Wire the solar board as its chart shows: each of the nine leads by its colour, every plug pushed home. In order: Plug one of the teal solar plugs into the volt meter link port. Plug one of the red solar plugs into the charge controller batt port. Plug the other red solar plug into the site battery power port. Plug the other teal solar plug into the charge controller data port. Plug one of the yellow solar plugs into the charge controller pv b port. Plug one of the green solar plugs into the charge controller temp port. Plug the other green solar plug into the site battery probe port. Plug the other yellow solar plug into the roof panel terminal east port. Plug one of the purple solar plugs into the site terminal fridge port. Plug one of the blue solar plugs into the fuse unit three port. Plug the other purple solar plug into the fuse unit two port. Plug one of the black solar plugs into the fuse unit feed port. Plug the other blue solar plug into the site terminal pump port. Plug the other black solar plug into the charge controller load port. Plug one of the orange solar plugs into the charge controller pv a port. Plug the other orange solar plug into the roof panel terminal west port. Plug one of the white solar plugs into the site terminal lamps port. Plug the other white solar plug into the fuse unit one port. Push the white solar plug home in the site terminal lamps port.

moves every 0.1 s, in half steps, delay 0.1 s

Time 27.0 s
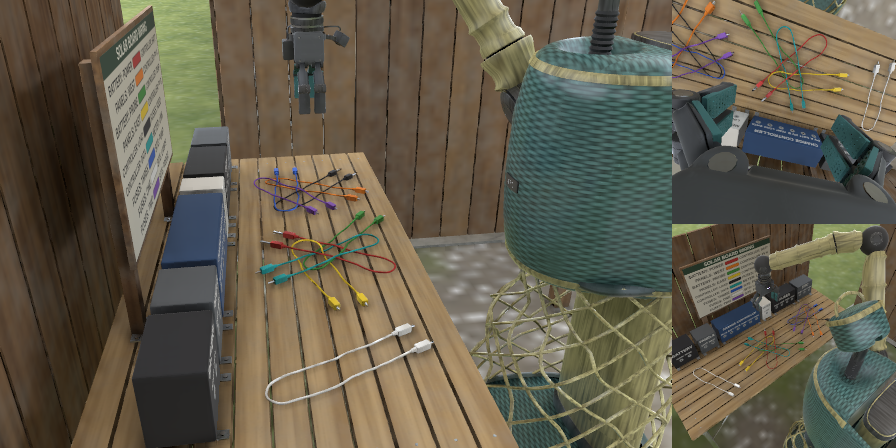C526 R481580544500600500514500401112e546490641

hold
B500500502
B500500507
B500500513
B500500520
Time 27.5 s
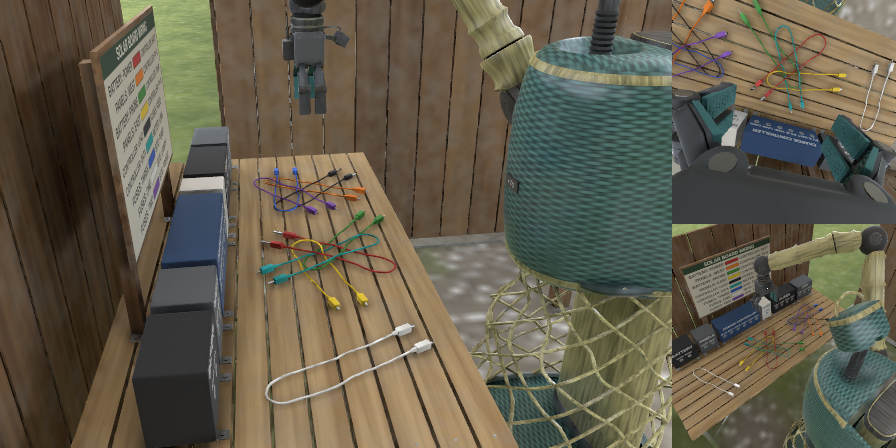C526 R481579540500600500516500401112e544490639

R500500497 B500500527
B500500534
R500500497 B500500540
B500500546
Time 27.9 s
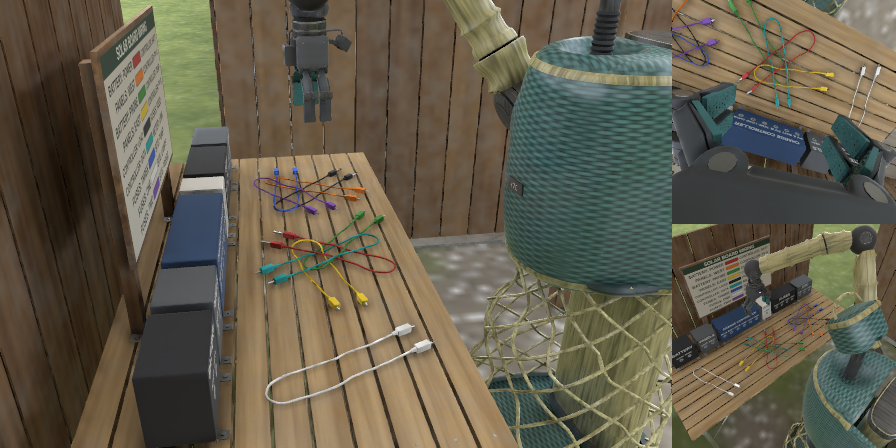C526 R483580525500600500526500403112e536490629

B500500552
R500500497 B500500557
B500500561
B500500566
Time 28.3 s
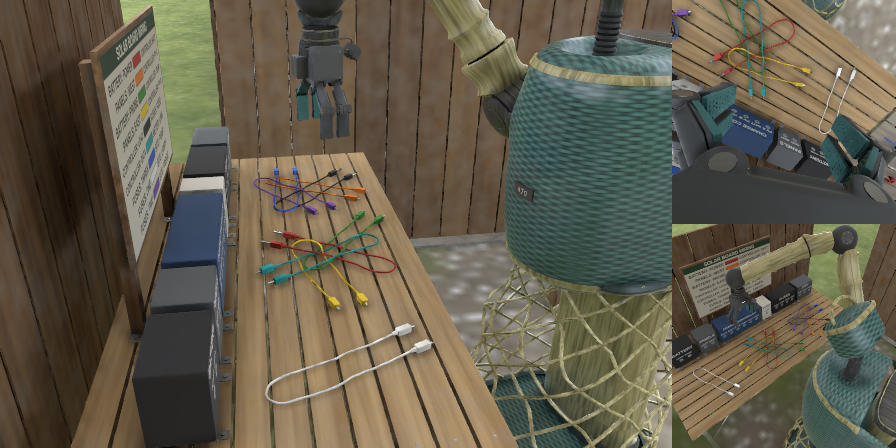C526 R491580498500600500542500409112e525490610

B500500570
R503500497 B500500573
B500500576
B500500579
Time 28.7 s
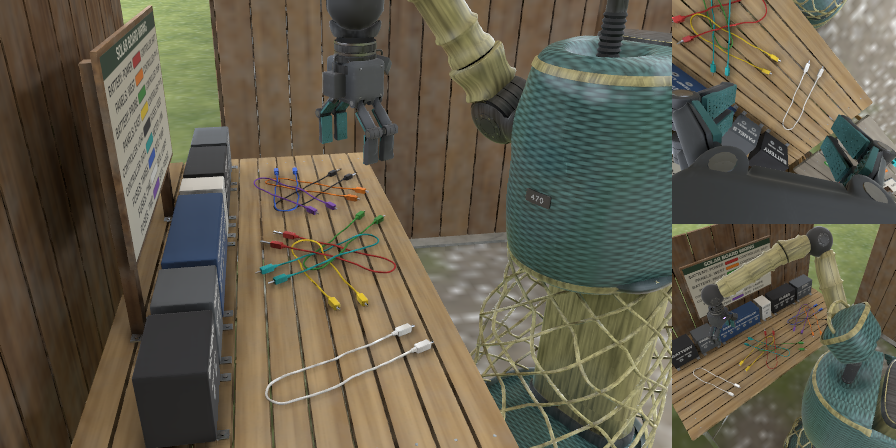C526 R508580466500600500561500421112e516490583

B500500581
B500500583
B500500584
B500500584
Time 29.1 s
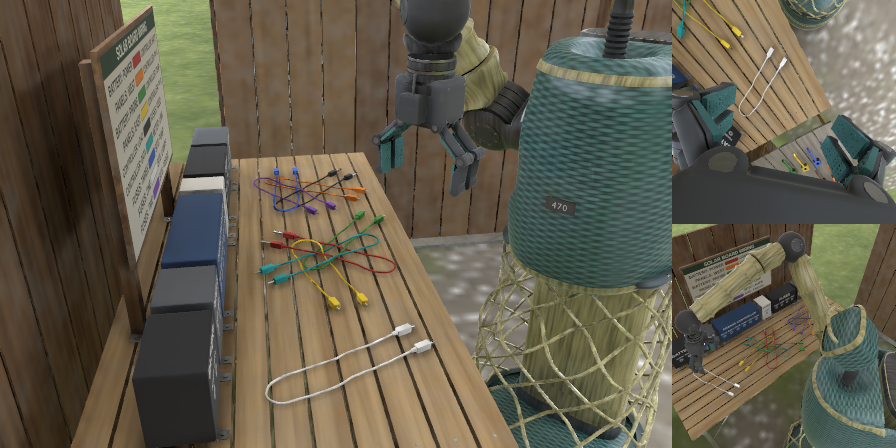C526 R534580436500600500579500439112e513490551

B500500583
B500500583
B500500581
B500500579
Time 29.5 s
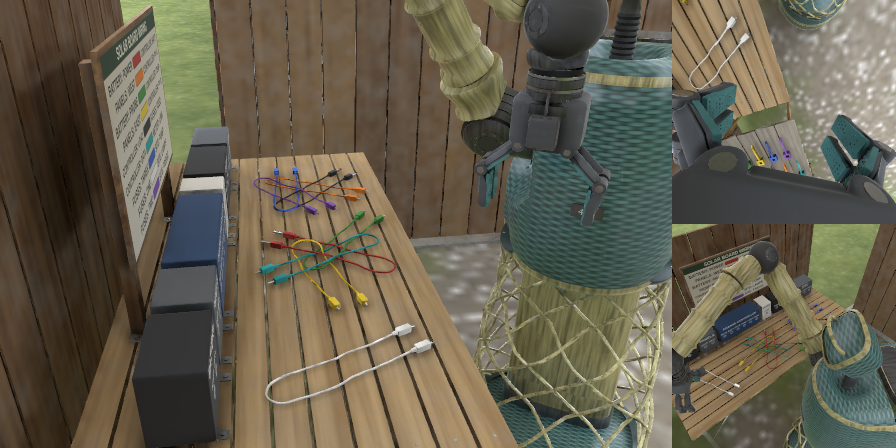C526 R563580416500600500591500458112e516490527

B500500576
B500500573
B500500571
B500500567
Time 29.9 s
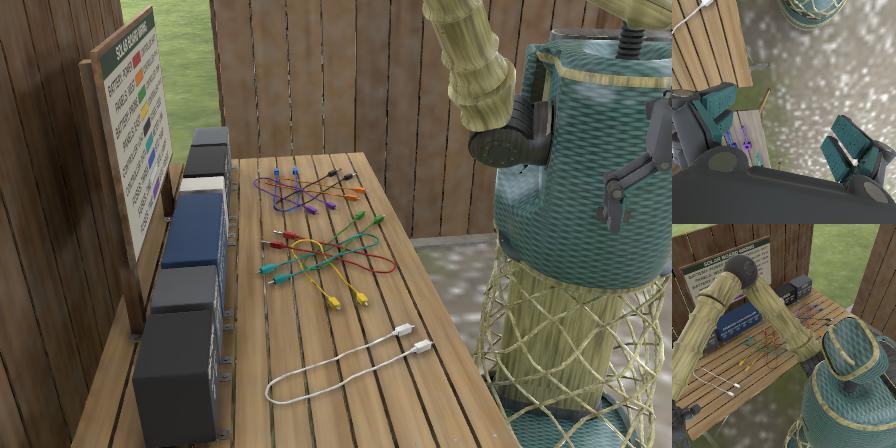C526 R601580401500600500598500482112e530489493

R500498500 B500500562
B500500557
B500500552
R498500501 B500500546
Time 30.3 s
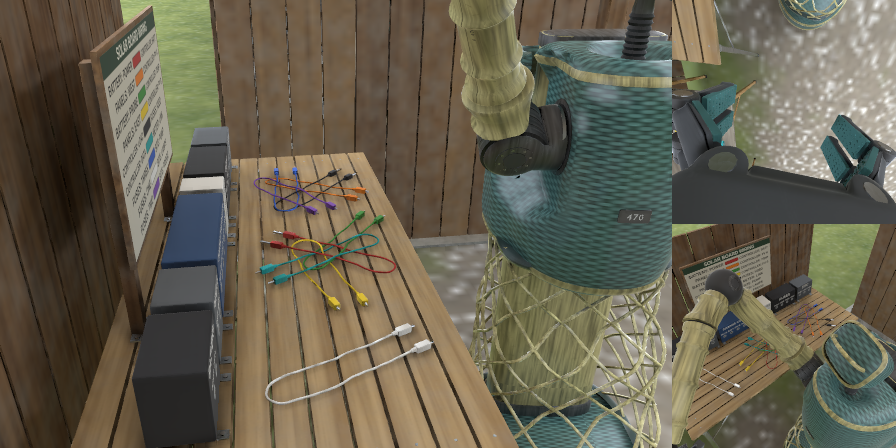C526 R626579397500600500600500498112e539489478

B500500540
B500500534
B500500528
B500500521
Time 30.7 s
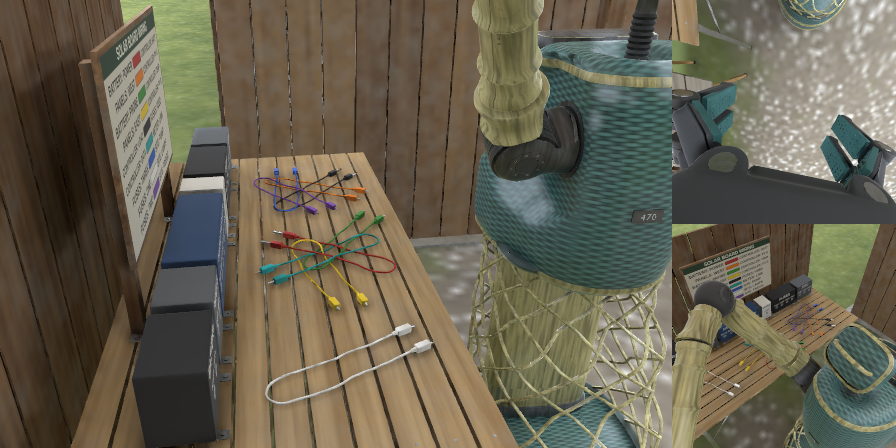C526 R646580396500600500599500510112e551489465

R498500501 B500500515
B500500508
B504500502
B514500499
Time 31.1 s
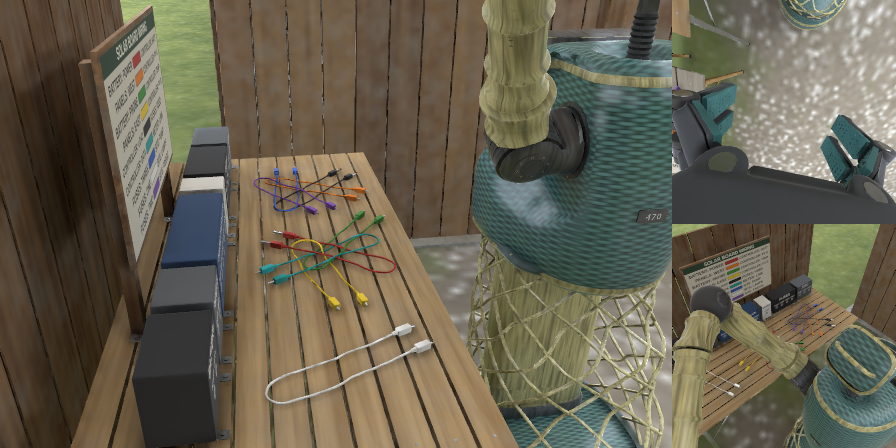C526 R651579397500600500599500513112e554489462

B527500499
R501504492 B540500500
B550500500
B557500499
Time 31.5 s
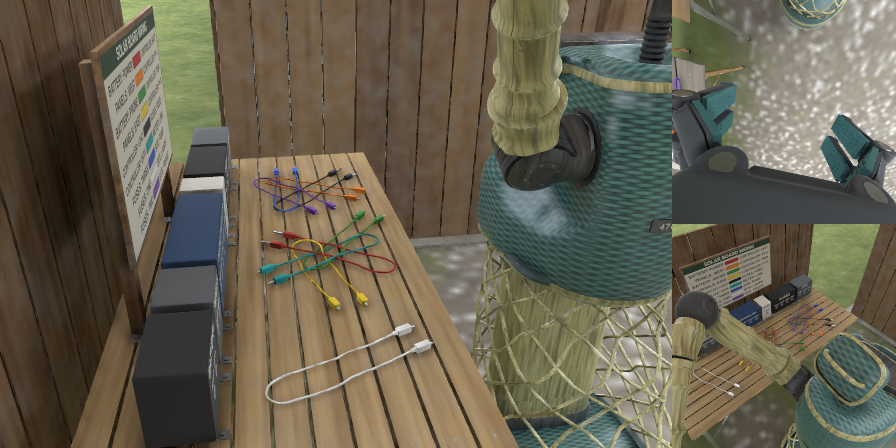C526 R653579380500600500599500513112e556490446

R500500500 B559500499
B557500500
B551500500
B541500500
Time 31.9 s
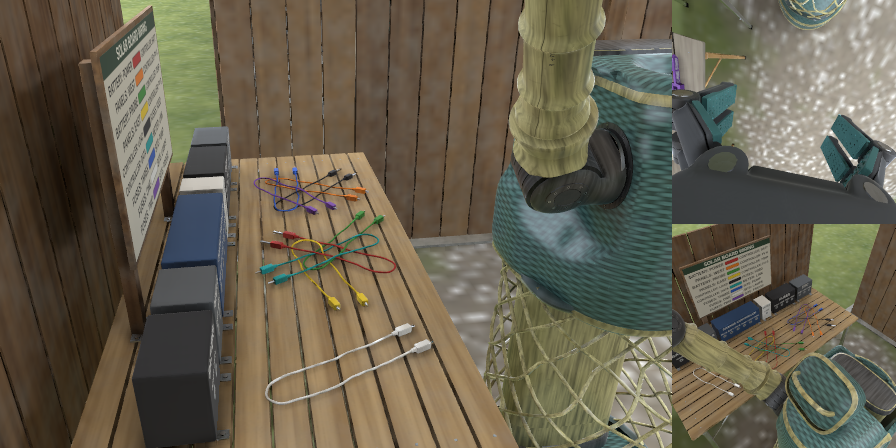C526 R655580358500600500599500513112e558490427

B530500500
B515500500
B504500498
B500500493
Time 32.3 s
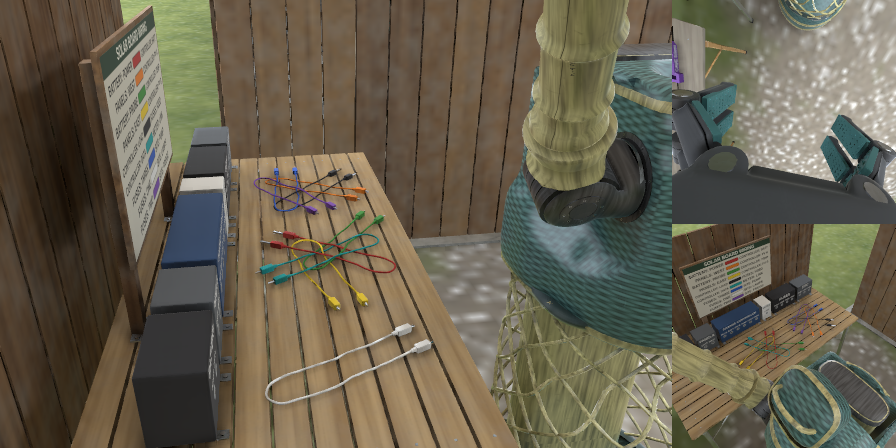C526 R657580347500600501599500513112e560490414

B499500487
B499500480
B500500474
B500500468
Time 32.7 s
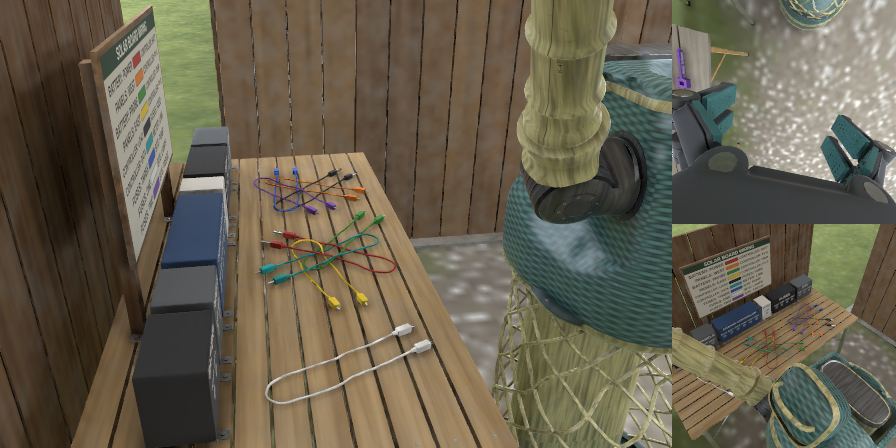C526 R647580348500600500600500507112e555490419

R498500501 B499500462
B500500456
R498498501 B500500451
B500500446
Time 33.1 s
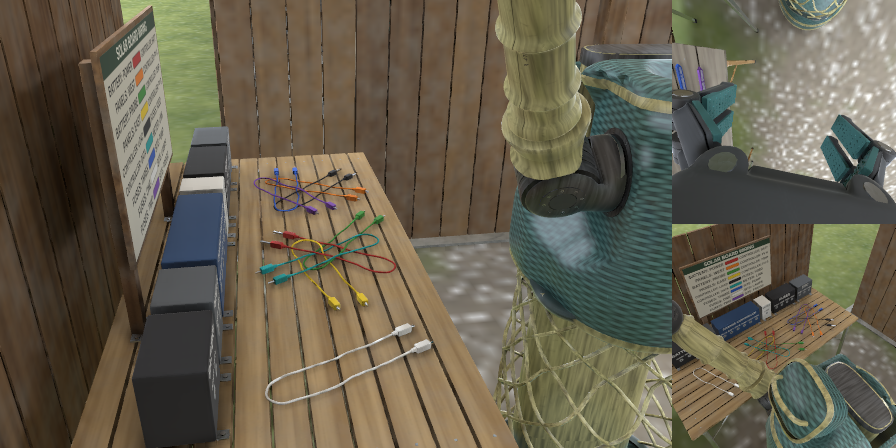C526 R626580349500600500600500494112e544490432

B500500441
B500500437
R498500501 B500500433
B500500430
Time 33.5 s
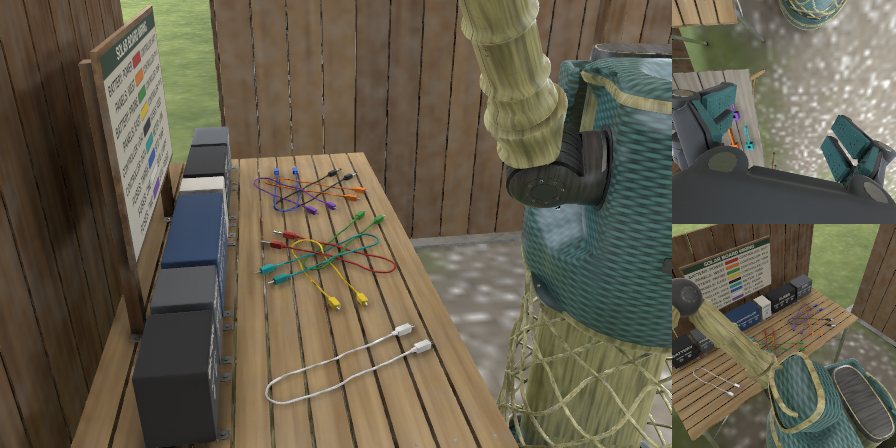C526 R596580356500600500597500475112e531490453

B500500426
B500500422
B500500420
B500500419
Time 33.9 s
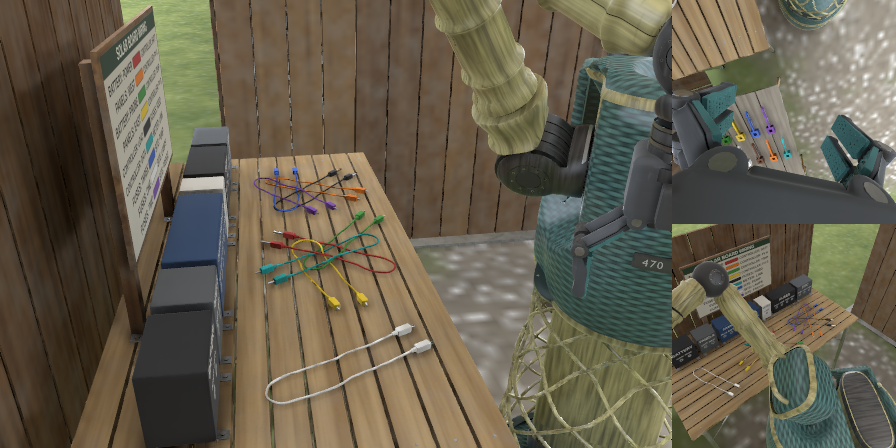C526 R566580369500600500590500456112e523490473

B500500418
B500500416
B500500415
B500500415
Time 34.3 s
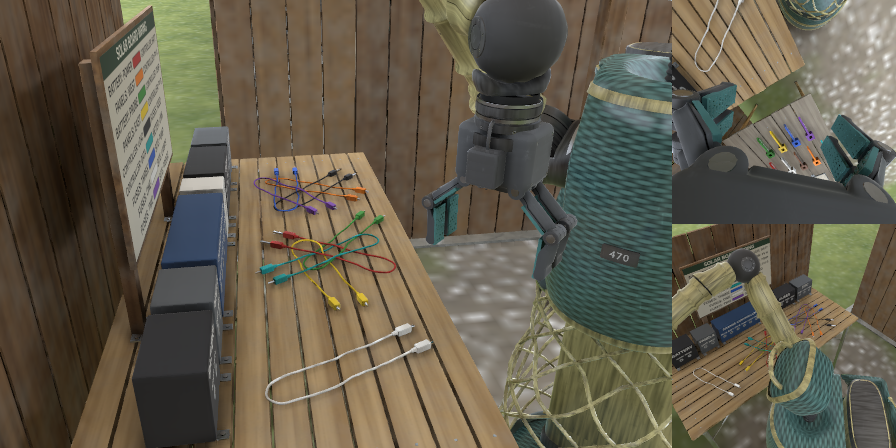C526 R530580397500600500574500432112e519490514

B500500417
B500500417
B500500419
B500500421
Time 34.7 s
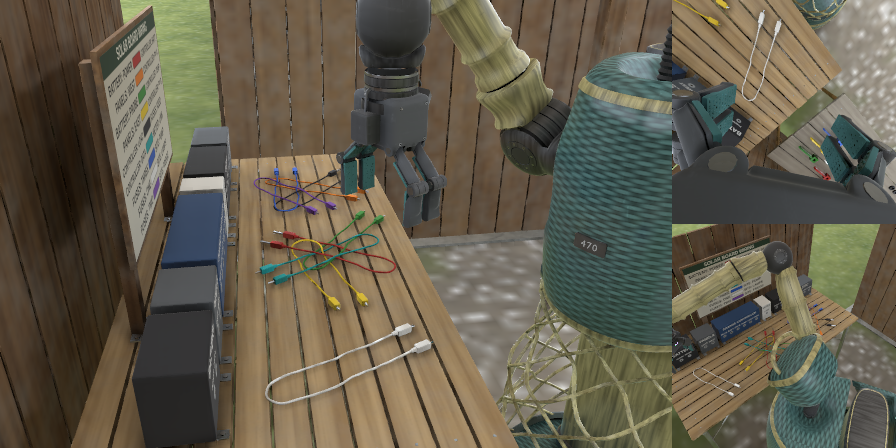C526 R507580430500600500554500416112e525490545

B500500422
B500500426
B500500430
B500500433
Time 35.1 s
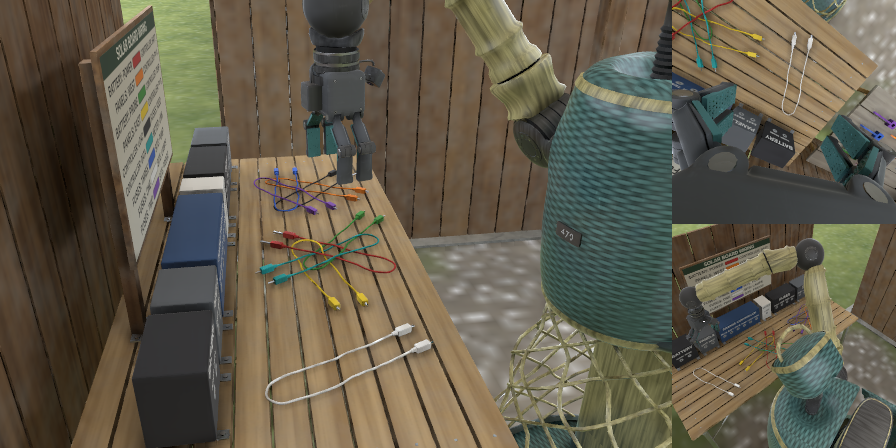C526 R493580464500600500534500406112e537490572

B500500438
B500500442
B500500446
R500500497 B500500452
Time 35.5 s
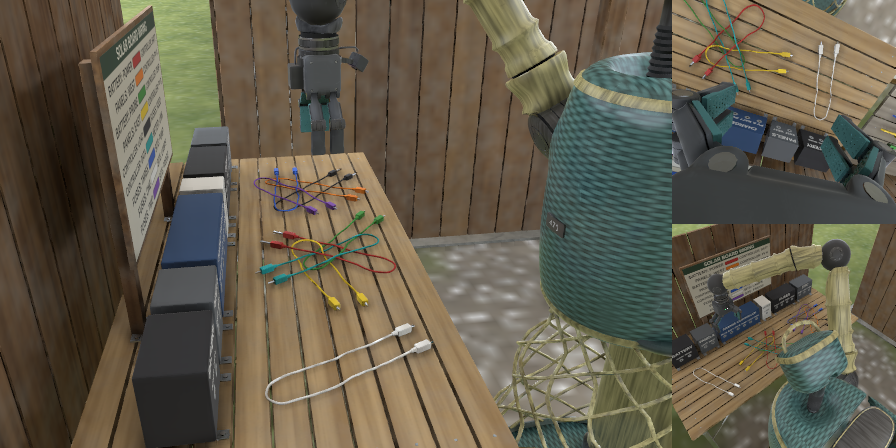C526 R488580489500600500518500402112e547490587

B500500457
B500500463
B500500468
B500500475
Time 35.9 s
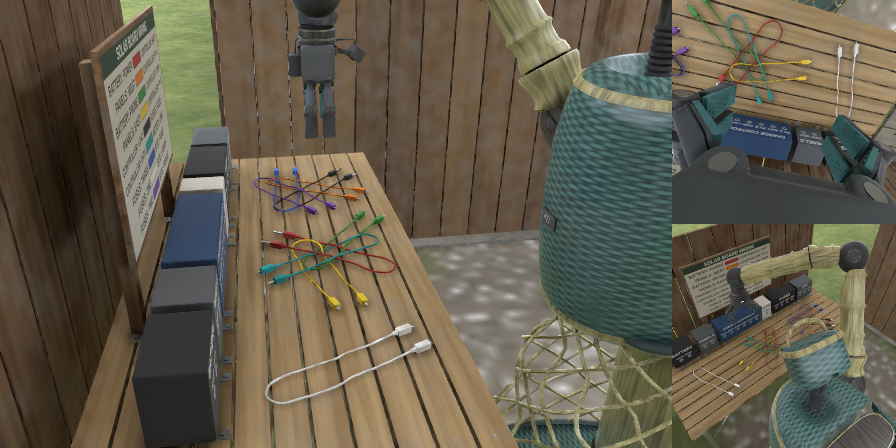C526 R487580509500600500506500400112e558490599

R500500497 B500500481
B500500487
R499500496 B500500494
hold
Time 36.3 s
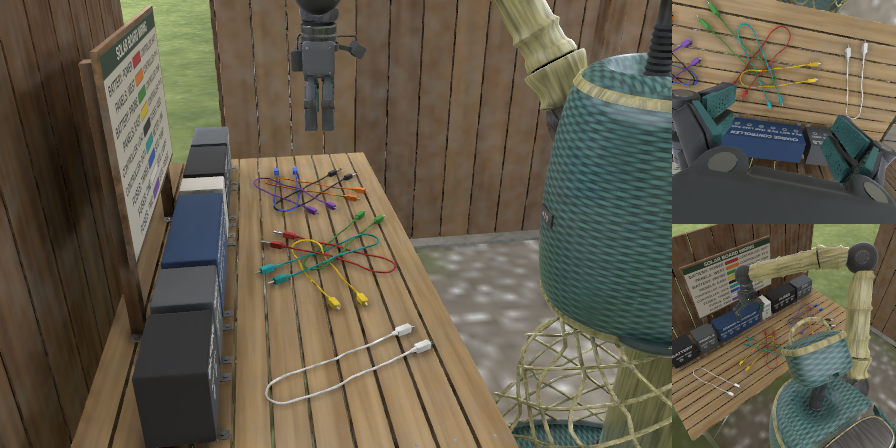C526 R487580517500600500500500400112e564490604

hold
hold
hold
R492520499500492500489
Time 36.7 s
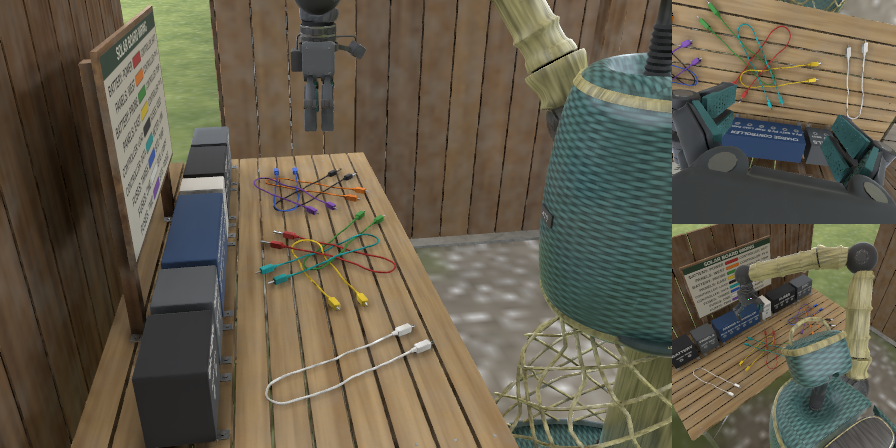C526 R487580517500600500500500400112e564490604

R480544498500482500466
R469572497500472500500
R462592497500464500463e436546503
R459608497501462502500e428556504
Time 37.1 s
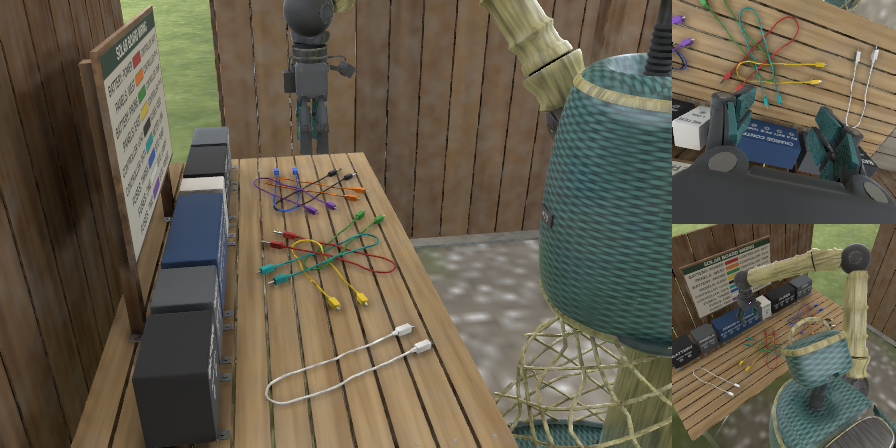C526 R481594516501600500521500402066e554496604

R459616497500462503478e428560499
R466620496498466501500e432560495
R472618497500470500492e437558492
R475612497500476500500e444554488
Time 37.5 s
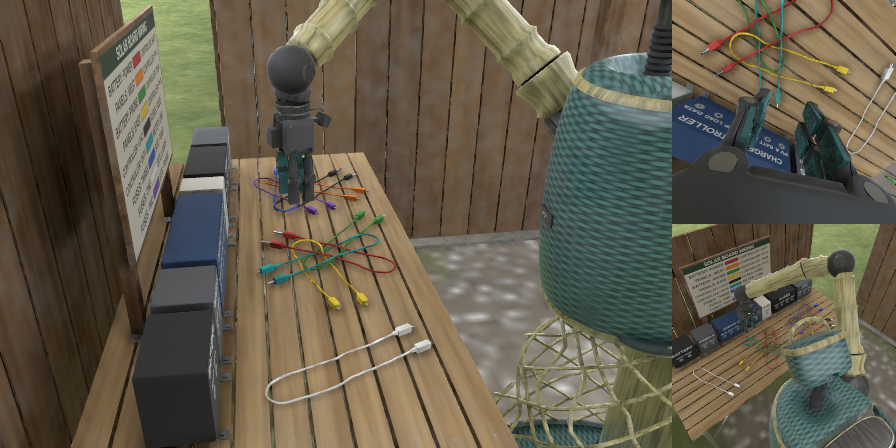C526 R473620516501600500545500411038e539510603

R479602499498482501500e453548489
R487586500500486503500e461540490
R492568499500490503500e470532491
R494548499e481522492
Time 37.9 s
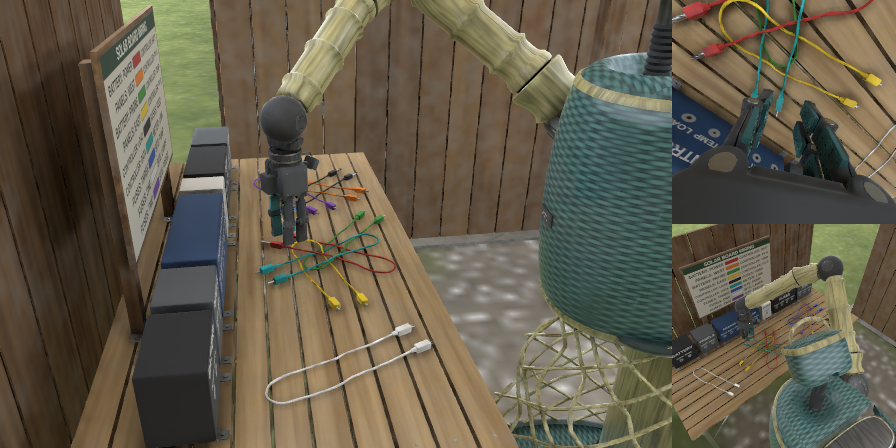C526 R470638515500600500555500416038e531517601

R497532500500498500497e488514494
R499516498e493508498
R500506500
hold
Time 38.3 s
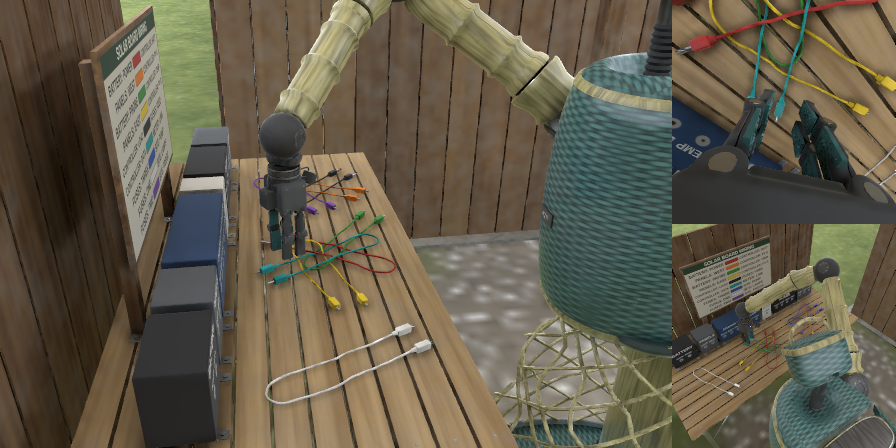C526 R469644515500600500556500417035e527521599

hold
hold
hold
R497514500500498500500
R497530500500496500500
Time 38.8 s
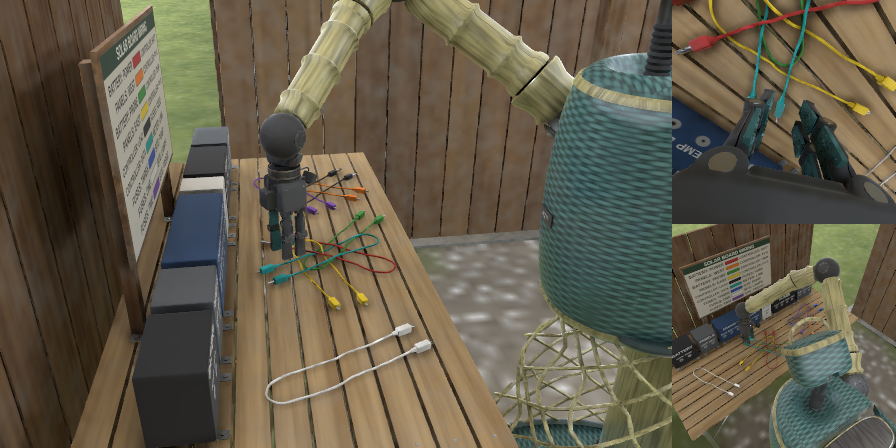C526 R469645515500600500556500417035e527522599

R494544499
R494548499500498500500
R497544500e482524494
R500538500500498503500e486520496
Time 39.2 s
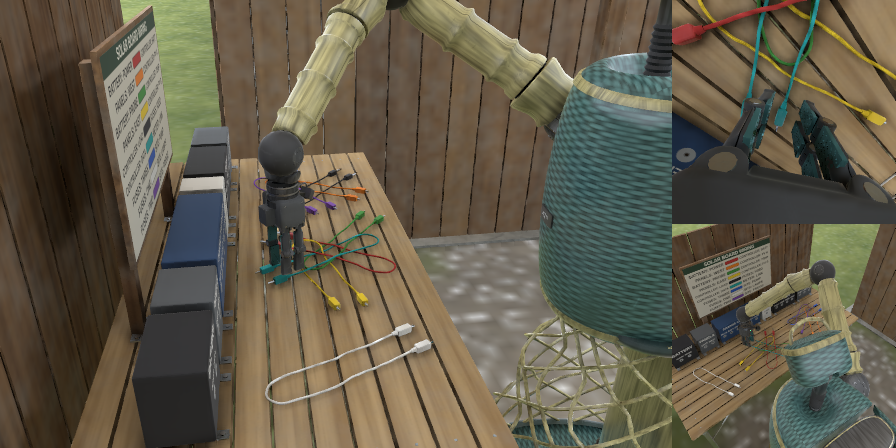C526 R468655515500600500558500418035e523527597

R500530500
R502522499500500500500
R500512497
hold
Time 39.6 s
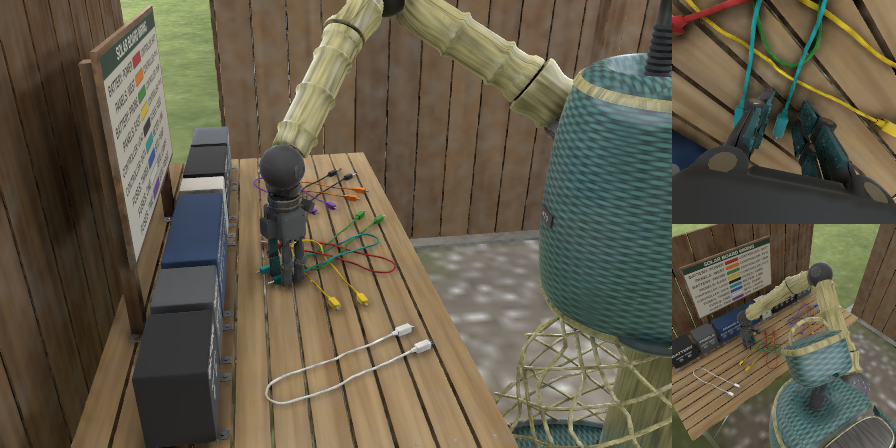C526 R468660515500600500558500419035e521529596

hold
R501498502500500500465
hold
hold
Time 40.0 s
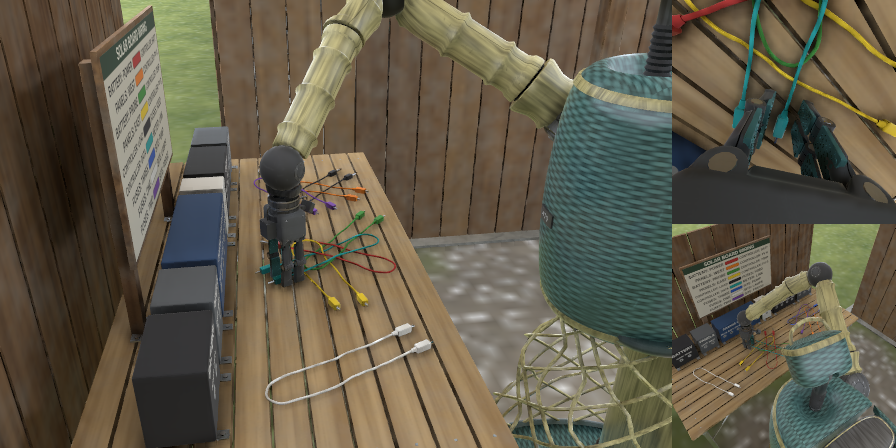C526 R468660516500600500558500419014e521529596

hold
hold
hold
R500480497
R500456500500504500500
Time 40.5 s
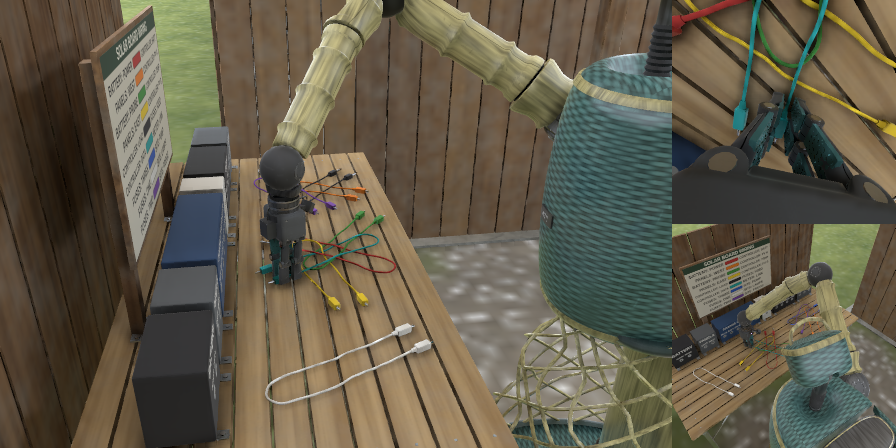C526 R468659515500600500558500419013e522528596

R499432506500506500500e526470520
R497422518500510500500e532468531
R486434553500516500500e536474548
R478452584500520500500e537484562
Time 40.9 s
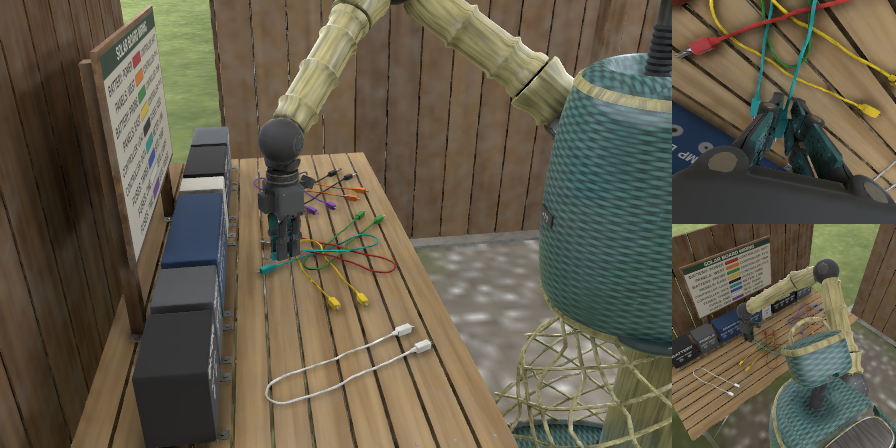C526 R467644521499600500551500414013e529521603

R473472607500522500500e536496571
R469486615502522499500e532502569
R469496615502522499500e529508564
R471504613500522500500e526512558
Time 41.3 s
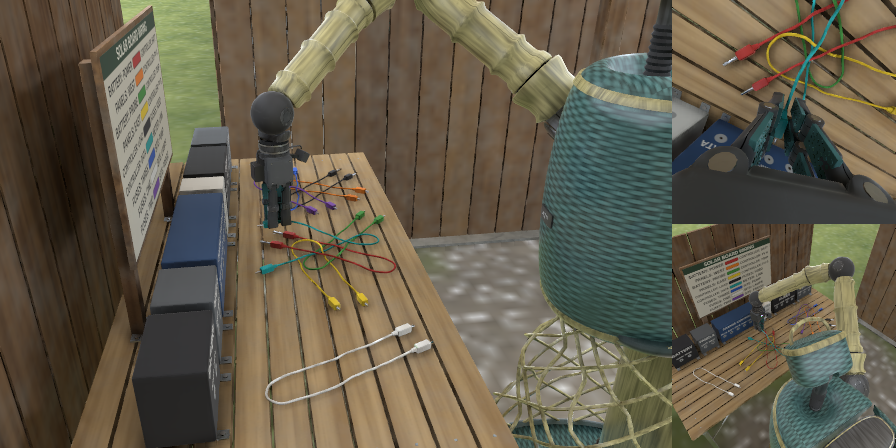C526 R461640542500600500538500408013e535521615

R469512612500522500500e523516554
R470516609500522500500e518518547
R468520595503520500500e510520538
R465522577503516500500
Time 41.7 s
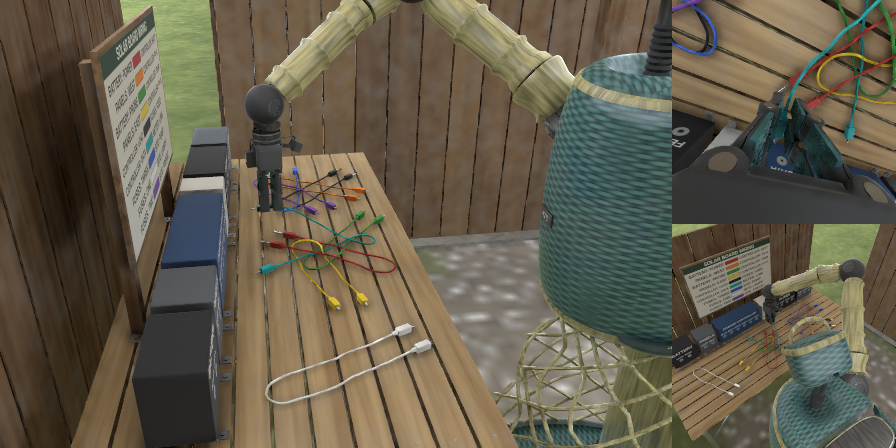C526 R454643569500600499521499402013e540526630

R459526548501512502500
R458528524501508502500
R464522506
R476514499500502500500
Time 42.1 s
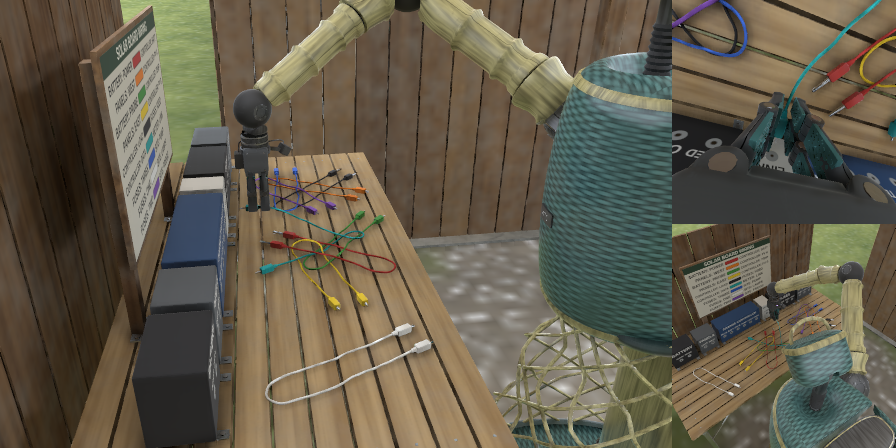C526 R445649576500600500514500401013e536531629

R487506497
R495502497
hold
hold
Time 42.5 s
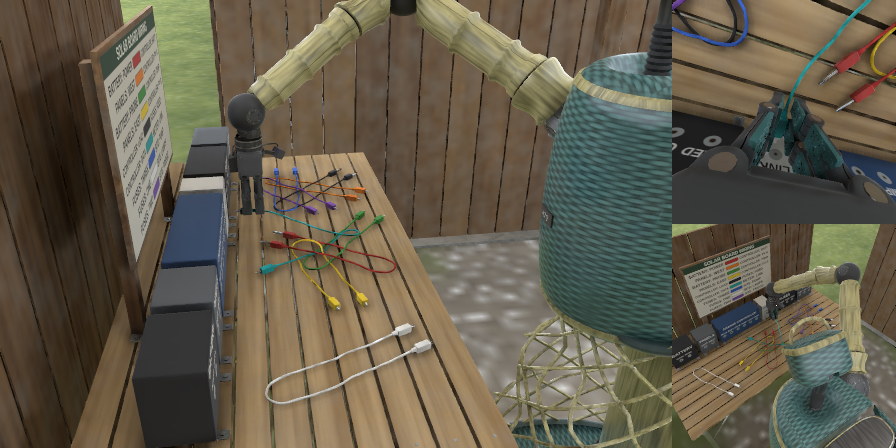C526 R443650576500600500514500401013e535532628

hold
hold
R497498493500500503500
R492496486499500506500
R488496489501500504500e496502495
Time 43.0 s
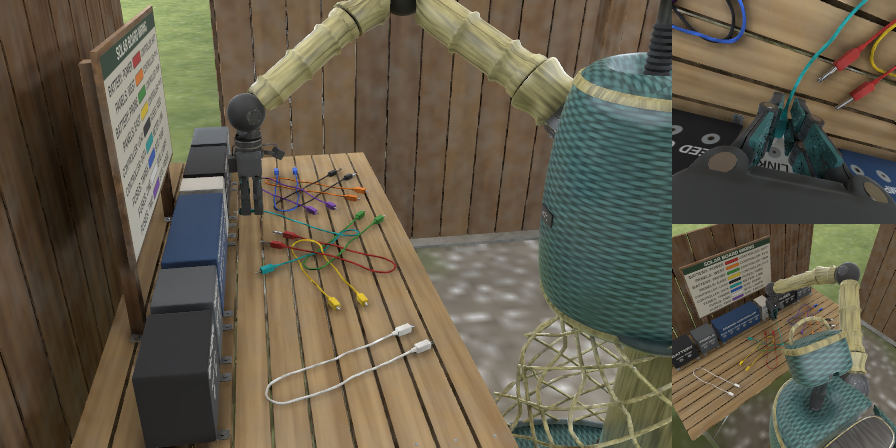C526 R442650574498600499514500401013e535532627

R488498494
R487500497
R489500499
R490500498
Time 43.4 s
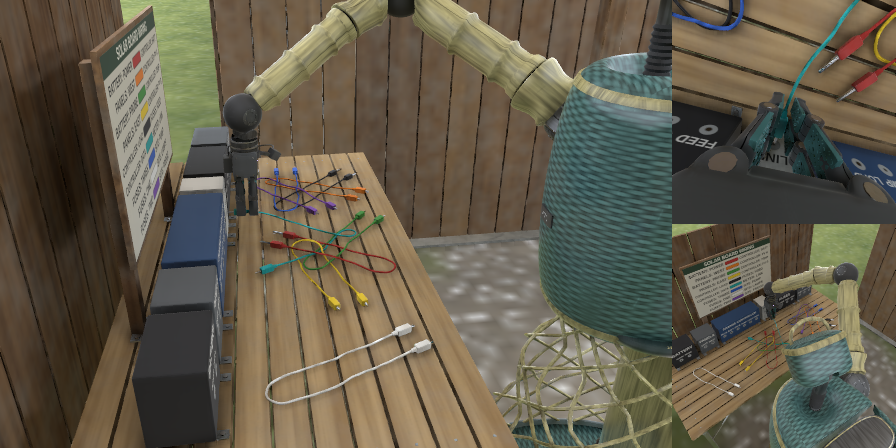C526 R439650574497600500514500401013e533533626

R490498498
R492498499
R490498498
R493498498
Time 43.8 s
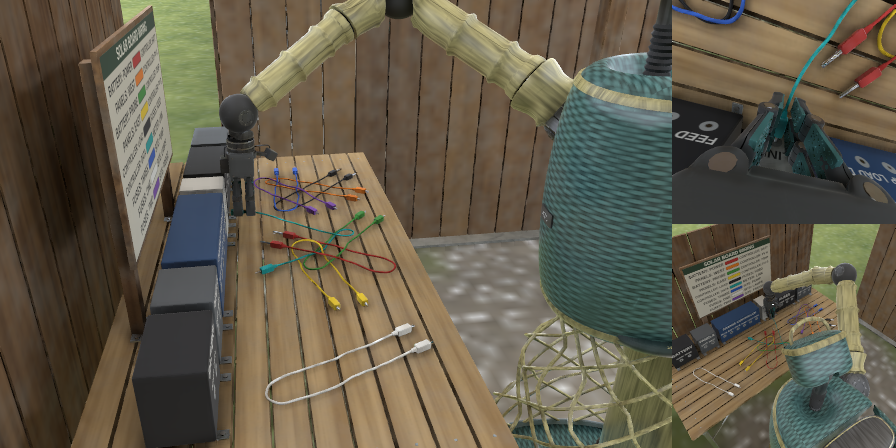C526 R438650574498600500514500401013e532534625

hold
hold
R487498497
R482498497
R481498495
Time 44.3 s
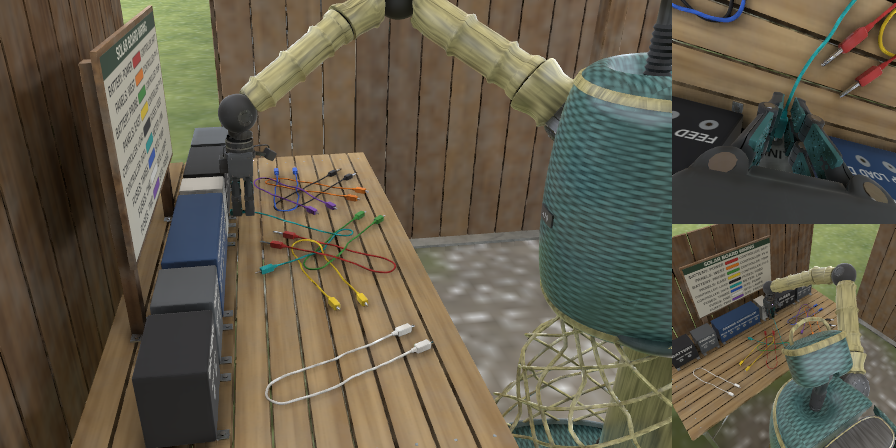C526 R437650574498600500514500401013e531534625

R478498495
R478498498
hold
R492500499
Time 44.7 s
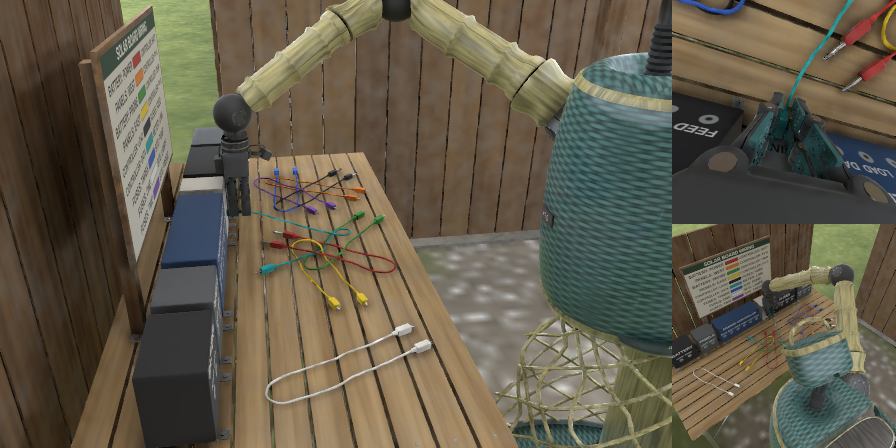C526 R436650573499600500514500401013e530535623

R497500500
R499498498
R499498498
hold
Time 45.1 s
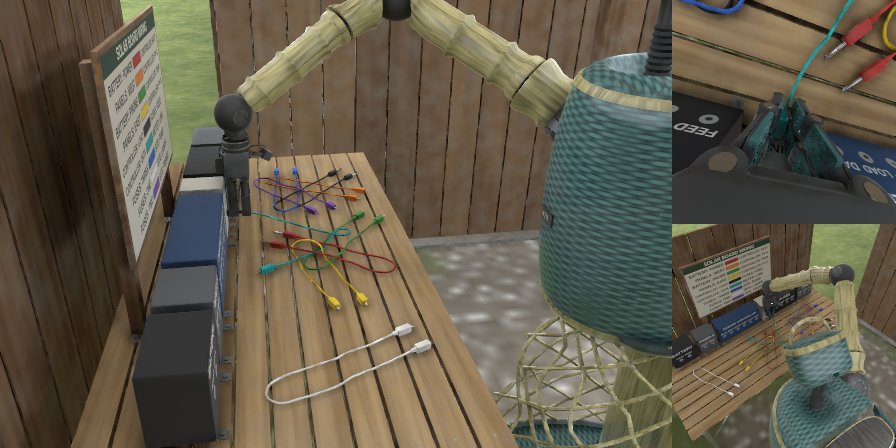C526 R436650573498600500514500401013e531534624

R499498498
hold
hold
R499498498500500503523
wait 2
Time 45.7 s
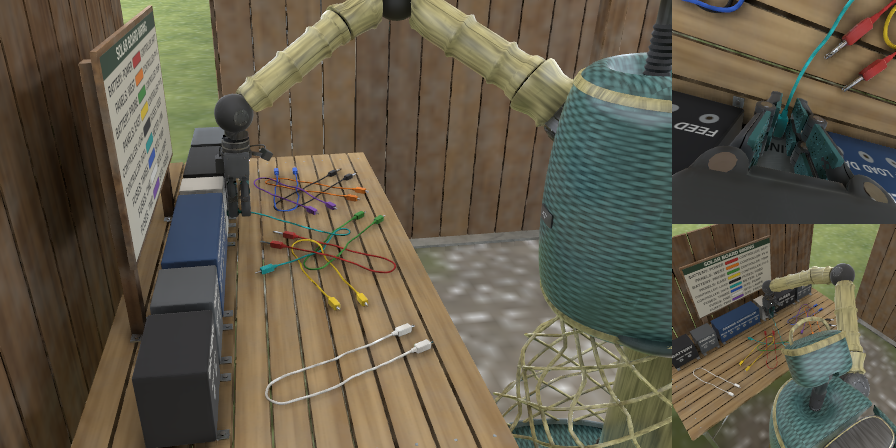C526 R435650573497600500514500401027e531534624

hold
R504490499500500500483
R510472500500500497500e512492508
R526456494500502497500e522478511
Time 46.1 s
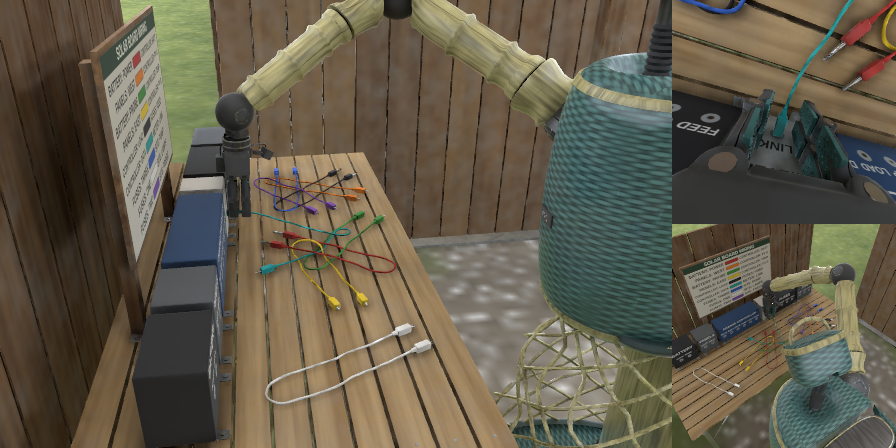C526 R436648573497600500514500401031e531534624

R547450488500506497514e532464511
R564458471500514497500e535454505
R576480454500524497500e529452492
R572500440500534497500e519452472
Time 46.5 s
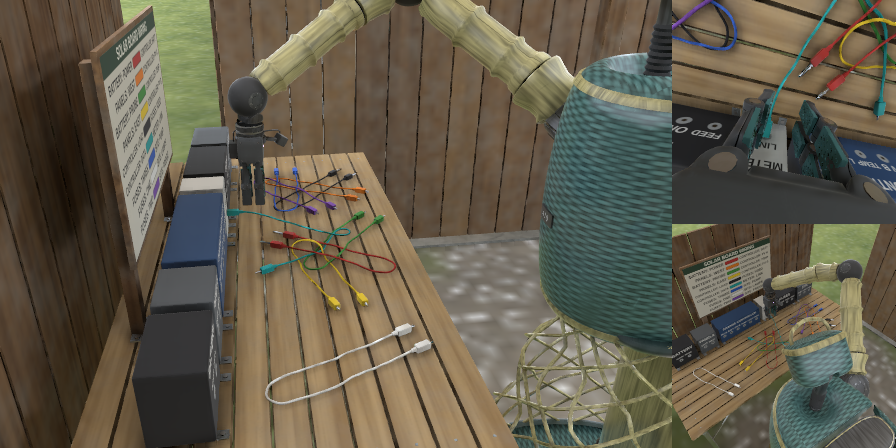C526 R449639568499600500503500400036e539524625

R562516430500546500500e505458452
R547520431500546500500
R537518444499540498500
R529514459499532498500
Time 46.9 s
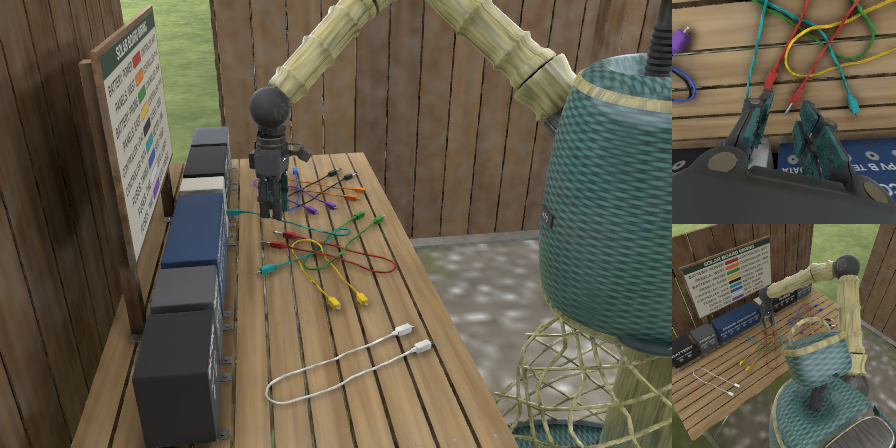C526 R460643554499600500471500404036e539515614

R520510471499522498500
R512504480500512500500
R507500489500506500500
R502500496
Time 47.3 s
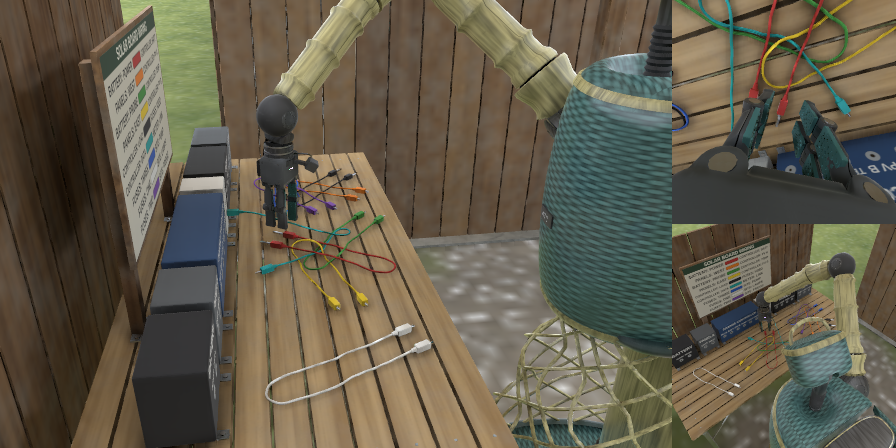C526 R464644549499600500460500408036e539512609

hold
hold
hold
hold
R500520497498498494495e483522508
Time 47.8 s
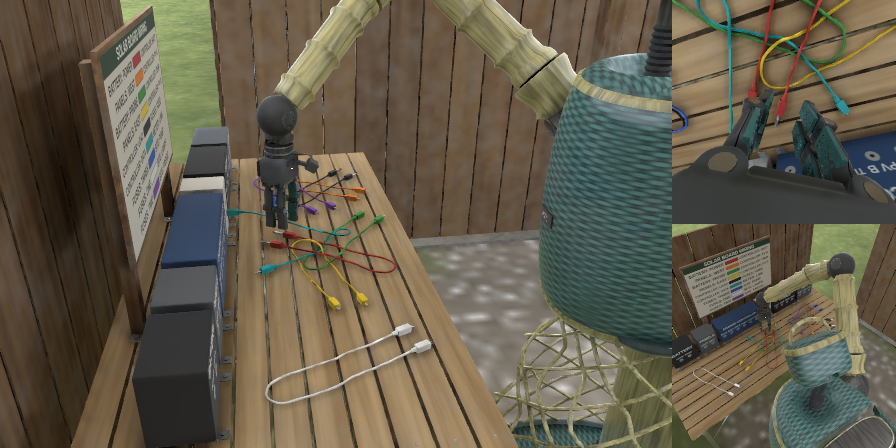C526 R463644549500600500460500408036e539513609

R496544495497498490493e469542512
R495556497495498491500
R496554498498498494500
R500542500
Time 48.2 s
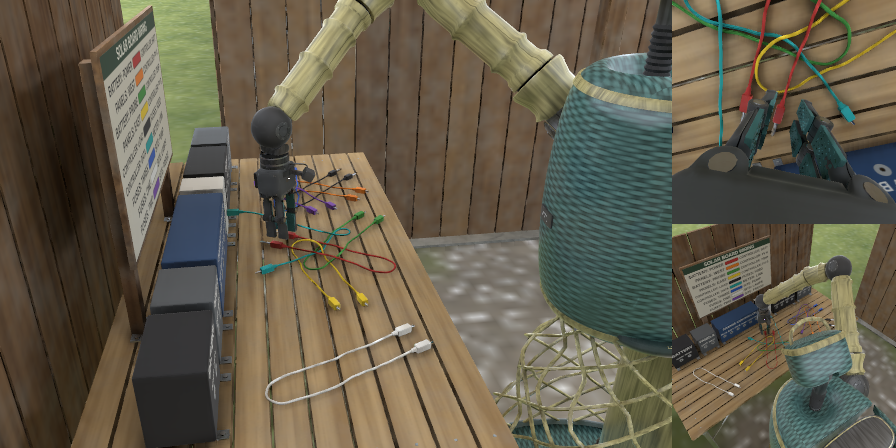C526 R463652548505600498461500408029e534520610

R502532499500500500490
R501518502
R502506506
hold
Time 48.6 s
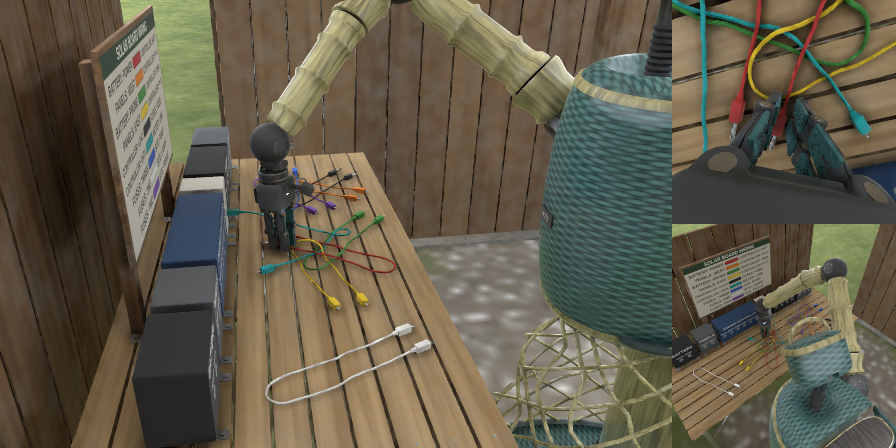C526 R463660549506600498462500408019e530523609

hold
R500498497500500500481
hold
hold
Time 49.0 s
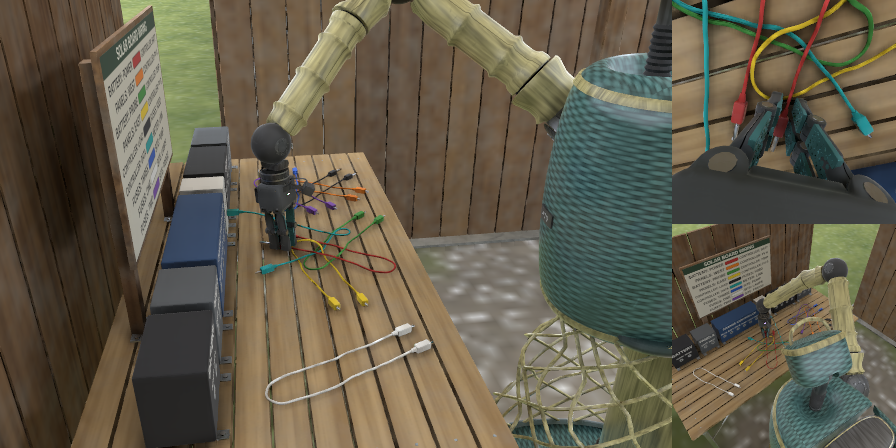C526 R463659549506600498462500408013e530523609

R500500500
hold
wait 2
R500478500500498503500e511490507
R500452497501496504500e522474508
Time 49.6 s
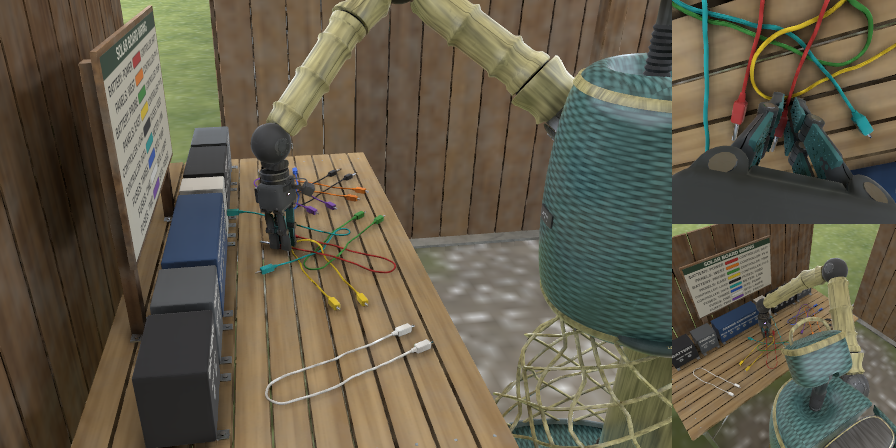C526 R463659549506600498462500408013e531522610

R501426489503492507500e531460501
R503418472505484509500
R504440435502474506500
R503472398501466502500e483492447
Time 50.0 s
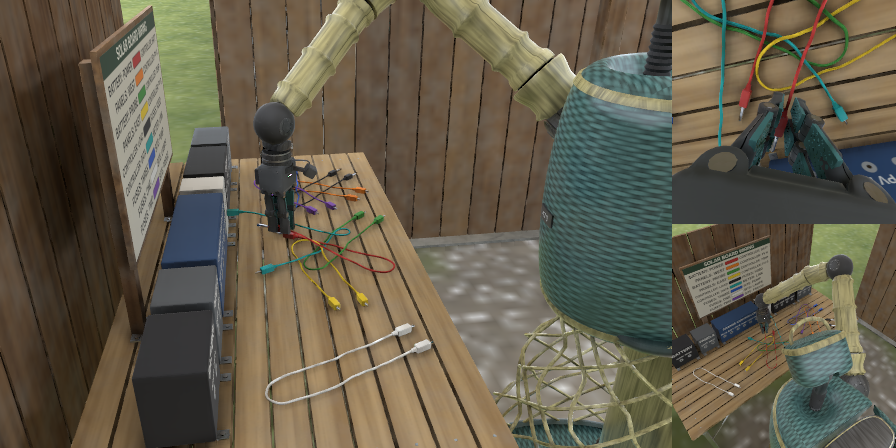C526 R463644545500600500471500404013e537514607

R500496379503462500500e465510434
R502504378500464500500e460516432
R501506386498466501500e463518435
R495510401498470501500e464524442
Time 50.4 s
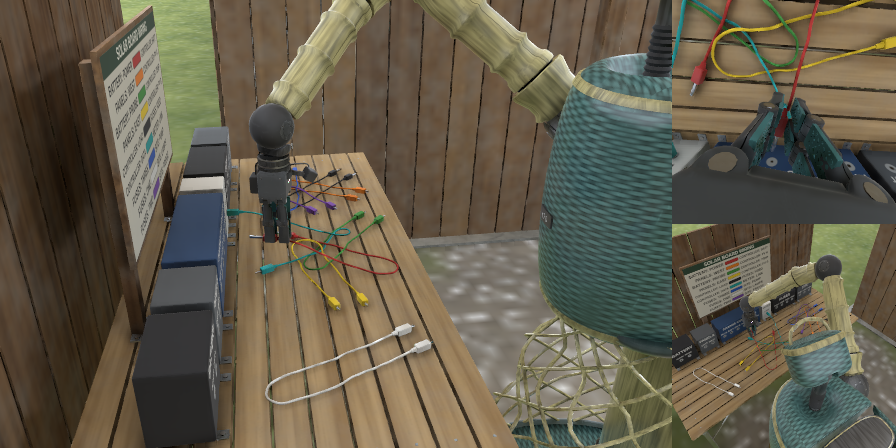C526 R464643519500600501498501400013e529517592

R480520424498476501500
R464526452497486500500
R466522476497494500500
R474516493500498500500
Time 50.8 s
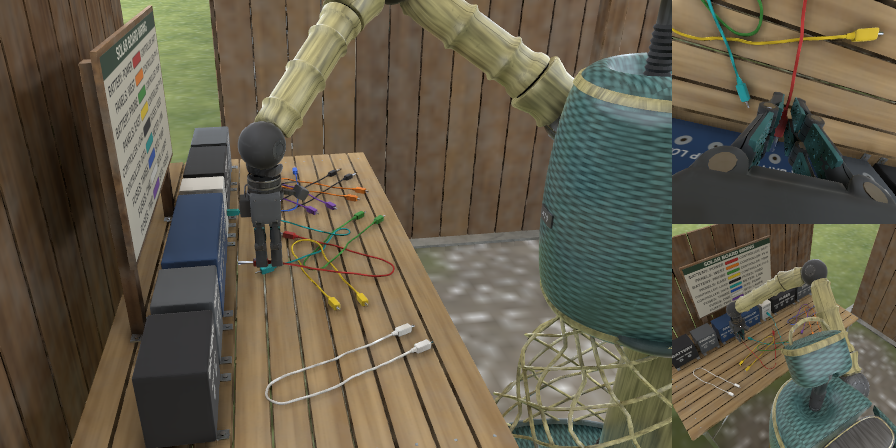C526 R459647504500600500513500401013e521524583

R486508498
R494504499
hold
hold
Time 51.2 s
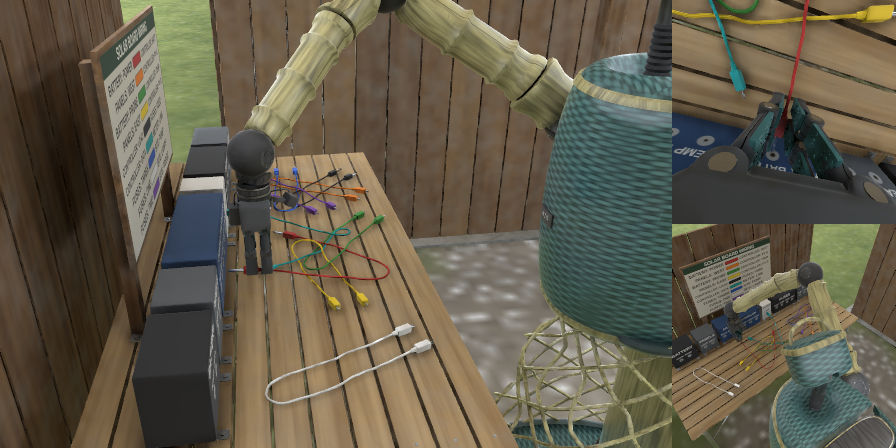C526 R456649504500600500513500401013e520525582

hold
hold
R496500495
R492502491498498501500
R491502492
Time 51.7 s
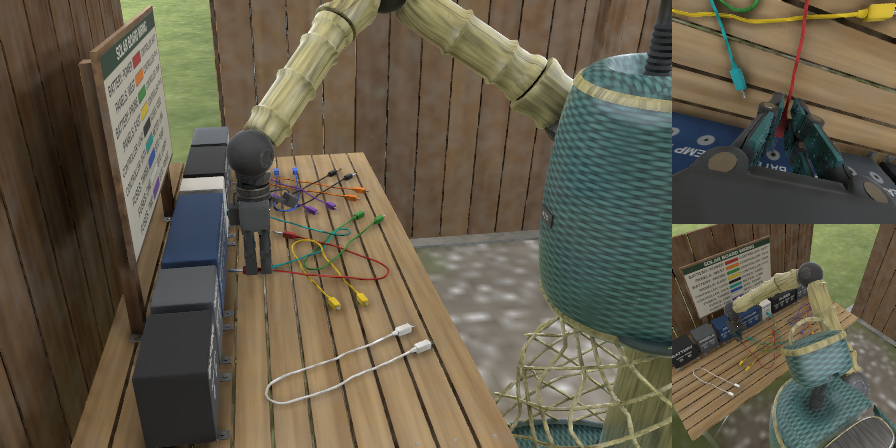C526 R455649504500600500513500401013e520525582

R492500496
R492500499
R492500499
R492500499
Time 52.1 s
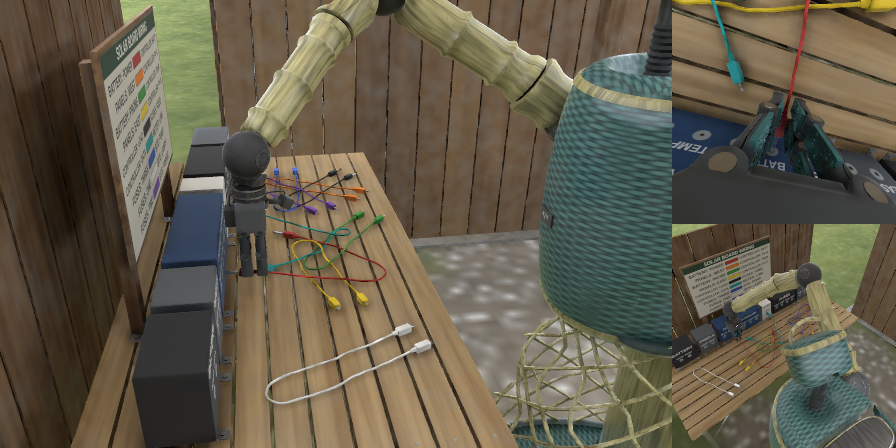C526 R453649503500600500514500401013e519527581

R490498498
Re496506501
hold
hold
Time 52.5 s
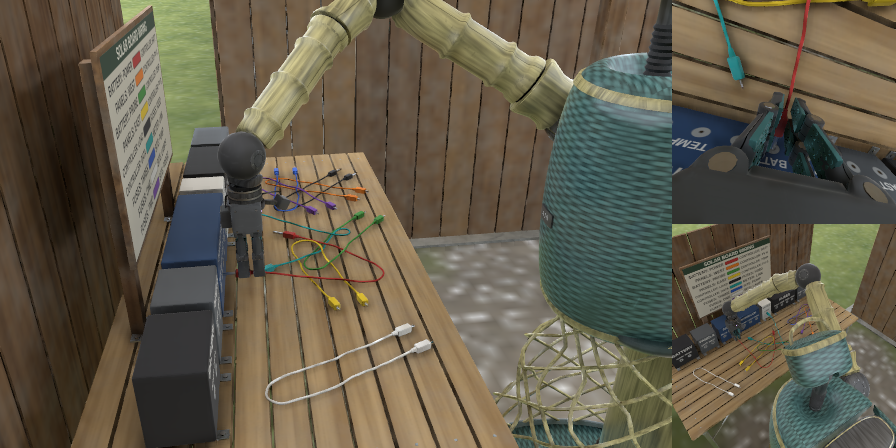C526 R452649502500600500514500401013e518528581

R500498500
R499498498
R493498498
R486498496
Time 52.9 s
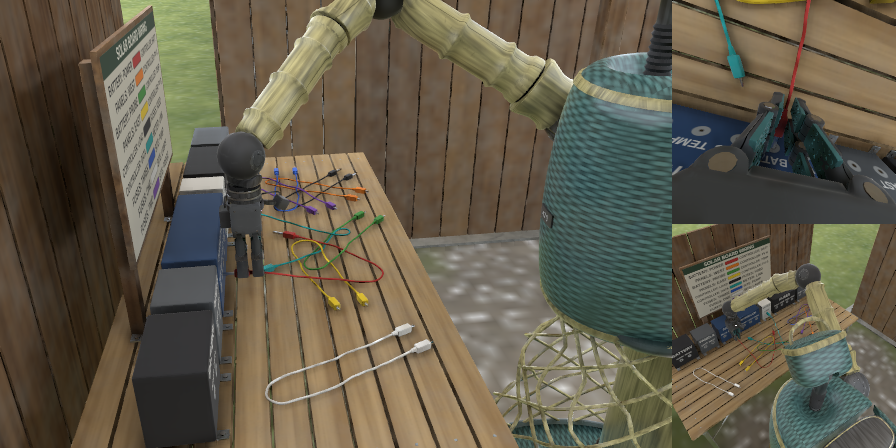C526 R451649502500600500514500401013e518528581

R482500497
R482498497
R479498496
R479498496
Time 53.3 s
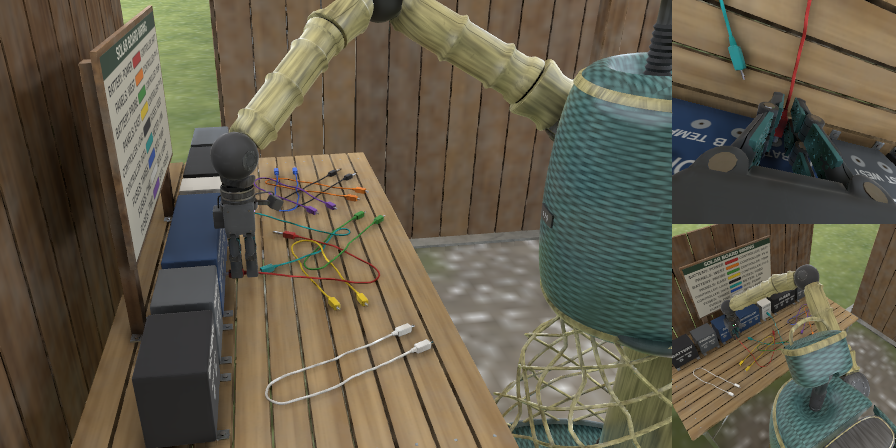C526 R449649502501600500514500401013e517529580

R473500496
R471500495
R479500496
hold
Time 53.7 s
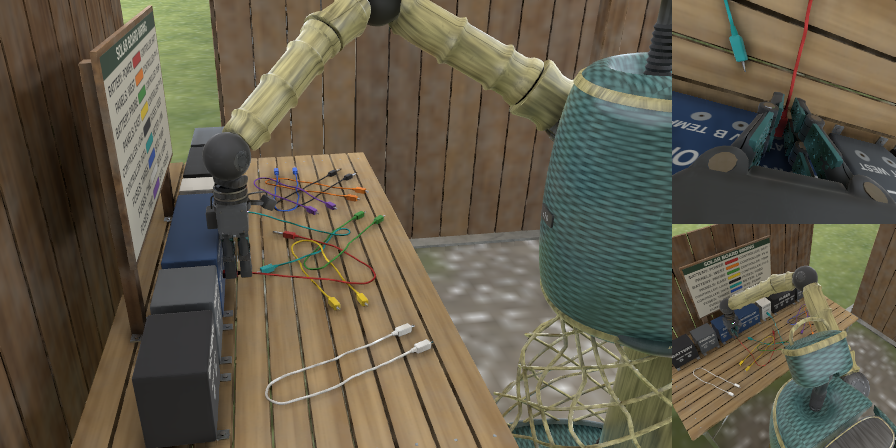C526 R446649501501600500514500401013e516531579

R493500498
R499500498
R500500500
hold
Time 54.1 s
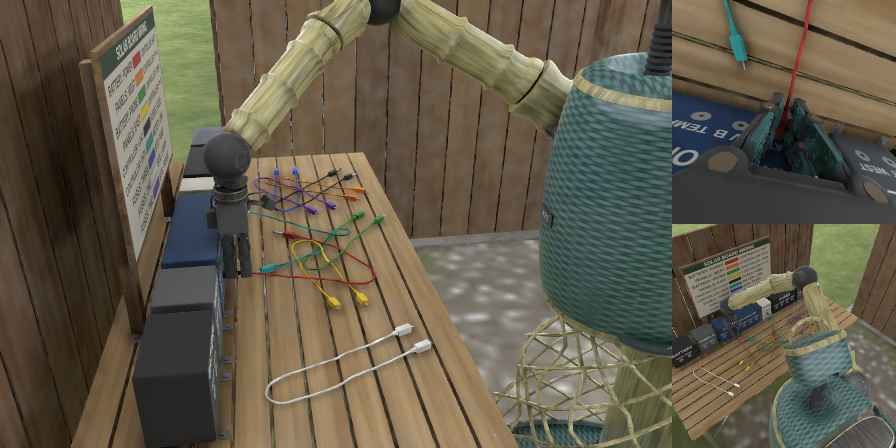C526 R446649501501600500514500401013e516531579

hold
R499500498501500502523
Re500502503
hold
hold
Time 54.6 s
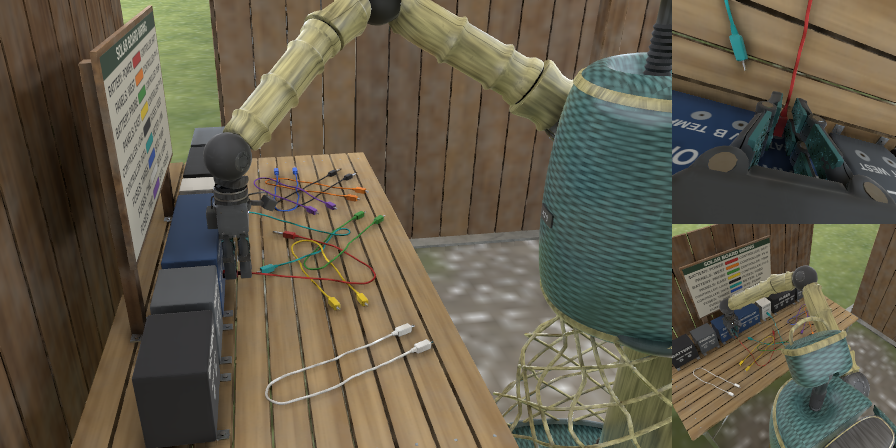C526 R446649501500600500514500401035e516531579

hold
hold
R503488500500500500484
R511470501
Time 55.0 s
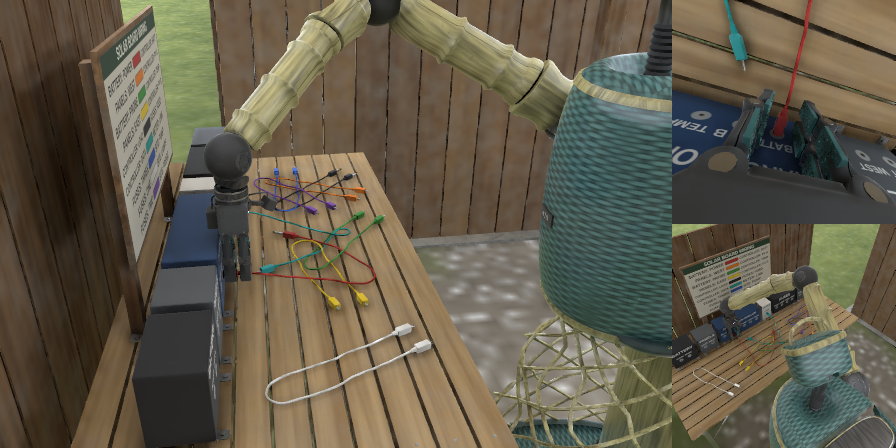C526 R446649501500600500514500401036e516530579

R527454511500502500504
R545448528500506500500
R556460550500512500500e544452555
R556480573500518500500e545460566
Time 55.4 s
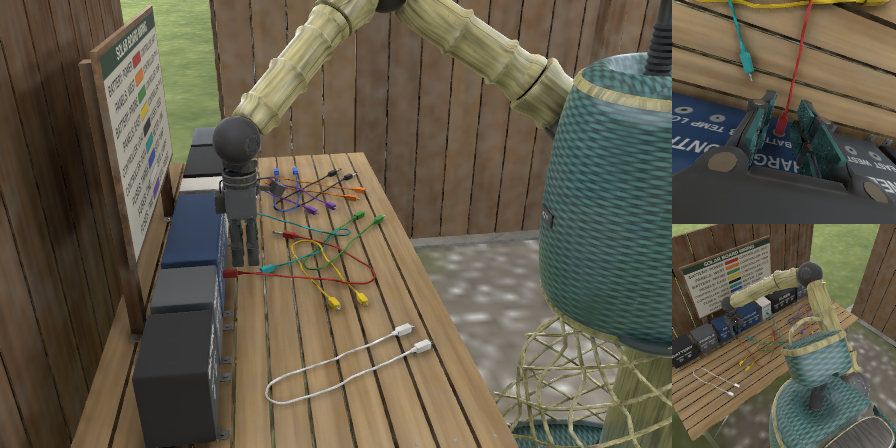C526 R453640506499600500511500401035e524521586

R550498594499524498500e545468572
R536508605499528498500e541476570
R528514608500530497500e538482567
R524516609502530499500e539486564
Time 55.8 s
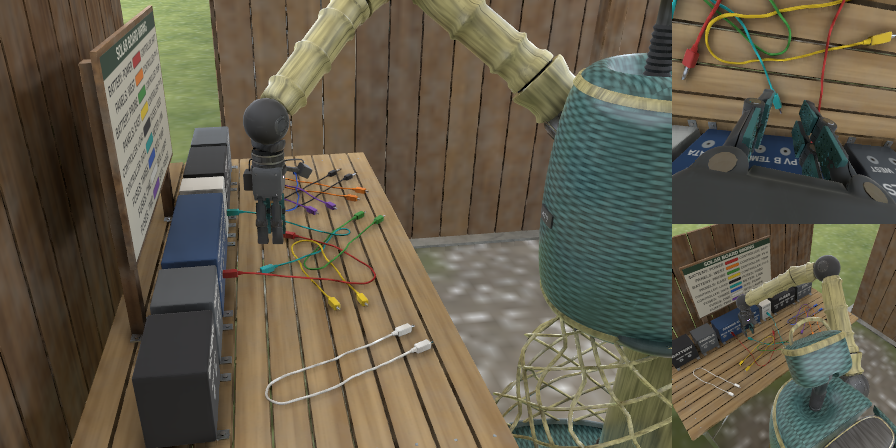C526 R462639526499600499492499400035e534515602

R524514606502528499500e539488561
R523512599500528500500e539490558
R521512586502524499500e533492548
R516510571502520499500e527494537
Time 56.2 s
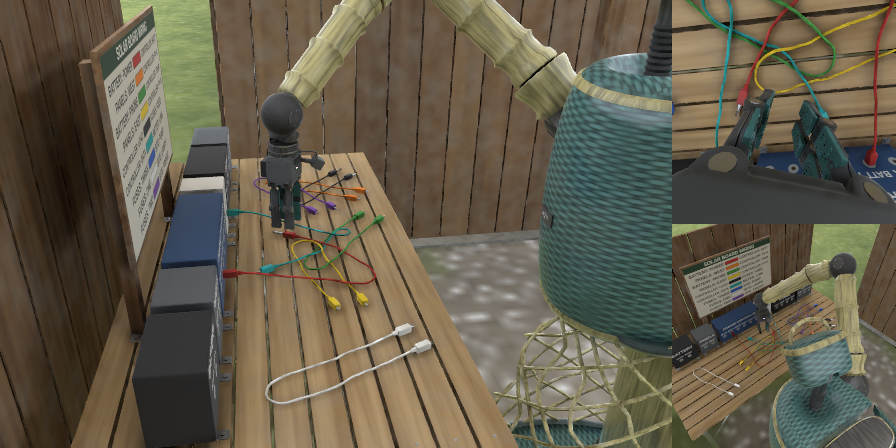C526 R468643549499600499471499404035e542513615

R513508554502514499500e523496528
R509504537502510499500e515498519
R506502521502506499500
R503500510
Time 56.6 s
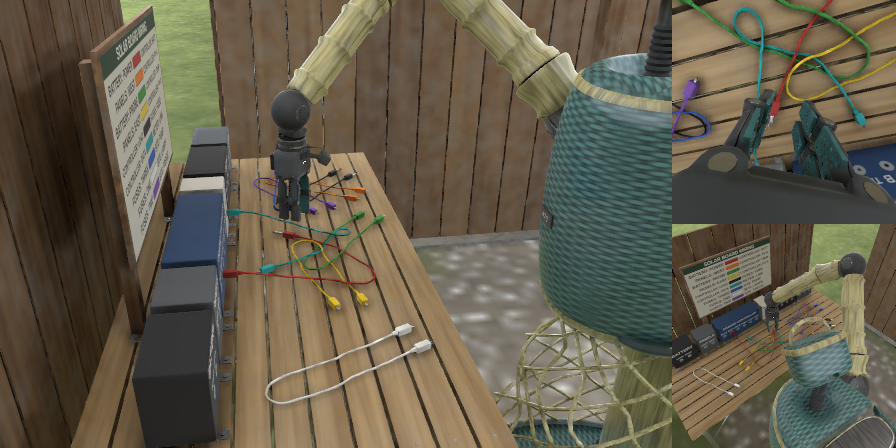C526 R470644559500600500462500408035e545512619

hold
hold
hold
R498522504497500497496
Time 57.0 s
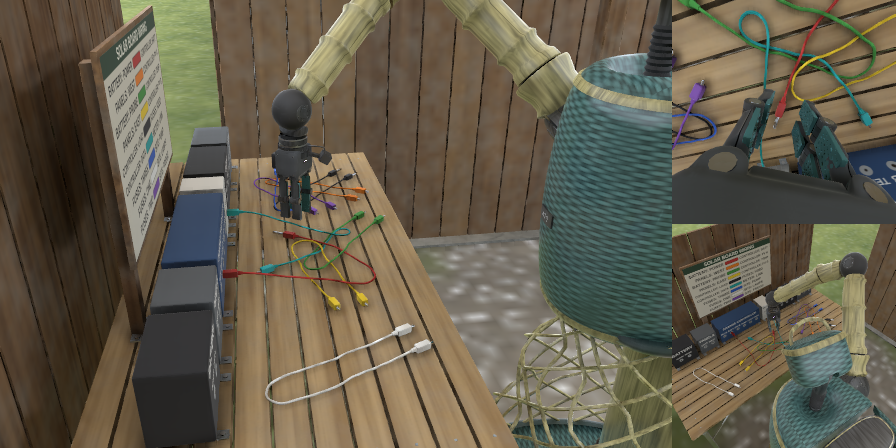C526 R470644561500600500461500408035e546512620

R499542508497500493494
R499554508497500493500
R498554504498500494500e471534505
R500544500e476528502
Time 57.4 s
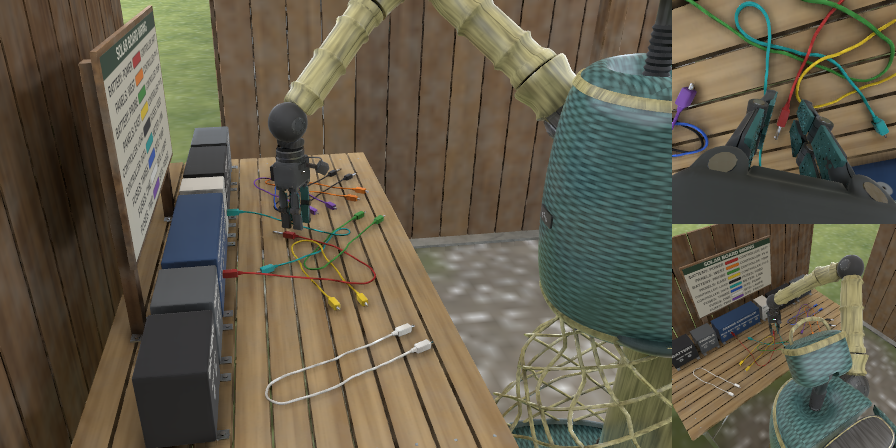C526 R470655563505600498461500408029e540519621

R499532498500500500490e485516497
R497516497
R498504494
hold
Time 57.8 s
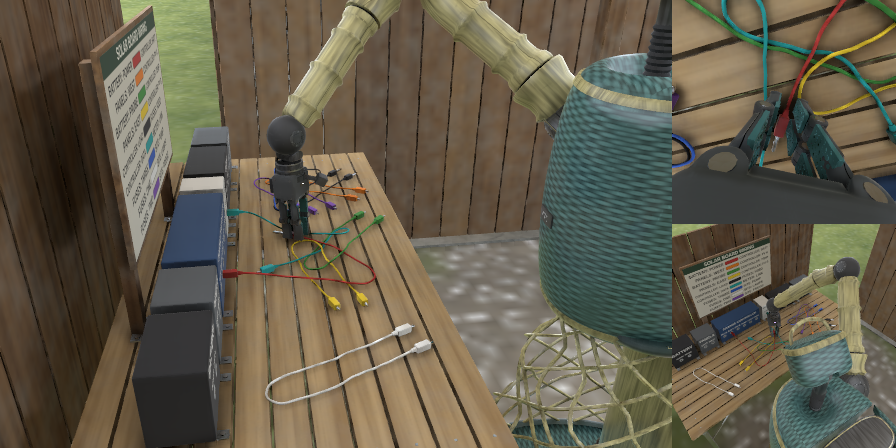C526 R470659562505600498461500408019e538522620

hold
R502500499500500500480
hold
hold
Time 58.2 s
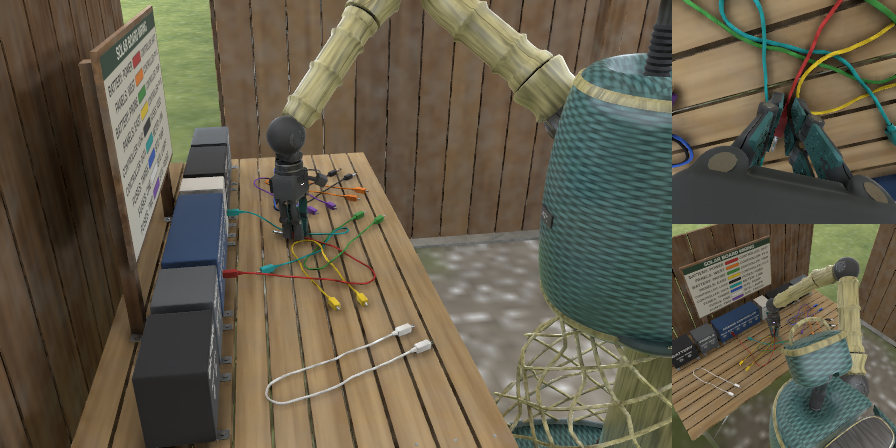C526 R470659562505600498461500408013e538522620

hold
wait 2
R500478500501498502500
R502452499501496504500
R501428489502494506500e535460502
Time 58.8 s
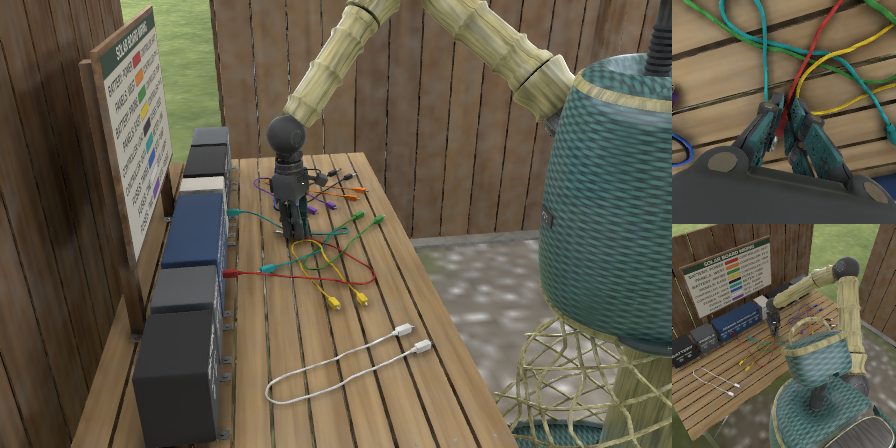C526 R469656562504600498462500407013e540518620

R503418472503492507500e533458494
R503436433502488506500e511464466
R504462397501486502500e485474437
R506482377503488500500e470486421
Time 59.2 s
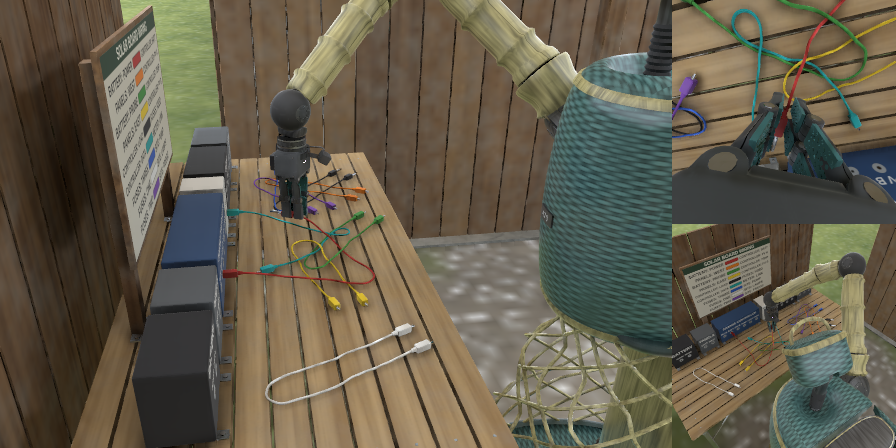C526 R470642555500600499468499405013e544512617

R507490371500488500500
R508492373498488501500
R507492374498488501500e468500418
R506494370497488500500e466508420
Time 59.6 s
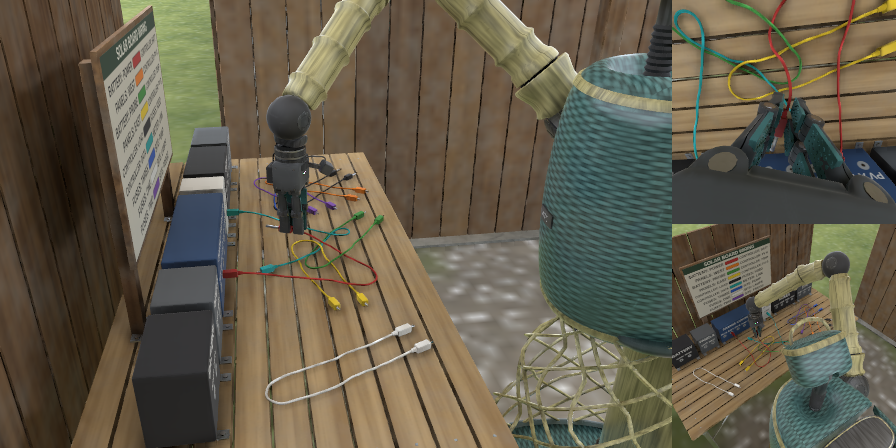C526 R471639527500600501477501403013e537509598

R506498370497488500500e469510414
R507498371498488501500e473510412
R508498373500488500500e474514413
R507500374500488500500e475518412
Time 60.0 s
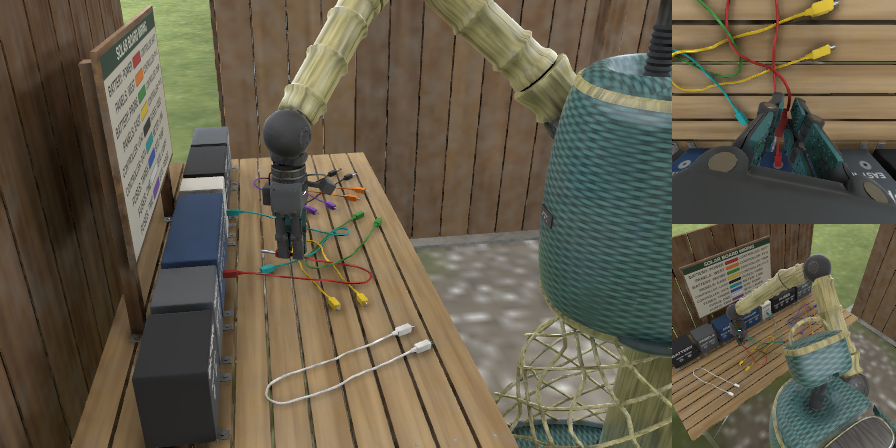C526 R473639495500600501487501401013e529511574

R505504375498488501500e477522411
R506506377498488501500e481522410
R507506378498488501500e484526410
R506508377498488501500e486532409
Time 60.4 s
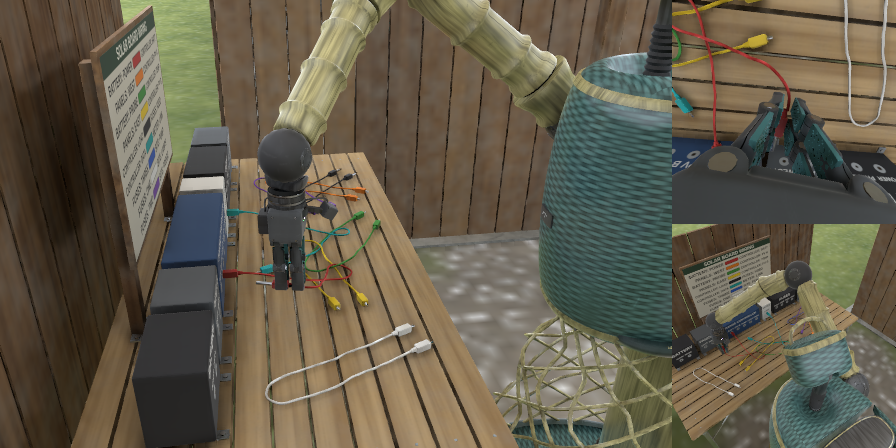C526 R474640471500600501496501400013e525515558

R506510377497488500500e487538408
R506510377498488501500e490540408
R506508380498488501500e493542408
R502510388500490500500e495544414
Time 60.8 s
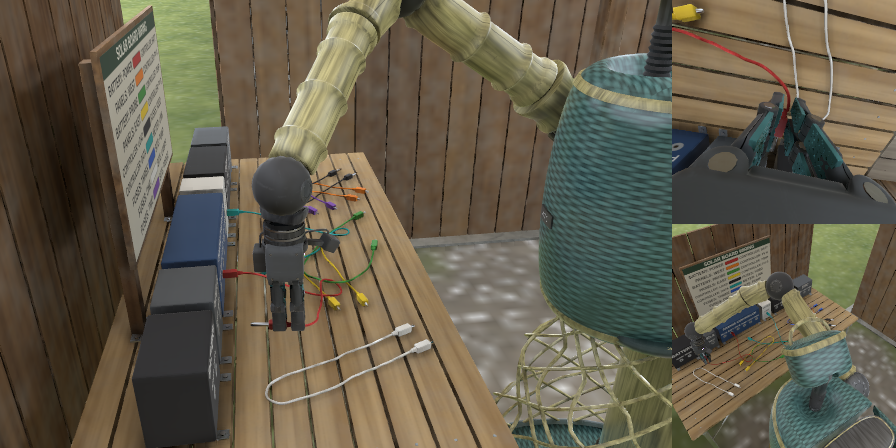C526 R476642440500600501506501400013e522526533

R495514401498490501500e495548424
R478522431498492501500e492548442
R466526458498494501500e487548462
R465522479e488538479
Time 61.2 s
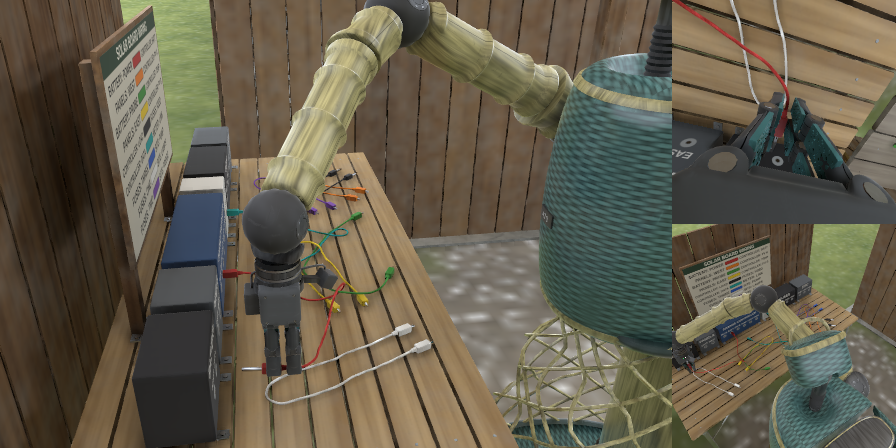C526 R473646421500600501513501401013e520537519

R474516493e491526489
R484508500
R493502501
hold
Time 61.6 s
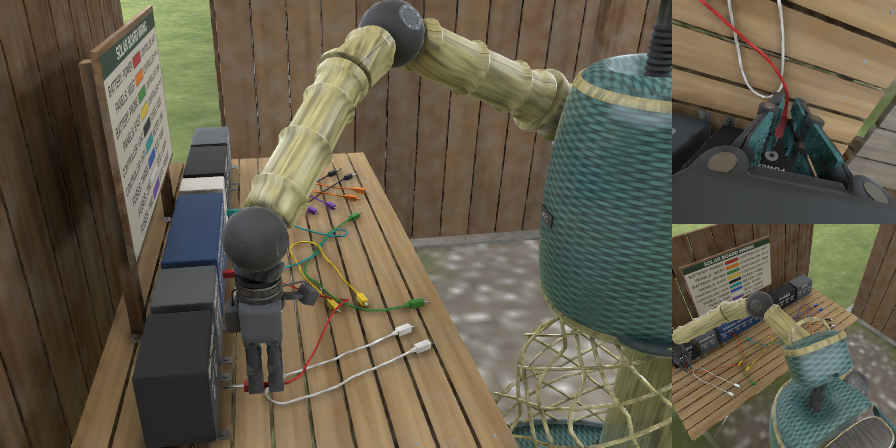C526 R469649419500600500514500401013e519540517

hold
hold
hold
R500500503
hold
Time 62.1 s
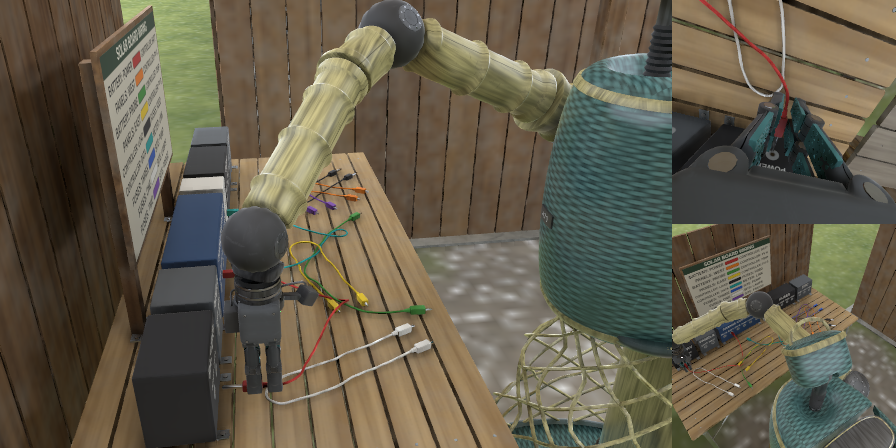C526 R468649419500600500514500401013e519540517

hold
hold
R497500497
R493500495
R492502496
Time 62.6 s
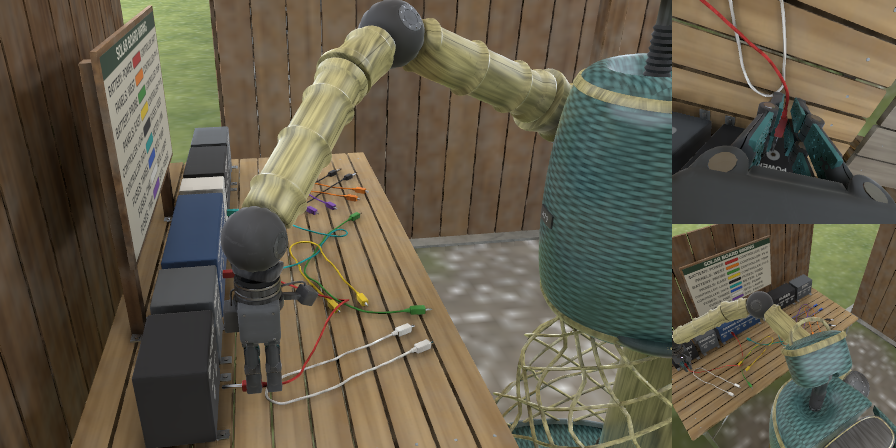C526 R468649419500600500514500401013e519541517

R493502498
R492500499
R490498498
R490498498
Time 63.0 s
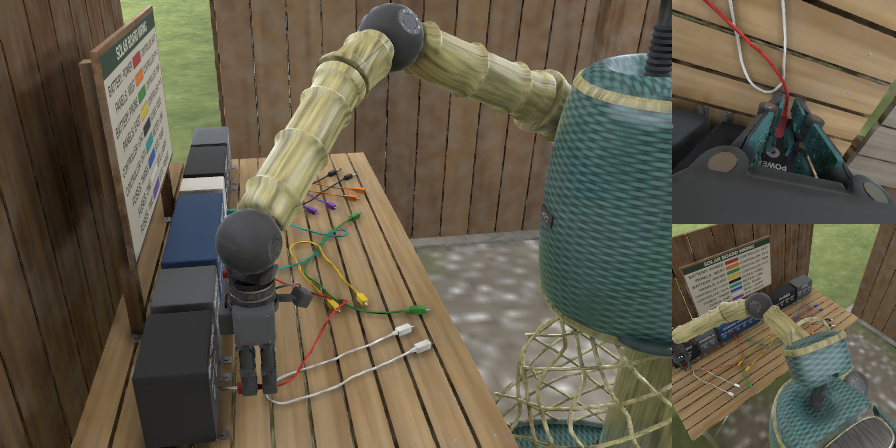C526 R466649419500600500514500401013e519542517

R490500498
R490498500
R491498502
hold
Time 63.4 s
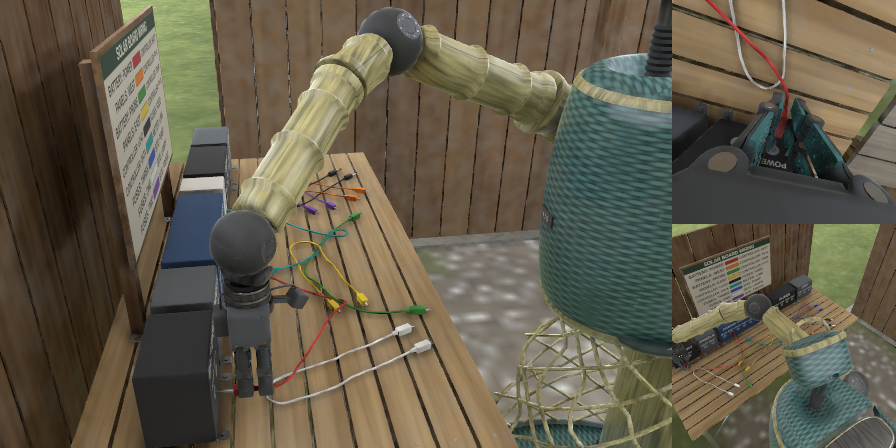C526 R465649418501600500514500401013e518544516

hold
R491498502
R483498501
R480498501
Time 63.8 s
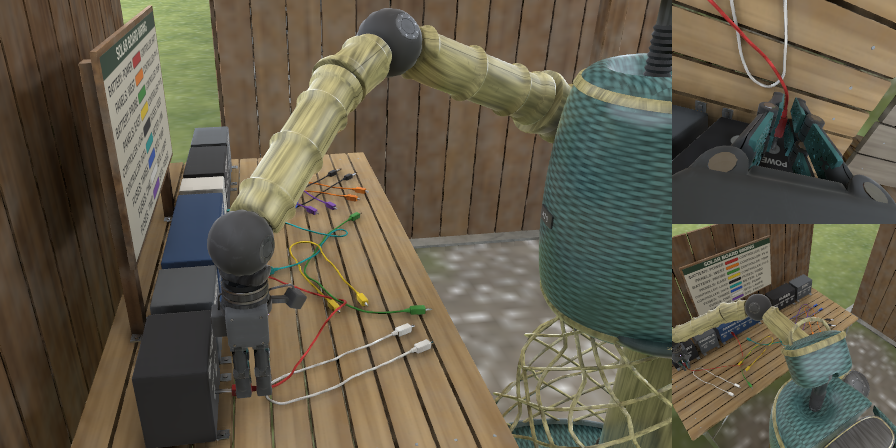C526 R464649418500600500514500401013e518544516

R480498498
R478500498
R478500498
R473500499
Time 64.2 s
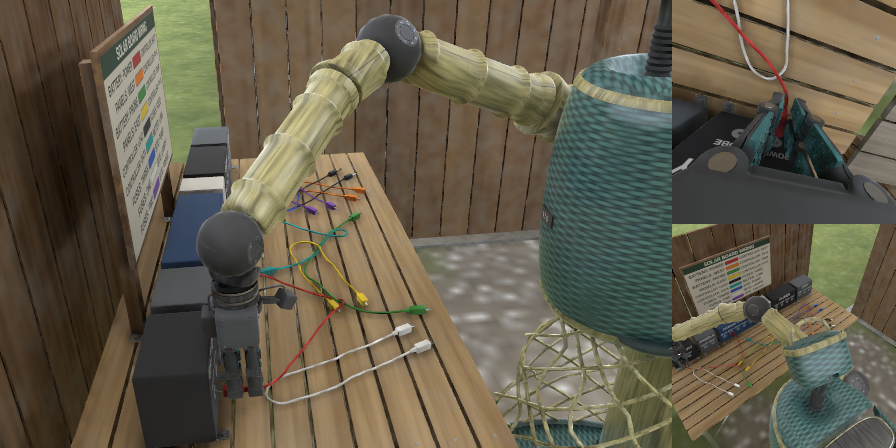C526 R461649417501600500514500401013e517547514

R470500498
R473500499
hold
R491500502
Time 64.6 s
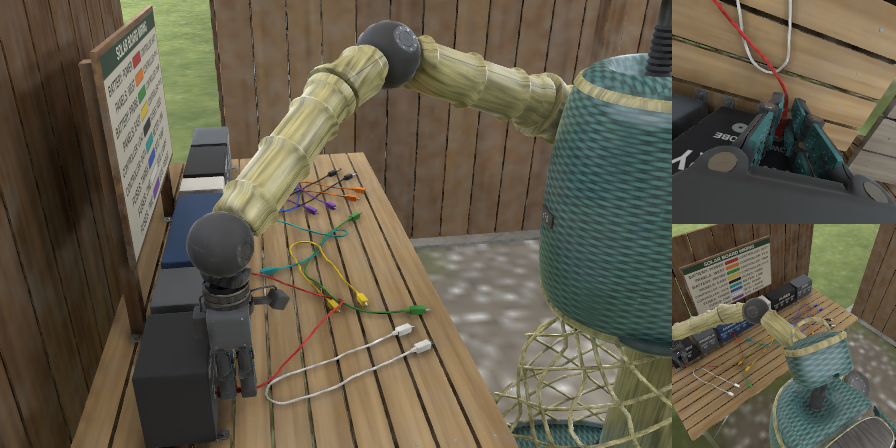C526 R459649417502600500514500401013e517549513

R497500503
R500500503
hold
hold
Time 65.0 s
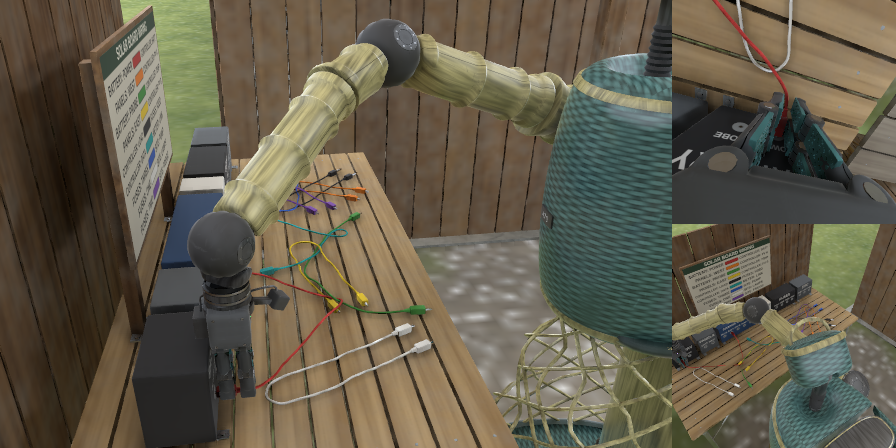C526 R459649417501600500514500401013e517548514

R493498501e497504503
R489498499
R483498498
R479498499
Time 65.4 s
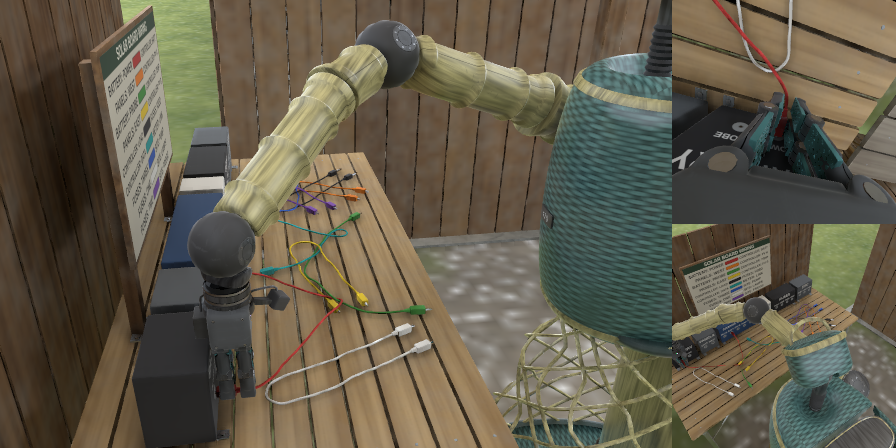C526 R458649417501600500514500401013e517549513

R480498498
R482500499
R489500499
R496500501
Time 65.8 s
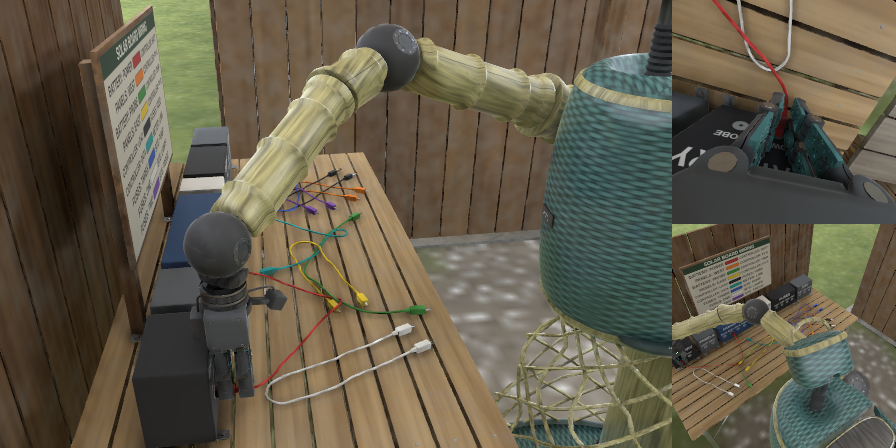C526 R458649417502600501514500401013e516550513

hold
hold
R496498501
hold
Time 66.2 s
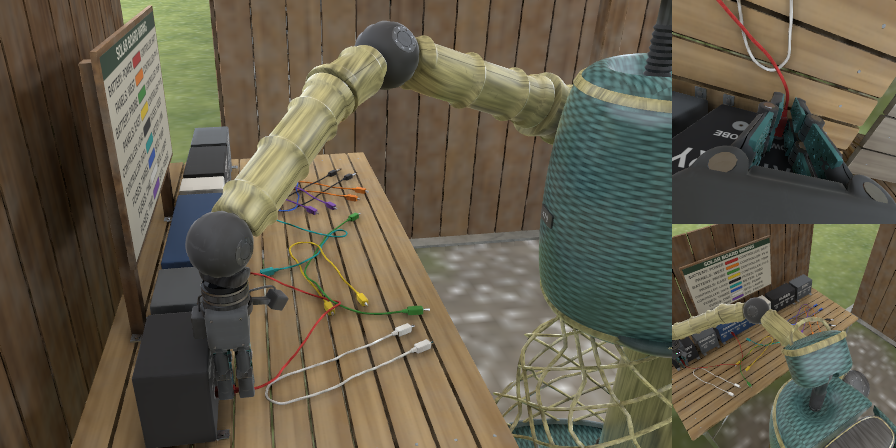C526 R458649417501600500514500401013e517549514

hold
R496498501500500503523
hold
hold
R502500499
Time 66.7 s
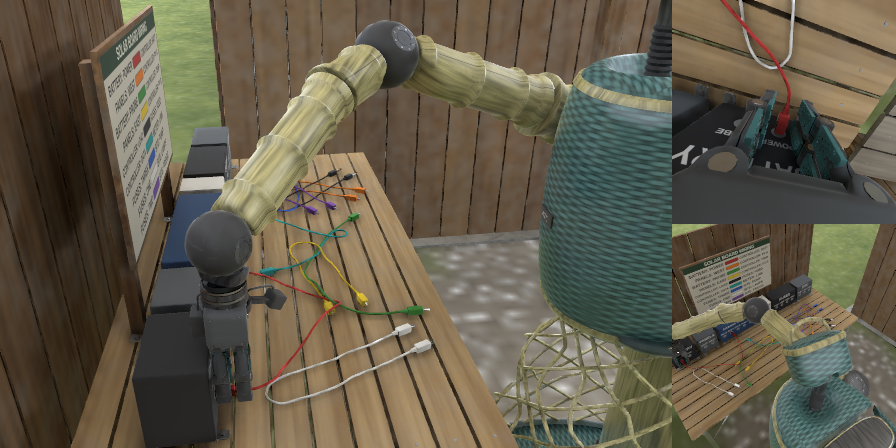C526 R457649417500600500514500401036e517548514

R506490501501500502484
R511472501
R523454512500500500503
R539448530500498500500
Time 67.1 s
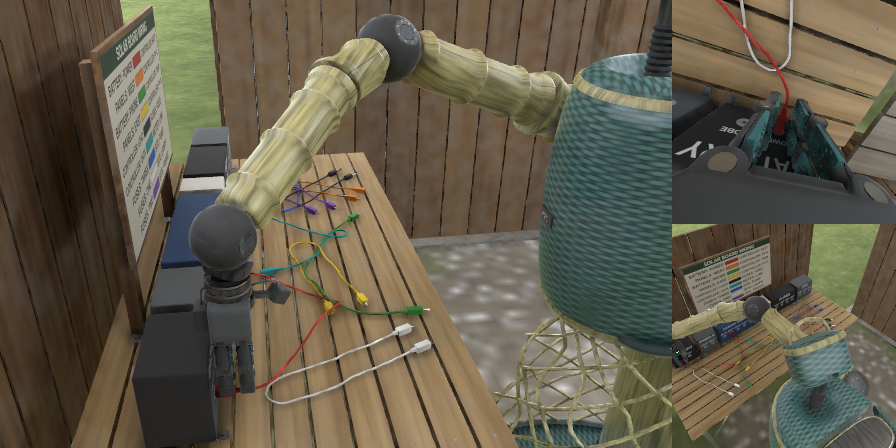C526 R460644418500600500514500401022e518543516

R544456557500496500500e507434566
R533474586499492498500
R518490609499490498500
R503500621502490499500e496464603
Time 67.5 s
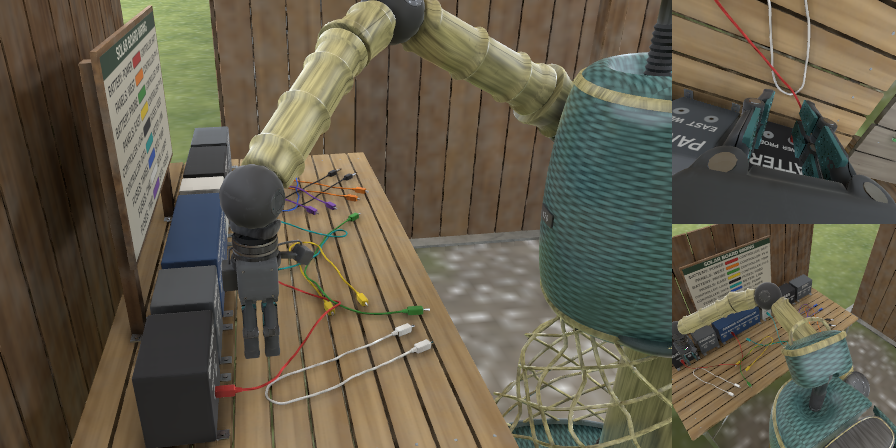C526 R467638435499600499519500402036e520529533

R495502625502490499500e493476606
R489504624500490497500e494480605
R489504627500490497500e499482604
R489504624502490499500e503486603
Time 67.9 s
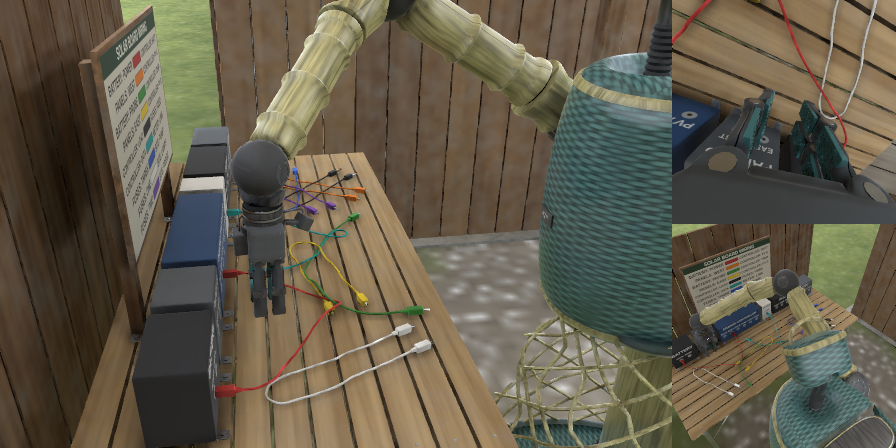C526 R465638463499600499527499404036e519524556

R491504623502490499500e507490602
R491504623502490499500e510494602
R491506623502490499500e513498600
R491510620502492499500e514500594
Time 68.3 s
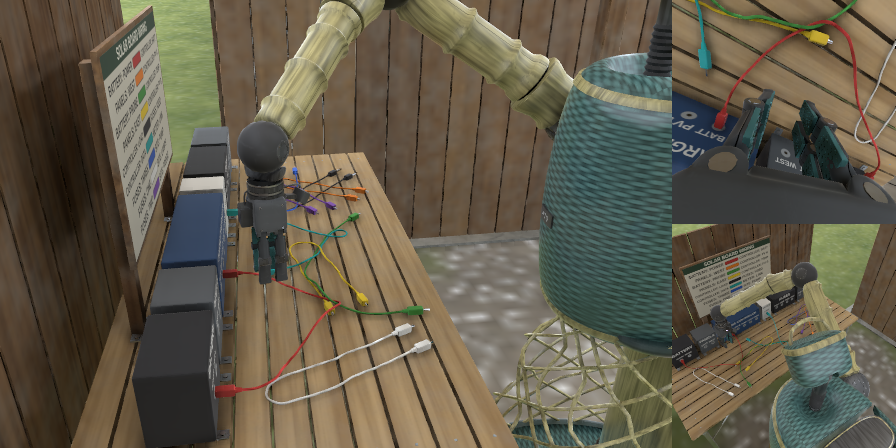C526 R464639487500600499533500406036e521522573

R491512610500492500500e513504587
R492514602501492502500e514506578
R494514585503494500500e515508563
R495512571502496499500e512508550
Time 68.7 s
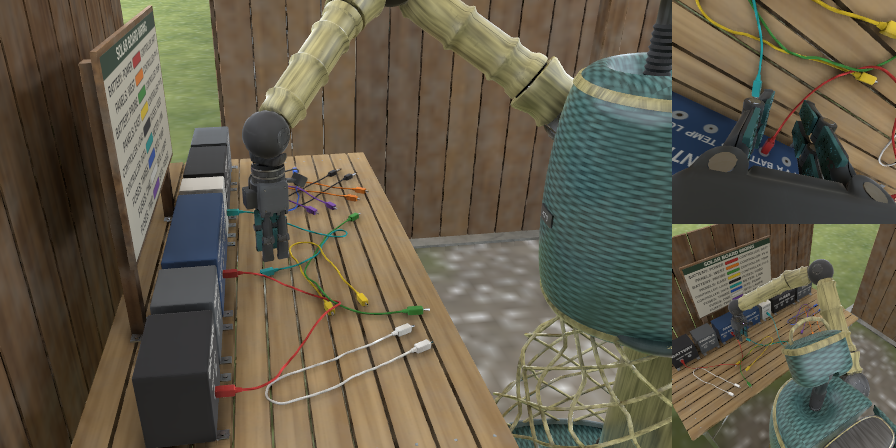C526 R462642513499600499539500408036e525524597

R496510552e509506537
R498508535502498499500e504504525
R499506521e503504513
R498502510
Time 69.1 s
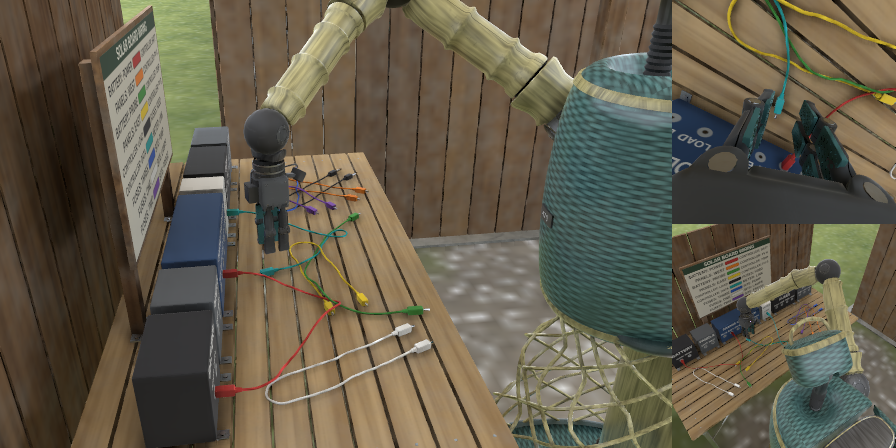C526 R461644521500600500541500409036e526525603

R500500503
hold
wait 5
R502500499
hold
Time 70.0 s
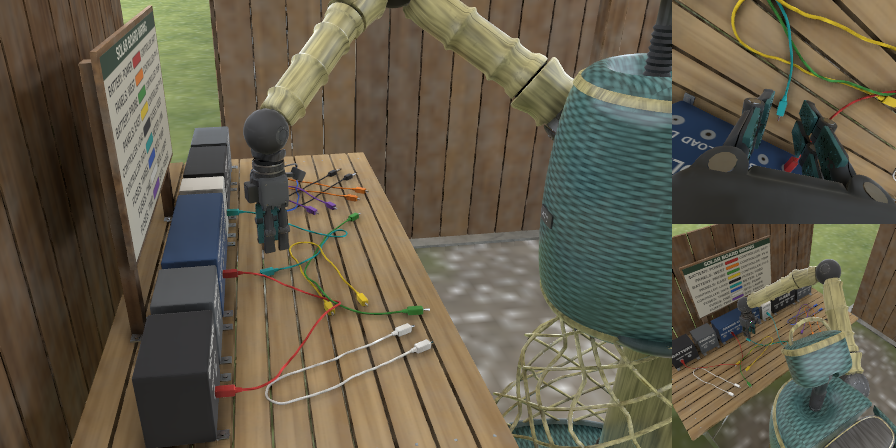C526 R461644522500600500541500409036e527525603

hold
hold
R500514497
R500530497500498500500
R502544499
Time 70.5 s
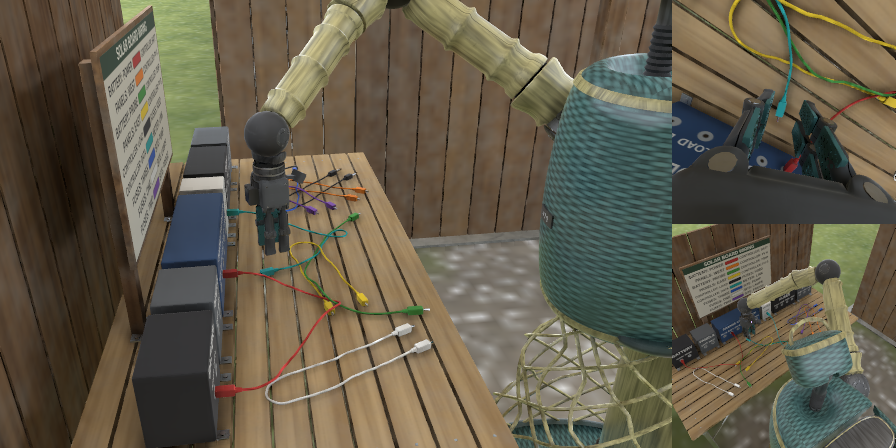C526 R461648522500600500541500409036e525526602

R500548500498498501500e485522497
R501544502e483524498
R500538500e486518496
R500530500e489514493
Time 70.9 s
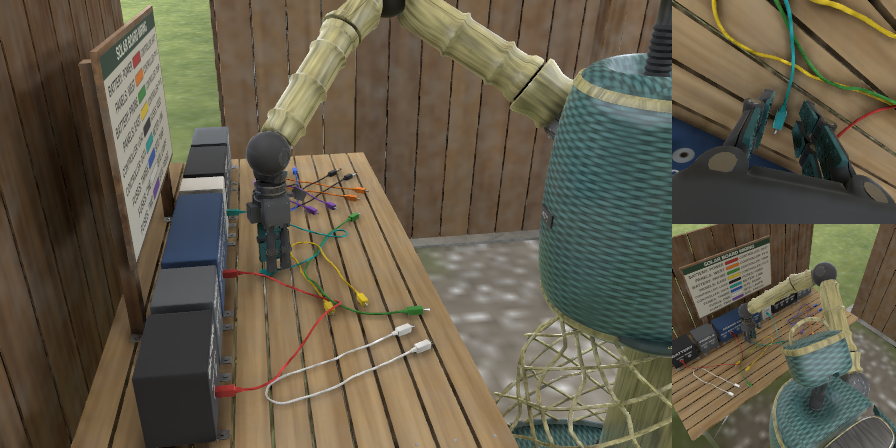C526 R461657522500600499542500409036e522530601

R502522499e492510493
R502512499e495506497
Re499502498
hold
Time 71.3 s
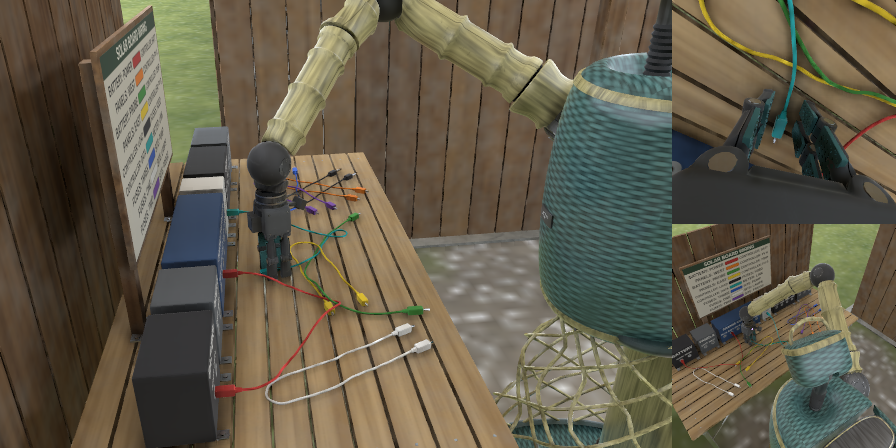C526 R461661522500600499542500409036e521532600

R500498500501500502464
hold
hold
hold
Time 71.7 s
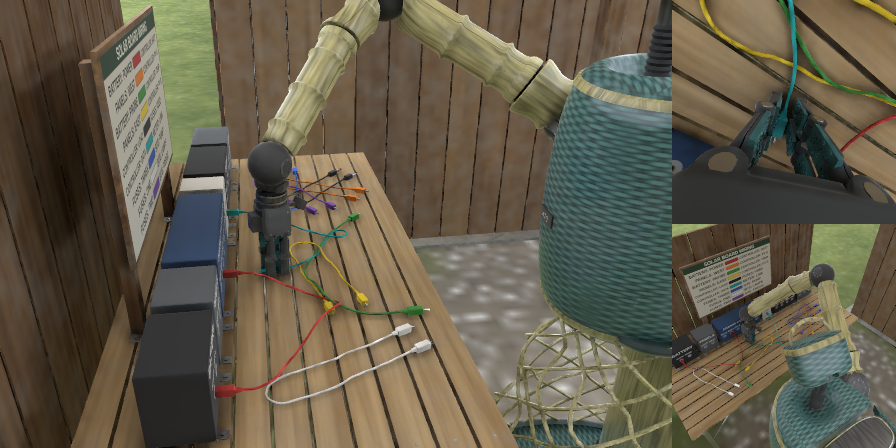C526 R461660522499600500542500409013e521531600

hold
hold
R500482500
R500460500500502500500
R501436502500504500500e521476516
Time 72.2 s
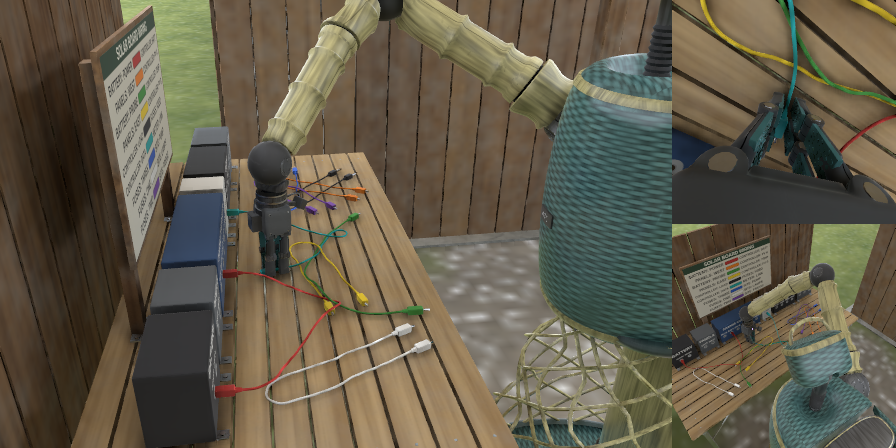C526 R461658522499600500542500409013e523529601

R499426511500506500500
R490436542500512497500
R484456572500518497500e531486552
R477480593500522500500e528498560
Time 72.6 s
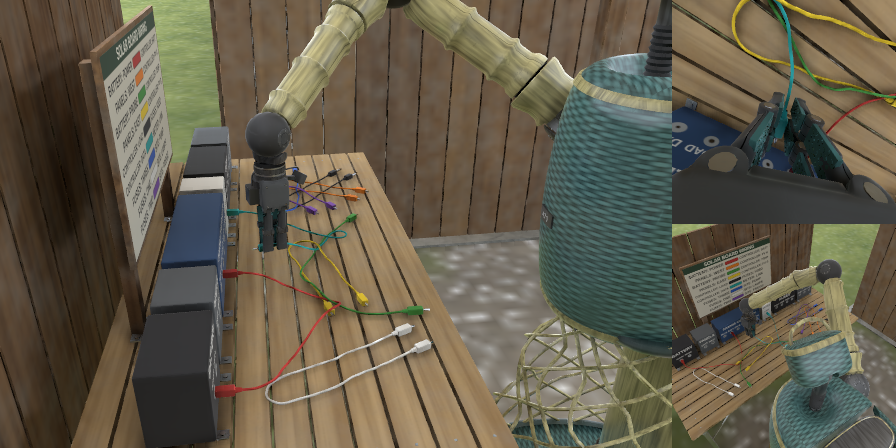C526 R460644528500600500535500406013e529524609

R475498600500524500500e525504557
R472510589500522500500e517510543
R468516572500518500500e507516531
R461520547503514500500e490520510
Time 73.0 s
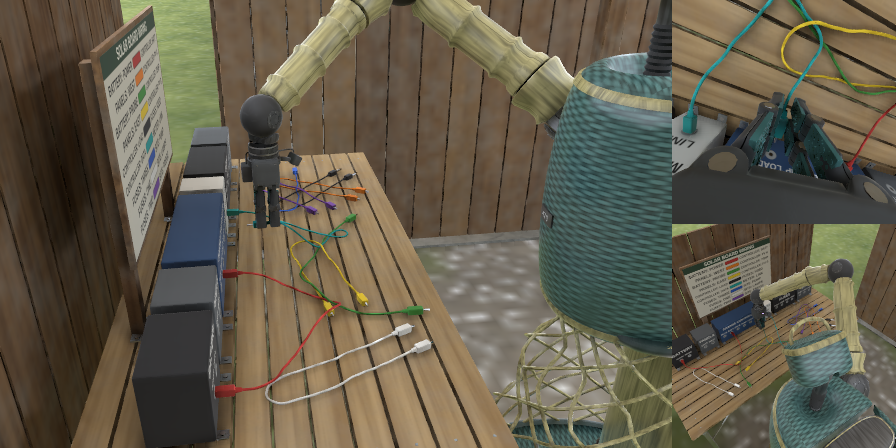C526 R455643546500600499521499402013e533526617

R459524523503508500500e481522495
R467520506e483518488
R479514499
R489504499
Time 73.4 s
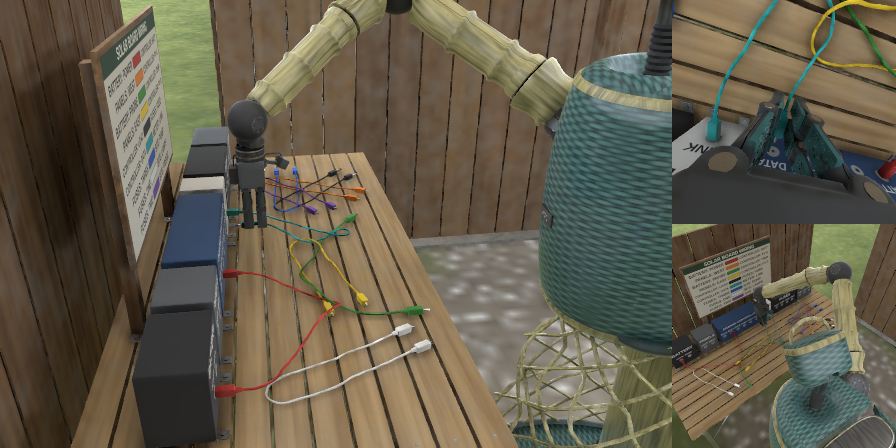C526 R446648553500600500514500401013e529531617

R495502497
hold
hold
hold
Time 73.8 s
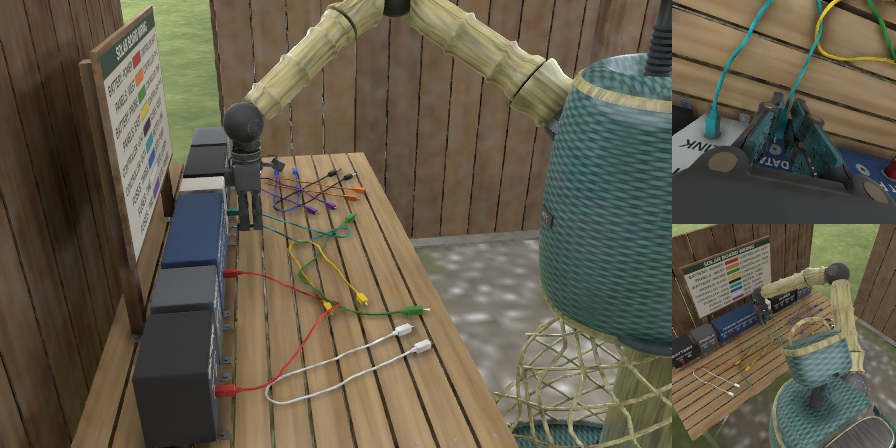C526 R445649553500600500514500401013e529531617

R495500494
R490502490
R488502492
R491500495498500501500
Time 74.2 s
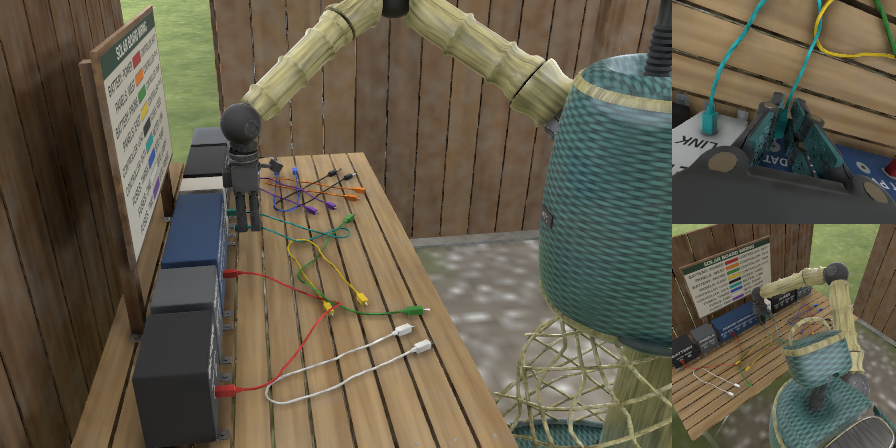C526 R444649552500600500514500401013e528532616

R490498498
R492498499
R490498498
R490498498
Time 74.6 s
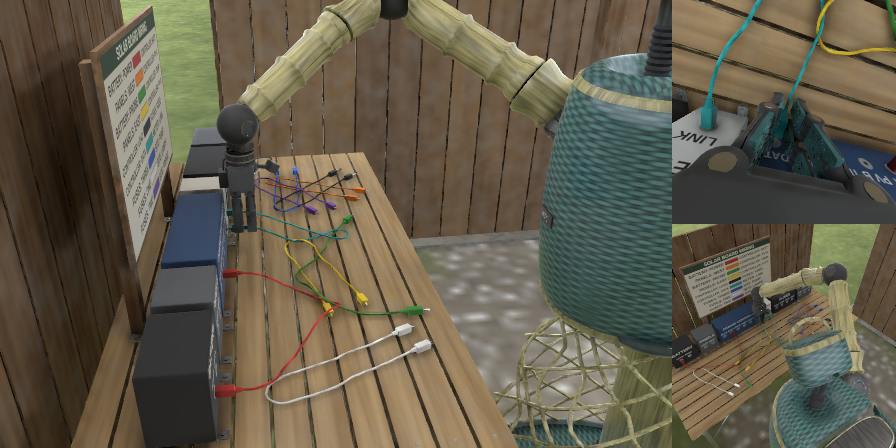C526 R442649551500600500514500401013e527533615

R495498497500500500500
R497498497
hold
hold
R492498496
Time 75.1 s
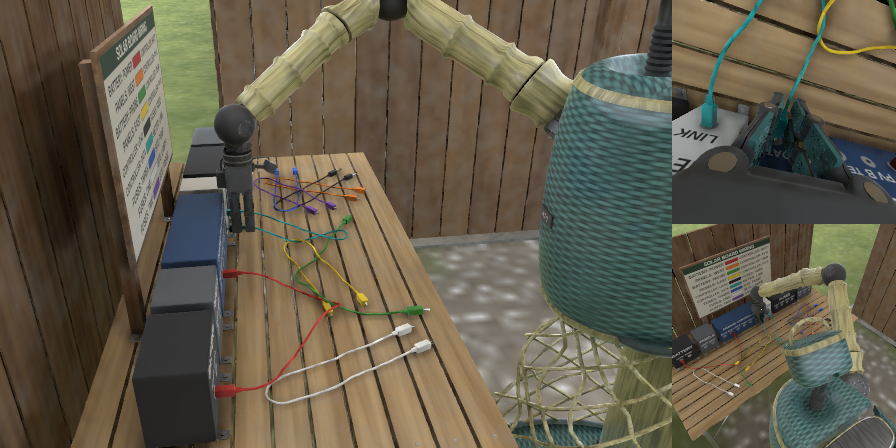C526 R441649551500600500513500401013e526533614

R485498497
R482498497
R482498497
R482498497
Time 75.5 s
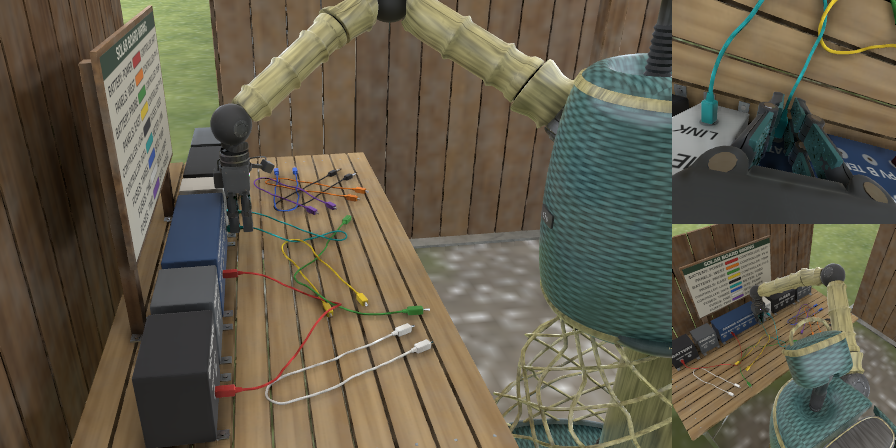C526 R440649551501600500514500401013e525534613

hold
R493498498
R499498498
R502498499
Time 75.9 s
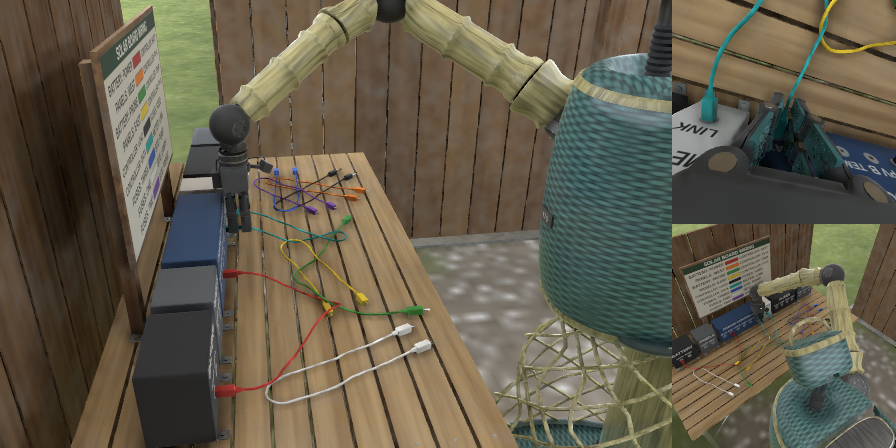C526 R439649551500600500514500401013e525534613

hold
hold
R500498500500500500523
hold
hold
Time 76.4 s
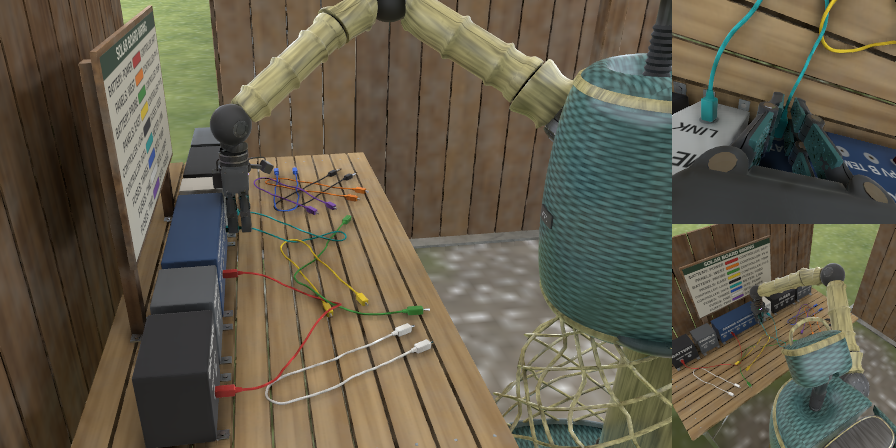C526 R439649551500600500514500401013e525534613

hold
hold
hold
R506488498500500500484e503498507
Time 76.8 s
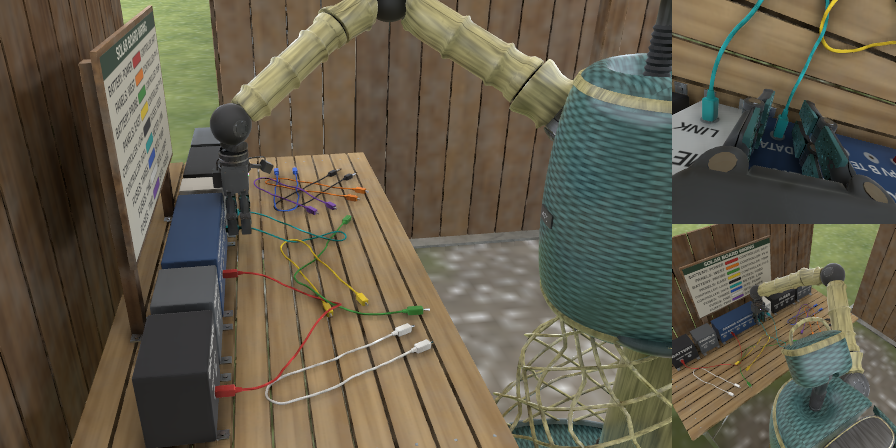C526 R439649551500600500514500401036e525534613

R512470498
R529456497500492500500
R552450489500480500515
R572458475500466500500e538468528
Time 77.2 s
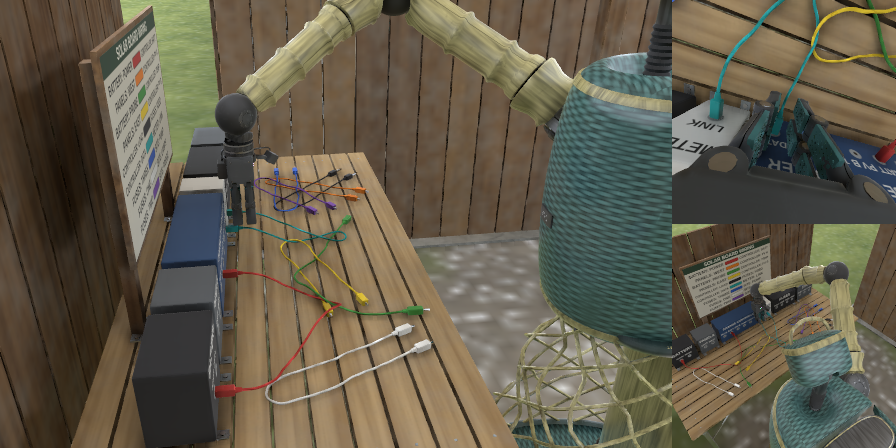C526 R443643551500600500518500402020e528530615

R587474461500450500500e531478526
R587490448500438500500e519488518
R579500436502430499500e505496503
R573502428502428499500e495502494
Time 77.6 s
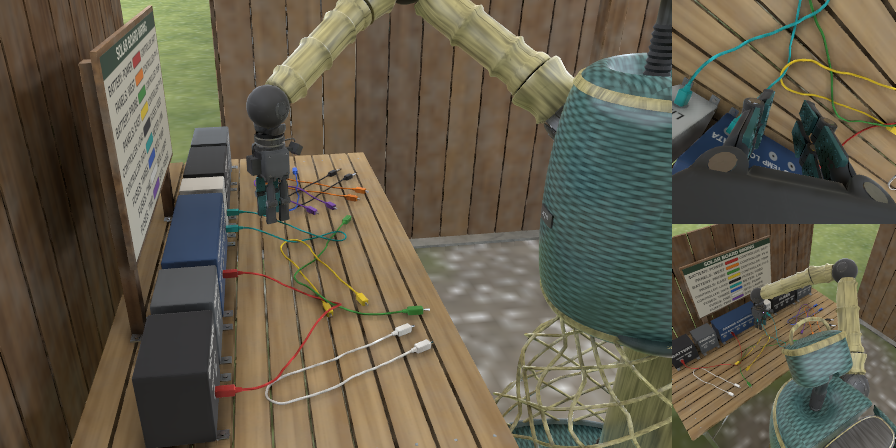C526 R462638541499600500555500417036e535525620

R570504428502428499500e490506490
R570504428500426500500e487506487
R573506428499426498500e485508484
R573508428500428497500e482508478
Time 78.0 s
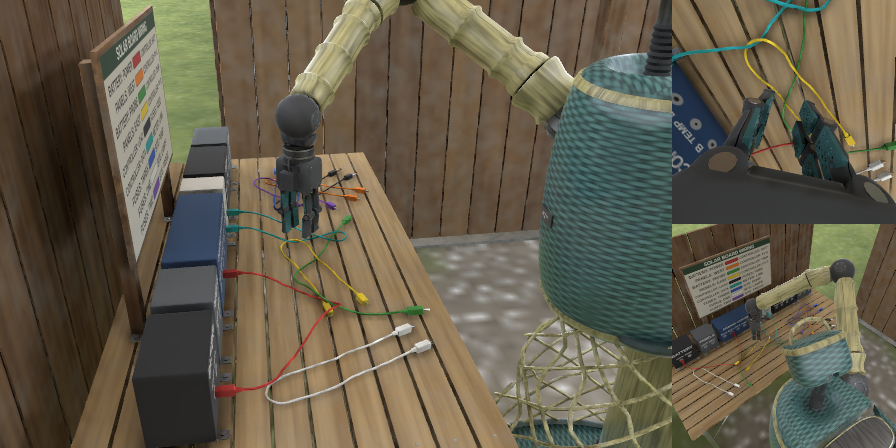C526 R479639523499600500594501465036e533525617

R574510425500430500500e479508471
R574512425500434500500e476508468
R572516430499440498500e474510462
R562516437499448498500e477510462
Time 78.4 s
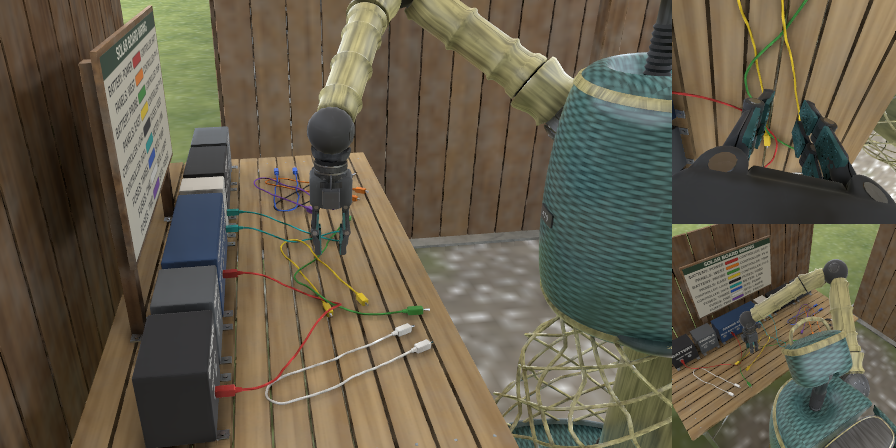C526 R494641509499600500600501510036e529526612

R550514447500458500500e480508465
R540512460499468498500
R527508473499480498500
R516504485500488500500
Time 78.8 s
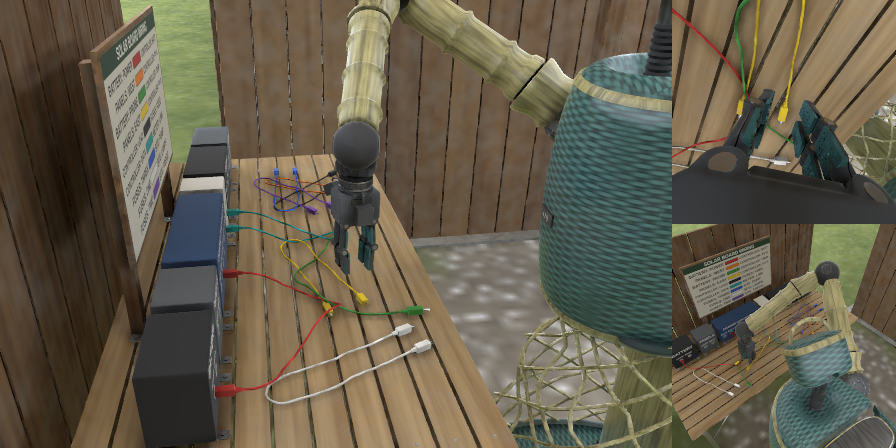C526 R504644498499600500592501540036e524528603

R508502491
hold
R500500500499500498500
hold
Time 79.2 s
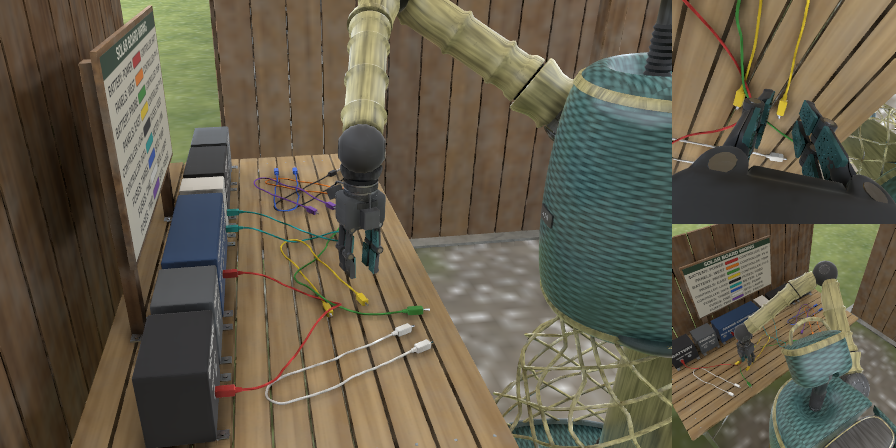C526 R505644497500600500591500542036e524528602

hold
hold
R500514500
R500532500500498500500
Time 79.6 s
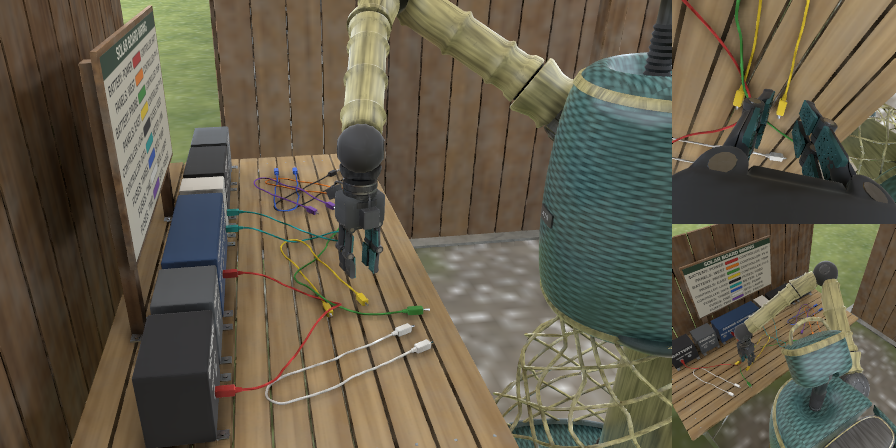C526 R505645497500600500591500542036e523528602

R500544500e484522490
R500548500e481526489
R498546501e483522488
R500540500e486518488
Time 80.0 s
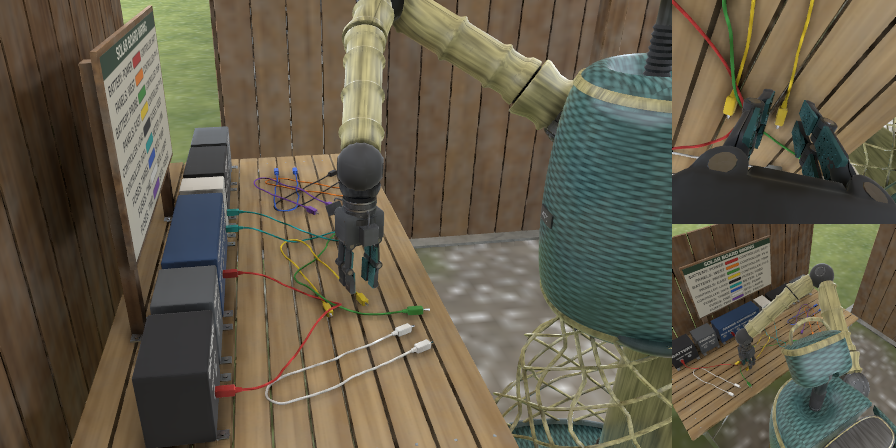C526 R505654497500600500590500543036e521532600

R500530500e489516493
R502522499e492512493
hold
R500502500
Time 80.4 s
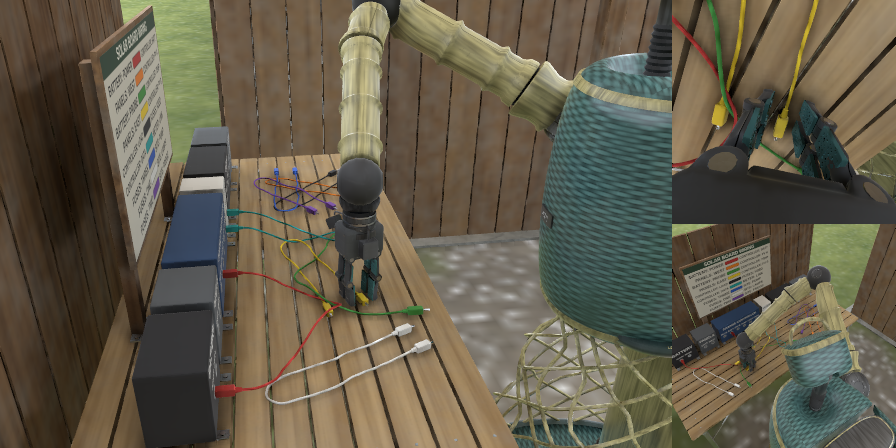C526 R505661497500600500590500543036e518536598

hold
R501500502500498500464
hold
R500500500
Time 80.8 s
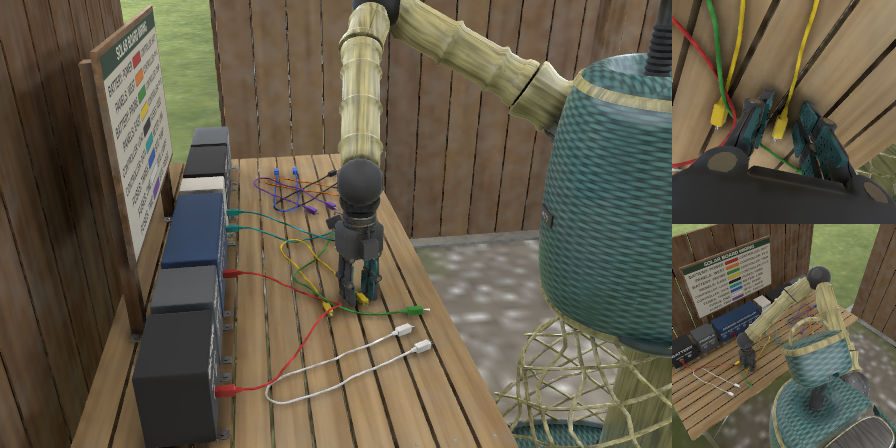C526 R505661498500600500590500544020e518536598

hold
hold
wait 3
R502478499500508500500
R500454500500516500500
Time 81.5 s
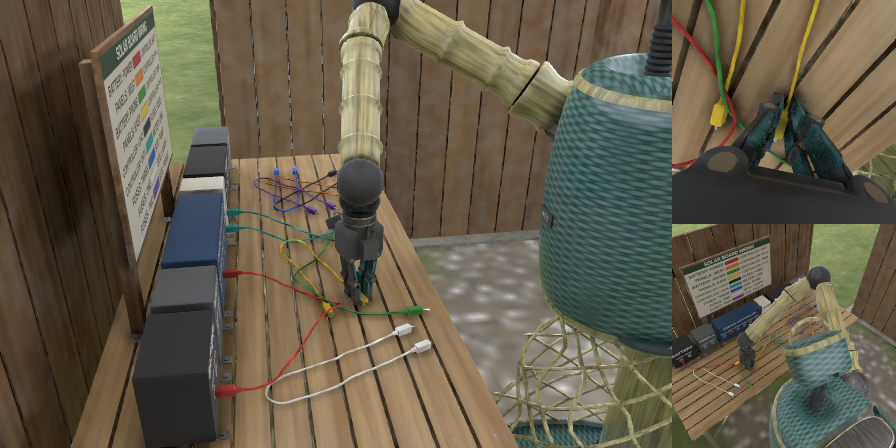C526 R505661498500600500590500544013e518536598

R496430501500526500500e528462516
R488418504500536500500e532458521
R467438514500552500500e528464516
R447468520500564500500e518476509
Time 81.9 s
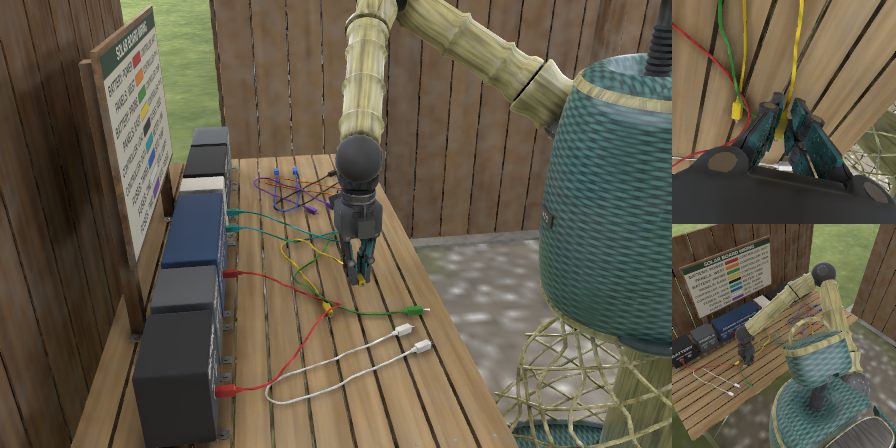C526 R504647498499600500597501526013e524528601

R433490525500570500500e510488502
R429498526500570500500e506490498
R430502528500570500500e503492495
R430502528500570500500e502492490
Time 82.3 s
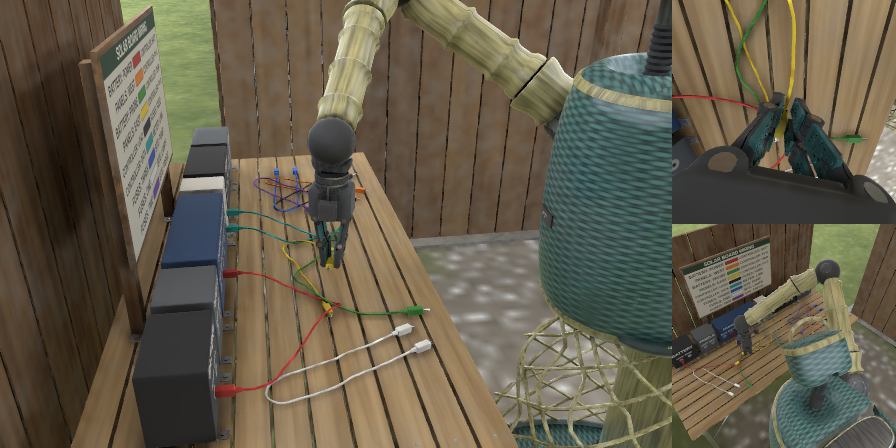C526 R491643503500600500597500475013e526525602

R429502526500570500500e501492489
R429502526501570502500e499494486
R430502528501570502500e497494484
R432504527501570502500e498496481
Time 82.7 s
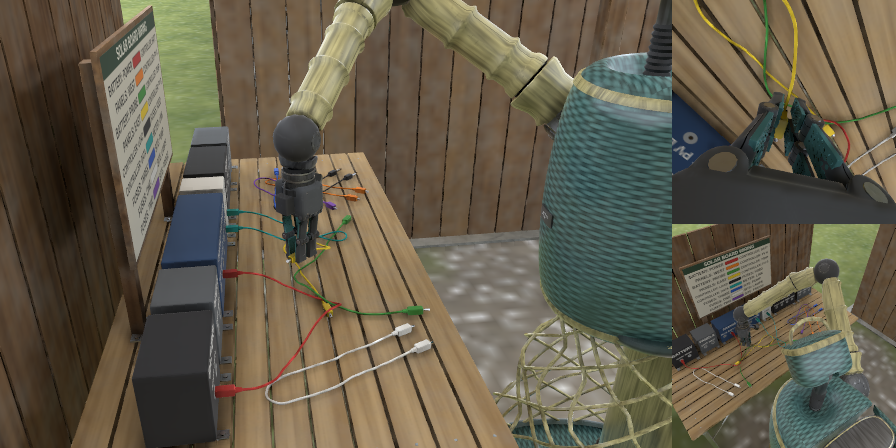C526 R475644510500600500570500429013e526523600

R432506524498564501500e494500479
R434508520498556501500e490504478
R438514512501542502500e483514475
R443524502501528502500
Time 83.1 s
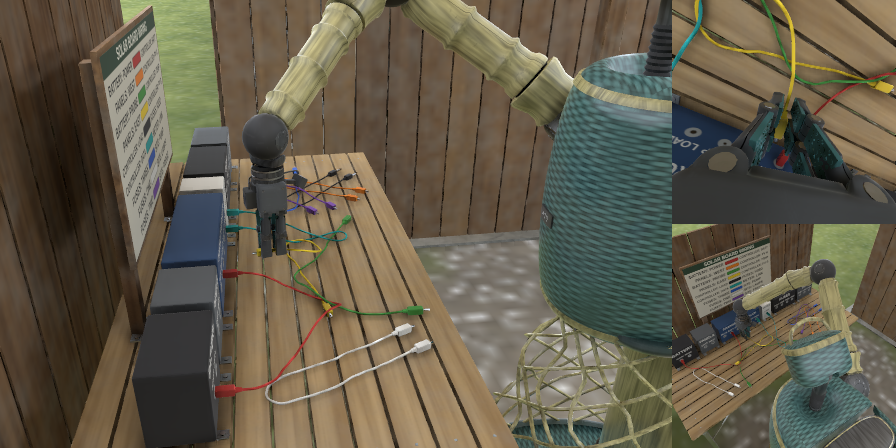C526 R458645515500600499524499403013e523525594

R458522498501516502500
R475516497
R487506497498502501500
R493502498
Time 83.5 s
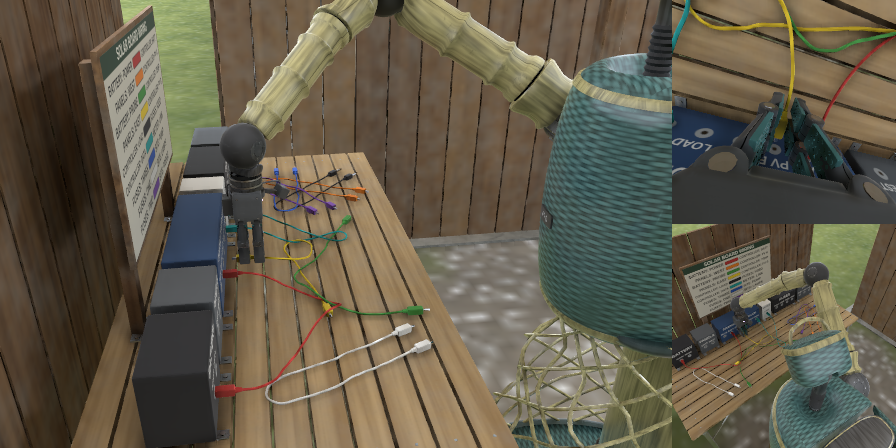C526 R450650515500600500514500401013e520529591

hold
hold
hold
R496498495502500499500
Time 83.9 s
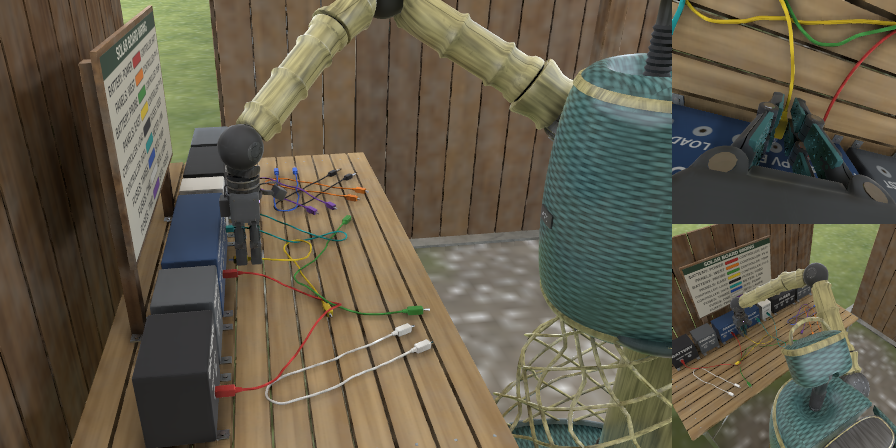C526 R449650515500600500514500401013e520529591

R491500492502500496500
R489500493
R490500498
R490498500
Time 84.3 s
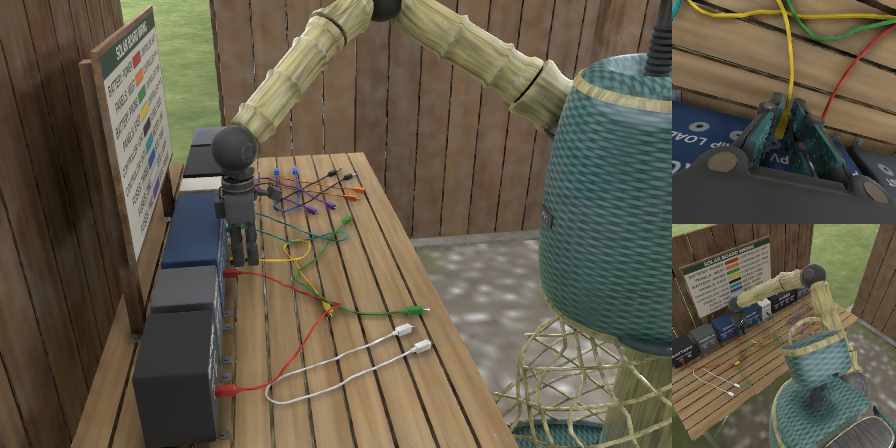C526 R447650514502600500514500401013e519530589

R492498499
R492500496
R490498498
hold
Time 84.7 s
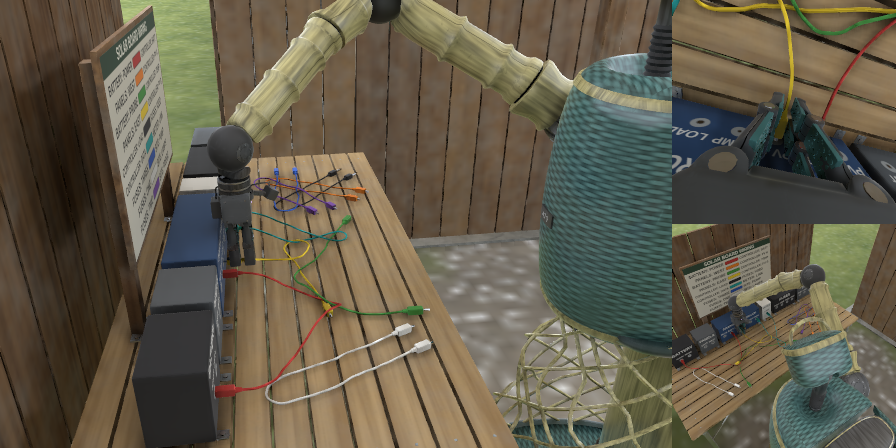C526 R446650514502600500514500401013e518531588

hold
hold
R490498498
R485498497
R482498497
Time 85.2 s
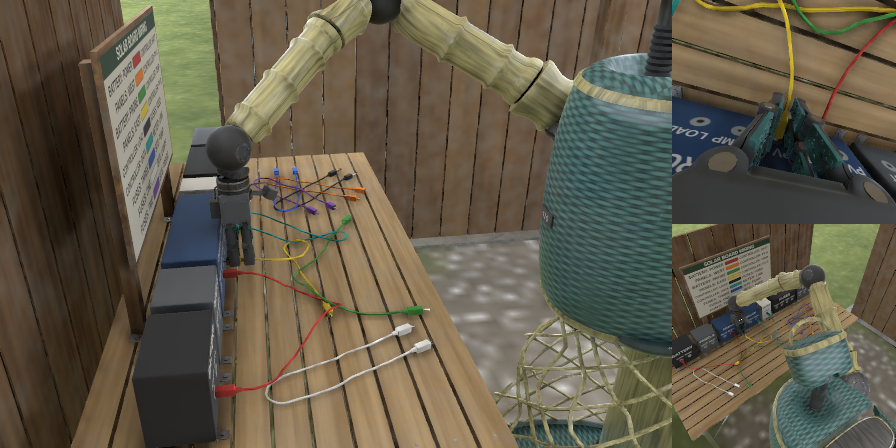C526 R445650514503600501514500401013e518532588

R479498496
hold
hold
R493498498e501502507
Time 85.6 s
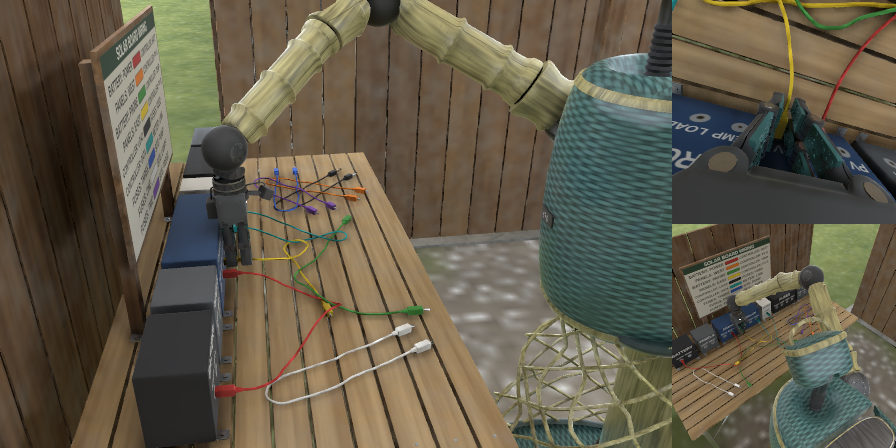C526 R444650514503600501514500401013e517532587

R499498498
R502498499
R502498499
hold
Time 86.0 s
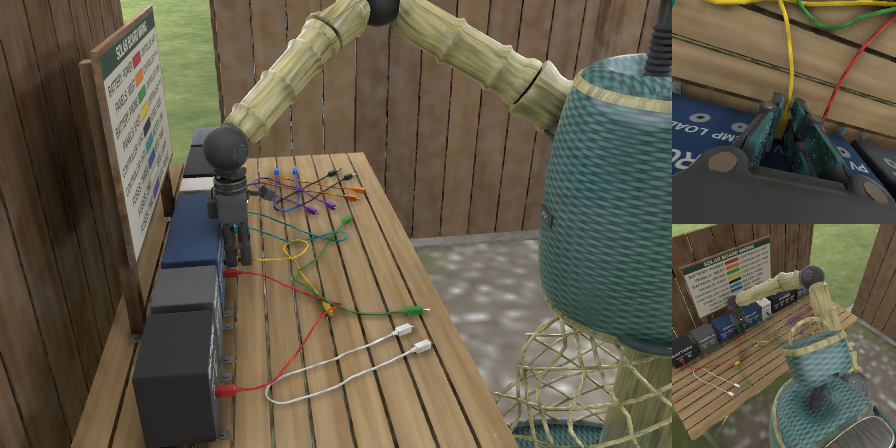C526 R444650514502600500514500401013e517532589

hold
R501498502500500500523
hold
R502498499
hold
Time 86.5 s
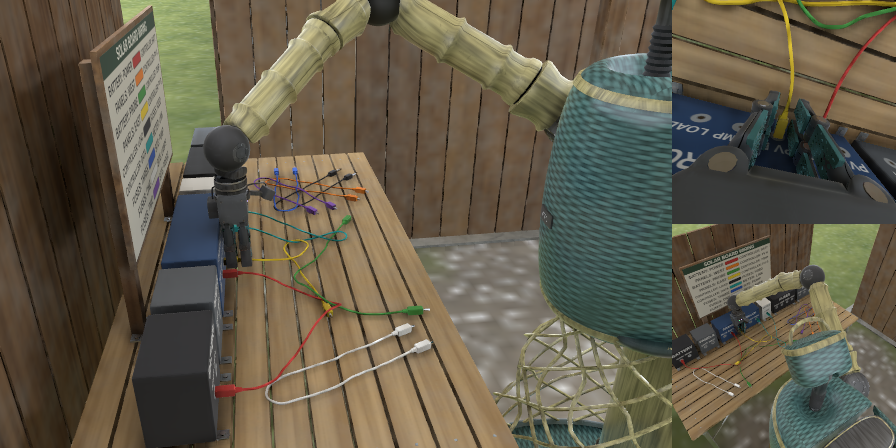C526 R444650514502600500514500401036e517532589

R504490499500500500484
R511472501500500503500
R526456510500506503504
R548450521500518503500
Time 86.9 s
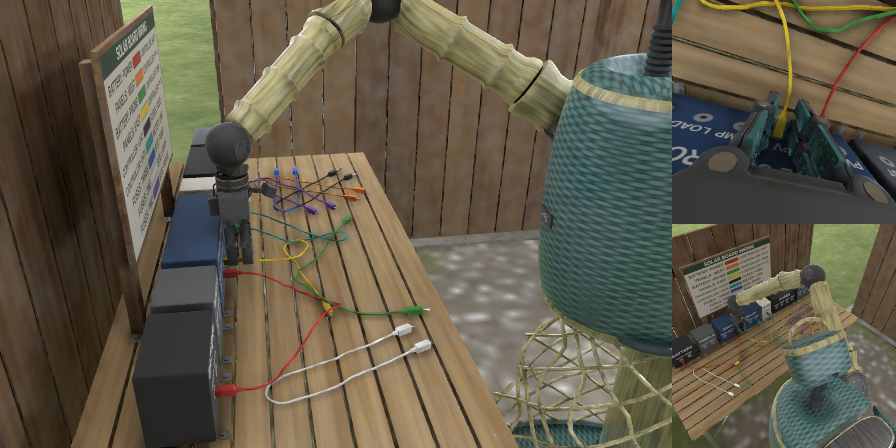C526 R445647514501600500514500401019e519530589

R563458537500536503500e552438535
R571472550500550500500e556438537
R570488562499562498500e556442532
R560498568499568498500e554448526
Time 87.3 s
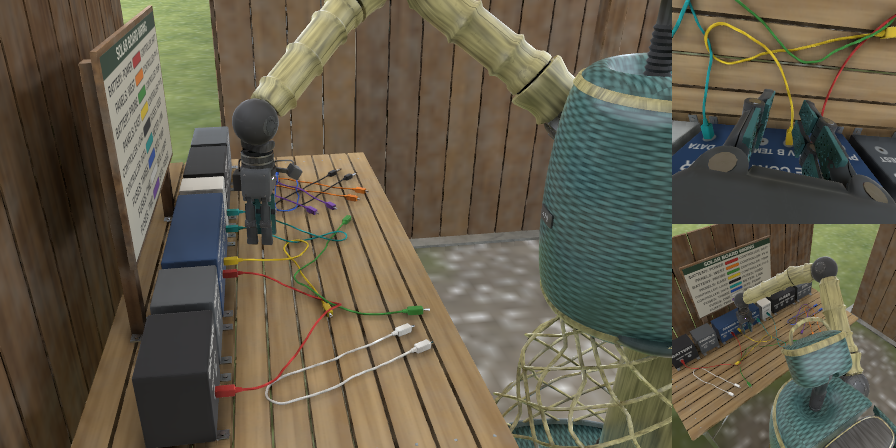C526 R460638523499600500483500401035e533514597

R552502568499572498500e552452517
R548502569502572499500e550454511
R548502572502572499500
R549502571500572497500
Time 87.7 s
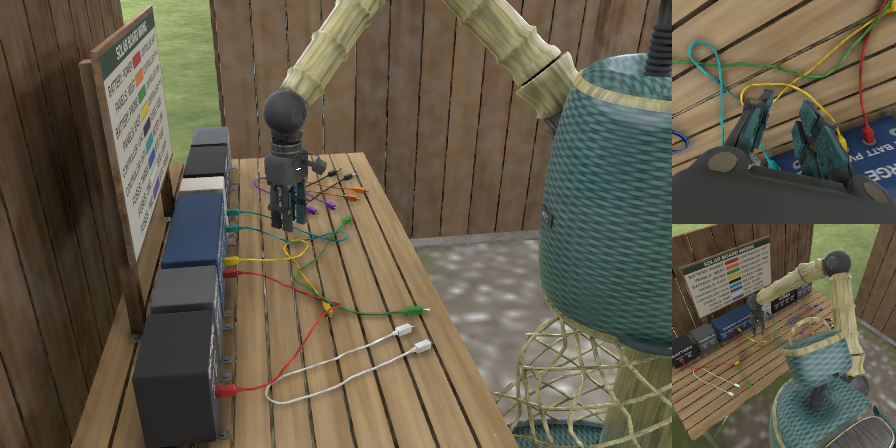C526 R470638537499600500440499420035e542506600

R549504571500572497500
R548504569500570500500e546460496
R549506571500568500500e546464496
R551510577502568499500e543466493
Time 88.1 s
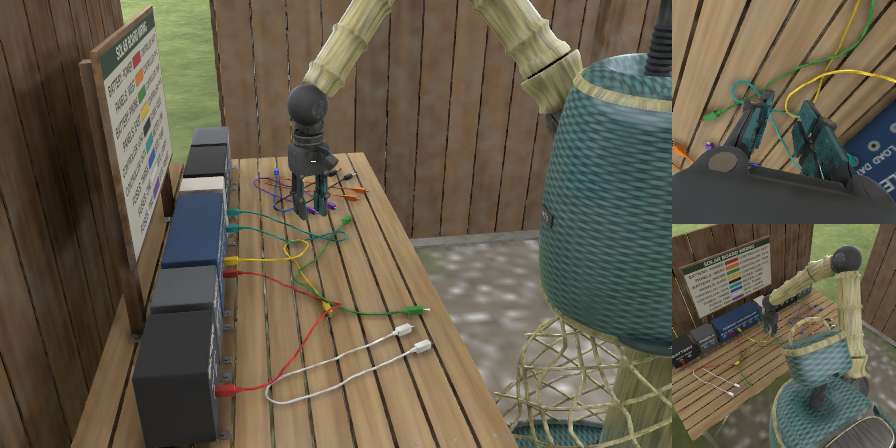C526 R482639554499600499405499470035e555494600

R550512575502566499500
R548512569502560499500
R543514563502550499500
R537514552500540500500
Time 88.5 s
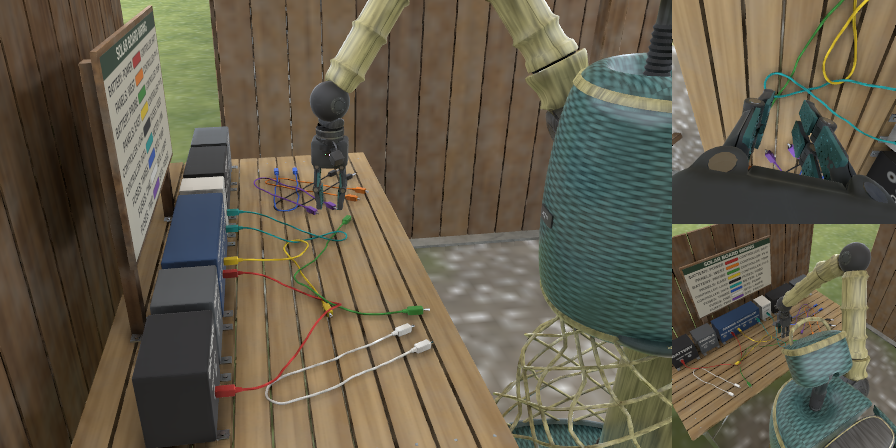C526 R493642571499600500401499517035e563488598

R528510541500532500500e514492502
R520506528502522499500
R511504517502512499500
R506502508502506499500
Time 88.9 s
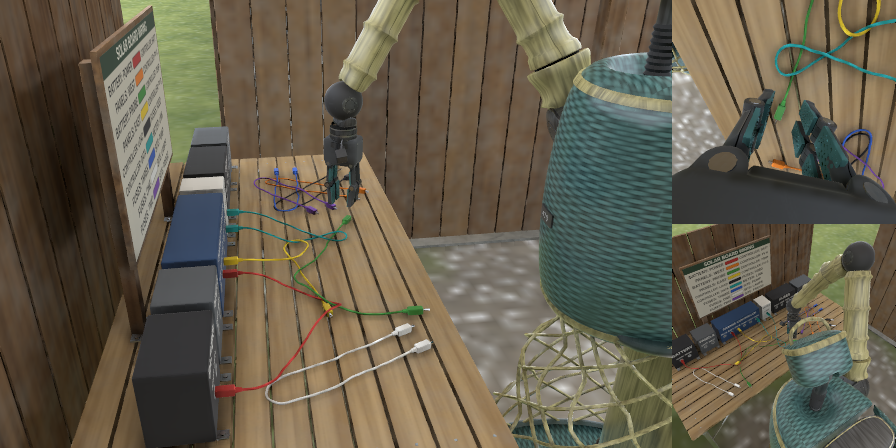C526 R498644579499600500408499538035e565487598

hold
R500500500
hold
hold
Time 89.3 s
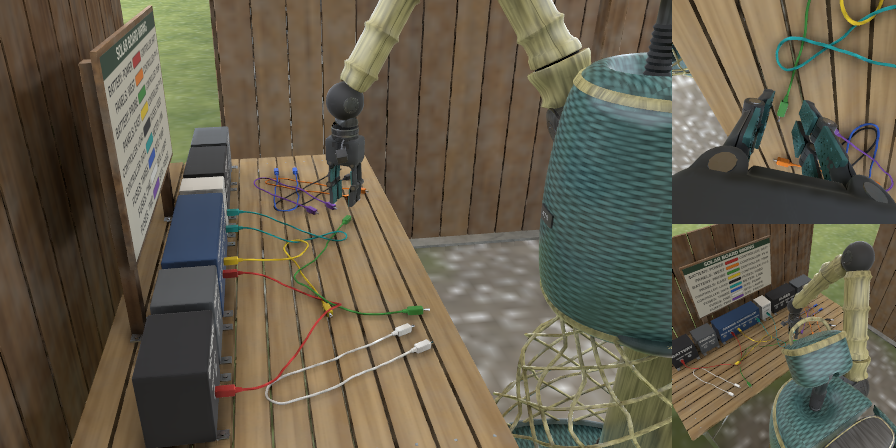C526 R499644580500600500408500540035e565487598

hold
R498522501
R497546503500502500500
R496558501
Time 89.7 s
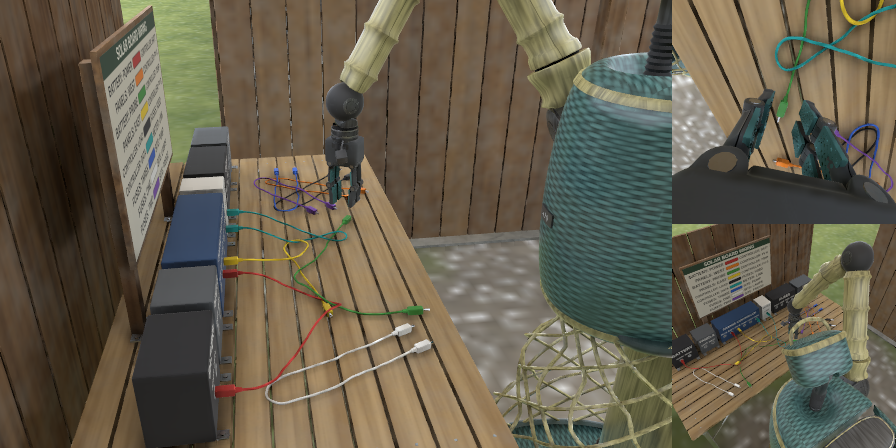C526 R499647580500600500408500540035e561489597

R496556501500502500500e455530495
R500546500
R500534500
R500518500
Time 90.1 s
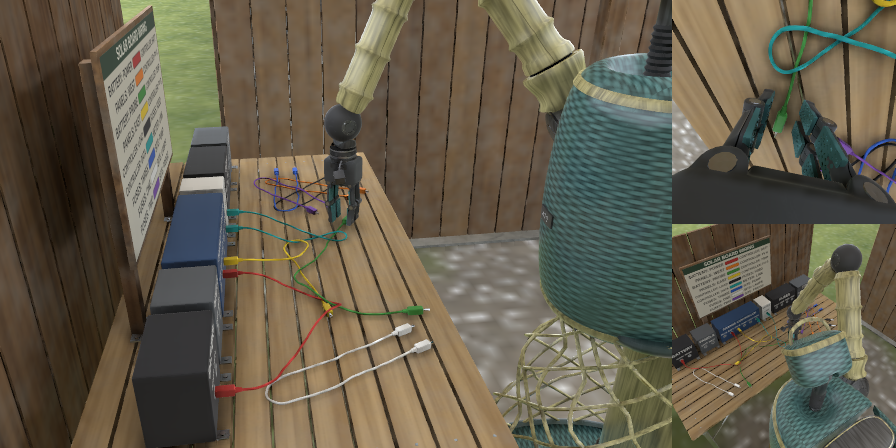C526 R498658580500600500409500541035e553494595

hold
hold
R500498500500500500464
hold
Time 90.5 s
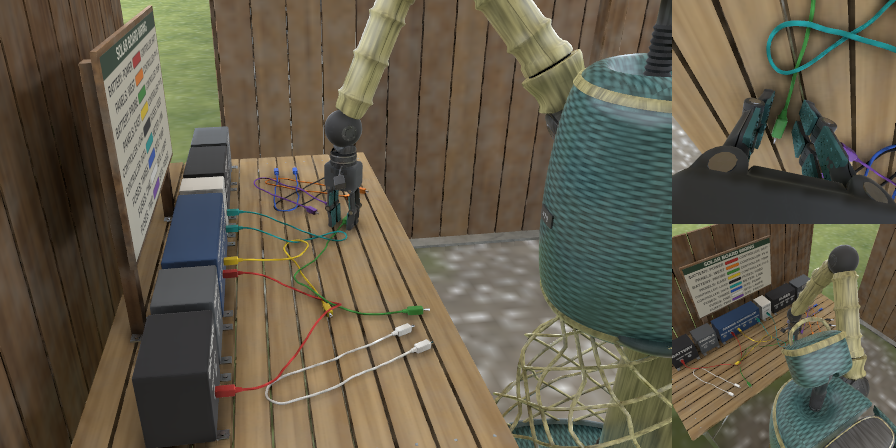C526 R498660580500600500409500541035e552495595

hold
R502500499
hold
hold
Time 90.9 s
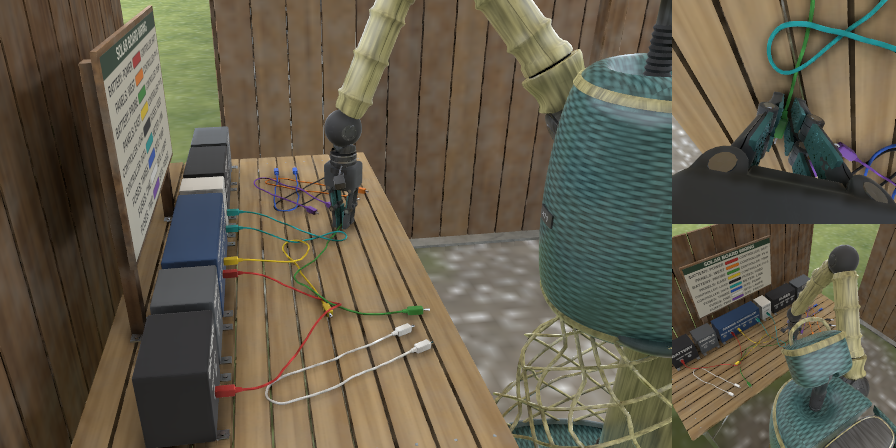C526 R498660580500600500409500541013e552495595

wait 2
R500478500500494500500
R500454497500484500500
R504430489500472500500e559470535
R508420478500462500500e565470540
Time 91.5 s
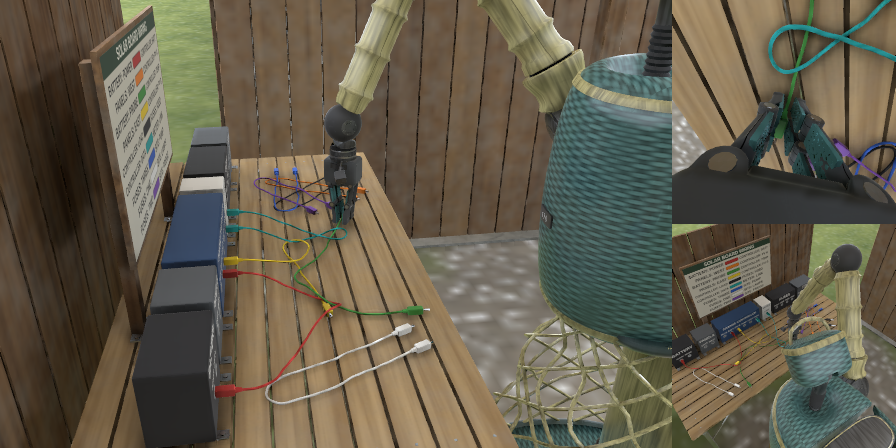C526 R498654580500600500406500533013e559491599

R516434446500446500500e550476524
R522458413500436500500e525488506
R521476396500430500500e502498493
R516484392500428500500e485506494
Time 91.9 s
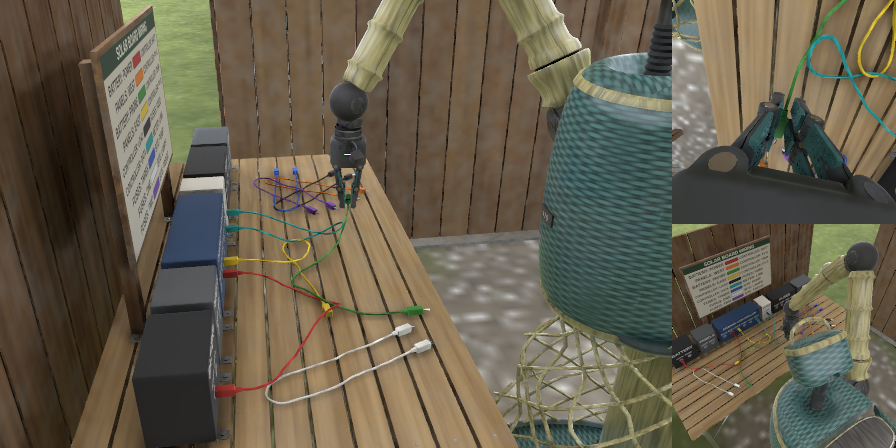C526 R501642569499600500400499498013e566487601

R502494403499428498500e468520502
R478500415499428498500e455534511
R448504429499428498500e438548519
R425506442497428500500e428558522
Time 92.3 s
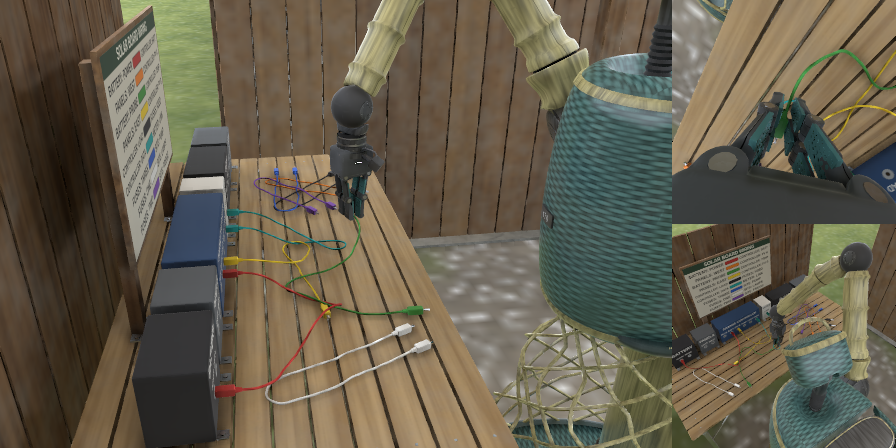C526 R500640546500600501420500440013e557493600

R407510454498428501500e423568526
R395512462498430501500e422578521
R389514464498430501500e423580513
R390514465500432503500e428578504
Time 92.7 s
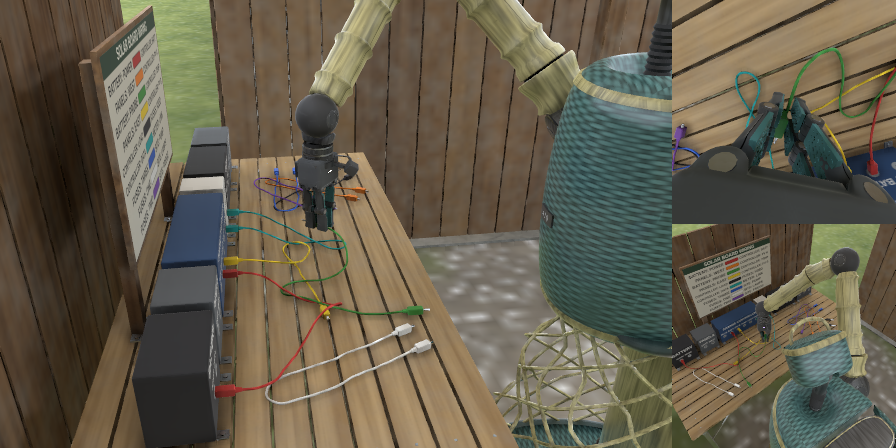C526 R479642536501600500462500407013e540509605

R398516469500440503500e434572494
R407518474501450502500e442566488
R422522480501464502500
R440526486498476501500
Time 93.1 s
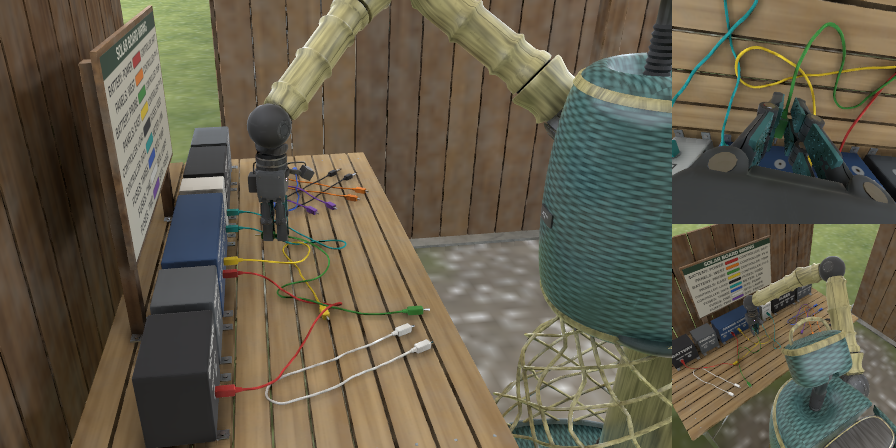C526 R457645529501600500505500400013e527524603

R457522491498486501500
R473516496500494503500
R487508497
R496502498
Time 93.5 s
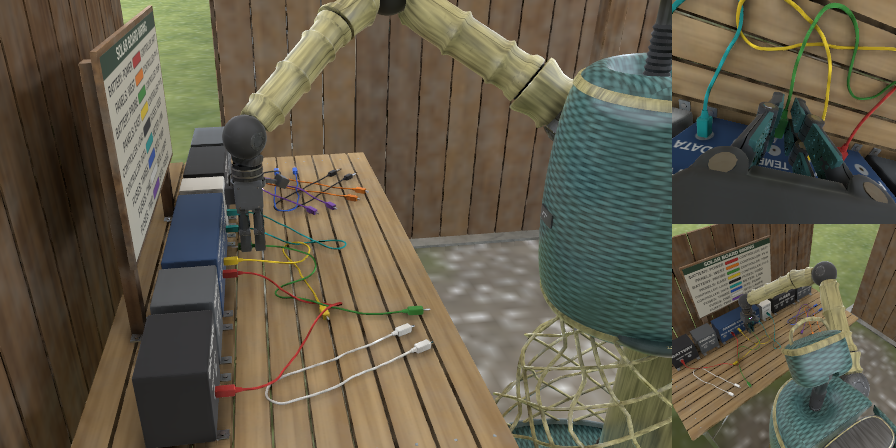C526 R449650528500600500514500401013e523529600

R497500500500500500500
hold
hold
R502498499
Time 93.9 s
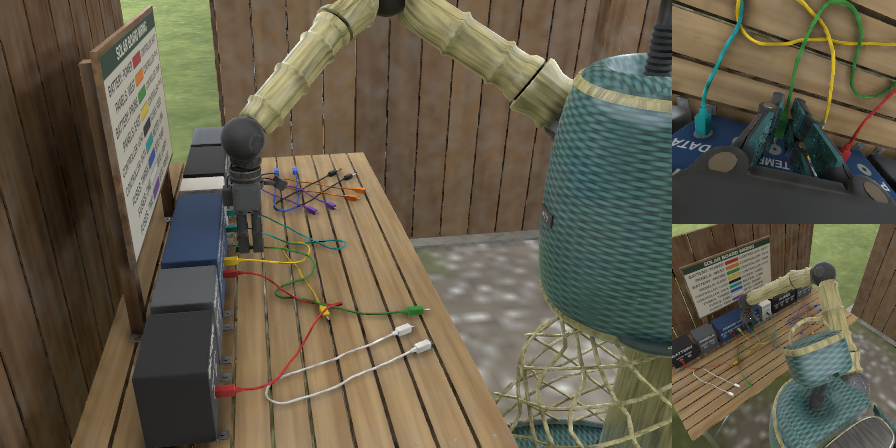C526 R448650528500600500514500401013e523529600

hold
hold
R496500495
R491500492
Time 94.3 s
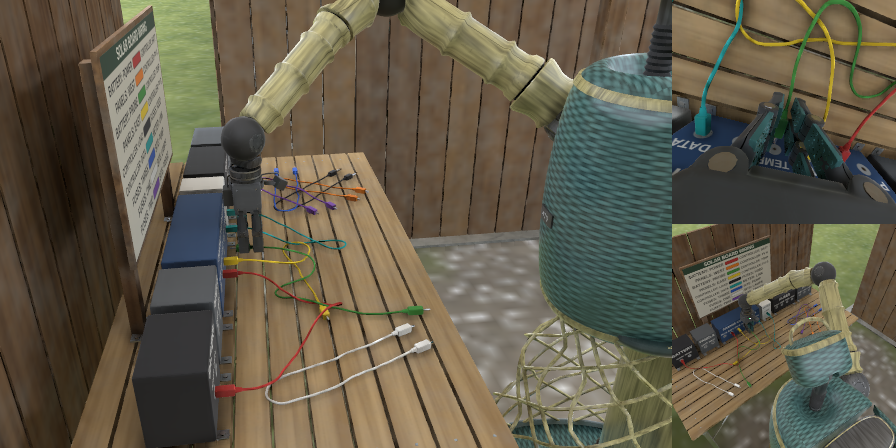C526 R448650528500600500514500401013e522529600

R489500493
R492500496
R492500499
R492500499
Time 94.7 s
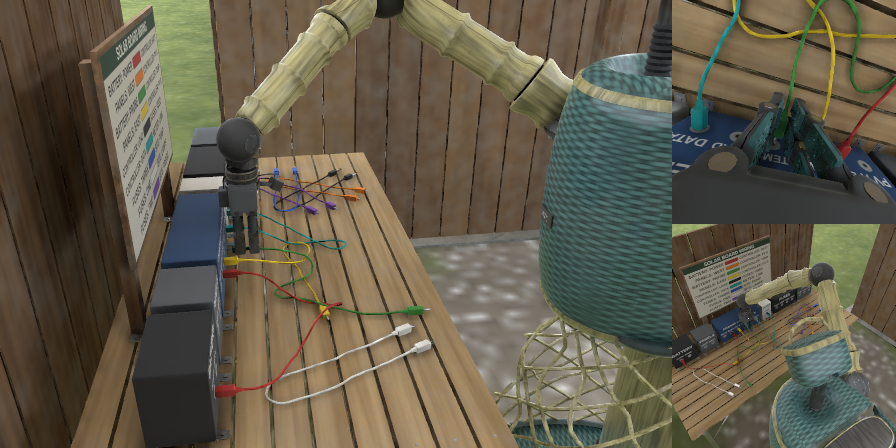C526 R446650526500600500514500401013e521530598

R490500498
R490500498
hold
hold
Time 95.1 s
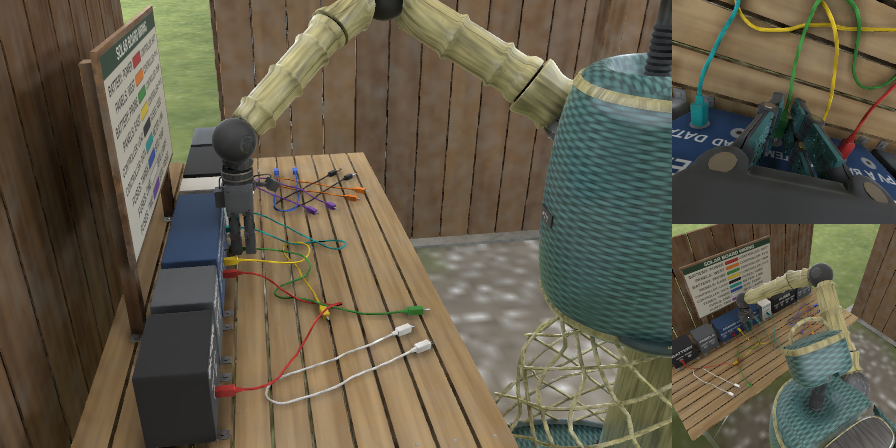C526 R445650526500600500514500401013e521531598

R490498498e497508503
R482498497
R478498498
R476498496
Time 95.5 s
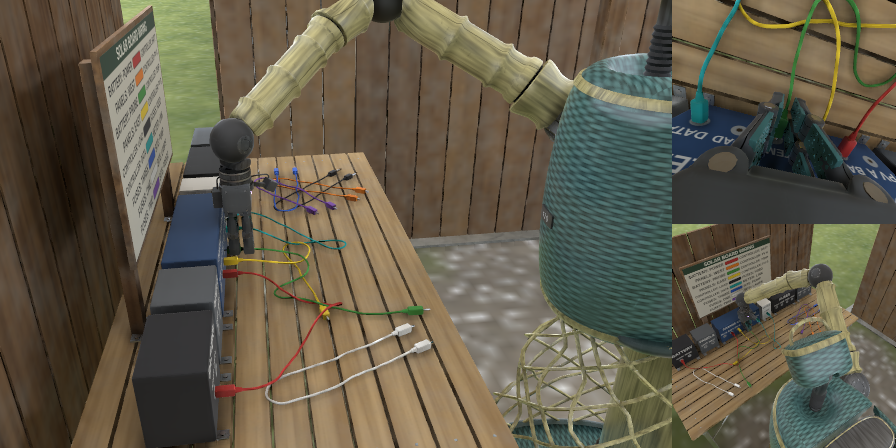C526 R443650526501600500514500401013e520532598

R479500496
hold
R490500498
R496500498
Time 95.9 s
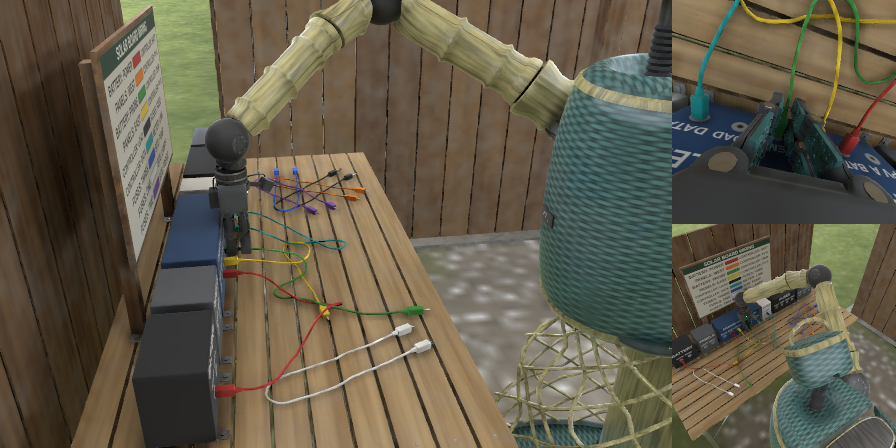C526 R442650526501600500514500401013e519533597

R497498500
hold
hold
R497498497500500503523
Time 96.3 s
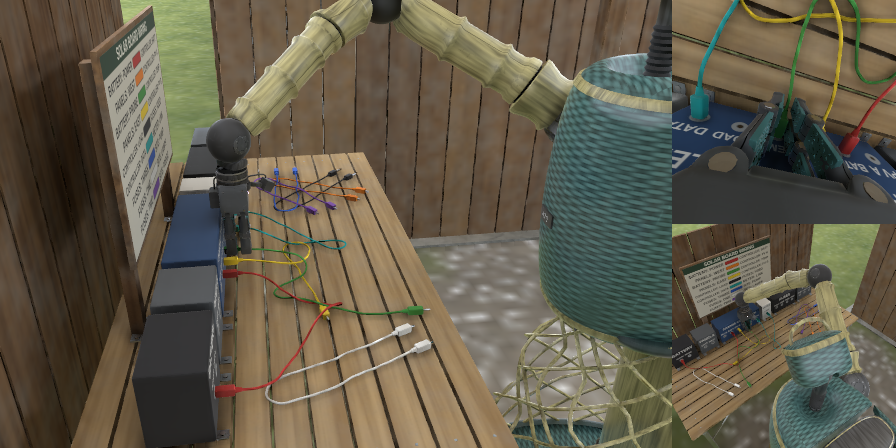C526 R442650526501600500514500401013e520532597

R497498500
hold
hold
R504488499500500500485
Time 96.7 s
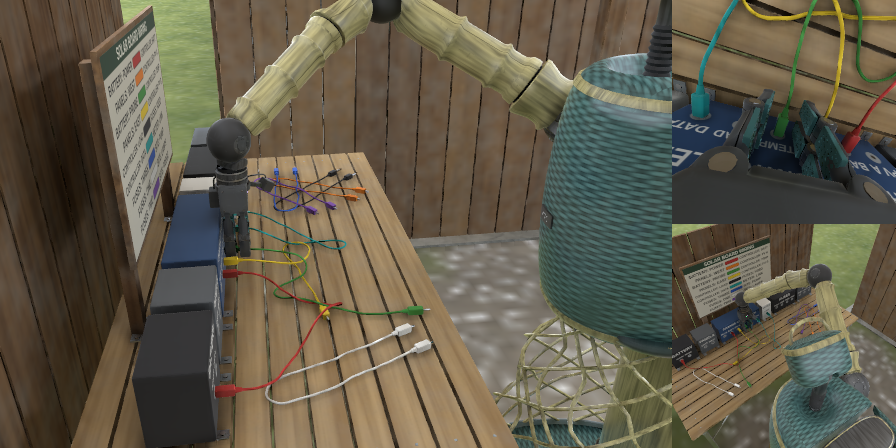C526 R442650526500600500514500401036e520532597

R513470500
R530454496500490500500e521474519
R553452493500472500513e528472531
R571460489500456500500e530472535
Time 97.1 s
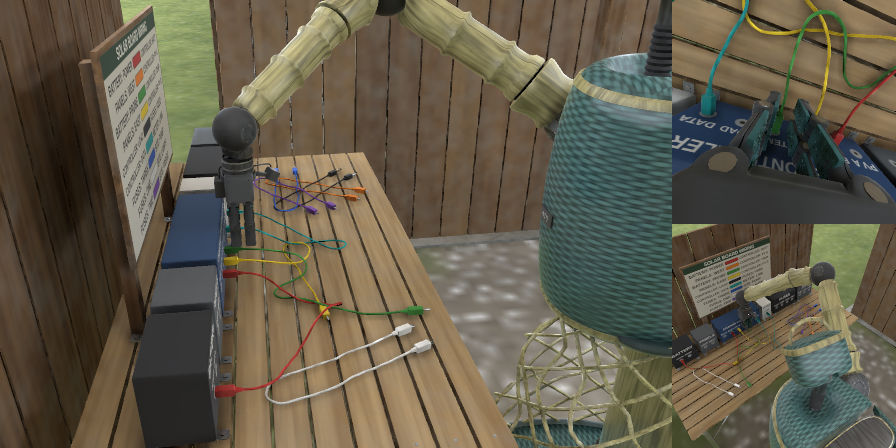C526 R448641526499600500523500403021e524527601

R579476483500444500500e526482533
R575488475502434499500e517494527
R569498470502428499500e506504521
R562500465502426499500e501508517
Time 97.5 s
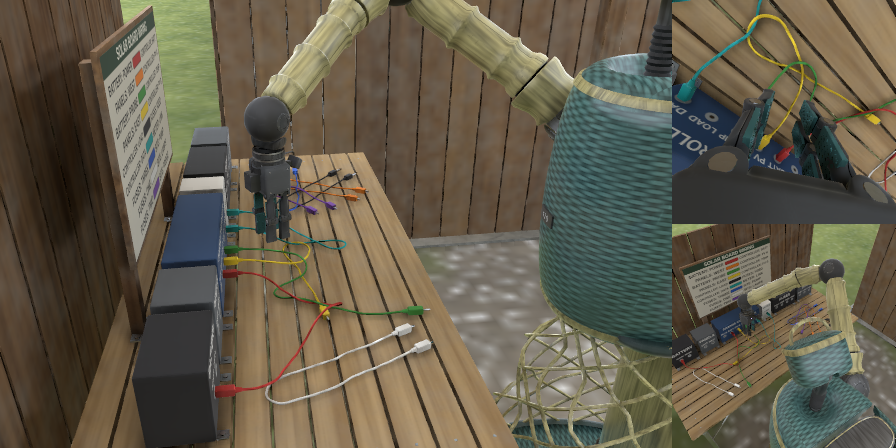C526 R465638521499600500566501425036e529524607

R561502464500426497500e497512513
R561502464500426497500e495514509
R559502465500426500500e493512508
R559502465500428500500e494512505
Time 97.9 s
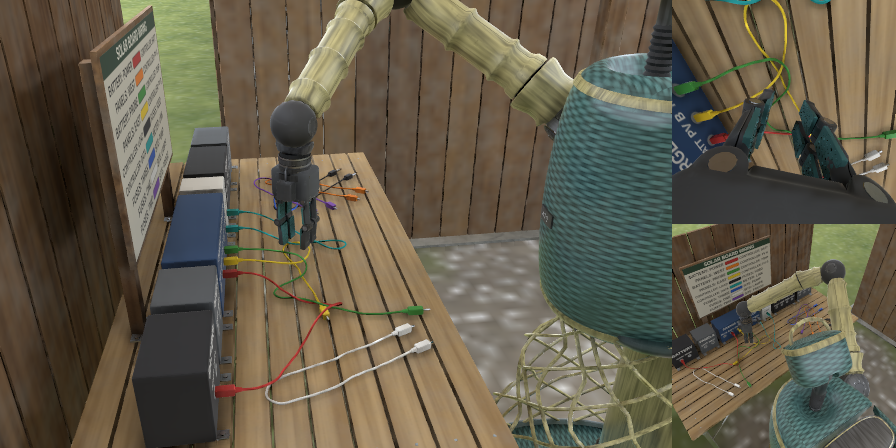C526 R478638513499600500596501472035e528527609

R559502465500426500500e493514503
R559502465502426499500e490516500
R559502465500426497500e489514496
R559504465500426497500e488514494
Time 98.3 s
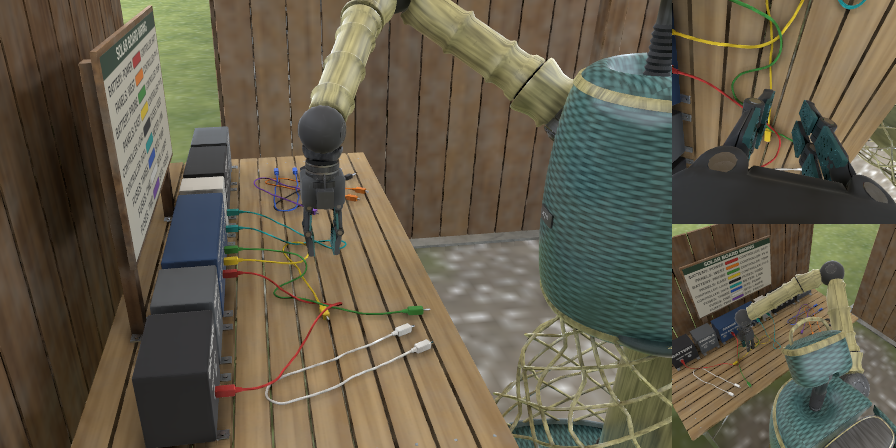C526 R489639506499600500598501521036e527529609

R561502464500426500500e488514492
R561502464500428500500e487514490
R561504464500428500500e485516484
R562508463502428499500e482514481
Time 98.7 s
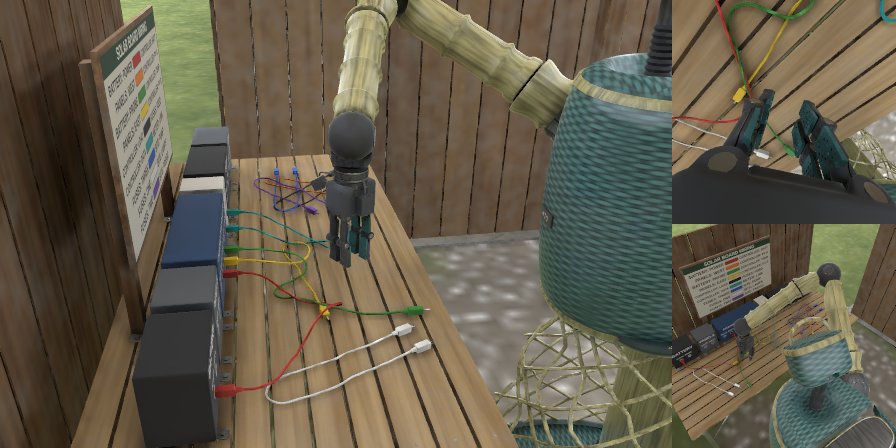C526 R504639497499600500566501575035e523532606

R567512462502430499500e480516475
R565512460499434498500
R562512463499438498500
R556514468502446499500e481512467
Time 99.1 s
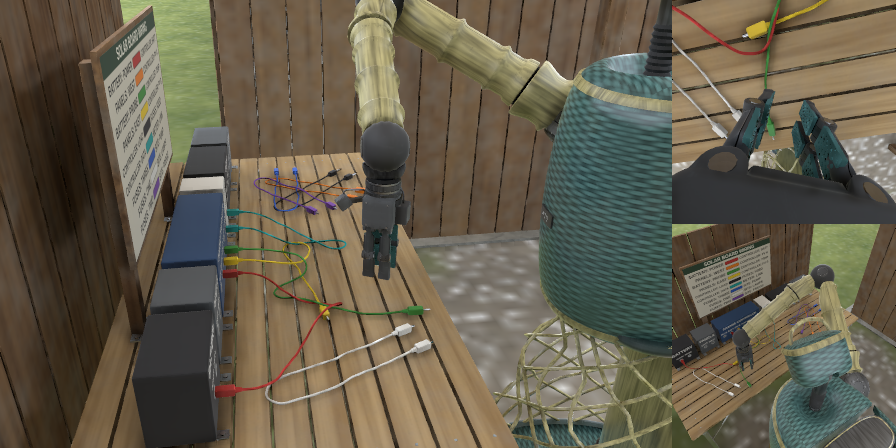C526 R519642489499600500521500598036e519534599

R549514471500456500500e483514470
R535510477500466500500e487512477
R524506486499476498500e493508485
R517504492499486498500e495504491
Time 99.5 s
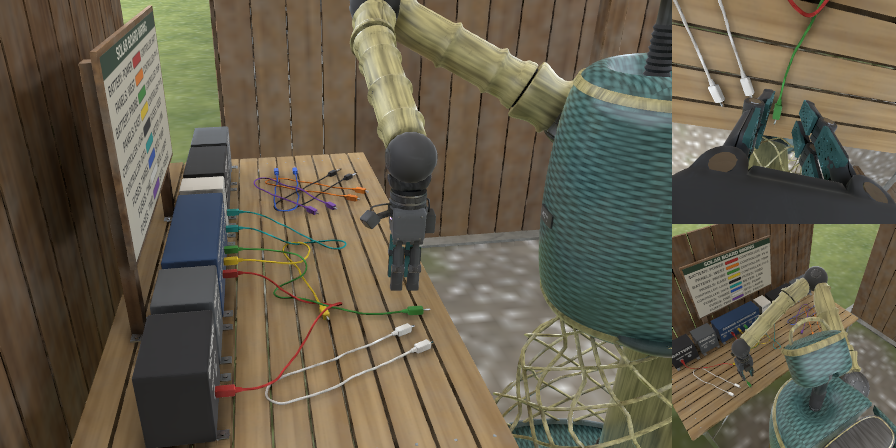C526 R527644484499600500493500600036e516537594

Re497504497
R502500499500498500500
hold
hold
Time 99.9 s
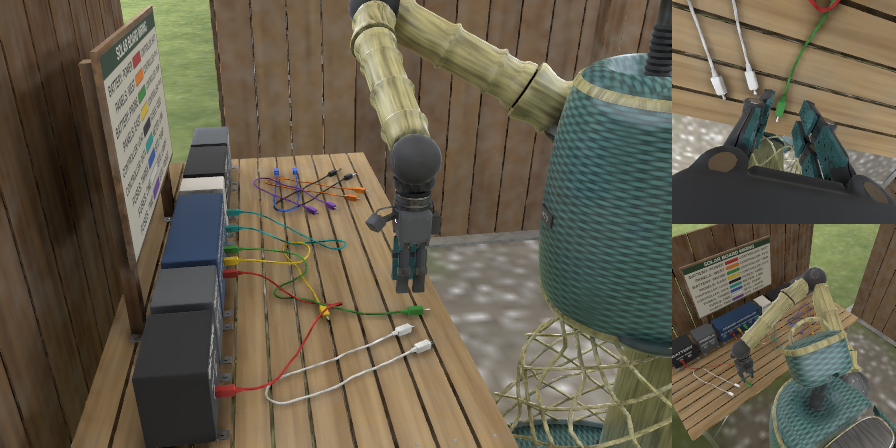C526 R528644484500600500490500600036e516537593

R503522497
R503546497500498500500
R502558496500496500500e479532481
R500556497e481534482
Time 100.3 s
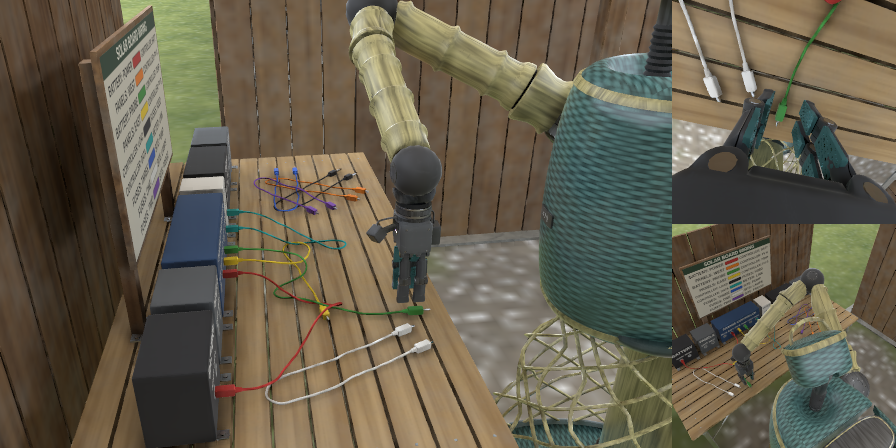C526 R528653483500600500489500599036e513541591

R503548500e485530484
R502534499
R500516500500500500500
hold
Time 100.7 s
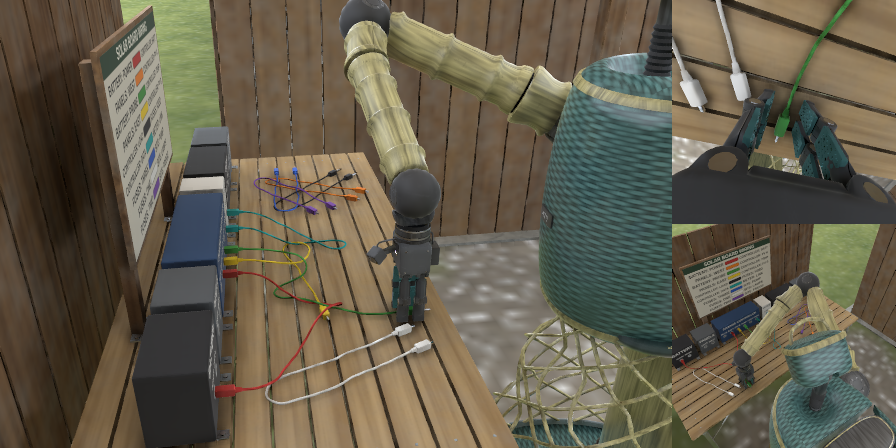C526 R529661483500600500488500599036e511545588

hold
R500500500500500500464
hold
hold
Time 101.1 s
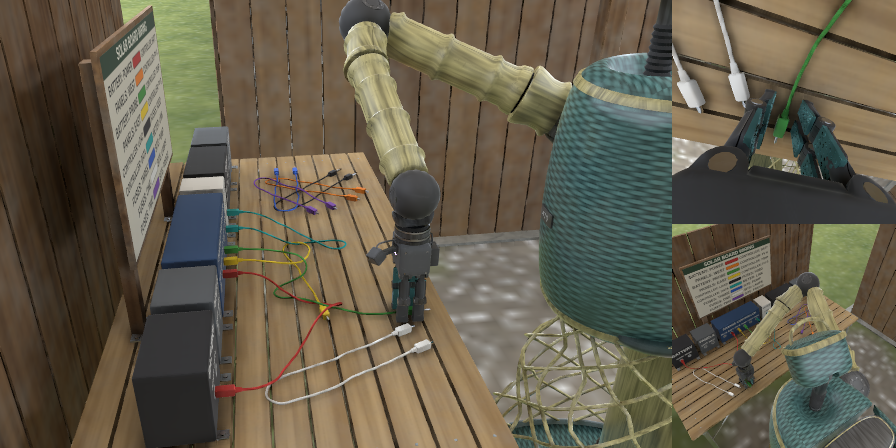C526 R529661483500600500488500599024e511545588

hold
hold
hold
R502478499500506500500
R500452497500516500500
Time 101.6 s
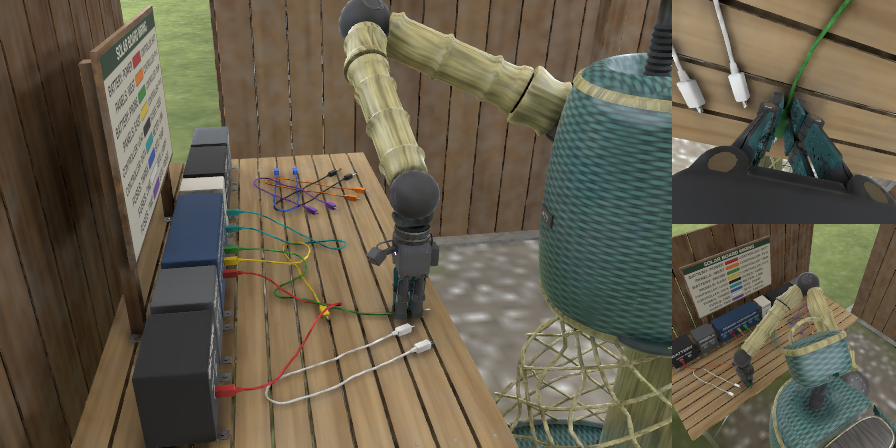C526 R528659483500600500490500600013e511544589

R496426495500528500500e524456514
R490418490500542500500e526454513
R475436479500556500500e519458492
R461462464500566500500e511468468
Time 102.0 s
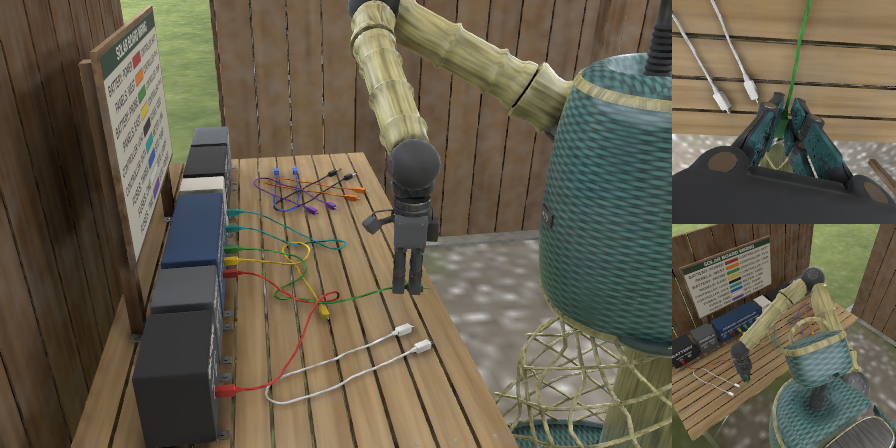C526 R527645482499600500515500599013e516536591

R452482454500574500500e505476455
R448490452500576500500e501480450
R447492453498576501500e503480449
R448494455498574501500e504480448
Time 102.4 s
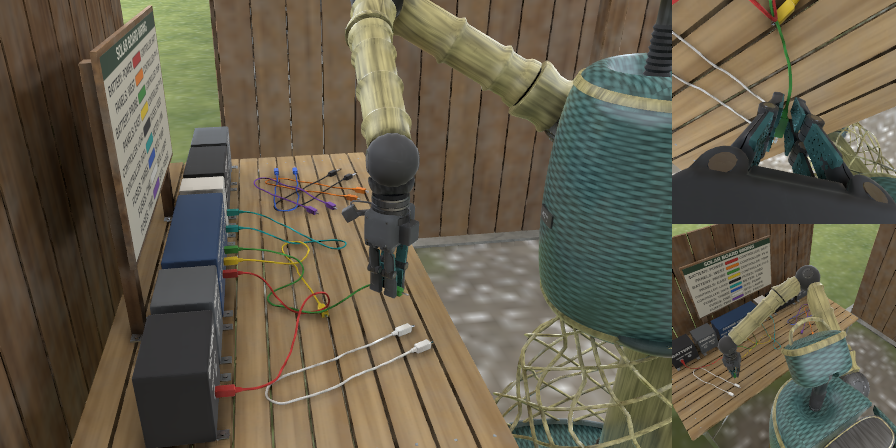C526 R515640471500600500570500571013e517530579

R450496453498574501500e505482445
R450496453498574501500e506482444
R450498453498574501500e506484441
R450498453498574501500e506486441
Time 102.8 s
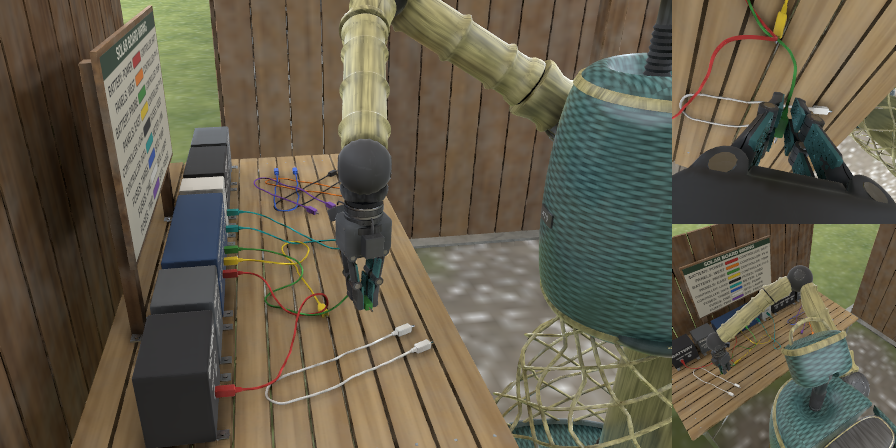C526 R503640460500600500598500522013e518526567

R449500456500574500500e506490441
R448502455500574500500e507492438
R448504455500572503500e507494438
R451506455500572503500e508496437
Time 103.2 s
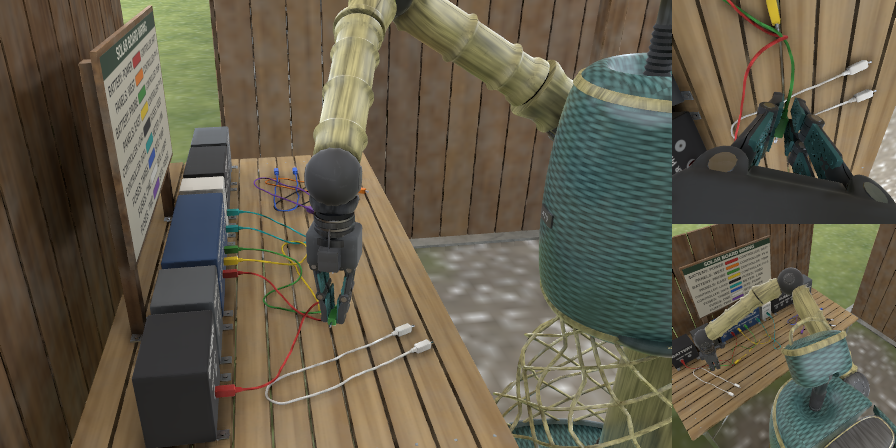C526 R493640452501600500596499473013e519525557

R452508456498572501500e510500436
R451508455498574501500e510502436
R451508455498572501500e507506435
R451510458500570503500e507510435
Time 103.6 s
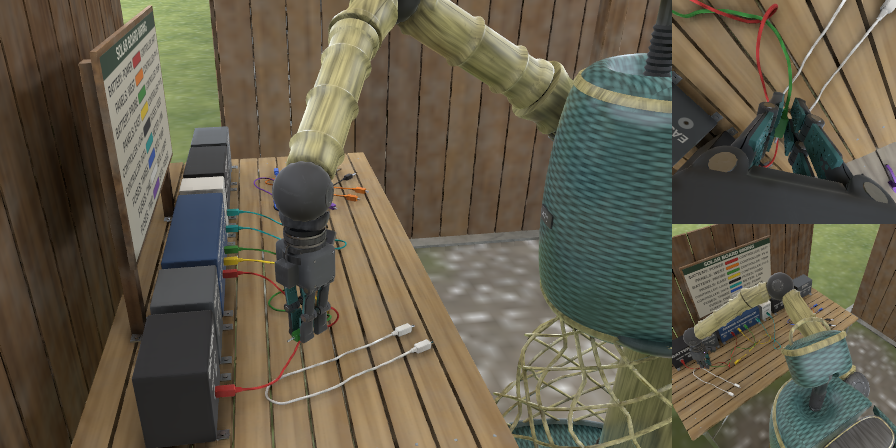C526 R481642441500600500562500422013e520526539

R452510459500566503500
R453514464498560501500
R449520472500546500500
R448526480500530500500
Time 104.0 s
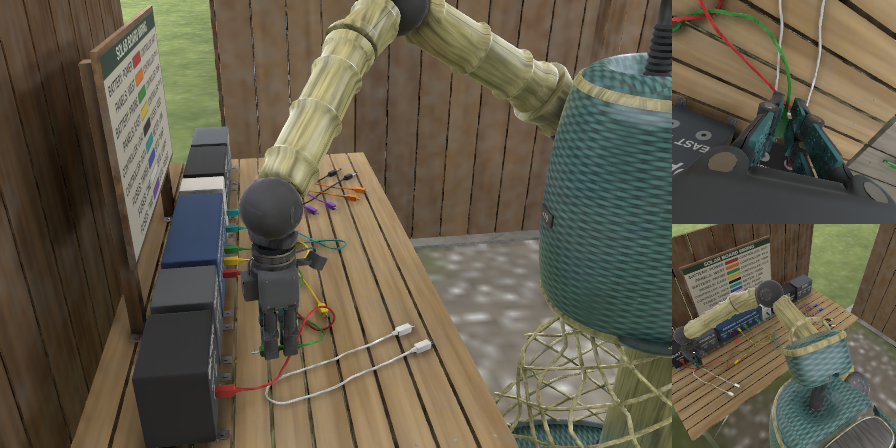C526 R470645433500600500522500403013e521531526

R457524488498516501500
R471516495498508501500e489524493
R486508498e492516499
R494504499
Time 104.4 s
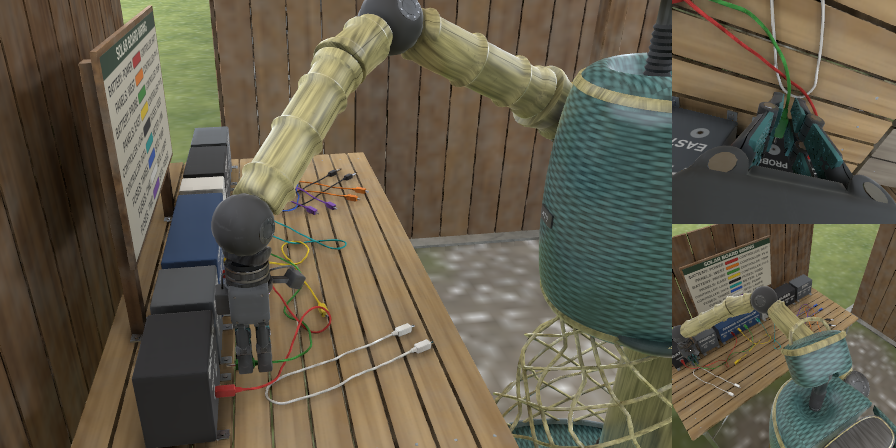C526 R463649431500600500514500401013e519536523

hold
hold
hold
R495500497
R489500493
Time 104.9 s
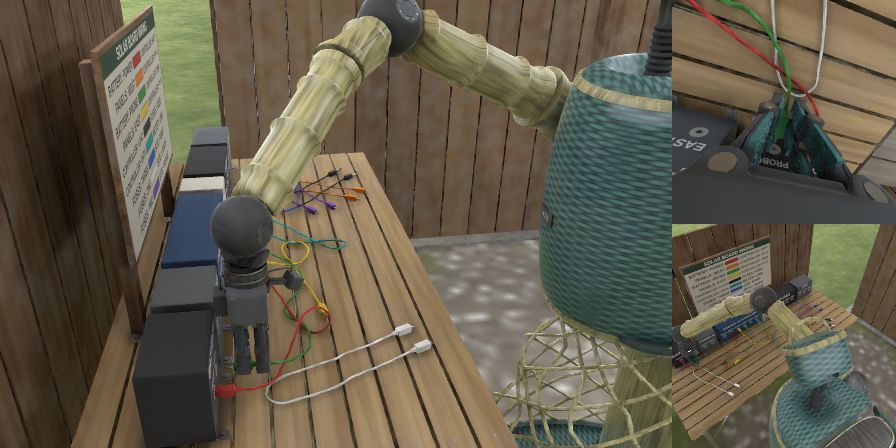C526 R462650431500600500514500401013e518537523

R489502493
R490500498
R492498499
R492498499
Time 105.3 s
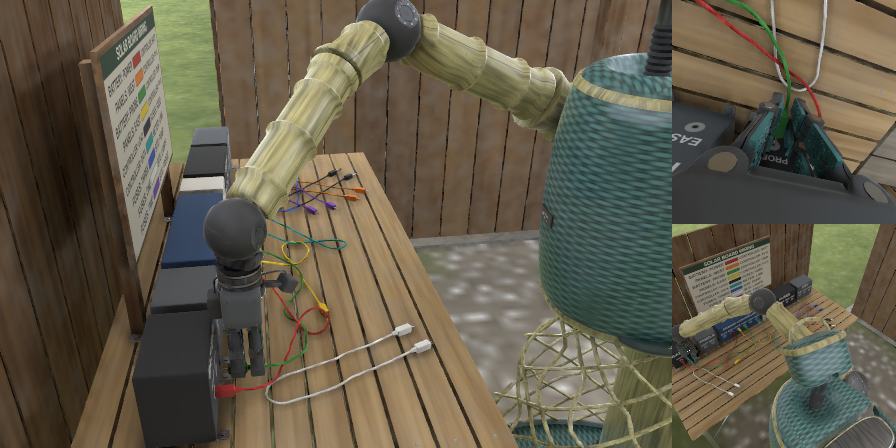C526 R460650430500600500514500401013e518539522

R492500499
R490500500
hold
R492498499500500503500
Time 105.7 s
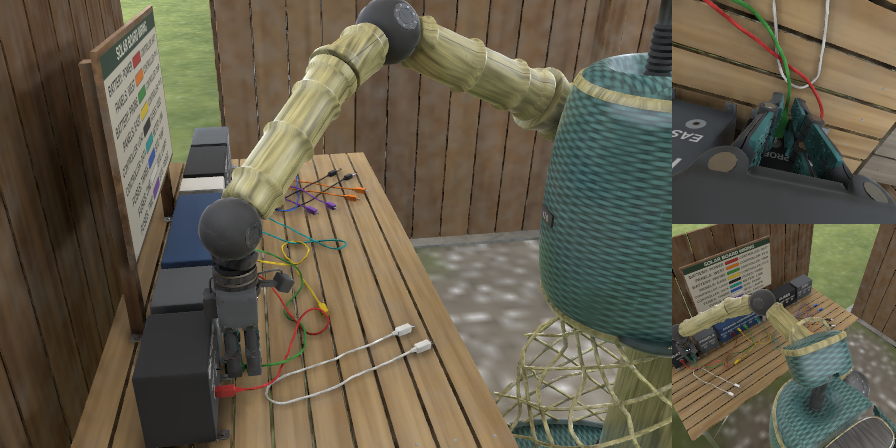C526 R459650430501600500514500401013e517540522

hold
R499496498
hold
R490498498
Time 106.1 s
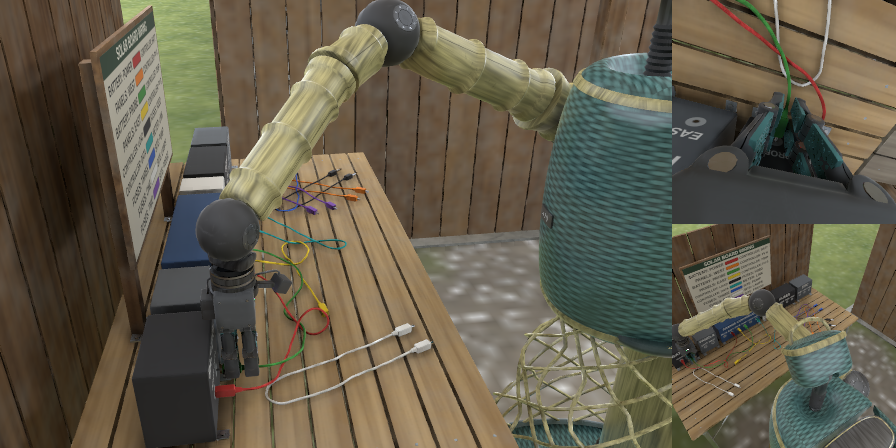C526 R458650430501600500514500401013e517540521

R483498498
R480498498
R479498496
R482498497
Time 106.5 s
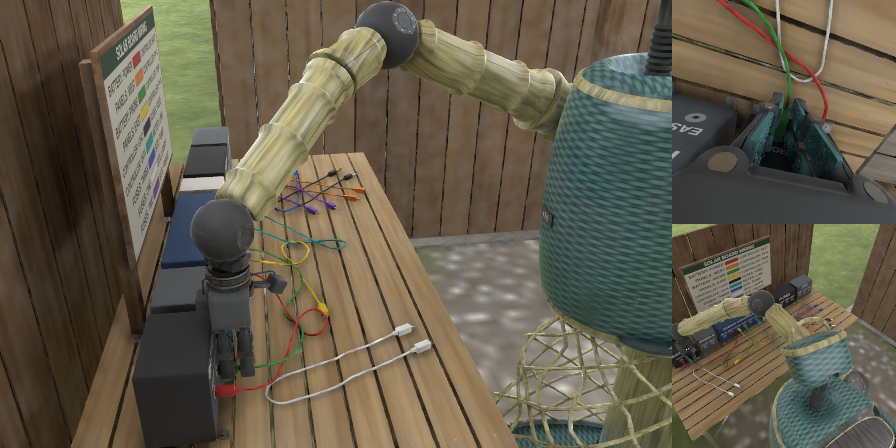C526 R456650429501600500514500401013e517542520

hold
R490500498
R497500500
hold
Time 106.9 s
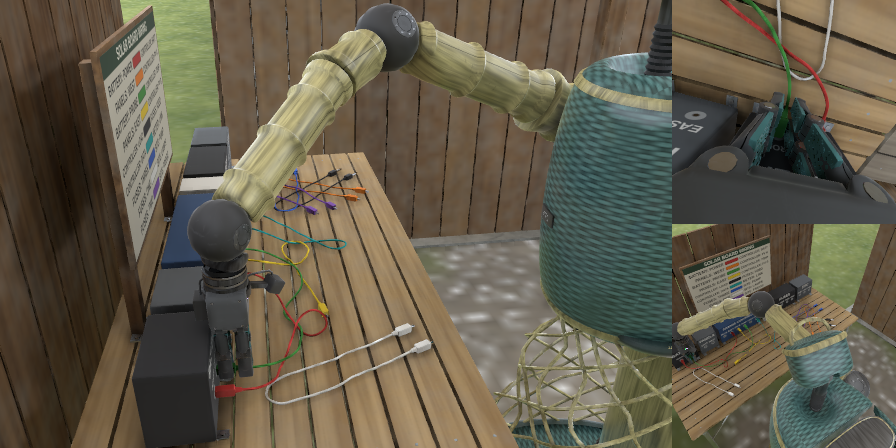C526 R456650429501600501514500401013e517542520

hold
hold
R497498500500500503523
hold
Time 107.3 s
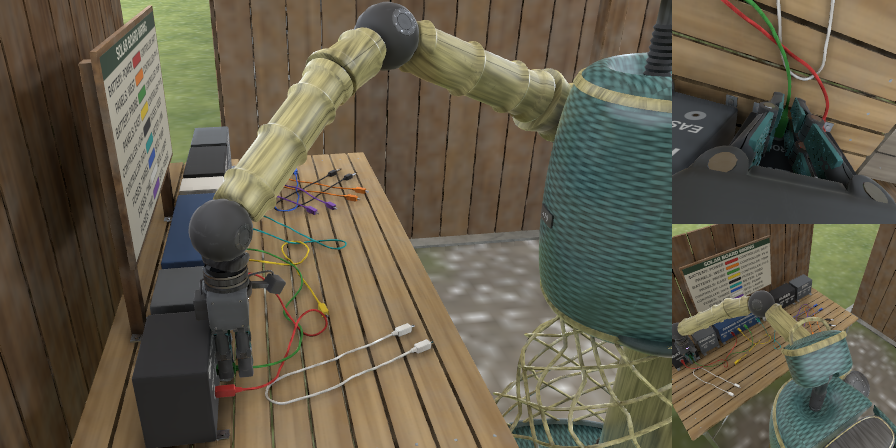C526 R456650429501600500514500401013e517542521

hold
R502500499500500500500
R506490501500500500484
R511472501e504482512
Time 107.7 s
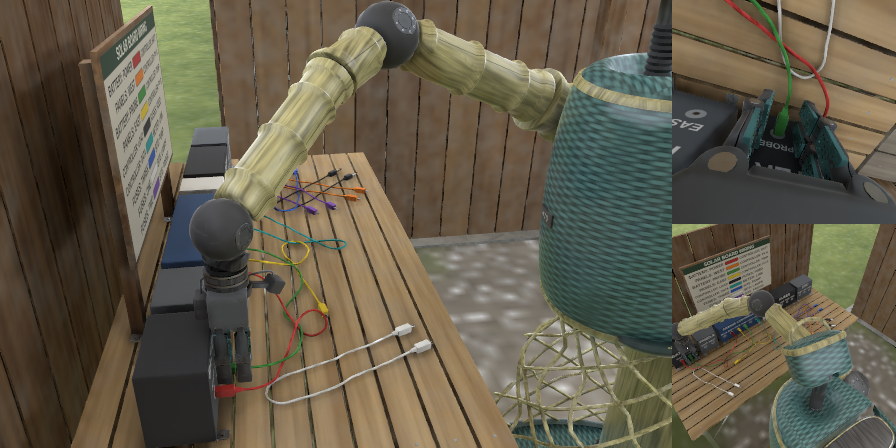C526 R456650429500600500514500401036e517541521

R526454513500494500503
R545450528500482500500
R558458543500468500500
R562476561502452499500e506452577
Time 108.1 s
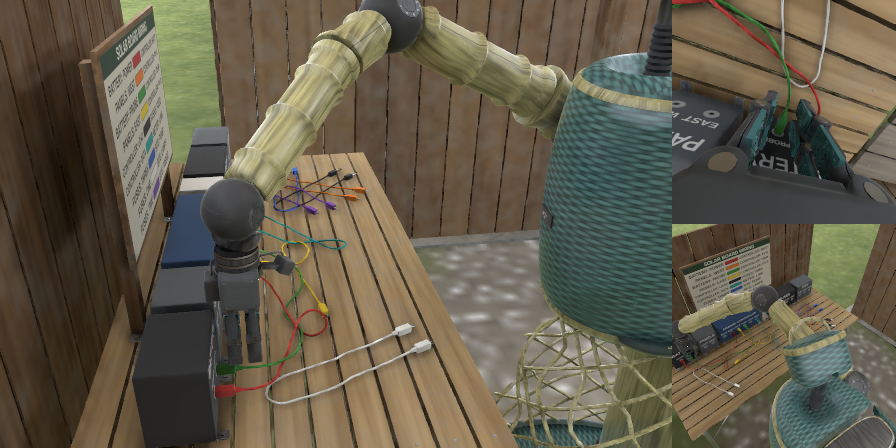C526 R463641433499600500523500403036e520530529

R553492573502440499500e495470589
R539504577500436497500e489488591
R529508577500434497500e486498588
R526510574502434499500e488504587
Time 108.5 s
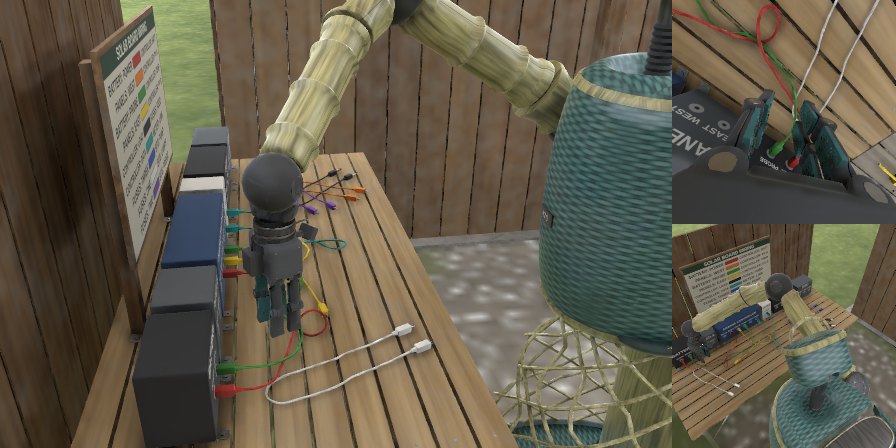C526 R472639447499600500558500418036e520525544

R526510574502434499500e489506586
R526510574502436499500e491510584
R526510574502434499500e493510587
R527510576502434499500e495514586
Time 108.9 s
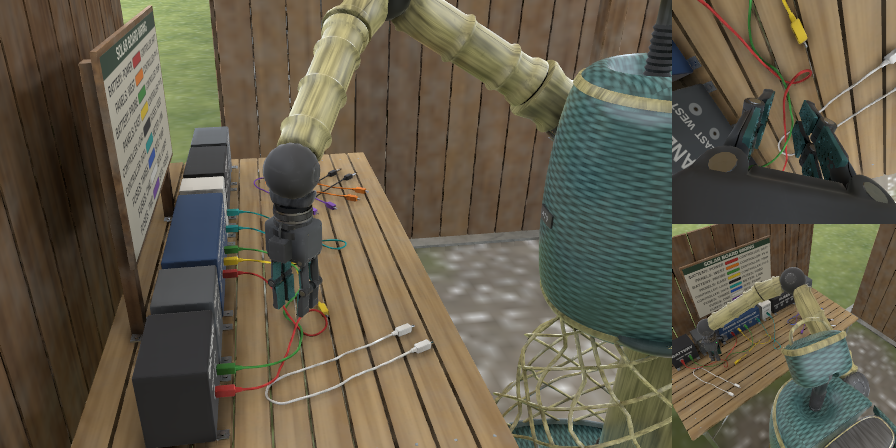C526 R479641465499600500593501462036e517527568

R525508572502438499500e500514582
R524508568502442499500e502514576
R521508558502448499500e503514567
R518506547502456499500e503512554
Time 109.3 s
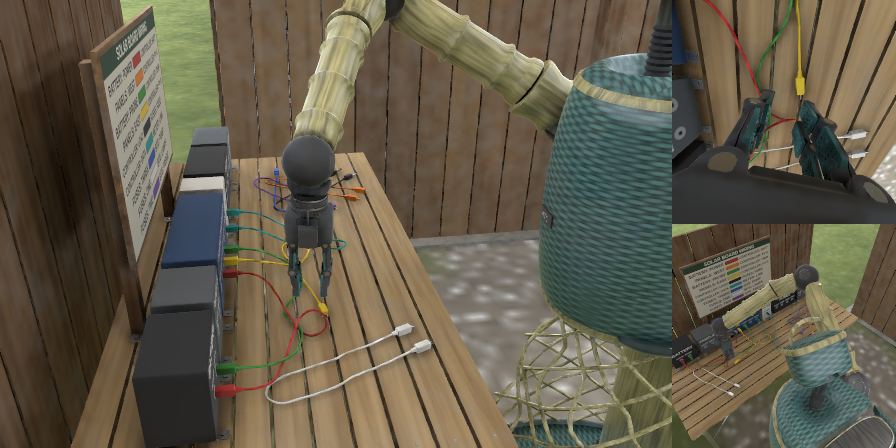C526 R484643481499600500600501508036e518530585

R513504536502466499500e503510542
R509502524500478500500
R507502515500488500500
R503502507502494499500
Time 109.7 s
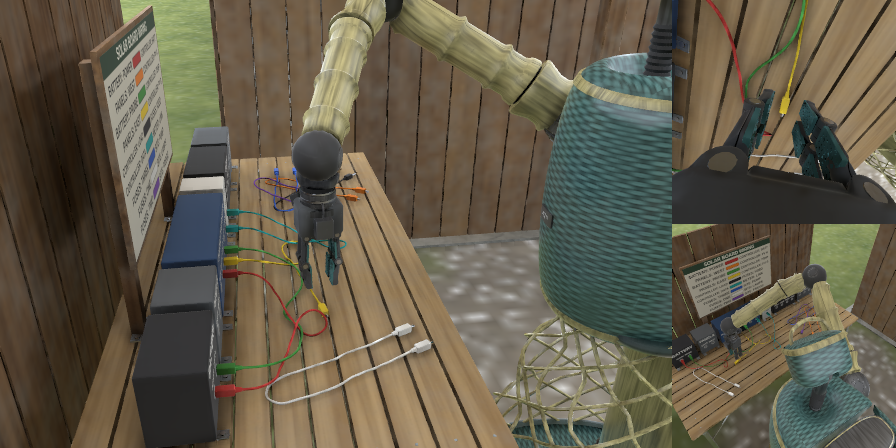C526 R487644488499600499595501530036e519531592

hold
hold
R500500500500500500500
hold
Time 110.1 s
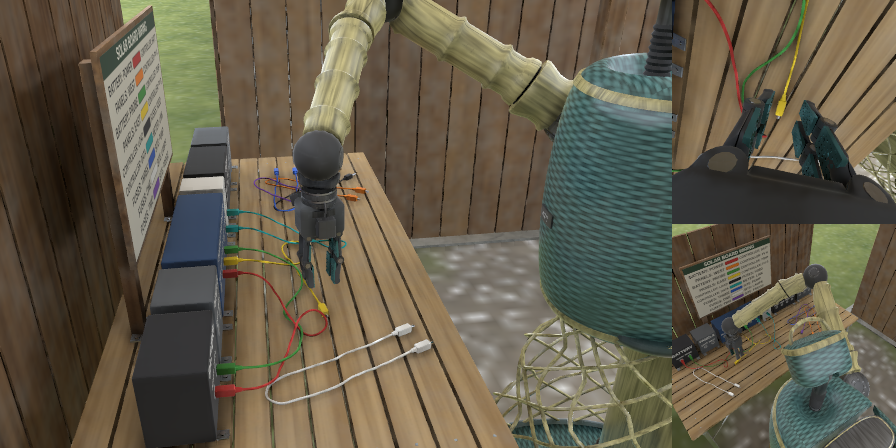C526 R487644489500600500595500532036e519531592

hold
R499522498500498500500
R499544498
R497556500e482528491
R499556498e481530492
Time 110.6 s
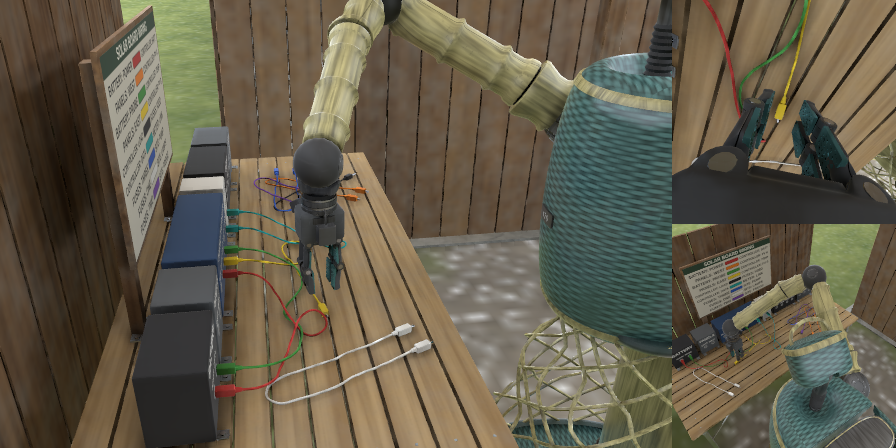C526 R487651488500600500594500533036e516535590

R500548500500498500500e485524491
R500534500e491516492
R500518500e496508498
R500504500e498502501
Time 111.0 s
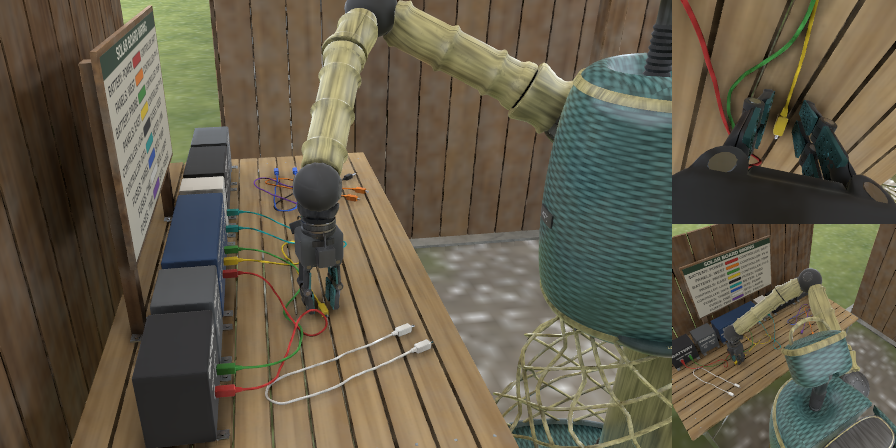C526 R487660488500600500594500534036e514539588

hold
R502498499500500500464
R500500500
hold
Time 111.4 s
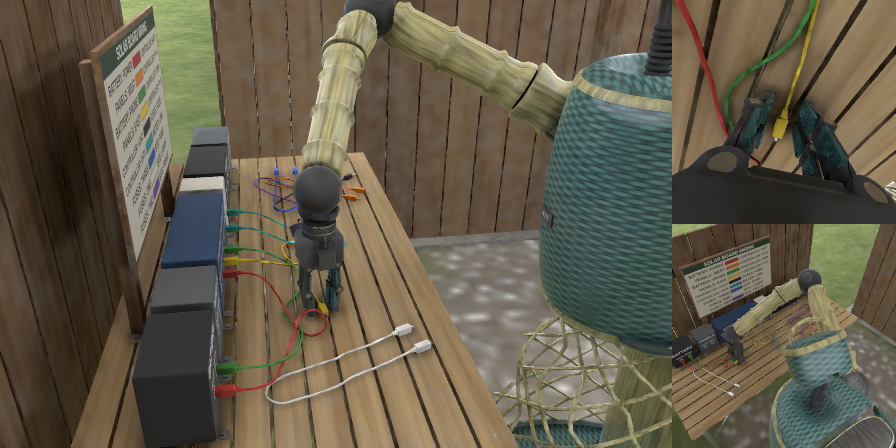C526 R487660488500600500594500534028e513539588

hold
hold
hold
R502480499500506500500
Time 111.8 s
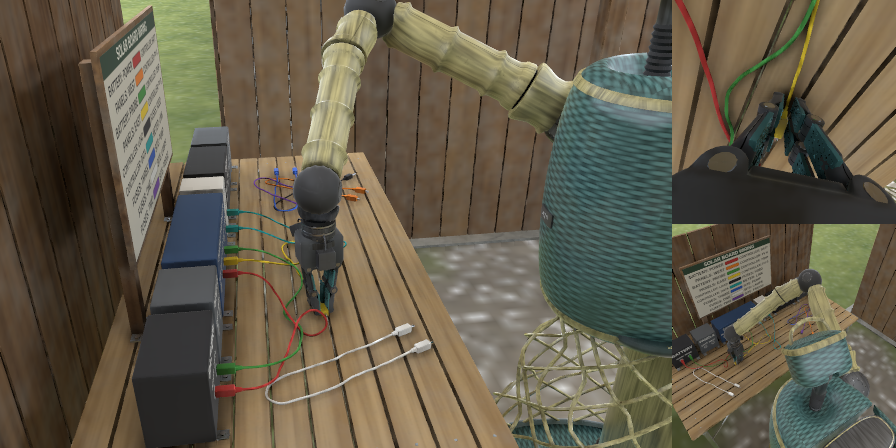C526 R487660489500600500594500534013e513539588

R502456499500514500500
R499432496500524500500e522460508
R495422491500534500500e525456503
R487438480500548500500e519460482
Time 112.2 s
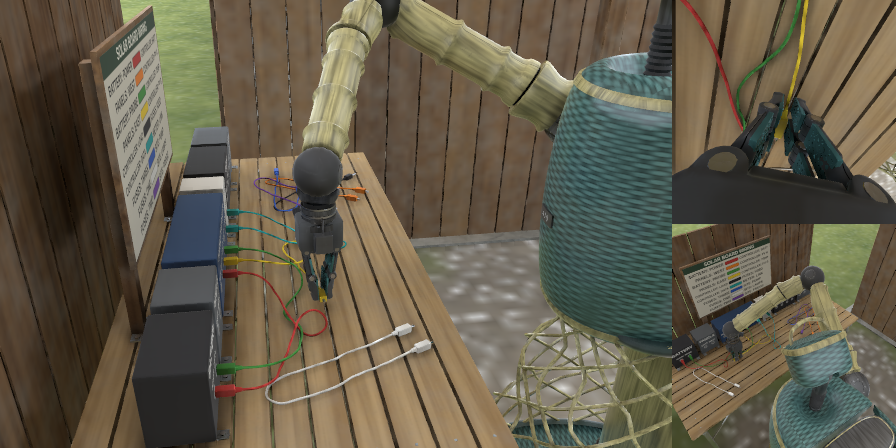C526 R486647488500600500599500516013e518531589

R478466466500558500500e509470460
R472488456500564500500e502478442
R470498453500566500500e500484436
R470502453498568501500e499488434
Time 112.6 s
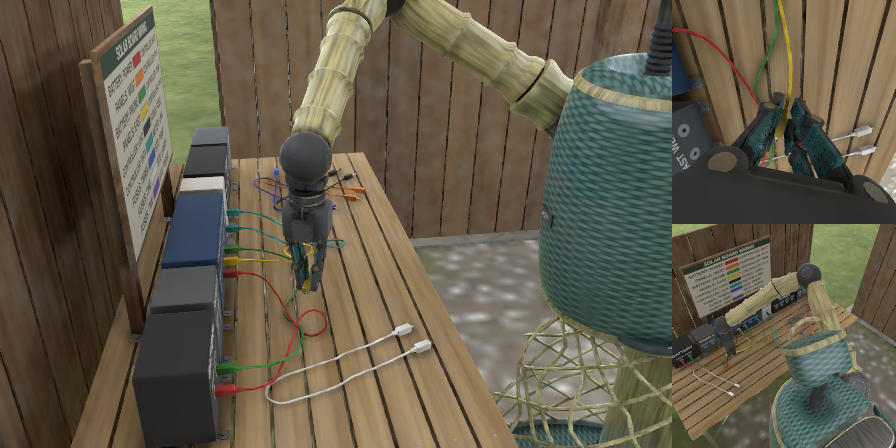C526 R480643479500600500595500469013e519526578

R470502453498568501500e500488433
R470502453500568500500e502490432
R470502453501568502500e503492433
R469502455500568503500
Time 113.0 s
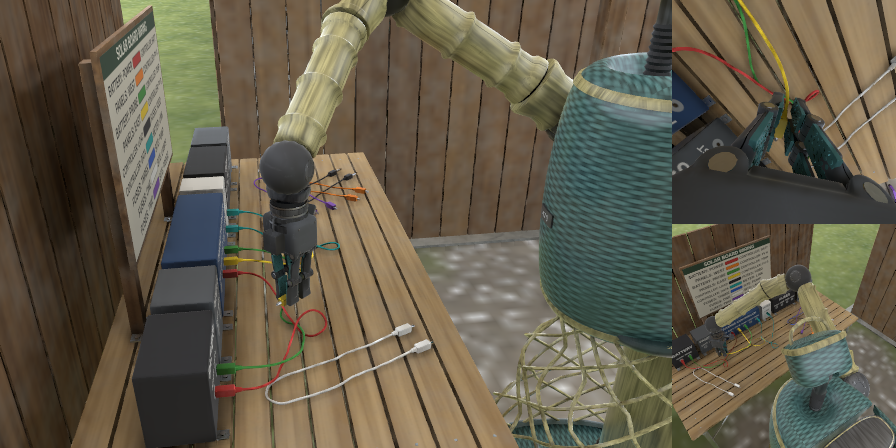C526 R474644469500600501567500426013e519524563

R469502455498566501500
R467504459498560501500
R466510464498552501500e500510446
R459518471500540500500e492524458
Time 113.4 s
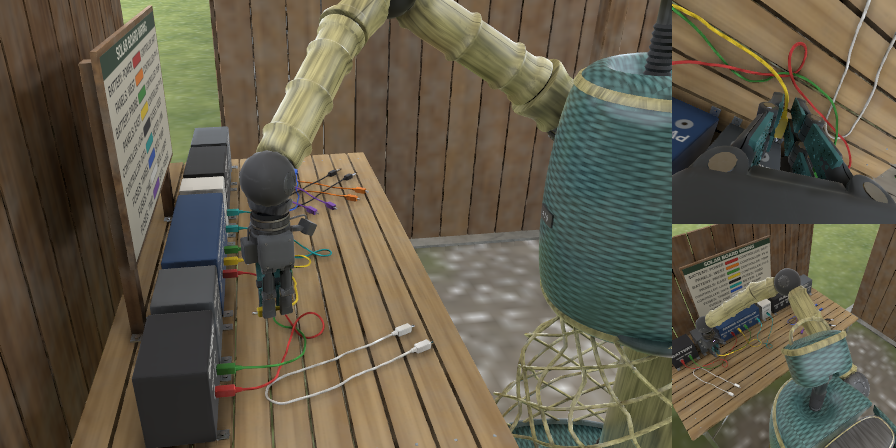C526 R467645461500600500532500405013e520524552

R457522481500526500500e485530468
R463520489498514501500
R475516494498506501500
R487506500
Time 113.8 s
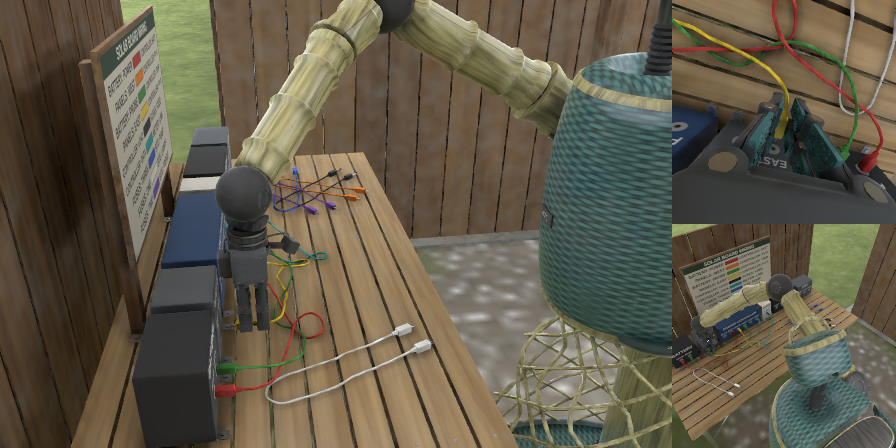C526 R458649457500600500514500401013e516530544

R496502501
hold
hold
R495500497
R489500493
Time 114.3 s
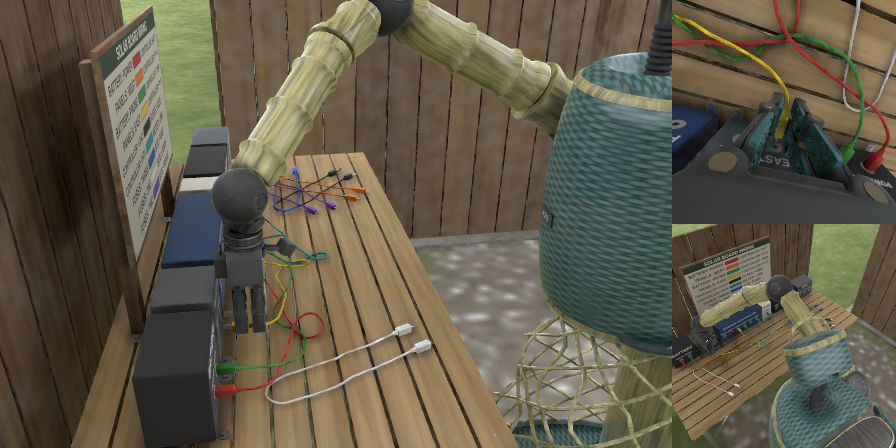C526 R458650457500600500514500401013e516531544

R488500494
R490500498
R492500499
R490500498
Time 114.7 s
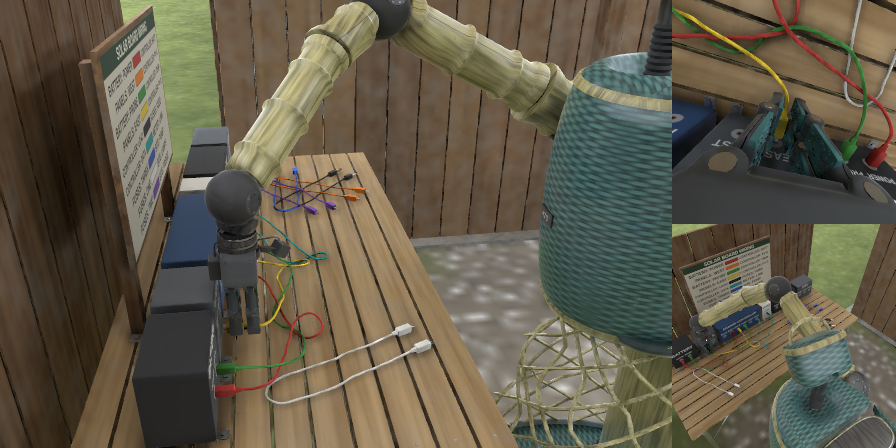C526 R455650456500600500514500401013e515533543

R490500498
R489498499
hold
hold
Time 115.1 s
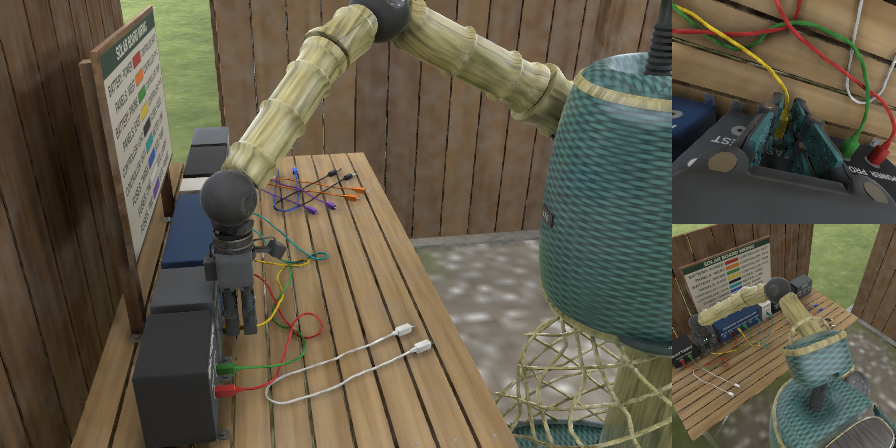C526 R454650456501600500514500401013e515534542

hold
R489498499
R485498497
R482498497
R479500496
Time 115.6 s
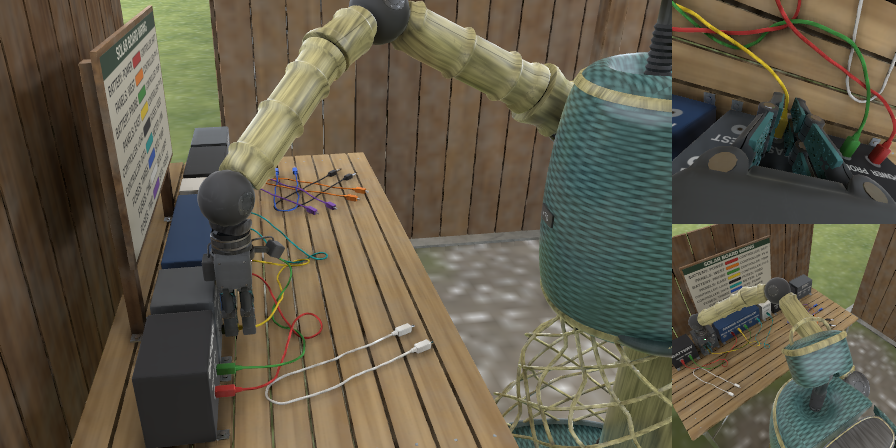C526 R453650456501600500514500401013e514535542

hold
hold
R492498499
R497498500
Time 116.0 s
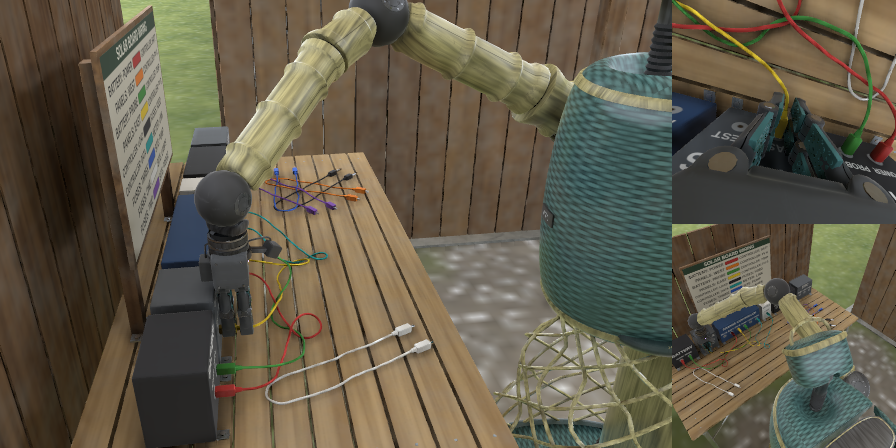C526 R452650455501600500514500401013e514535542

R500498500
R500498500500500503500
hold
R500498500
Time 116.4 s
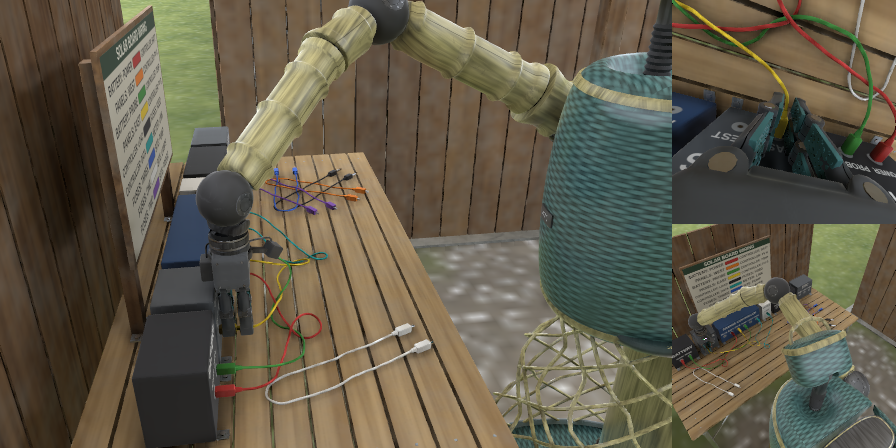C526 R453650456500600500514500401013e515534542

hold
hold
R500498500501500502523
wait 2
R503500500
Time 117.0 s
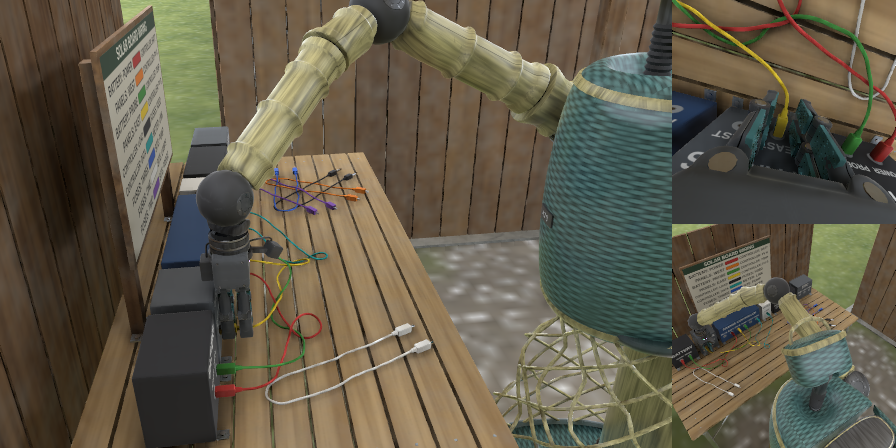C526 R452650455500600500514500401036e515534541

hold
hold
R503490500500500500484e500498510
R510472502
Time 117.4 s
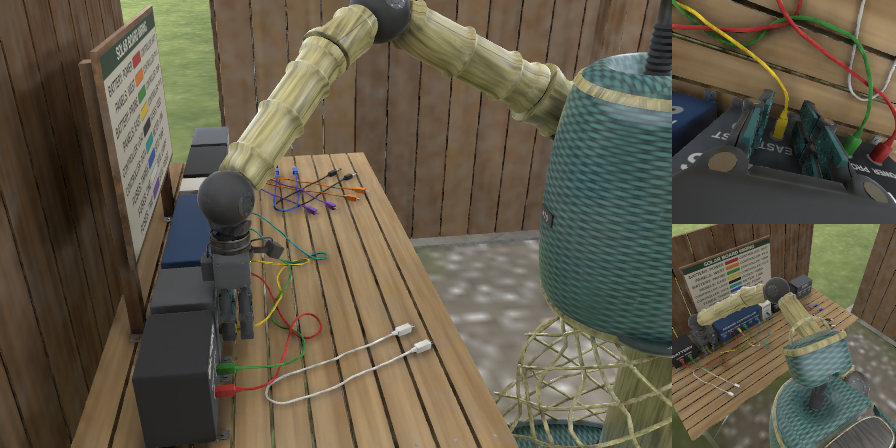C526 R453649456500600500514500401035e515534542

R523456512500496500500
R543448527500486500515
R551456554500474500500
R546472583500462500500e515464596
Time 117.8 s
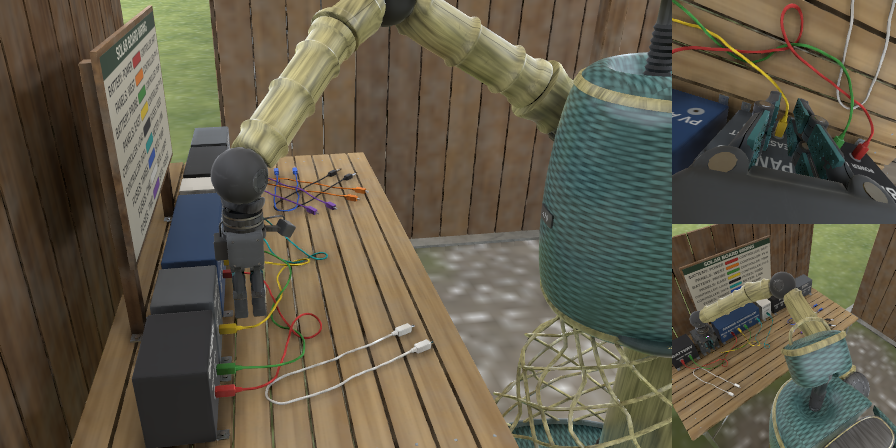C526 R461639462499600500524501403032e520524551

R536488605499450498500e507484617
R520498617500444497500e504498623
R511502622502444499500e505506624
R509504626502442499500e509512626
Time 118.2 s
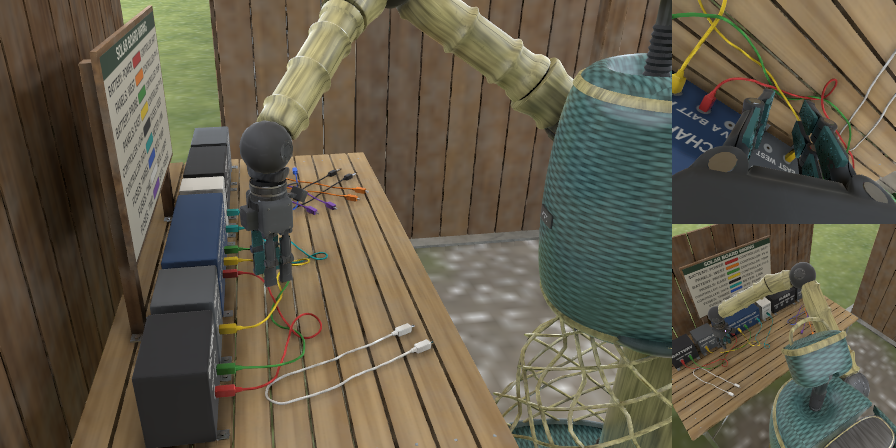C526 R466638483499600500556500417036e521521570

R508504627502442499500e516516626
R509502626502442499500e521520625
R509502626502442499500e528522624
R509502626502442499500e532524620
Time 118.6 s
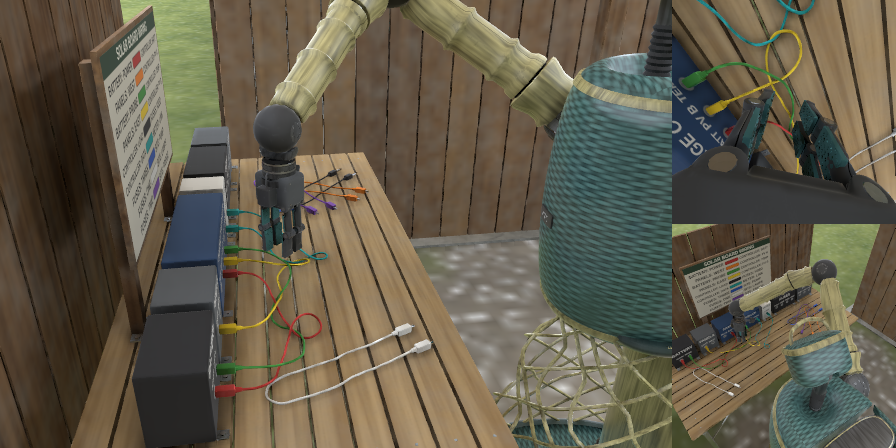C526 R468638514499600499589500454036e527525605

R509502623502444499500e539528615
R509502626502444499500e545532613
R509502626503442500500e551534611
R509500623503442500500e554536605
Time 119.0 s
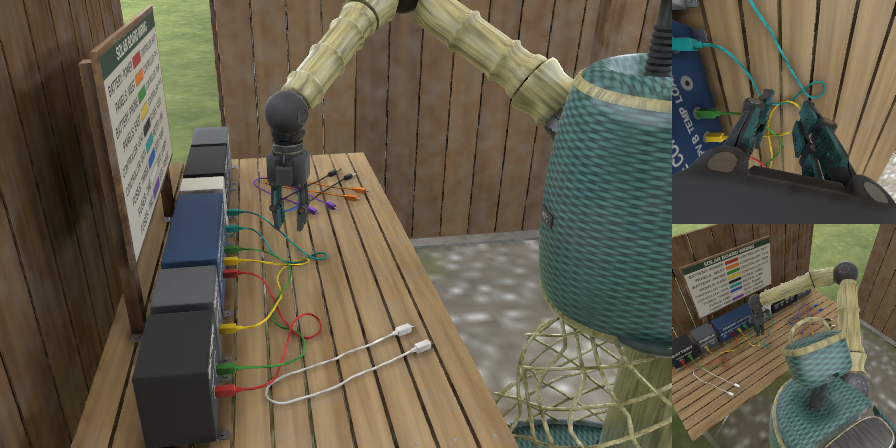C526 R470639538500600499599500489036e534530625

R509502623502444499500e557540600
R508504622502444499500e561540595
R508506622502446499500e563540588
R508508619502448499500e562542581
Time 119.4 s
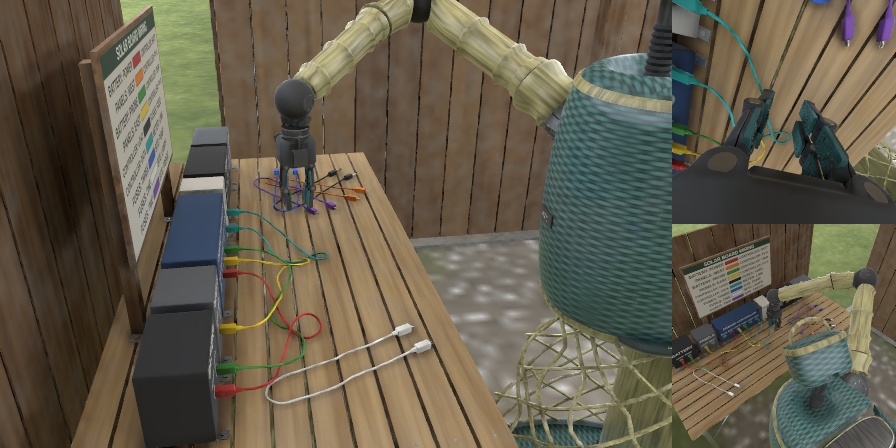C526 R472639565500600499595501533036e547539647

R508512612503454500500e559542570
R507512602503460500500e556540560
R506512585500466500500
R504512572502474499500
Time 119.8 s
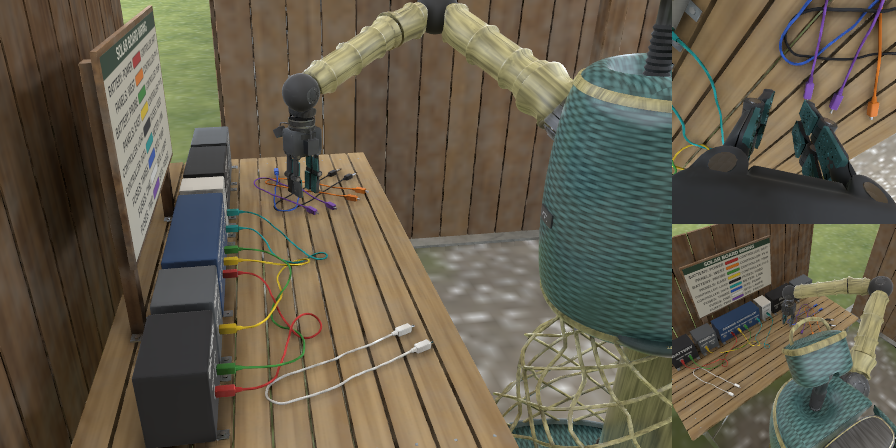C526 R474642591500600499577501564036e563550666

R503512554503480500500
R502508534501486502500
R502504519500492500500
R502502509
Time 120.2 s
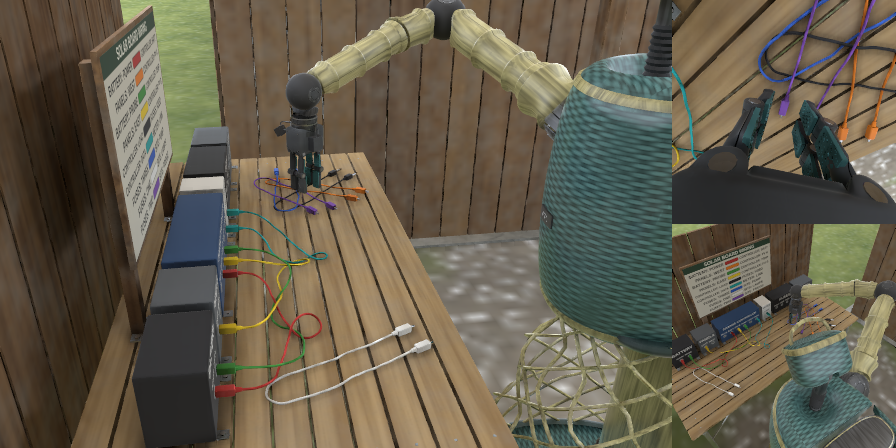C526 R474644600500600499569501572036e568553670

R500500503
hold
hold
hold
R503520497507498505495
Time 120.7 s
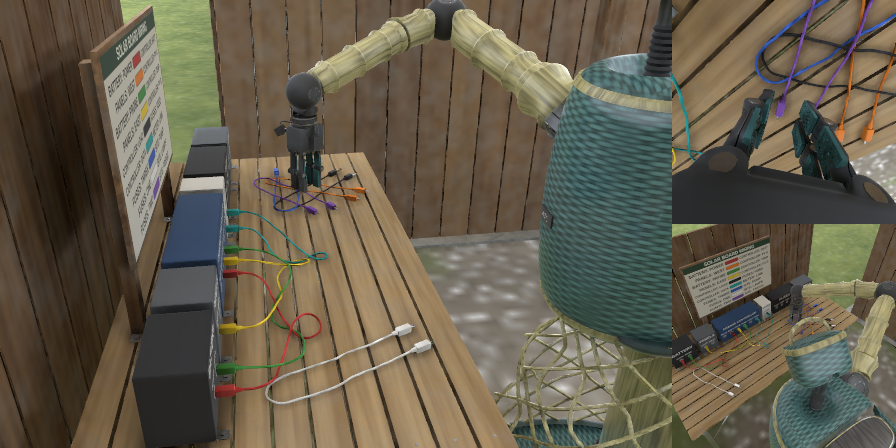C526 R474644601500600499569501572036e568554670

R504542499512498511493e496508501
R504552499510500512500e493514501
R503552500506500508500e490514500
R502542499e487512497
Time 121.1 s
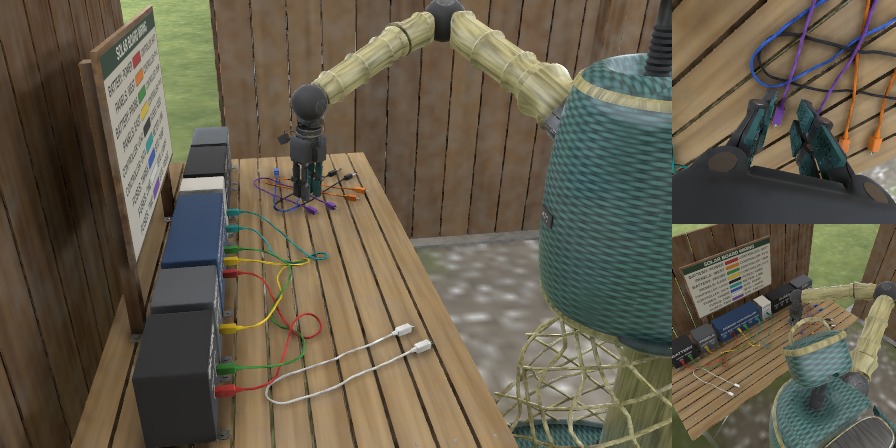C526 R475653601493600506568500573029e567556670

R500532497501500502490
R499516496
R496502495
R497498497
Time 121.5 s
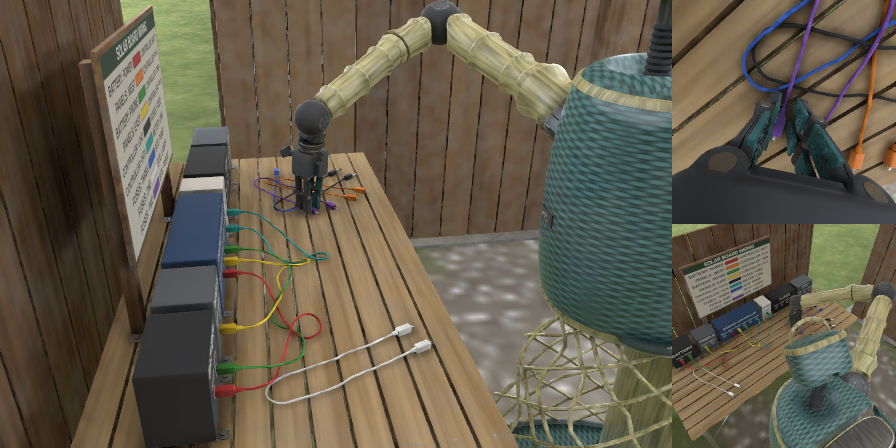C526 R475659600492599507568500573019e565556669

hold
R502500499500500500481
hold
R499498498
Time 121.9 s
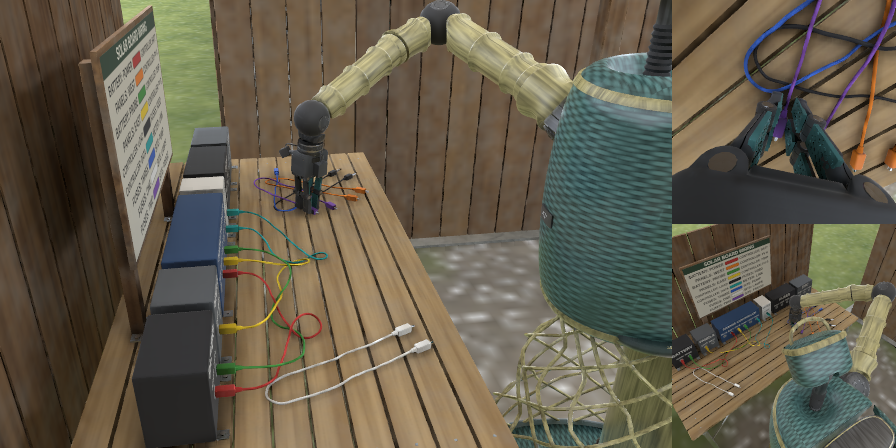C526 R475659600492599507568500573013e565556669

hold
hold
hold
R502478499497508497500
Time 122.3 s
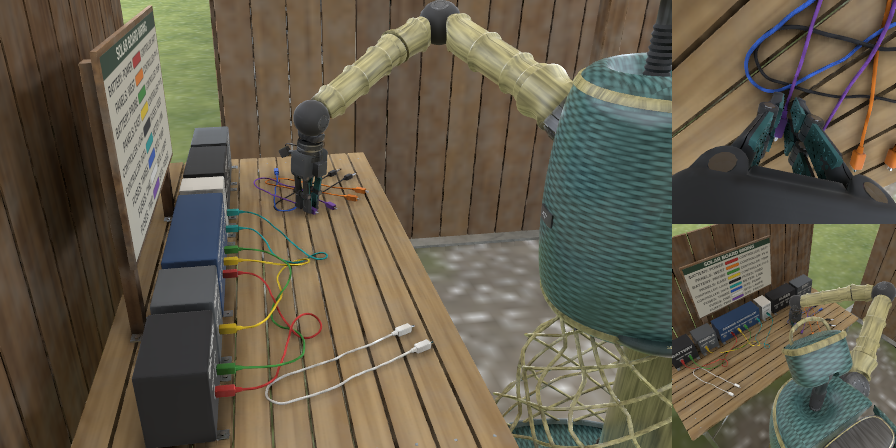C526 R475659600492599507568500573013e565556669

R502452499495516494500
R498428507491528492500e517488505
R491420520491542492500e523490510
R475436551492556493500
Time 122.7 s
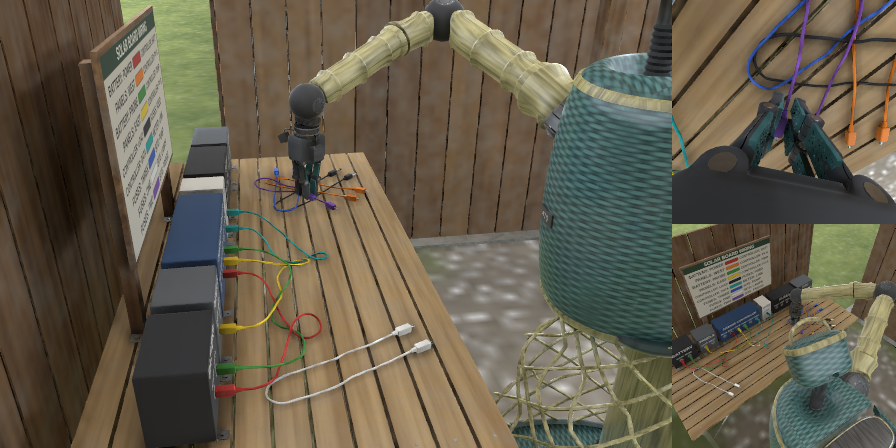C526 R474647601497600503579501561013e567554670

R459462579495568497500
R451482596497572500500
R451488601500574500500e503504503
R449492603502574499500e496508501
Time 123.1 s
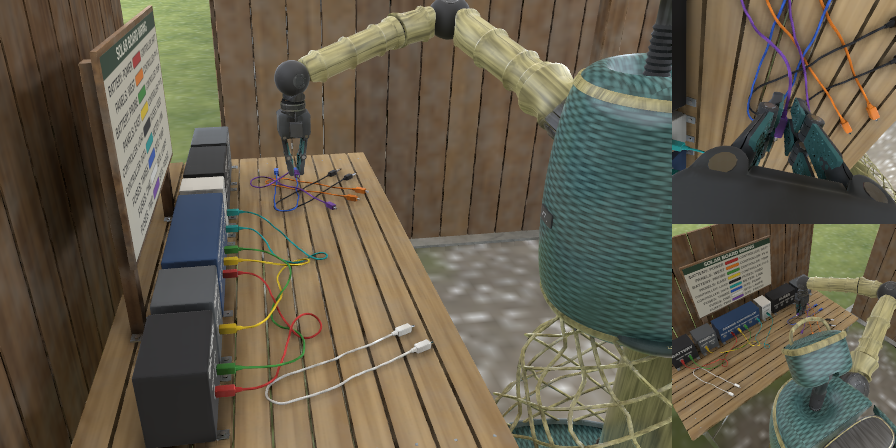C526 R464639622500600499600500507013e571554672

R448496601503574500500
R448500601503574500500
R449502603501574502500
R448506601501574502500e476506489
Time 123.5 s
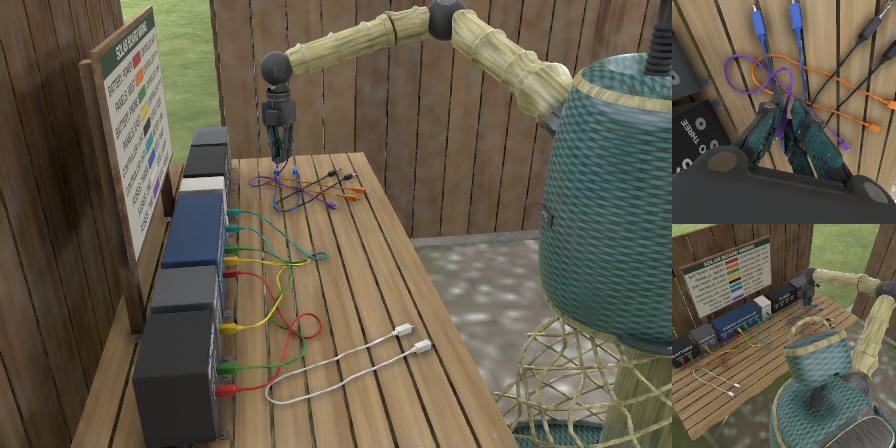C526 R454639642501600499591499459013e569554671

R449510600503574500500e467510485
R449512600503572500500e461510480
R450514597503570500500e457514475
R451514589503566500500e452518472
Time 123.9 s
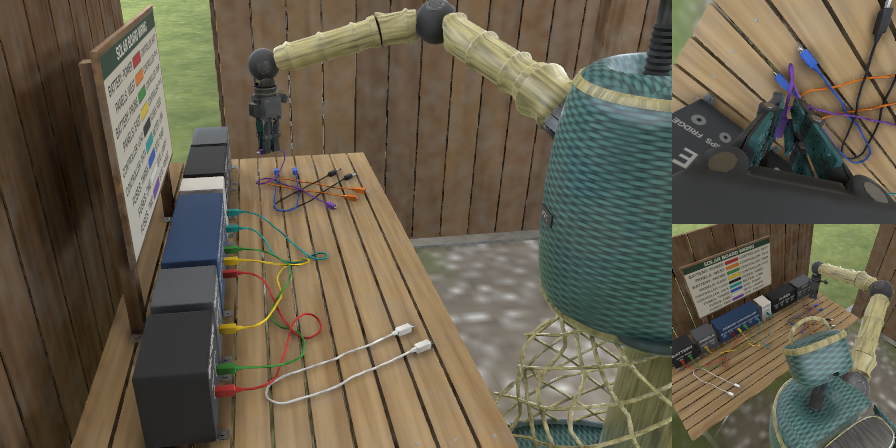C526 R441641667501600499550499413013e559557666

R451518576503558500500
R448522550504544502500
R448526524504530502500
R458522505501516502500
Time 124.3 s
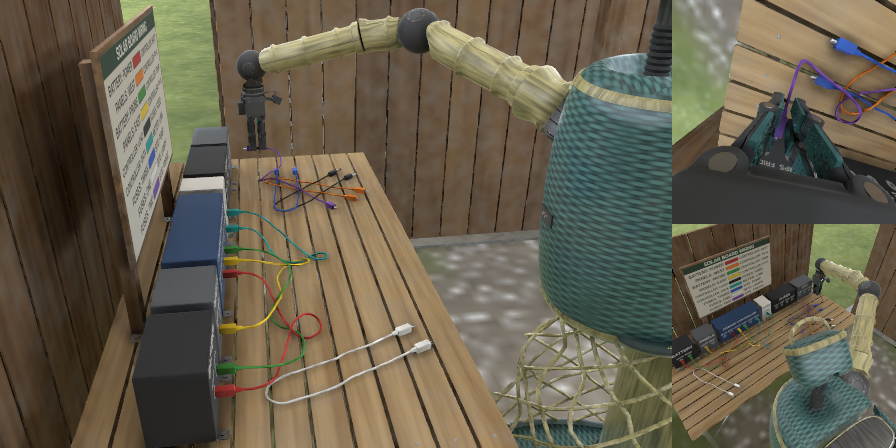C526 R430646679500600499517499401013e547562658

R472518497501506502500
R485510497501502502500
hold
hold
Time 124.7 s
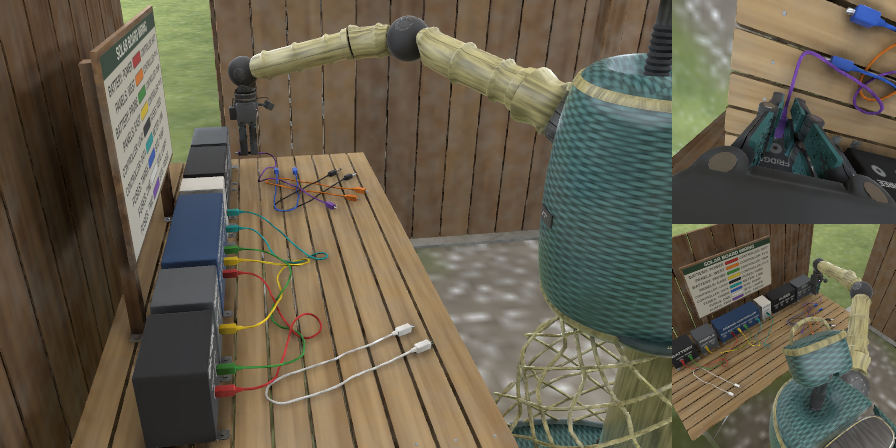C526 R426649679500600500514500401013e542564655

hold
hold
hold
R493498495500500497500
R487498490501500494500
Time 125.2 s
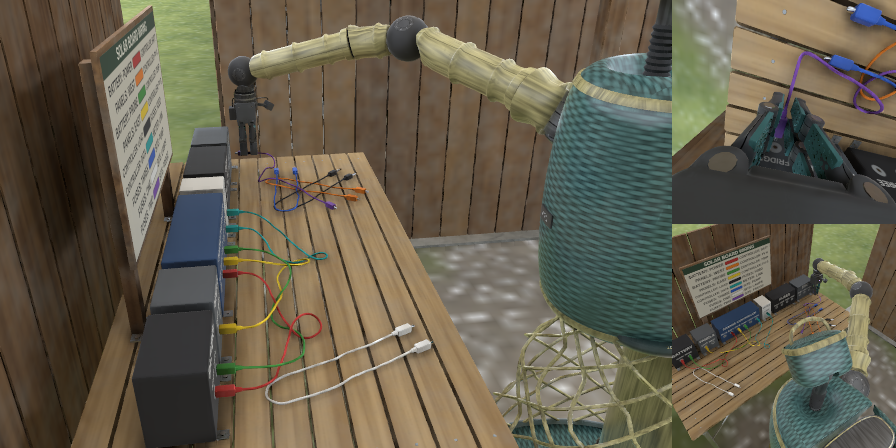C526 R426649679500600500514499401013e541565654

R487500490502500496500
R489500493
R493496498
R492496499
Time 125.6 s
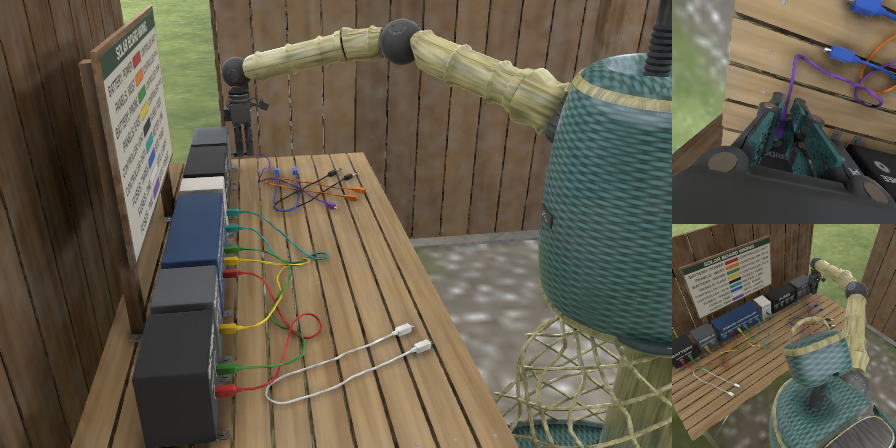C526 R423649677502600500514500401013e538566651

R490498498
R490498498
hold
R495498497
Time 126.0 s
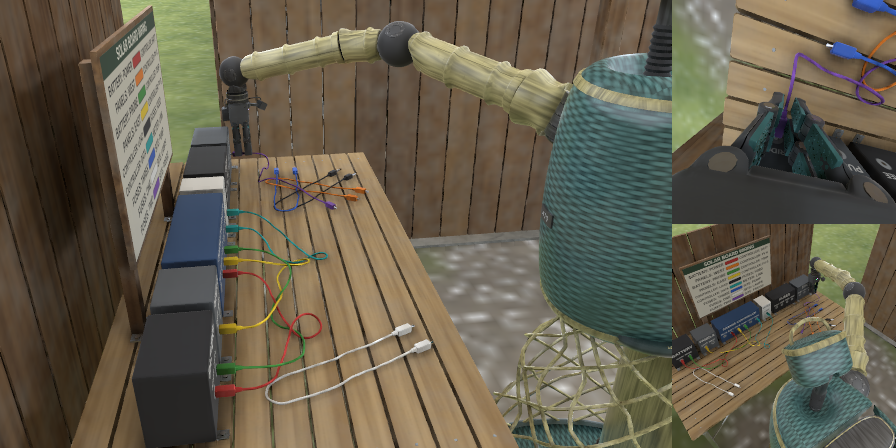C526 R422649677503600500514500401013e536567649

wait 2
R490498498
R487498497
R485498497
R483498495
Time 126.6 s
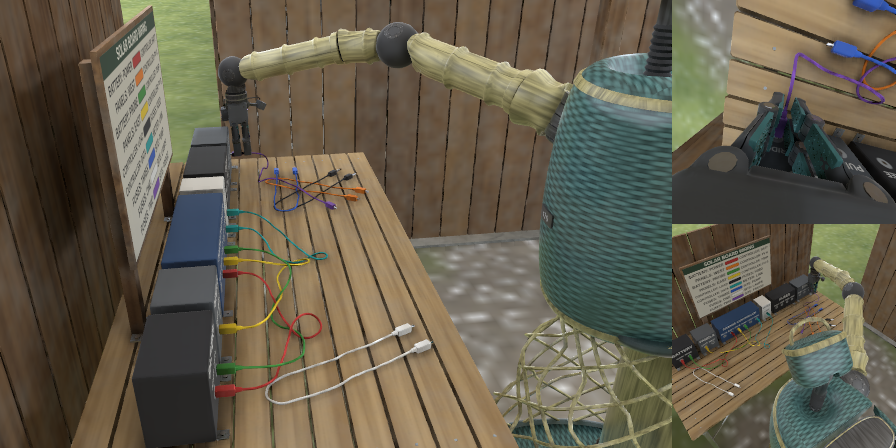C526 R421649677504600500514500401013e534568648

R485498497
hold
R496498498
R502498499
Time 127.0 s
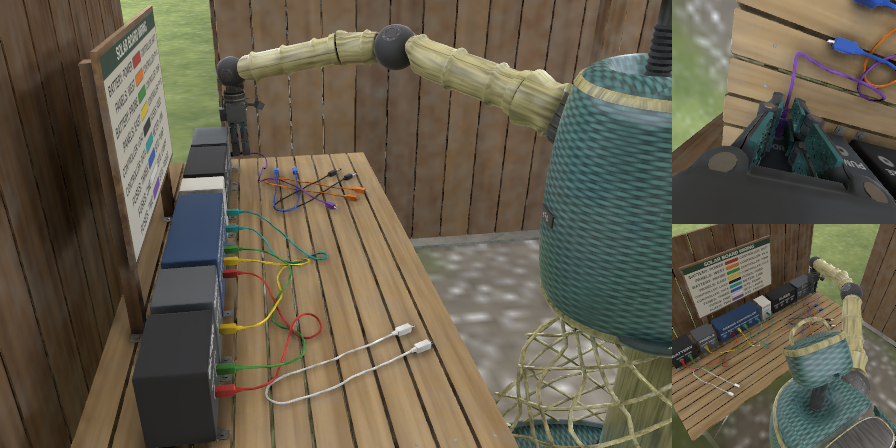C526 R421649677504600500514500401013e534568648

R504498499
R504498499
hold
R504498499
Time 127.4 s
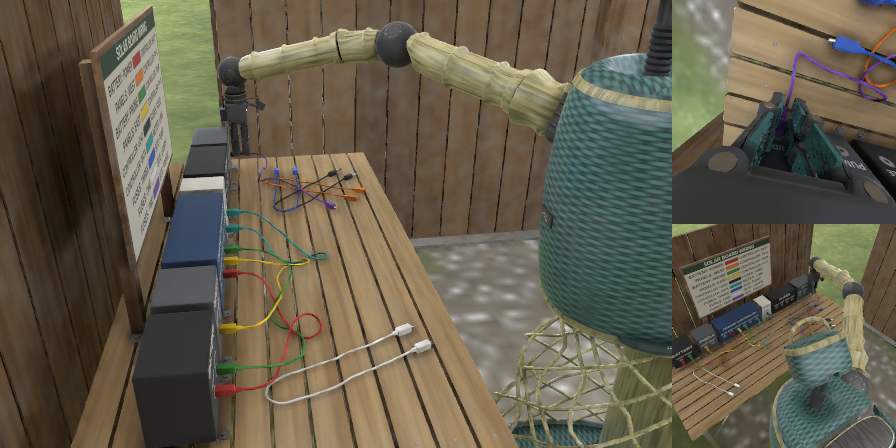C526 R421649677502600500514500401013e535567649

hold
R506498501
R506498501500500497523
hold
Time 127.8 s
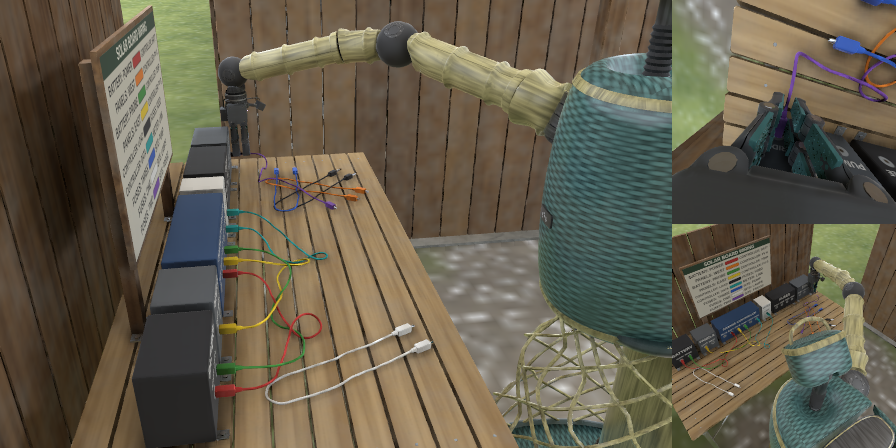C526 R421649677502600500514500401013e535567649

hold
R502496499
R498494494500500500482
R503480495500500503500e513492513
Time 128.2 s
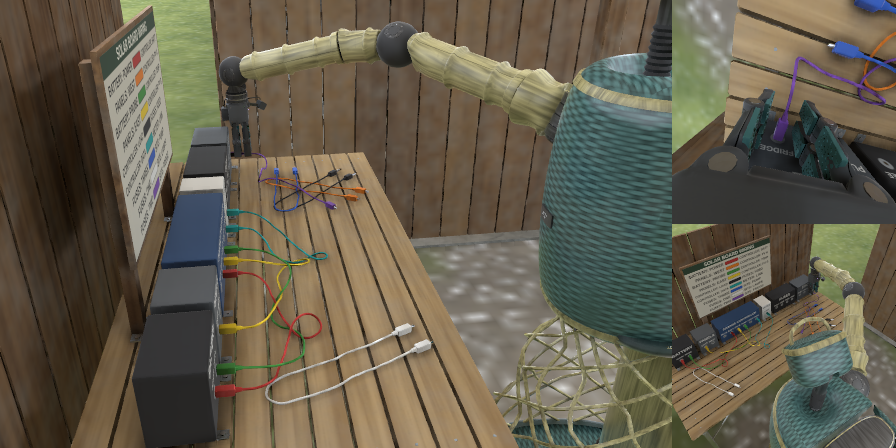C526 R421648678503600500514500401036e535567649

R515464496501502504500
R535452492501510504514
R551450477500520503500
R561464461498536501500
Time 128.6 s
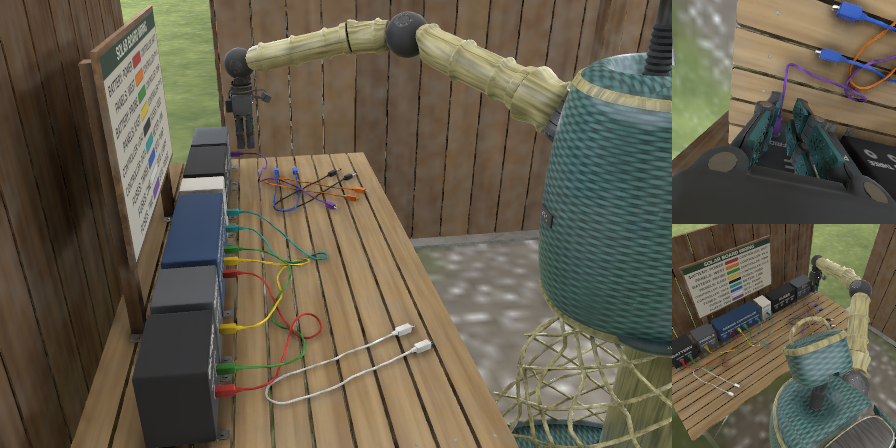C526 R426641676500600501508501400021e541562653

R561482445498550501500e566456537
R548498436499558498500e546468522
R533506432499562498500
R526510433499562498500
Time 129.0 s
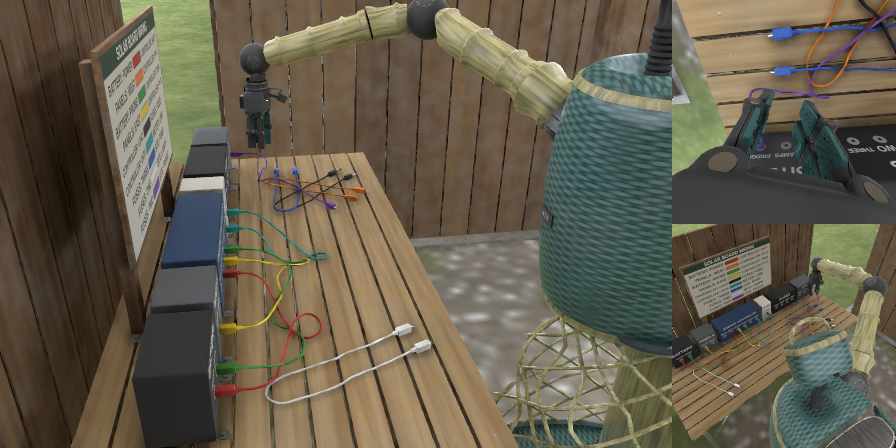C526 R438638663499600501465500406036e556550661

R527508435499562498500
R527508435499562498500e509472492
R526510433499562498500e505474491
R523510430499562498500e502472486
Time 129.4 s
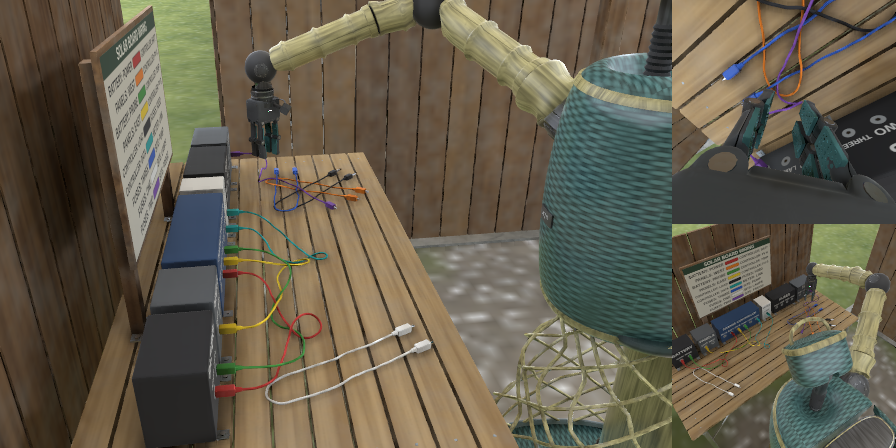C526 R444641649500600500426500433036e558543659

R522510431500560500500
R522508438500556500500
R522506444497552500500
R518506455497544500500
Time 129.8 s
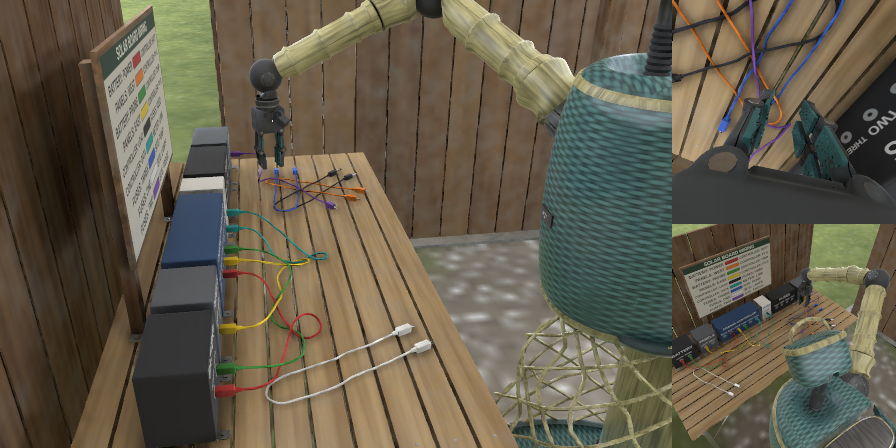C526 R449643635499600500405500470036e558536654

R515506465500534500500e497482487
R510502471500524500500
R508500481500516500500
R504500489499510498500
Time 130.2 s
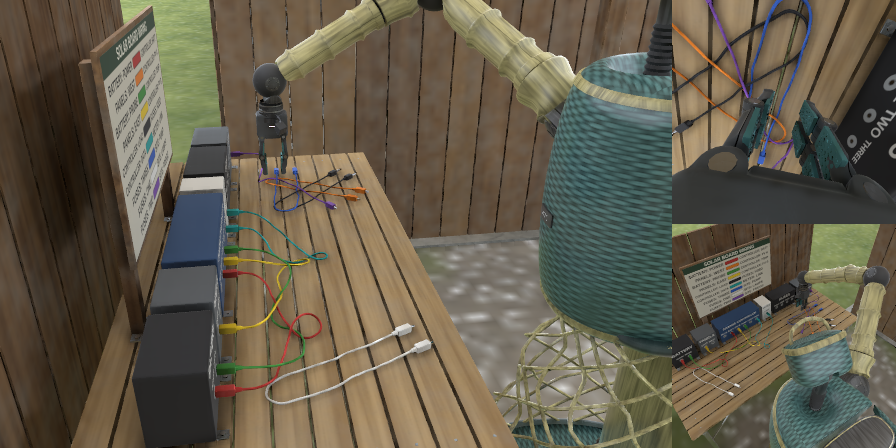C526 R451644629499600500401499489036e557532652

hold
hold
R502500499
hold
hold
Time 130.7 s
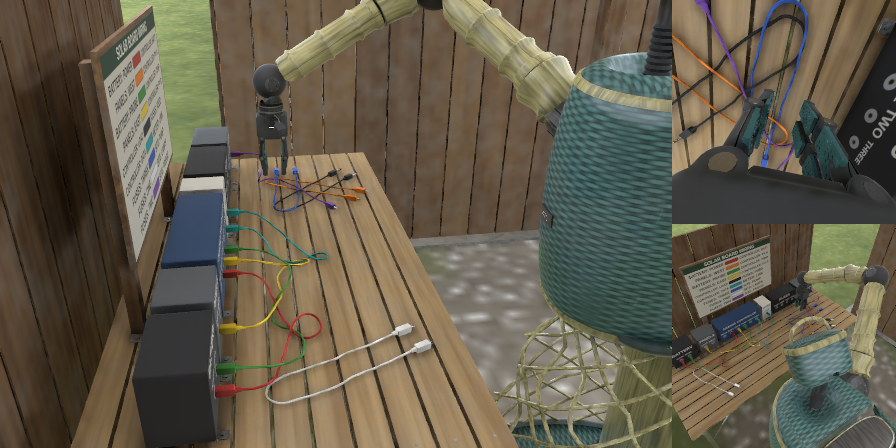C526 R451644628500600500400500491036e557532651

R499514498500500500495
R499530498500500500488
R499544498e486520501
R499548498e486522501
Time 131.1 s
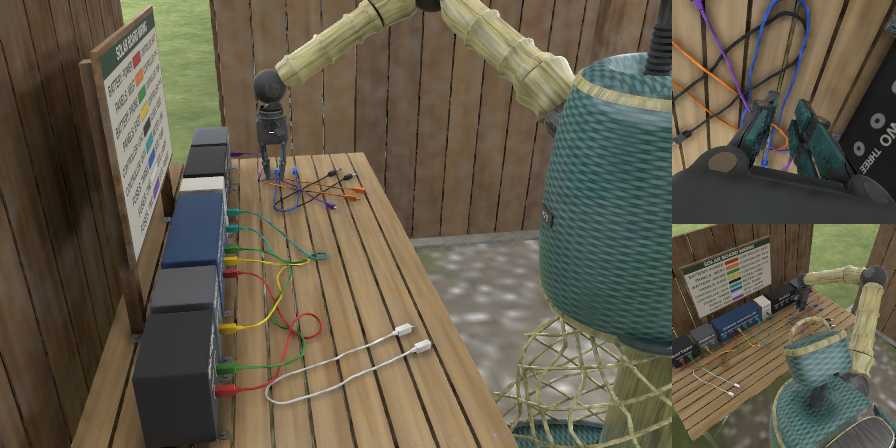C526 R451650628500600500400500491024e555534651

R500546500e484520500
R499538498e487516500
R500530497e490512500
R502522499e494508499
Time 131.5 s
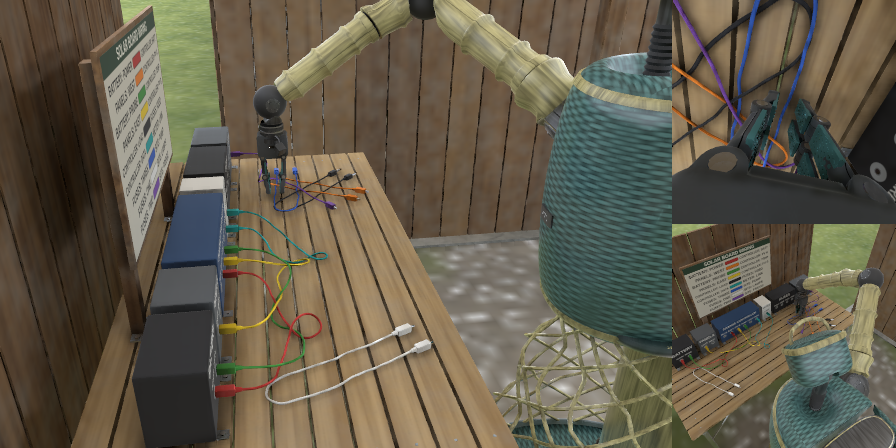C526 R451659628500600500400500491024e552538651

R500510500e497504500
Re500502500
R500500500501500502476
R502500499
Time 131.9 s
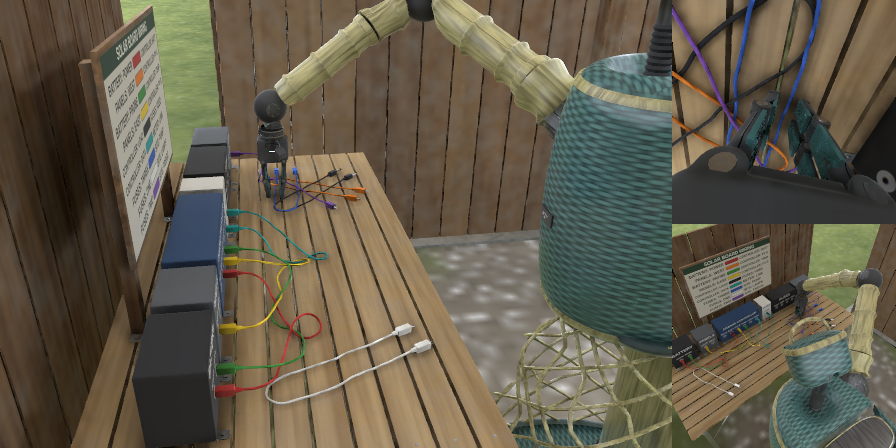C526 R451660628500600500400500491024e551538651

R502500499500500500500
hold
hold
hold
R501482489
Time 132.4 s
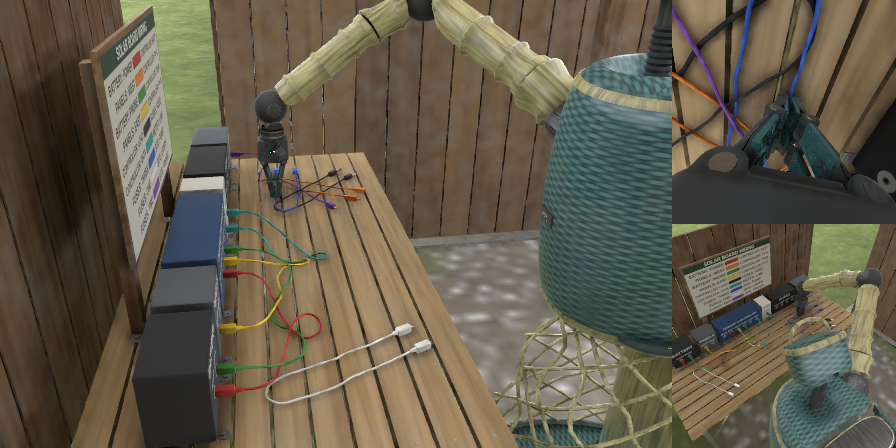C526 R451661628500600500400500491003e551539651

R501464479
R502452470e509476492
R502448468e509476492
R502446470e510474490
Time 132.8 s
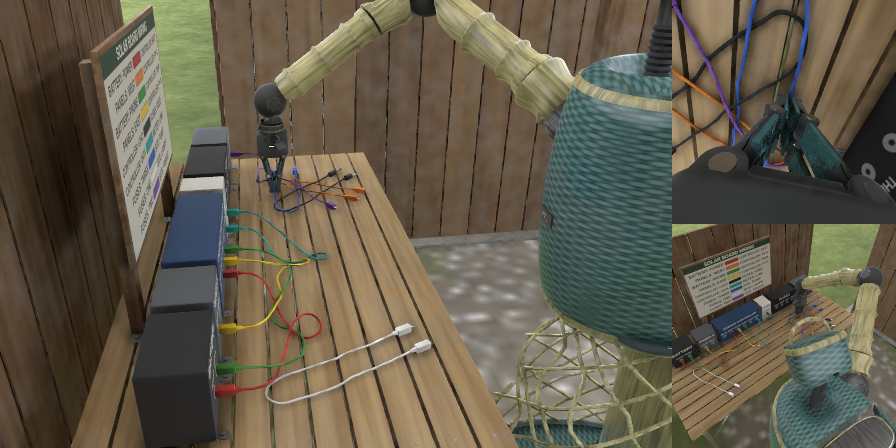C526 R451653624499600500400499491003e553533649

R500442474e510474490
R501440476e512472490
R501438479e514474492
R499436483e515476493
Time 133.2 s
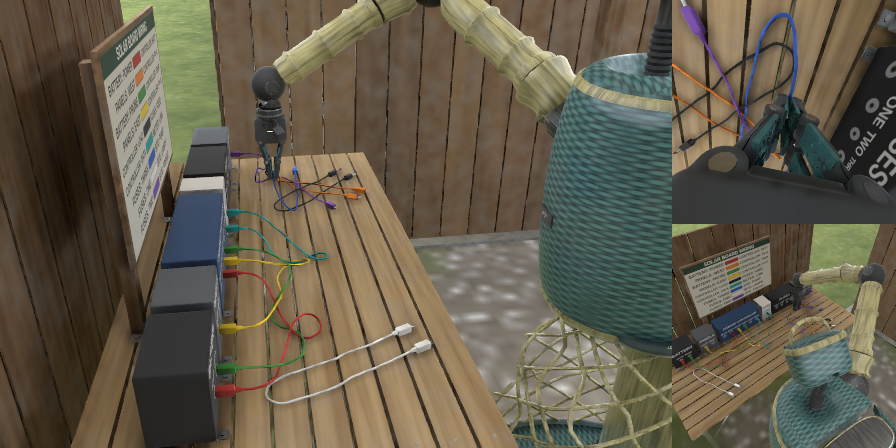C526 R451642619499600500400499491003e555529647

R498432488e515476493
R498432491e515476493
R498432491e515476493
R499436493e515478493
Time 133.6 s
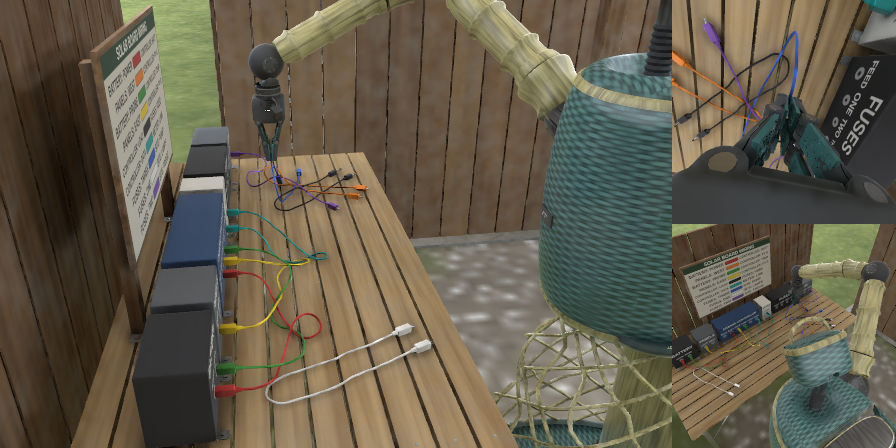C526 R451626616499600500400499491003e560522646

R499440493e512482493
R499452496
R499466496
R500482497
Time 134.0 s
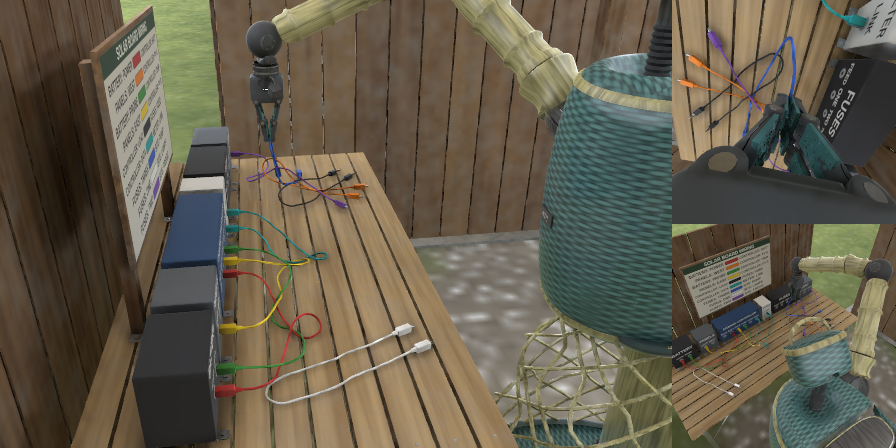C526 R451615615500600500400500491003e562519645

hold
R500500500
hold
hold
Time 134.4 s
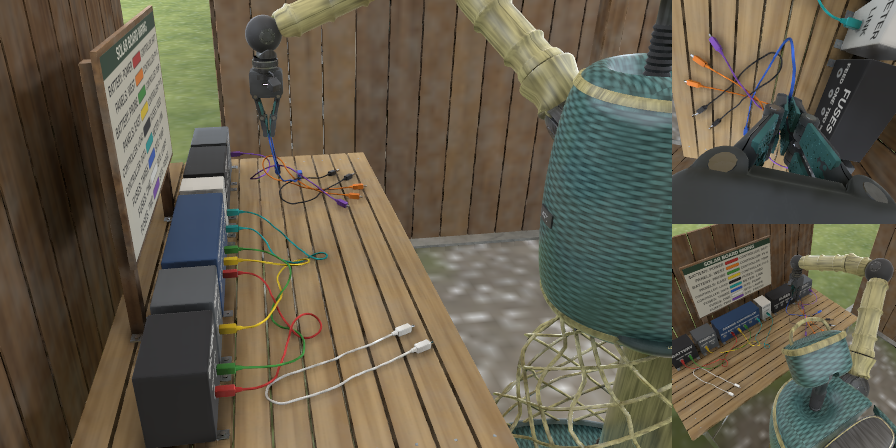C526 R451613615500600500400500491003e562518644

hold
R498494514
R498490532
R496488547e509512518
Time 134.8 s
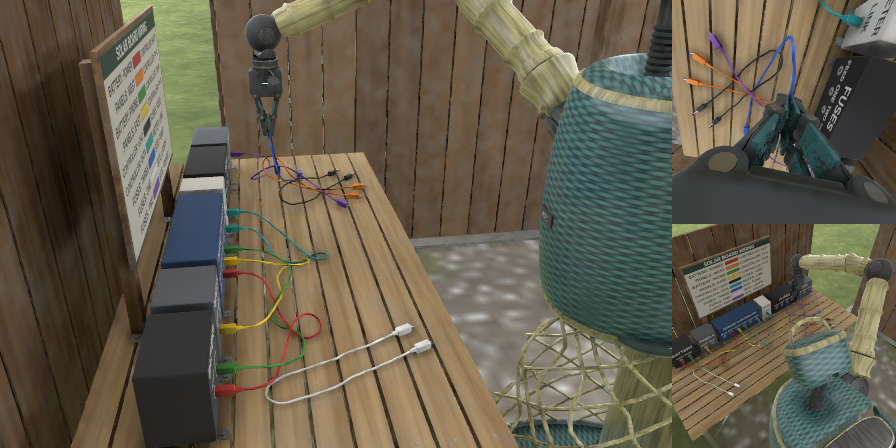C526 R450612617500600500400500491003e563518644

R495486555e509514521
R495484558e509512518
R495484558e507510515
R496486552e504510512
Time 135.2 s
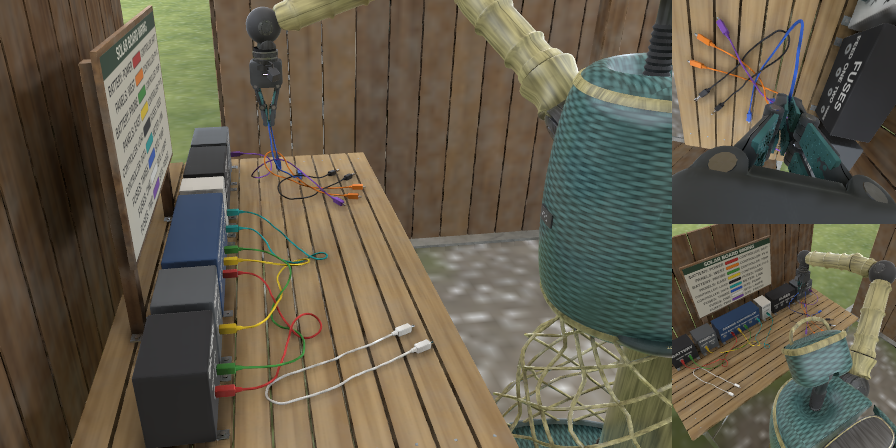C526 R449609631500600500400500491003e565522650

R496486547e503508510
R496490537
R496492524
R499496511
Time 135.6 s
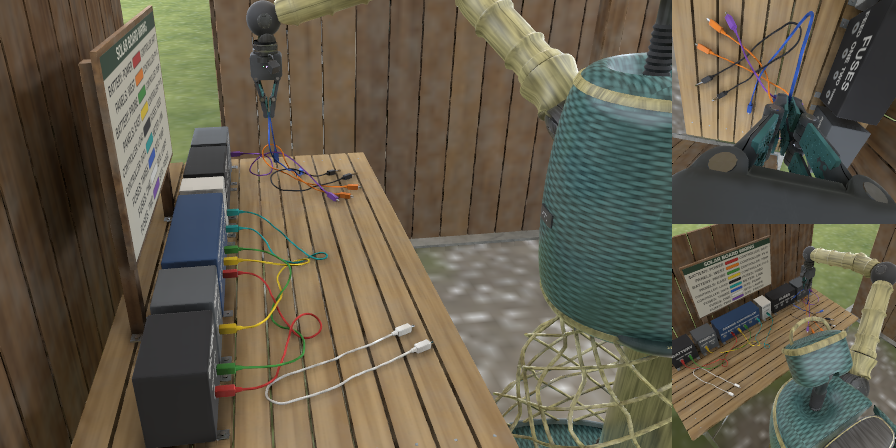C526 R448607640500600500400500491003e566523651

hold
hold
hold
hold
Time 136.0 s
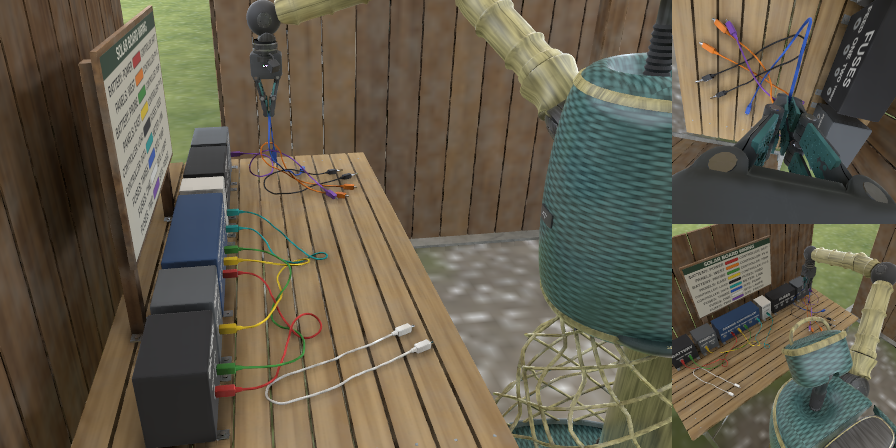C526 R448607640500600500400500491003e566523651

hold
hold
hold
R501514492
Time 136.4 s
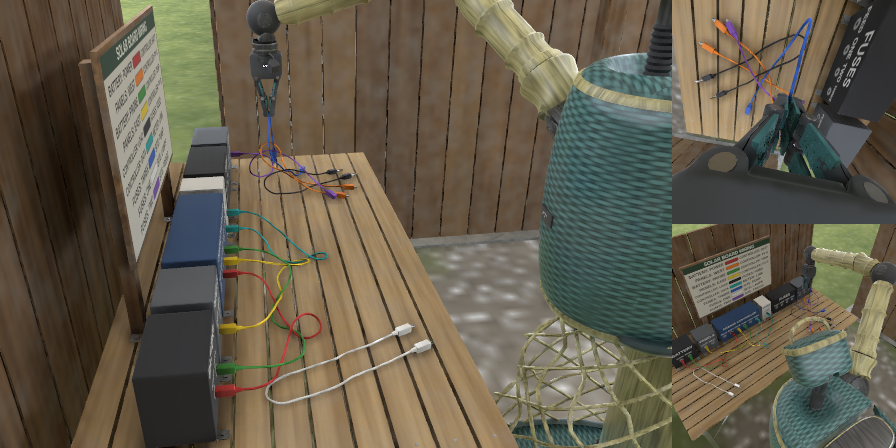C526 R448607640500600500400500491003e566523651

R503530485
R502540480
R504542479e491510502
R504542476e491514505
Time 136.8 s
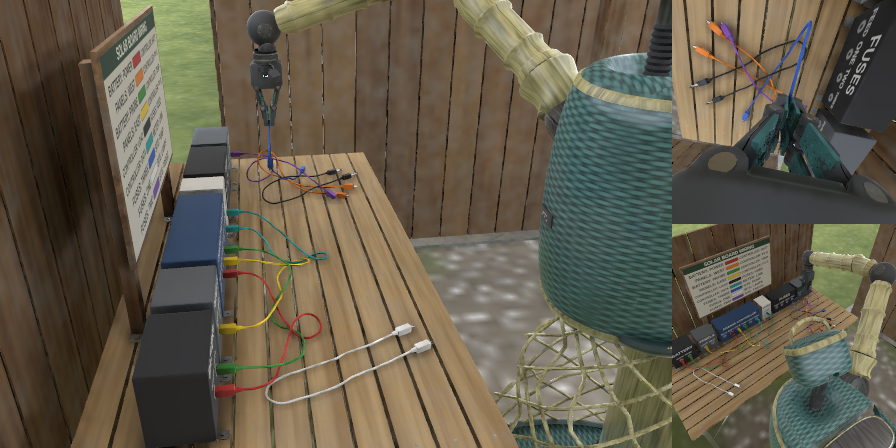C526 R449615636500600500400500491003e564524651

R504540473
R505538471
R505536468
R505534465
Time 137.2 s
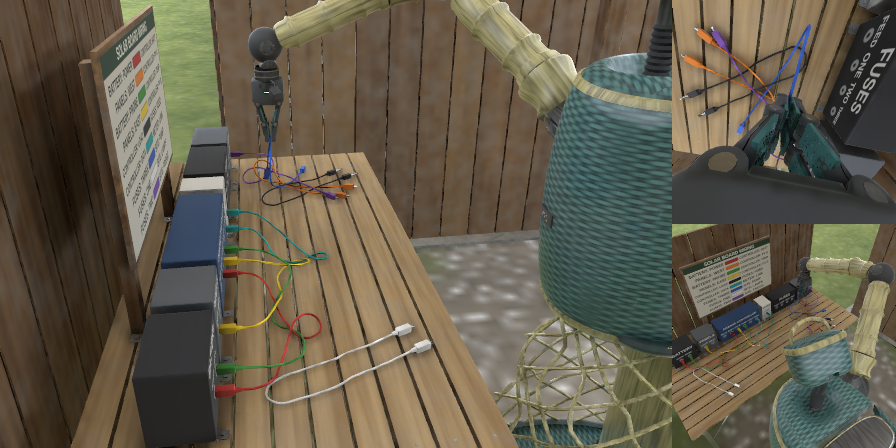C526 R449624630500600500400500491003e562526650

R507530464
R507530461e488504494
R506530462e488506494
R506530462e485504491
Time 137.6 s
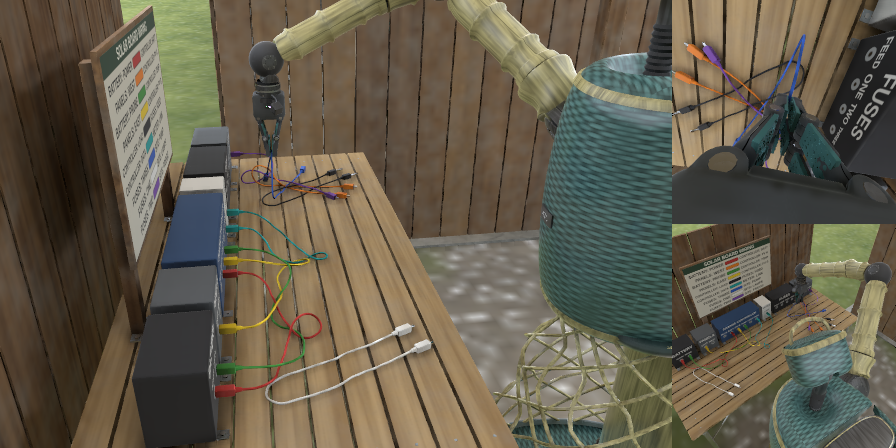C526 R451631622500600500400500491003e559526648

R506526462e487500490
R505520468e488500492
R504516476
R503510487
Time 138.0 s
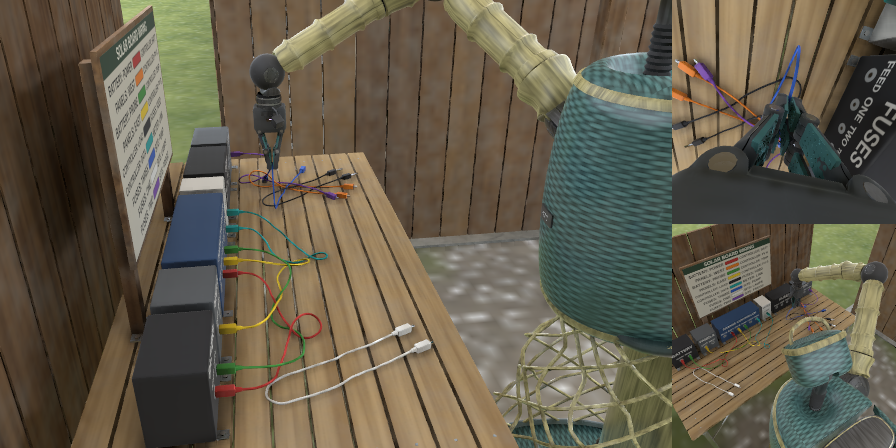C526 R452636616500600500400500491003e556526646

hold
hold
hold
R500498497
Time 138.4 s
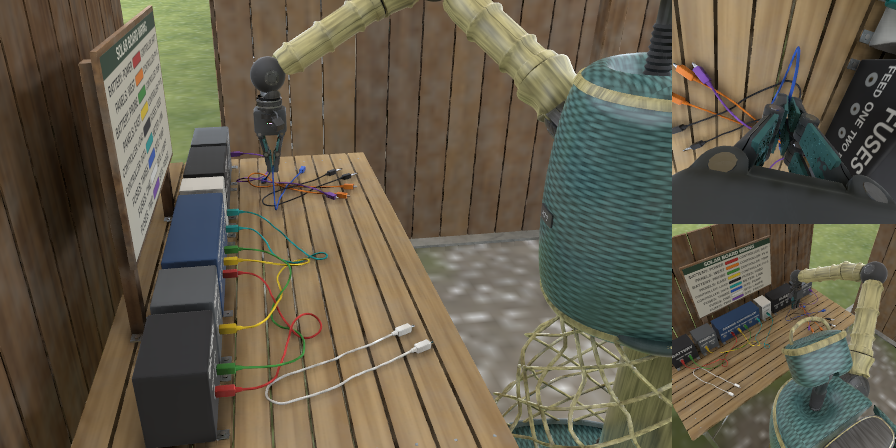C526 R452637615500600500400500491003e556526646

hold
R500506500
R504522505
R504526512
R503508526
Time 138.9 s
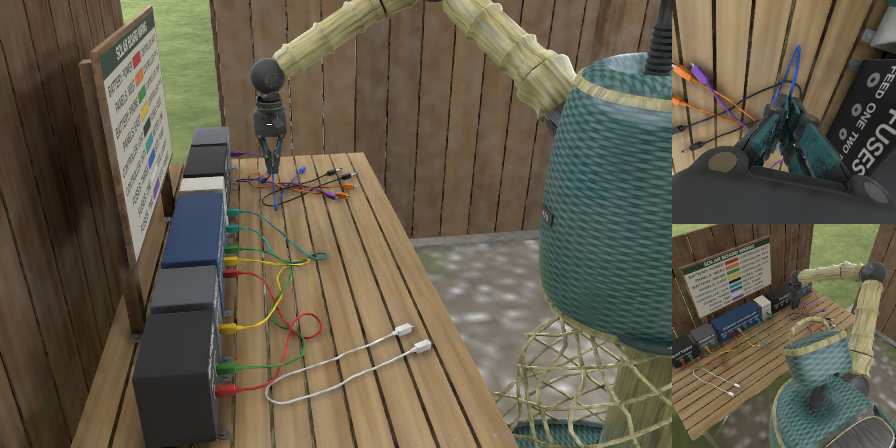C526 R452639615500600500400500491003e556527646

R499480537e517506517
R497460538e522502518
R496454539e521496514
R494456541e517496512
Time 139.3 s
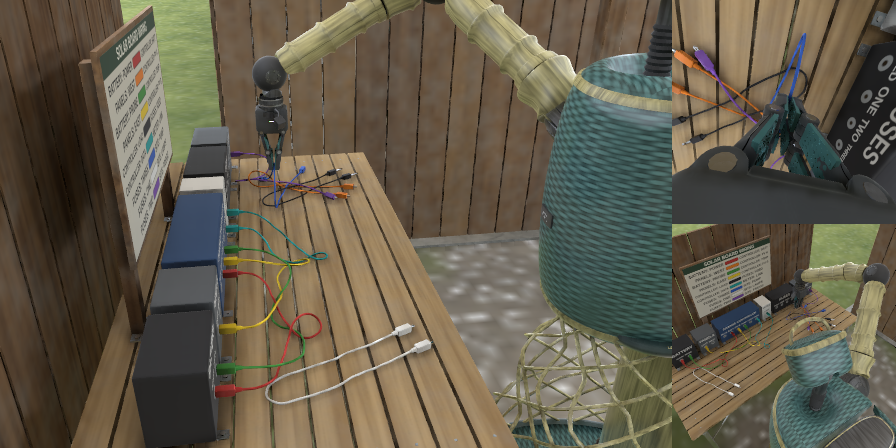C526 R452635624499600500400499491003e560528650

R494460546e514500512
R493466552e513504513
R493476555
R491486556
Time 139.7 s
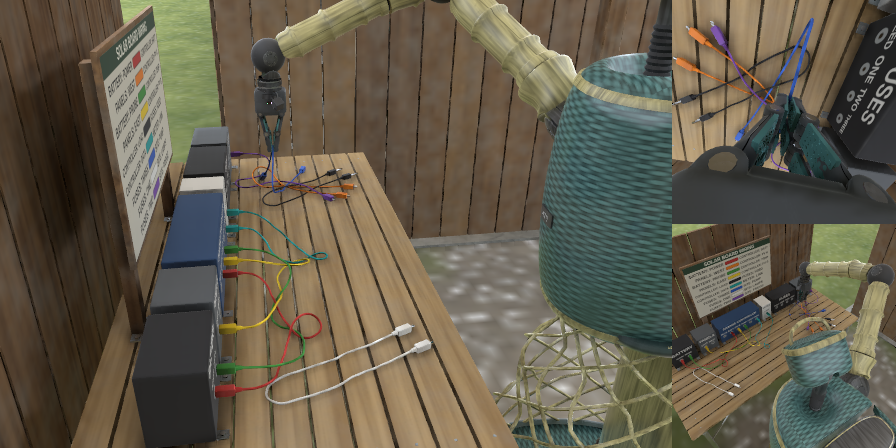C526 R450627634500600500400500491003e563528653

R491494559
R492502560e501520514
R492514557e498526517
R493526552e494526515
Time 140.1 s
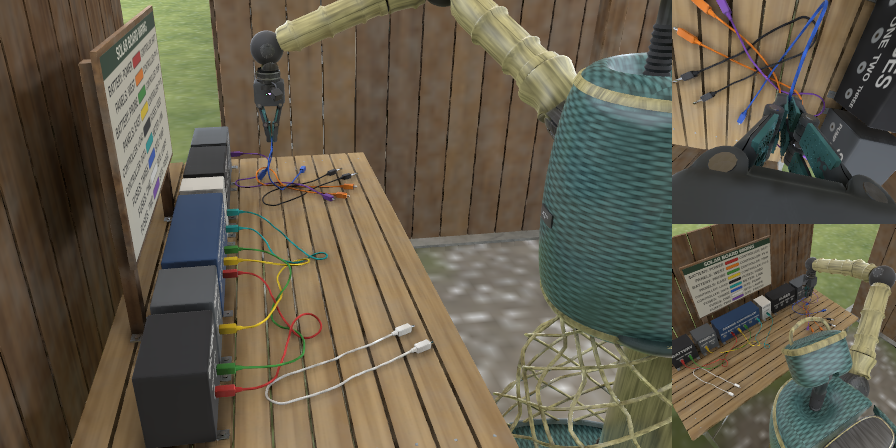C526 R449626646500600500400500491003e563531655

R494534546e492526512
R494542541
R494544538
R493546536
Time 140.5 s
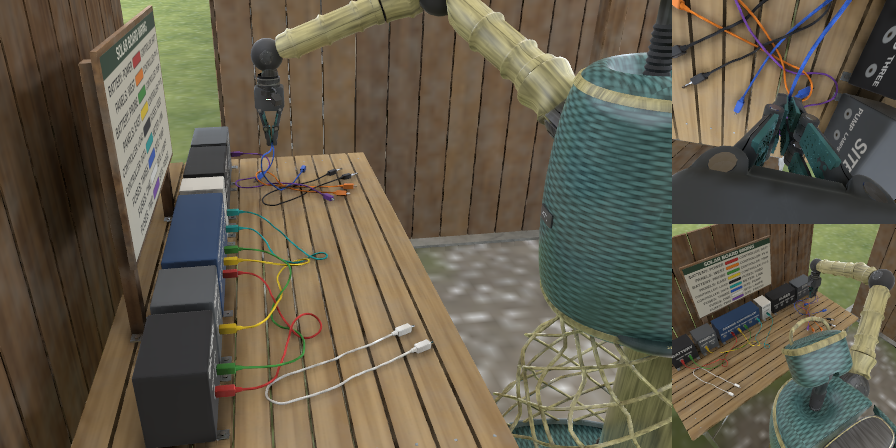C526 R447634657500600500400500491003e562537658

R495542532
R497532525
R498520517e496518508
hold
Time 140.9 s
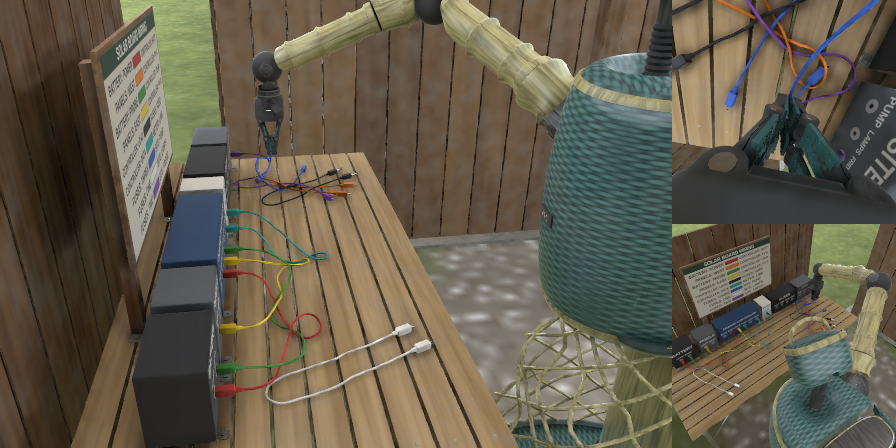C526 R446644665500600500400500491003e559543660

hold
hold
hold
hold
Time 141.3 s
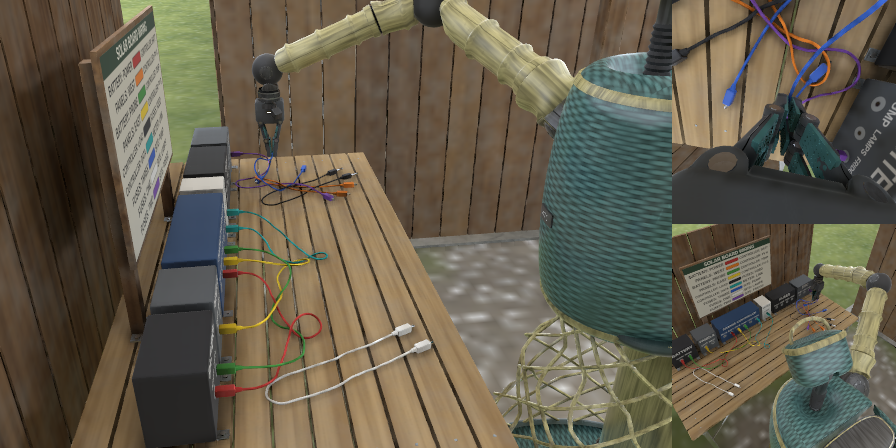C526 R446644665500600500400500491003e559543660

R497484487
R491468473
R487456464
R487454462
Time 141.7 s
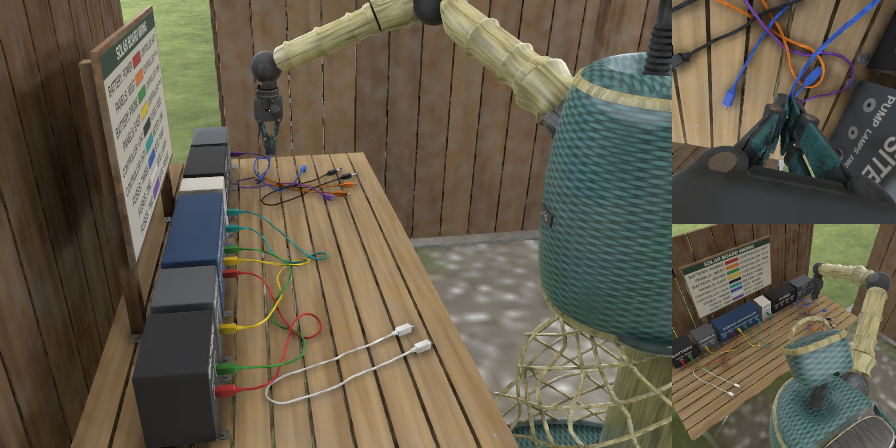C526 R444640662499600500400499491003e558540657

R487454462e495482484
R488454466e496484485
R488454469e495482484
R489450468e495478484
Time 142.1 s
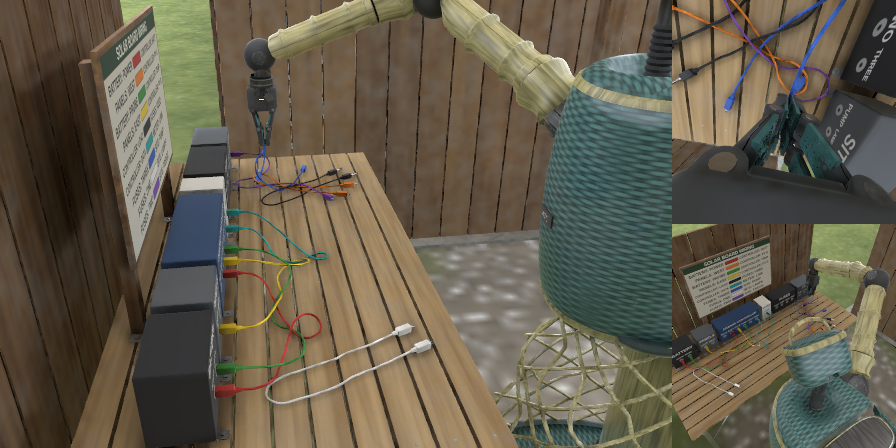C526 R441630654499600500400499491003e557536654

R492448471e497478484
R494444477e500478484
R499444486e505480491
R505446496
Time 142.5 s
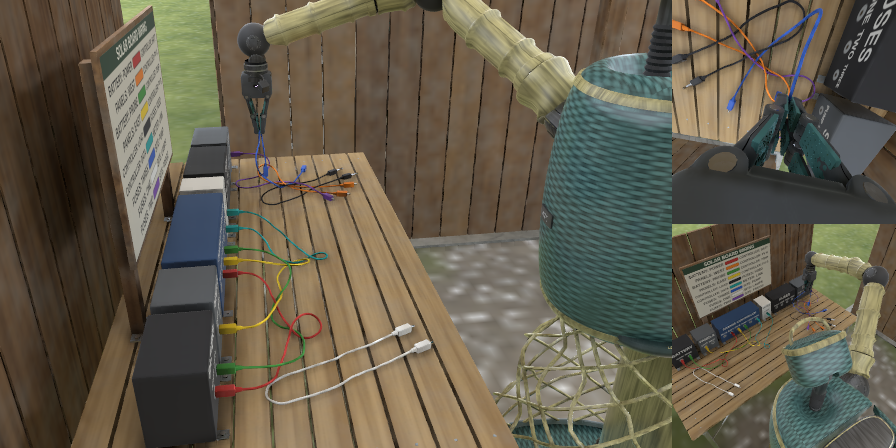C526 R440619649499600500400499491003e558531651

R519460518
R531476539
R540490553
R538494554e539508533
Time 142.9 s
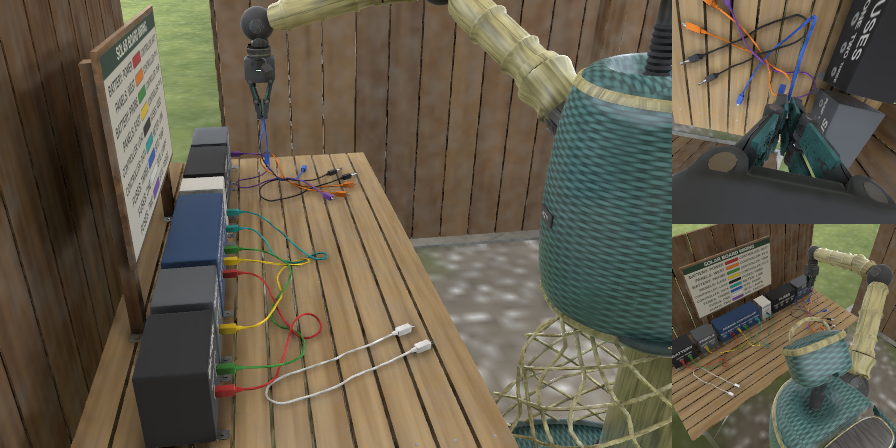C526 R444611654499600500400499491003e565529655

R536496551e536512532
R536496548
R529496539
R521496526
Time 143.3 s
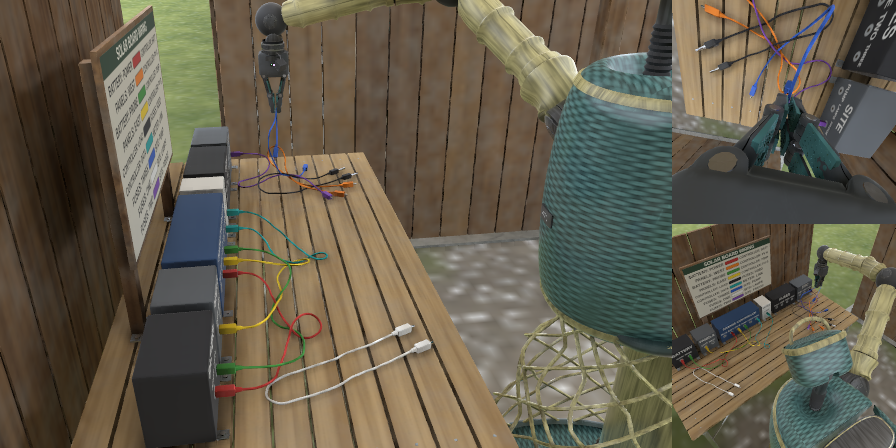C526 R451611665499600500400499491003e571531660

R510498512
R504498505
hold
hold
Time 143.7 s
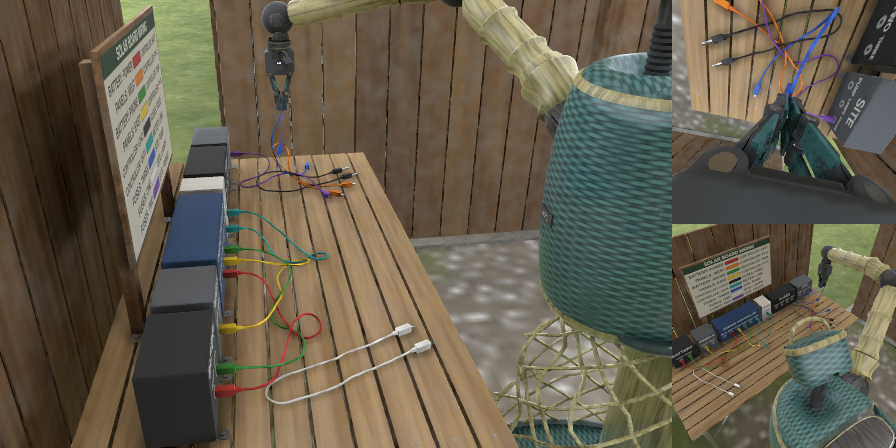C526 R454611669500600500400500491003e573531662

R499498496
hold
hold
R501498494
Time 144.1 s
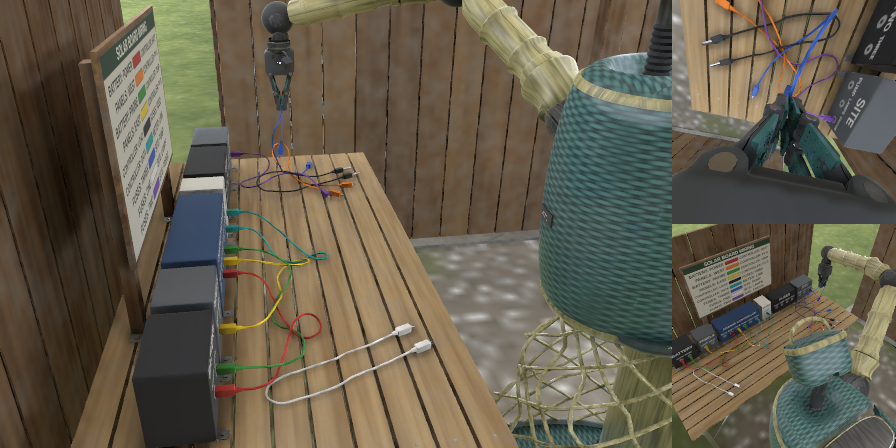C526 R454611669500600500400500491003e573531661

hold
hold
hold
R505500481
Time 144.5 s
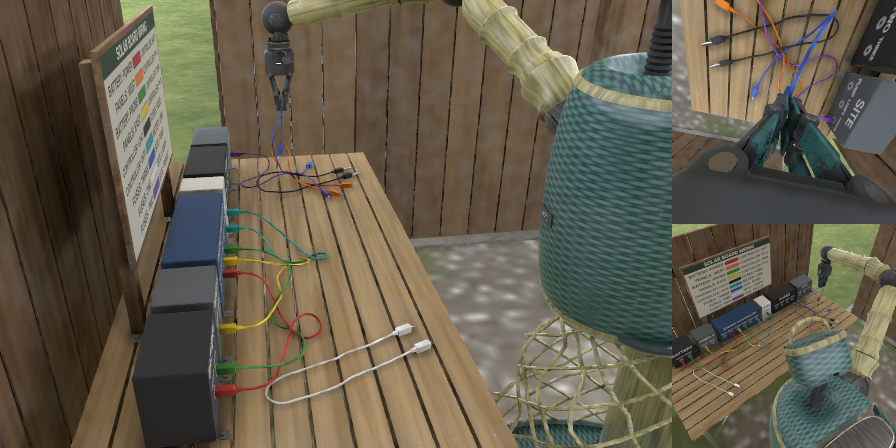C526 R454611668500600500400500491003e573531661

R511504460
R516506441e512490498
R518508429e512490498
R517510432e507488497
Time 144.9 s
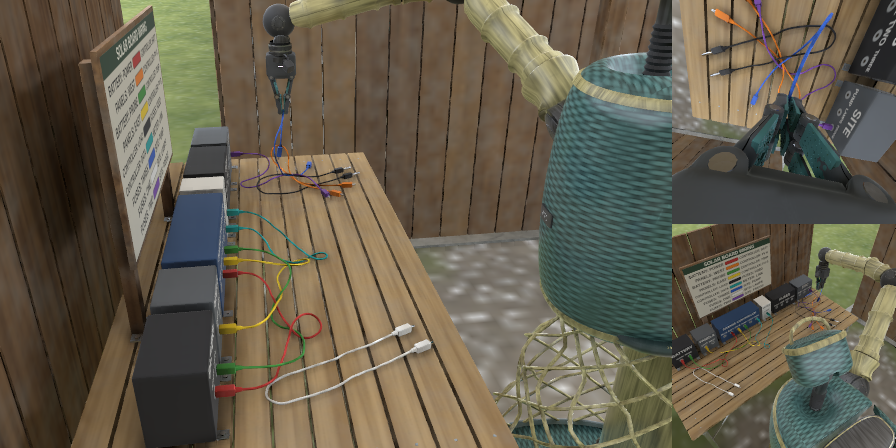C526 R456612661499600500400500491003e575529661

R515508442e505488496
R512506454
R511502468
R506500485
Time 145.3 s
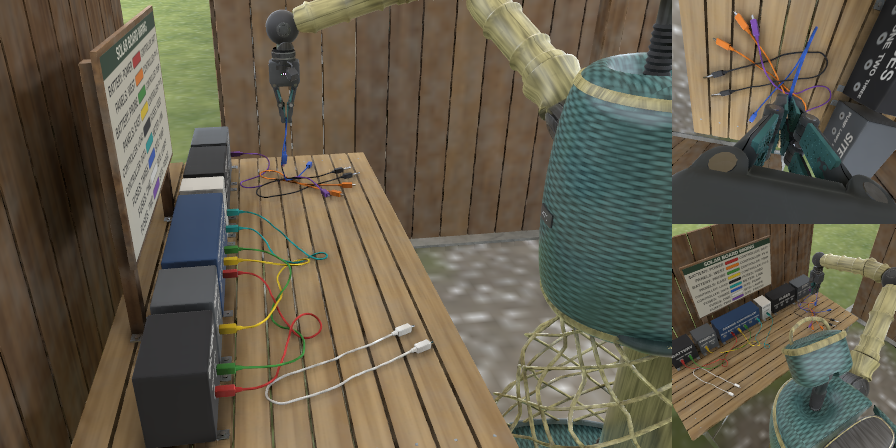C526 R459614648500600501400500491003e576526660

R501500494
hold
hold
hold
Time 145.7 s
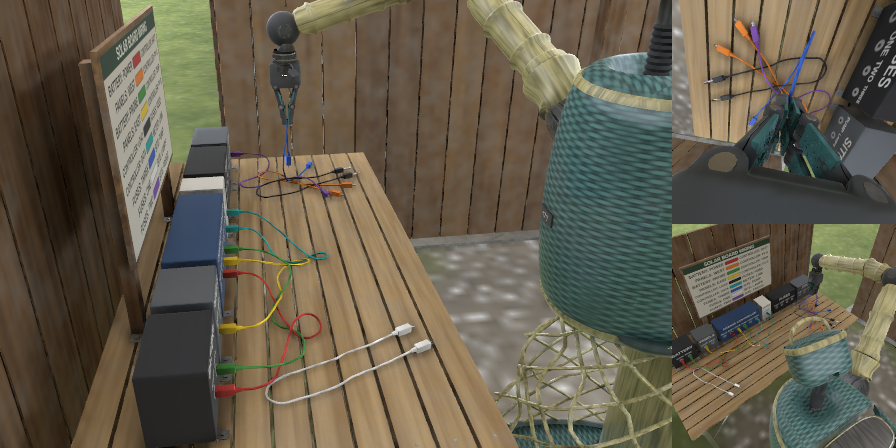C526 R460614646500600500400500491003e576526660

hold
R503498500
hold
hold
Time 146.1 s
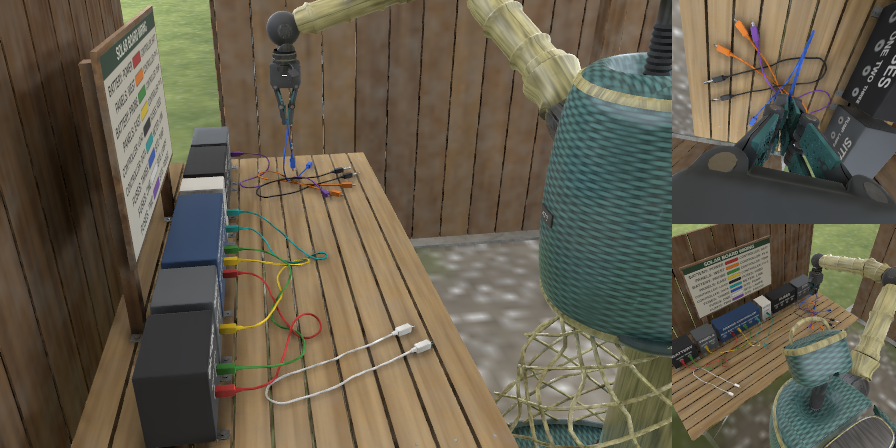C526 R460614646500600500400500491003e577526660

hold
hold
hold
hold
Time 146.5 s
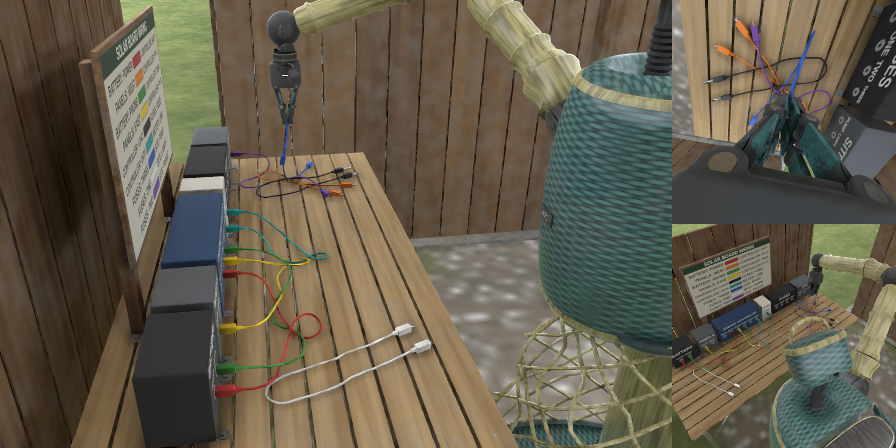C526 R460614646500600500400500491003e576526660

hold
hold
hold
hold
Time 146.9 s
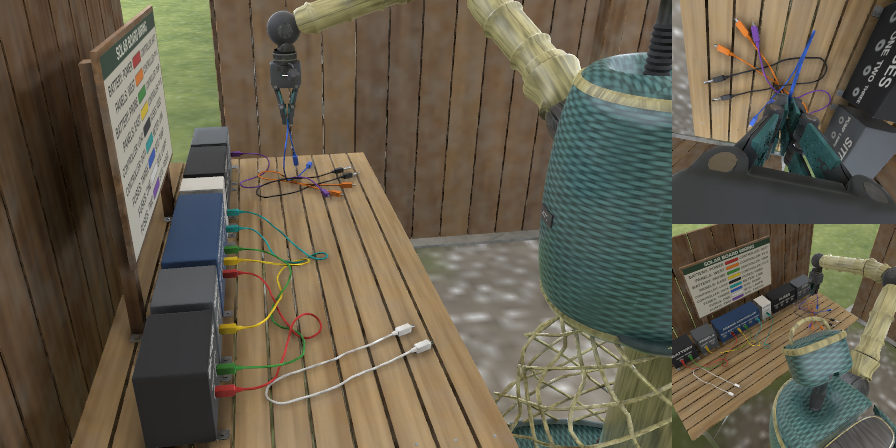C526 R460614646500600500400500491003e576526660

hold
hold
hold
hold
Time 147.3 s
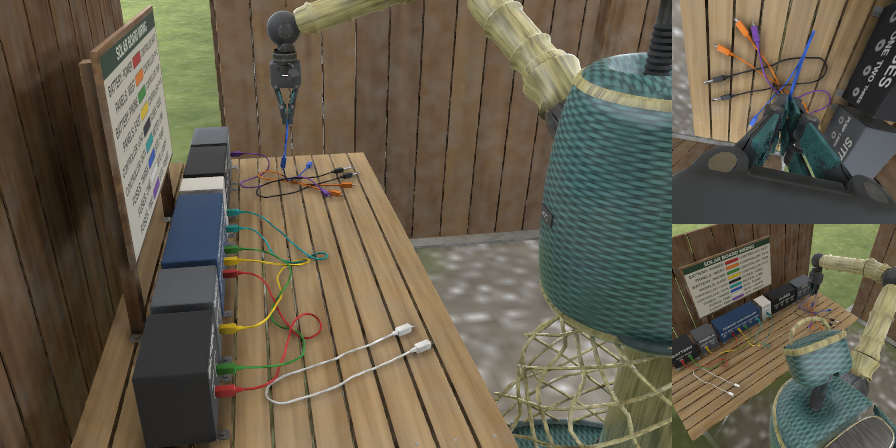C526 R460614646500600500400500491003e576526660

hold
hold
hold
hold
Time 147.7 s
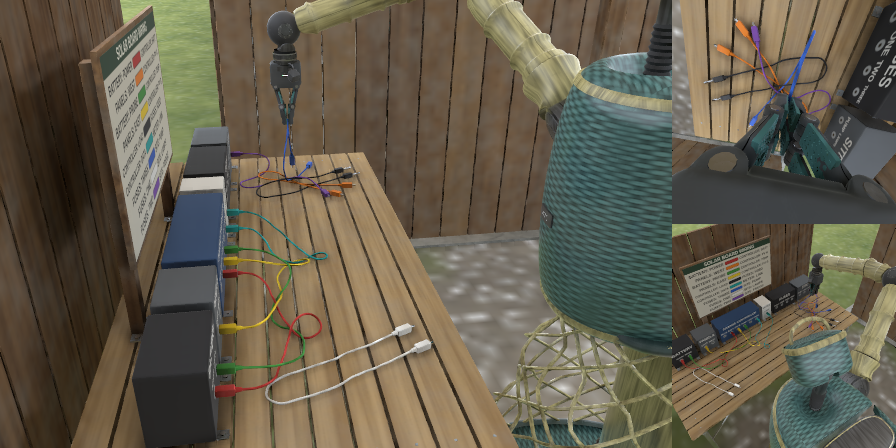C526 R460614646500600500400500491003e576526660

hold
hold
hold
hold
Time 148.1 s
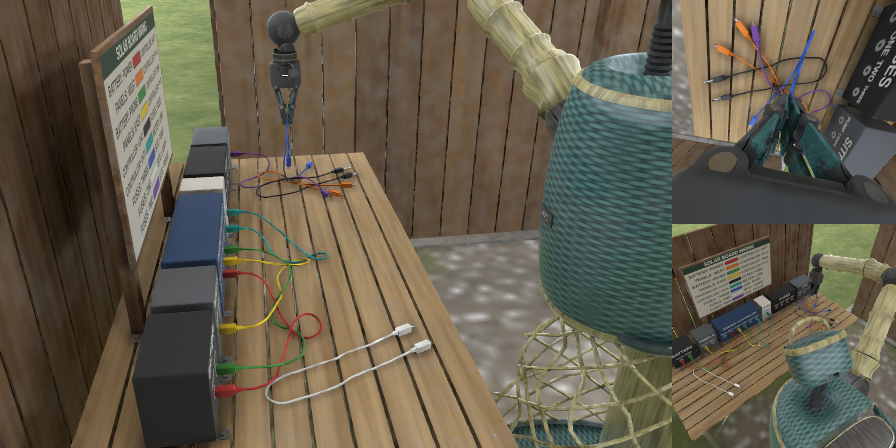C526 R460614646500600500400500491003e576526660

hold
hold
hold
hold
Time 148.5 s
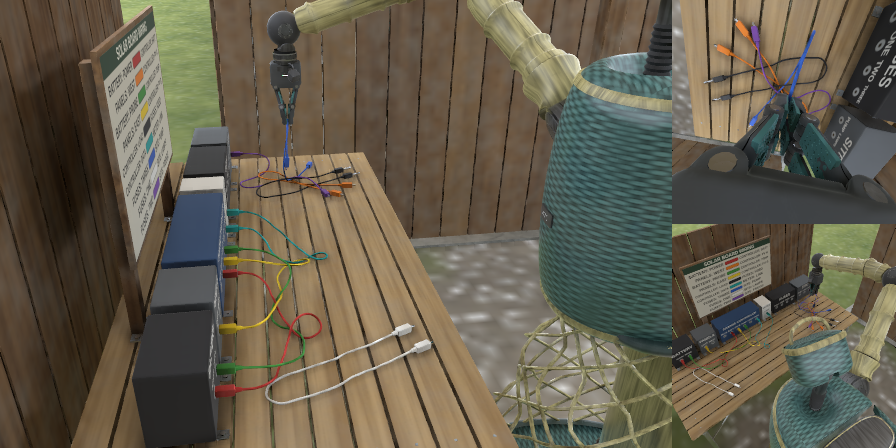C526 R460614646500600500400500491003e576526660

hold
hold
hold
hold
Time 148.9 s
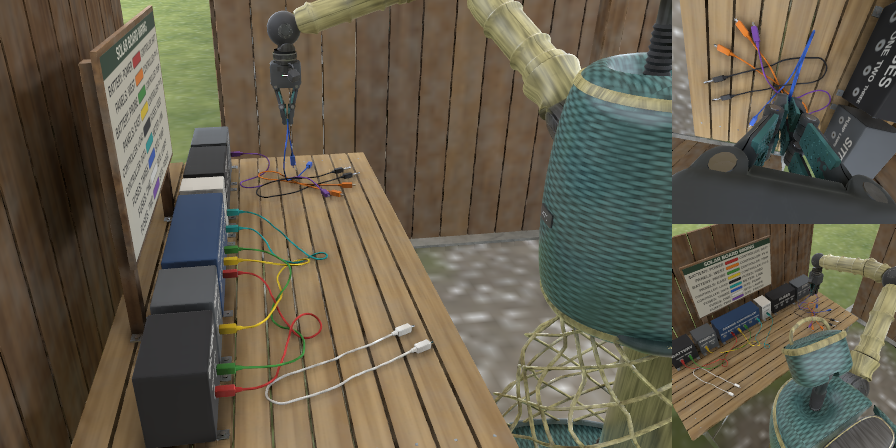C526 R460614646500600500400500491003e576526660

hold
hold
hold
hold
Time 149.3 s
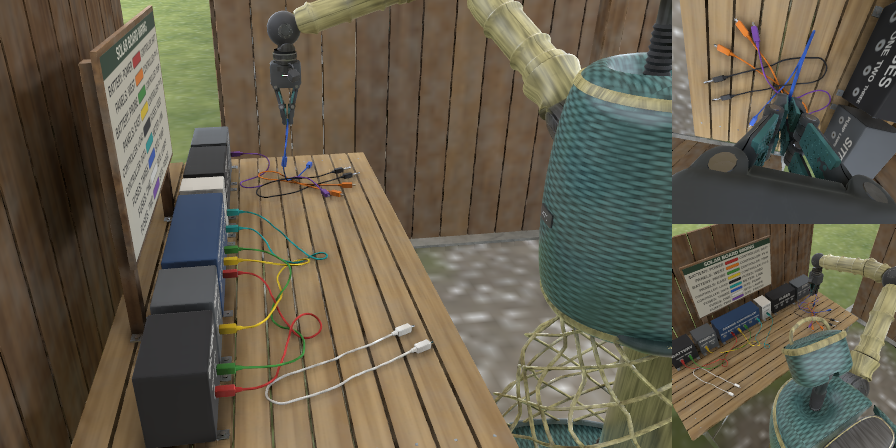C526 R460614646500600500400500491003e576526660

hold
hold
hold
hold
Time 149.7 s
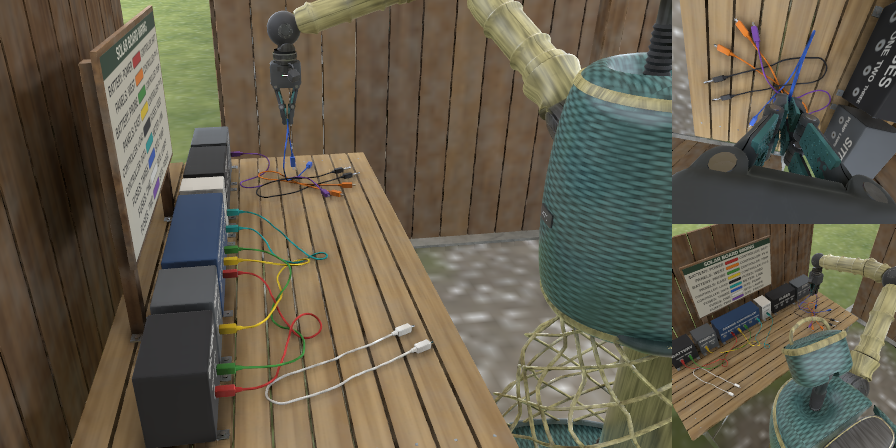C526 R460614646500600500400500491003e576526660

hold
hold
hold
hold
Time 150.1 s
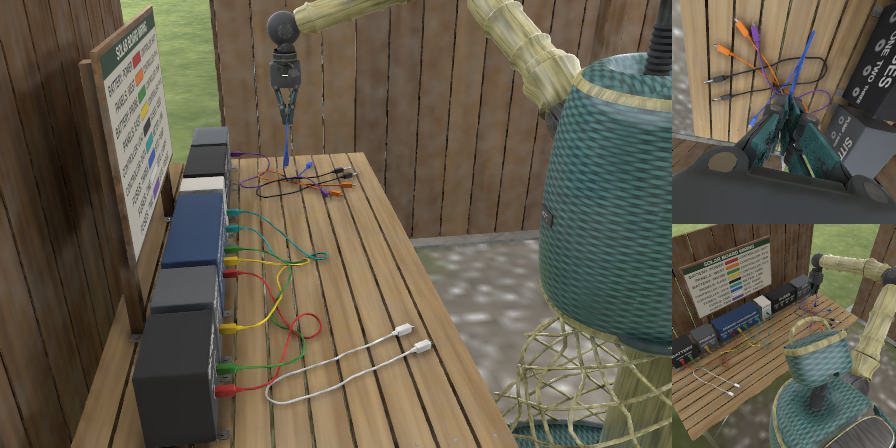C526 R460614646500600500400500491003e576526660

hold
hold
hold
hold
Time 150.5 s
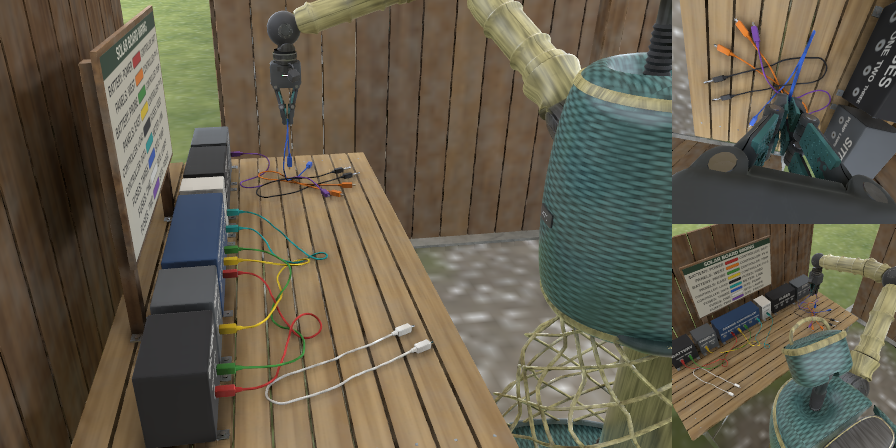C526 R460614646500600500400500491003e576526660

hold
hold
hold
hold
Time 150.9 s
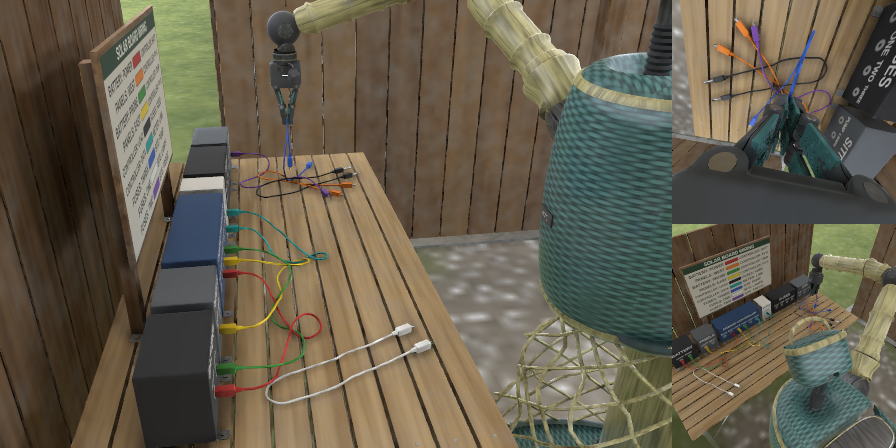C526 R460614646500600500400500491003e576526660

hold
hold
hold
hold
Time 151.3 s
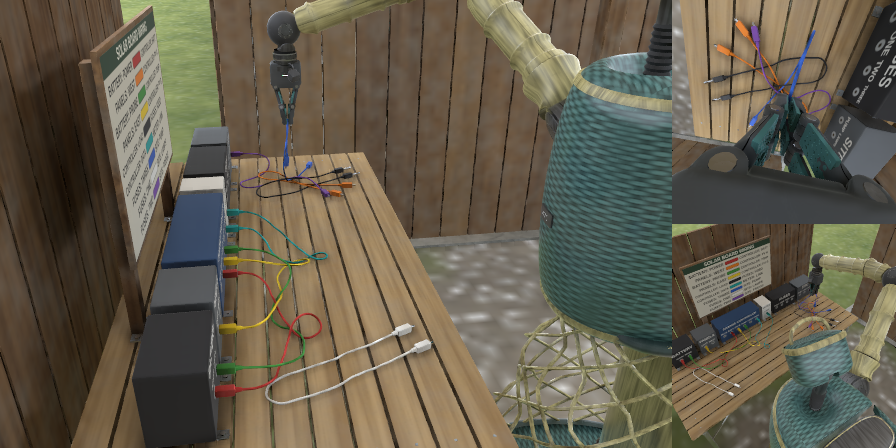C526 R460614646500600500400500491003e576526660

hold
hold
hold
hold
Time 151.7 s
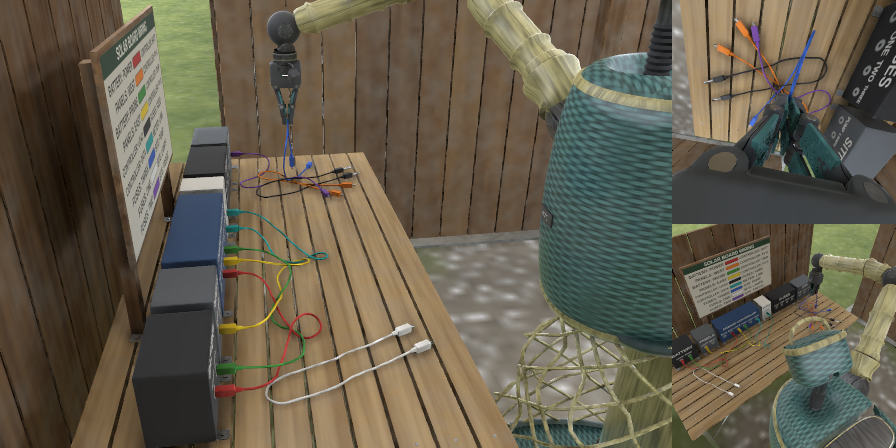C526 R460614646500600500400500491003e576526660

hold
hold
hold
hold
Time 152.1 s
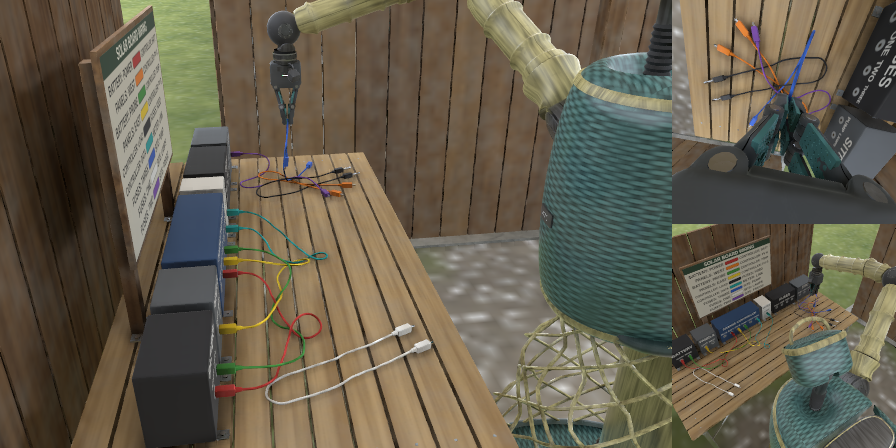C526 R460614646500600500400500491003e576526660

hold
hold
hold
hold
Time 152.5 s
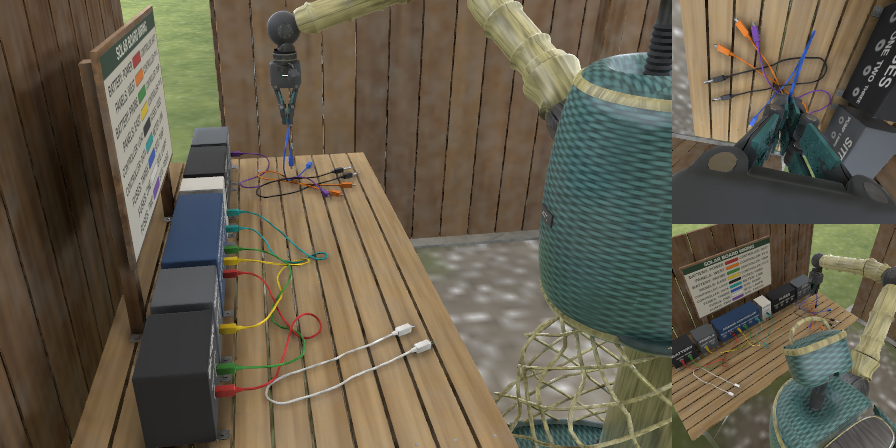C526 R460614646500600500400500491003e576526660

hold
hold
hold
hold
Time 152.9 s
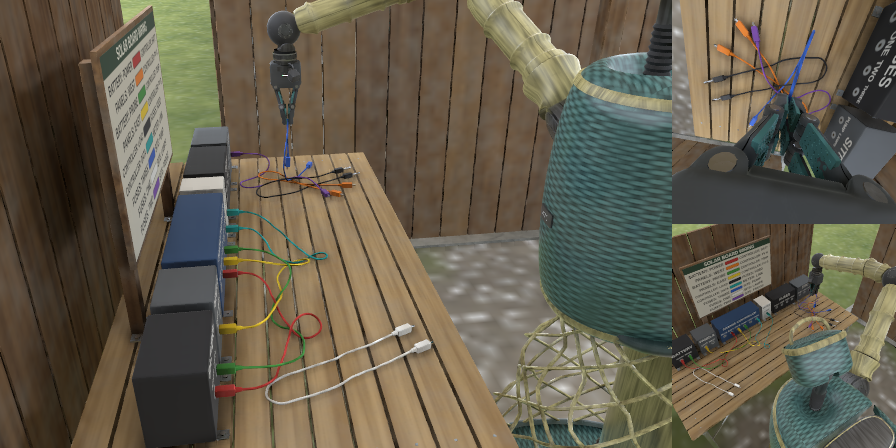C526 R460614646500600500400500491003e576526660

hold
hold
hold
hold
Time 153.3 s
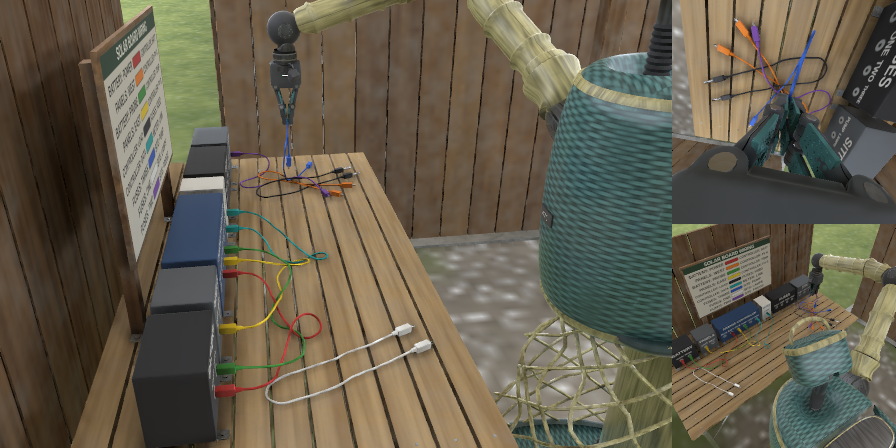C526 R460614646500600500400500491003e576526660

hold
hold
hold
hold
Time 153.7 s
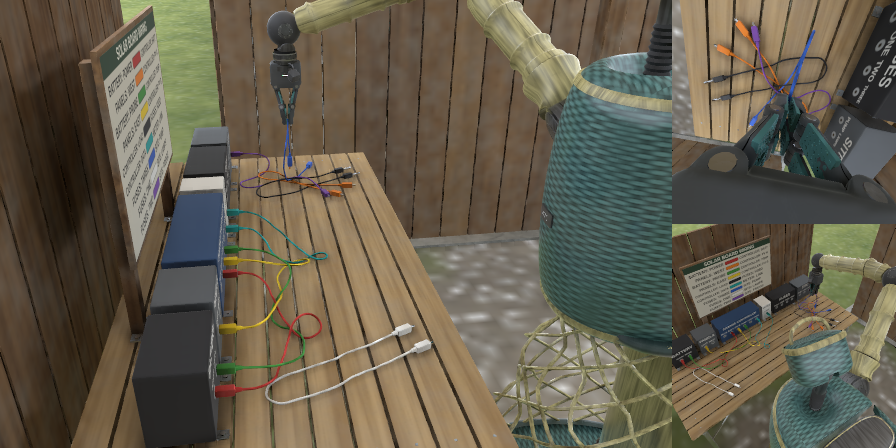C526 R460614646500600500400500491003e576526660

hold
hold
hold
hold
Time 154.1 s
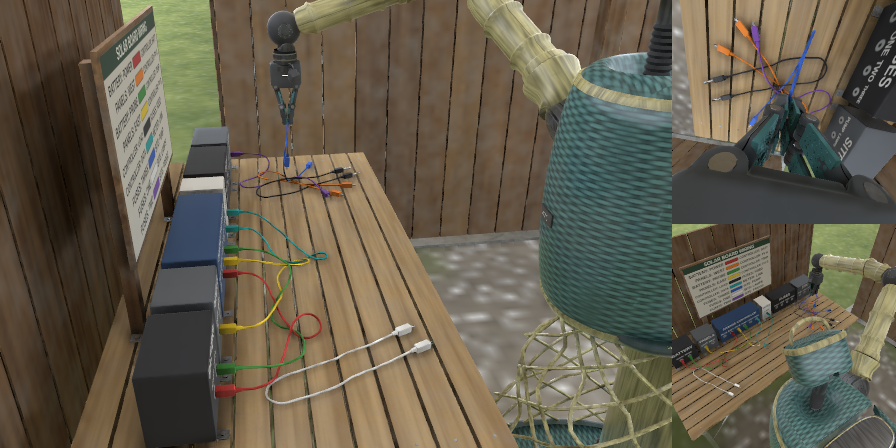C526 R460614646500600500400500491003e576526660

hold
hold
hold
hold
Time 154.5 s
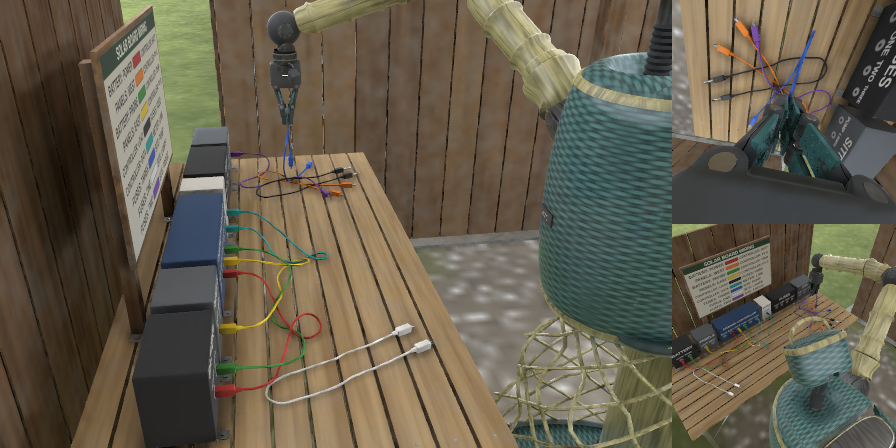C526 R460614646500600500400500491003e576526660

hold
hold
hold
hold
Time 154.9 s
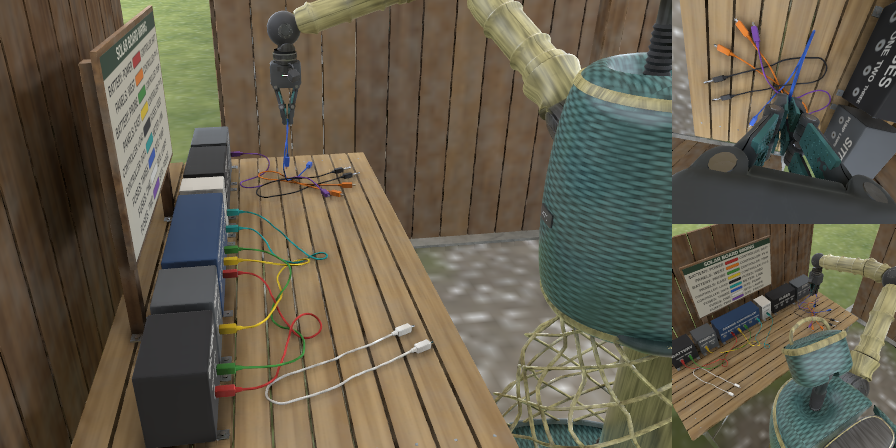C526 R460614646500600500400500491003e576526660

hold
R495494481500488500500
R490490459500474500500
R485486440500462500500e480498488
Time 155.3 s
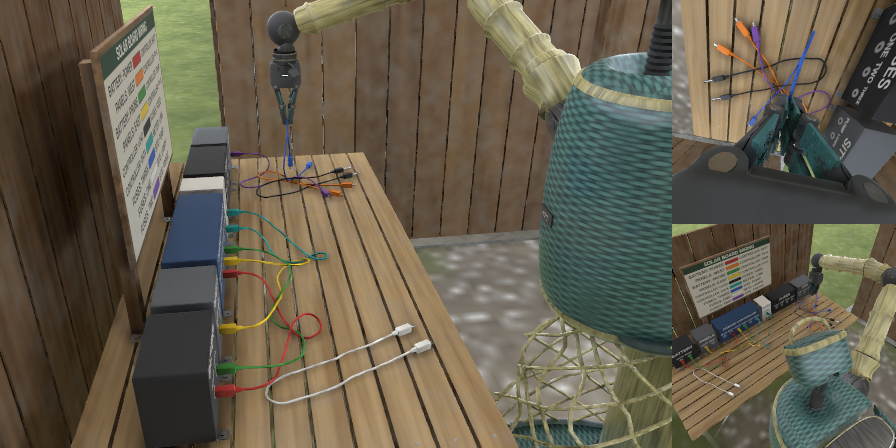C526 R459614644500600500401500485003e575525658

R482486430500456500500e476500486
R481490425500454500500e471498480
R479494422500454500500e468498477
R479500419500456500500e464502478
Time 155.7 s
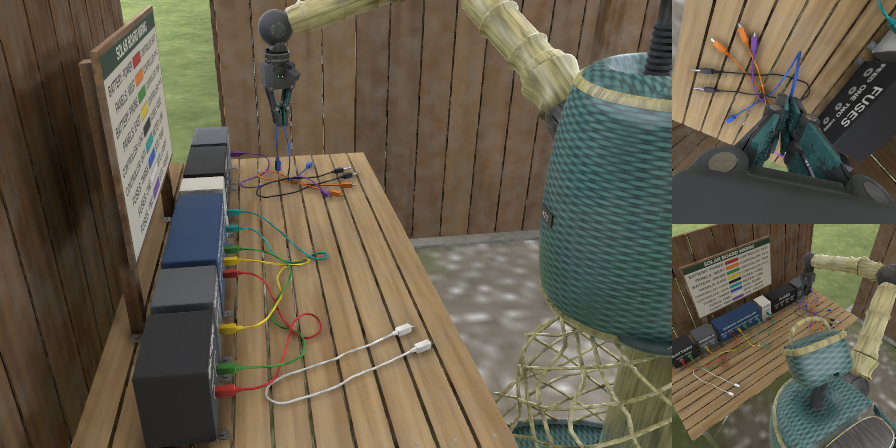C526 R455612629500600500412500453003e569525654

R479508422500458500500
R482518427498458501500
R490526433498462501500
R503536449498468501500e482514497
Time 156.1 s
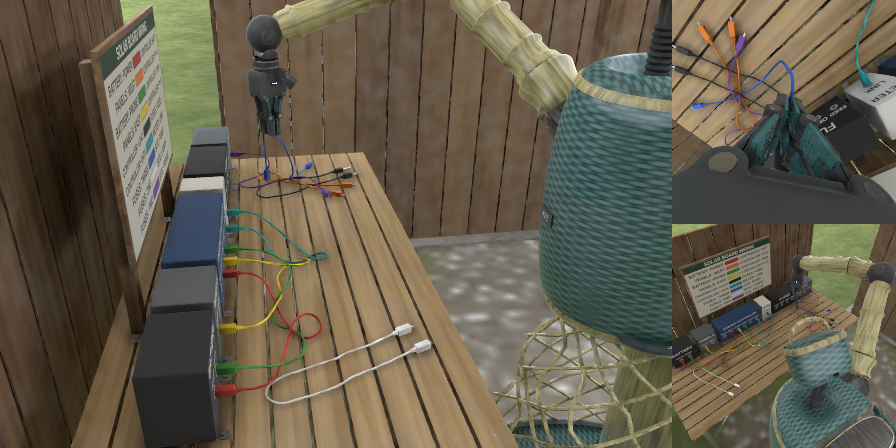C526 R451615612500600500431500428003e561525649

R515544465498474501500e492520509
R527548476500482500500e500516513
R531544481500488500500e504512512
R534540478500492500500e506508511
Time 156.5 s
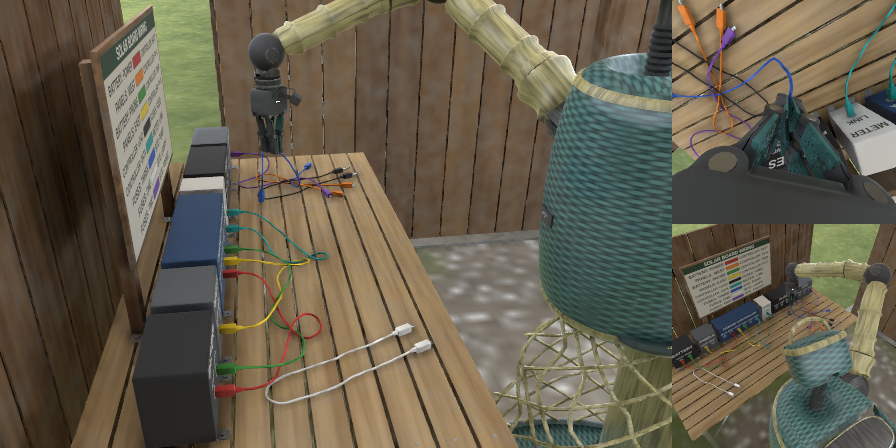C526 R455624605500600500445500417003e560528651

R537536476e508504509
R538534474
R538536474
R537536476
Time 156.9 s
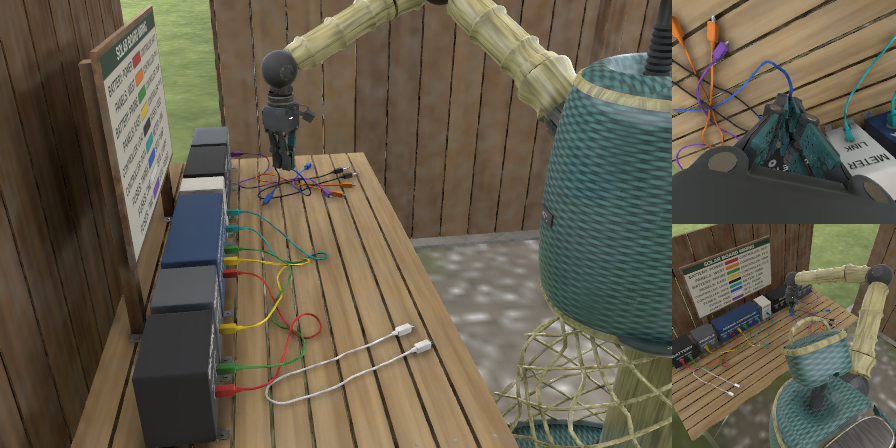C526 R461632600499600500447500415003e561529652

R535538477
R532540479e499510506
R531542481
R527544483
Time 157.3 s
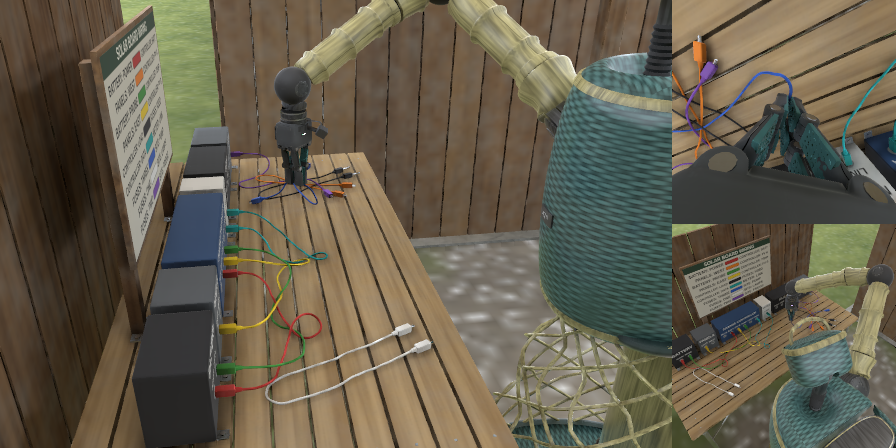C526 R470642595500600500447500415003e561530653

R526544484
R520536487
R514526489500500500522e493510503
R506514495e497510505
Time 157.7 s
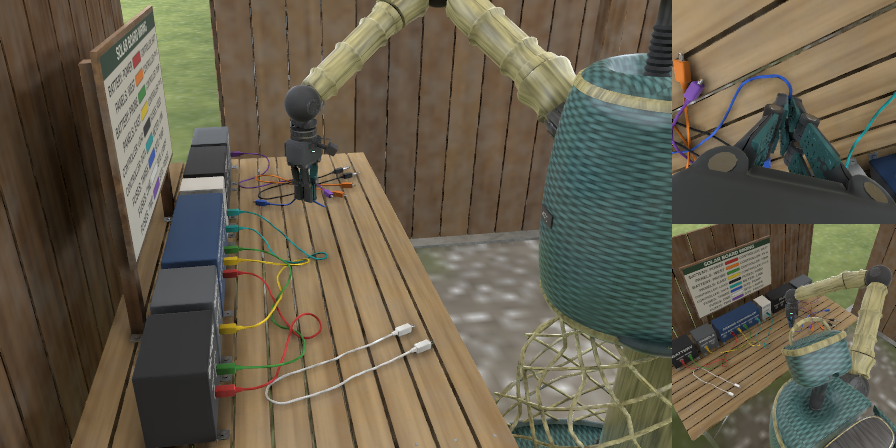C526 R475650592500600500447500415003e559531652

Re500504503
R502500499
R502494499500500500508
R498480501
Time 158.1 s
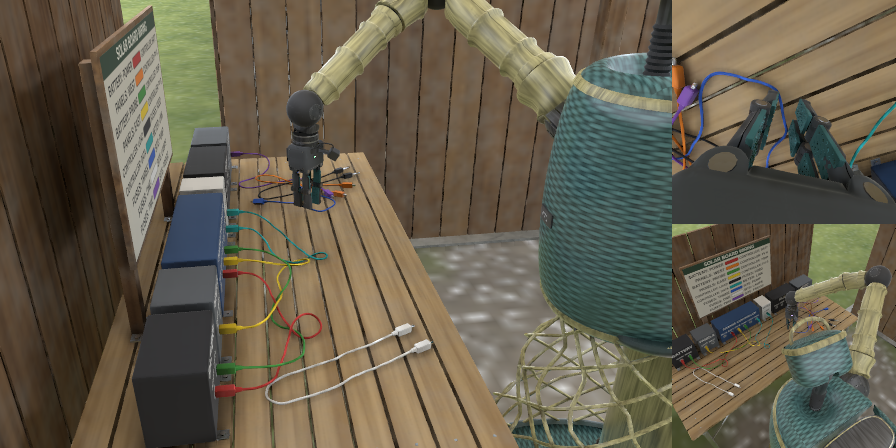C526 R475652592500600500447500415029e559531653

R489464506
R470466517
R449478529e490510500
R438490537e482520499
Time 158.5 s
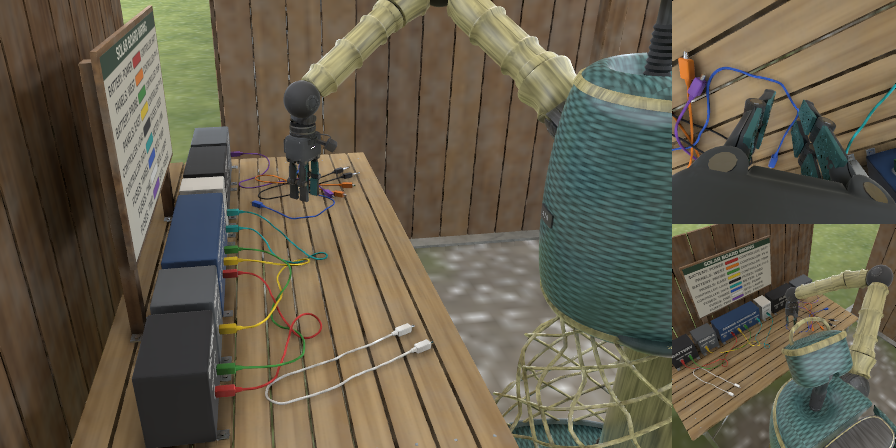C526 R472646593499600500447500415033e560530652

R436496541500500500503
R442494536
R449494529
R462496520
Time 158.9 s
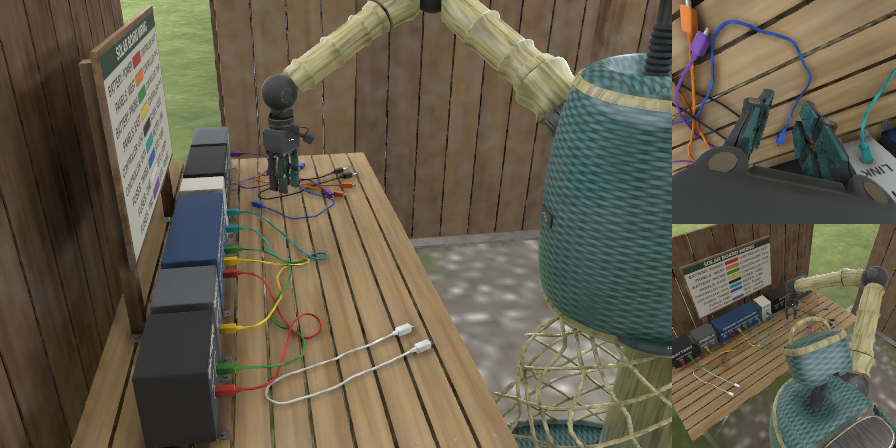C526 R459644602500600500447500415036e556534651

R476498514
R488498507
R495498504
Re501506504
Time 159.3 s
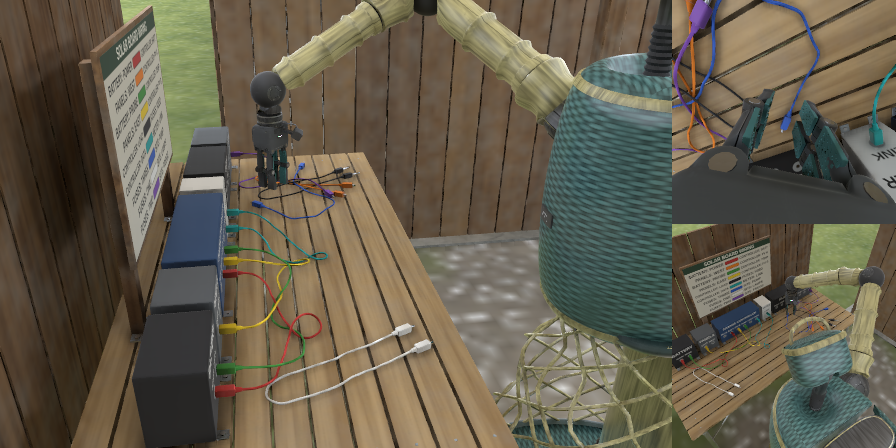C526 R453644606500600500447500415036e553535650

hold
hold
hold
R483508495499504498500
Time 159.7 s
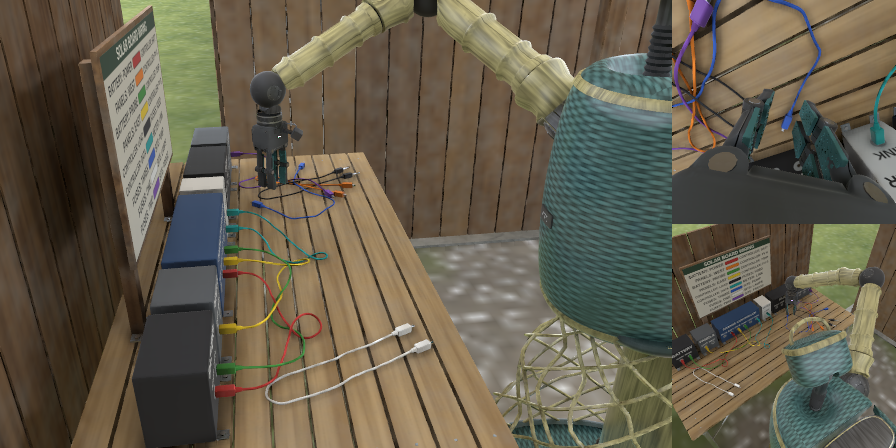C526 R452644606500600500447500415036e553536651

R466522496496506495500
R462538497496506495500
R470546498497506497500
R485544497e474526493
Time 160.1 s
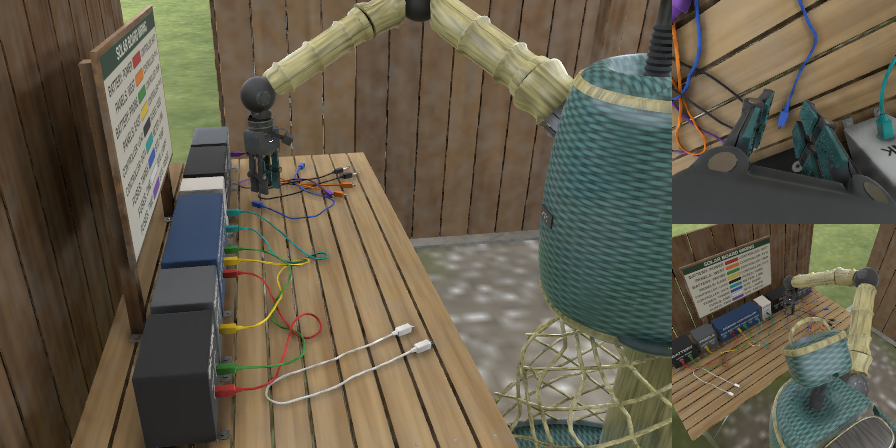C526 R446650605503600498444500417036e545540646

R496540498e484524500
R500534500e490516500
R500528500e492512499
R500514500e496508501
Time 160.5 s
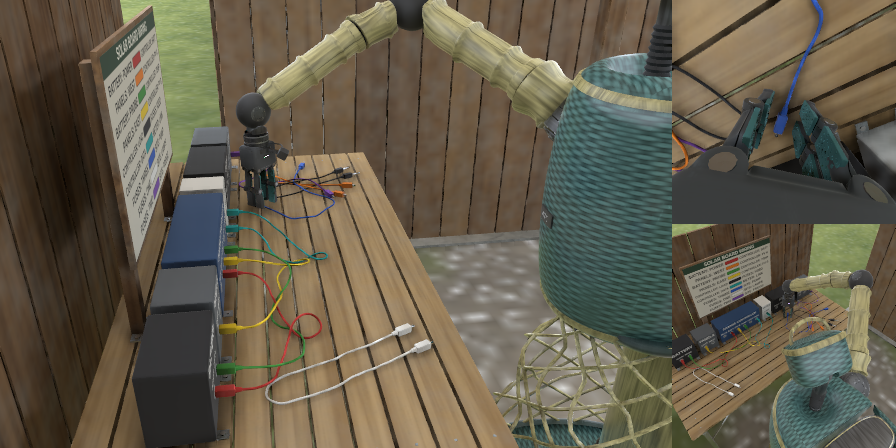C526 R445659605503600498443500418036e542544646

R502504499
hold
R500498500500500500463
hold
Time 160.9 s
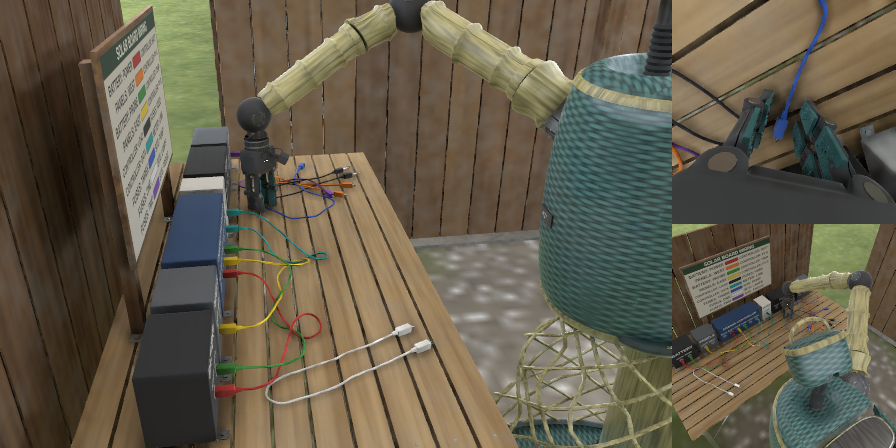C526 R445660605503600498443500418036e542545646

hold
hold
hold
hold
R503482497501498502500
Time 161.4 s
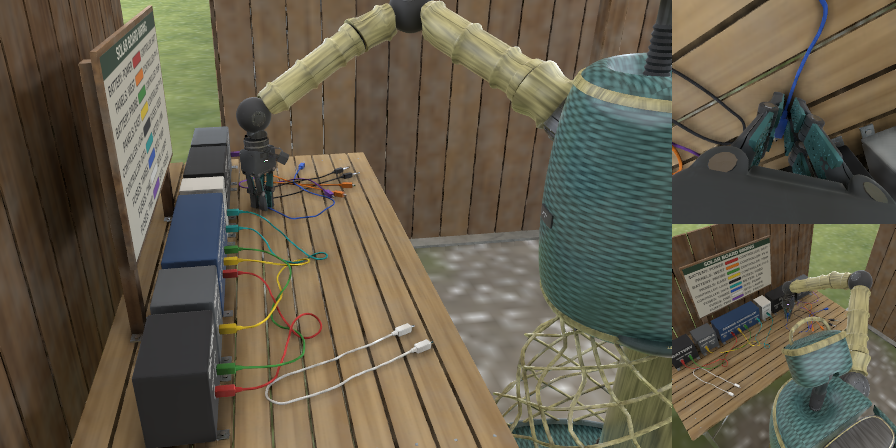C526 R445660605503600498443500418013e542545646

R507460499501496502500
R508438504503492503500
R509428511503484503500e533474515
R500436538503468503500e535492528
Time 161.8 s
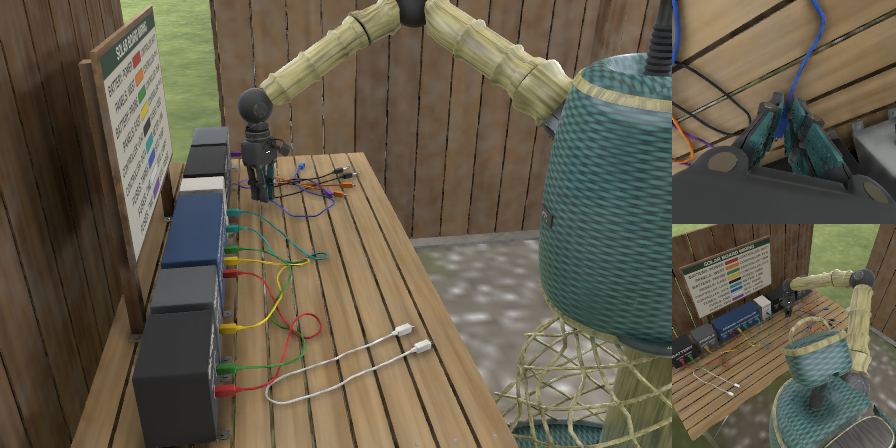C526 R446650606501600499447499415013e548539648

R491458569501452502500e532514536
R485484587500444500500e522530536
R480500590502442499500e514538533
R474510580503446500500
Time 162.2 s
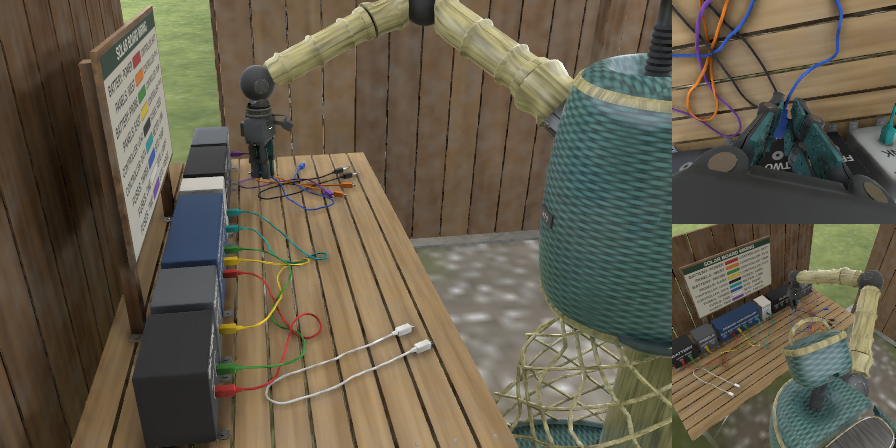C526 R444643622500600499481499402013e553545656

R469514563501454502500
R464520539501468502500
R462522520501480502500
R468518505
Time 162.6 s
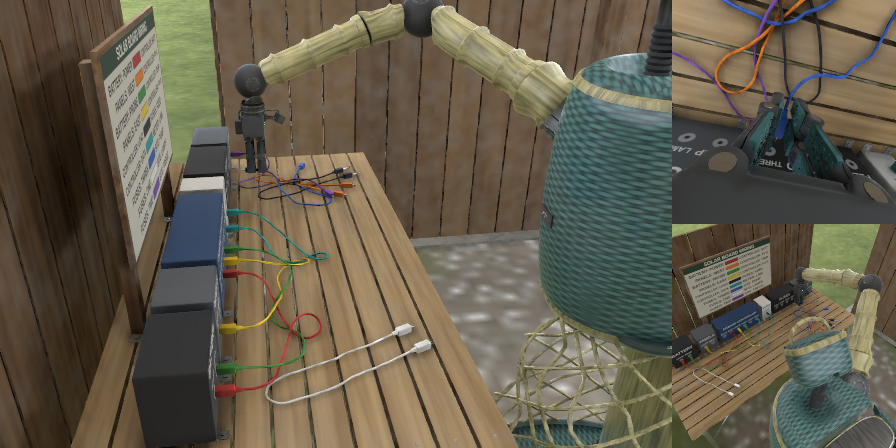C526 R436647634500600499511499401013e548551655

R478512498501498502500
R488504494
R495502497
R499500498500498500500
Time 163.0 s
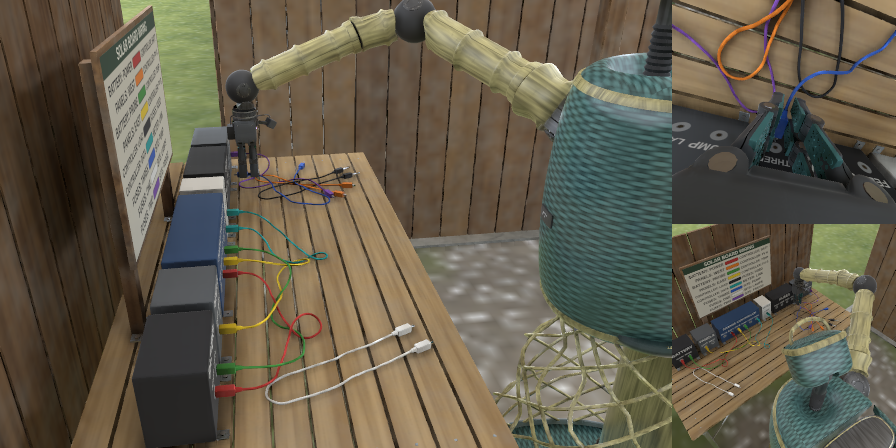C526 R432649634500600500513500401013e545552653

hold
hold
R495498494
R491500492
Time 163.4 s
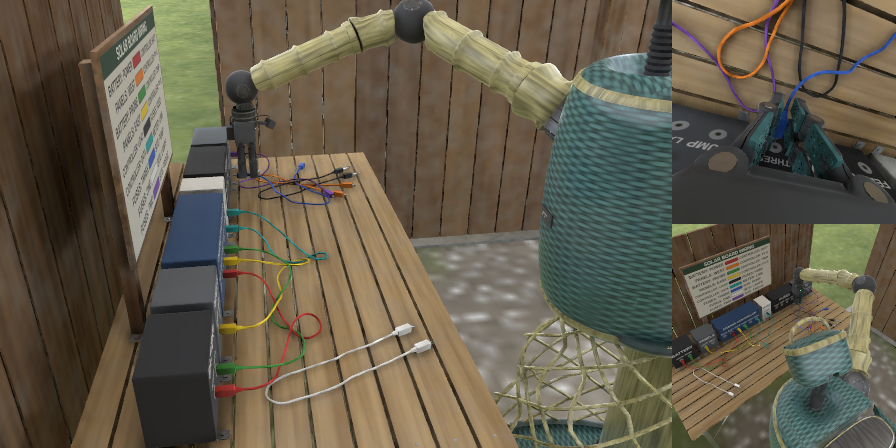C526 R432649634500600500514500401013e545552653

R489500493e492508496
R489498496
R492498499
R493500498
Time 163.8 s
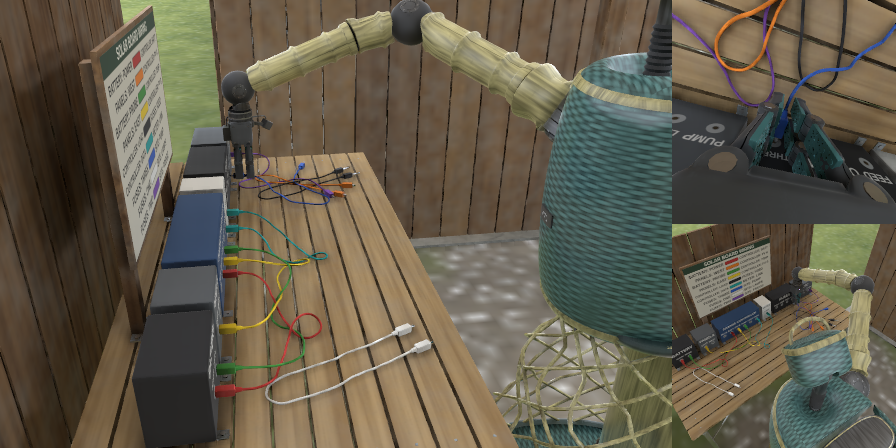C526 R429649633500600500514500401013e543554652

R492498496
R490498498
hold
hold
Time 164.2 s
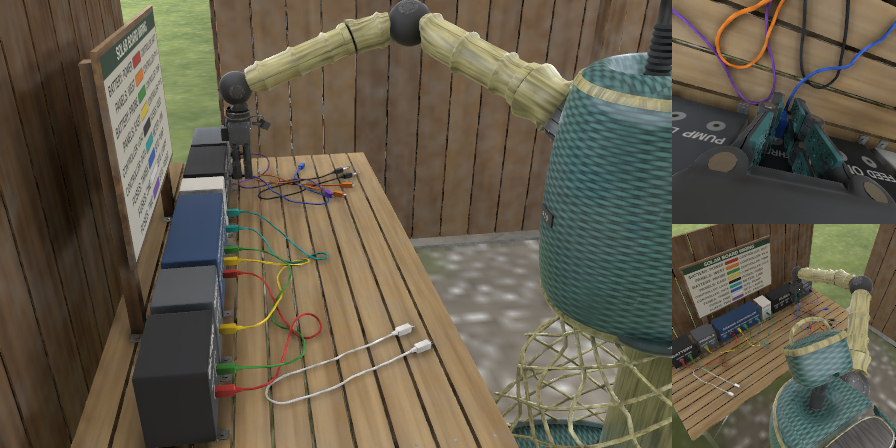C526 R428650633501600500514500401013e542554651

hold
R490498498
R485498494
R481498495
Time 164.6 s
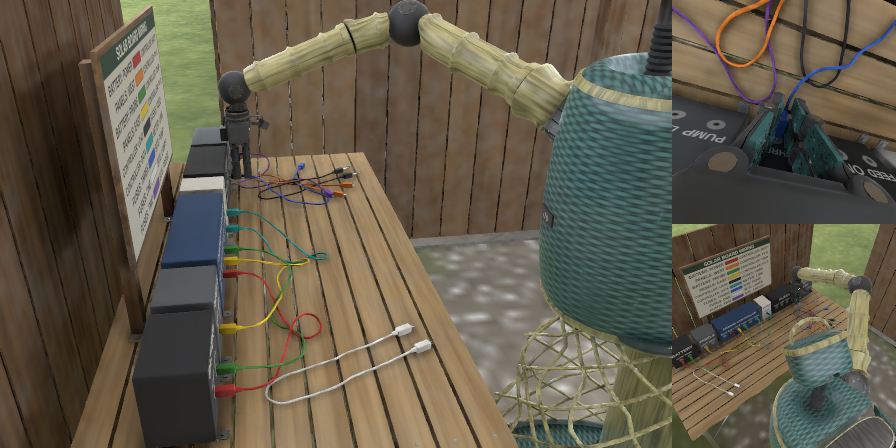C526 R428650633501600500514500401013e541554650

R479498493
R482498497
R486498496
R492498496
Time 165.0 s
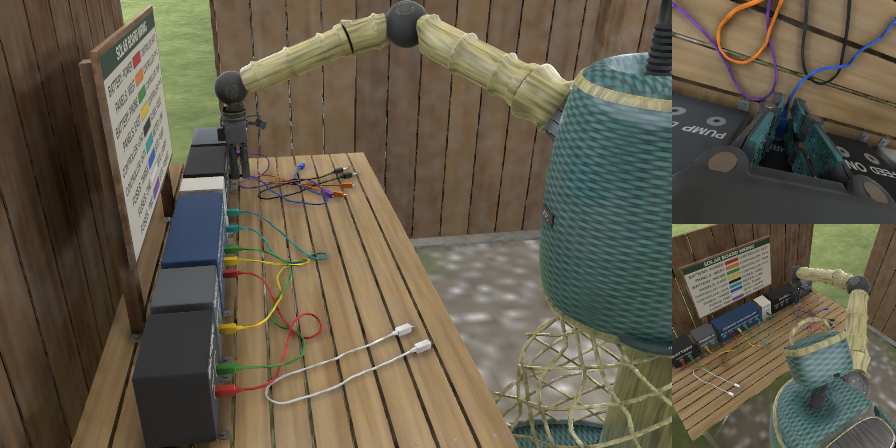C526 R427649633502600500514500401013e539555649

R499498498
R500498497
R500498497
hold
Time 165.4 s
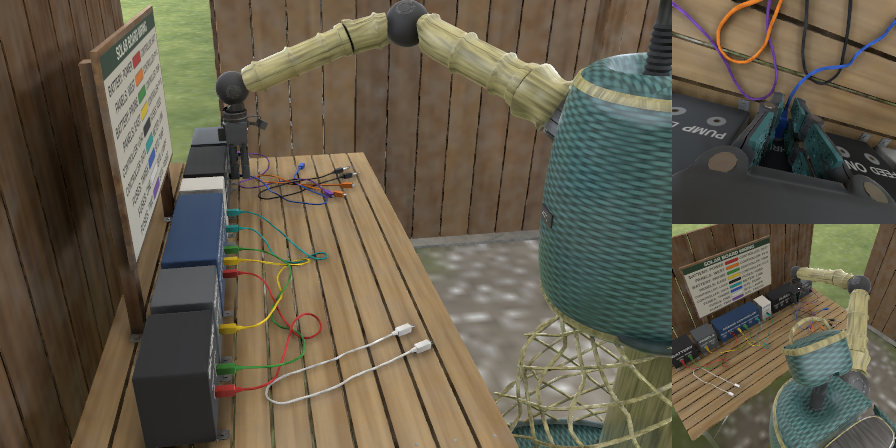C526 R427650633501600500514500401013e540554649

R500498497
hold
hold
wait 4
R500498497500502500523
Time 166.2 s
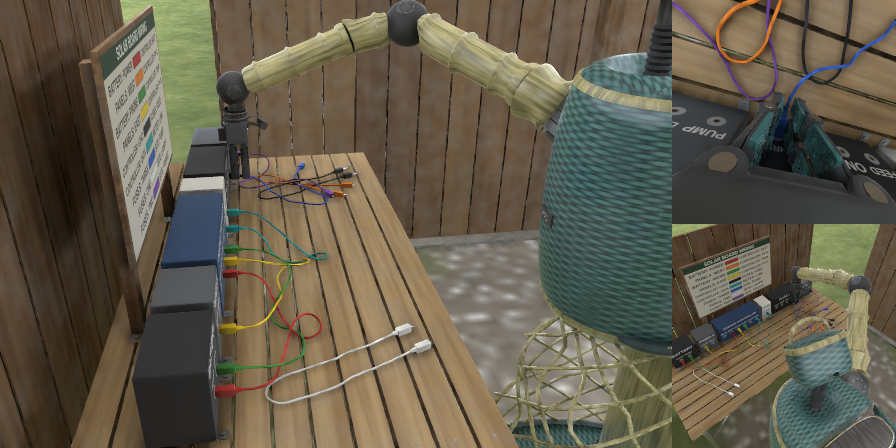C526 R427650633500600500514500401013e541554650

hold
R499498496
R500498497
hold
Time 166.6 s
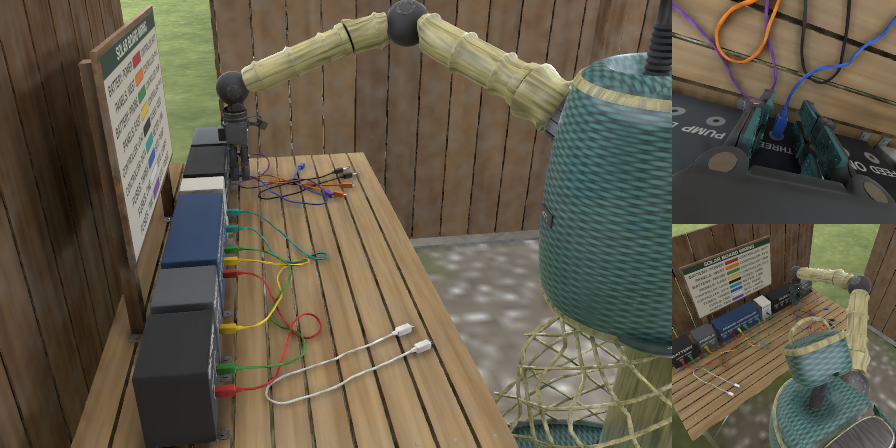C526 R427649632500600500513500401036e540554649

hold
R504488499500498500483
R510470500
R528456500501492502500e533480522
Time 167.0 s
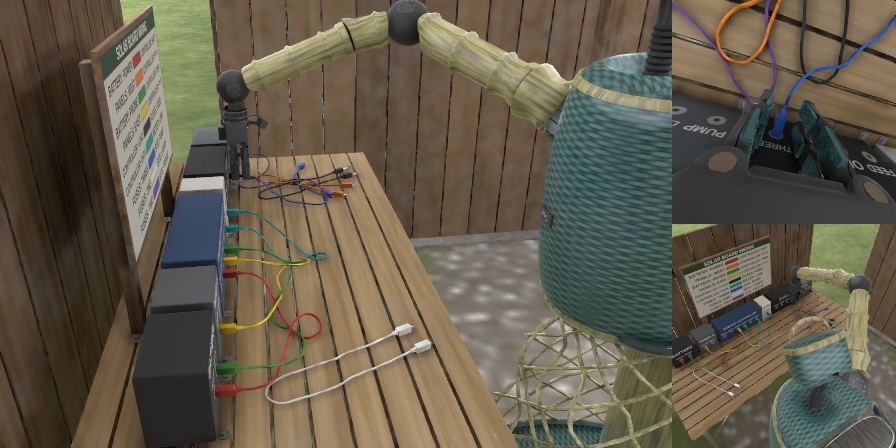C526 R428647633500600500514500401020e542552650

R551450500501480502515e554478539
R572458501500466500500e567480549
R584474499499452498500e572490555
R579490496499442498500e568504553
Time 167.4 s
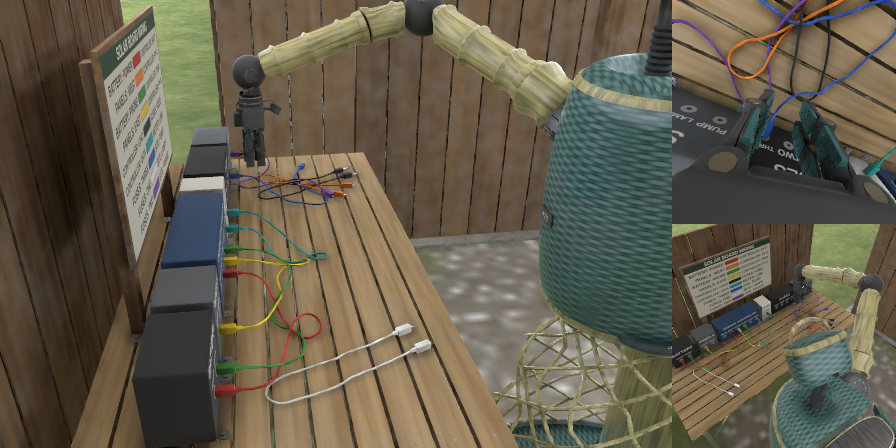C526 R442638633499600500538500407035e556548660

R565498494500438500500e555512543
R553504493502436499500e543516535
R548506492500436497500
R548506492499436498500
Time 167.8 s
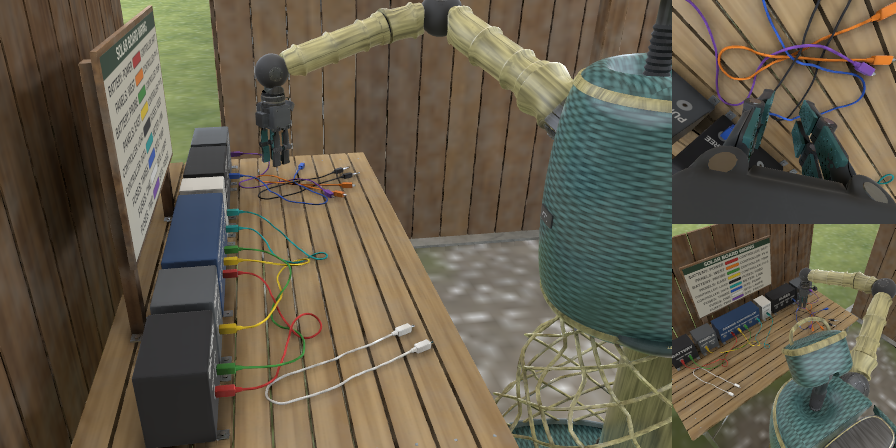C526 R453639632499600500572501431035e565551667

R549506494500436500500
R548506492500436500500e534522526
R547506491502436499500e534524526
R547506491500436497500e536522525
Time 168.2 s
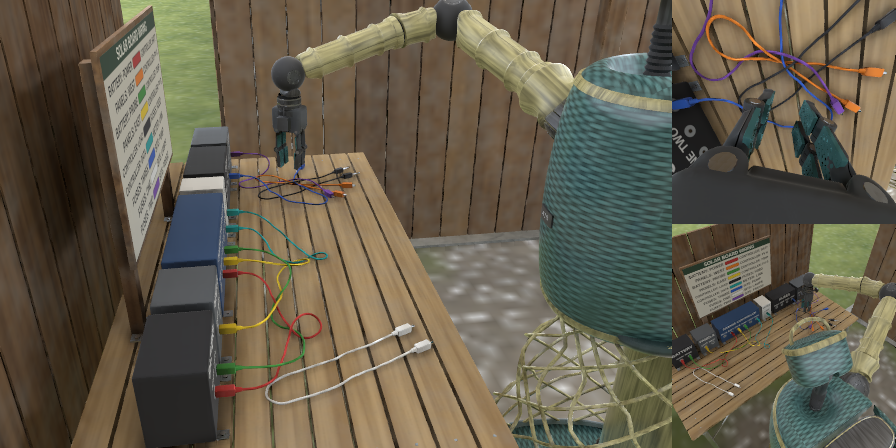C526 R465640630499600500598501479035e575556674

R548504492499436498500
R548506492500436500500
R546506494500438500500
R547506491502436499500
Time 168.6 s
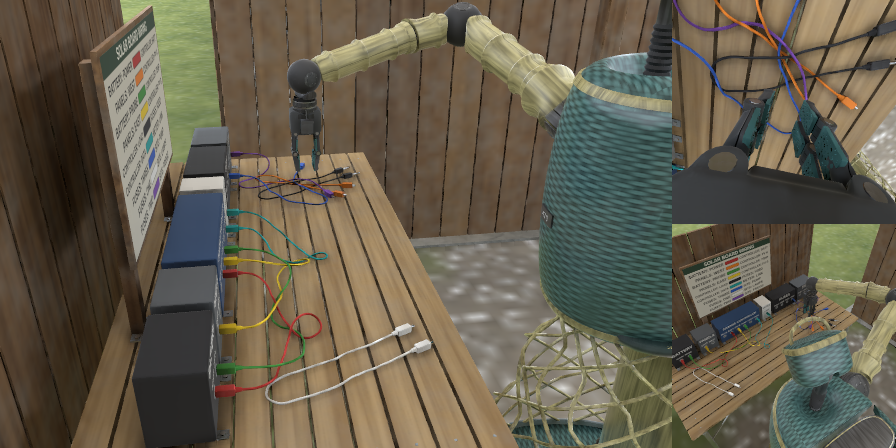C526 R476642629499600500596501527035e583560679

R547506491502436499500e535528521
R545506492500440500500
R542506495499444498500
R536504494499450498500
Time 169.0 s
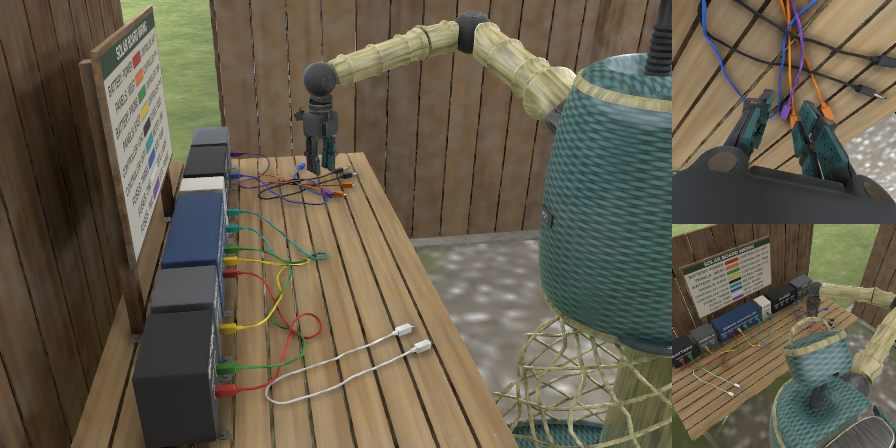C526 R485643627499600500574501568035e591566684

R531504493500458500500
R523502494502468499500
R516502497502478499500
R510500497500488500500
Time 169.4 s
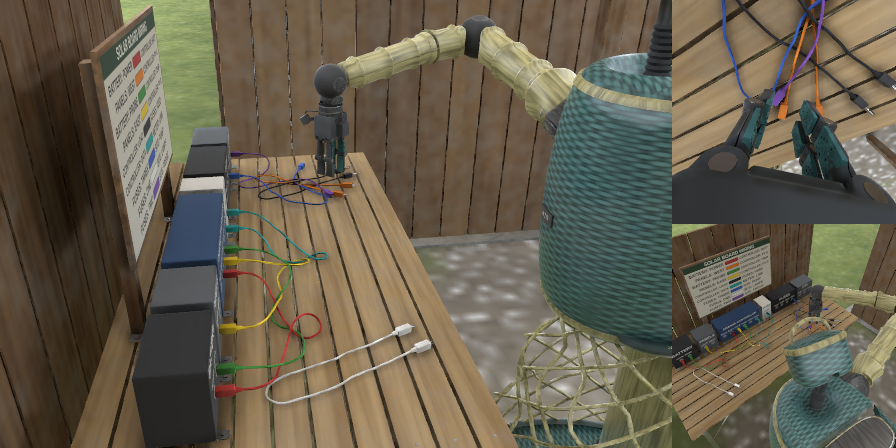C526 R491644626500600500554500584035e595569685

R506500498500494500500
R502498499
hold
hold
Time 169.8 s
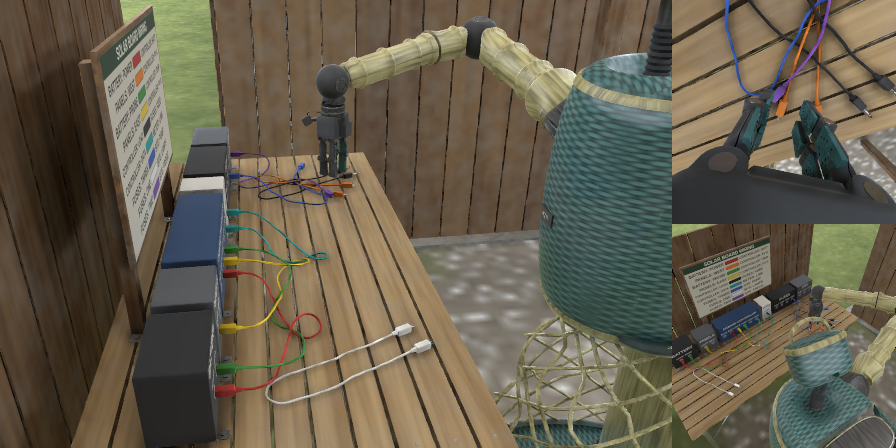C526 R491644626500600500552500586035e595569686

hold
hold
hold
R500500500
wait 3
R516510495500494500497
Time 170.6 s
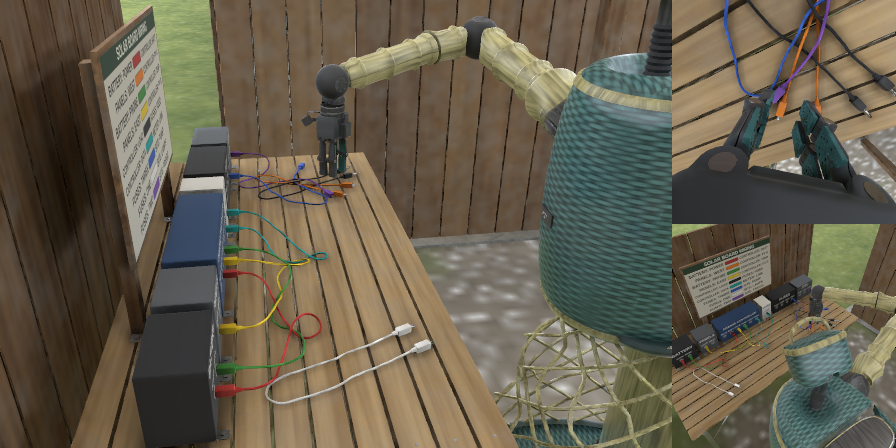C526 R491644627500600500552500586035e595569686

R534522488500486500494
R549532484500480500500
R555540482500478500500
R547546485500480500500
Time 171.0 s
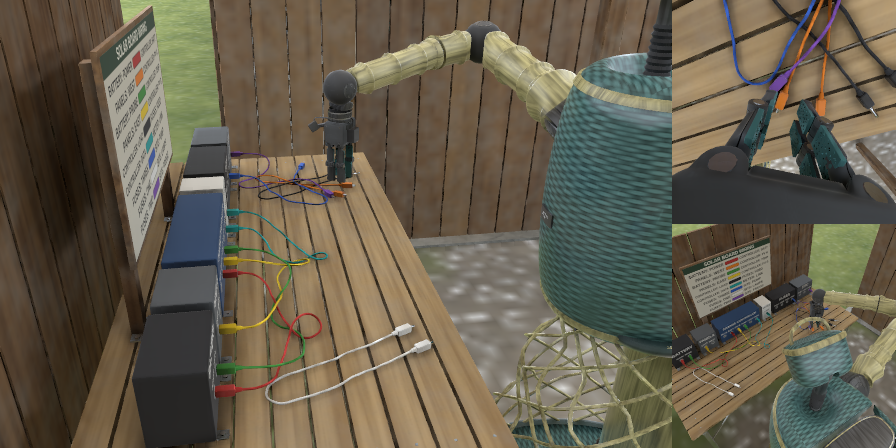C526 R499650624500600500542500591029e602576688

R532546489500486500500
R517540492499492498500e507522505
R505530496e498510501
R502516499500500500500e496500498
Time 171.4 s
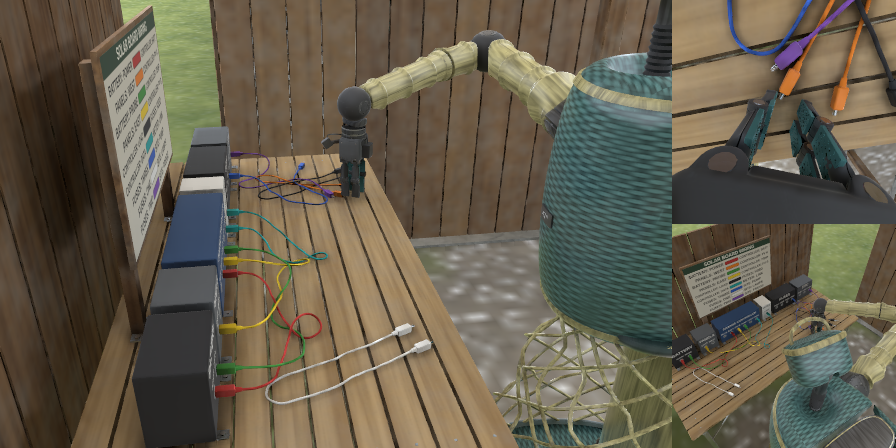C526 R505659622500600500533500594029e603580689

Re500502500
hold
R500500500500500500470
hold
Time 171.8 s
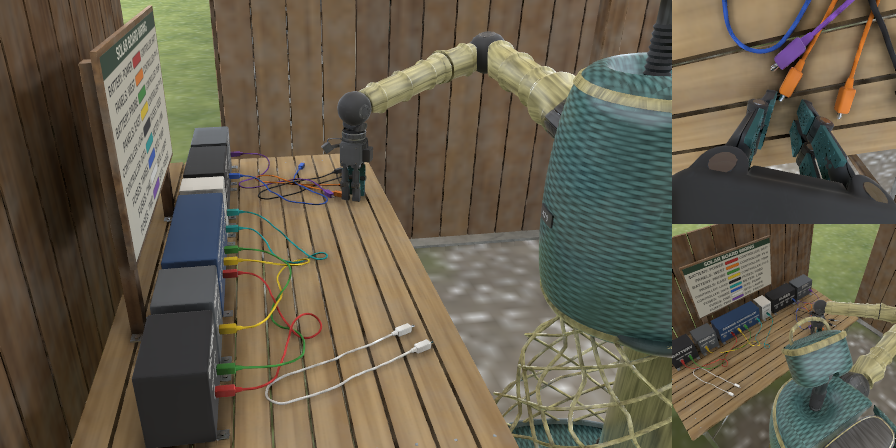C526 R505660622500600500533500594029e603580689

hold
R500498497
hold
hold
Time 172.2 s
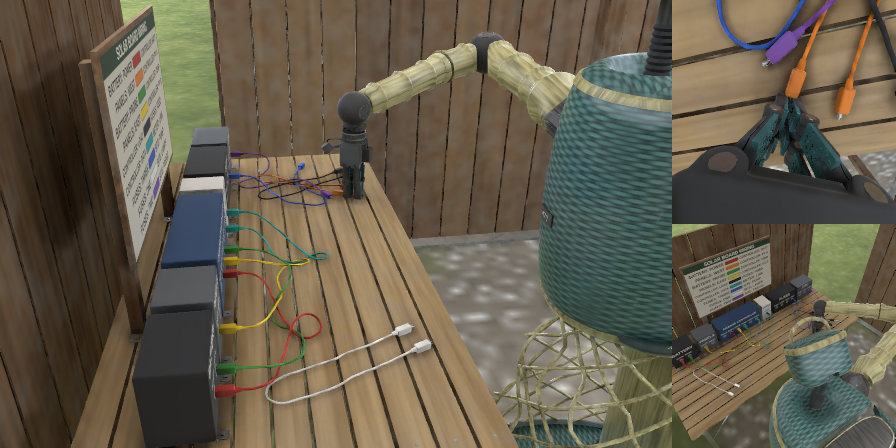C526 R505660622500600500533500594004e603580689

hold
R513496503
R526494507
R533496509
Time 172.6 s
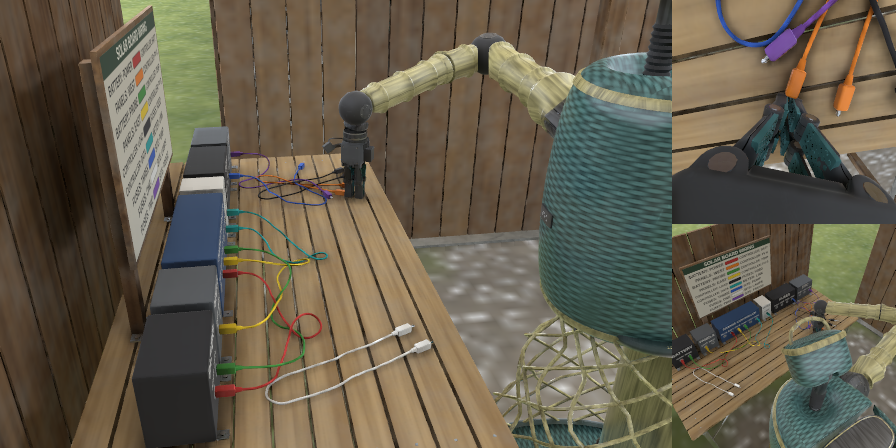C526 R508660623500600500533500594004e607583690

R532498508
R525502506
R519502505502500499516
hold
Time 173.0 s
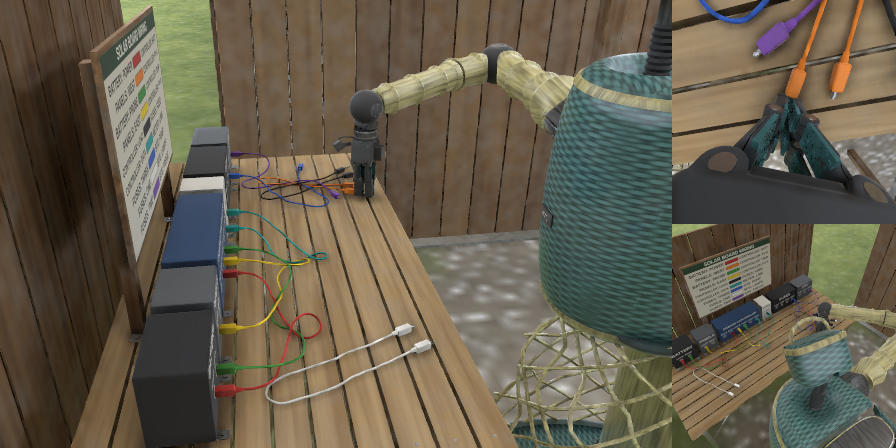C526 R514660625500600500533500594008e614590692

R504500499500500500500
hold
R500496500500500500503
R490478503500502500500
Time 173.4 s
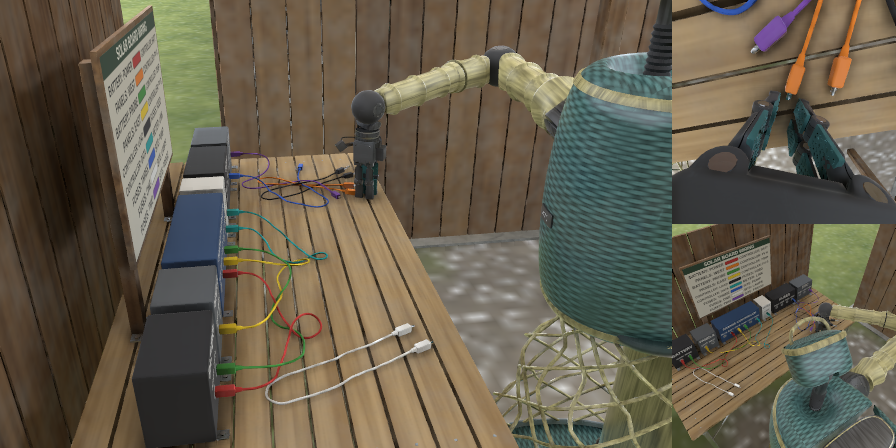C526 R514660625500600500533500594025e614590692

R478462505500506500504
R455458505500522500500
R435460506500538500503
R424466505500548500500
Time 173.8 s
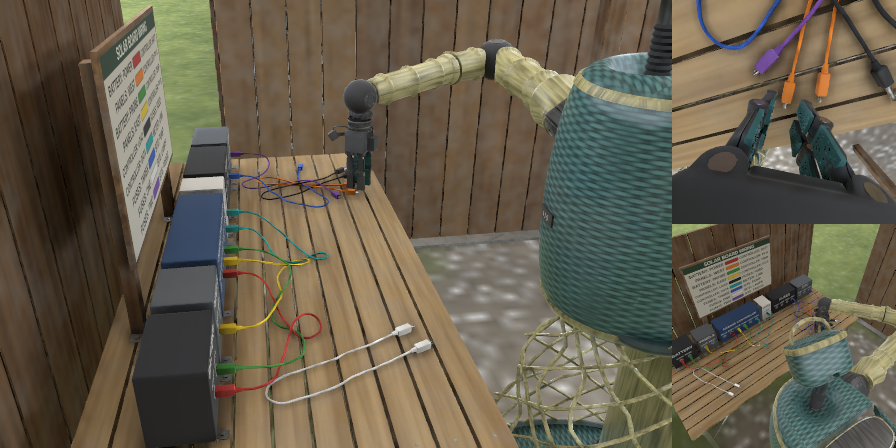C526 R505652626500600500548500588032e607582690

R424470505500550500500
R433472505500546500500
R443474505500540500504
R456480502501530502500e465476485
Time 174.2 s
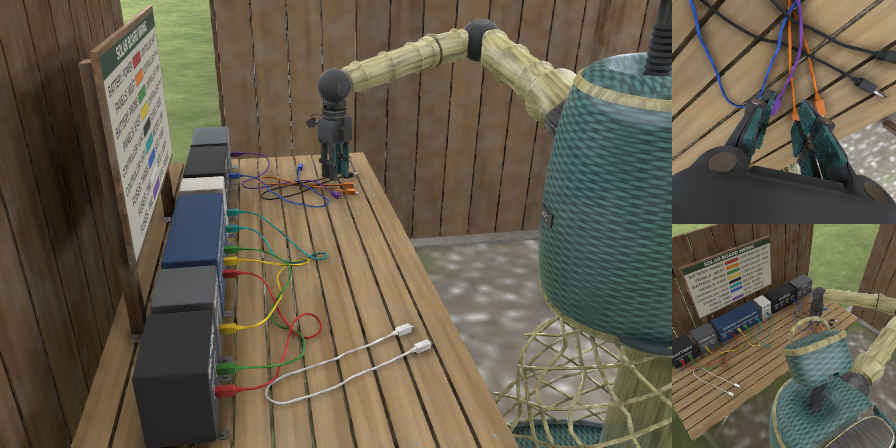C526 R490646628500600500575500566036e594569685

R470488501501520502500
R486494501500510500500
hold
hold
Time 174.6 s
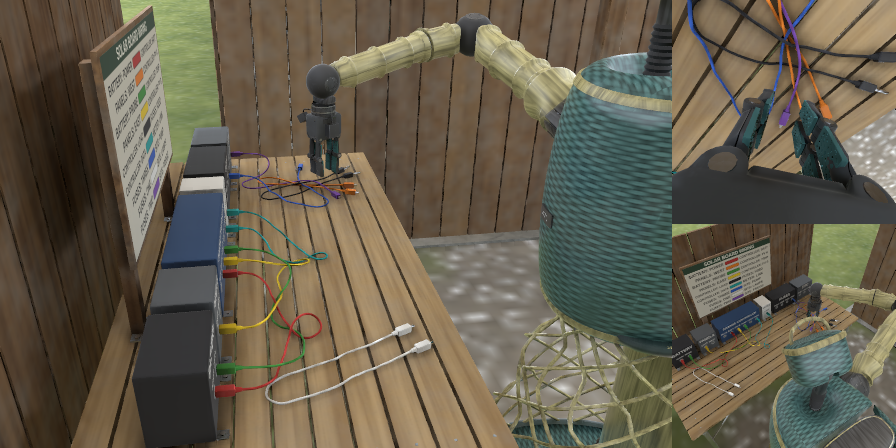C526 R485644628500600500581500558036e591567684

hold
R506512495501504502497
R512526490500506500494
R517538489500506500500
R517544489500506500500
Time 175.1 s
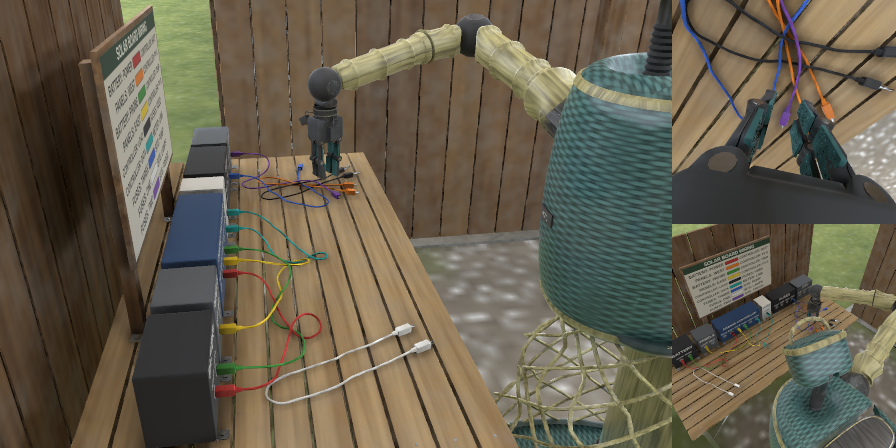C526 R487648627500600500583500556030e591568684

R511544491500506500500
R505538496
R502528499
R502520499500500500489
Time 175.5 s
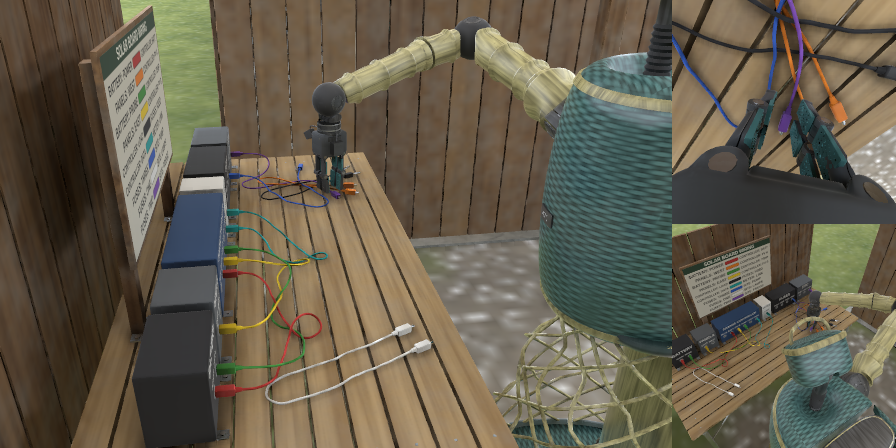C526 R489657626500600500585500553030e590570684

R503510500
R506504501
hold
hold
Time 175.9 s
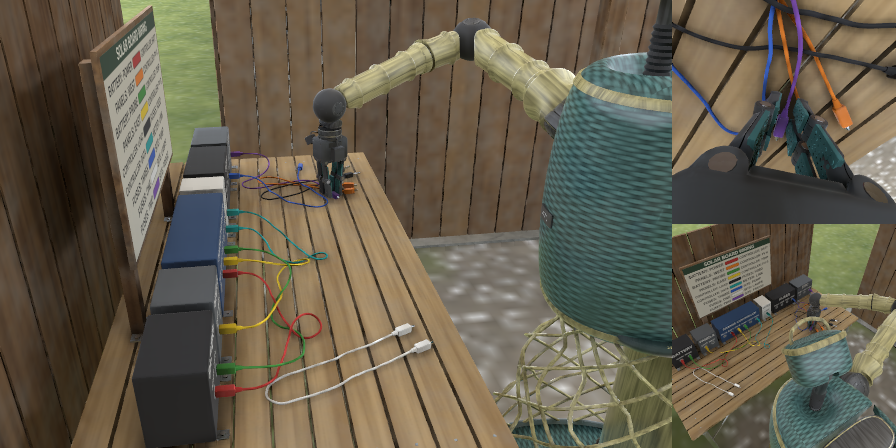C526 R490659626500600500585500553019e591570685

R500498500500500500481
hold
hold
hold
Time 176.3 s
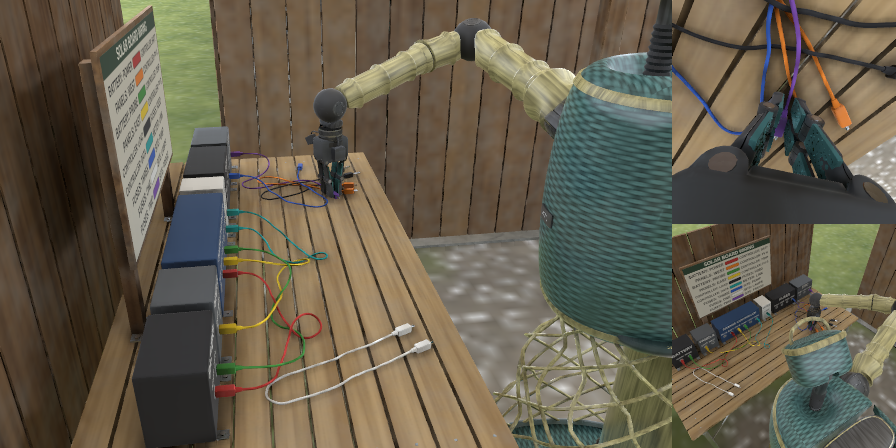C526 R490659626500600500585500553013e591570685

hold
hold
R500476497500506500500
R499452498500516500500
R495428497500530500500e508490501
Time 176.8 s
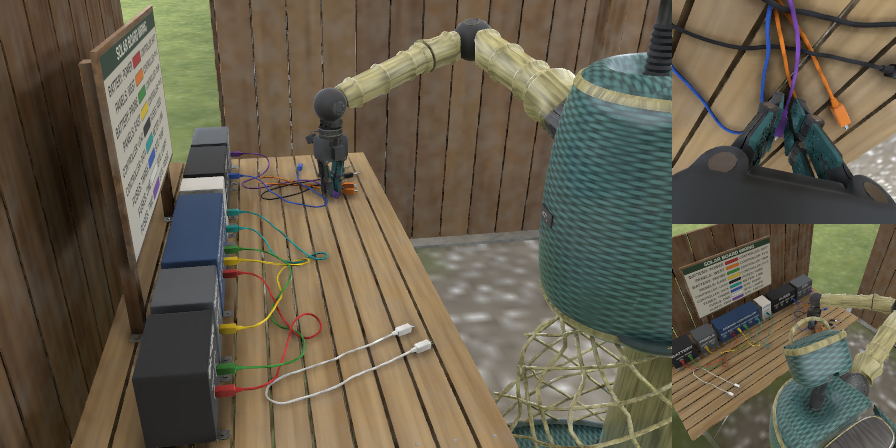C526 R490656626500600500586500550013e592569685

R485418497500544500500
R465442498500556500500
R445472495500566500500
R434492494500572500500
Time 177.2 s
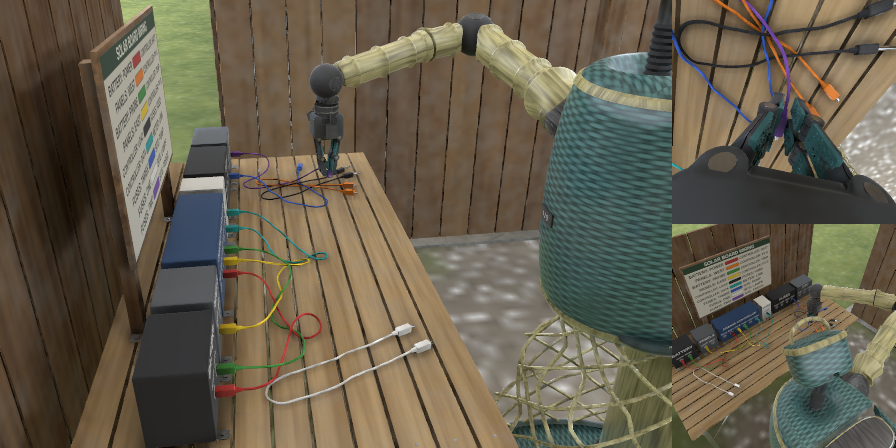C526 R484642626500600500599500516013e588563682

R431498494500574500500e438464465
R433500493500574500500e438472465
R431502494501574502500e440474464
R431502494501574502500e440474461
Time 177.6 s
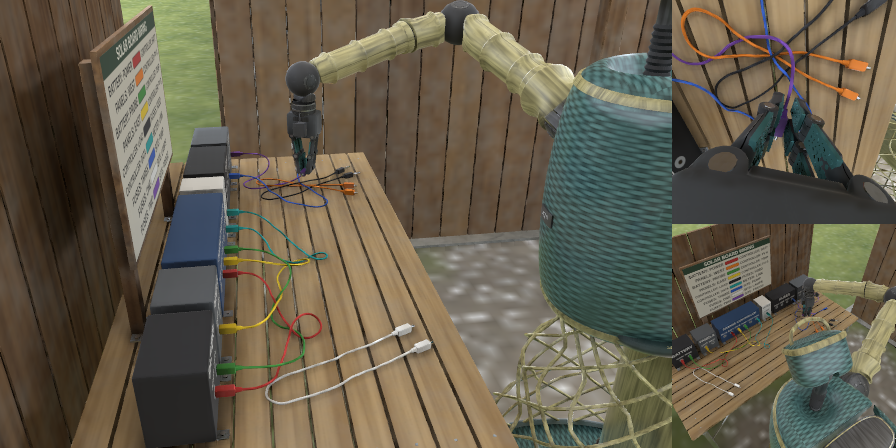C526 R469642625501600500592499461013e574555674

R431502494500574503500e442476460
R431502494500574503500e443480458
R431500494500572500500e445482457
R434502494500568500500e444486455
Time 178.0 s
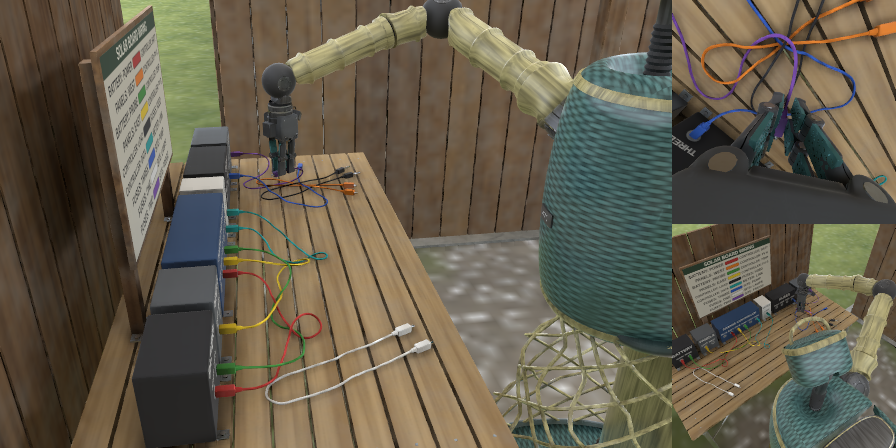C526 R454643624500600500557500418013e560551664

R435506493501560502500e448490457
R438516493501546502500e446500459
R443522492501530502500e449508462
R455520492500518503500
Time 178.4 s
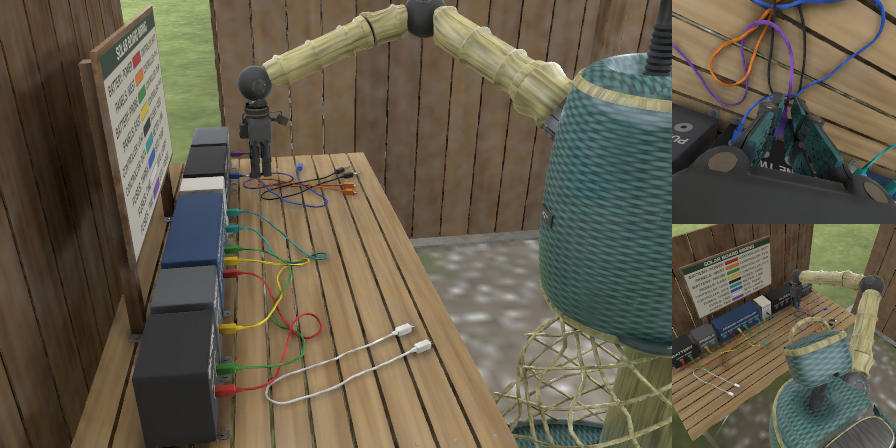C526 R440646622501600500520500402013e548551655

R472514494500508503500
R487506497
R496502498500500500500
R497500500
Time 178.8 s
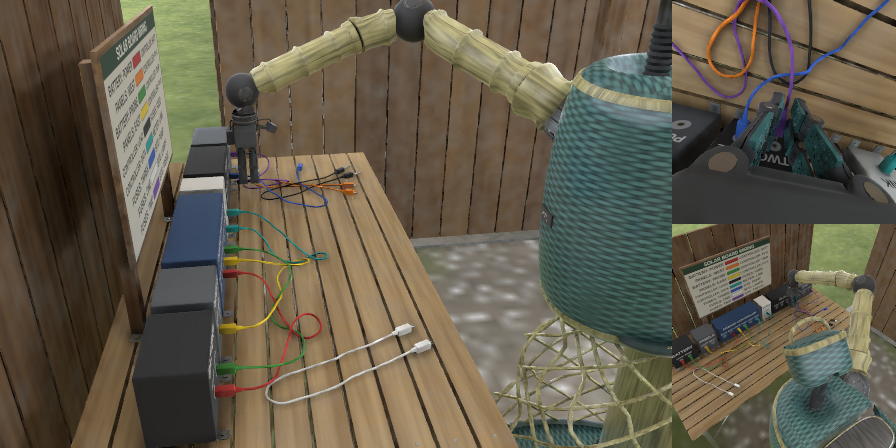C526 R434649622500600500514500401013e545552652

hold
hold
hold
hold
R496500495
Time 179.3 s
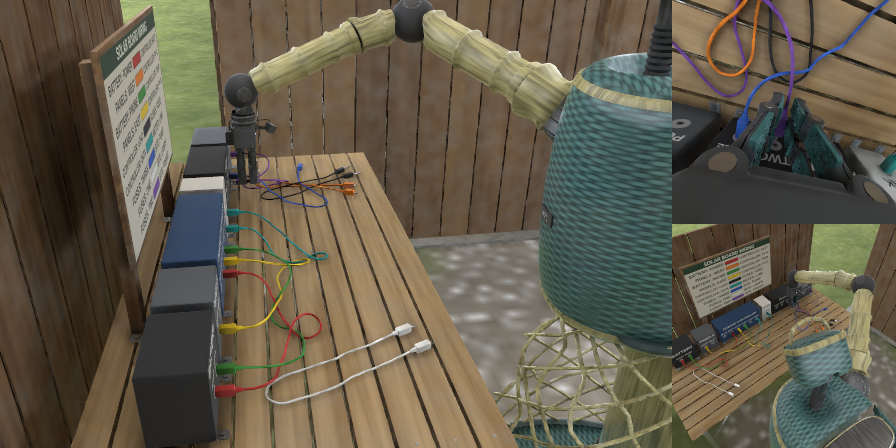C526 R434649622500600500514500401013e544552652

R491500492
R491498492
R492498496
R493498498
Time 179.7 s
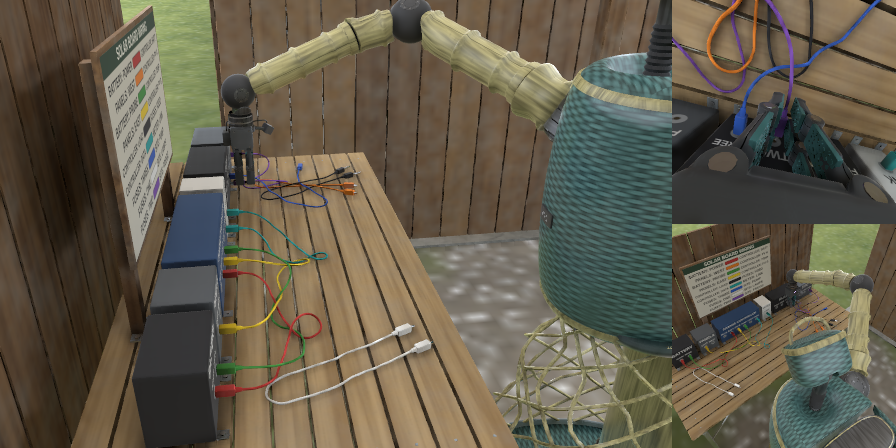C526 R432649620500600500514500401013e543552650

R492500499
R490500498
R491498495
hold
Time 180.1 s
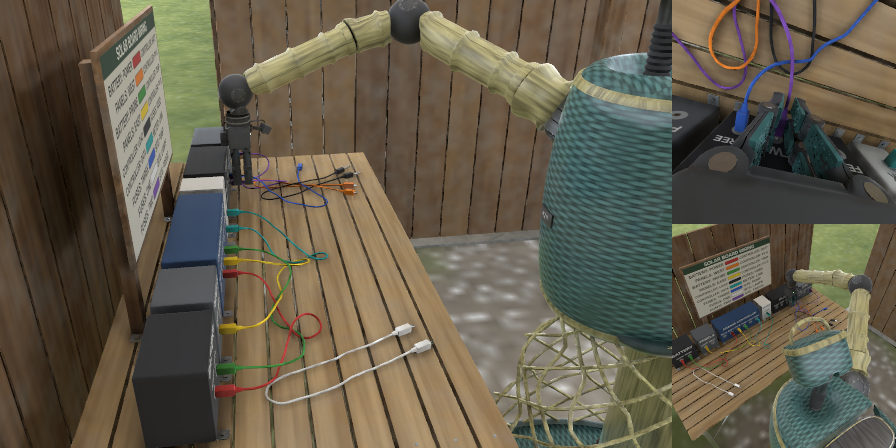C526 R430649621500600500514500401013e541552649

R495498497
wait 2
R490498498
R486498496
R483498495
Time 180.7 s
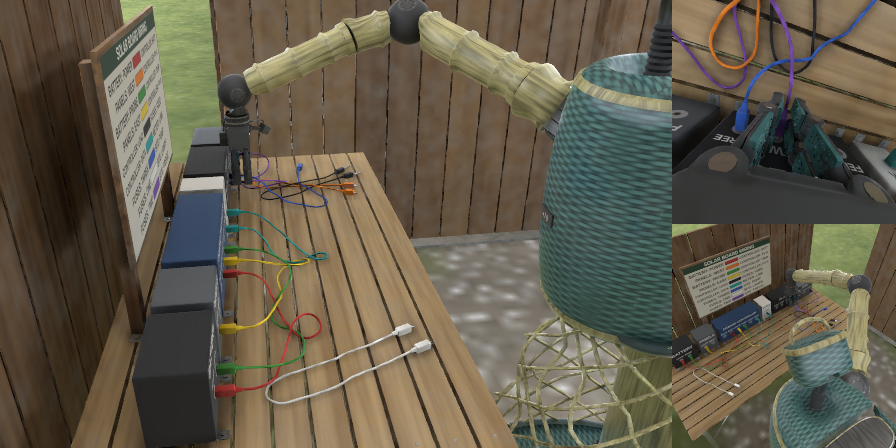C526 R430649621501600500514500401013e540553648

R481498495
hold
hold
R495498497
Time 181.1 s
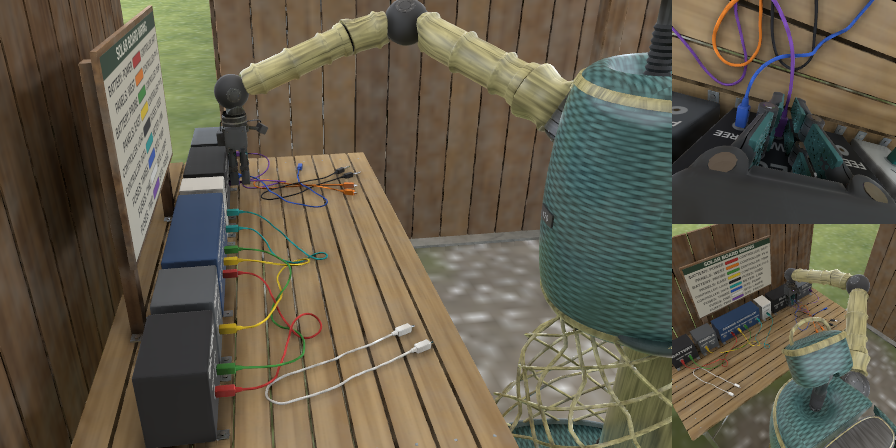C526 R429649620501600500514500401013e539553647

R500498497
R502498499
R503498497
hold
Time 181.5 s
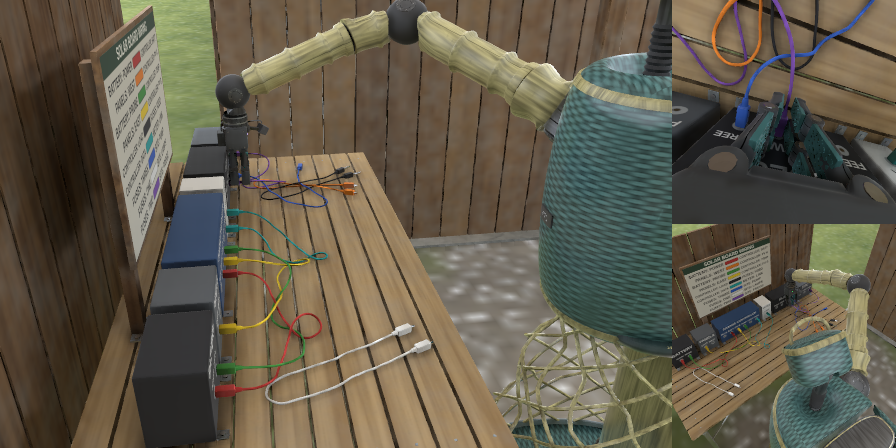C526 R429649620500600500514500401013e540552648

R504498499500500500500
hold
hold
R503498500500500500523
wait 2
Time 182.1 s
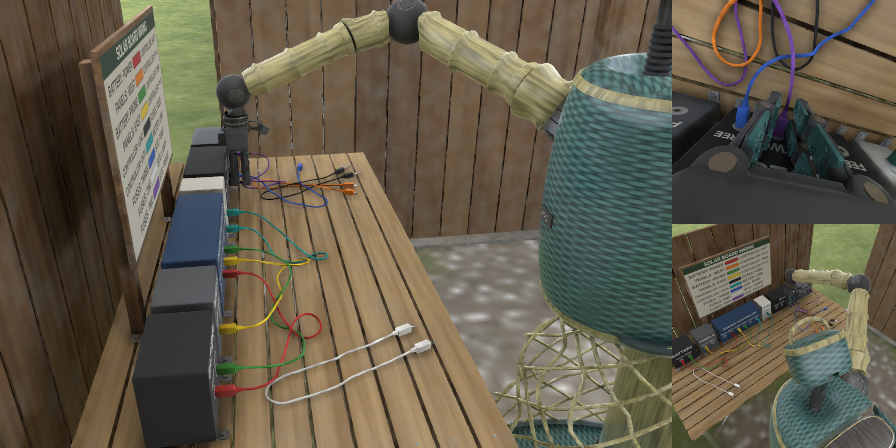C526 R429649621499600500514500401036e541552649

R500498497
R503488495500500500484e504502505
R510470497
R528456506500508500500
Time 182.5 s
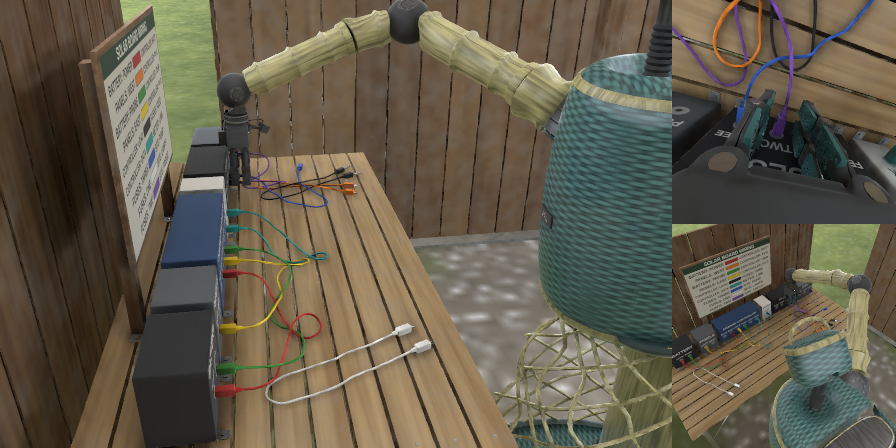C526 R430647620500600500514500401026e541552649

R548450515500520500516
R566458524500536500500
R579474534499550498500e572478548
R575488539499562498500e570488549
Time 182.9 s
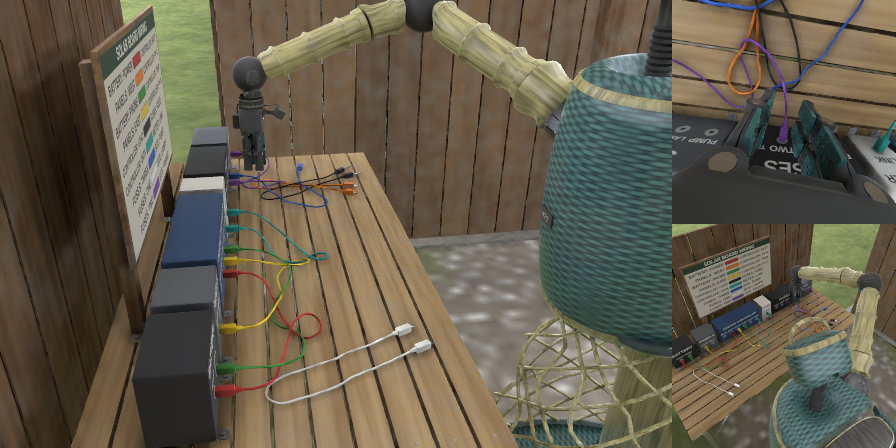C526 R443638626499600500488500401035e555545658

R564498541499568498500e560492539
R555502540500570497500e551490528
R551502538500572497500e547494526
R549502538500572500500
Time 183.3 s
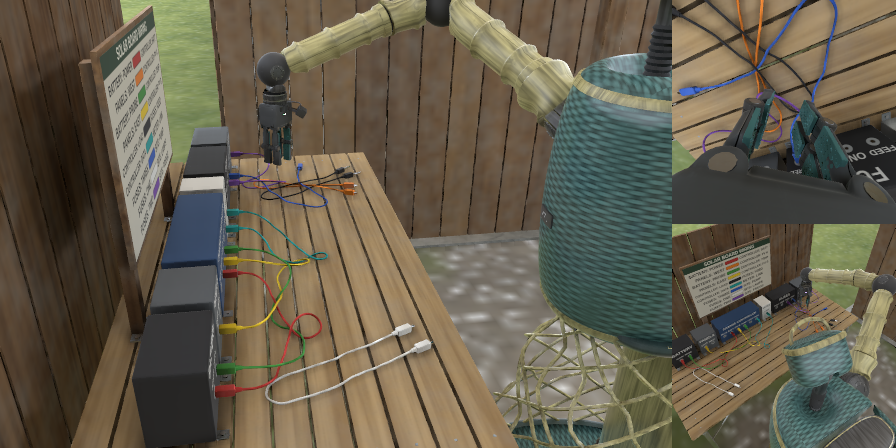C526 R455638634500600500446500416035e565544664

R551504541500570500500
R550504540499570498500e549496522
R549502538500572497500e549498522
R550504540500570497500e549500522
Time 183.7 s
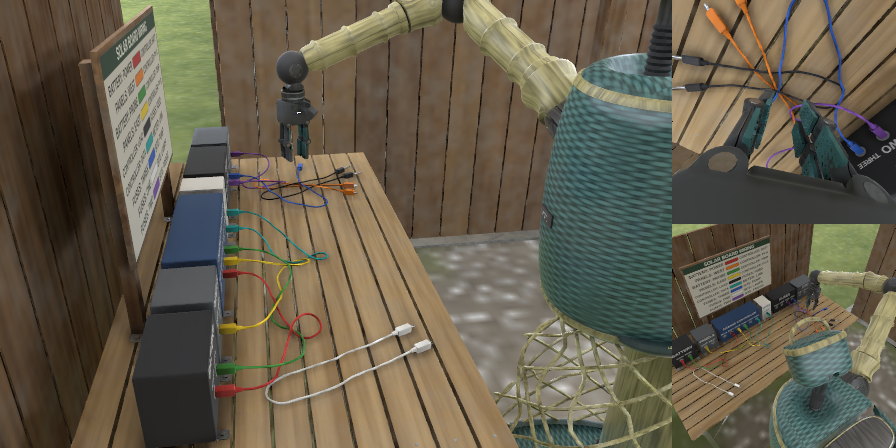C526 R466638643499600500410499457035e577542670

R553506540500570500500e552500523
R555508543500570500500e556504525
R556508545500566497500e557506523
R555512543500562497500e555508520
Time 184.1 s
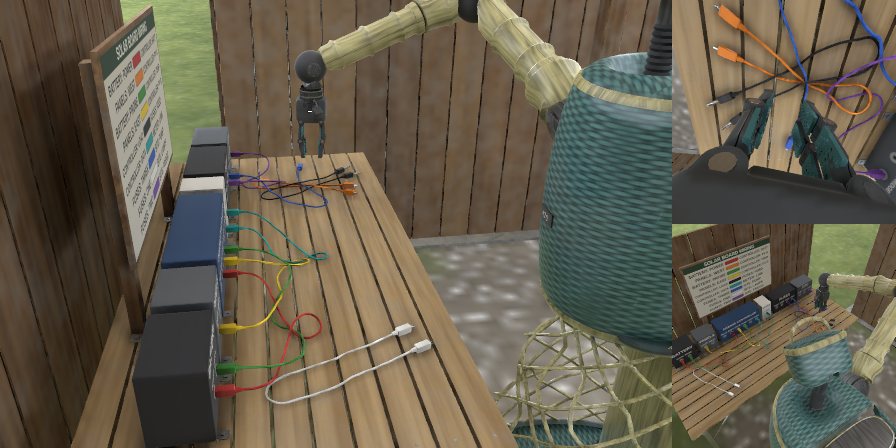C526 R479640654499600500401499515035e592544676

R554514541502558499500e555510520
R549512538502550499500e548510518
R541510531499542498500
R529508523500532500500
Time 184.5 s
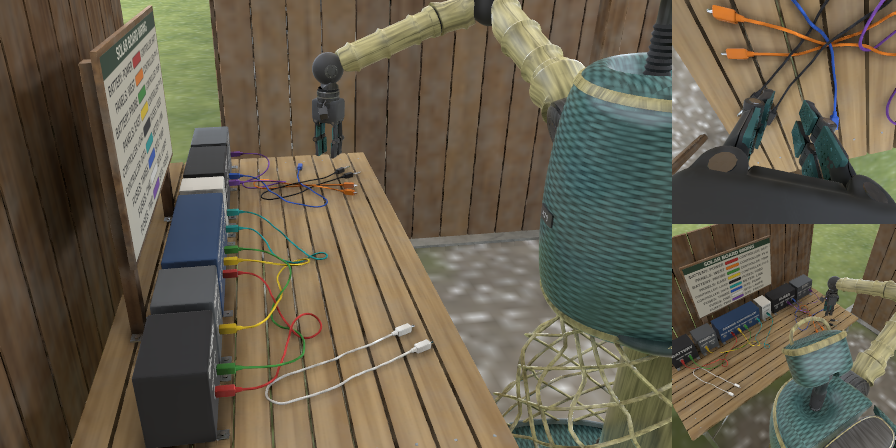C526 R489643662499600500412500548035e601546680

R521506516502522499500
R515502509502512499500
R507500502502506499500
hold
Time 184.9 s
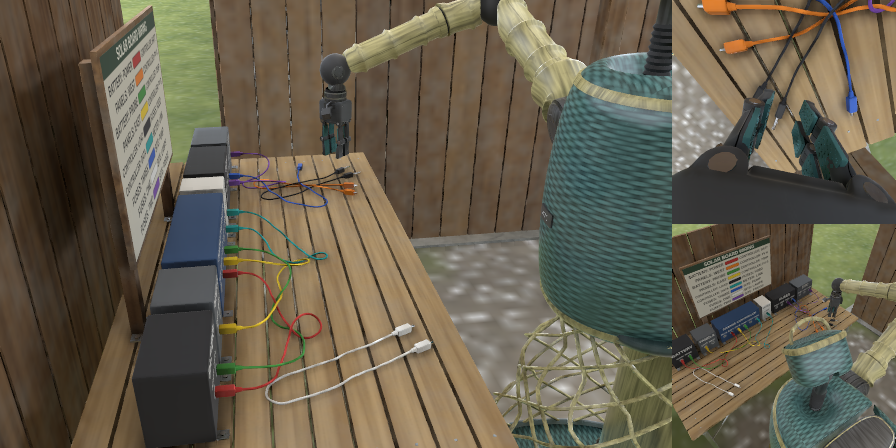C526 R493644665499600500420500561035e606546681

hold
R503520503500504500500e499516506
R504542505500510500500e493524508
R503556503500508500500
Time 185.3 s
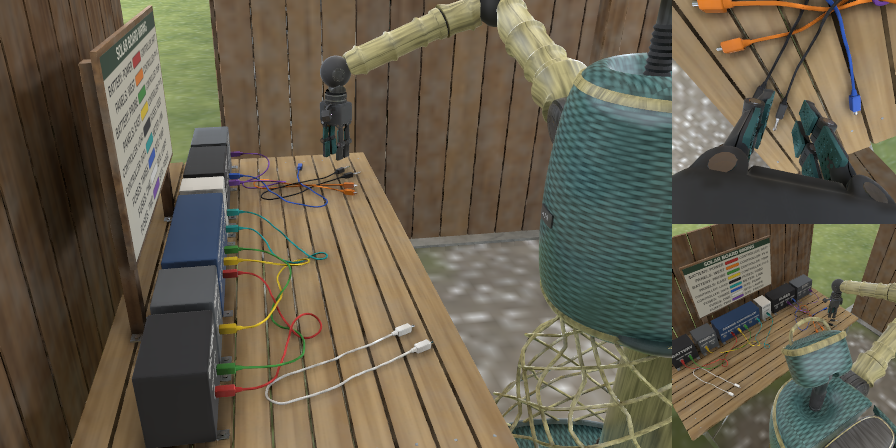C526 R494647665500600500422500563035e606547681

R501554502500506500500
R502544499e488518504
R500530497
R500514497
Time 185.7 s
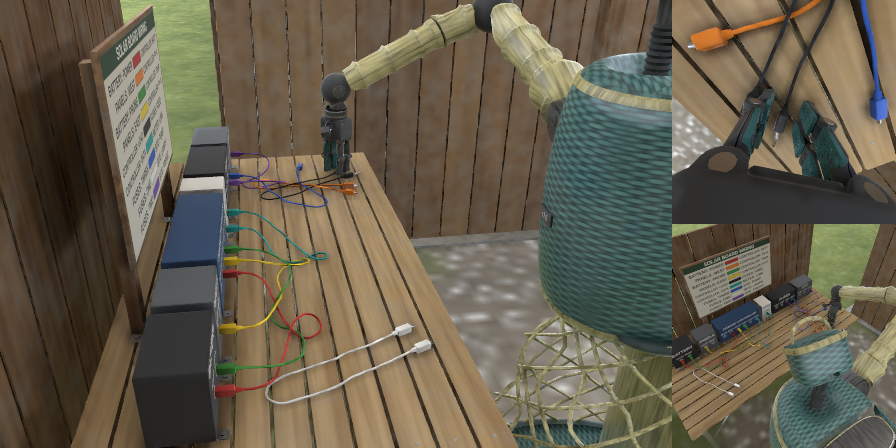C526 R494659666500600500425500566035e602551682

hold
R500498497
R500498497500500500464
hold
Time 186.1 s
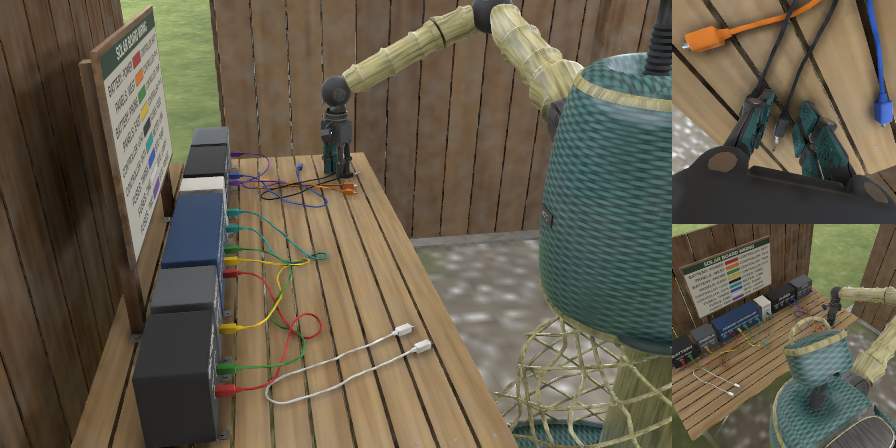C526 R494659666500600500425500566033e602551682

hold
hold
hold
hold
R502480499500492500500
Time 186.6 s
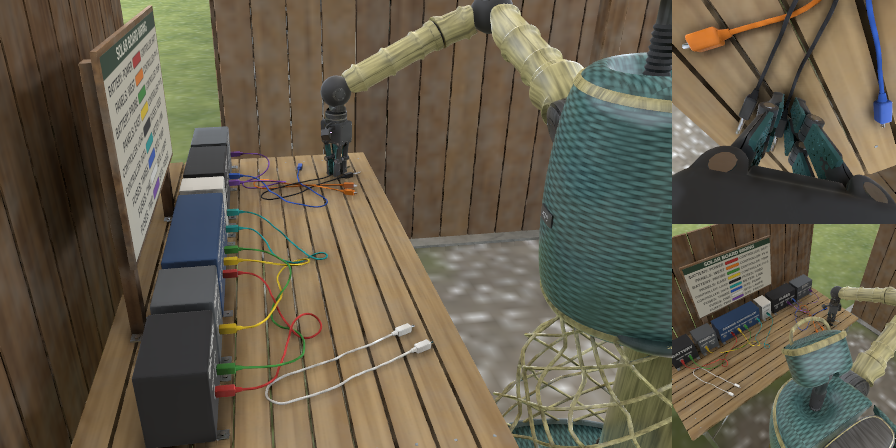C526 R494659666500600500425500566013e602551682

R500456497500484500500e516492500
R497430493500474500500e517488499
R491418482500460500500e512482496
R476432460500446500500e490480490
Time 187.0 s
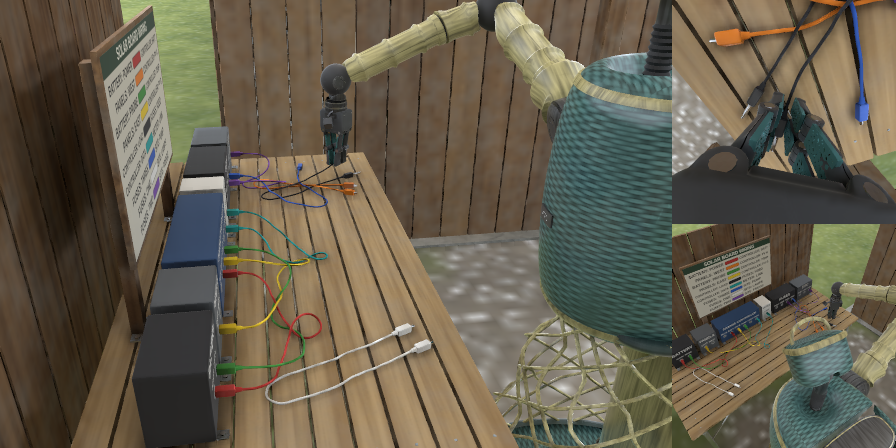C526 R493646665500600500413500549013e605549682

R464458439502436499500e462482484
R454478427502430499500e445482480
R450486422500428500500e440484476
R453490422498428501500e440488476
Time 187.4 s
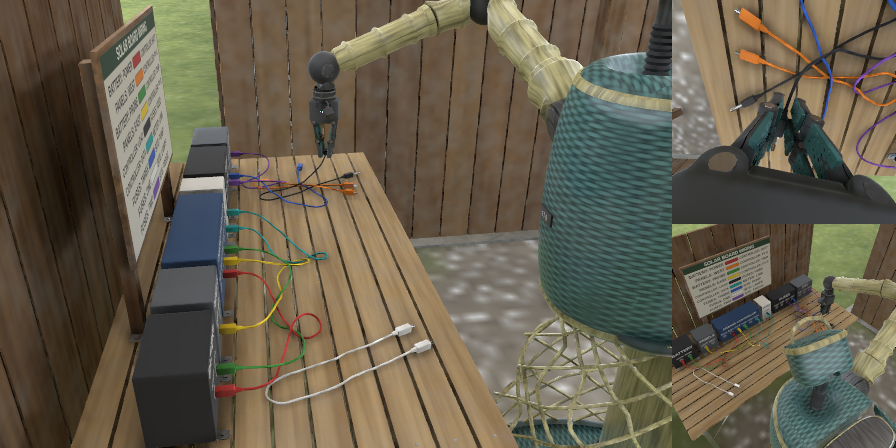C526 R483640650501600501400501500013e594544677

R452494421498428501500e440488474
R450498425498428501500e438488470
R450500425498430501500e438492470
R450500422498430501500e437494469
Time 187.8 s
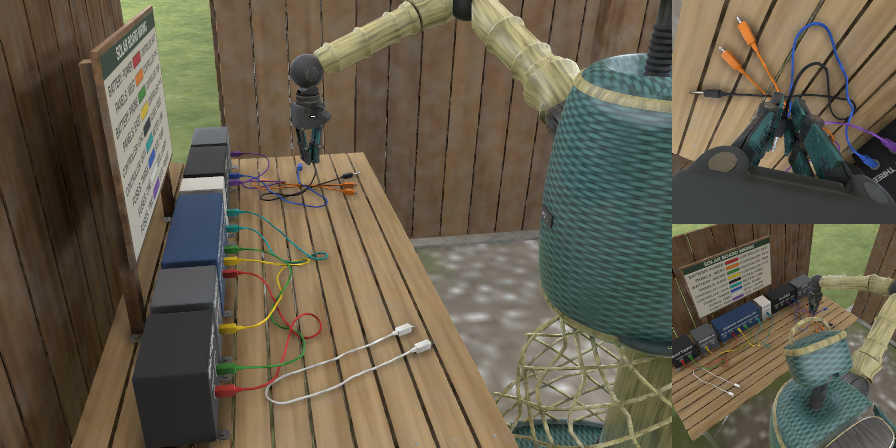C526 R472639633501600500415501447013e580541670

R451502424500430503500e437498466
R451506424500430503500e436502465
R453510425498430501500e437502463
R454510427498430501500e437506463
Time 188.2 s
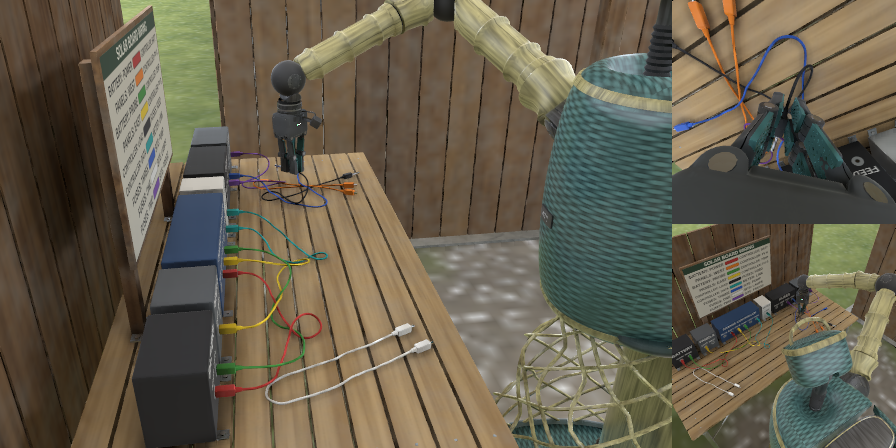C526 R462641616500600500454500411013e565540662

R452510428498432501500e439510462
R452514434500438500500e440512461
R451516442501446502500e441516462
R451522458500460503500
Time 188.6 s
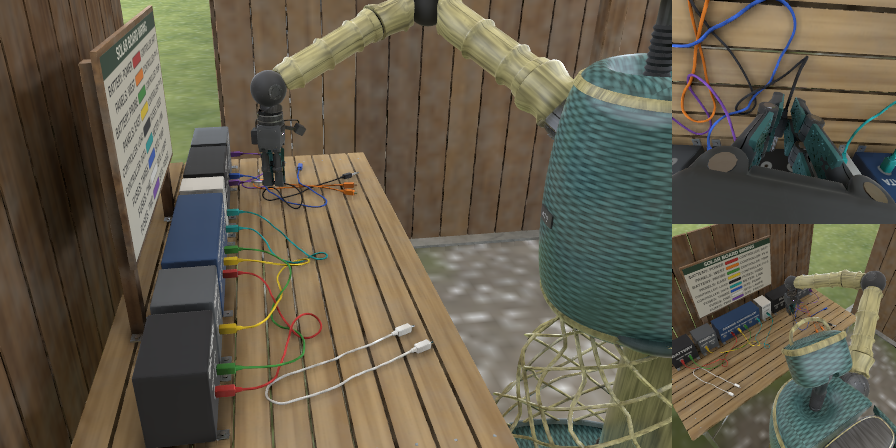C526 R451644601501600501500501400013e551543653

R453524474498474501500
R462522487498486501500
R474514493500494503500
R487506497501498502500
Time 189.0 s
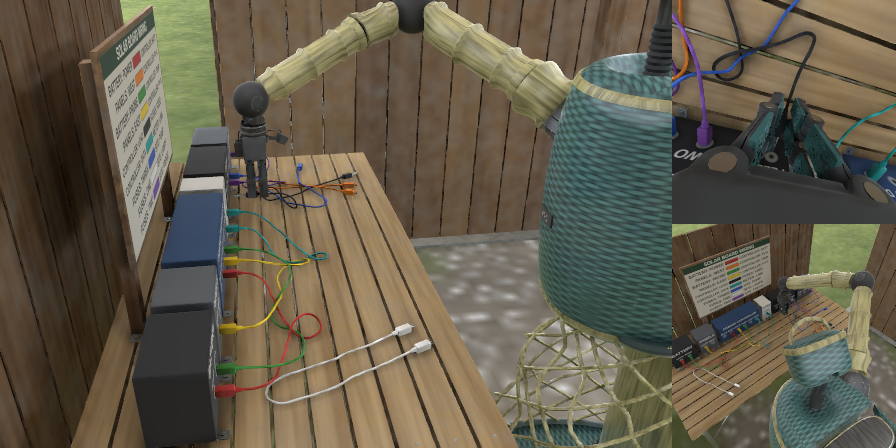C526 R442649597500600500514500401013e543546648

R494502499
hold
hold
hold
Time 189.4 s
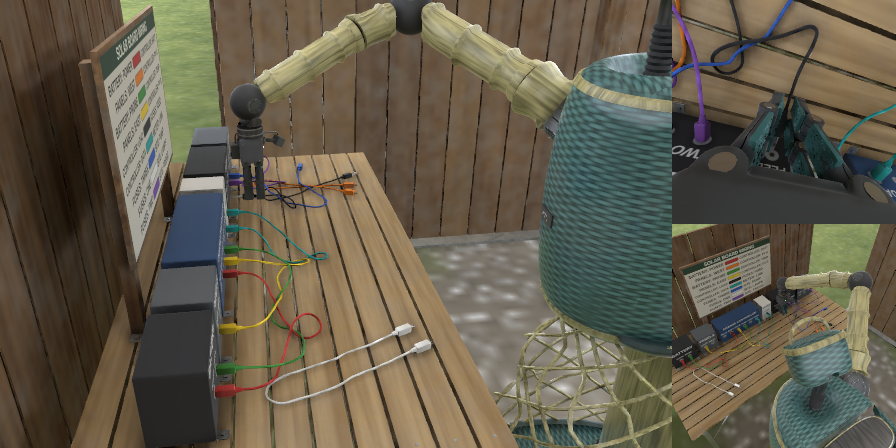C526 R441650597500600500514500401013e542546647

hold
hold
R497498497
R495496494
R494496492
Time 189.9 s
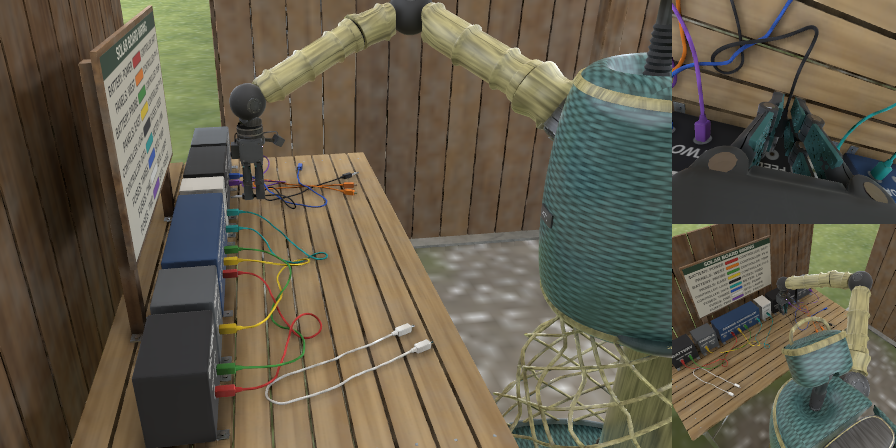C526 R441649597500600500514500401013e542546646

R493498495
R493500498
R492500499
R492498499
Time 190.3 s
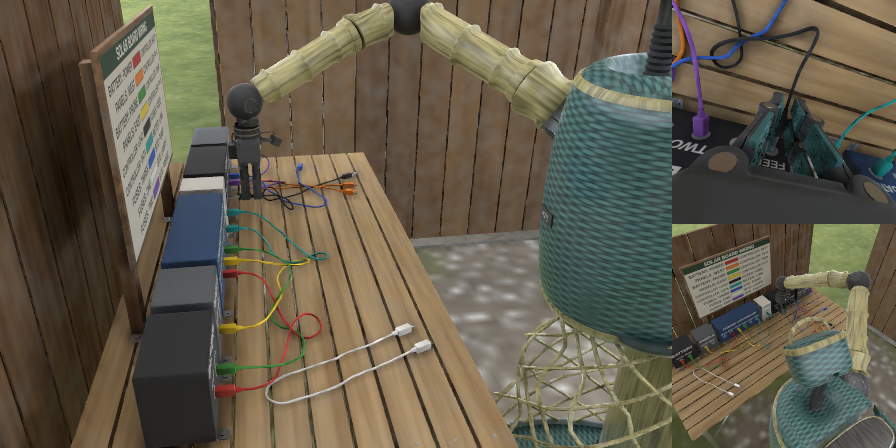C526 R439649596500600500514500401013e541546645

R490498498
hold
hold
hold
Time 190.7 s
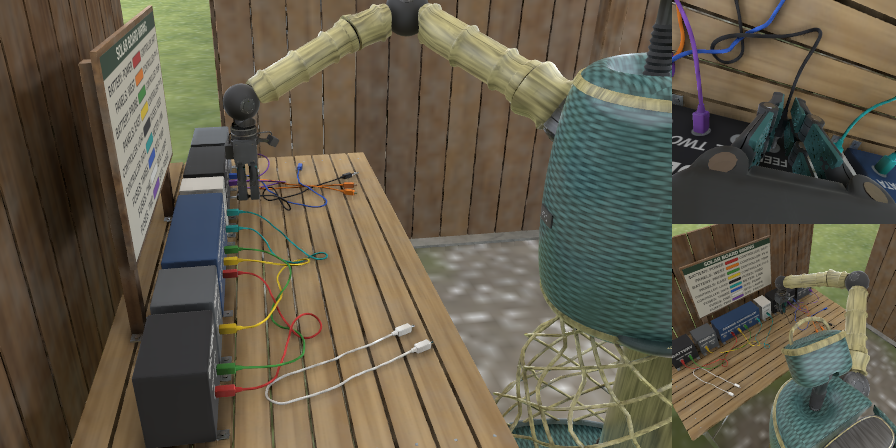C526 R438649596500600500514500401013e539546644

hold
R493498498
R486498496e492510496
R482498494
R481498495
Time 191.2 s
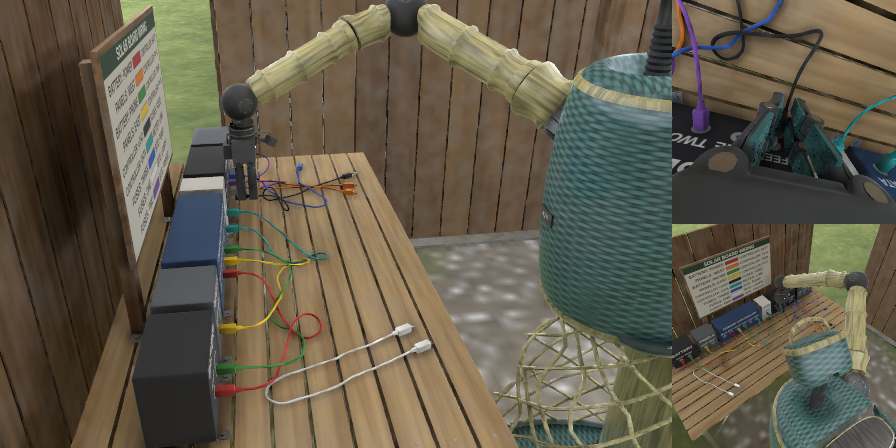C526 R437649596501600500514500401013e538547644

R479498496
R479498496
R473498496
R471498495
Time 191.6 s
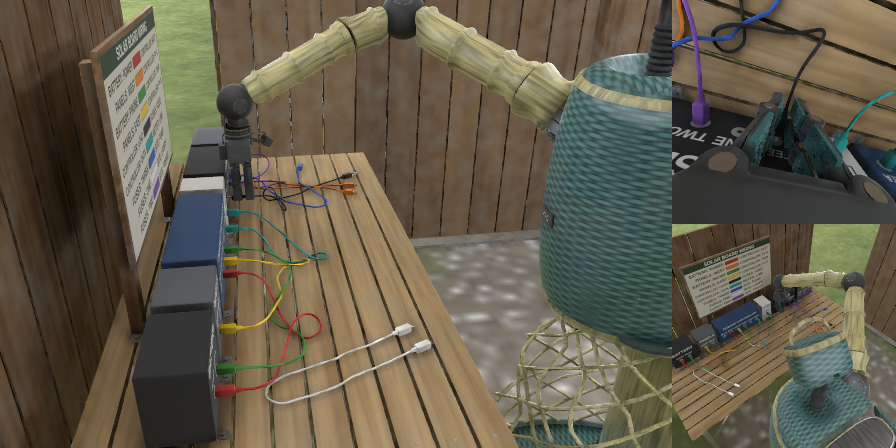C526 R434649596502600500514500401013e536549641

R476498496
hold
R493498498
R499498498
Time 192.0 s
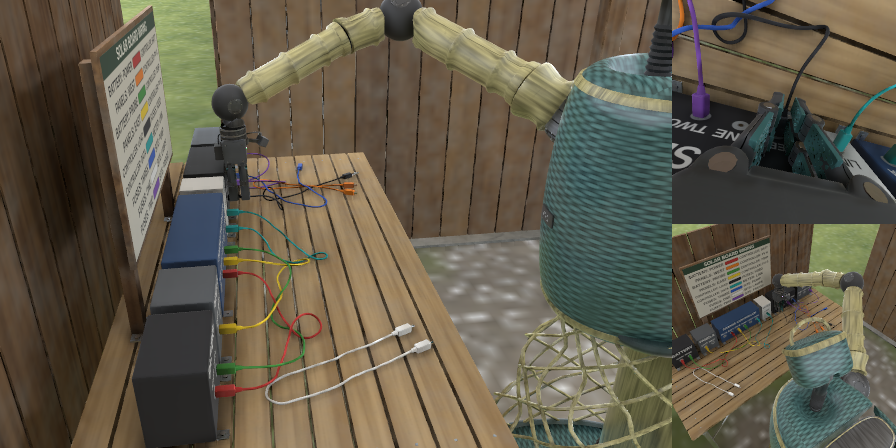C526 R432649595501600500514500401013e535549640

R502498499
hold
hold
R499498498498500501523
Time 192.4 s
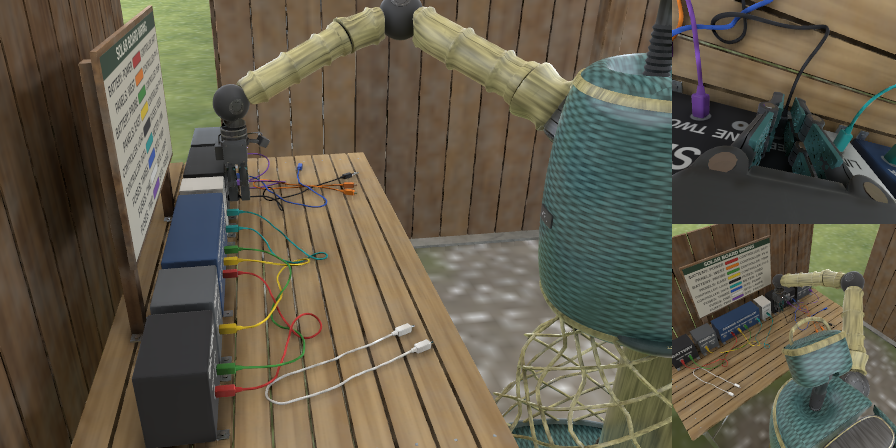C526 R432649595500600500514500401013e535548641

hold
R502498499
hold
R506490501500500500483
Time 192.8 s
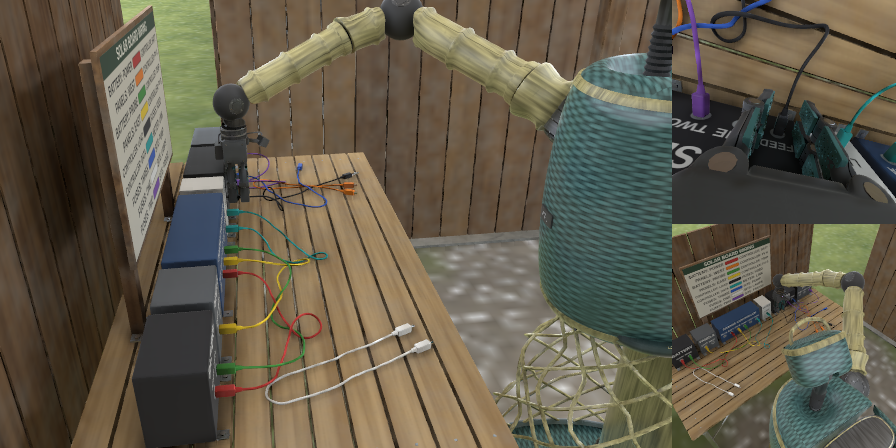C526 R432649595500600500513500401036e536548641

R511472501
R525456508500506500500e529480520
R540448521500516500512e545474533
R555458543500530500500e558472543
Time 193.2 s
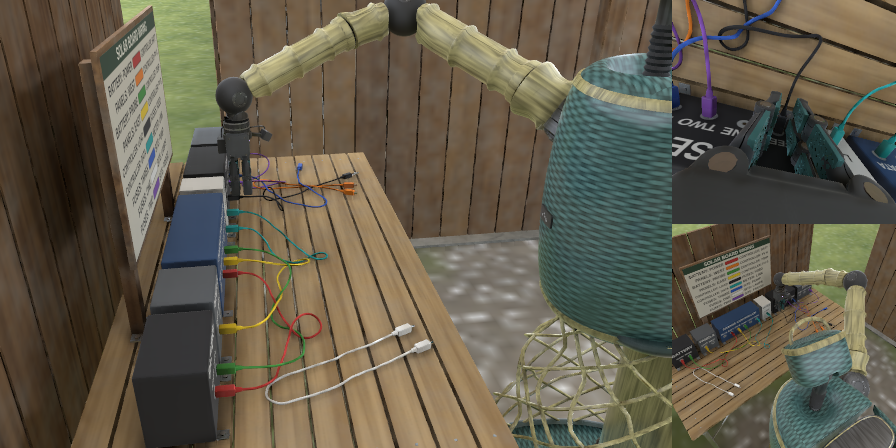C526 R435644596500600500512500401019e539546643

R560472565500548500500e567478551
R555488584500560500500e565490553
R541498595499566498500e558498546
R531504599500570497500e550502540
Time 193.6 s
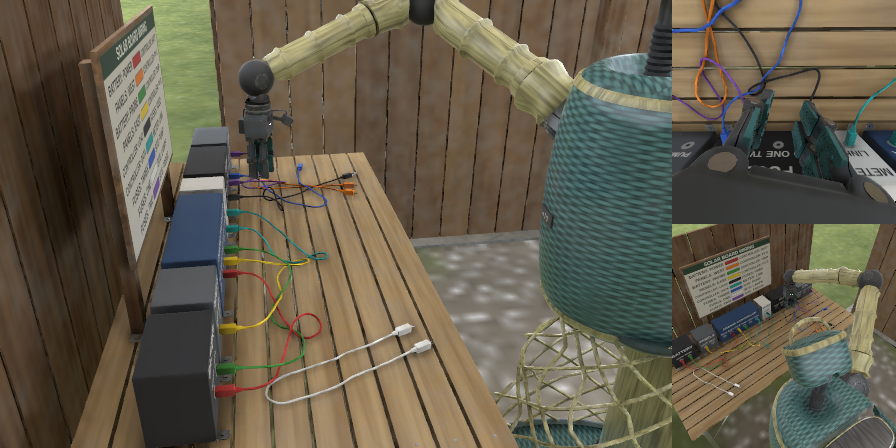C526 R447637610499600500479500402036e553541654

R528504598502572499500e546502535
R529502600502572499500e548500534
R531502599500570500500e546504532
R532506603500570500500e546506532
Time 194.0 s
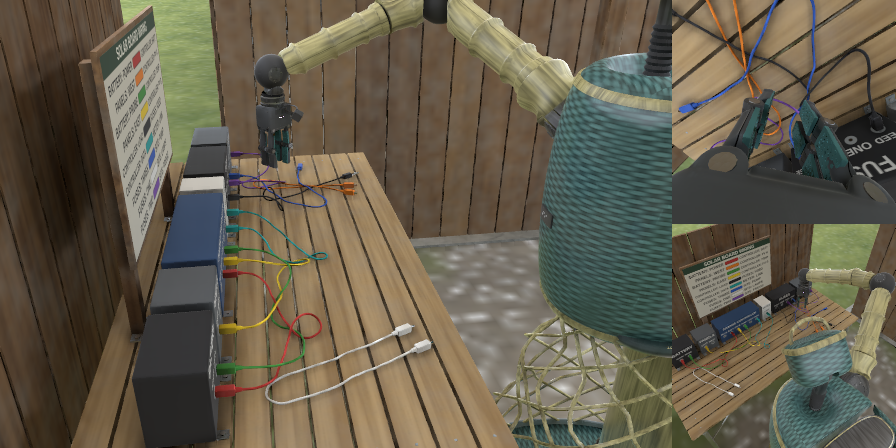C526 R454638635499600500427499432036e567542664

R530510604502568499500e544510529
R529512600502562499500
R527514591502554499500
R523512579500546500500e526512520
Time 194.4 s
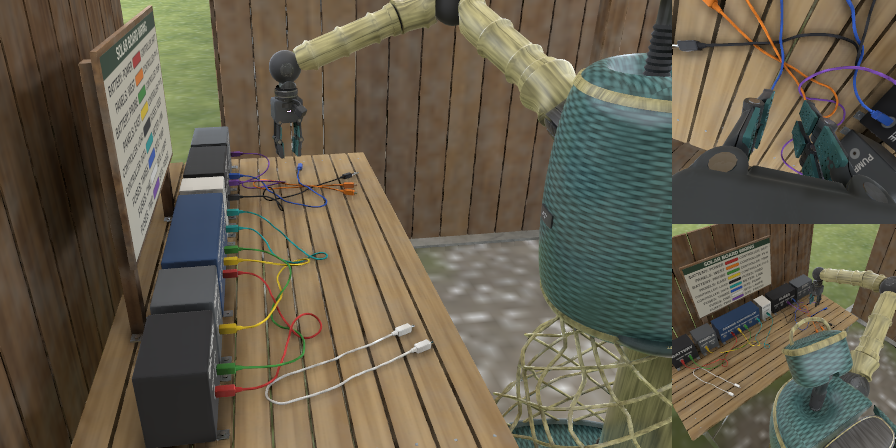C526 R461641658500600500403499475036e576544670

R519512565500536500500e521514516
R515510550502526499500e514510512
R511506532502518499500
R507502518502512499500
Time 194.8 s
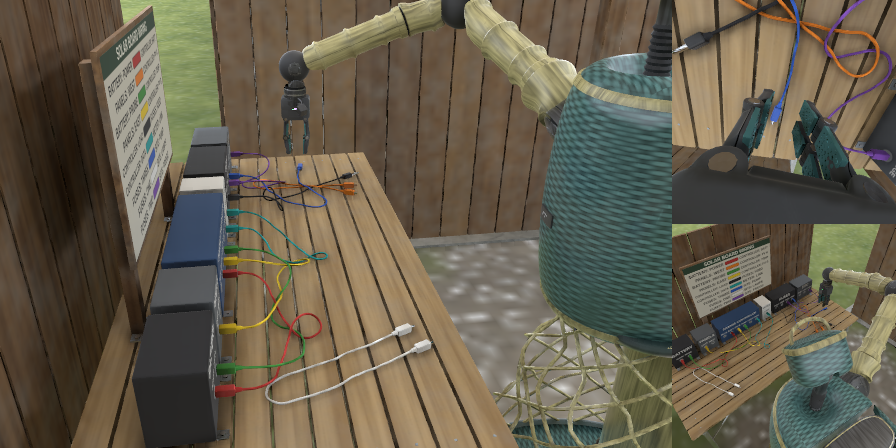C526 R465643671500600499400500501036e580547673

R503500507
R501498502
hold
hold
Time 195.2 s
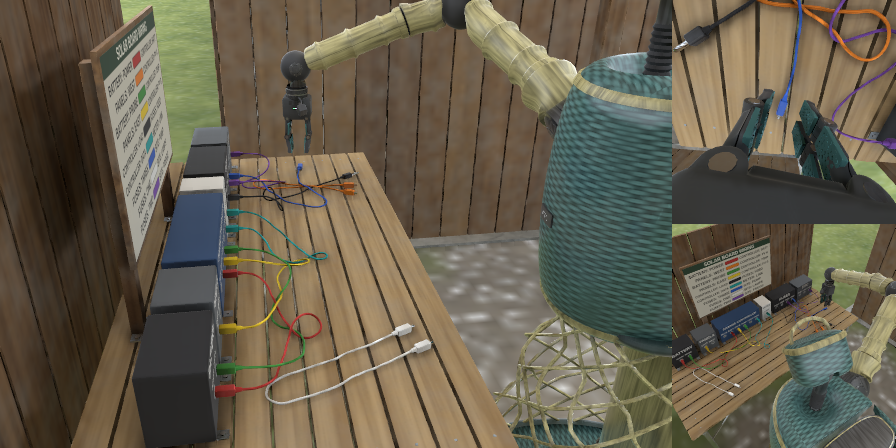C526 R465644673500600500400500504036e580547673

R500522500498502501500
R500544500496504501500
R500556500
R500554500e488526504
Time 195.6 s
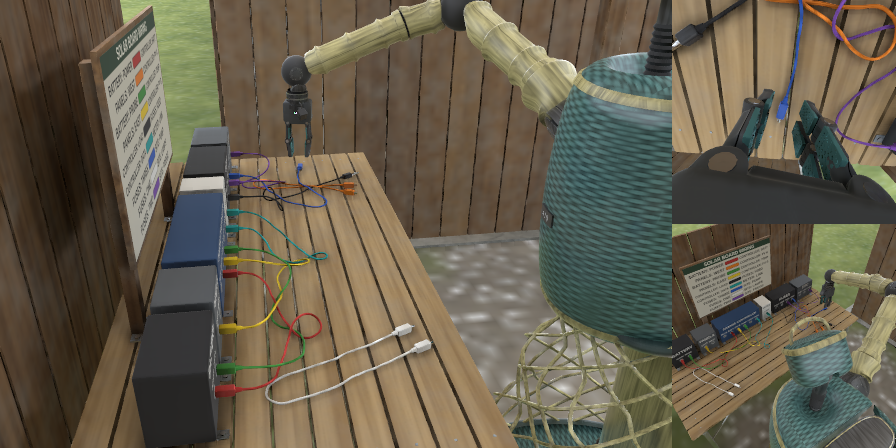C526 R465650673500600498400500506036e578550673

R499544498498500501500
R500532497
R500516497
hold
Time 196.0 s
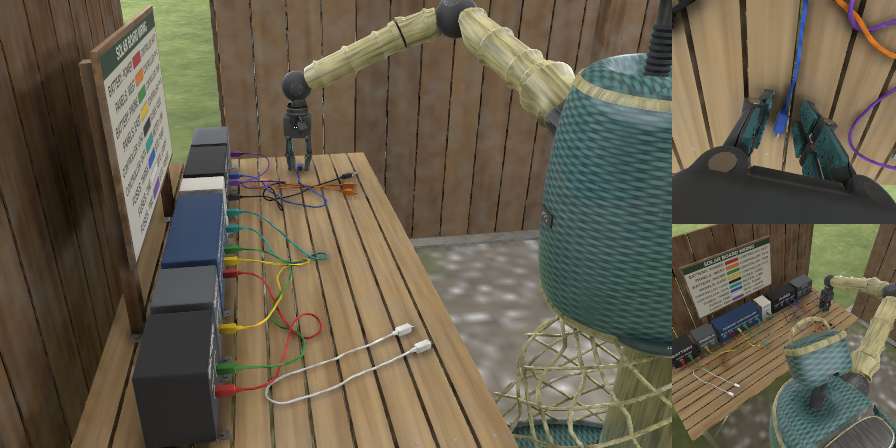C526 R465659673500600497400500506036e576553674

hold
R500496500500500500464
R500498500
hold
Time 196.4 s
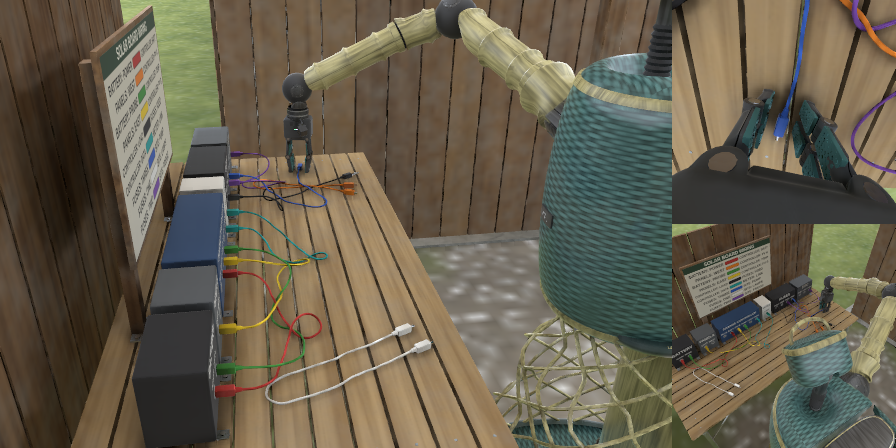C526 R465660673500600497400500506030e576553674

hold
hold
hold
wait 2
R502478499503494500500
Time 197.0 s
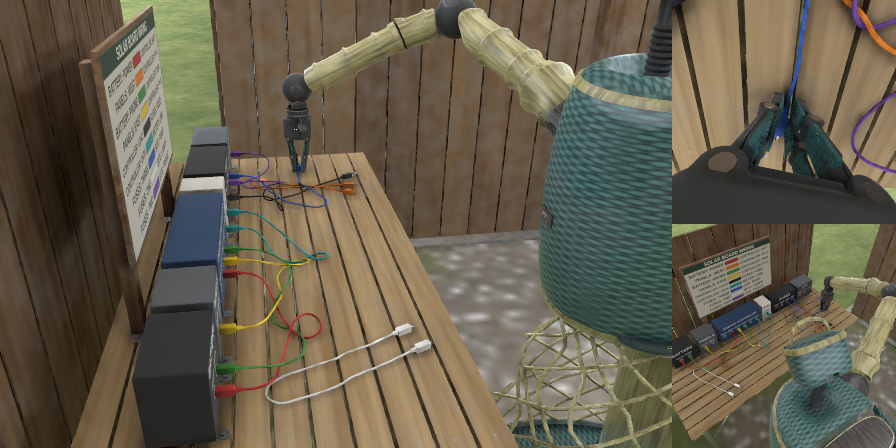C526 R465660673500600497400500506013e576553674

R500456497503488500500
R498432494503476500500e513482500
R492422491503464500500e512482498
R480438485503450500500e494488492
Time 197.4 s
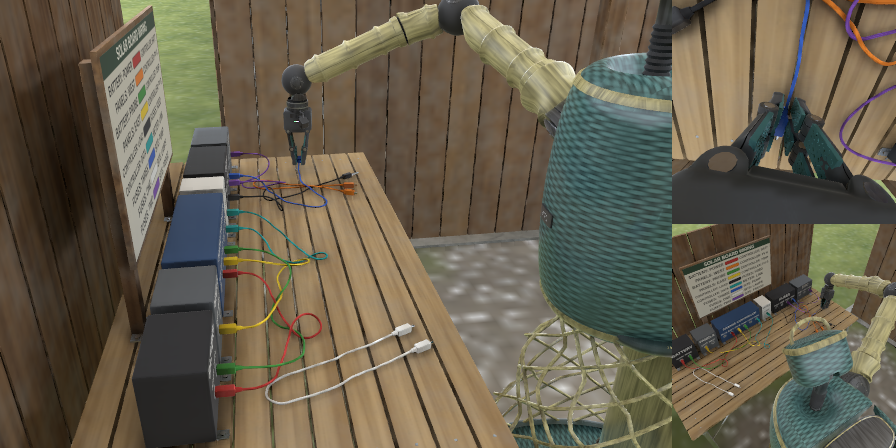C526 R465651673499600498400499496013e578550674

R470466478503440500500e477496488
R462490474502436499500e465504485
R457498473500434500500e461508483
R459502471500432500500e461510483
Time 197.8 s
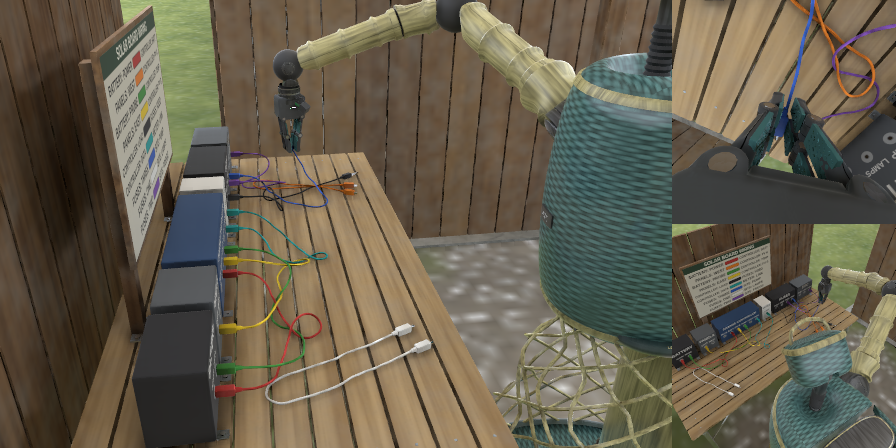C526 R457643668500600500414500449013e572549670

R461500470501432502500e463508483
R458500470501432502500e462508482
R458502470501432502500e462512482
R457502473500434500500e461514480
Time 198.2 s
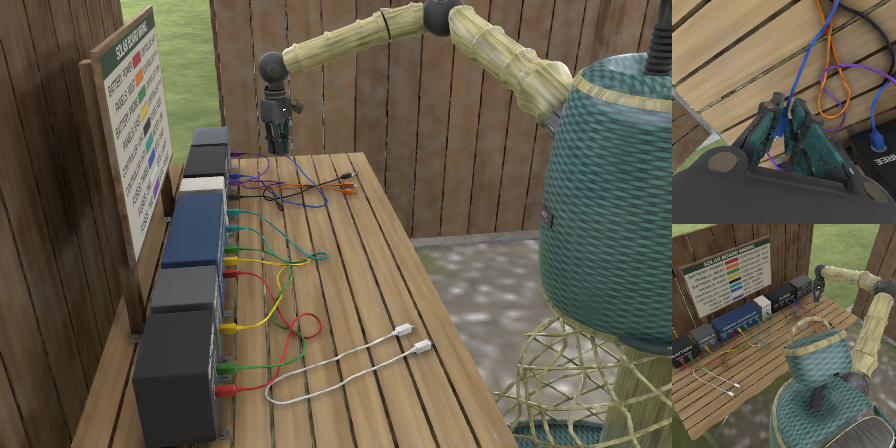C526 R448643662500600500451500413013e563552666

R460502473498434501500
R459502474500440503500
R456506477501448502500
R454516481500460500500
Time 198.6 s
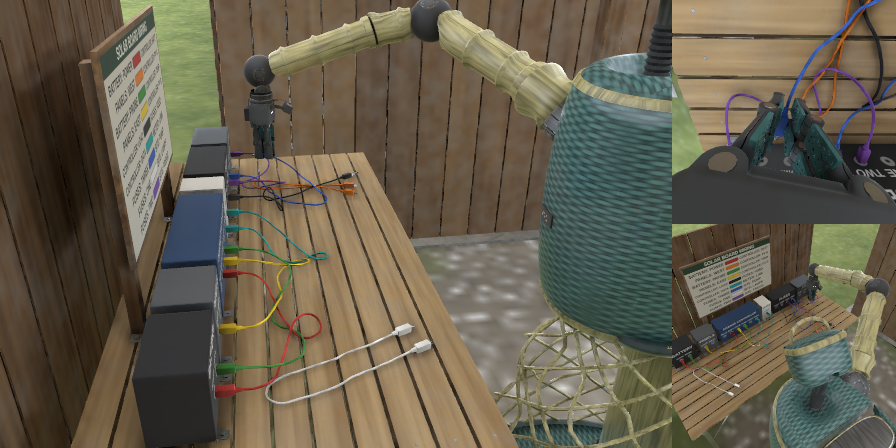C526 R439644657500600500496500400013e554554661

R452522485500474500500
R462520492501486502500e465522479
R477512493
R490506498
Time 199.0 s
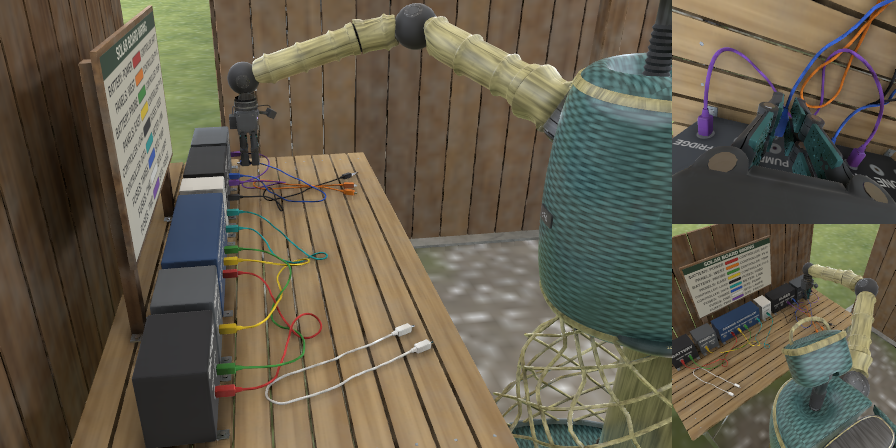C526 R430648654501600500513500401013e547558657

R496500498
hold
R499498498
hold
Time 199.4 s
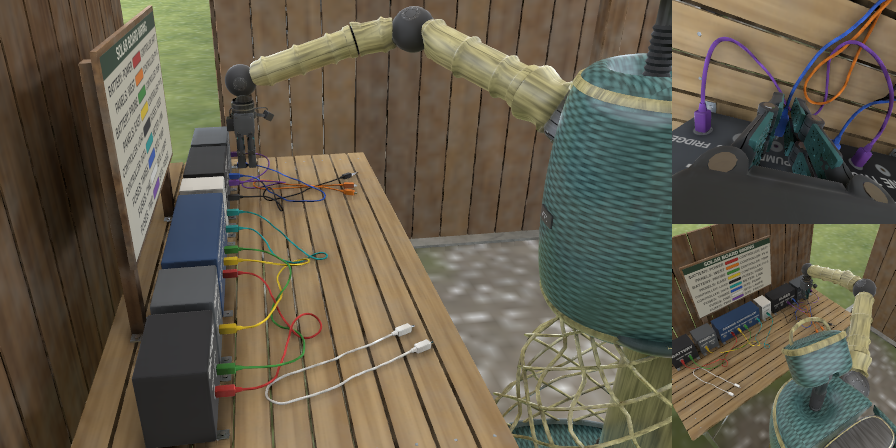C526 R428650654500600500513500401013e545559656

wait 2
R502498499500498500500
R499498496
R494498492
R490498490
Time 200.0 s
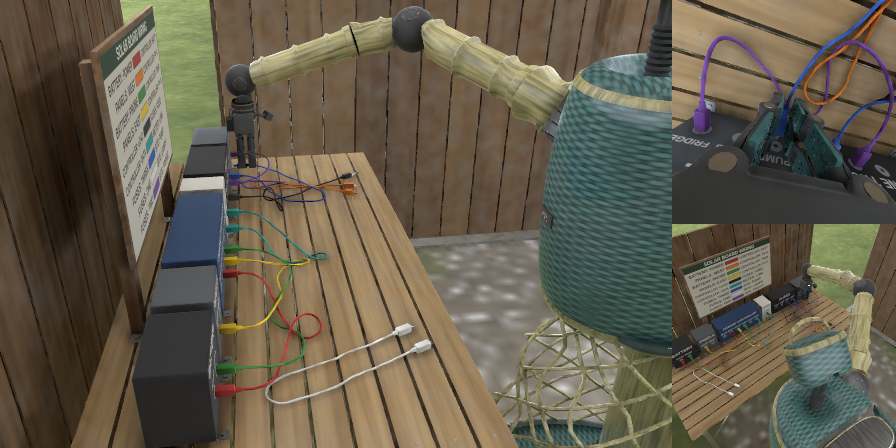C526 R428650653500600500514500401013e544559655

R489498493
R490498498
R492498499
R493498498
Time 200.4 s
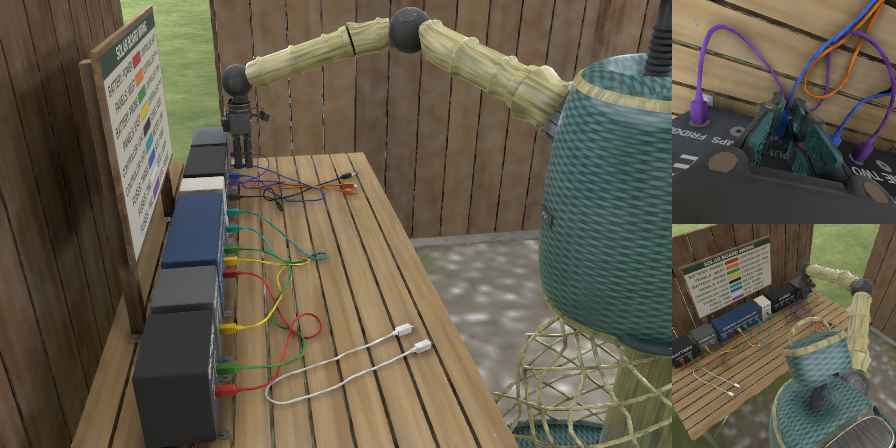C526 R426649653500600500514500401013e543559654

R492496496
R492496496
hold
hold
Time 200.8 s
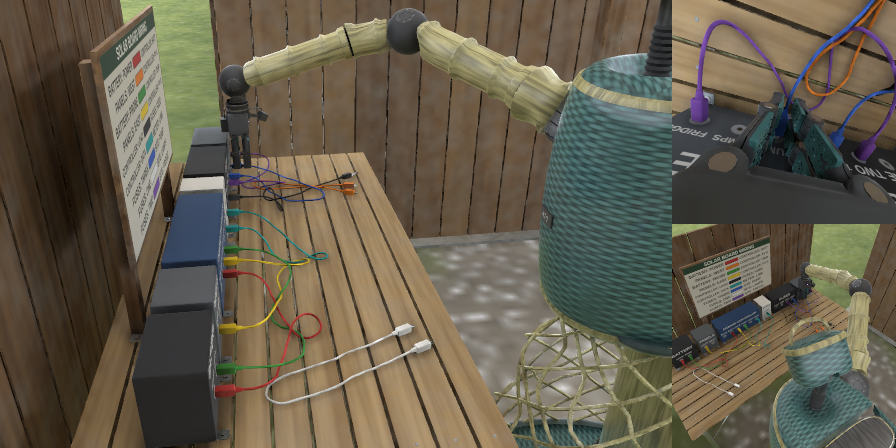C526 R425650653501600500514500401013e541560652

R490498498
R487498497
R487498497
hold
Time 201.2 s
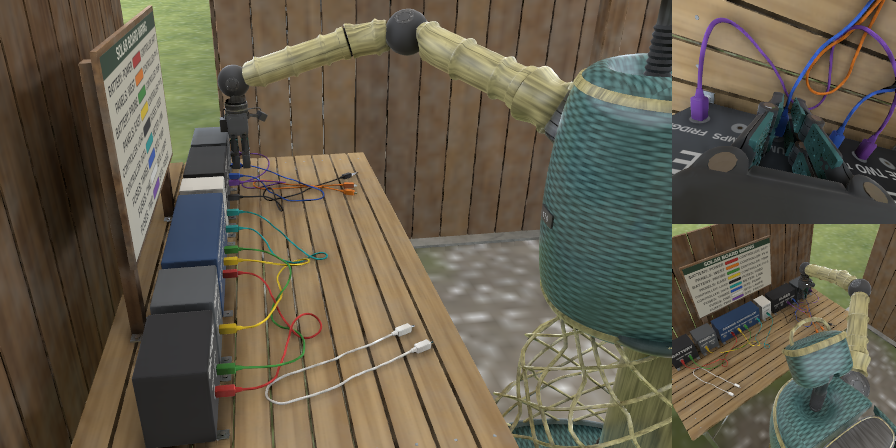C526 R425650653501600500514500401013e540560652

R490498498
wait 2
R487498497
R485498497
R485498497
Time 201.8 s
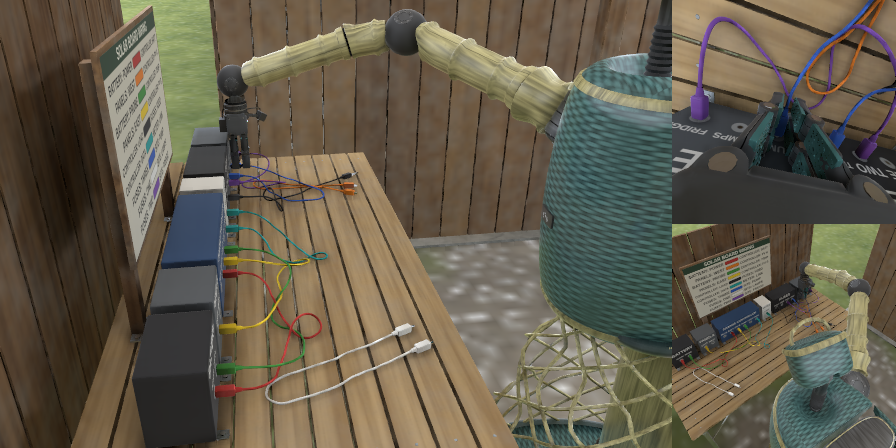C526 R424650652501600500514500401013e540560651

R486498496
hold
hold
R495498497
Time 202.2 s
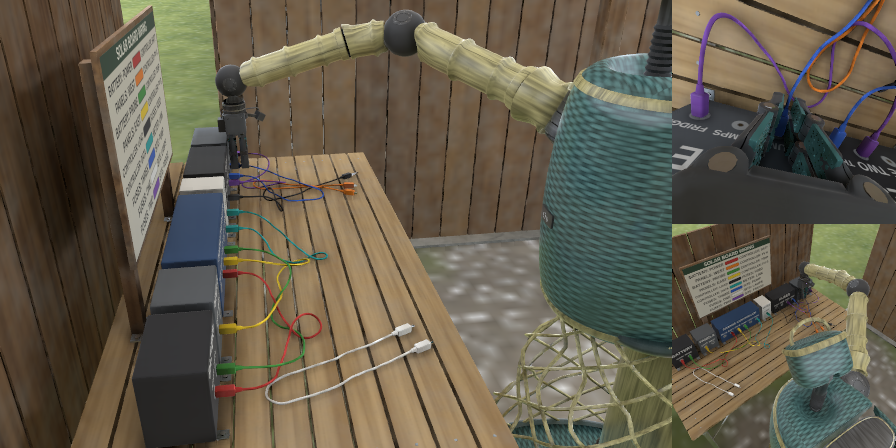C526 R423649652502600500514500401013e539560650

R500498497
R502498499
R503498497
R503498497
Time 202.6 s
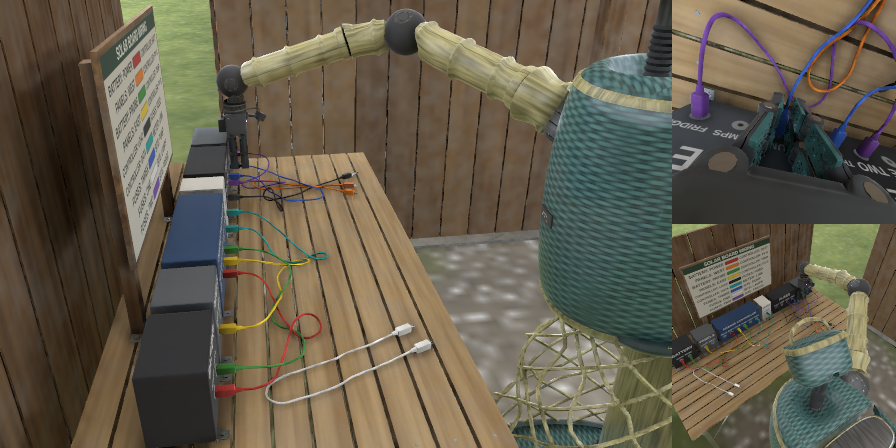C526 R423650652500600500514500401013e540560651

R504498499
hold
hold
R503498500500502500523
hold
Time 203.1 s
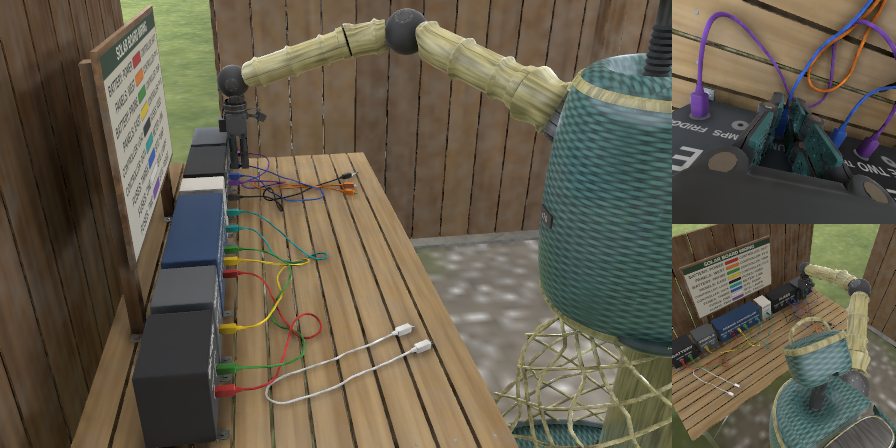C526 R423650652500600500514500401013e541560652

hold
R500498497
R503488495500500500485
R510466497
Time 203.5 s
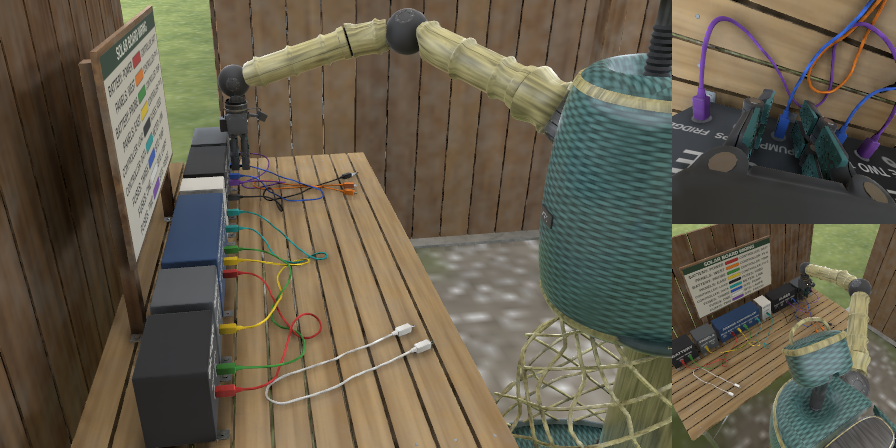C526 R424649653500600500513500401036e541559652

R532452502500508500503e534476524
R559450504500524500500e561468541
R579460506500542500500e576466549
R589474505499558498500
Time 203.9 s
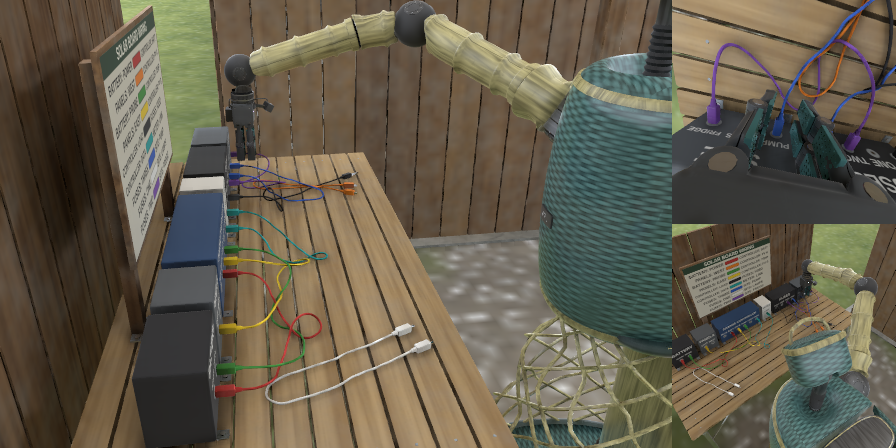C526 R433640653499600500501500400036e553552660

R582488503499568498500
R570498500499572498500
R561502500499574498500e550484524
R557502500500578497500e546488522
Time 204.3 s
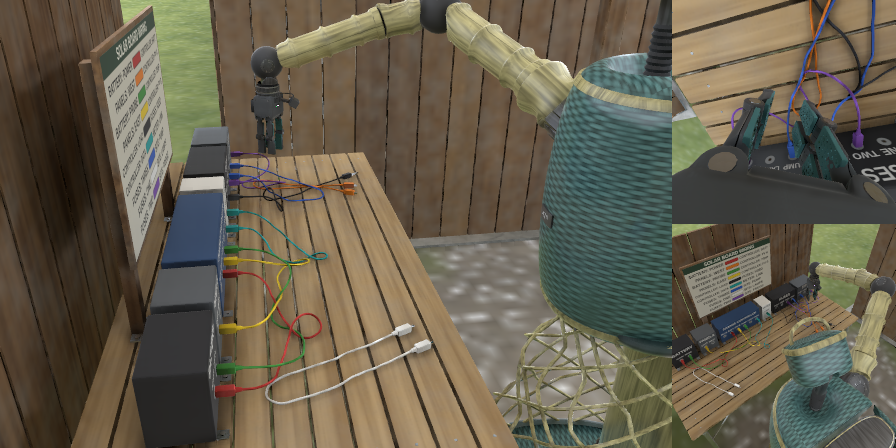C526 R448638654499600500458499409036e565548666

R558502502500576497500
R557500500499576498500
R557500500499576498500e548488518
R556500499499576498500e547490516
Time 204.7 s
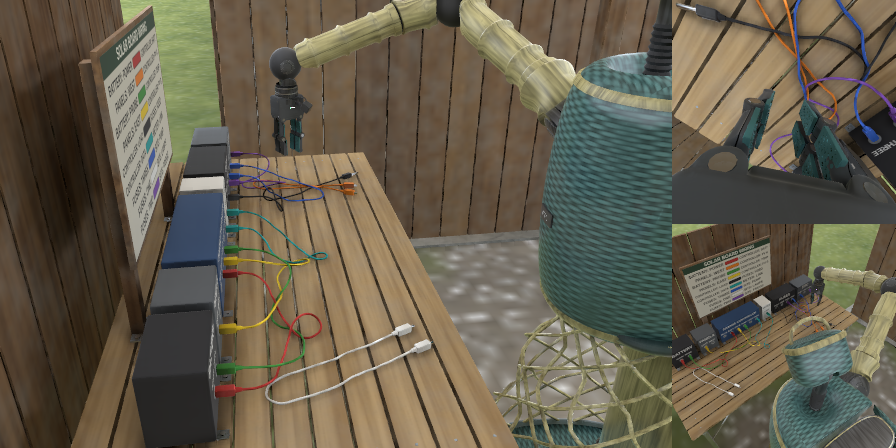C526 R462638655499600500411499454036e578544671

R557504498499574498500e547488514
R560506498499574498500e548486512
R563506498502572499500e550488514
R566508499502572499500e553490514
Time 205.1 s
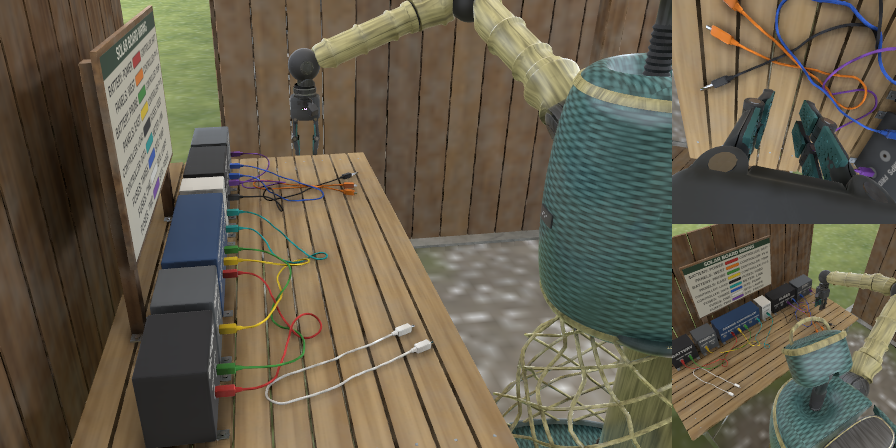C526 R473639655499600500400499502036e587542674

R567512500499568498500e554492513
R567512500499564498500e553492511
R558512499499556498500e546490506
R550510498499546498500e535488502
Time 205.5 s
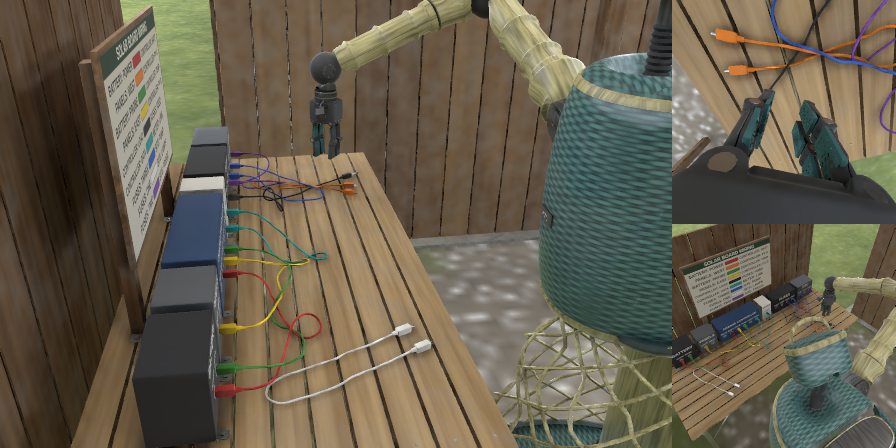C526 R490642655499600500417499556036e601540677

R540508499500536497500
R527504499502524499500e514476492
R516502500502514499500e502472486
R507500499500506500500e493470482
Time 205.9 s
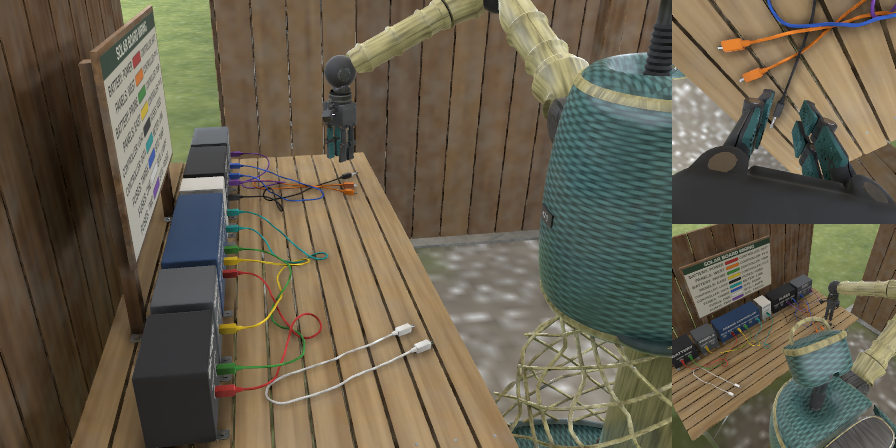C526 R497644655500600500433500574036e605535676

Re494478487
hold
hold
R499520498498502501500e487492493
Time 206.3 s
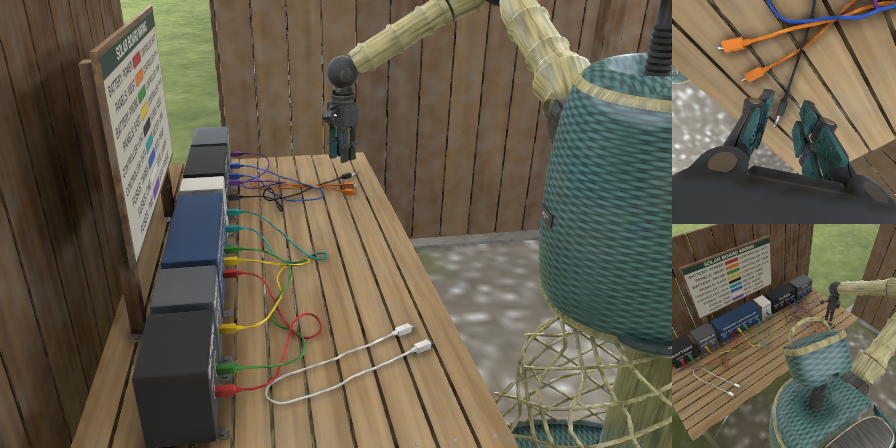C526 R498644655499600500434500575036e605532674

R500544497497504503500e473482483
R499556498497504503500e460472473
R500554500e452468466
R500546500e452470466
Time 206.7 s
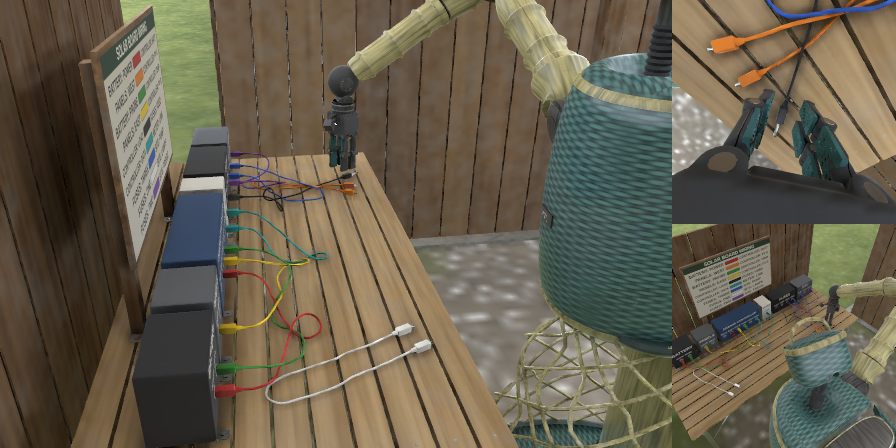C526 R498654655498600498436500577036e596527668

R502532499e462476472
R502516499e479486484
hold
hold
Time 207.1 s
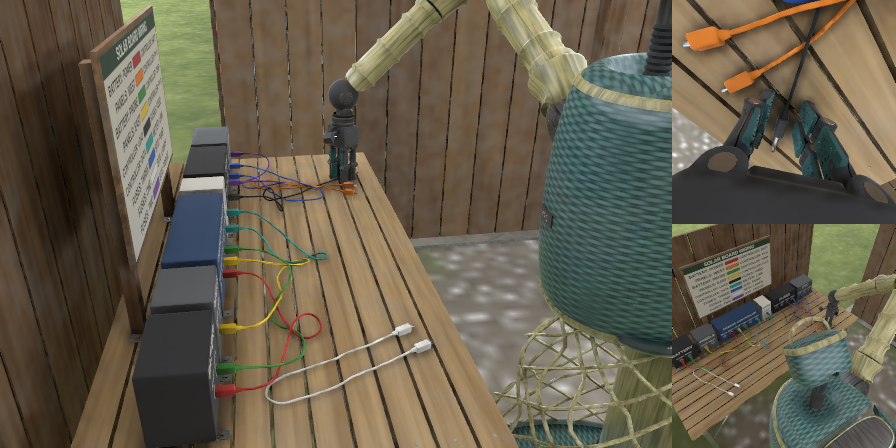C526 R498660655498600498436500577036e590524664

R500498500500500500464
hold
hold
R500500497
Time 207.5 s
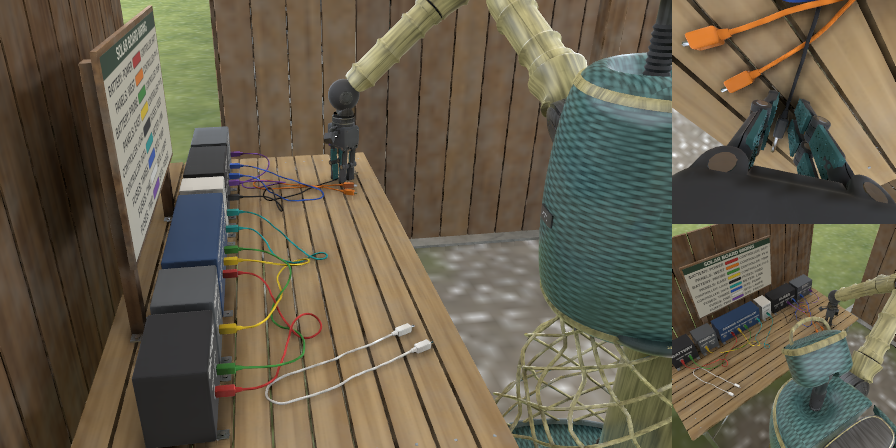C526 R498660656498600498436500577013e590524664

hold
hold
R502478499500494500500e502480486
R502454499500486500500e507462474
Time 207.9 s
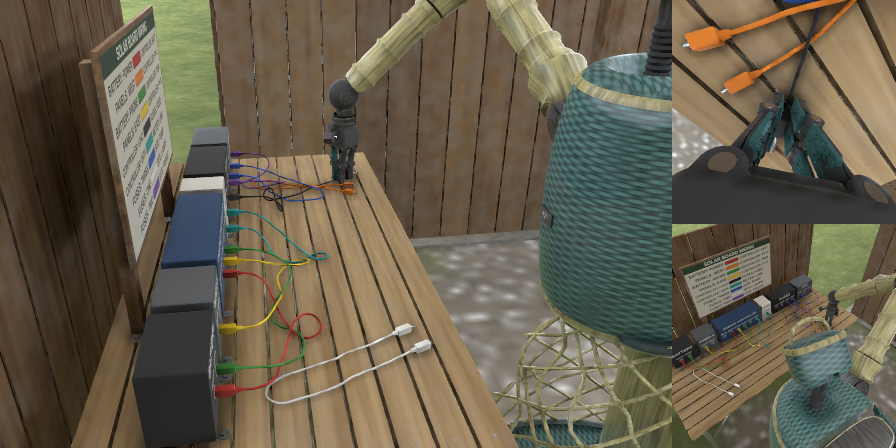C526 R498659655498600498436500576013e590522663

R507428492502476499500e526460479
R519416482503466497500e547466491
R547430462503458497500e549446471
R573456441502452499500e537418437
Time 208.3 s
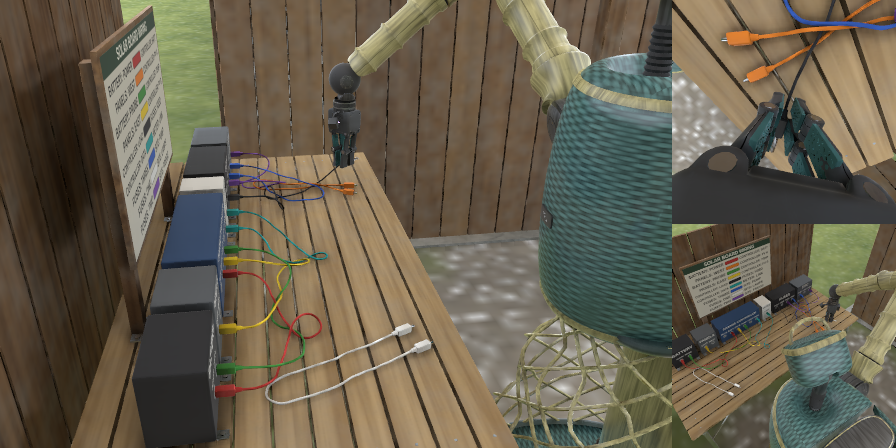C526 R500646654499600499424500564013e596515660

R581474432502452499500e522410418
R579484429502456499500e506410405
R575490421500456497500e493416393
R570492408499450498500e488422384
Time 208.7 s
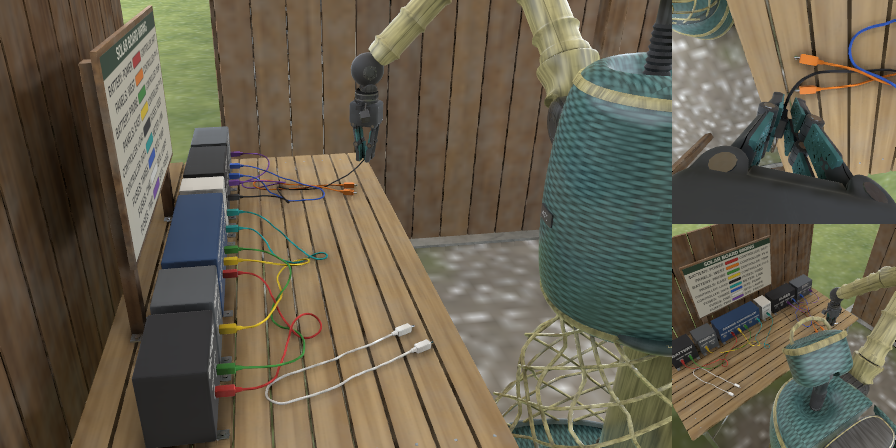C526 R518639638499600501405499530013e601492637

R556494394499446498500e483436390
R536494382499444498500e487460426
R514496373499444498500e490486472
R495498376497448500500e479498486
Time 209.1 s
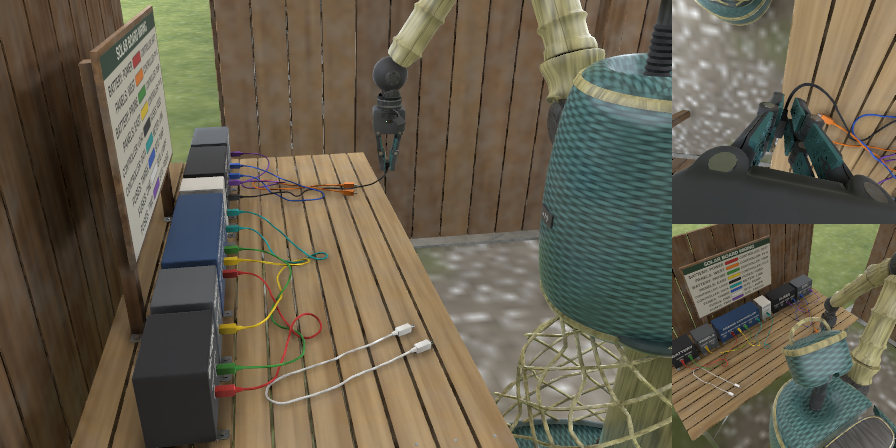C526 R528638614500600501401500490013e598482619

R481500377497448500500e462504484
R467500375498448501500e449510485
R455502380498448501500e436516487
R442504390497444500500e427524492
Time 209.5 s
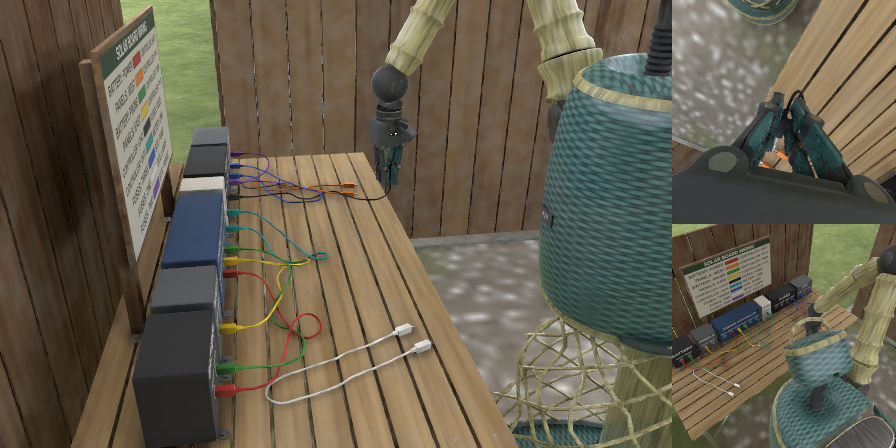C526 R523638588500600501412501452013e586482613

R425506401497444500500e419534498
R410506411498446501500e414542502
R400506421498448501500
R395508433497450503500
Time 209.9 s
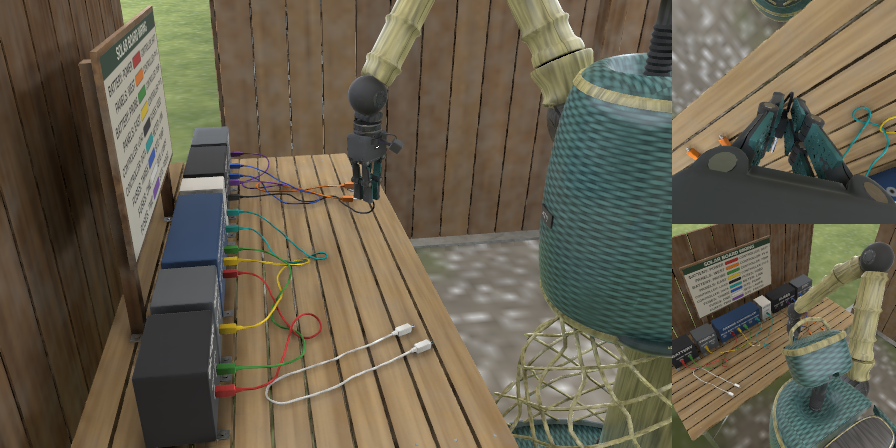C526 R507639567500600501440501420013e568490611

R390508440497452503500e415560506
R390508443498452501500e416564504
R389510445498452501500e417562495
R388508444498452501500e419564488
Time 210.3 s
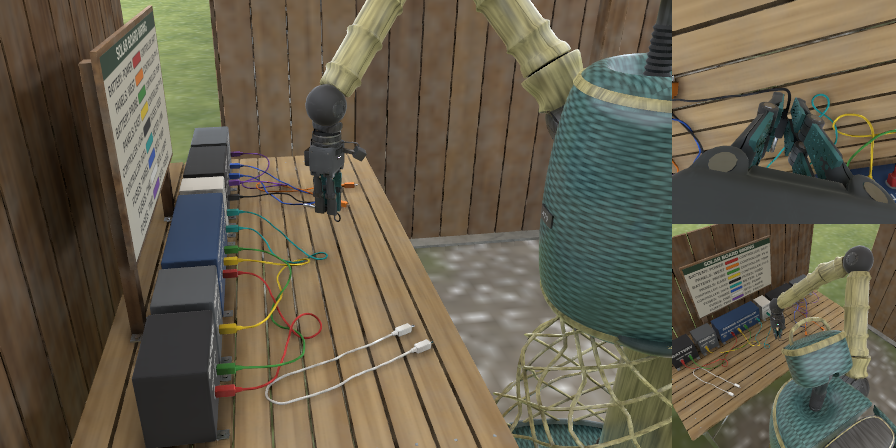C526 R483641554501600501473501404013e549503610

R393510447498456501500e425562483
R402514455500462503500e435558480
R416516465498470504500e445554483
R430522477498480501500e453548484
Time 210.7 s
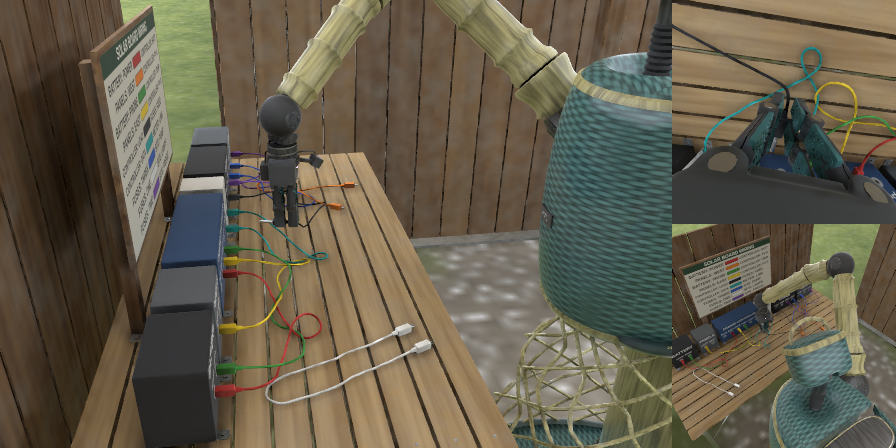C526 R462644543501600501504501400013e535516606

R446522487498488501500e464538488
R462518492500492503500e477526493
R479510496e486514496
R490504500
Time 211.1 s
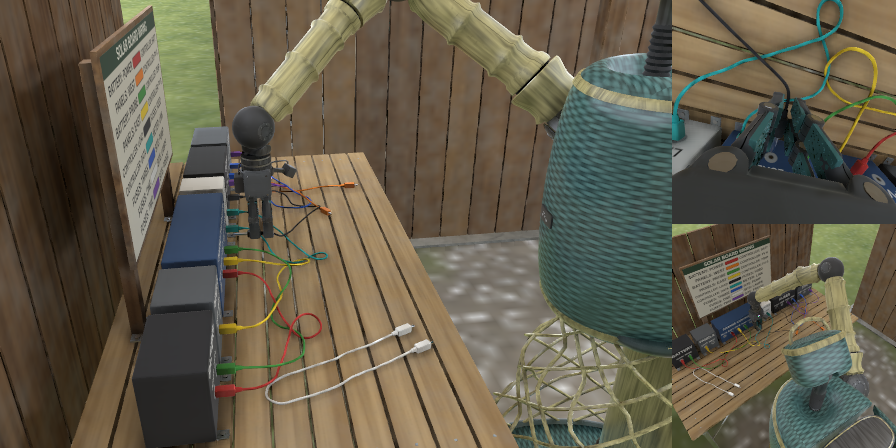C526 R451648541500600500514500401013e529522604

R497502500
hold
hold
hold
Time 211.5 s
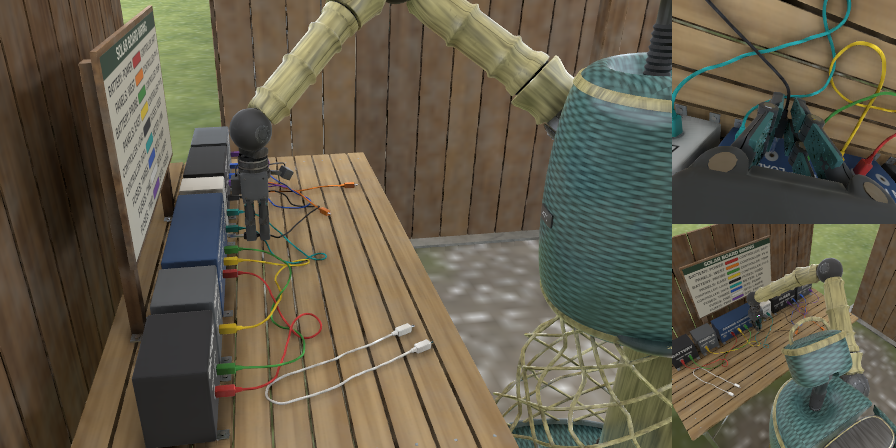C526 R451649541500600500514500401013e528522604

R495502497
R491506495
R489506493
R489500496
R492498499
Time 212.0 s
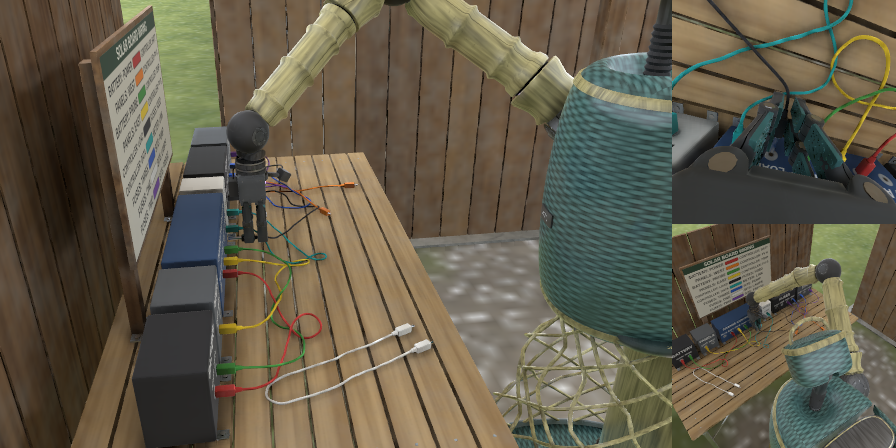C526 R449650540500600500514500401013e527524602

R492500499
R490500498
R490500498
R493498498
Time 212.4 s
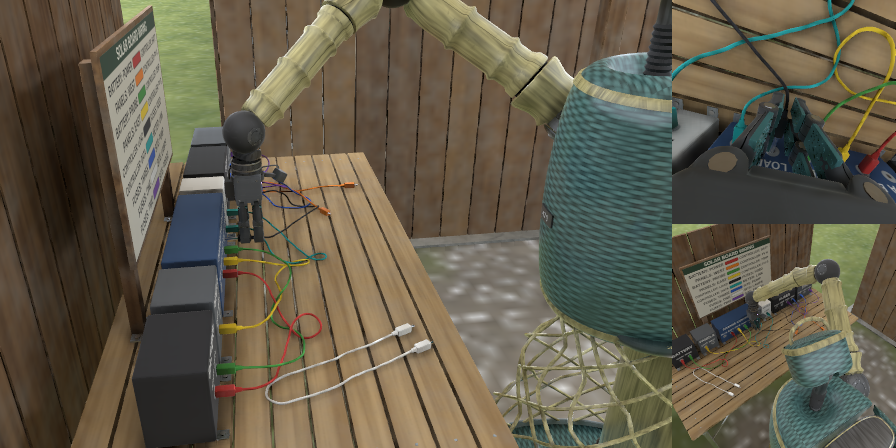C526 R447650539500600500514500401013e526525602

hold
R499498498
hold
hold
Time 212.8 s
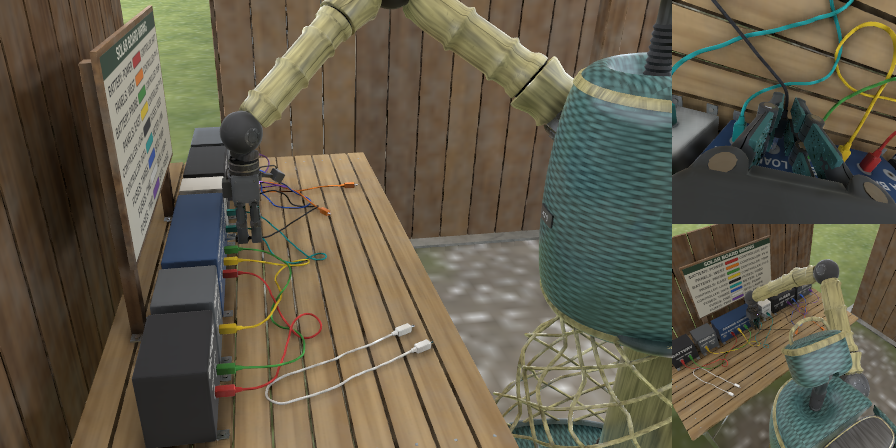C526 R446650539500600500514500401013e526525601

R493498498
R487498497
R485498497
R482498497
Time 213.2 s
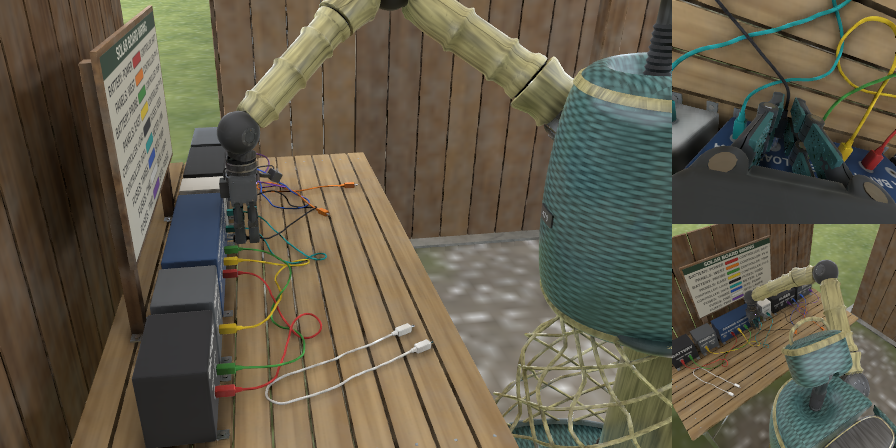C526 R444650539500600500514500401013e525526601

R479500496
R479500496
R476500496
R475500497
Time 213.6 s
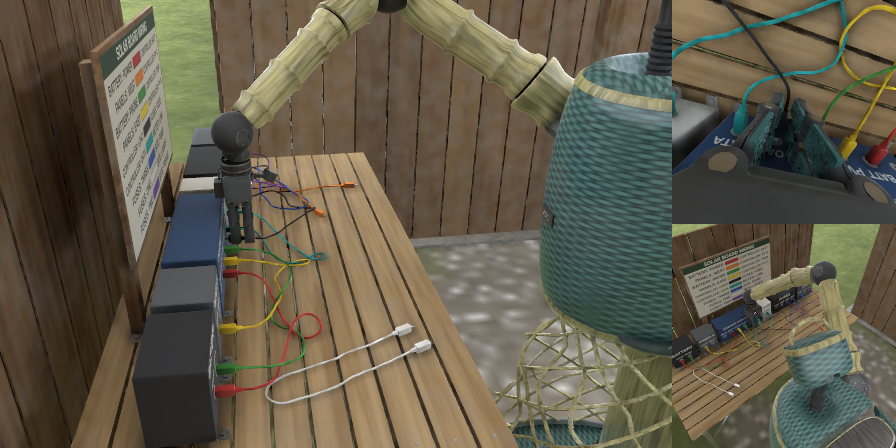C526 R441650539501600500513500401013e523528599

R482500497
hold
R494500499
R500500500e503500510
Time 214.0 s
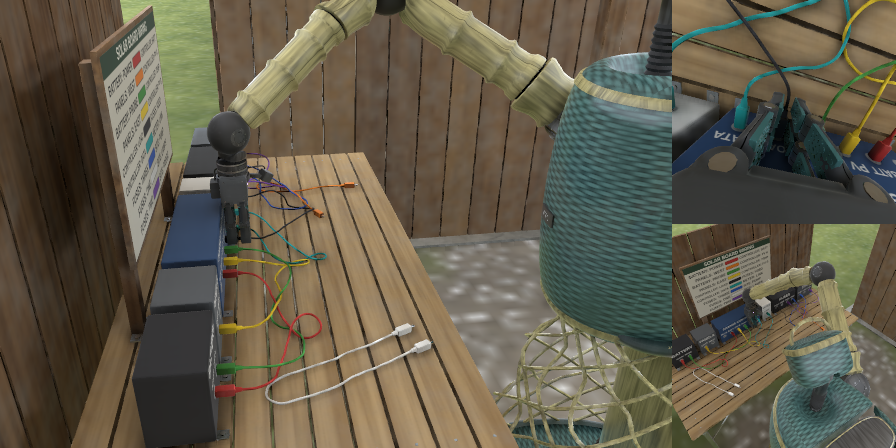C526 R440650539501600500514500401013e523528599

Re503502510
hold
hold
hold
R500498500498500501523e503492495
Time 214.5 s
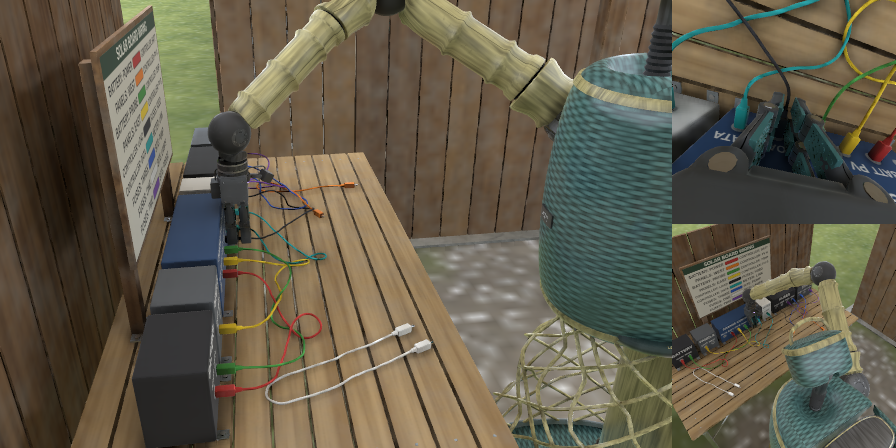C526 R440650538500600500514500401013e523528600

Re501498502
hold
hold
hold
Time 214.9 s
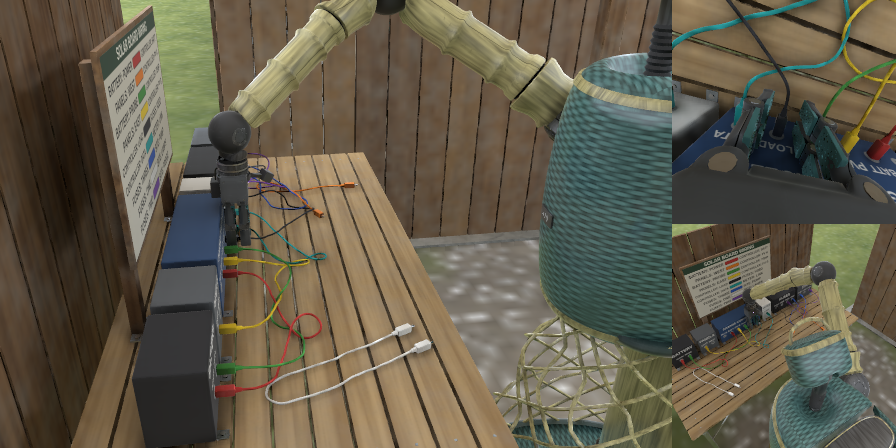C526 R440650538500600500514500401036e523528600

R502500499
R504490499500500500483
R511472501
R525458508500492500500
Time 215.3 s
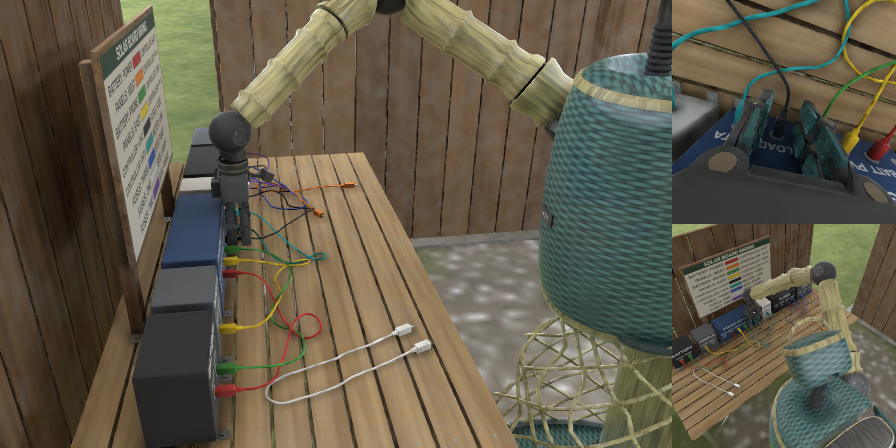C526 R441649539500600500514500401034e524527600

R542450520500482500517
R557458536500468500500e546474560
R564472551500452500500e550488581
R560488559502440499500e545502587
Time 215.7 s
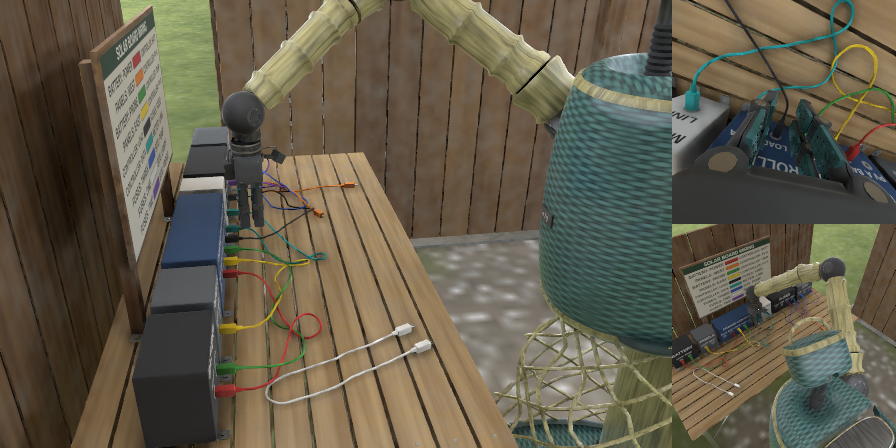C526 R449640543499600500527500404035e532521608

R545496559502434499500e535516582
R532500556502430499500e531524577
R528502557502430499500e532528575
R529502559500430500500e533530573
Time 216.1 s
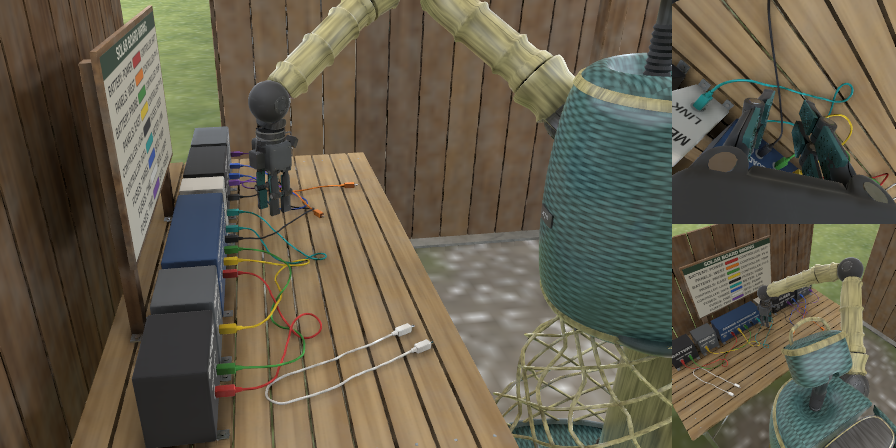C526 R460638557499600500574501433036e542525630

R529502559500430500500e536530571
R529504559502430499500e537532568
R532506562502430499500e540536568
R531508565502432499500e544536567
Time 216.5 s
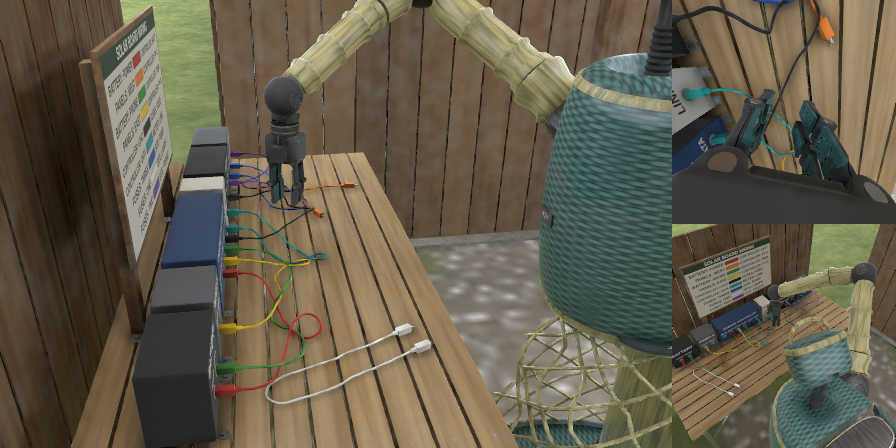C526 R467639571500600500598500480036e551532646

R534510565500434500500e547536565
R534512565500438500500e550534562
R532512562502444499500e545538556
R528512557502450499500
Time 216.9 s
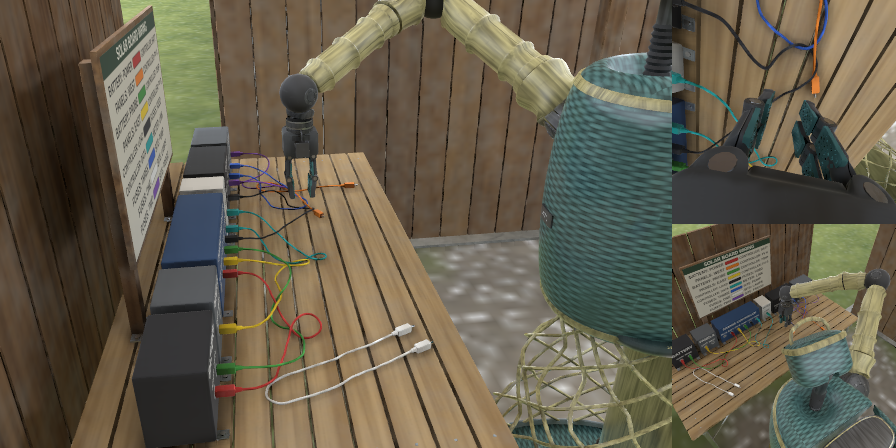C526 R474641585499600499596501528036e562541660

R525512547502460499500
R519508536502470499500
R513506523500478500500
R508504514500486500500
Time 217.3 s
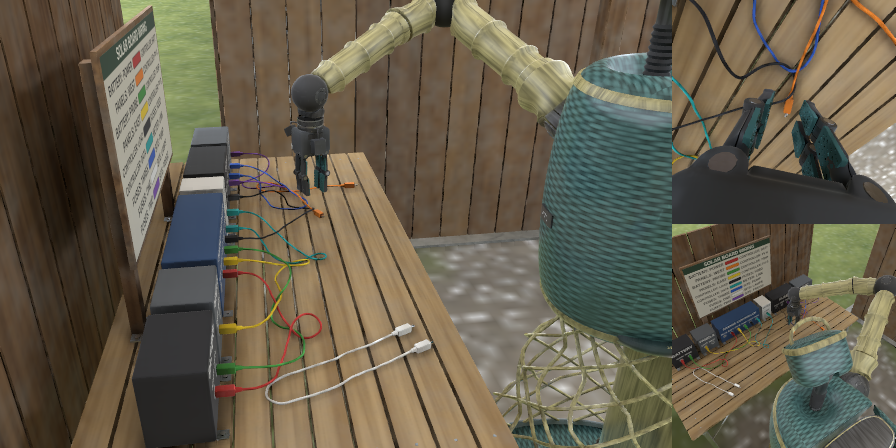C526 R479643595500600500584500554036e569546667

hold
R501500502
hold
hold
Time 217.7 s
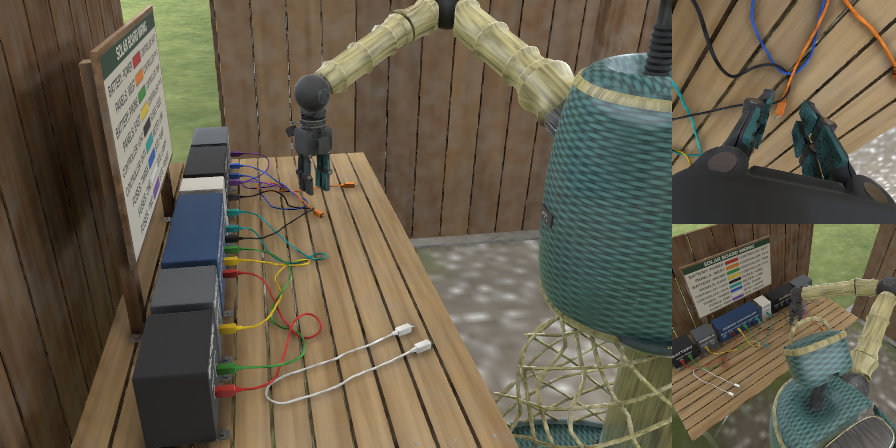C526 R480644597500600500582500557036e569546668

hold
R509512485500498500496
R520524471500498500488
R527536460
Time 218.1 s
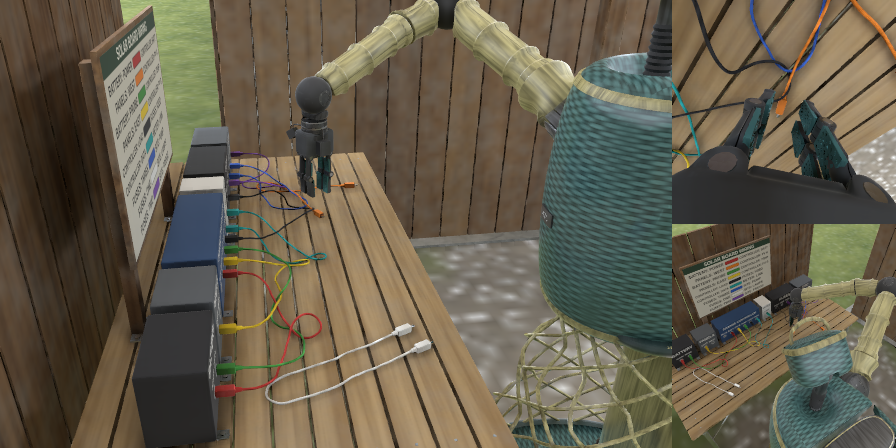C526 R482647594500600500581500558023e568546667

R529544456e478506489
R522548467e478512492
R512544486e481516495
R495532507
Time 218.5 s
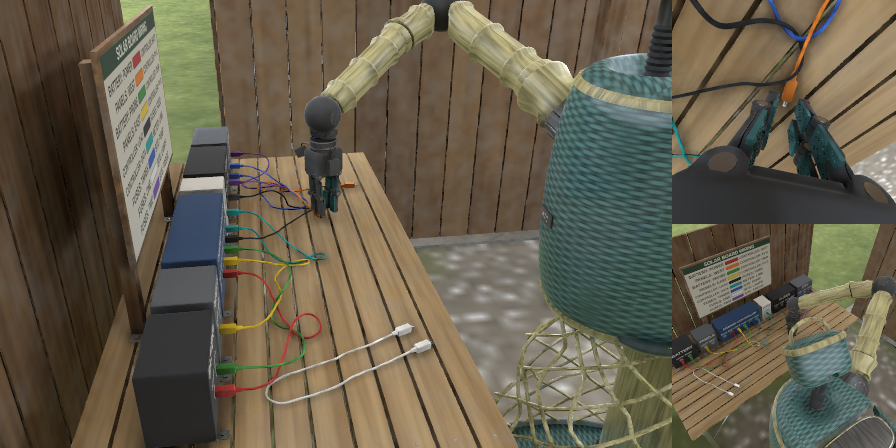C526 R486656587500600500581500558024e565547665

R484518521
R478508530
R477500532
R478498530
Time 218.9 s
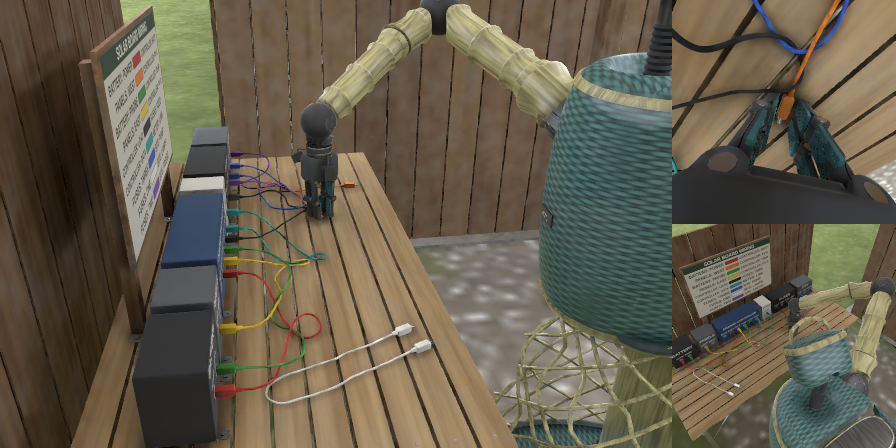C526 R483659592500600500581500558024e564549666

R483498524
R490500513
hold
hold
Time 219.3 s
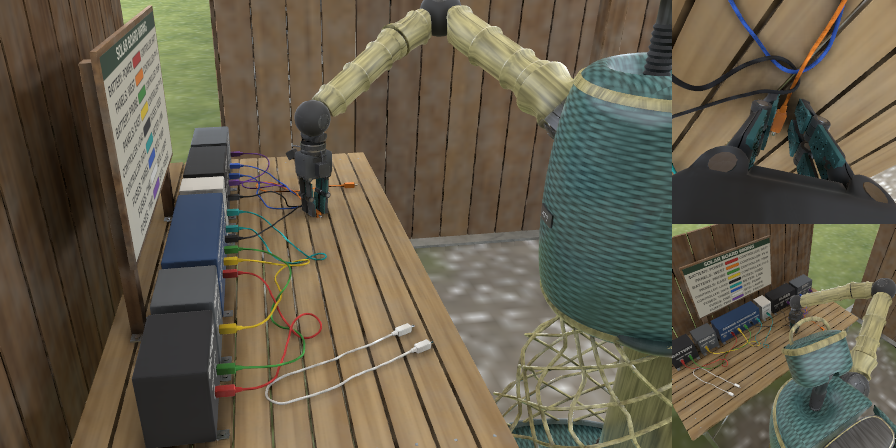C526 R480659596500600499581500558024e564550667

hold
R497500503501504502500
R493500503501506502496
R493502503500508500500
R494502502500508500500
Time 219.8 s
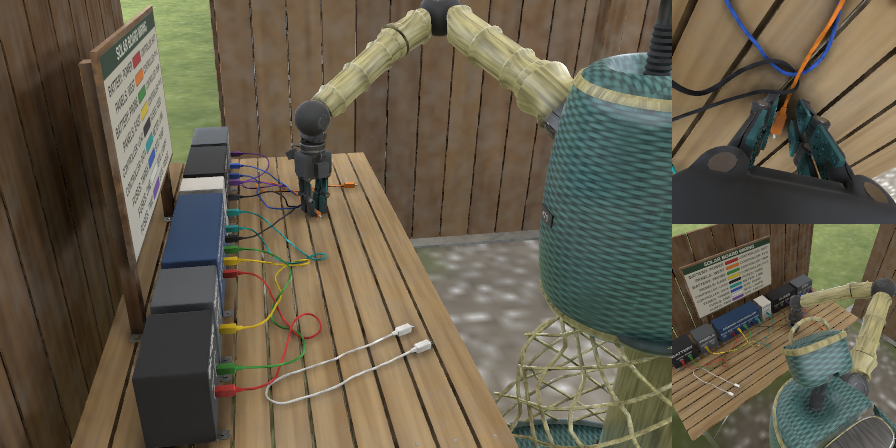C526 R479659597499600500583501556020e564550666

hold
R498500501500502500500
R500500500500502500480
R500500500
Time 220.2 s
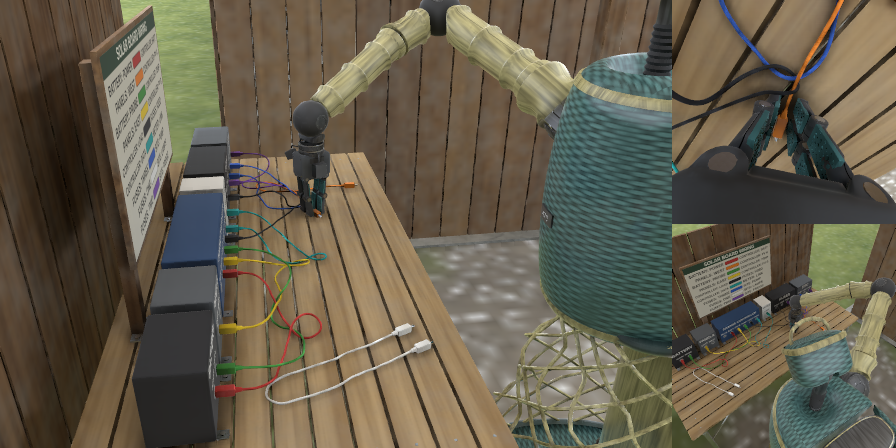C526 R478660597499600500585501553016e564550666

hold
hold
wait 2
R500478500500506500500e507498502
R500456497500514500500e513490503
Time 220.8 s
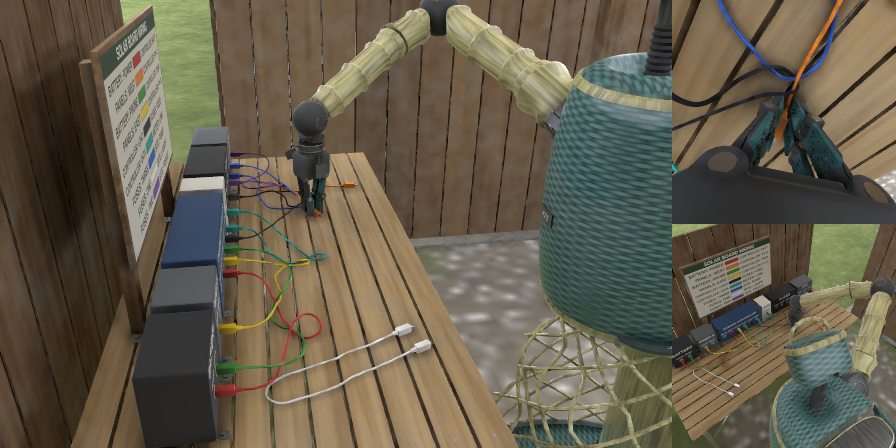C526 R478659598500600500585500552013e564550666

R500430490500524500500e517474499
R498420476502536499500e507462487
R494434441502546499500
R486456406499556498500
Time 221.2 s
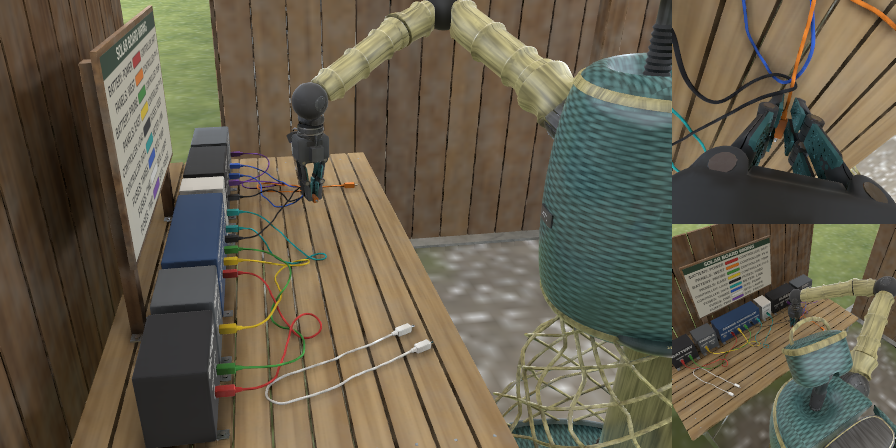C526 R478647595499600500593501537013e566545665

R481474384499558498500e435444419
R481486377500558500500
R483492377500558500500
R483492377498558501500e437456402
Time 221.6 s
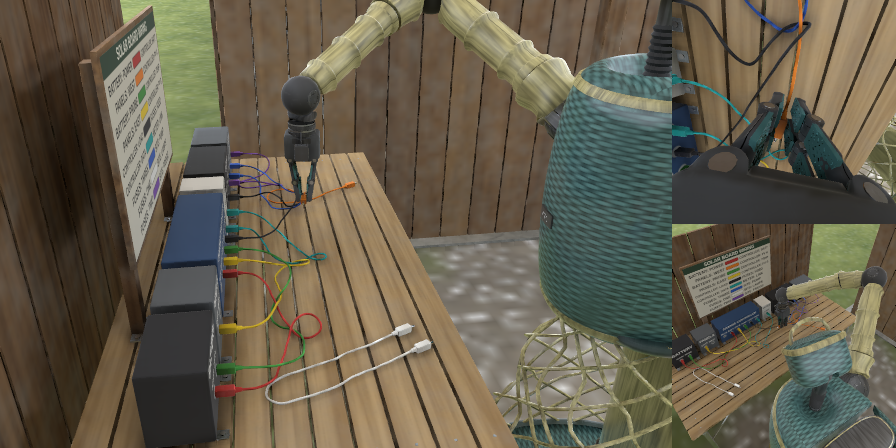C526 R474640569500600501599500489013e550529643

R482496376498558501500e438468404
R483500377498558501500e443472397
R483504377498558501500e447472389
R481502377498558501500e451474385
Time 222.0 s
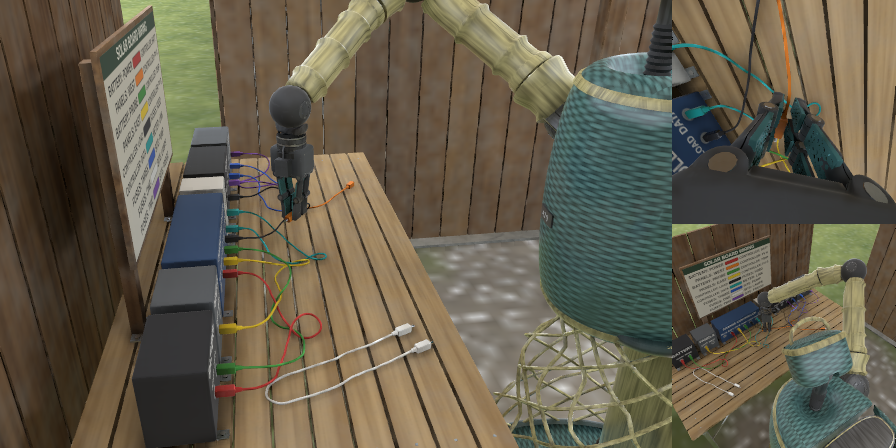C526 R470639545500600501588500452013e540524626

R482504379498556501500e456478384
R483510380498556501500e460484380
R483512383498556501500e466488381
R483512386498556501500e472492382
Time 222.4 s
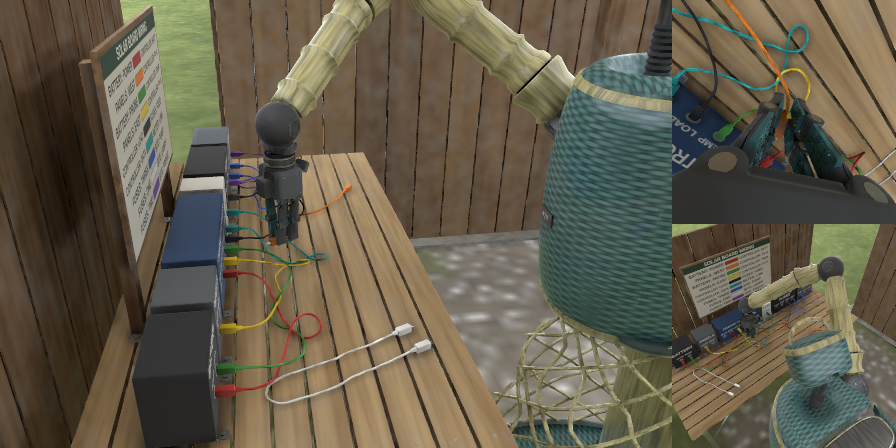C526 R466641519500600501560501420013e529519599

R478514397498550501500e476500394
R475516412498544501500
R465522438498532501500
R458524464498522501500
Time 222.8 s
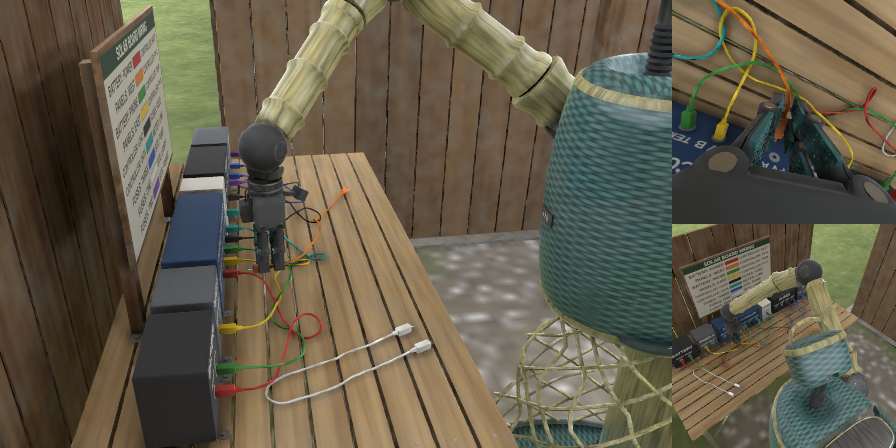C526 R461645494500600501522501403013e522520571

R465522485498512501500
R476516496498506501500
R486506498
R494502499500500500500
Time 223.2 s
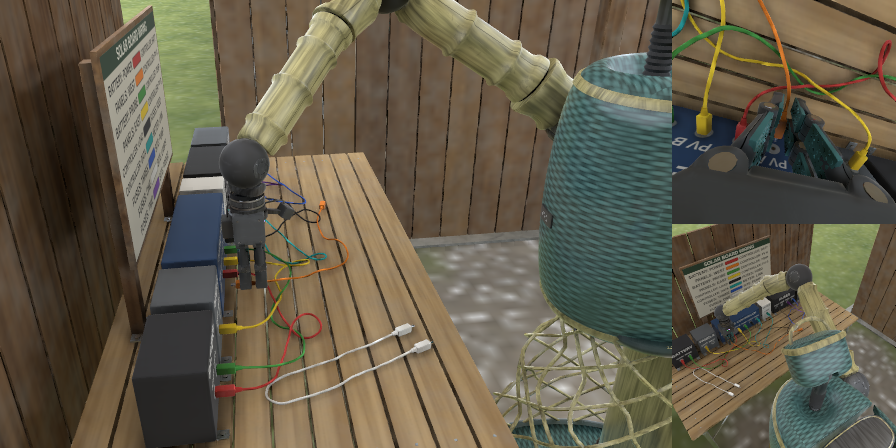C526 R454649490500600500514500401013e519524567

hold
hold
hold
hold
hold
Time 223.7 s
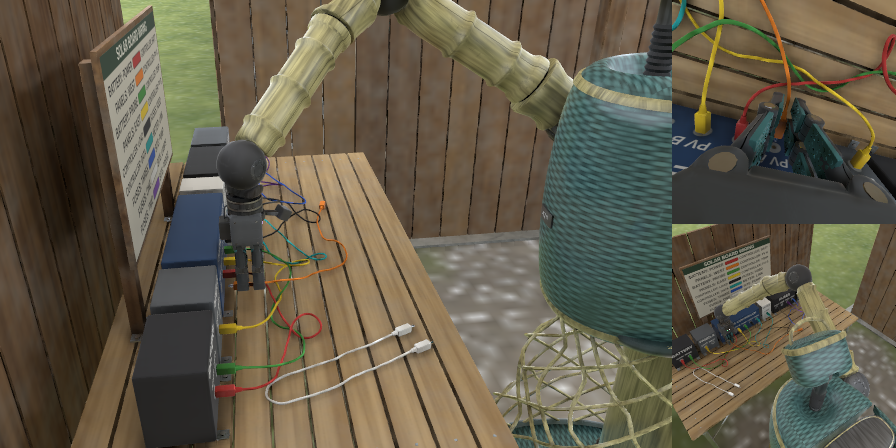C526 R453649490500600500514500401013e519524567

R498500501
hold
hold
R501500502
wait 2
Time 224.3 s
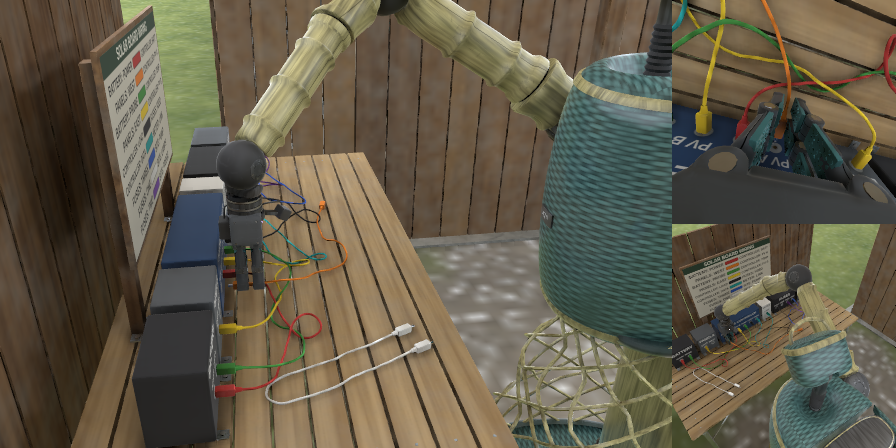C526 R453649491500600500514500401013e519524567

R495500497
R489500493
R489500493
R490500498e494510502
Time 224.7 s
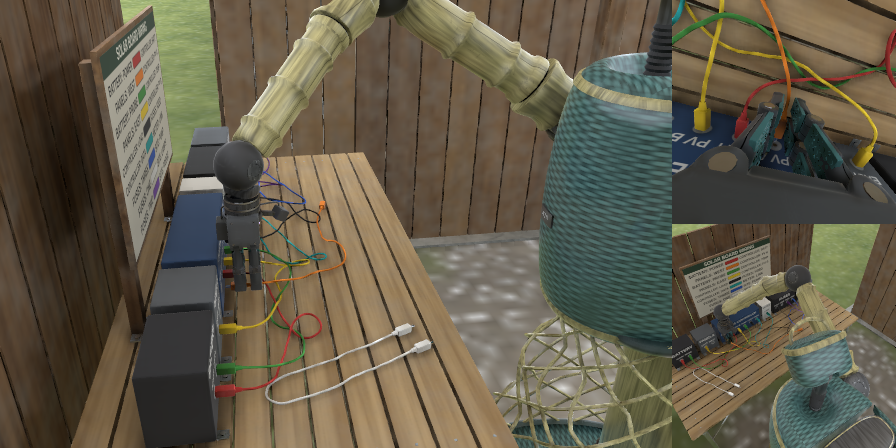C526 R452650490500600500514500401013e518525566

R492498499
R492498499
R490500498
R492500496
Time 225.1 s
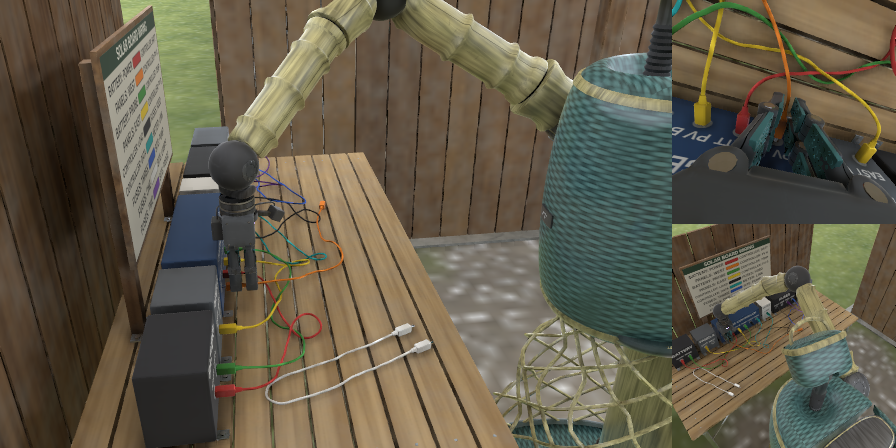C526 R450650489500600500514500401013e517527567

R493498501
hold
hold
R489500499
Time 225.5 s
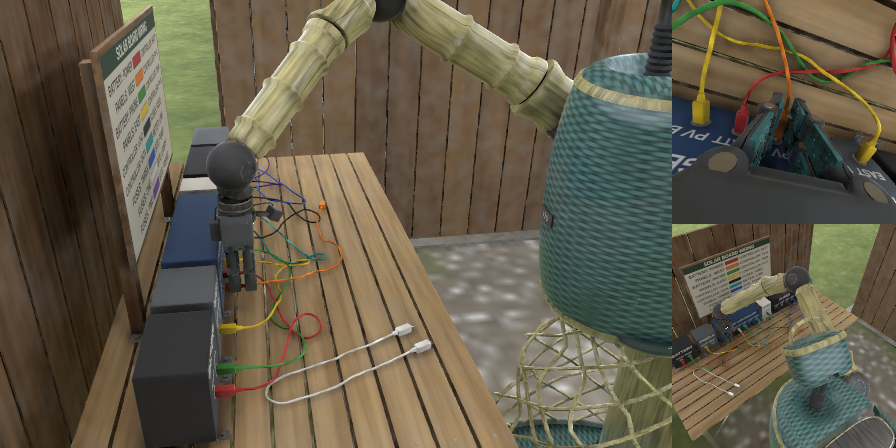C526 R450650489501600500514500401013e517527567

R486500498
R483500498
R479500499
R479500499
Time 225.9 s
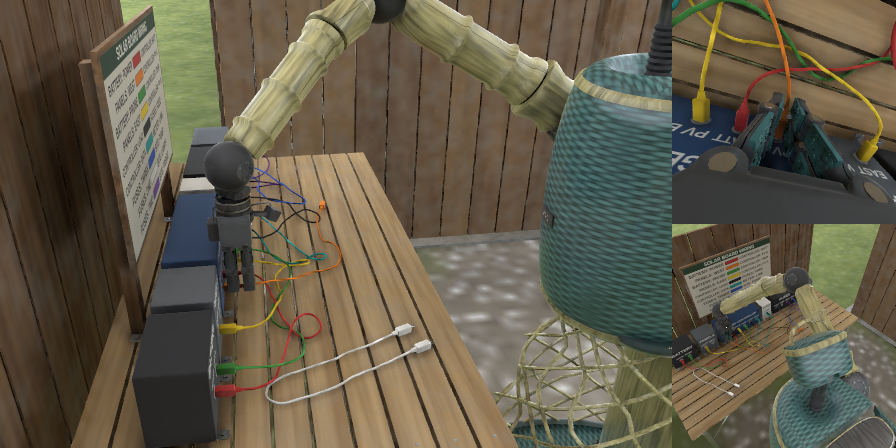C526 R449649489501600500514500401013e517528566

R486500498
R493500501
R498500501
R501500502
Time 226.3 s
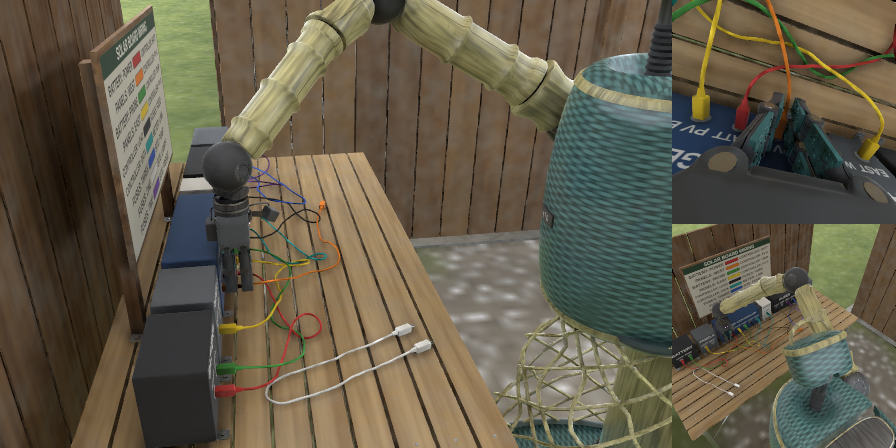C526 R448650489500600500514500401013e517528566

hold
hold
R500498500500500500523
hold
hold
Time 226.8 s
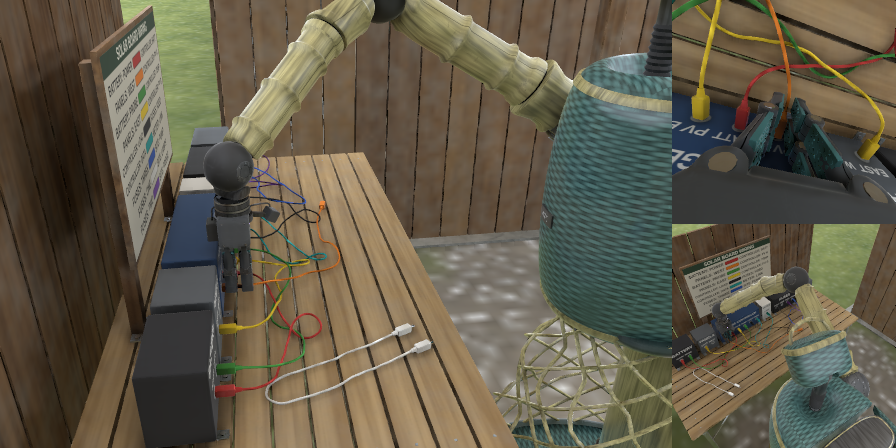C526 R448650489500600500514500401013e517528566

hold
hold
hold
R506490501500500500483
R511472501
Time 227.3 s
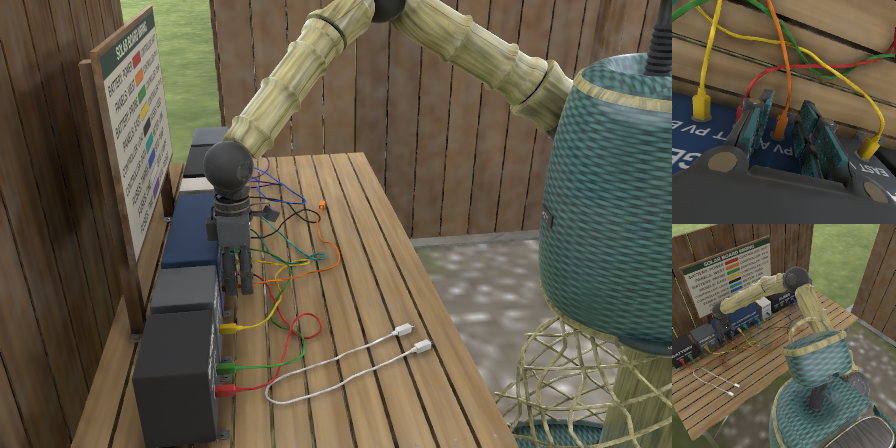C526 R448649489500600500514500401036e517528566

R524456511500506500500e522466518
R541450526500514500517e535450531
R554458549500524500500e545442540
R559472573500536500500e552440548
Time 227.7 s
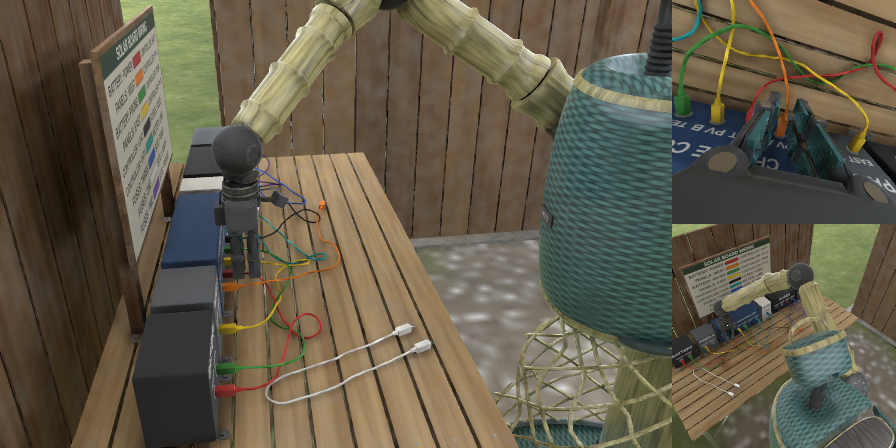C526 R455640493500600500507500400033e525517572

R551486595500546500500e551444554
R538498611500554500500e548452554
R528502618500558497500e545462553
R527504622500558497500e546466550
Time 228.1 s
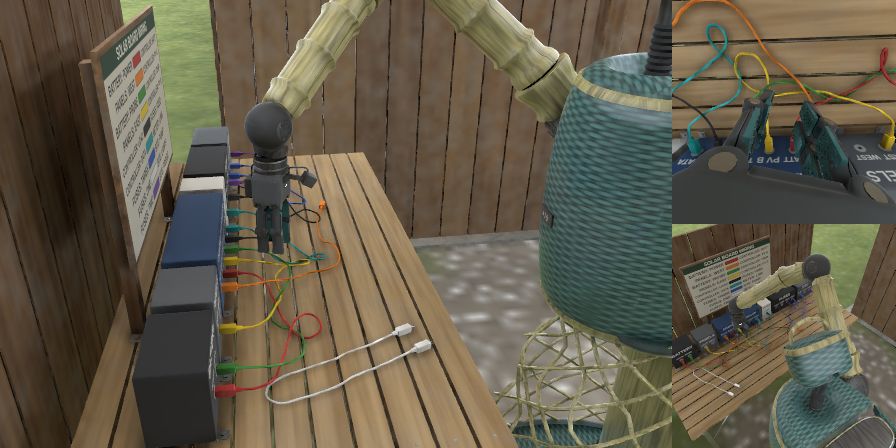C526 R465638515499600500471499404036e536506584

R525502621502556499500e546466545
R527502620502558499500e547468542
R527502620502558499500e547470539
R527502620500556500500e546474538
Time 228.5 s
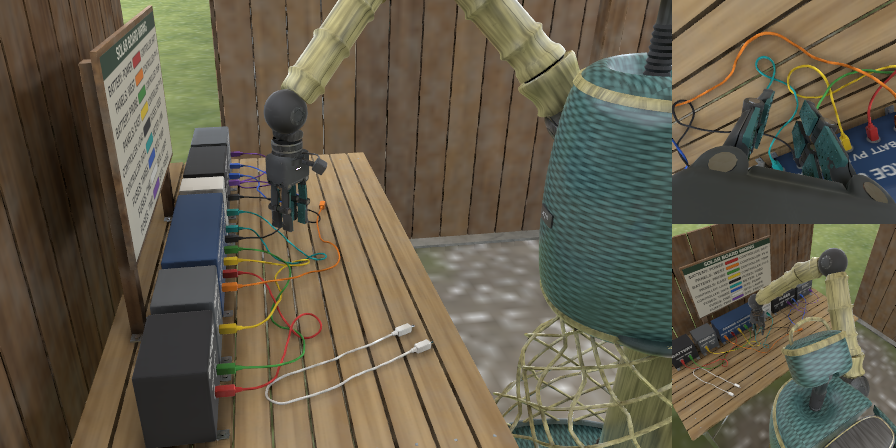C526 R470638538500600500437499422036e544500592

R527502620500556500500e543476535
R526504618502556499500e541480531
R524506616502554499500e535486528
R525510614502550499500e533488528
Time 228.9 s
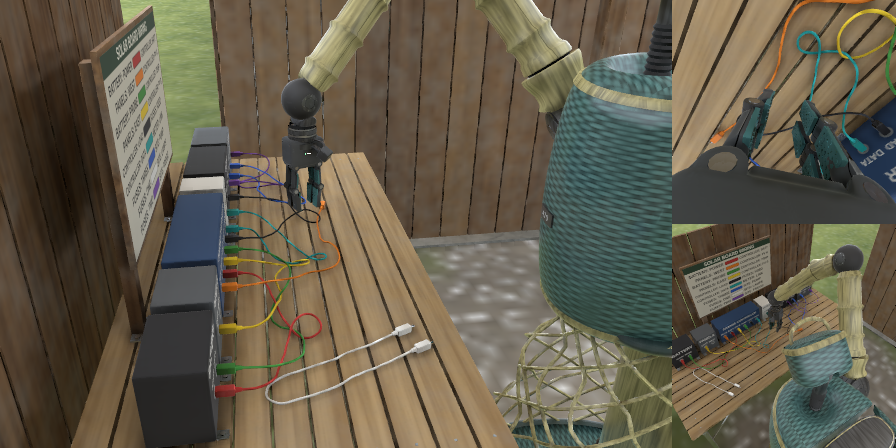C526 R477639568499600499408499461036e556495603

R524512606502546499500e526492526
R519512597502540499500e519496523
R516514584502532499500e513500520
R514514568502526499500e510500515
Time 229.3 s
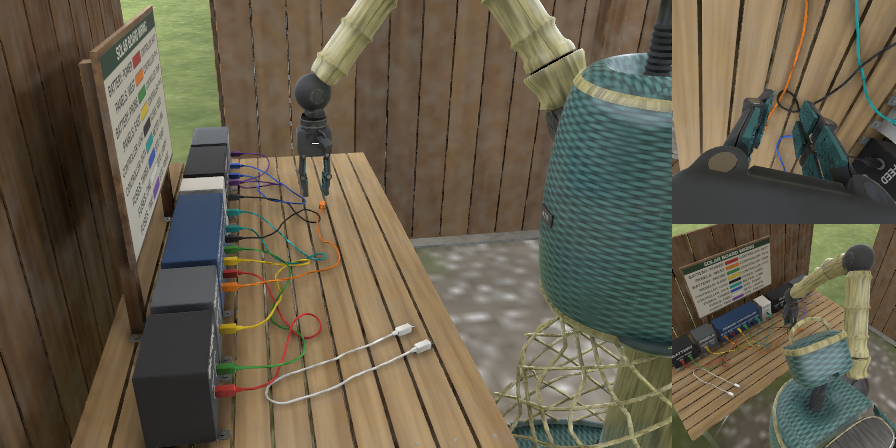C526 R481642591500600499400500493036e561494609

R513510551503520500500e506500511
R508506535503512500500e504500505
R505504519502506499500
R502502509500504500500
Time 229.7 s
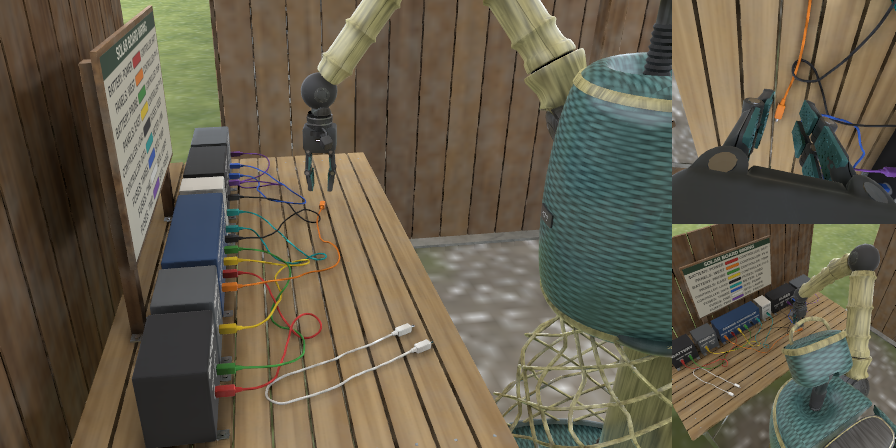C526 R484644601500600500400500506036e562494612

hold
hold
hold
hold
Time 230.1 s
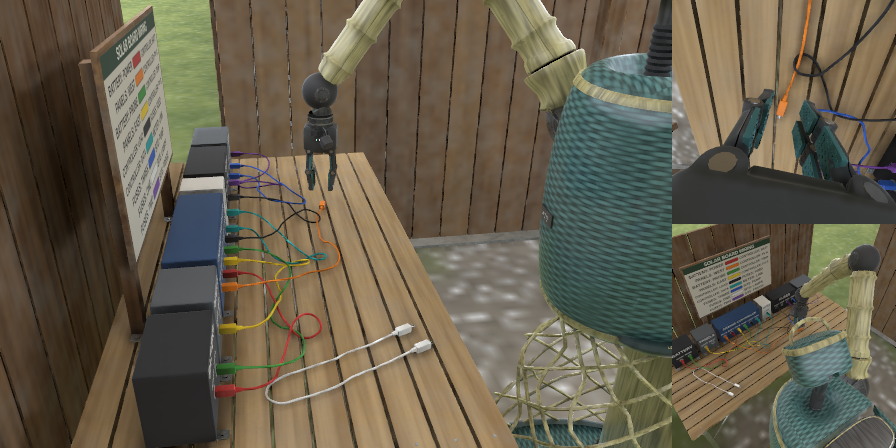C526 R484644602500600500400500507036e562494612

hold
R500514500
R499530498
R497544500
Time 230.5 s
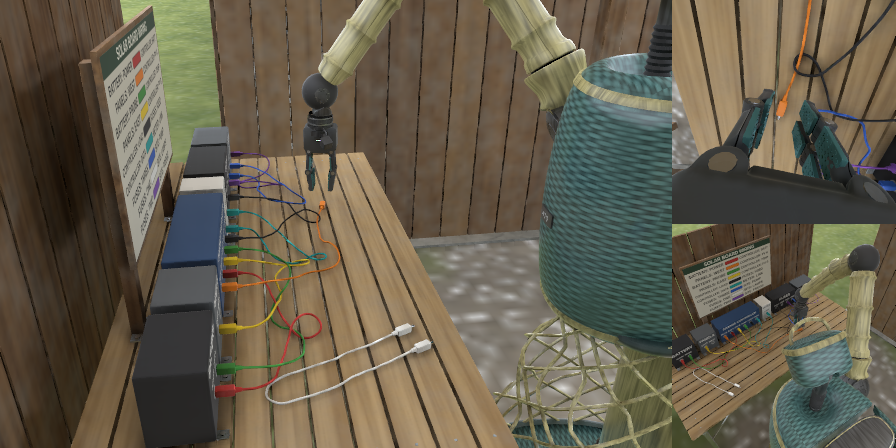C526 R484646602500600500400500507036e560496611

R497548500
R499544498
R502538499e474520500
R502530499e480516501
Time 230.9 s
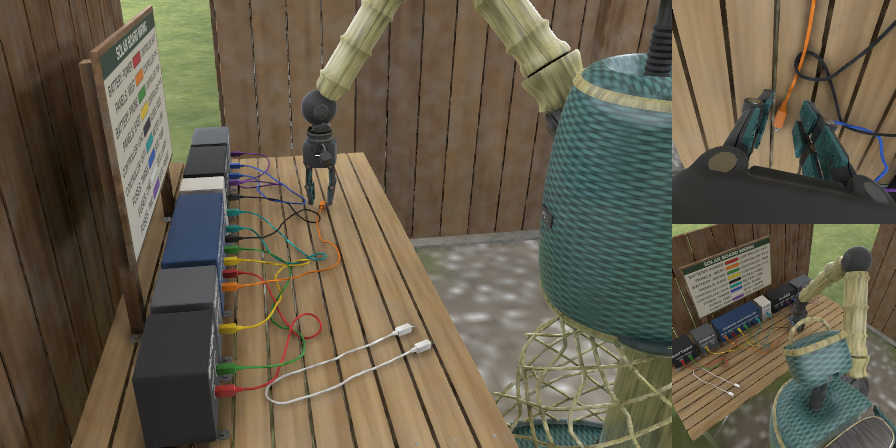C526 R484655602500600500400500507036e554500611

R500522500e484512500
R500510500e492506499
Re497502500
hold
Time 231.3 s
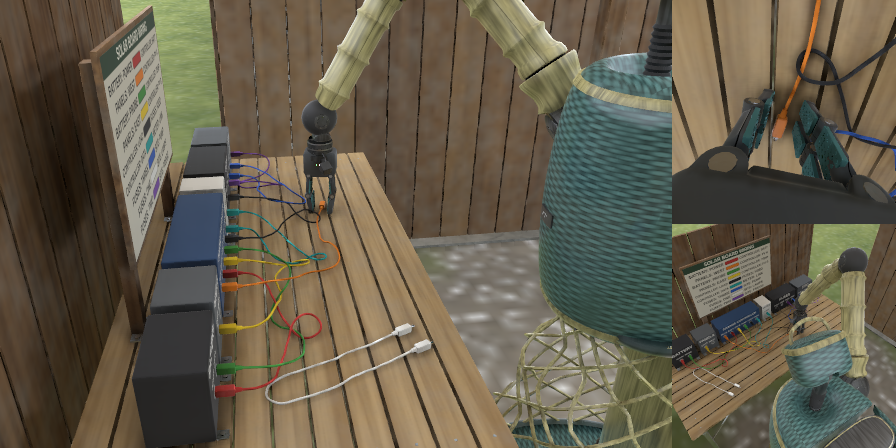C526 R484660602500600500400500507036e551502611

R500500500500500500464
hold
hold
hold
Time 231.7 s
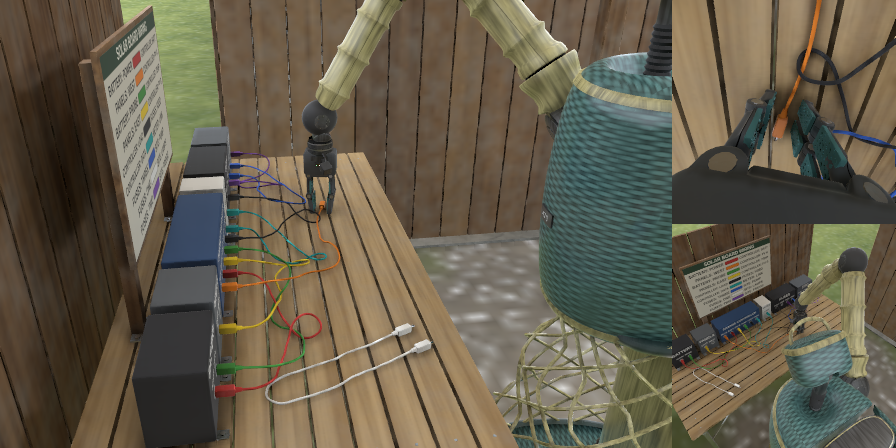C526 R484660602500600500400500507013e551502611

hold
hold
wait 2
R500480497500494500500
R500456497500486500500e532480511
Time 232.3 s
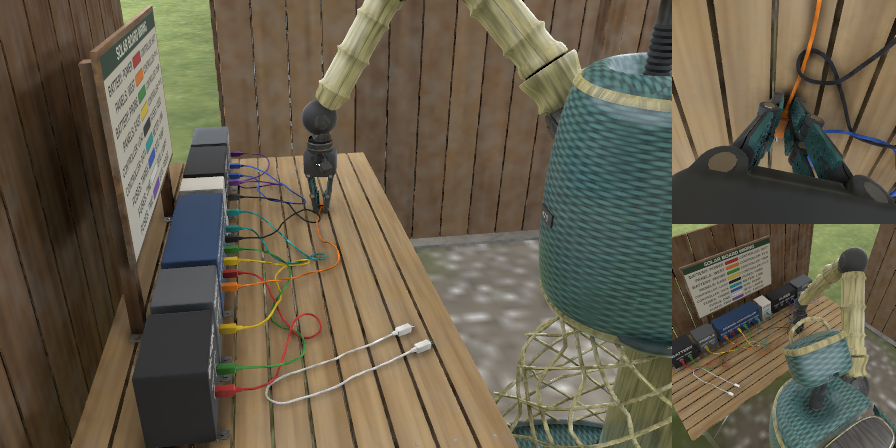C526 R484660602500600500400500507013e551502611

R500430490500478500500e548472515
R498420476500470500500e551470515
R492436439502462499500e529478497
R486462403502458499500e500490477
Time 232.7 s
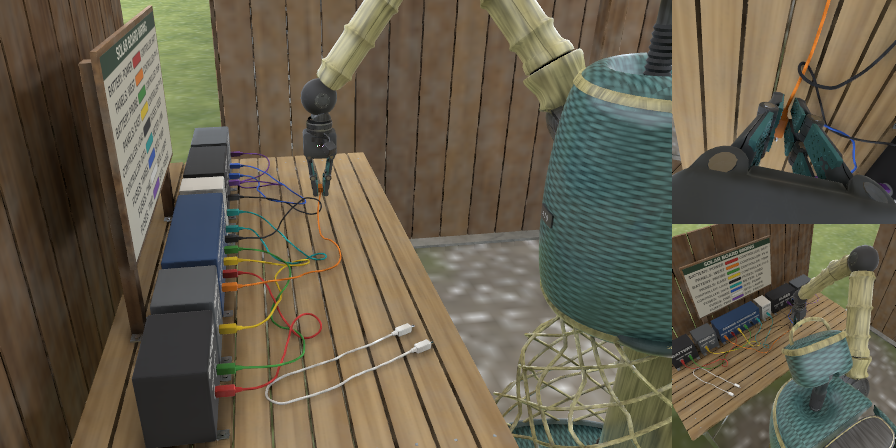C526 R483644596500600500401500483013e561496613

R481480384500458500500e480498462
R483488380500458500500e472500459
R485492379500458500500e467506459
R483494380498460501500
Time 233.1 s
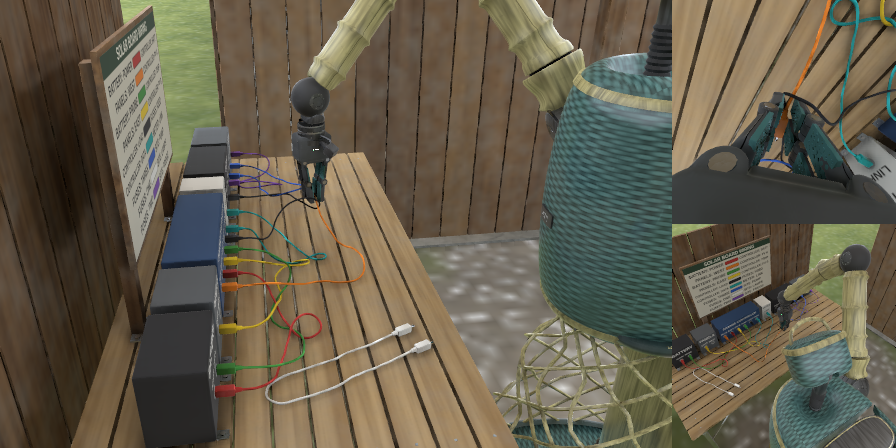C526 R479641570500600501412501453013e555495603

R481496377497460500500
R482496376497458500500e459516459
R482498379498458501500e457520460
R482500381498460501500e458522454
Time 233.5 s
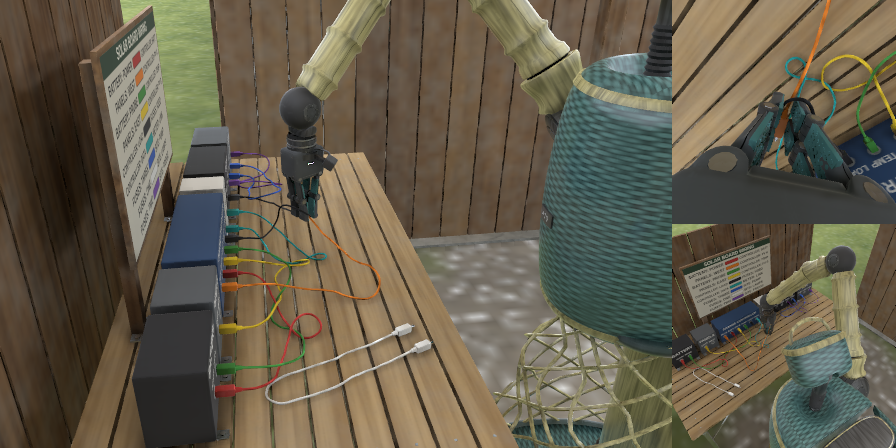C526 R475640543499600501431500428013e547498592

R485502379499460498500e457526453
R487502375497460500500e457528453
R488502371496460498500e457532450
R493502364495460497500e456536451
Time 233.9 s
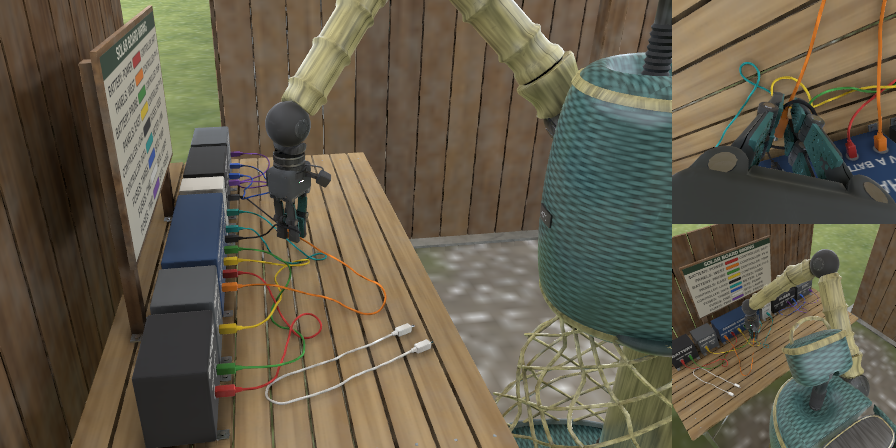C526 R469642521499600504456503410013e538503579

R498502348492460496500e453542451
R509494498500506500500e506496511 B500500500
R523490525
R526488472
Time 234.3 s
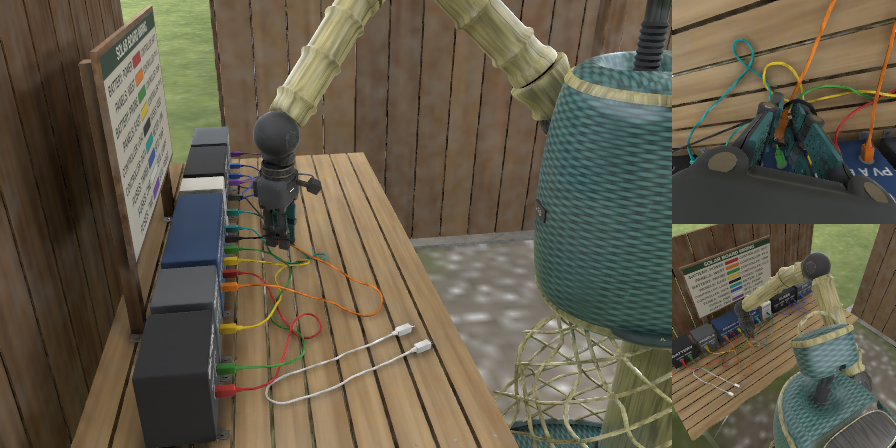C526 R467641522497600506462505408013e536504573

hold
R506504469
hold
R516490485
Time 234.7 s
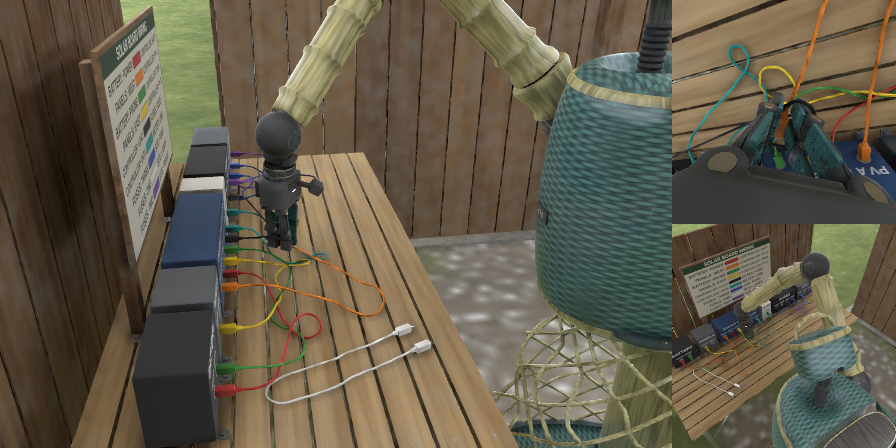C526 R467642519497599510462509408013e536504571

R511494491
R512496496
R512496490
R511496481
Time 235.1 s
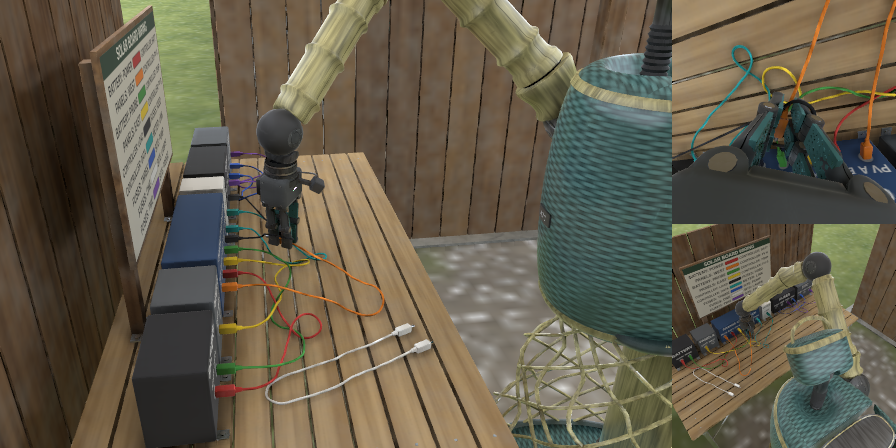C526 R467642521497600508462507408013e537504574

R508496481
R506496485
R508496488
R508496488
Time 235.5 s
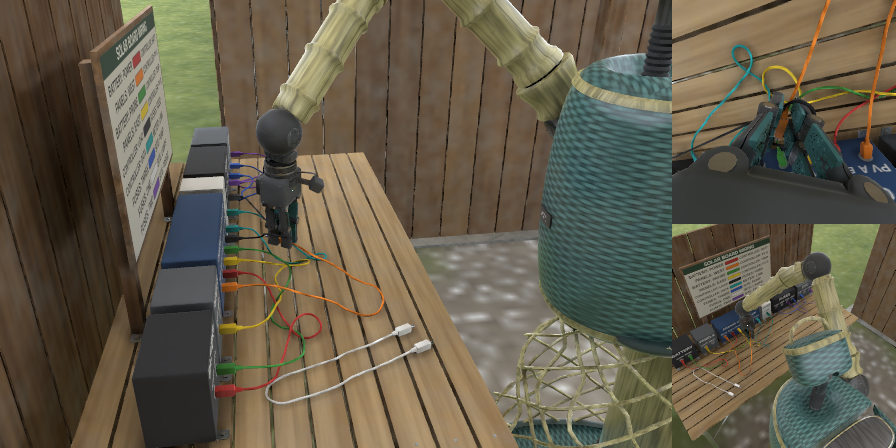C526 R466642521497600508462507408013e536504575

R507496484
hold
R508494494490502498500
R507490512481502495500
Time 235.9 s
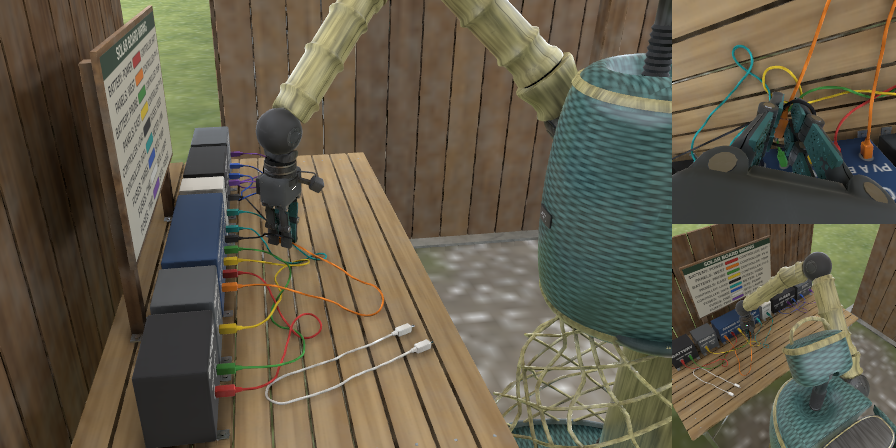C526 R466642521498600508462506408013e536504576

R505484529479502493500
R501482546486502496500e511512586
R498480555e517504569
R496480562e523498554
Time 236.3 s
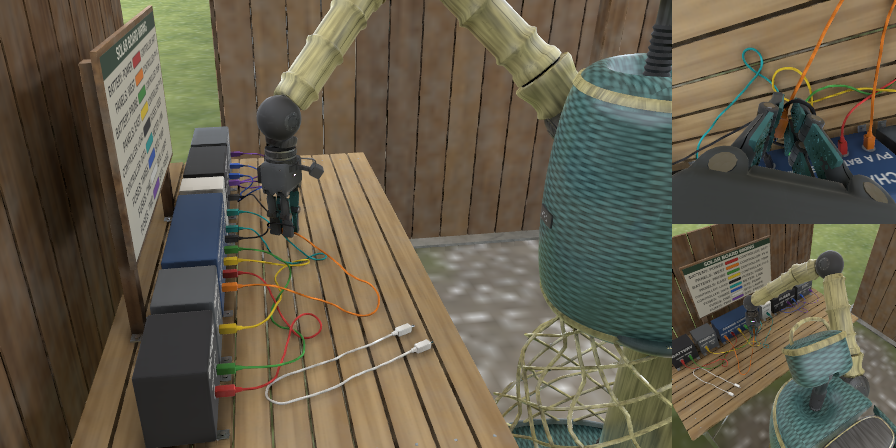C526 R467638530500600497462497408013e539506595

R497478564500504500500e525494547
R497476564500506500500e526492546
R498470561502506499500e528492541
R497466557502508499500e530492537
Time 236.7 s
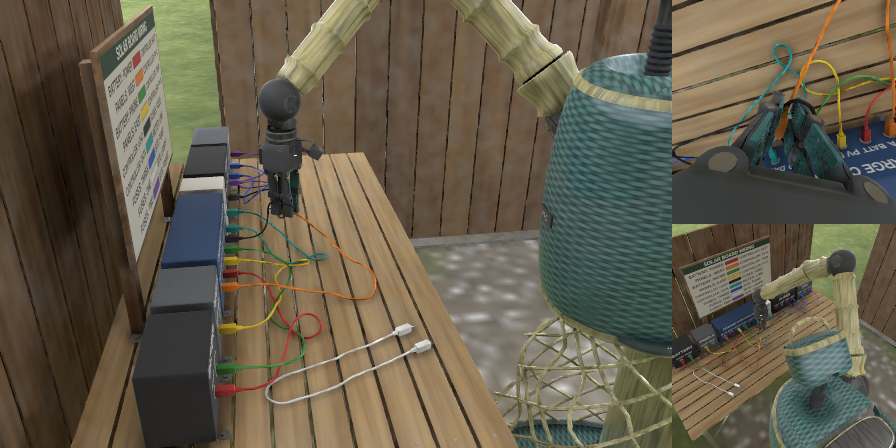C526 R466634543500600497459497409013e543505603

R498464555502510499500
R500460557502510499500
R498460555500510500500
R497460554500512500500e532490533
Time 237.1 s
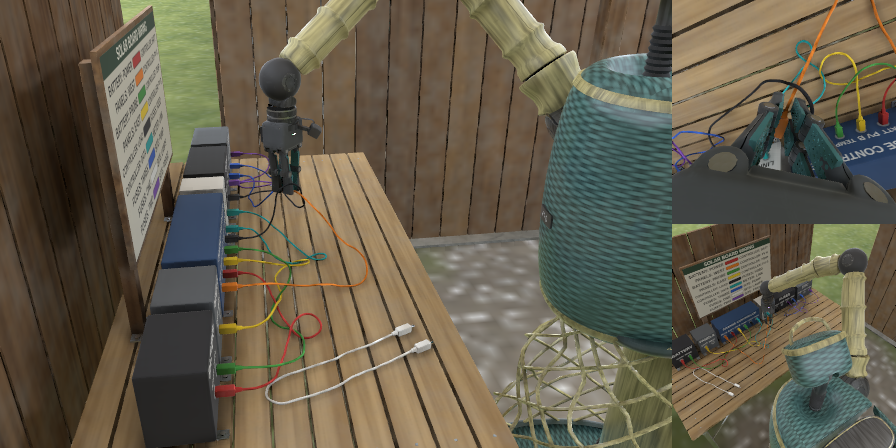C526 R465624557500600497451497413013e553502613

R499466547502510499500e527492527
R499472534502508499500e521494516
R501484520
R499492508
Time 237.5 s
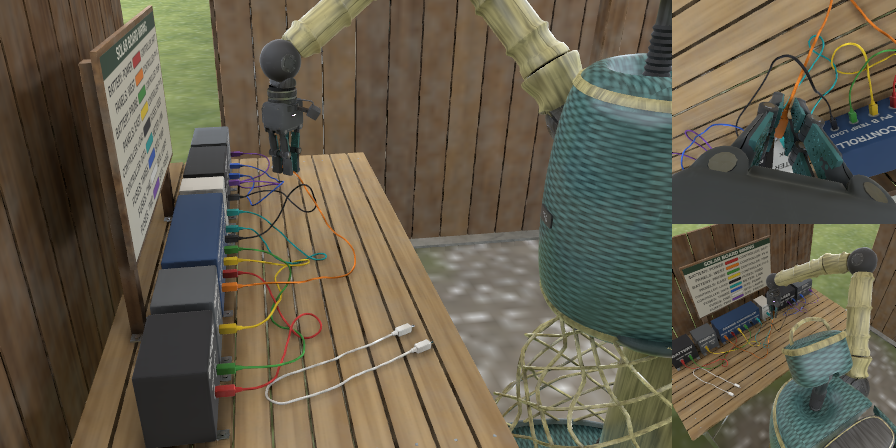C526 R465619565501600497446498416013e557501618

hold
hold
hold
hold
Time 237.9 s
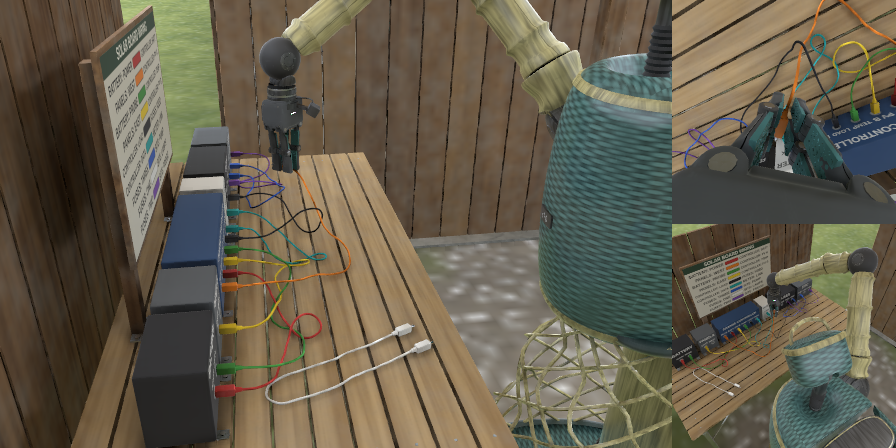C526 R465618566501600497446498416013e557501618

R502500499
R502500496
hold
hold
hold
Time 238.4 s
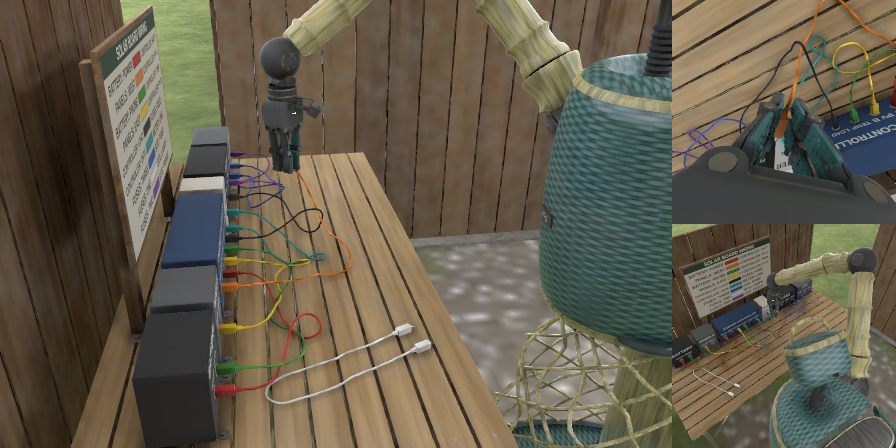C526 R465618565501600497446498416013e557501617

R505502481500490500500
R512504457500478503500
R519508434500468503500
R523508420500460500500e479506484
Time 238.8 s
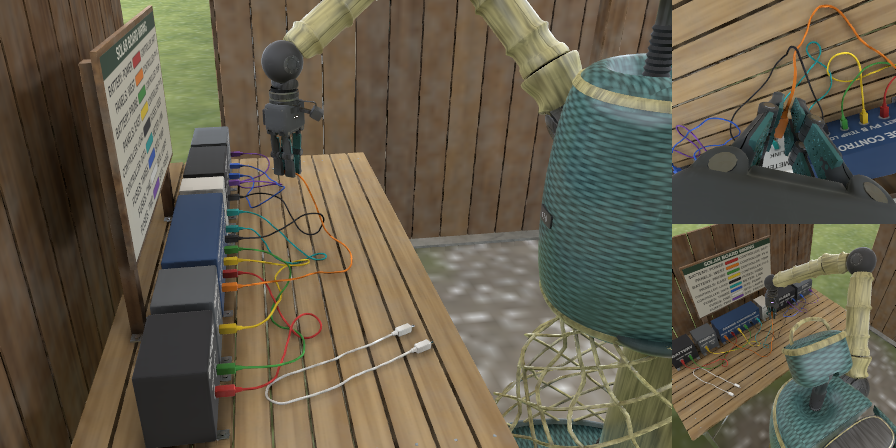C526 R468619557500600497459497409013e556501615

R525510413500454500500e473510483
R524512412498452501500e474510477
R524512409498454501500e472510471
R523512410498458501500e469510468
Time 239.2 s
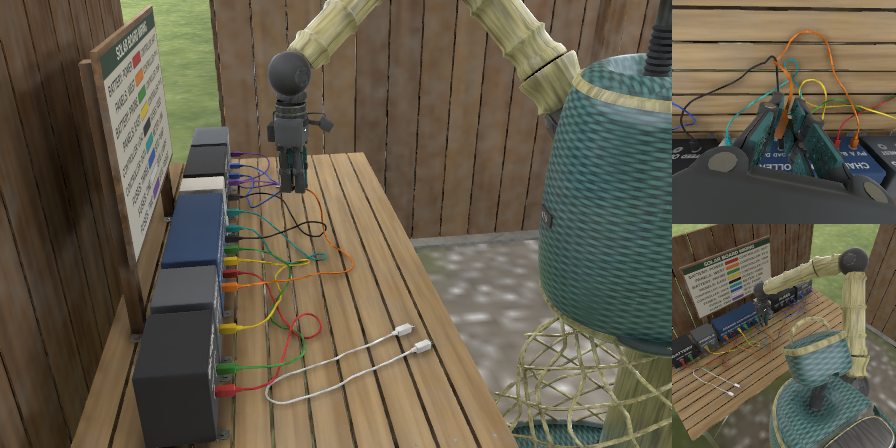C526 R472622540500600498490498401013e551502611

R517514412498464501500e466510461
R511518412498468501500e464512455
R505520411498474501500e461514449
R501520412500478500500e460516445
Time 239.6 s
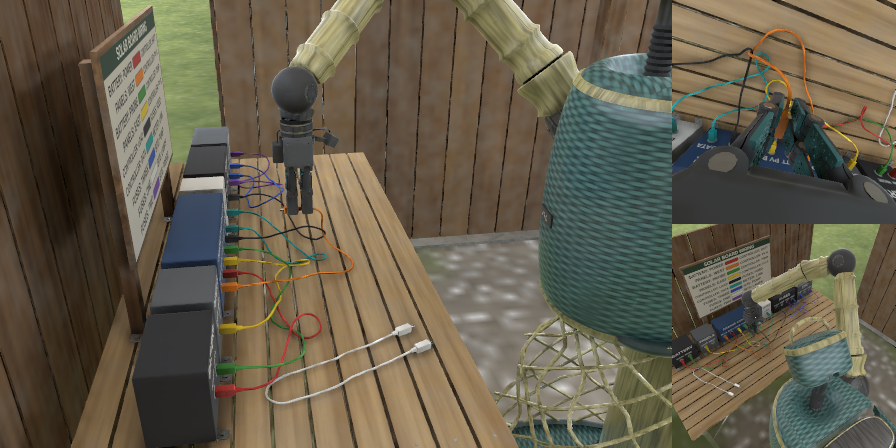C526 R476626518500600497518497402013e542505598

R495522414500484500500e461518439
R490524418498490501500e464518436
R486526419e465520434
R483528419e465522431
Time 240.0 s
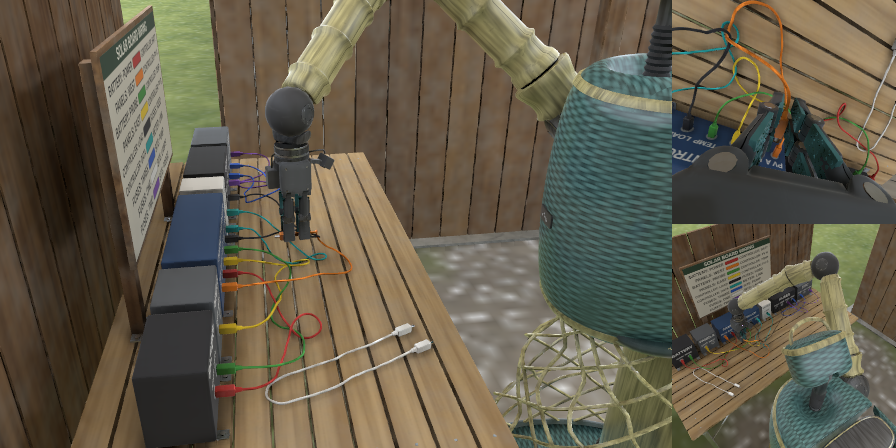C526 R474631502501600498527498404013e535508588

R480528421500504500500e466524430
R477528424500506500500e469526430
R477528424498506501500e470528431
R475528425498506501500e473530432
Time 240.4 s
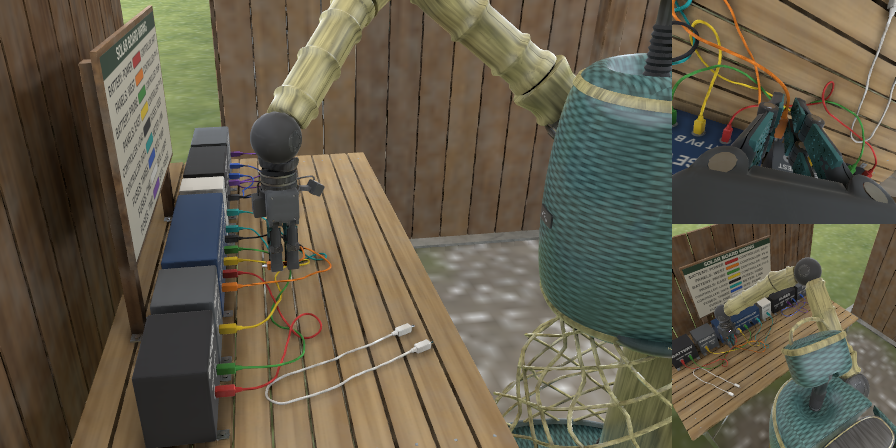C526 R469637484501600498524498403013e528513572

R472530433498508501500e476534435
R466532442498508501500e476536442
R462532459498510501500e476536455
R462528474500510500500e478534466
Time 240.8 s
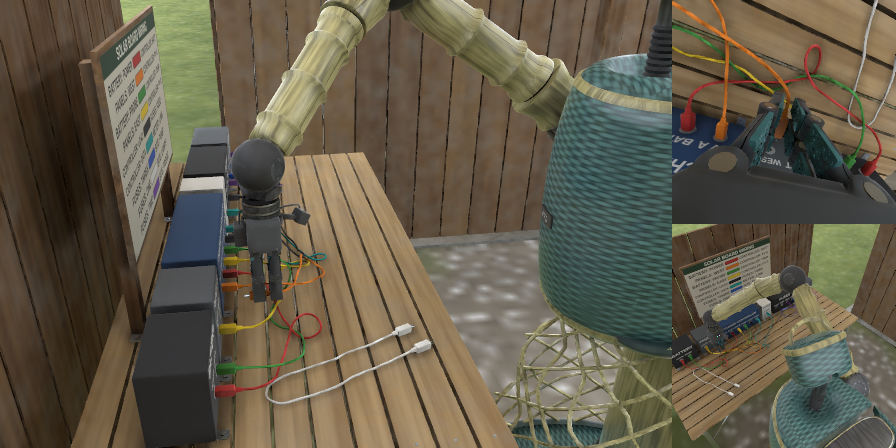C526 R462645469501600497517497402013e520523555

R469522487500508500500e484528480
R477516493498506501500
R486508498
R494502499
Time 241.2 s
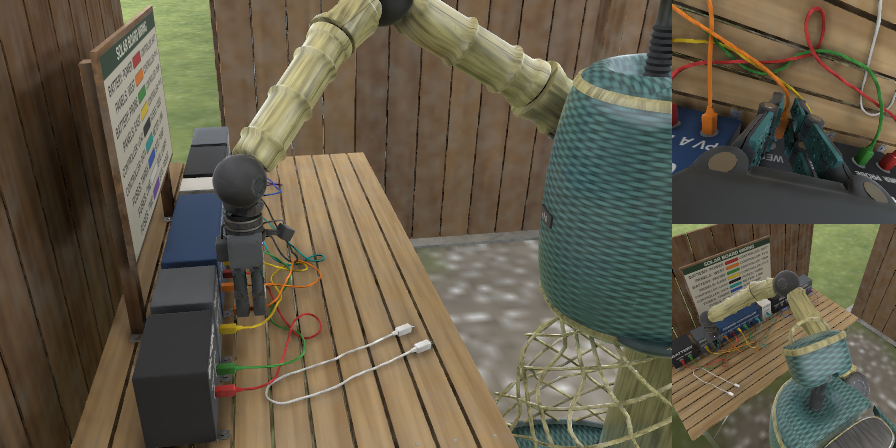C526 R456648467501600497513497401013e518527552

hold
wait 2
R499500498
R496498498
R496498498
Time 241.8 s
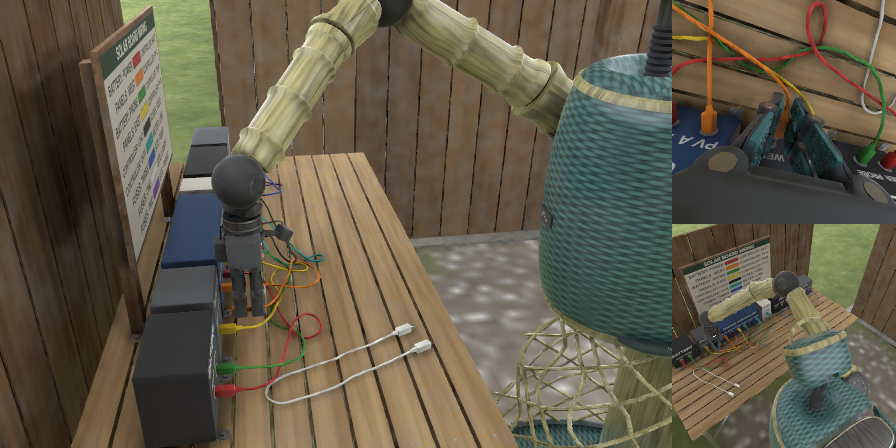C526 R456649467501600497513497401013e517528552

hold
R499500498
R497500500
R497500500
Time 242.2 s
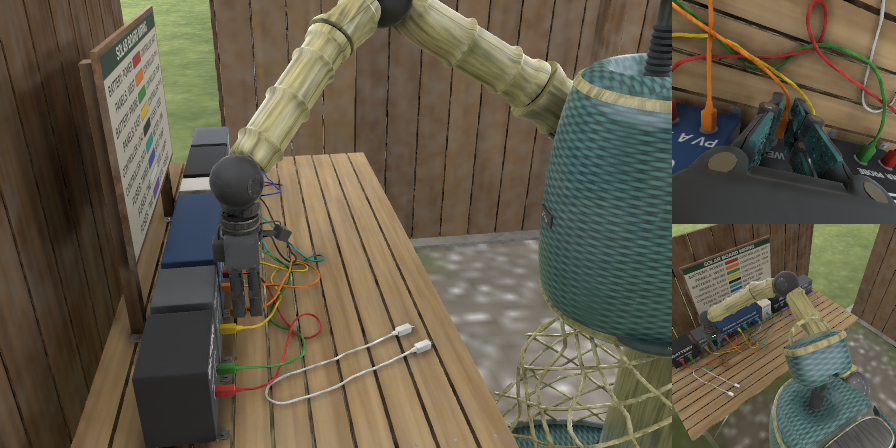C526 R455648467501600497513497401013e517528552

hold
hold
R507500505
R513500510
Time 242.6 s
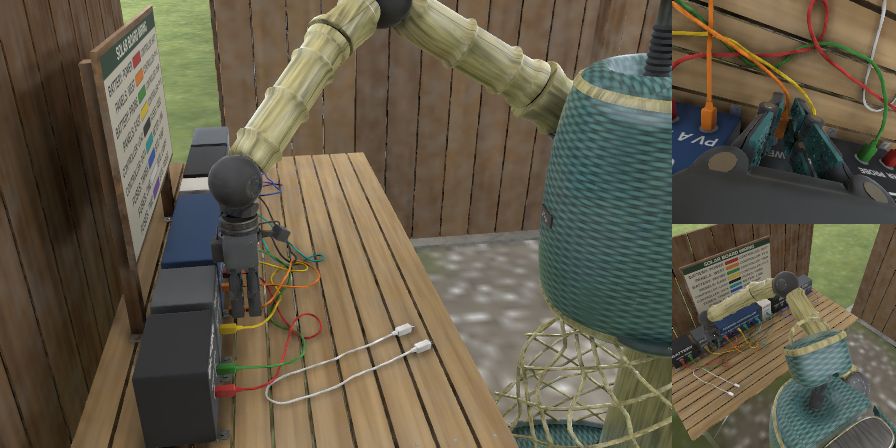C526 R455648467501600497513497401013e517528552

hold
R503498503
hold
hold
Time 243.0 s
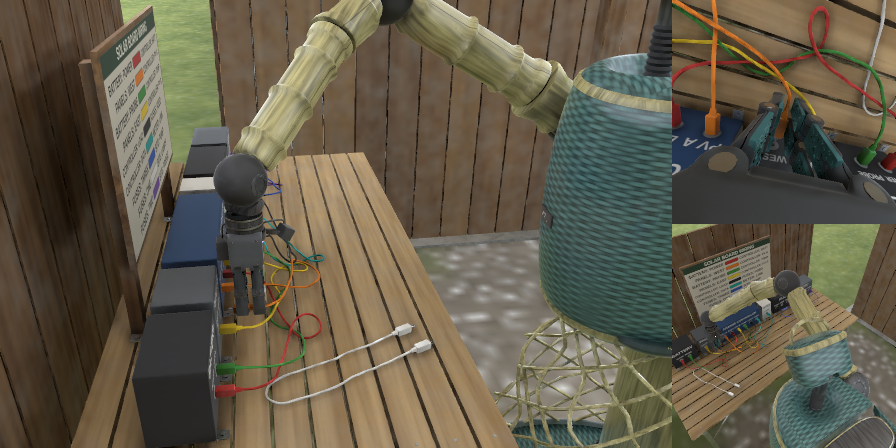C526 R456648468501600497513497401013e518527553

R494500492
R489500486
R486500488
R489500496
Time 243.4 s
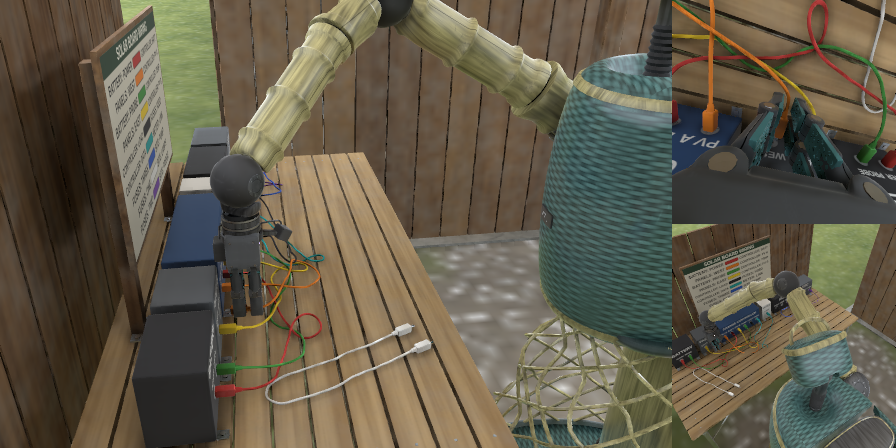C526 R455649467501600497513497401013e517529551

R492498499
R492500499
R490500498
R489500499
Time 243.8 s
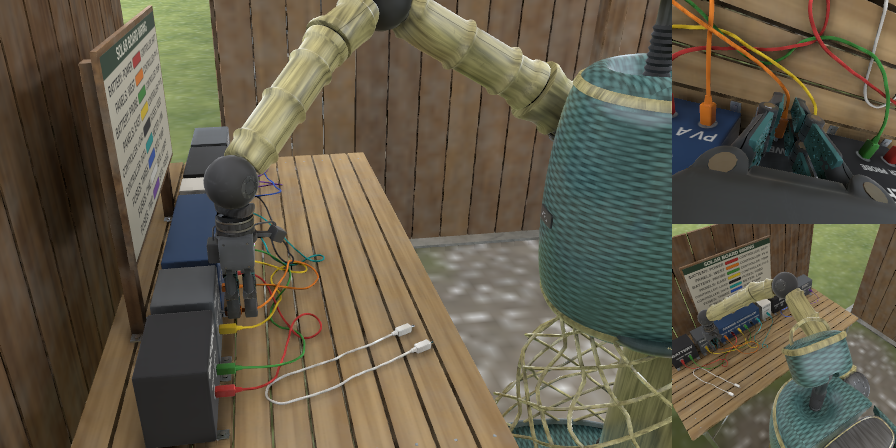C526 R453649466501600497513497401013e517530551

hold
R489500499500502503500
hold
R489500499500500503500
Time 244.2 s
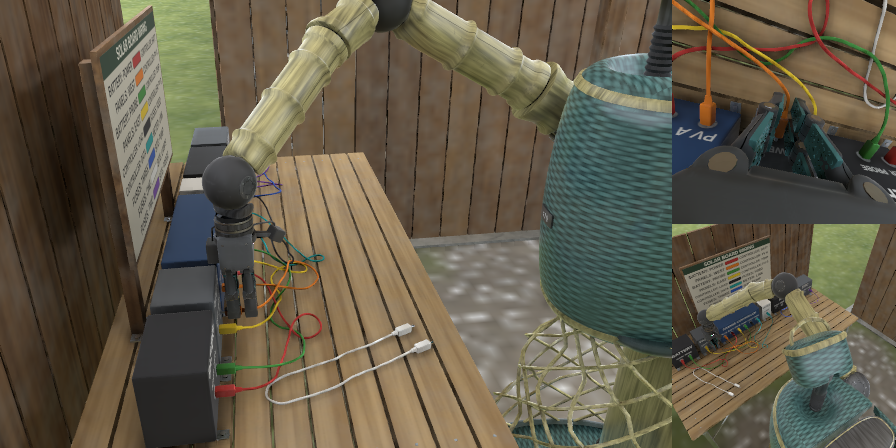C526 R453648466502600497513497401013e517530550

hold
hold
R486500498
hold
R483500498
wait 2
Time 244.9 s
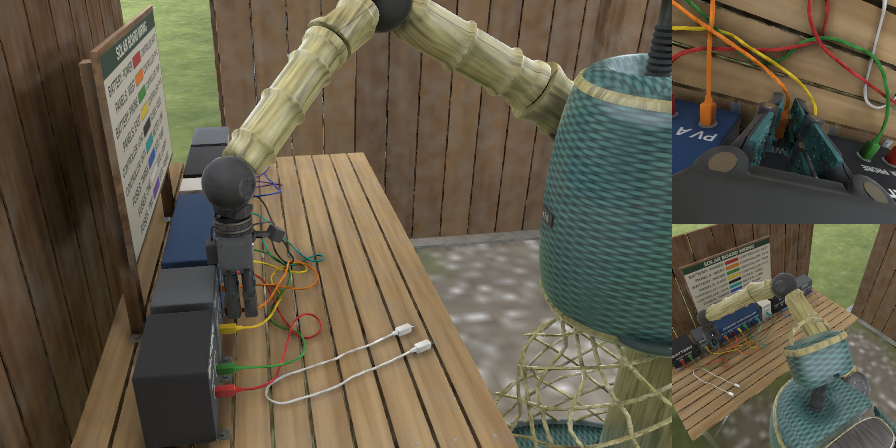C526 R453648466502600498513498401013e516530550

R496500501
R507500502e505490509
R511496504
R512492506
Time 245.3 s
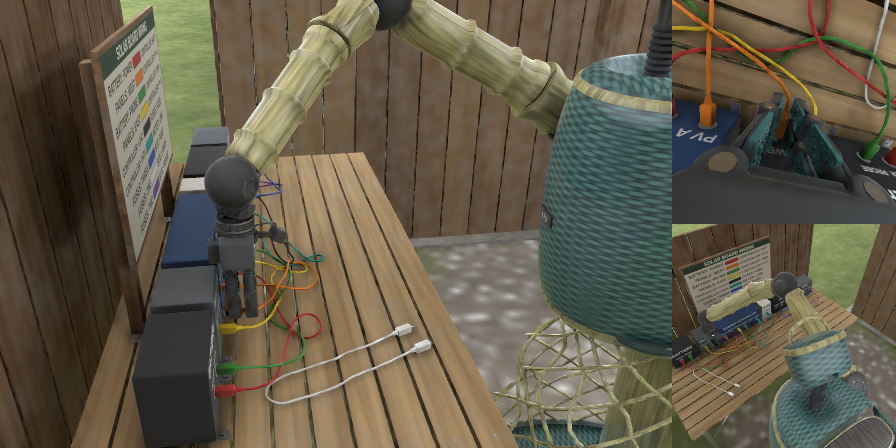C526 R454648467500600497513497401013e517529551

R508494504
R506500501
hold
hold
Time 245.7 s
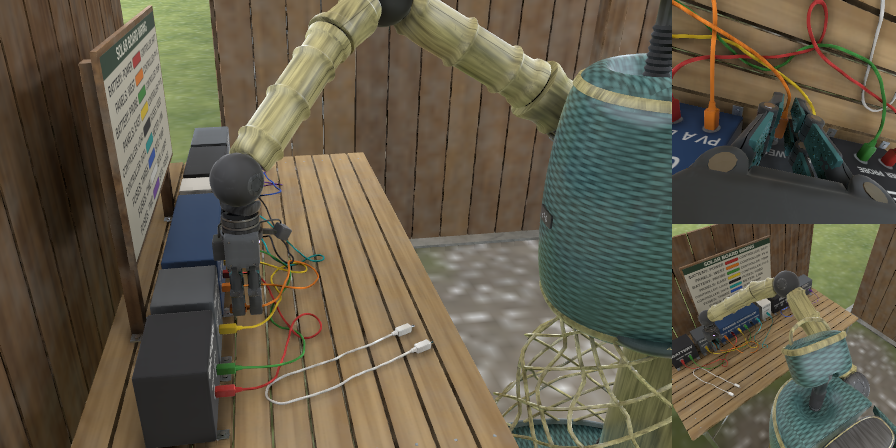C526 R455648467500600497513497401013e518528552

hold
R504506505503500500500
R503510510
R504510512
R503508510
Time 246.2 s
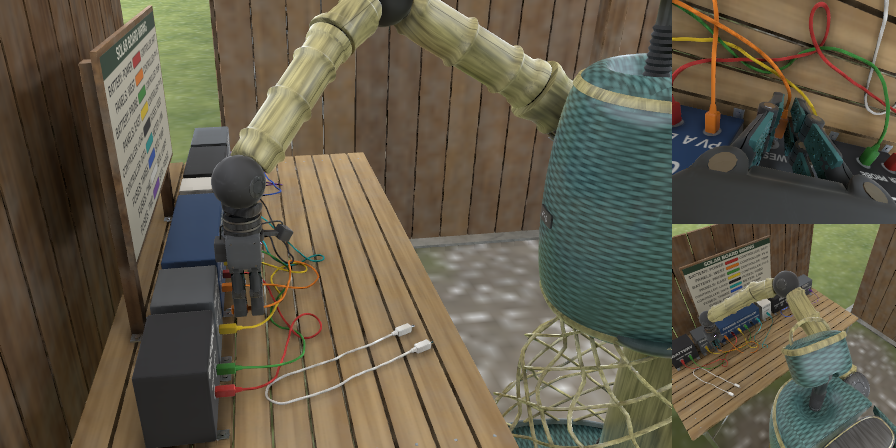C526 R456649469500600498513498401013e518527552

R502506506
hold
hold
hold
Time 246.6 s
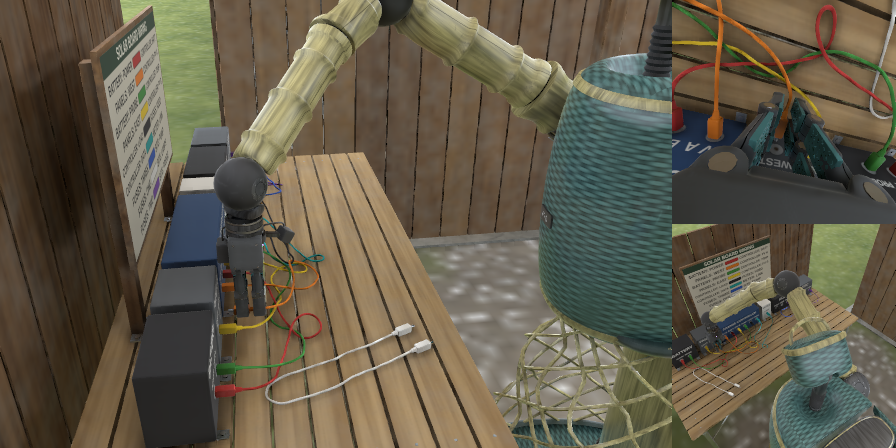C526 R456650470500600498513498401013e518527552

R495500494
R490500490503498500500
R488500492
R489500496
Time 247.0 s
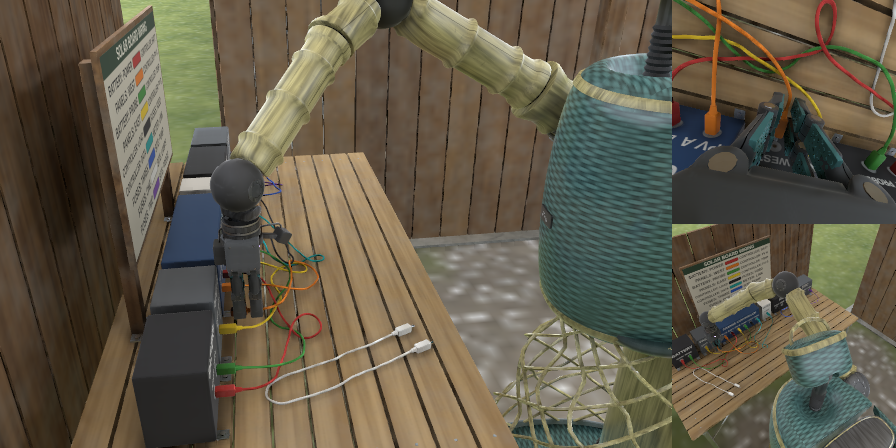C526 R454650468500600500514500401013e517529550

R490498500
R490498500
R490500498
R492500499
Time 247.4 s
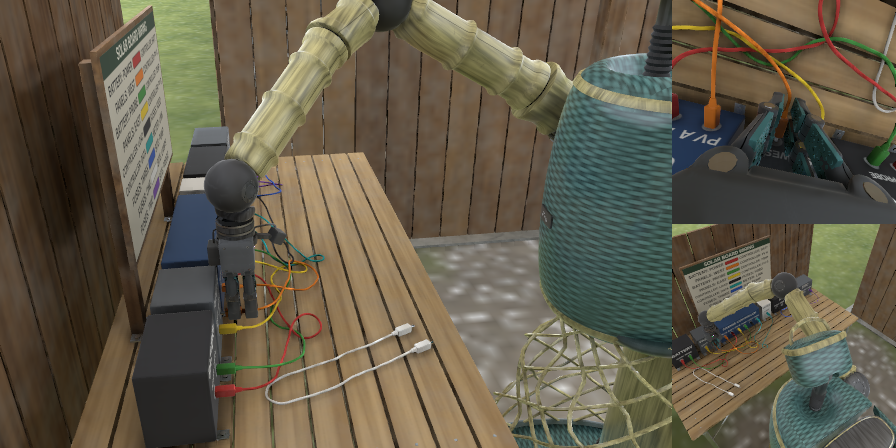C526 R452650468500600500514500401013e517530550

R493500498
hold
hold
R490500498498500501500
R486500496
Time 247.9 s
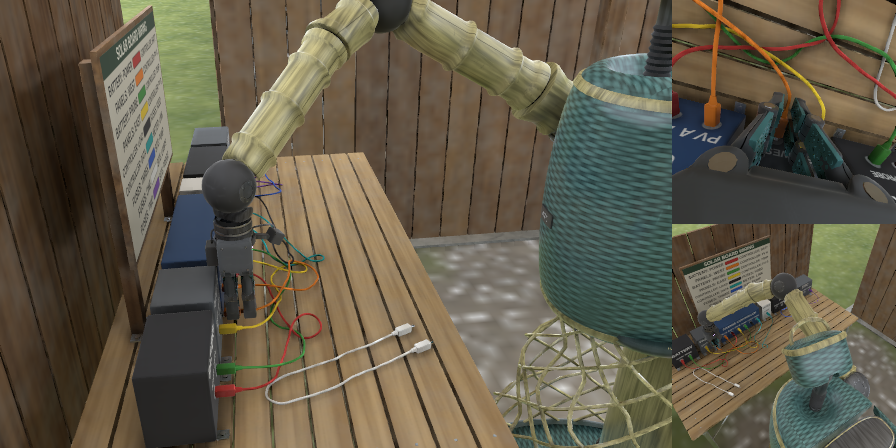C526 R452650468501600500514500401013e516530550

R483500495
R481500495
R482500497
hold
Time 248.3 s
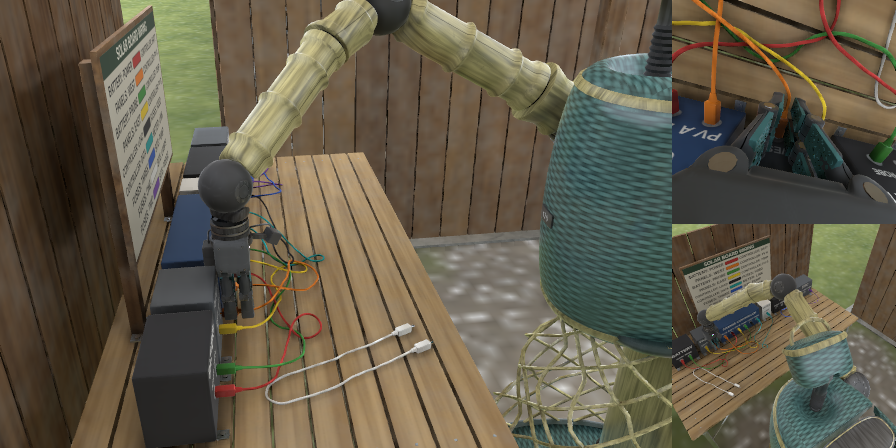C526 R451650468502600500513500401013e516532549

R495500497
R502500499
Re501496507
R503498497
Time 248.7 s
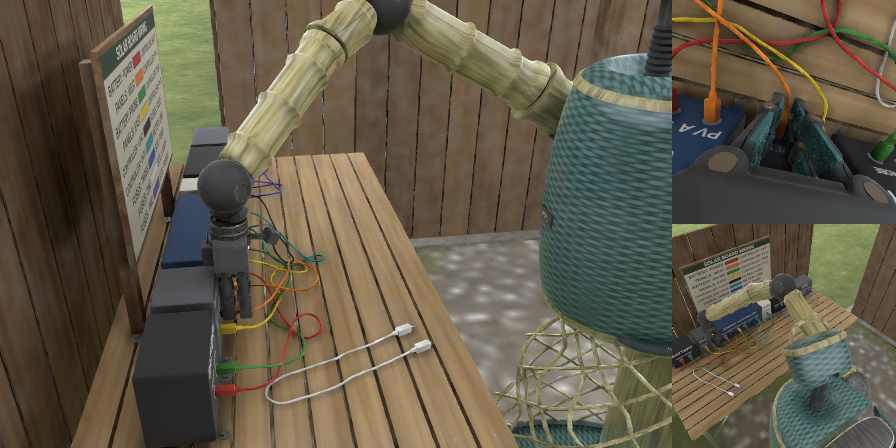C526 R451650468500600499513499401013e516531550

hold
hold
R503498497500500500523
hold
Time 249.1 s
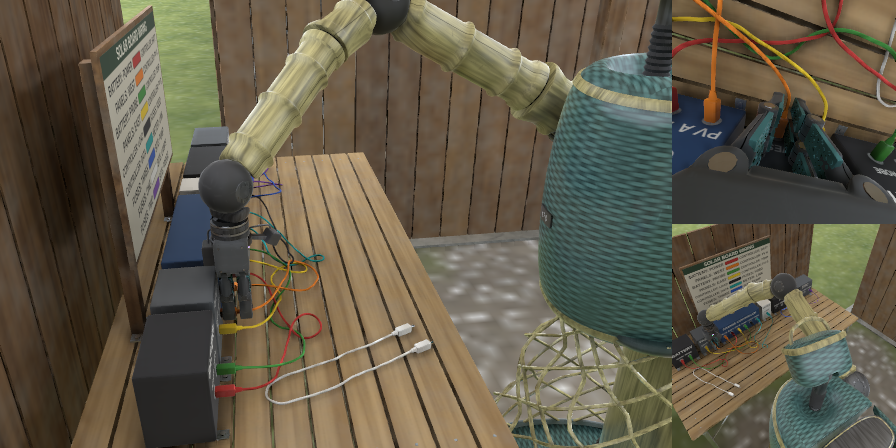C526 R451650468500600499513499401013e516531550

hold
hold
R504490502500500500484
R511472501
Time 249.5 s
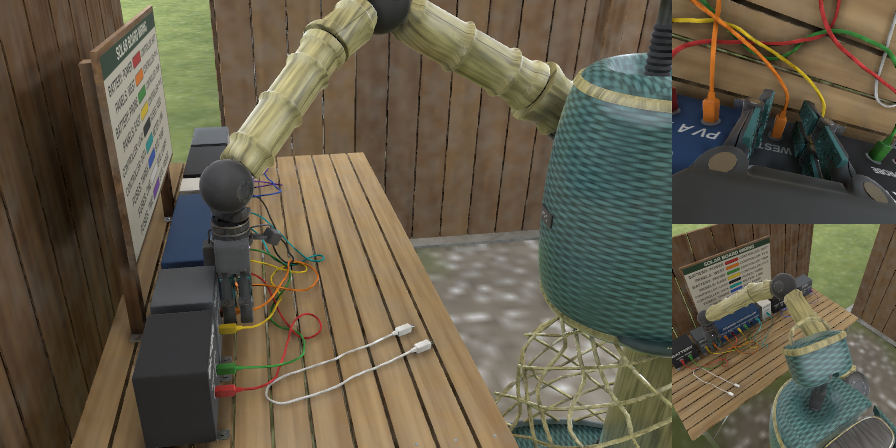C526 R451650468500600499513499401036e516530550

R528456503500490500500
R552450504500474500515e524460532
R571460505500460500500e523462541
R578474504500448500500e517472540
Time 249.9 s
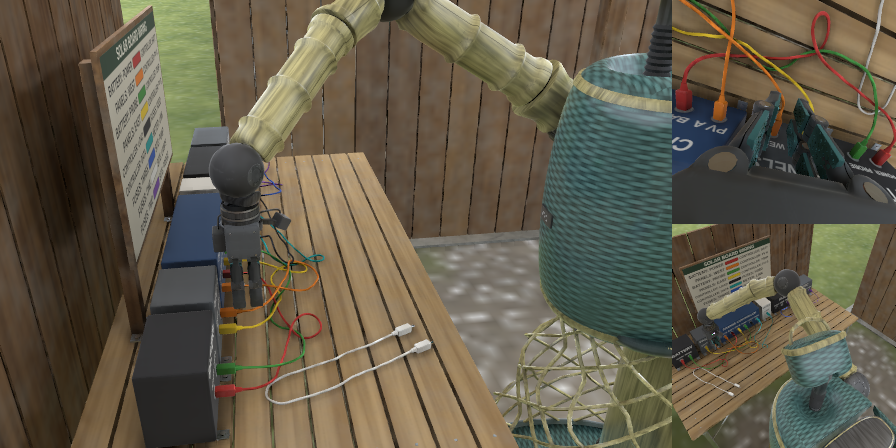C526 R457642468500600499522499403026e520524553

R570488500500440500500e507486538
R556498499500436500500e499500534
R546502499502434499500e491512530
R540504499502436499500
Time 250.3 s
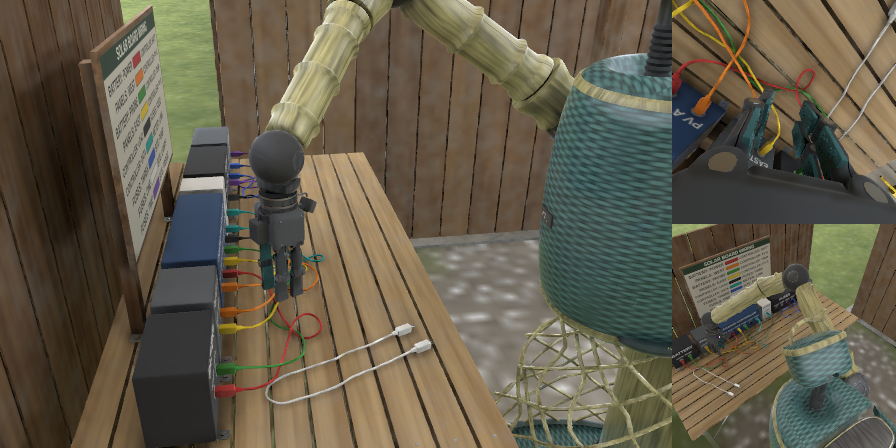C526 R472638469499600499562500421036e522520562

R537504498500436500500
R536504497500434500500
R536504497500434500500e487522526
R537506498502436499500e484526525
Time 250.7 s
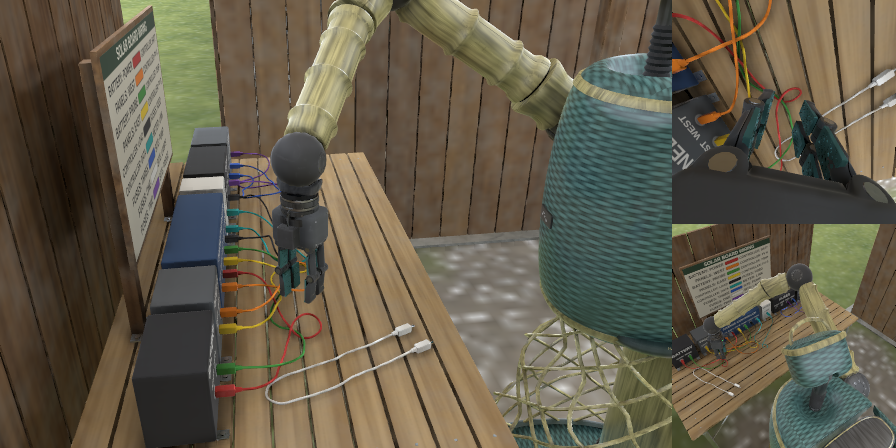C526 R482639468499600499594500466036e520524569

R537506498502436499500e488522523
R536504497500436500500e488520520
R539506497500436500500e489520519
R537504498500434500500e491518518
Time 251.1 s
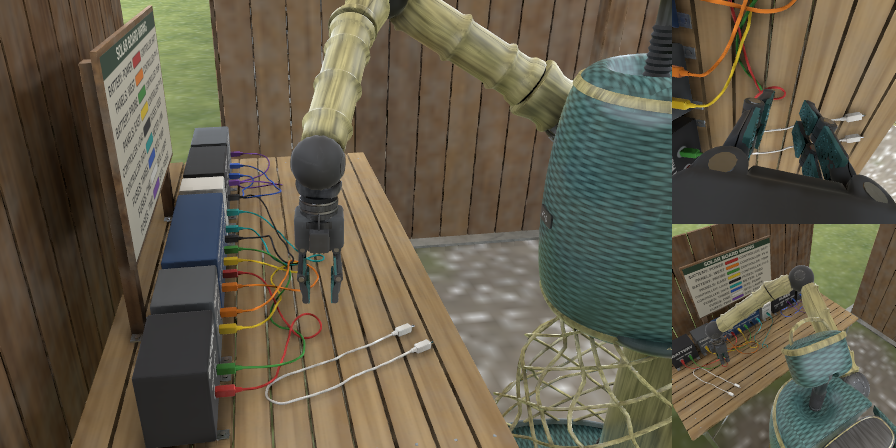C526 R490640468500600499599500515036e517528573

R537504498500434500500e490520516
R536504497500436500500e488520514
R539506497502436499500e489522512
R537504498502436499500e490520510
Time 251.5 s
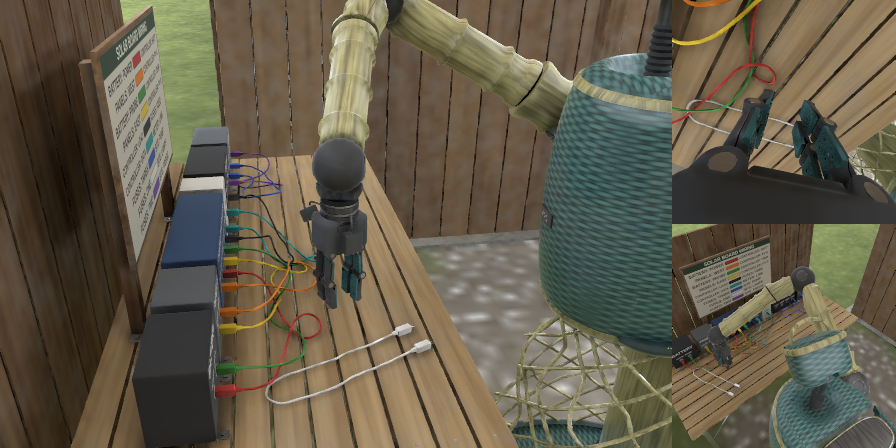C526 R498641467500600499580501561036e515533576

R537504498500434500500e492520512
R534504498500436500500e490520510
R536504497500436500500e491522508
R536506497500436500500e491520508
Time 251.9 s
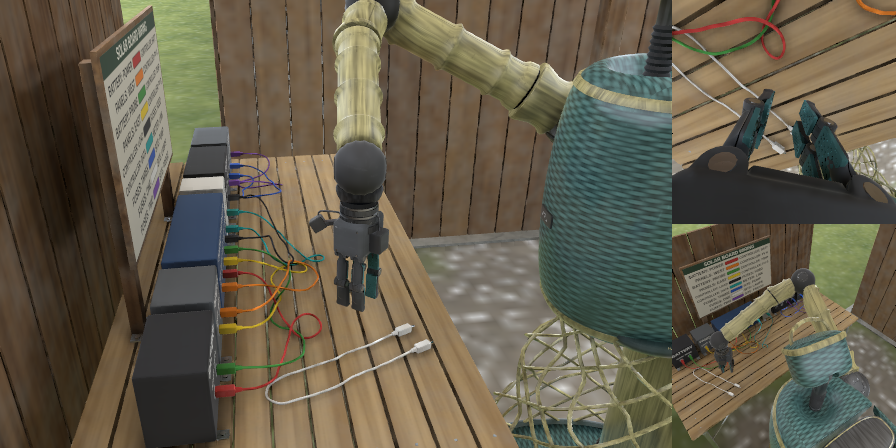C526 R506642467500600499541501591036e513537578

R539506497500436500500e491520505
R537504498500434500500e491518505
R537504498500438500500e491520502
R532504498500442500500e493518501
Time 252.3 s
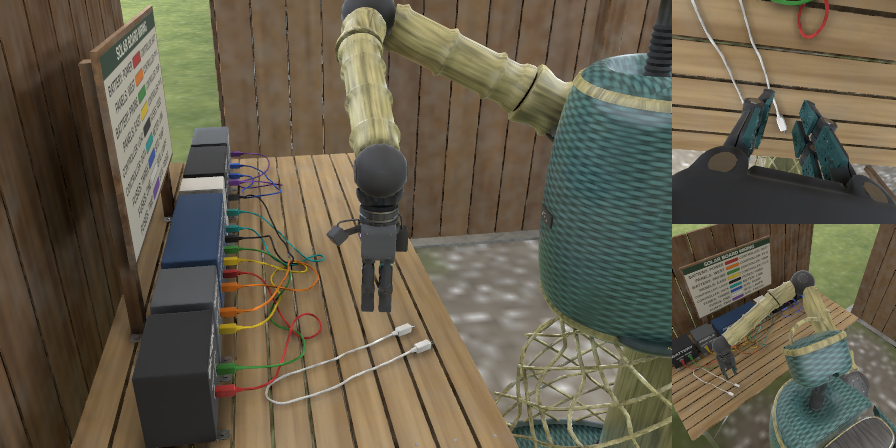C526 R513643466500600499498501600036e512540579

R529504497502448499500e493516501
R524502498500456500500e494514499
R520502499500468500500e496510501
R513502500500478500500
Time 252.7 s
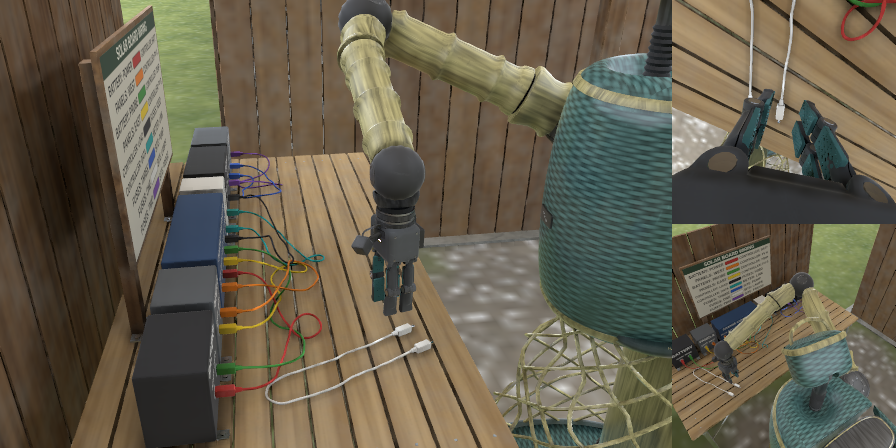C526 R520644466500600499459501591036e510543579

R507502499500486500500
R504500499
hold
hold
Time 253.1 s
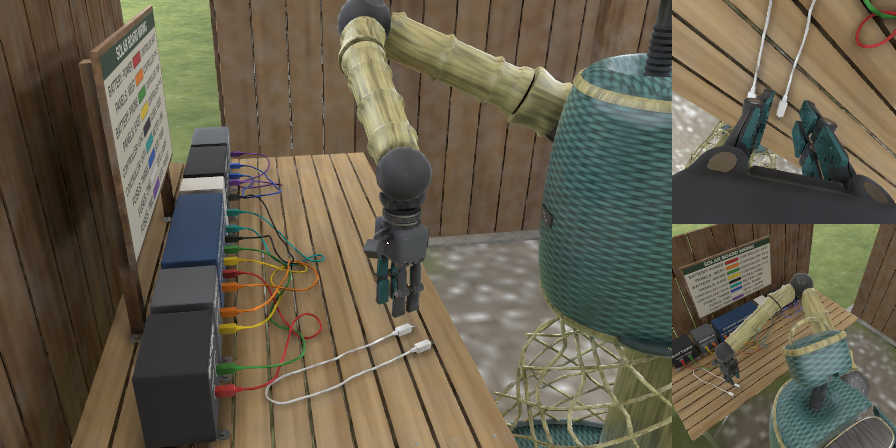C526 R522644466500600499449501586036e510544579

hold
R500522497500498500500
R500544497e489524486
R500556500e486532486
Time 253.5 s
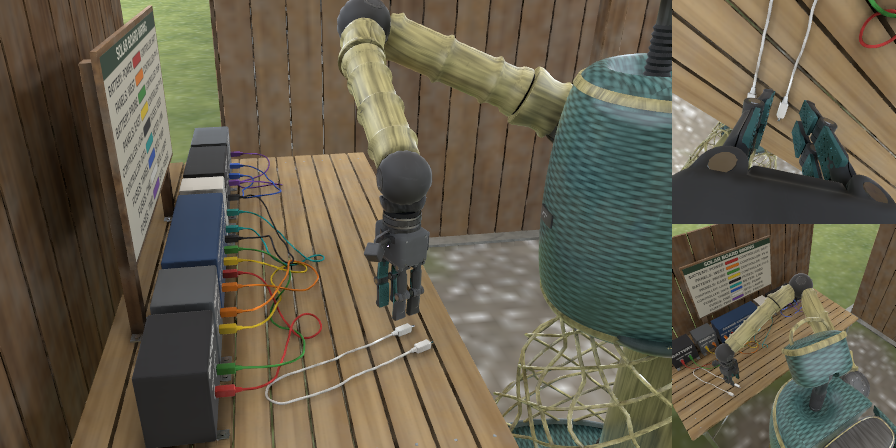C526 R522649466500600499448501585036e509546578

R500556500e487530487
R502546499500498500500e490524488
R502534499e492518491
R500518500e496510495
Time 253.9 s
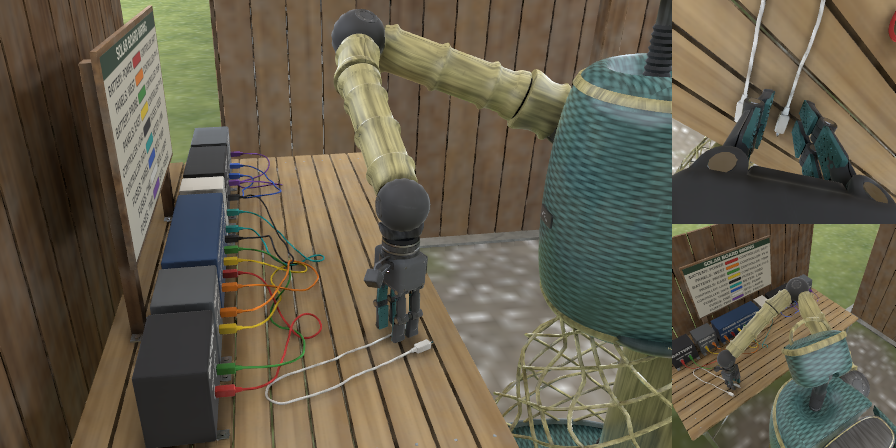C526 R522659465500600499447501585036e506552575

Re500500497
hold
R500498500500500500464
hold
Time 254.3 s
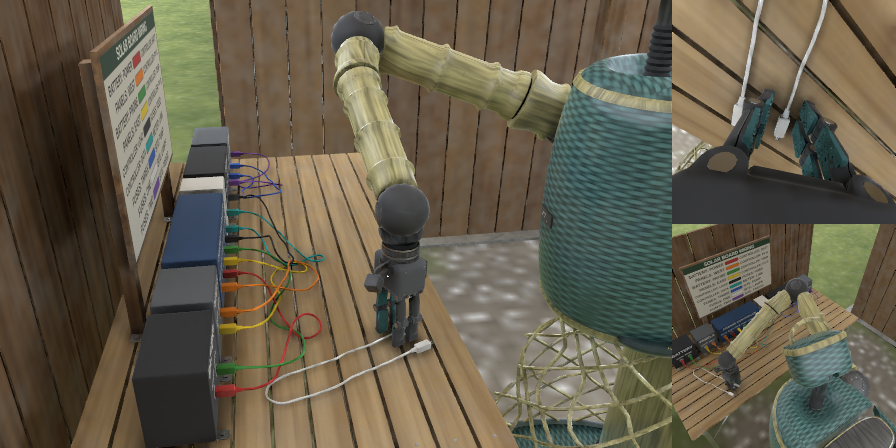C526 R522660466500600499447501585036e506552575

R500500500
hold
hold
hold
R502478499500508500500e504490505
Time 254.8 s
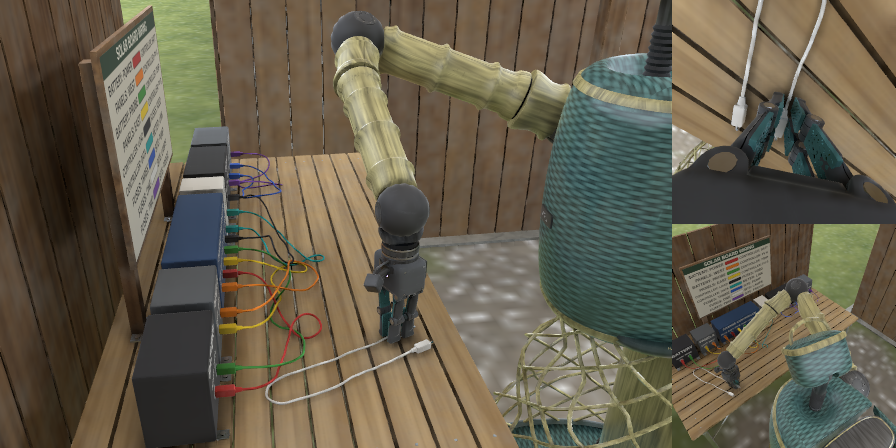C526 R522660466500600499447501585013e506552575

R500454503500518500500e512474511
R497430515500530500500e521456529
R490422536500542500500e529448549
R481442575500550500500e534456583
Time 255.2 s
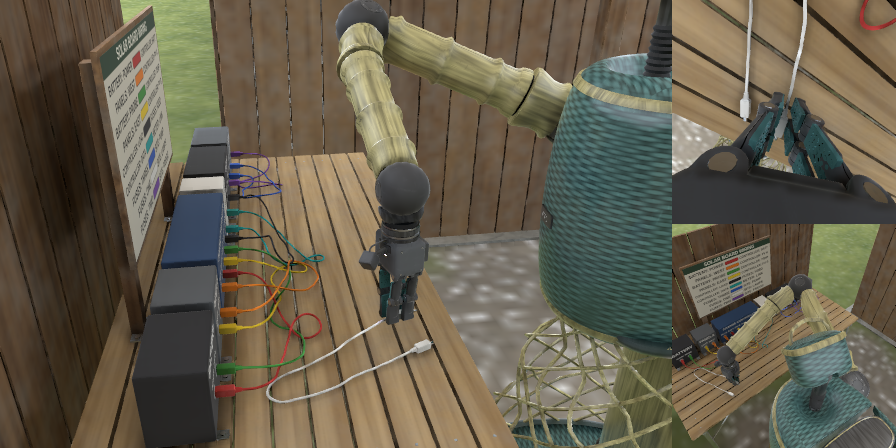C526 R521649468500600499463501593013e509546578

R473472607500554500500e537474609
R468492623502554499500e540486620
R466496627502552499500e545490620
R467498624502552499500e551494618
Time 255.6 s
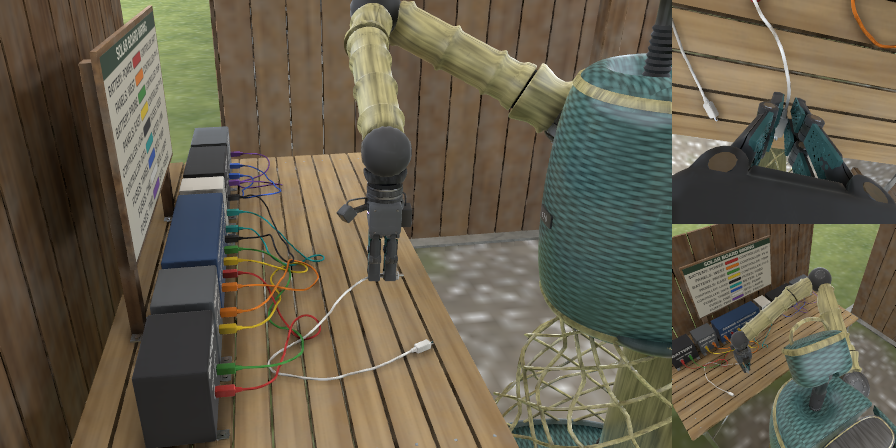C526 R514643495500600499508501600013e520539607

R467498624502554499500e556498614
R466500627502554499500e562502612
R466498627502552499500e567506608
R468498626503552500500e569512601
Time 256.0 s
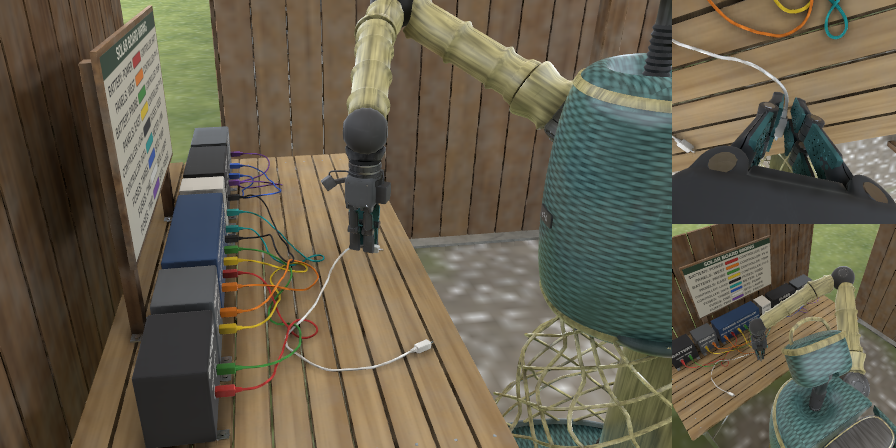C526 R507642522501600499546501589013e534540633

R467498624503554500500e571516597
R465500626503554500500e573518590
R463500627503554500500e576520588
R465498626500552500500e577524579
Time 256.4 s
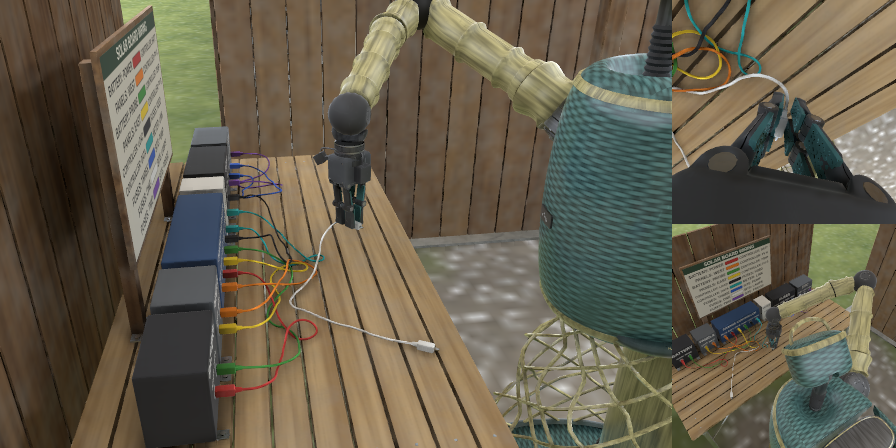C526 R499642550500600499578501563013e550545653

R465498626502552499500e575522571
R465498626503552500500e570526562
R465498626503554500500e569528557
R465498626503554500500e565532553
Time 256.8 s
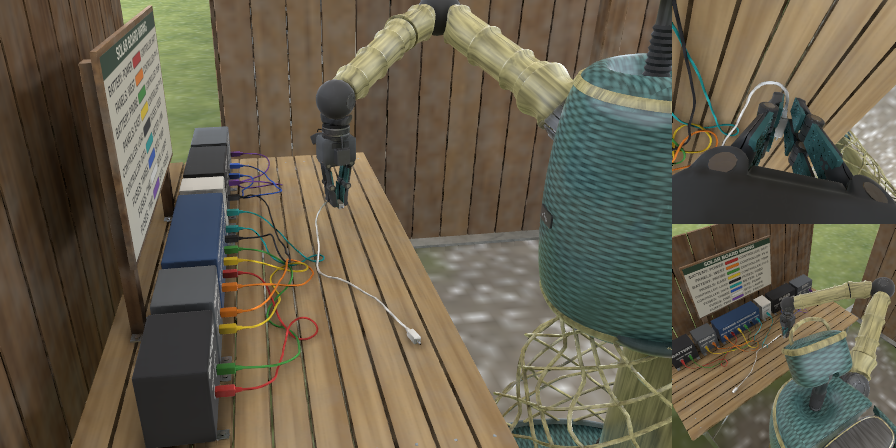C526 R492641578500600498596500527013e567551668

R466500627503552500500e559534545
R463500627503552500500e554530539
R463498627502554499500e549528532
R465498626502554499500e545526528
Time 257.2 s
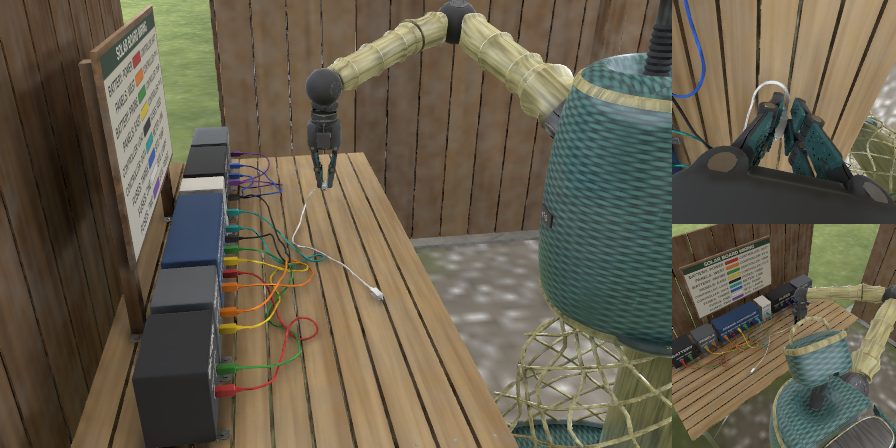C526 R486641602500600498600500492013e577557676

R465498626503554500500e539524523
R465498626503552500500e529520517
R462498625503552500500e520516512
R453500623504556499500e503508503
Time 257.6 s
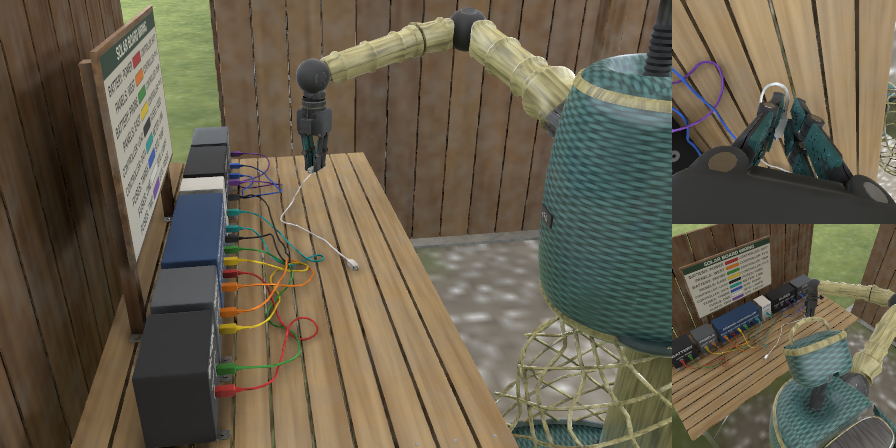C526 R477641633500600498586499449013e587564682

R439502616504558499500e481498492
R421506600503556500500e455488480
R406510584503556500500e431482466
R395512567503554500500e411482453
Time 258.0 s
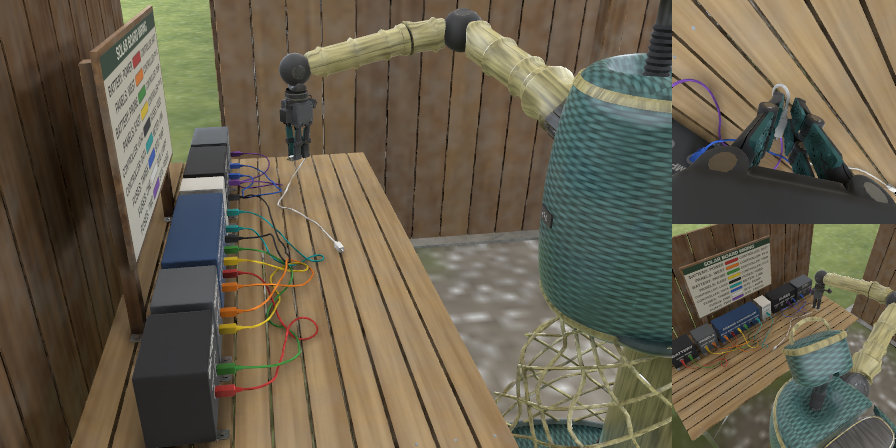C526 R461642655501600498556498417013e578562678

R389514553503552500500e399488445
R390516542504546502500e398498441
R400520532504540502500e407510442
R417524518503530503500
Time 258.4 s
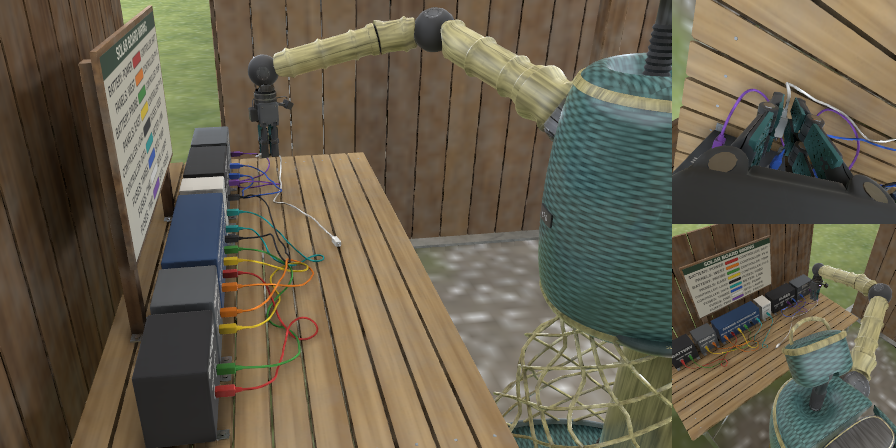C526 R439647666501600499524498403013e556562666

R433524505503518503500
R452520498503510503500
R467514494501506502500
R483506495
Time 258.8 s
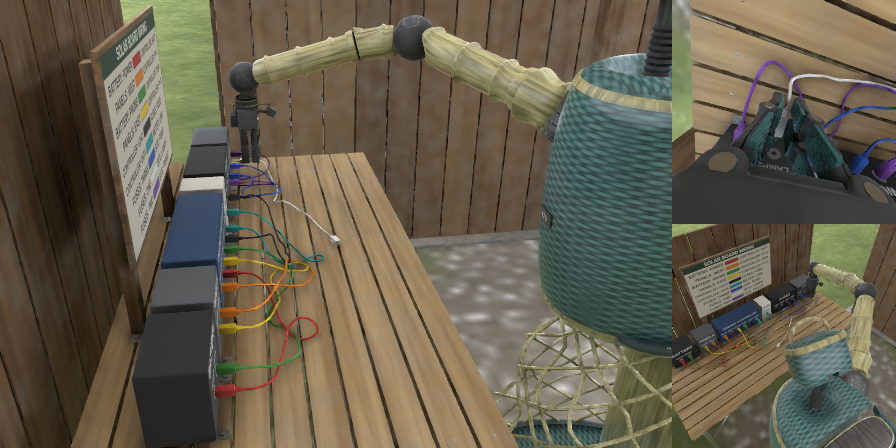C526 R428651667500600499514499401013e547565659

R492502496
hold
hold
hold
R497490497501500507500
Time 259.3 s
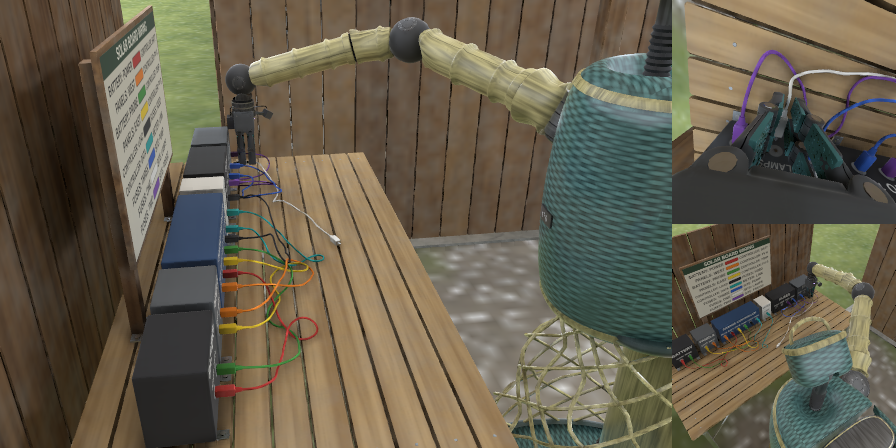C526 R427652666500600499514499401013e544566657

R495482494500500513500
R495484494
R492494493
R491500495
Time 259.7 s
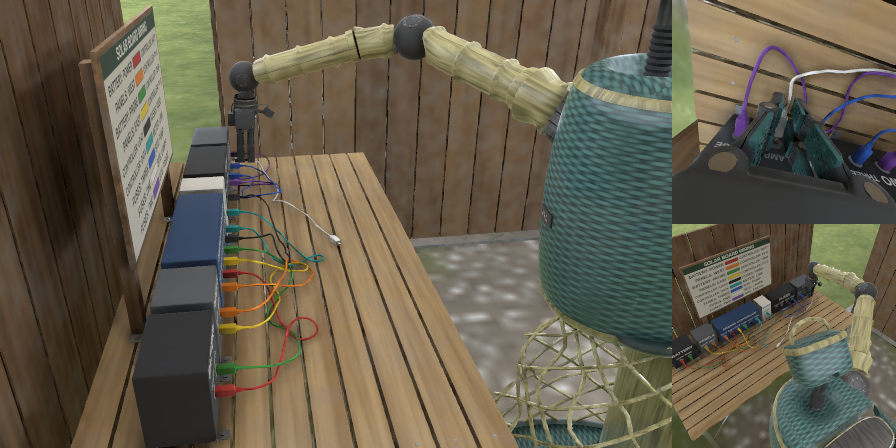C526 R426649666494600499514500401013e547564659

R490500498
R493498498
R490498498
hold
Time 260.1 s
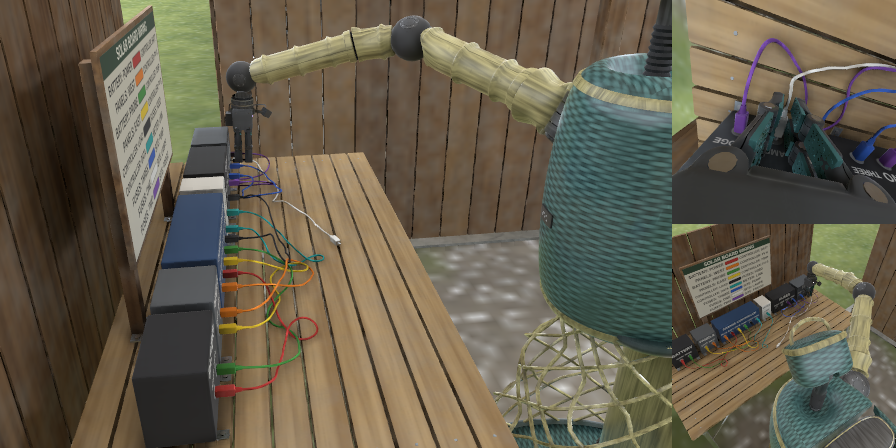C526 R424650665495600499514500401013e545565657

hold
R494498499
R493498498
hold
R489498496
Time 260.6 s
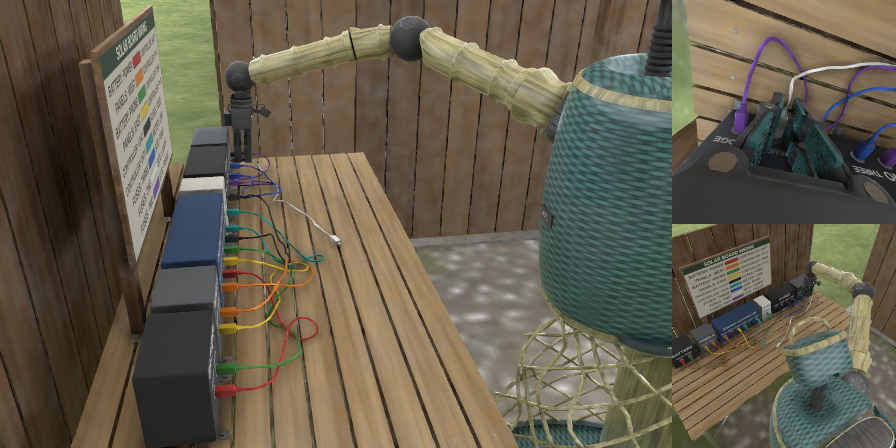C526 R424650665495600499514500401013e544565657

R486500498
R483500498
R481500495
R481500495
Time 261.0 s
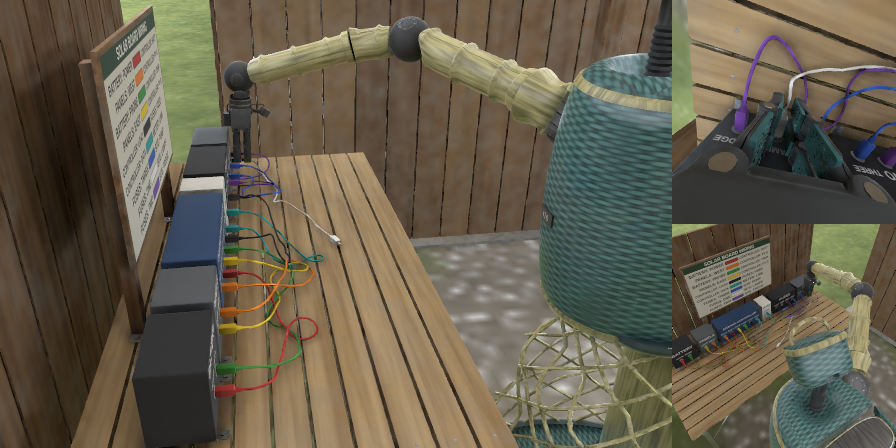C526 R423650665496600499514499401013e543565656

hold
R493500498
R499500498
R500500497
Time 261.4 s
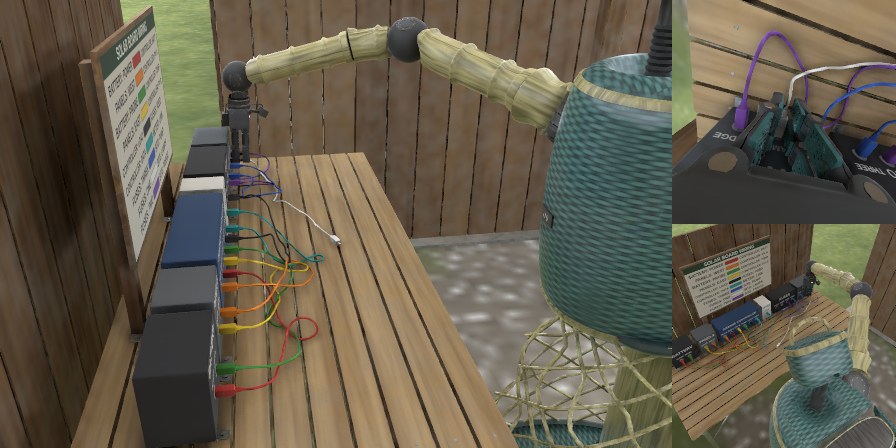C526 R422650665496600499514500401013e543565656

R502500499
hold
hold
R495500497
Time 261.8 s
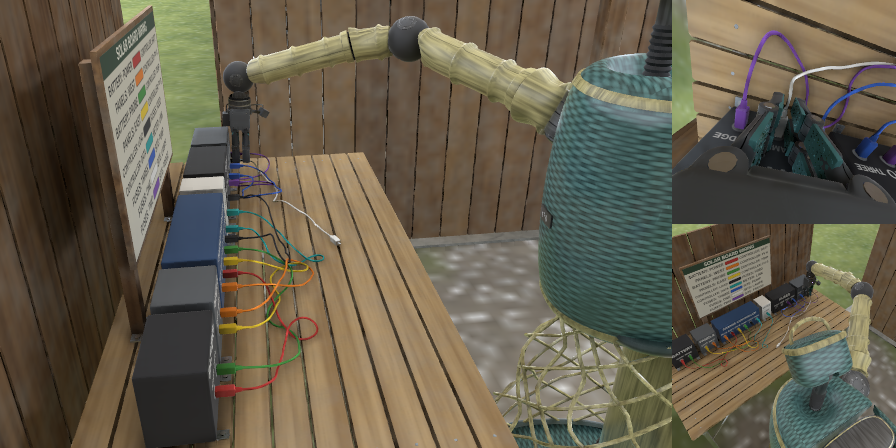C526 R423650665495600499514500401013e543565656

R491500495
R486500496e491510495
R483500495
R483500498
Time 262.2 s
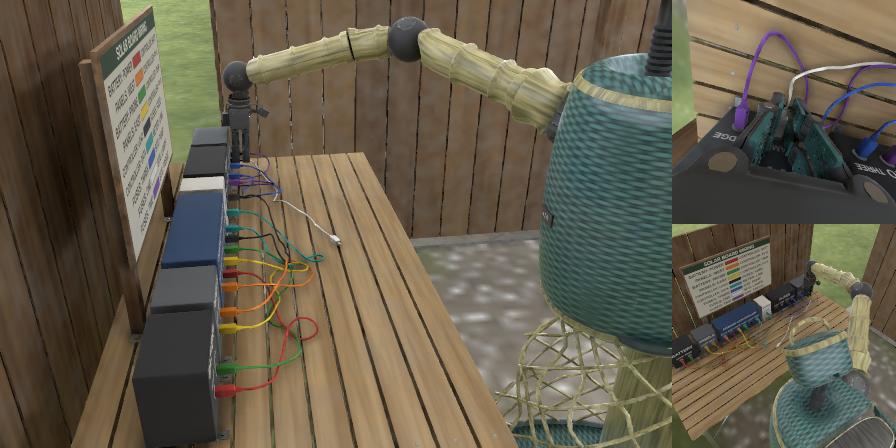C526 R422650665496600499514500401013e542566656

R483500495
R489500496
R495500497
R497500497
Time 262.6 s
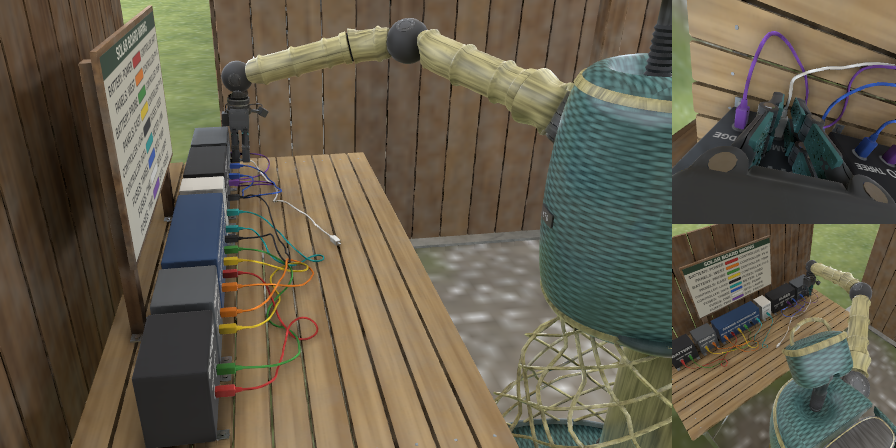C526 R422650665496600499514500401013e542566655

hold
R495500497
R496500498
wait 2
R495500497500500503523
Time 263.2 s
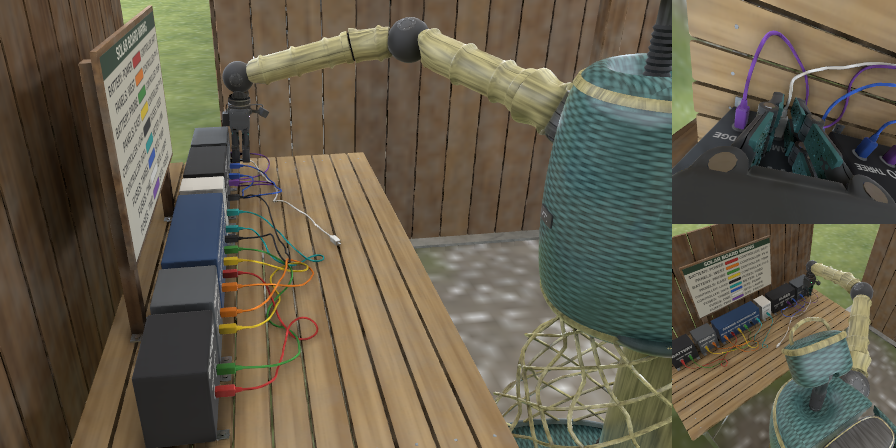C526 R422650665495600499514500401013e543566656

hold
hold
hold
hold
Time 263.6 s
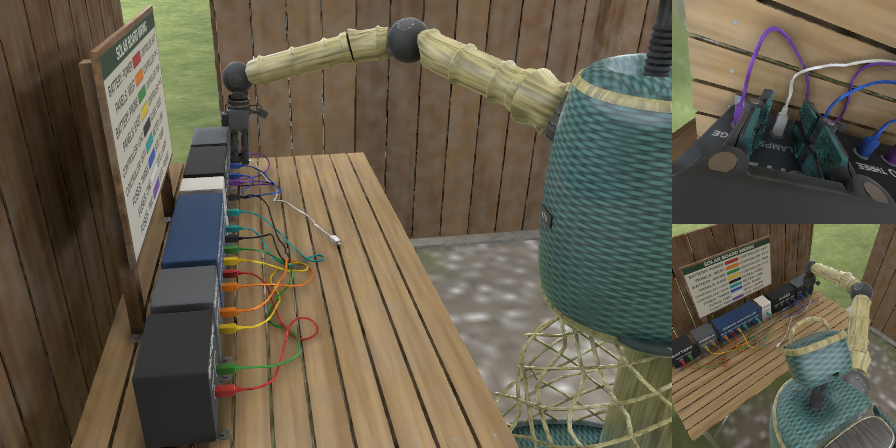C526 R422650665495600499514500401036e543566656

hold
R504488499502500499485
R513468500501500494500
R531452493501494492500
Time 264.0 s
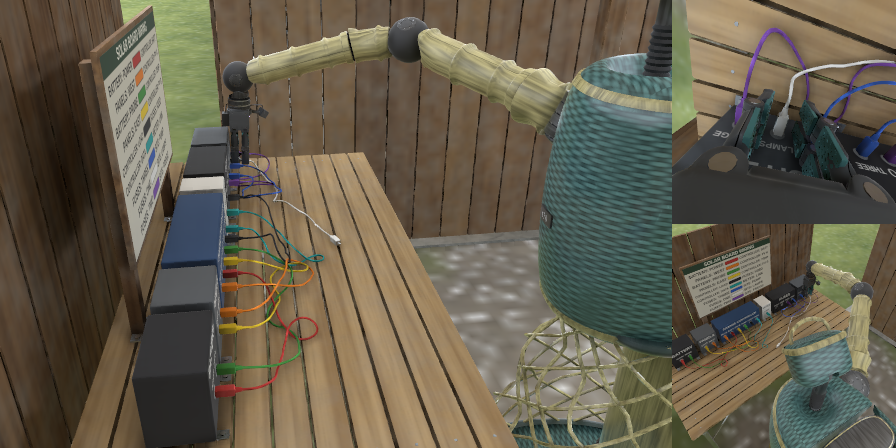C526 R422648665495600499514500401026e543564656

R555448482502486493515
R571456461502472496500e562470542
R578472437500458497500e568480546
R576490413500448497500e563486539
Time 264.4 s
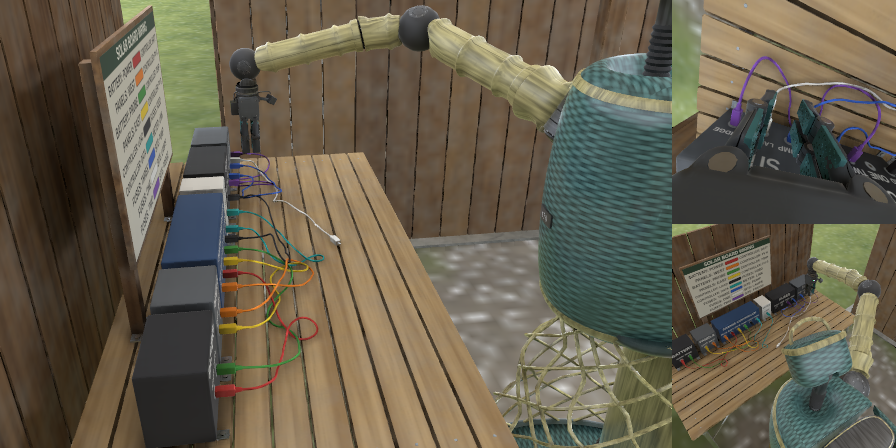C526 R433639661499600500525501403036e552558661

R570498395499442498500
R565500386499440498500
R562500383499440498500e523494512
R564502382499438498500e519498511
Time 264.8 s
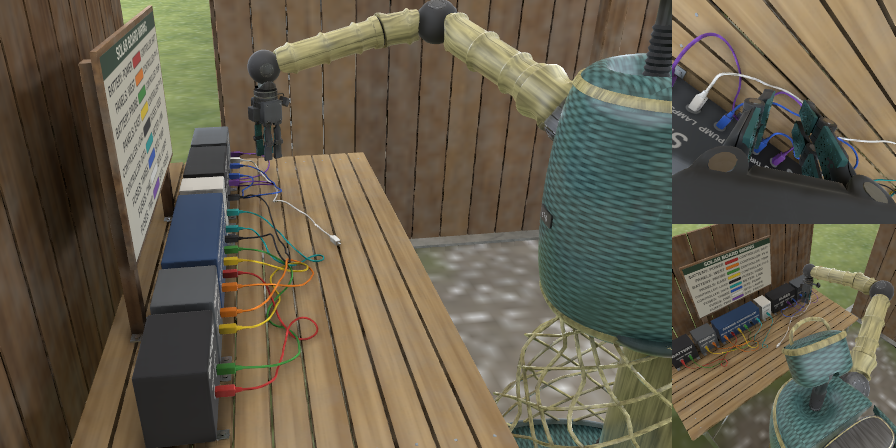C526 R448638640499600501562501422035e563555668

R564502385499438498500e512496506
R564502385499438498500e506494501
R562502383499438498500e497494497
R562502383499438498500e491492492
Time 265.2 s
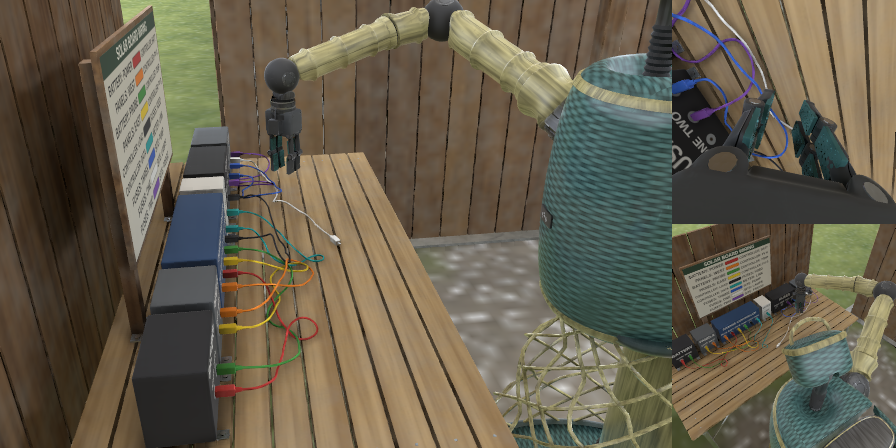C526 R462639615499600501591501458035e567554669

R562502383499440498500e486492488
R561504384499442498500
R561508387499444498500
R558512394499448498500e470490475
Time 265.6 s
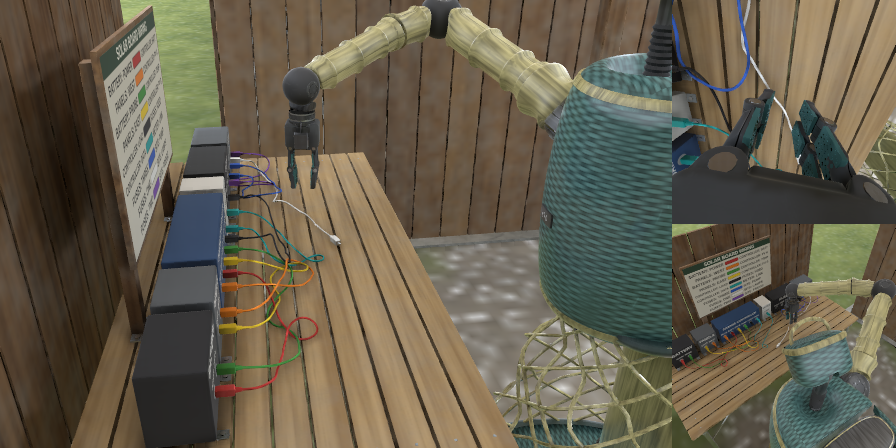C526 R475639590500600501600500502035e564551666

R553514401499454498500e467494475
R545516415499462498500e466496474
R536514430499470498500
R530512445497478500500
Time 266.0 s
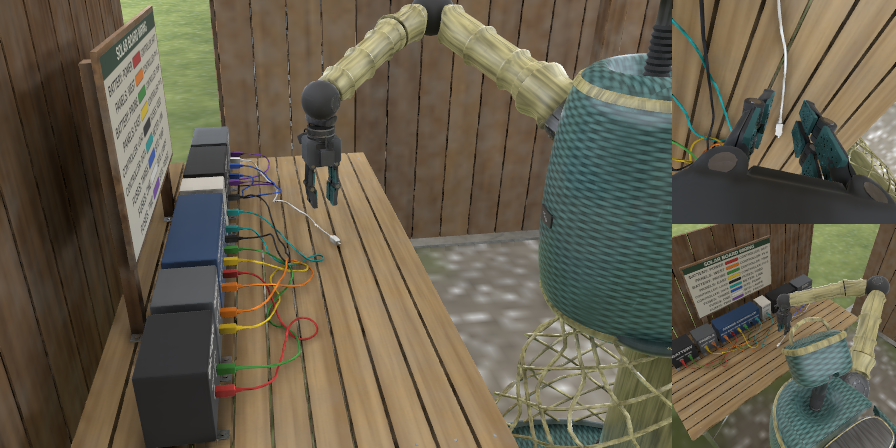C526 R486642569500600501593500536035e557549661

R521508462497484500500
R514506479499490498500
R504502489
R501500494
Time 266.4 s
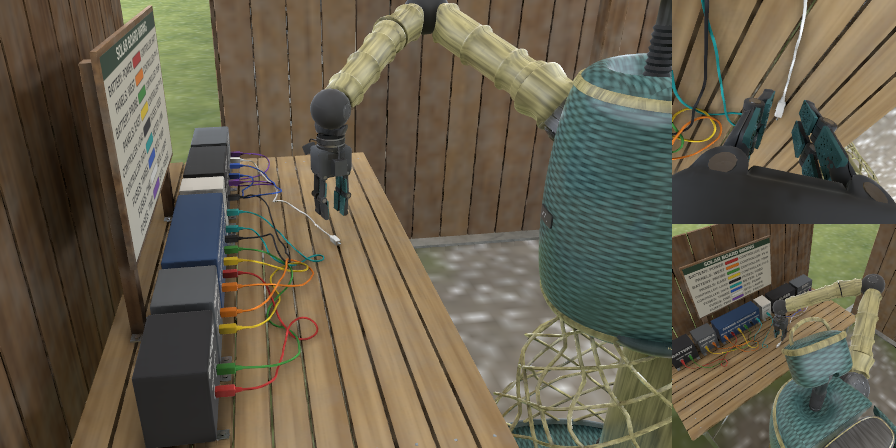C526 R491644560500600500588500548035e553547657

hold
hold
hold
R500522500
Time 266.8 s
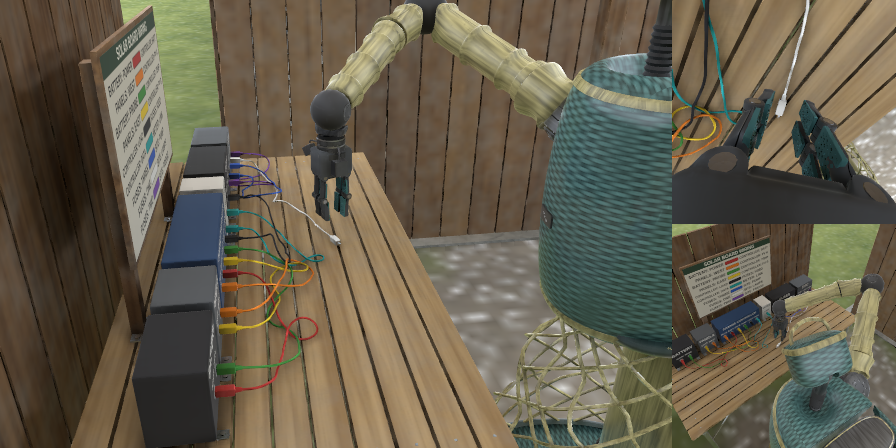C526 R491644560500600500588500548035e552547657

R500544497
R499556498e482524497
R499556498501498502500e481524495
R500548500e485520497
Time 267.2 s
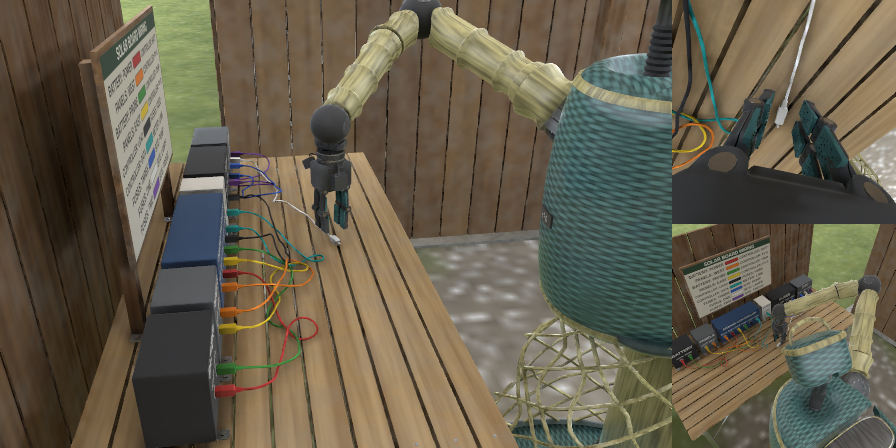C526 R491654559501600500588500548035e550550656

R502534499
R500516497
hold
hold
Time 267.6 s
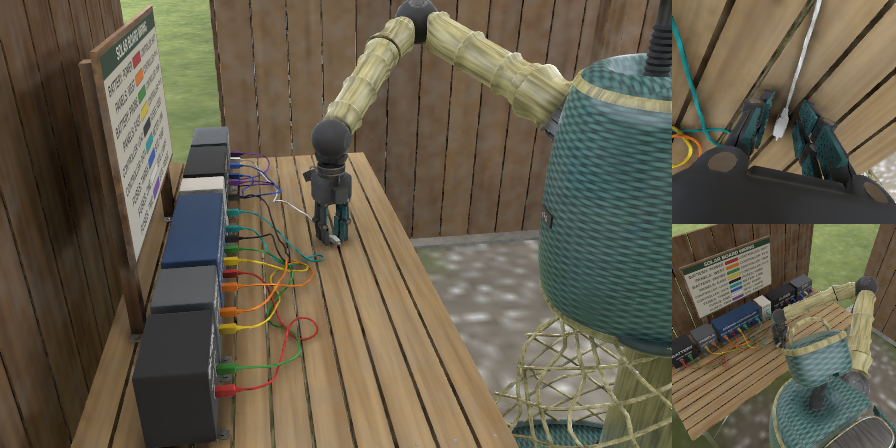C526 R491660559500600500588500548035e547553655

R500500500500500500464
R500500500
hold
hold
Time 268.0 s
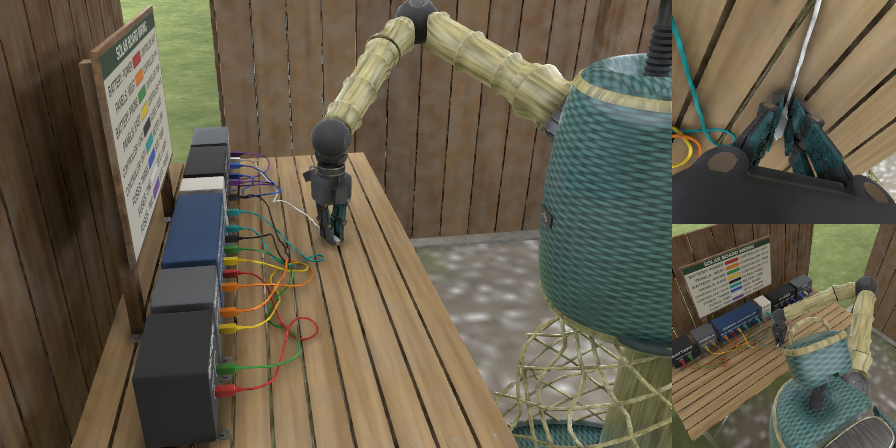C526 R491660559500600500587500548013e547553655

hold
hold
R502478499500508500500
R500452500500516500500
R495428507500526500500e526474510
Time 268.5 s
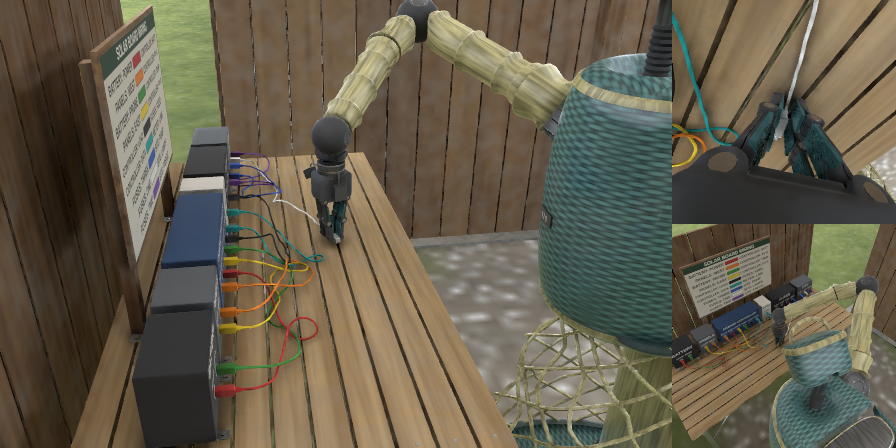C526 R491657560500600500589500545013e548552655

R486418514500538500500e530472512
R466432538500554500500e528480513
R445458559499568498500
R434480571499572498500
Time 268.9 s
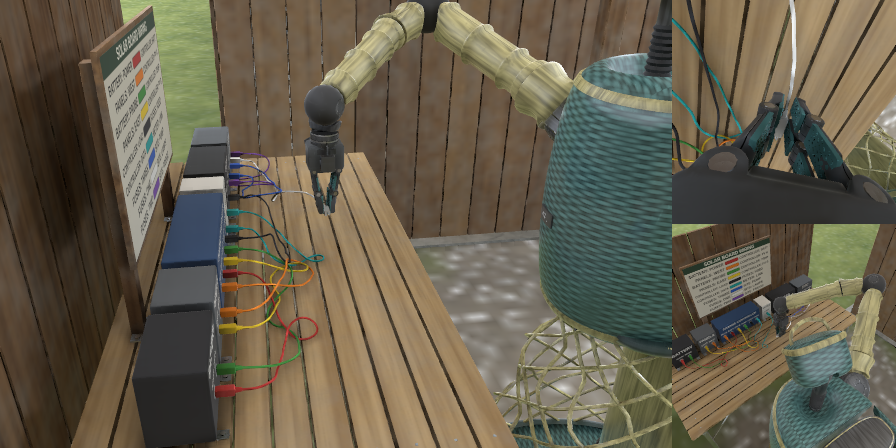C526 R484641567500600499600500505013e555547659

R429488575500574500500e511498507
R429492575501574502500e505500503
R429498575503572500500e500500500
R428504576503572500500e496502498
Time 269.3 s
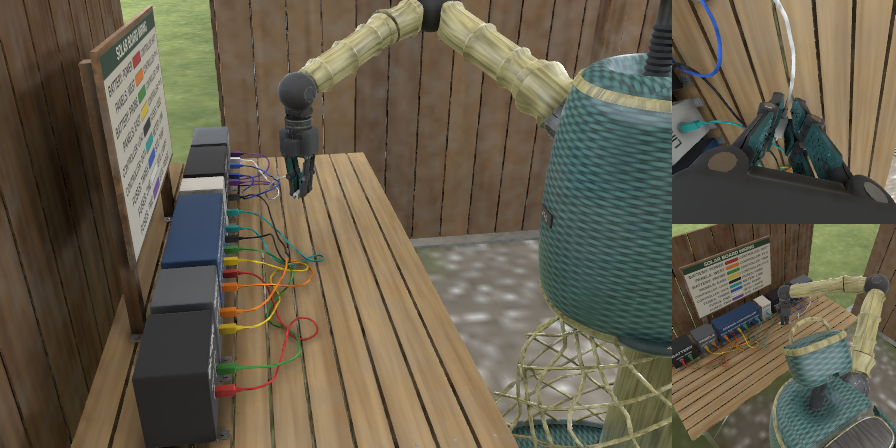C526 R468639584500600499587499451013e557547660

R429508575501572502500e491504495
R431512574501572502500e487506493
R432514572501570502500e481508489
R433518564501564502500e473508483
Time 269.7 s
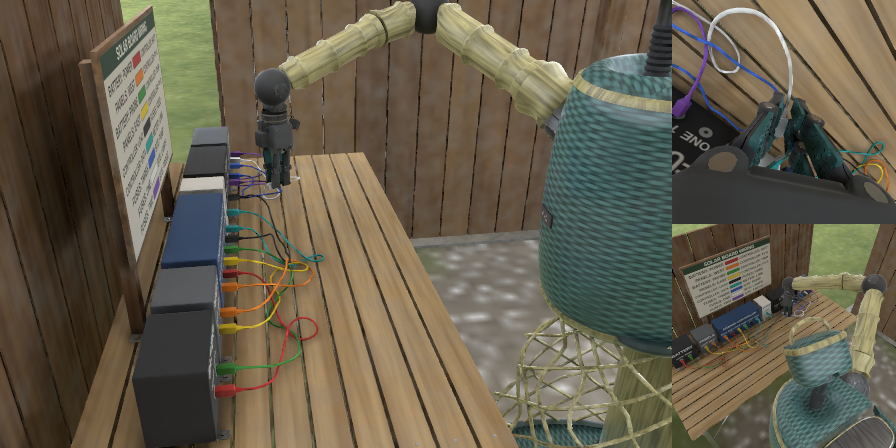C526 R453642601500600499549499413013e554548658

R436520554501558502500e470506478
R438524535501544502500e464512475
R443526515501526502500e459514471
R457524504501514502500e464512475
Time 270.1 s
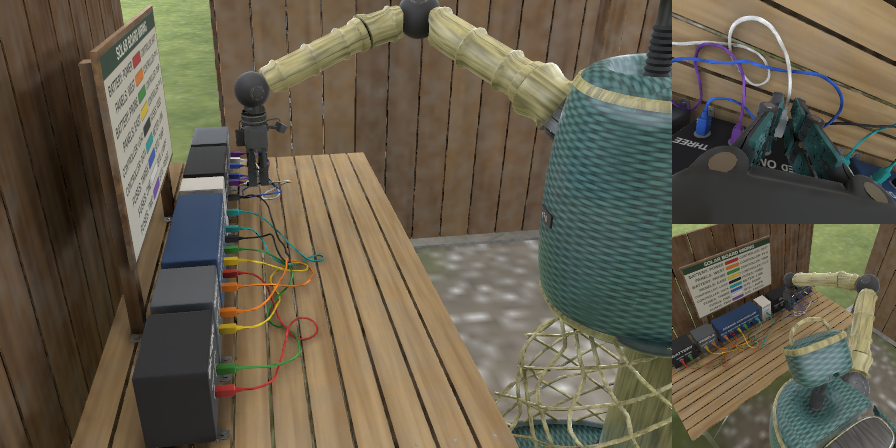C526 R441646609500600499519499402013e548550654

R473516496501506502500e476510483
R488508494501502502500
R495502497
hold
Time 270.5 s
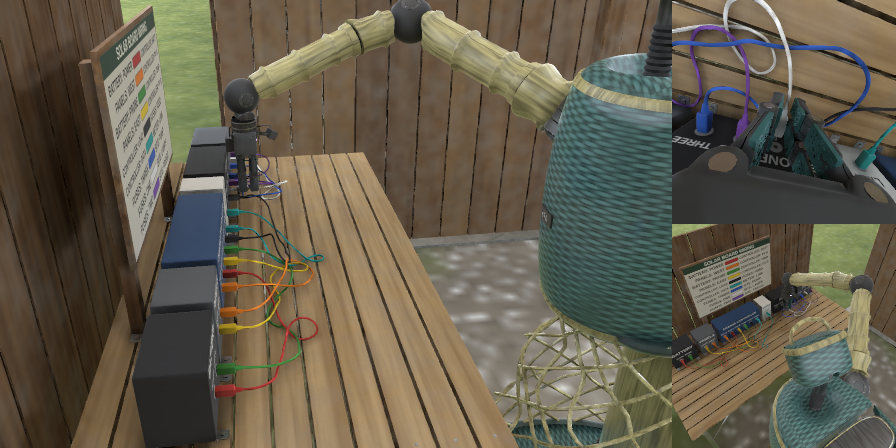C526 R436649609500600500514500401013e543552650

hold
R500500497
hold
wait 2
R496498495500500497500
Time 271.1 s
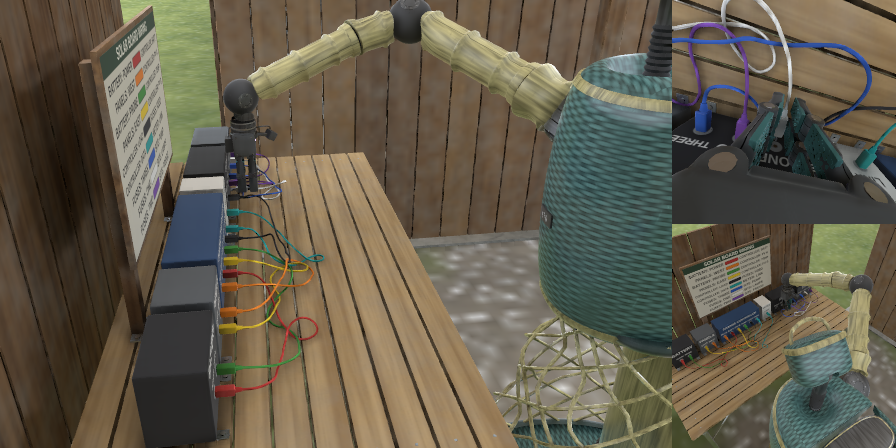C526 R435649609500600500514500401013e542552650

R491498492
R488498492500500497500
R491498495
R492498499
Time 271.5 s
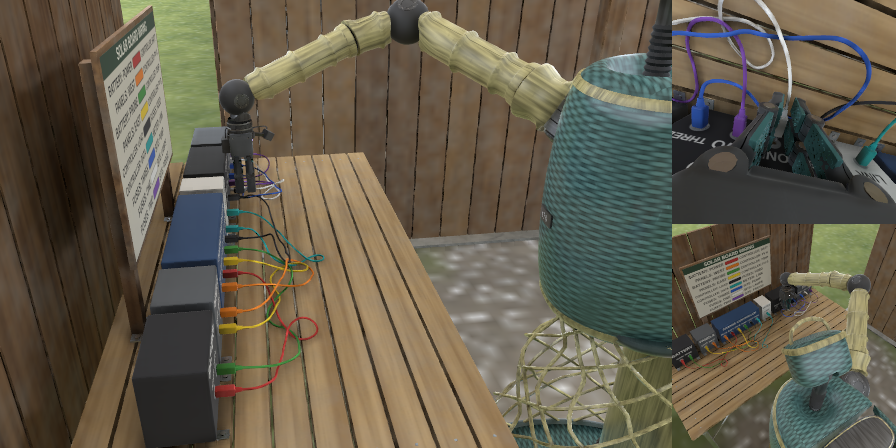C526 R434649608502600500514500401013e540552648

R492500499
R492500496
R492500496
R492500496
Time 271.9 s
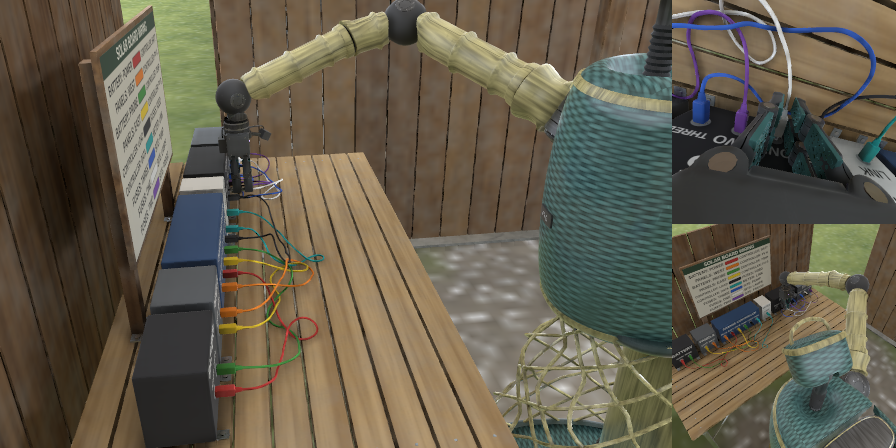C526 R432649608502600500514500401013e539553647

hold
hold
R491500495
R486500496
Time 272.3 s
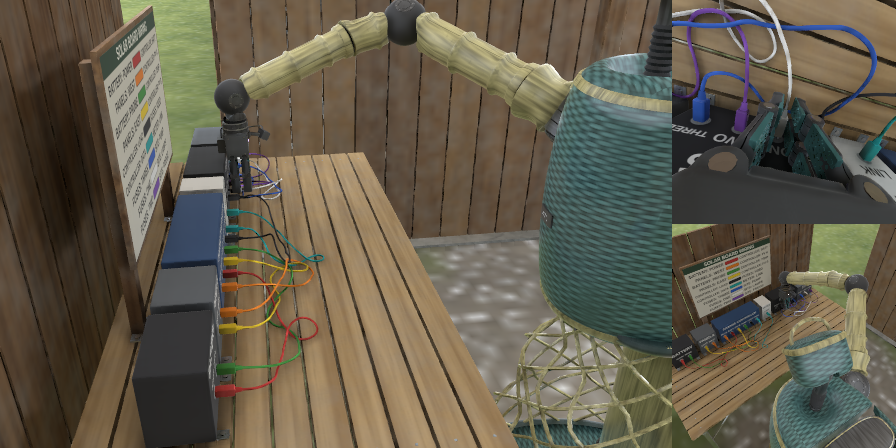C526 R431649608503600500514500401013e538553646

R482500497
R481500495
R485500497
hold
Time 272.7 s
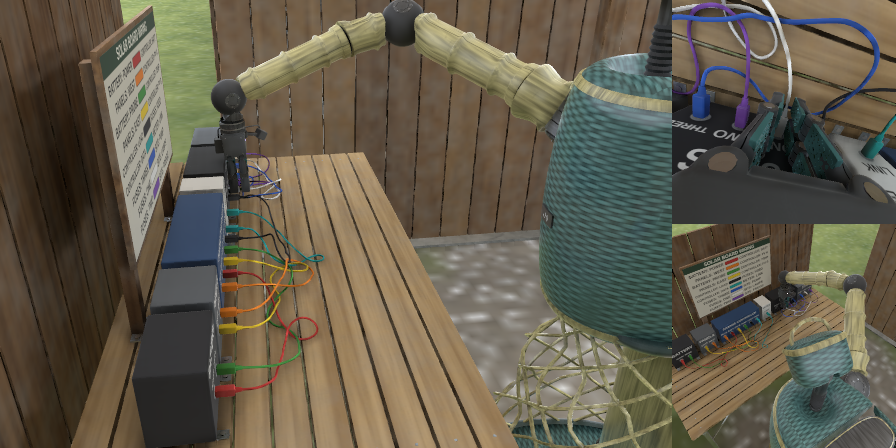C526 R430649608503600500514500401013e537553645

R492500496
R499500498
hold
R500498500
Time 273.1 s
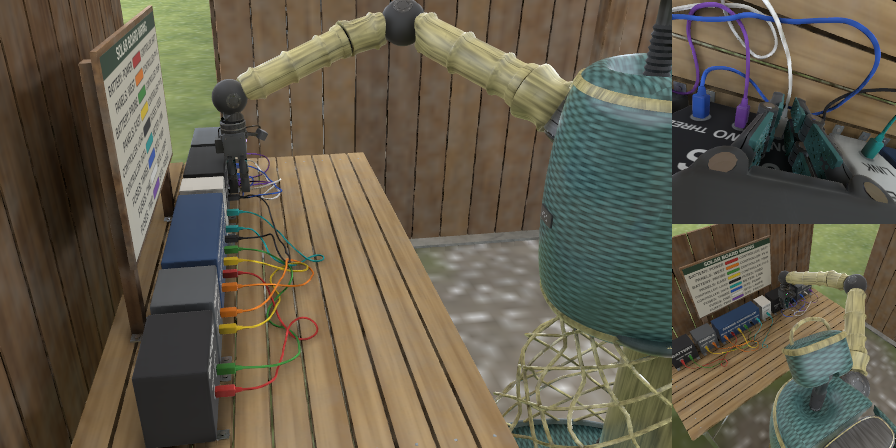C526 R430649608502600500514500401013e537553645

hold
hold
R500498497500500500523
hold
hold
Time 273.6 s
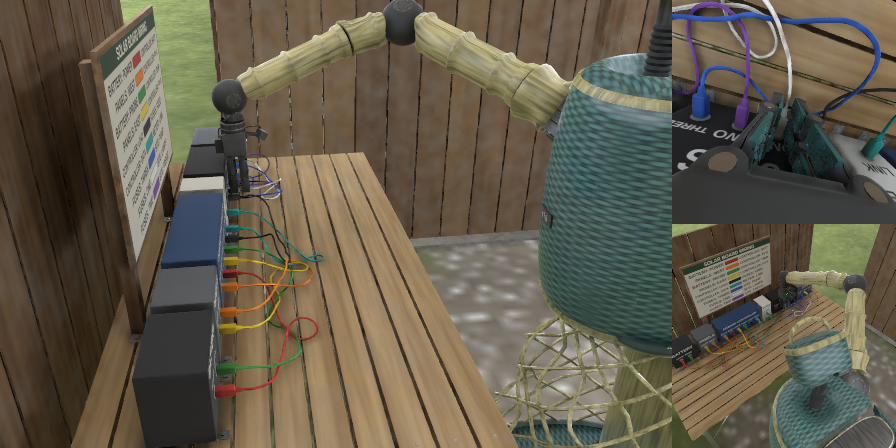C526 R430649608503600500514500401029e537552645

hold
R500500500
R500500500
R504490499501500502484
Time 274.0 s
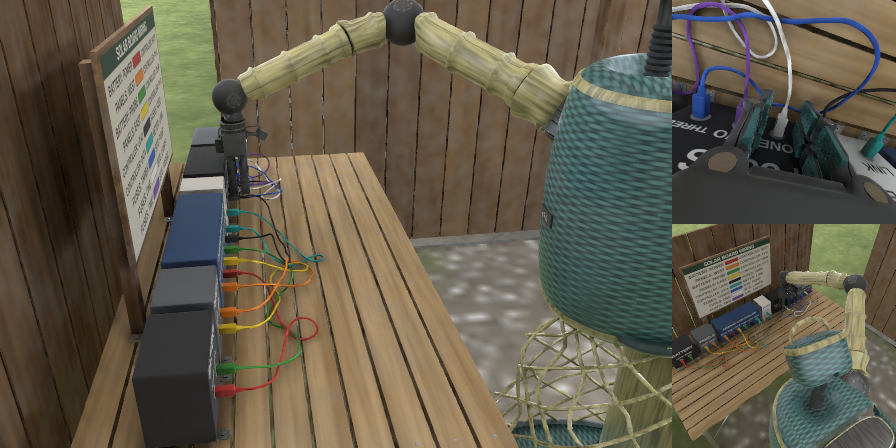C526 R430649608502600500514500401036e537553645

R510470500500500503500e518490513
R525454503500500503506e533482525
R547446508500500503500e549472535
R548454531e555480543
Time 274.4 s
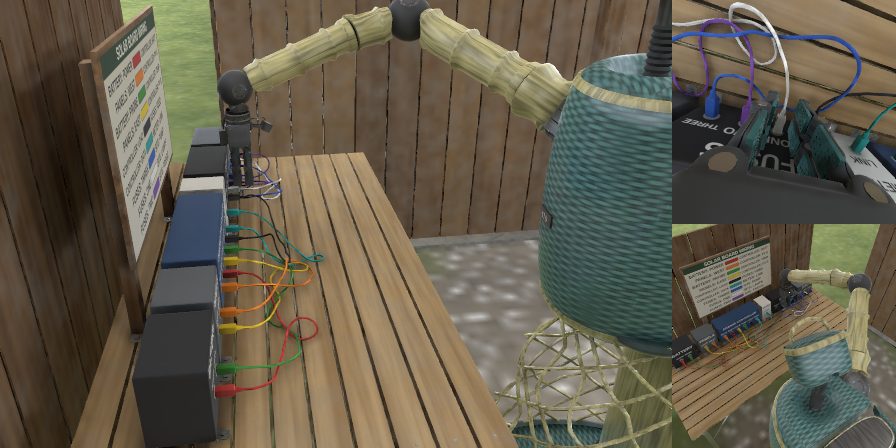C526 R436641609500600500514500401036e545548650

R529472571e548502544
R507488602e534514536
R493496616e527520530
R486494617e516522523
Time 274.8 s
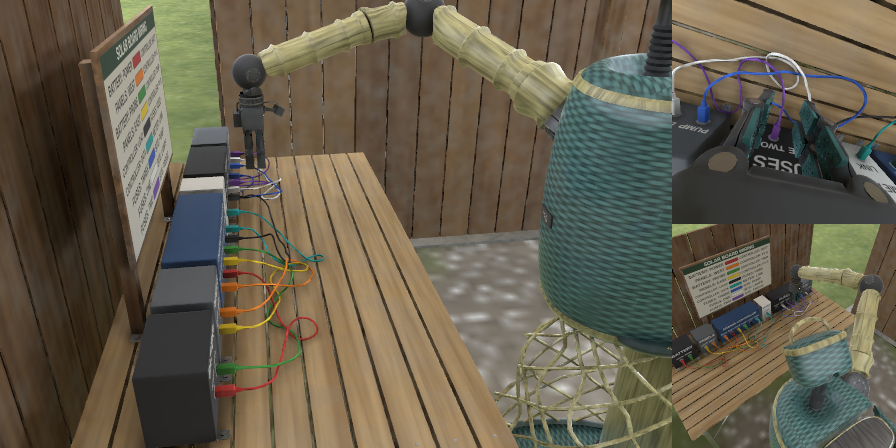C526 R439637629500600500514500401036e553550659

R486496617e509522518
R484496618e506522513
R484498618e502522509
R476500601e487520497
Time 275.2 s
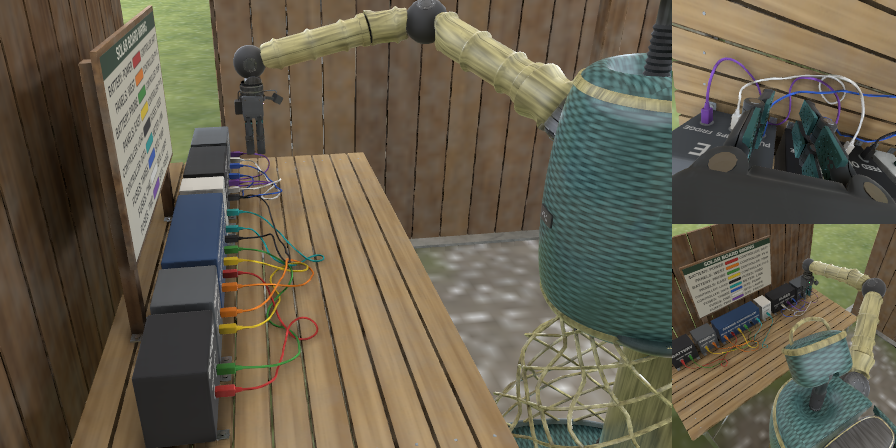C526 R436636652500600499514499401036e554554661

R460506571e464522480
R450516537
R452530508
R465538495
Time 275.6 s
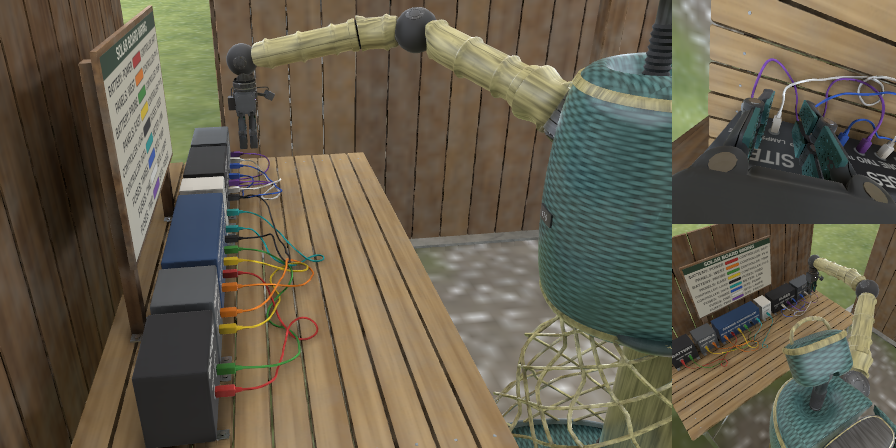C526 R428639666501600499514499401036e548559658

R478540495
R487538497
R492532496
R495520497501500502464
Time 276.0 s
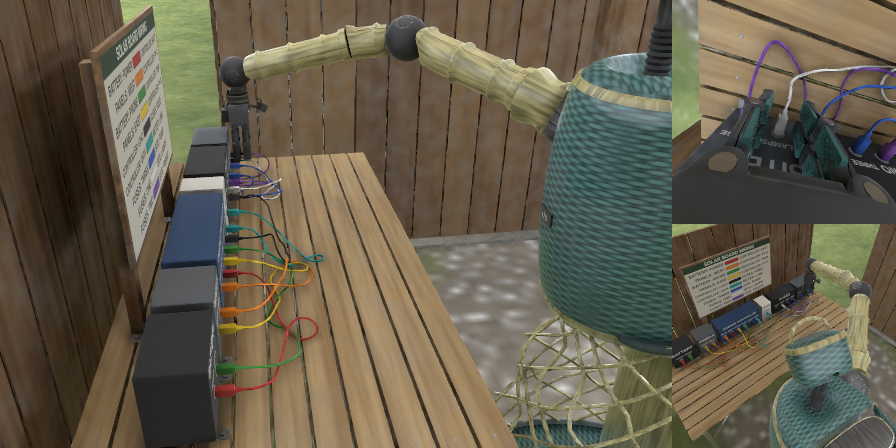C526 R423648665500600500514500401036e541565654

R497506497
hold
hold
hold
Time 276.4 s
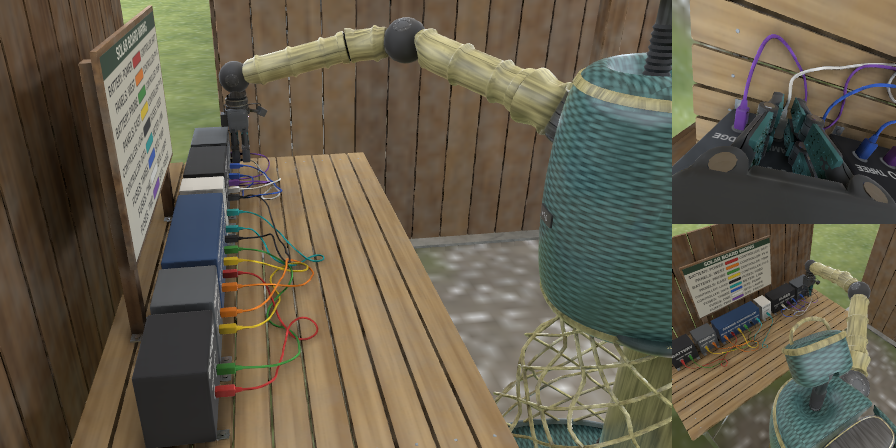C526 R423650665500600500514500401013e540565653

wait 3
R496498498
R493498498
R489500499
R486500498
R486500498
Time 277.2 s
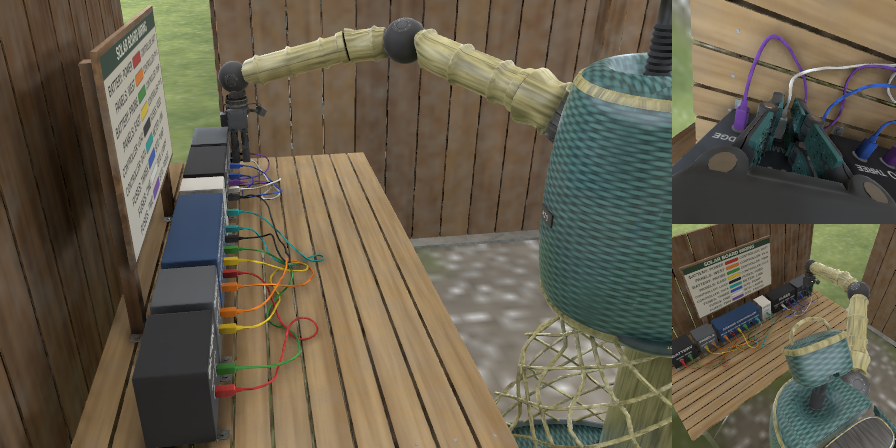C526 R423649665501600500514500401013e539566653

R485500497
R490500498
R496500498
R499500498
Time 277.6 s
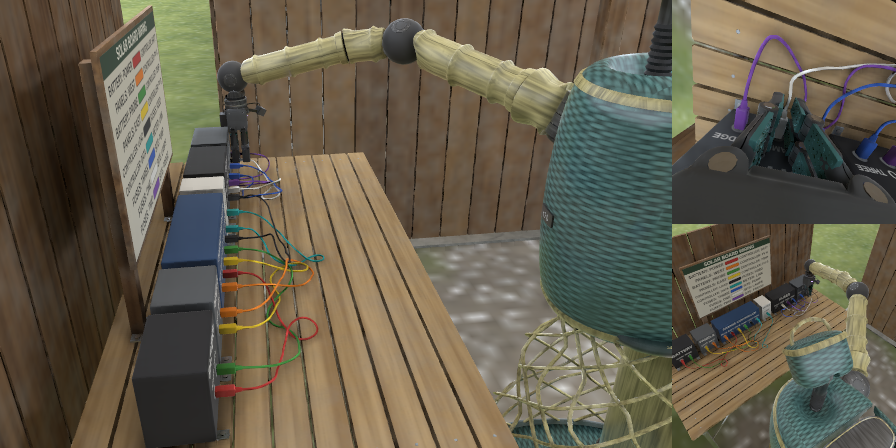C526 R423649665501600500514500401013e539565652

hold
R497500497
R499500498498500501500
hold
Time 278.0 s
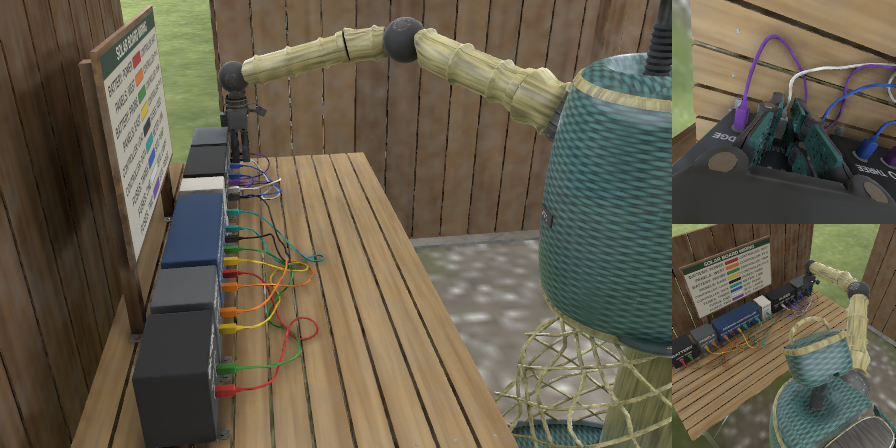C526 R423650665500600501514500401013e540565653

hold
R499500498500500500523
hold
hold
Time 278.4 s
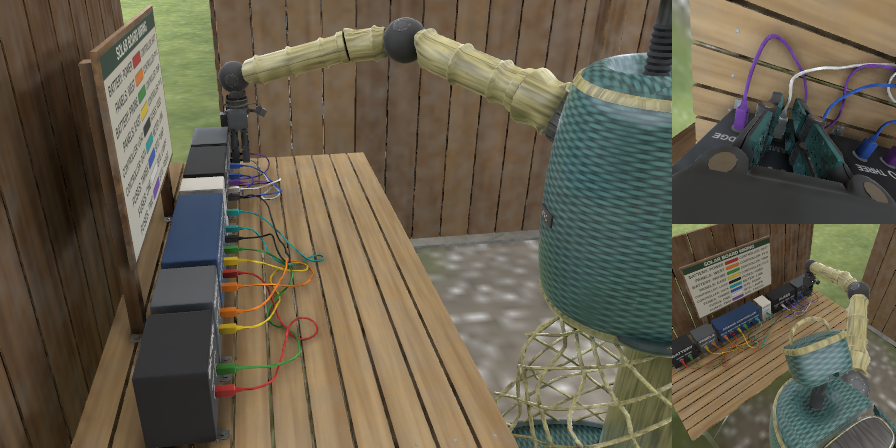C526 R422650665501600500514500401033e540565653

hold
R503486497501500502485
R512466498e518488513
R526446494500500500509
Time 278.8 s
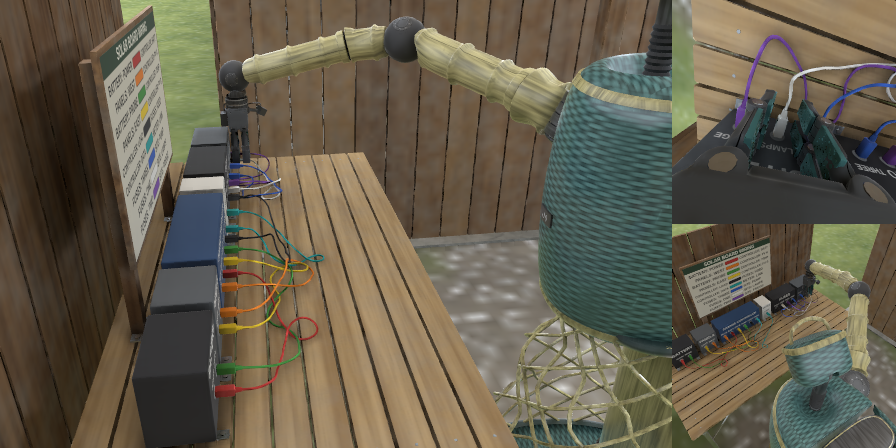C526 R423647665500600500514500401021e542564654

R547436488
R565430476500500500526
R580430466e584458550
R585434462499500498506
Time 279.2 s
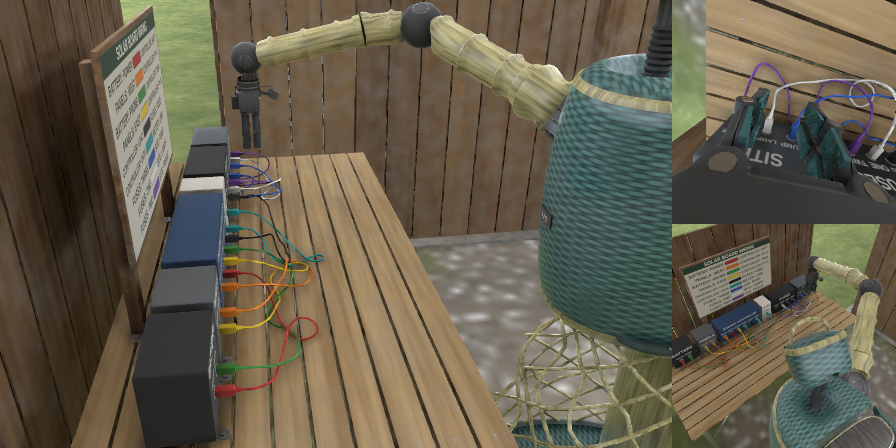C526 R434634662499600501514501401047e551557660

R582440465
R572448468499500498504
R560456472
R548466480e542498520
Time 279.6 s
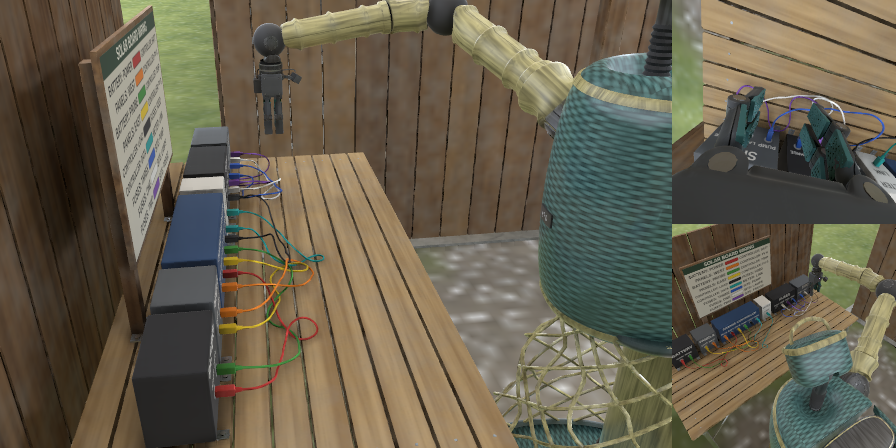C526 R452621654499600500514501401058e572549670

R534474485
R520486489
R508494494
R503498497499500498503
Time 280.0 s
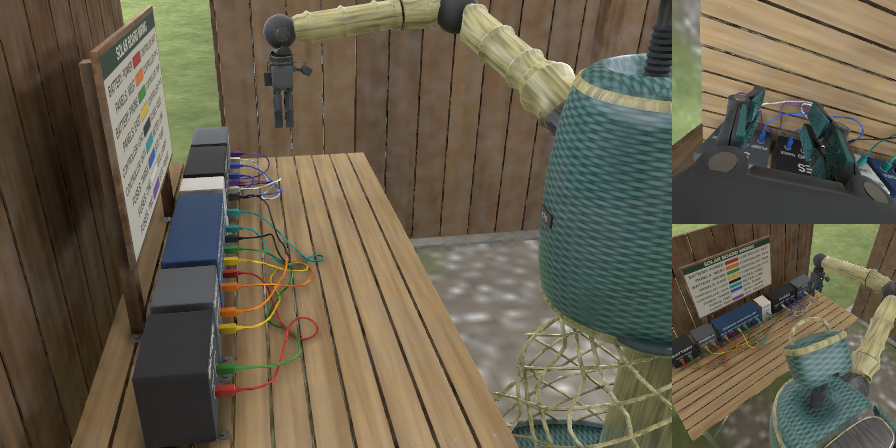C526 R457617652499600500514500401058e576550673

hold
hold
R500500497
hold
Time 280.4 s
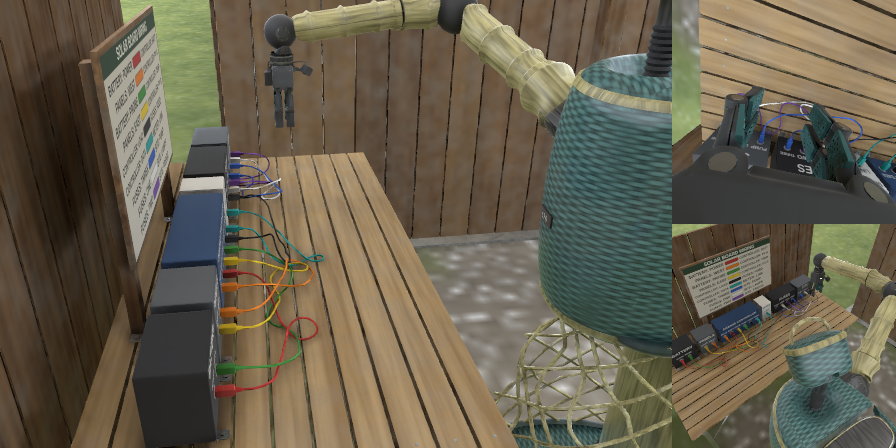C526 R457617652500600500514500401061e576550673

hold
hold
hold
hold
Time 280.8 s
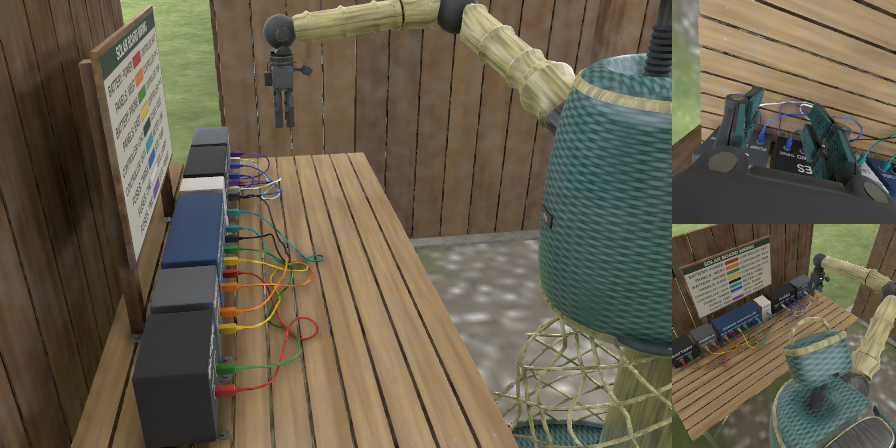C526 R457617652500600500514500401061e576550673

hold
hold
hold
hold
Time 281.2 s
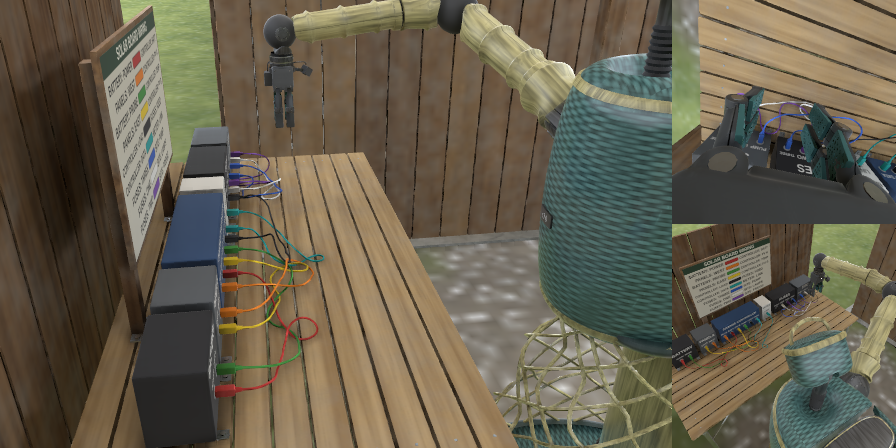C526 R457617652500600500514500401061e576550673

done
